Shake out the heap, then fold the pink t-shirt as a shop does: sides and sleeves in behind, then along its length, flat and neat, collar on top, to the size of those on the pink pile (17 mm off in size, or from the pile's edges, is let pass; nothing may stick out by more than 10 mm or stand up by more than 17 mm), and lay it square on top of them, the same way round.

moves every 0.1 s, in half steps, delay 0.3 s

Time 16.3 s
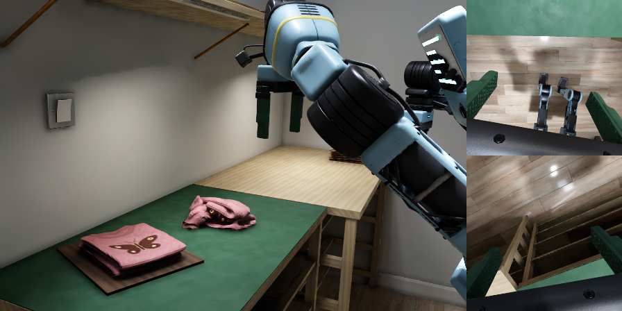C512 R618557523499600500439500421110e678530563 L523533461500600501561500579110e540514394

hold
R500494500e488510505 L500494500
R502482499e470522513 L502482499e502486500
R502468499e459522515 L502466499e504470499
R500456500e469498507 L502452499e508456502
R500446500e491464496 L500444500e513450505
R500446500e504448493 L500446500e513450505
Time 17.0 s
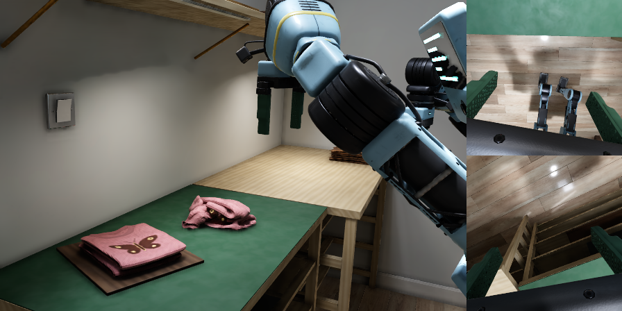C512 R618554523499600500439500421110e675532564 L523530461500600501561500579110e540513394

R500452500e506452493 L500452500e510454502
R500454500e505454495 L500454500e508456502
R500456502e505456495 L498456501e508458502
R500458502e505458497 L500458502e506458501
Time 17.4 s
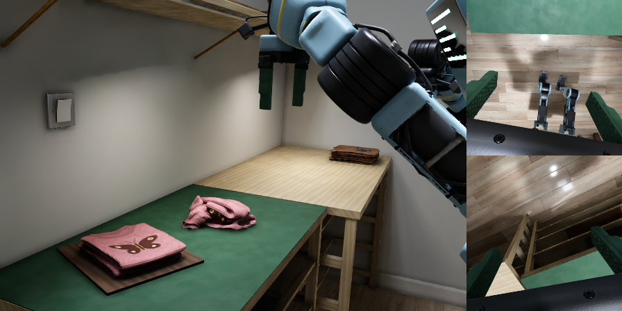C512 R619543523499600500439500421110e672527564 L523518460500600501561499579110e543502395

R498468500e502466499 L498468501e502462499
R498482500e500478500 L498484501e499474498
hold
R500500502
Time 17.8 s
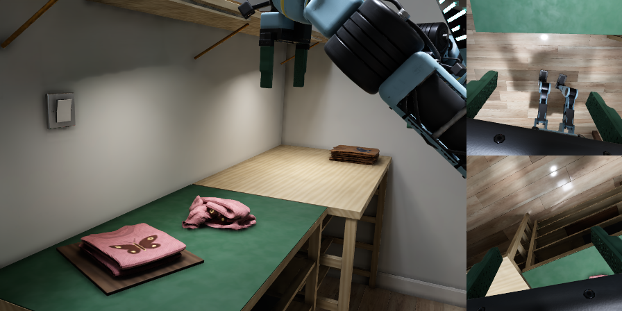C512 R618534523499600500439500421110e673517563 L523509461500600501561499579110e544493396

hold
L500496500
L500498500
R499504498 L504508499
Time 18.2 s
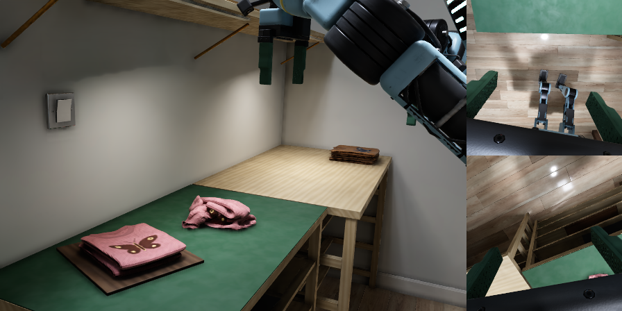C512 R618533523499600500439500421110e673514563 L523508461500600501561500579110e544490396

R493514494e500500500 L513524499
R488528491e502496499 L525546500
R485540486e502496499 L535566500
R481546483e500494498 L543578500
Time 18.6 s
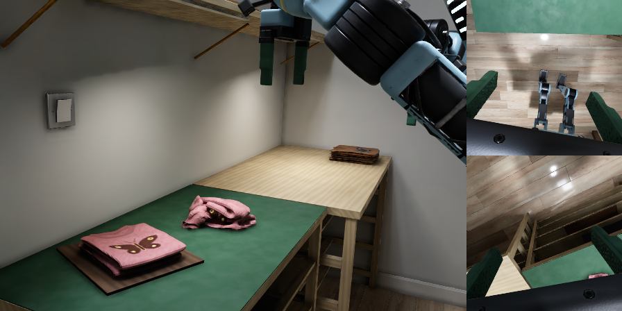C512 R618533523499600500439500421110e673514563 L524509461500600501561500579110e544490395

R480548483e495494497 L546584499
R481550485e488504499 L546584499
R481552483 L546584499
R480550483 L545582501
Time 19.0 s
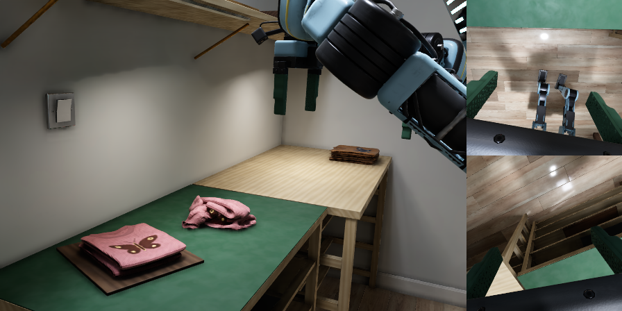C512 R615541521499600500439500421110e673513563 L530522461500600501561500579110e540494389

R480550483 L545584501e480536499
R479550485 L544584498e479538501
R481550485 L544584498
R481548483 L543578500500500500500
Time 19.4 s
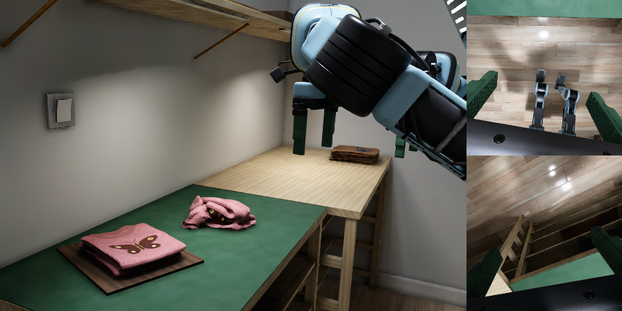C512 R610553516499600500439500421110e669516563 L541542461500600501561500579110e536499384

R483546486 L541572500
R484538488500500500500 L533562500
R488528491e486504497 L525548500
R494518492 L516530500e499504506
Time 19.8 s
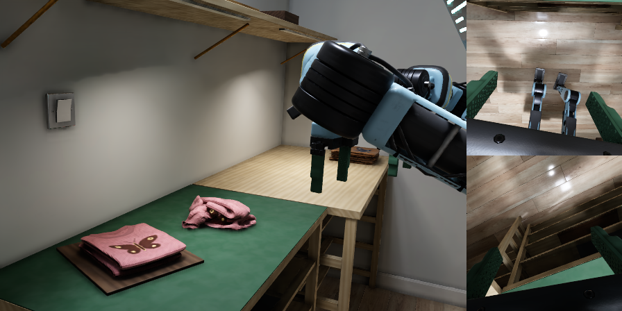C512 R607562513500600500439500421110e664520563 L550558460500600501561500579110e533506385

L508512500
hold
hold
hold
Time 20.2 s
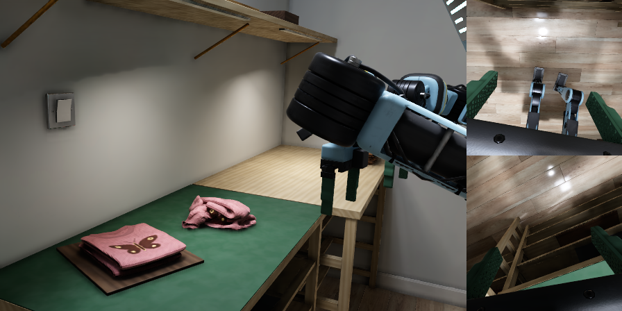C512 R604569511500600500439500421110e661522563 L556569460500600500561500579110e531510387

B502499501
B507496503
B516492506
B526487509
B534482512
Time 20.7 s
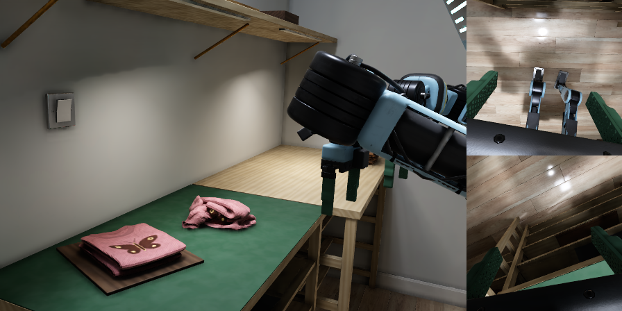C512 R604569511500600500439500420110e660522563 L556569460500600501561500580110e531509387

B542478515
B548475517
B553472519
B557471521
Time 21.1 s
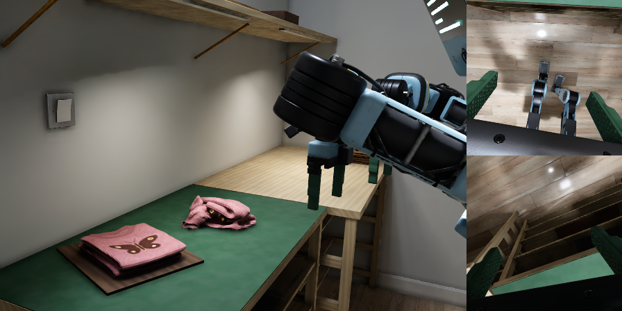C512 R596569522500600500442500419110e652522573 L549569469500600501558500581110e527509394

B560470522
B561469523
B561469523
B560469522
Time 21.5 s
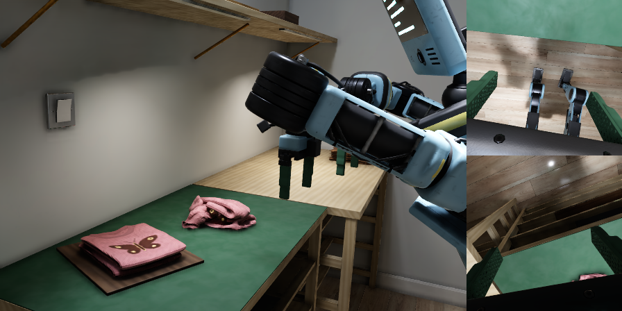C512 R581569539499600500446500416110e633522595 L537569484500600501554500584110e518509409

B557471520
B552473519
R500500498 B546476517
B539480514
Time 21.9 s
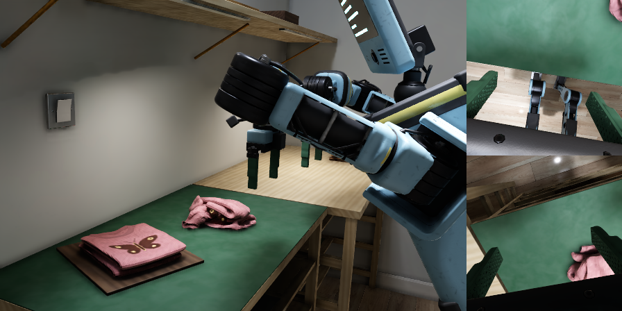C512 R558569562500600500453500412110e608522619 L518569505500600500547500588110e507509426

B532484512
B524488509
B515492506
hold
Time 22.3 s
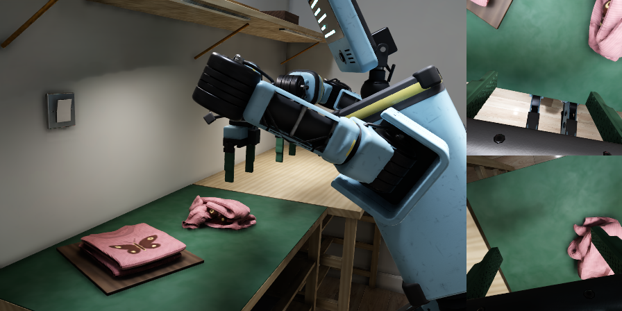C512 R543569576500600500456500410110e588522637 L506569516500600500544500590110e497509439

L503498497500500500500
B498502499
B493505498
B492505497
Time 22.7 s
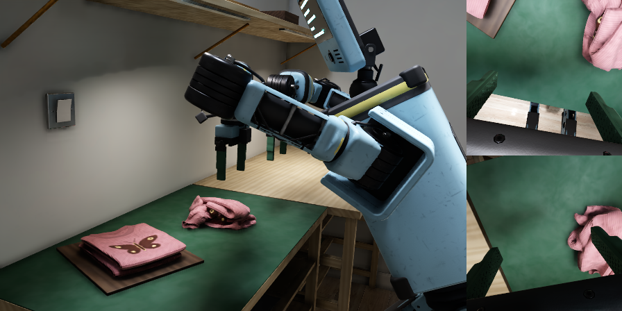C512 R537569581500600500458500409110e581522643 L501569520500600500542500591110e493509443

hold
hold
hold
hold
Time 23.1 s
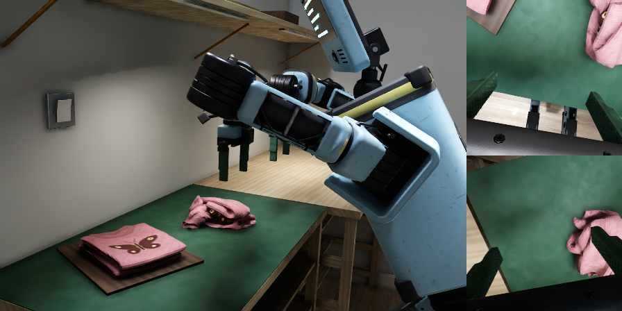C512 R539569578500600500458500409110e583522641 L502569518500600500542500591110e494509441

hold
hold
hold
hold
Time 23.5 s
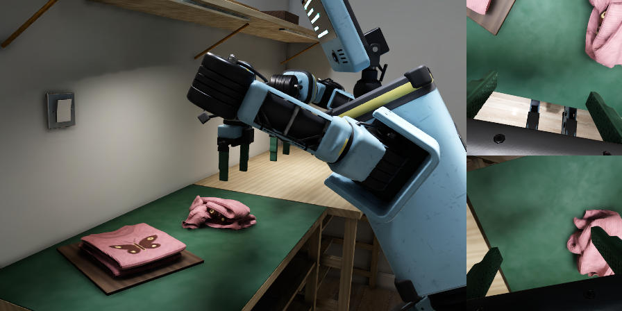C512 R539569578500600500458500409110e583522641 L502569518500600500542500591110e494509441

hold
hold
hold
hold
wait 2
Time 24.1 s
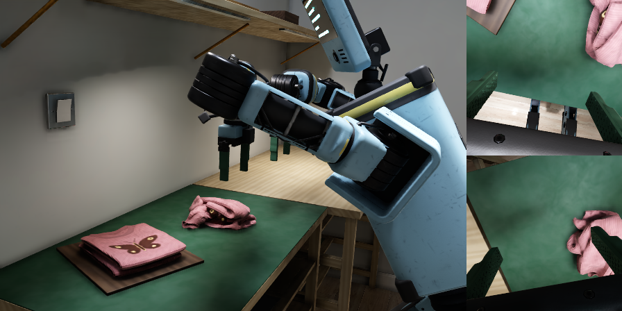C512 R539569578500600500458500409110e583522641 L502569518500600500542500591110e494509441

hold
B499501499
B496502499
B495502498
B496502499
B501500501
R489502503498506500500
R476502506497514497496
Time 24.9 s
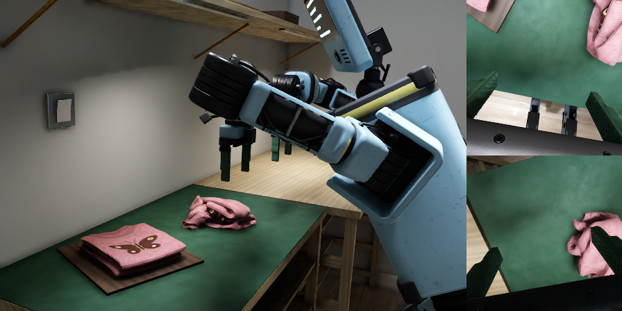C512 R540569577500600500457500410110e584522640 L503569517500600500543500590110e495509440

R465502508497522497500
R458500504497528497495
R453504505495530495500
R451506507493532494500
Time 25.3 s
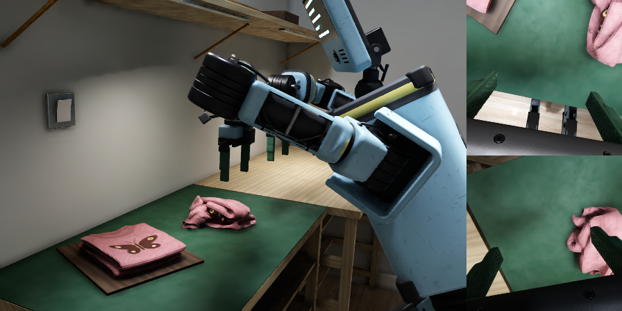C512 R536569578501600498451499413106e583522639 L503569518500600500543500591110e495509440

R452508505495532497500
R454508501495530497495
R455508499495530497500
R455508499495532497500e481498485
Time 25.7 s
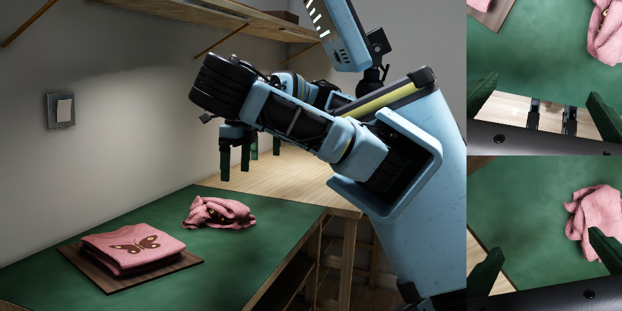C512 R526570580504600494432498426104e579524637 L503569517500600500543500591110e495509440

R455510499495532497500
R455510497495530497495
R456510495495530497500
R456512495495530497500
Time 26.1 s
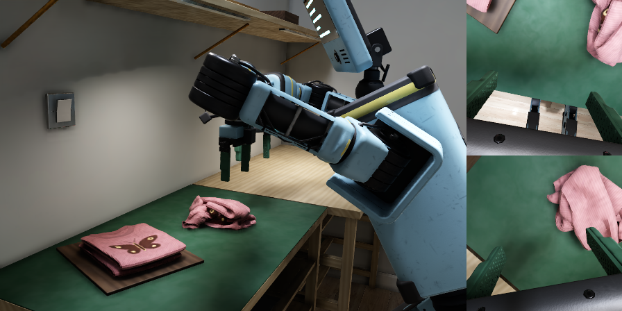C512 R518572580504599490419498441099e574525634 L503569517500600500543500591110e495509440

R458512494495530495500
R459512492495532495495
R459514490495532497500
R459516490492530498495
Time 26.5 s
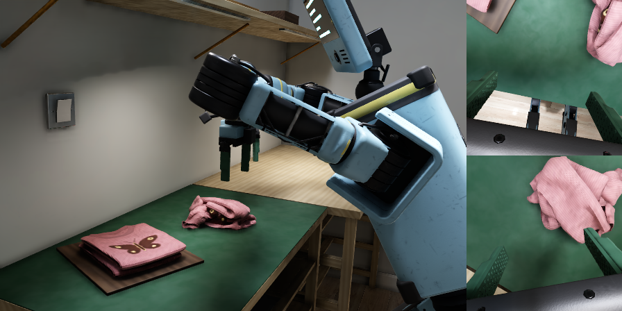C512 R507574579505599484407498464094e569526630 L503569517500600500543500591110e495509440

R460516488492530500500
R458518486489530502496
R459524484489530502500
R459528484489530502495
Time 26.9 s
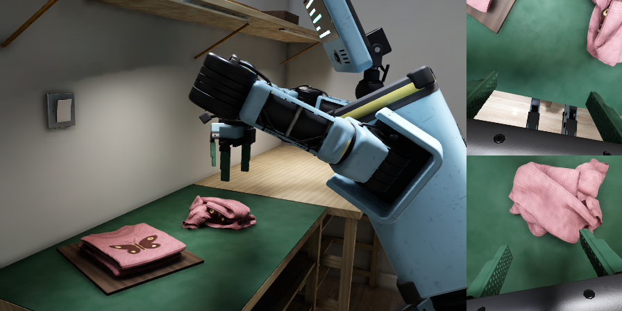C512 R498577577503597478401500487084e564528626 L503569517500600500543500591110e495509440

R459530482489530503500
R459532482489530503495
R460534480489528502500
R460536480489528502497
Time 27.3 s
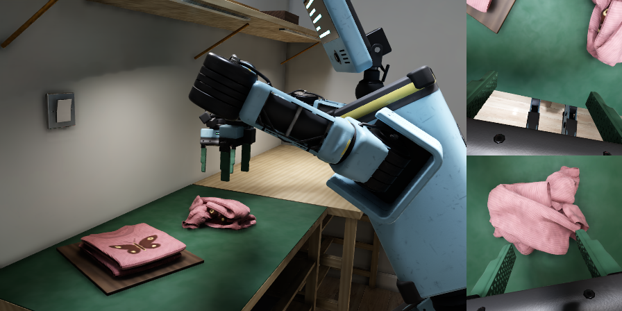C512 R489582573496595470400499510075e560533623 L503569517500600500543500591110e495509440

R464534481491528502500e491516487
R467530482491526502500e491512487
R475524486493518502500
R482520489496512501500
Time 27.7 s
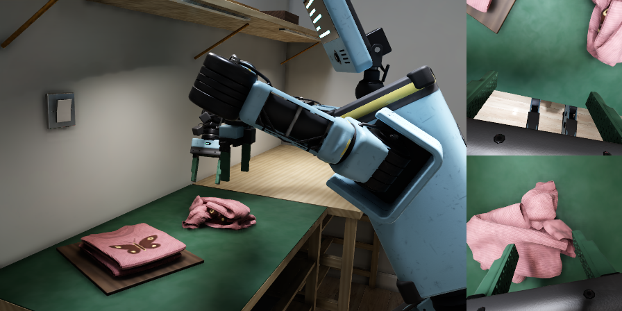C512 R480590569488593464405499531067e557538620 L503569517500600500543500591110e495509440

R491510496498508501500
R499502498500504500497
R502500500500500500497
R500498500
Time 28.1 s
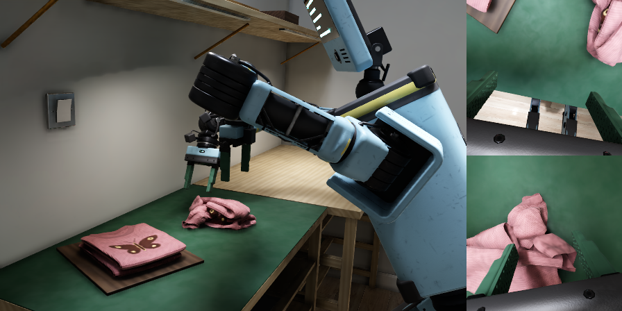C512 R475594567483591462409500542067e555541617 L503569517500600500543500591110e495509440

hold
hold
hold
hold
hold
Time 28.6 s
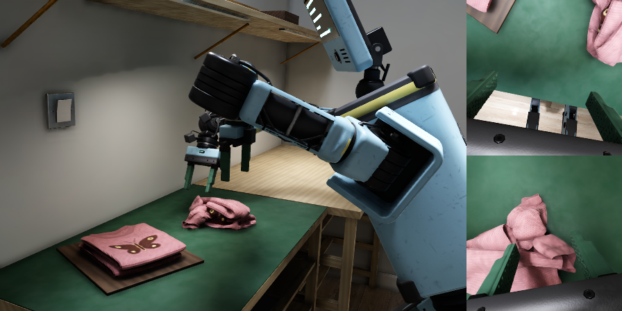C512 R475594566482591462410500543064e555541617 L503569517500600500543500591110e495509440

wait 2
R499514496
R497528489500500500493
R493546480
R490554473500500500489
R490556473
R492548475
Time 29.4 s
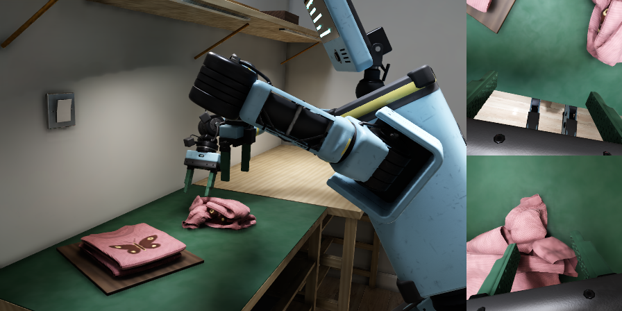C512 R474598565482591462410500543057e555542616 L503569517500600500543500591110e495509440

R494538482
R495528486
R498516493
R499506498500500500497
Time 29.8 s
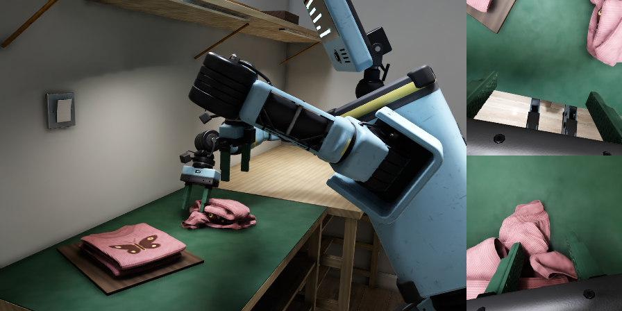C512 R472609559482591462410500543052e552549611 L503569517500600500543500591110e495509440

R500500500500500500497
hold
hold
hold
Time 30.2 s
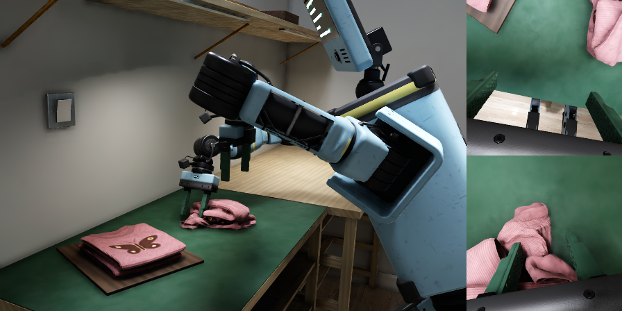C512 R472612558482591462410500543049e551551610 L503569517500600500543500591110e495509440

R498502500
R498504500
R500506500
R500508500
R500512500
R500512500
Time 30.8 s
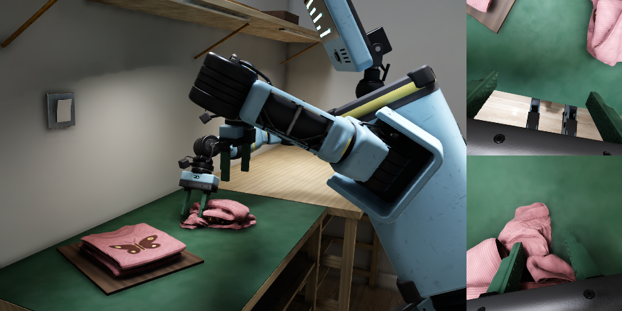C512 R472612558482591462410500543049e551551609 L503569517500600500543500591110e495509440

R500500500
R500498502
hold
hold
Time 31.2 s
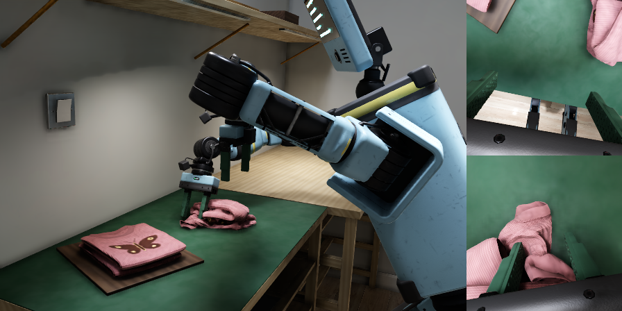C512 R472613558482591461410501543049e551552609 L503569517500600500543500591110e495509440

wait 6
R500504502
hold
hold
R500504500
hold
R500504502502500500493
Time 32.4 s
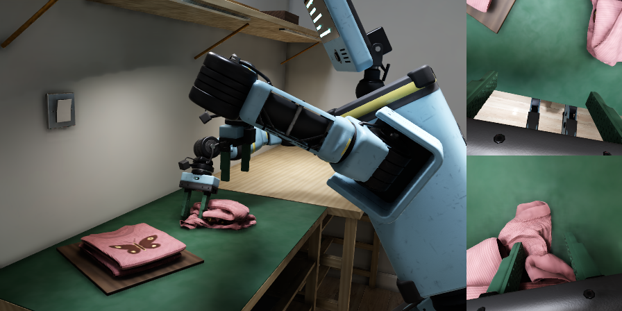C512 R472613558482591461410501543049e551551609 L503569517500600500543500591110e495509440

hold
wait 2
R500504500500500502491
hold
hold
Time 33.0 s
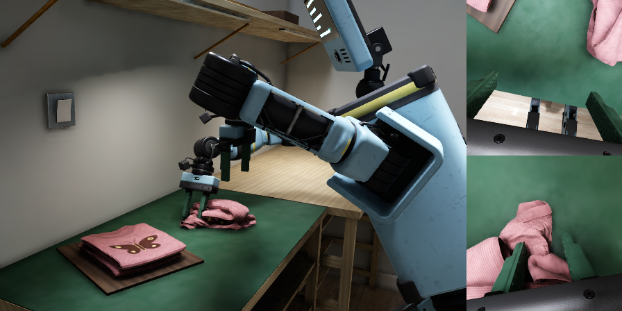C512 R472613558482591462410500543042e551551609 L503569517500600500543500591110e495509440

hold
R498504501500500500490
R498504501500500500490
hold
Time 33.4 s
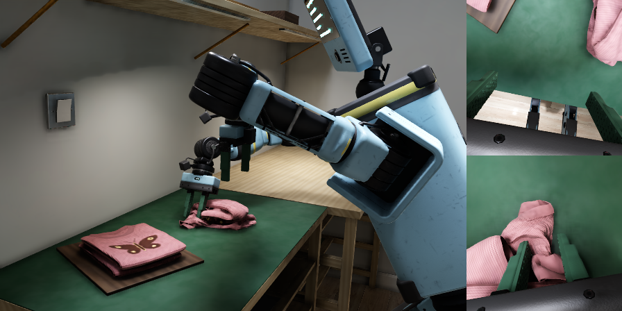C512 R472613558482590461410500543033e551552610 L503569517500600500543500591110e495509440

hold
R498504500502500500490
R498504500502500500490
R498504501500502500496
R500504500500502500503
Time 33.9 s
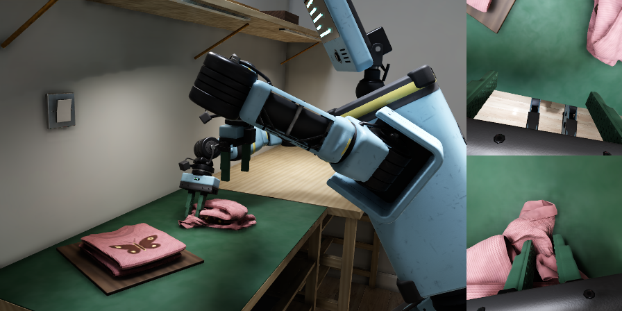C512 R472613558482590461410501543024e551552610 L503569517500600500543500591110e495509440

R500504500500500500492
hold
hold
R498504500
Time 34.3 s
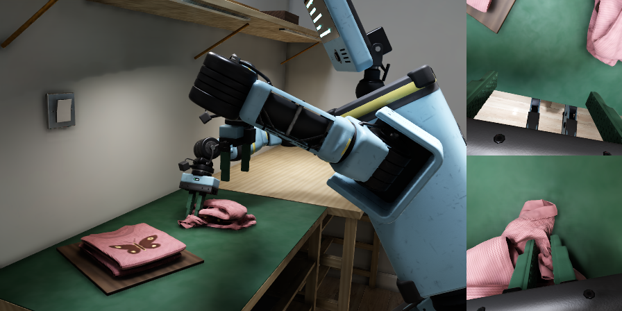C512 R472614558482591462410501543017e551552609 L503569517500600500543500591110e495509440

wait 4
R498506500
hold
R498504500
hold
hold
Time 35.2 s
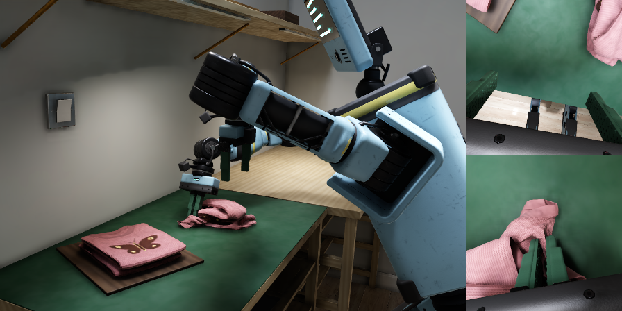C512 R472614558482591462410501543007e551552609 L503569517500600500543500591110e495509440

hold
hold
hold
hold
hold
R498506500
hold
hold
R498504500
hold
hold
hold
hold
hold
hold
R498506500
hold
hold
R498504500
hold
hold
hold
hold
R498506500
hold
hold
R498504500
hold
hold
hold
R498506500
hold
hold
R498504500
hold
hold
hold
hold
R498506500
hold
hold
hold
R498504500
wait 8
R498494500 L499498498499494496500
R498480500 L497496497498488491500
R498462500500500502500 L497496495497482489500
R500448500 L498494493496476485500
R500444500 L498492493494474482500
R500446500500500502500 L496490493494474482500
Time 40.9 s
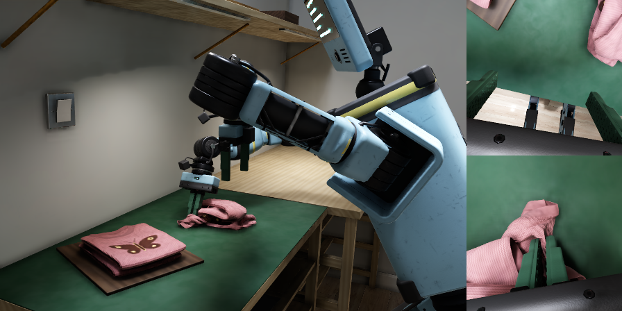C512 R472612558482591462410501543007e551551610 L503568517503600500539499592110e495510440

R500448500501500506500 L497490495498474481500
R501450502500500510500 L497488497501476480500
R507452506500498510500 L497488497503476478500
R512452511500500510500 L497488497505476479497e502506482
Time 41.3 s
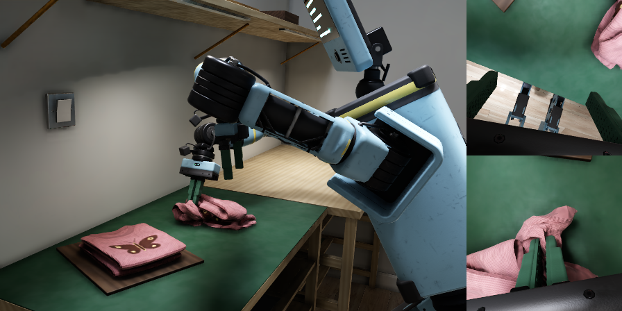C512 R472601558481590462410499543007e552545611 L502567516515599497521499598110e494511440

R516452510501500513500 L496486499505476479500
R520454511501498513500 L496484499505478479495
R523456516499498512500 L496484499505478479500
R526456519499500512500 L494486499505476479500
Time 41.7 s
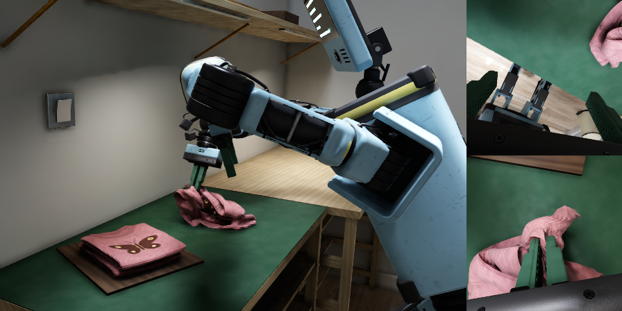C512 R474591559475589462410493543007e555540617 L501564515531595504502495600110e494513436

R529456517499500512500 L494484501505476479500
R531456518499498512500e535472533 L496484501503476478500
R533454518499498512500e539476534 L494482501504478476500
R533454518499500512500e538478532 L494484501506478477497
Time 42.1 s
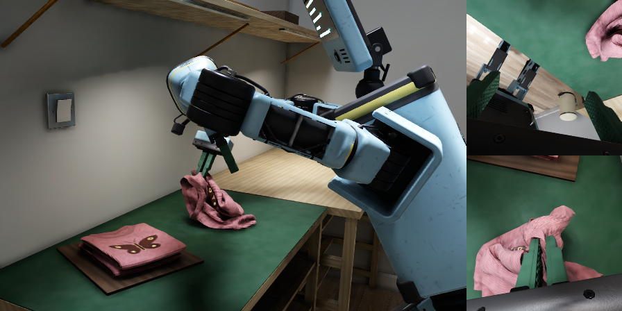C512 R479581562466586461411484542007e562535625 L500561515544589514484493598105e494516432

R533454518502500511500e540482530 L494484501505476479500
R531450516502498511500e540484528 L495482503505476479500
R531450516499498512500e539486526 L495480505505476479500
R529450515499498512500e539484524 L495482505505478479500
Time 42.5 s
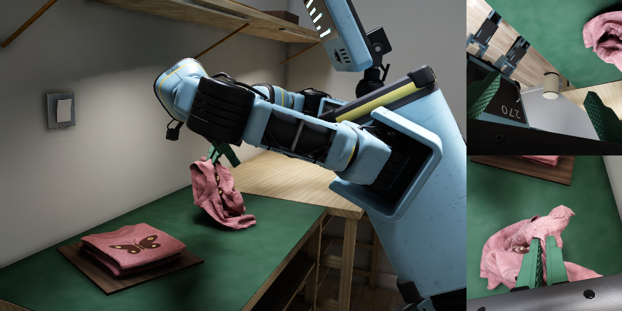C512 R486571566459582461412476542007e570530632 L499557515555580525466494594102e494519428

R528444513501498513500 L495480505507478479500
R526444511501498513500 L495480505509478480496
R524440510503498515500 L494480507513478482500
R524438510504498515500 L494480509518480484500
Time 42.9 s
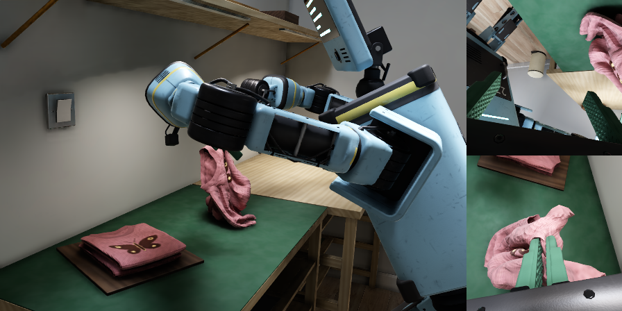C512 R492560570452578460414468541007e579527638 L497553516561569538449497586102e495521424

R524434510504498517500 L494478509520480484500
R522432510504498517500 L492478506518480484497
R522430510506498518500e532472506 L494478509518480484500
R523428508506498516500 L492476508521480482500
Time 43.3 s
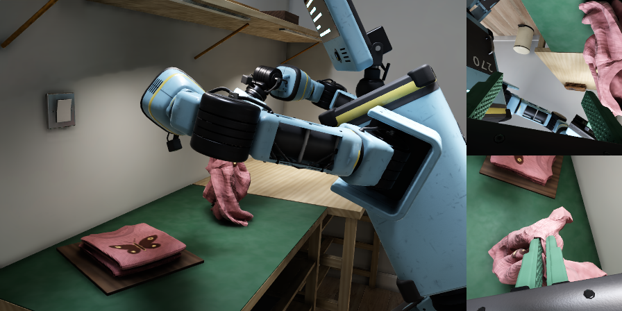C512 R498547572444573461418458539007e586523641 L496549517563556554436498577098e497525419

R525426506504498515500 L492476508521480482500
R525424506504498517500 L492476508518480484497
R523422508504498517500 L490476508518478484500
R523422506504498517500 L490476508518478484500
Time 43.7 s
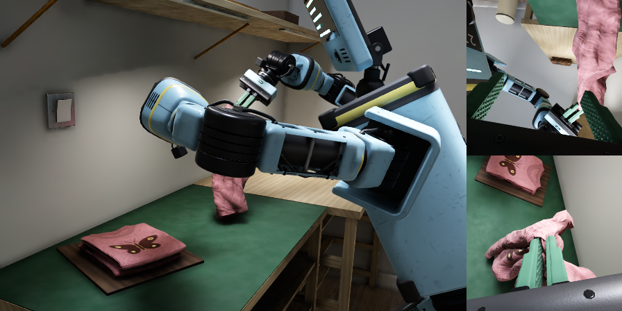C512 R503533574436567463424446536007e593518643 L495544519559539570425496566095e499529413

R521428505504498515500e525474498 L492478506518482486500e512510478
R519434505505498514495e523476497 L492480506515484487500e513508482
R516446504503500511500 L495484505513486489500e510508486
R512462503502500509500 L495488503510490492497
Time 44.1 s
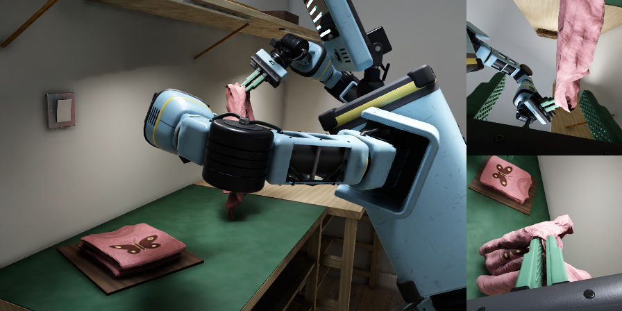C512 R508518575429561464430437533007e598514643 L493539520552524582416497554092e502533407

R504480501 L498494501505496497497
hold
L498500500
hold
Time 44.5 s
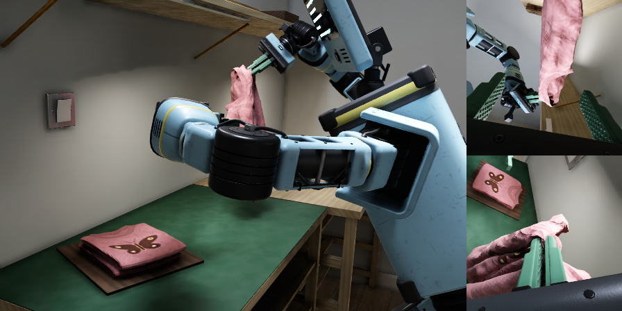C512 R512504576423554466436429531005e602510643 L491535521543510590410500543090e504535404

hold
hold
hold
hold
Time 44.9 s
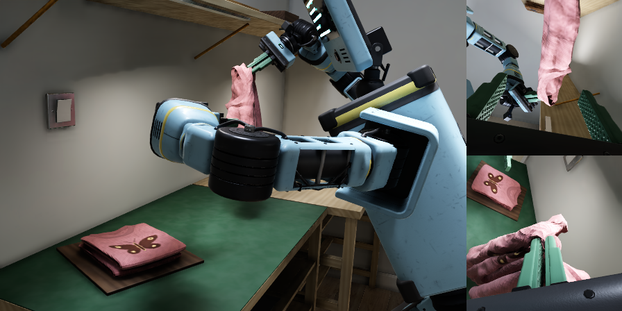C512 R512504576423554465436429531005e602509643 L491535521543509590410500543089e504535404

R500500498
hold
hold
hold
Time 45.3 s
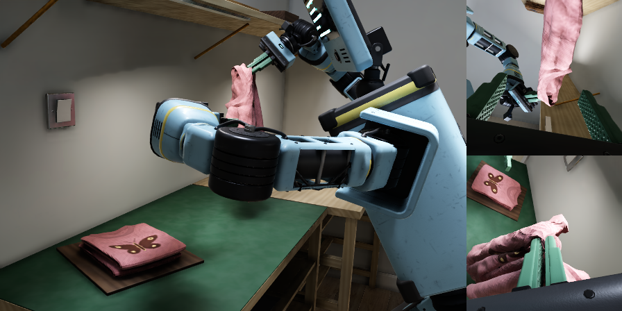C512 R512504576423554465436429531005e602509643 L491535521543509590410500543089e504535404

hold
hold
hold
hold
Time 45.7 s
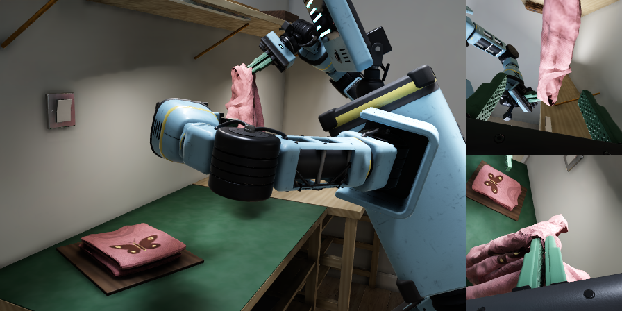C512 R512504575423554465436429530005e602509643 L491535521543509590410500543089e504535404

hold
hold
hold
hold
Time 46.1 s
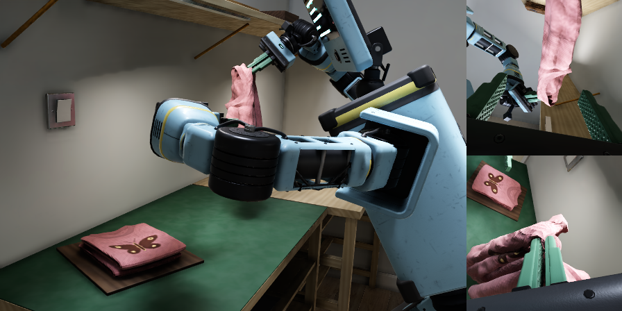C512 R512504575423554465436429530005e602509643 L491535521543509590410500543089e504535404

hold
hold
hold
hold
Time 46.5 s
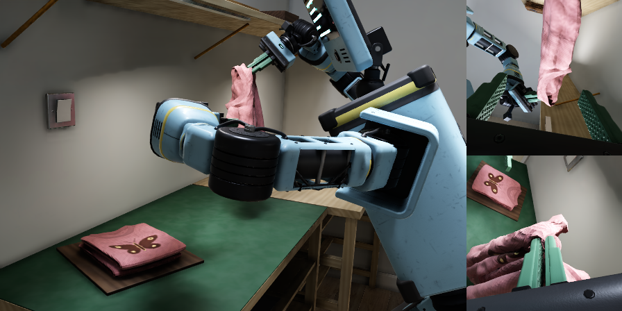C512 R512504575423554465436429530005e602509643 L491535521543509590410500543089e504535404

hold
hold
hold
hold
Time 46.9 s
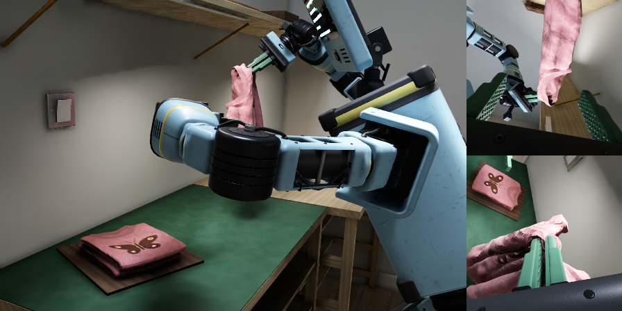C512 R512504575423554465436429531005e602509643 L491535521543509590410500543089e504535404

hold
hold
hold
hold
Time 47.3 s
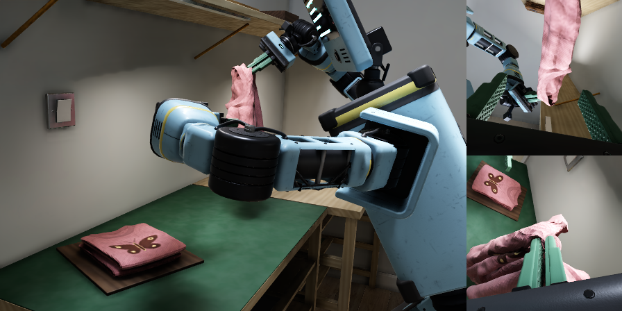C512 R512504575423554465436429531005e602509643 L491535521543509590410500543089e504535404

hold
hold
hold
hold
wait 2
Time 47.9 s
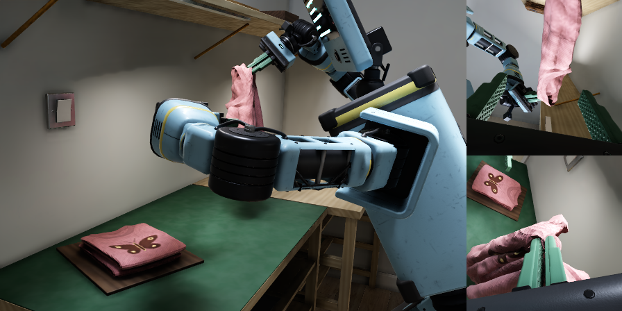C512 R512504575423554465436429531005e602509643 L491535521543509590410500543089e504535404

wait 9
R502502499496496499500
R505502497493492496500
R507502496488490491500
R510504492485486486500
R511506490483484486500
R511504490482484487500
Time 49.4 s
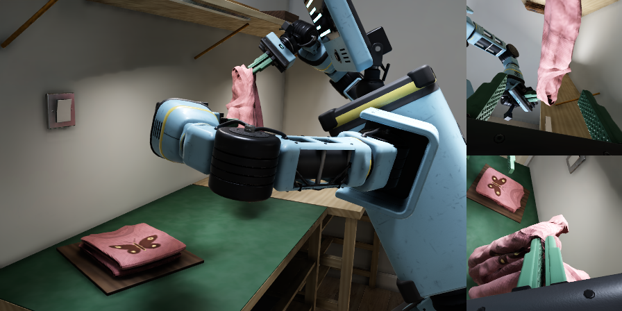C512 R512504575425554462435431531005e602511643 L491535521543509590410500543089e504535404

R510504492483486486500
R512504493483486486500
R513504491483484486500
R513504491483484486500
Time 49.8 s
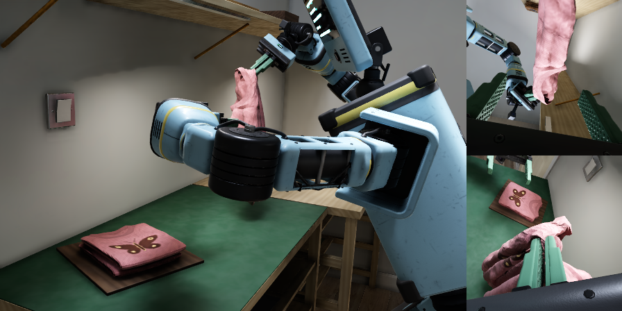C512 R514505573435556448425442531005e600514644 L491535521543509590410500543089e504535404

R512502493483484486500
R512502493483484486500
R512502493483484486500
R510504492483486486500
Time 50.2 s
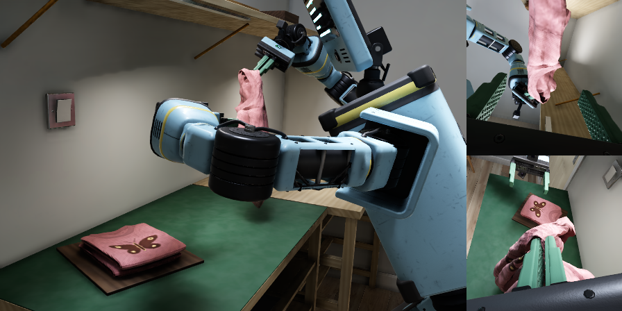C512 R517506572446555436417453530005e598518645 L491535521543509590410500543089e504535404

R512502493483486486500
R512502493483484486500
R512502493483484486500
R512500493483484486500
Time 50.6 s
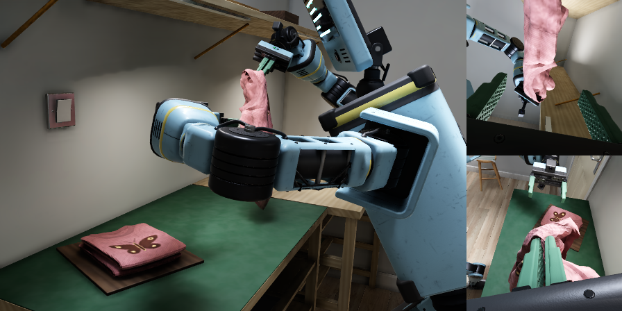C512 R519506570461550423409467525005e595522645 L491535521543509590410500543089e504535404

R512500495483486486500
R512502495481486485500e494518501
R514500495481484485500
R514500495483484486500
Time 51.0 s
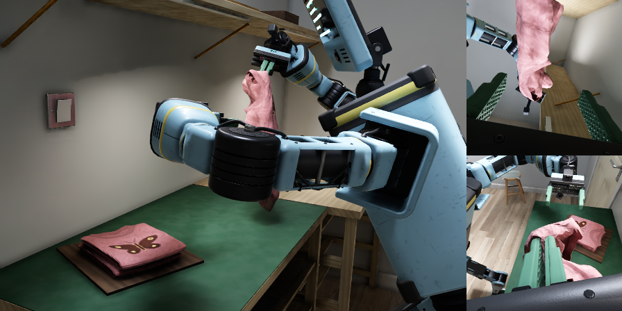C512 R522507568475544413404479517005e592526645 L491535521543509590410500543089e504535404

R512500495485486486500
R509500496486488488500
R507500498490490491500
R505500497492492492500
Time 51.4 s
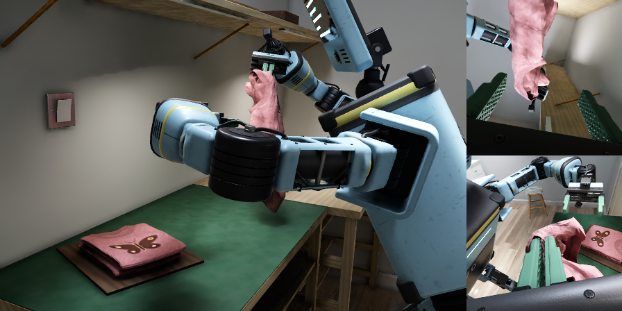C512 R525507567489533406401492509004e590530644 L491535522543509590410500543089e504535404

hold
hold
hold
hold
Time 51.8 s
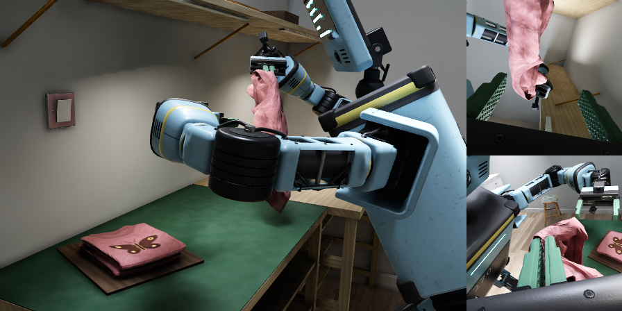C512 R526507567498526403400499502004e588533644 L491535521543509590410500543089e504535404

hold
hold
hold
hold
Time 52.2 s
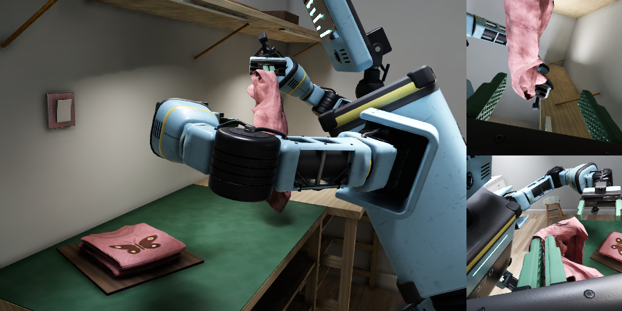C512 R526507566499526403400500501004e587533644 L491535521543509590410500543089e504535404

hold
hold
hold
hold
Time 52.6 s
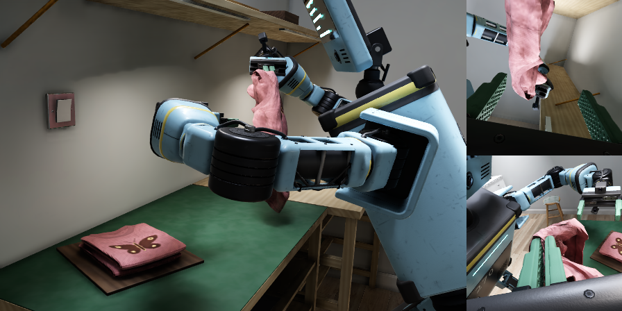C512 R526507566499526403400500501004e587533644 L491535521543509590410500543089e504535404

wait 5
L501504515500506500500
L499508531500514500494
L498514549500522498500
L500516560500528498490
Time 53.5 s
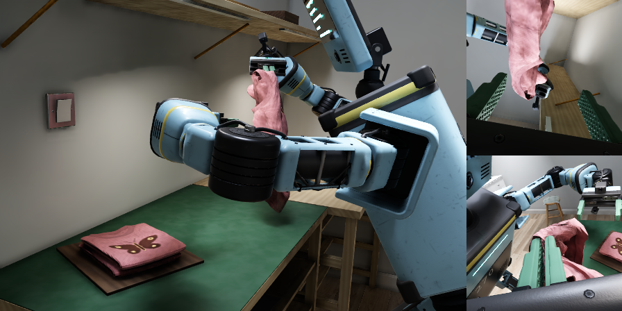C512 R526507566499526403400500501004e587533644 L491535521543509590410500543089e504535404

L503518563500532500500
L506518559500532502495e460498595
L511516554500530500500
L517514547500530500495
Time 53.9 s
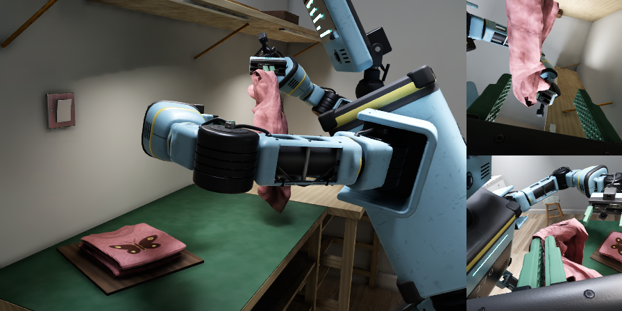C512 R526507566499526403400500501004e587533644 L491537529554509584416501554078e496536417

L523514543500530500500
L528512538502532500494
L531512534500532500500
L531512532500530500495
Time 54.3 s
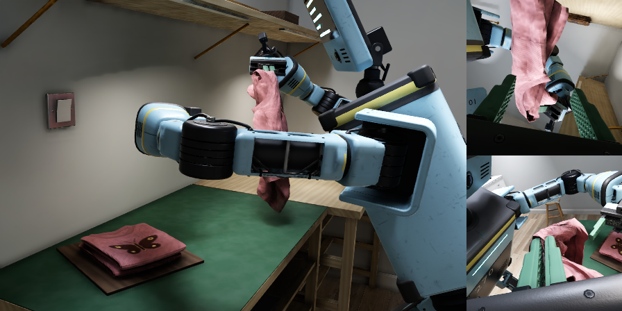C512 R526507566499526403400500501004e587533644 L493541543574509567433501574068e489536437

L534510531500530500500e499502578
L532510528500530500495e502500583
L528506527500528500500e507502580
L525504525500526500500e511504573
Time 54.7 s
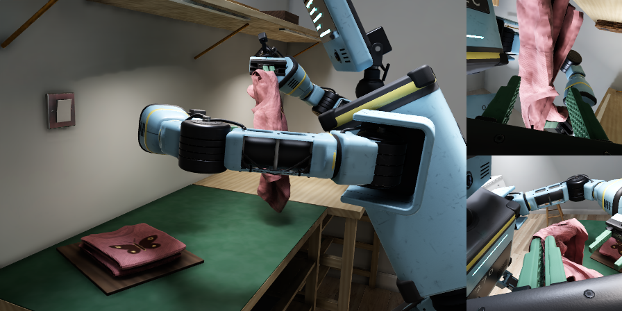C512 R526507566499526403400500501004e587533644 L500544550587509548452500588057e487538455

L520506519500520500500e511506558
L515506514500514500500e511500540
Le506496518
L502502500500502500497
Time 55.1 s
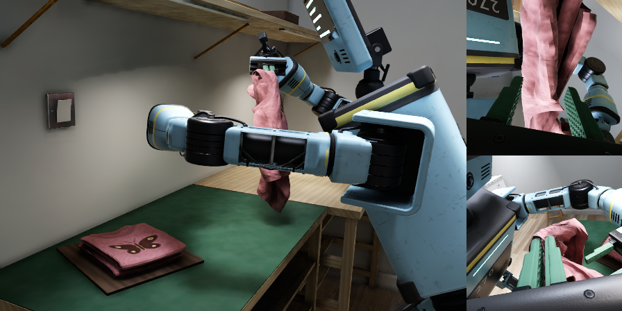C512 R526507566499526403400500501004e587533644 L506545556596509528472500596052e488539472

L500502500500500500497
hold
hold
hold
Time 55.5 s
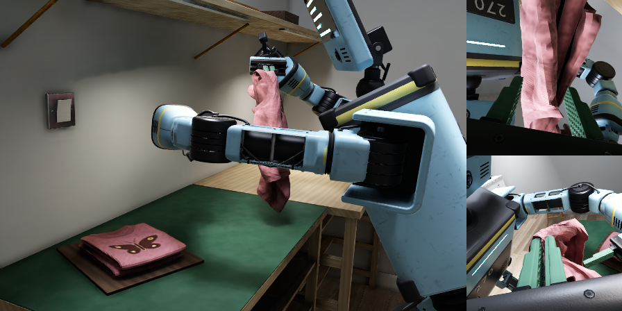C512 R526507566499526403400500501004e588533644 L508546558597509522478500598051e490539477

hold
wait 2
L510500502
L519502505
L532504506
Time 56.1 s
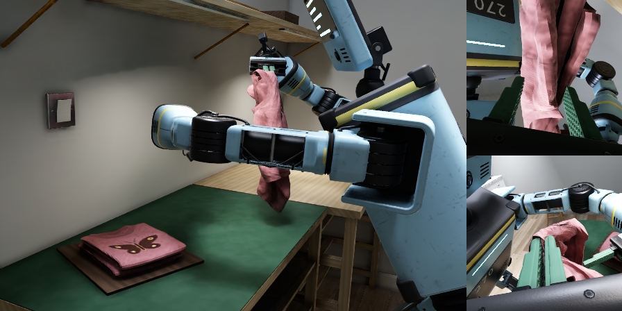C512 R526507566499526403400500501004e588533644 L508546558597509522478500598049e490539477

L541504508
L541504510
L537504509
L529504507
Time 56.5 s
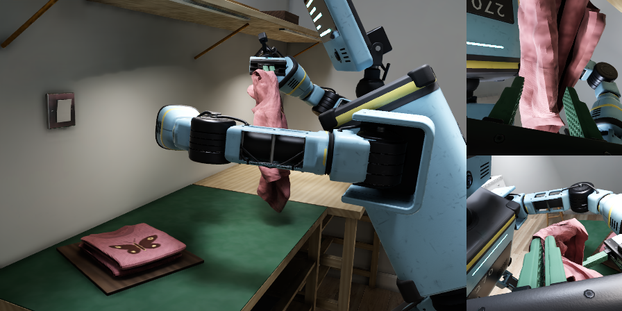C512 R526507566499526403400500501004e588533644 L513546559597509522478500598049e489539476

L519502505
L510500502
hold
hold
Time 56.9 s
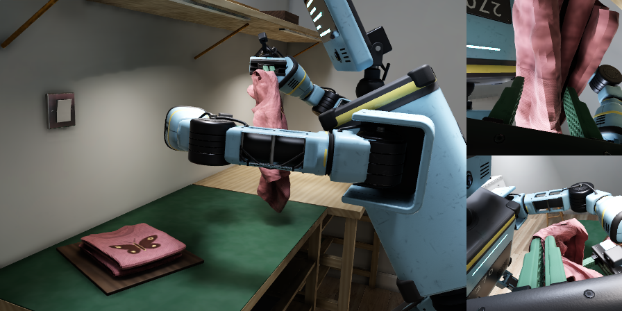C512 R526507566499526403400500501004e588533644 L521547561597509522478500598049e489540475

hold
L500500500500500500460
L500500500500500500460
L500500500500500500460
L500500500500500500471
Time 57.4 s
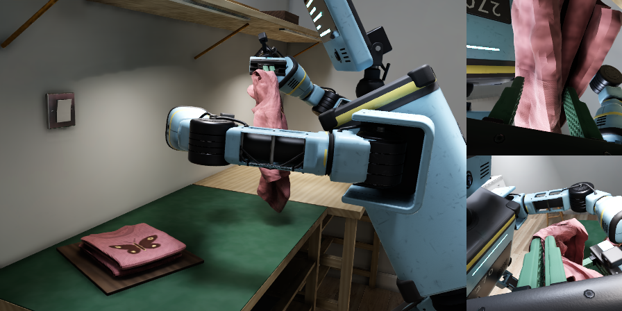C512 R526507566499526403400500501004e588533644 L521547561597509522478500598049e489540474

hold
hold
hold
hold
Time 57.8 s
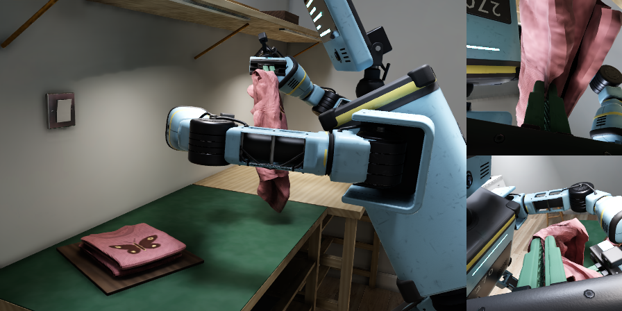C512 R526507566499526403400500501004e588533644 L521547561597509522478500598002e489540474

R500500502503502503500 L496496499499496504500
R499502506507504504500 L492490498500492508500
R498502508509508506500 L487484495501486513500
R496504509512510509500 L485480494502484517500
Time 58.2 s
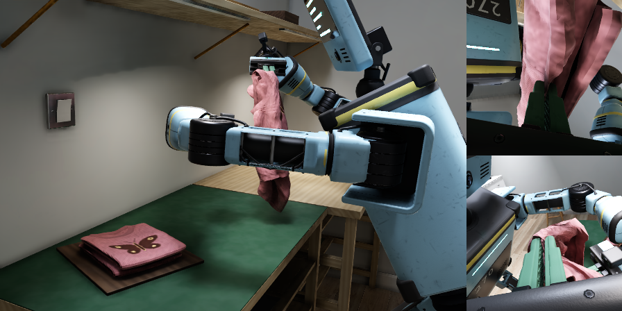C512 R526507567499526403400500501004e588533644 L521547561597509522478500598002e489540474

R494502509514510512500 L483478494502482519500
R493502511514510510500 L483478494502480519500
R493502511514510510500e506492501 L483478494502480517500e502460459
R495502511514510512500e517484504 L483478494502482517500
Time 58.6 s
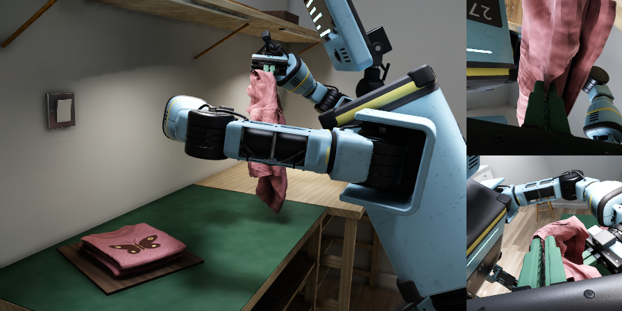C512 R525507568491533406400493507004e590531645 L518543560593519532469496595002e488535469

R495504511514510512500e519482505 L483480496502482519500
R495502513514510512500 L483480496502480519500
R493502511514510510500 L483480494502480519500
R493502513514512510500 L483480494502480519500
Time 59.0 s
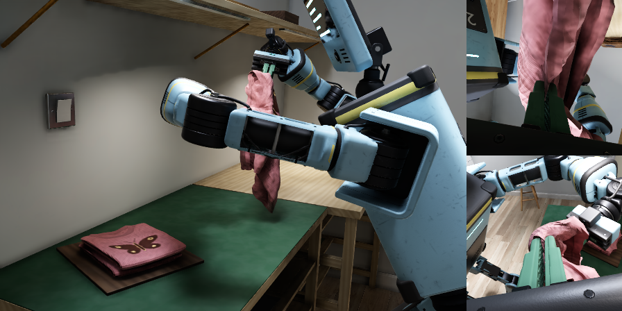C512 R524508571481541411402484513004e592528645 L515539559584530544456490589002e488527460

R495502513514512512500 L485478494502482517500
R495502513514510512500 L487478495500482516500
R495502513514510512500 L487480495500480518500
R495502513514510510500 L487480495502480519500
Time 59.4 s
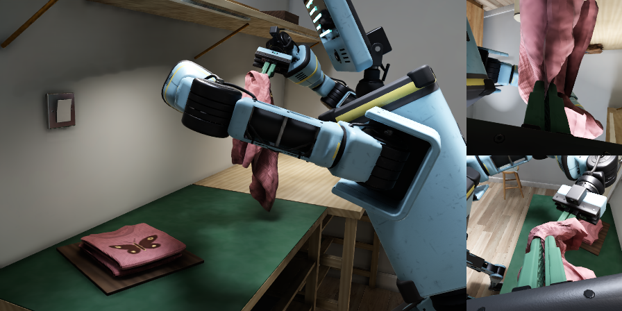C512 R523509573471548418405475519004e595526646 L511534557572541556446482582002e490520453

R495500513514512510500 L487482493502482519500
R495502513515512508500 L487480493500482518500
R495502513515512508500 L487480493498482518500
R495500513515512508500 L487482493497482520500
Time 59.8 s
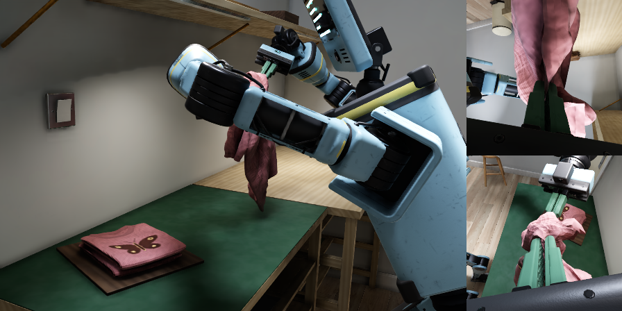C512 R522509576462553424408466522004e599524646 L508530557559548565439475575002e492513446

R494500515515512508500 L487482493497482520500
R494500515513512507500 L487480493498480518500e519472480
R494502515513514507500 L487480493498480518500e515482481
R494500515515514508500 L487482493498482518500e512486484
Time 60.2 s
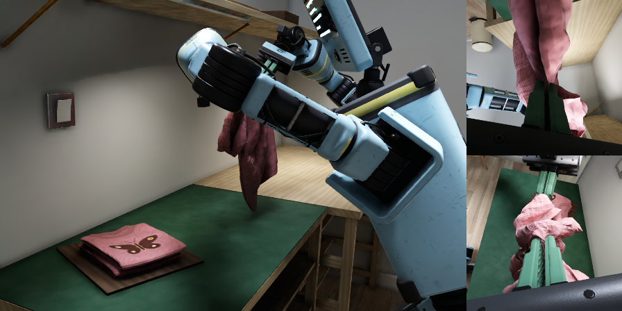C512 R521509579453558434413459526004e601521647 L506526555543556571434467567002e496506441

R495500513515512508500 L487480493499482520500e514484487
R495500513513512507500 L487480493499482520500e515480487
R496502516513512507500 L487480493498482518500e515482489
R496500516515512508500 L487482493498482518500e513484491
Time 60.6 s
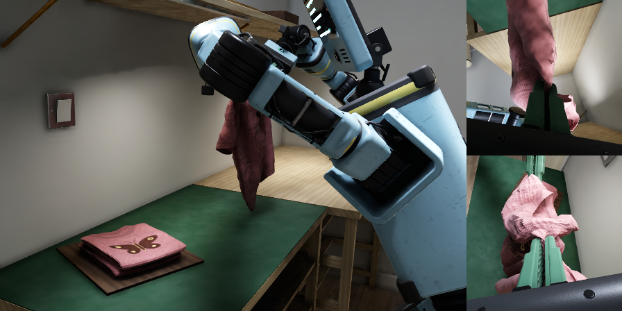C512 R519509582443562446418450529004e603519647 L503522553523562575430457557002e500501437

R494500517515512508500 L487482493498480518500e512486493
R494500517515512508500 L490480491499480520500e512486495
R496500516513512507500 L490480491497482520500e511486497
R496498516513514507500 L490480491498482518500e511486498
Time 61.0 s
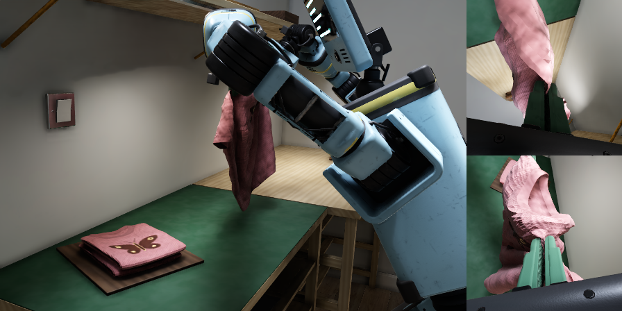C512 R518509585435564458424443531004e605517646 L500518552503565576429448548002e503497434

R496500516515514508500 L489480493498482518500e508488502
R496500516515512508500 L491482494499482520500e505490503
R496500516513510507500 L491482494500482518500e503492505
R497498514511510507500 L493484494499484514500e501496506
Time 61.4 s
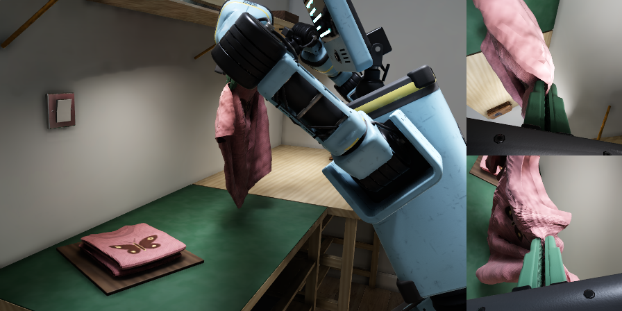C512 R517510589429564471430436532004e607515646 L498513550484565574431439539002e505494434

R497498512509508504500 L495488495497488512500e500498508
R498500508507506504500 L495492497500492510500e501498506
L497494497e500500502
hold
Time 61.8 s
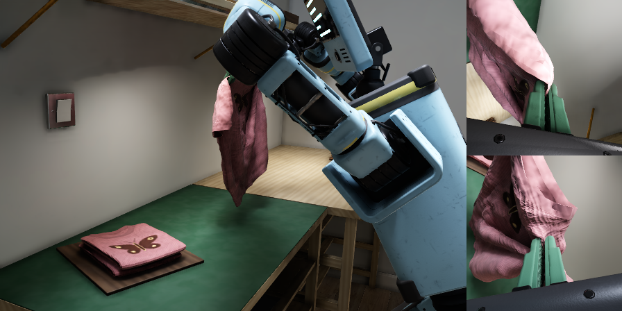C512 R517509592424562481435431531004e608513646 L496510549469563571434432532002e506493435

hold
hold
hold
L500500500
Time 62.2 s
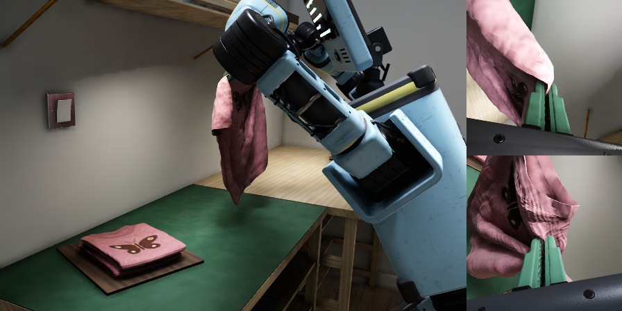C512 R516509593423562484437429530004e609513646 L496509548464562569436429530002e506493435

hold
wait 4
R500504498495498497500 L502500500499498498500
R503510495489494495500 L504502499497498497500e493506513
R504516493481490493500 L508502500495498495500e490508514
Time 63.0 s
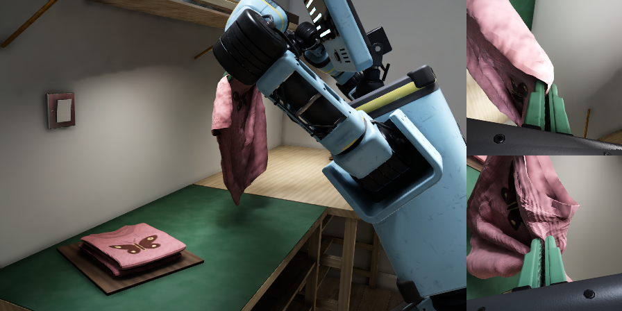C512 R516509593423562484437429530004e609513646 L496509548464562569436429530002e506493435

R505522489477488492500 L508502500494498492500e491506518
R503524486476488490500 L510500500492498492500e496500517
R504524484474486489500 L510502500492498492500e496500517
R504524483474486489500 L510502500494496492500e494502517
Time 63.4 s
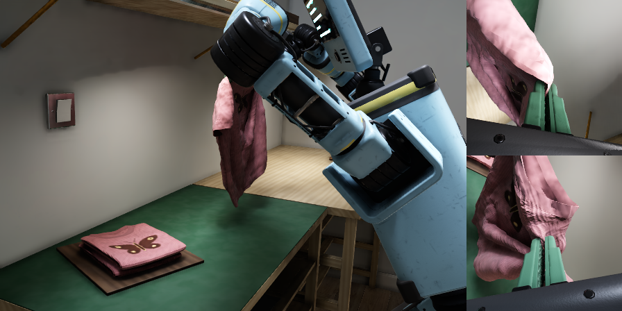C512 R517511592425563479434432532004e609515647 L496509548464564568435431531002e504494437

R504526483474486489500 L511502498494496492500e494504517
R504528483474486489500 L511502498494498492500e493504519
R504530483472488489500 L510502500492498492500e495502519
R503530480472490489500 L510500500492496492500e495502521
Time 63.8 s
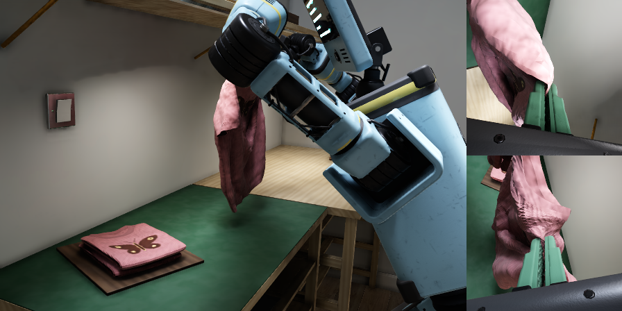C512 R518517588434562458425446538004e609521648 L499509548468571563430438534002e503494441

R501530480472494489500 L512502501492496492500e495504521
R501530480472494489500 L512502501492498492500e495504519
R501534480472494489500 L511502498492498492500e495504519
R499534477471494491500 L511500498492498492500e495504519
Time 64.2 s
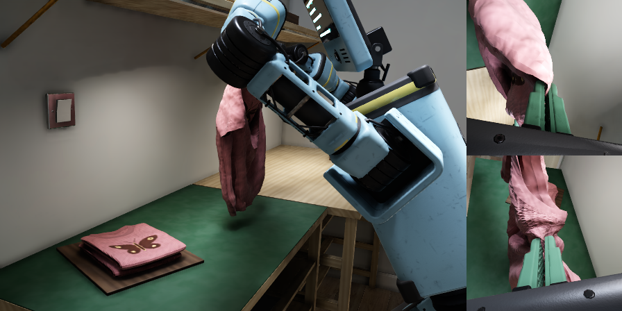C512 R519523584443556440418460540004e609527650 L501510548471576558425444536002e502495445

R498536475472494489500 L511502498492498492500e495504519
R498534475474494489500 L510502500494498492500e495504519
R497530477476496490500 L510502500494498492500e495506519
R498524483481498493500 L506500499495498495500e494508517
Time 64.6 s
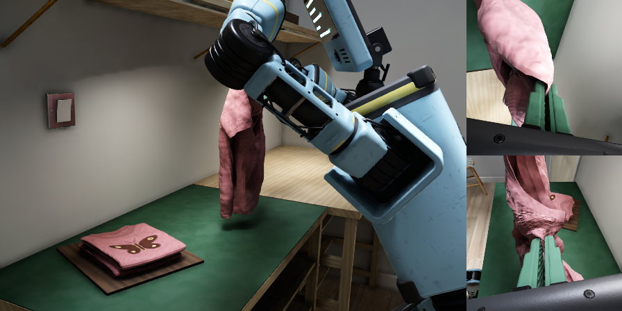C512 R519530580450546427413475543004e609534651 L504510548475581553422451538002e501495449

R499518487487498495500 L504500499495498497500
R499508494493498496500
L502500500500500498500
R500500500
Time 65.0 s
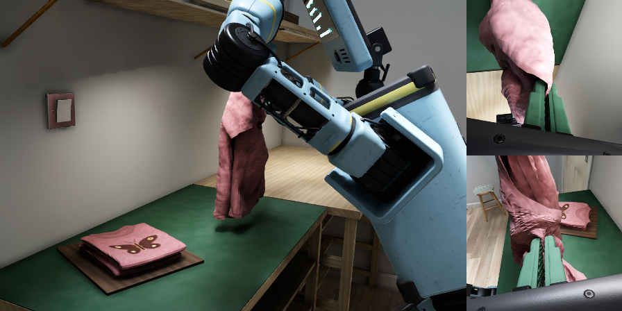C512 R518536575455536418411489544004e608541651 L505510548478585549419457539002e500497453

hold
R500500500500500500540
R500500500500500500540
R500500500500500500540
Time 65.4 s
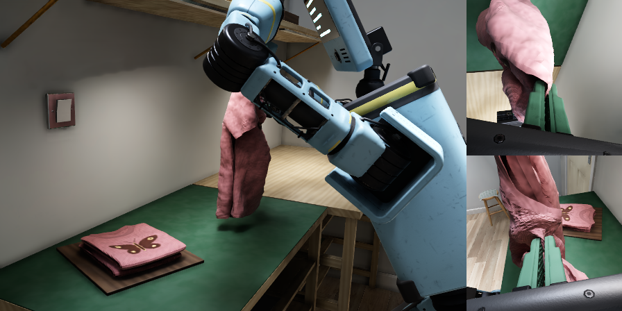C512 R518537574456534417410491543004e608542651 L506510548479585548418458539002e500497454

R500500500500500500540
R500500500500500500540
R500500500500500500529
hold
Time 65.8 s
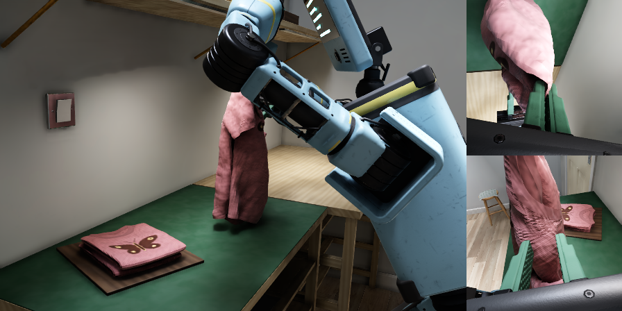C512 R518537574456534417410491543029e608542651 L506510548479585548418458539002e500497454

hold
hold
hold
R506500516496500501500
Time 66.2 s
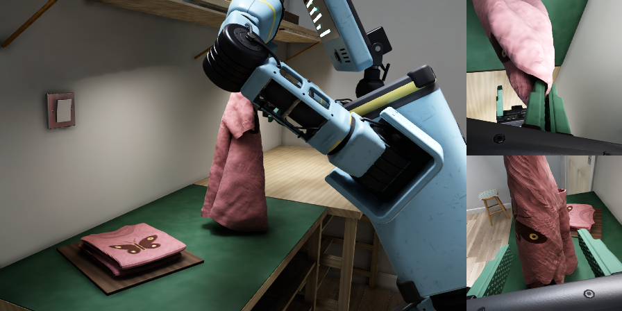C512 R518537574456534417410491543080e608542651 L506510548479585548418458539002e500497454

R510498533491500502500
R518496554485500503500
R520496569481498502500
R523496576481498504500e549518504
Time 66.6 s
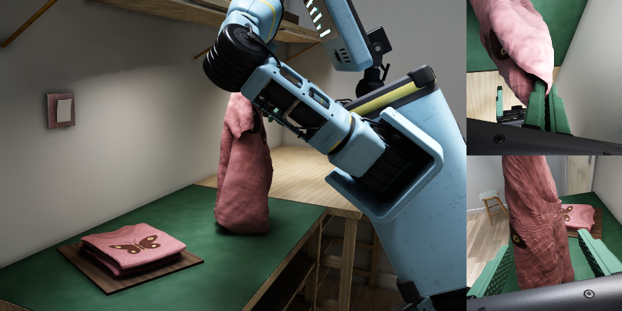C512 R518537574456534417410491543080e609542651 L506510548479585548418458539002e500497454

R523496574481498504500e545510503
R520496569481498502500
R518496560483498502500
R515496547487500503500
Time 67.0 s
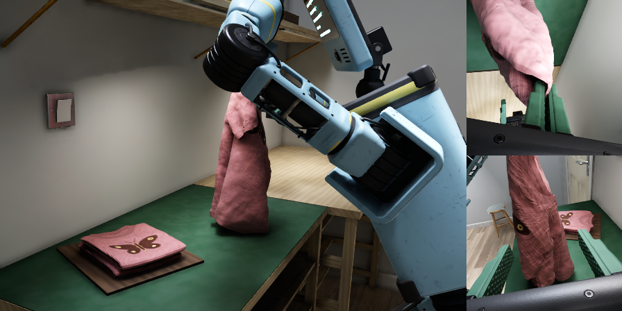C512 R522536589456522413410495544080e618547652 L506510548479585548418458539002e500497454

R510498533491500502500
R504498517
hold
hold
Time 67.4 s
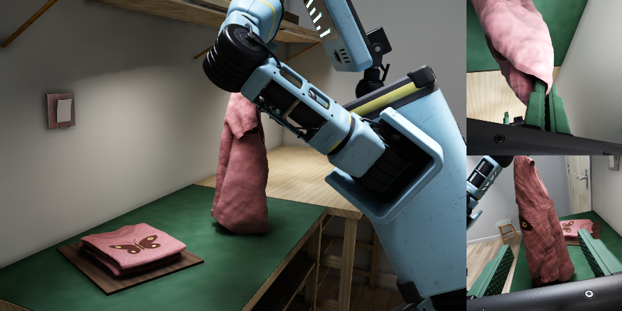C512 R526536601457511411410499543080e625549652 L506510548479585548418458539002e500497454

hold
hold
hold
hold
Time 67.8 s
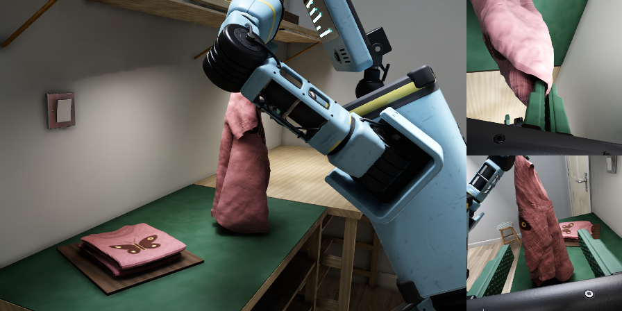C512 R527535604457509410410499543080e625549652 L506510548479585548418458539002e500497454

hold
R502500500
hold
hold
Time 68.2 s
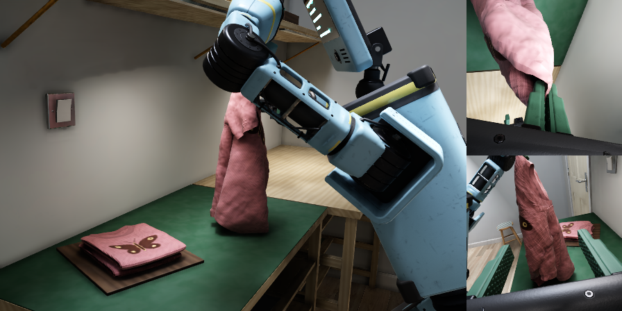C512 R527535604457509410410499543080e625549652 L506510548479585548418458539002e500497454

hold
hold
hold
hold
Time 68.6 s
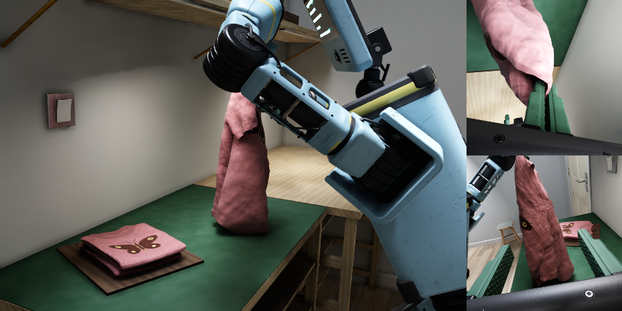C512 R527535604457509410410499543080e625549652 L506510548479585548418458539002e500497454

hold
hold
hold
hold
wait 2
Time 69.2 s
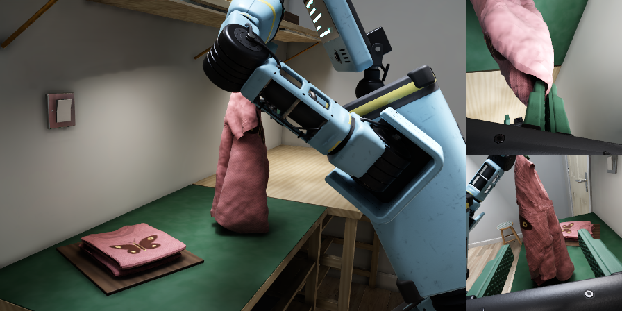C512 R527535604457509410410499543080e625549652 L506510548479585548418458539002e500497454

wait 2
R499500498500498500500 L506500499500506500500
R499502496500494500497 L513498499500512500500
R499502494500490500500 L517496496500518500500
R499502494500488500500 L522494495498524500500
R500502492500486500500 L526494496498528500500
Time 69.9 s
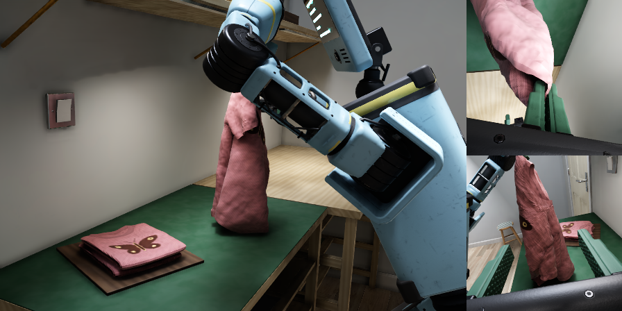C512 R527535604457509410410499543080e625549652 L506510548479585548419458540002e500497454

R500504490500486500500 L525494498500528500500
R500504490500488500500 L525494498500528498500
R501504488500488500497 L524494495500528498500
R500502490500486500500 L524494495500528500500
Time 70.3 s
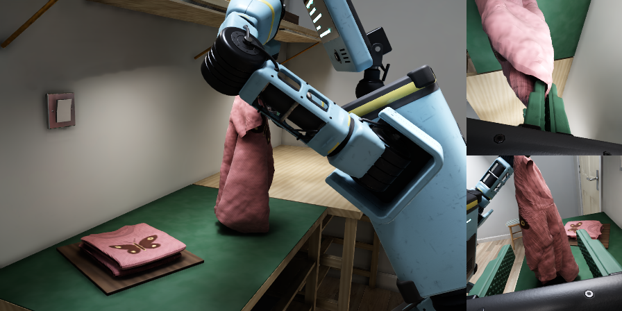C512 R527536603464509407407499536077e620550652 L510509547486585550425458551002e499499454

R500504490500486500500 L523494497500526500500
R501504488500486500500 L521496499500526500500
R501504488500486500497 L521496499500528500500
R501504488500486500500 L519496496498528500500
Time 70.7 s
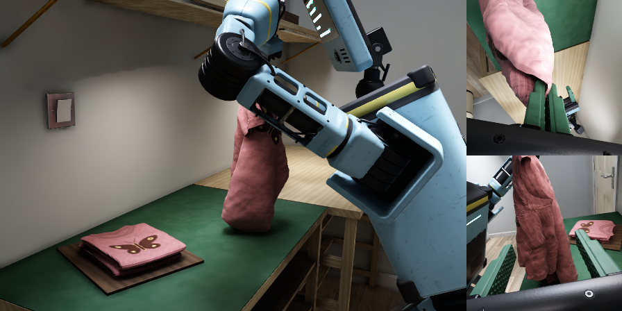C512 R527537600474509404403499526074e615551652 L516508546498585553439458567002e497501454

R501504488500486500500 L517498496498528500500
R501504486500486500500 L517498498500526500500
R501504486500486500497 L516496500500526500500
R503504486500486500500 L516496500500528500500
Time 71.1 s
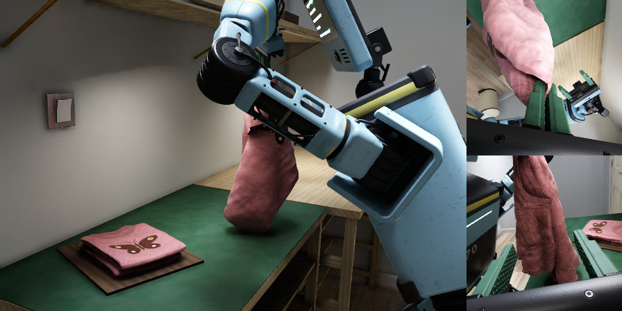C512 R527538598485509402401500515071e610552651 L520507546509585552453458578002e496503456

R503504486500486500500e479498495 L515498497500528500500
R504504484500486500500e479496495 L515498497500528500500
R504506483500486500500 L515498497500526500500
R504506483500484500500 L515500499500526500500
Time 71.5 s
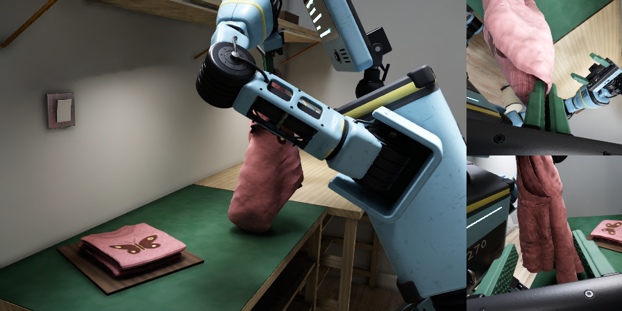C512 R528538595494509401400500506068e605553650 L524506545517585549468458585002e495505459

R506506483500484500496 L513498499500528500500
R507506481500486500500 L513498497498528500500
R507508481500486500500 L513498497500526500500
R507508479500484500500 L513498499500526500500
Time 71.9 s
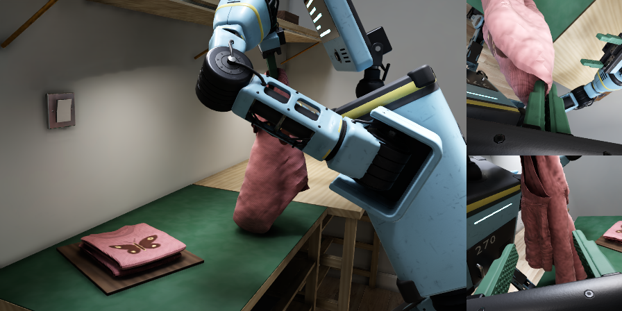C512 R529539591506509401400500494068e600553648 L527506545528585544487457590002e495507463

R507506479500484500500 L511498498500528500500
R507506479500486500500 L509500498500528500500
R507506479500486500497 L509498498500526500500
R509506480500486500500 L509498498500524500500
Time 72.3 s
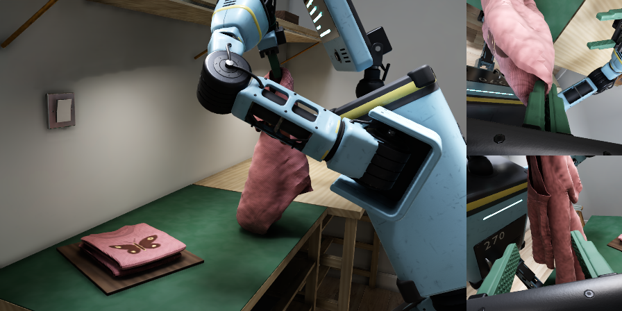C512 R530541587517509402402500483064e595554646 L530506545536585538506458590002e494509467

R507506481500488500500 L506500499500522500500e504498515
R505506487500490500500 L504500501498518500500
R504504491500494500500 L504498501500512500500
L502500499500508500500
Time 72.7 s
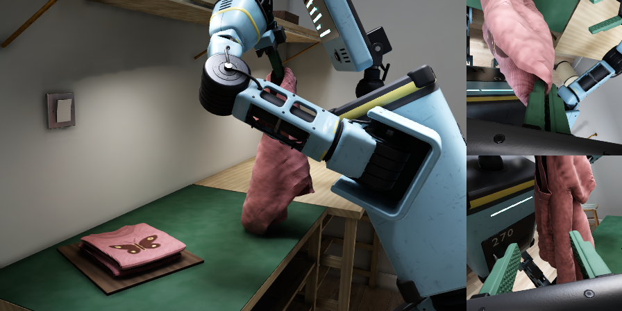C512 R532542582528509404404500472061e590555644 L532505544543585530523457588002e495510472

R500500498500498500500
L500500500500500500500
hold
hold
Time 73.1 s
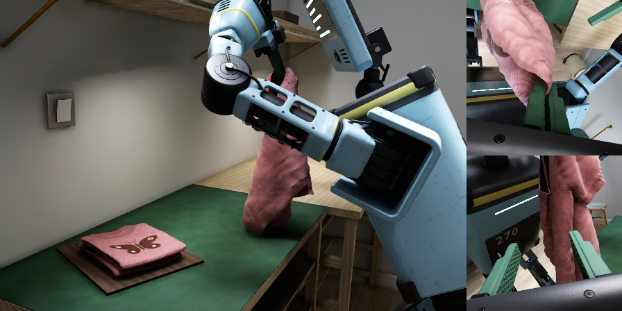C512 R533543580532509406405500468061e589556644 L533505544546585525532458585002e495510474

hold
hold
hold
hold
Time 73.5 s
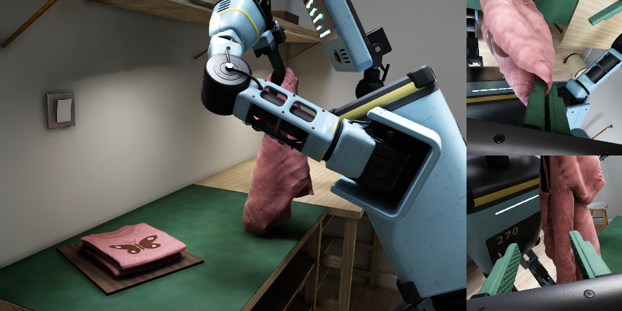C512 R533543580533509406406500467061e588556643 L533505544546585525532458585002e495510474

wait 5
R507506489498504500496
R512512476498508500489
R519518465498512500500e534508512
R523522456498514500492e540508514
R526526453496514499500e542514512
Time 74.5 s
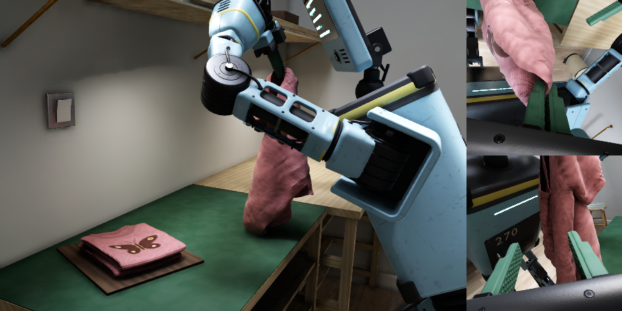C512 R533544579531508405405500469051e589557644 L532505544546585525532458585002e495510474

R526528453496514499495
R523524456496514499500
R522522462496514499497
R515516471498510500500
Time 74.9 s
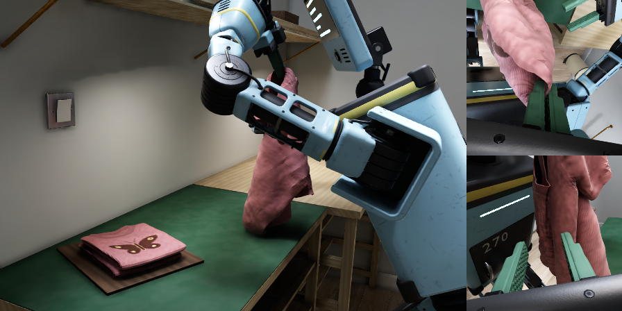C512 R538548571523506403403499477042e597559646 L533505544546585525532458585002e495510474

R512512478500506500500
R505506489500504500500
hold
hold
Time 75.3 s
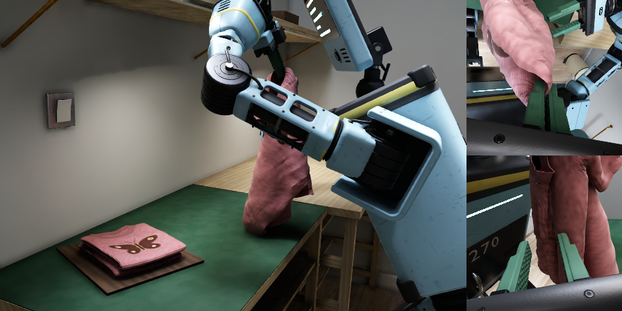C512 R542553562514503401401499486034e604562648 L533505544546585525532458585002e495510474

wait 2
R502502492
R502502484
R502502474
R502500466
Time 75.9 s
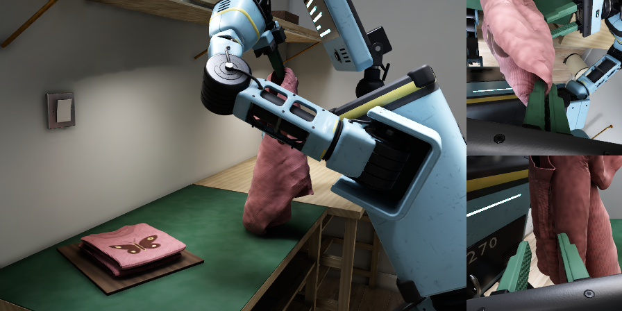C512 R543553561512503401401499488034e605563648 L533505544546585525532458585002e495510474

R503502464
R505502464
R504502468e486498497
R503500472
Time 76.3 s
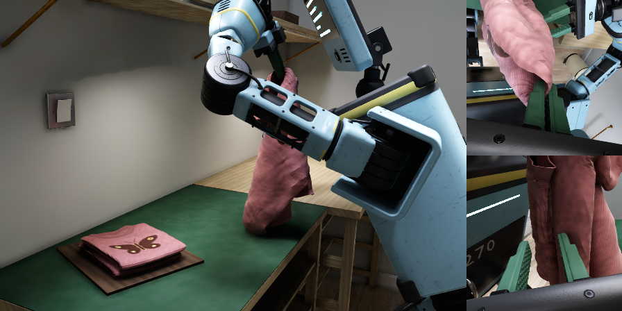C512 R544554557512503401401499488034e603564647 L533505544546585525532458585002e495510474

R501500478
R502500482
hold
hold
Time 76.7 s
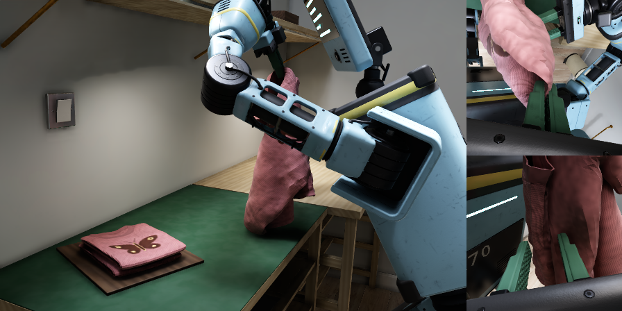C512 R544554549512503401401499488034e600564646 L533506544546585525532458585002e495510474

hold
hold
hold
hold
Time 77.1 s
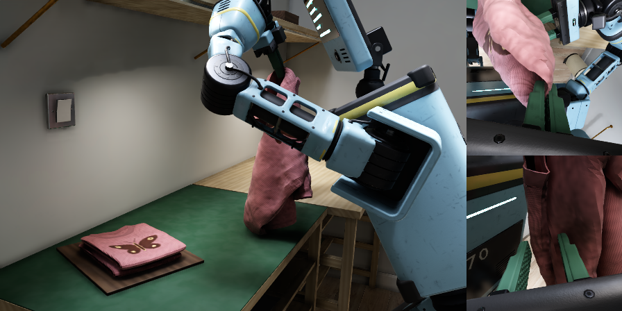C512 R545554546512503401401499488034e599564646 L533505544546585525532458585002e495510474

hold
hold
hold
hold
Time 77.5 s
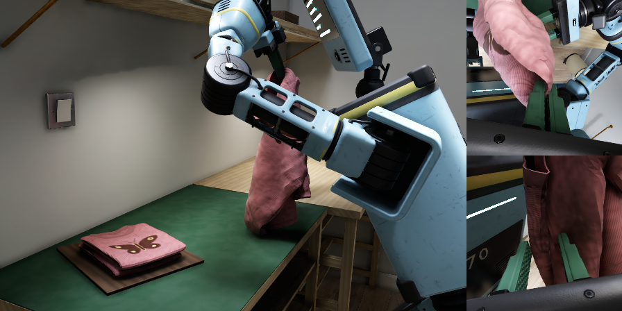C512 R545554546512503401401499488034e599564646 L533505544546585525532458585002e495510474

hold
hold
hold
hold
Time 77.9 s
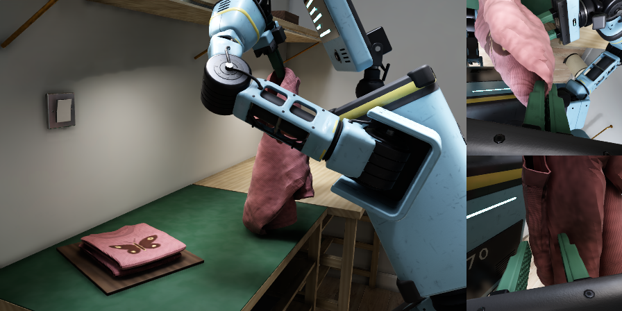C512 R545554546512503401401499488034e599564646 L533505544546585525532458585002e495510474

hold
hold
hold
R503500488
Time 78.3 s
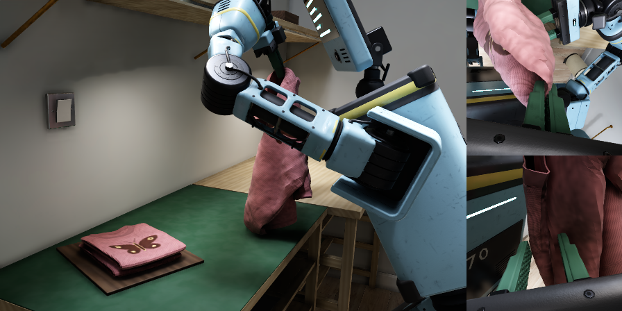C512 R545554546512503401401499488034e599564646 L533505544546585525532458585002e495510474

R506500477
R507500471
R507500473
R504500484
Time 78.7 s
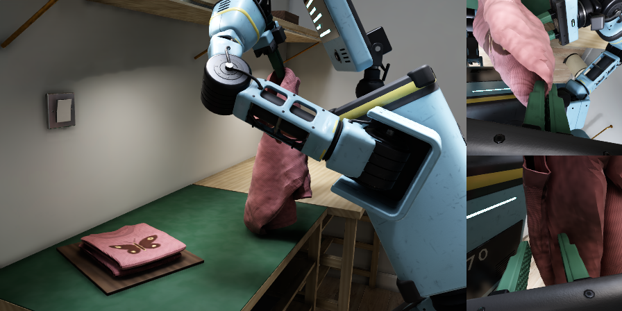C512 R545554545512503401401499488034e599564646 L533505544546585525532458585002e495510474

hold
R500500500
hold
hold
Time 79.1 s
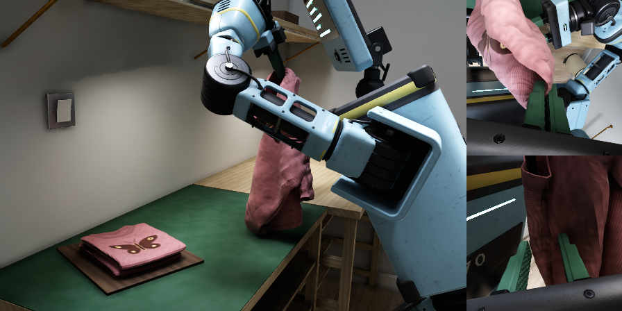C512 R546554540512503401401499488034e596565645 L533505544546585525532458585002e495510474

hold
hold
hold
hold
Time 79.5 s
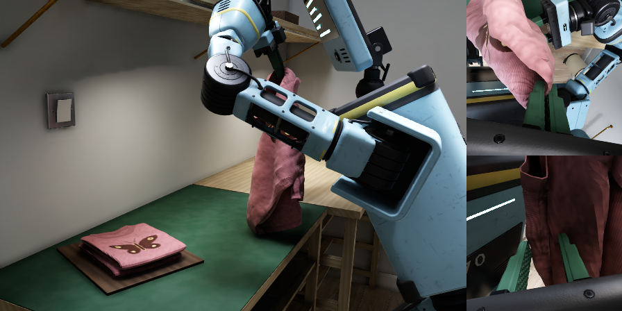C512 R546554540512503401401499488034e596565645 L533505544546585525532458585002e495510474

hold
hold
hold
hold
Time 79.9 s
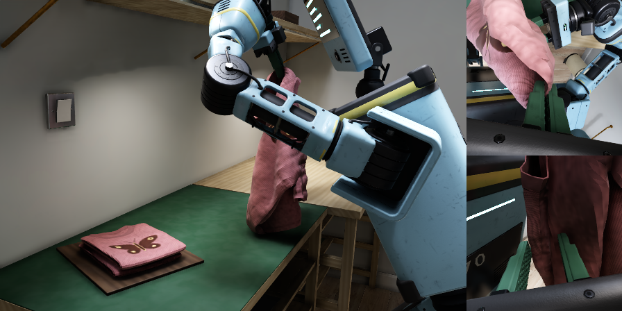C512 R546554540512503401401499488034e596565645 L533505544546585525532458585002e495510474

hold
hold
hold
hold
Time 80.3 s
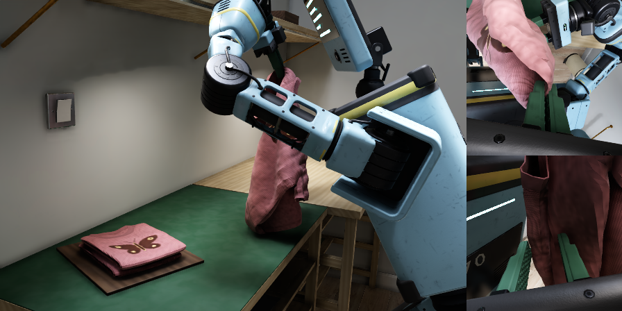C512 R546554540512503401401499488034e596565645 L533505544546585525532458585002e495510474

hold
hold
hold
hold
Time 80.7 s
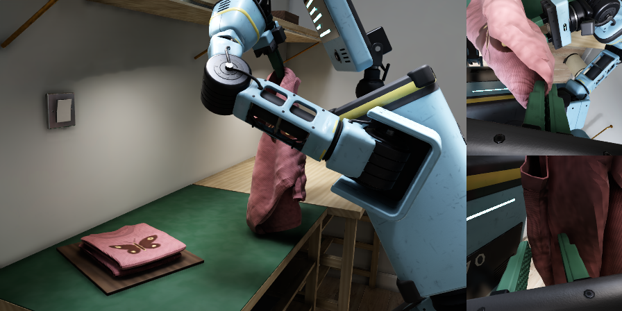C512 R546554541512503401401499488034e596565645 L533505544546585525532458585002e495510474

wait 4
R498500500500500498505
R494500499500500498514
R490500498
R488500499500500500508
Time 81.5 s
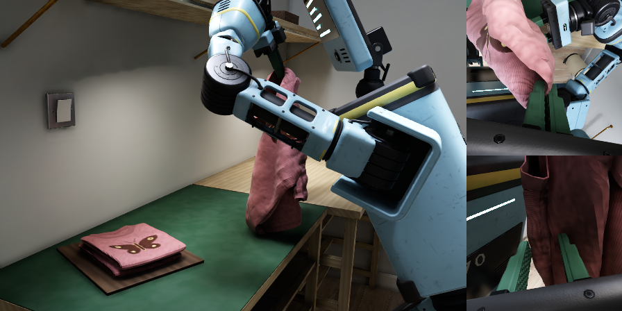C512 R546554541512503401401499488034e596565645 L533505544546585525532458585002e495510474

R488500499
R490500498500500500504
R492500498
hold
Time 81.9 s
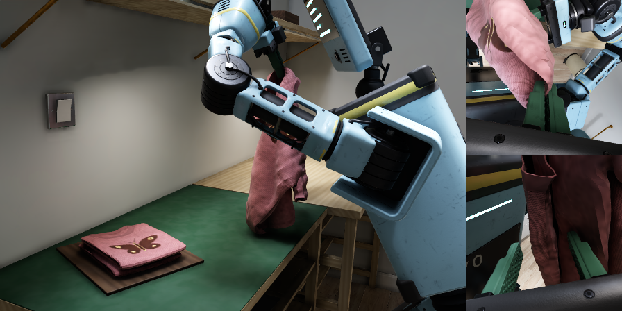C512 R544554540512503401401500488056e595565644 L533505544546585525532458585002e495510474

R498500500
R498500500
hold
hold
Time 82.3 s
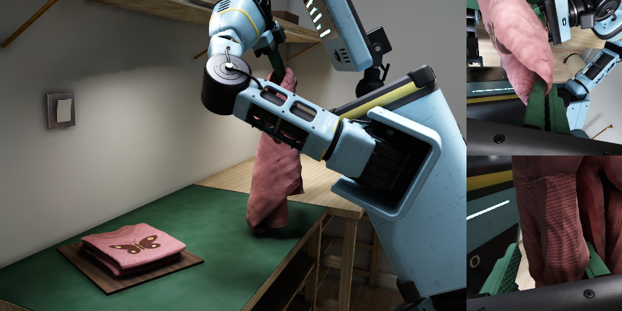C512 R543554540512503401401500488060e593565643 L533505544546585525532458585002e495510474

hold
hold
hold
hold
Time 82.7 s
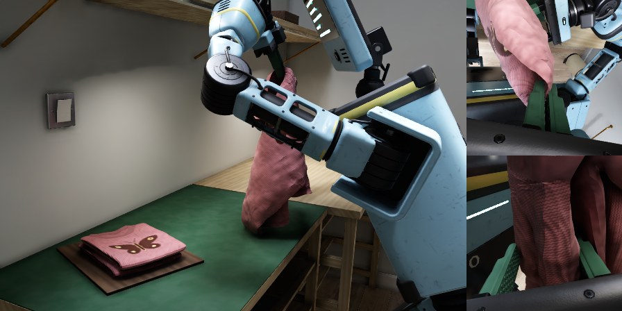C512 R542554540512503401401500488060e593565643 L533505544546585525532458585002e495510474

hold
hold
hold
hold
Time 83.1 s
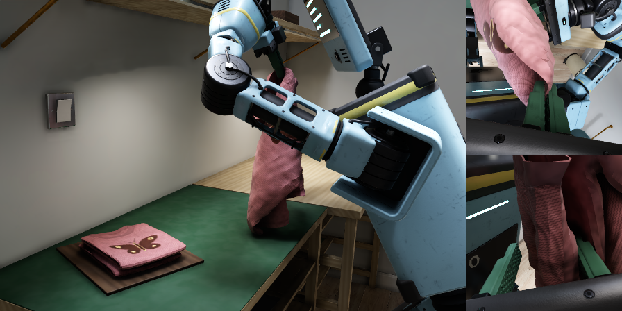C512 R542554540512503401401500488060e593565643 L533505544546585525532458585002e495510474

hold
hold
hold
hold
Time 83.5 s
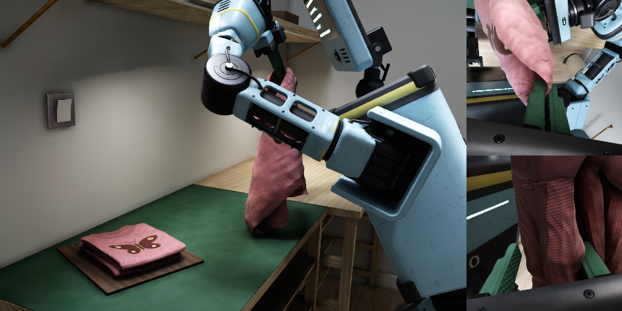C512 R542554540512503401401500488060e593565643 L533505544546585525532458585002e495510474

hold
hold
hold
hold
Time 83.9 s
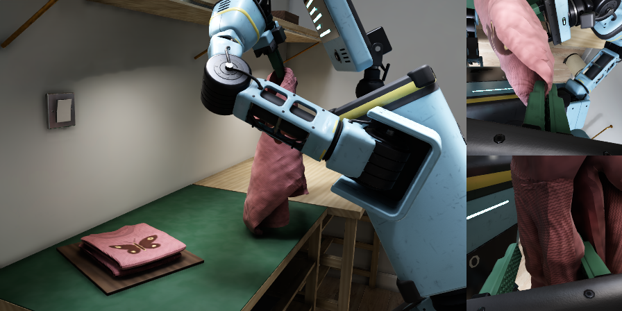C512 R542554540512503401401500488060e593565643 L533505544546585525532458585002e495510474

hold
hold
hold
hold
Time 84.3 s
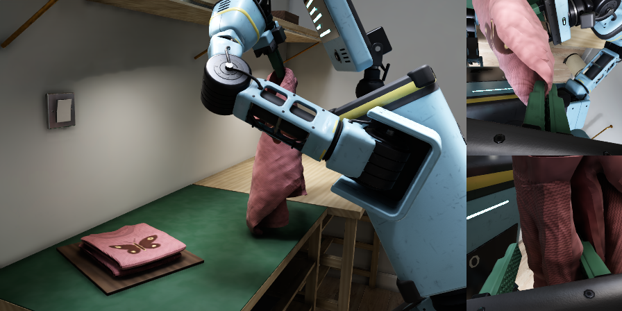C512 R542554540512503401401500488060e593565643 L533505544546585525532458585002e495510474

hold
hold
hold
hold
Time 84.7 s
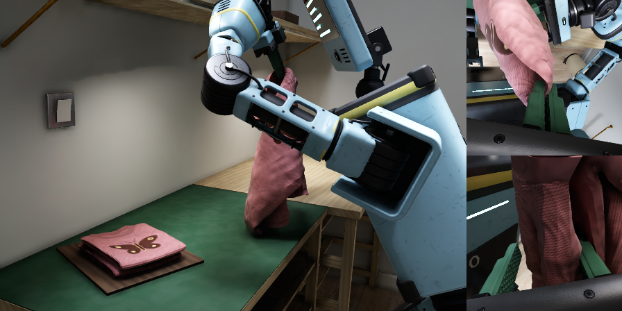C512 R542554540512503401401500488060e593565643 L533505544546585525532458585002e495510474

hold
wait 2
R497500514500500500493
R493500527500500502486
R492500533
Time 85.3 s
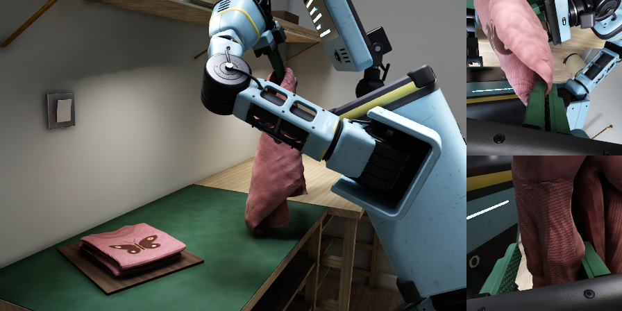C512 R542554540512503401401500488060e593565643 L533505544546585525532458585002e495510474

R493500529
R496500517
R499500506
hold
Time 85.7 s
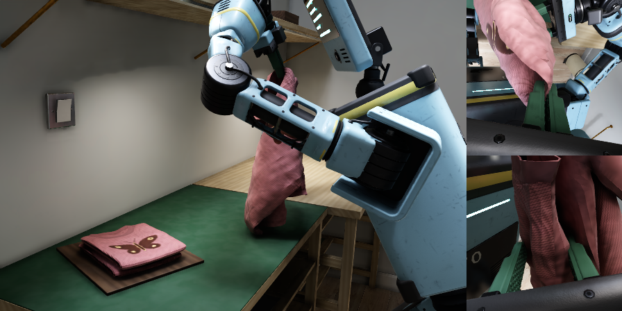C512 R541554544512503401401499488046e595565644 L533505544546585525532458585002e495510474

hold
hold
hold
hold
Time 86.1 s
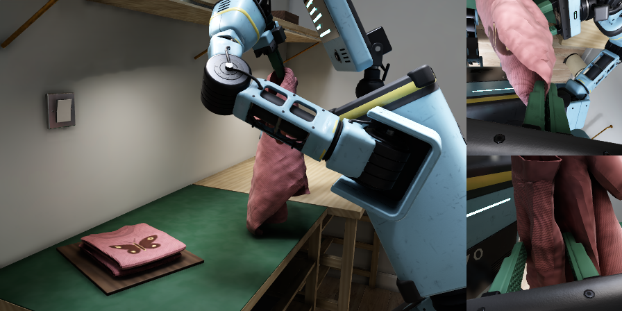C512 R541554547512503401401499488046e596565644 L533505544546585525532458585002e495510474

hold
hold
hold
hold
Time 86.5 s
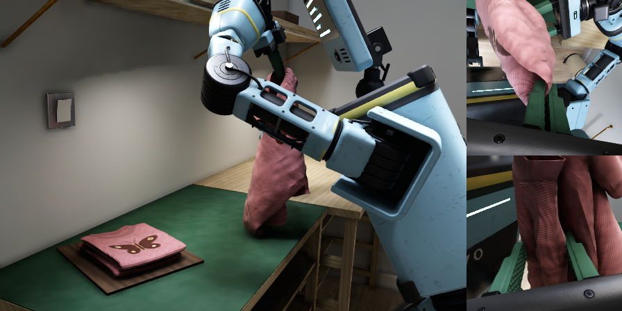C512 R541554547512503401401499488046e596565644 L533505544546585525532458585002e495510474

hold
hold
hold
hold
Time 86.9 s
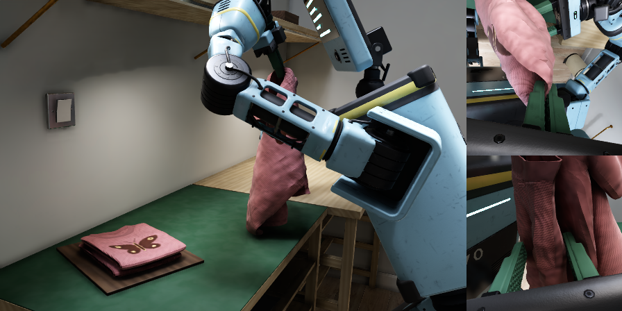C512 R541554547512503401401499488046e596565644 L533505544546585525532458585002e495510474

hold
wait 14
R500500502500500500485
R499500504500500500469
R499500506
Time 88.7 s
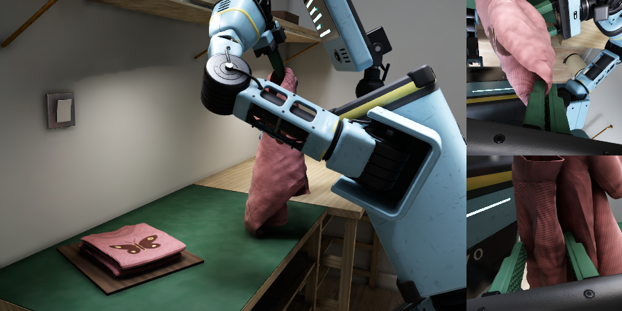C512 R541554547512503401401499488046e596565644 L533505544546585525532458585002e495510474

R499500506500500500471
R499500504
R499500504
hold
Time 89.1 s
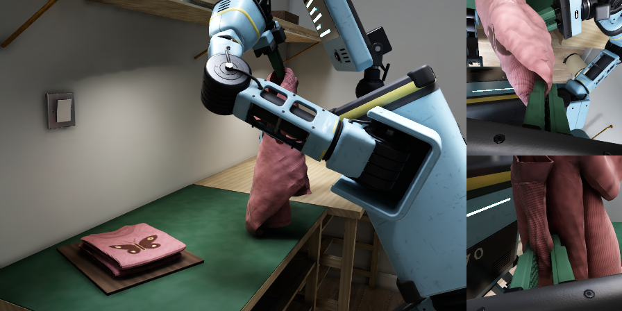C512 R540554548512503401401499488008e596565644 L533505544546585525532458585002e495510474

hold
hold
hold
hold
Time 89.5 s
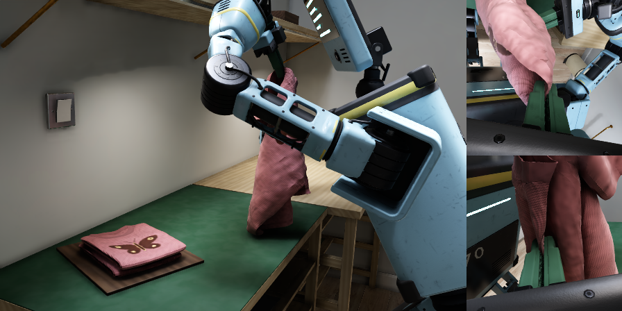C512 R540554548512503401401499488003e596565645 L533505544546585525532458585002e495510474

hold
R499494506504502501500 L496500501502496500500
R494488515507506504500 L491500502502488500500
R488482522511508507500e511466513 L485502503502482500500
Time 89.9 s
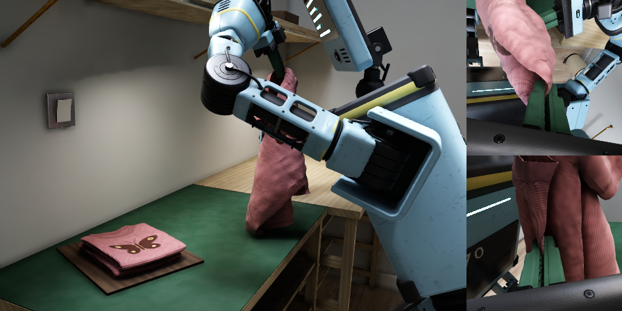C512 R540554548512503401401499488003e596565645 L533505544546585525532458585002e495510474

R485478527515510508500 L481502504504478501500
R485476529516512510500 L479502503504474499500
R487476530518514511500 L479502503504474499500
R487476530516514510500 L478502505504474501500
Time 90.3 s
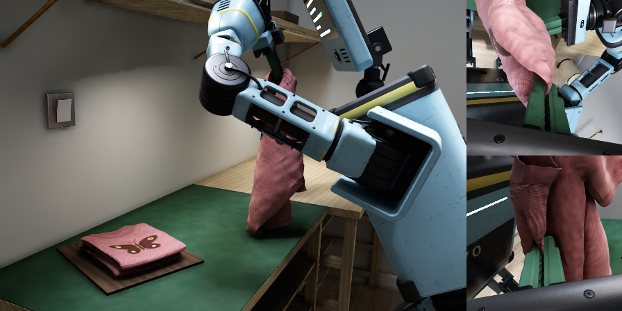C512 R539552551509508401400497491003e598561646 L531506545543585530525457587002e495510472

R485476529516514510500 L478502505506474501500
R485476529516512510500 L479504503506472501500
R485474527516512510500 L479504503504472499500
R487476528516514510500 L481502504504474499500
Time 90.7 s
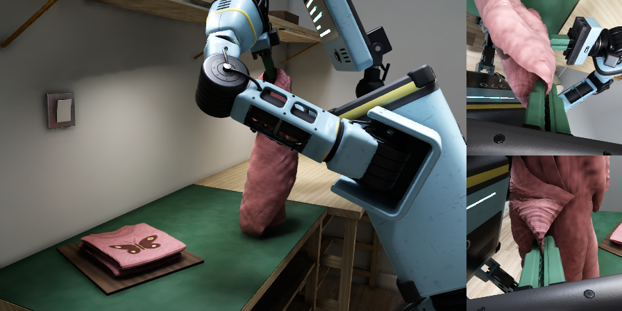C512 R535546558497522403401490501003e601553649 L526506546536584541506454589002e494510466

R487476530516514510500 L479500503504474499500
R487476528516512510500 L479500503504474501500
R486476525518512511500 L479502503504474501500
R486476525517514508500 L479504503504474501500
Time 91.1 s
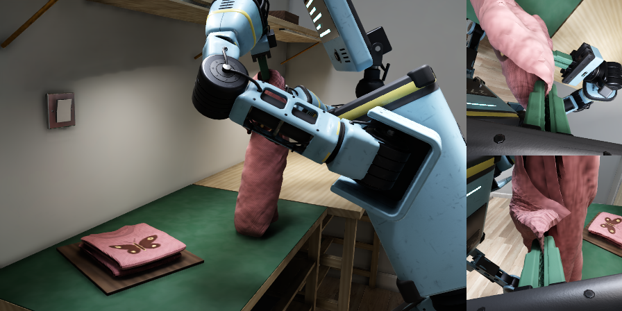C512 R532541564485533407402482509003e604547650 L521507546527582550489451586002e493511461

R488478526517514508500 L481502502504474499500
R488478524516514510500 L481500502506474501500
R488476524518514511500 L479500501506476501500
R488476524518516509500 L481502502505480503500
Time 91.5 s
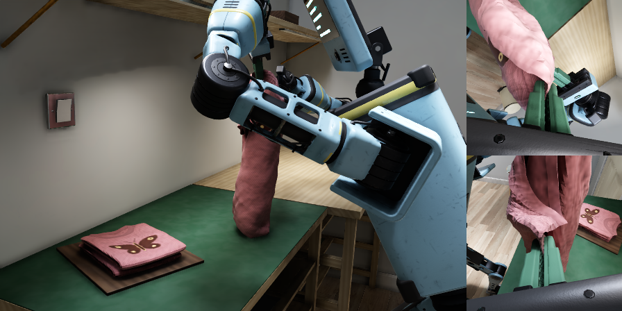C512 R529536570474543413405474515003e606541651 L516507547516581557473448581002e493510457

R486478523519518507500 L481502502505480503500e504492483
R488478524519518507500 L481502502505480503500e505492481
R488478524519516507500 L479502501505482503500
R488478524519516507500 L479500501505482503500
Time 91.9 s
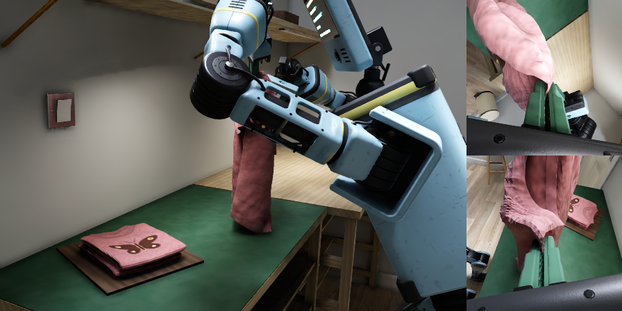C512 R527531575462552423409465521003e608536651 L512508547505579562461445573002e493510453

R488478524519518507500 L481502502505480505500
R490478524520518509500e505470495 L481502502505480505500
R490476522520516509500e505470495 L482500500505482503500
R490476522519516507500e505470495 L482500500505482503500
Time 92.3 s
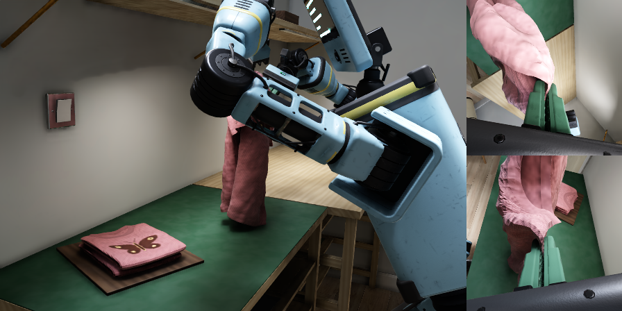C512 R524526580451560437414457527003e609530650 L508508548494576564452441565002e494508450

R488478522519518507500 L482502500505480503500
R488478522519518507500 L482502500505480505500
R491478520519518507500 L482500500505482505500
R491476520518516509500 L484500500505482503500
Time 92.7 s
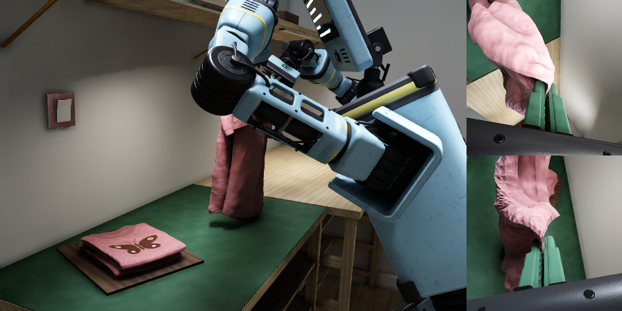C512 R522521586440565452420448530003e610524649 L504508548483573566446437556002e495507448

R493476521520516509500 L484500500505482503500
R493476521521518507500 L482500500505482503500
R493476519519518507500 L482502500505480505500
R492478517517516506500 L484502498505482505500
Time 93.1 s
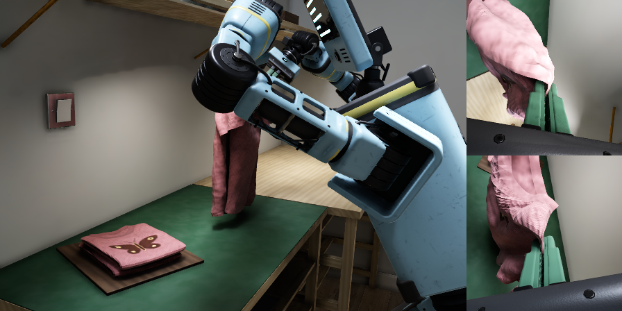C512 R520517589433567467426441532003e610518648 L501509548473571565441434547002e495506447

R494482517515514506500 L488500499505484503500
R495486513513510505500 L490500500504488501500
R498490508509508504500 L494500501503492503500
R499494504 L496500501501496502500
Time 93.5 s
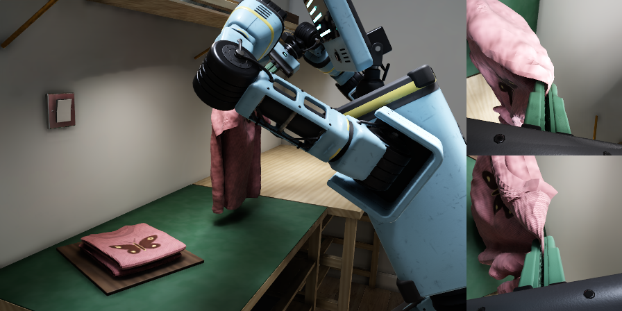C512 R518511594426566488434432531003e608513646 L497509548461567563437430535002e496505447

hold
hold
hold
hold
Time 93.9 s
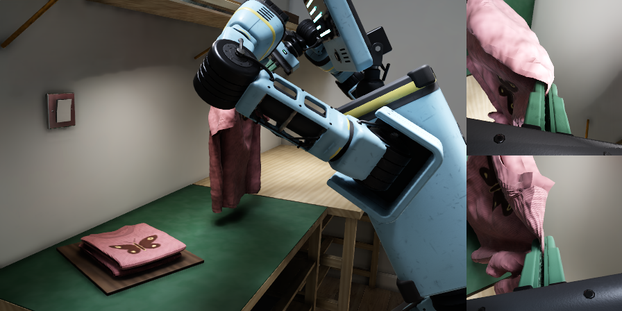C512 R518510596424565495437429530003e608511645 L495509548457565562436429530002e496504447

hold
hold
hold
hold
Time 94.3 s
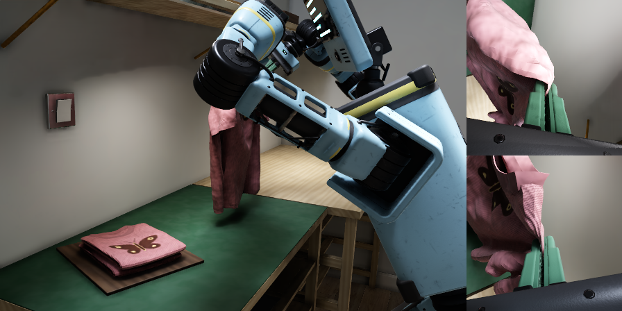C512 R518510596424565494437429531003e608511645 L495509548457566562436429531002e496504447

hold
hold
hold
hold
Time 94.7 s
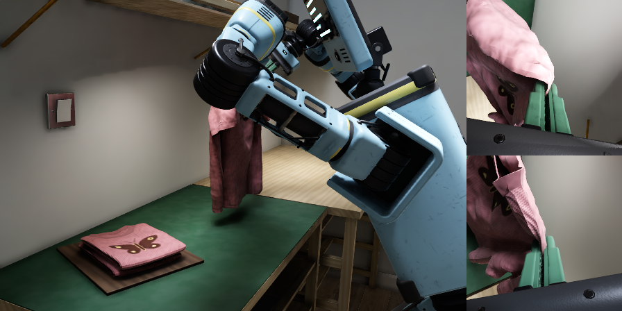C512 R518510596424565494437429531003e608511645 L495509548457566562436429531002e496504447

hold
hold
hold
R501500502 L499500498500498500500
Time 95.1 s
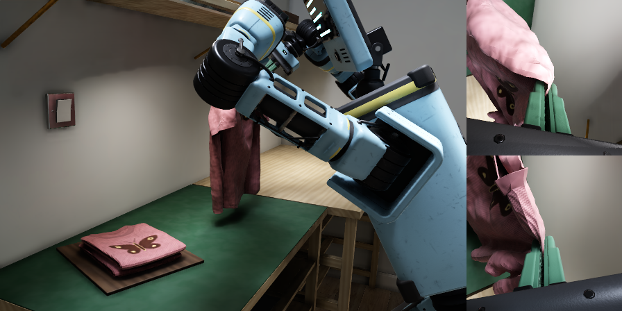C512 R518510596424565494437429531003e608511645 L495509548457566562436429531002e496504447

R503500505502500500500 L497500495
R504500507502502499500 L496500491498498500500
R504500509 L497500489498498501500
R504500509502502499500 L494500490
R504500509502502500500 L496500493500498502500
R502498507502502500500 L496500493498498500500
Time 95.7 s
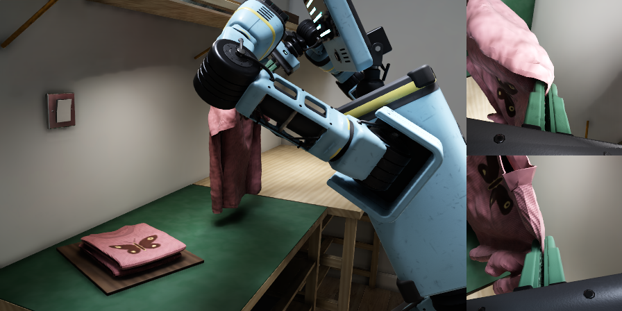C512 R518510597424565495437429530003e608511645 L495509547456566561436430530002e496504446

R503500505 L498498493498498500500
R501500502 L499500496500498500500
hold
L500500500
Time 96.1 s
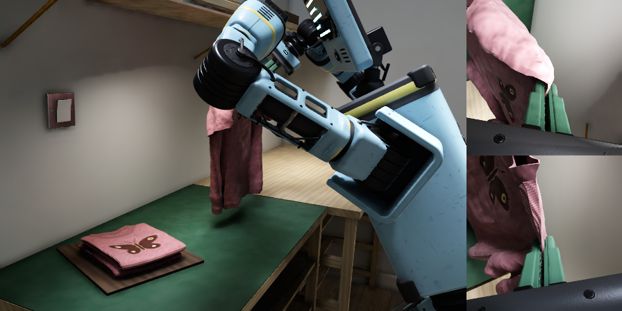C512 R519510598425566497437429530003e609511645 L494509545455566560436429531002e496504445

hold
hold
hold
hold
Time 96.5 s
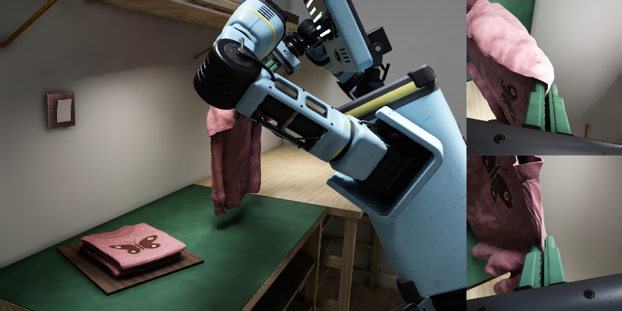C512 R519510599425566497436429530003e609511645 L494509545455566559436429530002e496504445

hold
hold
hold
hold
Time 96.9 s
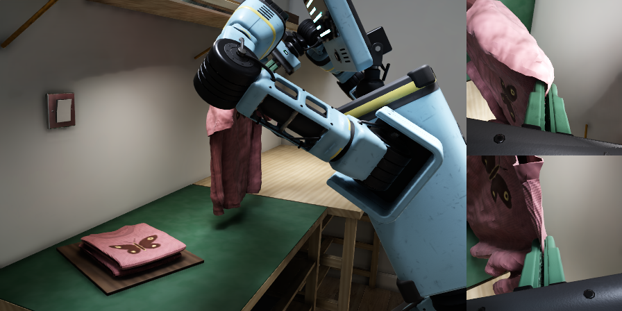C512 R519510599425566497436429530003e609511645 L494509545455566559436429530002e496504445

hold
R510500494499498494500 L509500496497502495500
R521498489497494487500 L523500491492506490500
R535498482493490480500e488500497 L537498484488510483500
R545498476492488475500e486500497 L544498480485512476500
R545500476490486473500 L546498480484512473500e505490503
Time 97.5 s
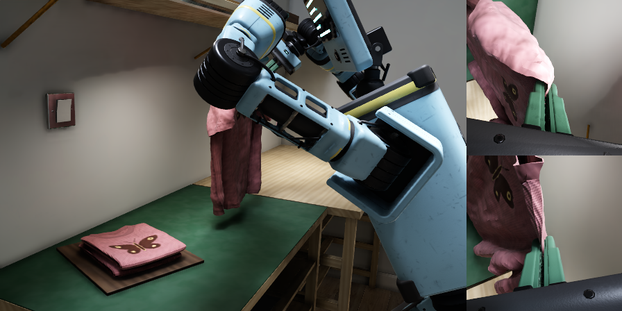C512 R520510598427568496434431530003e609511645 L495509544457569559435431532002e496504445

R543498475491486471500 L546500480483514475500
R541500477491486471500 L544500482483514475500
R538500480493486471500 L539502485483514475500
R533502481495484472500 L534502486481514477500
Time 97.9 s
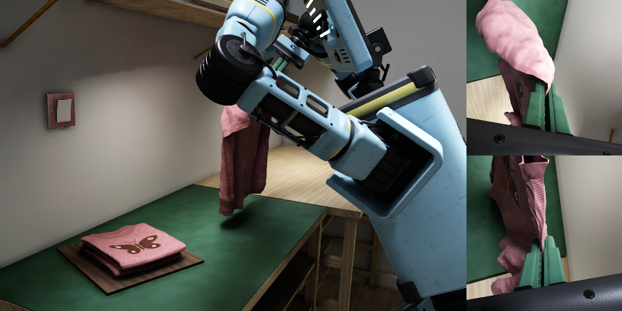C512 R529510593441580485420446527003e607511644 L504509540475580554428447545002e497502446

R531502483496482472500 L532502485480516479500
R529504484496480472500 L530502487482520481500
R528502486498478475500 L528502488481522483500
R526502488500478475500e486484488 L528504488481522483500
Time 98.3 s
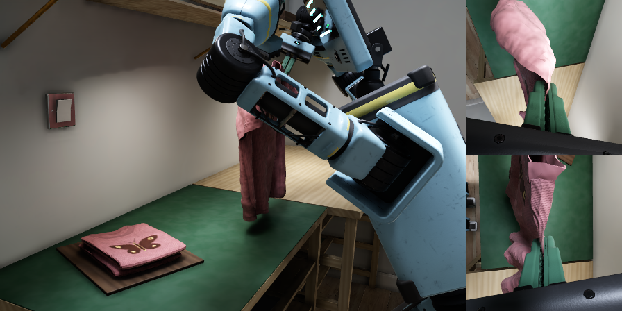C512 R537510589461589476408465520003e604508643 L513509537495590544426467559002e497502449

R526504488500478475500e486486488 L526504488481522483500
R523504489499480477500e480492489 L521502489483520486500
R516504492499482479500e478494488 L516502492485516486500
R512502495500486484500 L512502495486514488500
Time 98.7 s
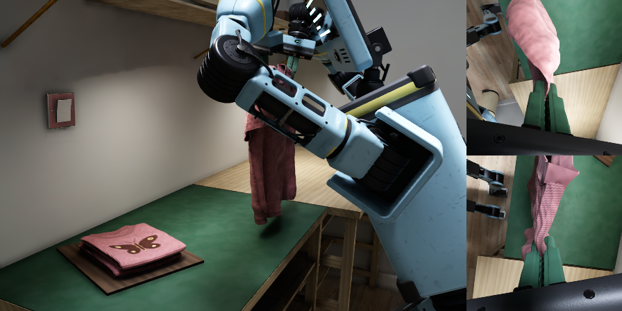C512 R543510586483594471401484506003e599506640 L519510534512594531434484573002e497502454

R509502498499490487500 L507504496489510493500
R504500499499494494500 L504502499495506497500
hold
hold
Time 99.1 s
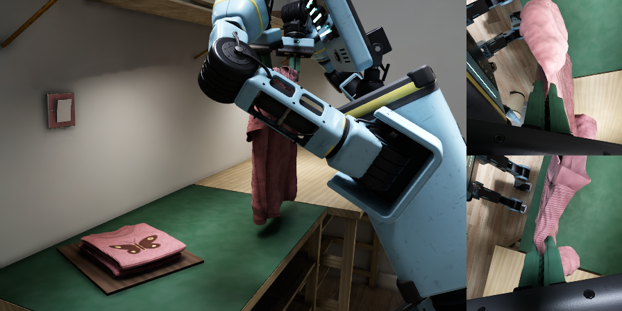C512 R546511584500595469400498494003e596505638 L522510532524595519442499582002e497503459

hold
R488500507 L486500505
R484494508 L482494508
R519462490501500506500 L519462490505500503500
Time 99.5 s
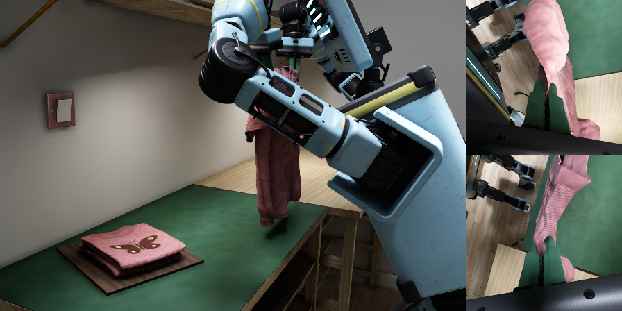C512 R547511584502595469400499492003e595505638 L522510532525595517443500582002e497503461

R554442474499498512500 L554440474510500509500
R516498494501500504500 L516498492503500503500e503494488
R449572525500500490500 L449572525493500494500
R432578533 L430576532492500492500
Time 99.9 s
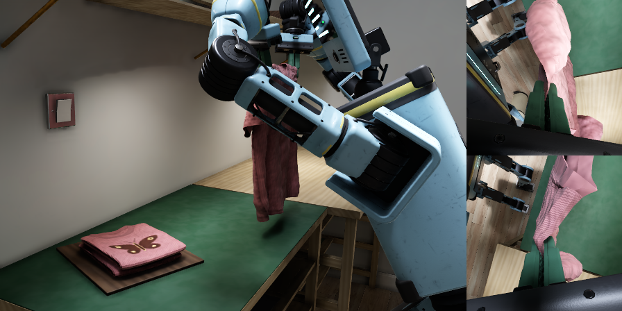C512 R548506584499595469400496492003e594504637 L523505532524595520443497582002e497501461

R472524514e496504501 L472524514
R546444478500500508500 L546446478505500505500
R584406461501500515500 L584408459510500511500
R528474486501500504500 L528474486503500503500
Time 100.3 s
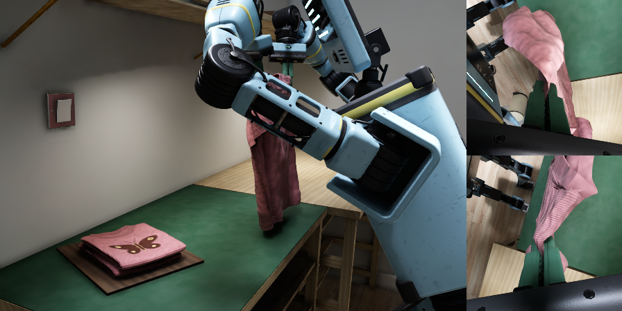C512 R541516587503595468400500492003e592508638 L516515535526595518443501582002e496505461

R451560523500500490500 L451558523492500492500
R442564527499500485500 L440562528
R486512507 L484514506
L521484491
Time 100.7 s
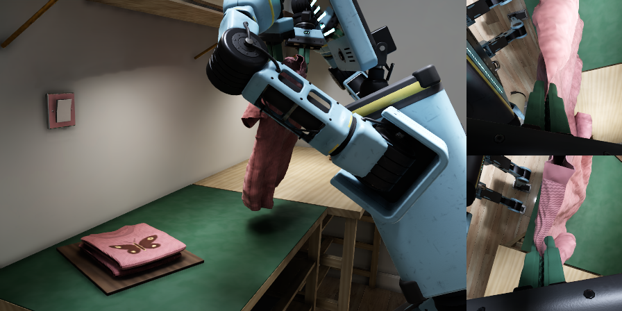C512 R550507583497595469400495492003e597502637 L526506530522595521443496582002e499499459

R518490492
L500500500
hold
hold
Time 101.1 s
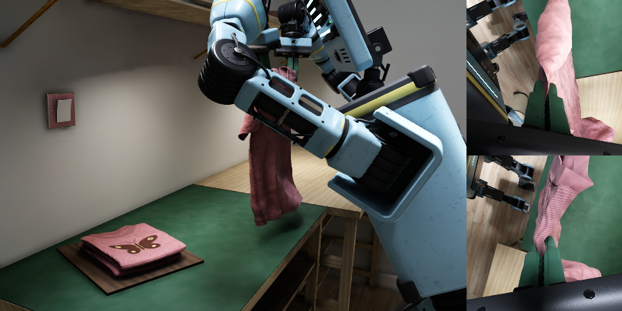C512 R546511584501595469400499492003e593506638 L522510532525595518443499582002e496503461

hold
hold
hold
R498500501
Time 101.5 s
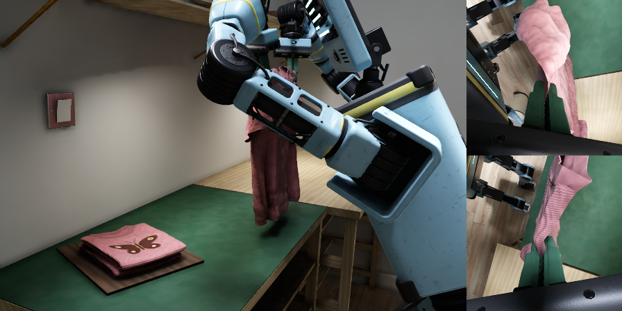C512 R545511585502595469400500492003e593506638 L521510533525595518443500582002e496503461

hold
hold
hold
hold
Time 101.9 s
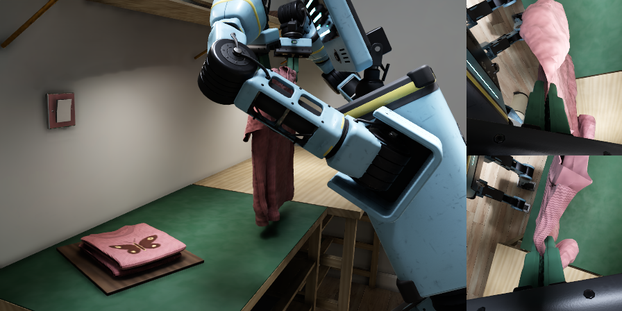C512 R545511585502595469400499492003e593506638 L521510533525595518443500582002e496503461

hold
hold
hold
hold
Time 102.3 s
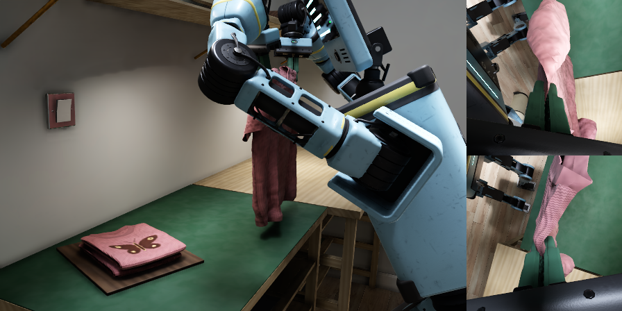C512 R546511585502595469400499492003e593506638 L521510532525595518443500582002e496503461

hold
hold
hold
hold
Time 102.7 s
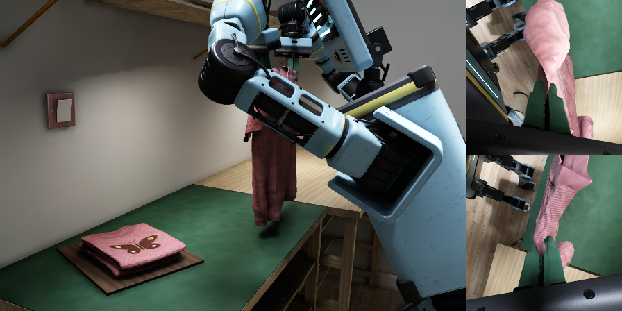C512 R546511585502595469400499492003e593506638 L521510532525595518443500582002e496503461

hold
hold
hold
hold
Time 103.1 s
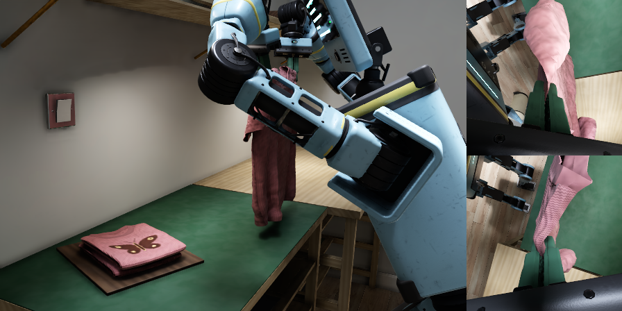C512 R546511585502595469400499492003e593506638 L521510532525595518443500582002e496503461

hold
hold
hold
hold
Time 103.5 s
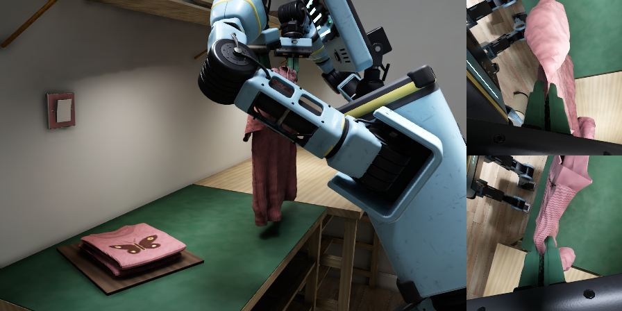C512 R546511585502595469400499492003e593506638 L521510532525595518443500582002e496503461

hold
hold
Re506494499 L500502500498502500500
R500502500e508492502 Le501492496
Re507492504 L500502500e500488492
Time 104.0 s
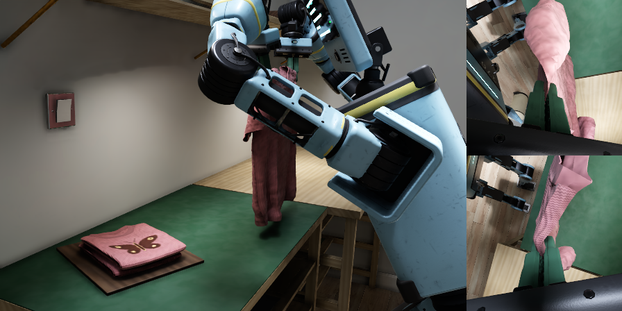C512 R546511585502595469400499492003e593506638 L521510532525595518443500582002e496503461

Re507488506 Le497486489
R498502500e509484506 L498504500e495488488
Re513480507 Le497484487
Re513482507 Le497484489
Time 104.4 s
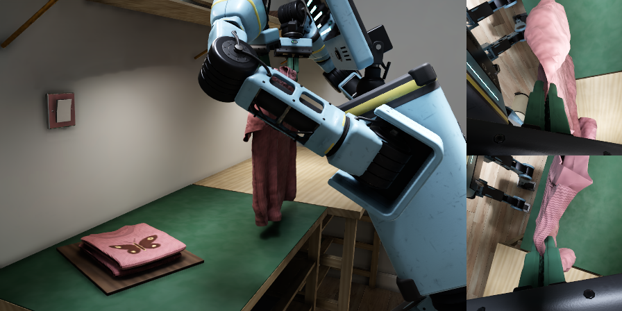C512 R546511585502595469400499492003e595504638 L521510533525595517444500583002e497502460

Re513480507 L500500500e499480487
Re513478505 Le499478487
R500500500e513478505 L500500500e501480488
Re512480503 Le500482490
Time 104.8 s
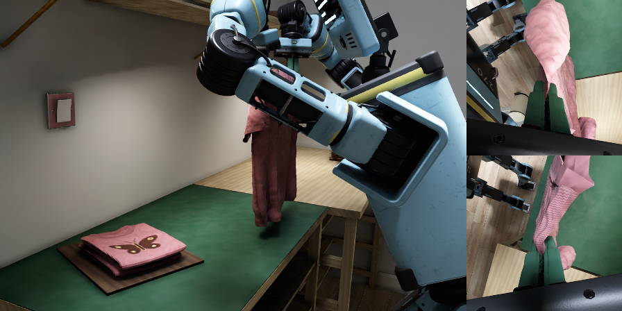C512 R545511585502595469400499492003e597500640 L521511532525595517444500583002e496498458

R500498500 L500498500
hold
hold
hold
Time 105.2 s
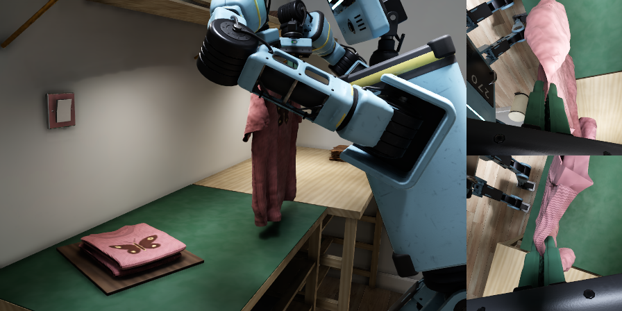C512 R546511585502595469400499492003e599496641 L521510533525595517444500583002e496494455

R502498500
hold
hold
hold
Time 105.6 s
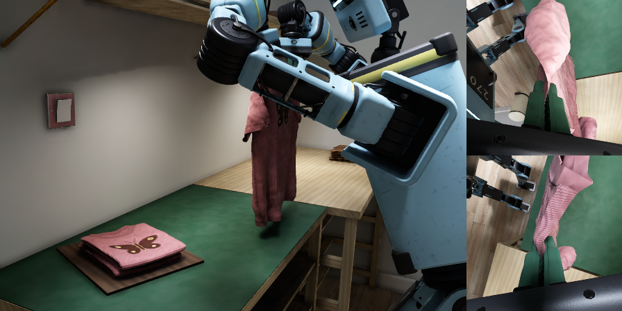C512 R545511585502595469400500492003e600495641 L521510533526595517444500583002e496494455

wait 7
R498500501503500505500 L498500500503498505500
R495500503505502512500 L496500501505498512500
R493500504508502518500e519492505 L491500504510498519500
R490500506511504523500 L488500505513496524500
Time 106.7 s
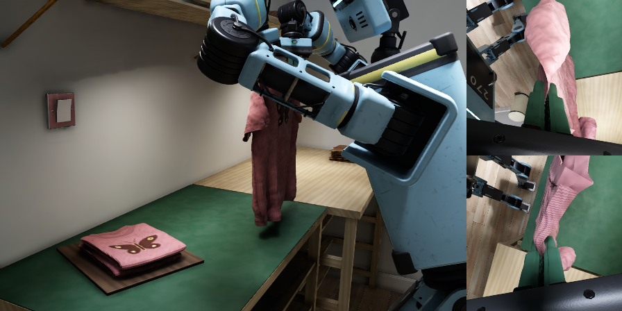C512 R546511585502595469400499492003e600495641 L521510533525595517444500583002e496494455

R486500507512504528500 L484502506514496526500
R482502508512504528500 L480504507512496526500
R479500509510504527500 L479500509514498526500
R479500511510504527500 L479500511514498526500
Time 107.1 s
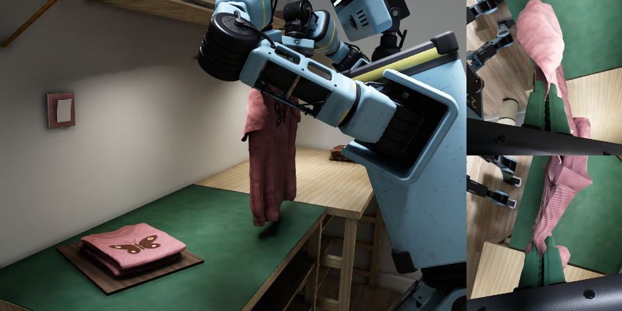C512 R544511586492596473401490493003e603494641 L520510533515596523443490581002e497492453

R478500513512504528500 L477502511514496526500
R478498513512504526500 L475502510514496526500
R476500513512504526500 L475502510514496526500
R474500514512504528500 L474502512514496526500e504494484
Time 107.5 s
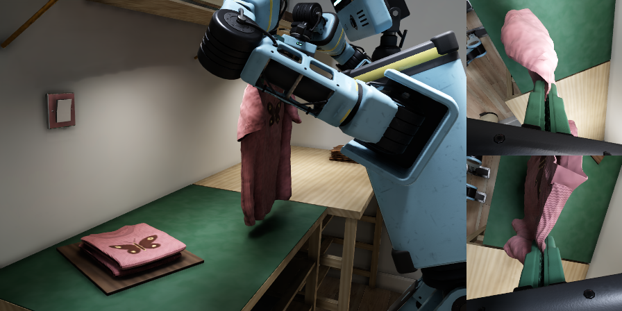C512 R540512587472594482405471495003e607495643 L516511535496594533444471578002e497491449

R474500514512504528500 L472502512514496526500
R473500516510504527500 L472500512514498526500
R471502516510502527500 L470502513515498524500
R469504517512502528500e518512509 L468506515515498524500
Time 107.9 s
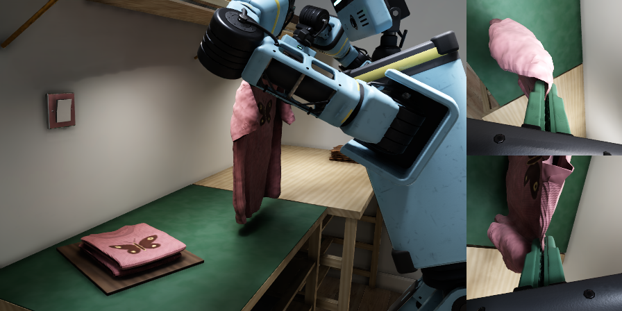C512 R535512590451587492413451493003e610497644 L510512538475587543450451571002e498490446

R464508520512502528500e513512505 L463508518514498526500
R460508519512502528500 L461508517514498526500
R458510521510502527500 L458510519514498526500
R455508522509502529500 L456508520514498526500
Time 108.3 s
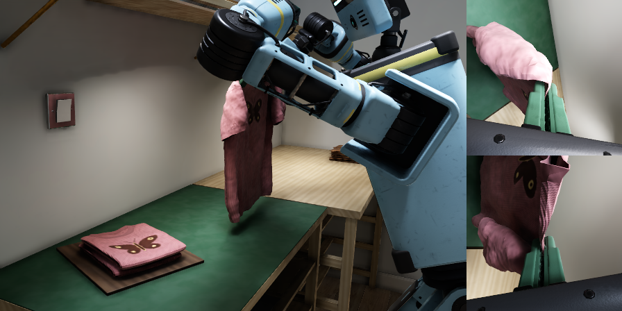C512 R529512594435576500424435490003e613499646 L503512541459576551460435564002e497492444

R453510524511502530500 L454508522514498526500
R451508525512502528500 L451506523514498526500
R451504525512502528500 L451504523516500527500
R448504526510502527500 L449504523515500524500
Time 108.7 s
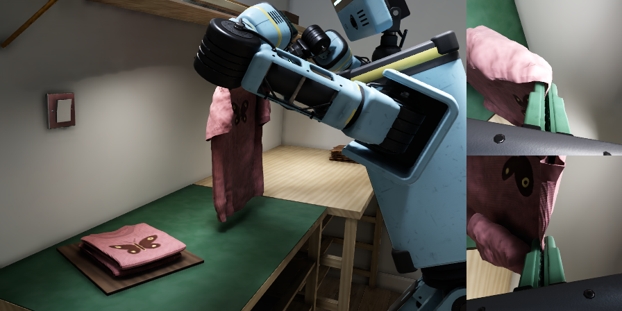C512 R520514598421561506439422485003e614504647 L494514545445561558473422556002e496496443

R448504526505502520500e489516502 L447502524510498517500e493516502
R446504526503502511500 L446502526506498508500
R444504527 L444504527503500503500
R440506528499500504500 L440506528503500503500
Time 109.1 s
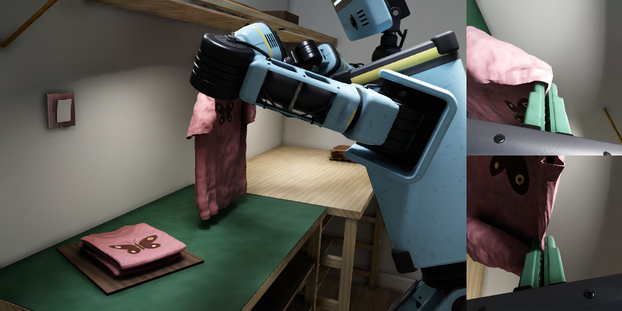C512 R509515603411543511455413479003e612510648 L484515550435543563488413547002e494502443

R435504531499500504500 L433504529503500503500
R432506533501500504500 L433504531503500503500
R430504534e464504489 L428502534503500503500
R426504535499500504500e460502486 L424502535503500503500
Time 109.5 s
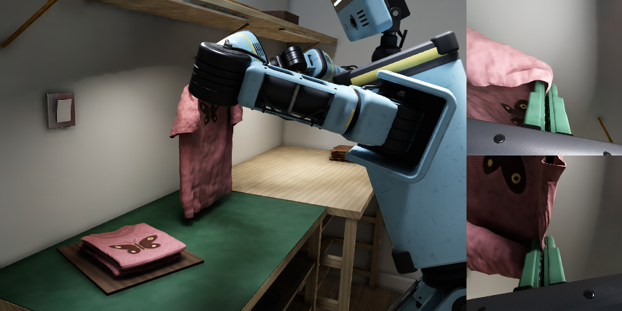C512 R498516608409539512459411478003e607511647 L473516555433539564491411545002e493505446

R423502537499502504500e457500483 L421500536503500503500
R421504538501502504500e451504480 L419502538
R423500537e452504478 L423500537503500503500
R430500534499500504500e454500476 L430498532
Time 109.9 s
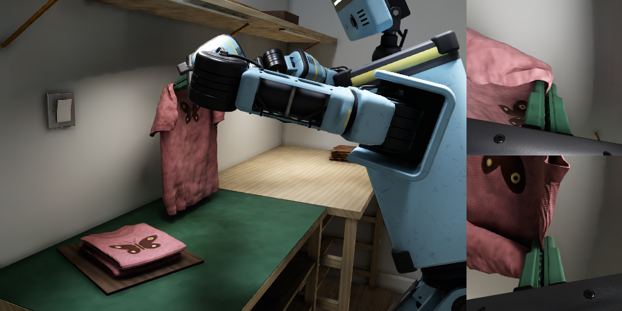C512 R481517616408536511462410479002e598512645 L456517563433536564493410543002e492508451

R446500526 L444498526
R463498518 L460496519
R481500510 L479500509502498500500
hold
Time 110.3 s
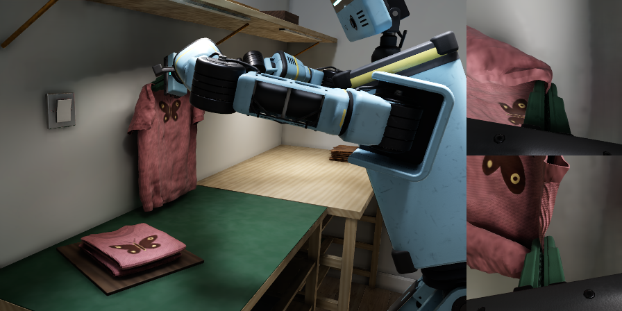C512 R464518624407534512464409479002e588513640 L439518571432534565494409541002e492510460

hold
hold
R500500500
hold
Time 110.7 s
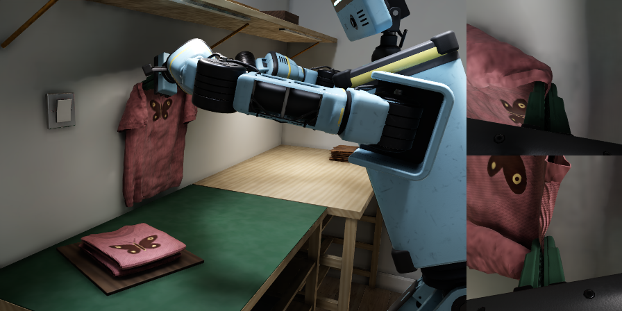C512 R459517627407534512464409479002e584513638 L434517574431533565494409540002e492510464

hold
hold
hold
hold
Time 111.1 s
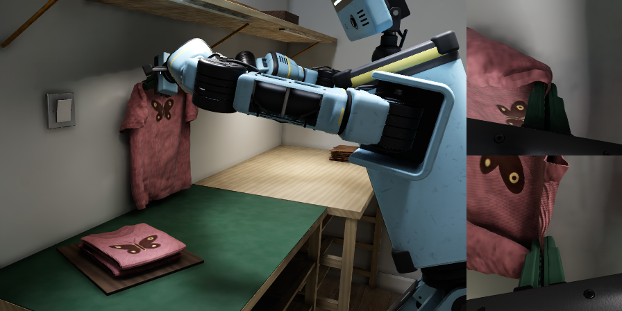C512 R459517627407534512465409479002e584513638 L434517574431533565494409540002e492510464

hold
hold
hold
hold
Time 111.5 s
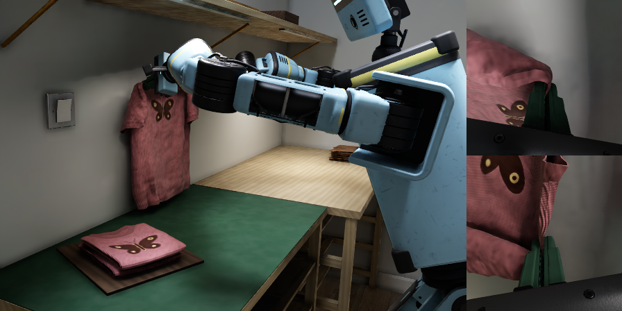C512 R459517627407534512465409479002e584513638 L434517574431533565494409540002e492510464

hold
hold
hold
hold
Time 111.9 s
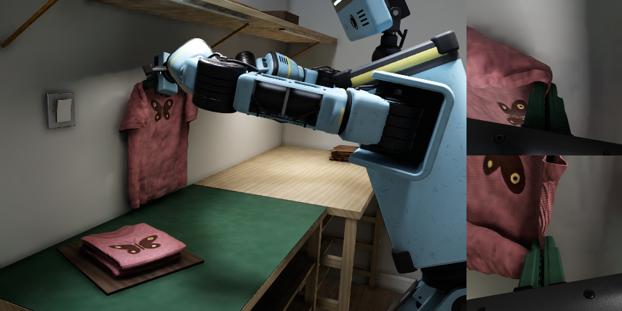C512 R459517627407534512465409479002e584513638 L434517574431533565494409540002e492510464

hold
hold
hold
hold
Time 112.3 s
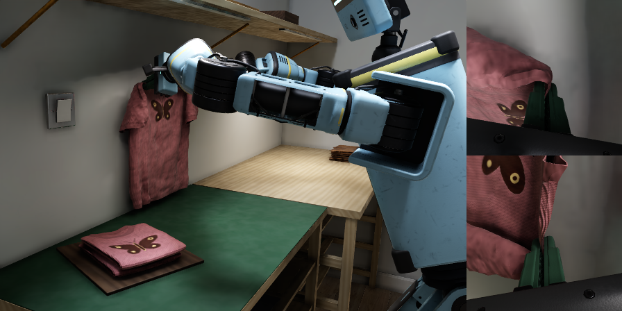C512 R459517627407534512465409479002e584513638 L434517574431533565494409540002e492510464

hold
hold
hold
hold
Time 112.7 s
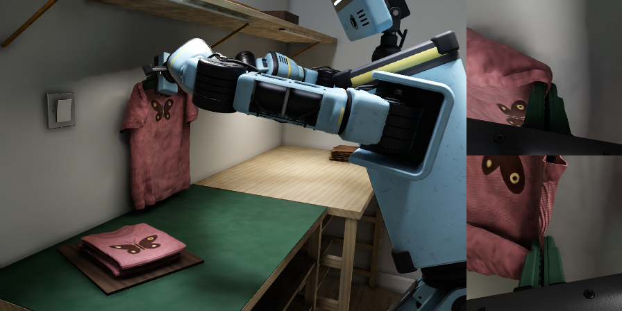C512 R459517627407534512465409479002e584513638 L434517574431533565494409540002e492510464

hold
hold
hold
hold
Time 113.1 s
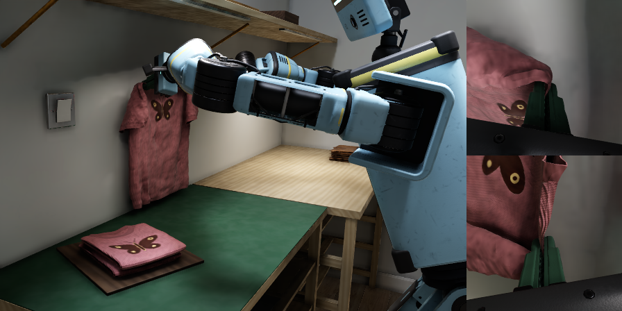C512 R459517627407534512465409479002e584513638 L434517574431533565494409540002e492510464

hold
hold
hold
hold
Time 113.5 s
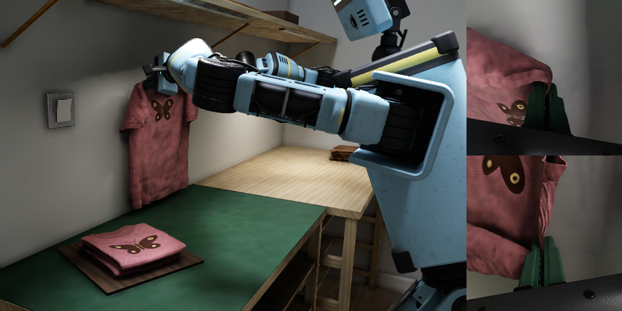C512 R459517627407534512465409479002e584513638 L434517574431533565494409540002e492510464

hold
L502502500
R507508496499500496500 L509510496497500497500
R516520492496500491500 L516520492494502492500
R528530486496498485500 L526530486491502485500
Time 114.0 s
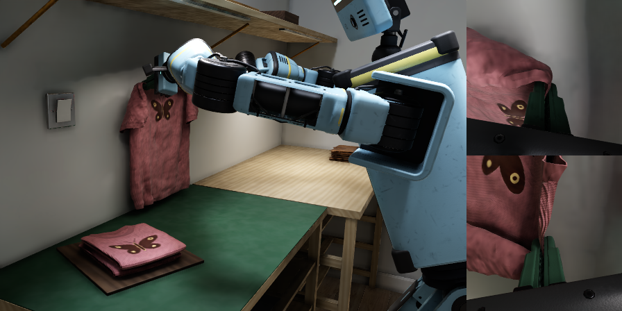C512 R459517627407534512465409479002e584513638 L434517574431533565494409540002e492510464

R535538484493498478500 L533538483488500481500
R537540482492498475500 L537540484487500478500
R537542482492498475500 L537540484485502478500e501486494
R535540484492498475500 L535540484485502478500
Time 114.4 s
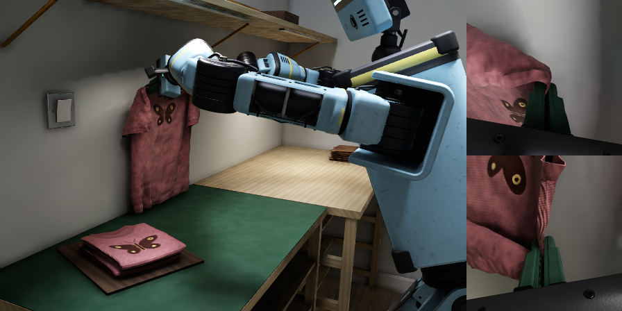C512 R462521625409540511459411481003e585513639 L437521572434540564489411544002e492510463

R533536483492498475500 L533536483487502478500
R533534483492498475500 L533536483485504478500
R533534483492496475500 L533534483485504478500
R533532483492496473500 L532532485485502478500
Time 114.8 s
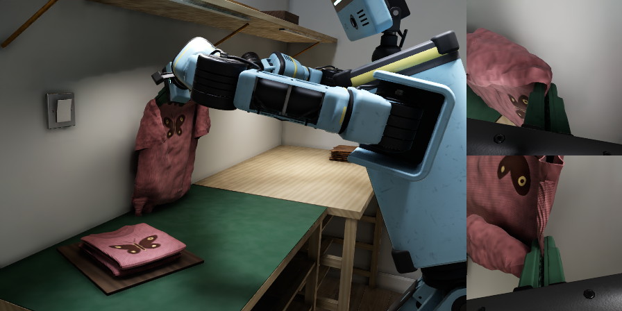C512 R470530621417556507444419485003e588512640 L445530569442556559476419553002e492508461

R532532485492498473500 L532532485487502478500
R531532483492498475500 L532532485487502478500
R533534483492496475500 L533534483485502478500
R535534482492496475500e502498500 L535536484485502478500
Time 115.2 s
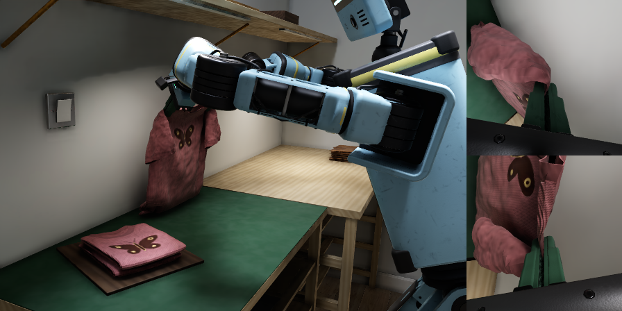C512 R477537618429571502430430488003e588512640 L452537565454571554465430562002e492508460

R537536482492498475500e502498500 L537538482487502476500
R540538481492498475500e500502500 L540540481487502476500
R540538481489498477500 L540536479489502479500
R542542481489498477500 L542544479487502476500
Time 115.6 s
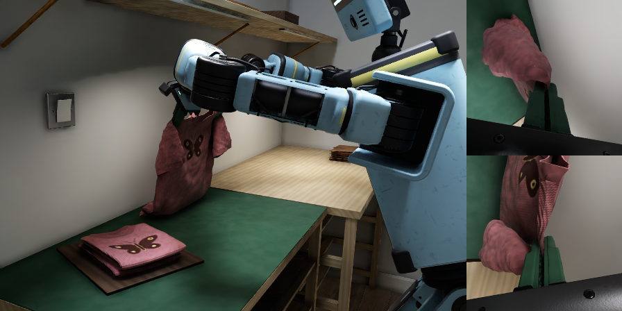C512 R484545615443582496418443491003e588512640 L459545562467582546455443569002e492509461

R544546480490498475500 L542546479487502476500
R545544478490498475500 L544544480487502476500
R546544478489498477500 L546544478489502477500
R544542480491498477500 L544542480489502479500
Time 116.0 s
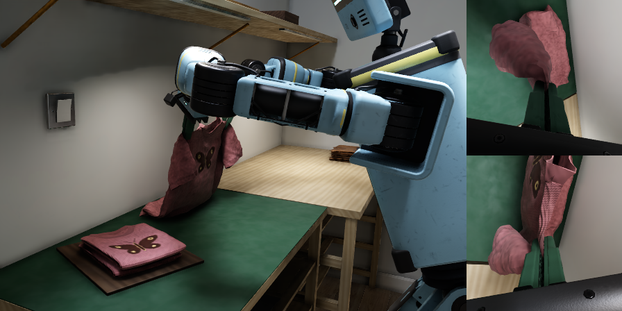C512 R492552611456589490411455493003e588513640 L467552558480589540449455573002e491512460

R539538483493498480500 L538538480490502481500
R530530487494498484500 L530530485491502485500
R523522491495500488500 L521522489494500490500
R512510495 L512510495495500495500
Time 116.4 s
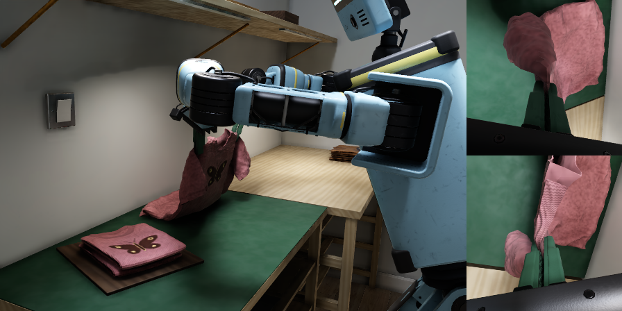C512 R503563606474595482404473495003e589516641 L478563553498595532443473578002e491517459

hold
L500500500
R500500500500500498500
hold
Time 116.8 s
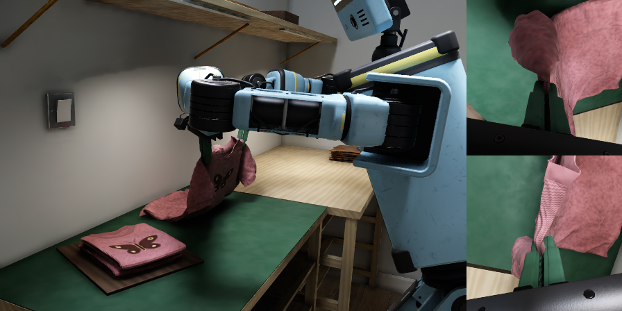C512 R508568604482596478402481495003e589519641 L482568551506596527442481579002e491519459

hold
L500500500500500498500
hold
hold
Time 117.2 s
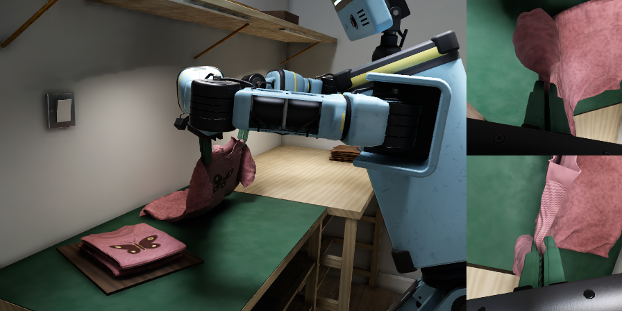C512 R508568604483596478402482495003e589518641 L482568551506596527442481579002e491519459

hold
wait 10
R507506498503500503500 L507506498499500506500
R514512493509502504500 L514512493497498512500
R523518489517504508500 L524518487498496518500
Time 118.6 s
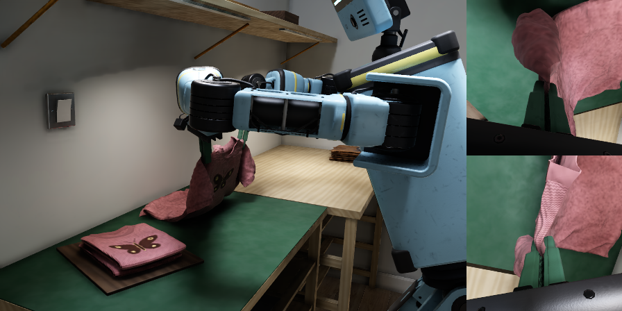C512 R508568604483596478402482495003e589518641 L482568551507596527442482579002e491519459

R530522487520504511500e522488510 L530520485497496522500
R532524485521504513500e522490510 L533524483496496524500
R532524485521504513500 L533524483496496524500e501486496
R532526487520506511500 L533526483496496524500
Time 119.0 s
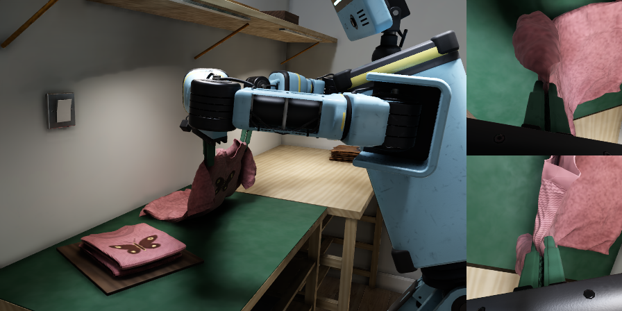C512 R510570602479597484403478495003e591518642 L485570549499597526442478579002e491519458

R532522487520504511500 L532522485496496524500
R530522487520504511500 L530524485495496521500
R526518488518504511500 L526520486497496520500
R521516491515504508500 L521514491499496514500
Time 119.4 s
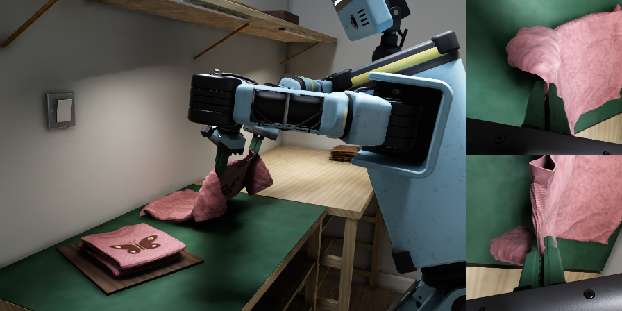C512 R518575599470595500405470494003e596517644 L492575546481595524445469578002e491516457

R516510494509502504500 L514510493498498510500
R509506496505500503500 L507506496499498506500
hold
hold
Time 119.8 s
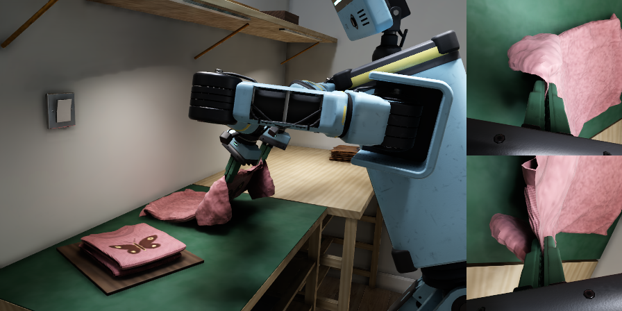C512 R524579596463592513407464493003e596518644 L498579543467592521447463577002e491516459

hold
hold
hold
hold
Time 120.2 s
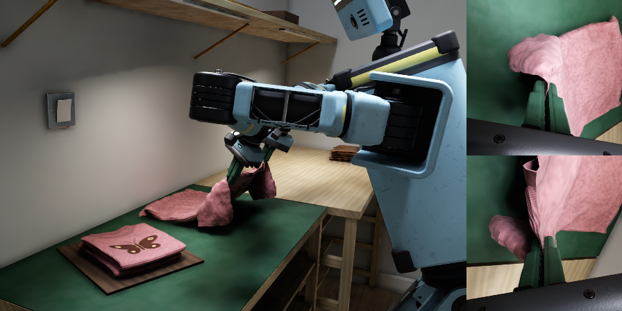C512 R525580596462591515408462492003e596519644 L499580543464591520448462576002e491516460

hold
hold
hold
hold
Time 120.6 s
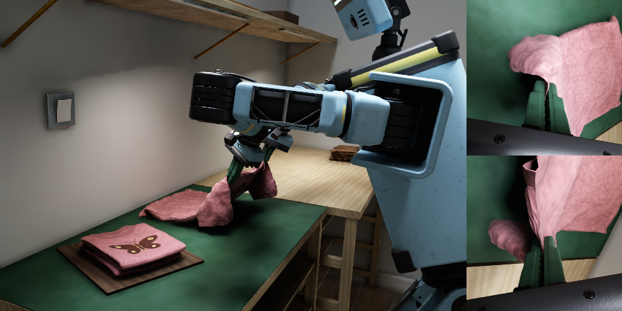C512 R525580596462591515408463492003e596519644 L499580543464591521448462576002e491516460

hold
hold
hold
hold
hold
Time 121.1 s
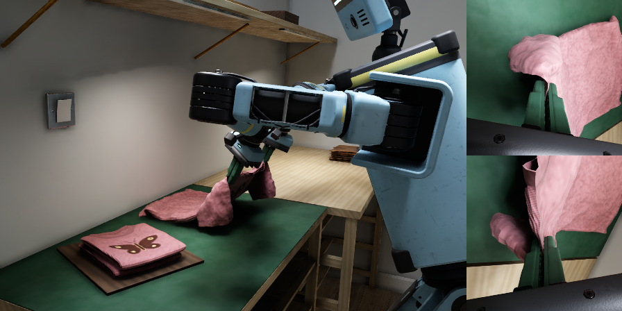C512 R525580596462591515408463492003e596519644 L499580543464591521448462576002e491516460

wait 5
R502500499 L502500499
R514498495496502499500 L515498491500498498500
R530496489494504499500 L529496484501498494500
R545494482490506498500 L545494476504496491500
R555494476487508495500 L555496470505492487500
R553496476485508494500 L552496474506492485500e498500481
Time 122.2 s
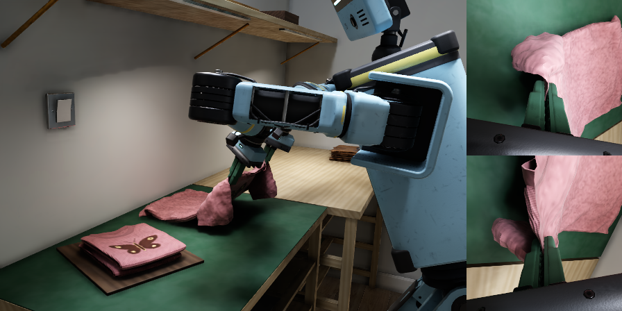C512 R526580595462591514408463493003e596519645 L500580542465591521447463576002e491516460

R545500478484508496500e527500509 L546498478506492485500
R533502481483508496500 L536502486506492485500
R525506483483508496500 L528506495508492483500
R516526483483506496500 L521524499510492484500
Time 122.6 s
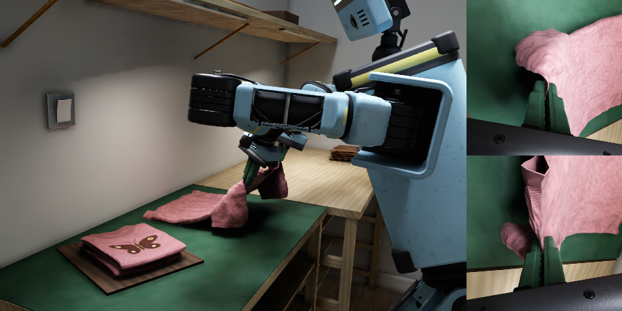C512 R538579590466594506406465502003e602519647 L512579536473594523440465572002e491517456

R508542485482506498500 L518540502510492484500
R504550484480508499500 L517550506513494482500
R502548482479506501500 L515548514514494485500
R500546475479504501500 L516544518514496485500
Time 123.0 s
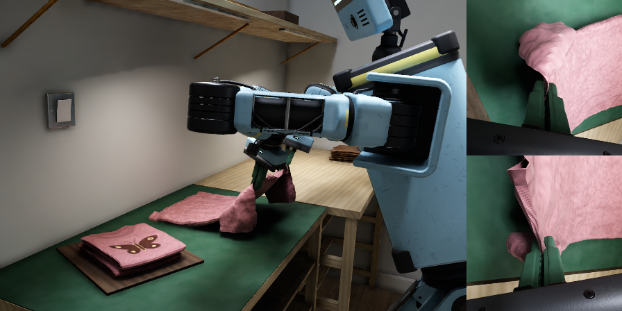C512 R542582586468595496406469511003e607521648 L518582535483595528432468566002e490520452

R497542470479504501500 L519542523514496485500
R494538468481504502500 L519538525514496487500
R491534469483504502500e491520496 L521532526511498488500
R492526473487502503500 L518524521509498490500
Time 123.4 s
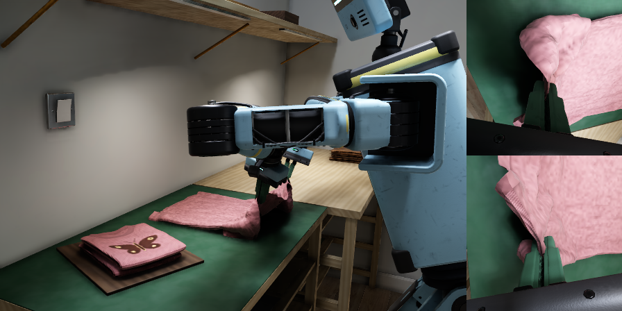C512 R543591582468593484406471519003e609528649 L521591537492593535426471561002e491530450

R495518480491502502500 L513518515508498494500
L508510508
R499502496
L500500500
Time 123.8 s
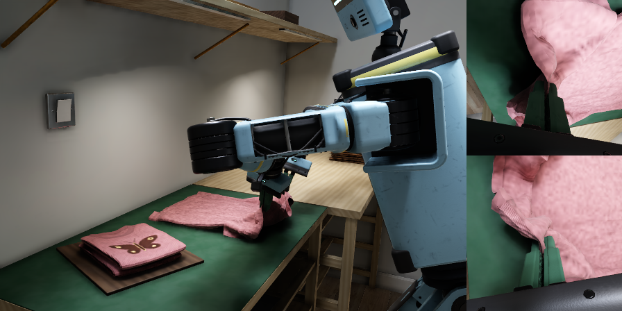C512 R541599575466590473407472524003e608533648 L525599543500590543422473557002e492538450

R500500500
hold
hold
hold
R500498502
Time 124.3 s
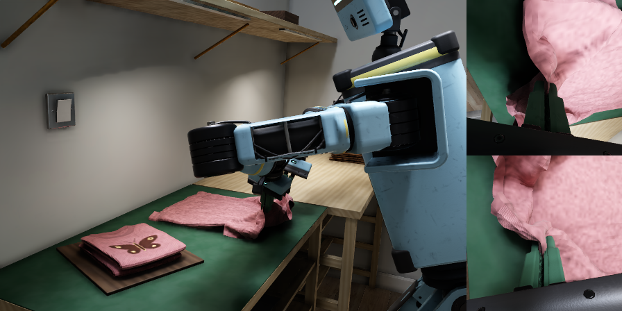C512 R541600574466590472407473525003e607534647 L526600543500590544422472556002e492540450

hold
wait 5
R502512499498502500500 L500510498500496498500
R505522497498506500500 L503522497500494498500e501508502
R510532500500510498500 L506532493498490500500e503516503
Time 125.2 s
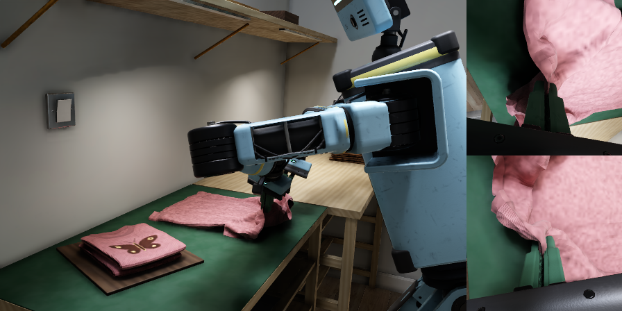C512 R541599574466590472407473525003e607534648 L526600543500590544422472556002e492540450

R512536501502512499500 L506534491498488500500e505524503
R515532506505512497500 L506532485496488501500
R519528513505510495500 L506528477493490502500
R525518525510510494500 L498518467491492504500
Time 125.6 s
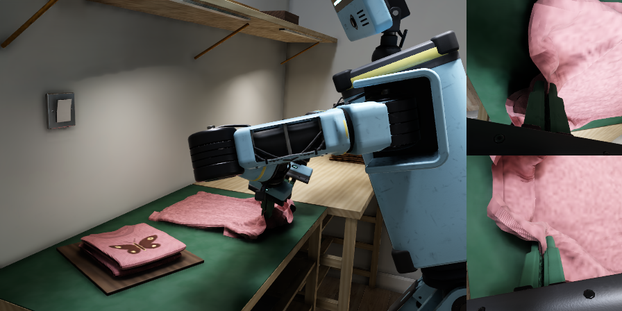C512 R542603574466590473408473529003e607537647 L527604543499590544420473553002e492542451

R533516533512510493500 L492516455486492505500
R532512528512508495500 L496512456487490503500
R532512522508508494500 L507510463489490502500
R533508510504508493500 L517508473492492500500
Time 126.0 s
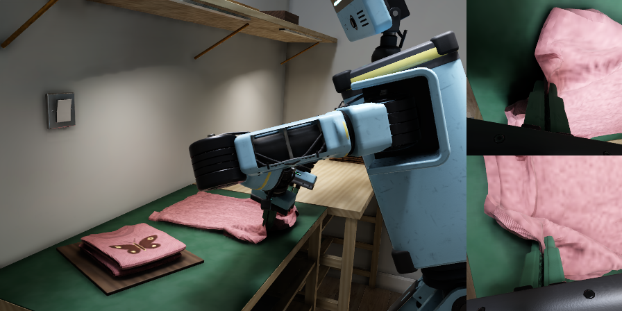C512 R546609577467592480410475535003e609540647 L527609538494592539416474548002e493546450

R532506497499508494500e512498503 L524506479497494497500
R527504492499506498500e508498502 L522504485499494496500
R519502490499504498500 L517502490499494496500
L510502494
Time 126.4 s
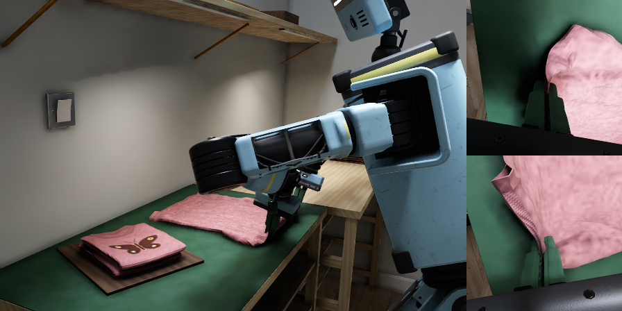C512 R554612581470595487411477539003e614540648 L529612529491595531413477544002e494546447

R502500499498502500500
hold
hold
hold
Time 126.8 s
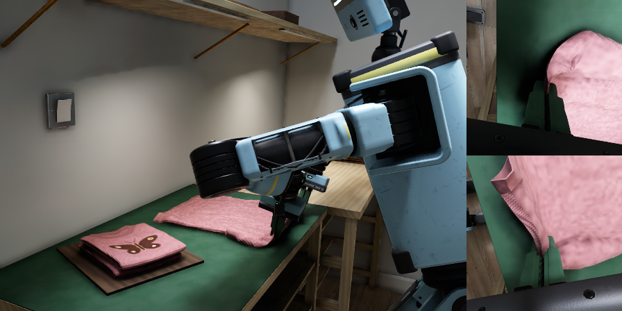C512 R557612580471595487412479542003e614540648 L532612527492595530412479542002e494548447

hold
R500500498
hold
hold
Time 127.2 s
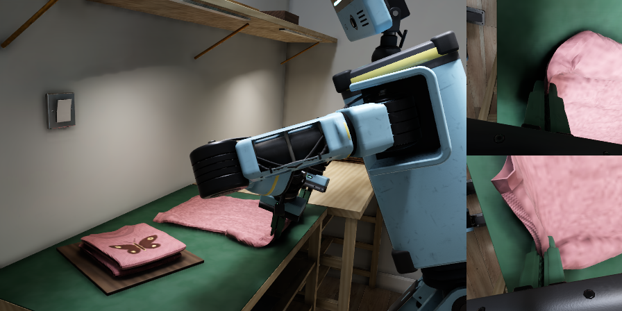C512 R557612580471595487412479542003e615540648 L532612527492595530412479542002e494548447

hold
hold
hold
hold
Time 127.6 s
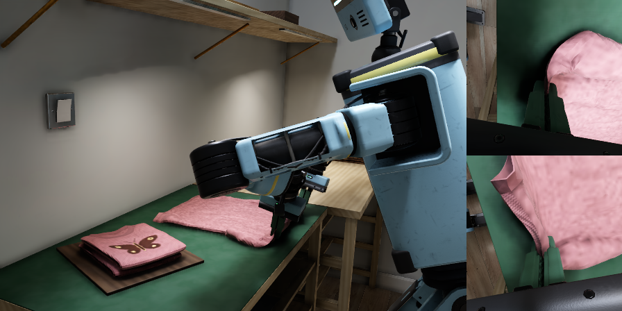C512 R557612580471595487412479542003e615540648 L532612527492595530412479542002e494548447

hold
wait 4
R498490501502498500500 L498490501500502502500
R495478503504494501500 L493478502499506504500
R490466506506490501500 L489464503497510505500
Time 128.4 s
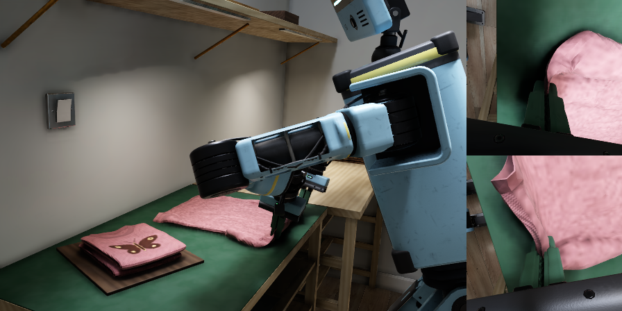C512 R557612580471595487412479542003e615540648 L532612527492595530412479542002e494548447

R485458509508488502500 L486456505497512505500e491458512
R484452508508488502500 L484454506496512507500e489454512
R484450508508488500500 L482454508496512507500
R482450508508488500500 L482452508494512507500
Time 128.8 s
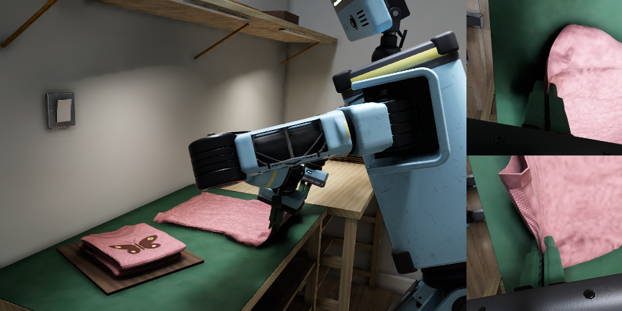C512 R556607581471595488410477537003e614538648 L530607528491595530415477547002e493545448

R479446509510490500500 L479446509494510509500
R479444511510490500500 L479444511494510509500
R476442513508490500500e486460499 L477442511496510507500
R477444511508490500500 L477446511494510507500
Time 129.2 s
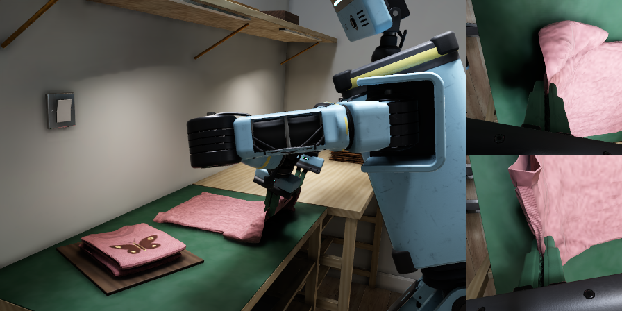C512 R552596583471595492407474527003e612532649 L527596529488595527421474555002e491536450

R479450509510488500500 L479452509494510509500
R484466506508488502500 L485466509496510507500
R487480503506492501500 L490482506499510506500
R493510496495496503500 L496510507505504497500
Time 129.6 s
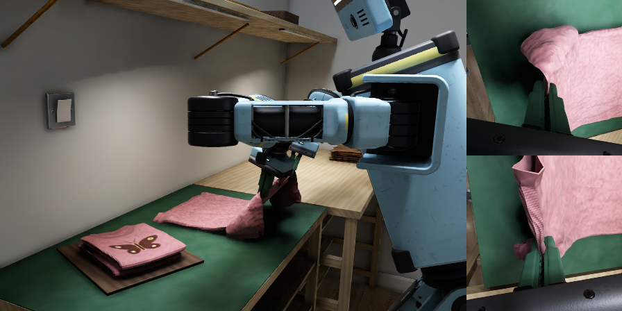C512 R548586585471596496406472519003e609524649 L522586532485596525426472561002e490526452

R494536492486500505500 L500534508511500490500
R497550489481502504500 L505548512514498487500e501538478
R494548484481504502500 L511548515515496487500
R492544475481504502500 L518542521515496487500
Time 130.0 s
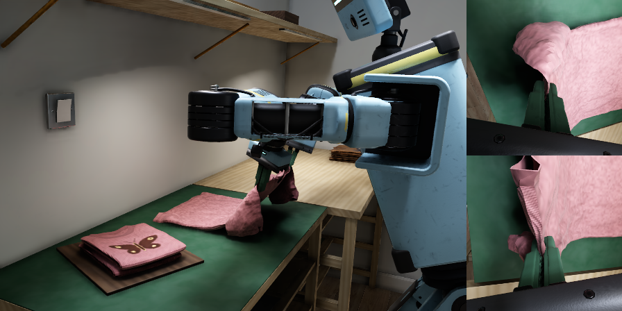C512 R545582585470595497405470513003e607523648 L520582533483595526430470565002e490524452

R492540465481502504500 L522540526514498485500
R493540463481502504500e495524497 L523538530514498485500
R494540464481504502500 L523538530514496487500
R498540467483506502500 L523540524513494489500
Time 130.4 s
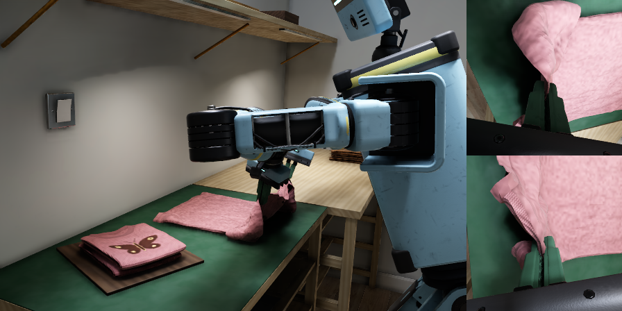C512 R543592582468593484406471519003e610530649 L522592537492593535426471560002e491533449

R501542471485506503500 L522542518513494491500
R504540476487506503500 L519538513510492492500
R505536479489508502500 L518534511508492494500
R504528484493506502500 L515528508505494495500
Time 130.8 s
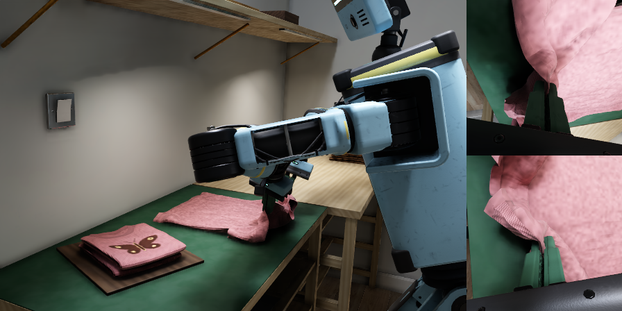C512 R542601573465589471408473527003e608536648 L528601543501589545421473555002e493542450

R502520490496504501500 L510520502505496497500
R501510496 L506510501
R500504498498502500500
L500500500
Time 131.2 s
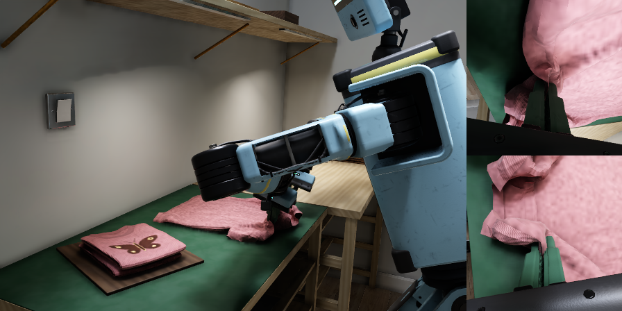C512 R543608569463587467409474532003e609542646 L531608545502587550417474550002e495550450

hold
L500500500500500498500
hold
hold
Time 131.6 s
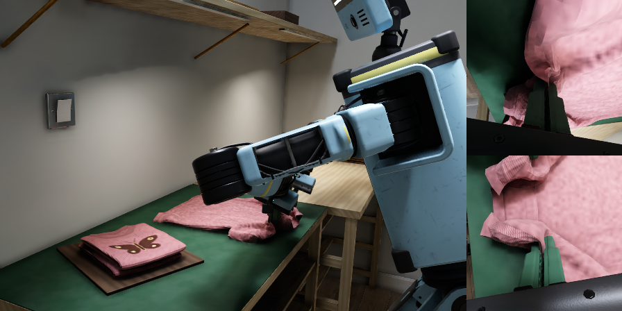C512 R543609569463586466409474534003e609543646 L532609545502586550417474549002e495552449

R502500500500500500533 L500500500500500500533
hold
R500500500
hold
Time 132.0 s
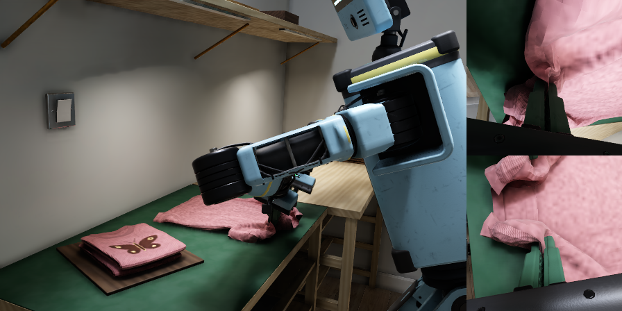C512 R543609569463586466409474534003e609543646 L532609545503586551417474549002e495552449

hold
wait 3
R508480508 L499480487e495482495
R517460514500500500505 L499460477500500500505e490468483
R524446520500496500500e534458514 L497448468498502501500
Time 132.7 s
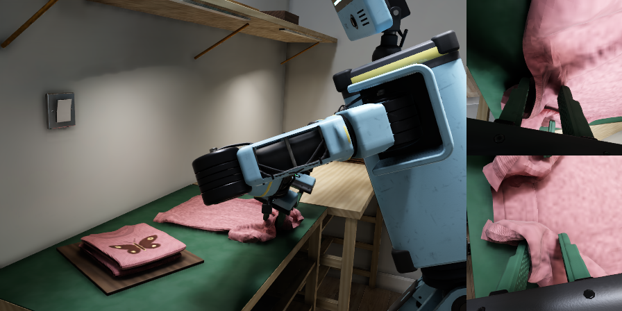C512 R543609569463586466409474534036e609543646 L532609545503586551417474549035e495552449

R525444525503492497506 L496446464496506501504
R522454528508484494500 L490454467491516502500
R519470525511476488503 L486470472485524501503
R513476524512472486500 L483478475481528502500
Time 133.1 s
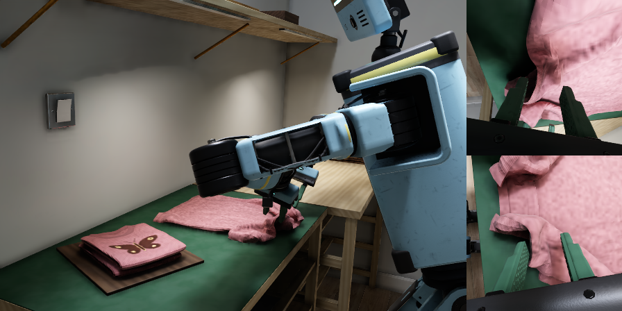C512 R546602571463586466409474533041e614538648 L532602541503587550417474549040e494546445

R508480525512472486504 L483480477481530502503
R506482524513472489500 L485482478483530502500
R506484524513470489503 L487484478483528502504
R505484524512470486500 L487486478483528502500
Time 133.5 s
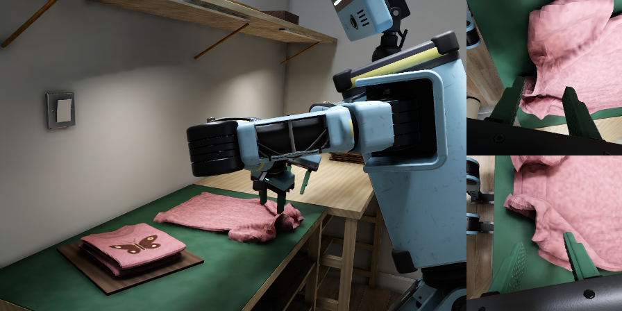C512 R550594577474591467404479517047e616531650 L529594534509591541426478564047e492536442

R503486523512472486503 L486488480483530502503
R503490523513472489500e471480493 L486492480481530502500
R503492521513470489504 L486492480481528504503
R505494520513470489500 L488494481483528504500e498478518
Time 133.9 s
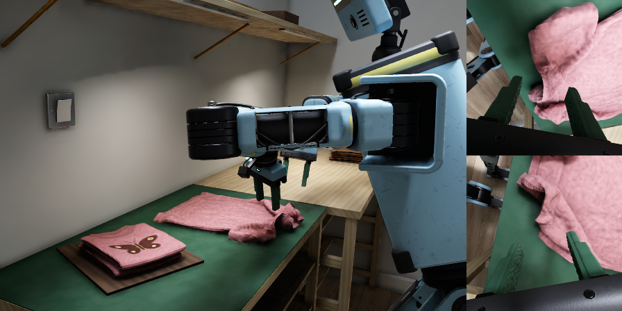C512 R552591582489595472401486494054e613527649 L526591530514595527442486580054e491530443

R506496518513472491503 L488496483487530503503e498480516
R506496516509470496500 L489498485493530504500
R506498516506468501503 L489498485496532507504
R504496515505468505500 L491496485500532508500
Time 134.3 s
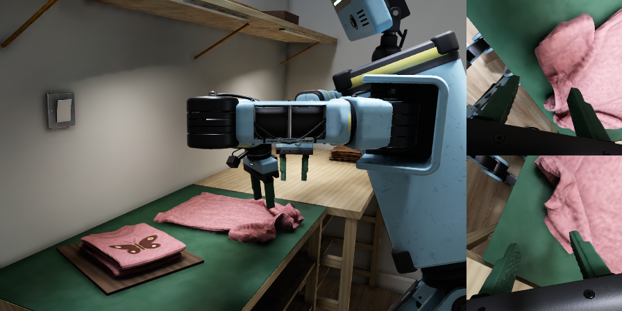C512 R552589587502598481404496471061e608523648 L523589525516598510461497592060e491525447

R505498514507468506503 L491498485500532508503
R503498513507468506500 L491498487500532508500
R503498513505468505503 L491498487501532506503
R505498512505468503500 L493498488501532506500
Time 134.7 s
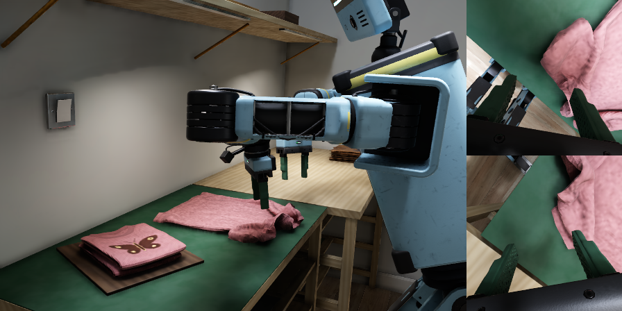C512 R554588591506599487413499450067e607523648 L521589522513599503484499599067e490523447

R505498512505468503503e506490501 L493498488500532508503
R503498511505468505500 L493498488500534508500
R503500511505468505503 L495500488501532506500
R502500509505470503500 L496500491501530506500
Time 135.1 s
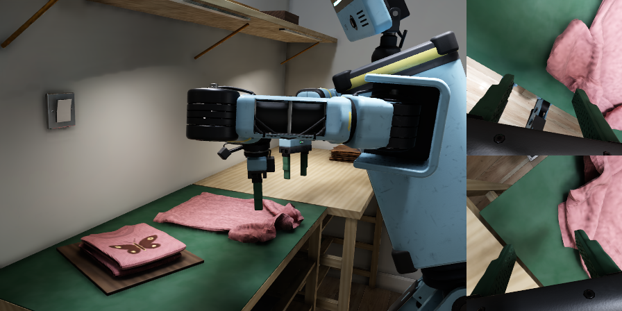C512 R554588593504600493428498430073e608523648 L519588519508600501508498600073e491522446

R502500507505474503500 L498498493501526506504
R501500504503480503500 L498500493499520504500
R501500502503484503500 L499500496499514504500
L499500498500508502500
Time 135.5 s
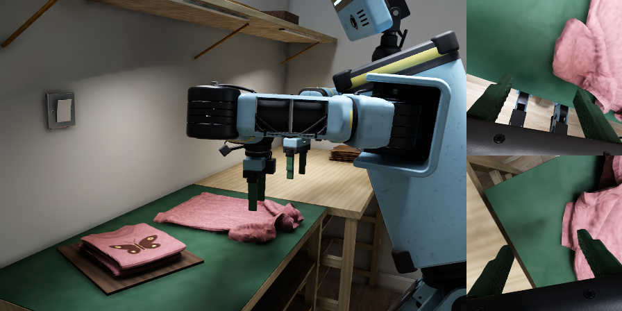C512 R555588596502600497447499415079e610521649 L518588517503600501532499595076e491521444

L500500500
R500500502
hold
R500500500
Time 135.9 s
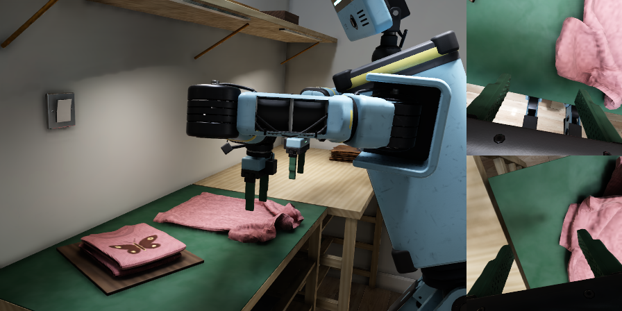C512 R555588596500600500457500410079e610521649 L517588516500600500542500591080e491521444

R499500498500506500500 L500500502500494500500e500492502
R495500495500514500497 L501500504500488500496
R494502492500524500500 L500500508500482500500
R492502490500532500500 L500502508500478500500
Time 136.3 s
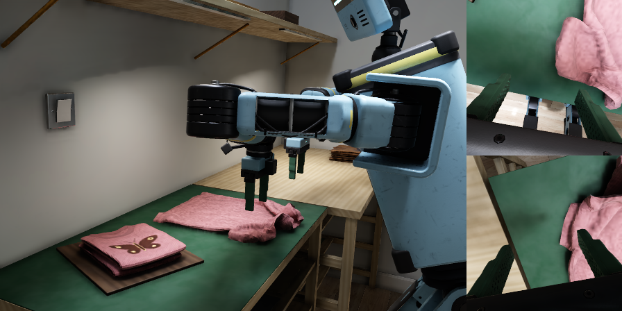C512 R555588596500600500456500410079e610521649 L517588516500600500542500591080e491521444

R490502489500534500500 L500502508500474500500
R490502489500534500495 L500502508500474500495
R490504489500534500500e484496496 L500502510501474502500
R490504491500534502500 L500504510501474502500
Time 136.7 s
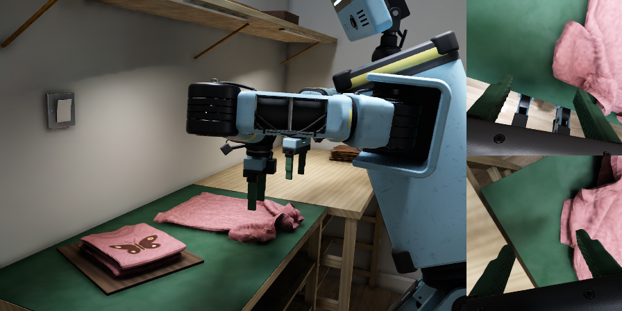C512 R554588595500600500440500420076e608522648 L517588518500600500529500596076e491520446

R492504492500534502500 L502504509500474500500
R492506490500534500495 L502506507500474500496
R492504492500532500500 L501506506500474500500
R494506492500532500500 L499506506500474500497
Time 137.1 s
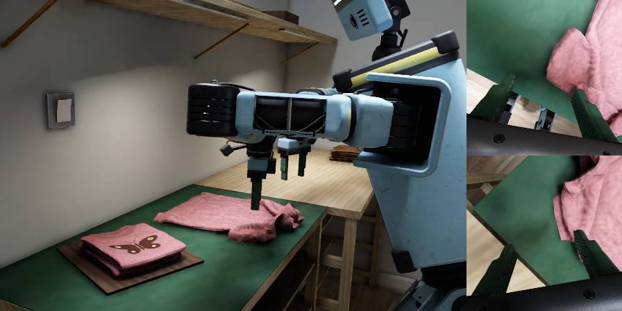C512 R552589593500600500424500435071e604522647 L517588520499600501512500599071e491521448

R494508492500534500500 L500506508500474500500
R494508492500534500495 L500506508500474500500
R493508494500534500500 L501506506500476500500
R495508495502534500500e490498498 L501508504500476500496
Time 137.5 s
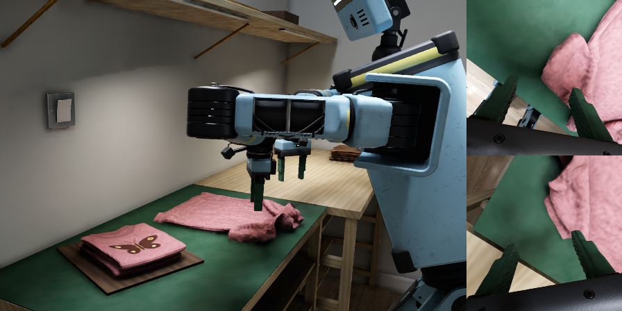C512 R550590591500600500409500459066e602523647 L517590521500600500490500599064e490522449

R495508495502532500500 L501508504500474500500
R495508495500532502495 L499510504500474500497
R495510495500534502500 L499510506502474500500e501500506
R495512495500534500500 L501510504502474500500
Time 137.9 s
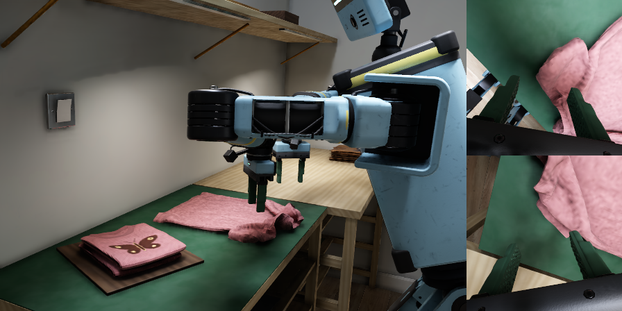C512 R549592590500600500401500484061e599524646 L518591522500600500471500596060e490524451

R497512495500534500500 L501510504500474500500
R497512497500534500495 L501512502500474500495
R497512497500532500500 L500510502500474500500
R497512497500532500500 L500510502500476500500
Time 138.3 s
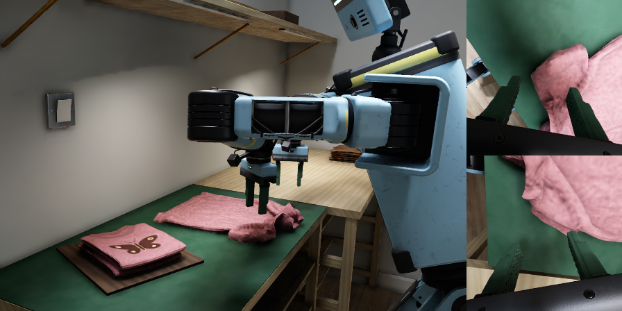C512 R548594588500600500400500509056e598525645 L518594523500600500453500588057e490524452

R499514498500534502500 L500512502500476500500
R498514500500534502495 L500514502500474500496
R500514500500534500500e498502500 L500514502500474500500
R500514500502534500497 L500514502500474500497
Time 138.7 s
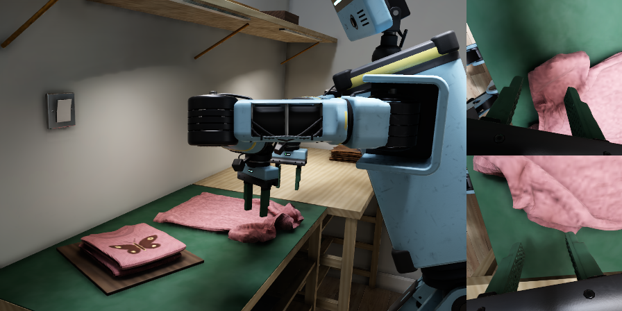C512 R547597588500600500406500533051e597527645 L518596524500600500437500578052e490526453

R500518500502534500500 L500518500500472500500
R500524498500532500500 L500522500500470500497
R500530500500532500500 L500530500500468502500
R500536500500532500500 L500536500500470502500
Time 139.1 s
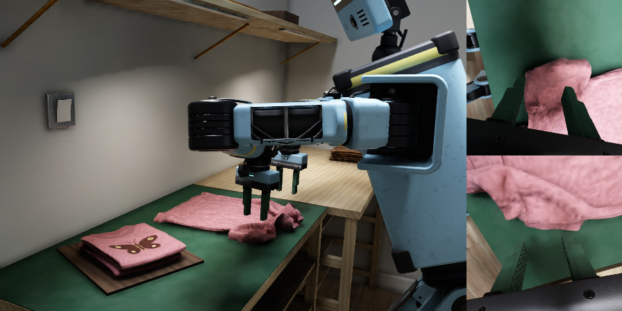C512 R547600588500600500417499556043e596529644 L517599524500600500423500564045e491529453

R500540500500522500500 L500538498500480500500
R500538500500512500497 L500538500500490500500
R500534500 L500534500
R502526500 L500526500e501508502
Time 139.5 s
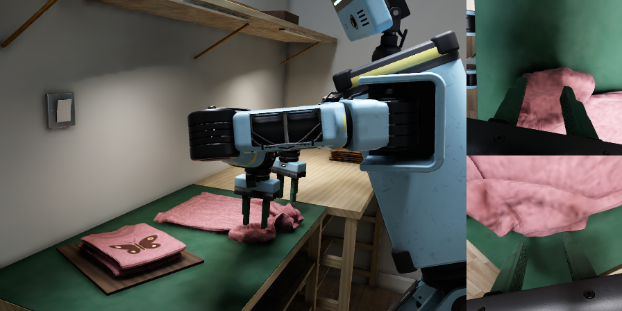C512 R547607588500600500433500574043e596533644 L518606524500600500411500545042e491533454

R500514500 L500514500
hold
hold
hold
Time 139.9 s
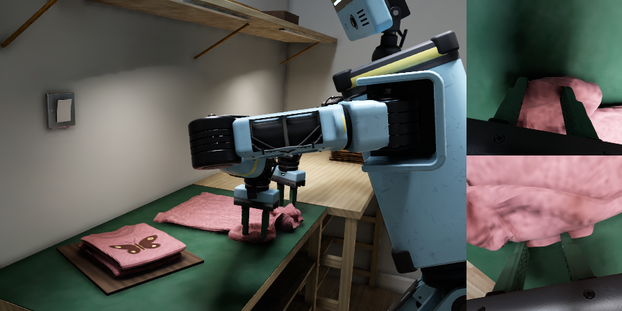C512 R547613588500600500435500576040e595537643 L517612524500600500410500543042e491537454

hold
L500500500
R500502500 L500502500
R500504500 L500504500
R500506500 L500506500
R500506500 L500506500
R500506500 L500506500
R500506500 L500504500
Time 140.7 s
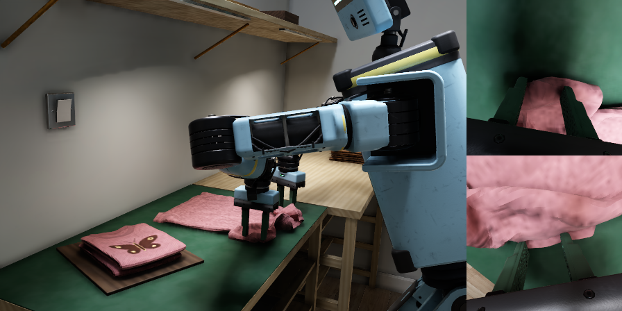C512 R547614588500600500435500576040e595537643 L518613524500600500410500543042e492537455

L500504500
R500504500500500500490 L500504500500500500490
R500506500 L500506500
R502506500 L500506500
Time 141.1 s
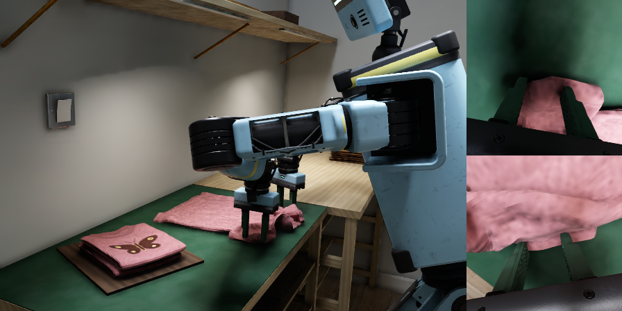C512 R547615588500600500435500576040e595538643 L518614524500600500410500543042e492538455

R502506500 L500506500500500500497
hold
L500504500
R502504500500500500490 L500504500500500500490
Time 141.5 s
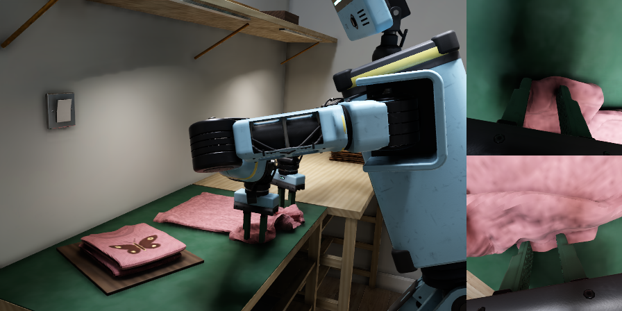C512 R547616588500600500435500576030e595538643 L518615524500600500410500543032e492539455

L500504500500500500490
hold
R502506500500500498497 L500504500
hold
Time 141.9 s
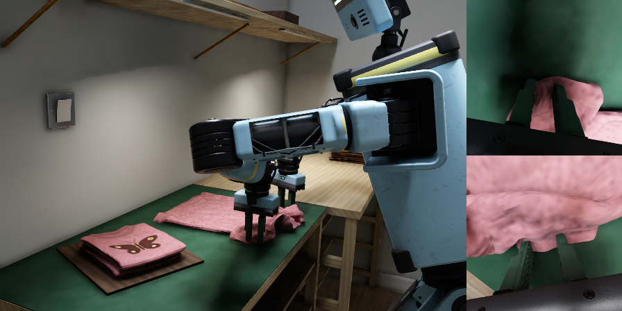C512 R547616588499600500435500576023e595538643 L518616524500600500410500543020e492539455

hold
R502504500500500498491 L498504500500500500490
hold
hold
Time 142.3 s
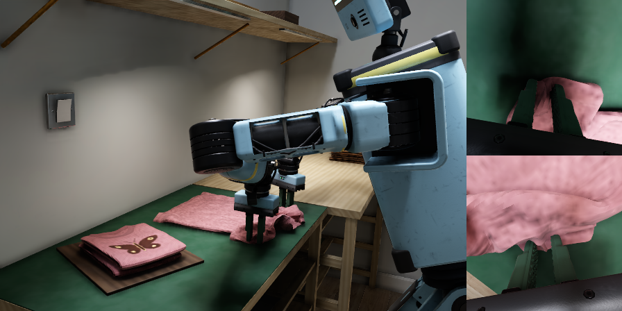C512 R547616588499600500435499576018e595538643 L518616524500600500410500543019e492539455

hold
R502506499498500500495 L498504500500498500495
L498504500500498500495
hold
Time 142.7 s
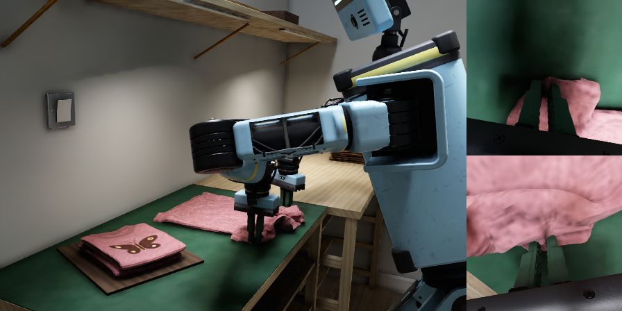C512 R547616588500600501435499576009e595538643 L518616524500600500410500543010e492539455

R502506500500500498500
R502504500
R502504500500500498490 L498504501500500502490
R502506500
L498504500500500500500
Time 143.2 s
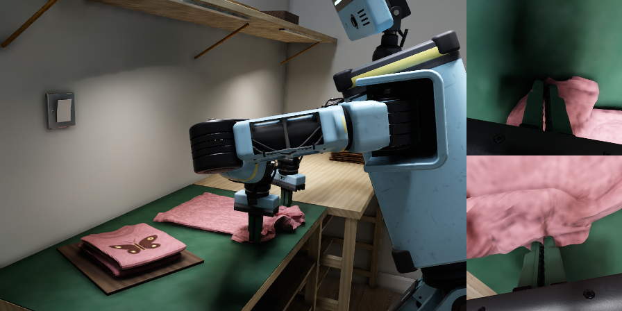C512 R547616588499600500435499576004e596538643 L518616524500600500410500543005e492539454

hold
hold
hold
hold
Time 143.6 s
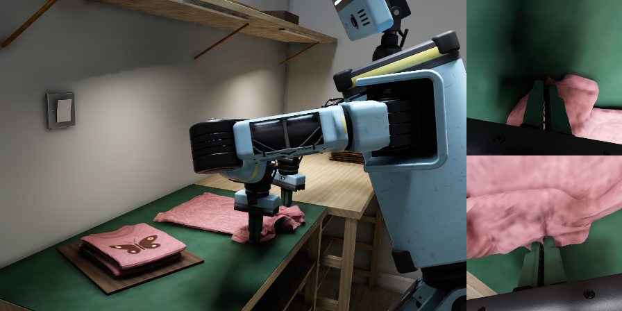C512 R547616588499600500435499576003e595538643 L518616524500600500410500543004e492539455

R503500503500494498500 L496500499500502500500
R504494507500488498500 L494494499500504500500
R505488512499484498500 L493488496500506502500
R507484514498480500500 L491484494500506502500
R508488516500476500500 L491488494500508500500
R508494516500476498500 L491494494500510500500
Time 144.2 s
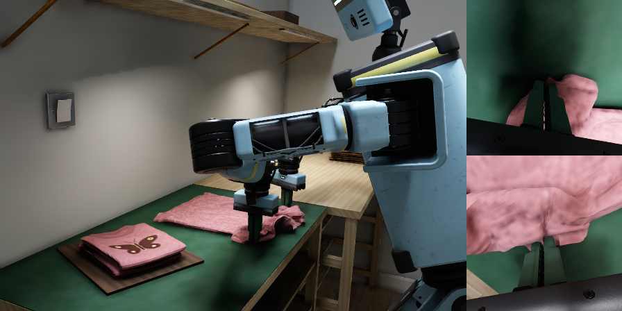C512 R548615588500600500432500573003e596538643 L517615524500600500410500544004e492539454

R506500516500476498500 L491498494500512500500
R506500518500476500500 L492500492500514500500
R506500518500476500500 L492500492498514500500
R506500516500476500500 L492500492498514500500
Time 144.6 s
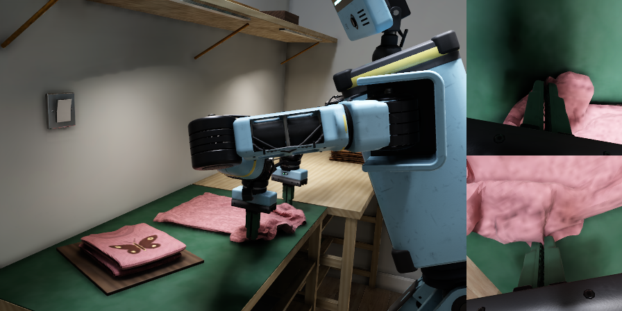C512 R549613591500600500422500563003e599536645 L516613523499600500413499549004e491537452

R504500517500476500500 L490500491500512500500
R504500519500476500500 L490502489500512498500
R504500519500476498500 L492500490500514500500
R506500518500476498500 L492500492500514500500
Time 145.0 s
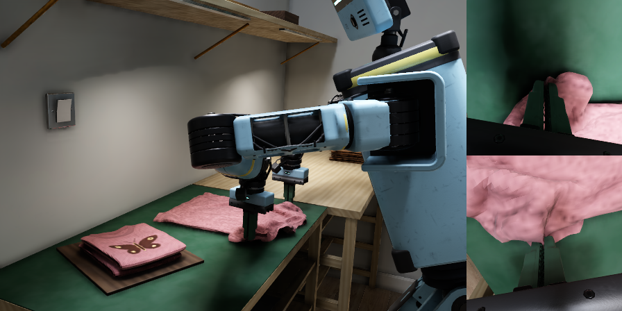C512 R550613595500600500411500546003e602535646 L514613521499600499419500558004e491536451

R505500520498478500500 L490500491500512500500
R504502519498478500500 L490500489500512500500
R503502521500476500500 L490500489500514500500
R503500521500476500500e511488505 L490500489500514500500
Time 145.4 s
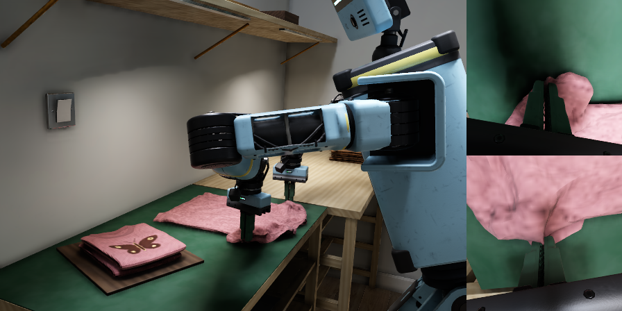C512 R551613599501600501405500530003e605534647 L512613519499600500425500566004e491535448

R502500519500478500500 L490500489500512500500
R502498517500480500500 L492500490500510500500
R503500513500484500500 L494500492500508500500
R502500511500490500500 L497500495500506500500
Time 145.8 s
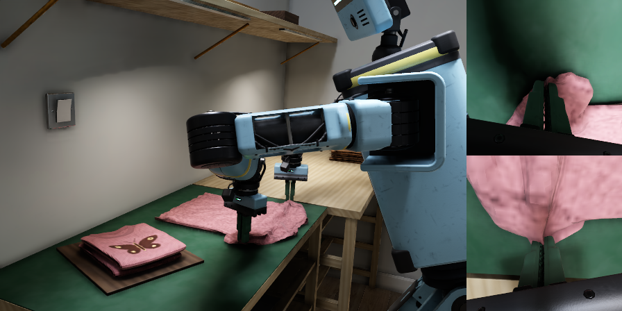C512 R552613604500600500401500513003e609532648 L509613517499600500431500573004e491534445

L499500498500504500500
hold
hold
hold
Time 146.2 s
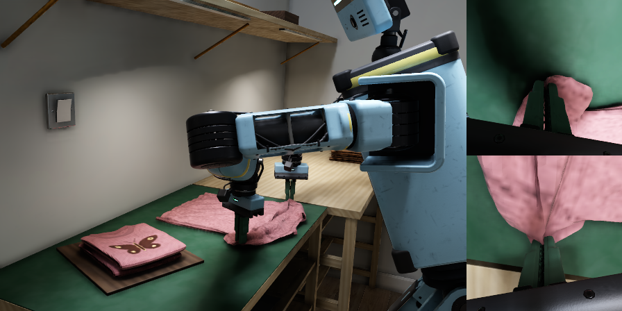C512 R552613606500600500400500502003e610531649 L508613515499600500436499577004e492534443

R500500500500498500500
hold
hold
hold
hold
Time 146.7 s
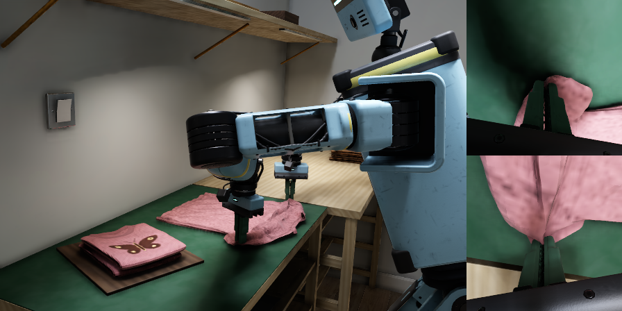C512 R552613607500600500400500501003e610531649 L508613515499600500436499577004e492534443

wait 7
R498504493 L499504496
R497506487 L498506491
R496508485 L498508489
R495506486 L498506491
R496504491 L499504494
hold
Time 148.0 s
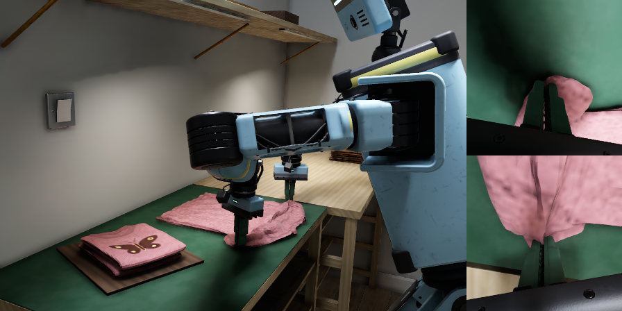C512 R552613605500600500400500501003e609532648 L508613514499600500436499577004e492534442

hold
hold
R500500500500500500540
R500500500500500500540
R500500500500500500534
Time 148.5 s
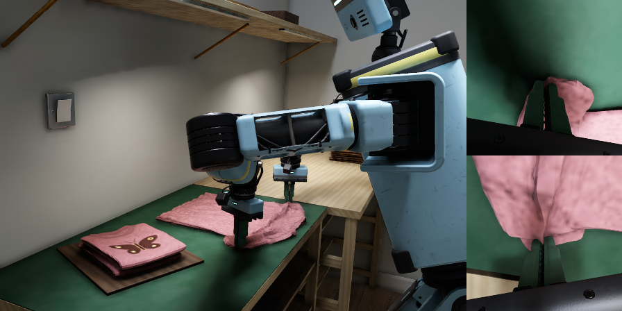C512 R551614603500600500400500501003e607532648 L508614513499600500436499577004e492535441

hold
hold
hold
hold
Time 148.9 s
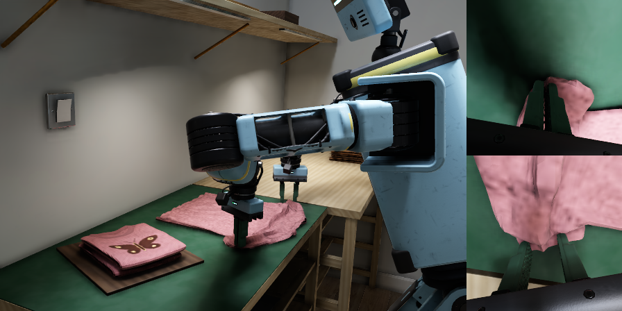C512 R551614603500600500400500501040e607532648 L508614513499600500436499577004e492535441

hold
R502484500
R504468501500500500506
R504454499500498500500
R506448501500494500500
R506452501500484500500
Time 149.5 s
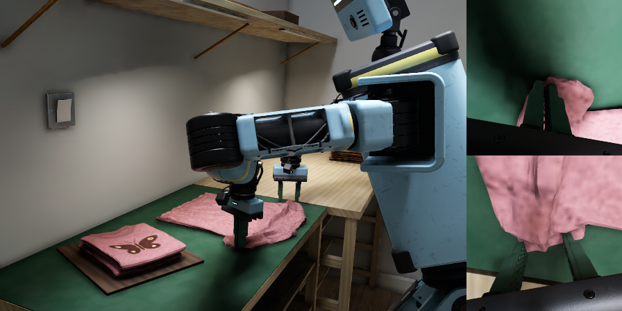C512 R551613603500600500400500501045e608532648 L508614513499600500436499577004e492535441

R506462501500476498503
R506468501500470498500
R505470503500470500500e510480502
R507474506500470500500
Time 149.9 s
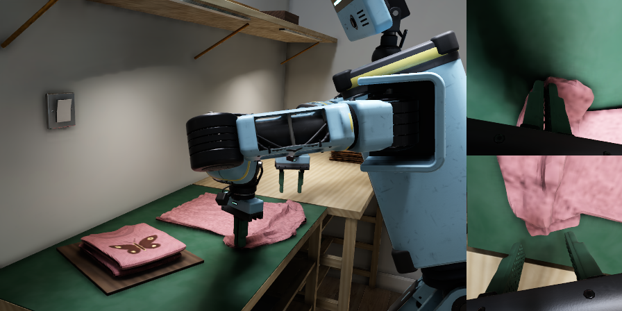C512 R552604604500600500400500497051e611528649 L508614513499600500436499577004e492534441

R507476504500470500504
R507480504500470498500
R507482506500470498500
R505488505498472500500
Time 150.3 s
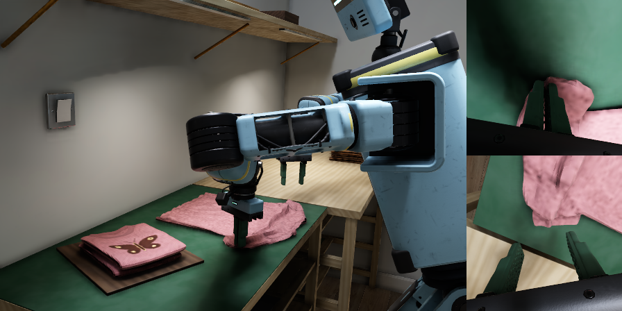C512 R554596604500600501404500473054e613524649 L508614513499600500436499577004e492534441

R505492503498476500500
R505496503500480500500
R503498503500486500503
hold
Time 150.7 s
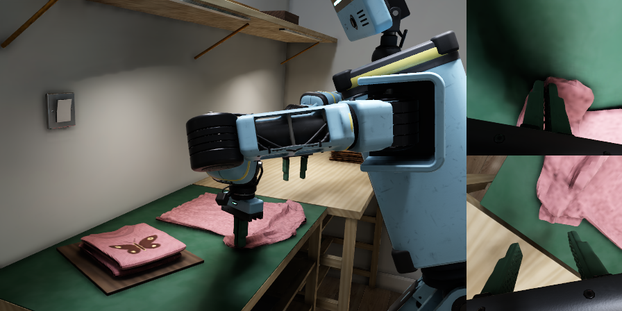C512 R555593605500600500412500453058e615523650 L508614513499600500436499577004e492534441

R500500500500498500500
hold
hold
hold
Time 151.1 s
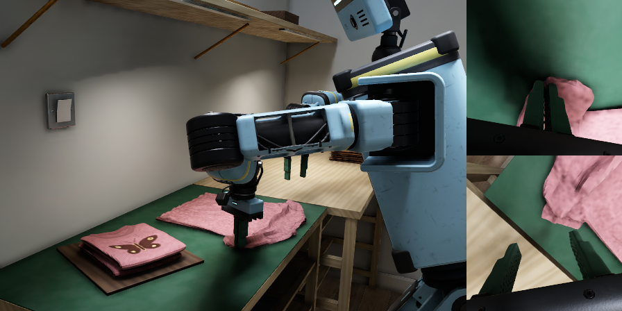C512 R556592606500600500418500443061e617523650 L508614513499600500436499577004e492534441

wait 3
L500500500500500500540
L500500500500500500540
L500500500500500500537
hold
hold
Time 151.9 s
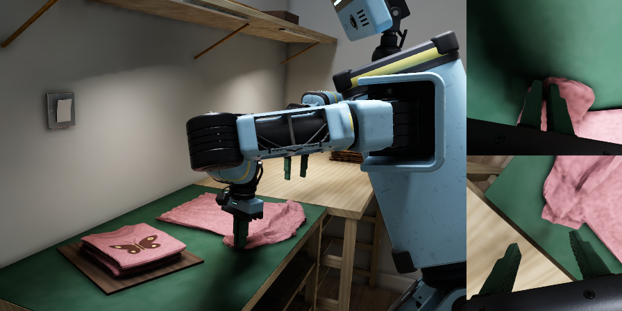C512 R556592606500600500418500443061e617523650 L508614513499600500436499577015e492534441

hold
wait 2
L500486500
L502468499500502500505
L503454497e498470493
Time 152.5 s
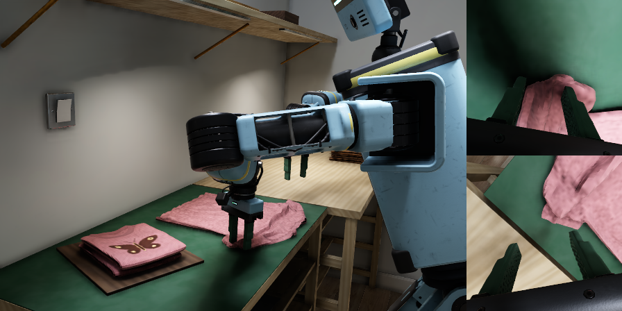C512 R556592606500600500418500443061e617523650 L508614513499600500436499577045e492534441

L503450497500504500500e498466491
L505456495499514498500
L506464493499524498504
L506470493500528500500
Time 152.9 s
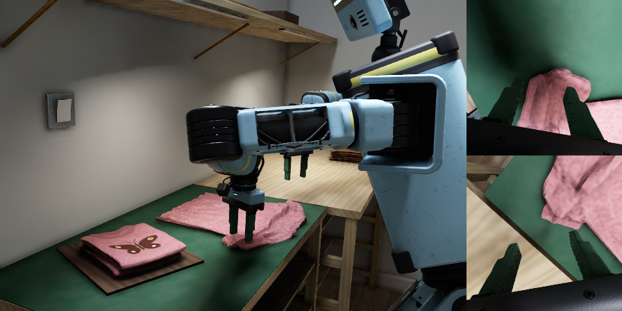C512 R556592606500600500418500443061e617523650 L508607513499600500437499578050e492531440

L504470493500530500500
L504472491500530500500
L504476491500530500503
L507478489500530500500
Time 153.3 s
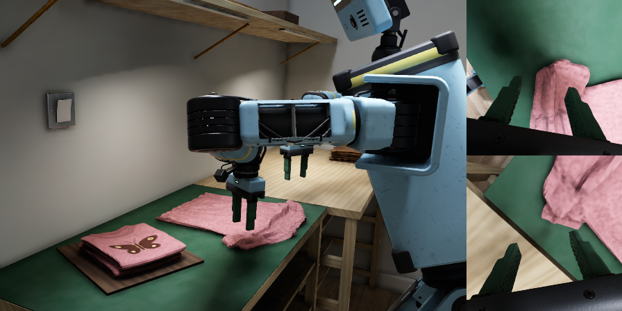C512 R556592606500600500418500443061e617523650 L509599511499600500451500587054e492526438

L507480487500528500500
L507484487500528500500
L505488487498528500503
L505490487498528500500e502486490
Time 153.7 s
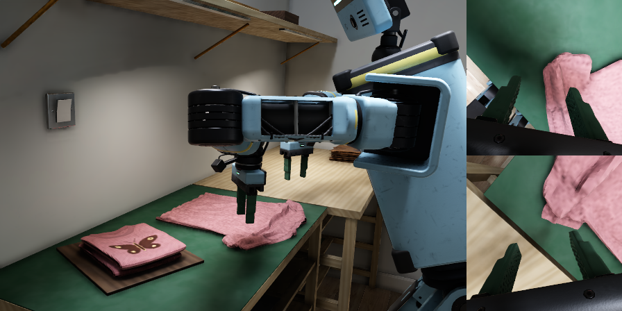C512 R556592606500600500418500443061e617523650 L510594509499600500470499595057e492523436

L505494487500524500500
L505498489500518500500
L504498493500514500500
L503498497
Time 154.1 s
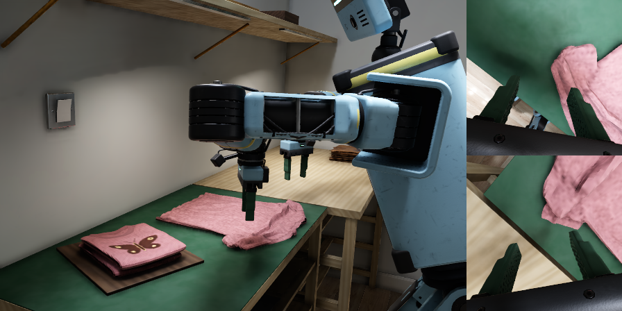C512 R556592606500600500418500443061e617523650 L511591507499600500490500600060e493521433

hold
hold
R499502487500500500495 L509504515500500500496
R498504473500500500487 L518508529500500500488
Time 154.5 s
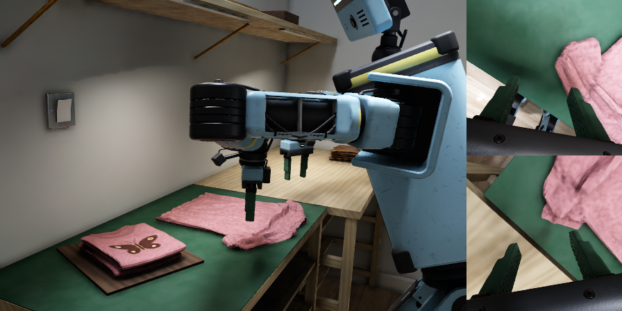C512 R556592606500600500418500443061e617523650 L512591505499600500501500600060e493520431

R498510458500498500500e465496493 L528514546
R496516448500498500492e455500491 L534518556500500500492
R495524443500498500500 L535524558
R497530446500498500491 L532530553500500500491
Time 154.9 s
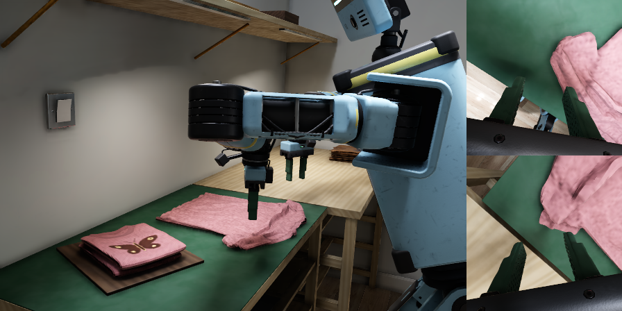C512 R556593602500600500418500443048e615523650 L515592509499600500501500600048e492521435

R495532452500498500500 L532536547
R494534455500498500493 L530538544500500500493
R495538460500498500500 L527540540e503524554
R495542462500498502495 L524542535502500500495e505524547
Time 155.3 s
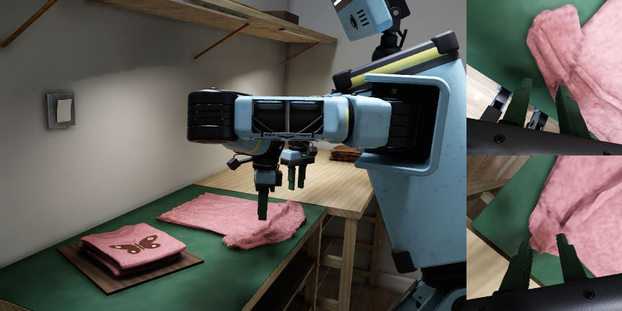C512 R555598590500600501419501442031e604525647 L522598521499600500501500600031e490524451

R495544468500498502500 L520544528e507528537
R496546474500500500497 L517544523500500498497e507530531
R496540483500500500500 L513538515
R497530489 L510530509500500500500
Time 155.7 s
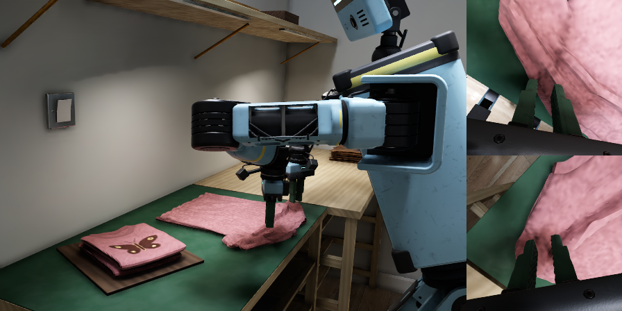C512 R554605583500600501419501441019e595530644 L528605528499600500501500600019e491530463

R499514494 L503514505
L502506500
R500500500
hold
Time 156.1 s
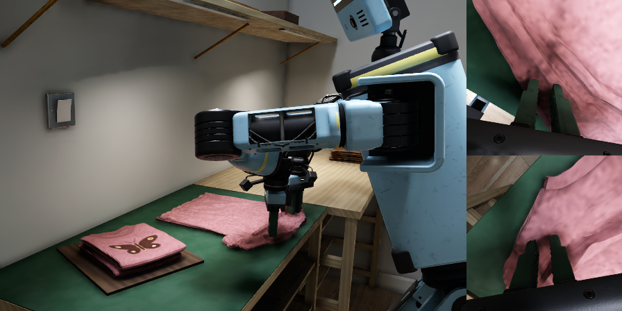C512 R553614578500600501420501440016e590535641 L531614532500600500501500600016e493536468

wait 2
R500502500 L500502500
hold
R500504500 L500502500
L500502500
R502502500
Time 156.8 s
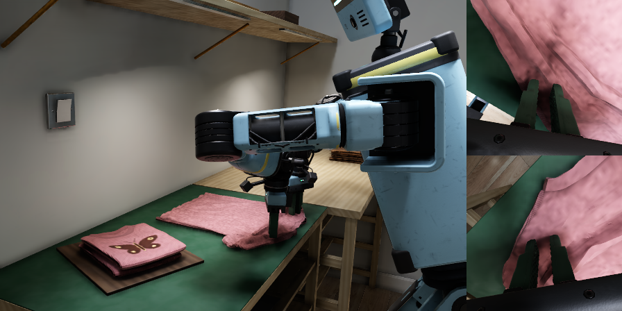C512 R553614578500600500420500440016e590536641 L531614532500600500501500600016e493536469

R502502500 L500502500
L500502500
R504504499 L505502497
R509504498 L507502496
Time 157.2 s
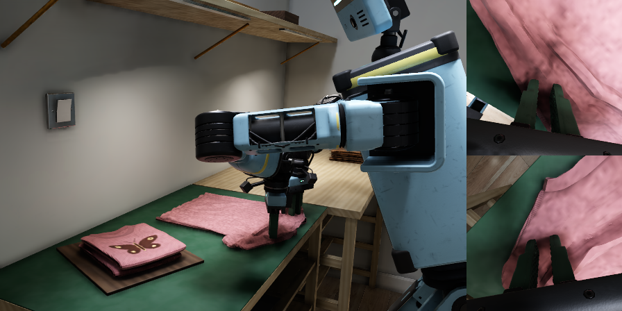C512 R553615578500600500420500440016e590536641 L531615532500600500501500600016e493536469

R511502497 L510502494
R512502495 L510502494
R512504495 L510502492
R511504497 L510502492
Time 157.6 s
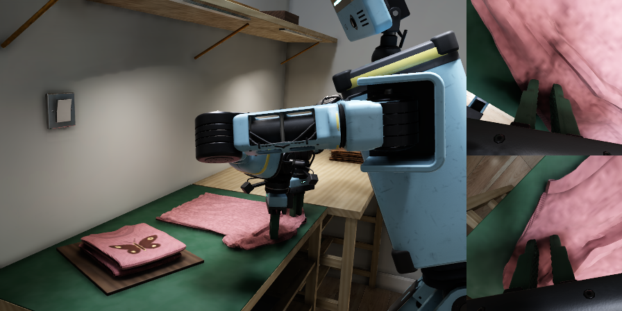C512 R554615578500600500420500440016e590537641 L531615531500600500501500600016e493537469

R513502497 L510502492
R515502496 L512502495
R514502495 L512502495
R511502497 L510502494
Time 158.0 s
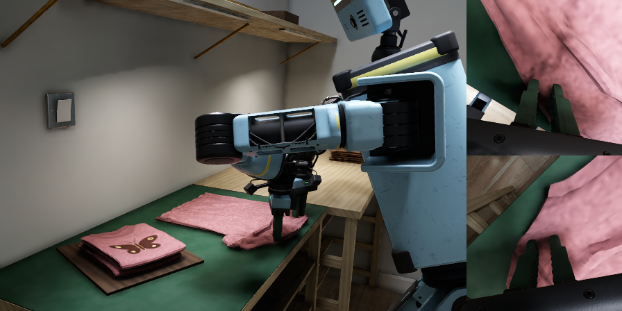C512 R556616577500600500420500440016e591537641 L534616530500600500501500600016e493537468

R509502498
hold
L502500499
hold
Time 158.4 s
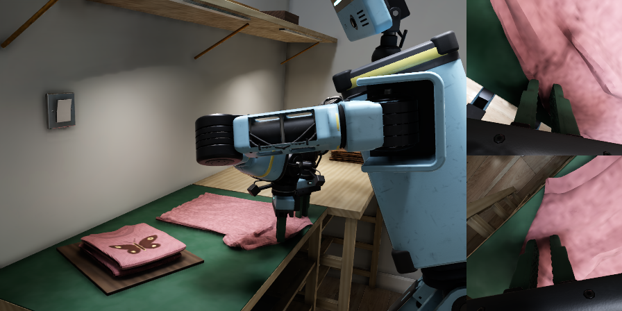C512 R559616577500600500420500441016e592538642 L536616529500600500501500600016e493538468

hold
hold
R502486499500500500503 L500484500500500500503
R502470500500500500506 L500466500500500500506
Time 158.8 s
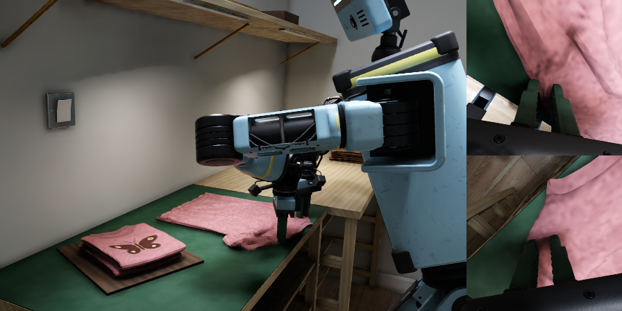C512 R559616576500600500420500440016e592538642 L536616528500600500501500600016e493538468

R499454504 L496452499
R499448506499500498507 L495448497500500500507
R499450514 L490450489
R499458522500500500506 L484458482500500500506
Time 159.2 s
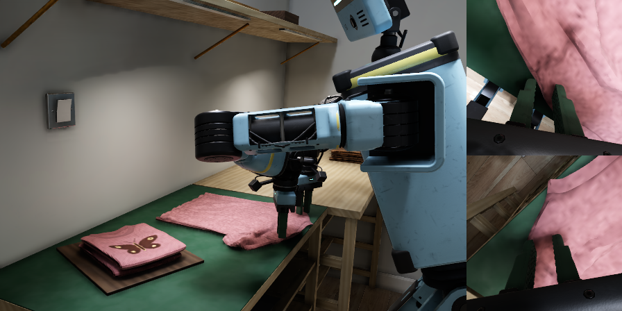C512 R560611577500600500420500440022e592536642 L536611528500600500501500600022e493536468

R500464533 L474464471
R502468544500500500507e543470517 L468468461500500500507
R501470554 L459472449
R501474562500500500506 L455476442499500498506
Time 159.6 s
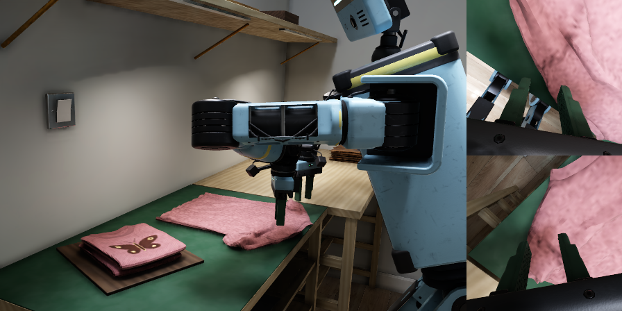C512 R559602579500600500420500441035e596530644 L534602526500600500501500600035e491530464

R503484564500500498500 L451482439
R503488563 L451488441e510482418
R502494552 L458496451
R501496539 L470498464
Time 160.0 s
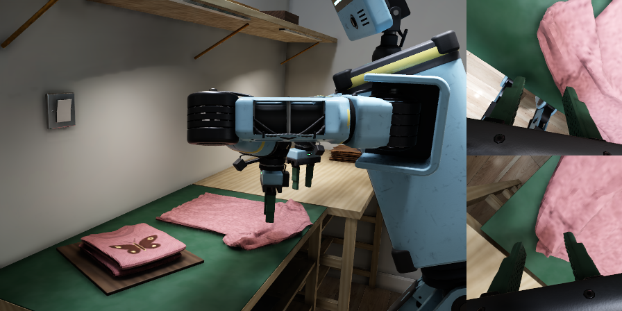C512 R560596592500600500420500441048e607525648 L524595514500600500501500600048e491525448

R501498523 L484498480
R500500508500500500503 L496500493500500502503
R500502500
L500500502500500500500
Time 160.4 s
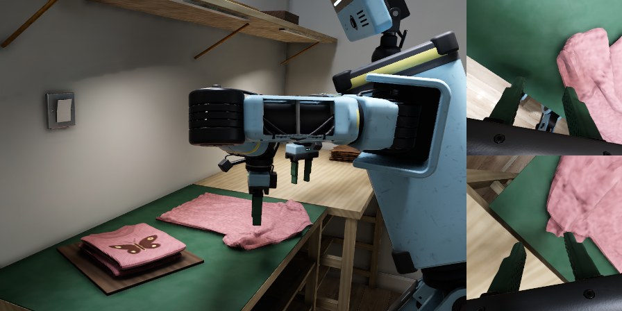C512 R560594602500600500420500440048e617524650 L516594505500600500501500600048e493522433

hold
hold
hold
R496500499498494501500 L499502504500504500497
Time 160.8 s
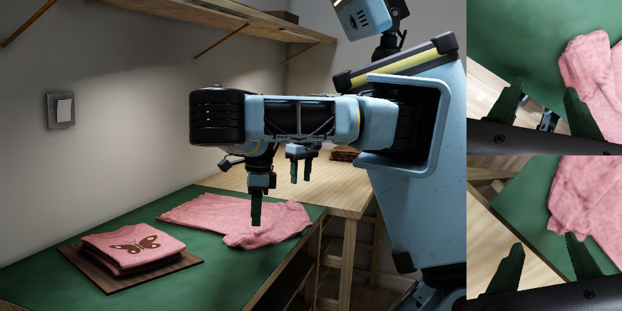C512 R560594602500600500420500440051e618524650 L516594504500600500501500600051e493522432

R493502496495486503500 L496502509500508500500
R489506493492478506500 L495506513500512500497
R487510493490472508500 L492510517500516500494
R485514492490470508500e506498501 L491514518500518500500
R485518492490470508500 L491518518500520500497
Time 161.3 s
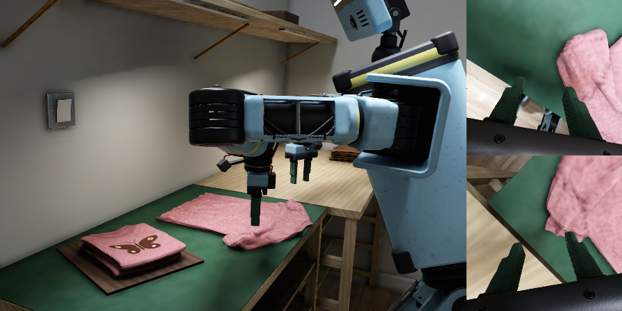C512 R559595602499600498423498437051e618525650 L516594505500600500504500600048e493522433

R485520492490470508500 L490524516500518500500
R489524493490470508500 L490526516500518500496
R489526493489474510500 L487526518500520500500
R489530493487478509500 L489528518500520500497
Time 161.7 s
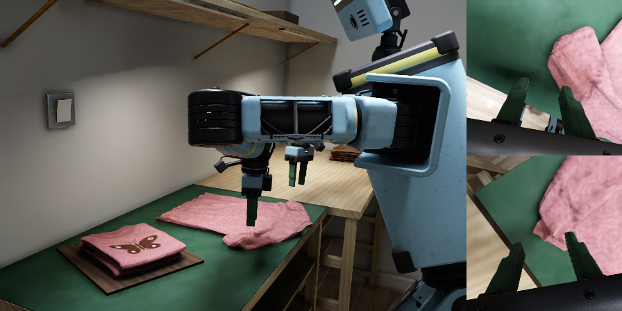C512 R557597600495599491436490424051e619525650 L514597509500600500515500599039e492524437

R490538491484486508500 L490532516500520500500
R491544494484494508500 L491536512500520500500
R493538494485500509500 L493532511500516500500
R495528497488500505500 L494522507500512500500
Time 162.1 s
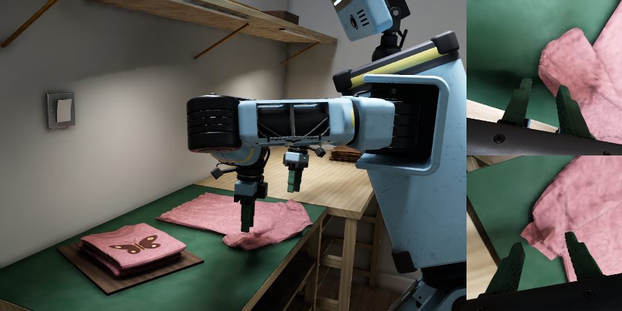C512 R554603599491598481456479413051e620528650 L512603513500600500531500595032e491527441

R498516500493500502500 L497512503
hold
hold
hold
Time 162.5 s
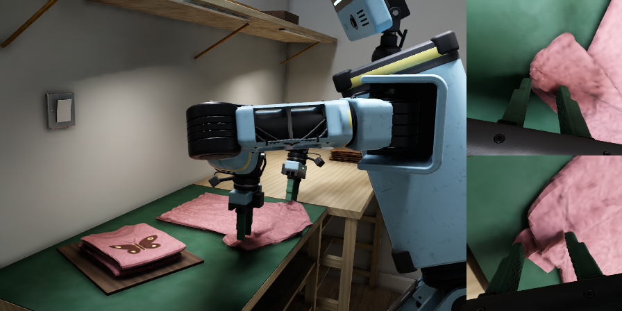C512 R552611598486594470460467415051e622532650 L510610515500600500542500591032e491530444

hold
R500502500
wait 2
R500502500
hold
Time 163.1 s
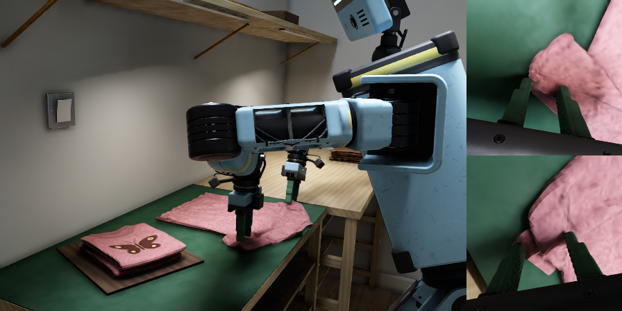C512 R552612597486594469460466415051e622533650 L510610515500600500543500590032e491530444

R500502500
R500502500500500500497
R501504502
R504504507
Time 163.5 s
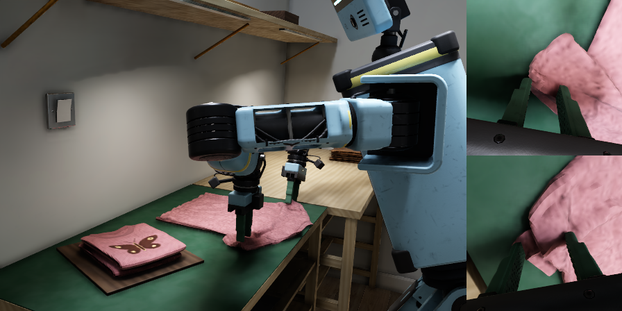C512 R552612597486594469460466415051e622533650 L510610515500600500543500590032e491530444

R505504512
R507502514
R507502514
R507502512
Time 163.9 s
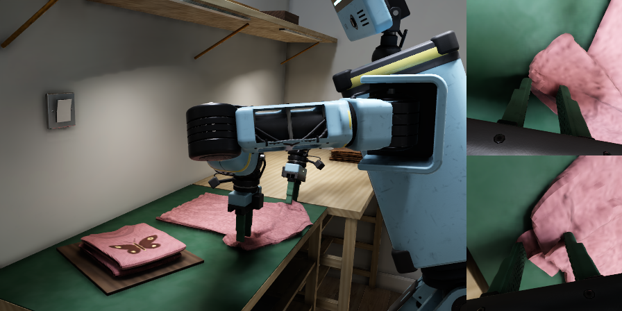C512 R553613598486594469460466415048e622533650 L510610515500600500543500590032e491530444

R507502512500500500503
R507502512
R507502512
R507502514
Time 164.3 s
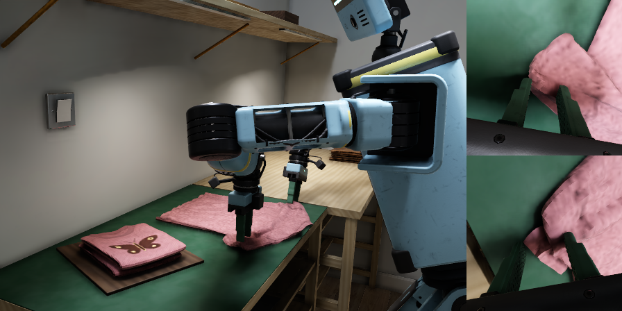C512 R554613601485594469460466415050e625533650 L510610515500600500543500590032e491530444

R505502512
hold
R501502502
hold
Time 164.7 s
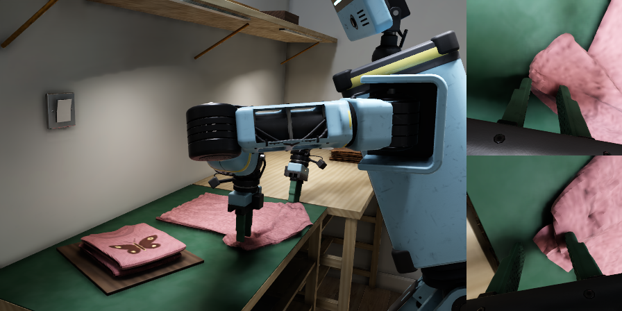C512 R555613604485594469460466415050e628532650 L510610515500600500543500591032e491530444

hold
R501490504505500497493
R502480509512500495478
R502470509516500492500
R502470509521502489482
R501480506523502489500
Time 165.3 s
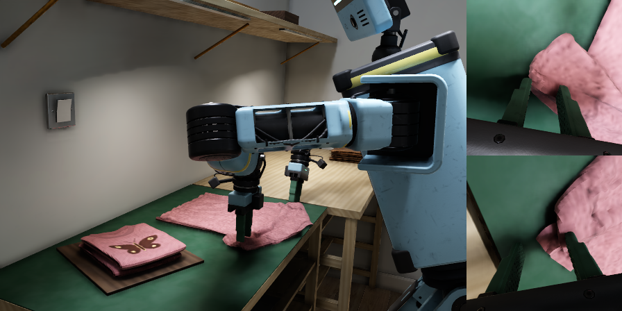C512 R556613604486594470460466415051e628532650 L510610515500600500543500591032e491531444

R500494500523500489492
R496512493521500491500
R493522486516500492500
R495526488512500493500
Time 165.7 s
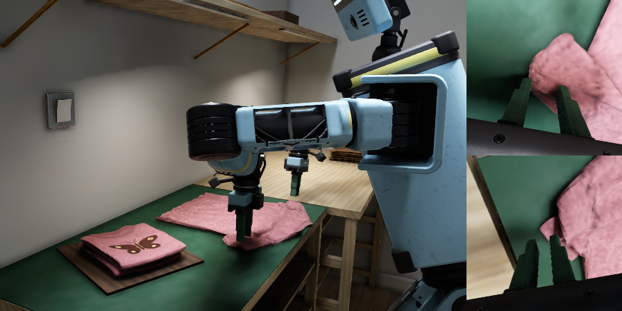C512 R556607606493599485457483411016e624530650 L510610515500600500543500590032e491530444

R498524493509500496500
R500520498 L500500500
R500516500502500499500
hold
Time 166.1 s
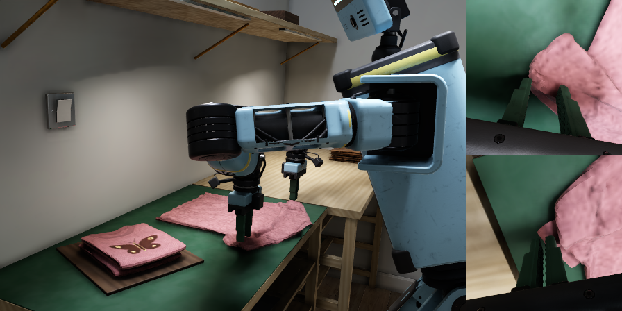C512 R555611604499600497457497410006e614532649 L510610515500600500543500590032e491530444

hold
R500500498500500500497
hold
R500500500500500500507
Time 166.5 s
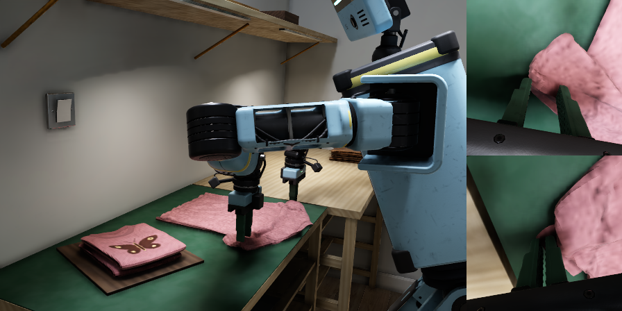C512 R555614604500600500457500410006e611533649 L510610515500600500543500590032e491530444

hold
hold
hold
R500502500
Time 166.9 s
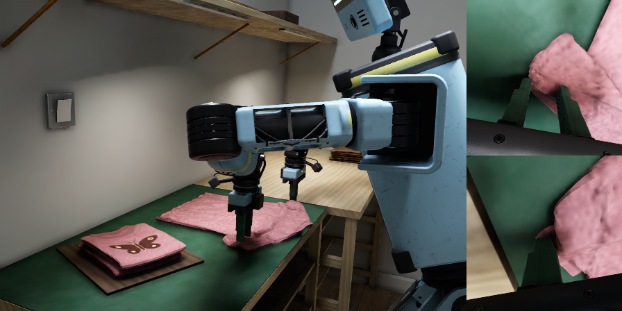C512 R555614604500600500457500410000e611533649 L510610515500600500543500590032e491530444

hold
R500504500
R500506500
R502506500
R502506500
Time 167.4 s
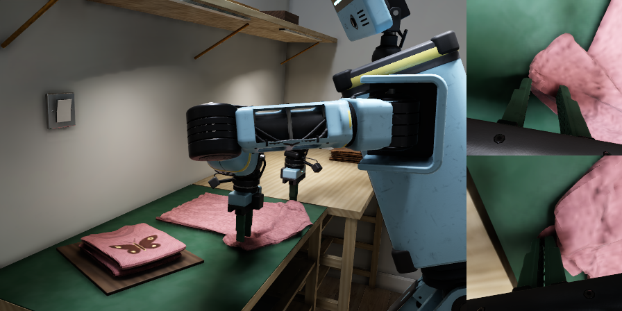C512 R555615604500600500456500410004e611533649 L510610515500600500543500591032e491530444

R500506500
R500506500
hold
hold
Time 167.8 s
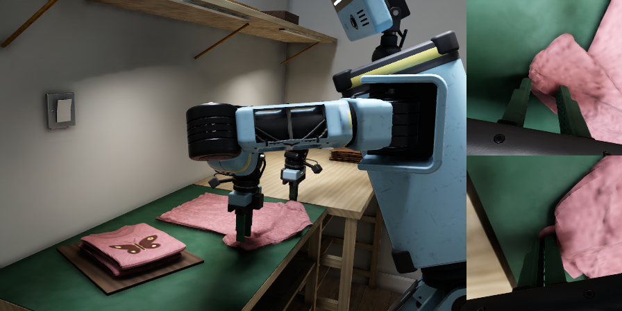C512 R555616604500600500456500410004e611534649 L510610515500600500543500591032e491530444

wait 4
R502504500
R503504505
R504504507
R506504510
R508504510
R507504512
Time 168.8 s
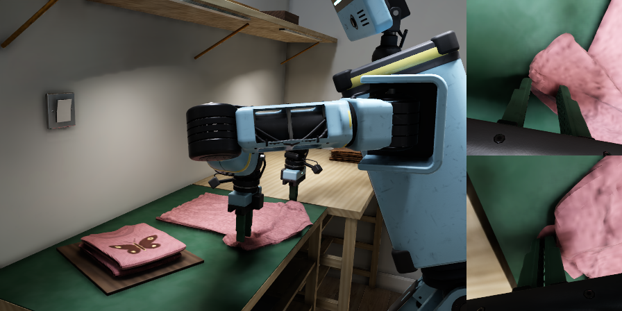C512 R555616604500600500457500410004e612534649 L510610515500600500543500590032e491531444

R506506510
R506504510
R507504512
R507506512
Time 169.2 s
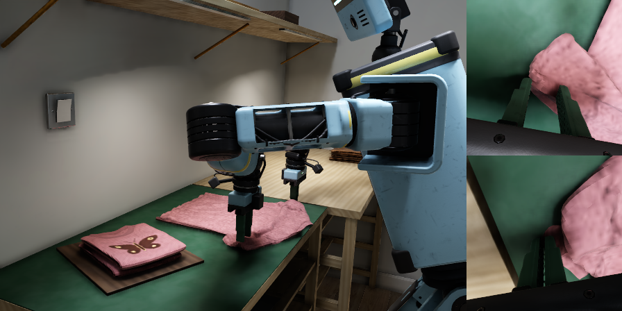C512 R556616606500600500457500410004e614534649 L510610515500600500543500590032e491530444

R507506512
R507504512
R507506512
R505506512
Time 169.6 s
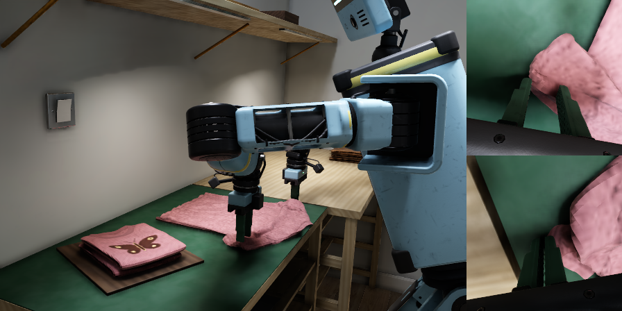C512 R557616607500600499457499410005e615533649 L510610515500600500543500590032e491530444

R507504512
R507504512
R505506512
hold
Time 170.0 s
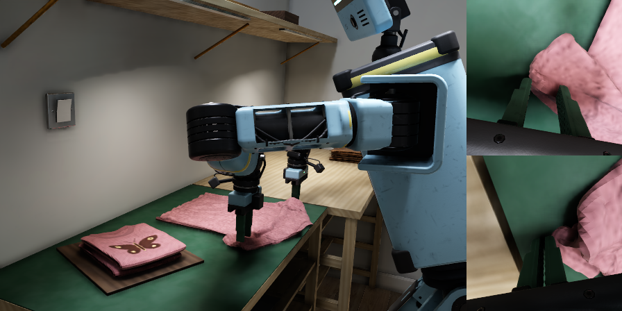C512 R558616609500600499457499410005e617533650 L510610515500600500543500591032e491530444

hold
hold
R503498505
R503488505500500500504
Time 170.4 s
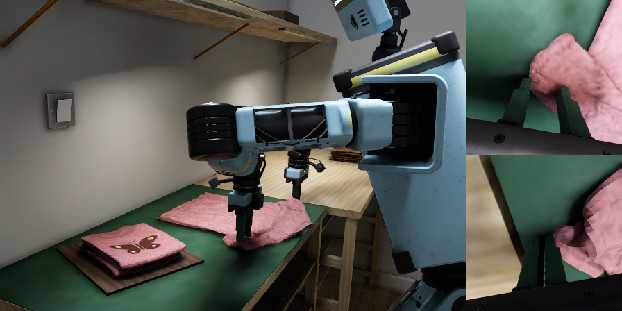C512 R559616610500600499457499410005e618533650 L510610515500600500543500591032e491530444

R500480502 L498500500
R500474500498500501506 L499500498
R499476498 L499502498
R497482497498500501519 L500504498
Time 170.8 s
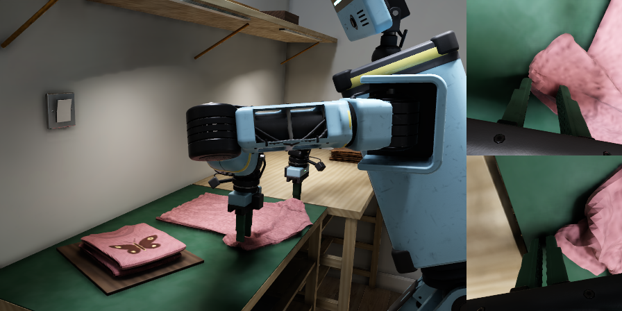C512 R559614611500600499457499410007e619533650 L510610515500600500543500590032e491531444

R491490485496498501500 L499506498e500496500
R487494478496500501509 L499508498
R490500481 L498508500
R497508489 L500510498
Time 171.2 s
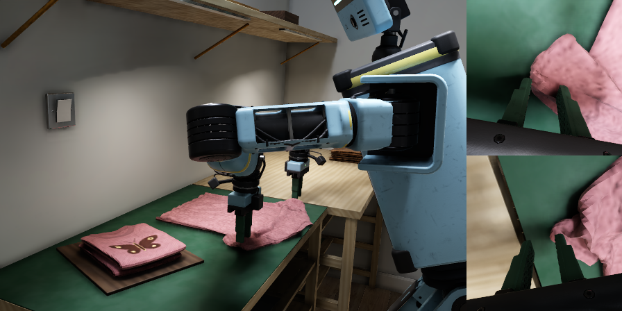C512 R559610610499600497457497410032e621531650 L510611515500600500543500590032e491531444

R497516495 L500508500
R499522498 L500508500
R500522500 L500508500
R500518500 L500506500
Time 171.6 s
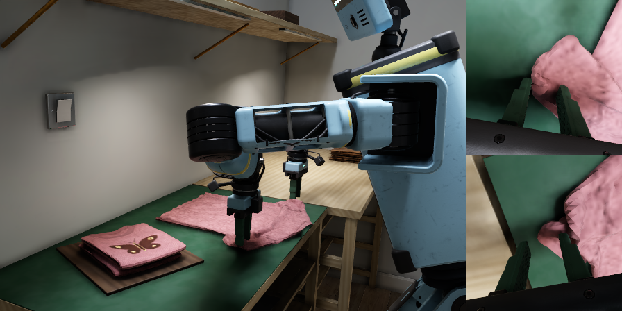C512 R557611607499600496457496410036e618531650 L509613514500600500543500590032e491531444

R500510500
hold
hold
hold
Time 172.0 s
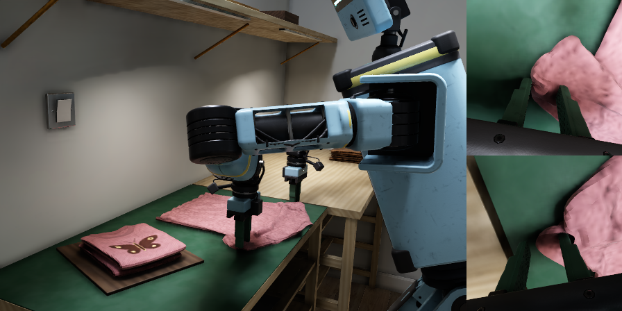C512 R557615607499600496457496410036e617533649 L509614514500600500543500591032e491532444

R500502500 L500502500
R500504500 L500504500
R500506500 L500506500
L500506500
R500504500 L500506500
L500506500
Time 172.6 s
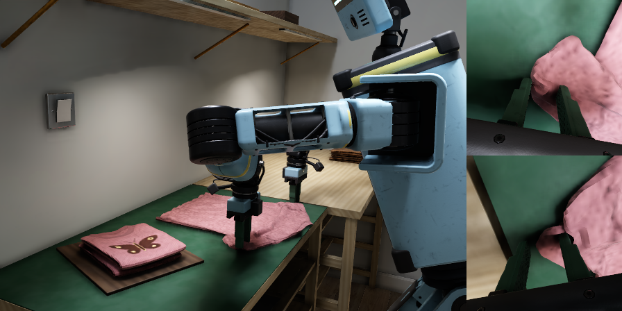C512 R557615607498600496457496410036e617534649 L509614514500600500543500591032e491532444

R500504500
R502504500500500500491 L500504500500500500490
L500502500500500500490
L500502500500500500490
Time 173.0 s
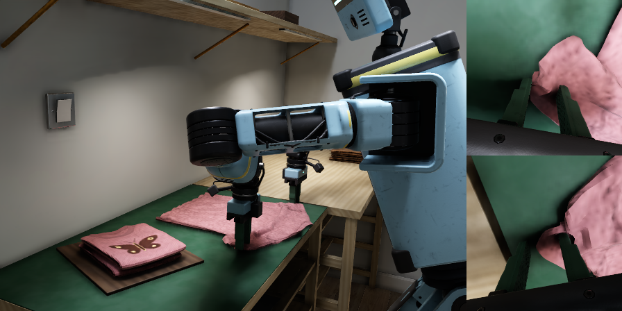C512 R557616606498600496457496410036e617534649 L509615514500600500543500590032e491533444

hold
R500504502500500500491 L498504500500500500493
hold
R501504502502500499497 L500504498
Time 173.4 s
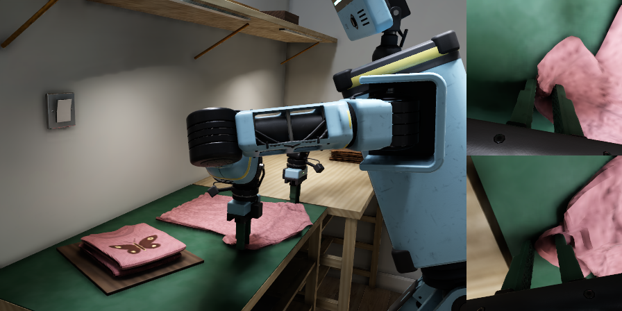C512 R557616606498600496457495410027e617534649 L509616514500600500543500590021e491533444

hold
R501504502500500498492 L499506498500500500493
hold
R501504502500500500503 L500504500
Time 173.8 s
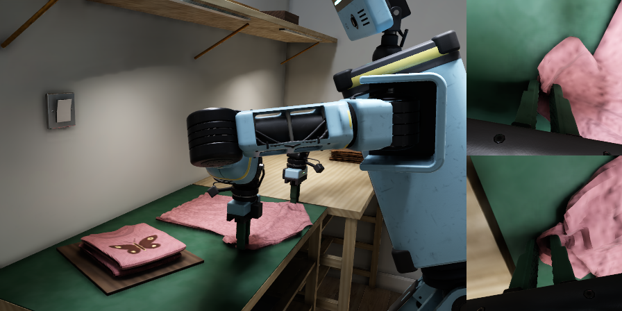C512 R557616606498600496457495410016e617534649 L509616514500600500543500590015e491533444

hold
R500506500500500500495
R500506500500500498495
R501504502
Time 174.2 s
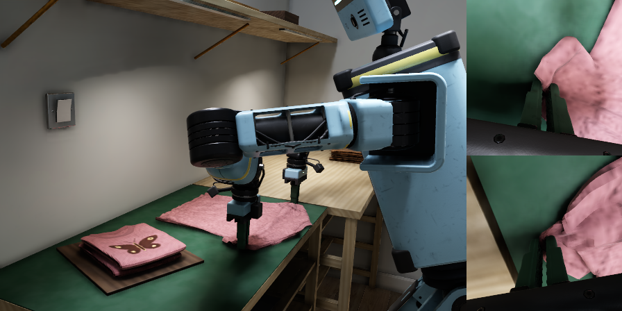C512 R557616606498600496457495410010e617534649 L509616514500600501543499590007e491533444

hold
hold
hold
hold
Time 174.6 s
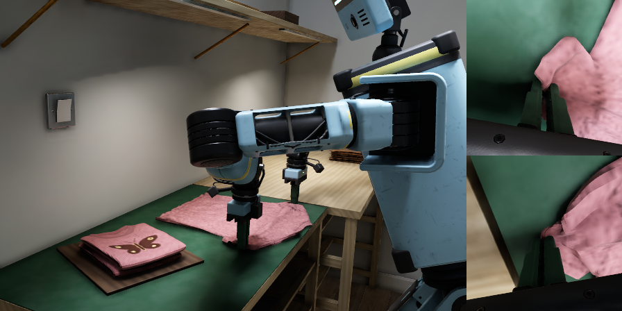C512 R557616606498600495457495410004e617534649 L509616514500600500543499590007e491533444

hold
R501506502
hold
hold
hold
R501504502
hold
hold
R501506502
hold
hold
R501504502
hold
hold
R501506502
hold
hold
hold
R501504502
hold
hold
R501506502
hold
hold
hold
R501504502 L500506500
hold
hold
R501506502 L500504500
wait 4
R501504502
hold
hold
R501506502
hold
hold
L500506500
hold
R501504502
L500504500
R501506502
hold
hold
hold
R501494502502500500500 L500496502
R501482502 L501490502504500499500
R498466500 L501488504509502496500
R496456493 L501490502512502495500
R491454485 L501496502512500495500
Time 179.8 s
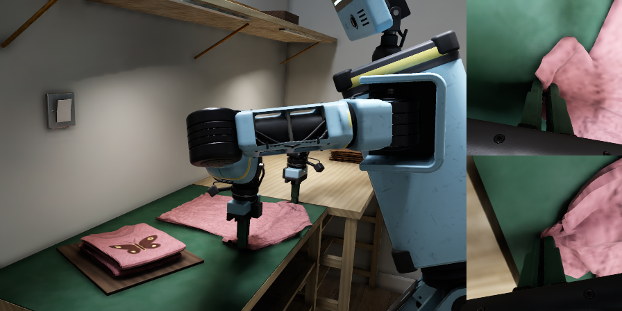C512 R557615606498600496457495410003e617534649 L509615515500600501543499590007e491533444

R487456476502502499500 L501500502514500493500
R483458467 L500500500514500493500
R482462463 L500500500514500493500
R484468463502500499500 L500500500514500493500
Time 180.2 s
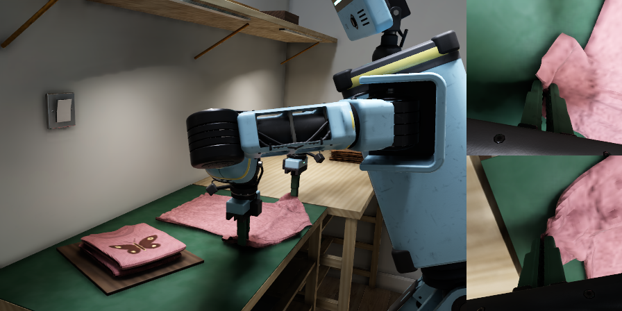C512 R556606604498600496457496410003e617531650 L510614515504600509543490590007e492533440

R482472465507500498500 L500500500514500493500
R482476463509500496500 L500500500514500493500
R481476460509498496500e435484480 L500500500512498495500
R479478458510498494500 L500500498512500495500
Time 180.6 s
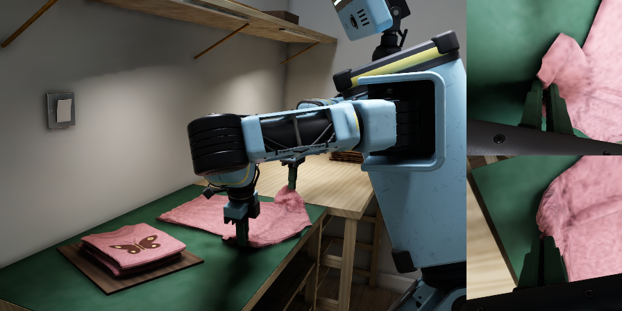C512 R552598597499600499456499410003e610529649 L510613515509598519542478588007e494534433

R480480456510500494500 L500502498512500495500
R480482456509500496500 L500500500514500495500
R480488456509500496500 L500500502514500493500
R479494458510500494500 L500500500512500495500
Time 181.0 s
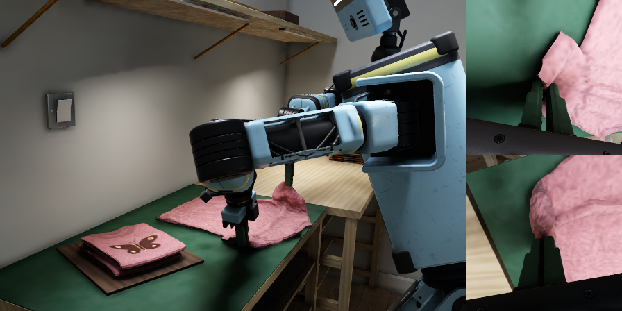C512 R548593589503600506457507410003e596526645 L510613515513595528541469586007e495536427

R481500458510500494500 L500502500509500496500
R481506458509500496500 L500500500507500496500
R481512458511500497500 L500500500507500496500
R481518458512500495500 L500502500507500498500
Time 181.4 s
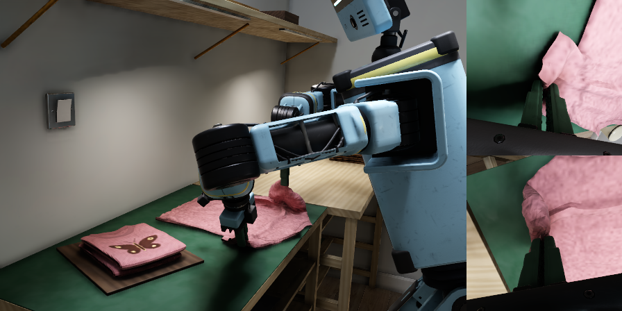C512 R544591581506599513457514411003e582525637 L510613515517592536540460583007e497537422

R481522458510500494500 L500502498505500497500
R481524458509500496500 L500500500505500497500
R483526461509500496500 L500500502507500498500
R484526463509500496500 L502500500505500497500
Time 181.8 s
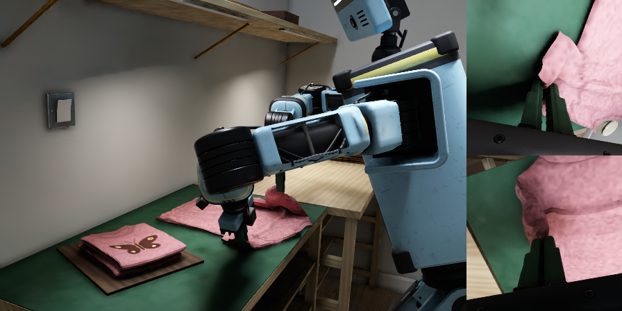C512 R540594571510597522458524412003e569526627 L510614515519589541539455580007e499538420

R484526463509500496500e465510448 L502498500505500497500
R484528465507500496500
R486530466505500497500
R489532470505500497500
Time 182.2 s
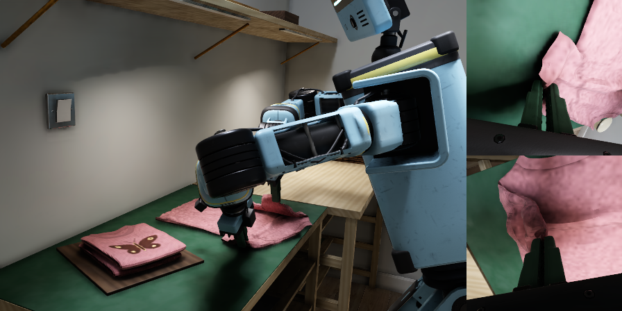C512 R536600563513595528459531414003e560530616 L510613515521587544538451579007e499539418

R490530475504500499500
R490524481504500499500 L500500500
R493516486
R498510493
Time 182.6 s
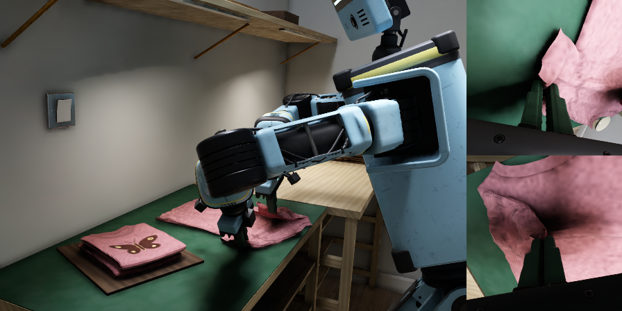C512 R533606556516593533460536416003e554533606 L510613515522587545537450578007e500538418

hold
hold
hold
hold
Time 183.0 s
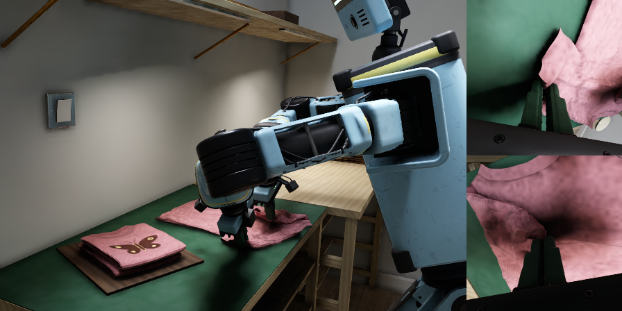C512 R531609553516593534460538417003e552536601 L510613515521587545537450578007e500538418

hold
R498504500
R499510498
R500514498
R500514498
R499508498
hold
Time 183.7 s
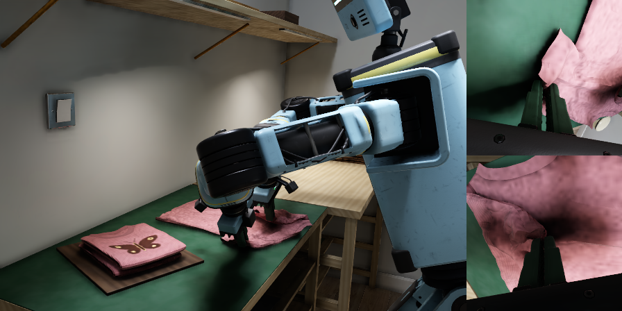C512 R531610553516593534460538416003e552537601 L510613515521587545537450578007e500538418

hold
hold
R500498498500500500506
R499498498500500500514
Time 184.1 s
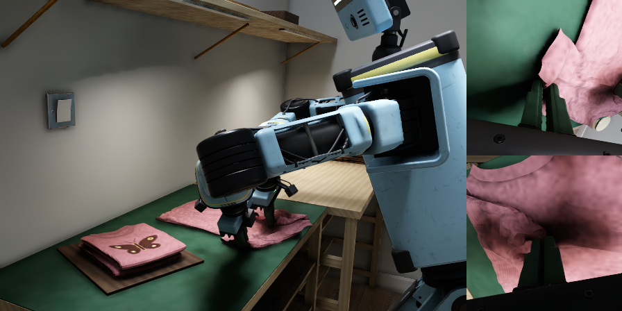C512 R531612553516593534460538416003e552538601 L510613515521587545537450578007e500538418

R499496498
R499494496502500500509
R499494496
R497496497
R498498500
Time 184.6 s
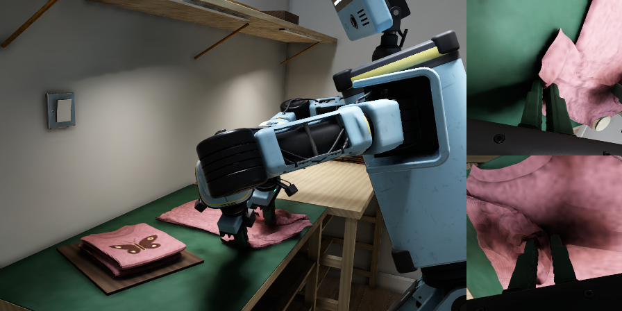C512 R531612553516593534460538416017e552537600 L510613515521587545537450578007e500538418

hold
hold
R496482491498500500503
R494462484496500501510
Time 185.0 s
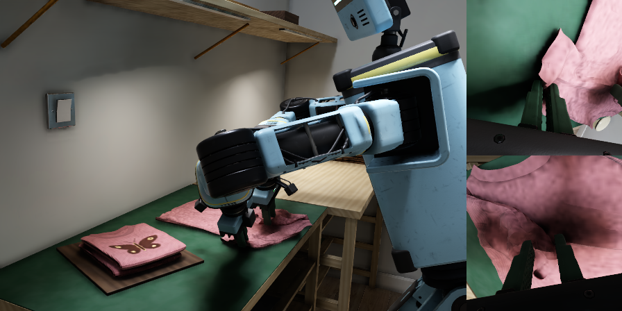C512 R531611552516592535460538417026e552537599 L510613515521587545537450578007e500538418

R493446486493500502500
R495442495491500504505
R498444518486500507500
R502452542482500508504
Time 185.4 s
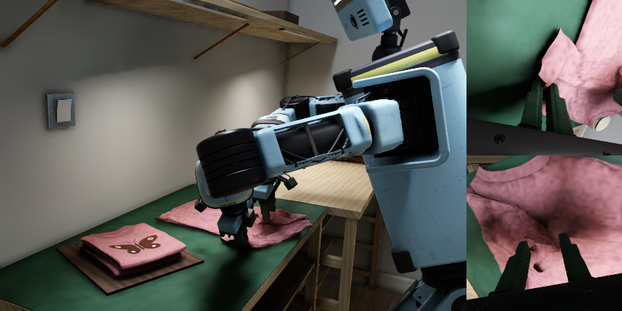C512 R530605550515593533460536416036e551535599 L510613515522587545537450578007e500538418

R506456567479500509500
R509462580481500510505
R508468584482500508500
R506474584482500508504
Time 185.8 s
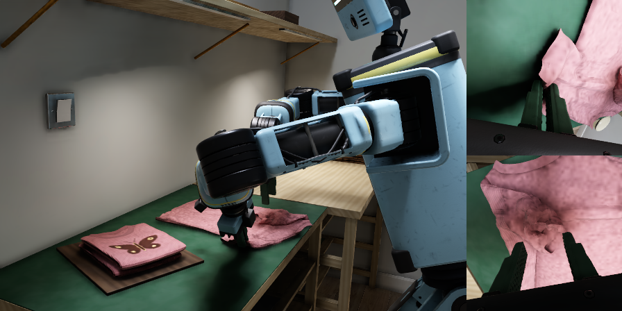C512 R529595554511596524458526413045e555529609 L510613515522586545537450578007e500538418

R503478581487500509500
R502480577493500513503
R500480574493500513500
R501482579493502513504e575488547
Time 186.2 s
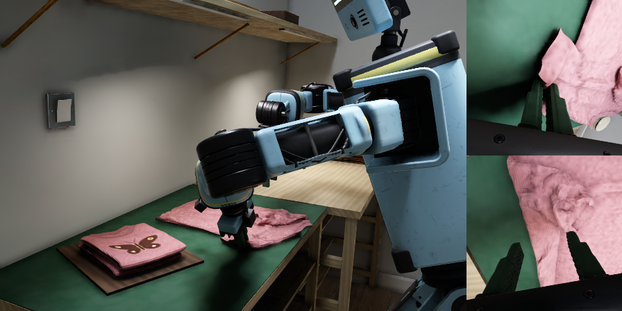C512 R531587573503600508457509410054e571526629 L510613515522587545537450578007e500538418

R501484581495502513500
R499486580495500513504
R497488580495500511500
R497490580493500511503
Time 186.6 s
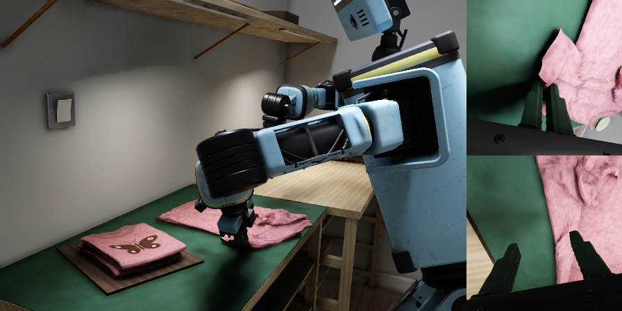C512 R532583589493600503456500410061e587524640 L510614515522587545537450578007e500539418

R498492576493500511500
R497496569495500511500
R497498553496500509500
R497498538
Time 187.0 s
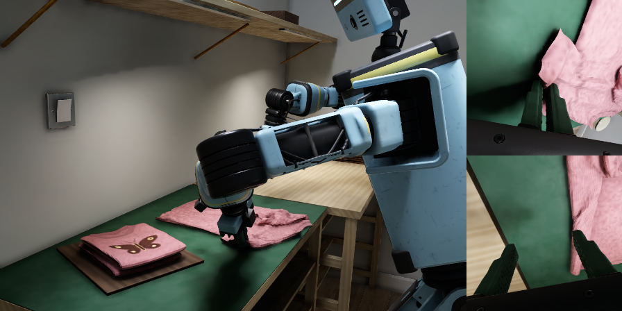C512 R531580606484599498457492410068e603524647 L510613515521587545537450578007e500539418

R499500520500502502500
hold
hold
hold
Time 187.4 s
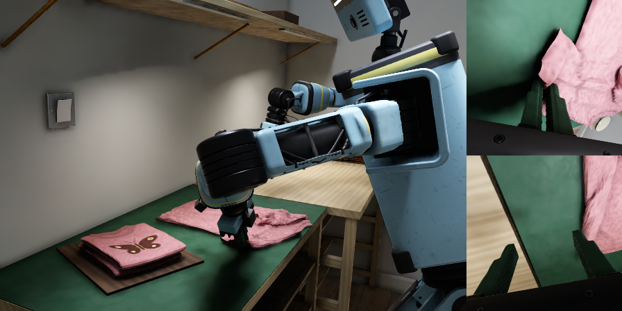C512 R531580617479598496457487411068e612525649 L510613515521587545537450578007e500539418

R499500485500492500500
R499500469502486499492
R498504450505478495500e465492491
R497506437505472495489
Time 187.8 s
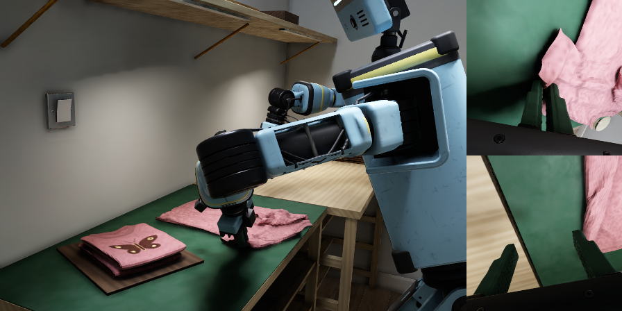C512 R531580617479598496457487411068e613525649 L510613515521587545537450578007e500539418

R498508432503470495500
R500512432504470493494
R497514436506468493500
R497516436505468495493
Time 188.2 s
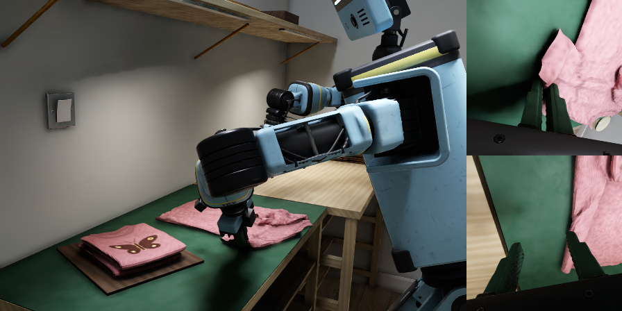C512 R530581605482598495473491404053e607524648 L510613515522587545537450578007e500538418

R497520436505470495500
R499522438506470493494
R498524440504470493500e445502472
R496524439503470495493
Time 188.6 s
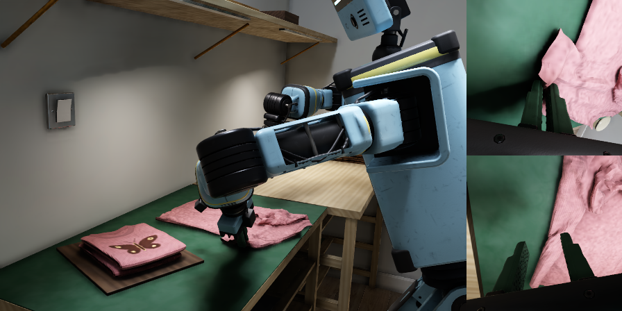C512 R530584591488599496496495400040e596525644 L510613515522587545537450578007e500538418

R498526442505470495500
R498530442505468495496
R498538442503470495500
R497544444503474495500
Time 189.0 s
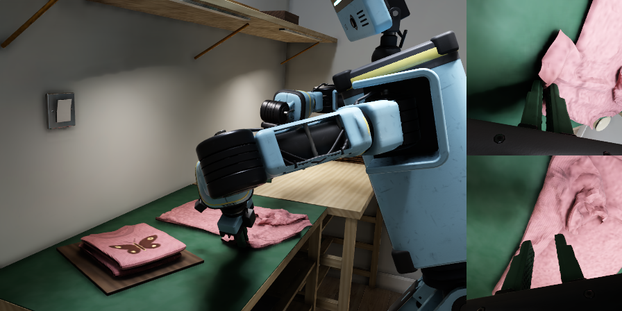C512 R529589578493600498518499402027e584526639 L510613515521587545537450578007e500539418

R498554450503476495500
R498562456501478496497
R498554467500484498500
R499540477500490498500
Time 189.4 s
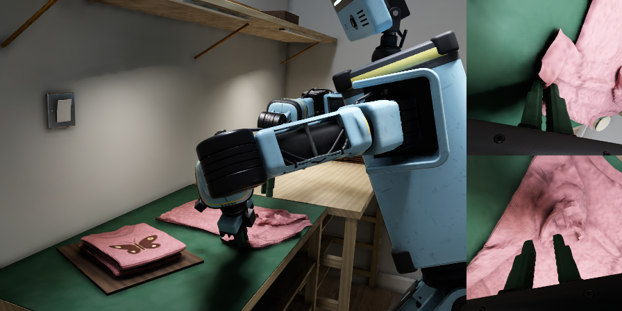C512 R529596568497600500537501407023e573530630 L510613515521587545537450578007e500539418

R498520489500494500500 L500500500
hold
R500500500
hold
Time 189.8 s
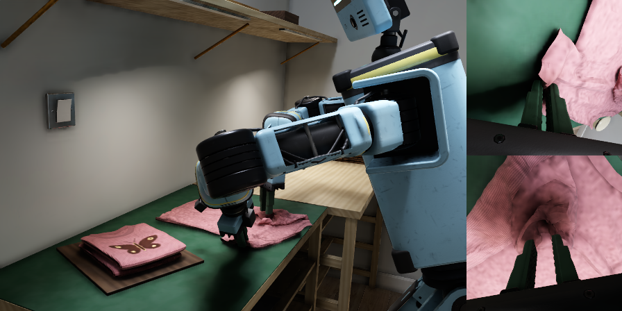C512 R529608560500600501549501413020e568537624 L510613515521587545537450578007e500539418

R500504500
R500520500
R500536500
R500530500
hold
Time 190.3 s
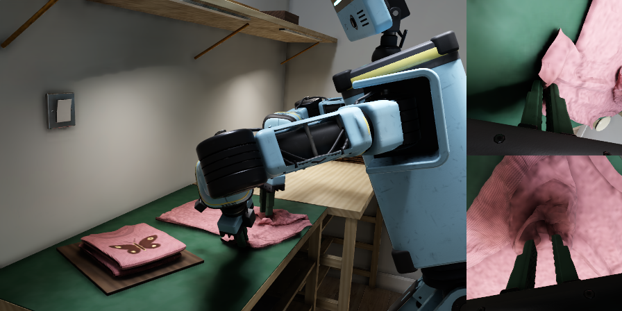C512 R529608560499600500549501413020e567537624 L510613515521587545537450578007e500539418

hold
hold
R500500500
R500502500
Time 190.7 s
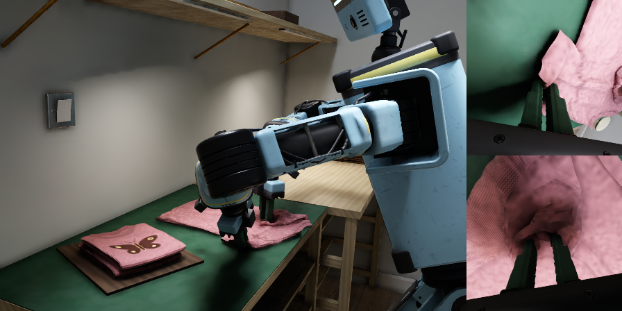C512 R529614560499600500549501413020e567540623 L510614515522587545537450578007e500539418

R500504500
R500504500
R500504500
R500504500
R500504500
R500504500
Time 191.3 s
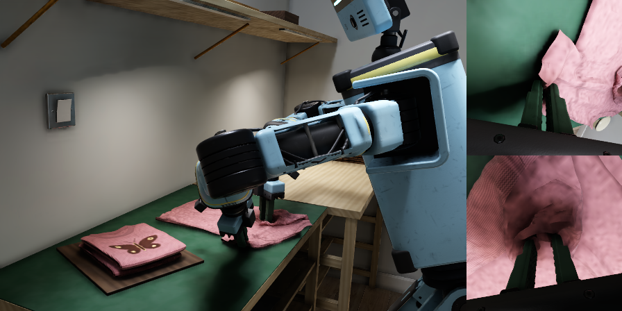C512 R529614560499600500549501413020e567541623 L510613515521587545537450578007e500539418

R499502498500500500504
R495502497
R493502494500500500505
R491500494
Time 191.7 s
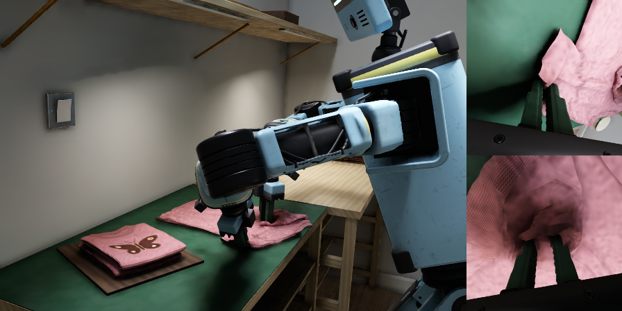C512 R529615560499600500549501413020e567541623 L510613515521587545537450578007e500539418

R492500492500500500504
R492502492
R491504494500500500504
R491502494
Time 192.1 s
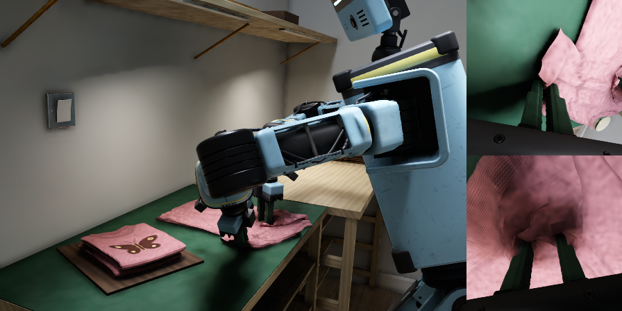C512 R527615559499600500549501413029e566541622 L510613515521587545537450578007e500539418

R491502494500500500505
R491502494
R492502492500500500504
R490504491
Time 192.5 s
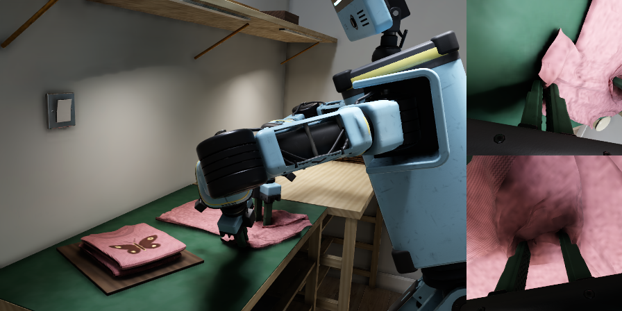C512 R526615558500600501549501413037e565541620 L510613515521587545537450578007e500539418

hold
R497502497
hold
hold
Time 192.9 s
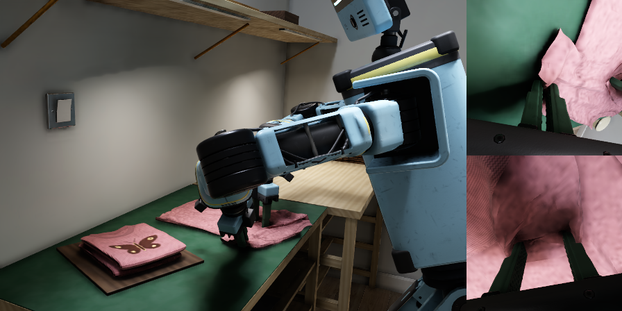C512 R524616556500600501549501413046e564542618 L510613515521587545537450578007e500539418

R497502497500500502506
R495502497
R495504495500500500505
R495504495
R495502495500500500506
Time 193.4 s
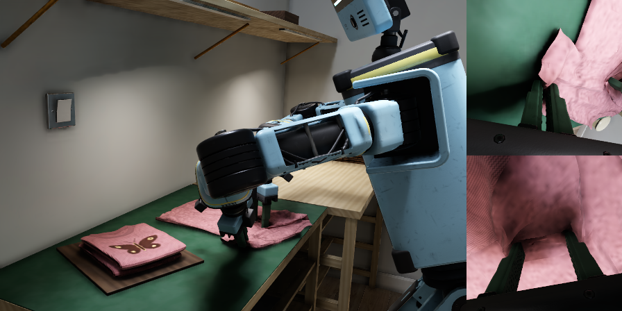C512 R523615556499600501549501413052e563542618 L510613515521587545537450578007e500539418

hold
R497504497
hold
hold
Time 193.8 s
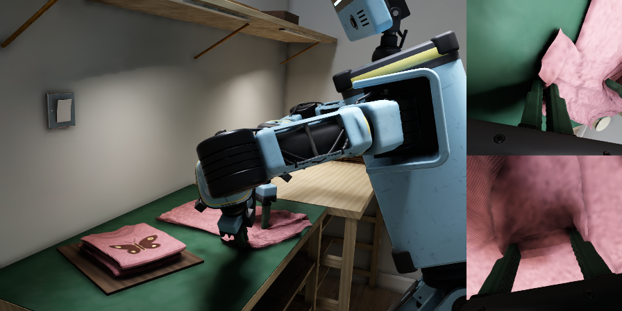C512 R522615555500600501550501413062e563542617 L510613515521587545537450578007e500539418

hold
R499482498498502501490
R498460500498504501497
R497446505497510503500
R495446513497518505500
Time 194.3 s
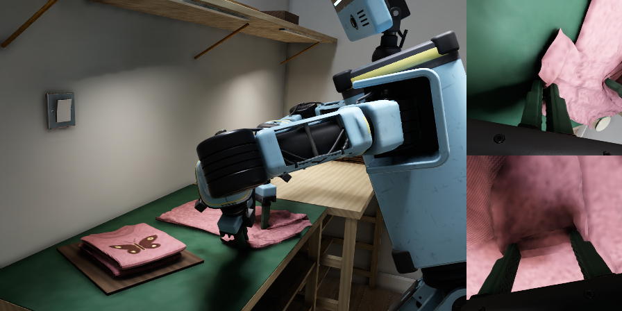C512 R522616555500600501550501413062e562542617 L510613515521587545537450578007e500539418

R489448530496524507500
R484454550496528507496
R478458567494530509500
R473464576494530509500
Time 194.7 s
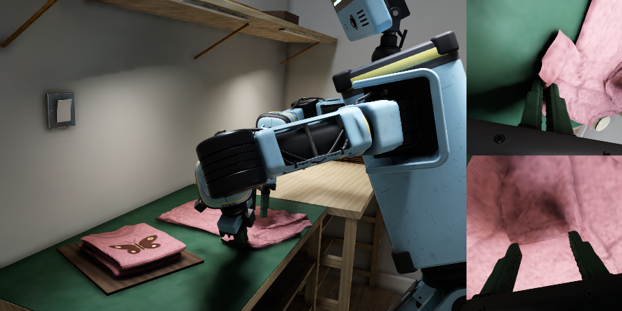C512 R522607555498600499545500411059e564537620 L510613515521587545537450578007e500539418

R469470583494528509500
R467476585496528507495
R466482580496530507500
R465488574496530509500
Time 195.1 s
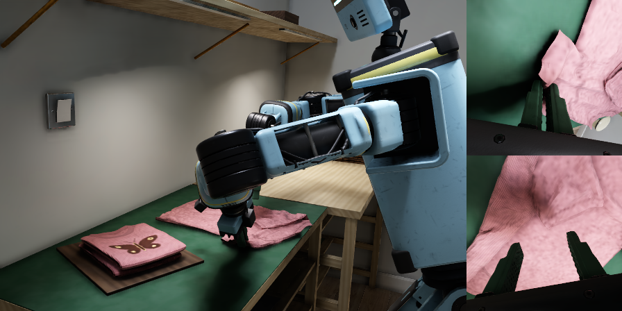C512 R518597567491600496525498403055e572533629 L510613515521587545537450578007e500539418

R465496568497528512500
R464500563499528512495
R463502559500530510500
R462502556502530511500
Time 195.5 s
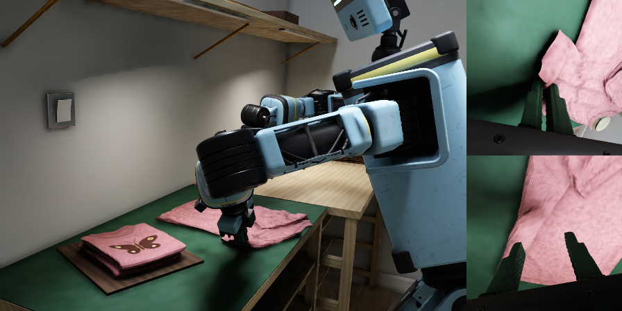C512 R509592586483598495501495400050e579531635 L510613515521587545537450578007e500539418

R460504556501528513500
R460506556501528513496
R462508553502526511500e497500497
R464508545502524509500
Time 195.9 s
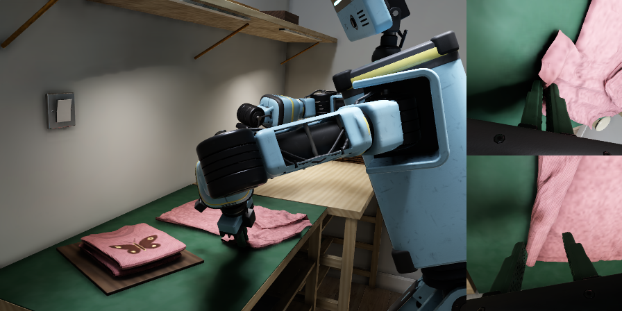C512 R501592599475597499480494402045e582532637 L510613515521587545537450578007e500539418

R471508534500518508500
R480510522501512506500
R489504512501508504500
hold
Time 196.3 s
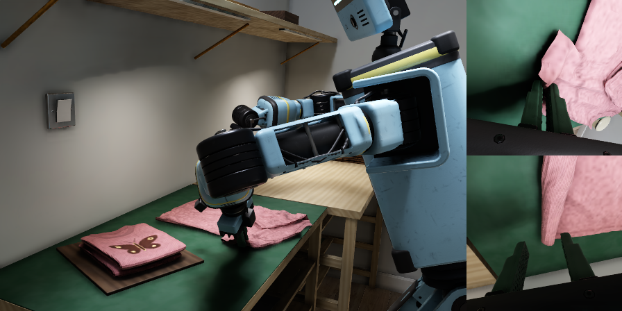C512 R493593610467594505462492408041e581533636 L510613515521587545537450578007e500538418

R500500500500500500500
hold
hold
L501490502498500501500
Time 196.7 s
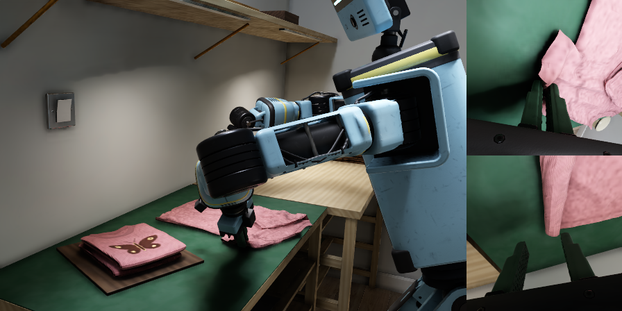C512 R490595613465593508456491410041e581534636 L510613515522587545537450578007e500539418

L503480505493500502500
L504470509491500504500
L505464514488500505500e483474527
L508462518488500505500
L509464521488500505500
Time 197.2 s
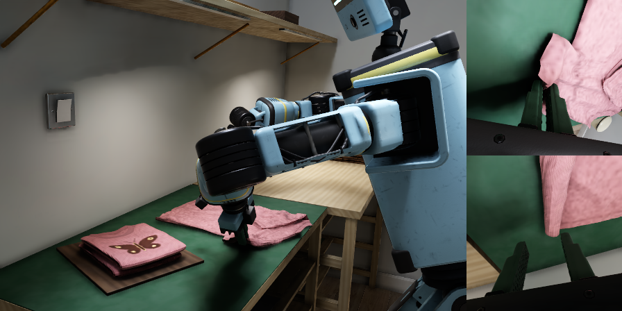C512 R490595613465593507457491410041e581534636 L510611516521588543538452579007e499537419

L509466521488500507500
L511470521486500507500
R500500500 L512472526484500506500
L511472530484500506500
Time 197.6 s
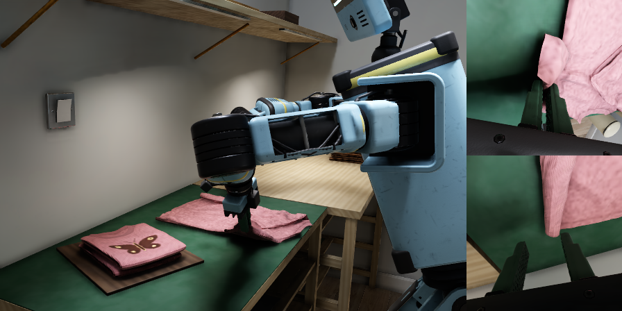C512 R490595613465593507457491410041e581534636 L511605519518591537539459582007e496532425

L513474532484500506500
L515476532484500508500
L517482533484500508500
L517486533486500507500
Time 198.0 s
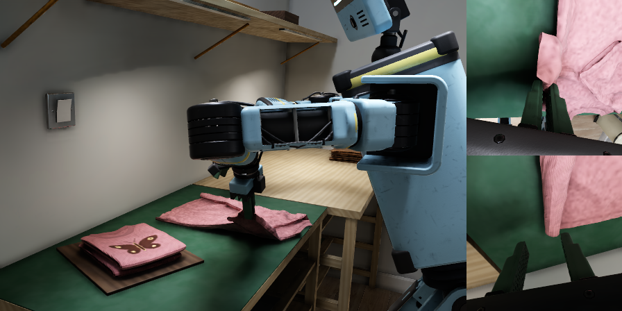C512 R490595613465593507457491410041e581534636 L514597525512596525541472587007e492528437

L517490533486500507500e500478574
L516490535484500508500
L518492537484500508500
L517494539486500507500
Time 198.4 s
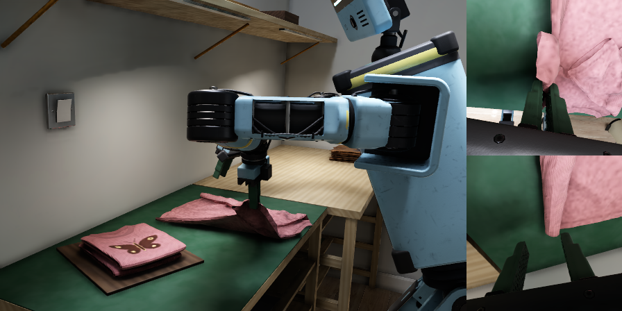C512 R490594613465593507457491410041e581534636 L518593532507599514543484589006e490524452

L516498537486500507500
L516502535484500508500
L516508535484500508500
L518512535484500508500
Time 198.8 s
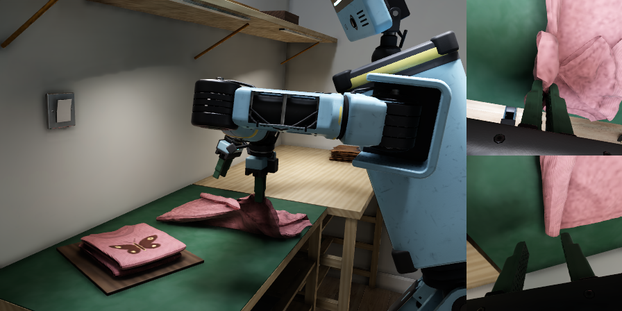C512 R490595613465593507457491410041e581534636 L521591540501600503543497590006e492520468

L516516535484500508500
L516520535484500508500
L515522532486500507500
L515522530486500507500
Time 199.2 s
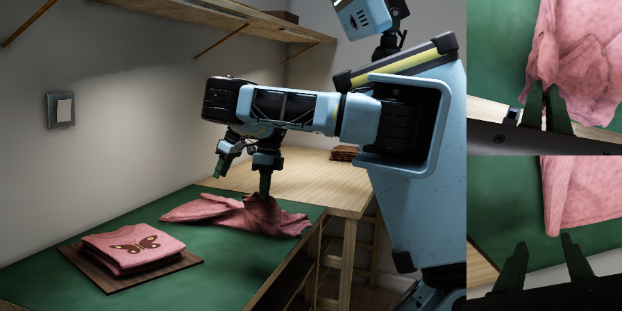C512 R490595613465593507457491410041e581534636 L525593547495599490543511590006e496519484

L514524528486500507500
L514528528488500505500
L510532525488500505500
L509534523488500505500
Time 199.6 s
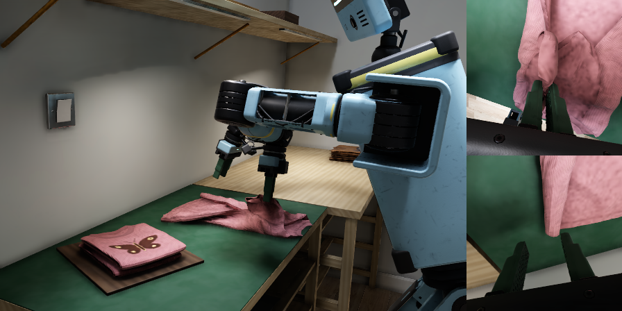C512 R490595613465593507457491410041e581534636 L528597554490597479542524588006e503522498

L510534519
L508530516500500502495
L503526511
L502518507
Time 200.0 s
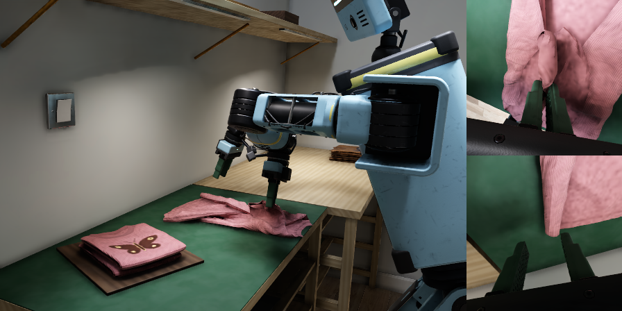C512 R490594613465593507457491410041e581534636 L531604560486594469540534585006e511527509

L501510502
hold
hold
L500500500
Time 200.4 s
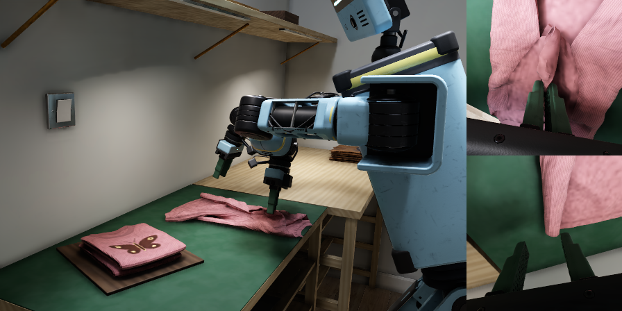C512 R490594613465593507457491410041e581534636 L532610562485594469540534585004e514531511

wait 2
L501500502502500499510
L502498507507500496516
L506498510512500495500
L505498512516500494508
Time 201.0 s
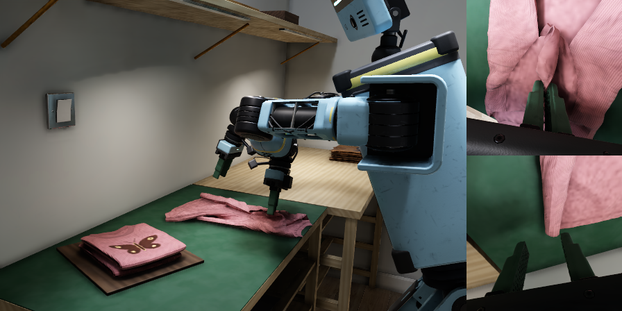C512 R490595613465593507457491410041e581534636 L532610562485594469540534585004e514531511

L505498512516500492500
L505498512517500490500
L505500512518500492500
L505500512518500492505
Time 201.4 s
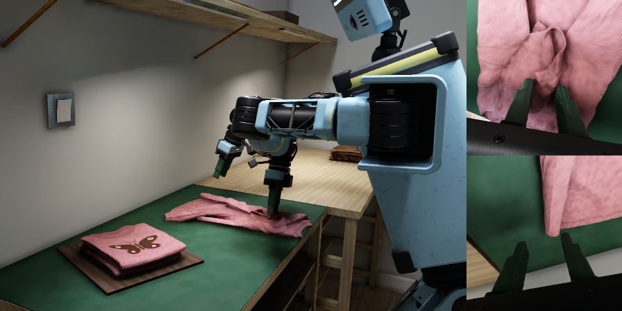C512 R490594613465593507457491410041e581534636 L533610565489597479541524588028e512531509

L506500510518500492500
L506500510518500492500
L505500514518502492500
L506498516516500492500e488502481
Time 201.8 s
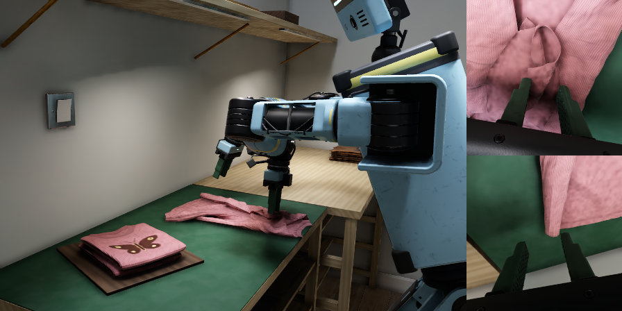C512 R490594613465593507457491410041e581534636 L535609567496600492542509590033e508531504

L507498514515500491500e491502485
L507500514514500493500
L505502512512500495500
L504500509509500496500
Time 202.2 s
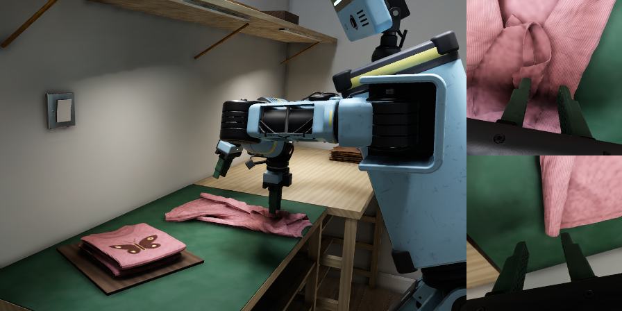C512 R490594613465593507457491410041e581534636 L536609570502600505543495590033e505532500

hold
L501500502
hold
hold
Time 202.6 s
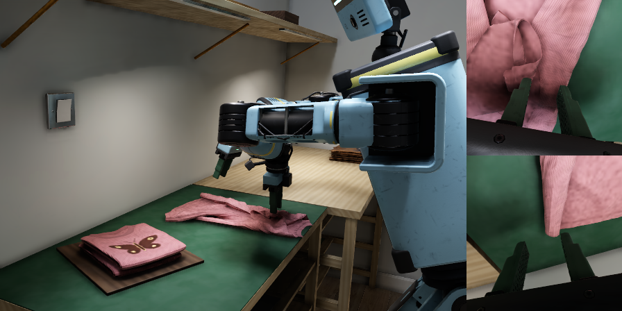C512 R490595613465593507457491410041e581534636 L537609572505599512543487590033e504534497

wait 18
L500480498
L499458498500500500503
L491448494501500502500
L482450487503500505500
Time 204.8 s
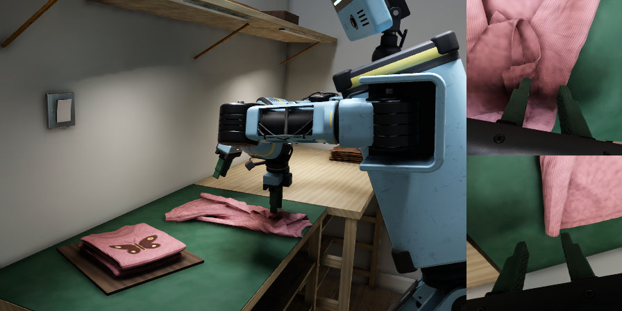C512 R490594613465593507457491410041e581534636 L537609572505599512543487590033e504534497

L464454481502498507500
L443460472504498509500
L425468461504498509500
L414472456504498509503
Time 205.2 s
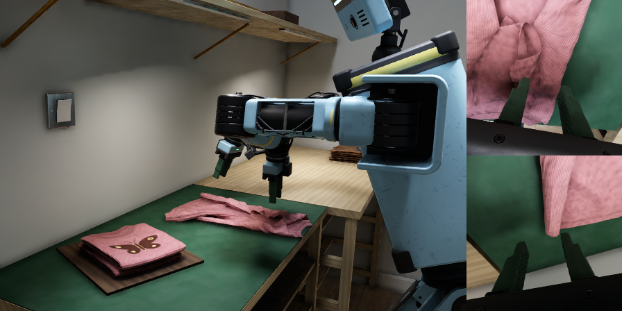C512 R490594613465593507457491410041e581534636 L535599571504599514543486589036e502528495

L406478456504500509500
L403482458504500509500
L408490463504498509500
L413494468505498512505e488488448
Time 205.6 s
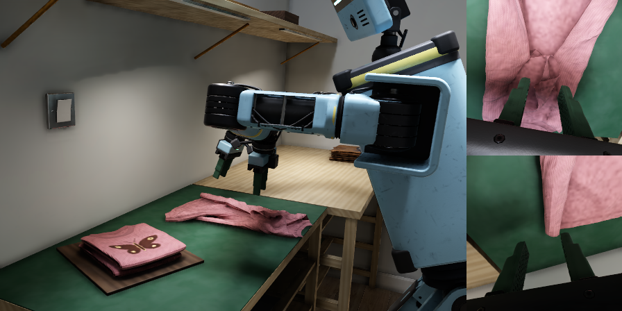C512 R490595613465593507457491410041e581534636 L523593565498599516542487590036e496522483

L414498473505498512500e492490457
L415498477505498512503
L415500479505498512500
L416504484505498512500
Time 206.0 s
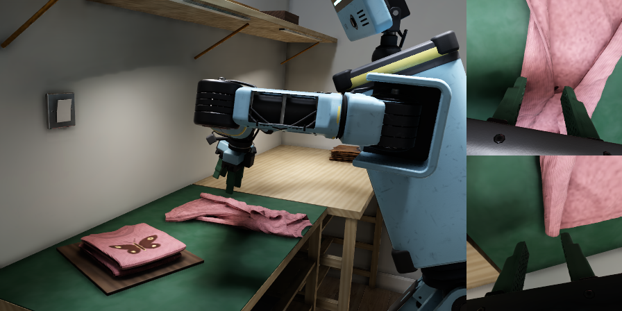C512 R490595613465593507457491410041e581534636 L500589555489597520543486589044e492520470

L419506486505498512500
L428506491504498509503
L442504492502498507500
L460502496502498507500
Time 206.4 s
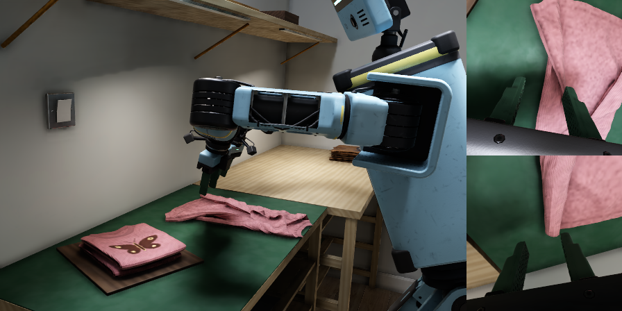C512 R490595613465593507457491410041e581534636 L481589551481595524543486589047e491520462

L478502499
hold
hold
hold
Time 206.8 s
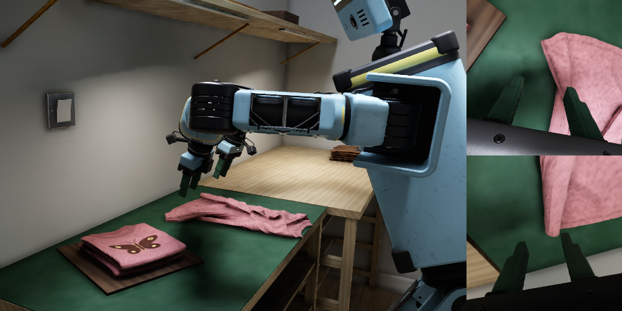C512 R490595613465593507457491410041e581534636 L469590549475593526542486590050e491521460

L495508503505498497497
L488516505511492497500
L482526506518486494495
L477530509521484491490
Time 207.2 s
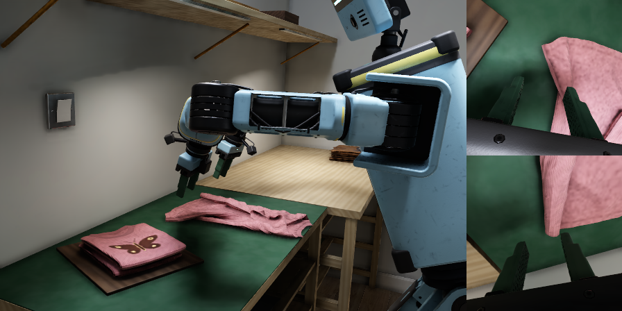C512 R490594613465593507457491410041e581534636 L468591549475593526542486590050e491522460

L473534510523482489500
L474534512525482492495
L477532511523484491500
L479526509518486492500
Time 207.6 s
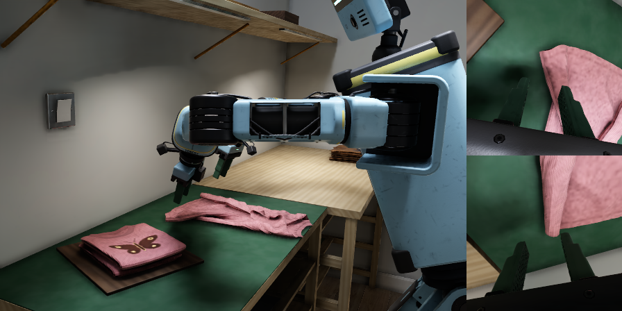C512 R490594613465593507457491410041e581534636 L463596551477590536532472591037e491527458

L482520506514488493500
L489516503511492497500
L493508502
L498502501502498499497
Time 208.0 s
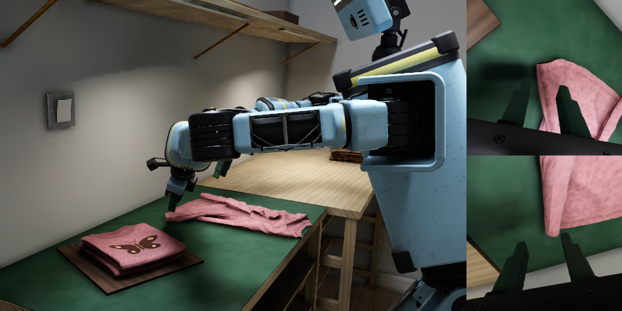C512 R490594613465593507457491410041e581534636 L459603553478586546519457588032e491534456

L500498502500500500497
L500500500500500500500
hold
hold
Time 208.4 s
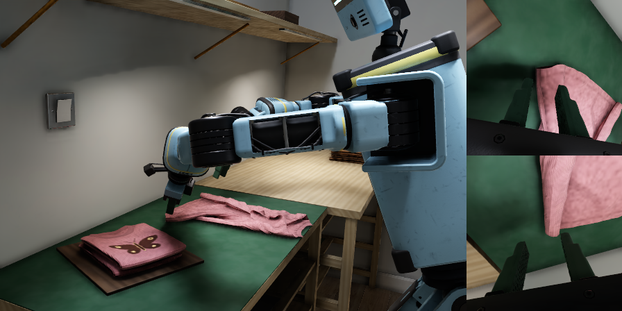C512 R490594613465593507457491410041e581534636 L457604554478584549515453587029e491537455

L500502502494498499500
L499502506486496497500
L498504510479496495500
L498506510475494494500
L498508510473492491500
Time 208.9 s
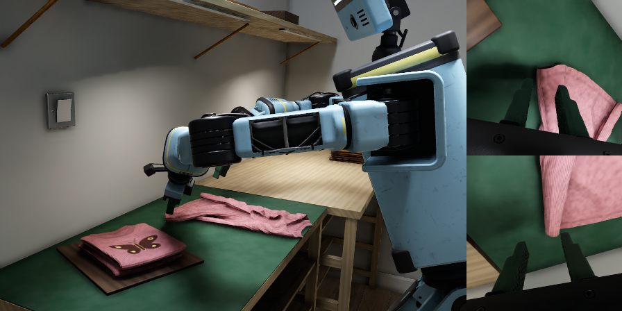C512 R490594613465593507457491410041e581534636 L457604554478585548515455588029e491537456

L496508509471492491497
L496510509469492492500
L498510510471492493500
L498516510475492494500
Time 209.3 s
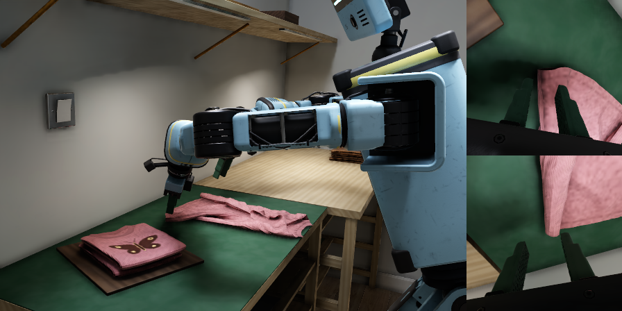C512 R490594613465593507457491410041e581534636 L457606556480593531509470595029e492535468

L498520508477494492500
L499522506481496493500
L499518506486496497500
L498512501
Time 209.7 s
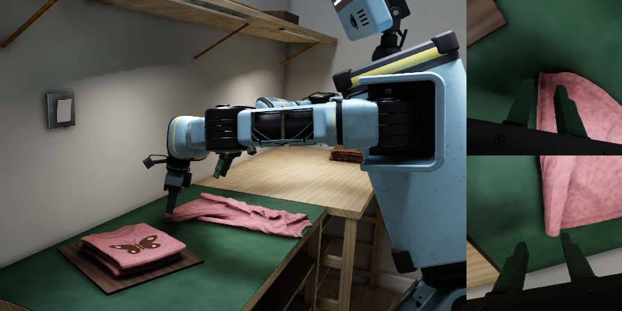C512 R490594613465593507457491410041e581534636 L456608558485598510502490599026e497535485

hold
L498500500
hold
hold
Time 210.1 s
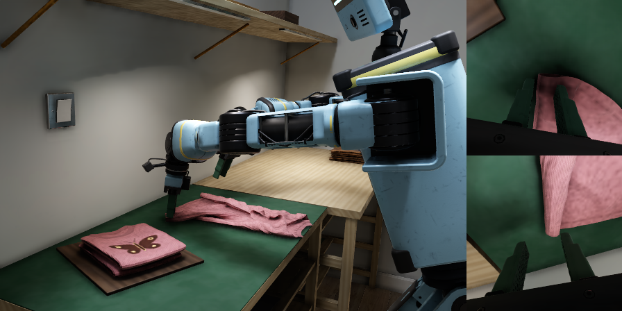C512 R490595613465593507457491410041e581534636 L456612559488599499499501600026e504539497

hold
hold
L500506498
L500512498
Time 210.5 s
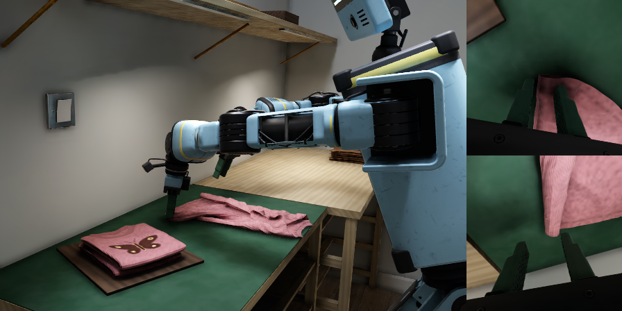C512 R490594613465593507457491410041e581534636 L456612559488599500499500600026e504539497

L500510500
hold
hold
hold
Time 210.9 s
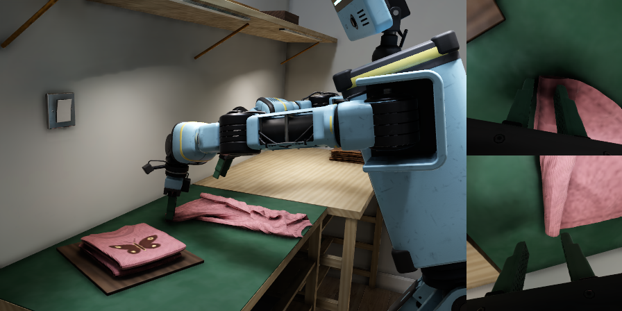C512 R490595613465593507457491410041e581534636 L456614559488599500499500600026e504539497

L500502498
L500504498
L498506500
L498506500
L500506500
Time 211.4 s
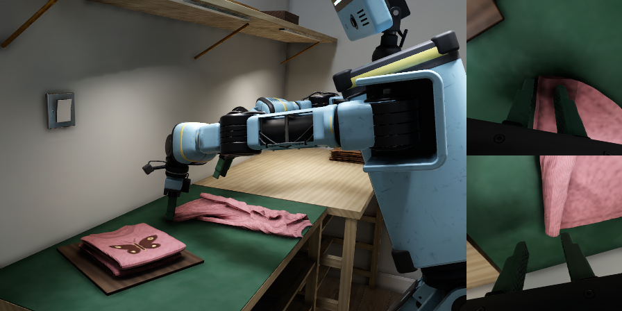C512 R490594613465593507457491410041e581534636 L456614559488599500499500600026e505540497

L500506500
L500506500500500500494
L500502500
hold
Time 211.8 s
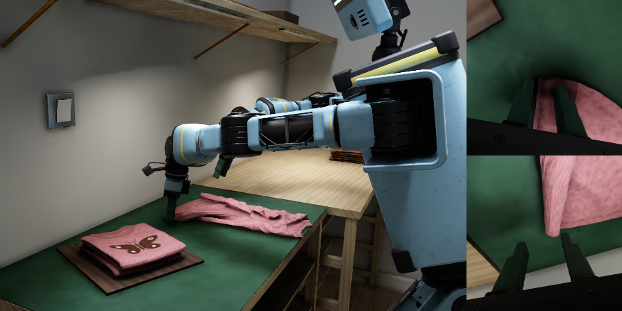C512 R490595613465593507457491410041e581534636 L456615559488599500499500600026e505540497

L500500500
L500502500500500500493
hold
L500502500
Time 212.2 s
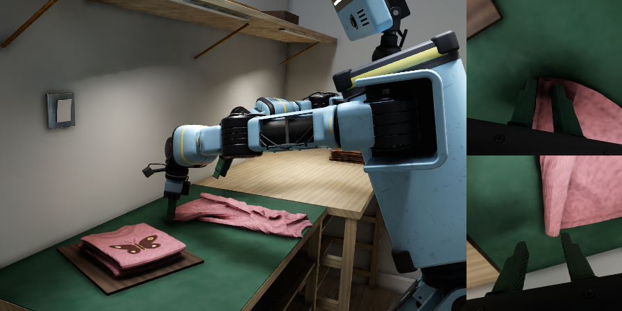C512 R490594613465593507457491410041e581534636 L456616559488599500499500600020e505541498

L500504500
L500506500500500500493
L500506500500500500493
L500506500500500500505
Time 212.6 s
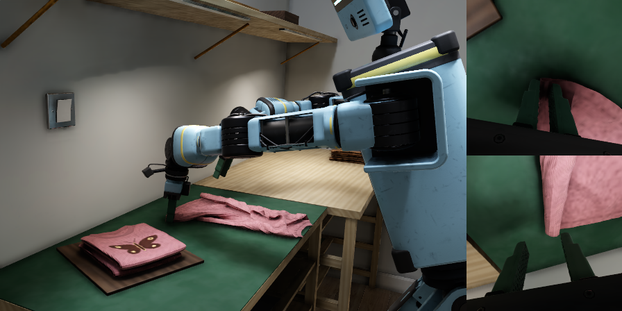C512 R490594613465593507457491410041e581534636 L456616559488599500499500600013e506541498

hold
L500506500500500500495
hold
L500506500
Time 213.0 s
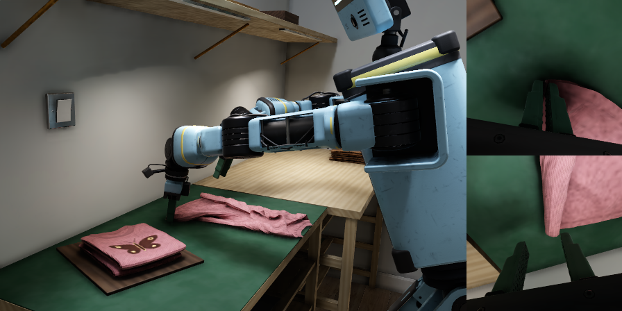C512 R490594613465593507457491410041e581534636 L456616558488599500499500600006e506541498

hold
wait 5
L500498500
L500490500500504502500
L499478504499506504500
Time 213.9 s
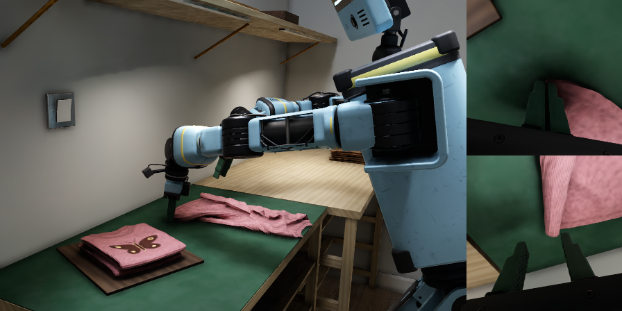C512 R490594613465593507457491410041e581534636 L456616559488599500499500600002e506541498

L499468506499506506500
L502468511501508506500
L501472513501510506500
L501474515500512508500
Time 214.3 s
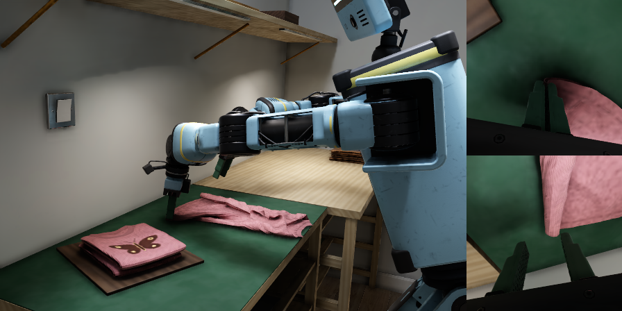C512 R490594613465593507457491410041e581534636 L455613559486599500502500600002e504539497

L501474521502512511500
L502476527501514513500
L505482530501516513500
L505490532501516513500
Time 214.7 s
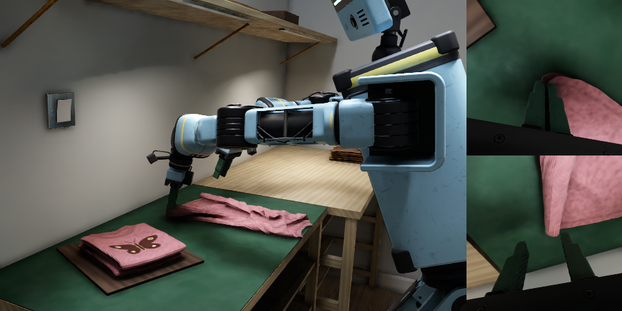C512 R490594613465593507457491410041e581534636 L456607562480598502510500600002e503535495

L505496532501516513500
L505502532501516515500
L506506532501516515500
L506510532501516513500
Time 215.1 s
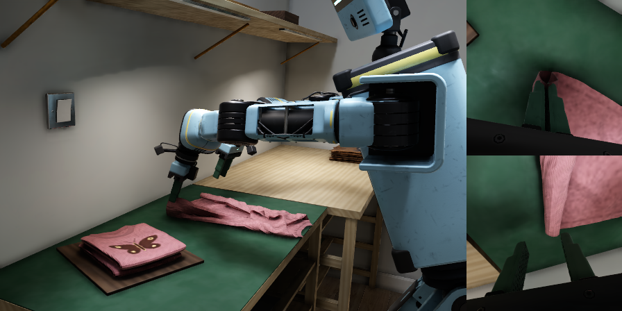C512 R490594613465593507457491410041e581534636 L457603569471596505520501598002e503533497

L507510531501518513500
L506514526500516510500
L506518524498512508500
L505520522498510508500
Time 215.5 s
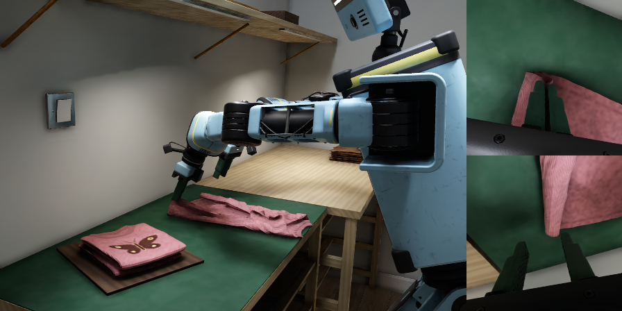C512 R490594613465593507457491410041e581534636 L458605576463592510532503595002e506534500

L506518518498508508500
L503516511499506506500
L502514509500506502500
L501508504
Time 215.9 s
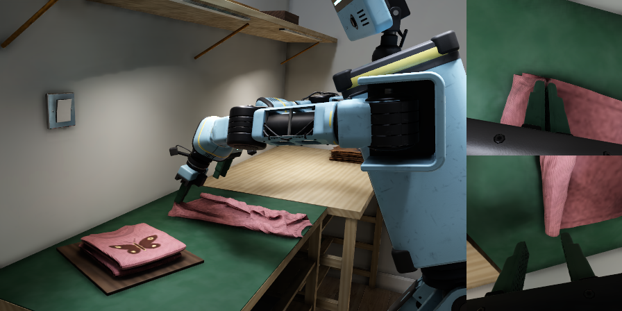C512 R490594613465593507457491410041e581534636 L459608580458590512539506592002e509536504

hold
hold
hold
hold
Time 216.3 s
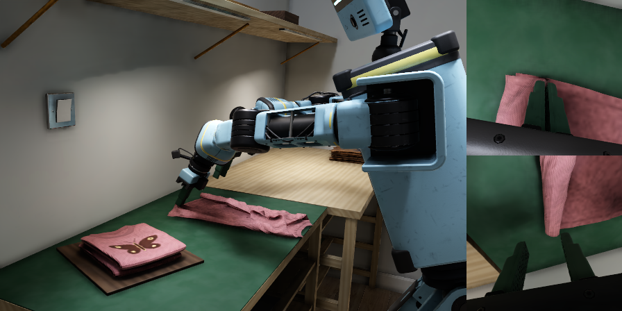C512 R490594613465593507457491410041e581534636 L460611582457589513543507590002e511538506

hold
L501502504502500500500
L503504511504500501500
L505506514506500501500
L505504514506500501500
hold
L501502502
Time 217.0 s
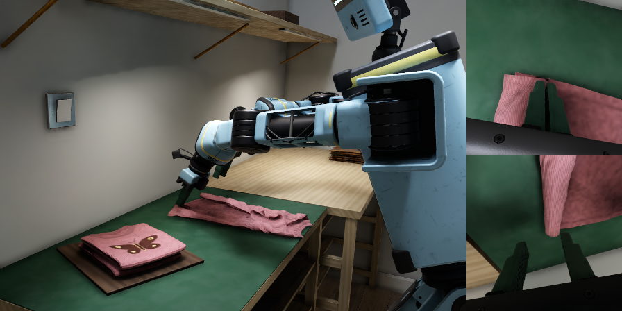C512 R490594613465593507457491410041e581534636 L460611583457589514542506590002e512539507

hold
hold
L503500505502500500510
L504500509504500499521
L506500516509502498500
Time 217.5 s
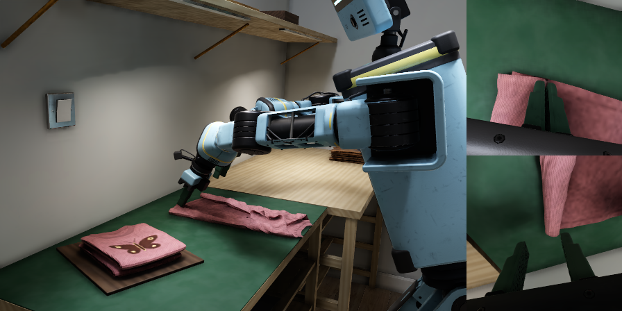C512 R490594613465593507457491410041e581534636 L461612585456588517542504590002e512540507

L508500518511500498506
L510502519513500499500
L511502521513500497500
L510502519511500497500
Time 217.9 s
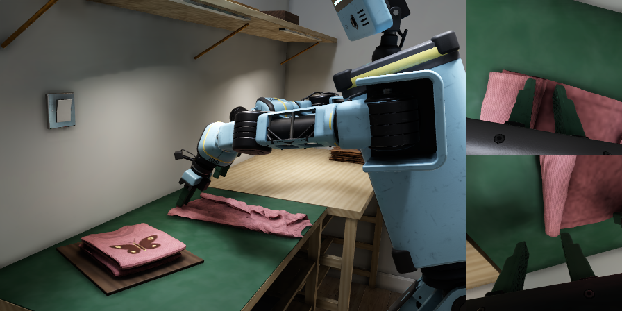C512 R490594613465593507457491410041e581534636 L462612587457588520543501590023e512540507

L510500519509500496500
L510500517507500498500
L509498515507500498500
L507498512
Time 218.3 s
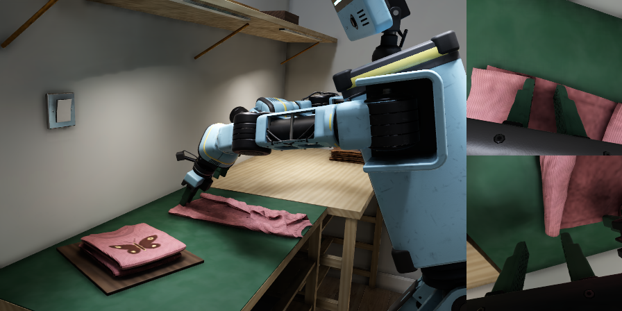C512 R490594613465593507457491410041e581534636 L464612591458587527542492590025e512540507

L504500507502500499500
L503500505
hold
hold
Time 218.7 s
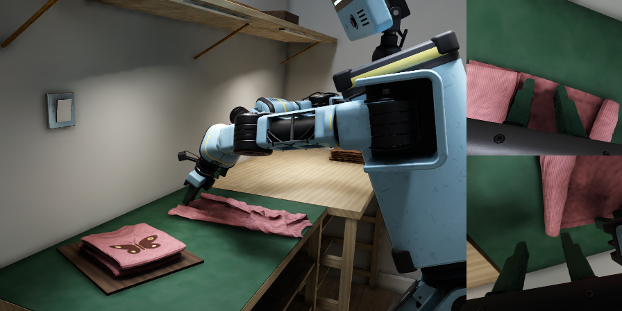C512 R490594613465593507457491410041e581534636 L466612594460586531542487590025e513541508

hold
R513494505498506500500 L500498500502500500500
R527488509496514499500 L500494500504500499503
R542480512493520496500 L500490502505500497500
R552476513491526496500 L501490502505500497500
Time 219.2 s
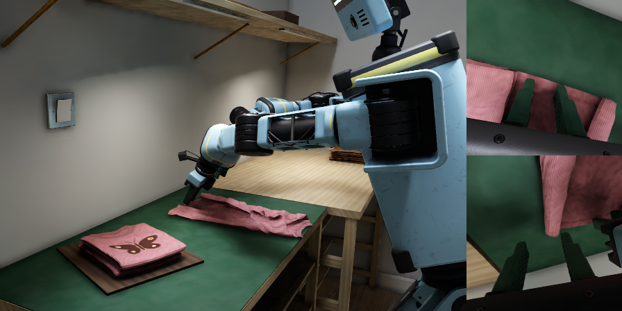C512 R490594613465593507457491410041e581534636 L466612595460586532542487590025e513541508

R558476514489528495500 L503490503507500498500
R559482510489530495500 L501492502507500498500
R555484503488530497500 L500492502507500498500
R552488498490528498500 L501494504507500496503
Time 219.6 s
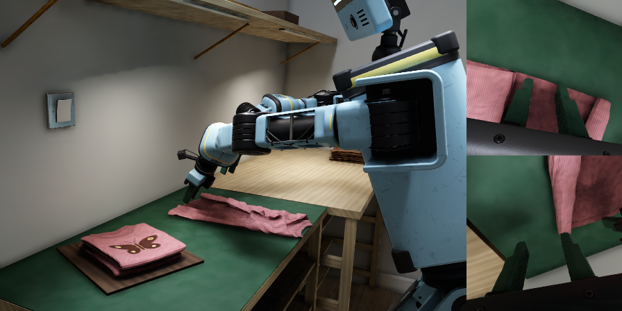C512 R498591616468594508444488418041e587532640 L466610595461586534542483589028e511540506

R551494492491528496500 L503496505507500496500
R550498488493530496497 L503500505509500496500
R549500483493530496500 L504500507509500496500
R550500481495530497500 L506500510509500496504
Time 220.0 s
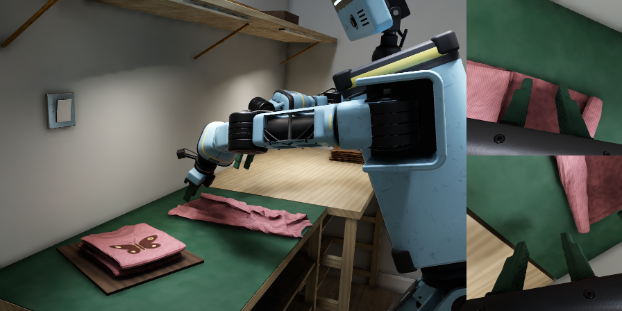C512 R511587617471596506428483433041e596531644 L466608596463584539541477588031e509539504

R552500480495530497500 L509502513511500497500
R553500478494530499500e525494508 L507502512511500497500
R551500475494530499500 L507502514509500496500
R549500475495532497497 L509500515509500496504
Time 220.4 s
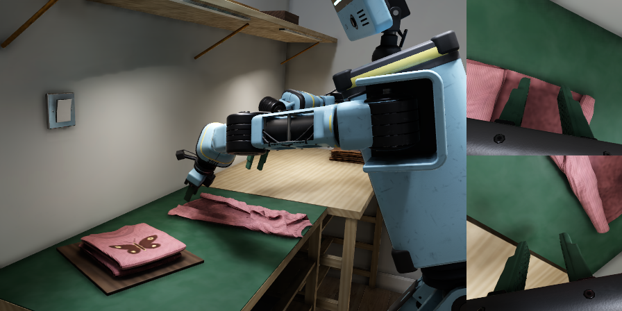C512 R522587613476597507414482452038e602531646 L467608597466583544540470587035e508540502

R547500475495532497500 L510500517511500497500
R544500474495530497500 L508500516511500497500
R540500473490528498500 L507502514509500496500
R538502472486526497500 L507502512509500498500
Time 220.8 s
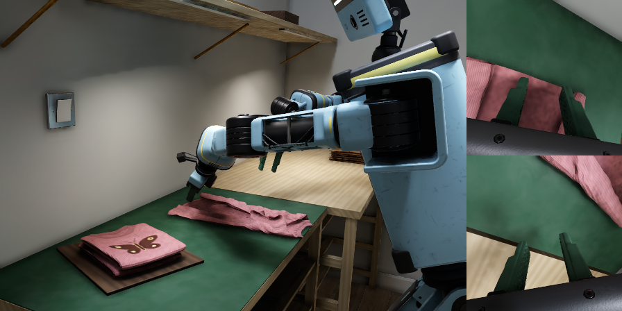C512 R533587608479597508405481474037e607530648 L469608600468580551539463584039e508542502

R536504472483524496500 L507502512509500498500
R532504471481522495500 L507502514507500498500
R531506473479522495497 L507502514507498498500
R531508473479522495500 L509502515507500498500
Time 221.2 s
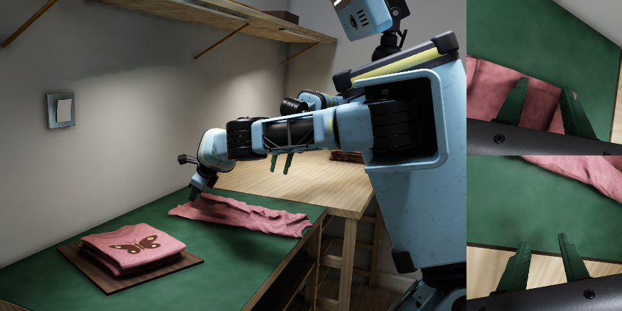C512 R542587602482598505402482496035e610531649 L471609603470577556538456581039e509543501

R529508474478522497500 L507504514507500498500
R527510474478522497500 L507504514507500498500
R525512475478522497500 L507504514507500498500
R525510475478522497500 L506502516507500498500
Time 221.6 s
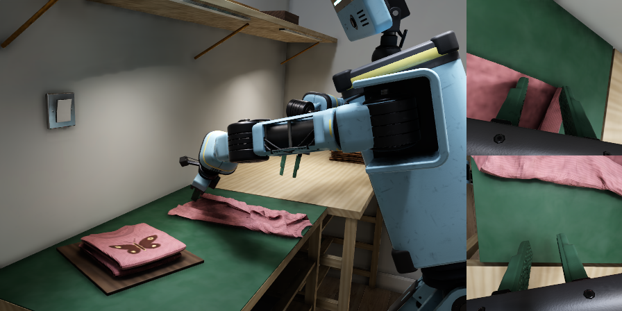C512 R549588596486599493402487515032e615533649 L473609606471574560537451579039e510545502

R522510479481520495500 L505502514507498498500
R519510480483518496500e522498501 L505502512507500498500
R512508484486514499500 L504504509
R509504490490510500500 L502502507502500499500
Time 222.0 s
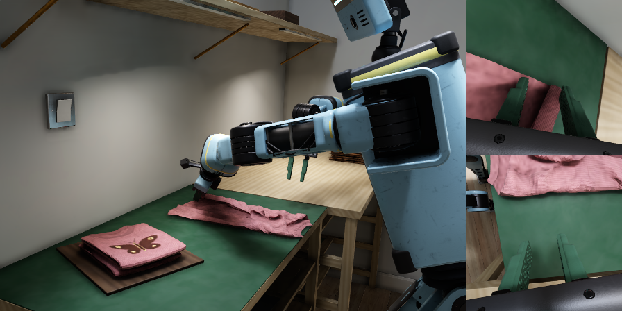C512 R554590590486597479406493533032e622534650 L474610609472572564536446576039e512547504

R505504495494504499500
L500500502
hold
hold
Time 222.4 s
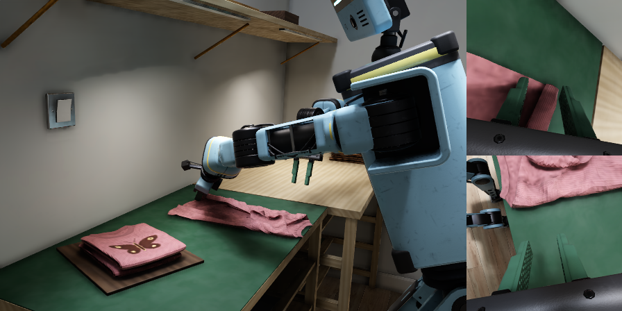C512 R557592587485594471410499543032e626534650 L475610611473570566535443574039e513548505

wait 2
L503500503
L506500508
L509498513
L512498517
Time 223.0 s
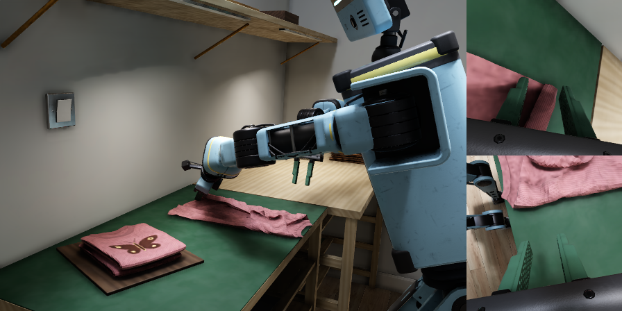C512 R558592587485594469410500544032e626534650 L475610612473570566535443574039e513548506

L514498518
L511500515
L507500512
L506500508
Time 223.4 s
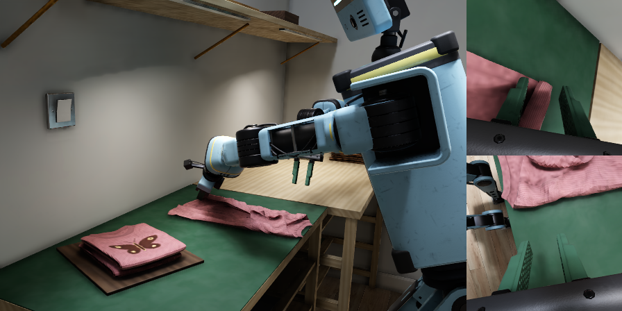C512 R558592587485594469410500543032e626534650 L476610613473570566535443574039e516548508

hold
hold
L500500500
hold
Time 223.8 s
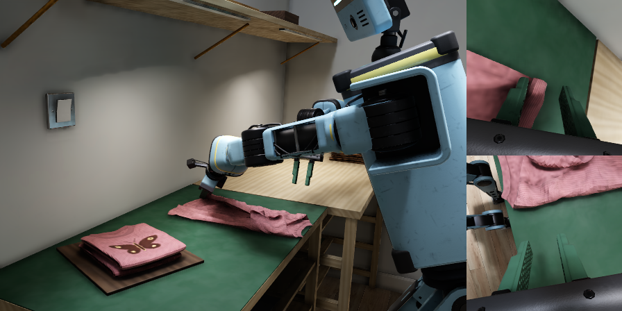C512 R558592587485594469410500543032e626534650 L479610617473570566535443574039e519548511

hold
L501498502
L503496505
L502494507
L502494507
L504492507
L504490507
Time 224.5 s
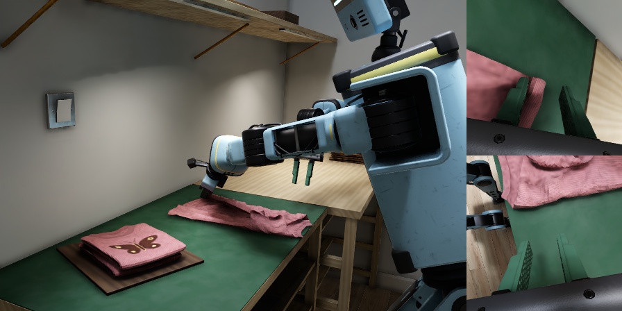C512 R558592587485594469410500543032e626534650 L479610617473570566535443574039e519548511

L502490507
L501492504
L501492504
L500494502
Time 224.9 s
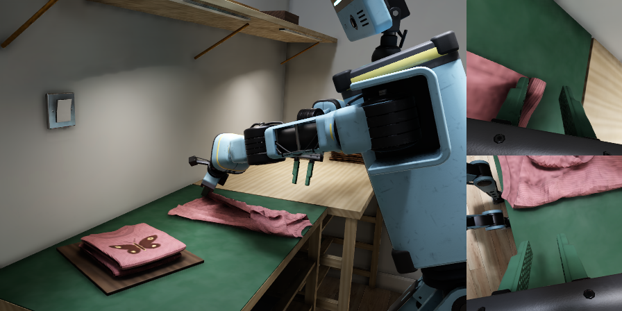C512 R558592587485594469410500543032e626534650 L480608619473570566535443574039e520547513

hold
hold
L500500500
hold
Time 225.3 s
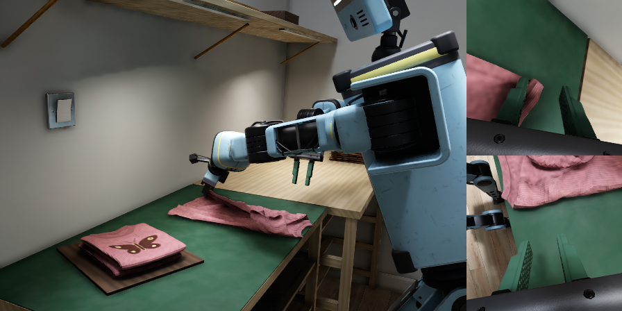C512 R558592587485594469410500543032e626534650 L480606620473570566535443574039e521547513

hold
L497500495
L494502490
L491506487
L491510487
L492512490
L492514492
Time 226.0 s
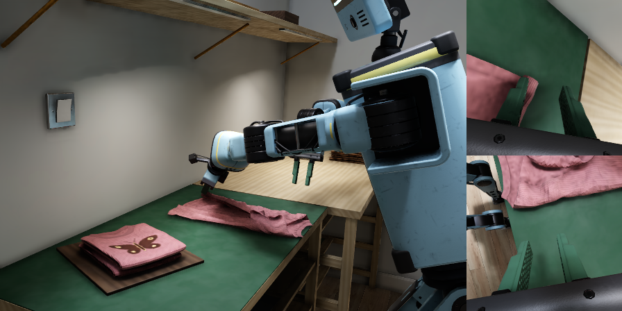C512 R558592587485594469410500543032e626534650 L479606619473570566535443574039e519547512

L493514494
L497512497
hold
hold
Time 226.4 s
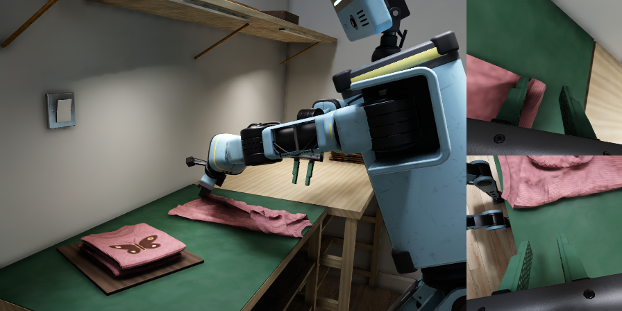C512 R558592587485594469410500543032e626534650 L478609616473570566535443574039e518548511

hold
L501500502
L505500503500500500497
L509502504
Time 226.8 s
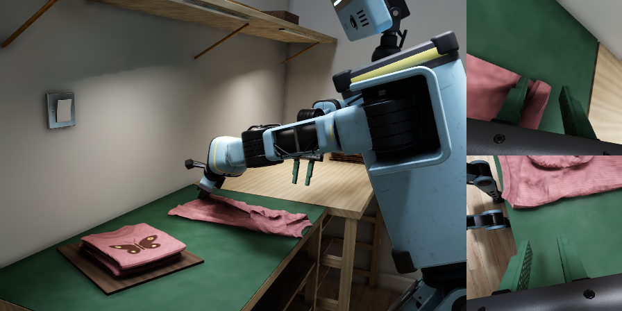C512 R558592587485594469410500543032e626534650 L477610616473570566535443574039e519549511

L509502504
L509502504
L509502504500500500486
L507504504
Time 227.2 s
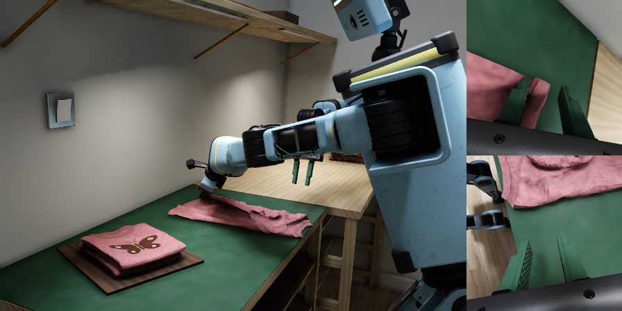C512 R558592587485594469410500543032e626534650 L478610616473570566535443574036e519549511

L504506501500500500489
L501508496
L498506493500500500494
L496506493
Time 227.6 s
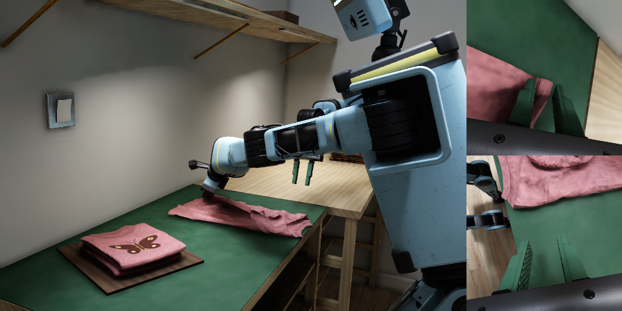C512 R558592587485594469410500543032e626534650 L480611617473570566535443574015e520549512

L496504493
L497504495
L497502497
L500502498
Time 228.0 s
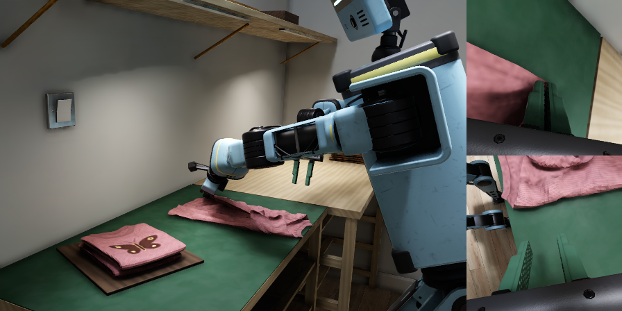C512 R558592587485594469410500543032e626534650 L480613616473570566535443574003e519550511

hold
L500500500
hold
hold
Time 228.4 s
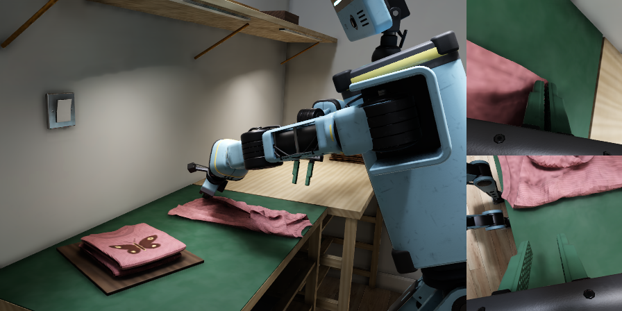C512 R558592587485594469410500543032e626534650 L479613615473570566535443574003e518550510

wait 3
L499496498
L497490495
L492484490
L491482485
L490486483
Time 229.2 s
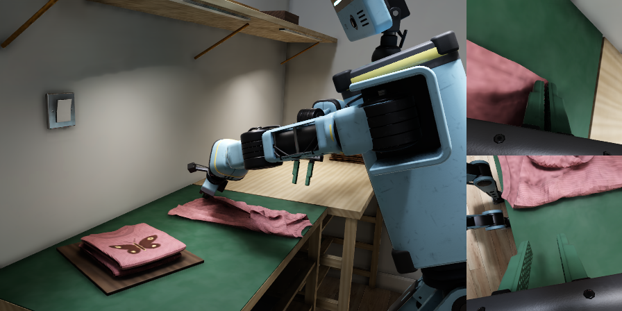C512 R558592587485594469410500543032e626534650 L479613615473570566535443574003e518550510

L488488483
L488490481
L486492480
L484494480
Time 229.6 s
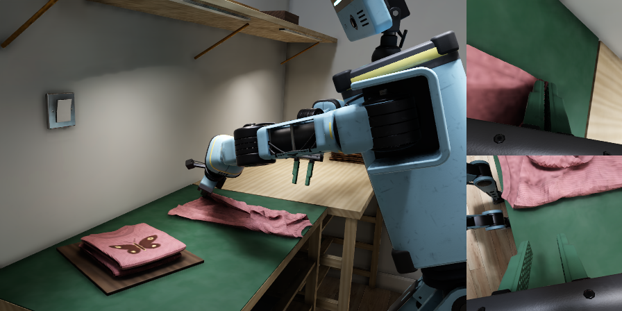C512 R558592587485594469410500543032e626534650 L478610613473570566535443574003e513547506

L484496480
L484498480
L486502480
L486504480
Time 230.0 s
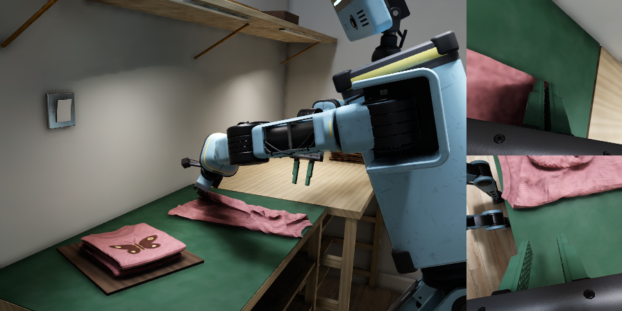C512 R558592587485594469410500543032e626534650 L475608608473570566535443574003e509546501

L488508481
L488510481
L492512484
L493510488
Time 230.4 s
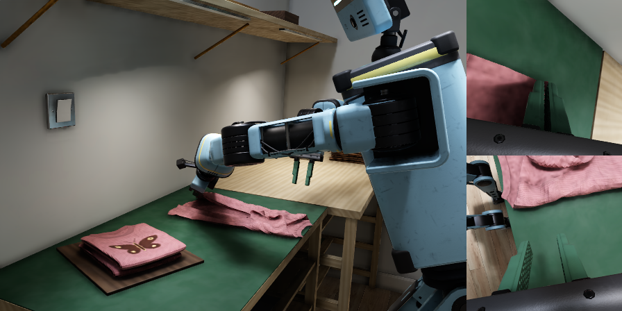C512 R558592587485594469410500543032e626534650 L471608604473570566535443574003e506545497

L494508492
hold
L499500498
hold
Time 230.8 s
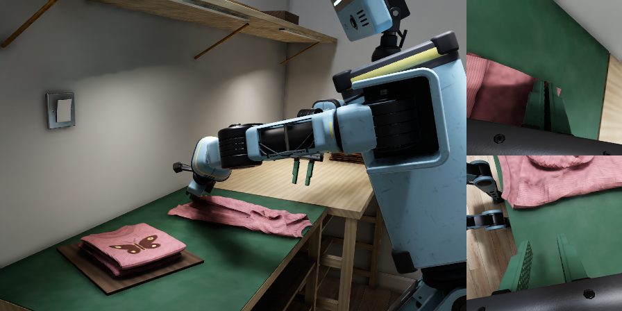C512 R558592587485594469410500543032e626534650 L469610601473570566535443574003e504546494

hold
hold
hold
hold
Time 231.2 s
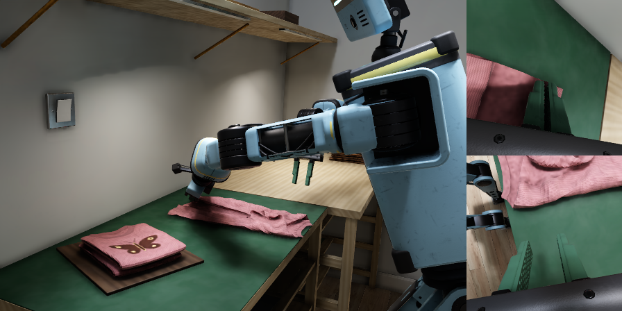C512 R558592587485594469410500543032e626534650 L469610600473570566535443574003e504547493

hold
L501498504500500500508
L501496506500500502519
L498496500493500504500
L494500490486500507504
L491500485482500506500
L492500484482500506500
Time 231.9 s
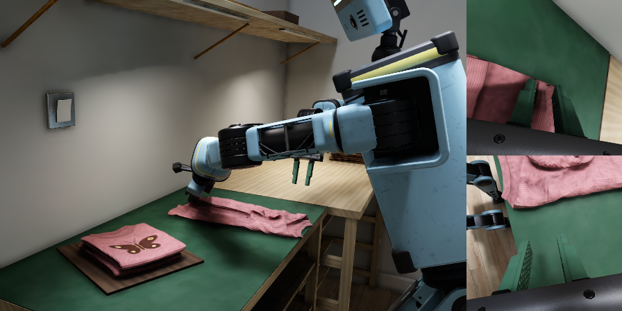C512 R558592587485594469410500543032e626534650 L469610601473570566536444575022e505546494

L493496486484500506500
L495496486486500505500
L497498489489500503500
L498498493491502502503
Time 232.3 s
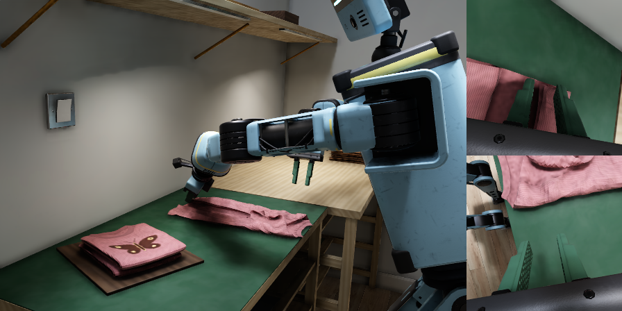C512 R558592587485594469410500543032e626534650 L467610598469576557538455581025e505543496

hold
L500500498
hold
hold
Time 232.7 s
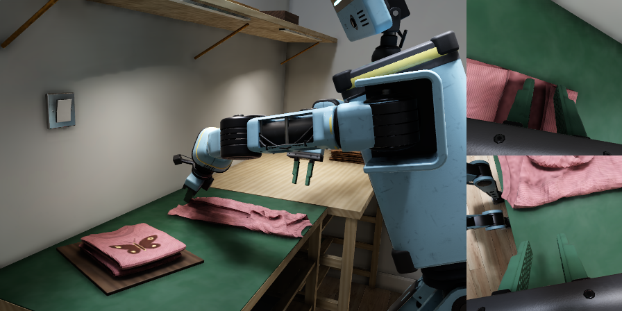C512 R558592587485594469410500543032e626534650 L466609596468580551540462584028e505541497

hold
hold
L507484487499502498503
L515468471495506495507
L529460458494510490500
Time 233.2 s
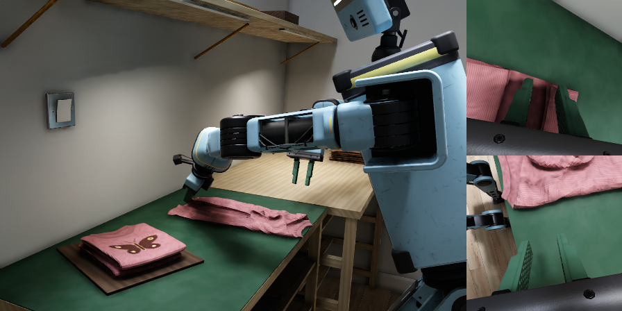C512 R558592587485594469410500543032e626534650 L467609596468580551540462584028e505541497

L547462450494514484503
L565470452492518482500
L578480457492520484500
L590488462492520484500e486480466
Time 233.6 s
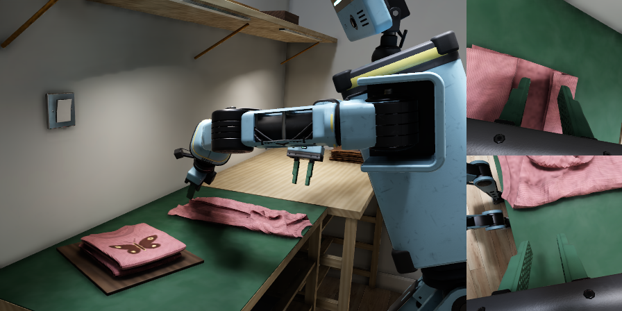C512 R558592587485594469410500543032e626534650 L471603589475583550542463583038e500536490

L596490462492520482505e489482470
L599494465492520482500
L599498466492520482500
L598500468492522484500
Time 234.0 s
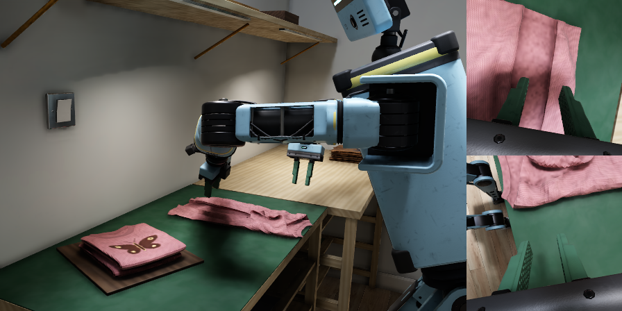C512 R558592587485594469410500543032e626534650 L488598580492588548549462578043e495531479

L595504472490522483500
L593512475490522483500
L590520479491520485500
L584526484491520487500
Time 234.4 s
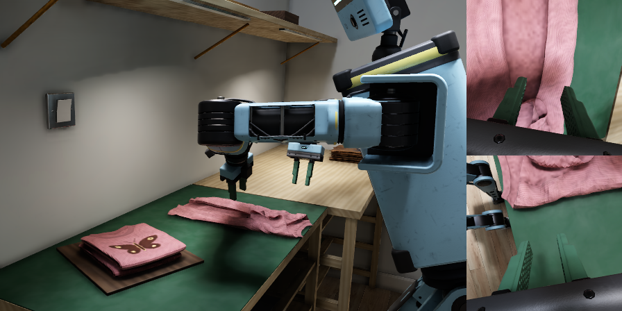C512 R558592587485594469410500543032e626534650 L509598572509590542556460573043e493530475

L577528488491518487500e509516523
L560526492494514490500
L543520494495510495500
L522512495
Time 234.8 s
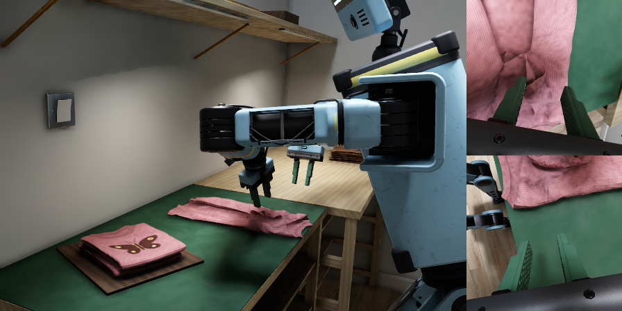C512 R558592587485594469410500543032e626534650 L528602568525591533562459567043e494534476

L506502499500502498500
hold
L498500501500500500500
L498504500
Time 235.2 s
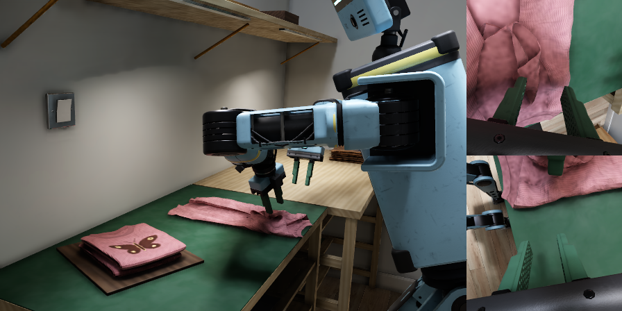C512 R558592587485594469410500543032e626534650 L536606567530591529565459564043e496536480

L496518499
L493532496
L495526497
L496510499
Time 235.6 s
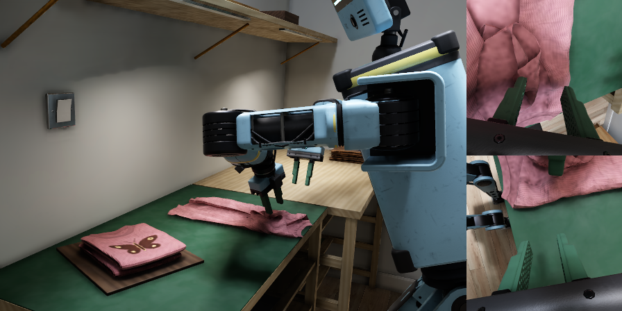C512 R558592587485594469410500543032e626534650 L535606567530591529565458564043e496536480

hold
hold
hold
hold
hold
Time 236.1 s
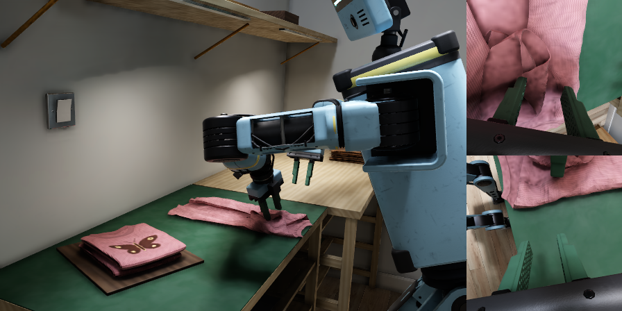C512 R558592587485594469410500543032e626534650 L534610567530591529565458564043e496539479

L502502500
hold
L500500500
hold
L503500505
L508500508
L512500511
L510498509
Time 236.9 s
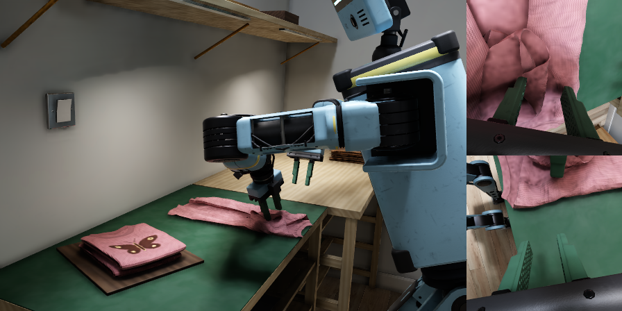C512 R558592587485594469410500543032e626534650 L534610567530591529565458564043e496539479

L508498508
L508498508
L510498511
L510498511
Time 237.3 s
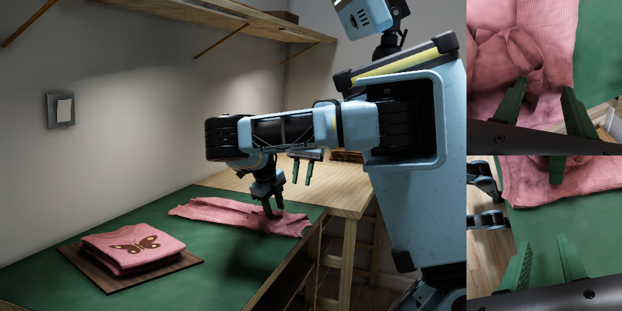C512 R558592587485594469410500543032e626534650 L537610569530591529565458564043e497539482

L510498511
L510498509
L510498509
L510498509
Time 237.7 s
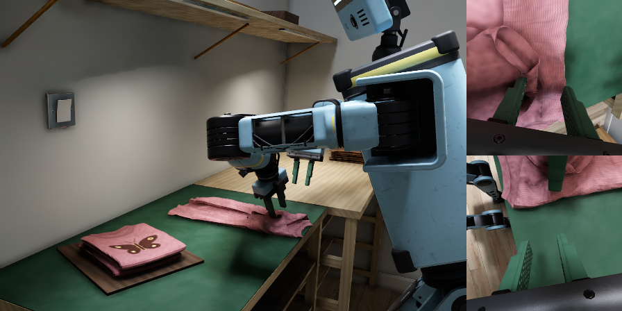C512 R558592587485594469410500543032e626534650 L539610571530591529565458564043e498539484

L508498510
L508498508
hold
hold
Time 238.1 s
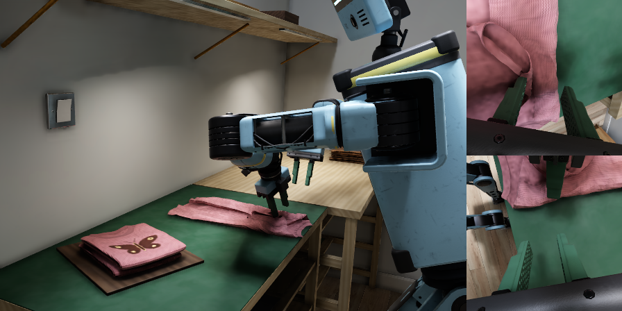C512 R558592587485594469410500543032e626534650 L541609573530591529565458564043e499539486

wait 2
L501502502
L503504503
L505506503
L505504505
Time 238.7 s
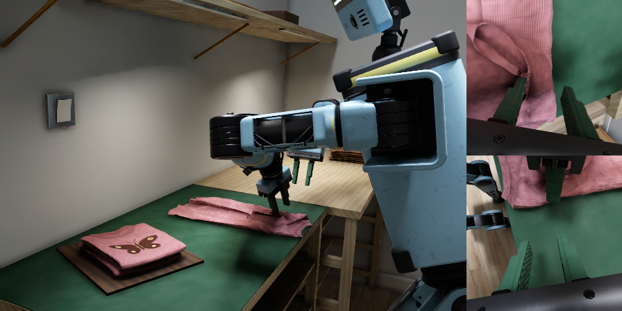C512 R558592587485594469410500543032e626534650 L542609573530591529565458564043e499539487

L506502508
L506500508
L508500508
L508500508
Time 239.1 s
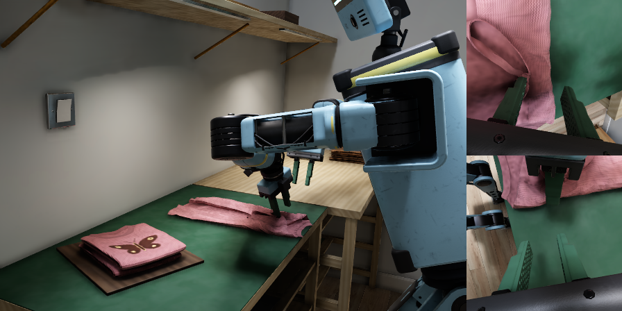C512 R558592587485594469410500543032e626534650 L543610574530591529565458564043e500540488

L508500508
L508498508
L507496506
L505494505
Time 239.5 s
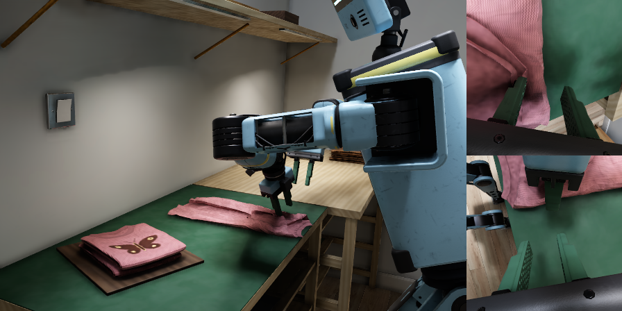C512 R558592587485594469410500543032e626534650 L544610576530591529565458564043e501540490

L503494505
L503496503
hold
hold
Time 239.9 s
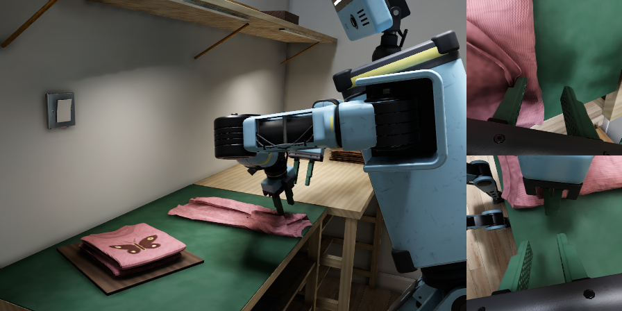C512 R558592587485594469410500543032e626534650 L546609577530591529565458564043e502540492

hold
L499478498
L497456495500498500500
L494450492500492500500
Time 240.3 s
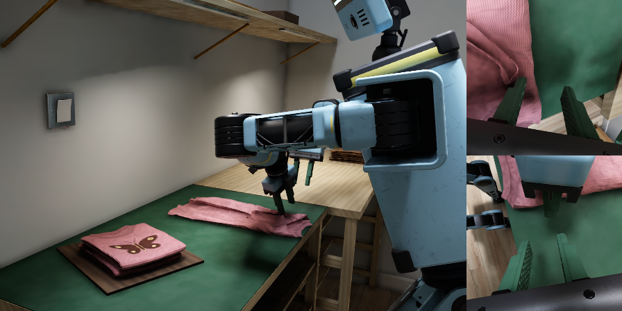C512 R558592587485594469410500543032e626534650 L546609578530591529565458564043e502540492

L493458486498484501500
L491468479493476502500
L488474474493472502500
L485480470493470502500
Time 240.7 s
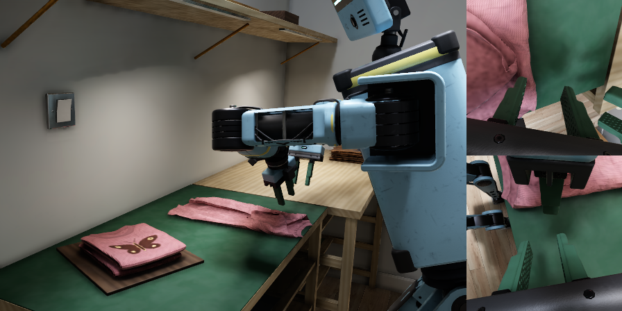C512 R558592587485594469410500543032e626534650 L545601576529591530562458566043e500536490

L484482465491470502500
L482484463491470504500
L483486461493470504500
L484488457493470502500
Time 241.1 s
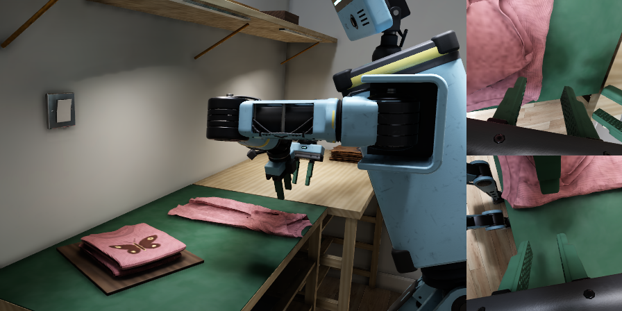C512 R558592587485594469410500543032e626534650 L543596572522593531549462578043e498529486

L484488455491470502497e490474473
L482490455491470502500e492474475
L482494455491470504500
L484496455493470504500
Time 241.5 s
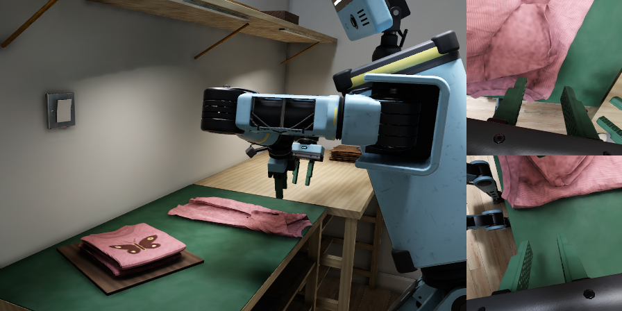C512 R558592587485594469410500543032e626534650 L539592562512595529529469591043e495524481

L484494457493470502500
L485498461491470502500
L486500464491470502500
L490500467495470497500
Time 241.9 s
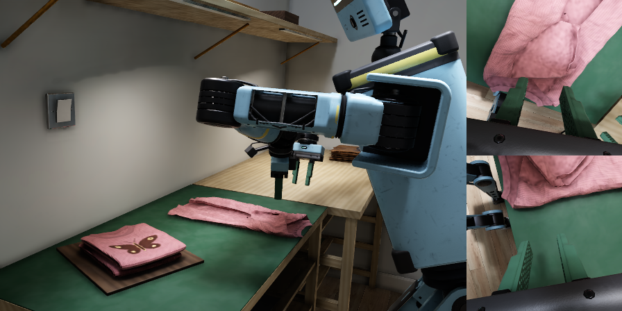C512 R558592587485594469410500543032e626534650 L536591553504597526511474596040e493520475

L491500469498470491497
L493500469501472488500
L493500471501472488500
L493500471501472488500
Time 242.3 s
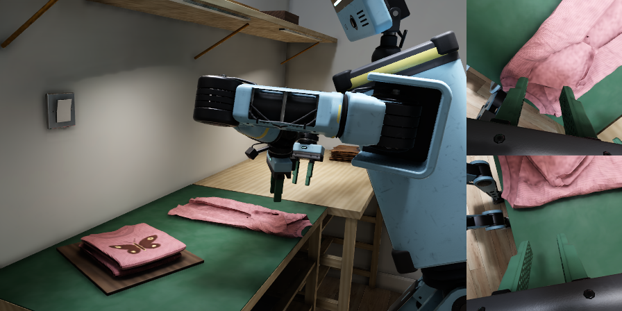C512 R558592587485594469410500543032e626534650 L532590544500598521486479597040e492519470

L495500472501472488500
L494500474501472488500e497502460
L494500474501470488497
L494500474501470488500
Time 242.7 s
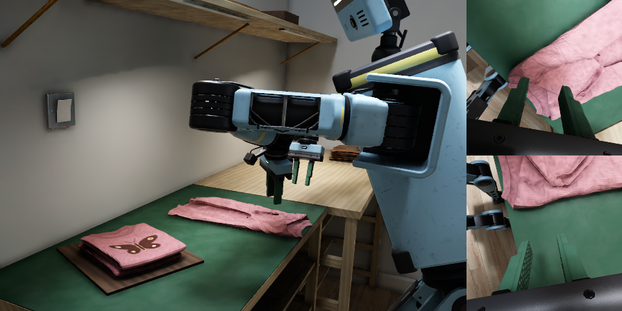C512 R558592587485594469410500543032e626534650 L531590538504598522464481591037e491521462

L494502476501472488500
L494502476501472488500
L494502476501472488500
L494502476501472488500
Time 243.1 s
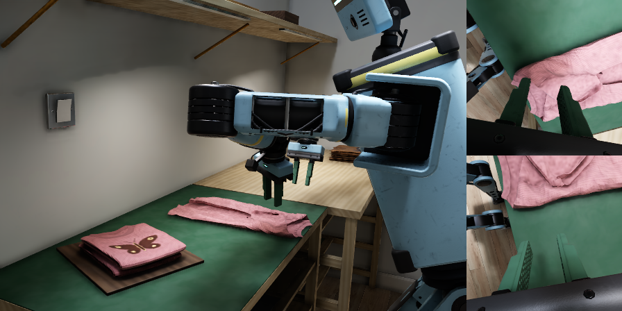C512 R558592587485594469410500543032e626534650 L529590532508597524443485581034e490522453

L495502478501472488497
L495502478501470488500
L495502478501472488500
L496502481500474490500e506502468
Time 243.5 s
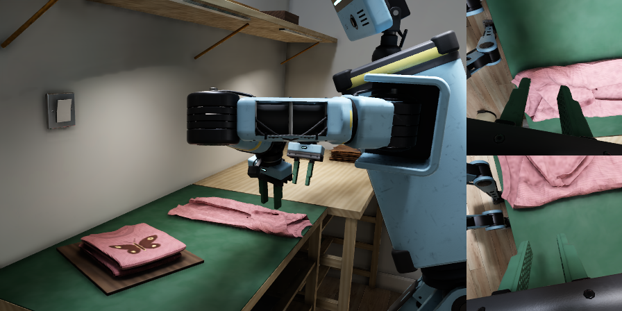C512 R558592587485594469410500543032e626534650 L528591527511596526426490567034e491524444

L497504485500476490500e506500477
L497502489500482492500
L498502491501488494500
L499502496500494498500
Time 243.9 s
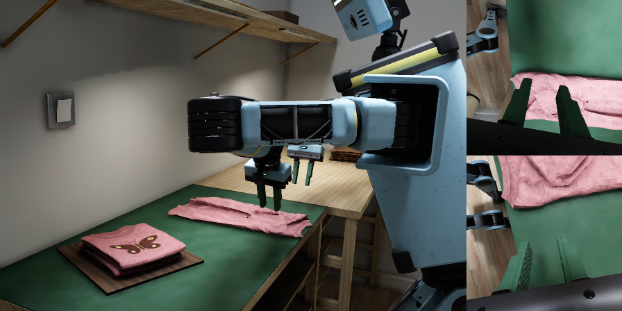C512 R558592587485594469410500543032e626534650 L527591523514595530414497550031e492526436

hold
L500500500
hold
R500500498 L502500500
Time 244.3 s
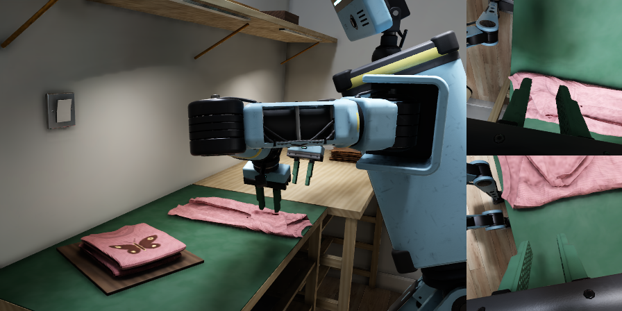C512 R558592587485594469410500543032e626534650 L527592521515594531410500543031e493527433

R499504485 L510504509
R501508471 L522510520
R502516457500500498500 L534518529498500500500
R505524448 L541524533
R505530444500500498500 L545528534498500500500
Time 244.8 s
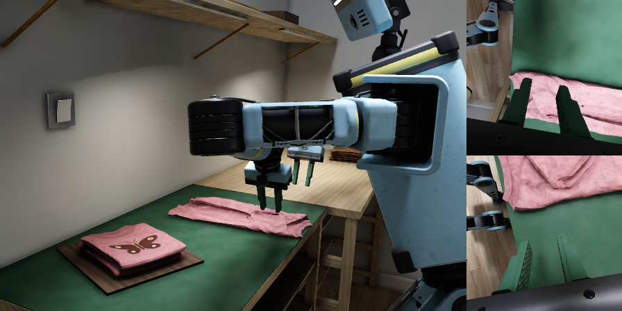C512 R558592585485594469410500543032e626535650 L527592522515594531410500543031e493527434

R507532444 L546532530498500500500
R511536447502500499500 L545536525496500499500
R514538450502500499500 L544540521e503528556
R513542462503500497500 L535542515498500500500
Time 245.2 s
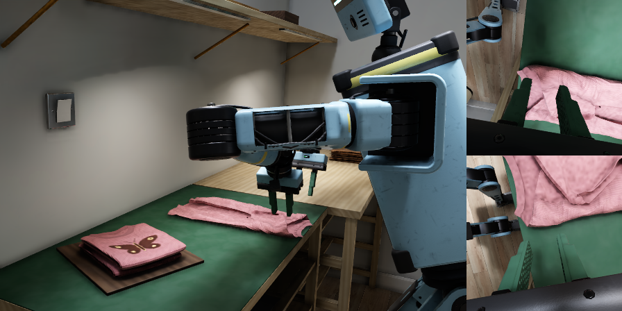C512 R559598574487594470410501543032e617540649 L537598530515594529410501543031e491531446

R510542478 L525540508498500500500
R505536489e494514492 L512534503
R501528496 L504528501
R500516500 L500516500
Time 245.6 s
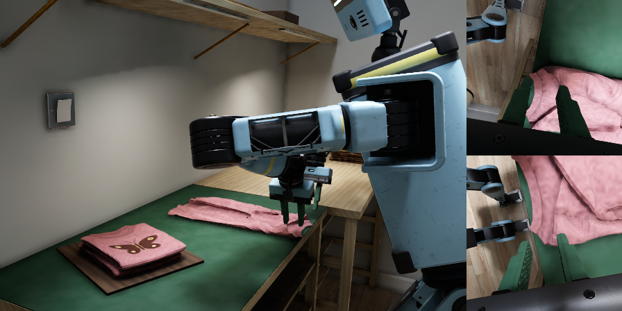C512 R562606564489595471410502543032e609548645 L546606534516595527410502543031e491538457

hold
hold
hold
hold
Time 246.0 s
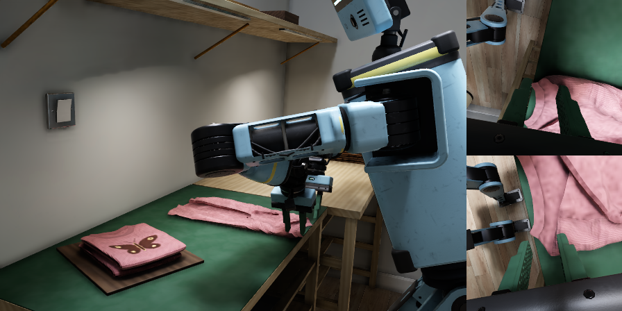C512 R562611563489595471410503543032e608550644 L547611534516595527410503543031e493542459

R500508502 L498508500
R501516504 L497516497
R501514504 L499514498
hold
L500500500
hold
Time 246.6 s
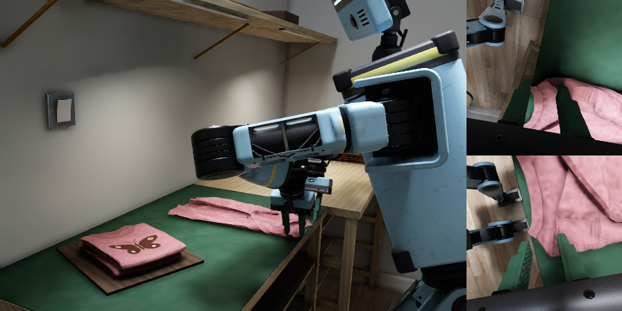C512 R562613564489595471410502543032e609551644 L546613534516595527410503543031e493543458

hold
R500502500
L500502500
R500502498 L500504500
R500502498
R500504500
R500502500500500500491 L500502502500500500491
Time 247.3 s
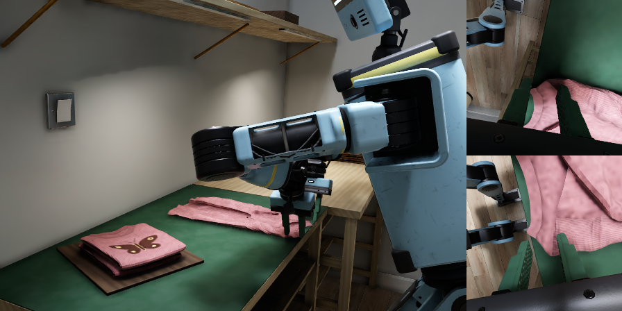C512 R562614564489595471410502543032e609551644 L546614533516595527410503543031e493543458

R498502500
R498502501500500500486 L498500501500500500492
R498500501
R498500501500500500493 L498500501500500500493
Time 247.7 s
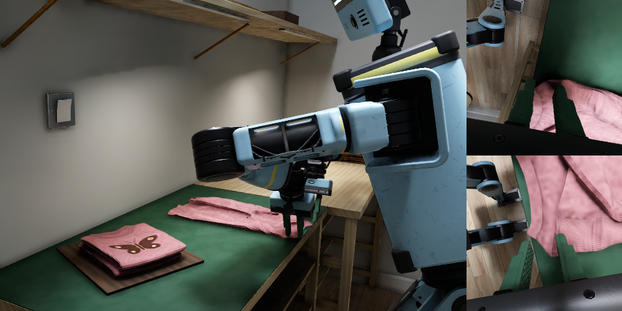C512 R562614564489595471410502543029e609551644 L546614534516595527410503543023e493544458

R498502501 L498502501
R498502501500500500493 L498500501500500500493
L498500501
R498502500 L498502501
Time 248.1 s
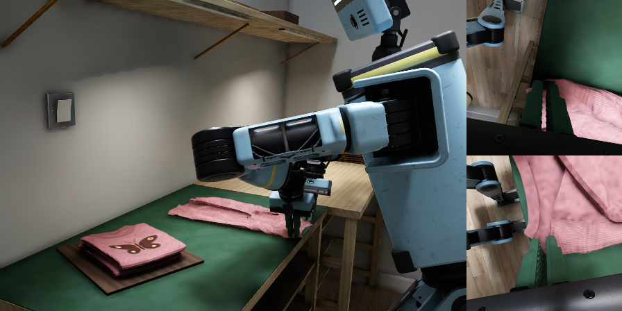C512 R561614564489595471410502543007e609551644 L546614534516595527410503543007e493543458

R498502500 L498502501
R498502500 L500502502
hold
hold
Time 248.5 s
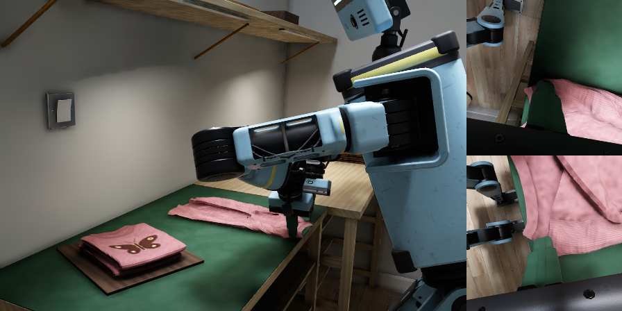C512 R561614564488595471410502543000e609551644 L545614534516595527410503543000e493543458

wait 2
R500494502495500503530 L500492498497500505530
R500488502492500508500 L499484498491500510500
R501482504488500516500 L498478500487498518500
R501478506486500517520 L499480498485498521514
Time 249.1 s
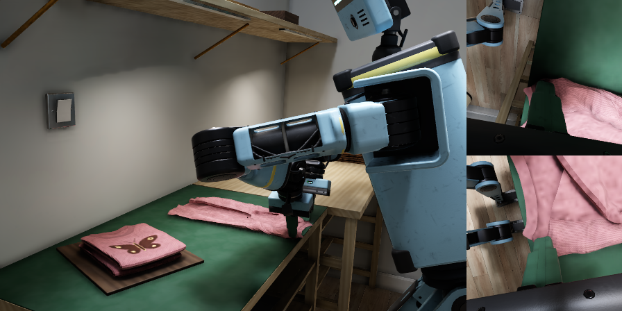C512 R561614564489595471410502543000e609551644 L545614534516595527410502543000e493544458

R502480509486500515500 L499490498482500522500
R502486507487498509504 L497500497481500520504
R501492506490498506500 L495504497482498516500
R499494504495500505500 L495506497485498513500
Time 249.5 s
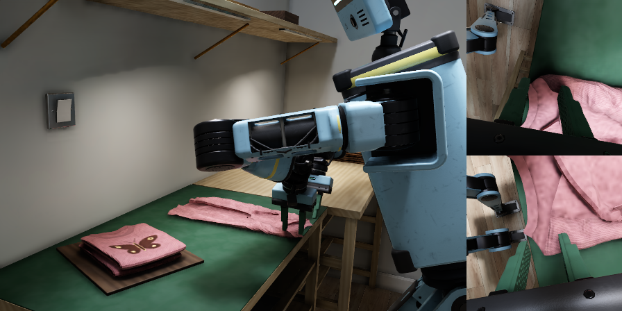C512 R561611565481592465410498543036e617549646 L545611534506598521410497542036e493540466

R500498502497500503500 L499512498490498508500
L498516500
R500500500 L500512500
hold
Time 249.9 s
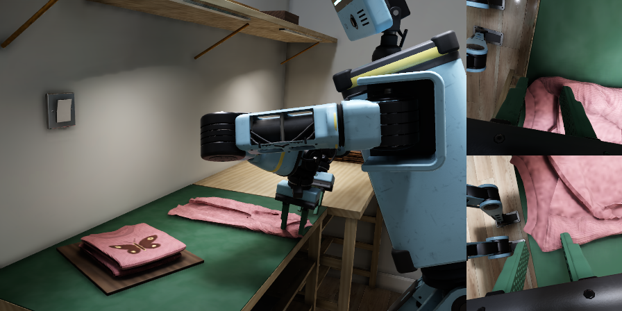C512 R561608566475587457410495543040e623547647 L544611533492599506410490543040e495538477

hold
hold
L500506502
L499510504
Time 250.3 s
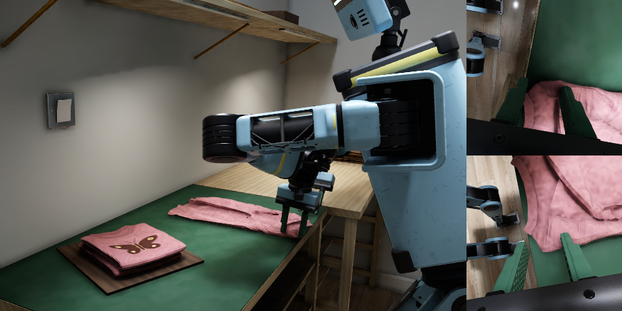C512 R561608566475587457410495543040e624546647 L544613533490599504410490542040e496539478

hold
hold
hold
L498502500
L498504500
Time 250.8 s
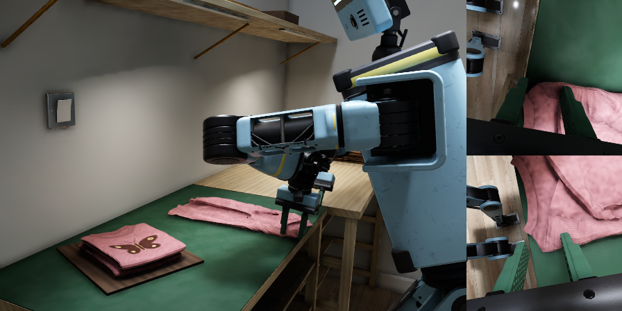C512 R561608566475587457410495543040e624546647 L544615534491599504410490542040e496540479

L500504500
L500504500
L500506500
L500506500
L500506500
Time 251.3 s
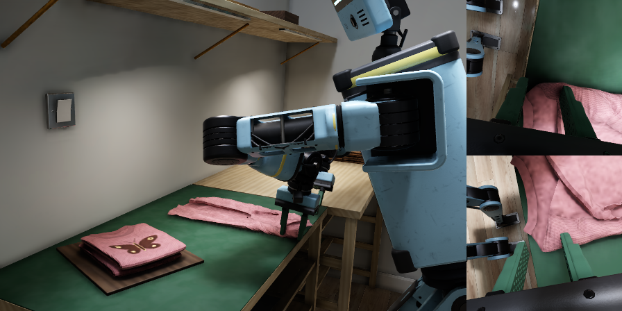C512 R561608566475587457410495543040e624546647 L544615534490599504410490542040e496540479

L500506500
L500506500500500500492
hold
L496506501
hold
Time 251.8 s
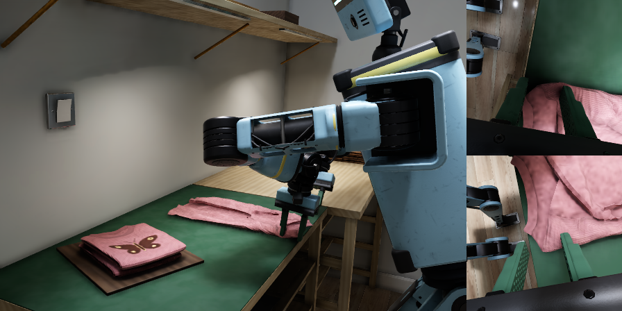C512 R561608566475587457410495543040e624546647 L544616534490599505410489542040e496540479

L496504501500500502490
L495504503
hold
hold
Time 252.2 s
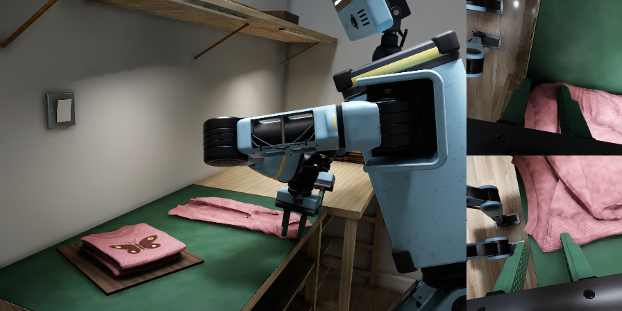C512 R561608566475587457410495543040e624546647 L544616534491599505410490543033e496541478

L498506500500500500490
L498506500500500498490
L500506498499500498500
hold
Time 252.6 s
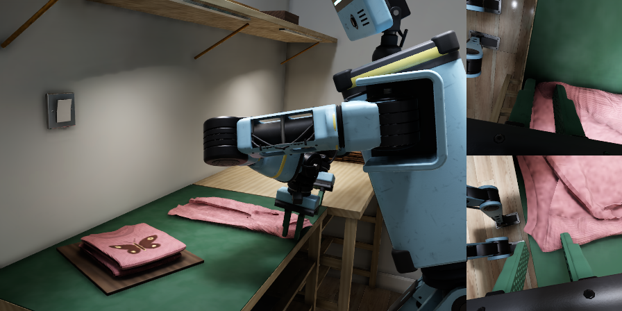C512 R561608566475587457410495543040e624546647 L544616534490599505410489543023e496540479

L500504498498500500493
L500506498498500500493
L500506498
L500506498500500500503
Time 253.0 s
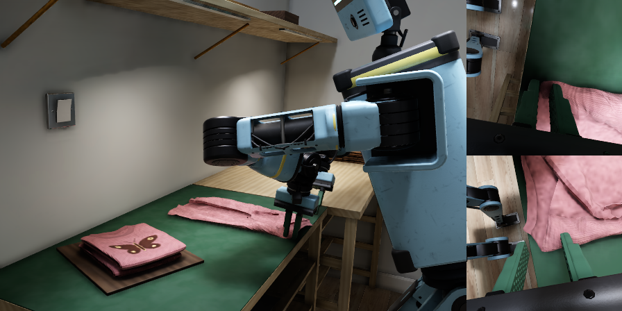C512 R561608566475587457410495543040e624546647 L543616534490599505410489543014e496540479

L500506498500500500495
L498506500
hold
hold
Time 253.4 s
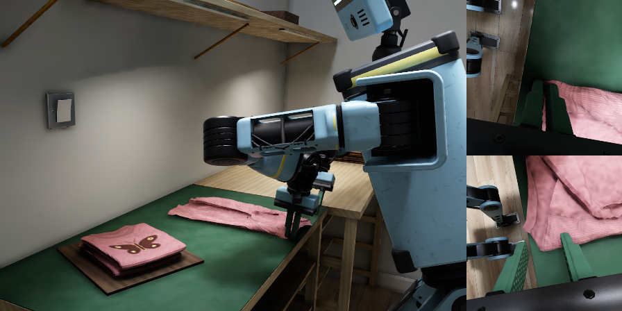C512 R561608566475587457410495543040e624546647 L543616534490599505410489543006e496540479

hold
L498504500
hold
hold
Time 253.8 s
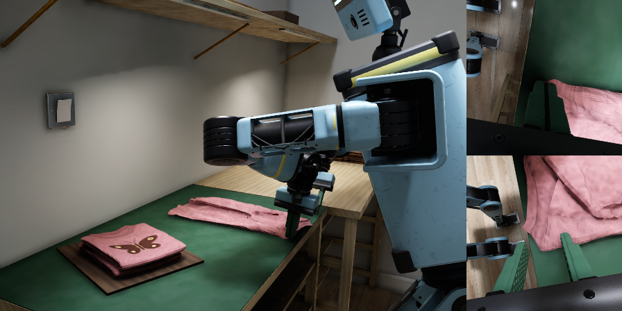C512 R561608566475587457410495543040e624546647 L543616534490599505410489543002e496540479

L498506500
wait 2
R500502500504500499500 L498504500505500497531
R500502500511502497500 L499502498510500492517
R499502498518502494500 L500498498517502488500
R499502498522502493500 L500494498524504487491
R499502498522502493500 L502494499526504486491
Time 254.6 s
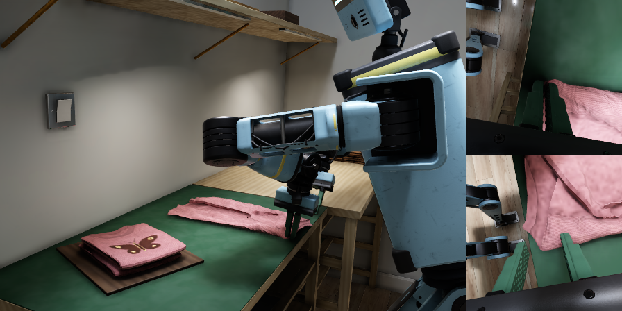C512 R561608566475588459410495543040e623547647 L543616534491599507410489543012e496540478

R499502498524502494500 L502496499527502484495
R497504497525502492500 L502496500526502486495
R497504497527502490500 L502498499524502487500
R497506497528504488500e423510471 L505500497522502487500
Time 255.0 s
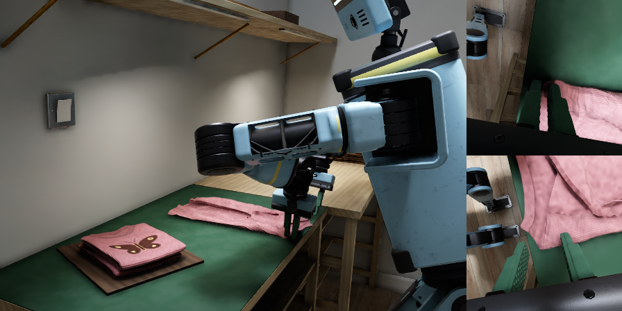C512 R561609566479594473410492543040e615549646 L544615534502597524410491543010e493542466

R497506495528504488500 L505500497522502487500
R499508498523502489500 L502498499517502490500
R500512500518502492500 L502498500512502493500
R502516500 L501498502507500496500
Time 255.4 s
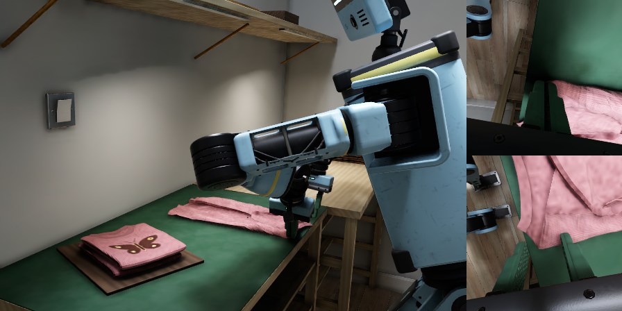C512 R560610566485598491410490543040e600552641 L544614533511592538410493543003e493546452

R502518500504500499500
R502512500
R500504500
hold
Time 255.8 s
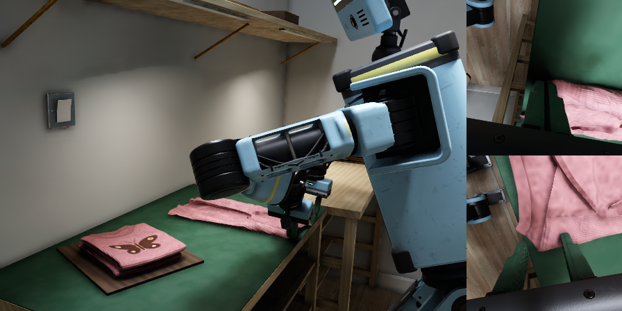C512 R560613566491599504411490543040e591554636 L544614533516587547410493543003e494548445

hold
R500502500
R500504500
R500504500
R500504500
R500506500
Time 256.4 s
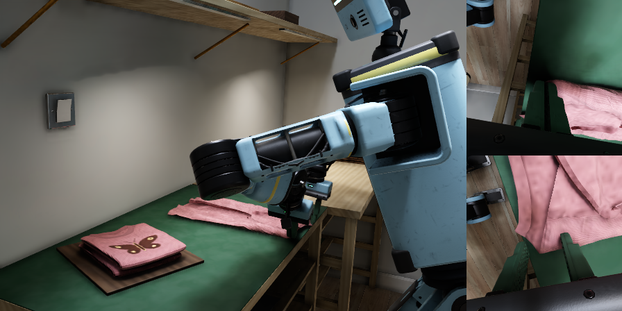C512 R560614566491599505410489543040e591555635 L544614533516587547410494543003e494548444

R500506500
R500506500
R500506502
hold
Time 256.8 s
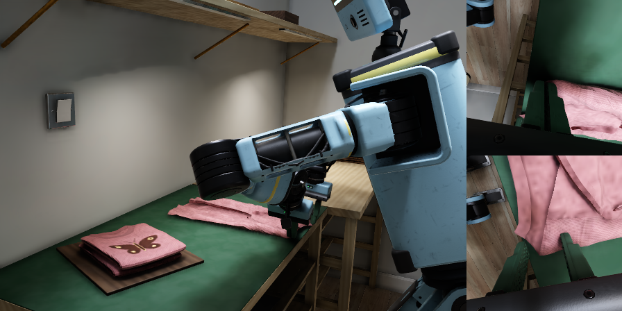C512 R560615566491599505410489543040e591556635 L544614533516587547410494543003e494548444

R500506502
R500506502500500500492
hold
R497504503
R495504503502500500497
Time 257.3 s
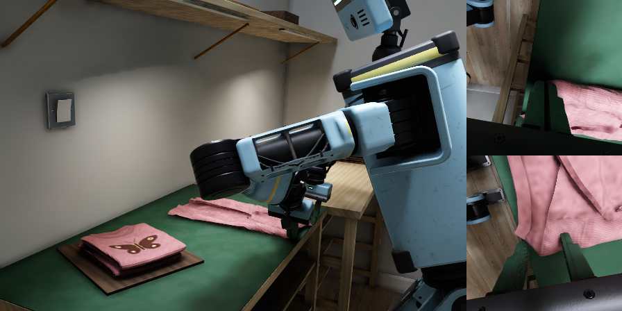C512 R560616566491599505410490543040e591556635 L544614533516587547410494543003e494548444

R497504503500500500490
R498504501
hold
hold
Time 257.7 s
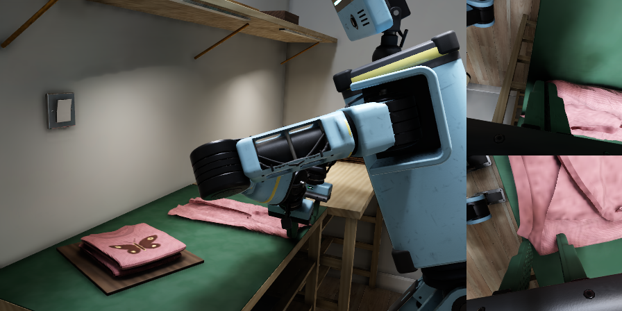C512 R560616566491599504410490543031e591556635 L544614533516587547410494543003e494548445

R500506502500500500490
R500506502500500500490
hold
hold
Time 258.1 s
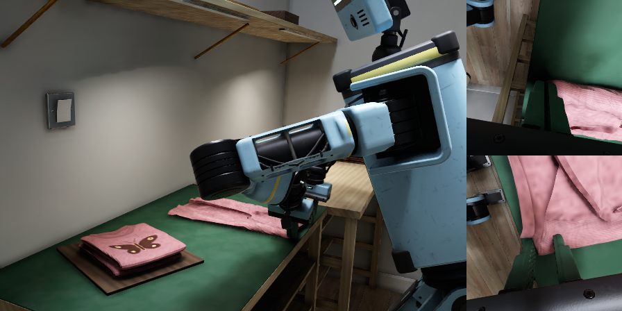C512 R560616566490599504410489543016e591556635 L544614533516587547410494543003e494548445

R502504500500500498494
hold
R502506500
hold
hold
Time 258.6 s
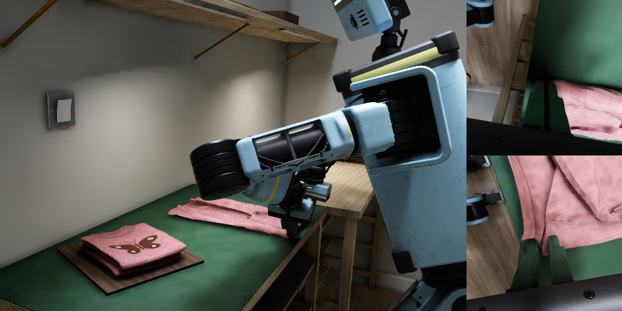C512 R560615566490599504410489543008e591556635 L544614533516587547410494543003e494548444

hold
hold
hold
hold
R502504500
hold
R502506499
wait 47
R504502499494500501500 L502500500498500501500e495492511
R506498499487500501500 L504498499493500504500
R511494498479498503500 L508498500488500505500
R514492495474498504500 L511496498486500507500
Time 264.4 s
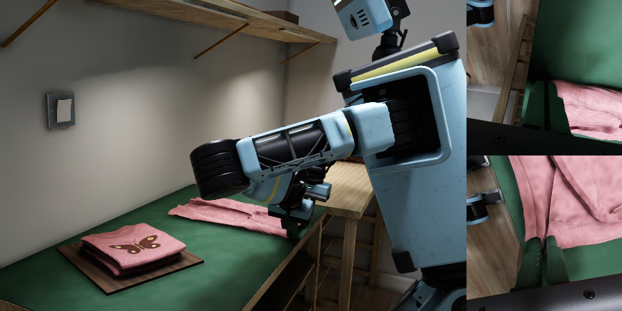C512 R560615566490599504410489543008e591556635 L544614533516587547410494543003e494548444

R515496496479498501495 L514498495486500505500
R516498494484498500500 L514498493487500501500
R518500492486500499500 L514500493488500499500
R521500491488500499500 L516500492488500499500
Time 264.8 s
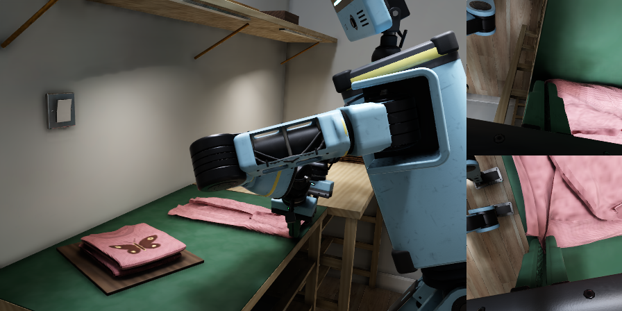C512 R562614565488599489410493543007e600555640 L546613533512591539410493543003e493546451

R521500491490500500500 L518500492490500500500
R521502491490500498500 L516500492492500500500
R516502492492500498500 L514502493492500498500
R512500493 L510502494494500499500
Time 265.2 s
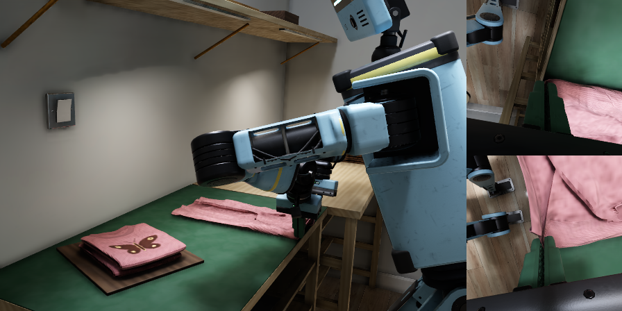C512 R566614563488597480410498543003e607554642 L550613531512594531410497544003e493545456

R507500496498498500500 L505500497
hold
hold
hold
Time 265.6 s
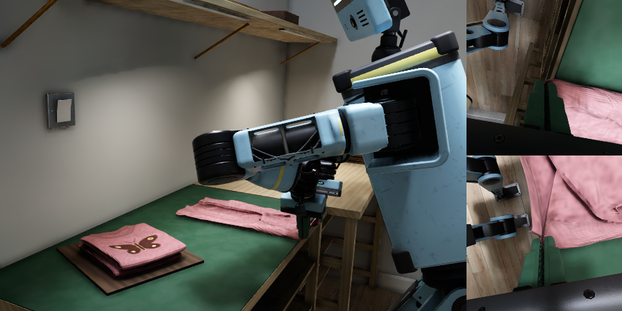C512 R569613562488596475410500544003e610554643 L552613530513595527410500544003e493545460

hold
R504502499499500496510 L505500497499500498507
R509502496496500493524 L509500496496500493524
R514500493495500488500 L516500494493500488500
R516498492493500486509 L518500492493500486509
R515496491493500486500 L514498493495500486500
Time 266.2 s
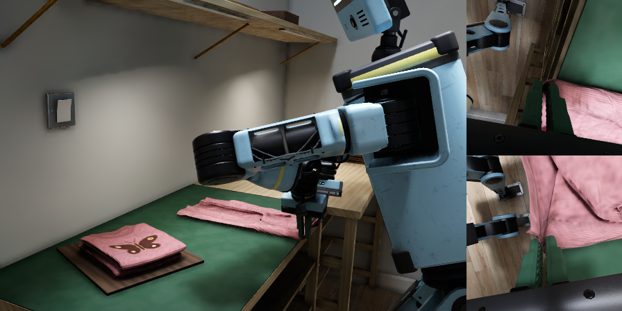C512 R570614561490596474410502543014e610554643 L553613530514595526410501544014e493546460

R512494495495500488500 L510494494497500489500
R507490498 L507490498e498488501
R504488501499500498500 L502488499499500498500
R501486502 L500488500
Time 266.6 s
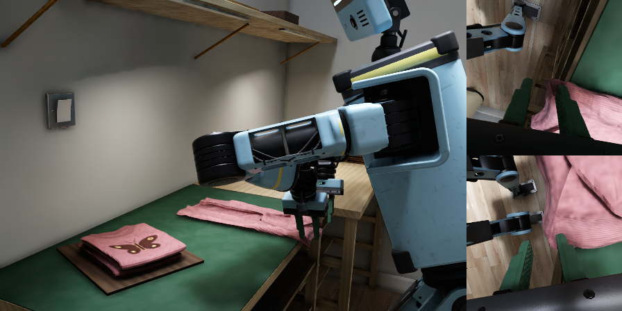C512 R573613560500595470410513543030e610554643 L556613528523595522411512543030e494546459

R499486504e499486506 L498486500
R499484504 L499484498
R501482502 L497482497
R499480504499500498500 L496480499
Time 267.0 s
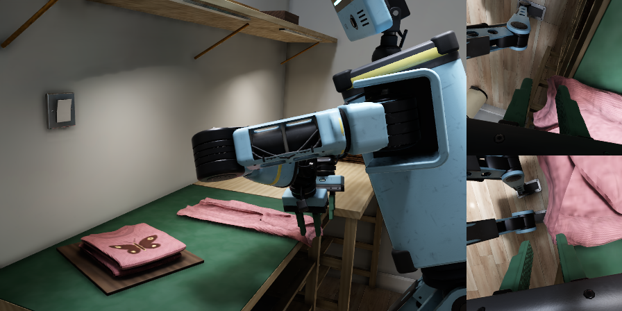C512 R573611560501595469411515542030e610553644 L557610528525594521411514543030e493544459

R497482503 L496480499
R495486503 L497486497
R496490501 L497490497
hold
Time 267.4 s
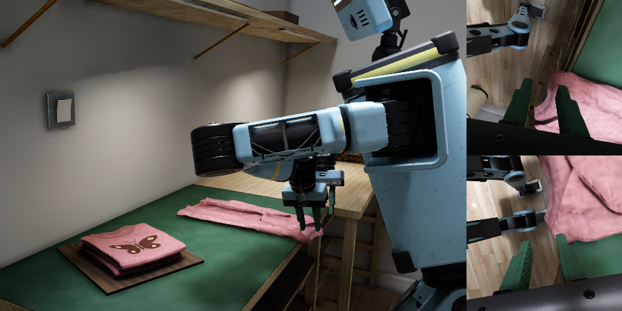C512 R574607561502595469411516542030e610550645 L556607528525594521411514543030e492541458

R500498500 L500498500
hold
hold
hold
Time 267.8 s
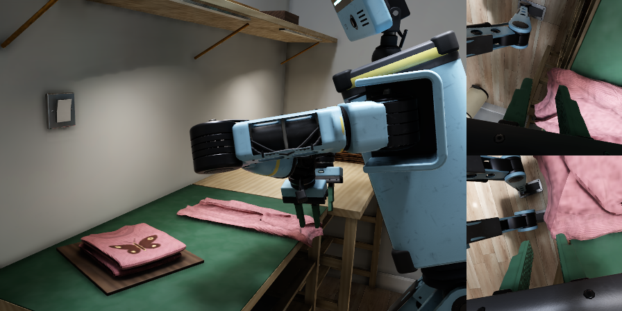C512 R573605561503595468411516542030e609549645 L555604527525594521411514543030e492540457

hold
R488488507500500502500 L486488507500500502500
R471474518499500504503 L468476513499500504500
R450462529498502508500 L447462522498500508500
R434454535498502510500 L434454527498500508503
R426450540498500510500e492464506 L426452531498500508500e496448499
R426452540498500508500 L425454531498500508503
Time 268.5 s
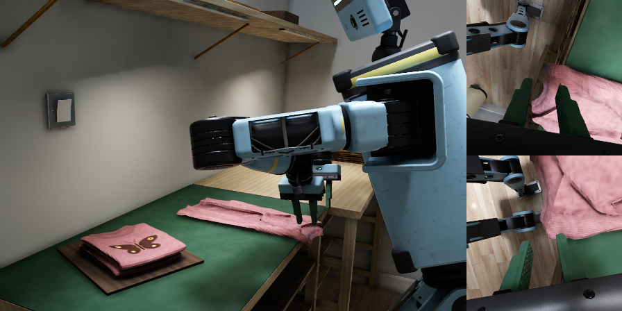C512 R571603562502595468411516542030e610547646 L553603528524595521411513543030e492537457

R426454540498500510500 L424456533498502510500
R427458538498500510503 L424460533498502510500
R425462539498500510500 L424462535496500507500
R423466539498500508500 L423464537496500507500
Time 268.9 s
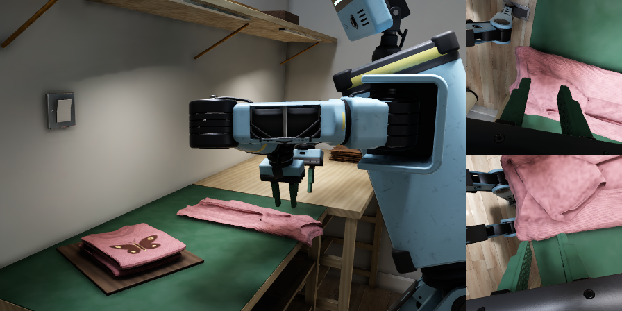C512 R555592571495594467410510543033e609540647 L537592535518596519410508543034e491527457

R423468539496500507500 L423468537496500507503
R423470537497500505500e472486495 L421468536496500507500
R423470537497502505500 L421470538496500507500e505476532
R421470538497502505503 L421472538496500507500
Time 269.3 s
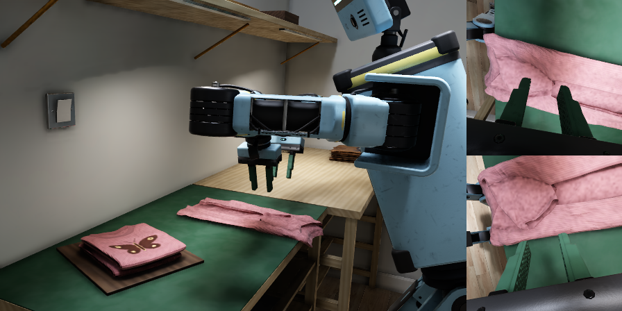C512 R539584580488593466410504543036e605537646 L521584542512598517410504543034e491522460

R421472538496500507500 L420472540497500505500
R419476538496500507500 L420474540497500505500
R417478537497500505500 L418476542496500507500
R419480536495500505500 L418478542496500507503
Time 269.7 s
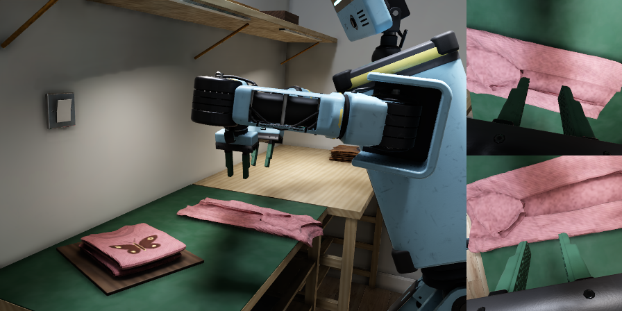C512 R524578587485592463410502543036e597534644 L506578550508599514410501543037e492517466

R424482533497500505500 L424482541496500507500
R433486531497500505500 L433486537497498505500
R447490524 L448490528497498505500
R463494518499500504500 L460494519
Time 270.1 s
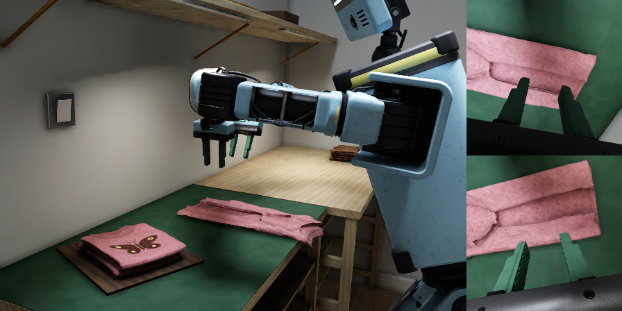C512 R504572596481590460410500543039e587534640 L486572559504599511410499544040e494516477

R480496507 L479498511
R493500502
L500500500
hold
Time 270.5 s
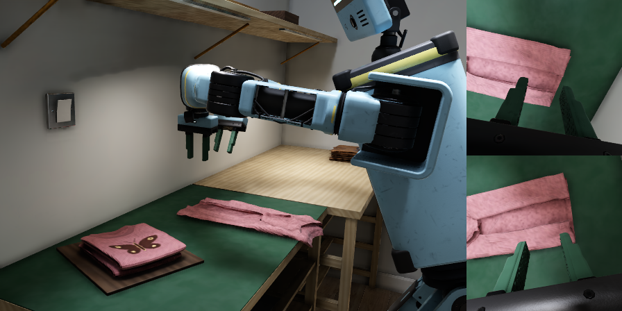C512 R492570602479588459409498542039e579533635 L474569566501600508410497543040e498515488

R500502500 L500502500
R500512500e500510502 L500512500e498510501
R500528500499500498500e497532503 L500528500e492528500
R502544500e496554507 L500542500499500498500e486548499
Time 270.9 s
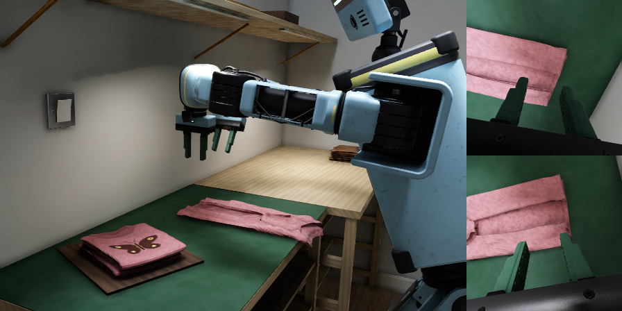C512 R491570602478588459410497543039e578533634 L473569566500600508410497543040e499516489

R500550500e496566509 L500550500e484558498
R500550502e498566508 L500552500e484560496
R500550500e499562506 L500548500e487556495
R500546500e499556506 L500544500e489550495
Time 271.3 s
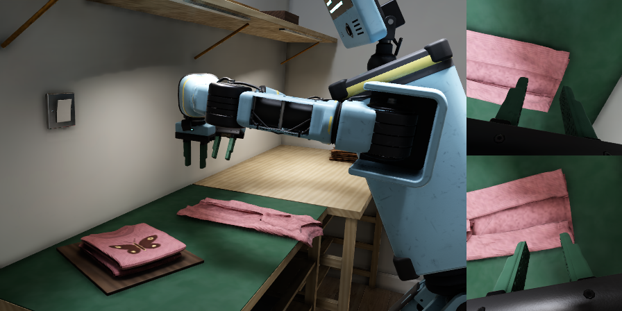C512 R491577602479588458410499543039e578539635 L473577566502600507410498543040e497521489

R500542498e497554505 L500542500e488548497
R500538500e497552505 L500540500e490548498
R500540500e497552503 L500540500e490548498
R500540500e497550503 L500540500e492548498
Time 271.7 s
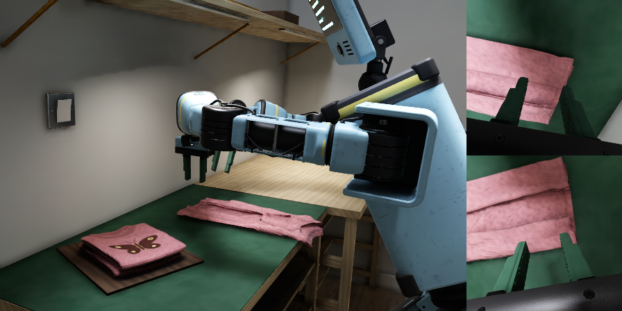C512 R491588602479588458410498543039e577553636 L473588566501600508410498543040e494534488

R500540500e499548504 L500540500e492546498
R500540502e499548504 L500540500e492546498
R500540502e497550503 L500538500501500502500e492548498
R500534500e497548503 L500534500e492546498
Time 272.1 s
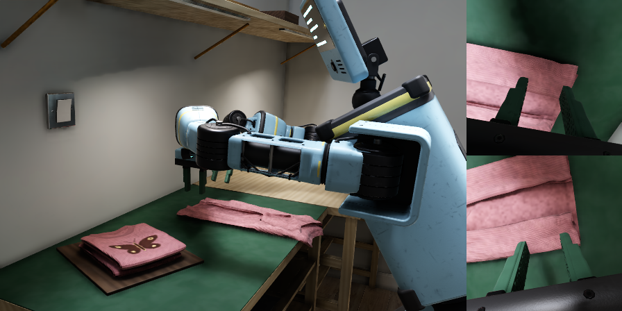C512 R491597602479588458409498542039e577564637 L473596566501600508410498543040e492544487

R498520500e497538503 L500522500e494534499
R500508500501502502500e498520501 Le498516501
R500500500 L500498500
R500498500500500500500
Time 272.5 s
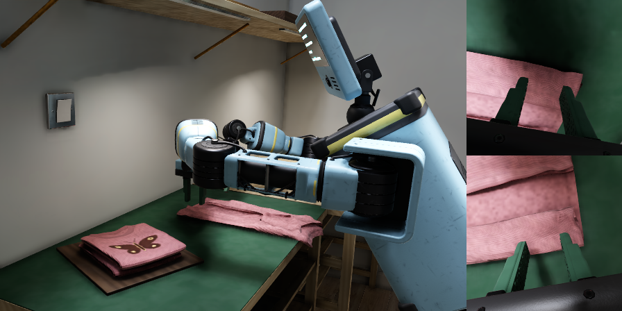C512 R491604602479588458410498543039e576574638 L473604566500600508410497543040e490554486

hold
hold
R495504503 L490504506498500500500
R488504507499500498497 L481504512496498499496
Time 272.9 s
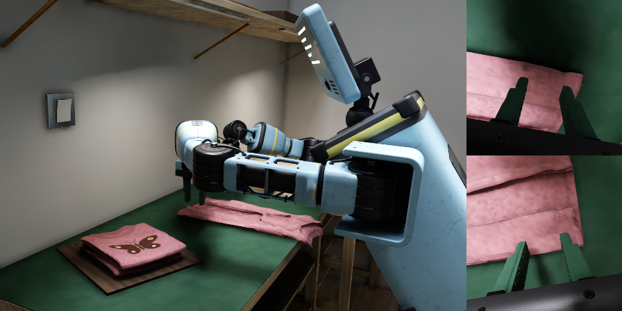C512 R491604602478588459410497543039e576577638 L473604566500600508410497543040e490556486

R479504511 L471508518495498497500
R472506512499500498500 L466512523493496496496
R472508514499500496500 L464518522493496496500
R474508512497500495497 L466520521495496495500
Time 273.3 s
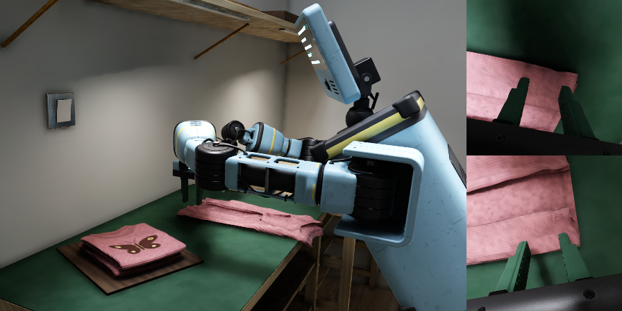C512 R489605604479588458410499543036e575577637 L471605568501600506409498542036e491556489

R479508509496500493500 L476526515495496495500
R484508506496500491500 L485528509497496495500
R489504503498500493500 L493528504499498498500
L496524501
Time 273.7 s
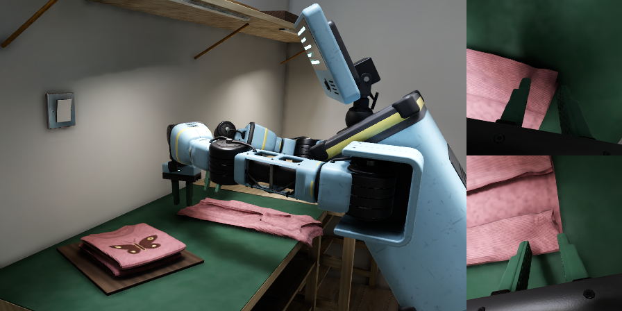C512 R483606606482588457410502543033e569575633 L463608572505600502408504540034e498557503

hold
R500500500500500500500 L500504500500500500500
hold
hold
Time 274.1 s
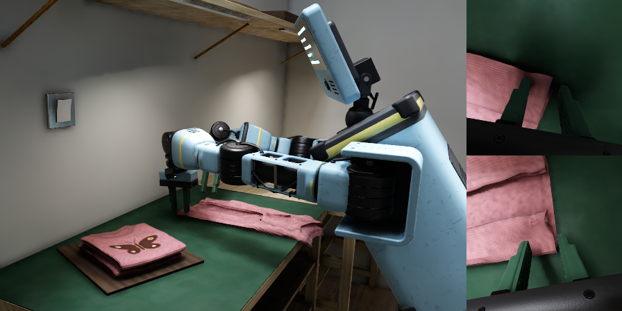C512 R481607607485588455410507543033e565574630 L462614573507600500408506539034e505559511

hold
L500502502
L500506500
L500506500
L499506498
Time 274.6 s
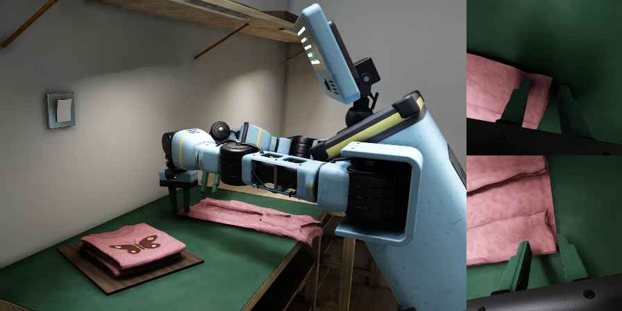C512 R481607607485588455410507543033e565574630 L462614573507600500408506539034e505559511

L502506500
L500508500
L500508500
L500506500
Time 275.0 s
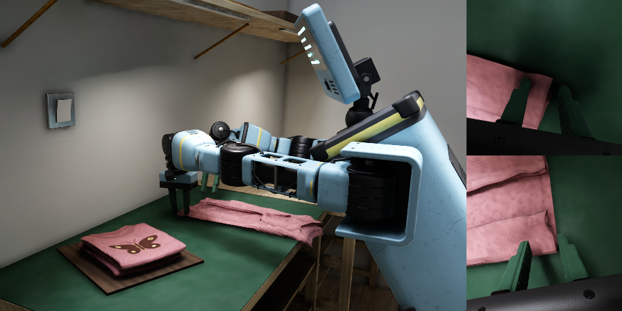C512 R481607607485588455410507543033e565574630 L462615573507600501408506539034e505560511

L500506500
L502506500500500500491
hold
L502506499500500500490
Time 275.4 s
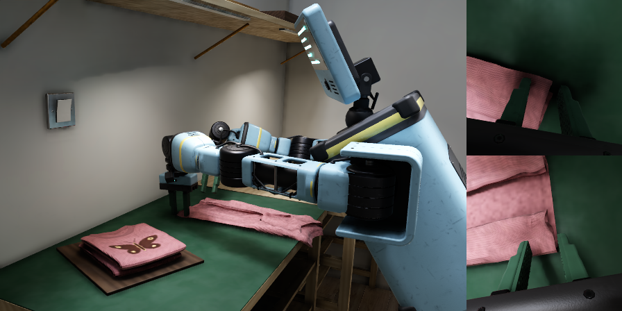C512 R481607607485588455410507543033e565574630 L462616573507600501408506539034e505560511

L502506499
L502506499500500500491
L502506499
L500506498
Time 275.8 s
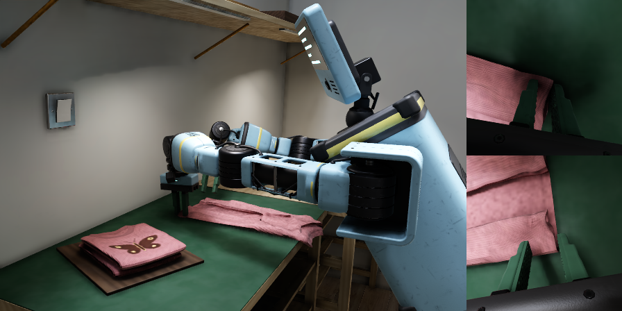C512 R481607607485588455410507543033e565574630 L463617573507600500408507539017e504561510

L502506499500500502495
L503508497
L503506497
hold
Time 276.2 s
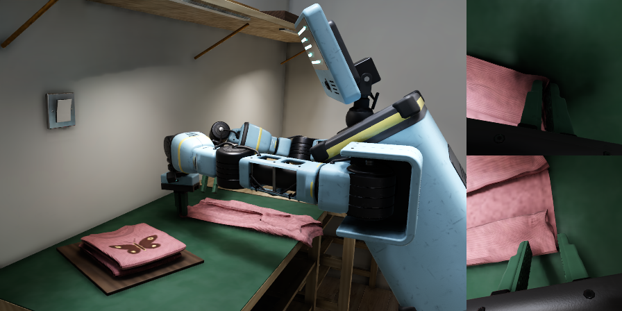C512 R481607607485588455410507543033e565574630 L464616573507600500408506539004e502561508

hold
R500502500505500497500 L500504498505500495500
R500502500512498493500 L500502498514500493500
R498504500519498490500 L502498499523500491500
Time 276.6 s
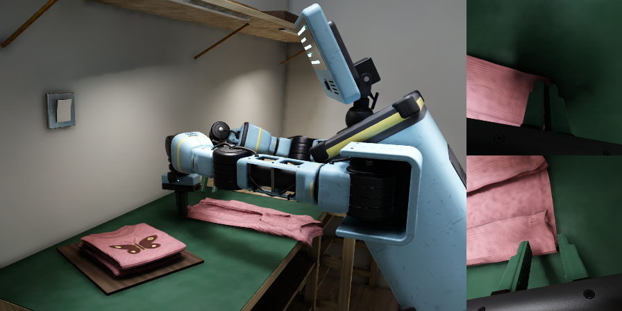C512 R481607607485588455410507543033e565574630 L464616572506600501408505539004e501561506

R498504500524498487500 L502496499530500489500
R498508500528498486500 L500496498531500489500
R499506498528498486500 L500494498531502489500
R500508498529498484500 L500494500531502489500
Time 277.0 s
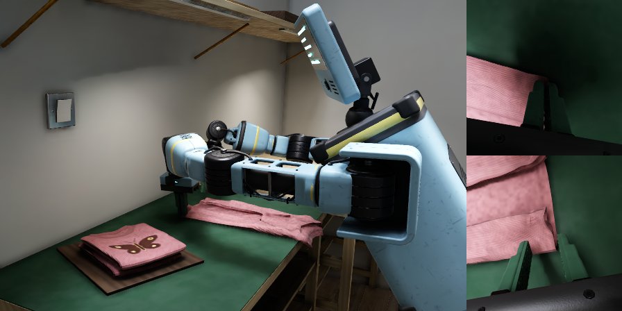C512 R481607607489592462410507543033e562571628 L464616572510599510408505539004e496562499

R500508498529496484500 L498496500529504491500
R500512498524496487500 L498498500525504492500
R500514502519498490500 L500496500520502495500
R501518502510500494500 L500498502511500497500
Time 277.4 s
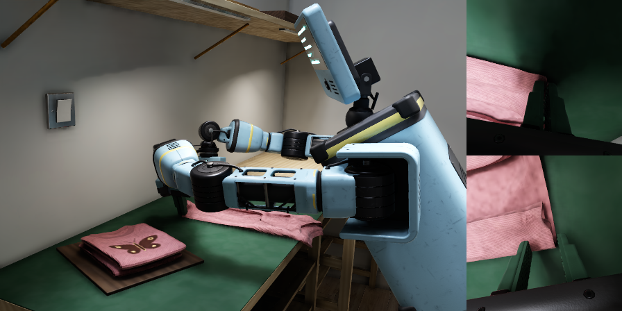C512 R481609607500598482410508543033e557567622 L464615572517593532409503541004e490567486

R500518500505500497500
R500514500
hold
hold
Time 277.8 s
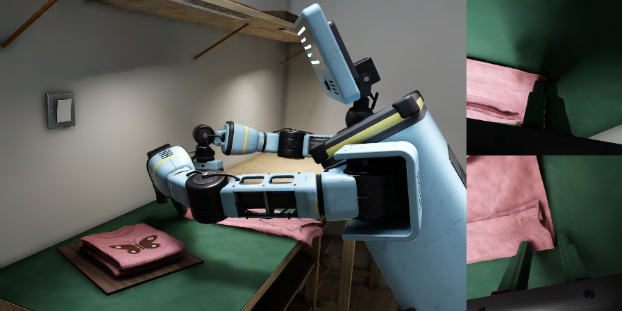C512 R481613607508600496410509543033e553565617 L464614572522587545410501543004e489571480

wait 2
R500504500
R502506500
R502506500
R500506500
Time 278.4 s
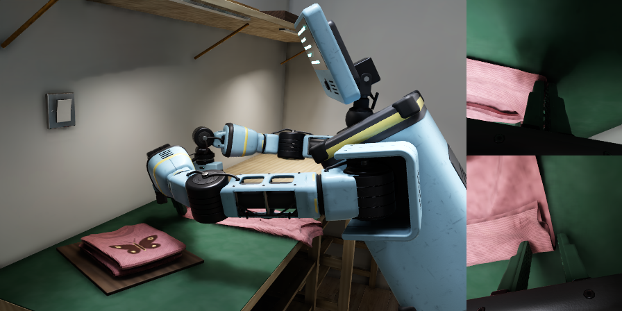C512 R481614607508600496410509543033e552566617 L464614572522587545410501543004e489571480

R500508498
R500508498
R500508500
hold
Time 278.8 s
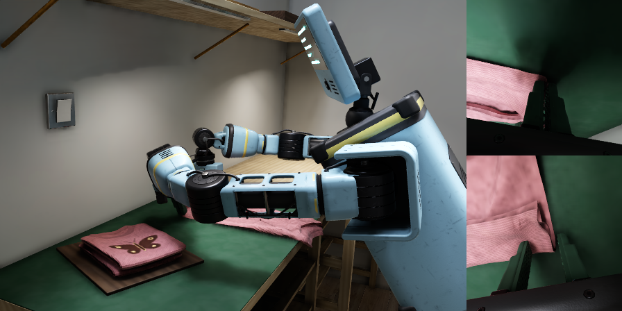C512 R481615607508600496410509543033e553567617 L464614572522587545410501543004e489571480

R500508502
R500508500500500500490
R502508500500500500490
R504506499498500500490
R504506499
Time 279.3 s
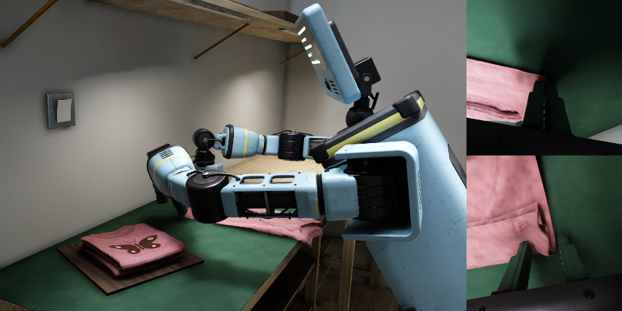C512 R481615607508600496410509543033e553567617 L464614572522587545410501543004e489571480

R504508499500500500492
R504506499
R504508501
R504506499500500500495
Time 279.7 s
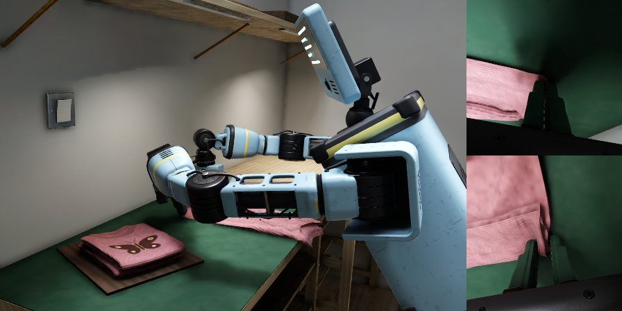C512 R482615607508600495410509543017e553567618 L464614572522587545410501543004e489571480

R506506499
hold
R502508500500500498500
hold
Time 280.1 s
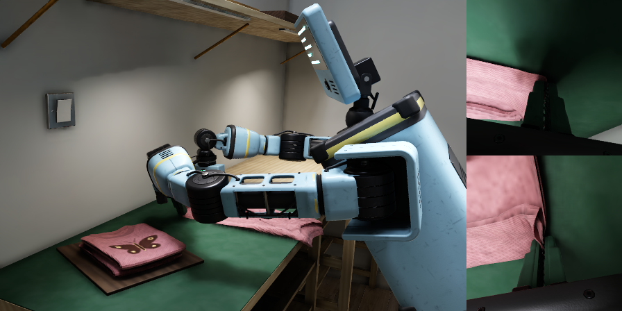C512 R482615606508600496410509543004e554568619 L464614572522587545410501543004e489571480

hold
R504498499498500501500 L502494499495502503500
R509488498495500505500 L507486498488502507500
R513474497491500510500 L513474497483500510500
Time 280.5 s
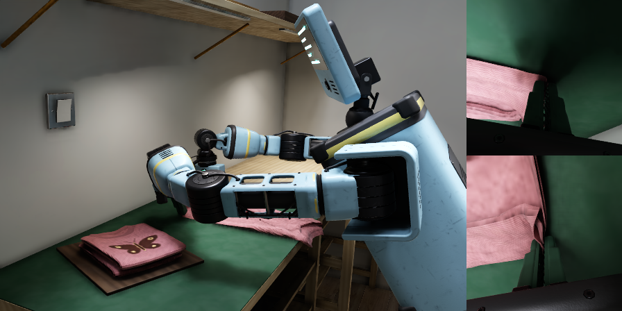C512 R483615606508600496410509543004e554568619 L464614572522587545410501543004e489571480

R519464496491502512500 L520468495479500511500
R525458492491502512500 L527464490479502511500
R528458486491500510500 L530462487481500510500
R531458483491500510500 L533460481484500506500
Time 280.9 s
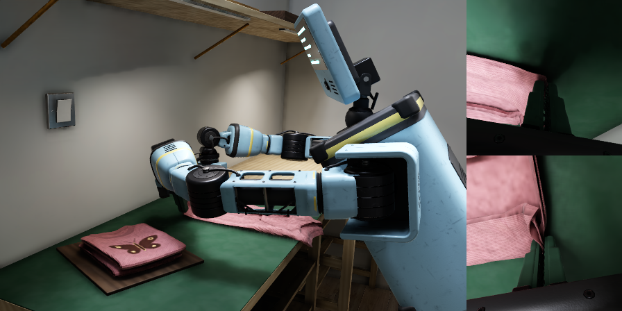C512 R484614606505600493410508543004e557568623 L465612572519590540410500543004e488568481

R535460482491500510500 L536460480486500507500
R535460484493500511500 L538462480490500508500
R533460483497500512500 L537462482494500509500
R530460485503500513500 L533462483501500513500
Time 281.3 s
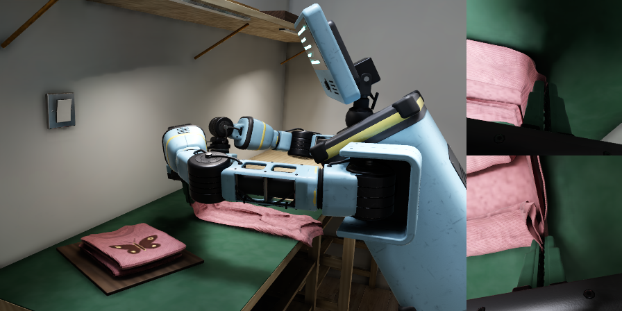C512 R490604603495599486410502543004e565567631 L472603569512596525410499543004e488560482

R530460485505500514500 L533462483507500514500
R530462485506500516500 L533460483509502515500
R532462485506500516500 L533462483507502514500
R532462485506500516500 L535464484507500514500
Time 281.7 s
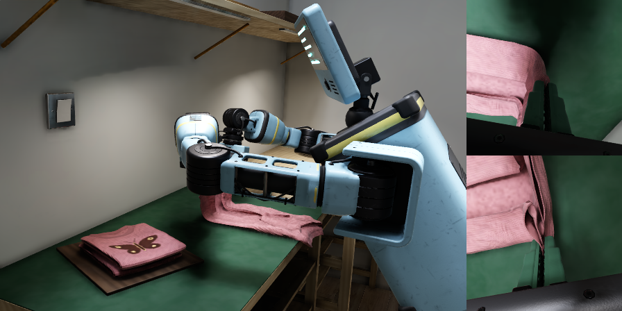C512 R497596599488598483410496543004e572567637 L478596566505598521410496543004e487555478

R532462485506500516500 L535464484509500515500
R533466483506500516500 L535466482508500516500
R533466483508500518500 L535468482508500516500
R535468482507500520500 L537470482510502519500
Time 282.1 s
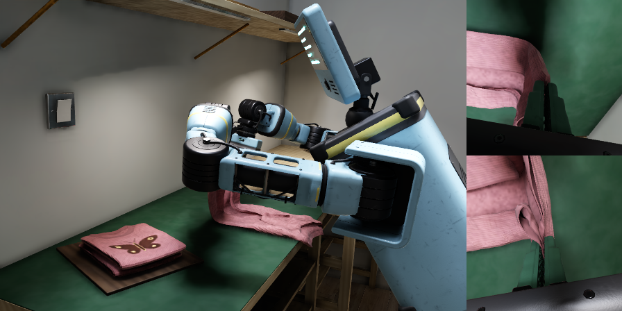C512 R504588596476596488411484542004e577564641 L486587562495596527411483543004e486551471

R537470482507500520500 L537470482512502519500
R537470482509500521500 L538470480512500519500
R537470482509500521500 L538472480510500519500
R537474482508500518500 L535476482508500518500
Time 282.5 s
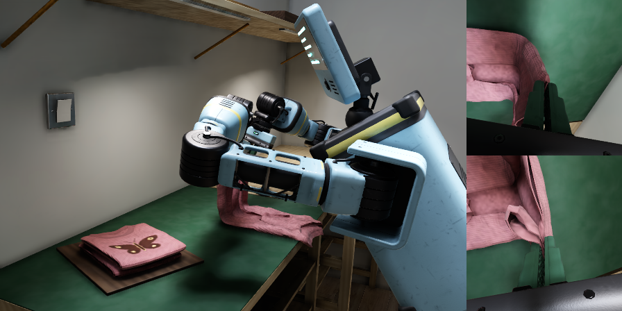C512 R512580592462592493414468541004e583562644 L494579558481592534415467541003e486546466

R533478483506500516500 L533480483508500516500
R526484488507500514500 L528484488507500514500e505478497
R518488492506500510500 L518488492504500509500e503482497
R509494496 L509494496
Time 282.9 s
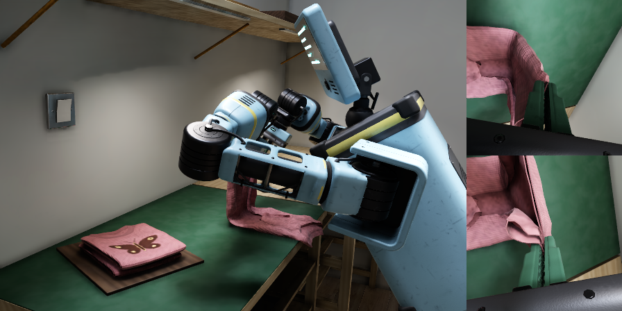C512 R521574587449586499420453538004e587559646 L502573553469586541421453538003e486542463

R502498499500500502500 L502498499501500502500
hold
hold
hold
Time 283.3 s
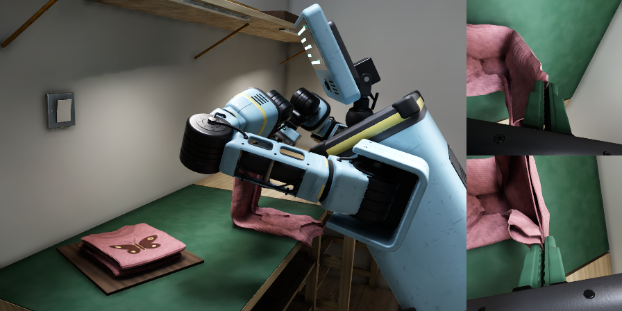C512 R525571585443582502424446536004e588558647 L507570551463582544424446536003e487539462

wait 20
R498500501 L498500501 B499500500
R496500501 L495500503 B498500500
R496500501 L495500503 B497500500
R493500502 L493500502 B496500500
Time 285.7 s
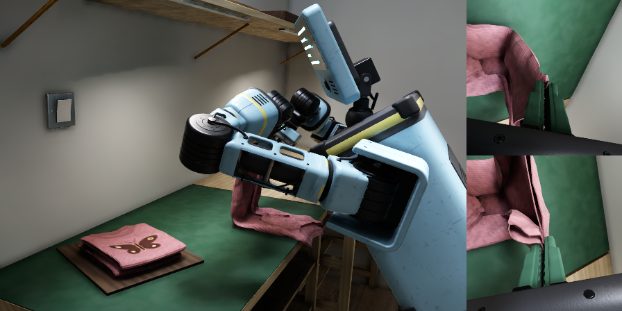C512 R525571585442582501424446536004e589558647 L507570551462581545425445536003e487539462

R491500504 L491500504 B495500500
R490500506 L491500504 B495500500
R488500505 L490500506 B494500500
R486500507 L486500507 B493500500
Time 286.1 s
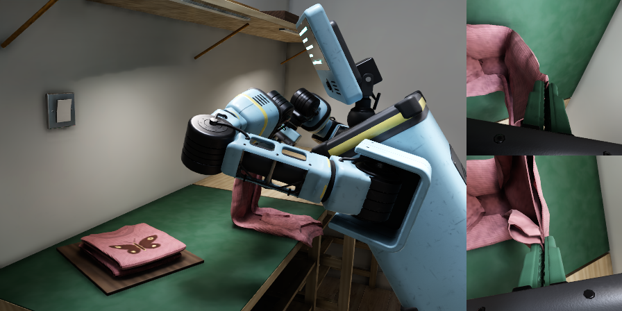C512 R525571585442582501424446536004e589558646 L507571551462581545425445536003e488539462

R486500507 L486500507 B492500500
R485500509 L484500506 B491500500
R484500508 L484500508 B491500500
R482500508 L482498508 B490500500
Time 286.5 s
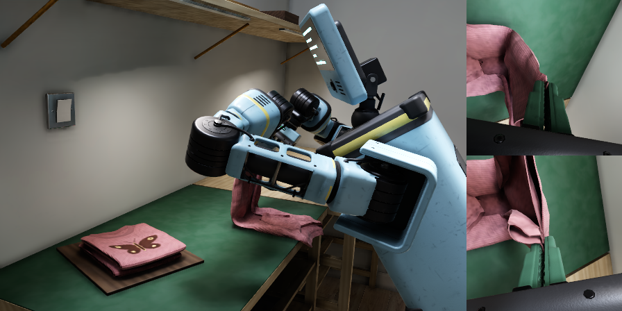C512 R525571585442582501424446536004e591559645 L507571552462581545425445536003e490540461

R479500509 L479498509 B489500500
R479500509 L479500509 B488500500
R479498509 L479500511 B488500500
R477500511 L477500511 B488500500
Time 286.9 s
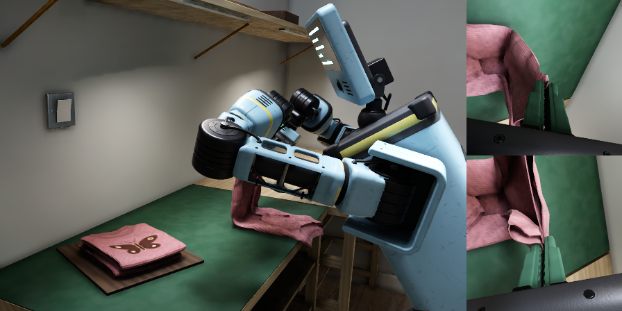C512 R525571586442582501424446536004e594559643 L506571552463581544425445536003e493540459

R474500512 L475500510 B487500500
R474500512 L474500512 B486500500
R474500512 L474498512 B485500500
R474500512 L474498512 B485500500
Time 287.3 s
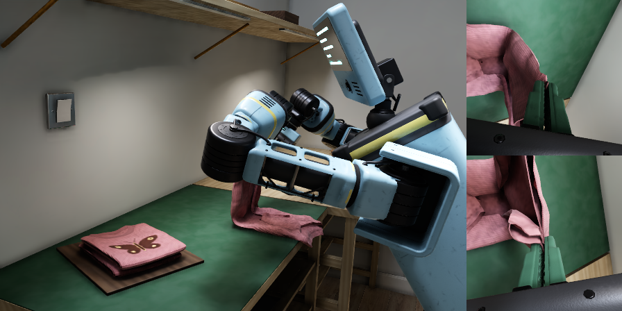C512 R524571586442582501424446536004e598560640 L506571552462581545425445536003e498541457

R472500512 L472500514 B485500500
R470500513 L470500513 B484500500
R470500515 L468500513 B484500500
R471500516e493494496 L470498513 B484500500
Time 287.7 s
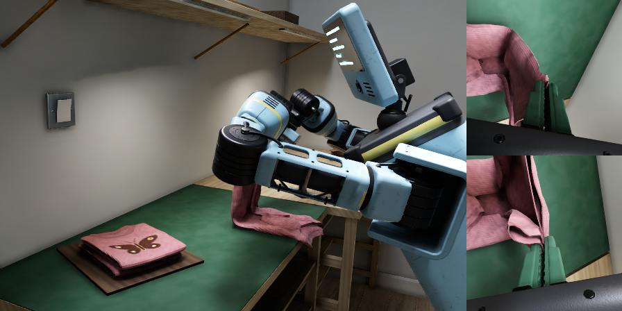C512 R525571585442582501424446536004e601560637 L506570552462581545425445536003e503542455

R470500513 L470500515e502496509 B483500500
R470500513 L470500515 B483500500
R470500513 L470498513 B483500500
R468500515 L468498515 B483500500
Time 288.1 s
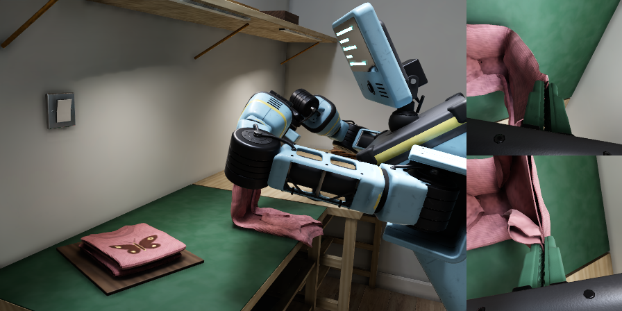C512 R524571586442582502424446536004e606560633 L506571552462581544425445536003e510543454

R467502517 L465500516 B482500500
R470500515 L468500515 B482500500
R470500515 L470500515 B482500500
R468500515500500500500 L468500515 B483500500
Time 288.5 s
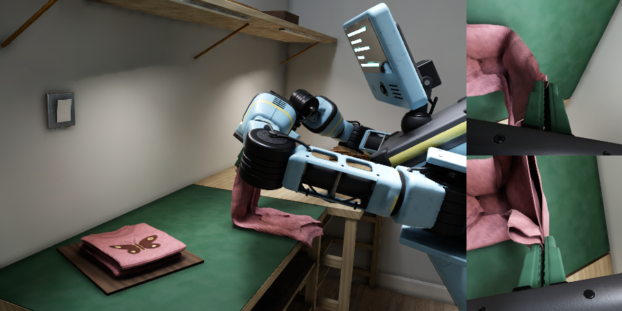C512 R524571586442581502424446536004e610560628 L506570552462581544425445536003e517543453

R468500515 L468500515 B483500500
R468500515 L468500515 B483500500
R470500515 L470498515 B482500500
R470500513 L470498515 B483500500
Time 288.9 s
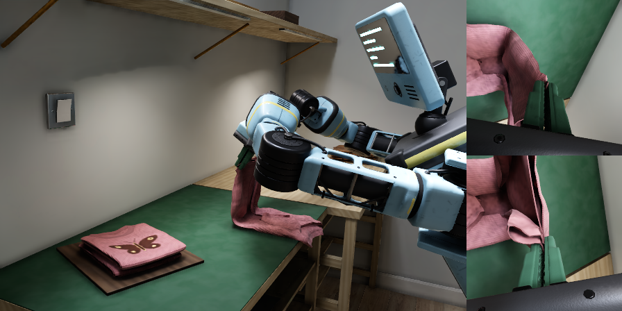C512 R524571586442582501424446536004e613560623 L506571552462581544425445536003e524544452

R470500513 L470500515 B483500500
R468500515 L468502515 B483500500
R470500515 L470500513 B484500500
R472500512 L472498512 B484500500
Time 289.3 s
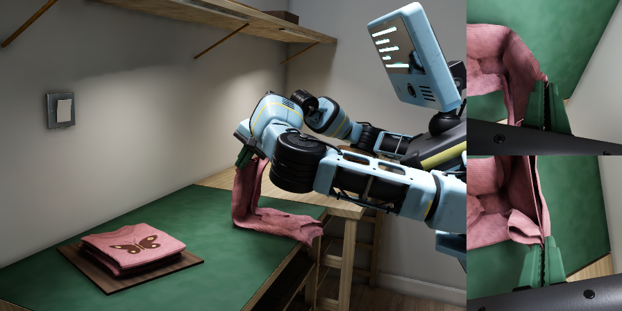C512 R524571586442582502424446536004e617559618 L506570552462581544425445536003e531544453

R472502512 L472500514 B485500500
R472500514 L472500514 B485500500
R472500512 L472498514 B485500500
R474502512 L472500512 B486500500
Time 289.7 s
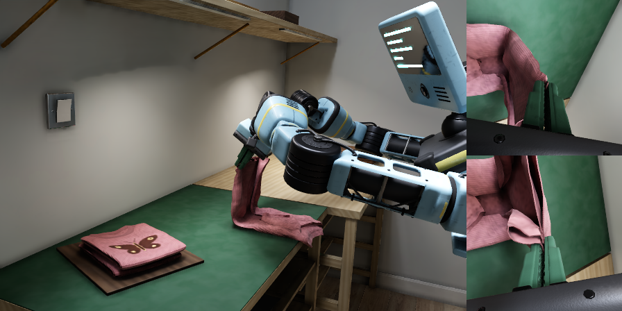C512 R524571586442582502424446536004e620559612 L506571552462581544425445536003e538545453

R477500511 L477498511 B487500500
R477500511 L477500511 B487500500
R477502511 L477500511 B487500500
R479500509 L479498509 B488500500
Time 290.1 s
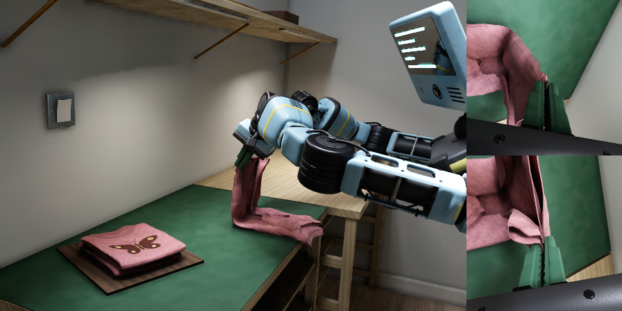C512 R524571586442582502424445536004e622558607 L506571552462581544425445536003e545545455

R481500510 L479498509 B489500500
R482500508 L481500510 B490500500
R482500506498498500500 L481502510 B491500500
R484500506 L484500508 B491500500
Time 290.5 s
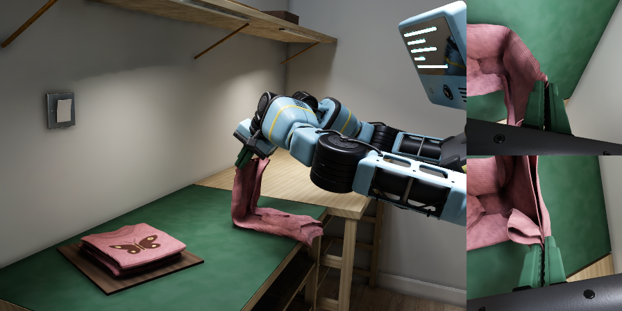C512 R524571586442582502424445536004e624557601 L506570552462581544425445536003e552545457

R486500507 L486500507 B492500500
R488500507 L486498505500500500500 B493500500
R488500505 L486498505 B494500500
R489502503 L488500505 B494500500
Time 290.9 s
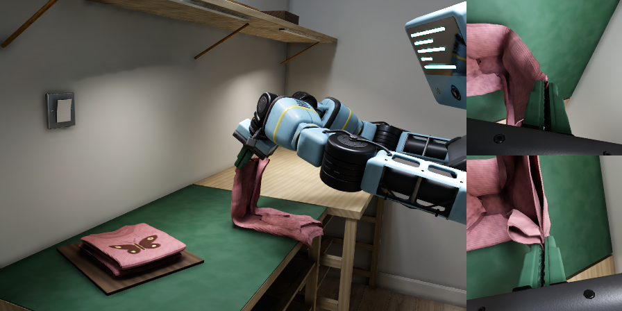C512 R524571586442582501424446536004e625556597 L506571552462581544425445536003e557545459

R491500504 L491500504 B495500500
R493500502 L495500505 B496500500
R493500502 L493500502 B497500500
L495500503 B498500500
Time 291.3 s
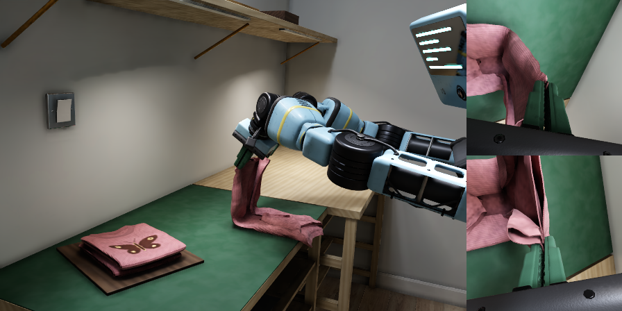C512 R524571586442582501424446536004e626555594 L505571552462581544425445536003e562545462

R498500501
hold
hold
hold
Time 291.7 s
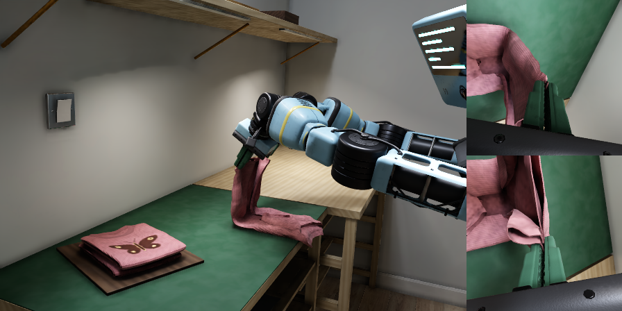C512 R524571586442582501424446536004e627555592 L505571552462581544425445536003e564544463

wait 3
R507504498 L507504498
R514508493501500502500 L515510491501500502500
R523514489503500505500 L524518487503500505500
R530518485502500507500 L529522482503500505500
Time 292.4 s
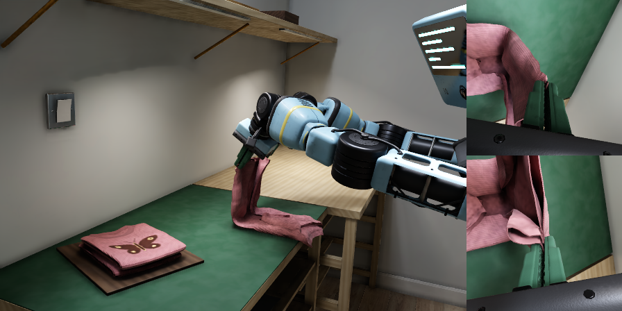C512 R524571586442582501424446536004e626555592 L505570552462581544425445536003e564544463

R532520485502500507500 L533524483503500505500
R532522485502500507500 L533526483503500505500
R530522485503500505500 L533526483503500505500
R530524485503500505500 L533526483503500505500
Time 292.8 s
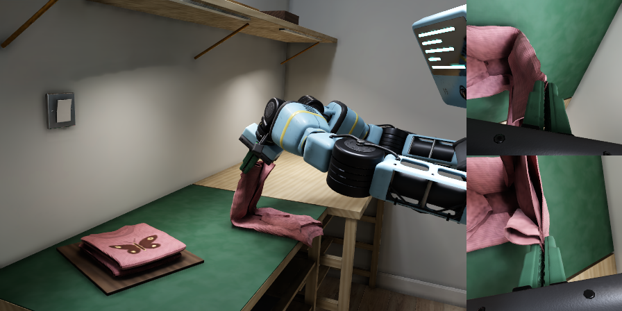C512 R528574583440580502426443535004e631559597 L510574550460580546426443535003e559547454

R528526486502500507500 L530528485503500505500
R528528486502500507500 L530530485503500505500
R528528486503500505500 L530528487503500505500
R528528486503500505500 L528528486503500505500
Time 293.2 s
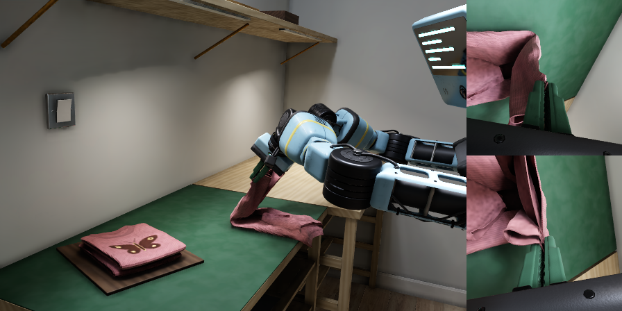C512 R535579580436577504428439534004e638564603 L517579546457577547428439534003e556550445

R528530486503500505500 L528530486501500506500
R528530488503502505500 L528532486501500506500
R528530486503502505500 L528530486503500505500
R528530486502500507500 L528530486503500505500
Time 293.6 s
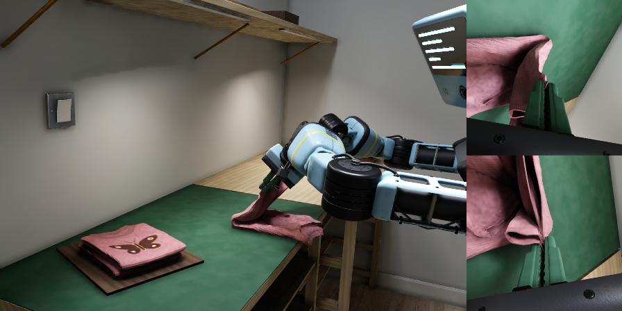C512 R541585577434575505430436533004e643568607 L523584543455574549430436533003e554554439

R528530486502500507500 L530530487503500505500
R530530489503500505500 L528530486502500507500
R528528486503500505500 L529530484502500507500
R528528486502500507500 L529528484502500507500
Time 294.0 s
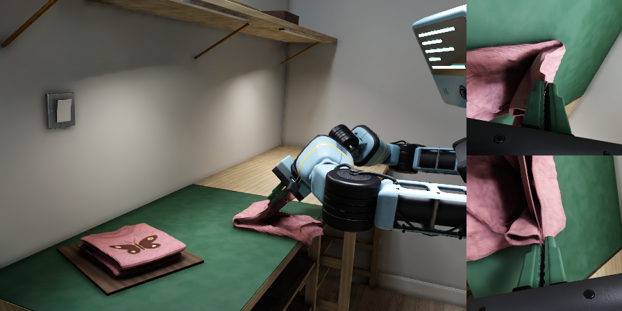C512 R548592573430572506434432532004e649573609 L530592540452572550433433532003e553557435

R526526486502500507500 L526526486503500505500
R526524488503500505500 L523524489501500504500
R519518490503500503500 L518518492501500504500
R514514495501500502500 L514514493
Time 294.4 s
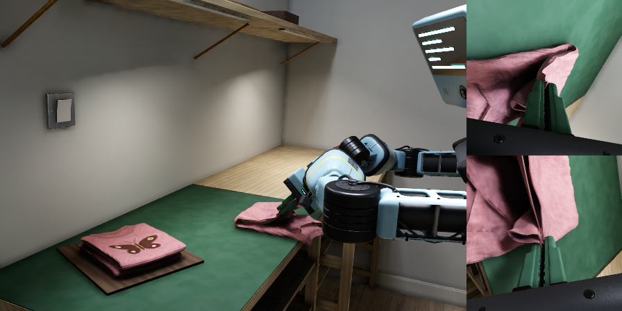C512 R553597571428569507436430531004e654577611 L536597537449569552436429530003e553561432

R507506498 L507508496
hold
hold
hold
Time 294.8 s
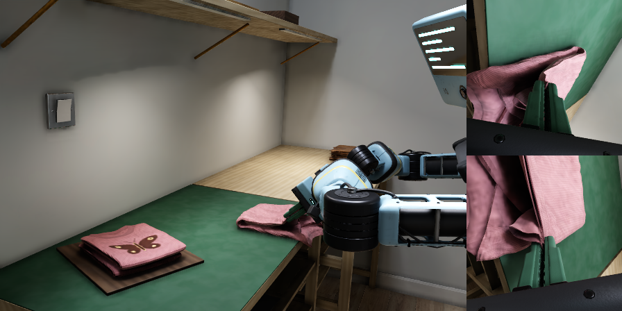C512 R558602568426566509438427529004e657580612 L541602535447566552438427529003e553564430

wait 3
R502504499 L504502499501500502500
R507506496501500502500 L509506496
R512510495 L514510493501500502500
R516512494501500502500 L516512492501500502500e499502494
R518512492503500505500 L519514490501500502500
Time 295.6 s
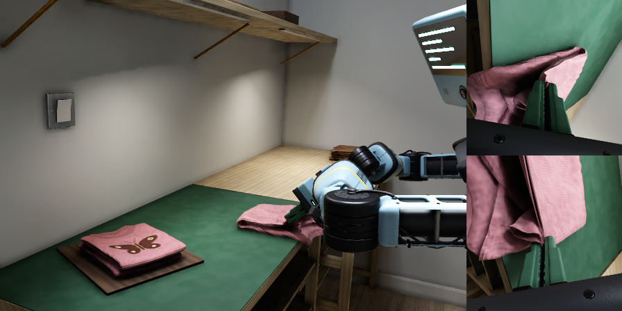C512 R559603568426566508438427530004e657580612 L541603534446566553439427529003e553565430

R518512492 L519512490501498502500
R516514492501500502500 L519514490501498504500
R516514492503500505500 L518514492503500505500
R516514492 L516512494503500505500
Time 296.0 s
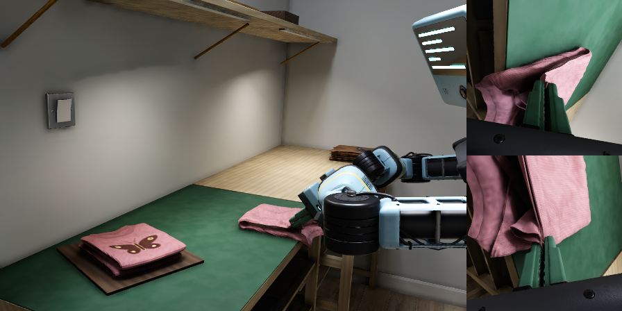C512 R561605567424565509440426529004e660582612 L544605533445565553440426529003e553566429

R516510494501500504500 L514510493
R512508495501500502500 L512508495501500502500
R509506496501500502500 L509506496
L505504497500500502500
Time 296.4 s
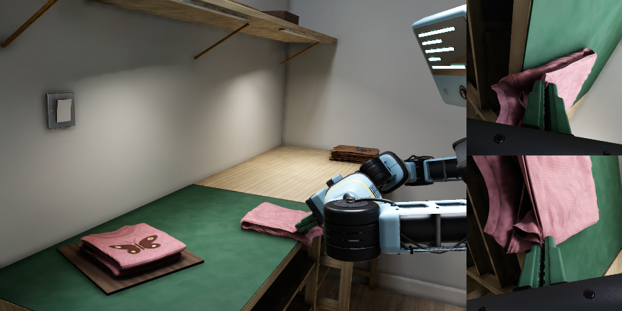C512 R565608565423562510442423528004e662585613 L548608531443562554442424527003e553569429

hold
R500500500
hold
hold
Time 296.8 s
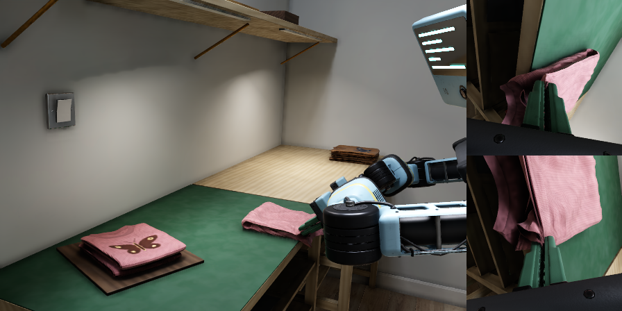C512 R568609564421561511443422527004e664586613 L550609530442561554443422527003e553570428

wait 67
R498498501500500500510 L498496501500500500510
R495494503500500500520 L496494501500500500520
R493490502 L498492501
R494490499500500500516 L500490502500500500515
R498492491 L507492506
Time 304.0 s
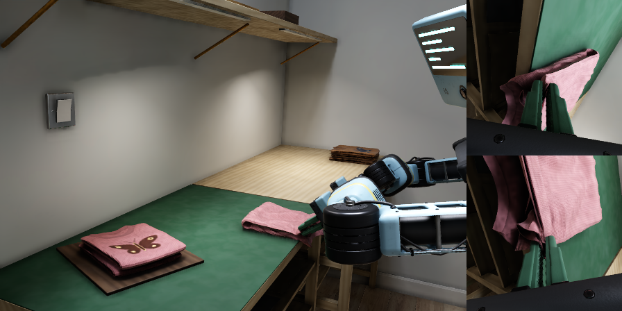C512 R567609564421561511443422527013e664586613 L550609530442561554443422527014e553570429

R501494486500500500515 L513494507500500500515
R507494487 L515494506
R509494488500500498514 L514494501500500500513
R511494490 L513494499
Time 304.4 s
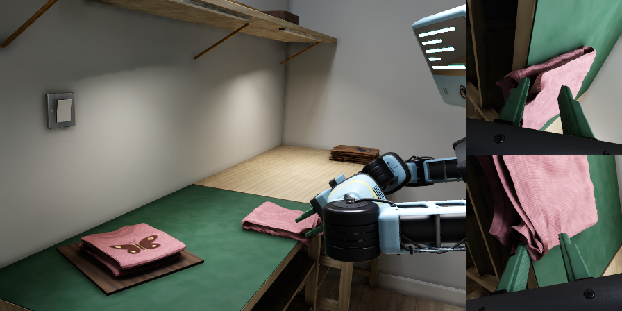C512 R567607563421561510443422527036e662585612 L550607531442561554443422527036e553569429

R510496492499500498506 L513494497500500498507
R507496496 L511496497499500498500
R505498497 L507498498
R503498497
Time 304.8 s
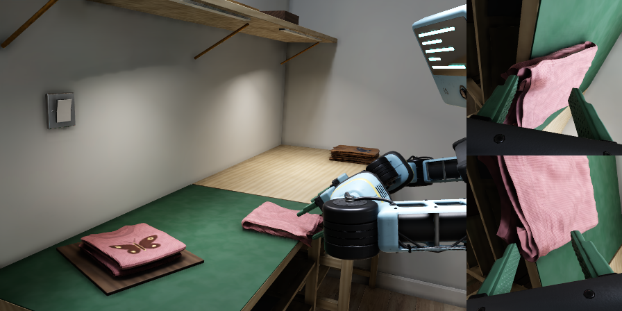C512 R569606561422562510443423527070e661585612 L554606531442561554443422527069e553568431

R502500499
hold
hold
R501506504500500500515 L499506498500500500514
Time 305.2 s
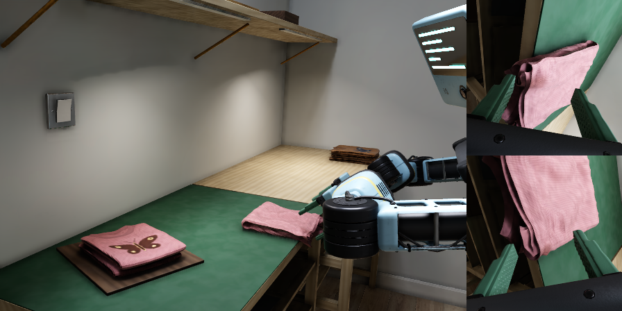C512 R570605560422562510442423527070e661585612 L555605531443562554442423528070e553568431

R502512509500500500533e509496504 L495512495500500500532
R502520511 L494520492
R498524510500500500515 L491524494500500500537
R491528510 L488528499
R487528511 L485528504500500500517
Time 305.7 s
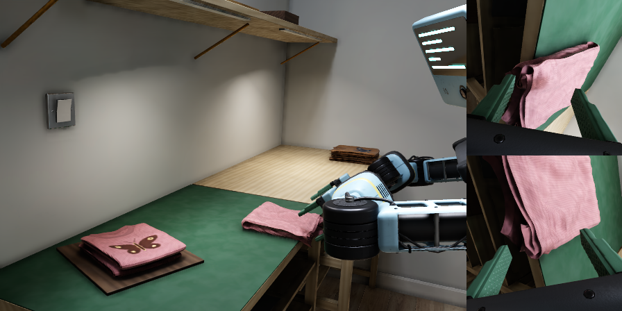C512 R570607561422562510442423527093e662585613 L555607530443562554442423528070e553569430

R485526511 L482524506e500506498
R483520510 L480518507e500502500
R481516510 L477514509e500502500
R477512511 L477514511
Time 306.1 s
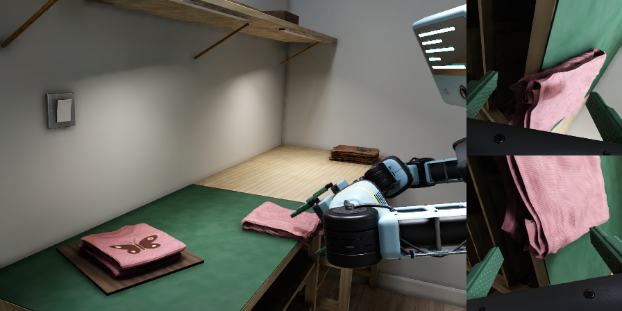C512 R569611563422562510442423528108e664586612 L553611530443562554442423527110e554572429

R477508511 L477510511
R477506511 L479508511
R481504510 L481504510
R486502507 L486500507
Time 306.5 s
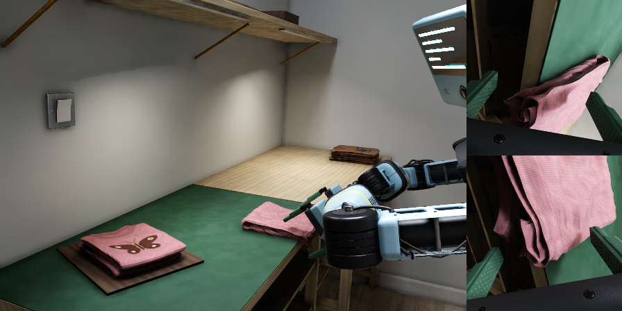C512 R564616565422562510442423527108e663588612 L547616532443562554442423528110e554573429

R491500502
hold
L500500500
hold
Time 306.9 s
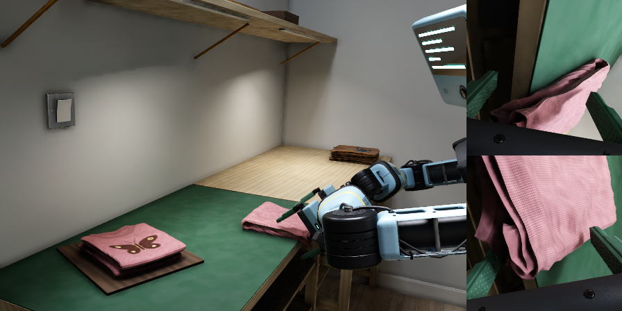C512 R560617567422562510442423527108e661588611 L543617534443562554442423528110e554573430

L500500500500500500497
R500496500 L501496502
R500492498500500500493 L501492502502500500493
R501486496501500502500 L502488500
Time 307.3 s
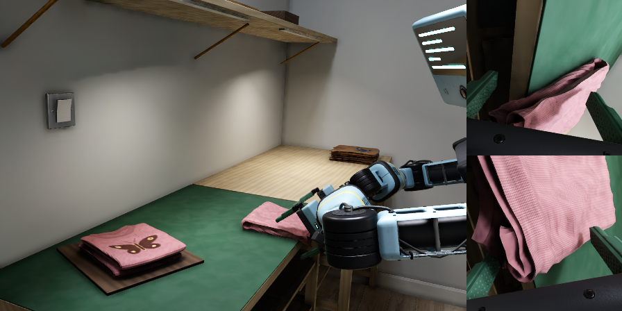C512 R559617567422562510442423527108e661588611 L543617534443562554442423528109e554573430

R503484497501500504488 L504484499501500502489
R505484497501500504500 L506482499503500505500
R505482497502500507488 L507484498502500507488
R507476496504500509500 L509484496502500507500
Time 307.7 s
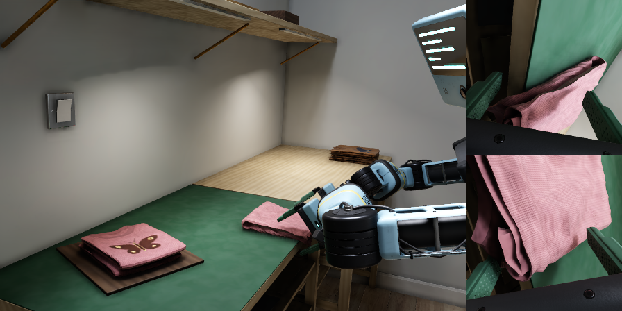C512 R560615567422561511443422527094e661588611 L544615534443562554442423527093e554573430

R507474498506500510487 L507480496504500509488
R507484498504500507500 L507488496504500507500
R504482499504500509494 L505488497504500507494
R504490499502500507500 L507492498502500507500
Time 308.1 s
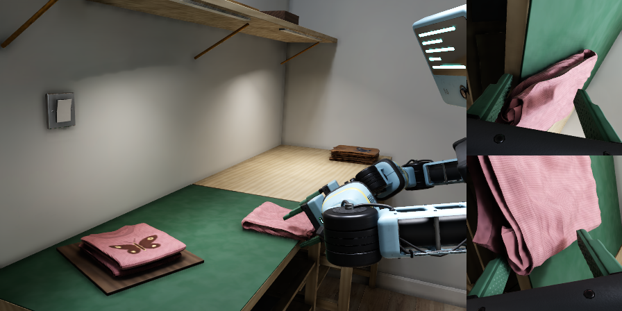C512 R561612566419558511446420526078e662588611 L545612534440558555446420526077e554572430

R502490500503500505500 L505494497
L502498499
R502500499
hold
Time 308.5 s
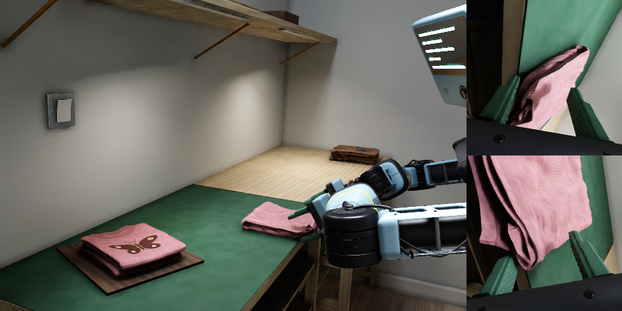C512 R563609565416553513450417524060e663588612 L547609533437553557451416523059e554572429

R500502500
hold
hold
R502502499500500500490 L502502499500500500490
R505506497500500500470 L504506499500500500471
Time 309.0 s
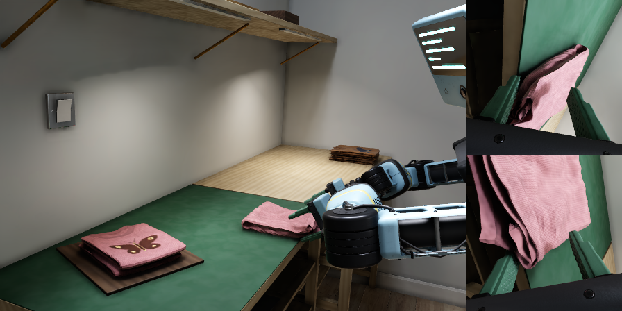C512 R563609565416553513451416523060e663588612 L547609533437553557451416523059e554572429

R507508498 L507508498
R507510498500500500475 L507510496500500500480
R507512496 L507512496
R507512496500500500492 L507512496500500500492e501504502
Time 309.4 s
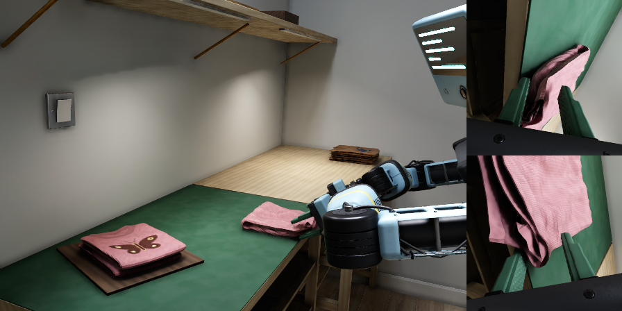C512 R564609565416553513451416523034e663588612 L547610533437553557451416523031e554572429

R507512498 L507512498e500500502
R507510498e502498500 L507510498500500500495
R505508497e499490504 L504508499
R502504500e499486504 L502506499
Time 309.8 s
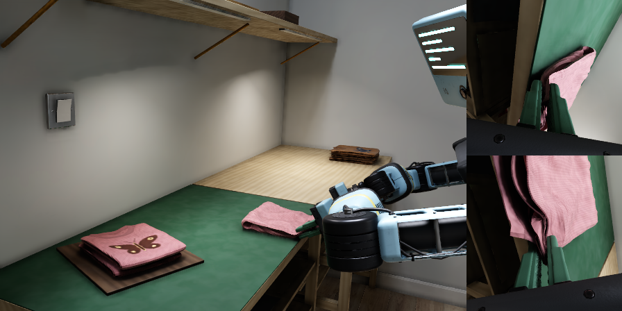C512 R565612564416553513451416523009e665590611 L549612532437553557451416523009e554574429

R502504500e500492502
hold
hold
hold
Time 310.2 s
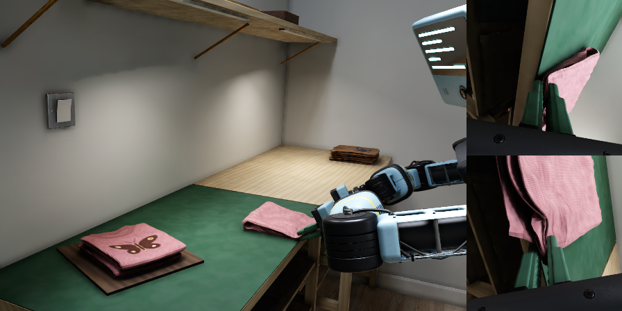C512 R566613564416553513451416523009e665588612 L550613531437553557451416523006e554574429

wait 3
R500494500 L500496500
R498488500 L500490500
R498482501499500498500 L500482500499500498500
R498478501499500496500 L498476501
R498474501499500496500 L495472503499500498500
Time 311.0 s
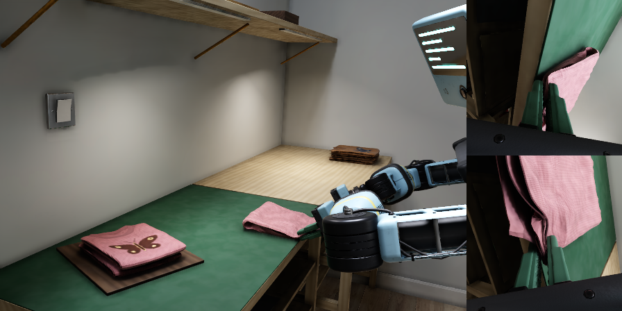C512 R566613564416553513451416524009e665588612 L550613531437553557451416523006e554574429

R496474499499500498500 L496474501499500496500
R496476501499500498500 L498478501499500496500
R498480501499500498500 L498480501499500498500
R498484501499500498500 L498482501
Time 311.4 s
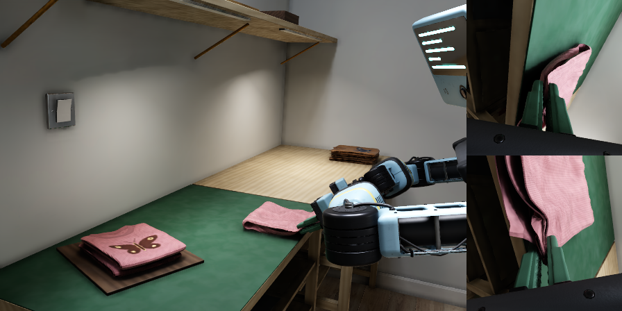C512 R565609564417555513449418524009e663585613 L549609532438554557449417524006e554571430

R500488500499500498500 L498488501499500498500
hold
R500498500 L500498500
hold
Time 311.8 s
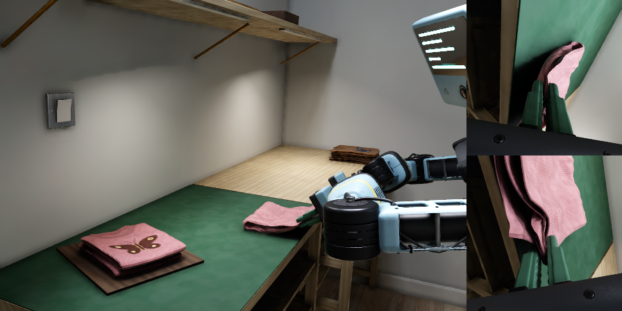C512 R565604564418557512447419525009e662583613 L549604532439556556447419525006e553568429

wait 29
R500500500500500500497
R500500500500500500497
hold
hold
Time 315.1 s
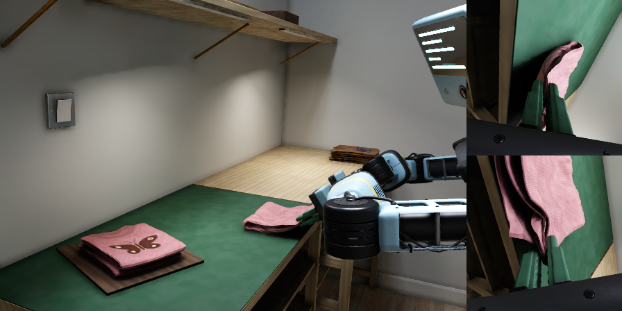C512 R565604564419557512447419525009e662582613 L549604532440557556447419525006e553568429

R500500500500500500497
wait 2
R498492501499500498500 L498492501
R496484501 L496484501499500498500
R493474502497500495500 L493476502497500495500
R491470502496500493500 L493470504496500493500
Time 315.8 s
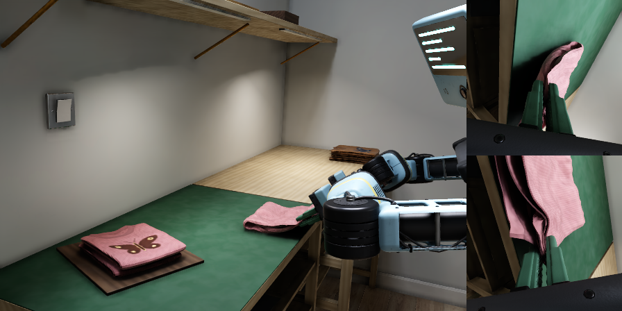C512 R565604564419557512447419525007e662582613 L549603532440557556447419525006e553568429

R491466504496500493500e485470503 L490468506496500493500
R490466506496500493500 L488466505498500493500
R488466505496500491500 L490468506498500493500e500470502
R488466505496500491500 L488466505496500493500
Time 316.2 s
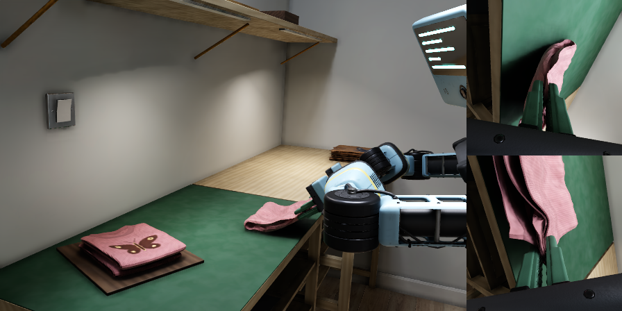C512 R563598565421560511444422527007e659579613 L547598533442560554444422527006e553564430

R486468505498500493500 L486468505496500493500
R486470507496500493500 L484468506496500491500
R484468506496500493500 L485468509496500491500
R486468507496500493500 L485468509498502493500
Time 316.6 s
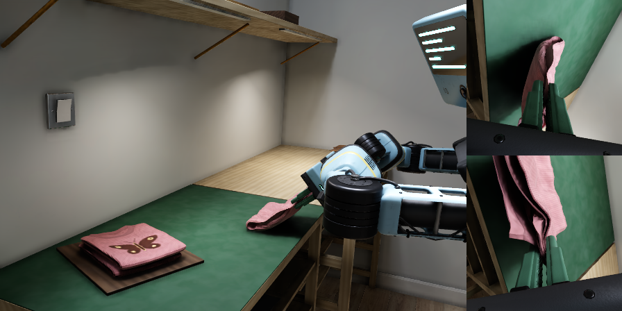C512 R561591566424565509440425529007e656573613 L545592534444564553440425528006e553558431

R488468505496498493500 L486468507498500493500
R488466505496498493500 L487466503496500493500
R491468504496500491500 L493466502496500493500
R496466501498500493500 L495468503498500493500
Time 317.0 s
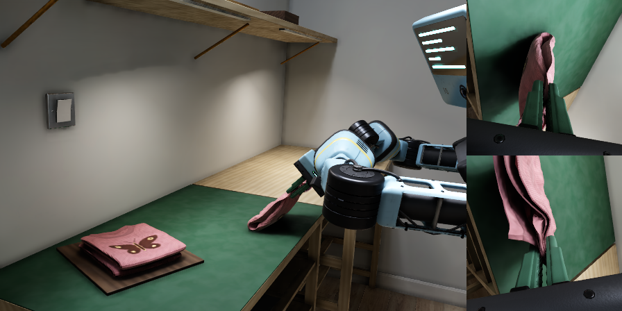C512 R557584568428569507436430531007e653569612 L541584536449569551436430530006e553554432

R498466500498500493500 L497466503498500493500
R498464501498500493500 L498466501498500493500
R498464501498500493500 L498464501498500493500
R498464500498500493500 L496464499495500495500
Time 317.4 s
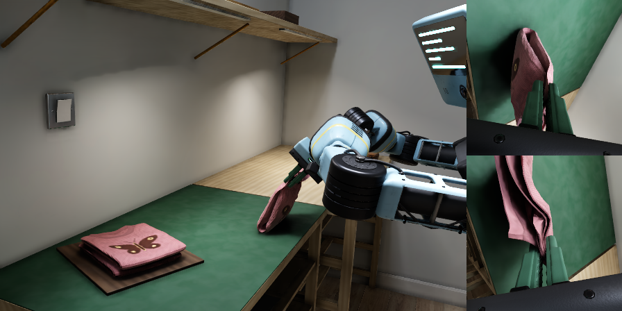C512 R555578569431573506432434532007e649565611 L539578536452572550432433532006e554550433

R498464500495500495500 L498464500495500495500
R498464500495500495500 L500464502498500493500
R500466500498500493500 L500464502498500493500
R500464500498500493500 L500464500497500495500
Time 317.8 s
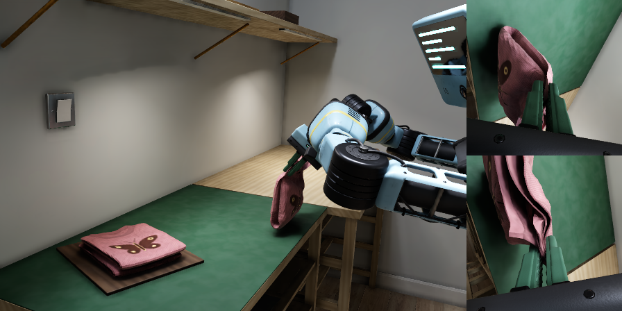C512 R555570569435576505429437533007e646560609 L539570537456576548429437533006e555546435

R500466500498500493500 L500466498497500495500
R500468500497500495500 L500470500497500495500
R500476500 L500476500499500496500
R500484500499500498500 L502482500
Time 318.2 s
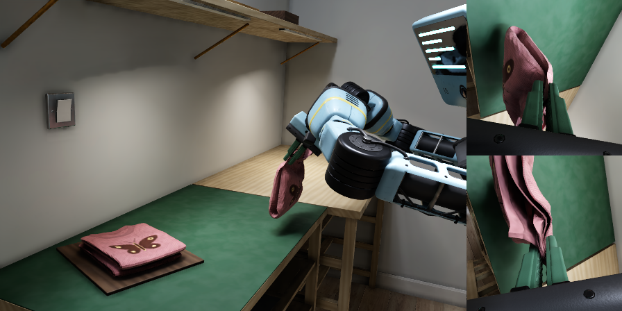C512 R555561569439579503427442535007e644555607 L539561537459579546427441535006e556542437

R500492498 L500490500499500498500
hold
hold
hold
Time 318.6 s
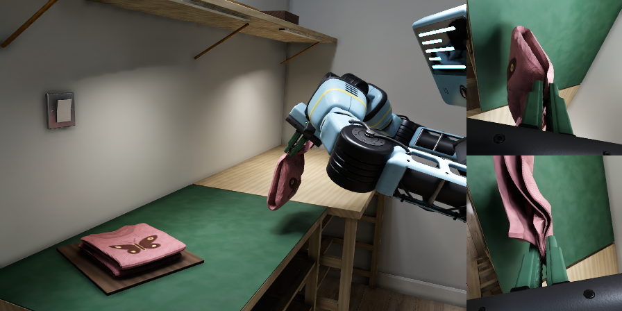C512 R555557569440580502426443536007e642552606 L539557537461580546425443535006e557539439

hold
hold
hold
hold
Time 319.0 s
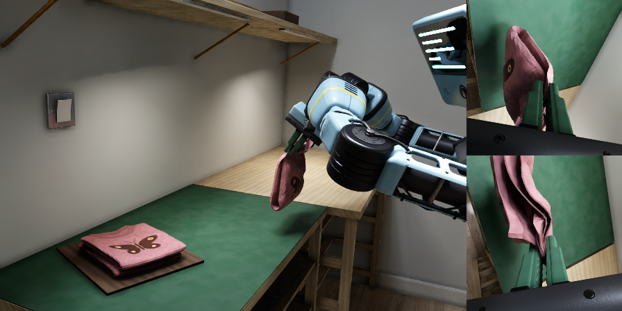C512 R555557569440580502425444536007e642552606 L539556537461580545425444536006e557538439

hold
hold
hold
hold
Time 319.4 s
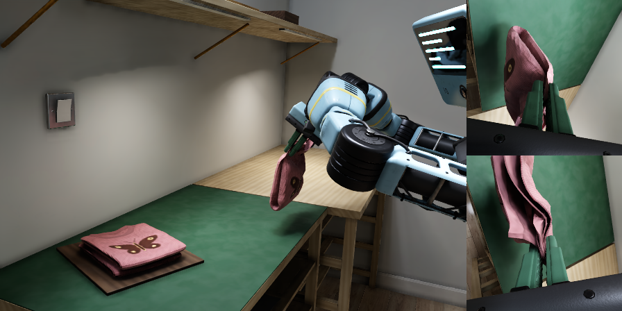C512 R555557569440580502425444536007e642552606 L539556537461580545425444536006e557538439

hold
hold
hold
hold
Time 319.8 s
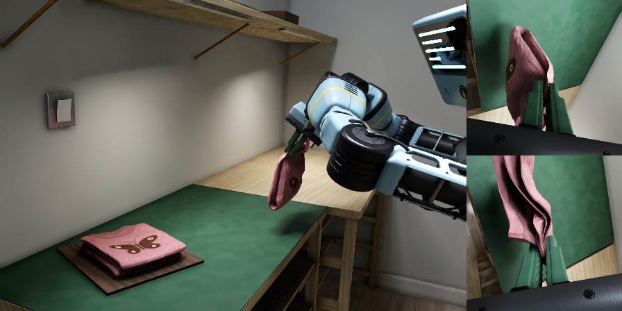C512 R555557569440580502425444536007e642552606 L539556537461581545425444536006e557538439

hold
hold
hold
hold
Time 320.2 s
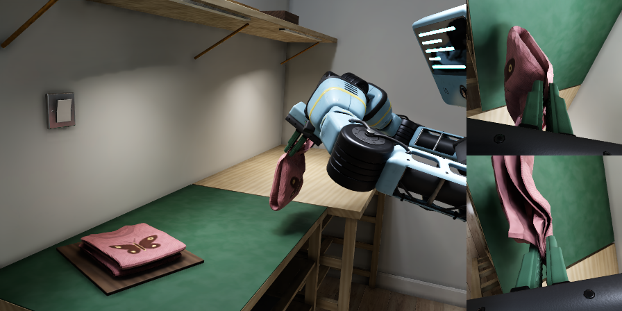C512 R555557569440580502425444536007e642552606 L539556537461581545425444536006e557538439

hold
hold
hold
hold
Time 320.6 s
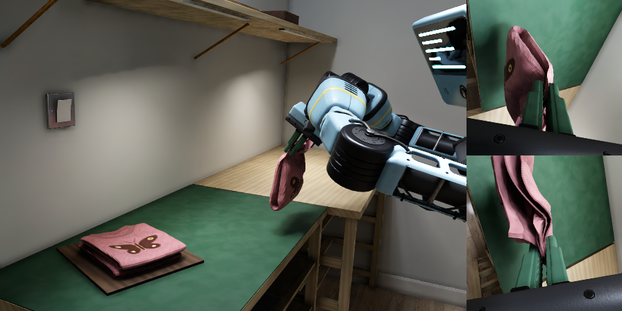C512 R555557569440580502425444536007e642552606 L539556537461581545425444536006e557538439

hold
R504498491499502498500 L500500490500502500500
R507498479499504498500 L501500480500504500500
R509496465500506498500 L502498467500506498500
R510496457500508498500 L503496462499508498500
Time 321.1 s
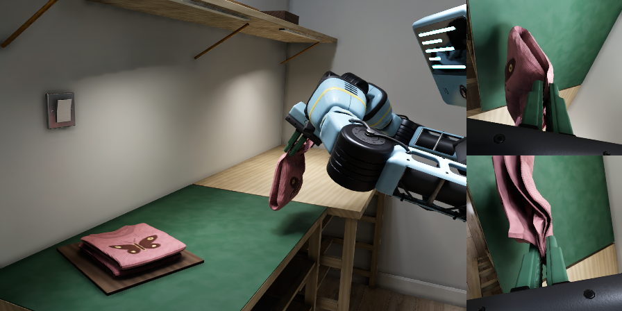C512 R555557569440580502425444536007e642552606 L539556537461580545425444536006e557538439

R511496453499508498500 L502496457499508498500
R512496451499508498500 L502496457499508498500
R511496453499508498500 L502496457499508498500
R512494451498508500500 L504496458499510498500e500498459
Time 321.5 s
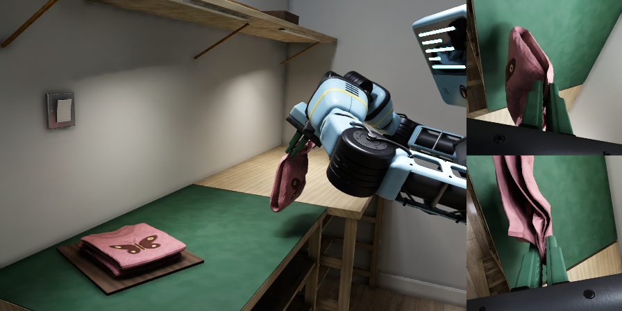C512 R556556563441581504426445539007e639550604 L539556531464581547426444539006e556539433

R512496451498508500500 L504496460499510498500
R511496453499508498500e479478474 L504496460499508498500
R512494451500508498500e487464478 L504496458499508498500
R512494451500510498500e487460476 L502496457498508500500
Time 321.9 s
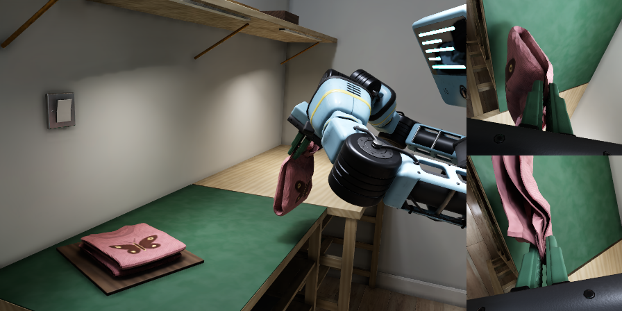C512 R559555554442581506428446543007e635548600 L539555523467581548428445543006e555540424

R512496451499510498500e484470473 L502496457498508500500
R512494451499508498500e488466474 L504496460499510498500
R511496453499508498500e490462473 L504498460497510497500
R511494453498508500500e491462471 L504494460499508498500
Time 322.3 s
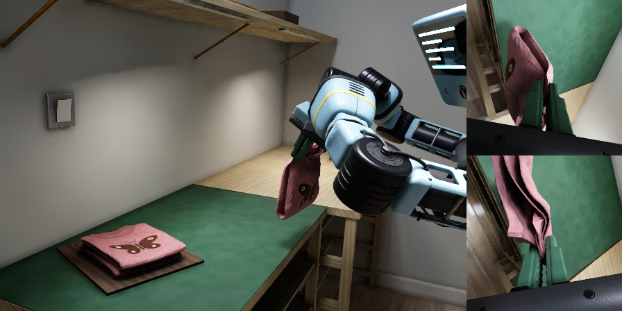C512 R562554542444582510431446549007e631541594 L540554512471582550431446548006e555541415

R512496451498508500500e489466469 L504496460499508498500
R510494451498508500500e490462465 L504498460498508500500
R510496451499508498500e487468462 L504496460498508500500
R512496451499508498500 L504496460499510498500
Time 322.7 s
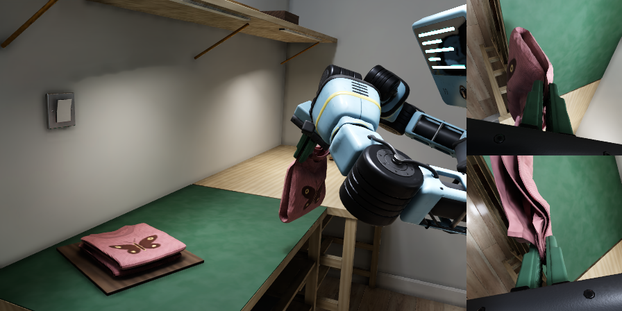C512 R564554533445583513433448553007e628534588 L541554505475583550433448553006e556543407

R512496451499508498500 L504496458499510498500
R511496453498508500500 L504498460499508498500
R511496455498508500500 L503496464498508500500
R509496461498508500500 L504496468498508500500
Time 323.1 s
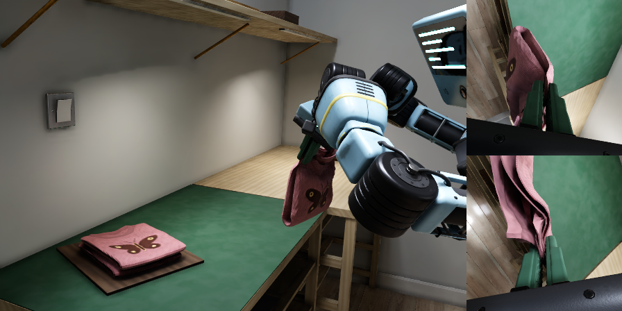C512 R566553521447583516436449558007e625527580 L542552495479583552436448558006e558544399

R508496469499506498500 L502498474499506498500
R505498479 L502498482
R502500490500502500500 L500500490
L500500498
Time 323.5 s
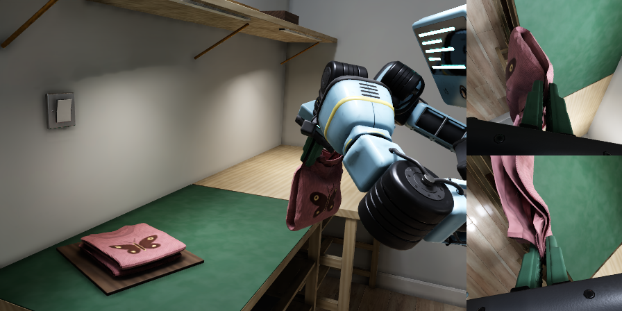C512 R568552512448584518440450562007e622524572 L542552487483584552440449562006e560546393

R500500500
hold
hold
hold
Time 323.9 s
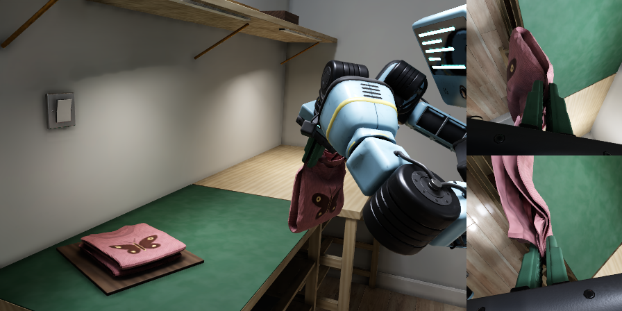C512 R569552509449584519440450563007e621523569 L542552484484584552440450562006e561546391

hold
hold
hold
B501502500
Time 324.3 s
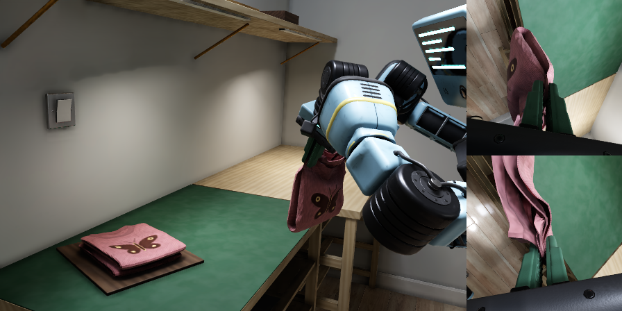C512 R569552509449584519440450563007e621523569 L542552484484584552440450562006e561546391

B504505500
L500500498500502500500 B507510500
B511515500
B514519500
L496502499500500500500 B517523500
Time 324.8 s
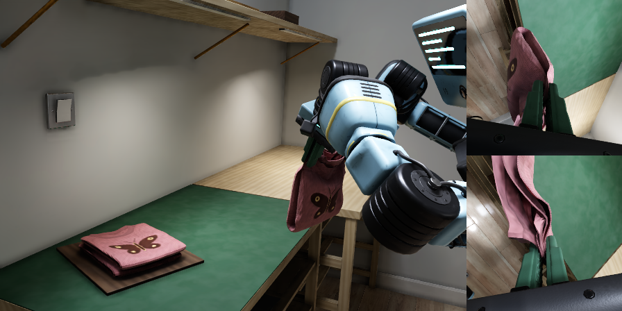C512 R568551509449584519440450563007e620523569 L542551484484584552440450562006e560546390

B519527501
B522530501
B524533500
B525535500
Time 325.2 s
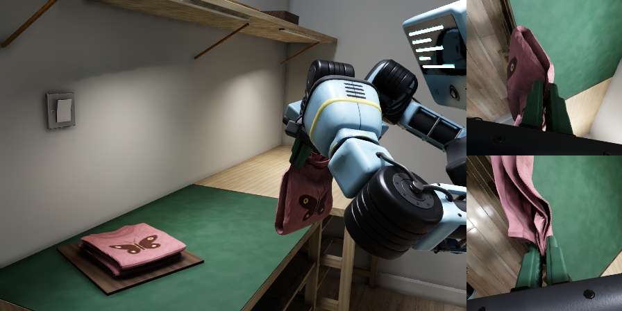C512 R560552504449584519440450563007e612524564 L533551479484584552440450563006e551546386

B526537500
B527537501
B527537501
B527537501
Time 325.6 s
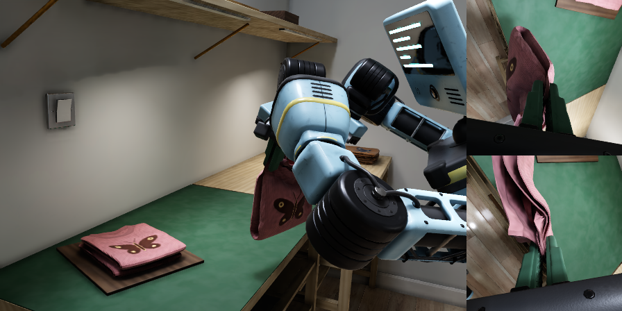C512 R545552495449584519440450562007e597524556 L518552471484584552440450562006e536546377

B526537500
B525535500
B524533500
B522530500
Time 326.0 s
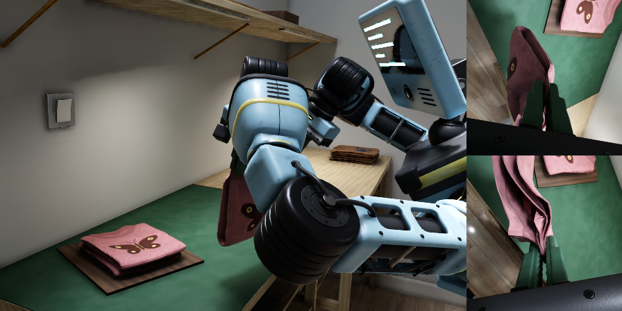C512 R527552485449584519440450562007e579524546 L500552461484584552440450562006e519546367

B519527500
B517523501
B514519501
B511514500
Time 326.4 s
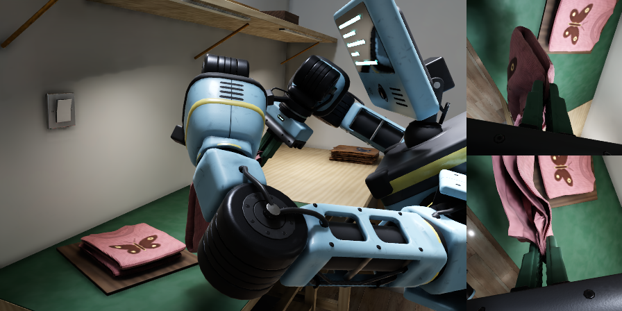C512 R511552477449584519440450562007e563523537 L485552452484584552440450562006e504546358

B507510500
B504505500
hold
hold
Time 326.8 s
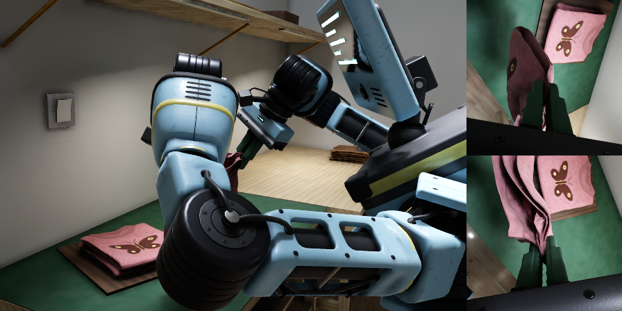C512 R502552471449584519440450562007e554523532 L475552446484584552440450562006e495546353

hold
hold
hold
hold
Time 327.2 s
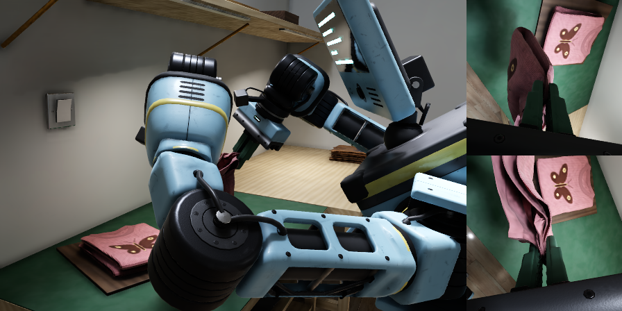C512 R501552471449584519440450562007e553523531 L474552446484584552440450562006e493546352

hold
hold
hold
B502500500
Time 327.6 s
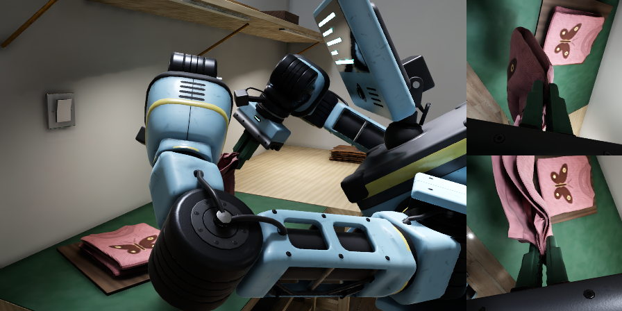C512 R501552471449584519440450562007e553523531 L474552446484584552440450562006e493546352

B512500500
B528500500
B542500500
B549500500
B547500500
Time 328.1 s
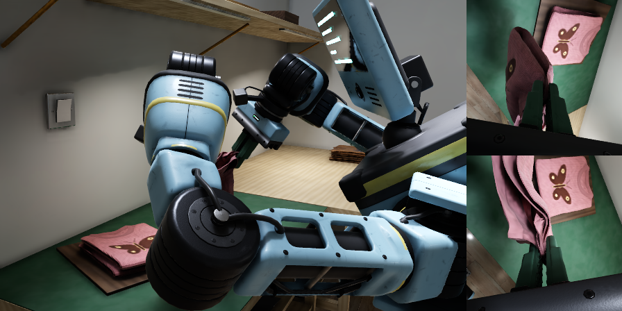C512 R499551472448584519440449562007e551523532 L473551447483584552440449562006e491546353

B536500500
B519500500
hold
hold
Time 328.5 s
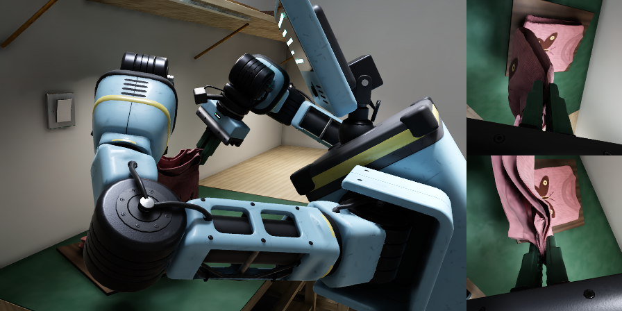C512 R479552481449584518440450562007e534524540 L453552456484584552440450562006e474546361

hold
hold
hold
hold
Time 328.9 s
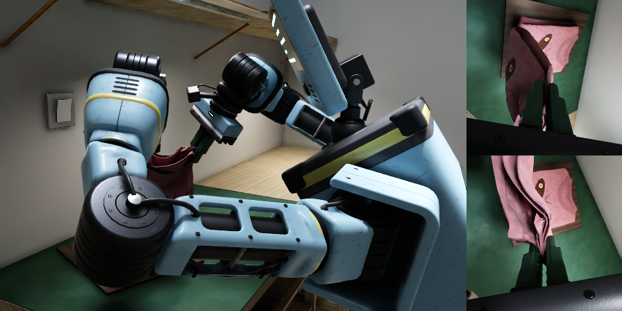C512 R478551481449584519440450562007e529524542 L451551457484584552440450562006e470546363

hold
hold
hold
hold
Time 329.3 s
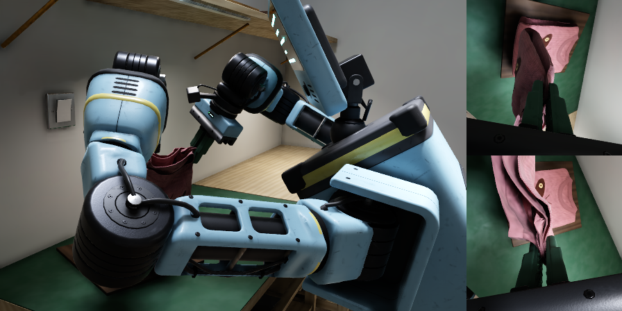C512 R478552481449584519440450562007e529524542 L451552457484584552440450562006e470546363

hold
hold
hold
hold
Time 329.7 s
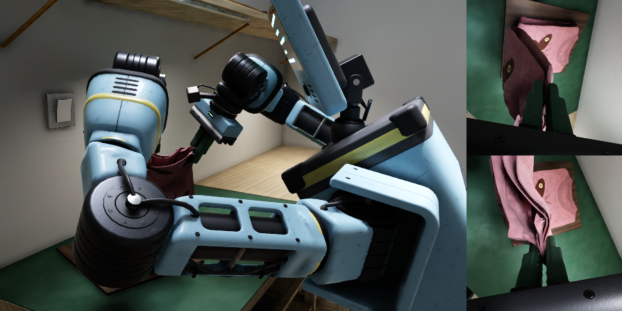C512 R478552482449584519440450562007e529524542 L451552457484584552440450562006e470546363

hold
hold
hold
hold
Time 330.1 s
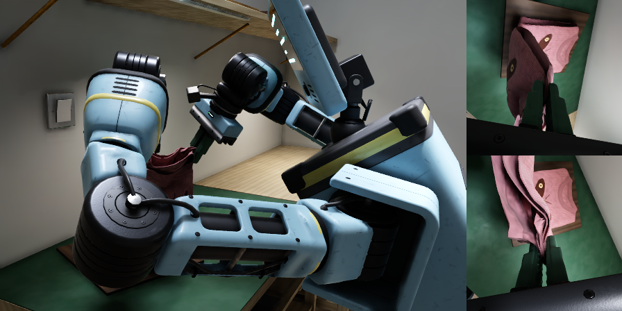C512 R478552482449584519440450562007e529523542 L451552457484584552440450562006e470546363

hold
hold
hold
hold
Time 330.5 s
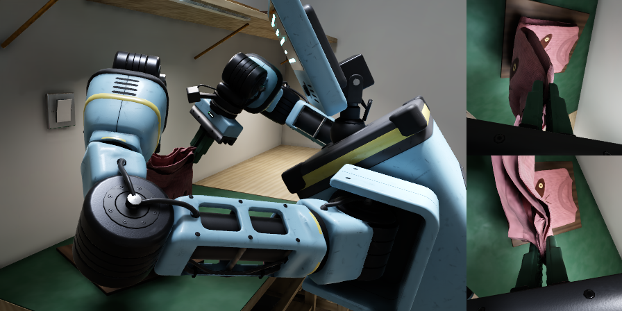C512 R478552482449584519440450562007e529523542 L451552457484584552440450562006e470546363

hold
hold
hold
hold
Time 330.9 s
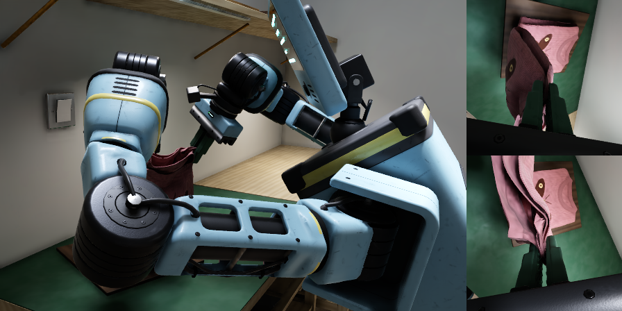C512 R478552482449584519440450562007e529523542 L451552457484584552440450562006e470546363

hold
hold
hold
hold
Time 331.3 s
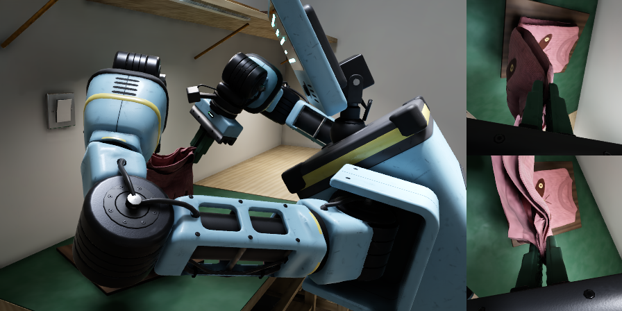C512 R478552482449584519440450562007e529523542 L451552457484584552440450562006e470546363

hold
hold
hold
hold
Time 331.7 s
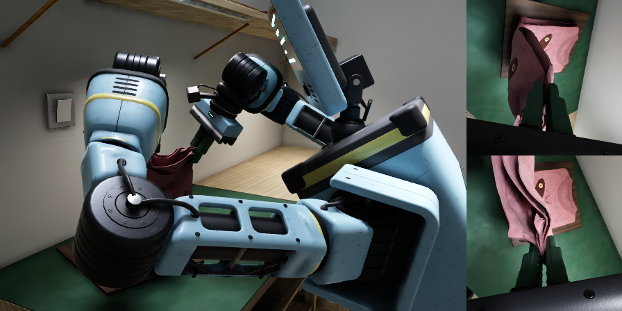C512 R478552482449584519440450562007e529523542 L451552457484584552440450562006e470546363

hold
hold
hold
R500504502 L500504502
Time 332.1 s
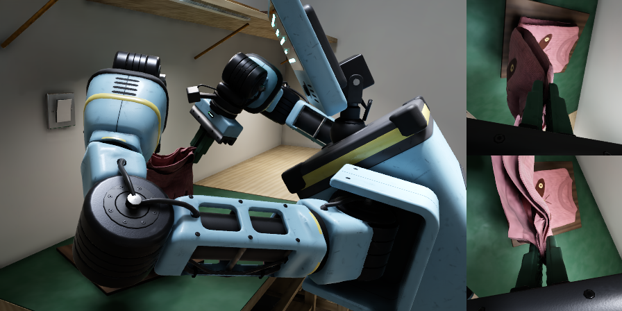C512 R478552482449584519440450562007e529523542 L451552457484584552440450562006e470546363

R497508505 L497508505
R496514507 L496514507
R496516509498500500500 L496518509498500500500
R496518509 L496520509
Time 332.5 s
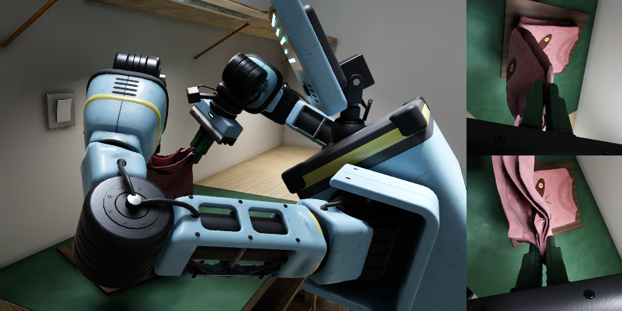C512 R478552482449584519440450562007e529524542 L451552457484584552440450562006e470546363

R496520507499502498500 L496518507498502500500
R497520505 L497518505
R495520505498500500500 L495518505499500498500
R495520505498500500500 L495520505
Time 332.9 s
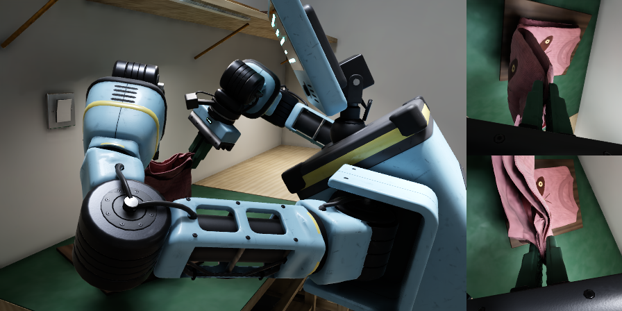C512 R477556484449584518440450563007e529526544 L450556459484584551440451563006e469548364

R497520505 L497520505498500500500
R497518503496502499500 L497520503498500500500
R497516503 L498518501
R500514502499500498500 L498514501499502498500
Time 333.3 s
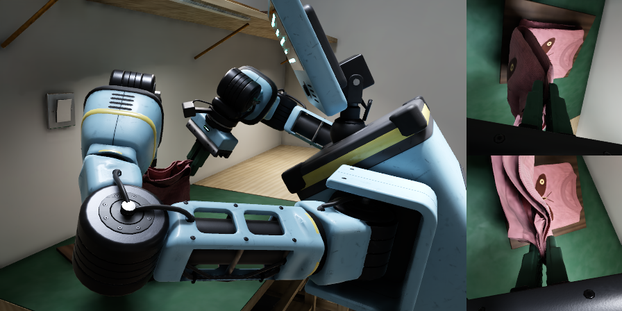C512 R476560485450585517440451563007e529529546 L449560460485585551439452563006e469549365

R500510500 L500508500
L500504500
hold
R500500500
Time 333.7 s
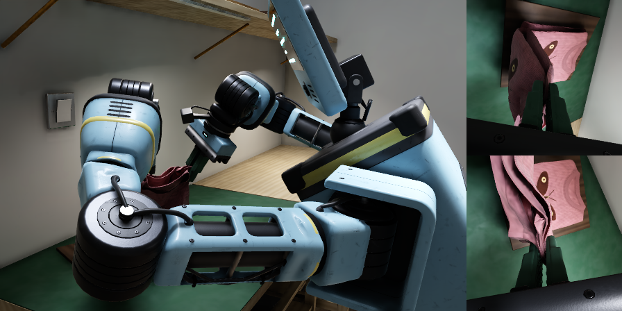C512 R475563485451586516439453564007e528531547 L448564461486586550439453564006e468551365

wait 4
R503500495 L505500495
R508502492 L508502492
R511504488 L511506488
R511508488 L511510488
R508514494 L508514494498500500500
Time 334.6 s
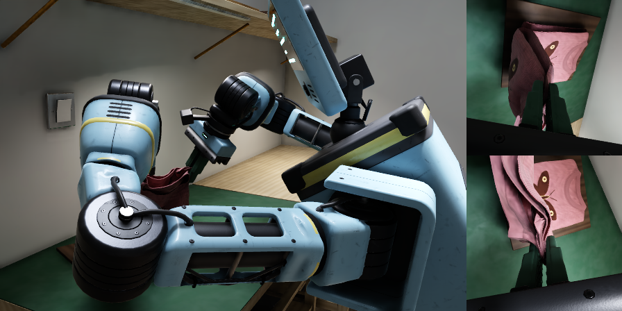C512 R475564485451586516439453564007e528531547 L449564460486586550439453564006e469551365

R502518499498500500500 L502518499
R497518503497500497500 L497518503497500497500
R494516507 L495516505
R492512508497502497500 L492512508497500497500
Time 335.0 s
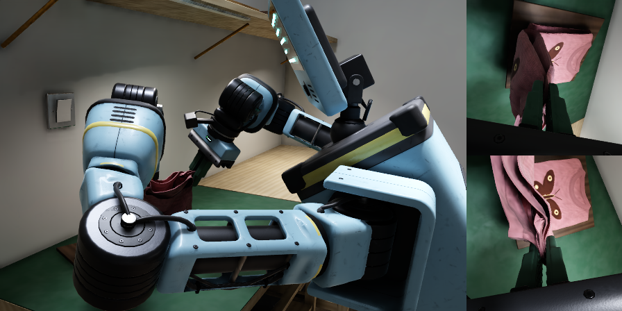C512 R478566483451586516439453564007e528532546 L451566458486586550439453564006e470552362

R489508510 L489508510
R486506513 L486506513
R486504517499500498500 L486504515498500500500
R484504517497500497500 L486504517497500497500
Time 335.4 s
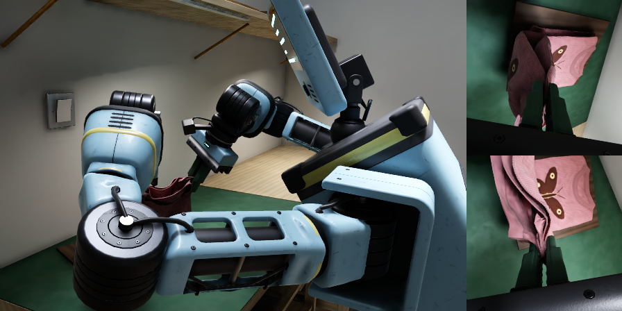C512 R477569484452587515438455565007e527534547 L450569459488587548438455565006e469553363

R484506517 L484504517
R486506515496500499500 L486506515
R488506516497500497500 L486506513499500498500
R488508514497500497500 L486508513497500497500
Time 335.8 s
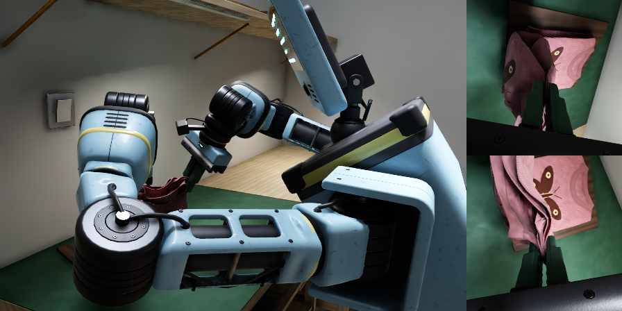C512 R473570487454588514438457565007e528536549 L447570462489588547438457565006e467554367

R486508513497500497500 L486508513495500497500
R486508513497500497500 L486508513e496490516
R486508513497500497500 L488508514497500497500e496492516
R488510514497500497500 L488508514497500497500
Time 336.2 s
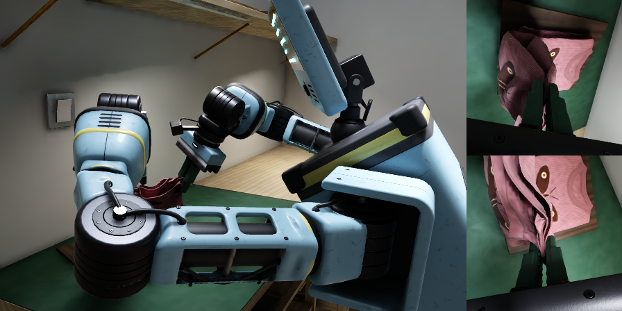C512 R471572490455588512437459566007e528538551 L444572465490588546437459566006e466554371

R488512514497500495500 L488510514497502497500
R488508514497500497500 L486508513497502497500
R489508512497500497500 L487510511497500497500
R489510512495500497500 L489510512497500497500
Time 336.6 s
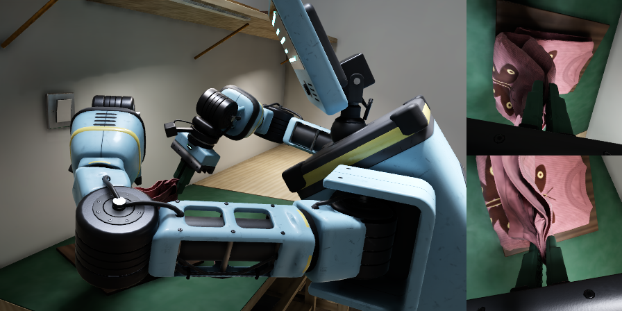C512 R468573493456589510436461567007e529540553 L441573468492590543436462567006e465553375

R487510511 L489510512497500497500
R486510513497502497500 L488510514497500497500
R489510512497502497500 L486510513497500497500
R489510512497500497500 L489510512497500497500
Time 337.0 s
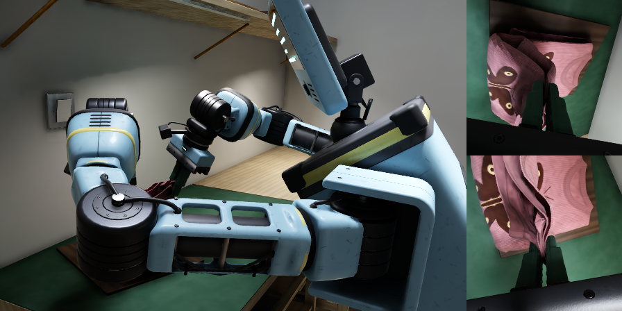C512 R465575496459591508435465568007e529542554 L438576471494591541436465568006e464553379

R489510512497500497500 L489510512497500497500
R489512512495500495500 L489510512497500497500
R488512514 L489510512497500495500
R488512514497500497500 L489512512497500497500
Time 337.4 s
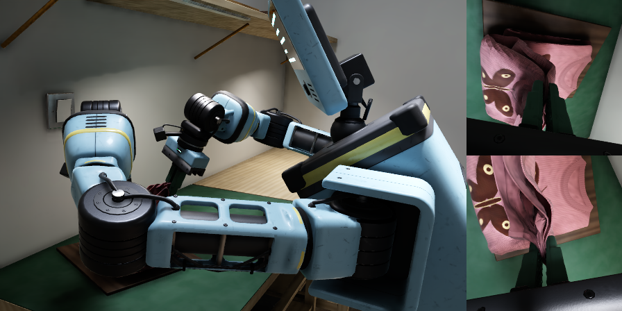C512 R462578499461592506435468569007e529543555 L436578474496592539435468569006e463553384

R489512512497500497500 L489512512497500497500
R489510512497500497500 L489512512495500497500
R489510512497500497500 L489510512
R489512512495500497500 L489510512497500497500
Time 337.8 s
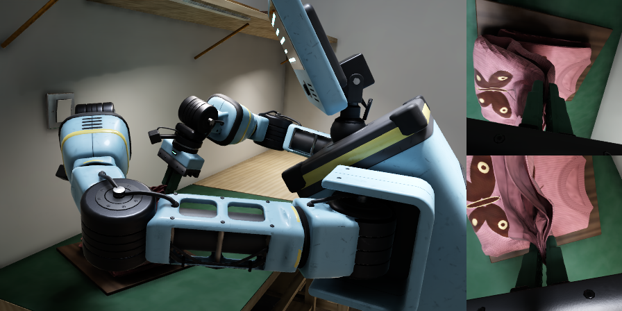C512 R460580501463593504434471569007e529546556 L434580476498593538434471569006e462554388

R489514510495500497500 L489512510497500497500
R491512510497500497500 L489512510497500497500
R492510508497500497500 L489510510497500497500
R494508507 L494508509
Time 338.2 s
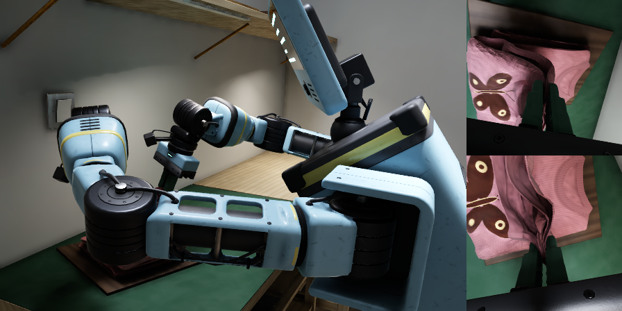C512 R457582504465594501433474570007e529548557 L431582479500594535433474570006e462554393

R495506505499500498500 L497506505499500498500
hold
hold
L500500500
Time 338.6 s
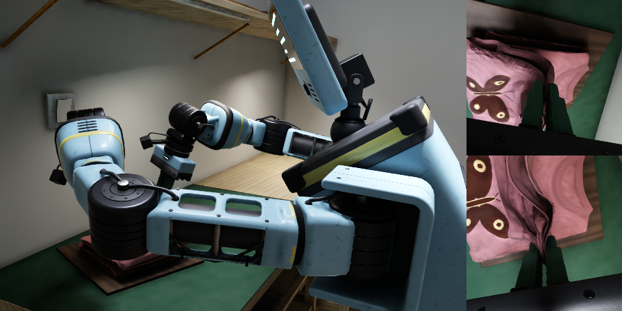C512 R456584506467594499433477570007e529549557 L429584481502594533433477570006e462554397

hold
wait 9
R500502502 L498502501
R497506505499500498500 L497504503498500500500
R494508509497500497500 L494508507497500497500
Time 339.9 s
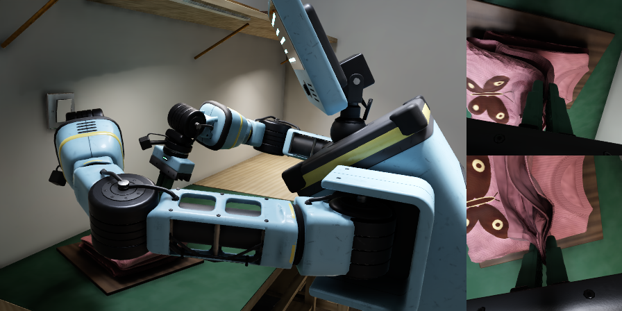C512 R455585506467594499433477570007e529549557 L429585481502594533433477570006e462554397

R492510508497500497500 L492510508497500497500
R492510508497502497500 L492510508497500497500
R492512508497500497500 L492510508497500497500
R492512508497500497500 L491512510497500497500
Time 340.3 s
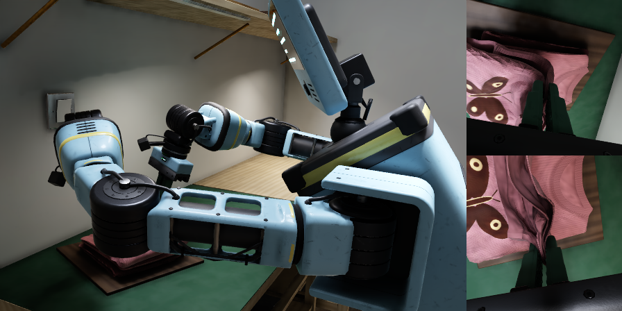C512 R454586507468595498432479571007e529550557 L428586482503595531432479571006e462554399

R492512508497500497500 L491512510497500497500
R492512508497500497500 L492510508497500497500
R492510508497500497500 L490510508497500497500
R492510508497500497500 L492510508497500497500
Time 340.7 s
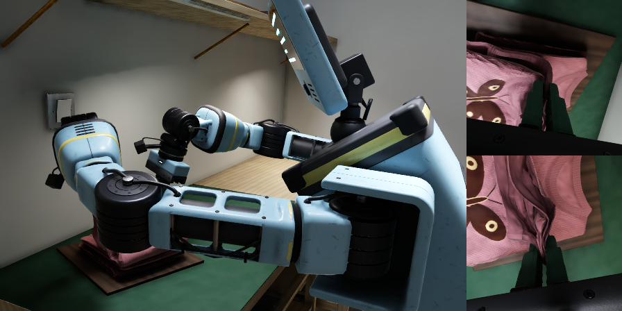C512 R452589509470595496432482571007e529552557 L426589484505595529432482571006e462554404

R492512508495500495500 L492512508497500497500
R494512509 L492512508497500497500
R492512508497500497500 L492512508497500497500
R492512508497500497500 L492510508497500497500
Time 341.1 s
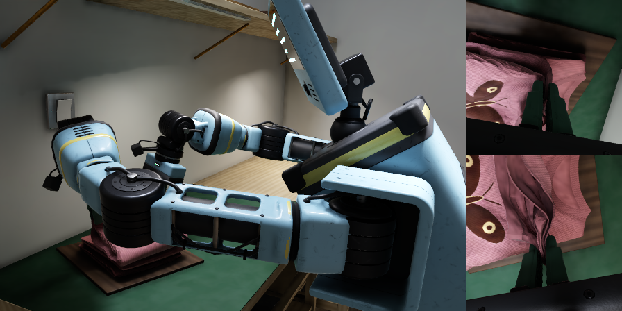C512 R451591511472596494432485571007e528553556 L424591486507596527432485571006e463555408

R492512506495500497500 L492510508497500497500
R494510507497500497500 L494510509497500497500
R494510507497500497500 L494510507497500497500
R495508505497500497500 L495508505
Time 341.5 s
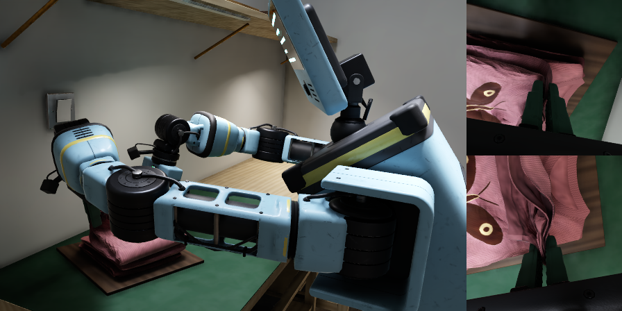C512 R449594513474596492431488572007e528555556 L422593488510596525431488572006e464555414

L495504503
R500502502
hold
hold
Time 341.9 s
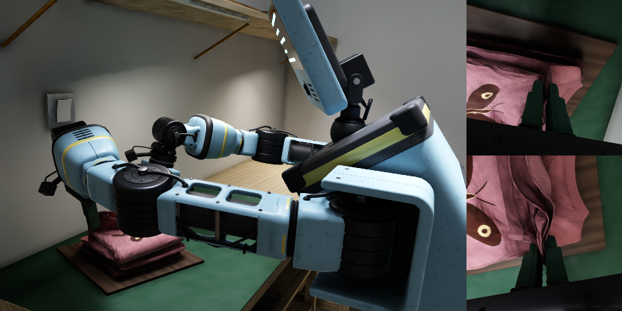C512 R448595514476597489431491572007e527556555 L421595489511597523431491572006e465555419

L500502500499500498500
hold
hold
hold
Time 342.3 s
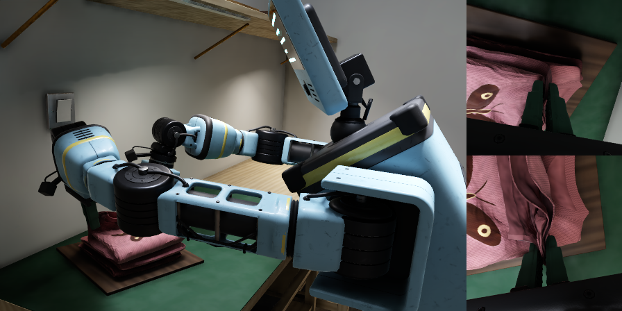C512 R448596514476597489431491572007e527556555 L421595489511597523431491572006e465555419

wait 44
R498502500 L500502502
R498506501 L497506503
R497510505 L495510505501500502500
R494512507 L495512505
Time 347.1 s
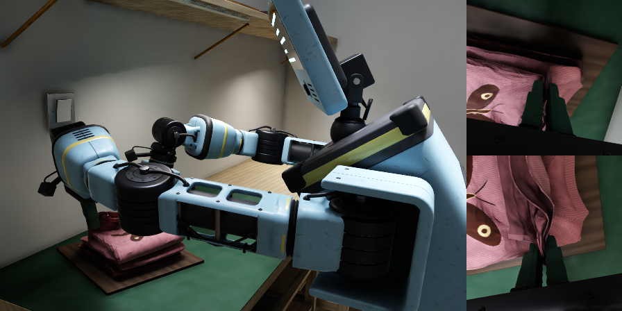C512 R448596514476597489431491572007e527556555 L421596489512597523431492572006e465555420

R494512507502500500500 L495512505
R495512505 L495510505
R497508503 L497508505
R498506501 L497506503
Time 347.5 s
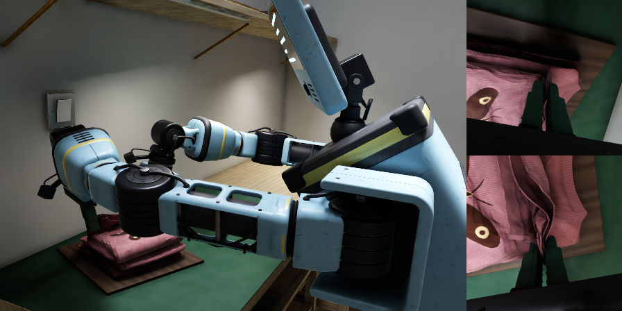C512 R447597515476597489431491572007e527557555 L420597490511597523431490572006e465555421

hold
L500502500502500500500
hold
L500500500500500500500
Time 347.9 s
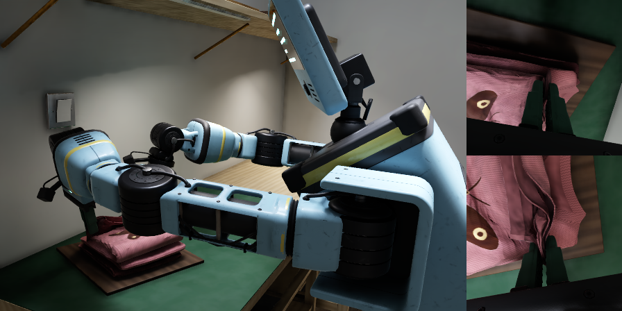C512 R446599516476597490431490572007e527558555 L419599491511597524431490572006e466556423

L500500500
R500500502500500500505 L500500500500500500510
R497500503501500502500 L498500501500500500503
R497500503501500502509 L497500503501500502507
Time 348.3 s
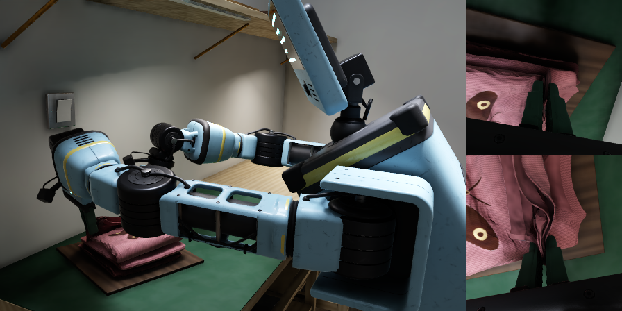C512 R446599516476597490431490572007e527558555 L419599491511596524431489572006e466556422

R494498507501500502500 L494498507
R492498508503500503511 L492498508503500503519
R492498508503500503500 L491498510503500503500
R492498508503500503509 L491498510503500503509
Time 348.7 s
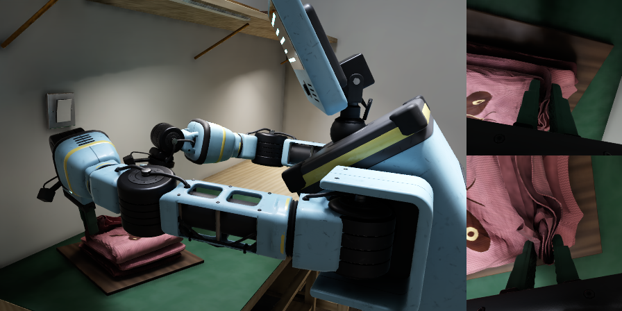C512 R445599517474596491431488572021e527558555 L419599492510596525432488572019e466556422

R489498510503500503500 L491496510503500503500
R489498510503500503507 L491496510505500505508
R492498508503500503500 L490498508
R494498507503500503504 L492498506503500503503
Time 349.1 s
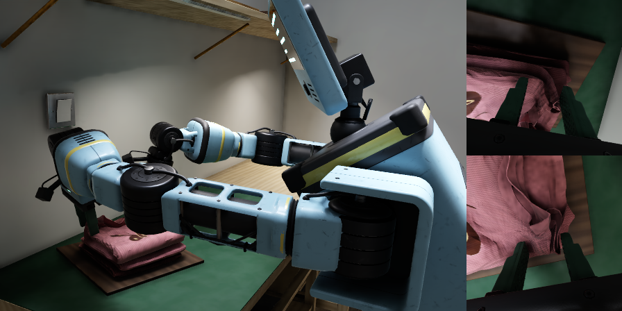C512 R443599519472596494432485571041e527557555 L417599494508596527432485572041e467556424

R494498507503500503500 L494498507
R495498505 L495498505501500502500
R498500501
hold
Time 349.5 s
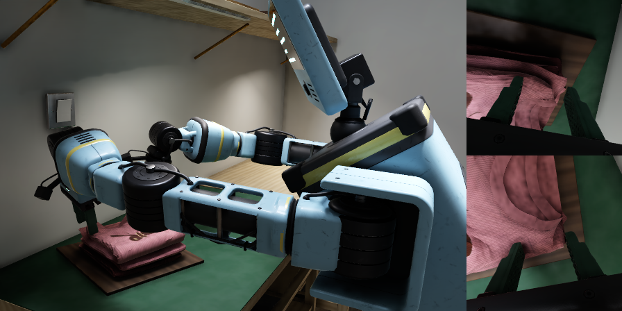C512 R442598520470595496432482571052e527557554 L415598495505595530432482571052e467555426

hold
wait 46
R500496500500500502496 L500496500500500498496
R500492500498500501486 L502492500500500498487
R502486499 L506488499500500498500
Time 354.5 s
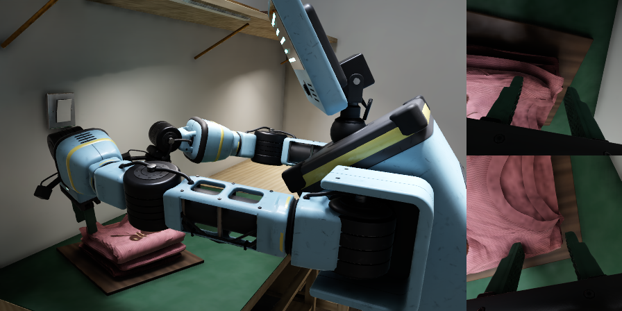C512 R441598521470595497432481571052e527557554 L415598496505595530432481571052e467555426

R503486495498500500486 L507486498501500496486
R502490490496500501500 L509490498501500496500
R502494490493500502482 L512494501501502494482
R502498490493498502500 L513500499502502492500
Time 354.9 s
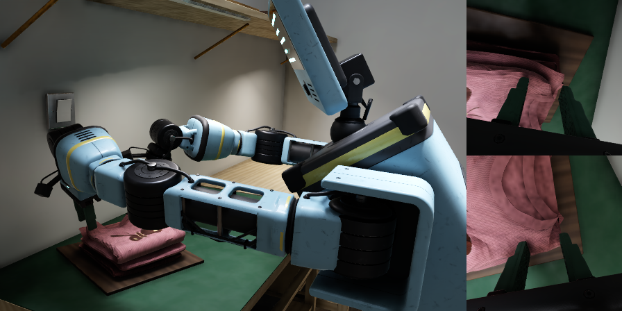C512 R441597521469595496432481571038e527556555 L415597496506595530432481571039e467555426

R500500490493498502500 L515500499502502492500
R500504492 L511504498
R501508494498500501500 L504508499
R503512497 L500512498
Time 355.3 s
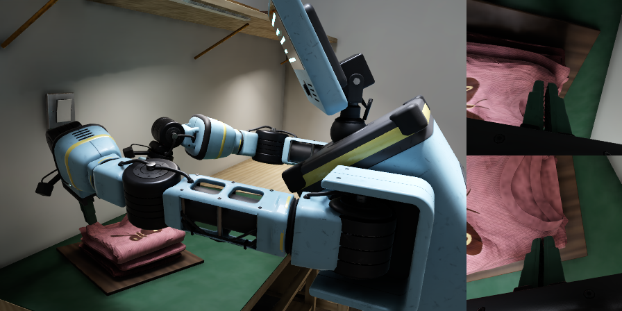C512 R442595518468594491432484571002e528556556 L418595496511594531432484571004e467554426

R502514500 L500514498
R500512502 L500512500
R500510500 L500510500
hold
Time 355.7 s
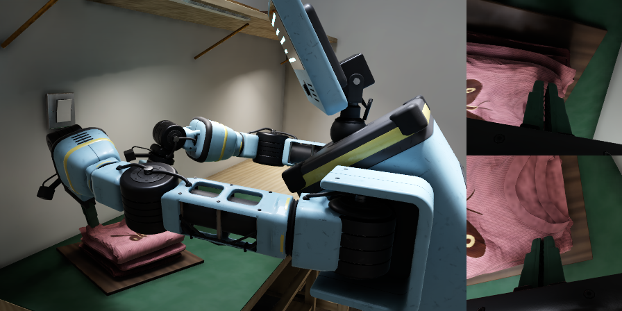C512 R442597517467594489432484571002e528558556 L419597495512594532432484572004e466556424

R500502500
L500500500
hold
hold
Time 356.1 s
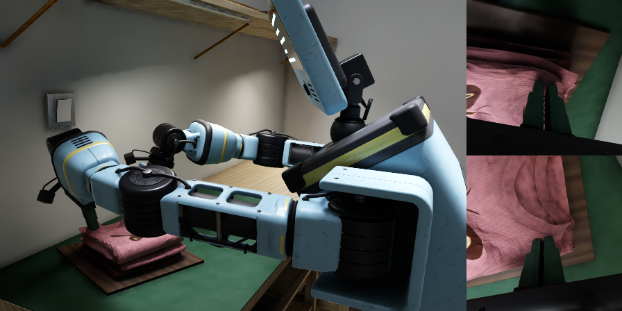C512 R442599517467594489432484572002e528559557 L419599495512594532432485572004e466557424

R500502500 L500502500
hold
R500502500 L500502500
R500502500
L500502500
R500502500 L500502500502500500497
R500502500
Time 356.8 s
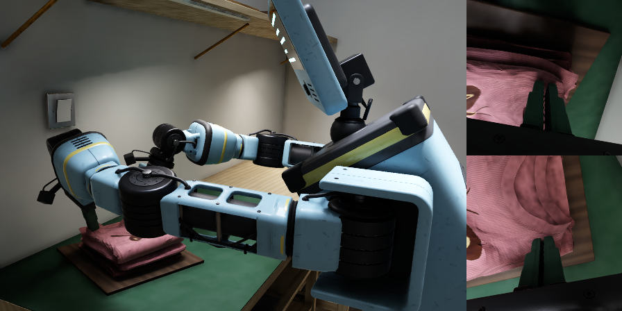C512 R442599517467594489432484571002e528559557 L419599495512594532432484572004e466557424

R500502500
R500502500 L500502500500500500506
R500504500
R500504502 L498502501
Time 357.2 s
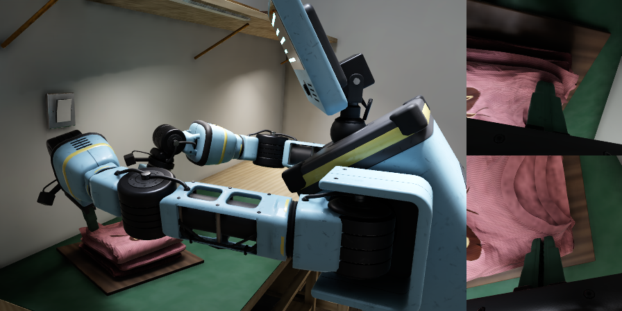C512 R442599517467594489432484571002e528559557 L419599495512594532432484572000e466557423

R497502503 L495502503
R495502505 L497502505
R495502505 L496502507
R495502505 L494502507
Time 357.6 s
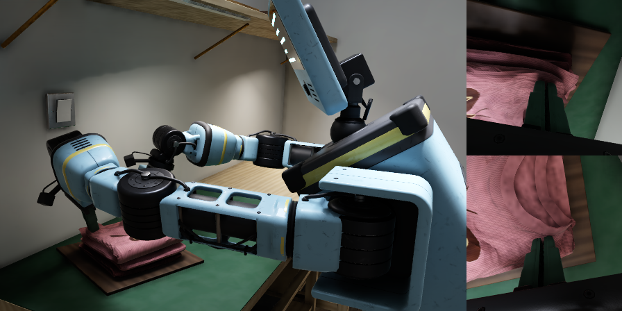C512 R442600517467594489432484571002e528560557 L419600495512594532432484572002e466558423

R495502505 L495502505
R495502505 L495502505
R497502505 L495502505
R497502503 L497502503
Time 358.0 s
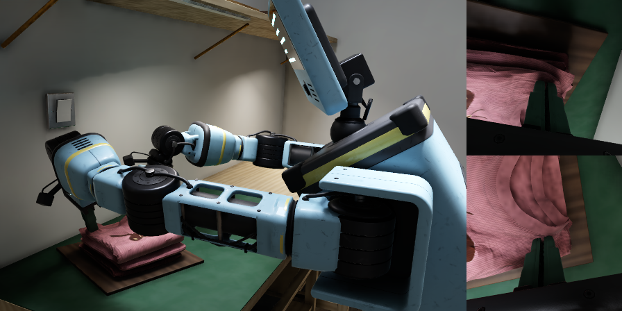C512 R441600519467594489432484572002e528560556 L418600497512594532432484572002e467557427

hold
hold
hold
L500502500
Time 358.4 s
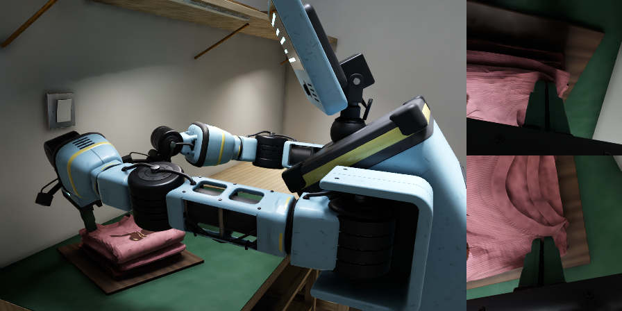C512 R440601520467594489432484572002e528560556 L417600498512594532432484572002e469556430

R500502500 L500504500
R500504500
hold
L500502500
R500502500
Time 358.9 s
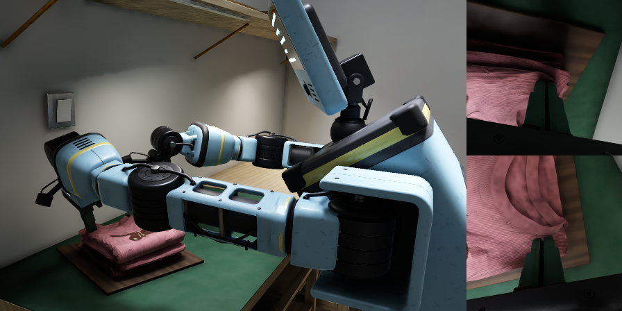C512 R440601520467594489432484572002e528560556 L417601498512594532432484572002e469557430

L500502500
R500502500 L500502500
R500502500 L500504500
hold
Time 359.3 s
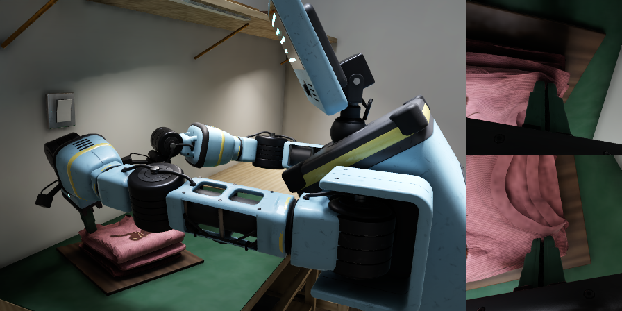C512 R440601519467594489432484571002e528560556 L417601498512594532432484572002e469557430

R500502500
R500502500
R500504500 L500502500
hold
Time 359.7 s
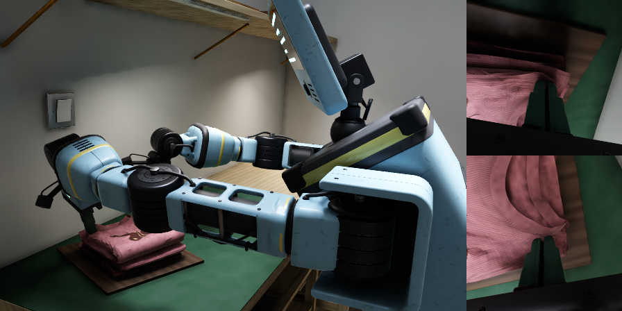C512 R440602519467594489432484571002e528561556 L417602498512594532432484572002e468557429

hold
R500502500 L500502500
hold
L500504500
R500502500
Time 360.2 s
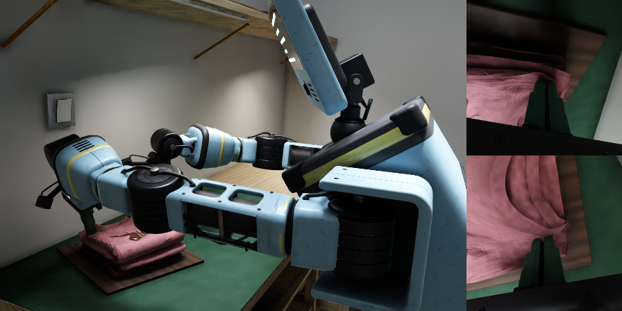C512 R440602519467594489432484571002e528561556 L417602498512594532432484572002e468557429

hold
R500504500
L500502500
hold
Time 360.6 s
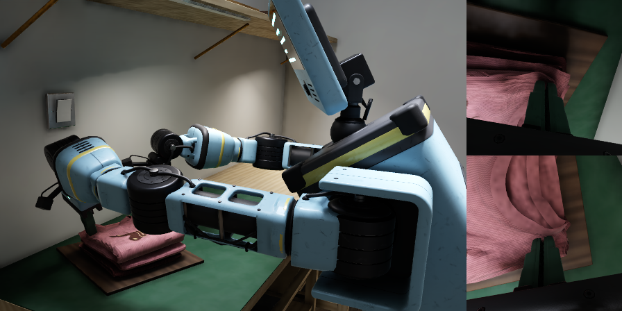C512 R440602519467594489432484571002e528561556 L417603497512594532432484572002e468558429

hold
L500502500
R500502500
hold
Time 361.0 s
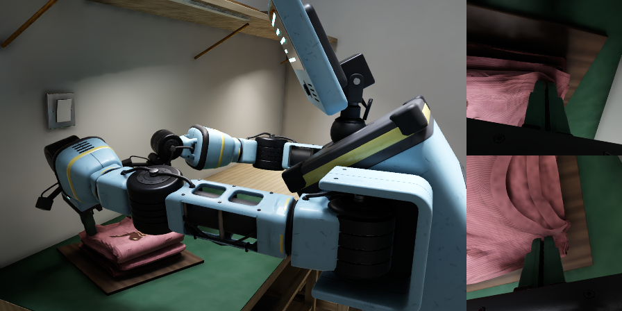C512 R440603519467594489432484571002e528561556 L417603497512594532432484572002e468558429

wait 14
R500502500 L500502502
hold
R500504502 L500502500
hold
L498504500
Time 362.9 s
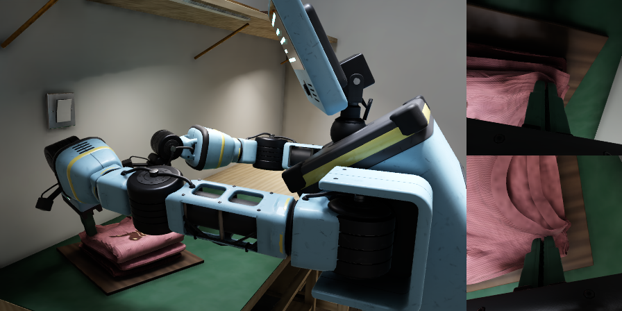C512 R440603519467594489432484571002e528561556 L417603498512594532432484572002e468558429

R498502501 L498504501
R495502503 L497502503
R495502503 L495500505
R495502503 L495502505
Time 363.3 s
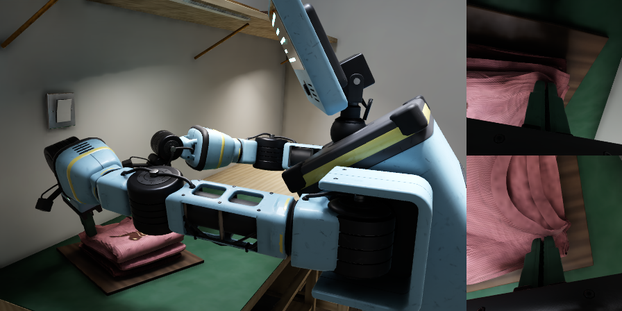C512 R440603520467594489432484571002e528561556 L417604498512594532432484572002e468558429

R497502505 L497502505
R495502505 L495502505
R495502505
R497502503
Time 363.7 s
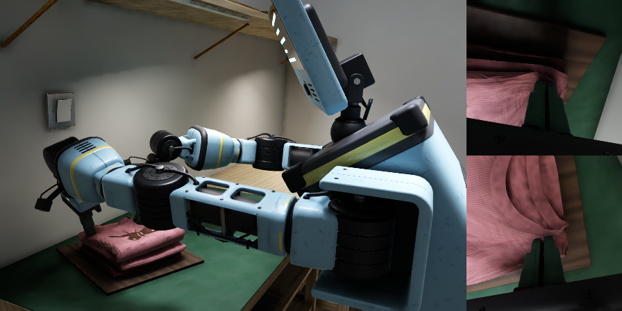C512 R440604520467594489432484571002e528561556 L416604498512594532432484572002e470557433

R498502501 L500502500
hold
hold
hold
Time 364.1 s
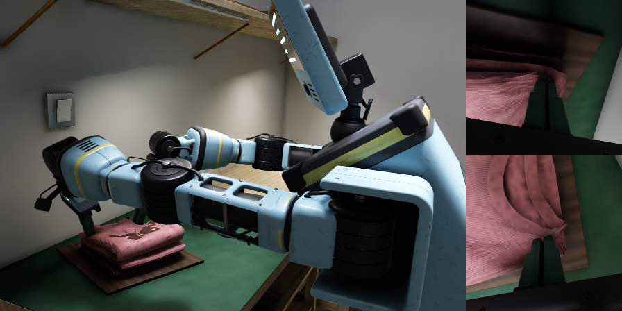C512 R439604521467594489432484572002e527562555 L415604499512594532432484572002e472556437

L500500500
R500494500 L498494500
R500488500502500500500 L498488501
R502480500 L500480502502500500500e500492502
R502476499503500503506 L500476502502500500506e493494480
R502474499 L497472497502498500500e490494473
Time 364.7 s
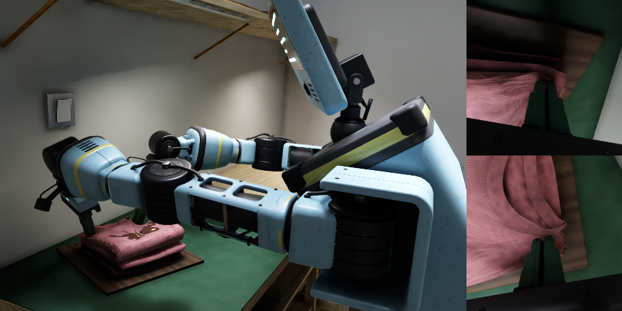C512 R439604521467594489432484571002e527561555 L415604499512594532432484572002e473556438

R503474497501500502506 L500472498502498500507e491494477
R500472498501500502500 L502472499503500503500e491492477
R501472496501500502505e500484498 L502474499501500502505e491490479
R503478497502500500500 L501478496502500500500
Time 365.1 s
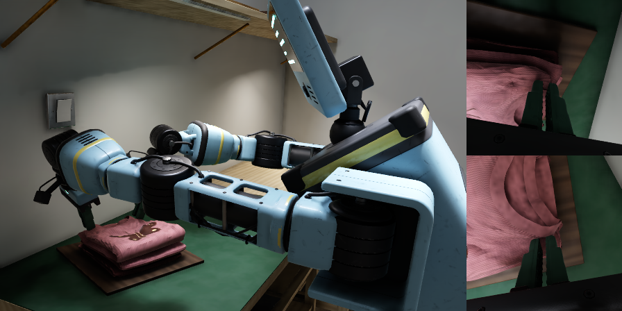C512 R439599521466594491432482571007e527559556 L415599499511594533432483571006e472554436

R504484499502500500500 L503484497
R499476498 L500476500501500502500
R500488498 L502488499
R500494500 L500494498
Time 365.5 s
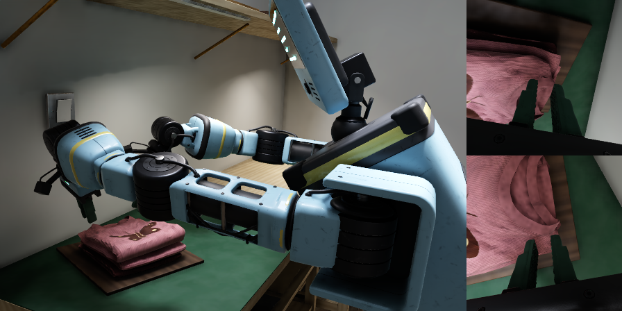C512 R440594520465593492432480571018e528557556 L416594498510593535432481571018e470553432

R500498500500500500503 L500498500500500500503
hold
R500500500
hold
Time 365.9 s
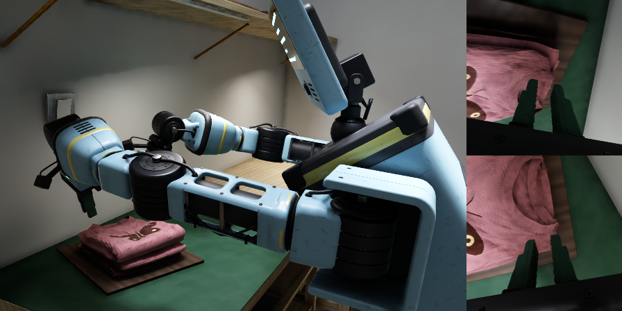C512 R440590520464593493433479571018e528555556 L416590498509593535432480571018e469552430

hold
R508494492500500498505 L508494492500500498505
R516484483499500498516 L517486481499500498516
R526474471497500497500 L526476469497500497500
R533468465495500497509 L533470465495500495509
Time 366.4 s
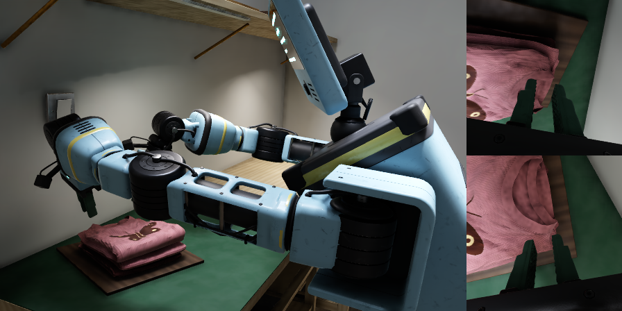C512 R440590520464593493433479571021e528555556 L416590498509593535432480571021e469551430

R535468465495500495500 L535468465495500495500
R532472469497500495504 L532472469497500495504
R523478475497500497500 L525478473497500497500
R516484483 L517484481
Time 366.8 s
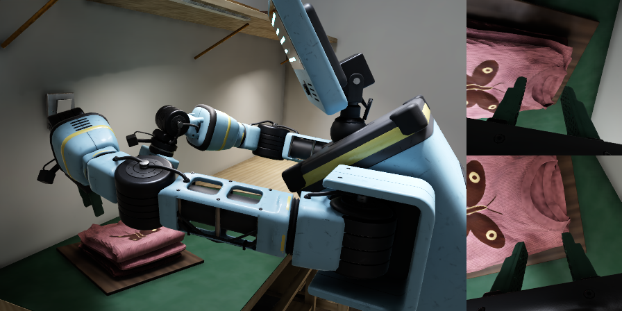C512 R445586515466594491432482571046e528553556 L421586493511594533431483571046e465552419

R508492492 L508492492499502498500
R502498499500500498500
hold
hold
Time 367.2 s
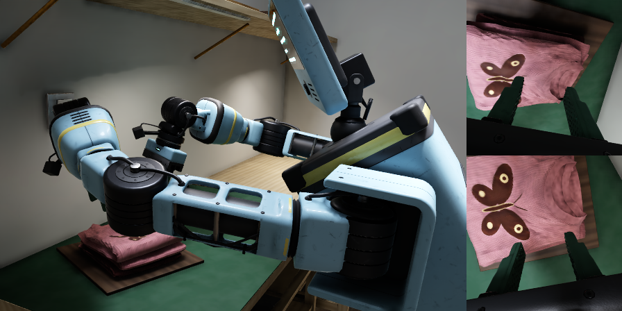C512 R450581509468594489432485572050e529550557 L426581488513594531431486571050e463551410

R495504505500500500494 L497504505500500500493
R489510510501500502481 L491510512501500502480
R484518517 L486518517
R481524520501500502486 L481522520501500502486
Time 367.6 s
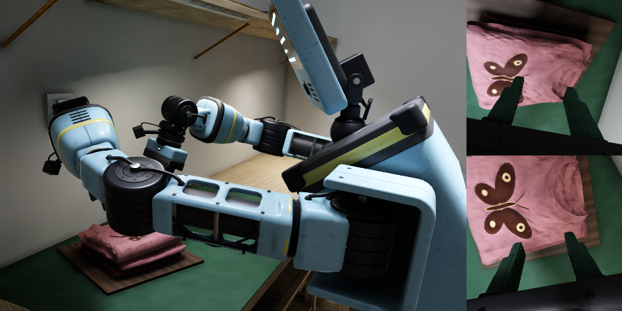C512 R451580509469594489432486572050e529550556 L427580487514594531431487572050e463551411

R481526520501500502500 L480524522503500503500
R481526518503500503490 L481526520503498503490
R484526517503500503500 L484528517503498503500
R486528513503500503500 L486528515503500503500
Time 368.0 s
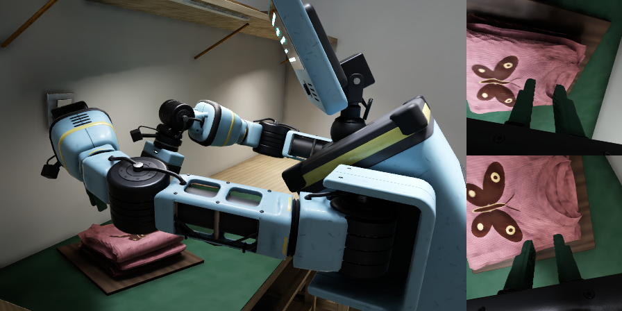C512 R447584512467594490432484572017e529552556 L424584490513594532432485572017e464552415

R488532514 L489530512
R489532512501500502500 L489530512501500502500
R492530508501500502500 L492530508501500502500
R494528507 L494528507501500502504
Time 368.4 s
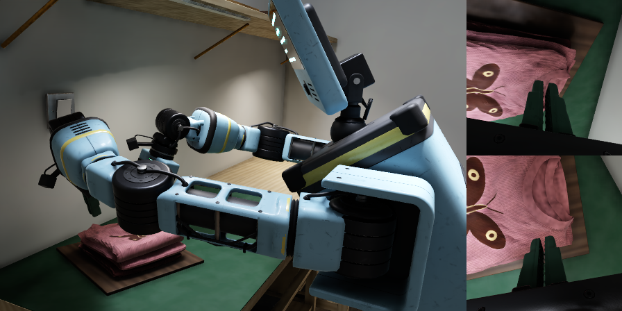C512 R444589515466594492432481571004e528554556 L420590494511593534432482571005e465554419

R495522505 L495522505502500500504
R497516503502500500500 L497516503
L500508502
hold
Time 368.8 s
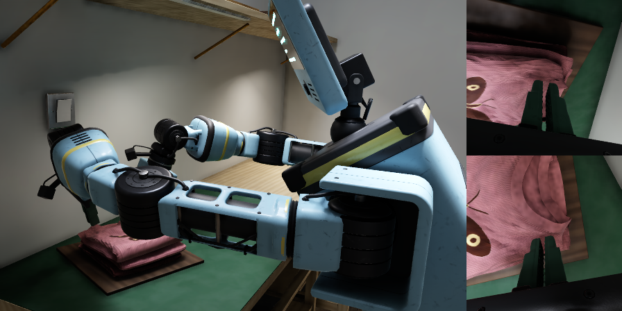C512 R442595517465593493432480571004e528558557 L419595496510593535432481571006e465557421

R500500500
L500500500500500502503
L498500500500500502503
L500500500500500500495
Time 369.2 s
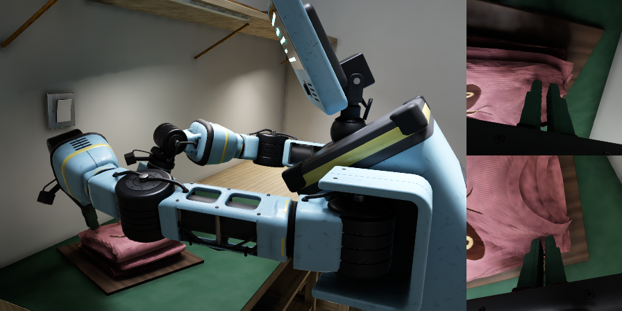C512 R442598518464593493432479571004e528559557 L418598496510593536432480571008e466558421

L500500500
hold
hold
R500502500 L500502500
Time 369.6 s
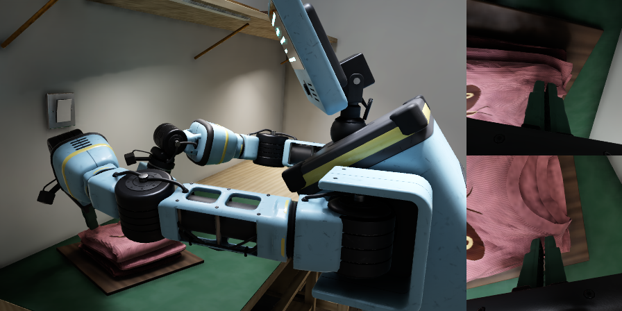C512 R442598518464593493432479571004e528559557 L418598496509593536432480571003e465558421

R500506500 L500506500
R500510500 L500510500
R500512500 L500512500
R500514500 L500514500
R500514500 L500514500
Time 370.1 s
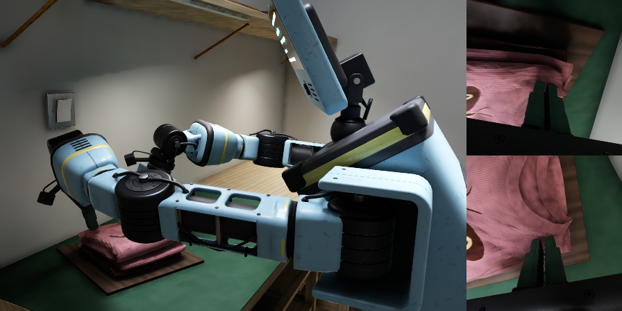C512 R442599518464593493432479571004e528559557 L418599496509593536432480571003e465558421

R500512500 L500512500
R500510500 L500510500
R500508500500500500497 L500508500
R500506500 L500506500
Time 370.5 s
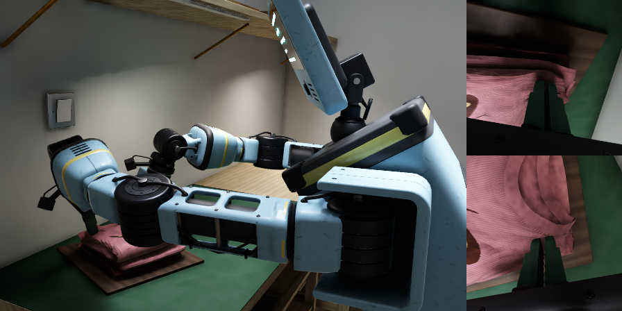C512 R442602518464593493432479571004e529561557 L418602496509593535432480571003e465560421

hold
R500502500500500500506
hold
hold
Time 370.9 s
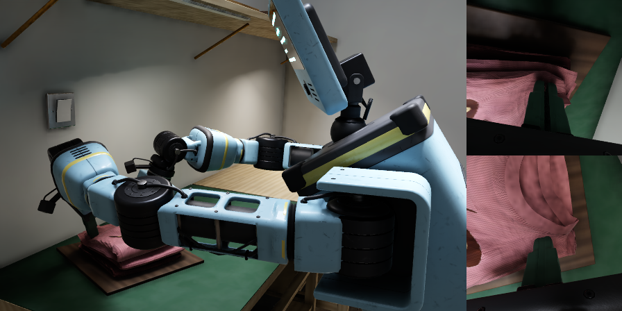C512 R442603518464593493432479571000e529561557 L418603496509593536432480571003e465561421

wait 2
R498500501
L498500501
R497500503 L495502503
R497500505 L495502505
R497500505 L495500505
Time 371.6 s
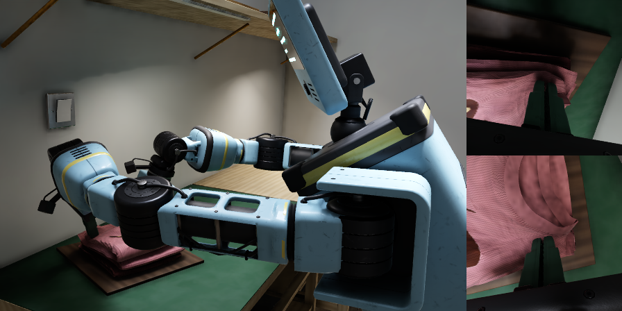C512 R442603518464593493432479571002e529562557 L418603496509593536432480571003e465561421

R497502505 L495500505
R495502505 L495500505
R495502505 L495500505
R497500505 L495500503
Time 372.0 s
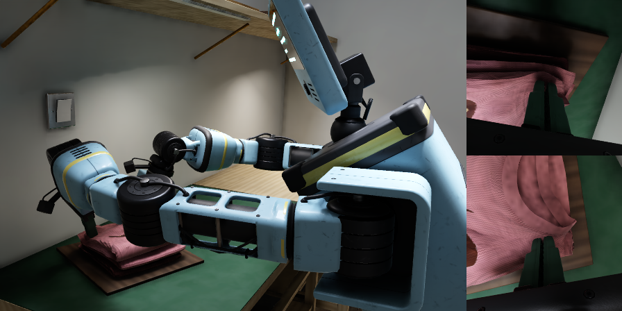C512 R441603519464593493432479571002e528562557 L417604497509593536432480571003e466560423

R497500505 L495502503
R497502505 L495502505
R497502505 L495500505
R497502505 L495500505
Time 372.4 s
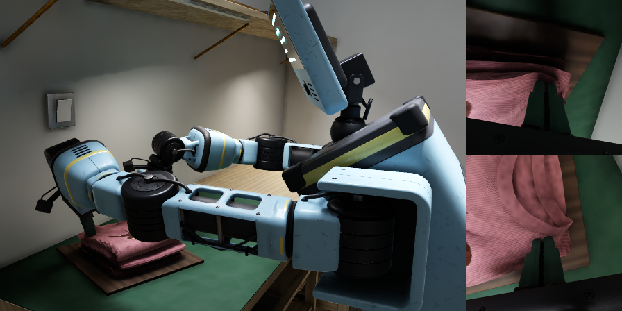C512 R440604520464593493432479571002e528562556 L416604498509593535432480571003e467560426

R497500503
R498500501 L497502503
R498500501
L500500502
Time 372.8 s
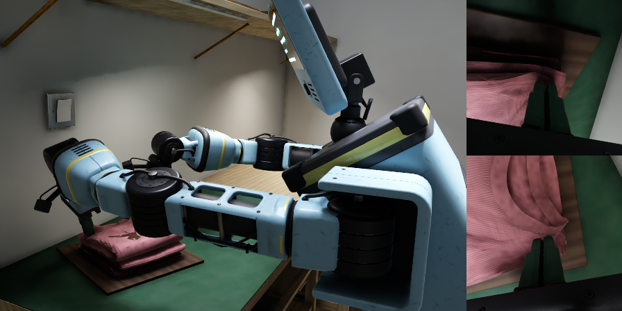C512 R439604521464593493432479571002e528562556 L415604499509593535432480571003e468559429

hold
hold
hold
hold
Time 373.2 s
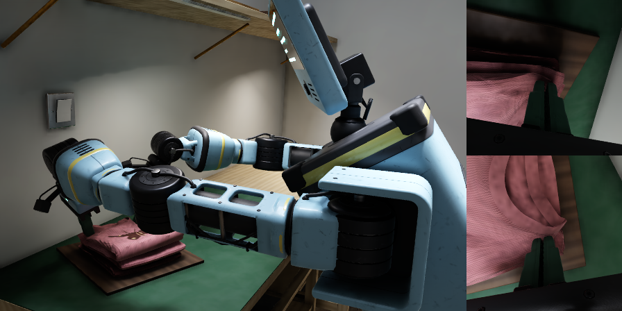C512 R439604521464593493432479571002e528562556 L415604499509593535432480571003e469558431

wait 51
R500492500 L500492500
R500484500 L500482500
R500474500500500502500 L498472500502500500500
R502468500501500502505 L500468498
R501470502503496503500 L501472496501504502500
R502476500504490501505 L500478498502510507506
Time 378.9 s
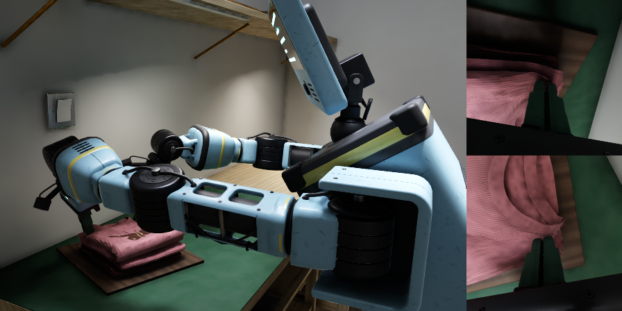C512 R439602521464593493432479571002e528561556 L415602499509593535432480571003e469557431

R502482500506482501500 L499482498504518509500
R502484500508474502500 L499484496505526512507
R504488501508468502500 L499486496505530514500
R504488501508468500505 L499488494505532514503
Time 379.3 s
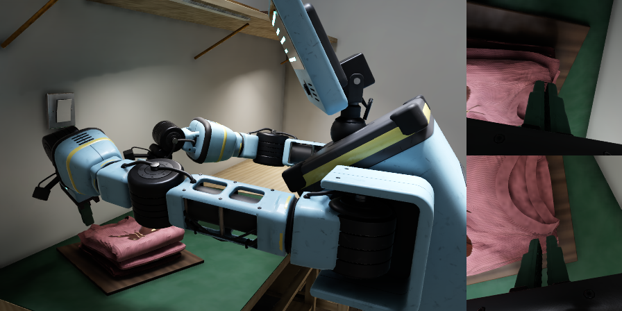C512 R439596522463593494430477568008e528558557 L415596499508593537435477573004e468555429

R504490501510468500500 L499490496503532513500
R504490501510468502503 L501490496503532513503
R504494501508468502500 L501492496505532514500
R502494500508468502503 L499494496505532514500
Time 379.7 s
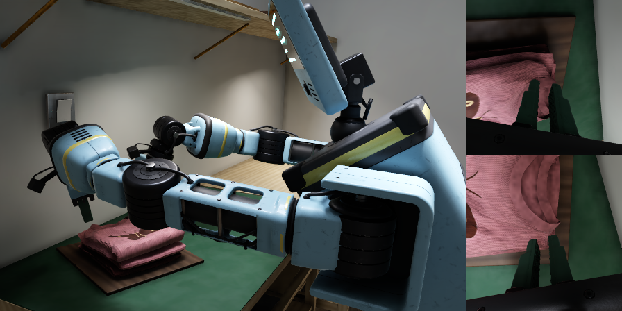C512 R440593522464593492418472550013e529556557 L414593498507592538454469583014e467554426

R500496498510468502500 L499498498505530514500
R500498500510468502503 L501500502503530513505
R498502500510468502500 L501502502503532513500
R495502497510468502500 L503500505503532515500
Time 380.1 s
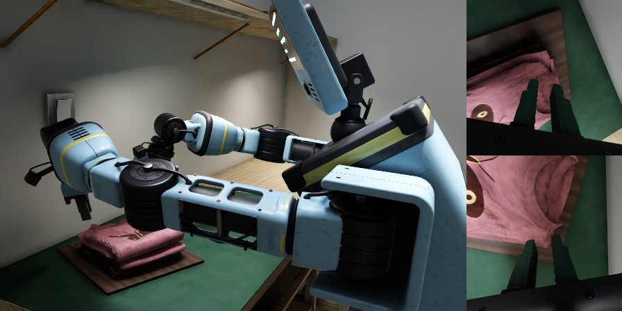C512 R441592522465593490410469530019e529555558 L414591497507592539476463590017e466554424

R491502494510468502500 L504502507503532515500
R489502493510468502504 L504504507501532513505
R489504495510468502500 L506504510501532513500
R487504493509468504500 L507504514503530513500
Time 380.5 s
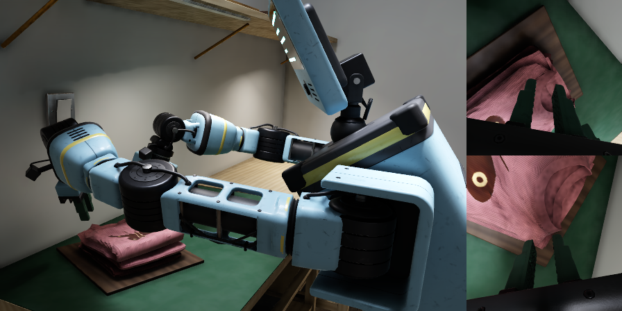C512 R440592522466593489406466502022e529555557 L415591498507591540505460591022e466554423

R487506493509470504500 L507506512503528513500
R487506493508474502503 L507506512502526511500
R489506495506480501500 L504504509502520509500
R492504498504486501500 L504504507501514506503
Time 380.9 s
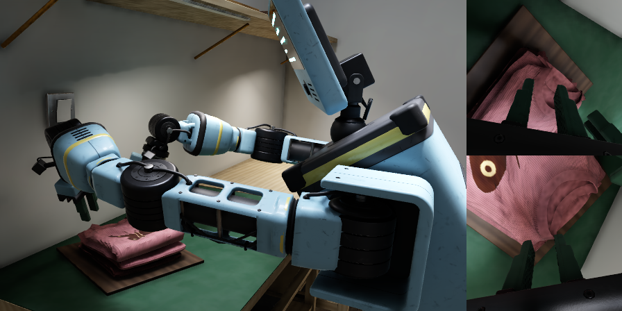C512 R438592520466593488410464477026e527555554 L416592500507591540530460587027e467555425

R497502497502492500500
L501502502
R500500500
hold
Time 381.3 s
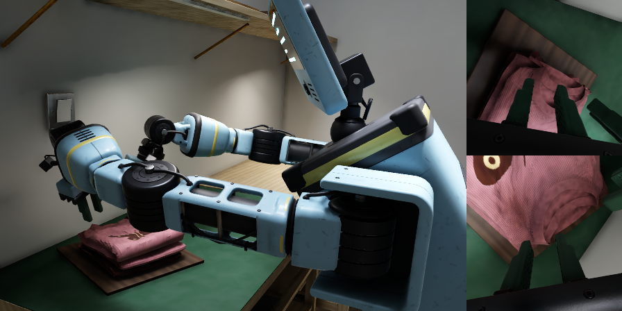C512 R435593519467594487415465461029e525555551 L417593502507592540546462580029e467555426

hold
hold
R500504500 L500502500
R500508500 L500506500
R500512502 L498512500
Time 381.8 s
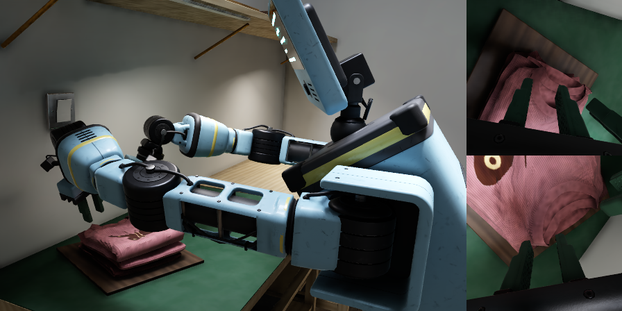C512 R435593519467594487415465460029e525555550 L417593502507592539546462580030e467555426

R500514502 L498516500
R500516500 L500516502
R500518500 L500516502
R500518500 L500516500
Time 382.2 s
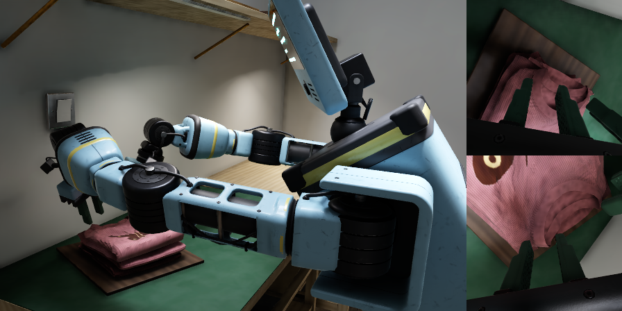C512 R435595519467594487415465460029e525556551 L417595502507592539546462580030e467556426

R498516501 L500516500
R498514501 L498514500
R500512500 L500514502
R500510500 L500512502
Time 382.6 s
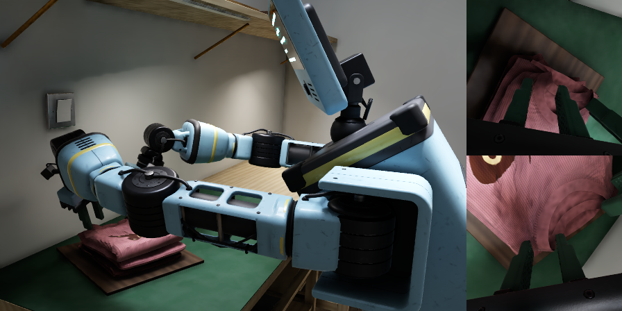C512 R435599519467594487415465460029e525558551 L417599502507592539546462580030e467558426

R500508500 L500508502
hold
hold
hold
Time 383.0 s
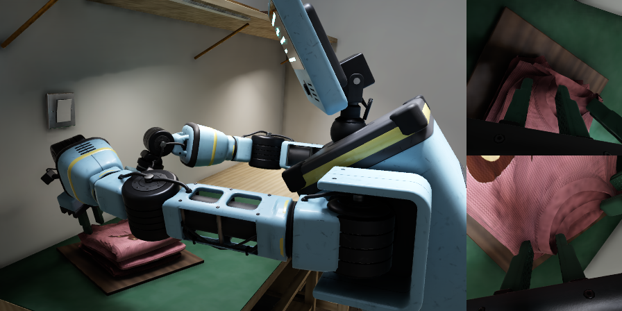C512 R435601519467594487415465460029e525559551 L417601502507592539546462580030e467559426

R500500502500500500495 L499500498500500500496
R501502502500500500490 L499502498500500500488
R503504503500500500490 L497504495
R505504503500500500491 L497504495500500500480
R505504503 L495504495
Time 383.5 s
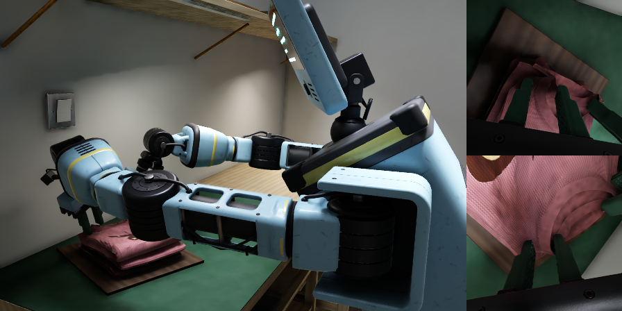C512 R435602519467594487415465460024e525560551 L417602502507592539546462580030e467560426

R505504503500500500495 L495504495500500500481
R505502503500500500495 L495504495
R505502505 L497502495500500500495
R505502503 L497502495
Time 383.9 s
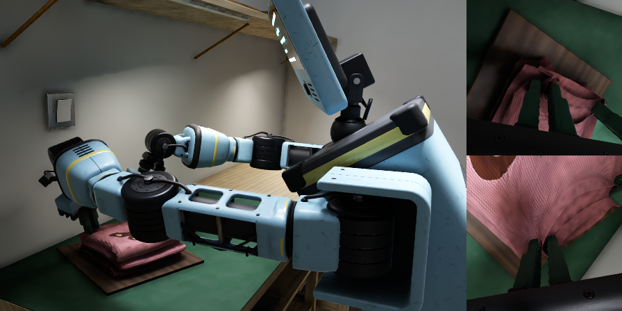C512 R436603520467594487415465460004e526560552 L416602501507592539546462580004e467560426

R503502503
hold
hold
R502498500 L498498500
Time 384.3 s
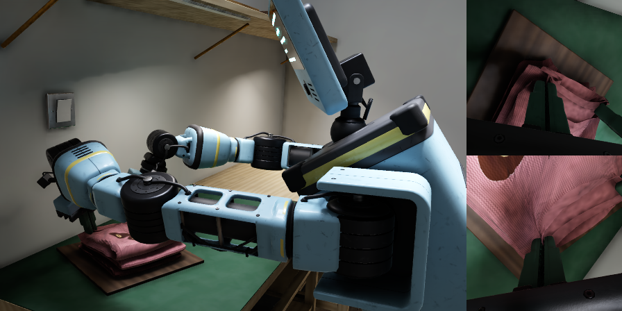C512 R437603521467593487415464460003e527561554 L415603500507592540546462580002e467560425

R500496500 L498496500
R500492500 L500492500501500502500
R498490500 L500490502
R499490498 L500490502
R499492498 L501490502
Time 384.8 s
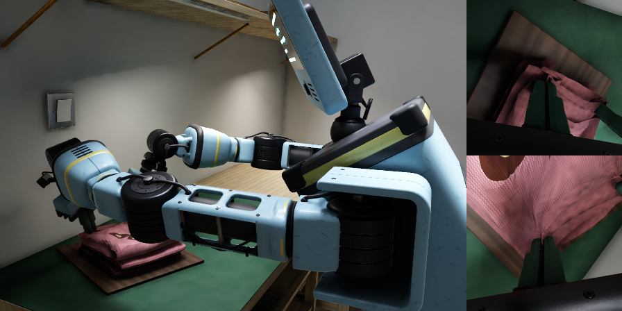C512 R437602521467593487415464460003e527560554 L415602501507591540546462580002e467560426

R498492500 L502492500
R498492501 L500492500
R498492501 L498492501
R497494503 L497492503501500502500
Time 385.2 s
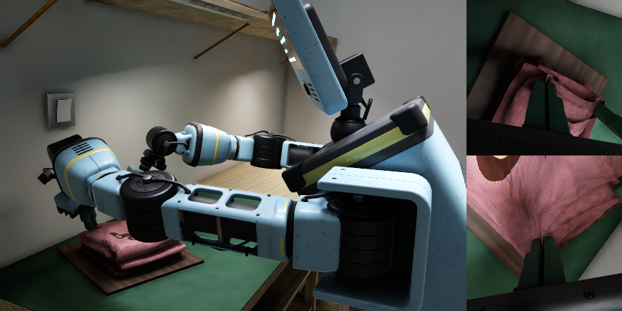C512 R437601520467594487415465460003e526559553 L416600501506591540547462580002e467559425

R497494503 L497494505
R497494505 L495496505501500502500
R495494505 L494496507
R494496507 L495496505502500500500
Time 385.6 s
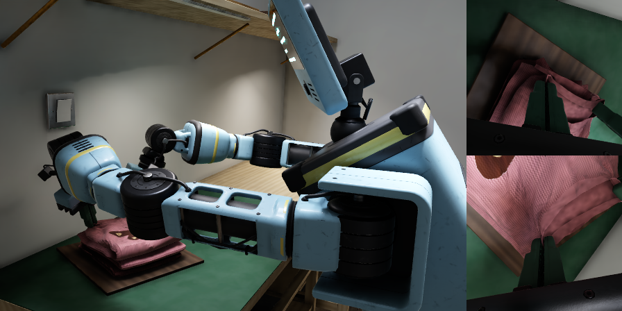C512 R436599521467594487415465460003e526558553 L415599501506591541547462579002e467558425

R497496505 L497496505
L495498503
L498498501
R500500502 L500498500500500502500
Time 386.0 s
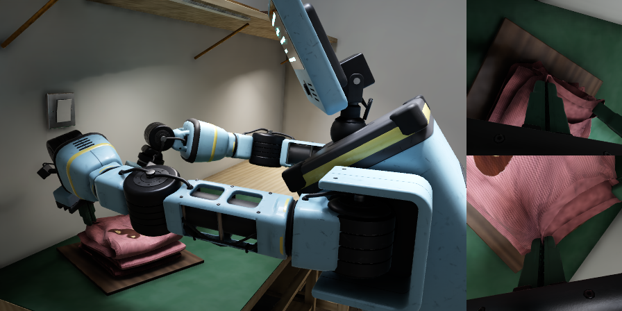C512 R435598522467594487415465460003e525558552 L415598503505591542547461579002e468558427

hold
R500500500
hold
hold
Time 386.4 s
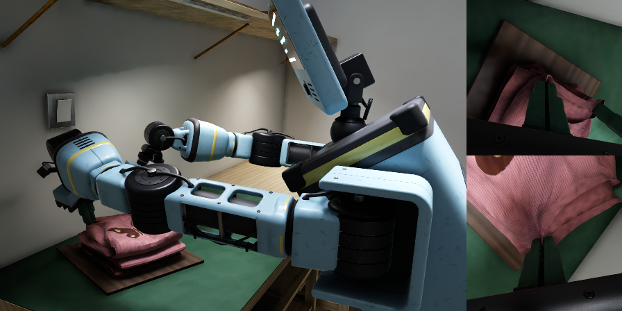C512 R435598522467594487415465460003e525558552 L414598503505591542547461579002e468557428

R500502500 L498502500
R500504500 L496504499
R500506500 L497506497
R500508502 L497508497
R500508502 L495508497
R500508502 L496508499
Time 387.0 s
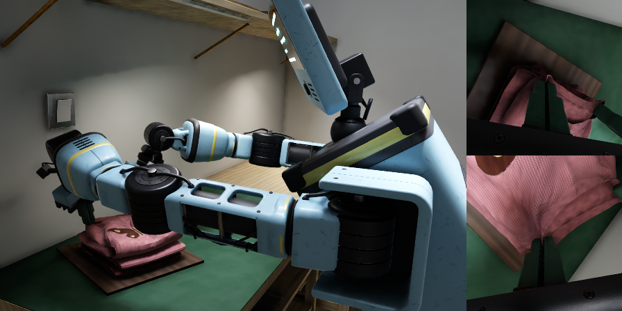C512 R434598522467594487415465460003e525558551 L414598503505591542547461579002e468557428

R500508500 L498508500
R502510500 L499510498
R502510500 L497510497
R501508502 L499508498
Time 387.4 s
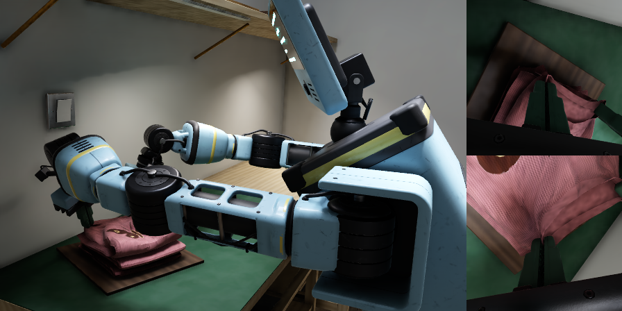C512 R434600522467594487415465460003e525559551 L413600502505591542548461579002e468558429

R501508502 L498508500
R503508503 L499508498
R503506503
R501504502 L499504498
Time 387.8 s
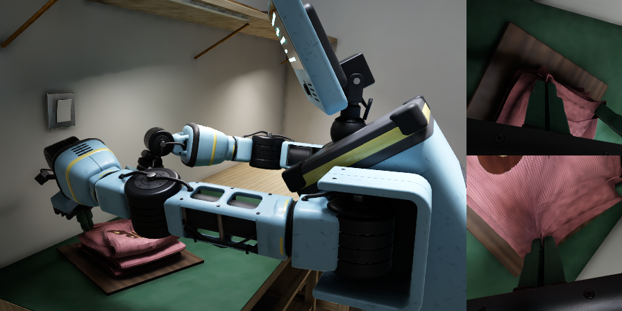C512 R434601522467593487415465460003e525560552 L413602502505591542548461579002e468559428

hold
R502502500
hold
hold
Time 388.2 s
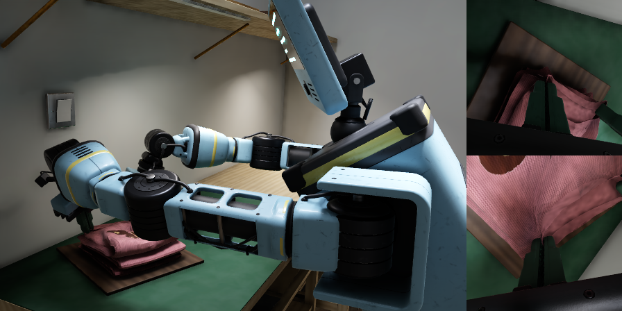C512 R435603522467593487415464460003e526560552 L413603502505591542548461579002e468560428

R501500502500500500504 L499498498500500500510
L498498500500500500505
R500498502500500498507 L500498500500498500509
L501498502
R498496500502500500507 L500498502500500500511
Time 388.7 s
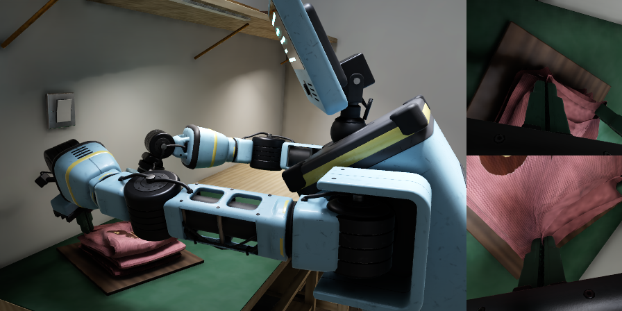C512 R435603522467593487415464460005e526561552 L413603502505591542548461579003e468560428

R498496500 L500496502
R498496500500500500503 L501496502500500500503
R498498500 L501498502
L501498502
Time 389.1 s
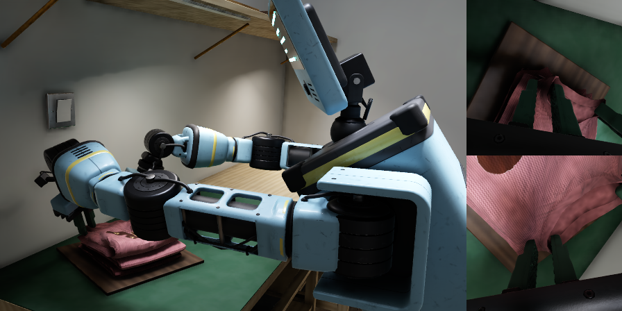C512 R435603523468594487415465460018e526560552 L413603502505591542547461579018e468560428

hold
hold
hold
R500496500500500500503 L500496500500500500503
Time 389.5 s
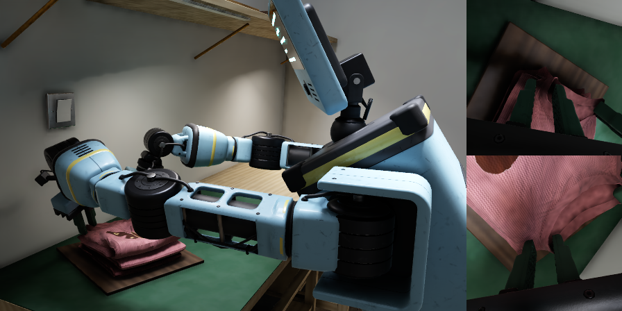C512 R434602523467594487415465460022e525560552 L413602503505591542547461579022e468559428

R500490500500500500505 L500490500500500500505
R500482500 L500482500
R500478500 L502478500
R500476500 L502478500
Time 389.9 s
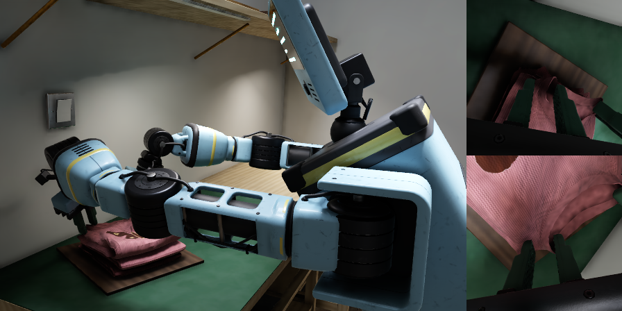C512 R434601523467594487415465460027e525560552 L413601503505591542547461579027e468559428

R500476498 L500478500
R500478498 L500476498
R502478499500500500503 L502476499498500500503
R503478497 L503480497
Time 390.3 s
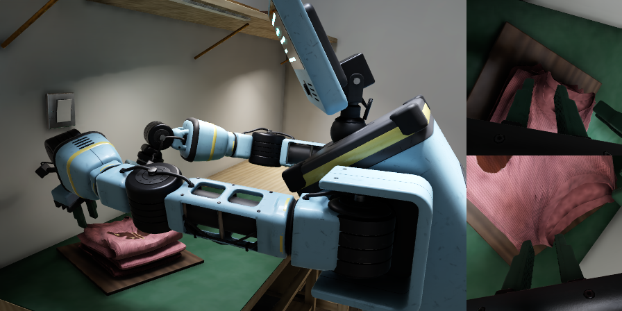C512 R434597523467594487415465460027e525557551 L413597503505591542547461579027e468557429

R503480497 L504482499499502498500
R503486497 L501486496
R502490499 L502488499
hold
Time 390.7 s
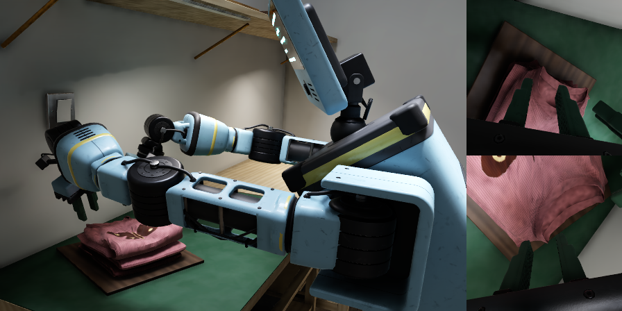C512 R435593522467594487415465460030e525555551 L414593502505591541547461579030e469554429

hold
hold
R502498500498506500500 L499500498499492498500
R506496501494514499497 L498496493498484493497
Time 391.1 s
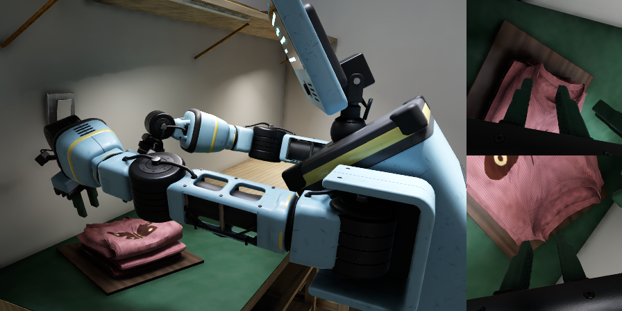C512 R435590522467594487415465460030e525554551 L414590502506591541547461579030e469552430

R512494503493522496500 L497494487497478489500
R516492504491530496500 L497492485496472485500
R514492501489532495500 L499492485496468485500
R515492499489532495496 L501492486496468485496
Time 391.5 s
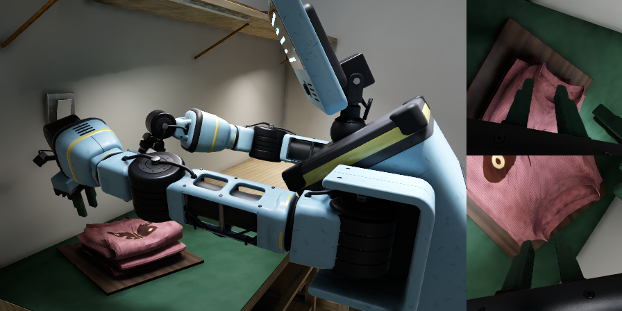C512 R436590522467594487412465467027e526554552 L414590501506591540540461583027e469552430

R513492499489532495500 L501494486496468485500
R513492499489532495500 L503492488496468485500
R513492497489532495500 L505492489496470485500
R512492493489532495494 L505492489496470485495
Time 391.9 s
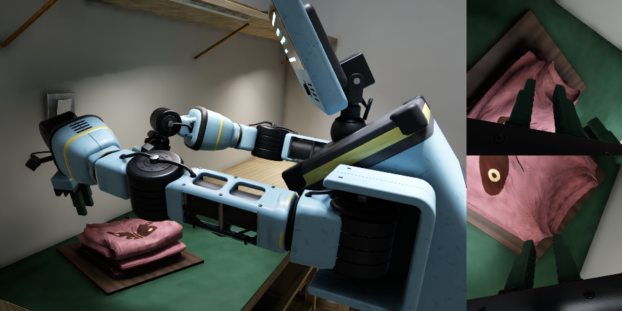C512 R439588522467594487406466492023e527553555 L414588498508592539515460591023e468551428

R510492492489532493500 L506494491494468484500
R510492492489532493497 L510494492491468485496
R511492490489532493500 L512494493491470485500
R509494490489530493497 L510494492489470485497
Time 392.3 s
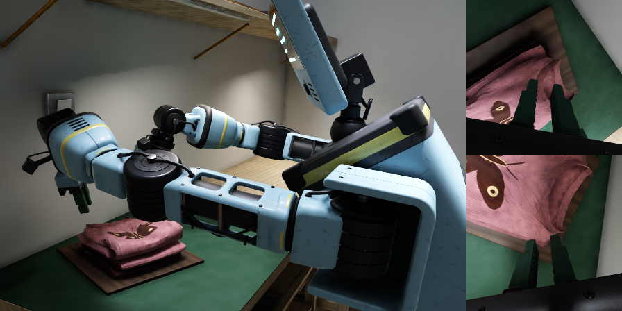C512 R442587521467594487406469514017e529553557 L414587496509592538492463592018e467551426

R507494487490530491500 L510494492489470485500
R508494485490530491500 L514492493491470485500
R508492485489532493500 L515492491491470485500
R508494483489530493496 L514494493489470485496
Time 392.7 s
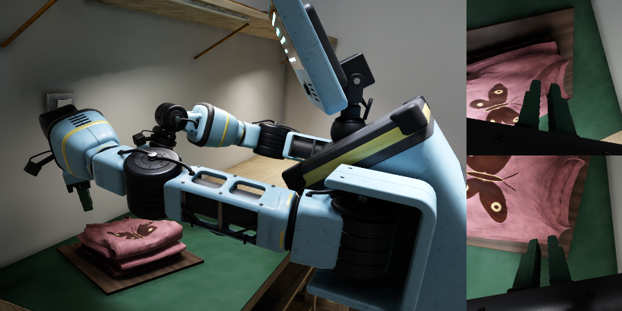C512 R444585519469594486411476538011e529552557 L417585494511593534466472590011e468550426

R506494485491528494500 L515494496491472485500
R504496484491524494500 L515496497493476488500
R503496486493520494500 L512498495494480490500
R502498490495514497500 L509498498496486493500
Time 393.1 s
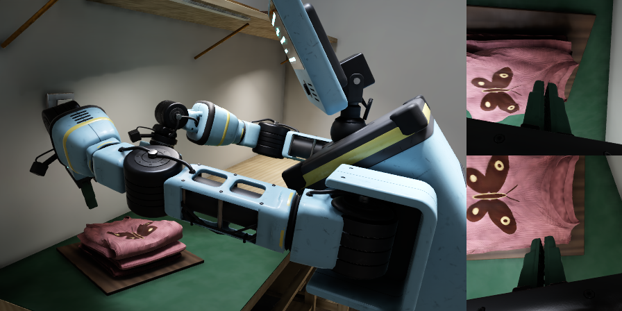C512 R446584516471595485423486562004e528552556 L420584492515595529442484580003e468549425

L504498499
R500500500500502500500 L502498500498498500500
hold
hold
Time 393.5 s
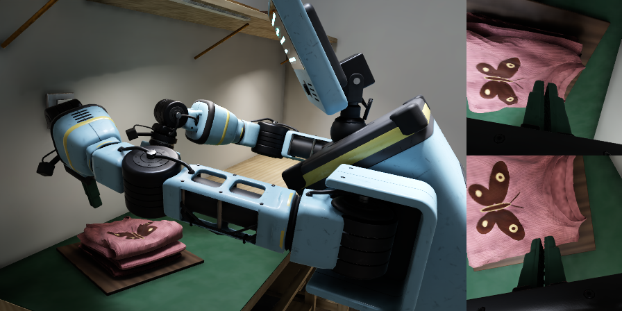C512 R446583513472595485431491571004e528551555 L422583491517595528432491572003e467549424

R508500492 L508500492
R519498482 L517500481
R527496472e506494510 L526498469
R533496465e508490510 L536496463
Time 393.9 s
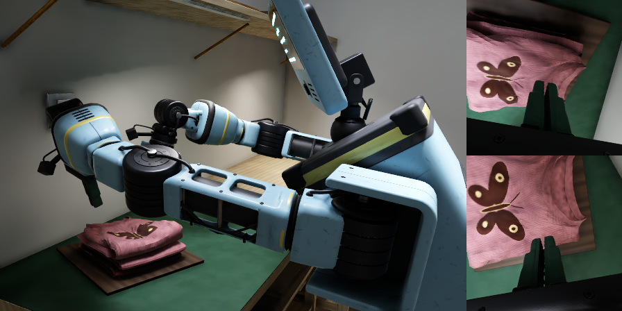C512 R446583513472595485431491572004e528551555 L423583491517595527431492572003e467548425

R534496463e506496508 L538496462
R531492466 L533496467
R525498475 L525500475
R516496483 L516498483
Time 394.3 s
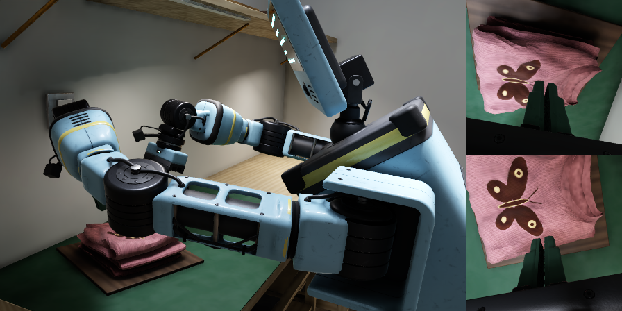C512 R453582507472595485431491572004e529550557 L429582485516595527431491572003e463552412

R508500492 L509498490
R503500497 L503500497
hold
hold
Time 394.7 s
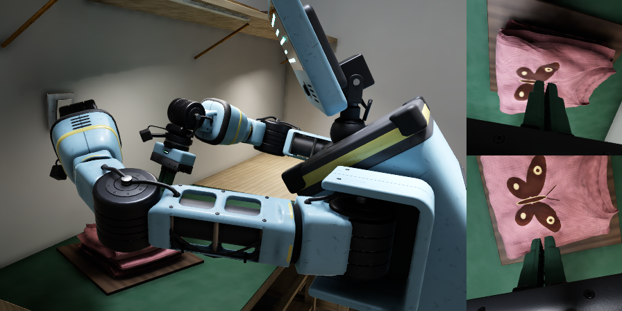C512 R457582502472595485431491572004e530550558 L433582480517595527431491572003e462553402

R502504499 L500504498
R502510499500500498500 L501510496498500500500
R504516499499500496500 L501516494496500499500
R507518498497500495500 L503518495494500499500
R507520498499500496500 L504520493494500499500
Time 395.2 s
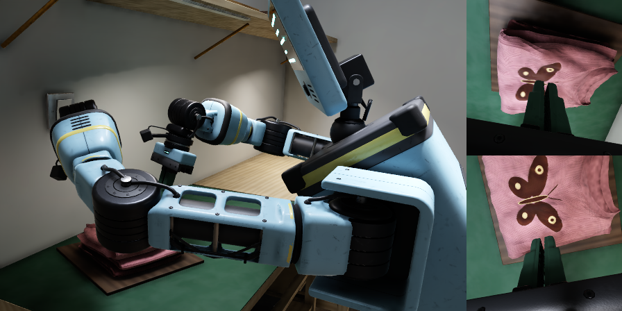C512 R458582502472595485431491572004e530550558 L434582480517595527431492572003e462554402

R507520496499500494500 L504520493494500499500
R507522496499500494500 L502520492494500499500
R505522497499500496500 L501520494494500499500
R505520497497500495500 L503522495494500499500
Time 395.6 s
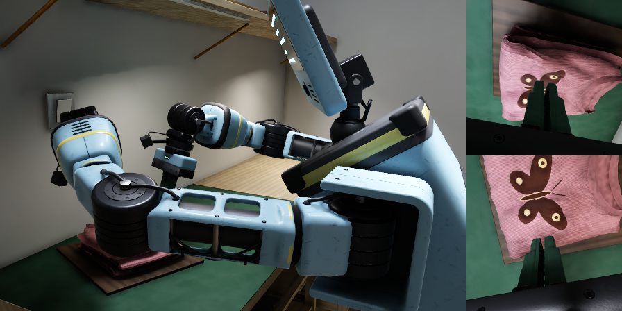C512 R459586501475595484431494572004e529552558 L434586478518595524431495572003e462555401

R507520498498500493500 L503522495
R505522495 L503520495496500499500
R505522495499500496500 L503520495496500499500
R505520497 L503520497497500497500
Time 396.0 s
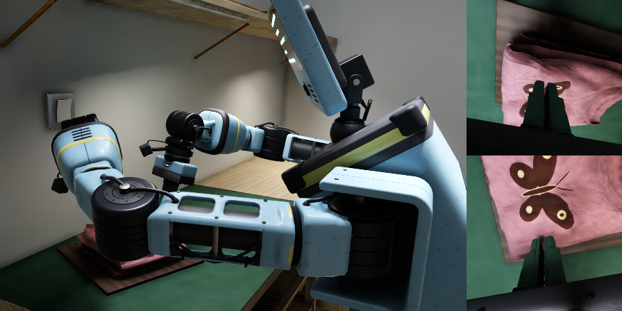C512 R460590500479596483431498572004e529554558 L435590477519596520431499572003e462557401

R505520497 L503522497
R503520497498500500500 L505522497499500498500
R503520497497500497500 L503520495
R503518497499500498497 L503518497498500500500
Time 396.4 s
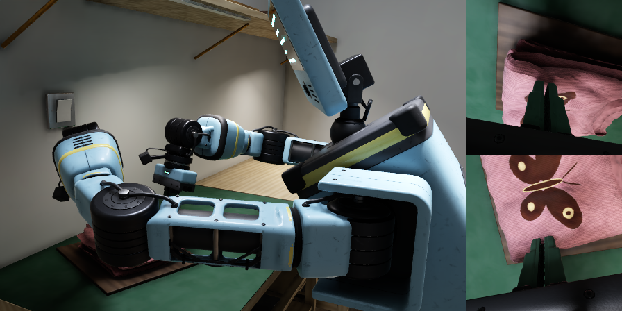C512 R461595499482597482431501572004e529557557 L435595476520596517431501572003e462559401

R503516497498500500500 L503516497
R501514496498500500505 L502514499499500498500
R500510498500500500506 L500510498
R500506500500500500500
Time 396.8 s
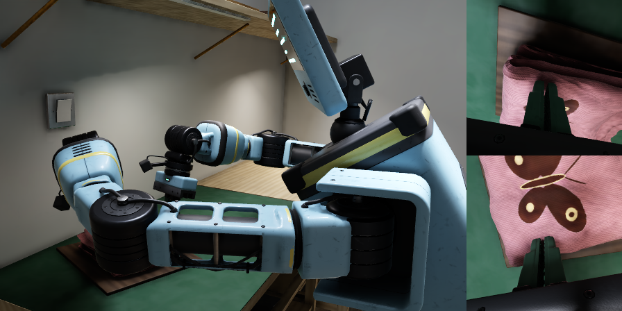C512 R462599499483597480431503572004e529560558 L436598475521596517431503572003e462561400

hold
hold
hold
L500500500
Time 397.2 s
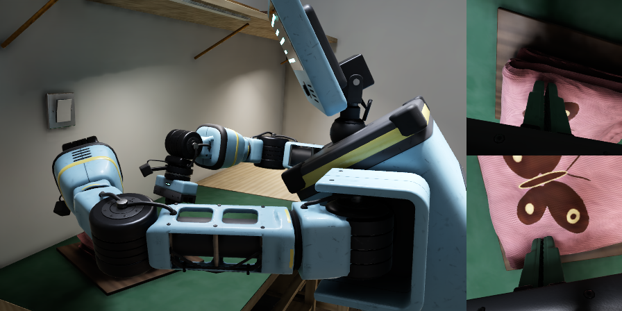C512 R462601498483597480431503572002e529561558 L437601475522596516431504572003e462562400

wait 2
R500500498 L502502500
R503502497 L502502499
R505504495499500498500 L503504495498500500500
R505504495 L506504493
R506504493 L508504494
R506504491 L506502493499500498500
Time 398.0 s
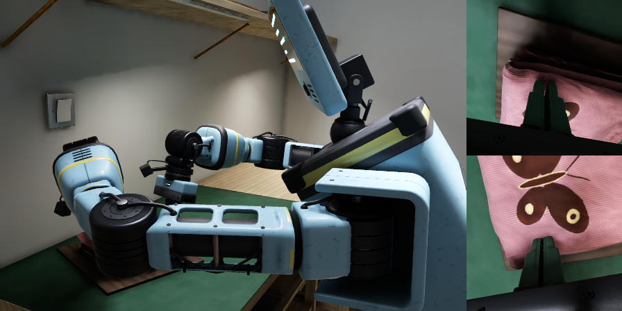C512 R463601498483596480431503572002e529561558 L437601475522596516431504572003e462562400

R506502493498500500500 L506502493
R505502495 L505502495
R505500495499500498500 L508502494498500500500
R508500494 L508500494
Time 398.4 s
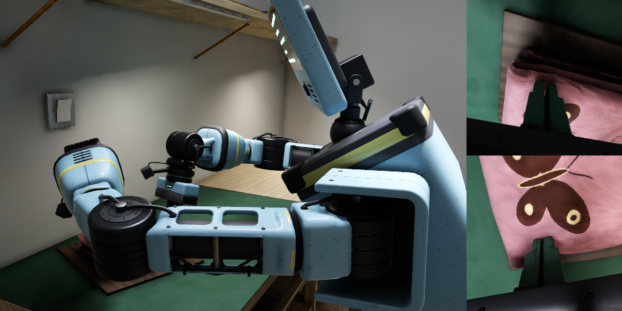C512 R464602497484597479431505572002e529562558 L438602473522596515431505572003e462563398

R506500491 L506500493
R506502493 L506500493
R506502493 L506502493
R505500495 L506502493499500498500e499494494
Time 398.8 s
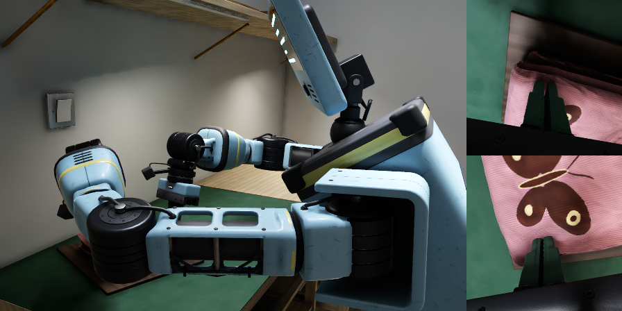C512 R465602495485596478431506572002e529562558 L440602472523596514431506572003e462563397

R505500495498500500500
L503498497
hold
R500500498
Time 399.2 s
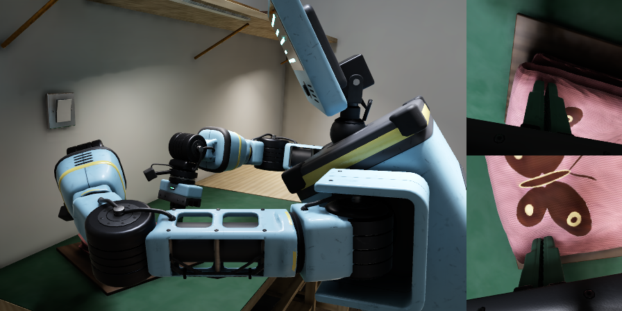C512 R466602494486596478431506572002e529562558 L441603470524596513431507572003e462563395

hold
hold
R500496500 L500496502
R498490501 L498490501
R497482503502500500500 L497484503501500502500
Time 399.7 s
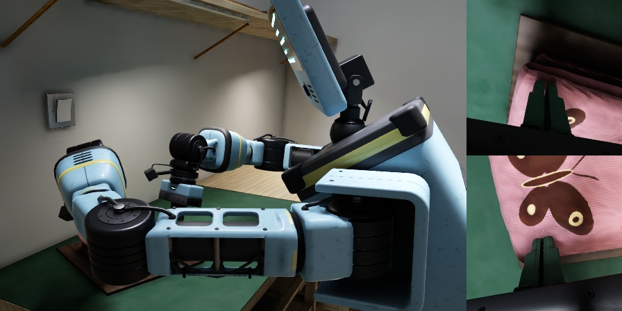C512 R467602494486596477431507572002e529562558 L441602470524596513431508572003e462562395

R497478503 L497480503
R497476503503500503500 L497476503503500503500
R497476505 L497476505503500503500
R495476505503500503500 L495476505503500503500
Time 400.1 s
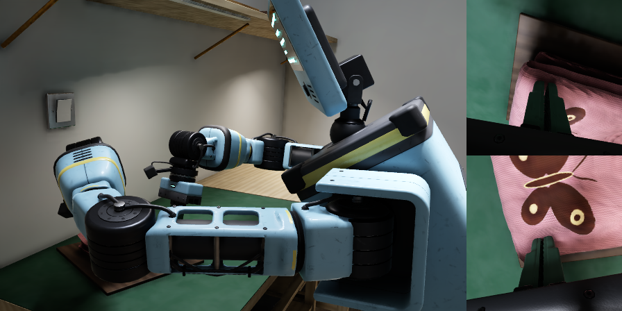C512 R466601494486596478431506572002e529561558 L441600470523596513431507572003e462562395

R495476505503500503500 L495476505503500503500
R495478505503500503500 L495478505503500503500
R494478507503500503500 L494478507503500503500
R492478506503500505500 L494478507503500503500
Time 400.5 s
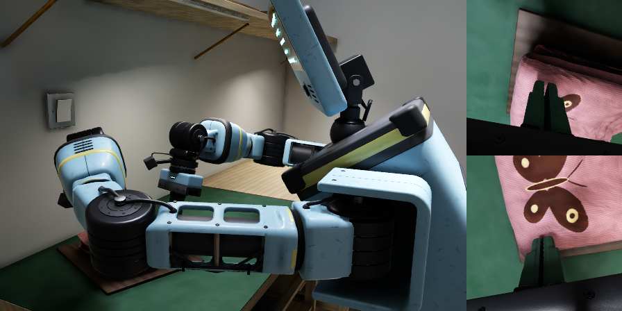C512 R466596495484597479431504572002e529558558 L440596471522596515431504572003e462559395

R492480508 L494480509504500501500
R492482508501500504500 L493482511504500501500
R489482510501500504500 L491482510504500501500
R487482509501500504500 L491482512506500501500
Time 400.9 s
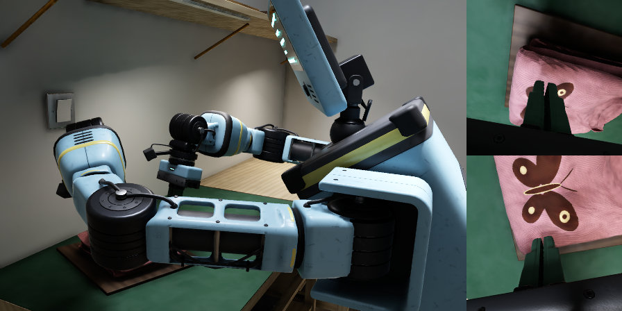C512 R464590496481597482431500572002e529555557 L439590473519596518431501572003e462557396

R487482511501500504500 L490482514506500501500
R485484511501500506500 L488484516504500501500
R485484513 L488484516504500501500
R485486513501500504500 L488486516504500501500
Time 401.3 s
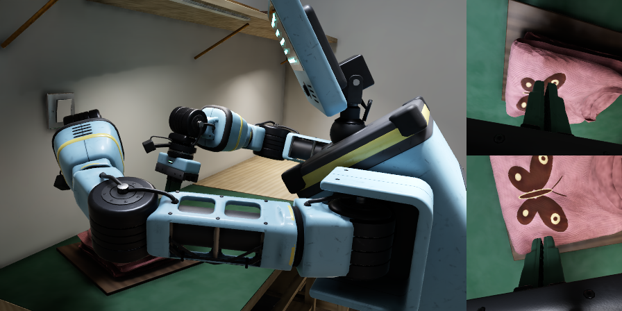C512 R462587498479596483431498572002e529553557 L437587474519596520431498572003e462555398

R485490511501500504500 L490488516504500501500
R487492509 L491492512504500501500
R492494506500500502500 L494494509
R495496503
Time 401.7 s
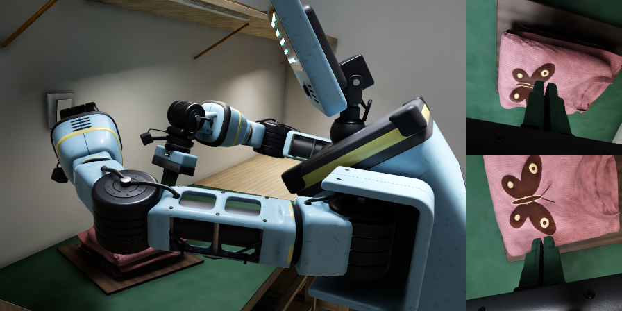C512 R459583501475595483431495572002e529551557 L434583478518595524431495572003e462554401

L500500502
L498500500
hold
R500500502 L498500501
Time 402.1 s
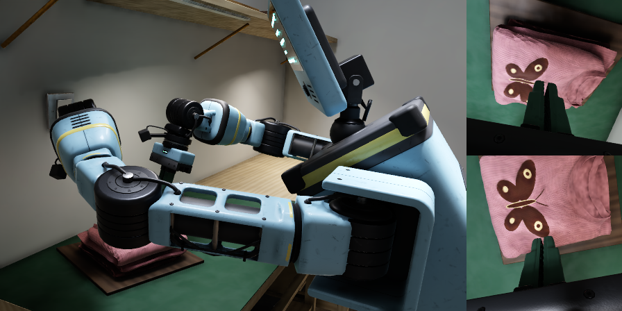C512 R457582502473595483431493572002e529551557 L433582480518595526431494572003e462553404

R494502509 L494502509
R486504517 L486502517502500500500
R475504527502500500500 L473502526
R467504533501500502500 L467504535
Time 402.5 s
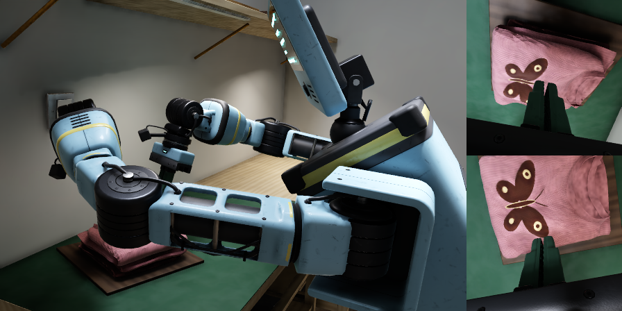C512 R457582502473595483431493572002e529551557 L433582480518595526431494572003e462553404

R467504535 L467504535
R472506532 L470504532501500502500
R478504523502500500500 L475502525
R484502517 L483500519
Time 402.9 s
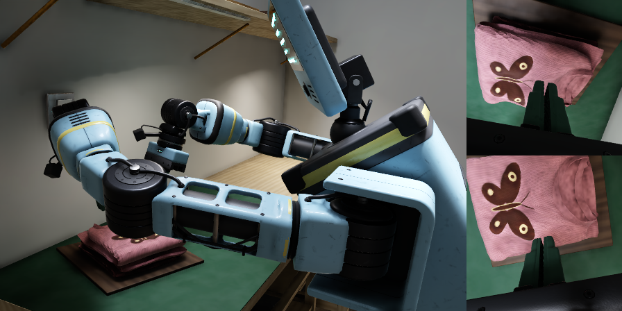C512 R452582507473595484431492572002e529551556 L428582486518595527431493572003e464551412

R492500508
R497500503
L498502500
hold
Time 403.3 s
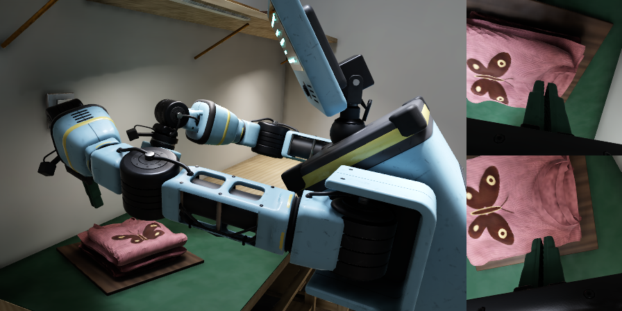C512 R447583513472595485431491572002e528551555 L423583491517595527431492572003e467549424

hold
R497504505500500500506 L497502503500500500505
R496506509500500498510 L492506508501500502509
R492512515501500496500 L488512514501500504500
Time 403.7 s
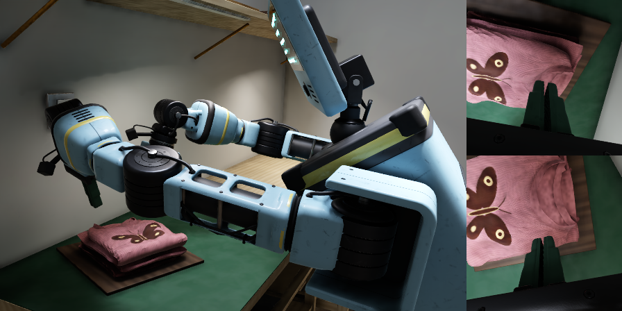C512 R446583513472595485431491572002e528551555 L422583491517595527431492572003e467548425

R491516518501500496507 L486516517501500506506
R491518518501500496500 L483516519501498506500
R492518517501500496506 L484518517501498506507
R492520515501500496500 L486518515501500506500
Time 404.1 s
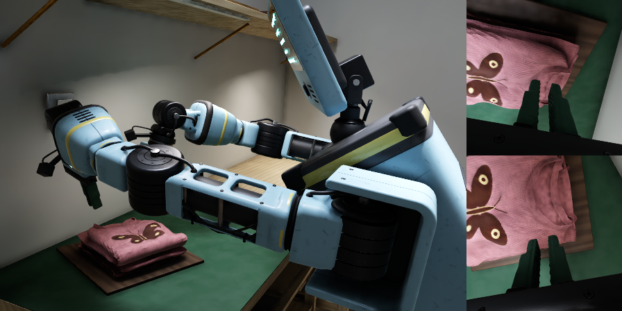C512 R445584515473595485431492572012e527551554 L421584493516595528431491572012e468548428

R493520513501500496506 L487520511499500506506
R495520511501500496500 L489520510499500506500
R496520509501502496500 L492520508501500506500
R494522507 L492522506
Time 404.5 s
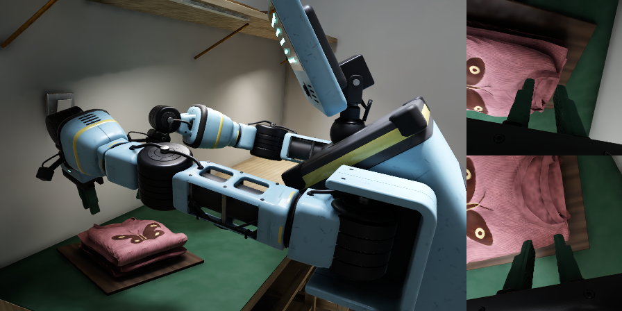C512 R443588519476596486431493572025e526553553 L418588497511595528431487571025e472549435

R495524505502500499500 L493524504
R499524504 L497522505
R500522502500500500500 L498520501
R498516501 L498516501
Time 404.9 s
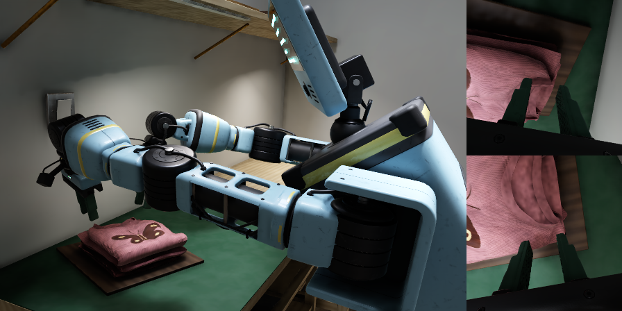C512 R442593521479597487431495572031e525555552 L415593498508596528432485571031e473550438

R498512501 L500514502e507504512
Le507500512
L500502500
hold
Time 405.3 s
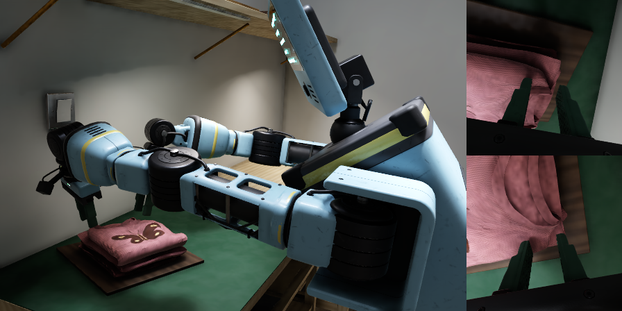C512 R442597522479597487431495572031e525557552 L415597499508596528432485571031e475552441

hold
R500502500 L500502500e493504488
R500506500 L500506500e487510476
R500510500 L499510498e485512470
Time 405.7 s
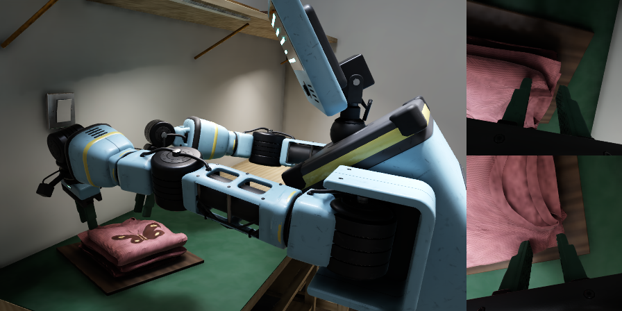C512 R442598522479597487431495572031e525557552 L415598499508596528432485571031e476552442

R500512500 L500510498e485512470
R502512500 L500510498e488512474
R502512500e503500503 L500512500502500500500e490512481
R501512502 L500512500
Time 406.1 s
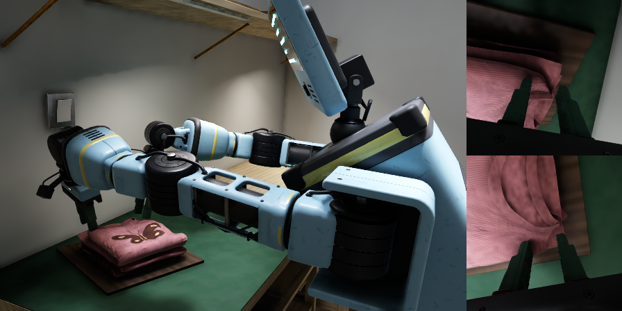C512 R442599522479597487431495572031e525558552 L415599499508596528432485571031e473553439

R500510502 L500510500
R502516500 L500514498500500502500
R500510502 L499510498
R500508500 L499508498
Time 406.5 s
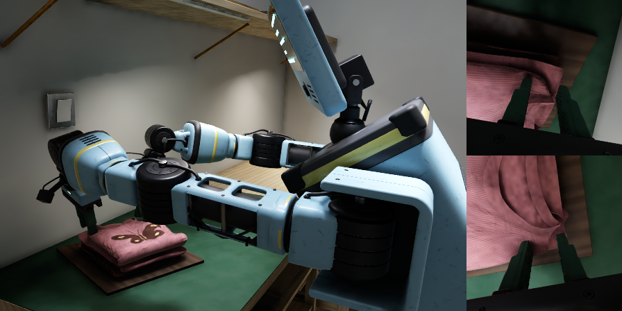C512 R442601522479597487431494572031e526558553 L415601499507596529432484571031e471555434

R500506500 L500506500
L500504500
hold
hold
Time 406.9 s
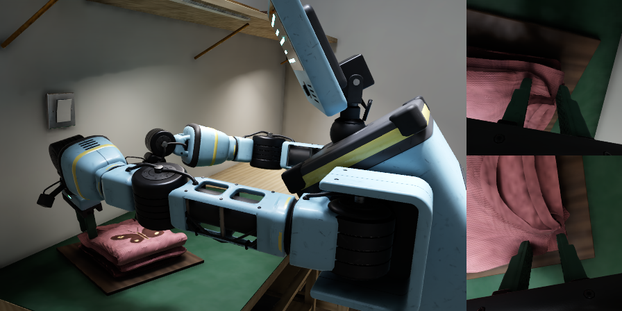C512 R442604522479597487431495572031e526560553 L415604498506596529432483571031e470557432

hold
hold
R500500498500500500493 L502500499500500500495
R503500497
R503502497500500500495 L503502497500500500491
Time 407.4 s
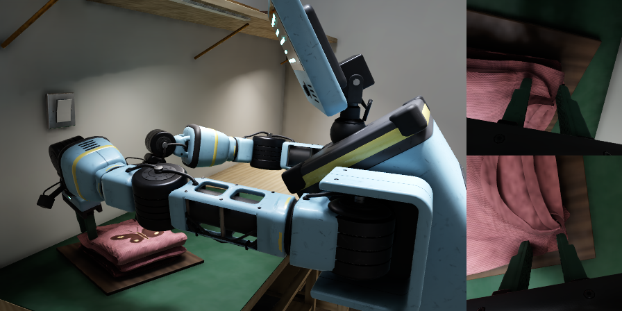C512 R442604522479597487431495572031e526560553 L415604498506596528432483571031e470557432

R503502497 L503502497
R503500497500500500496 L503502497500500500495
R503500497 L503502497
R503500497500500500497 L503502497500500500497
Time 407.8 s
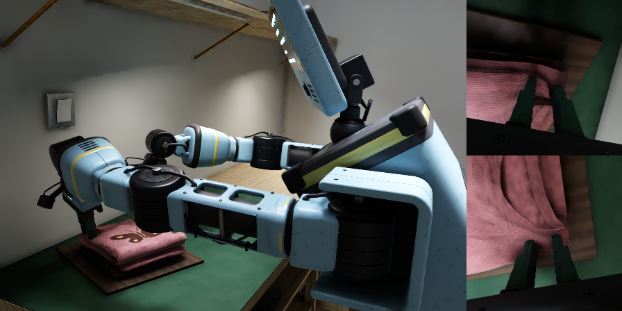C512 R442604521479597487431495572021e526560553 L416604498506596528432483571021e469558430

L503500497
R502500499 L502500499
hold
hold
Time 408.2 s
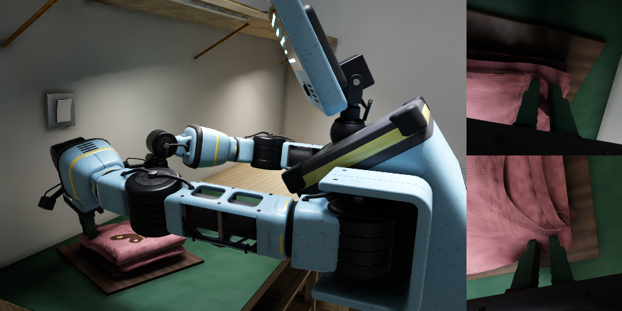C512 R443604521479597487431495572014e526560554 L416605497506596528432483571013e468559428

R500502500500500500497
R500502498500500500509 L500500498
R500500498
hold
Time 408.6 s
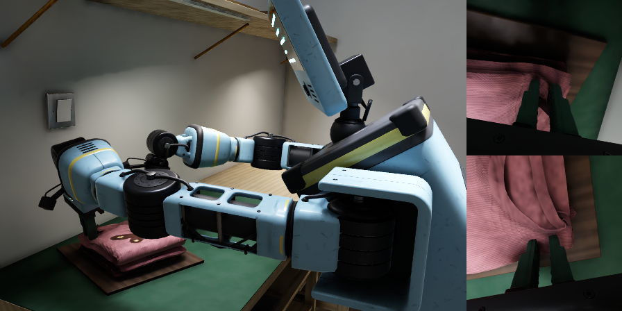C512 R443604521479597487431495572014e527560554 L416605497506596528432483571013e467559427

hold
hold
hold
hold
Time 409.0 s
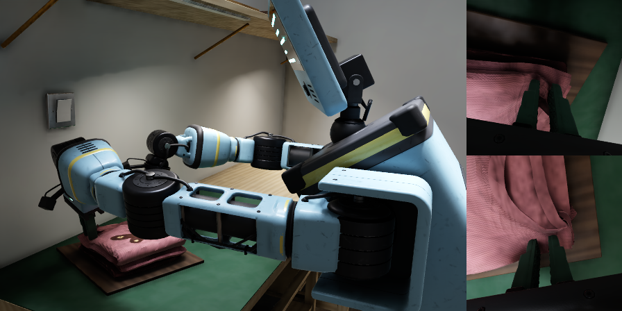C512 R444604520479597487431495572013e527560554 L417604497506596529432483571013e467559426

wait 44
R500496500499500498500 L502502500500500500497
R500492500497500497504 L502502499500500500495
R500486500493500494500
R498484500492500492500 L500500498500500500497
R498486500492500492500 L502500499
R498492501492500492509 L503500497500500500504
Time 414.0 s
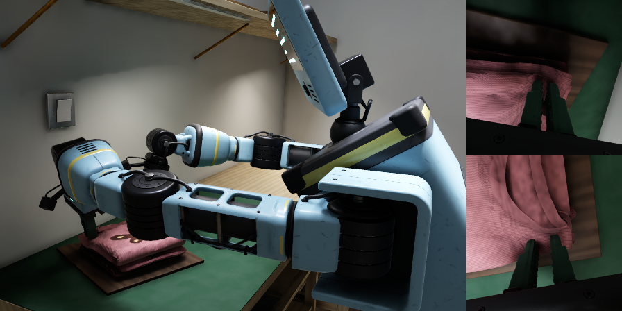C512 R444603520481597485431497572017e526560553 L417605496506596529432483571007e467559426

R495496503490500491500 L503502497
R495498505488500489506 L503502497500500500495
R495498505488500489500
R497498503490500489503 L502500499
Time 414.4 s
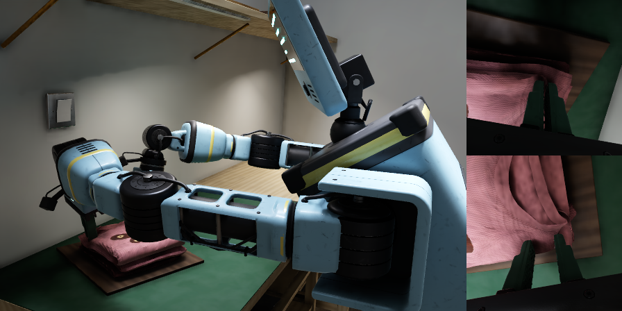C512 R443601521487597479431506572026e524559550 L417604496506596529432483571004e466559424

R498500501492500492500
R500502500492500492500
R500506500493500494500
R500512500
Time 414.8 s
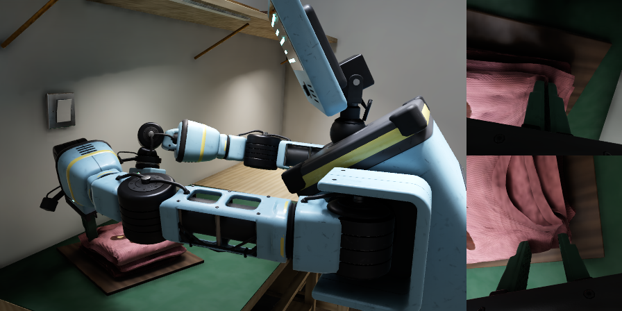C512 R442600522494596471432517572035e521558544 L418605496506596529432483571002e466560423

R500516500499500498500
R500516500499500498500
R500514498
R500510500498500500500
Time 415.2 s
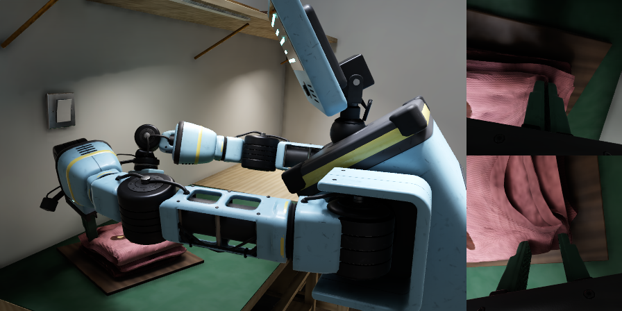C512 R442602522497595468433522571035e520558539 L418605496506596529432483571002e466560423

R500506502
hold
hold
hold
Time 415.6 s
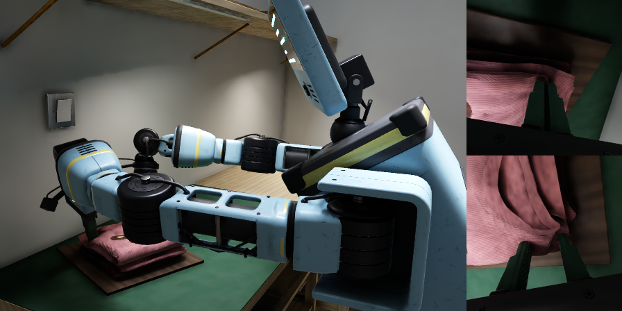C512 R442604522499594466433524570035e519559538 L418605496506596529432483571002e466560423

R502500499500500500495
R502502499500500500490
R505502497
R505502495500500500490
R506500493500500500490
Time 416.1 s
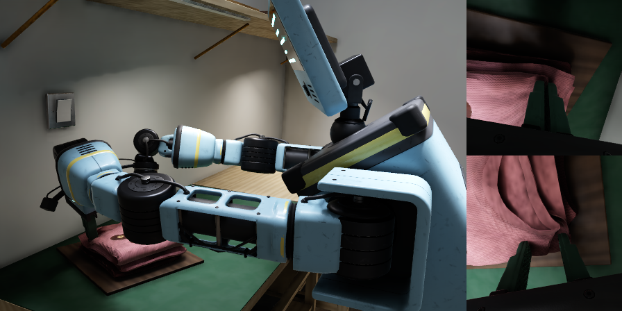C512 R442605522499594466433524570030e519560538 L418605496506596529432483571002e466560423

R506500493500500500494
R506498493
R505498495500500500497
R505500495
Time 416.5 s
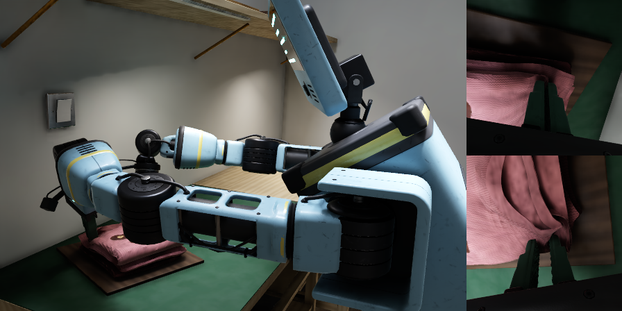C512 R443605521498594466433524570015e520561541 L418605496506596529432483571002e466560423

R505500497
R503500497
R501500496
hold
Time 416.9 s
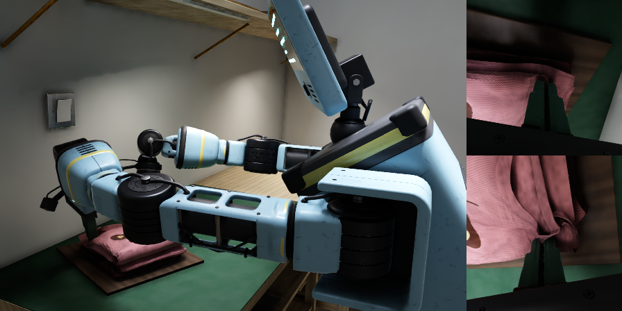C512 R444605519498594466433524570003e521561544 L418605496506596529432483571002e466560423

R500500498
hold
hold
hold
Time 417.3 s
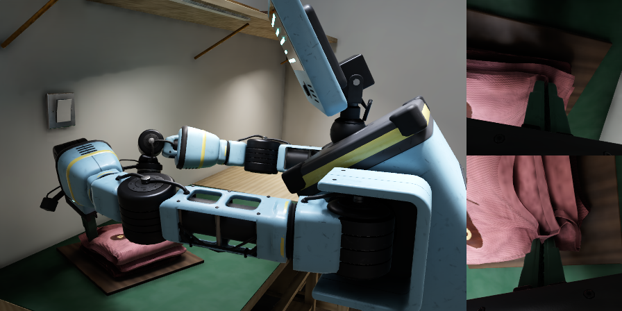C512 R445605519498594466433524570003e522561544 L418605496506596529432483571002e466560423

R500498500 L500498500
R500496502502500500500 L498496500
R500494502 L498492500
R498492501502500500500 L500490500
R496490501 L500490502
R496490501501500502500 L497492503
R497492503501500502500 L495492503
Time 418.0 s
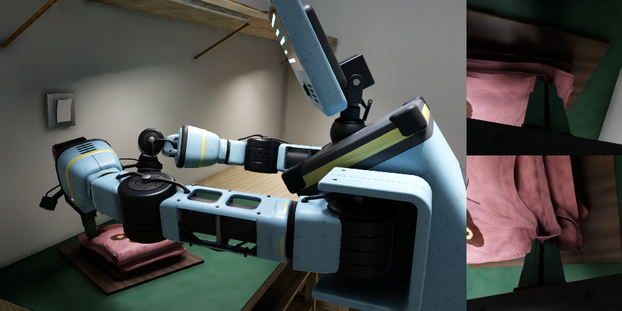C512 R445604519498594467433523571003e522561544 L417604495506596529432483571002e466559423

R497494505501500502500 L497492503
R495496503501500502500 L498494501
R495496503503500503500 L496496501502500500500
R495498505505500503500 L493496502
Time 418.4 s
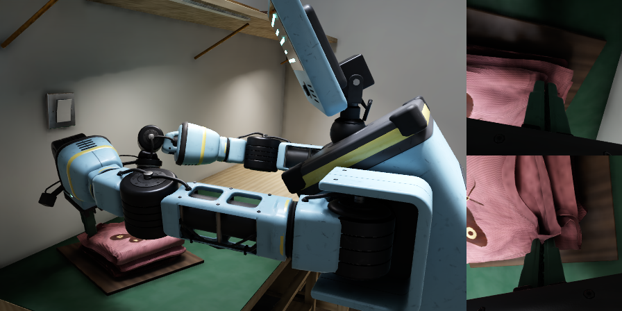C512 R444602519497595468433522571003e521559544 L417602496506596529432483571002e467558425

R494498507505500503500 L493496504501500502500
R492498506503500503500 L494498507501500502500
R492496506503500505500 L493498504503500503500
R492498506505500505500 L493498504
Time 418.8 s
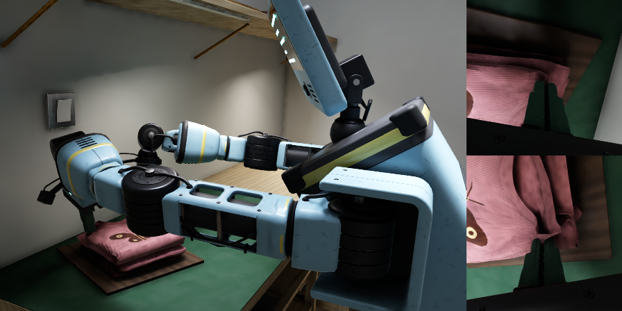C512 R443601520495595470432519571003e521559544 L416601496506595529432482571002e467557426

R492498508505500503500 L490498506501500502500
R490498506503500503500 L492498508501500502500
R492500506503500503500 L491498504
R494502507503500503500 L493500504502500500500
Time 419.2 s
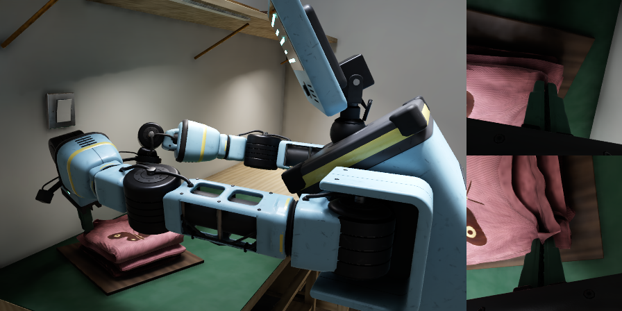C512 R442600522493596473432515572003e522558544 L415600497504595531432480571002e467557427

R495500505
L498500501
hold
hold
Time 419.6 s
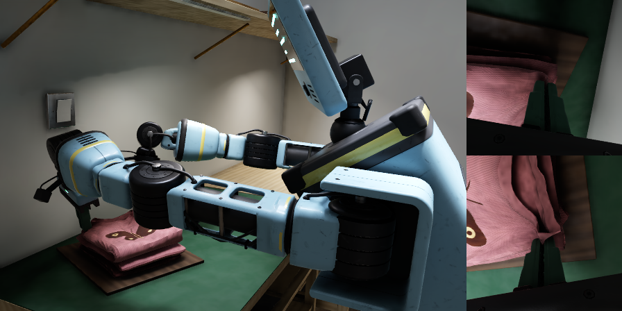C512 R440600523491596476432512572003e521557543 L413600498504595532432479571002e469556431

hold
hold
hold
hold
hold
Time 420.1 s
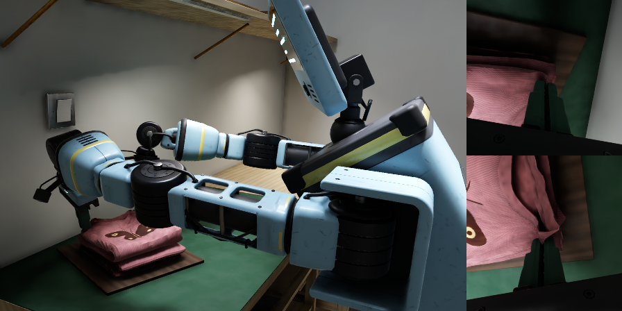C512 R439600523490597476431511572003e521557542 L413600499503595532432478570002e469556431

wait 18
R502504500503500503500 L500502500501500502500
R501506502507500506500 L498506500
R503508503506500508500 L497508497
R503506503506500508500 L499508498502500500500
hold
hold
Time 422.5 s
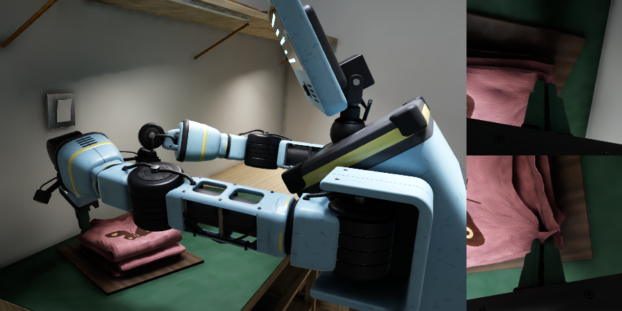C512 R440601523488597478431508572003e522558545 L412600499502594533433477570002e468556429

hold
hold
R498500501502500500500 L498500501500500502510
R497500503503500503510 L497498503501500502500
R495500505505500505500 L497498505
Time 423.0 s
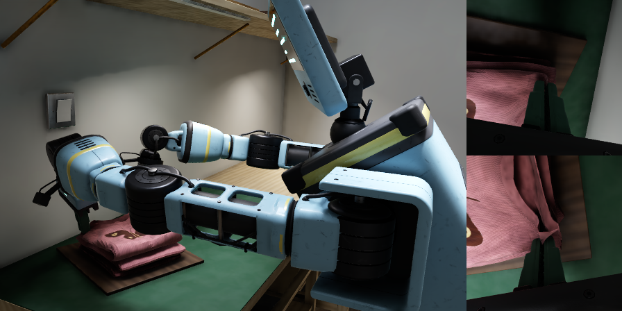C512 R440602524485597481431504572003e523558548 L412601498502594534433476570002e468557428

R494500507507500506510 L494498507503500503507
R494500507507500506500 L494498509503500503500
R494500507507500506506 L492498506503500503507
R492498506505500505500 L494496507503500503500
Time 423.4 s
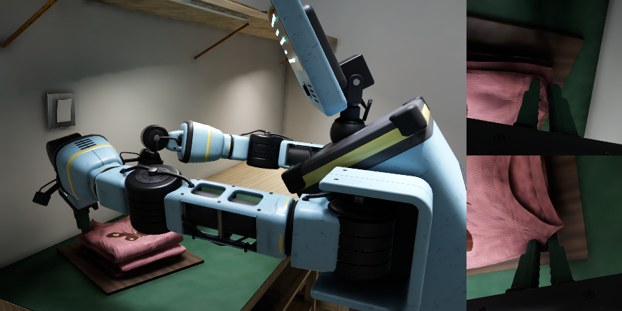C512 R439602524483597483431501572013e524558549 L412601499501594534433475570012e468557428

R492498506505500505506 L495494505503500505505
R494498507505500505500 L495496505503500505500
R495498505505500503500 L495496505503500503500
R497498505503500503500 L497498505504500501500
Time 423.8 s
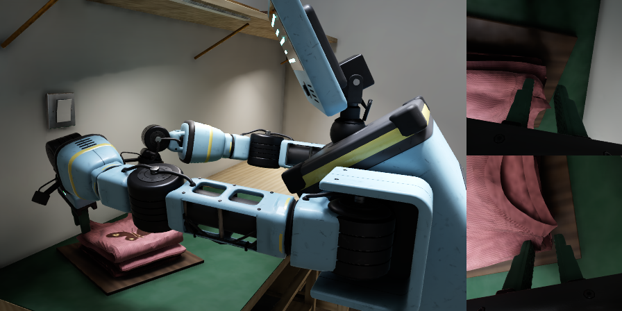C512 R438602526479597487431495572026e524558549 L410601500499593537433472569026e468557429

R497498503 L497498503
hold
R500500500500500500503 L500498502500500502503
R500500500 L500500500
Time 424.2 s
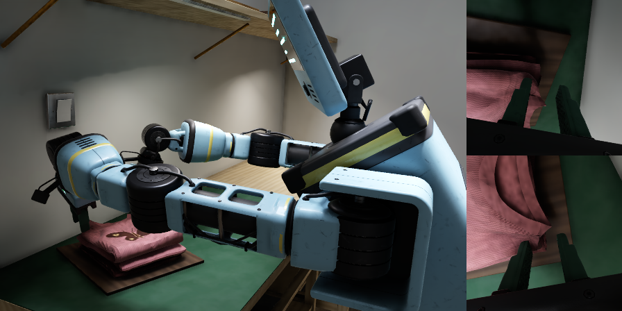C512 R437601527476597490431490572032e524557550 L409600502497592539434469568031e468557429

hold
hold
hold
R498494500501500502500 L500494502
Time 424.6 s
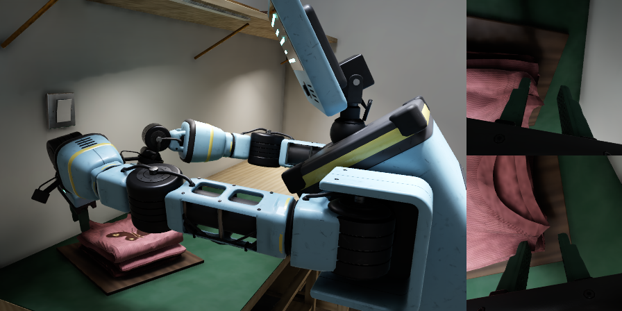C512 R437601527476597491431490572035e524557550 L409599502496592539434468568034e468557429

R498486501 L500486502502500500500
R498480501503500503500 L501478502
R498476500503500503495 L500476500502500500495
R501474496503500503500 L504476499500500500500
R504474493502500500497 L507476496497500497497
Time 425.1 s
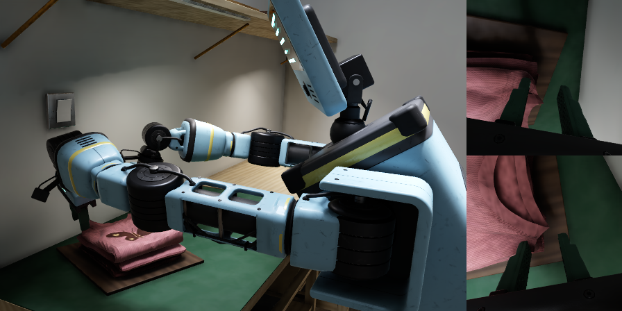C512 R436599527475596491431489572035e524557550 L409598502496592540434468568034e468556429

R507474487 L511478490
R510476486500500500496 L515480489497500497496
R510478484 L515482487495500495500
R512480484498500501495 L517482490494500492495
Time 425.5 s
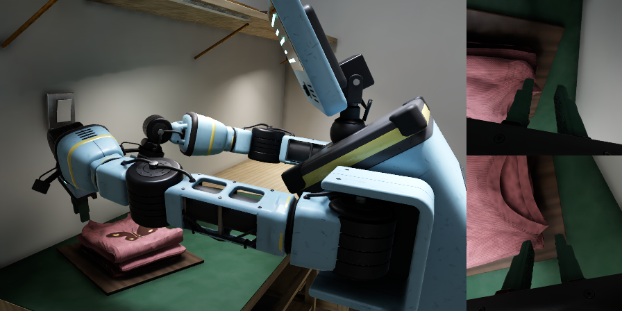C512 R437594526473596493432486572027e525554550 L410593502496592539434468568027e468554428

R512482484496500501500 L517482490494500490500
R513484482494500501495 L518484486495502488496
R513484481 L518486484495502488500
R515484481496500499496 L518486484494500490496
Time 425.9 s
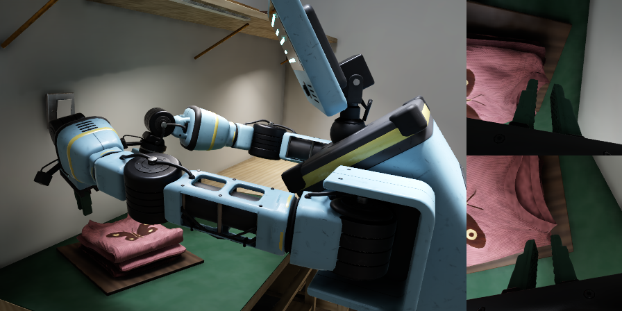C512 R439589523473596493432486572018e525552551 L413589499500593536433473569018e468552426

R515484481496500501500 L518486484494500490500
R515486479494498501500 L519488482495500488500
R513488479 L518490484495500488500
R513492481496500501500 L518492486494502490497
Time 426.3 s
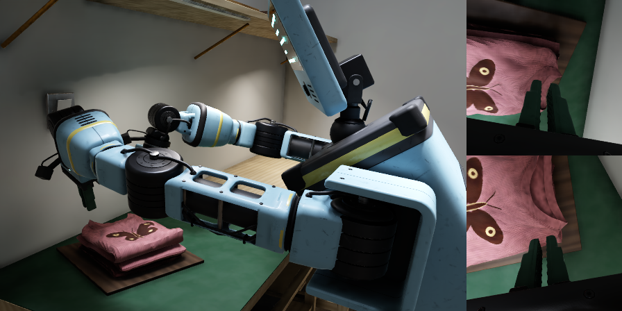C512 R442586519473596489432488572008e526551553 L417586496507594532432481571009e468549426

R512494484 L515494487496502493500
R508498492498500500503 L511496490497500495500
R503498495498500500503 L505498495
R501500496498500500503
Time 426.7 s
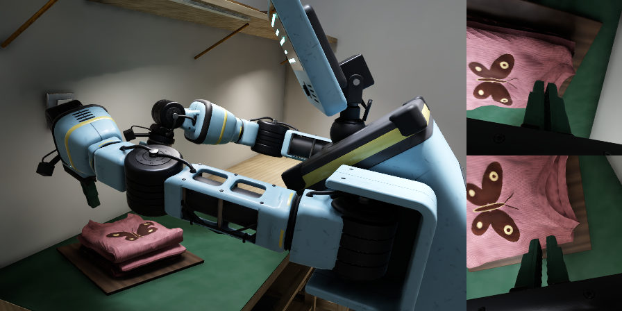C512 R445583515472595486431490572008e527550554 L421583493515595528431489572003e468548426

R500500500500500500496
hold
hold
hold
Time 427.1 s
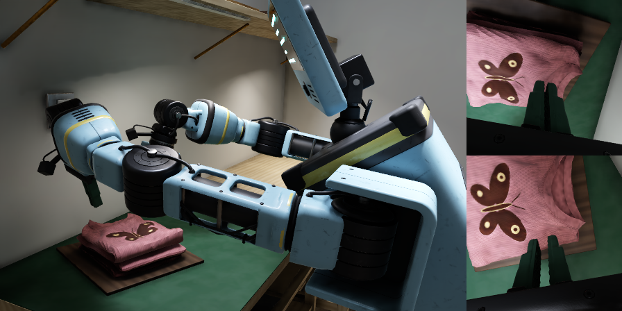C512 R446583513472595485431491572011e528550555 L422583492517595527431492572003e467548424

hold
R508500492 L508500492
R517498481 L517500481
R527496472 L526498469
R533494465 L534496463
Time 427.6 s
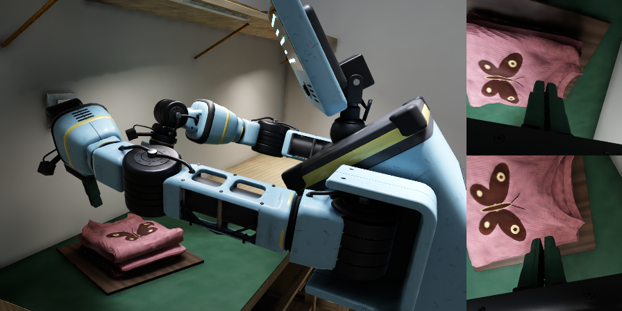C512 R446583513472595485431491572004e528550555 L422583492517595527431492572003e467548424

R536494463 L536496463
R531496466 L533496467
R525498475 L527498474
R516498483500500500500 L519498482
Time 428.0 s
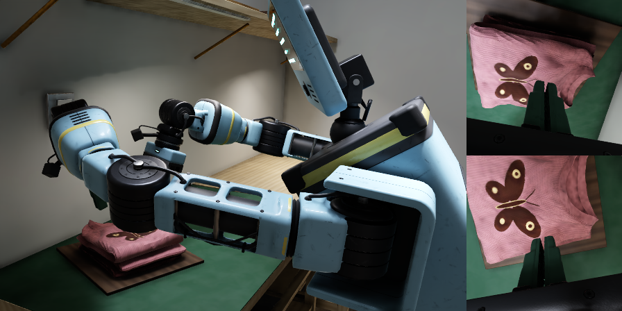C512 R451583509472595485431491572004e529550557 L426583487517595527431491572003e463551412

R508498492 L508500492
R503500497
L500500500
hold
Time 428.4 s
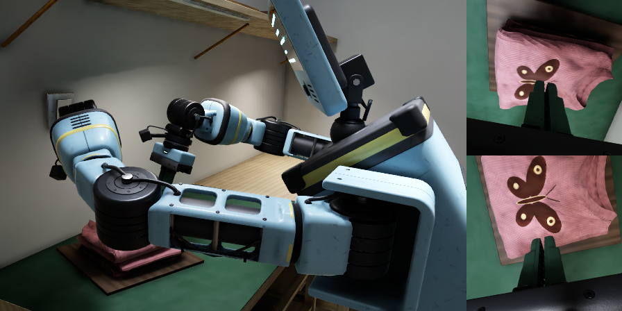C512 R457582502472595485431491572004e530550558 L433582480516595527431491572003e462553402

R500500500500500500505 L500500498500500500505
R499504494 L505504495500500498500
R499508487499500498511 L509508490499500496504
R499514479497500497500 L514514483499500494500
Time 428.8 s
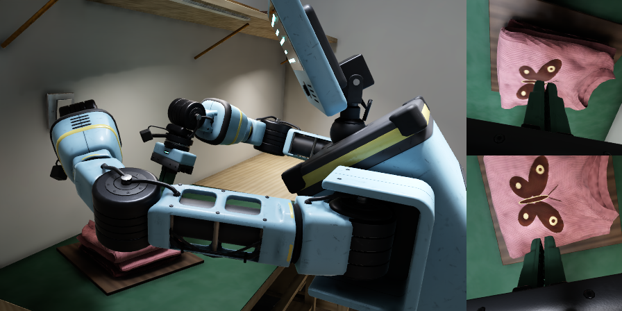C512 R457582502472595485431491572004e530550558 L434582480517595527431492572003e462553401

R497518477495500497510 L519518480499500494505
R497520477495500497500 L519522480499500494500
R497522479495500497510 L516522483499502494504
R497524485 L514524487498500491500
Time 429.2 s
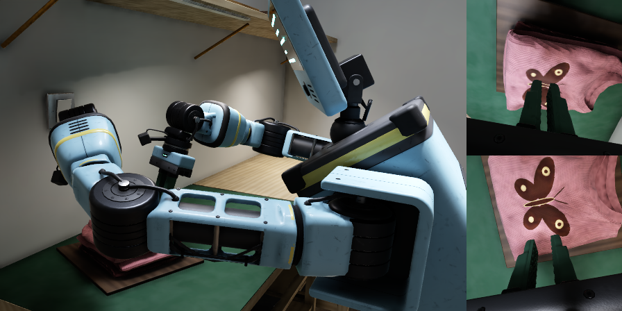C512 R457584498473595483431493572025e528551556 L436584477520594527430494572013e462555399

R498524489497500497507 L511522490498500491500
R500524492494500499500 L508524494499500494500
R501526494 L503526497499500496500
R500526498498500500500 L500526498
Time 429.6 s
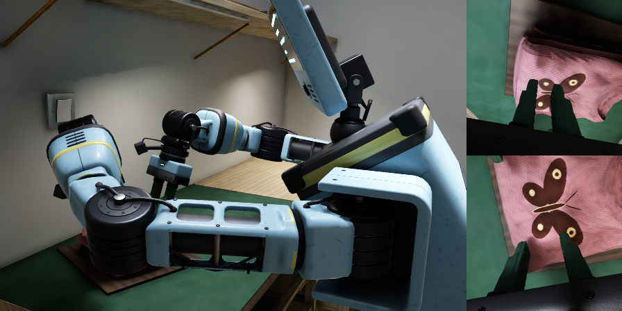C512 R457589494475595480431497572044e527554554 L439589474525593526430498572018e462558394

R500524500 L500524500500500500503
R500520502 L500520500
R500514500 L500514500
R500508500
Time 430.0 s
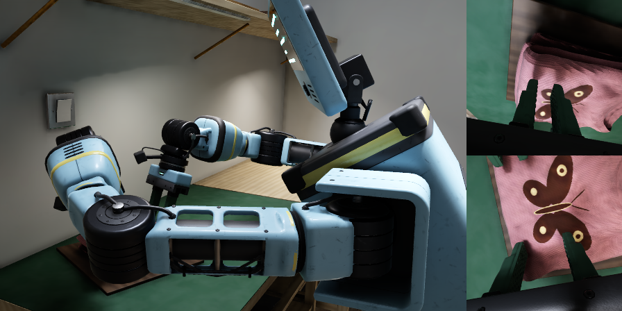C512 R457594493476594478431500572045e527557554 L440594473527593526430501572018e462561393

L500502500
hold
hold
hold
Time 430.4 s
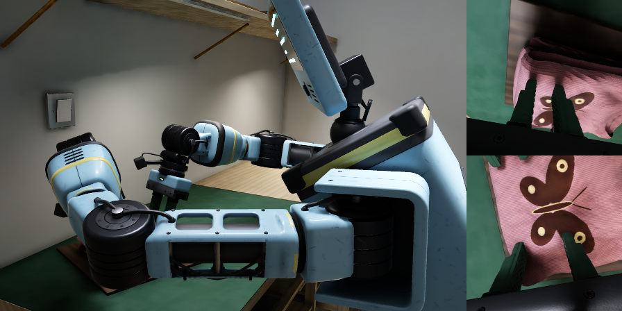C512 R457597493476594478431500572045e527559555 L440597473527593526430500572021e462563393

hold
R500502502 L500502500
R500504502 L500504500
R500508500 L500508500
R500508500500500500503 L500510500
R500510500 L500510500
R498510501 L500510500
R498510501 L500510500
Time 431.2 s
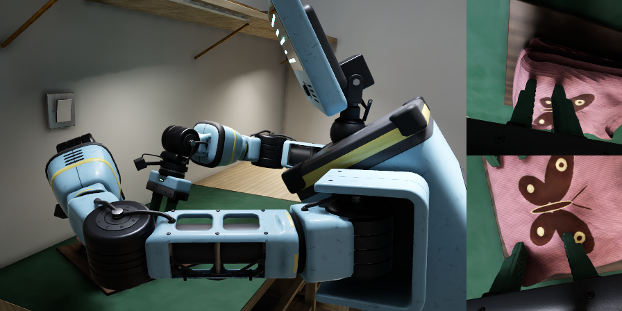C512 R457598494476594478431500572045e527560555 L440597473527593526430500572021e462563393

R500510500 L500510500
R500510500 L500508500
R500508502 L500508502
R500506502 L500506502
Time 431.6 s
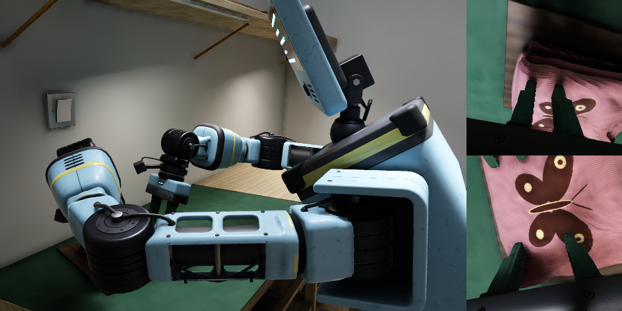C512 R456600494476594478431500572048e527561555 L440600473527593526430500572021e462564393

R500506500 L500506500
hold
hold
hold
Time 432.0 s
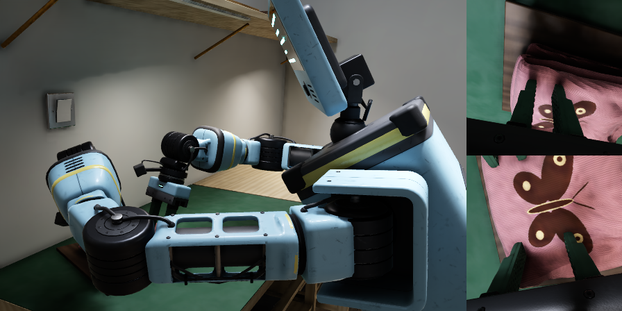C512 R456601494476594477431500572048e527562555 L440601473527593526430500572021e462565393

R500494500 L500494502
R500488500 L500486500
R500480500 L500478500
R500474500 L500474500500500500503
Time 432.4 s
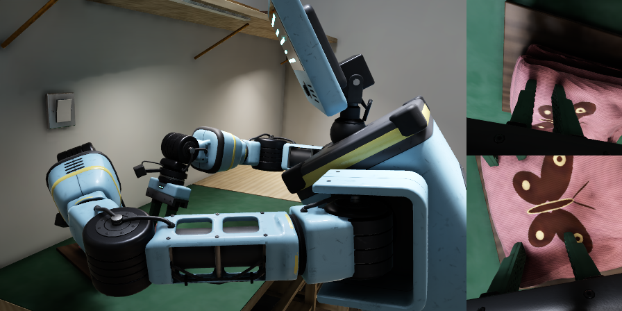C512 R456602494476594477431500572048e527562555 L440602473527593526430500572021e462565392

R500472500 L500474500500500500503
R500474500 L500474500500500500506
R500474502502500500500 L498474501500500502500
R499474504504500501500 L495474503501500504506
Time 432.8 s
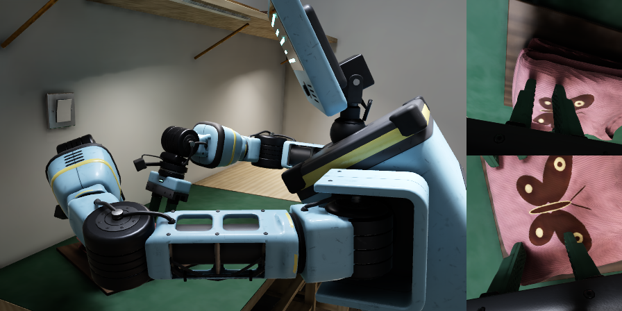C512 R457597494476594478431500572048e527560555 L440597473527593526430500572024e462563393

R501476506503500503500 L495476505501500504500
R502476509503500503500 L492478506501500506505
R501476513503500503500 L489476510501500506500
R501476515504500501500 L488476514501500506505
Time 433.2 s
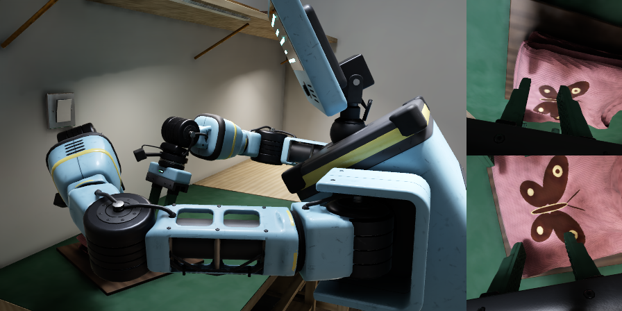C512 R456592494476595479431499572048e527556554 L439592474526593526430499572034e462561394

R502478517504500501500 L488478516501500504500
R502478517503500503500 L486480515501500504504
R502480517503500503500 L486480515501500506500
R503484515503500503500 L488484514
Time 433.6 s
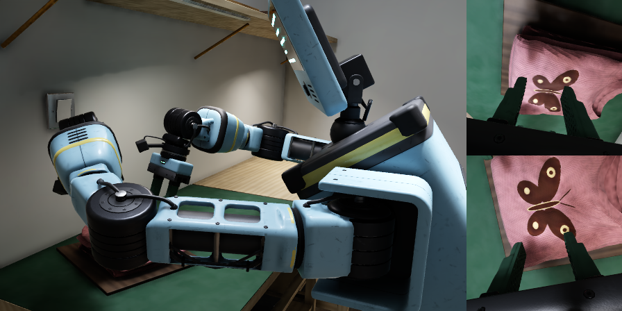C512 R457587497474595481431495572048e528553555 L438587475522594527431496572044e462558396

R503488513 L489488510501500504500
R502492509502500500500 L492490508
R501496504 L495494505
L498500501500500500503
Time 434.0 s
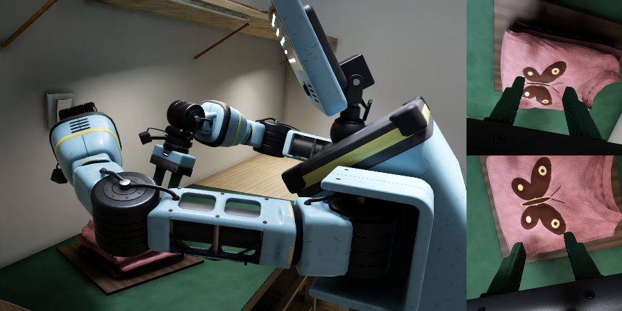C512 R457583500472595484431492572048e529551557 L435583479519595527431493572048e462554400

hold
R500500500
hold
hold
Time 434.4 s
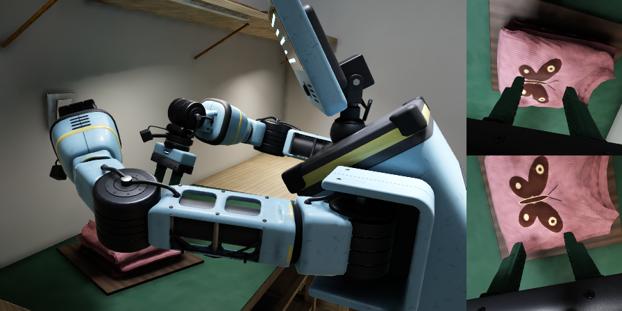C512 R457582502472595485431491572048e529550558 L434582480517595527431492572051e462554402

R510492492501500502503 L507492487501500502500
R524484485505500503504 L514486475503500505500
R539474475509500506500 L525476459506500508503
R549470467509500506500 L531472450506500508504
R552468463509500506500e504464499 L534468445508500508500e506492423
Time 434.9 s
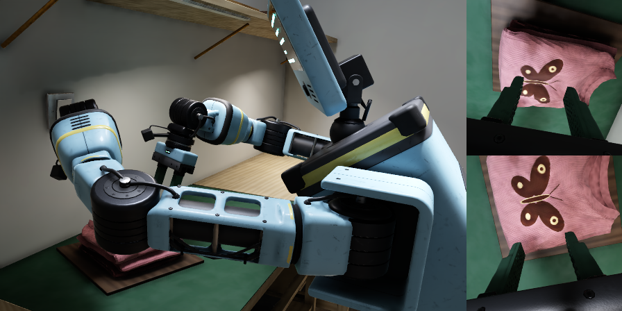C512 R459581501471595485431490572052e530550558 L434581478516595528431491572051e462554400

R554468466511500507504 L534468445508500508500
R554466466511500507500 L534468445508500510500
R554466464511500507500 L532468444506500510503
R554466464509502506500 L532466444506500508500
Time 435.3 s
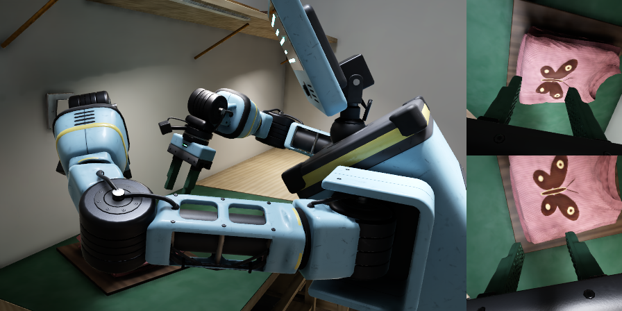C512 R469575494466594492432482571056e531544558 L441575467510594533432482571055e463553386

R552468463509500506503 L534468446508500508500
R549470467509500506500 L531470450508500508500
R544472472509500506500 L527474455504500507500
R534478477507500504500 L521480466503500505500
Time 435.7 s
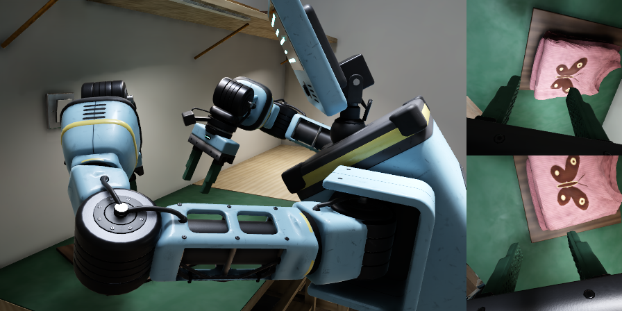C512 R481567486461592499434473570059e531536556 L448567455503592538433473569058e466552371

R524486485 L514486475503500503503
R512494493502500500500 L507494487
R502498499 L503498497
hold
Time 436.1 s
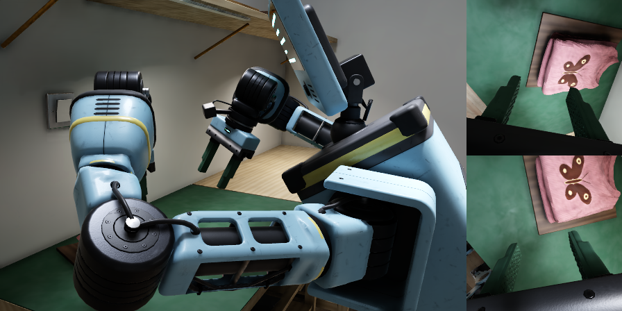C512 R490562480458591504435466568059e531530551 L453562447498591542435467568058e471552360

hold
hold
hold
R500500500 B497500500
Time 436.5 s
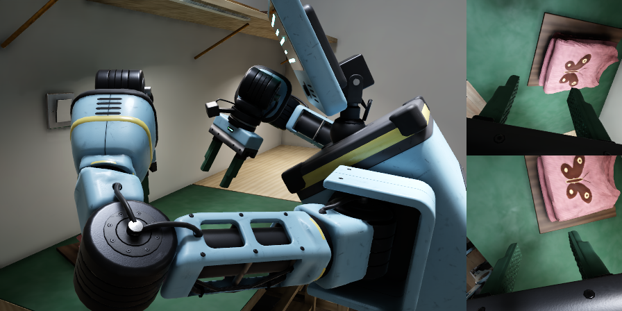C512 R491562480458590505435466568059e531528550 L454562446498590543435467568061e472552358

B488500500
B476500500
B463500500
B453500500
B445500500
B439500500
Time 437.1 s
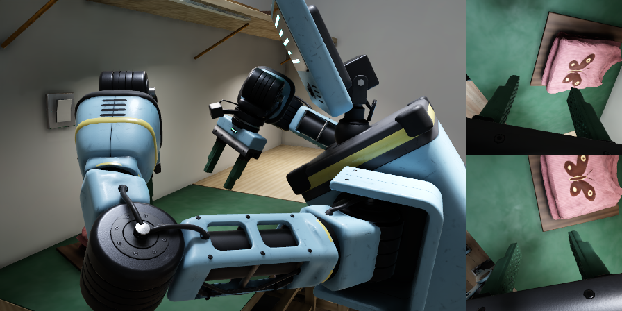C512 R494562478458591505435466568059e536528548 L457562444499590543435467568061e476552356

B435500499
B435500499
B437500500
B442500500
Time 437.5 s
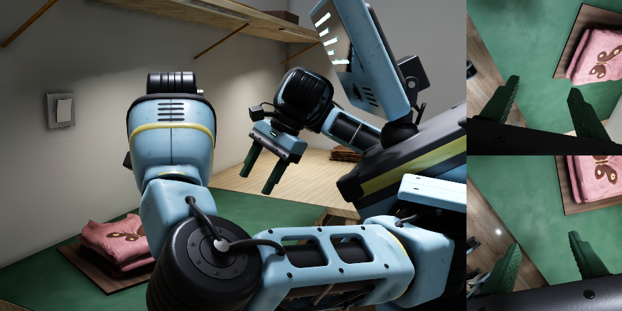C512 R515562468458591505435466568059e556528538 L479562434498590543435467568061e497552346

B450500500
B459500500
B470500500
B482500500
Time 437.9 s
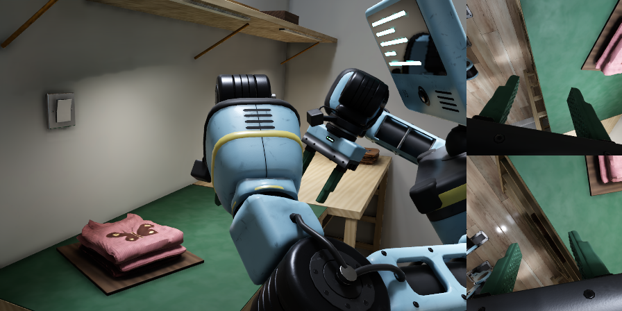C512 R541562457458590505435466568059e581528527 L504561423498590543435466568061e521552335

hold
hold
B500500500
hold
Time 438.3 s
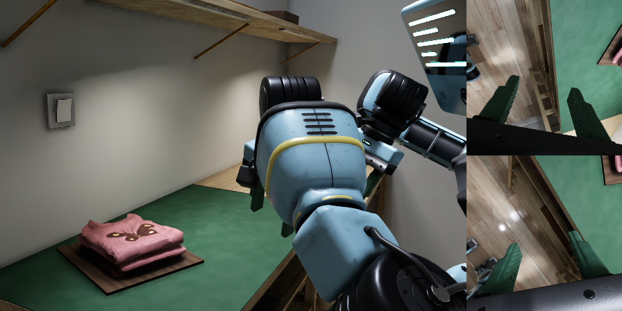C512 R554561451457590505435466568059e594528521 L517561416498590543435466568061e534552329

hold
hold
hold
hold
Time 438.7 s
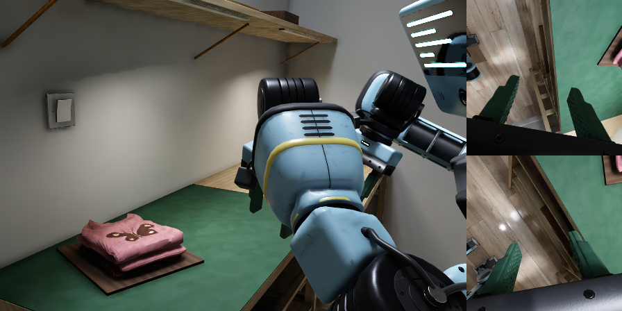C512 R553562451458590505435466568059e594528521 L516562417498590543435467568061e534552329

hold
hold
hold
hold
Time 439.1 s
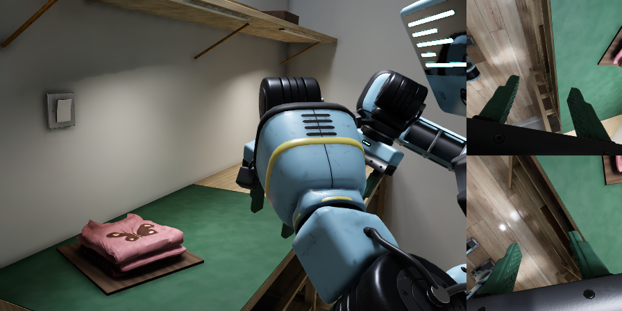C512 R553562451458590505435466568059e594528521 L516562417498590543435467568061e534552329

hold
hold
hold
hold
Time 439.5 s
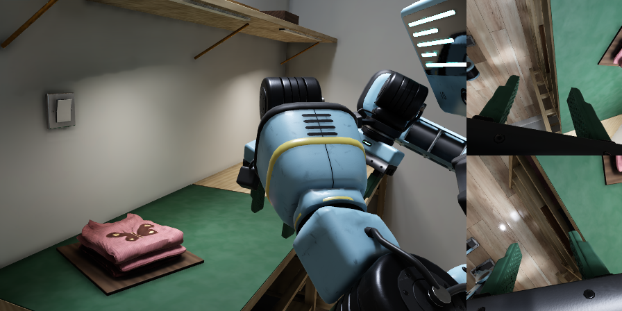C512 R553562451458590505435466568059e594528521 L517562417498590543435467568061e534552329

hold
hold
hold
hold
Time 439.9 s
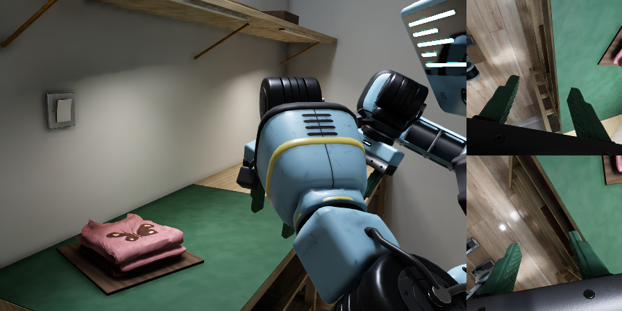C512 R554562451458590505435466568059e594528521 L517562417498590543435467568061e534552329

done
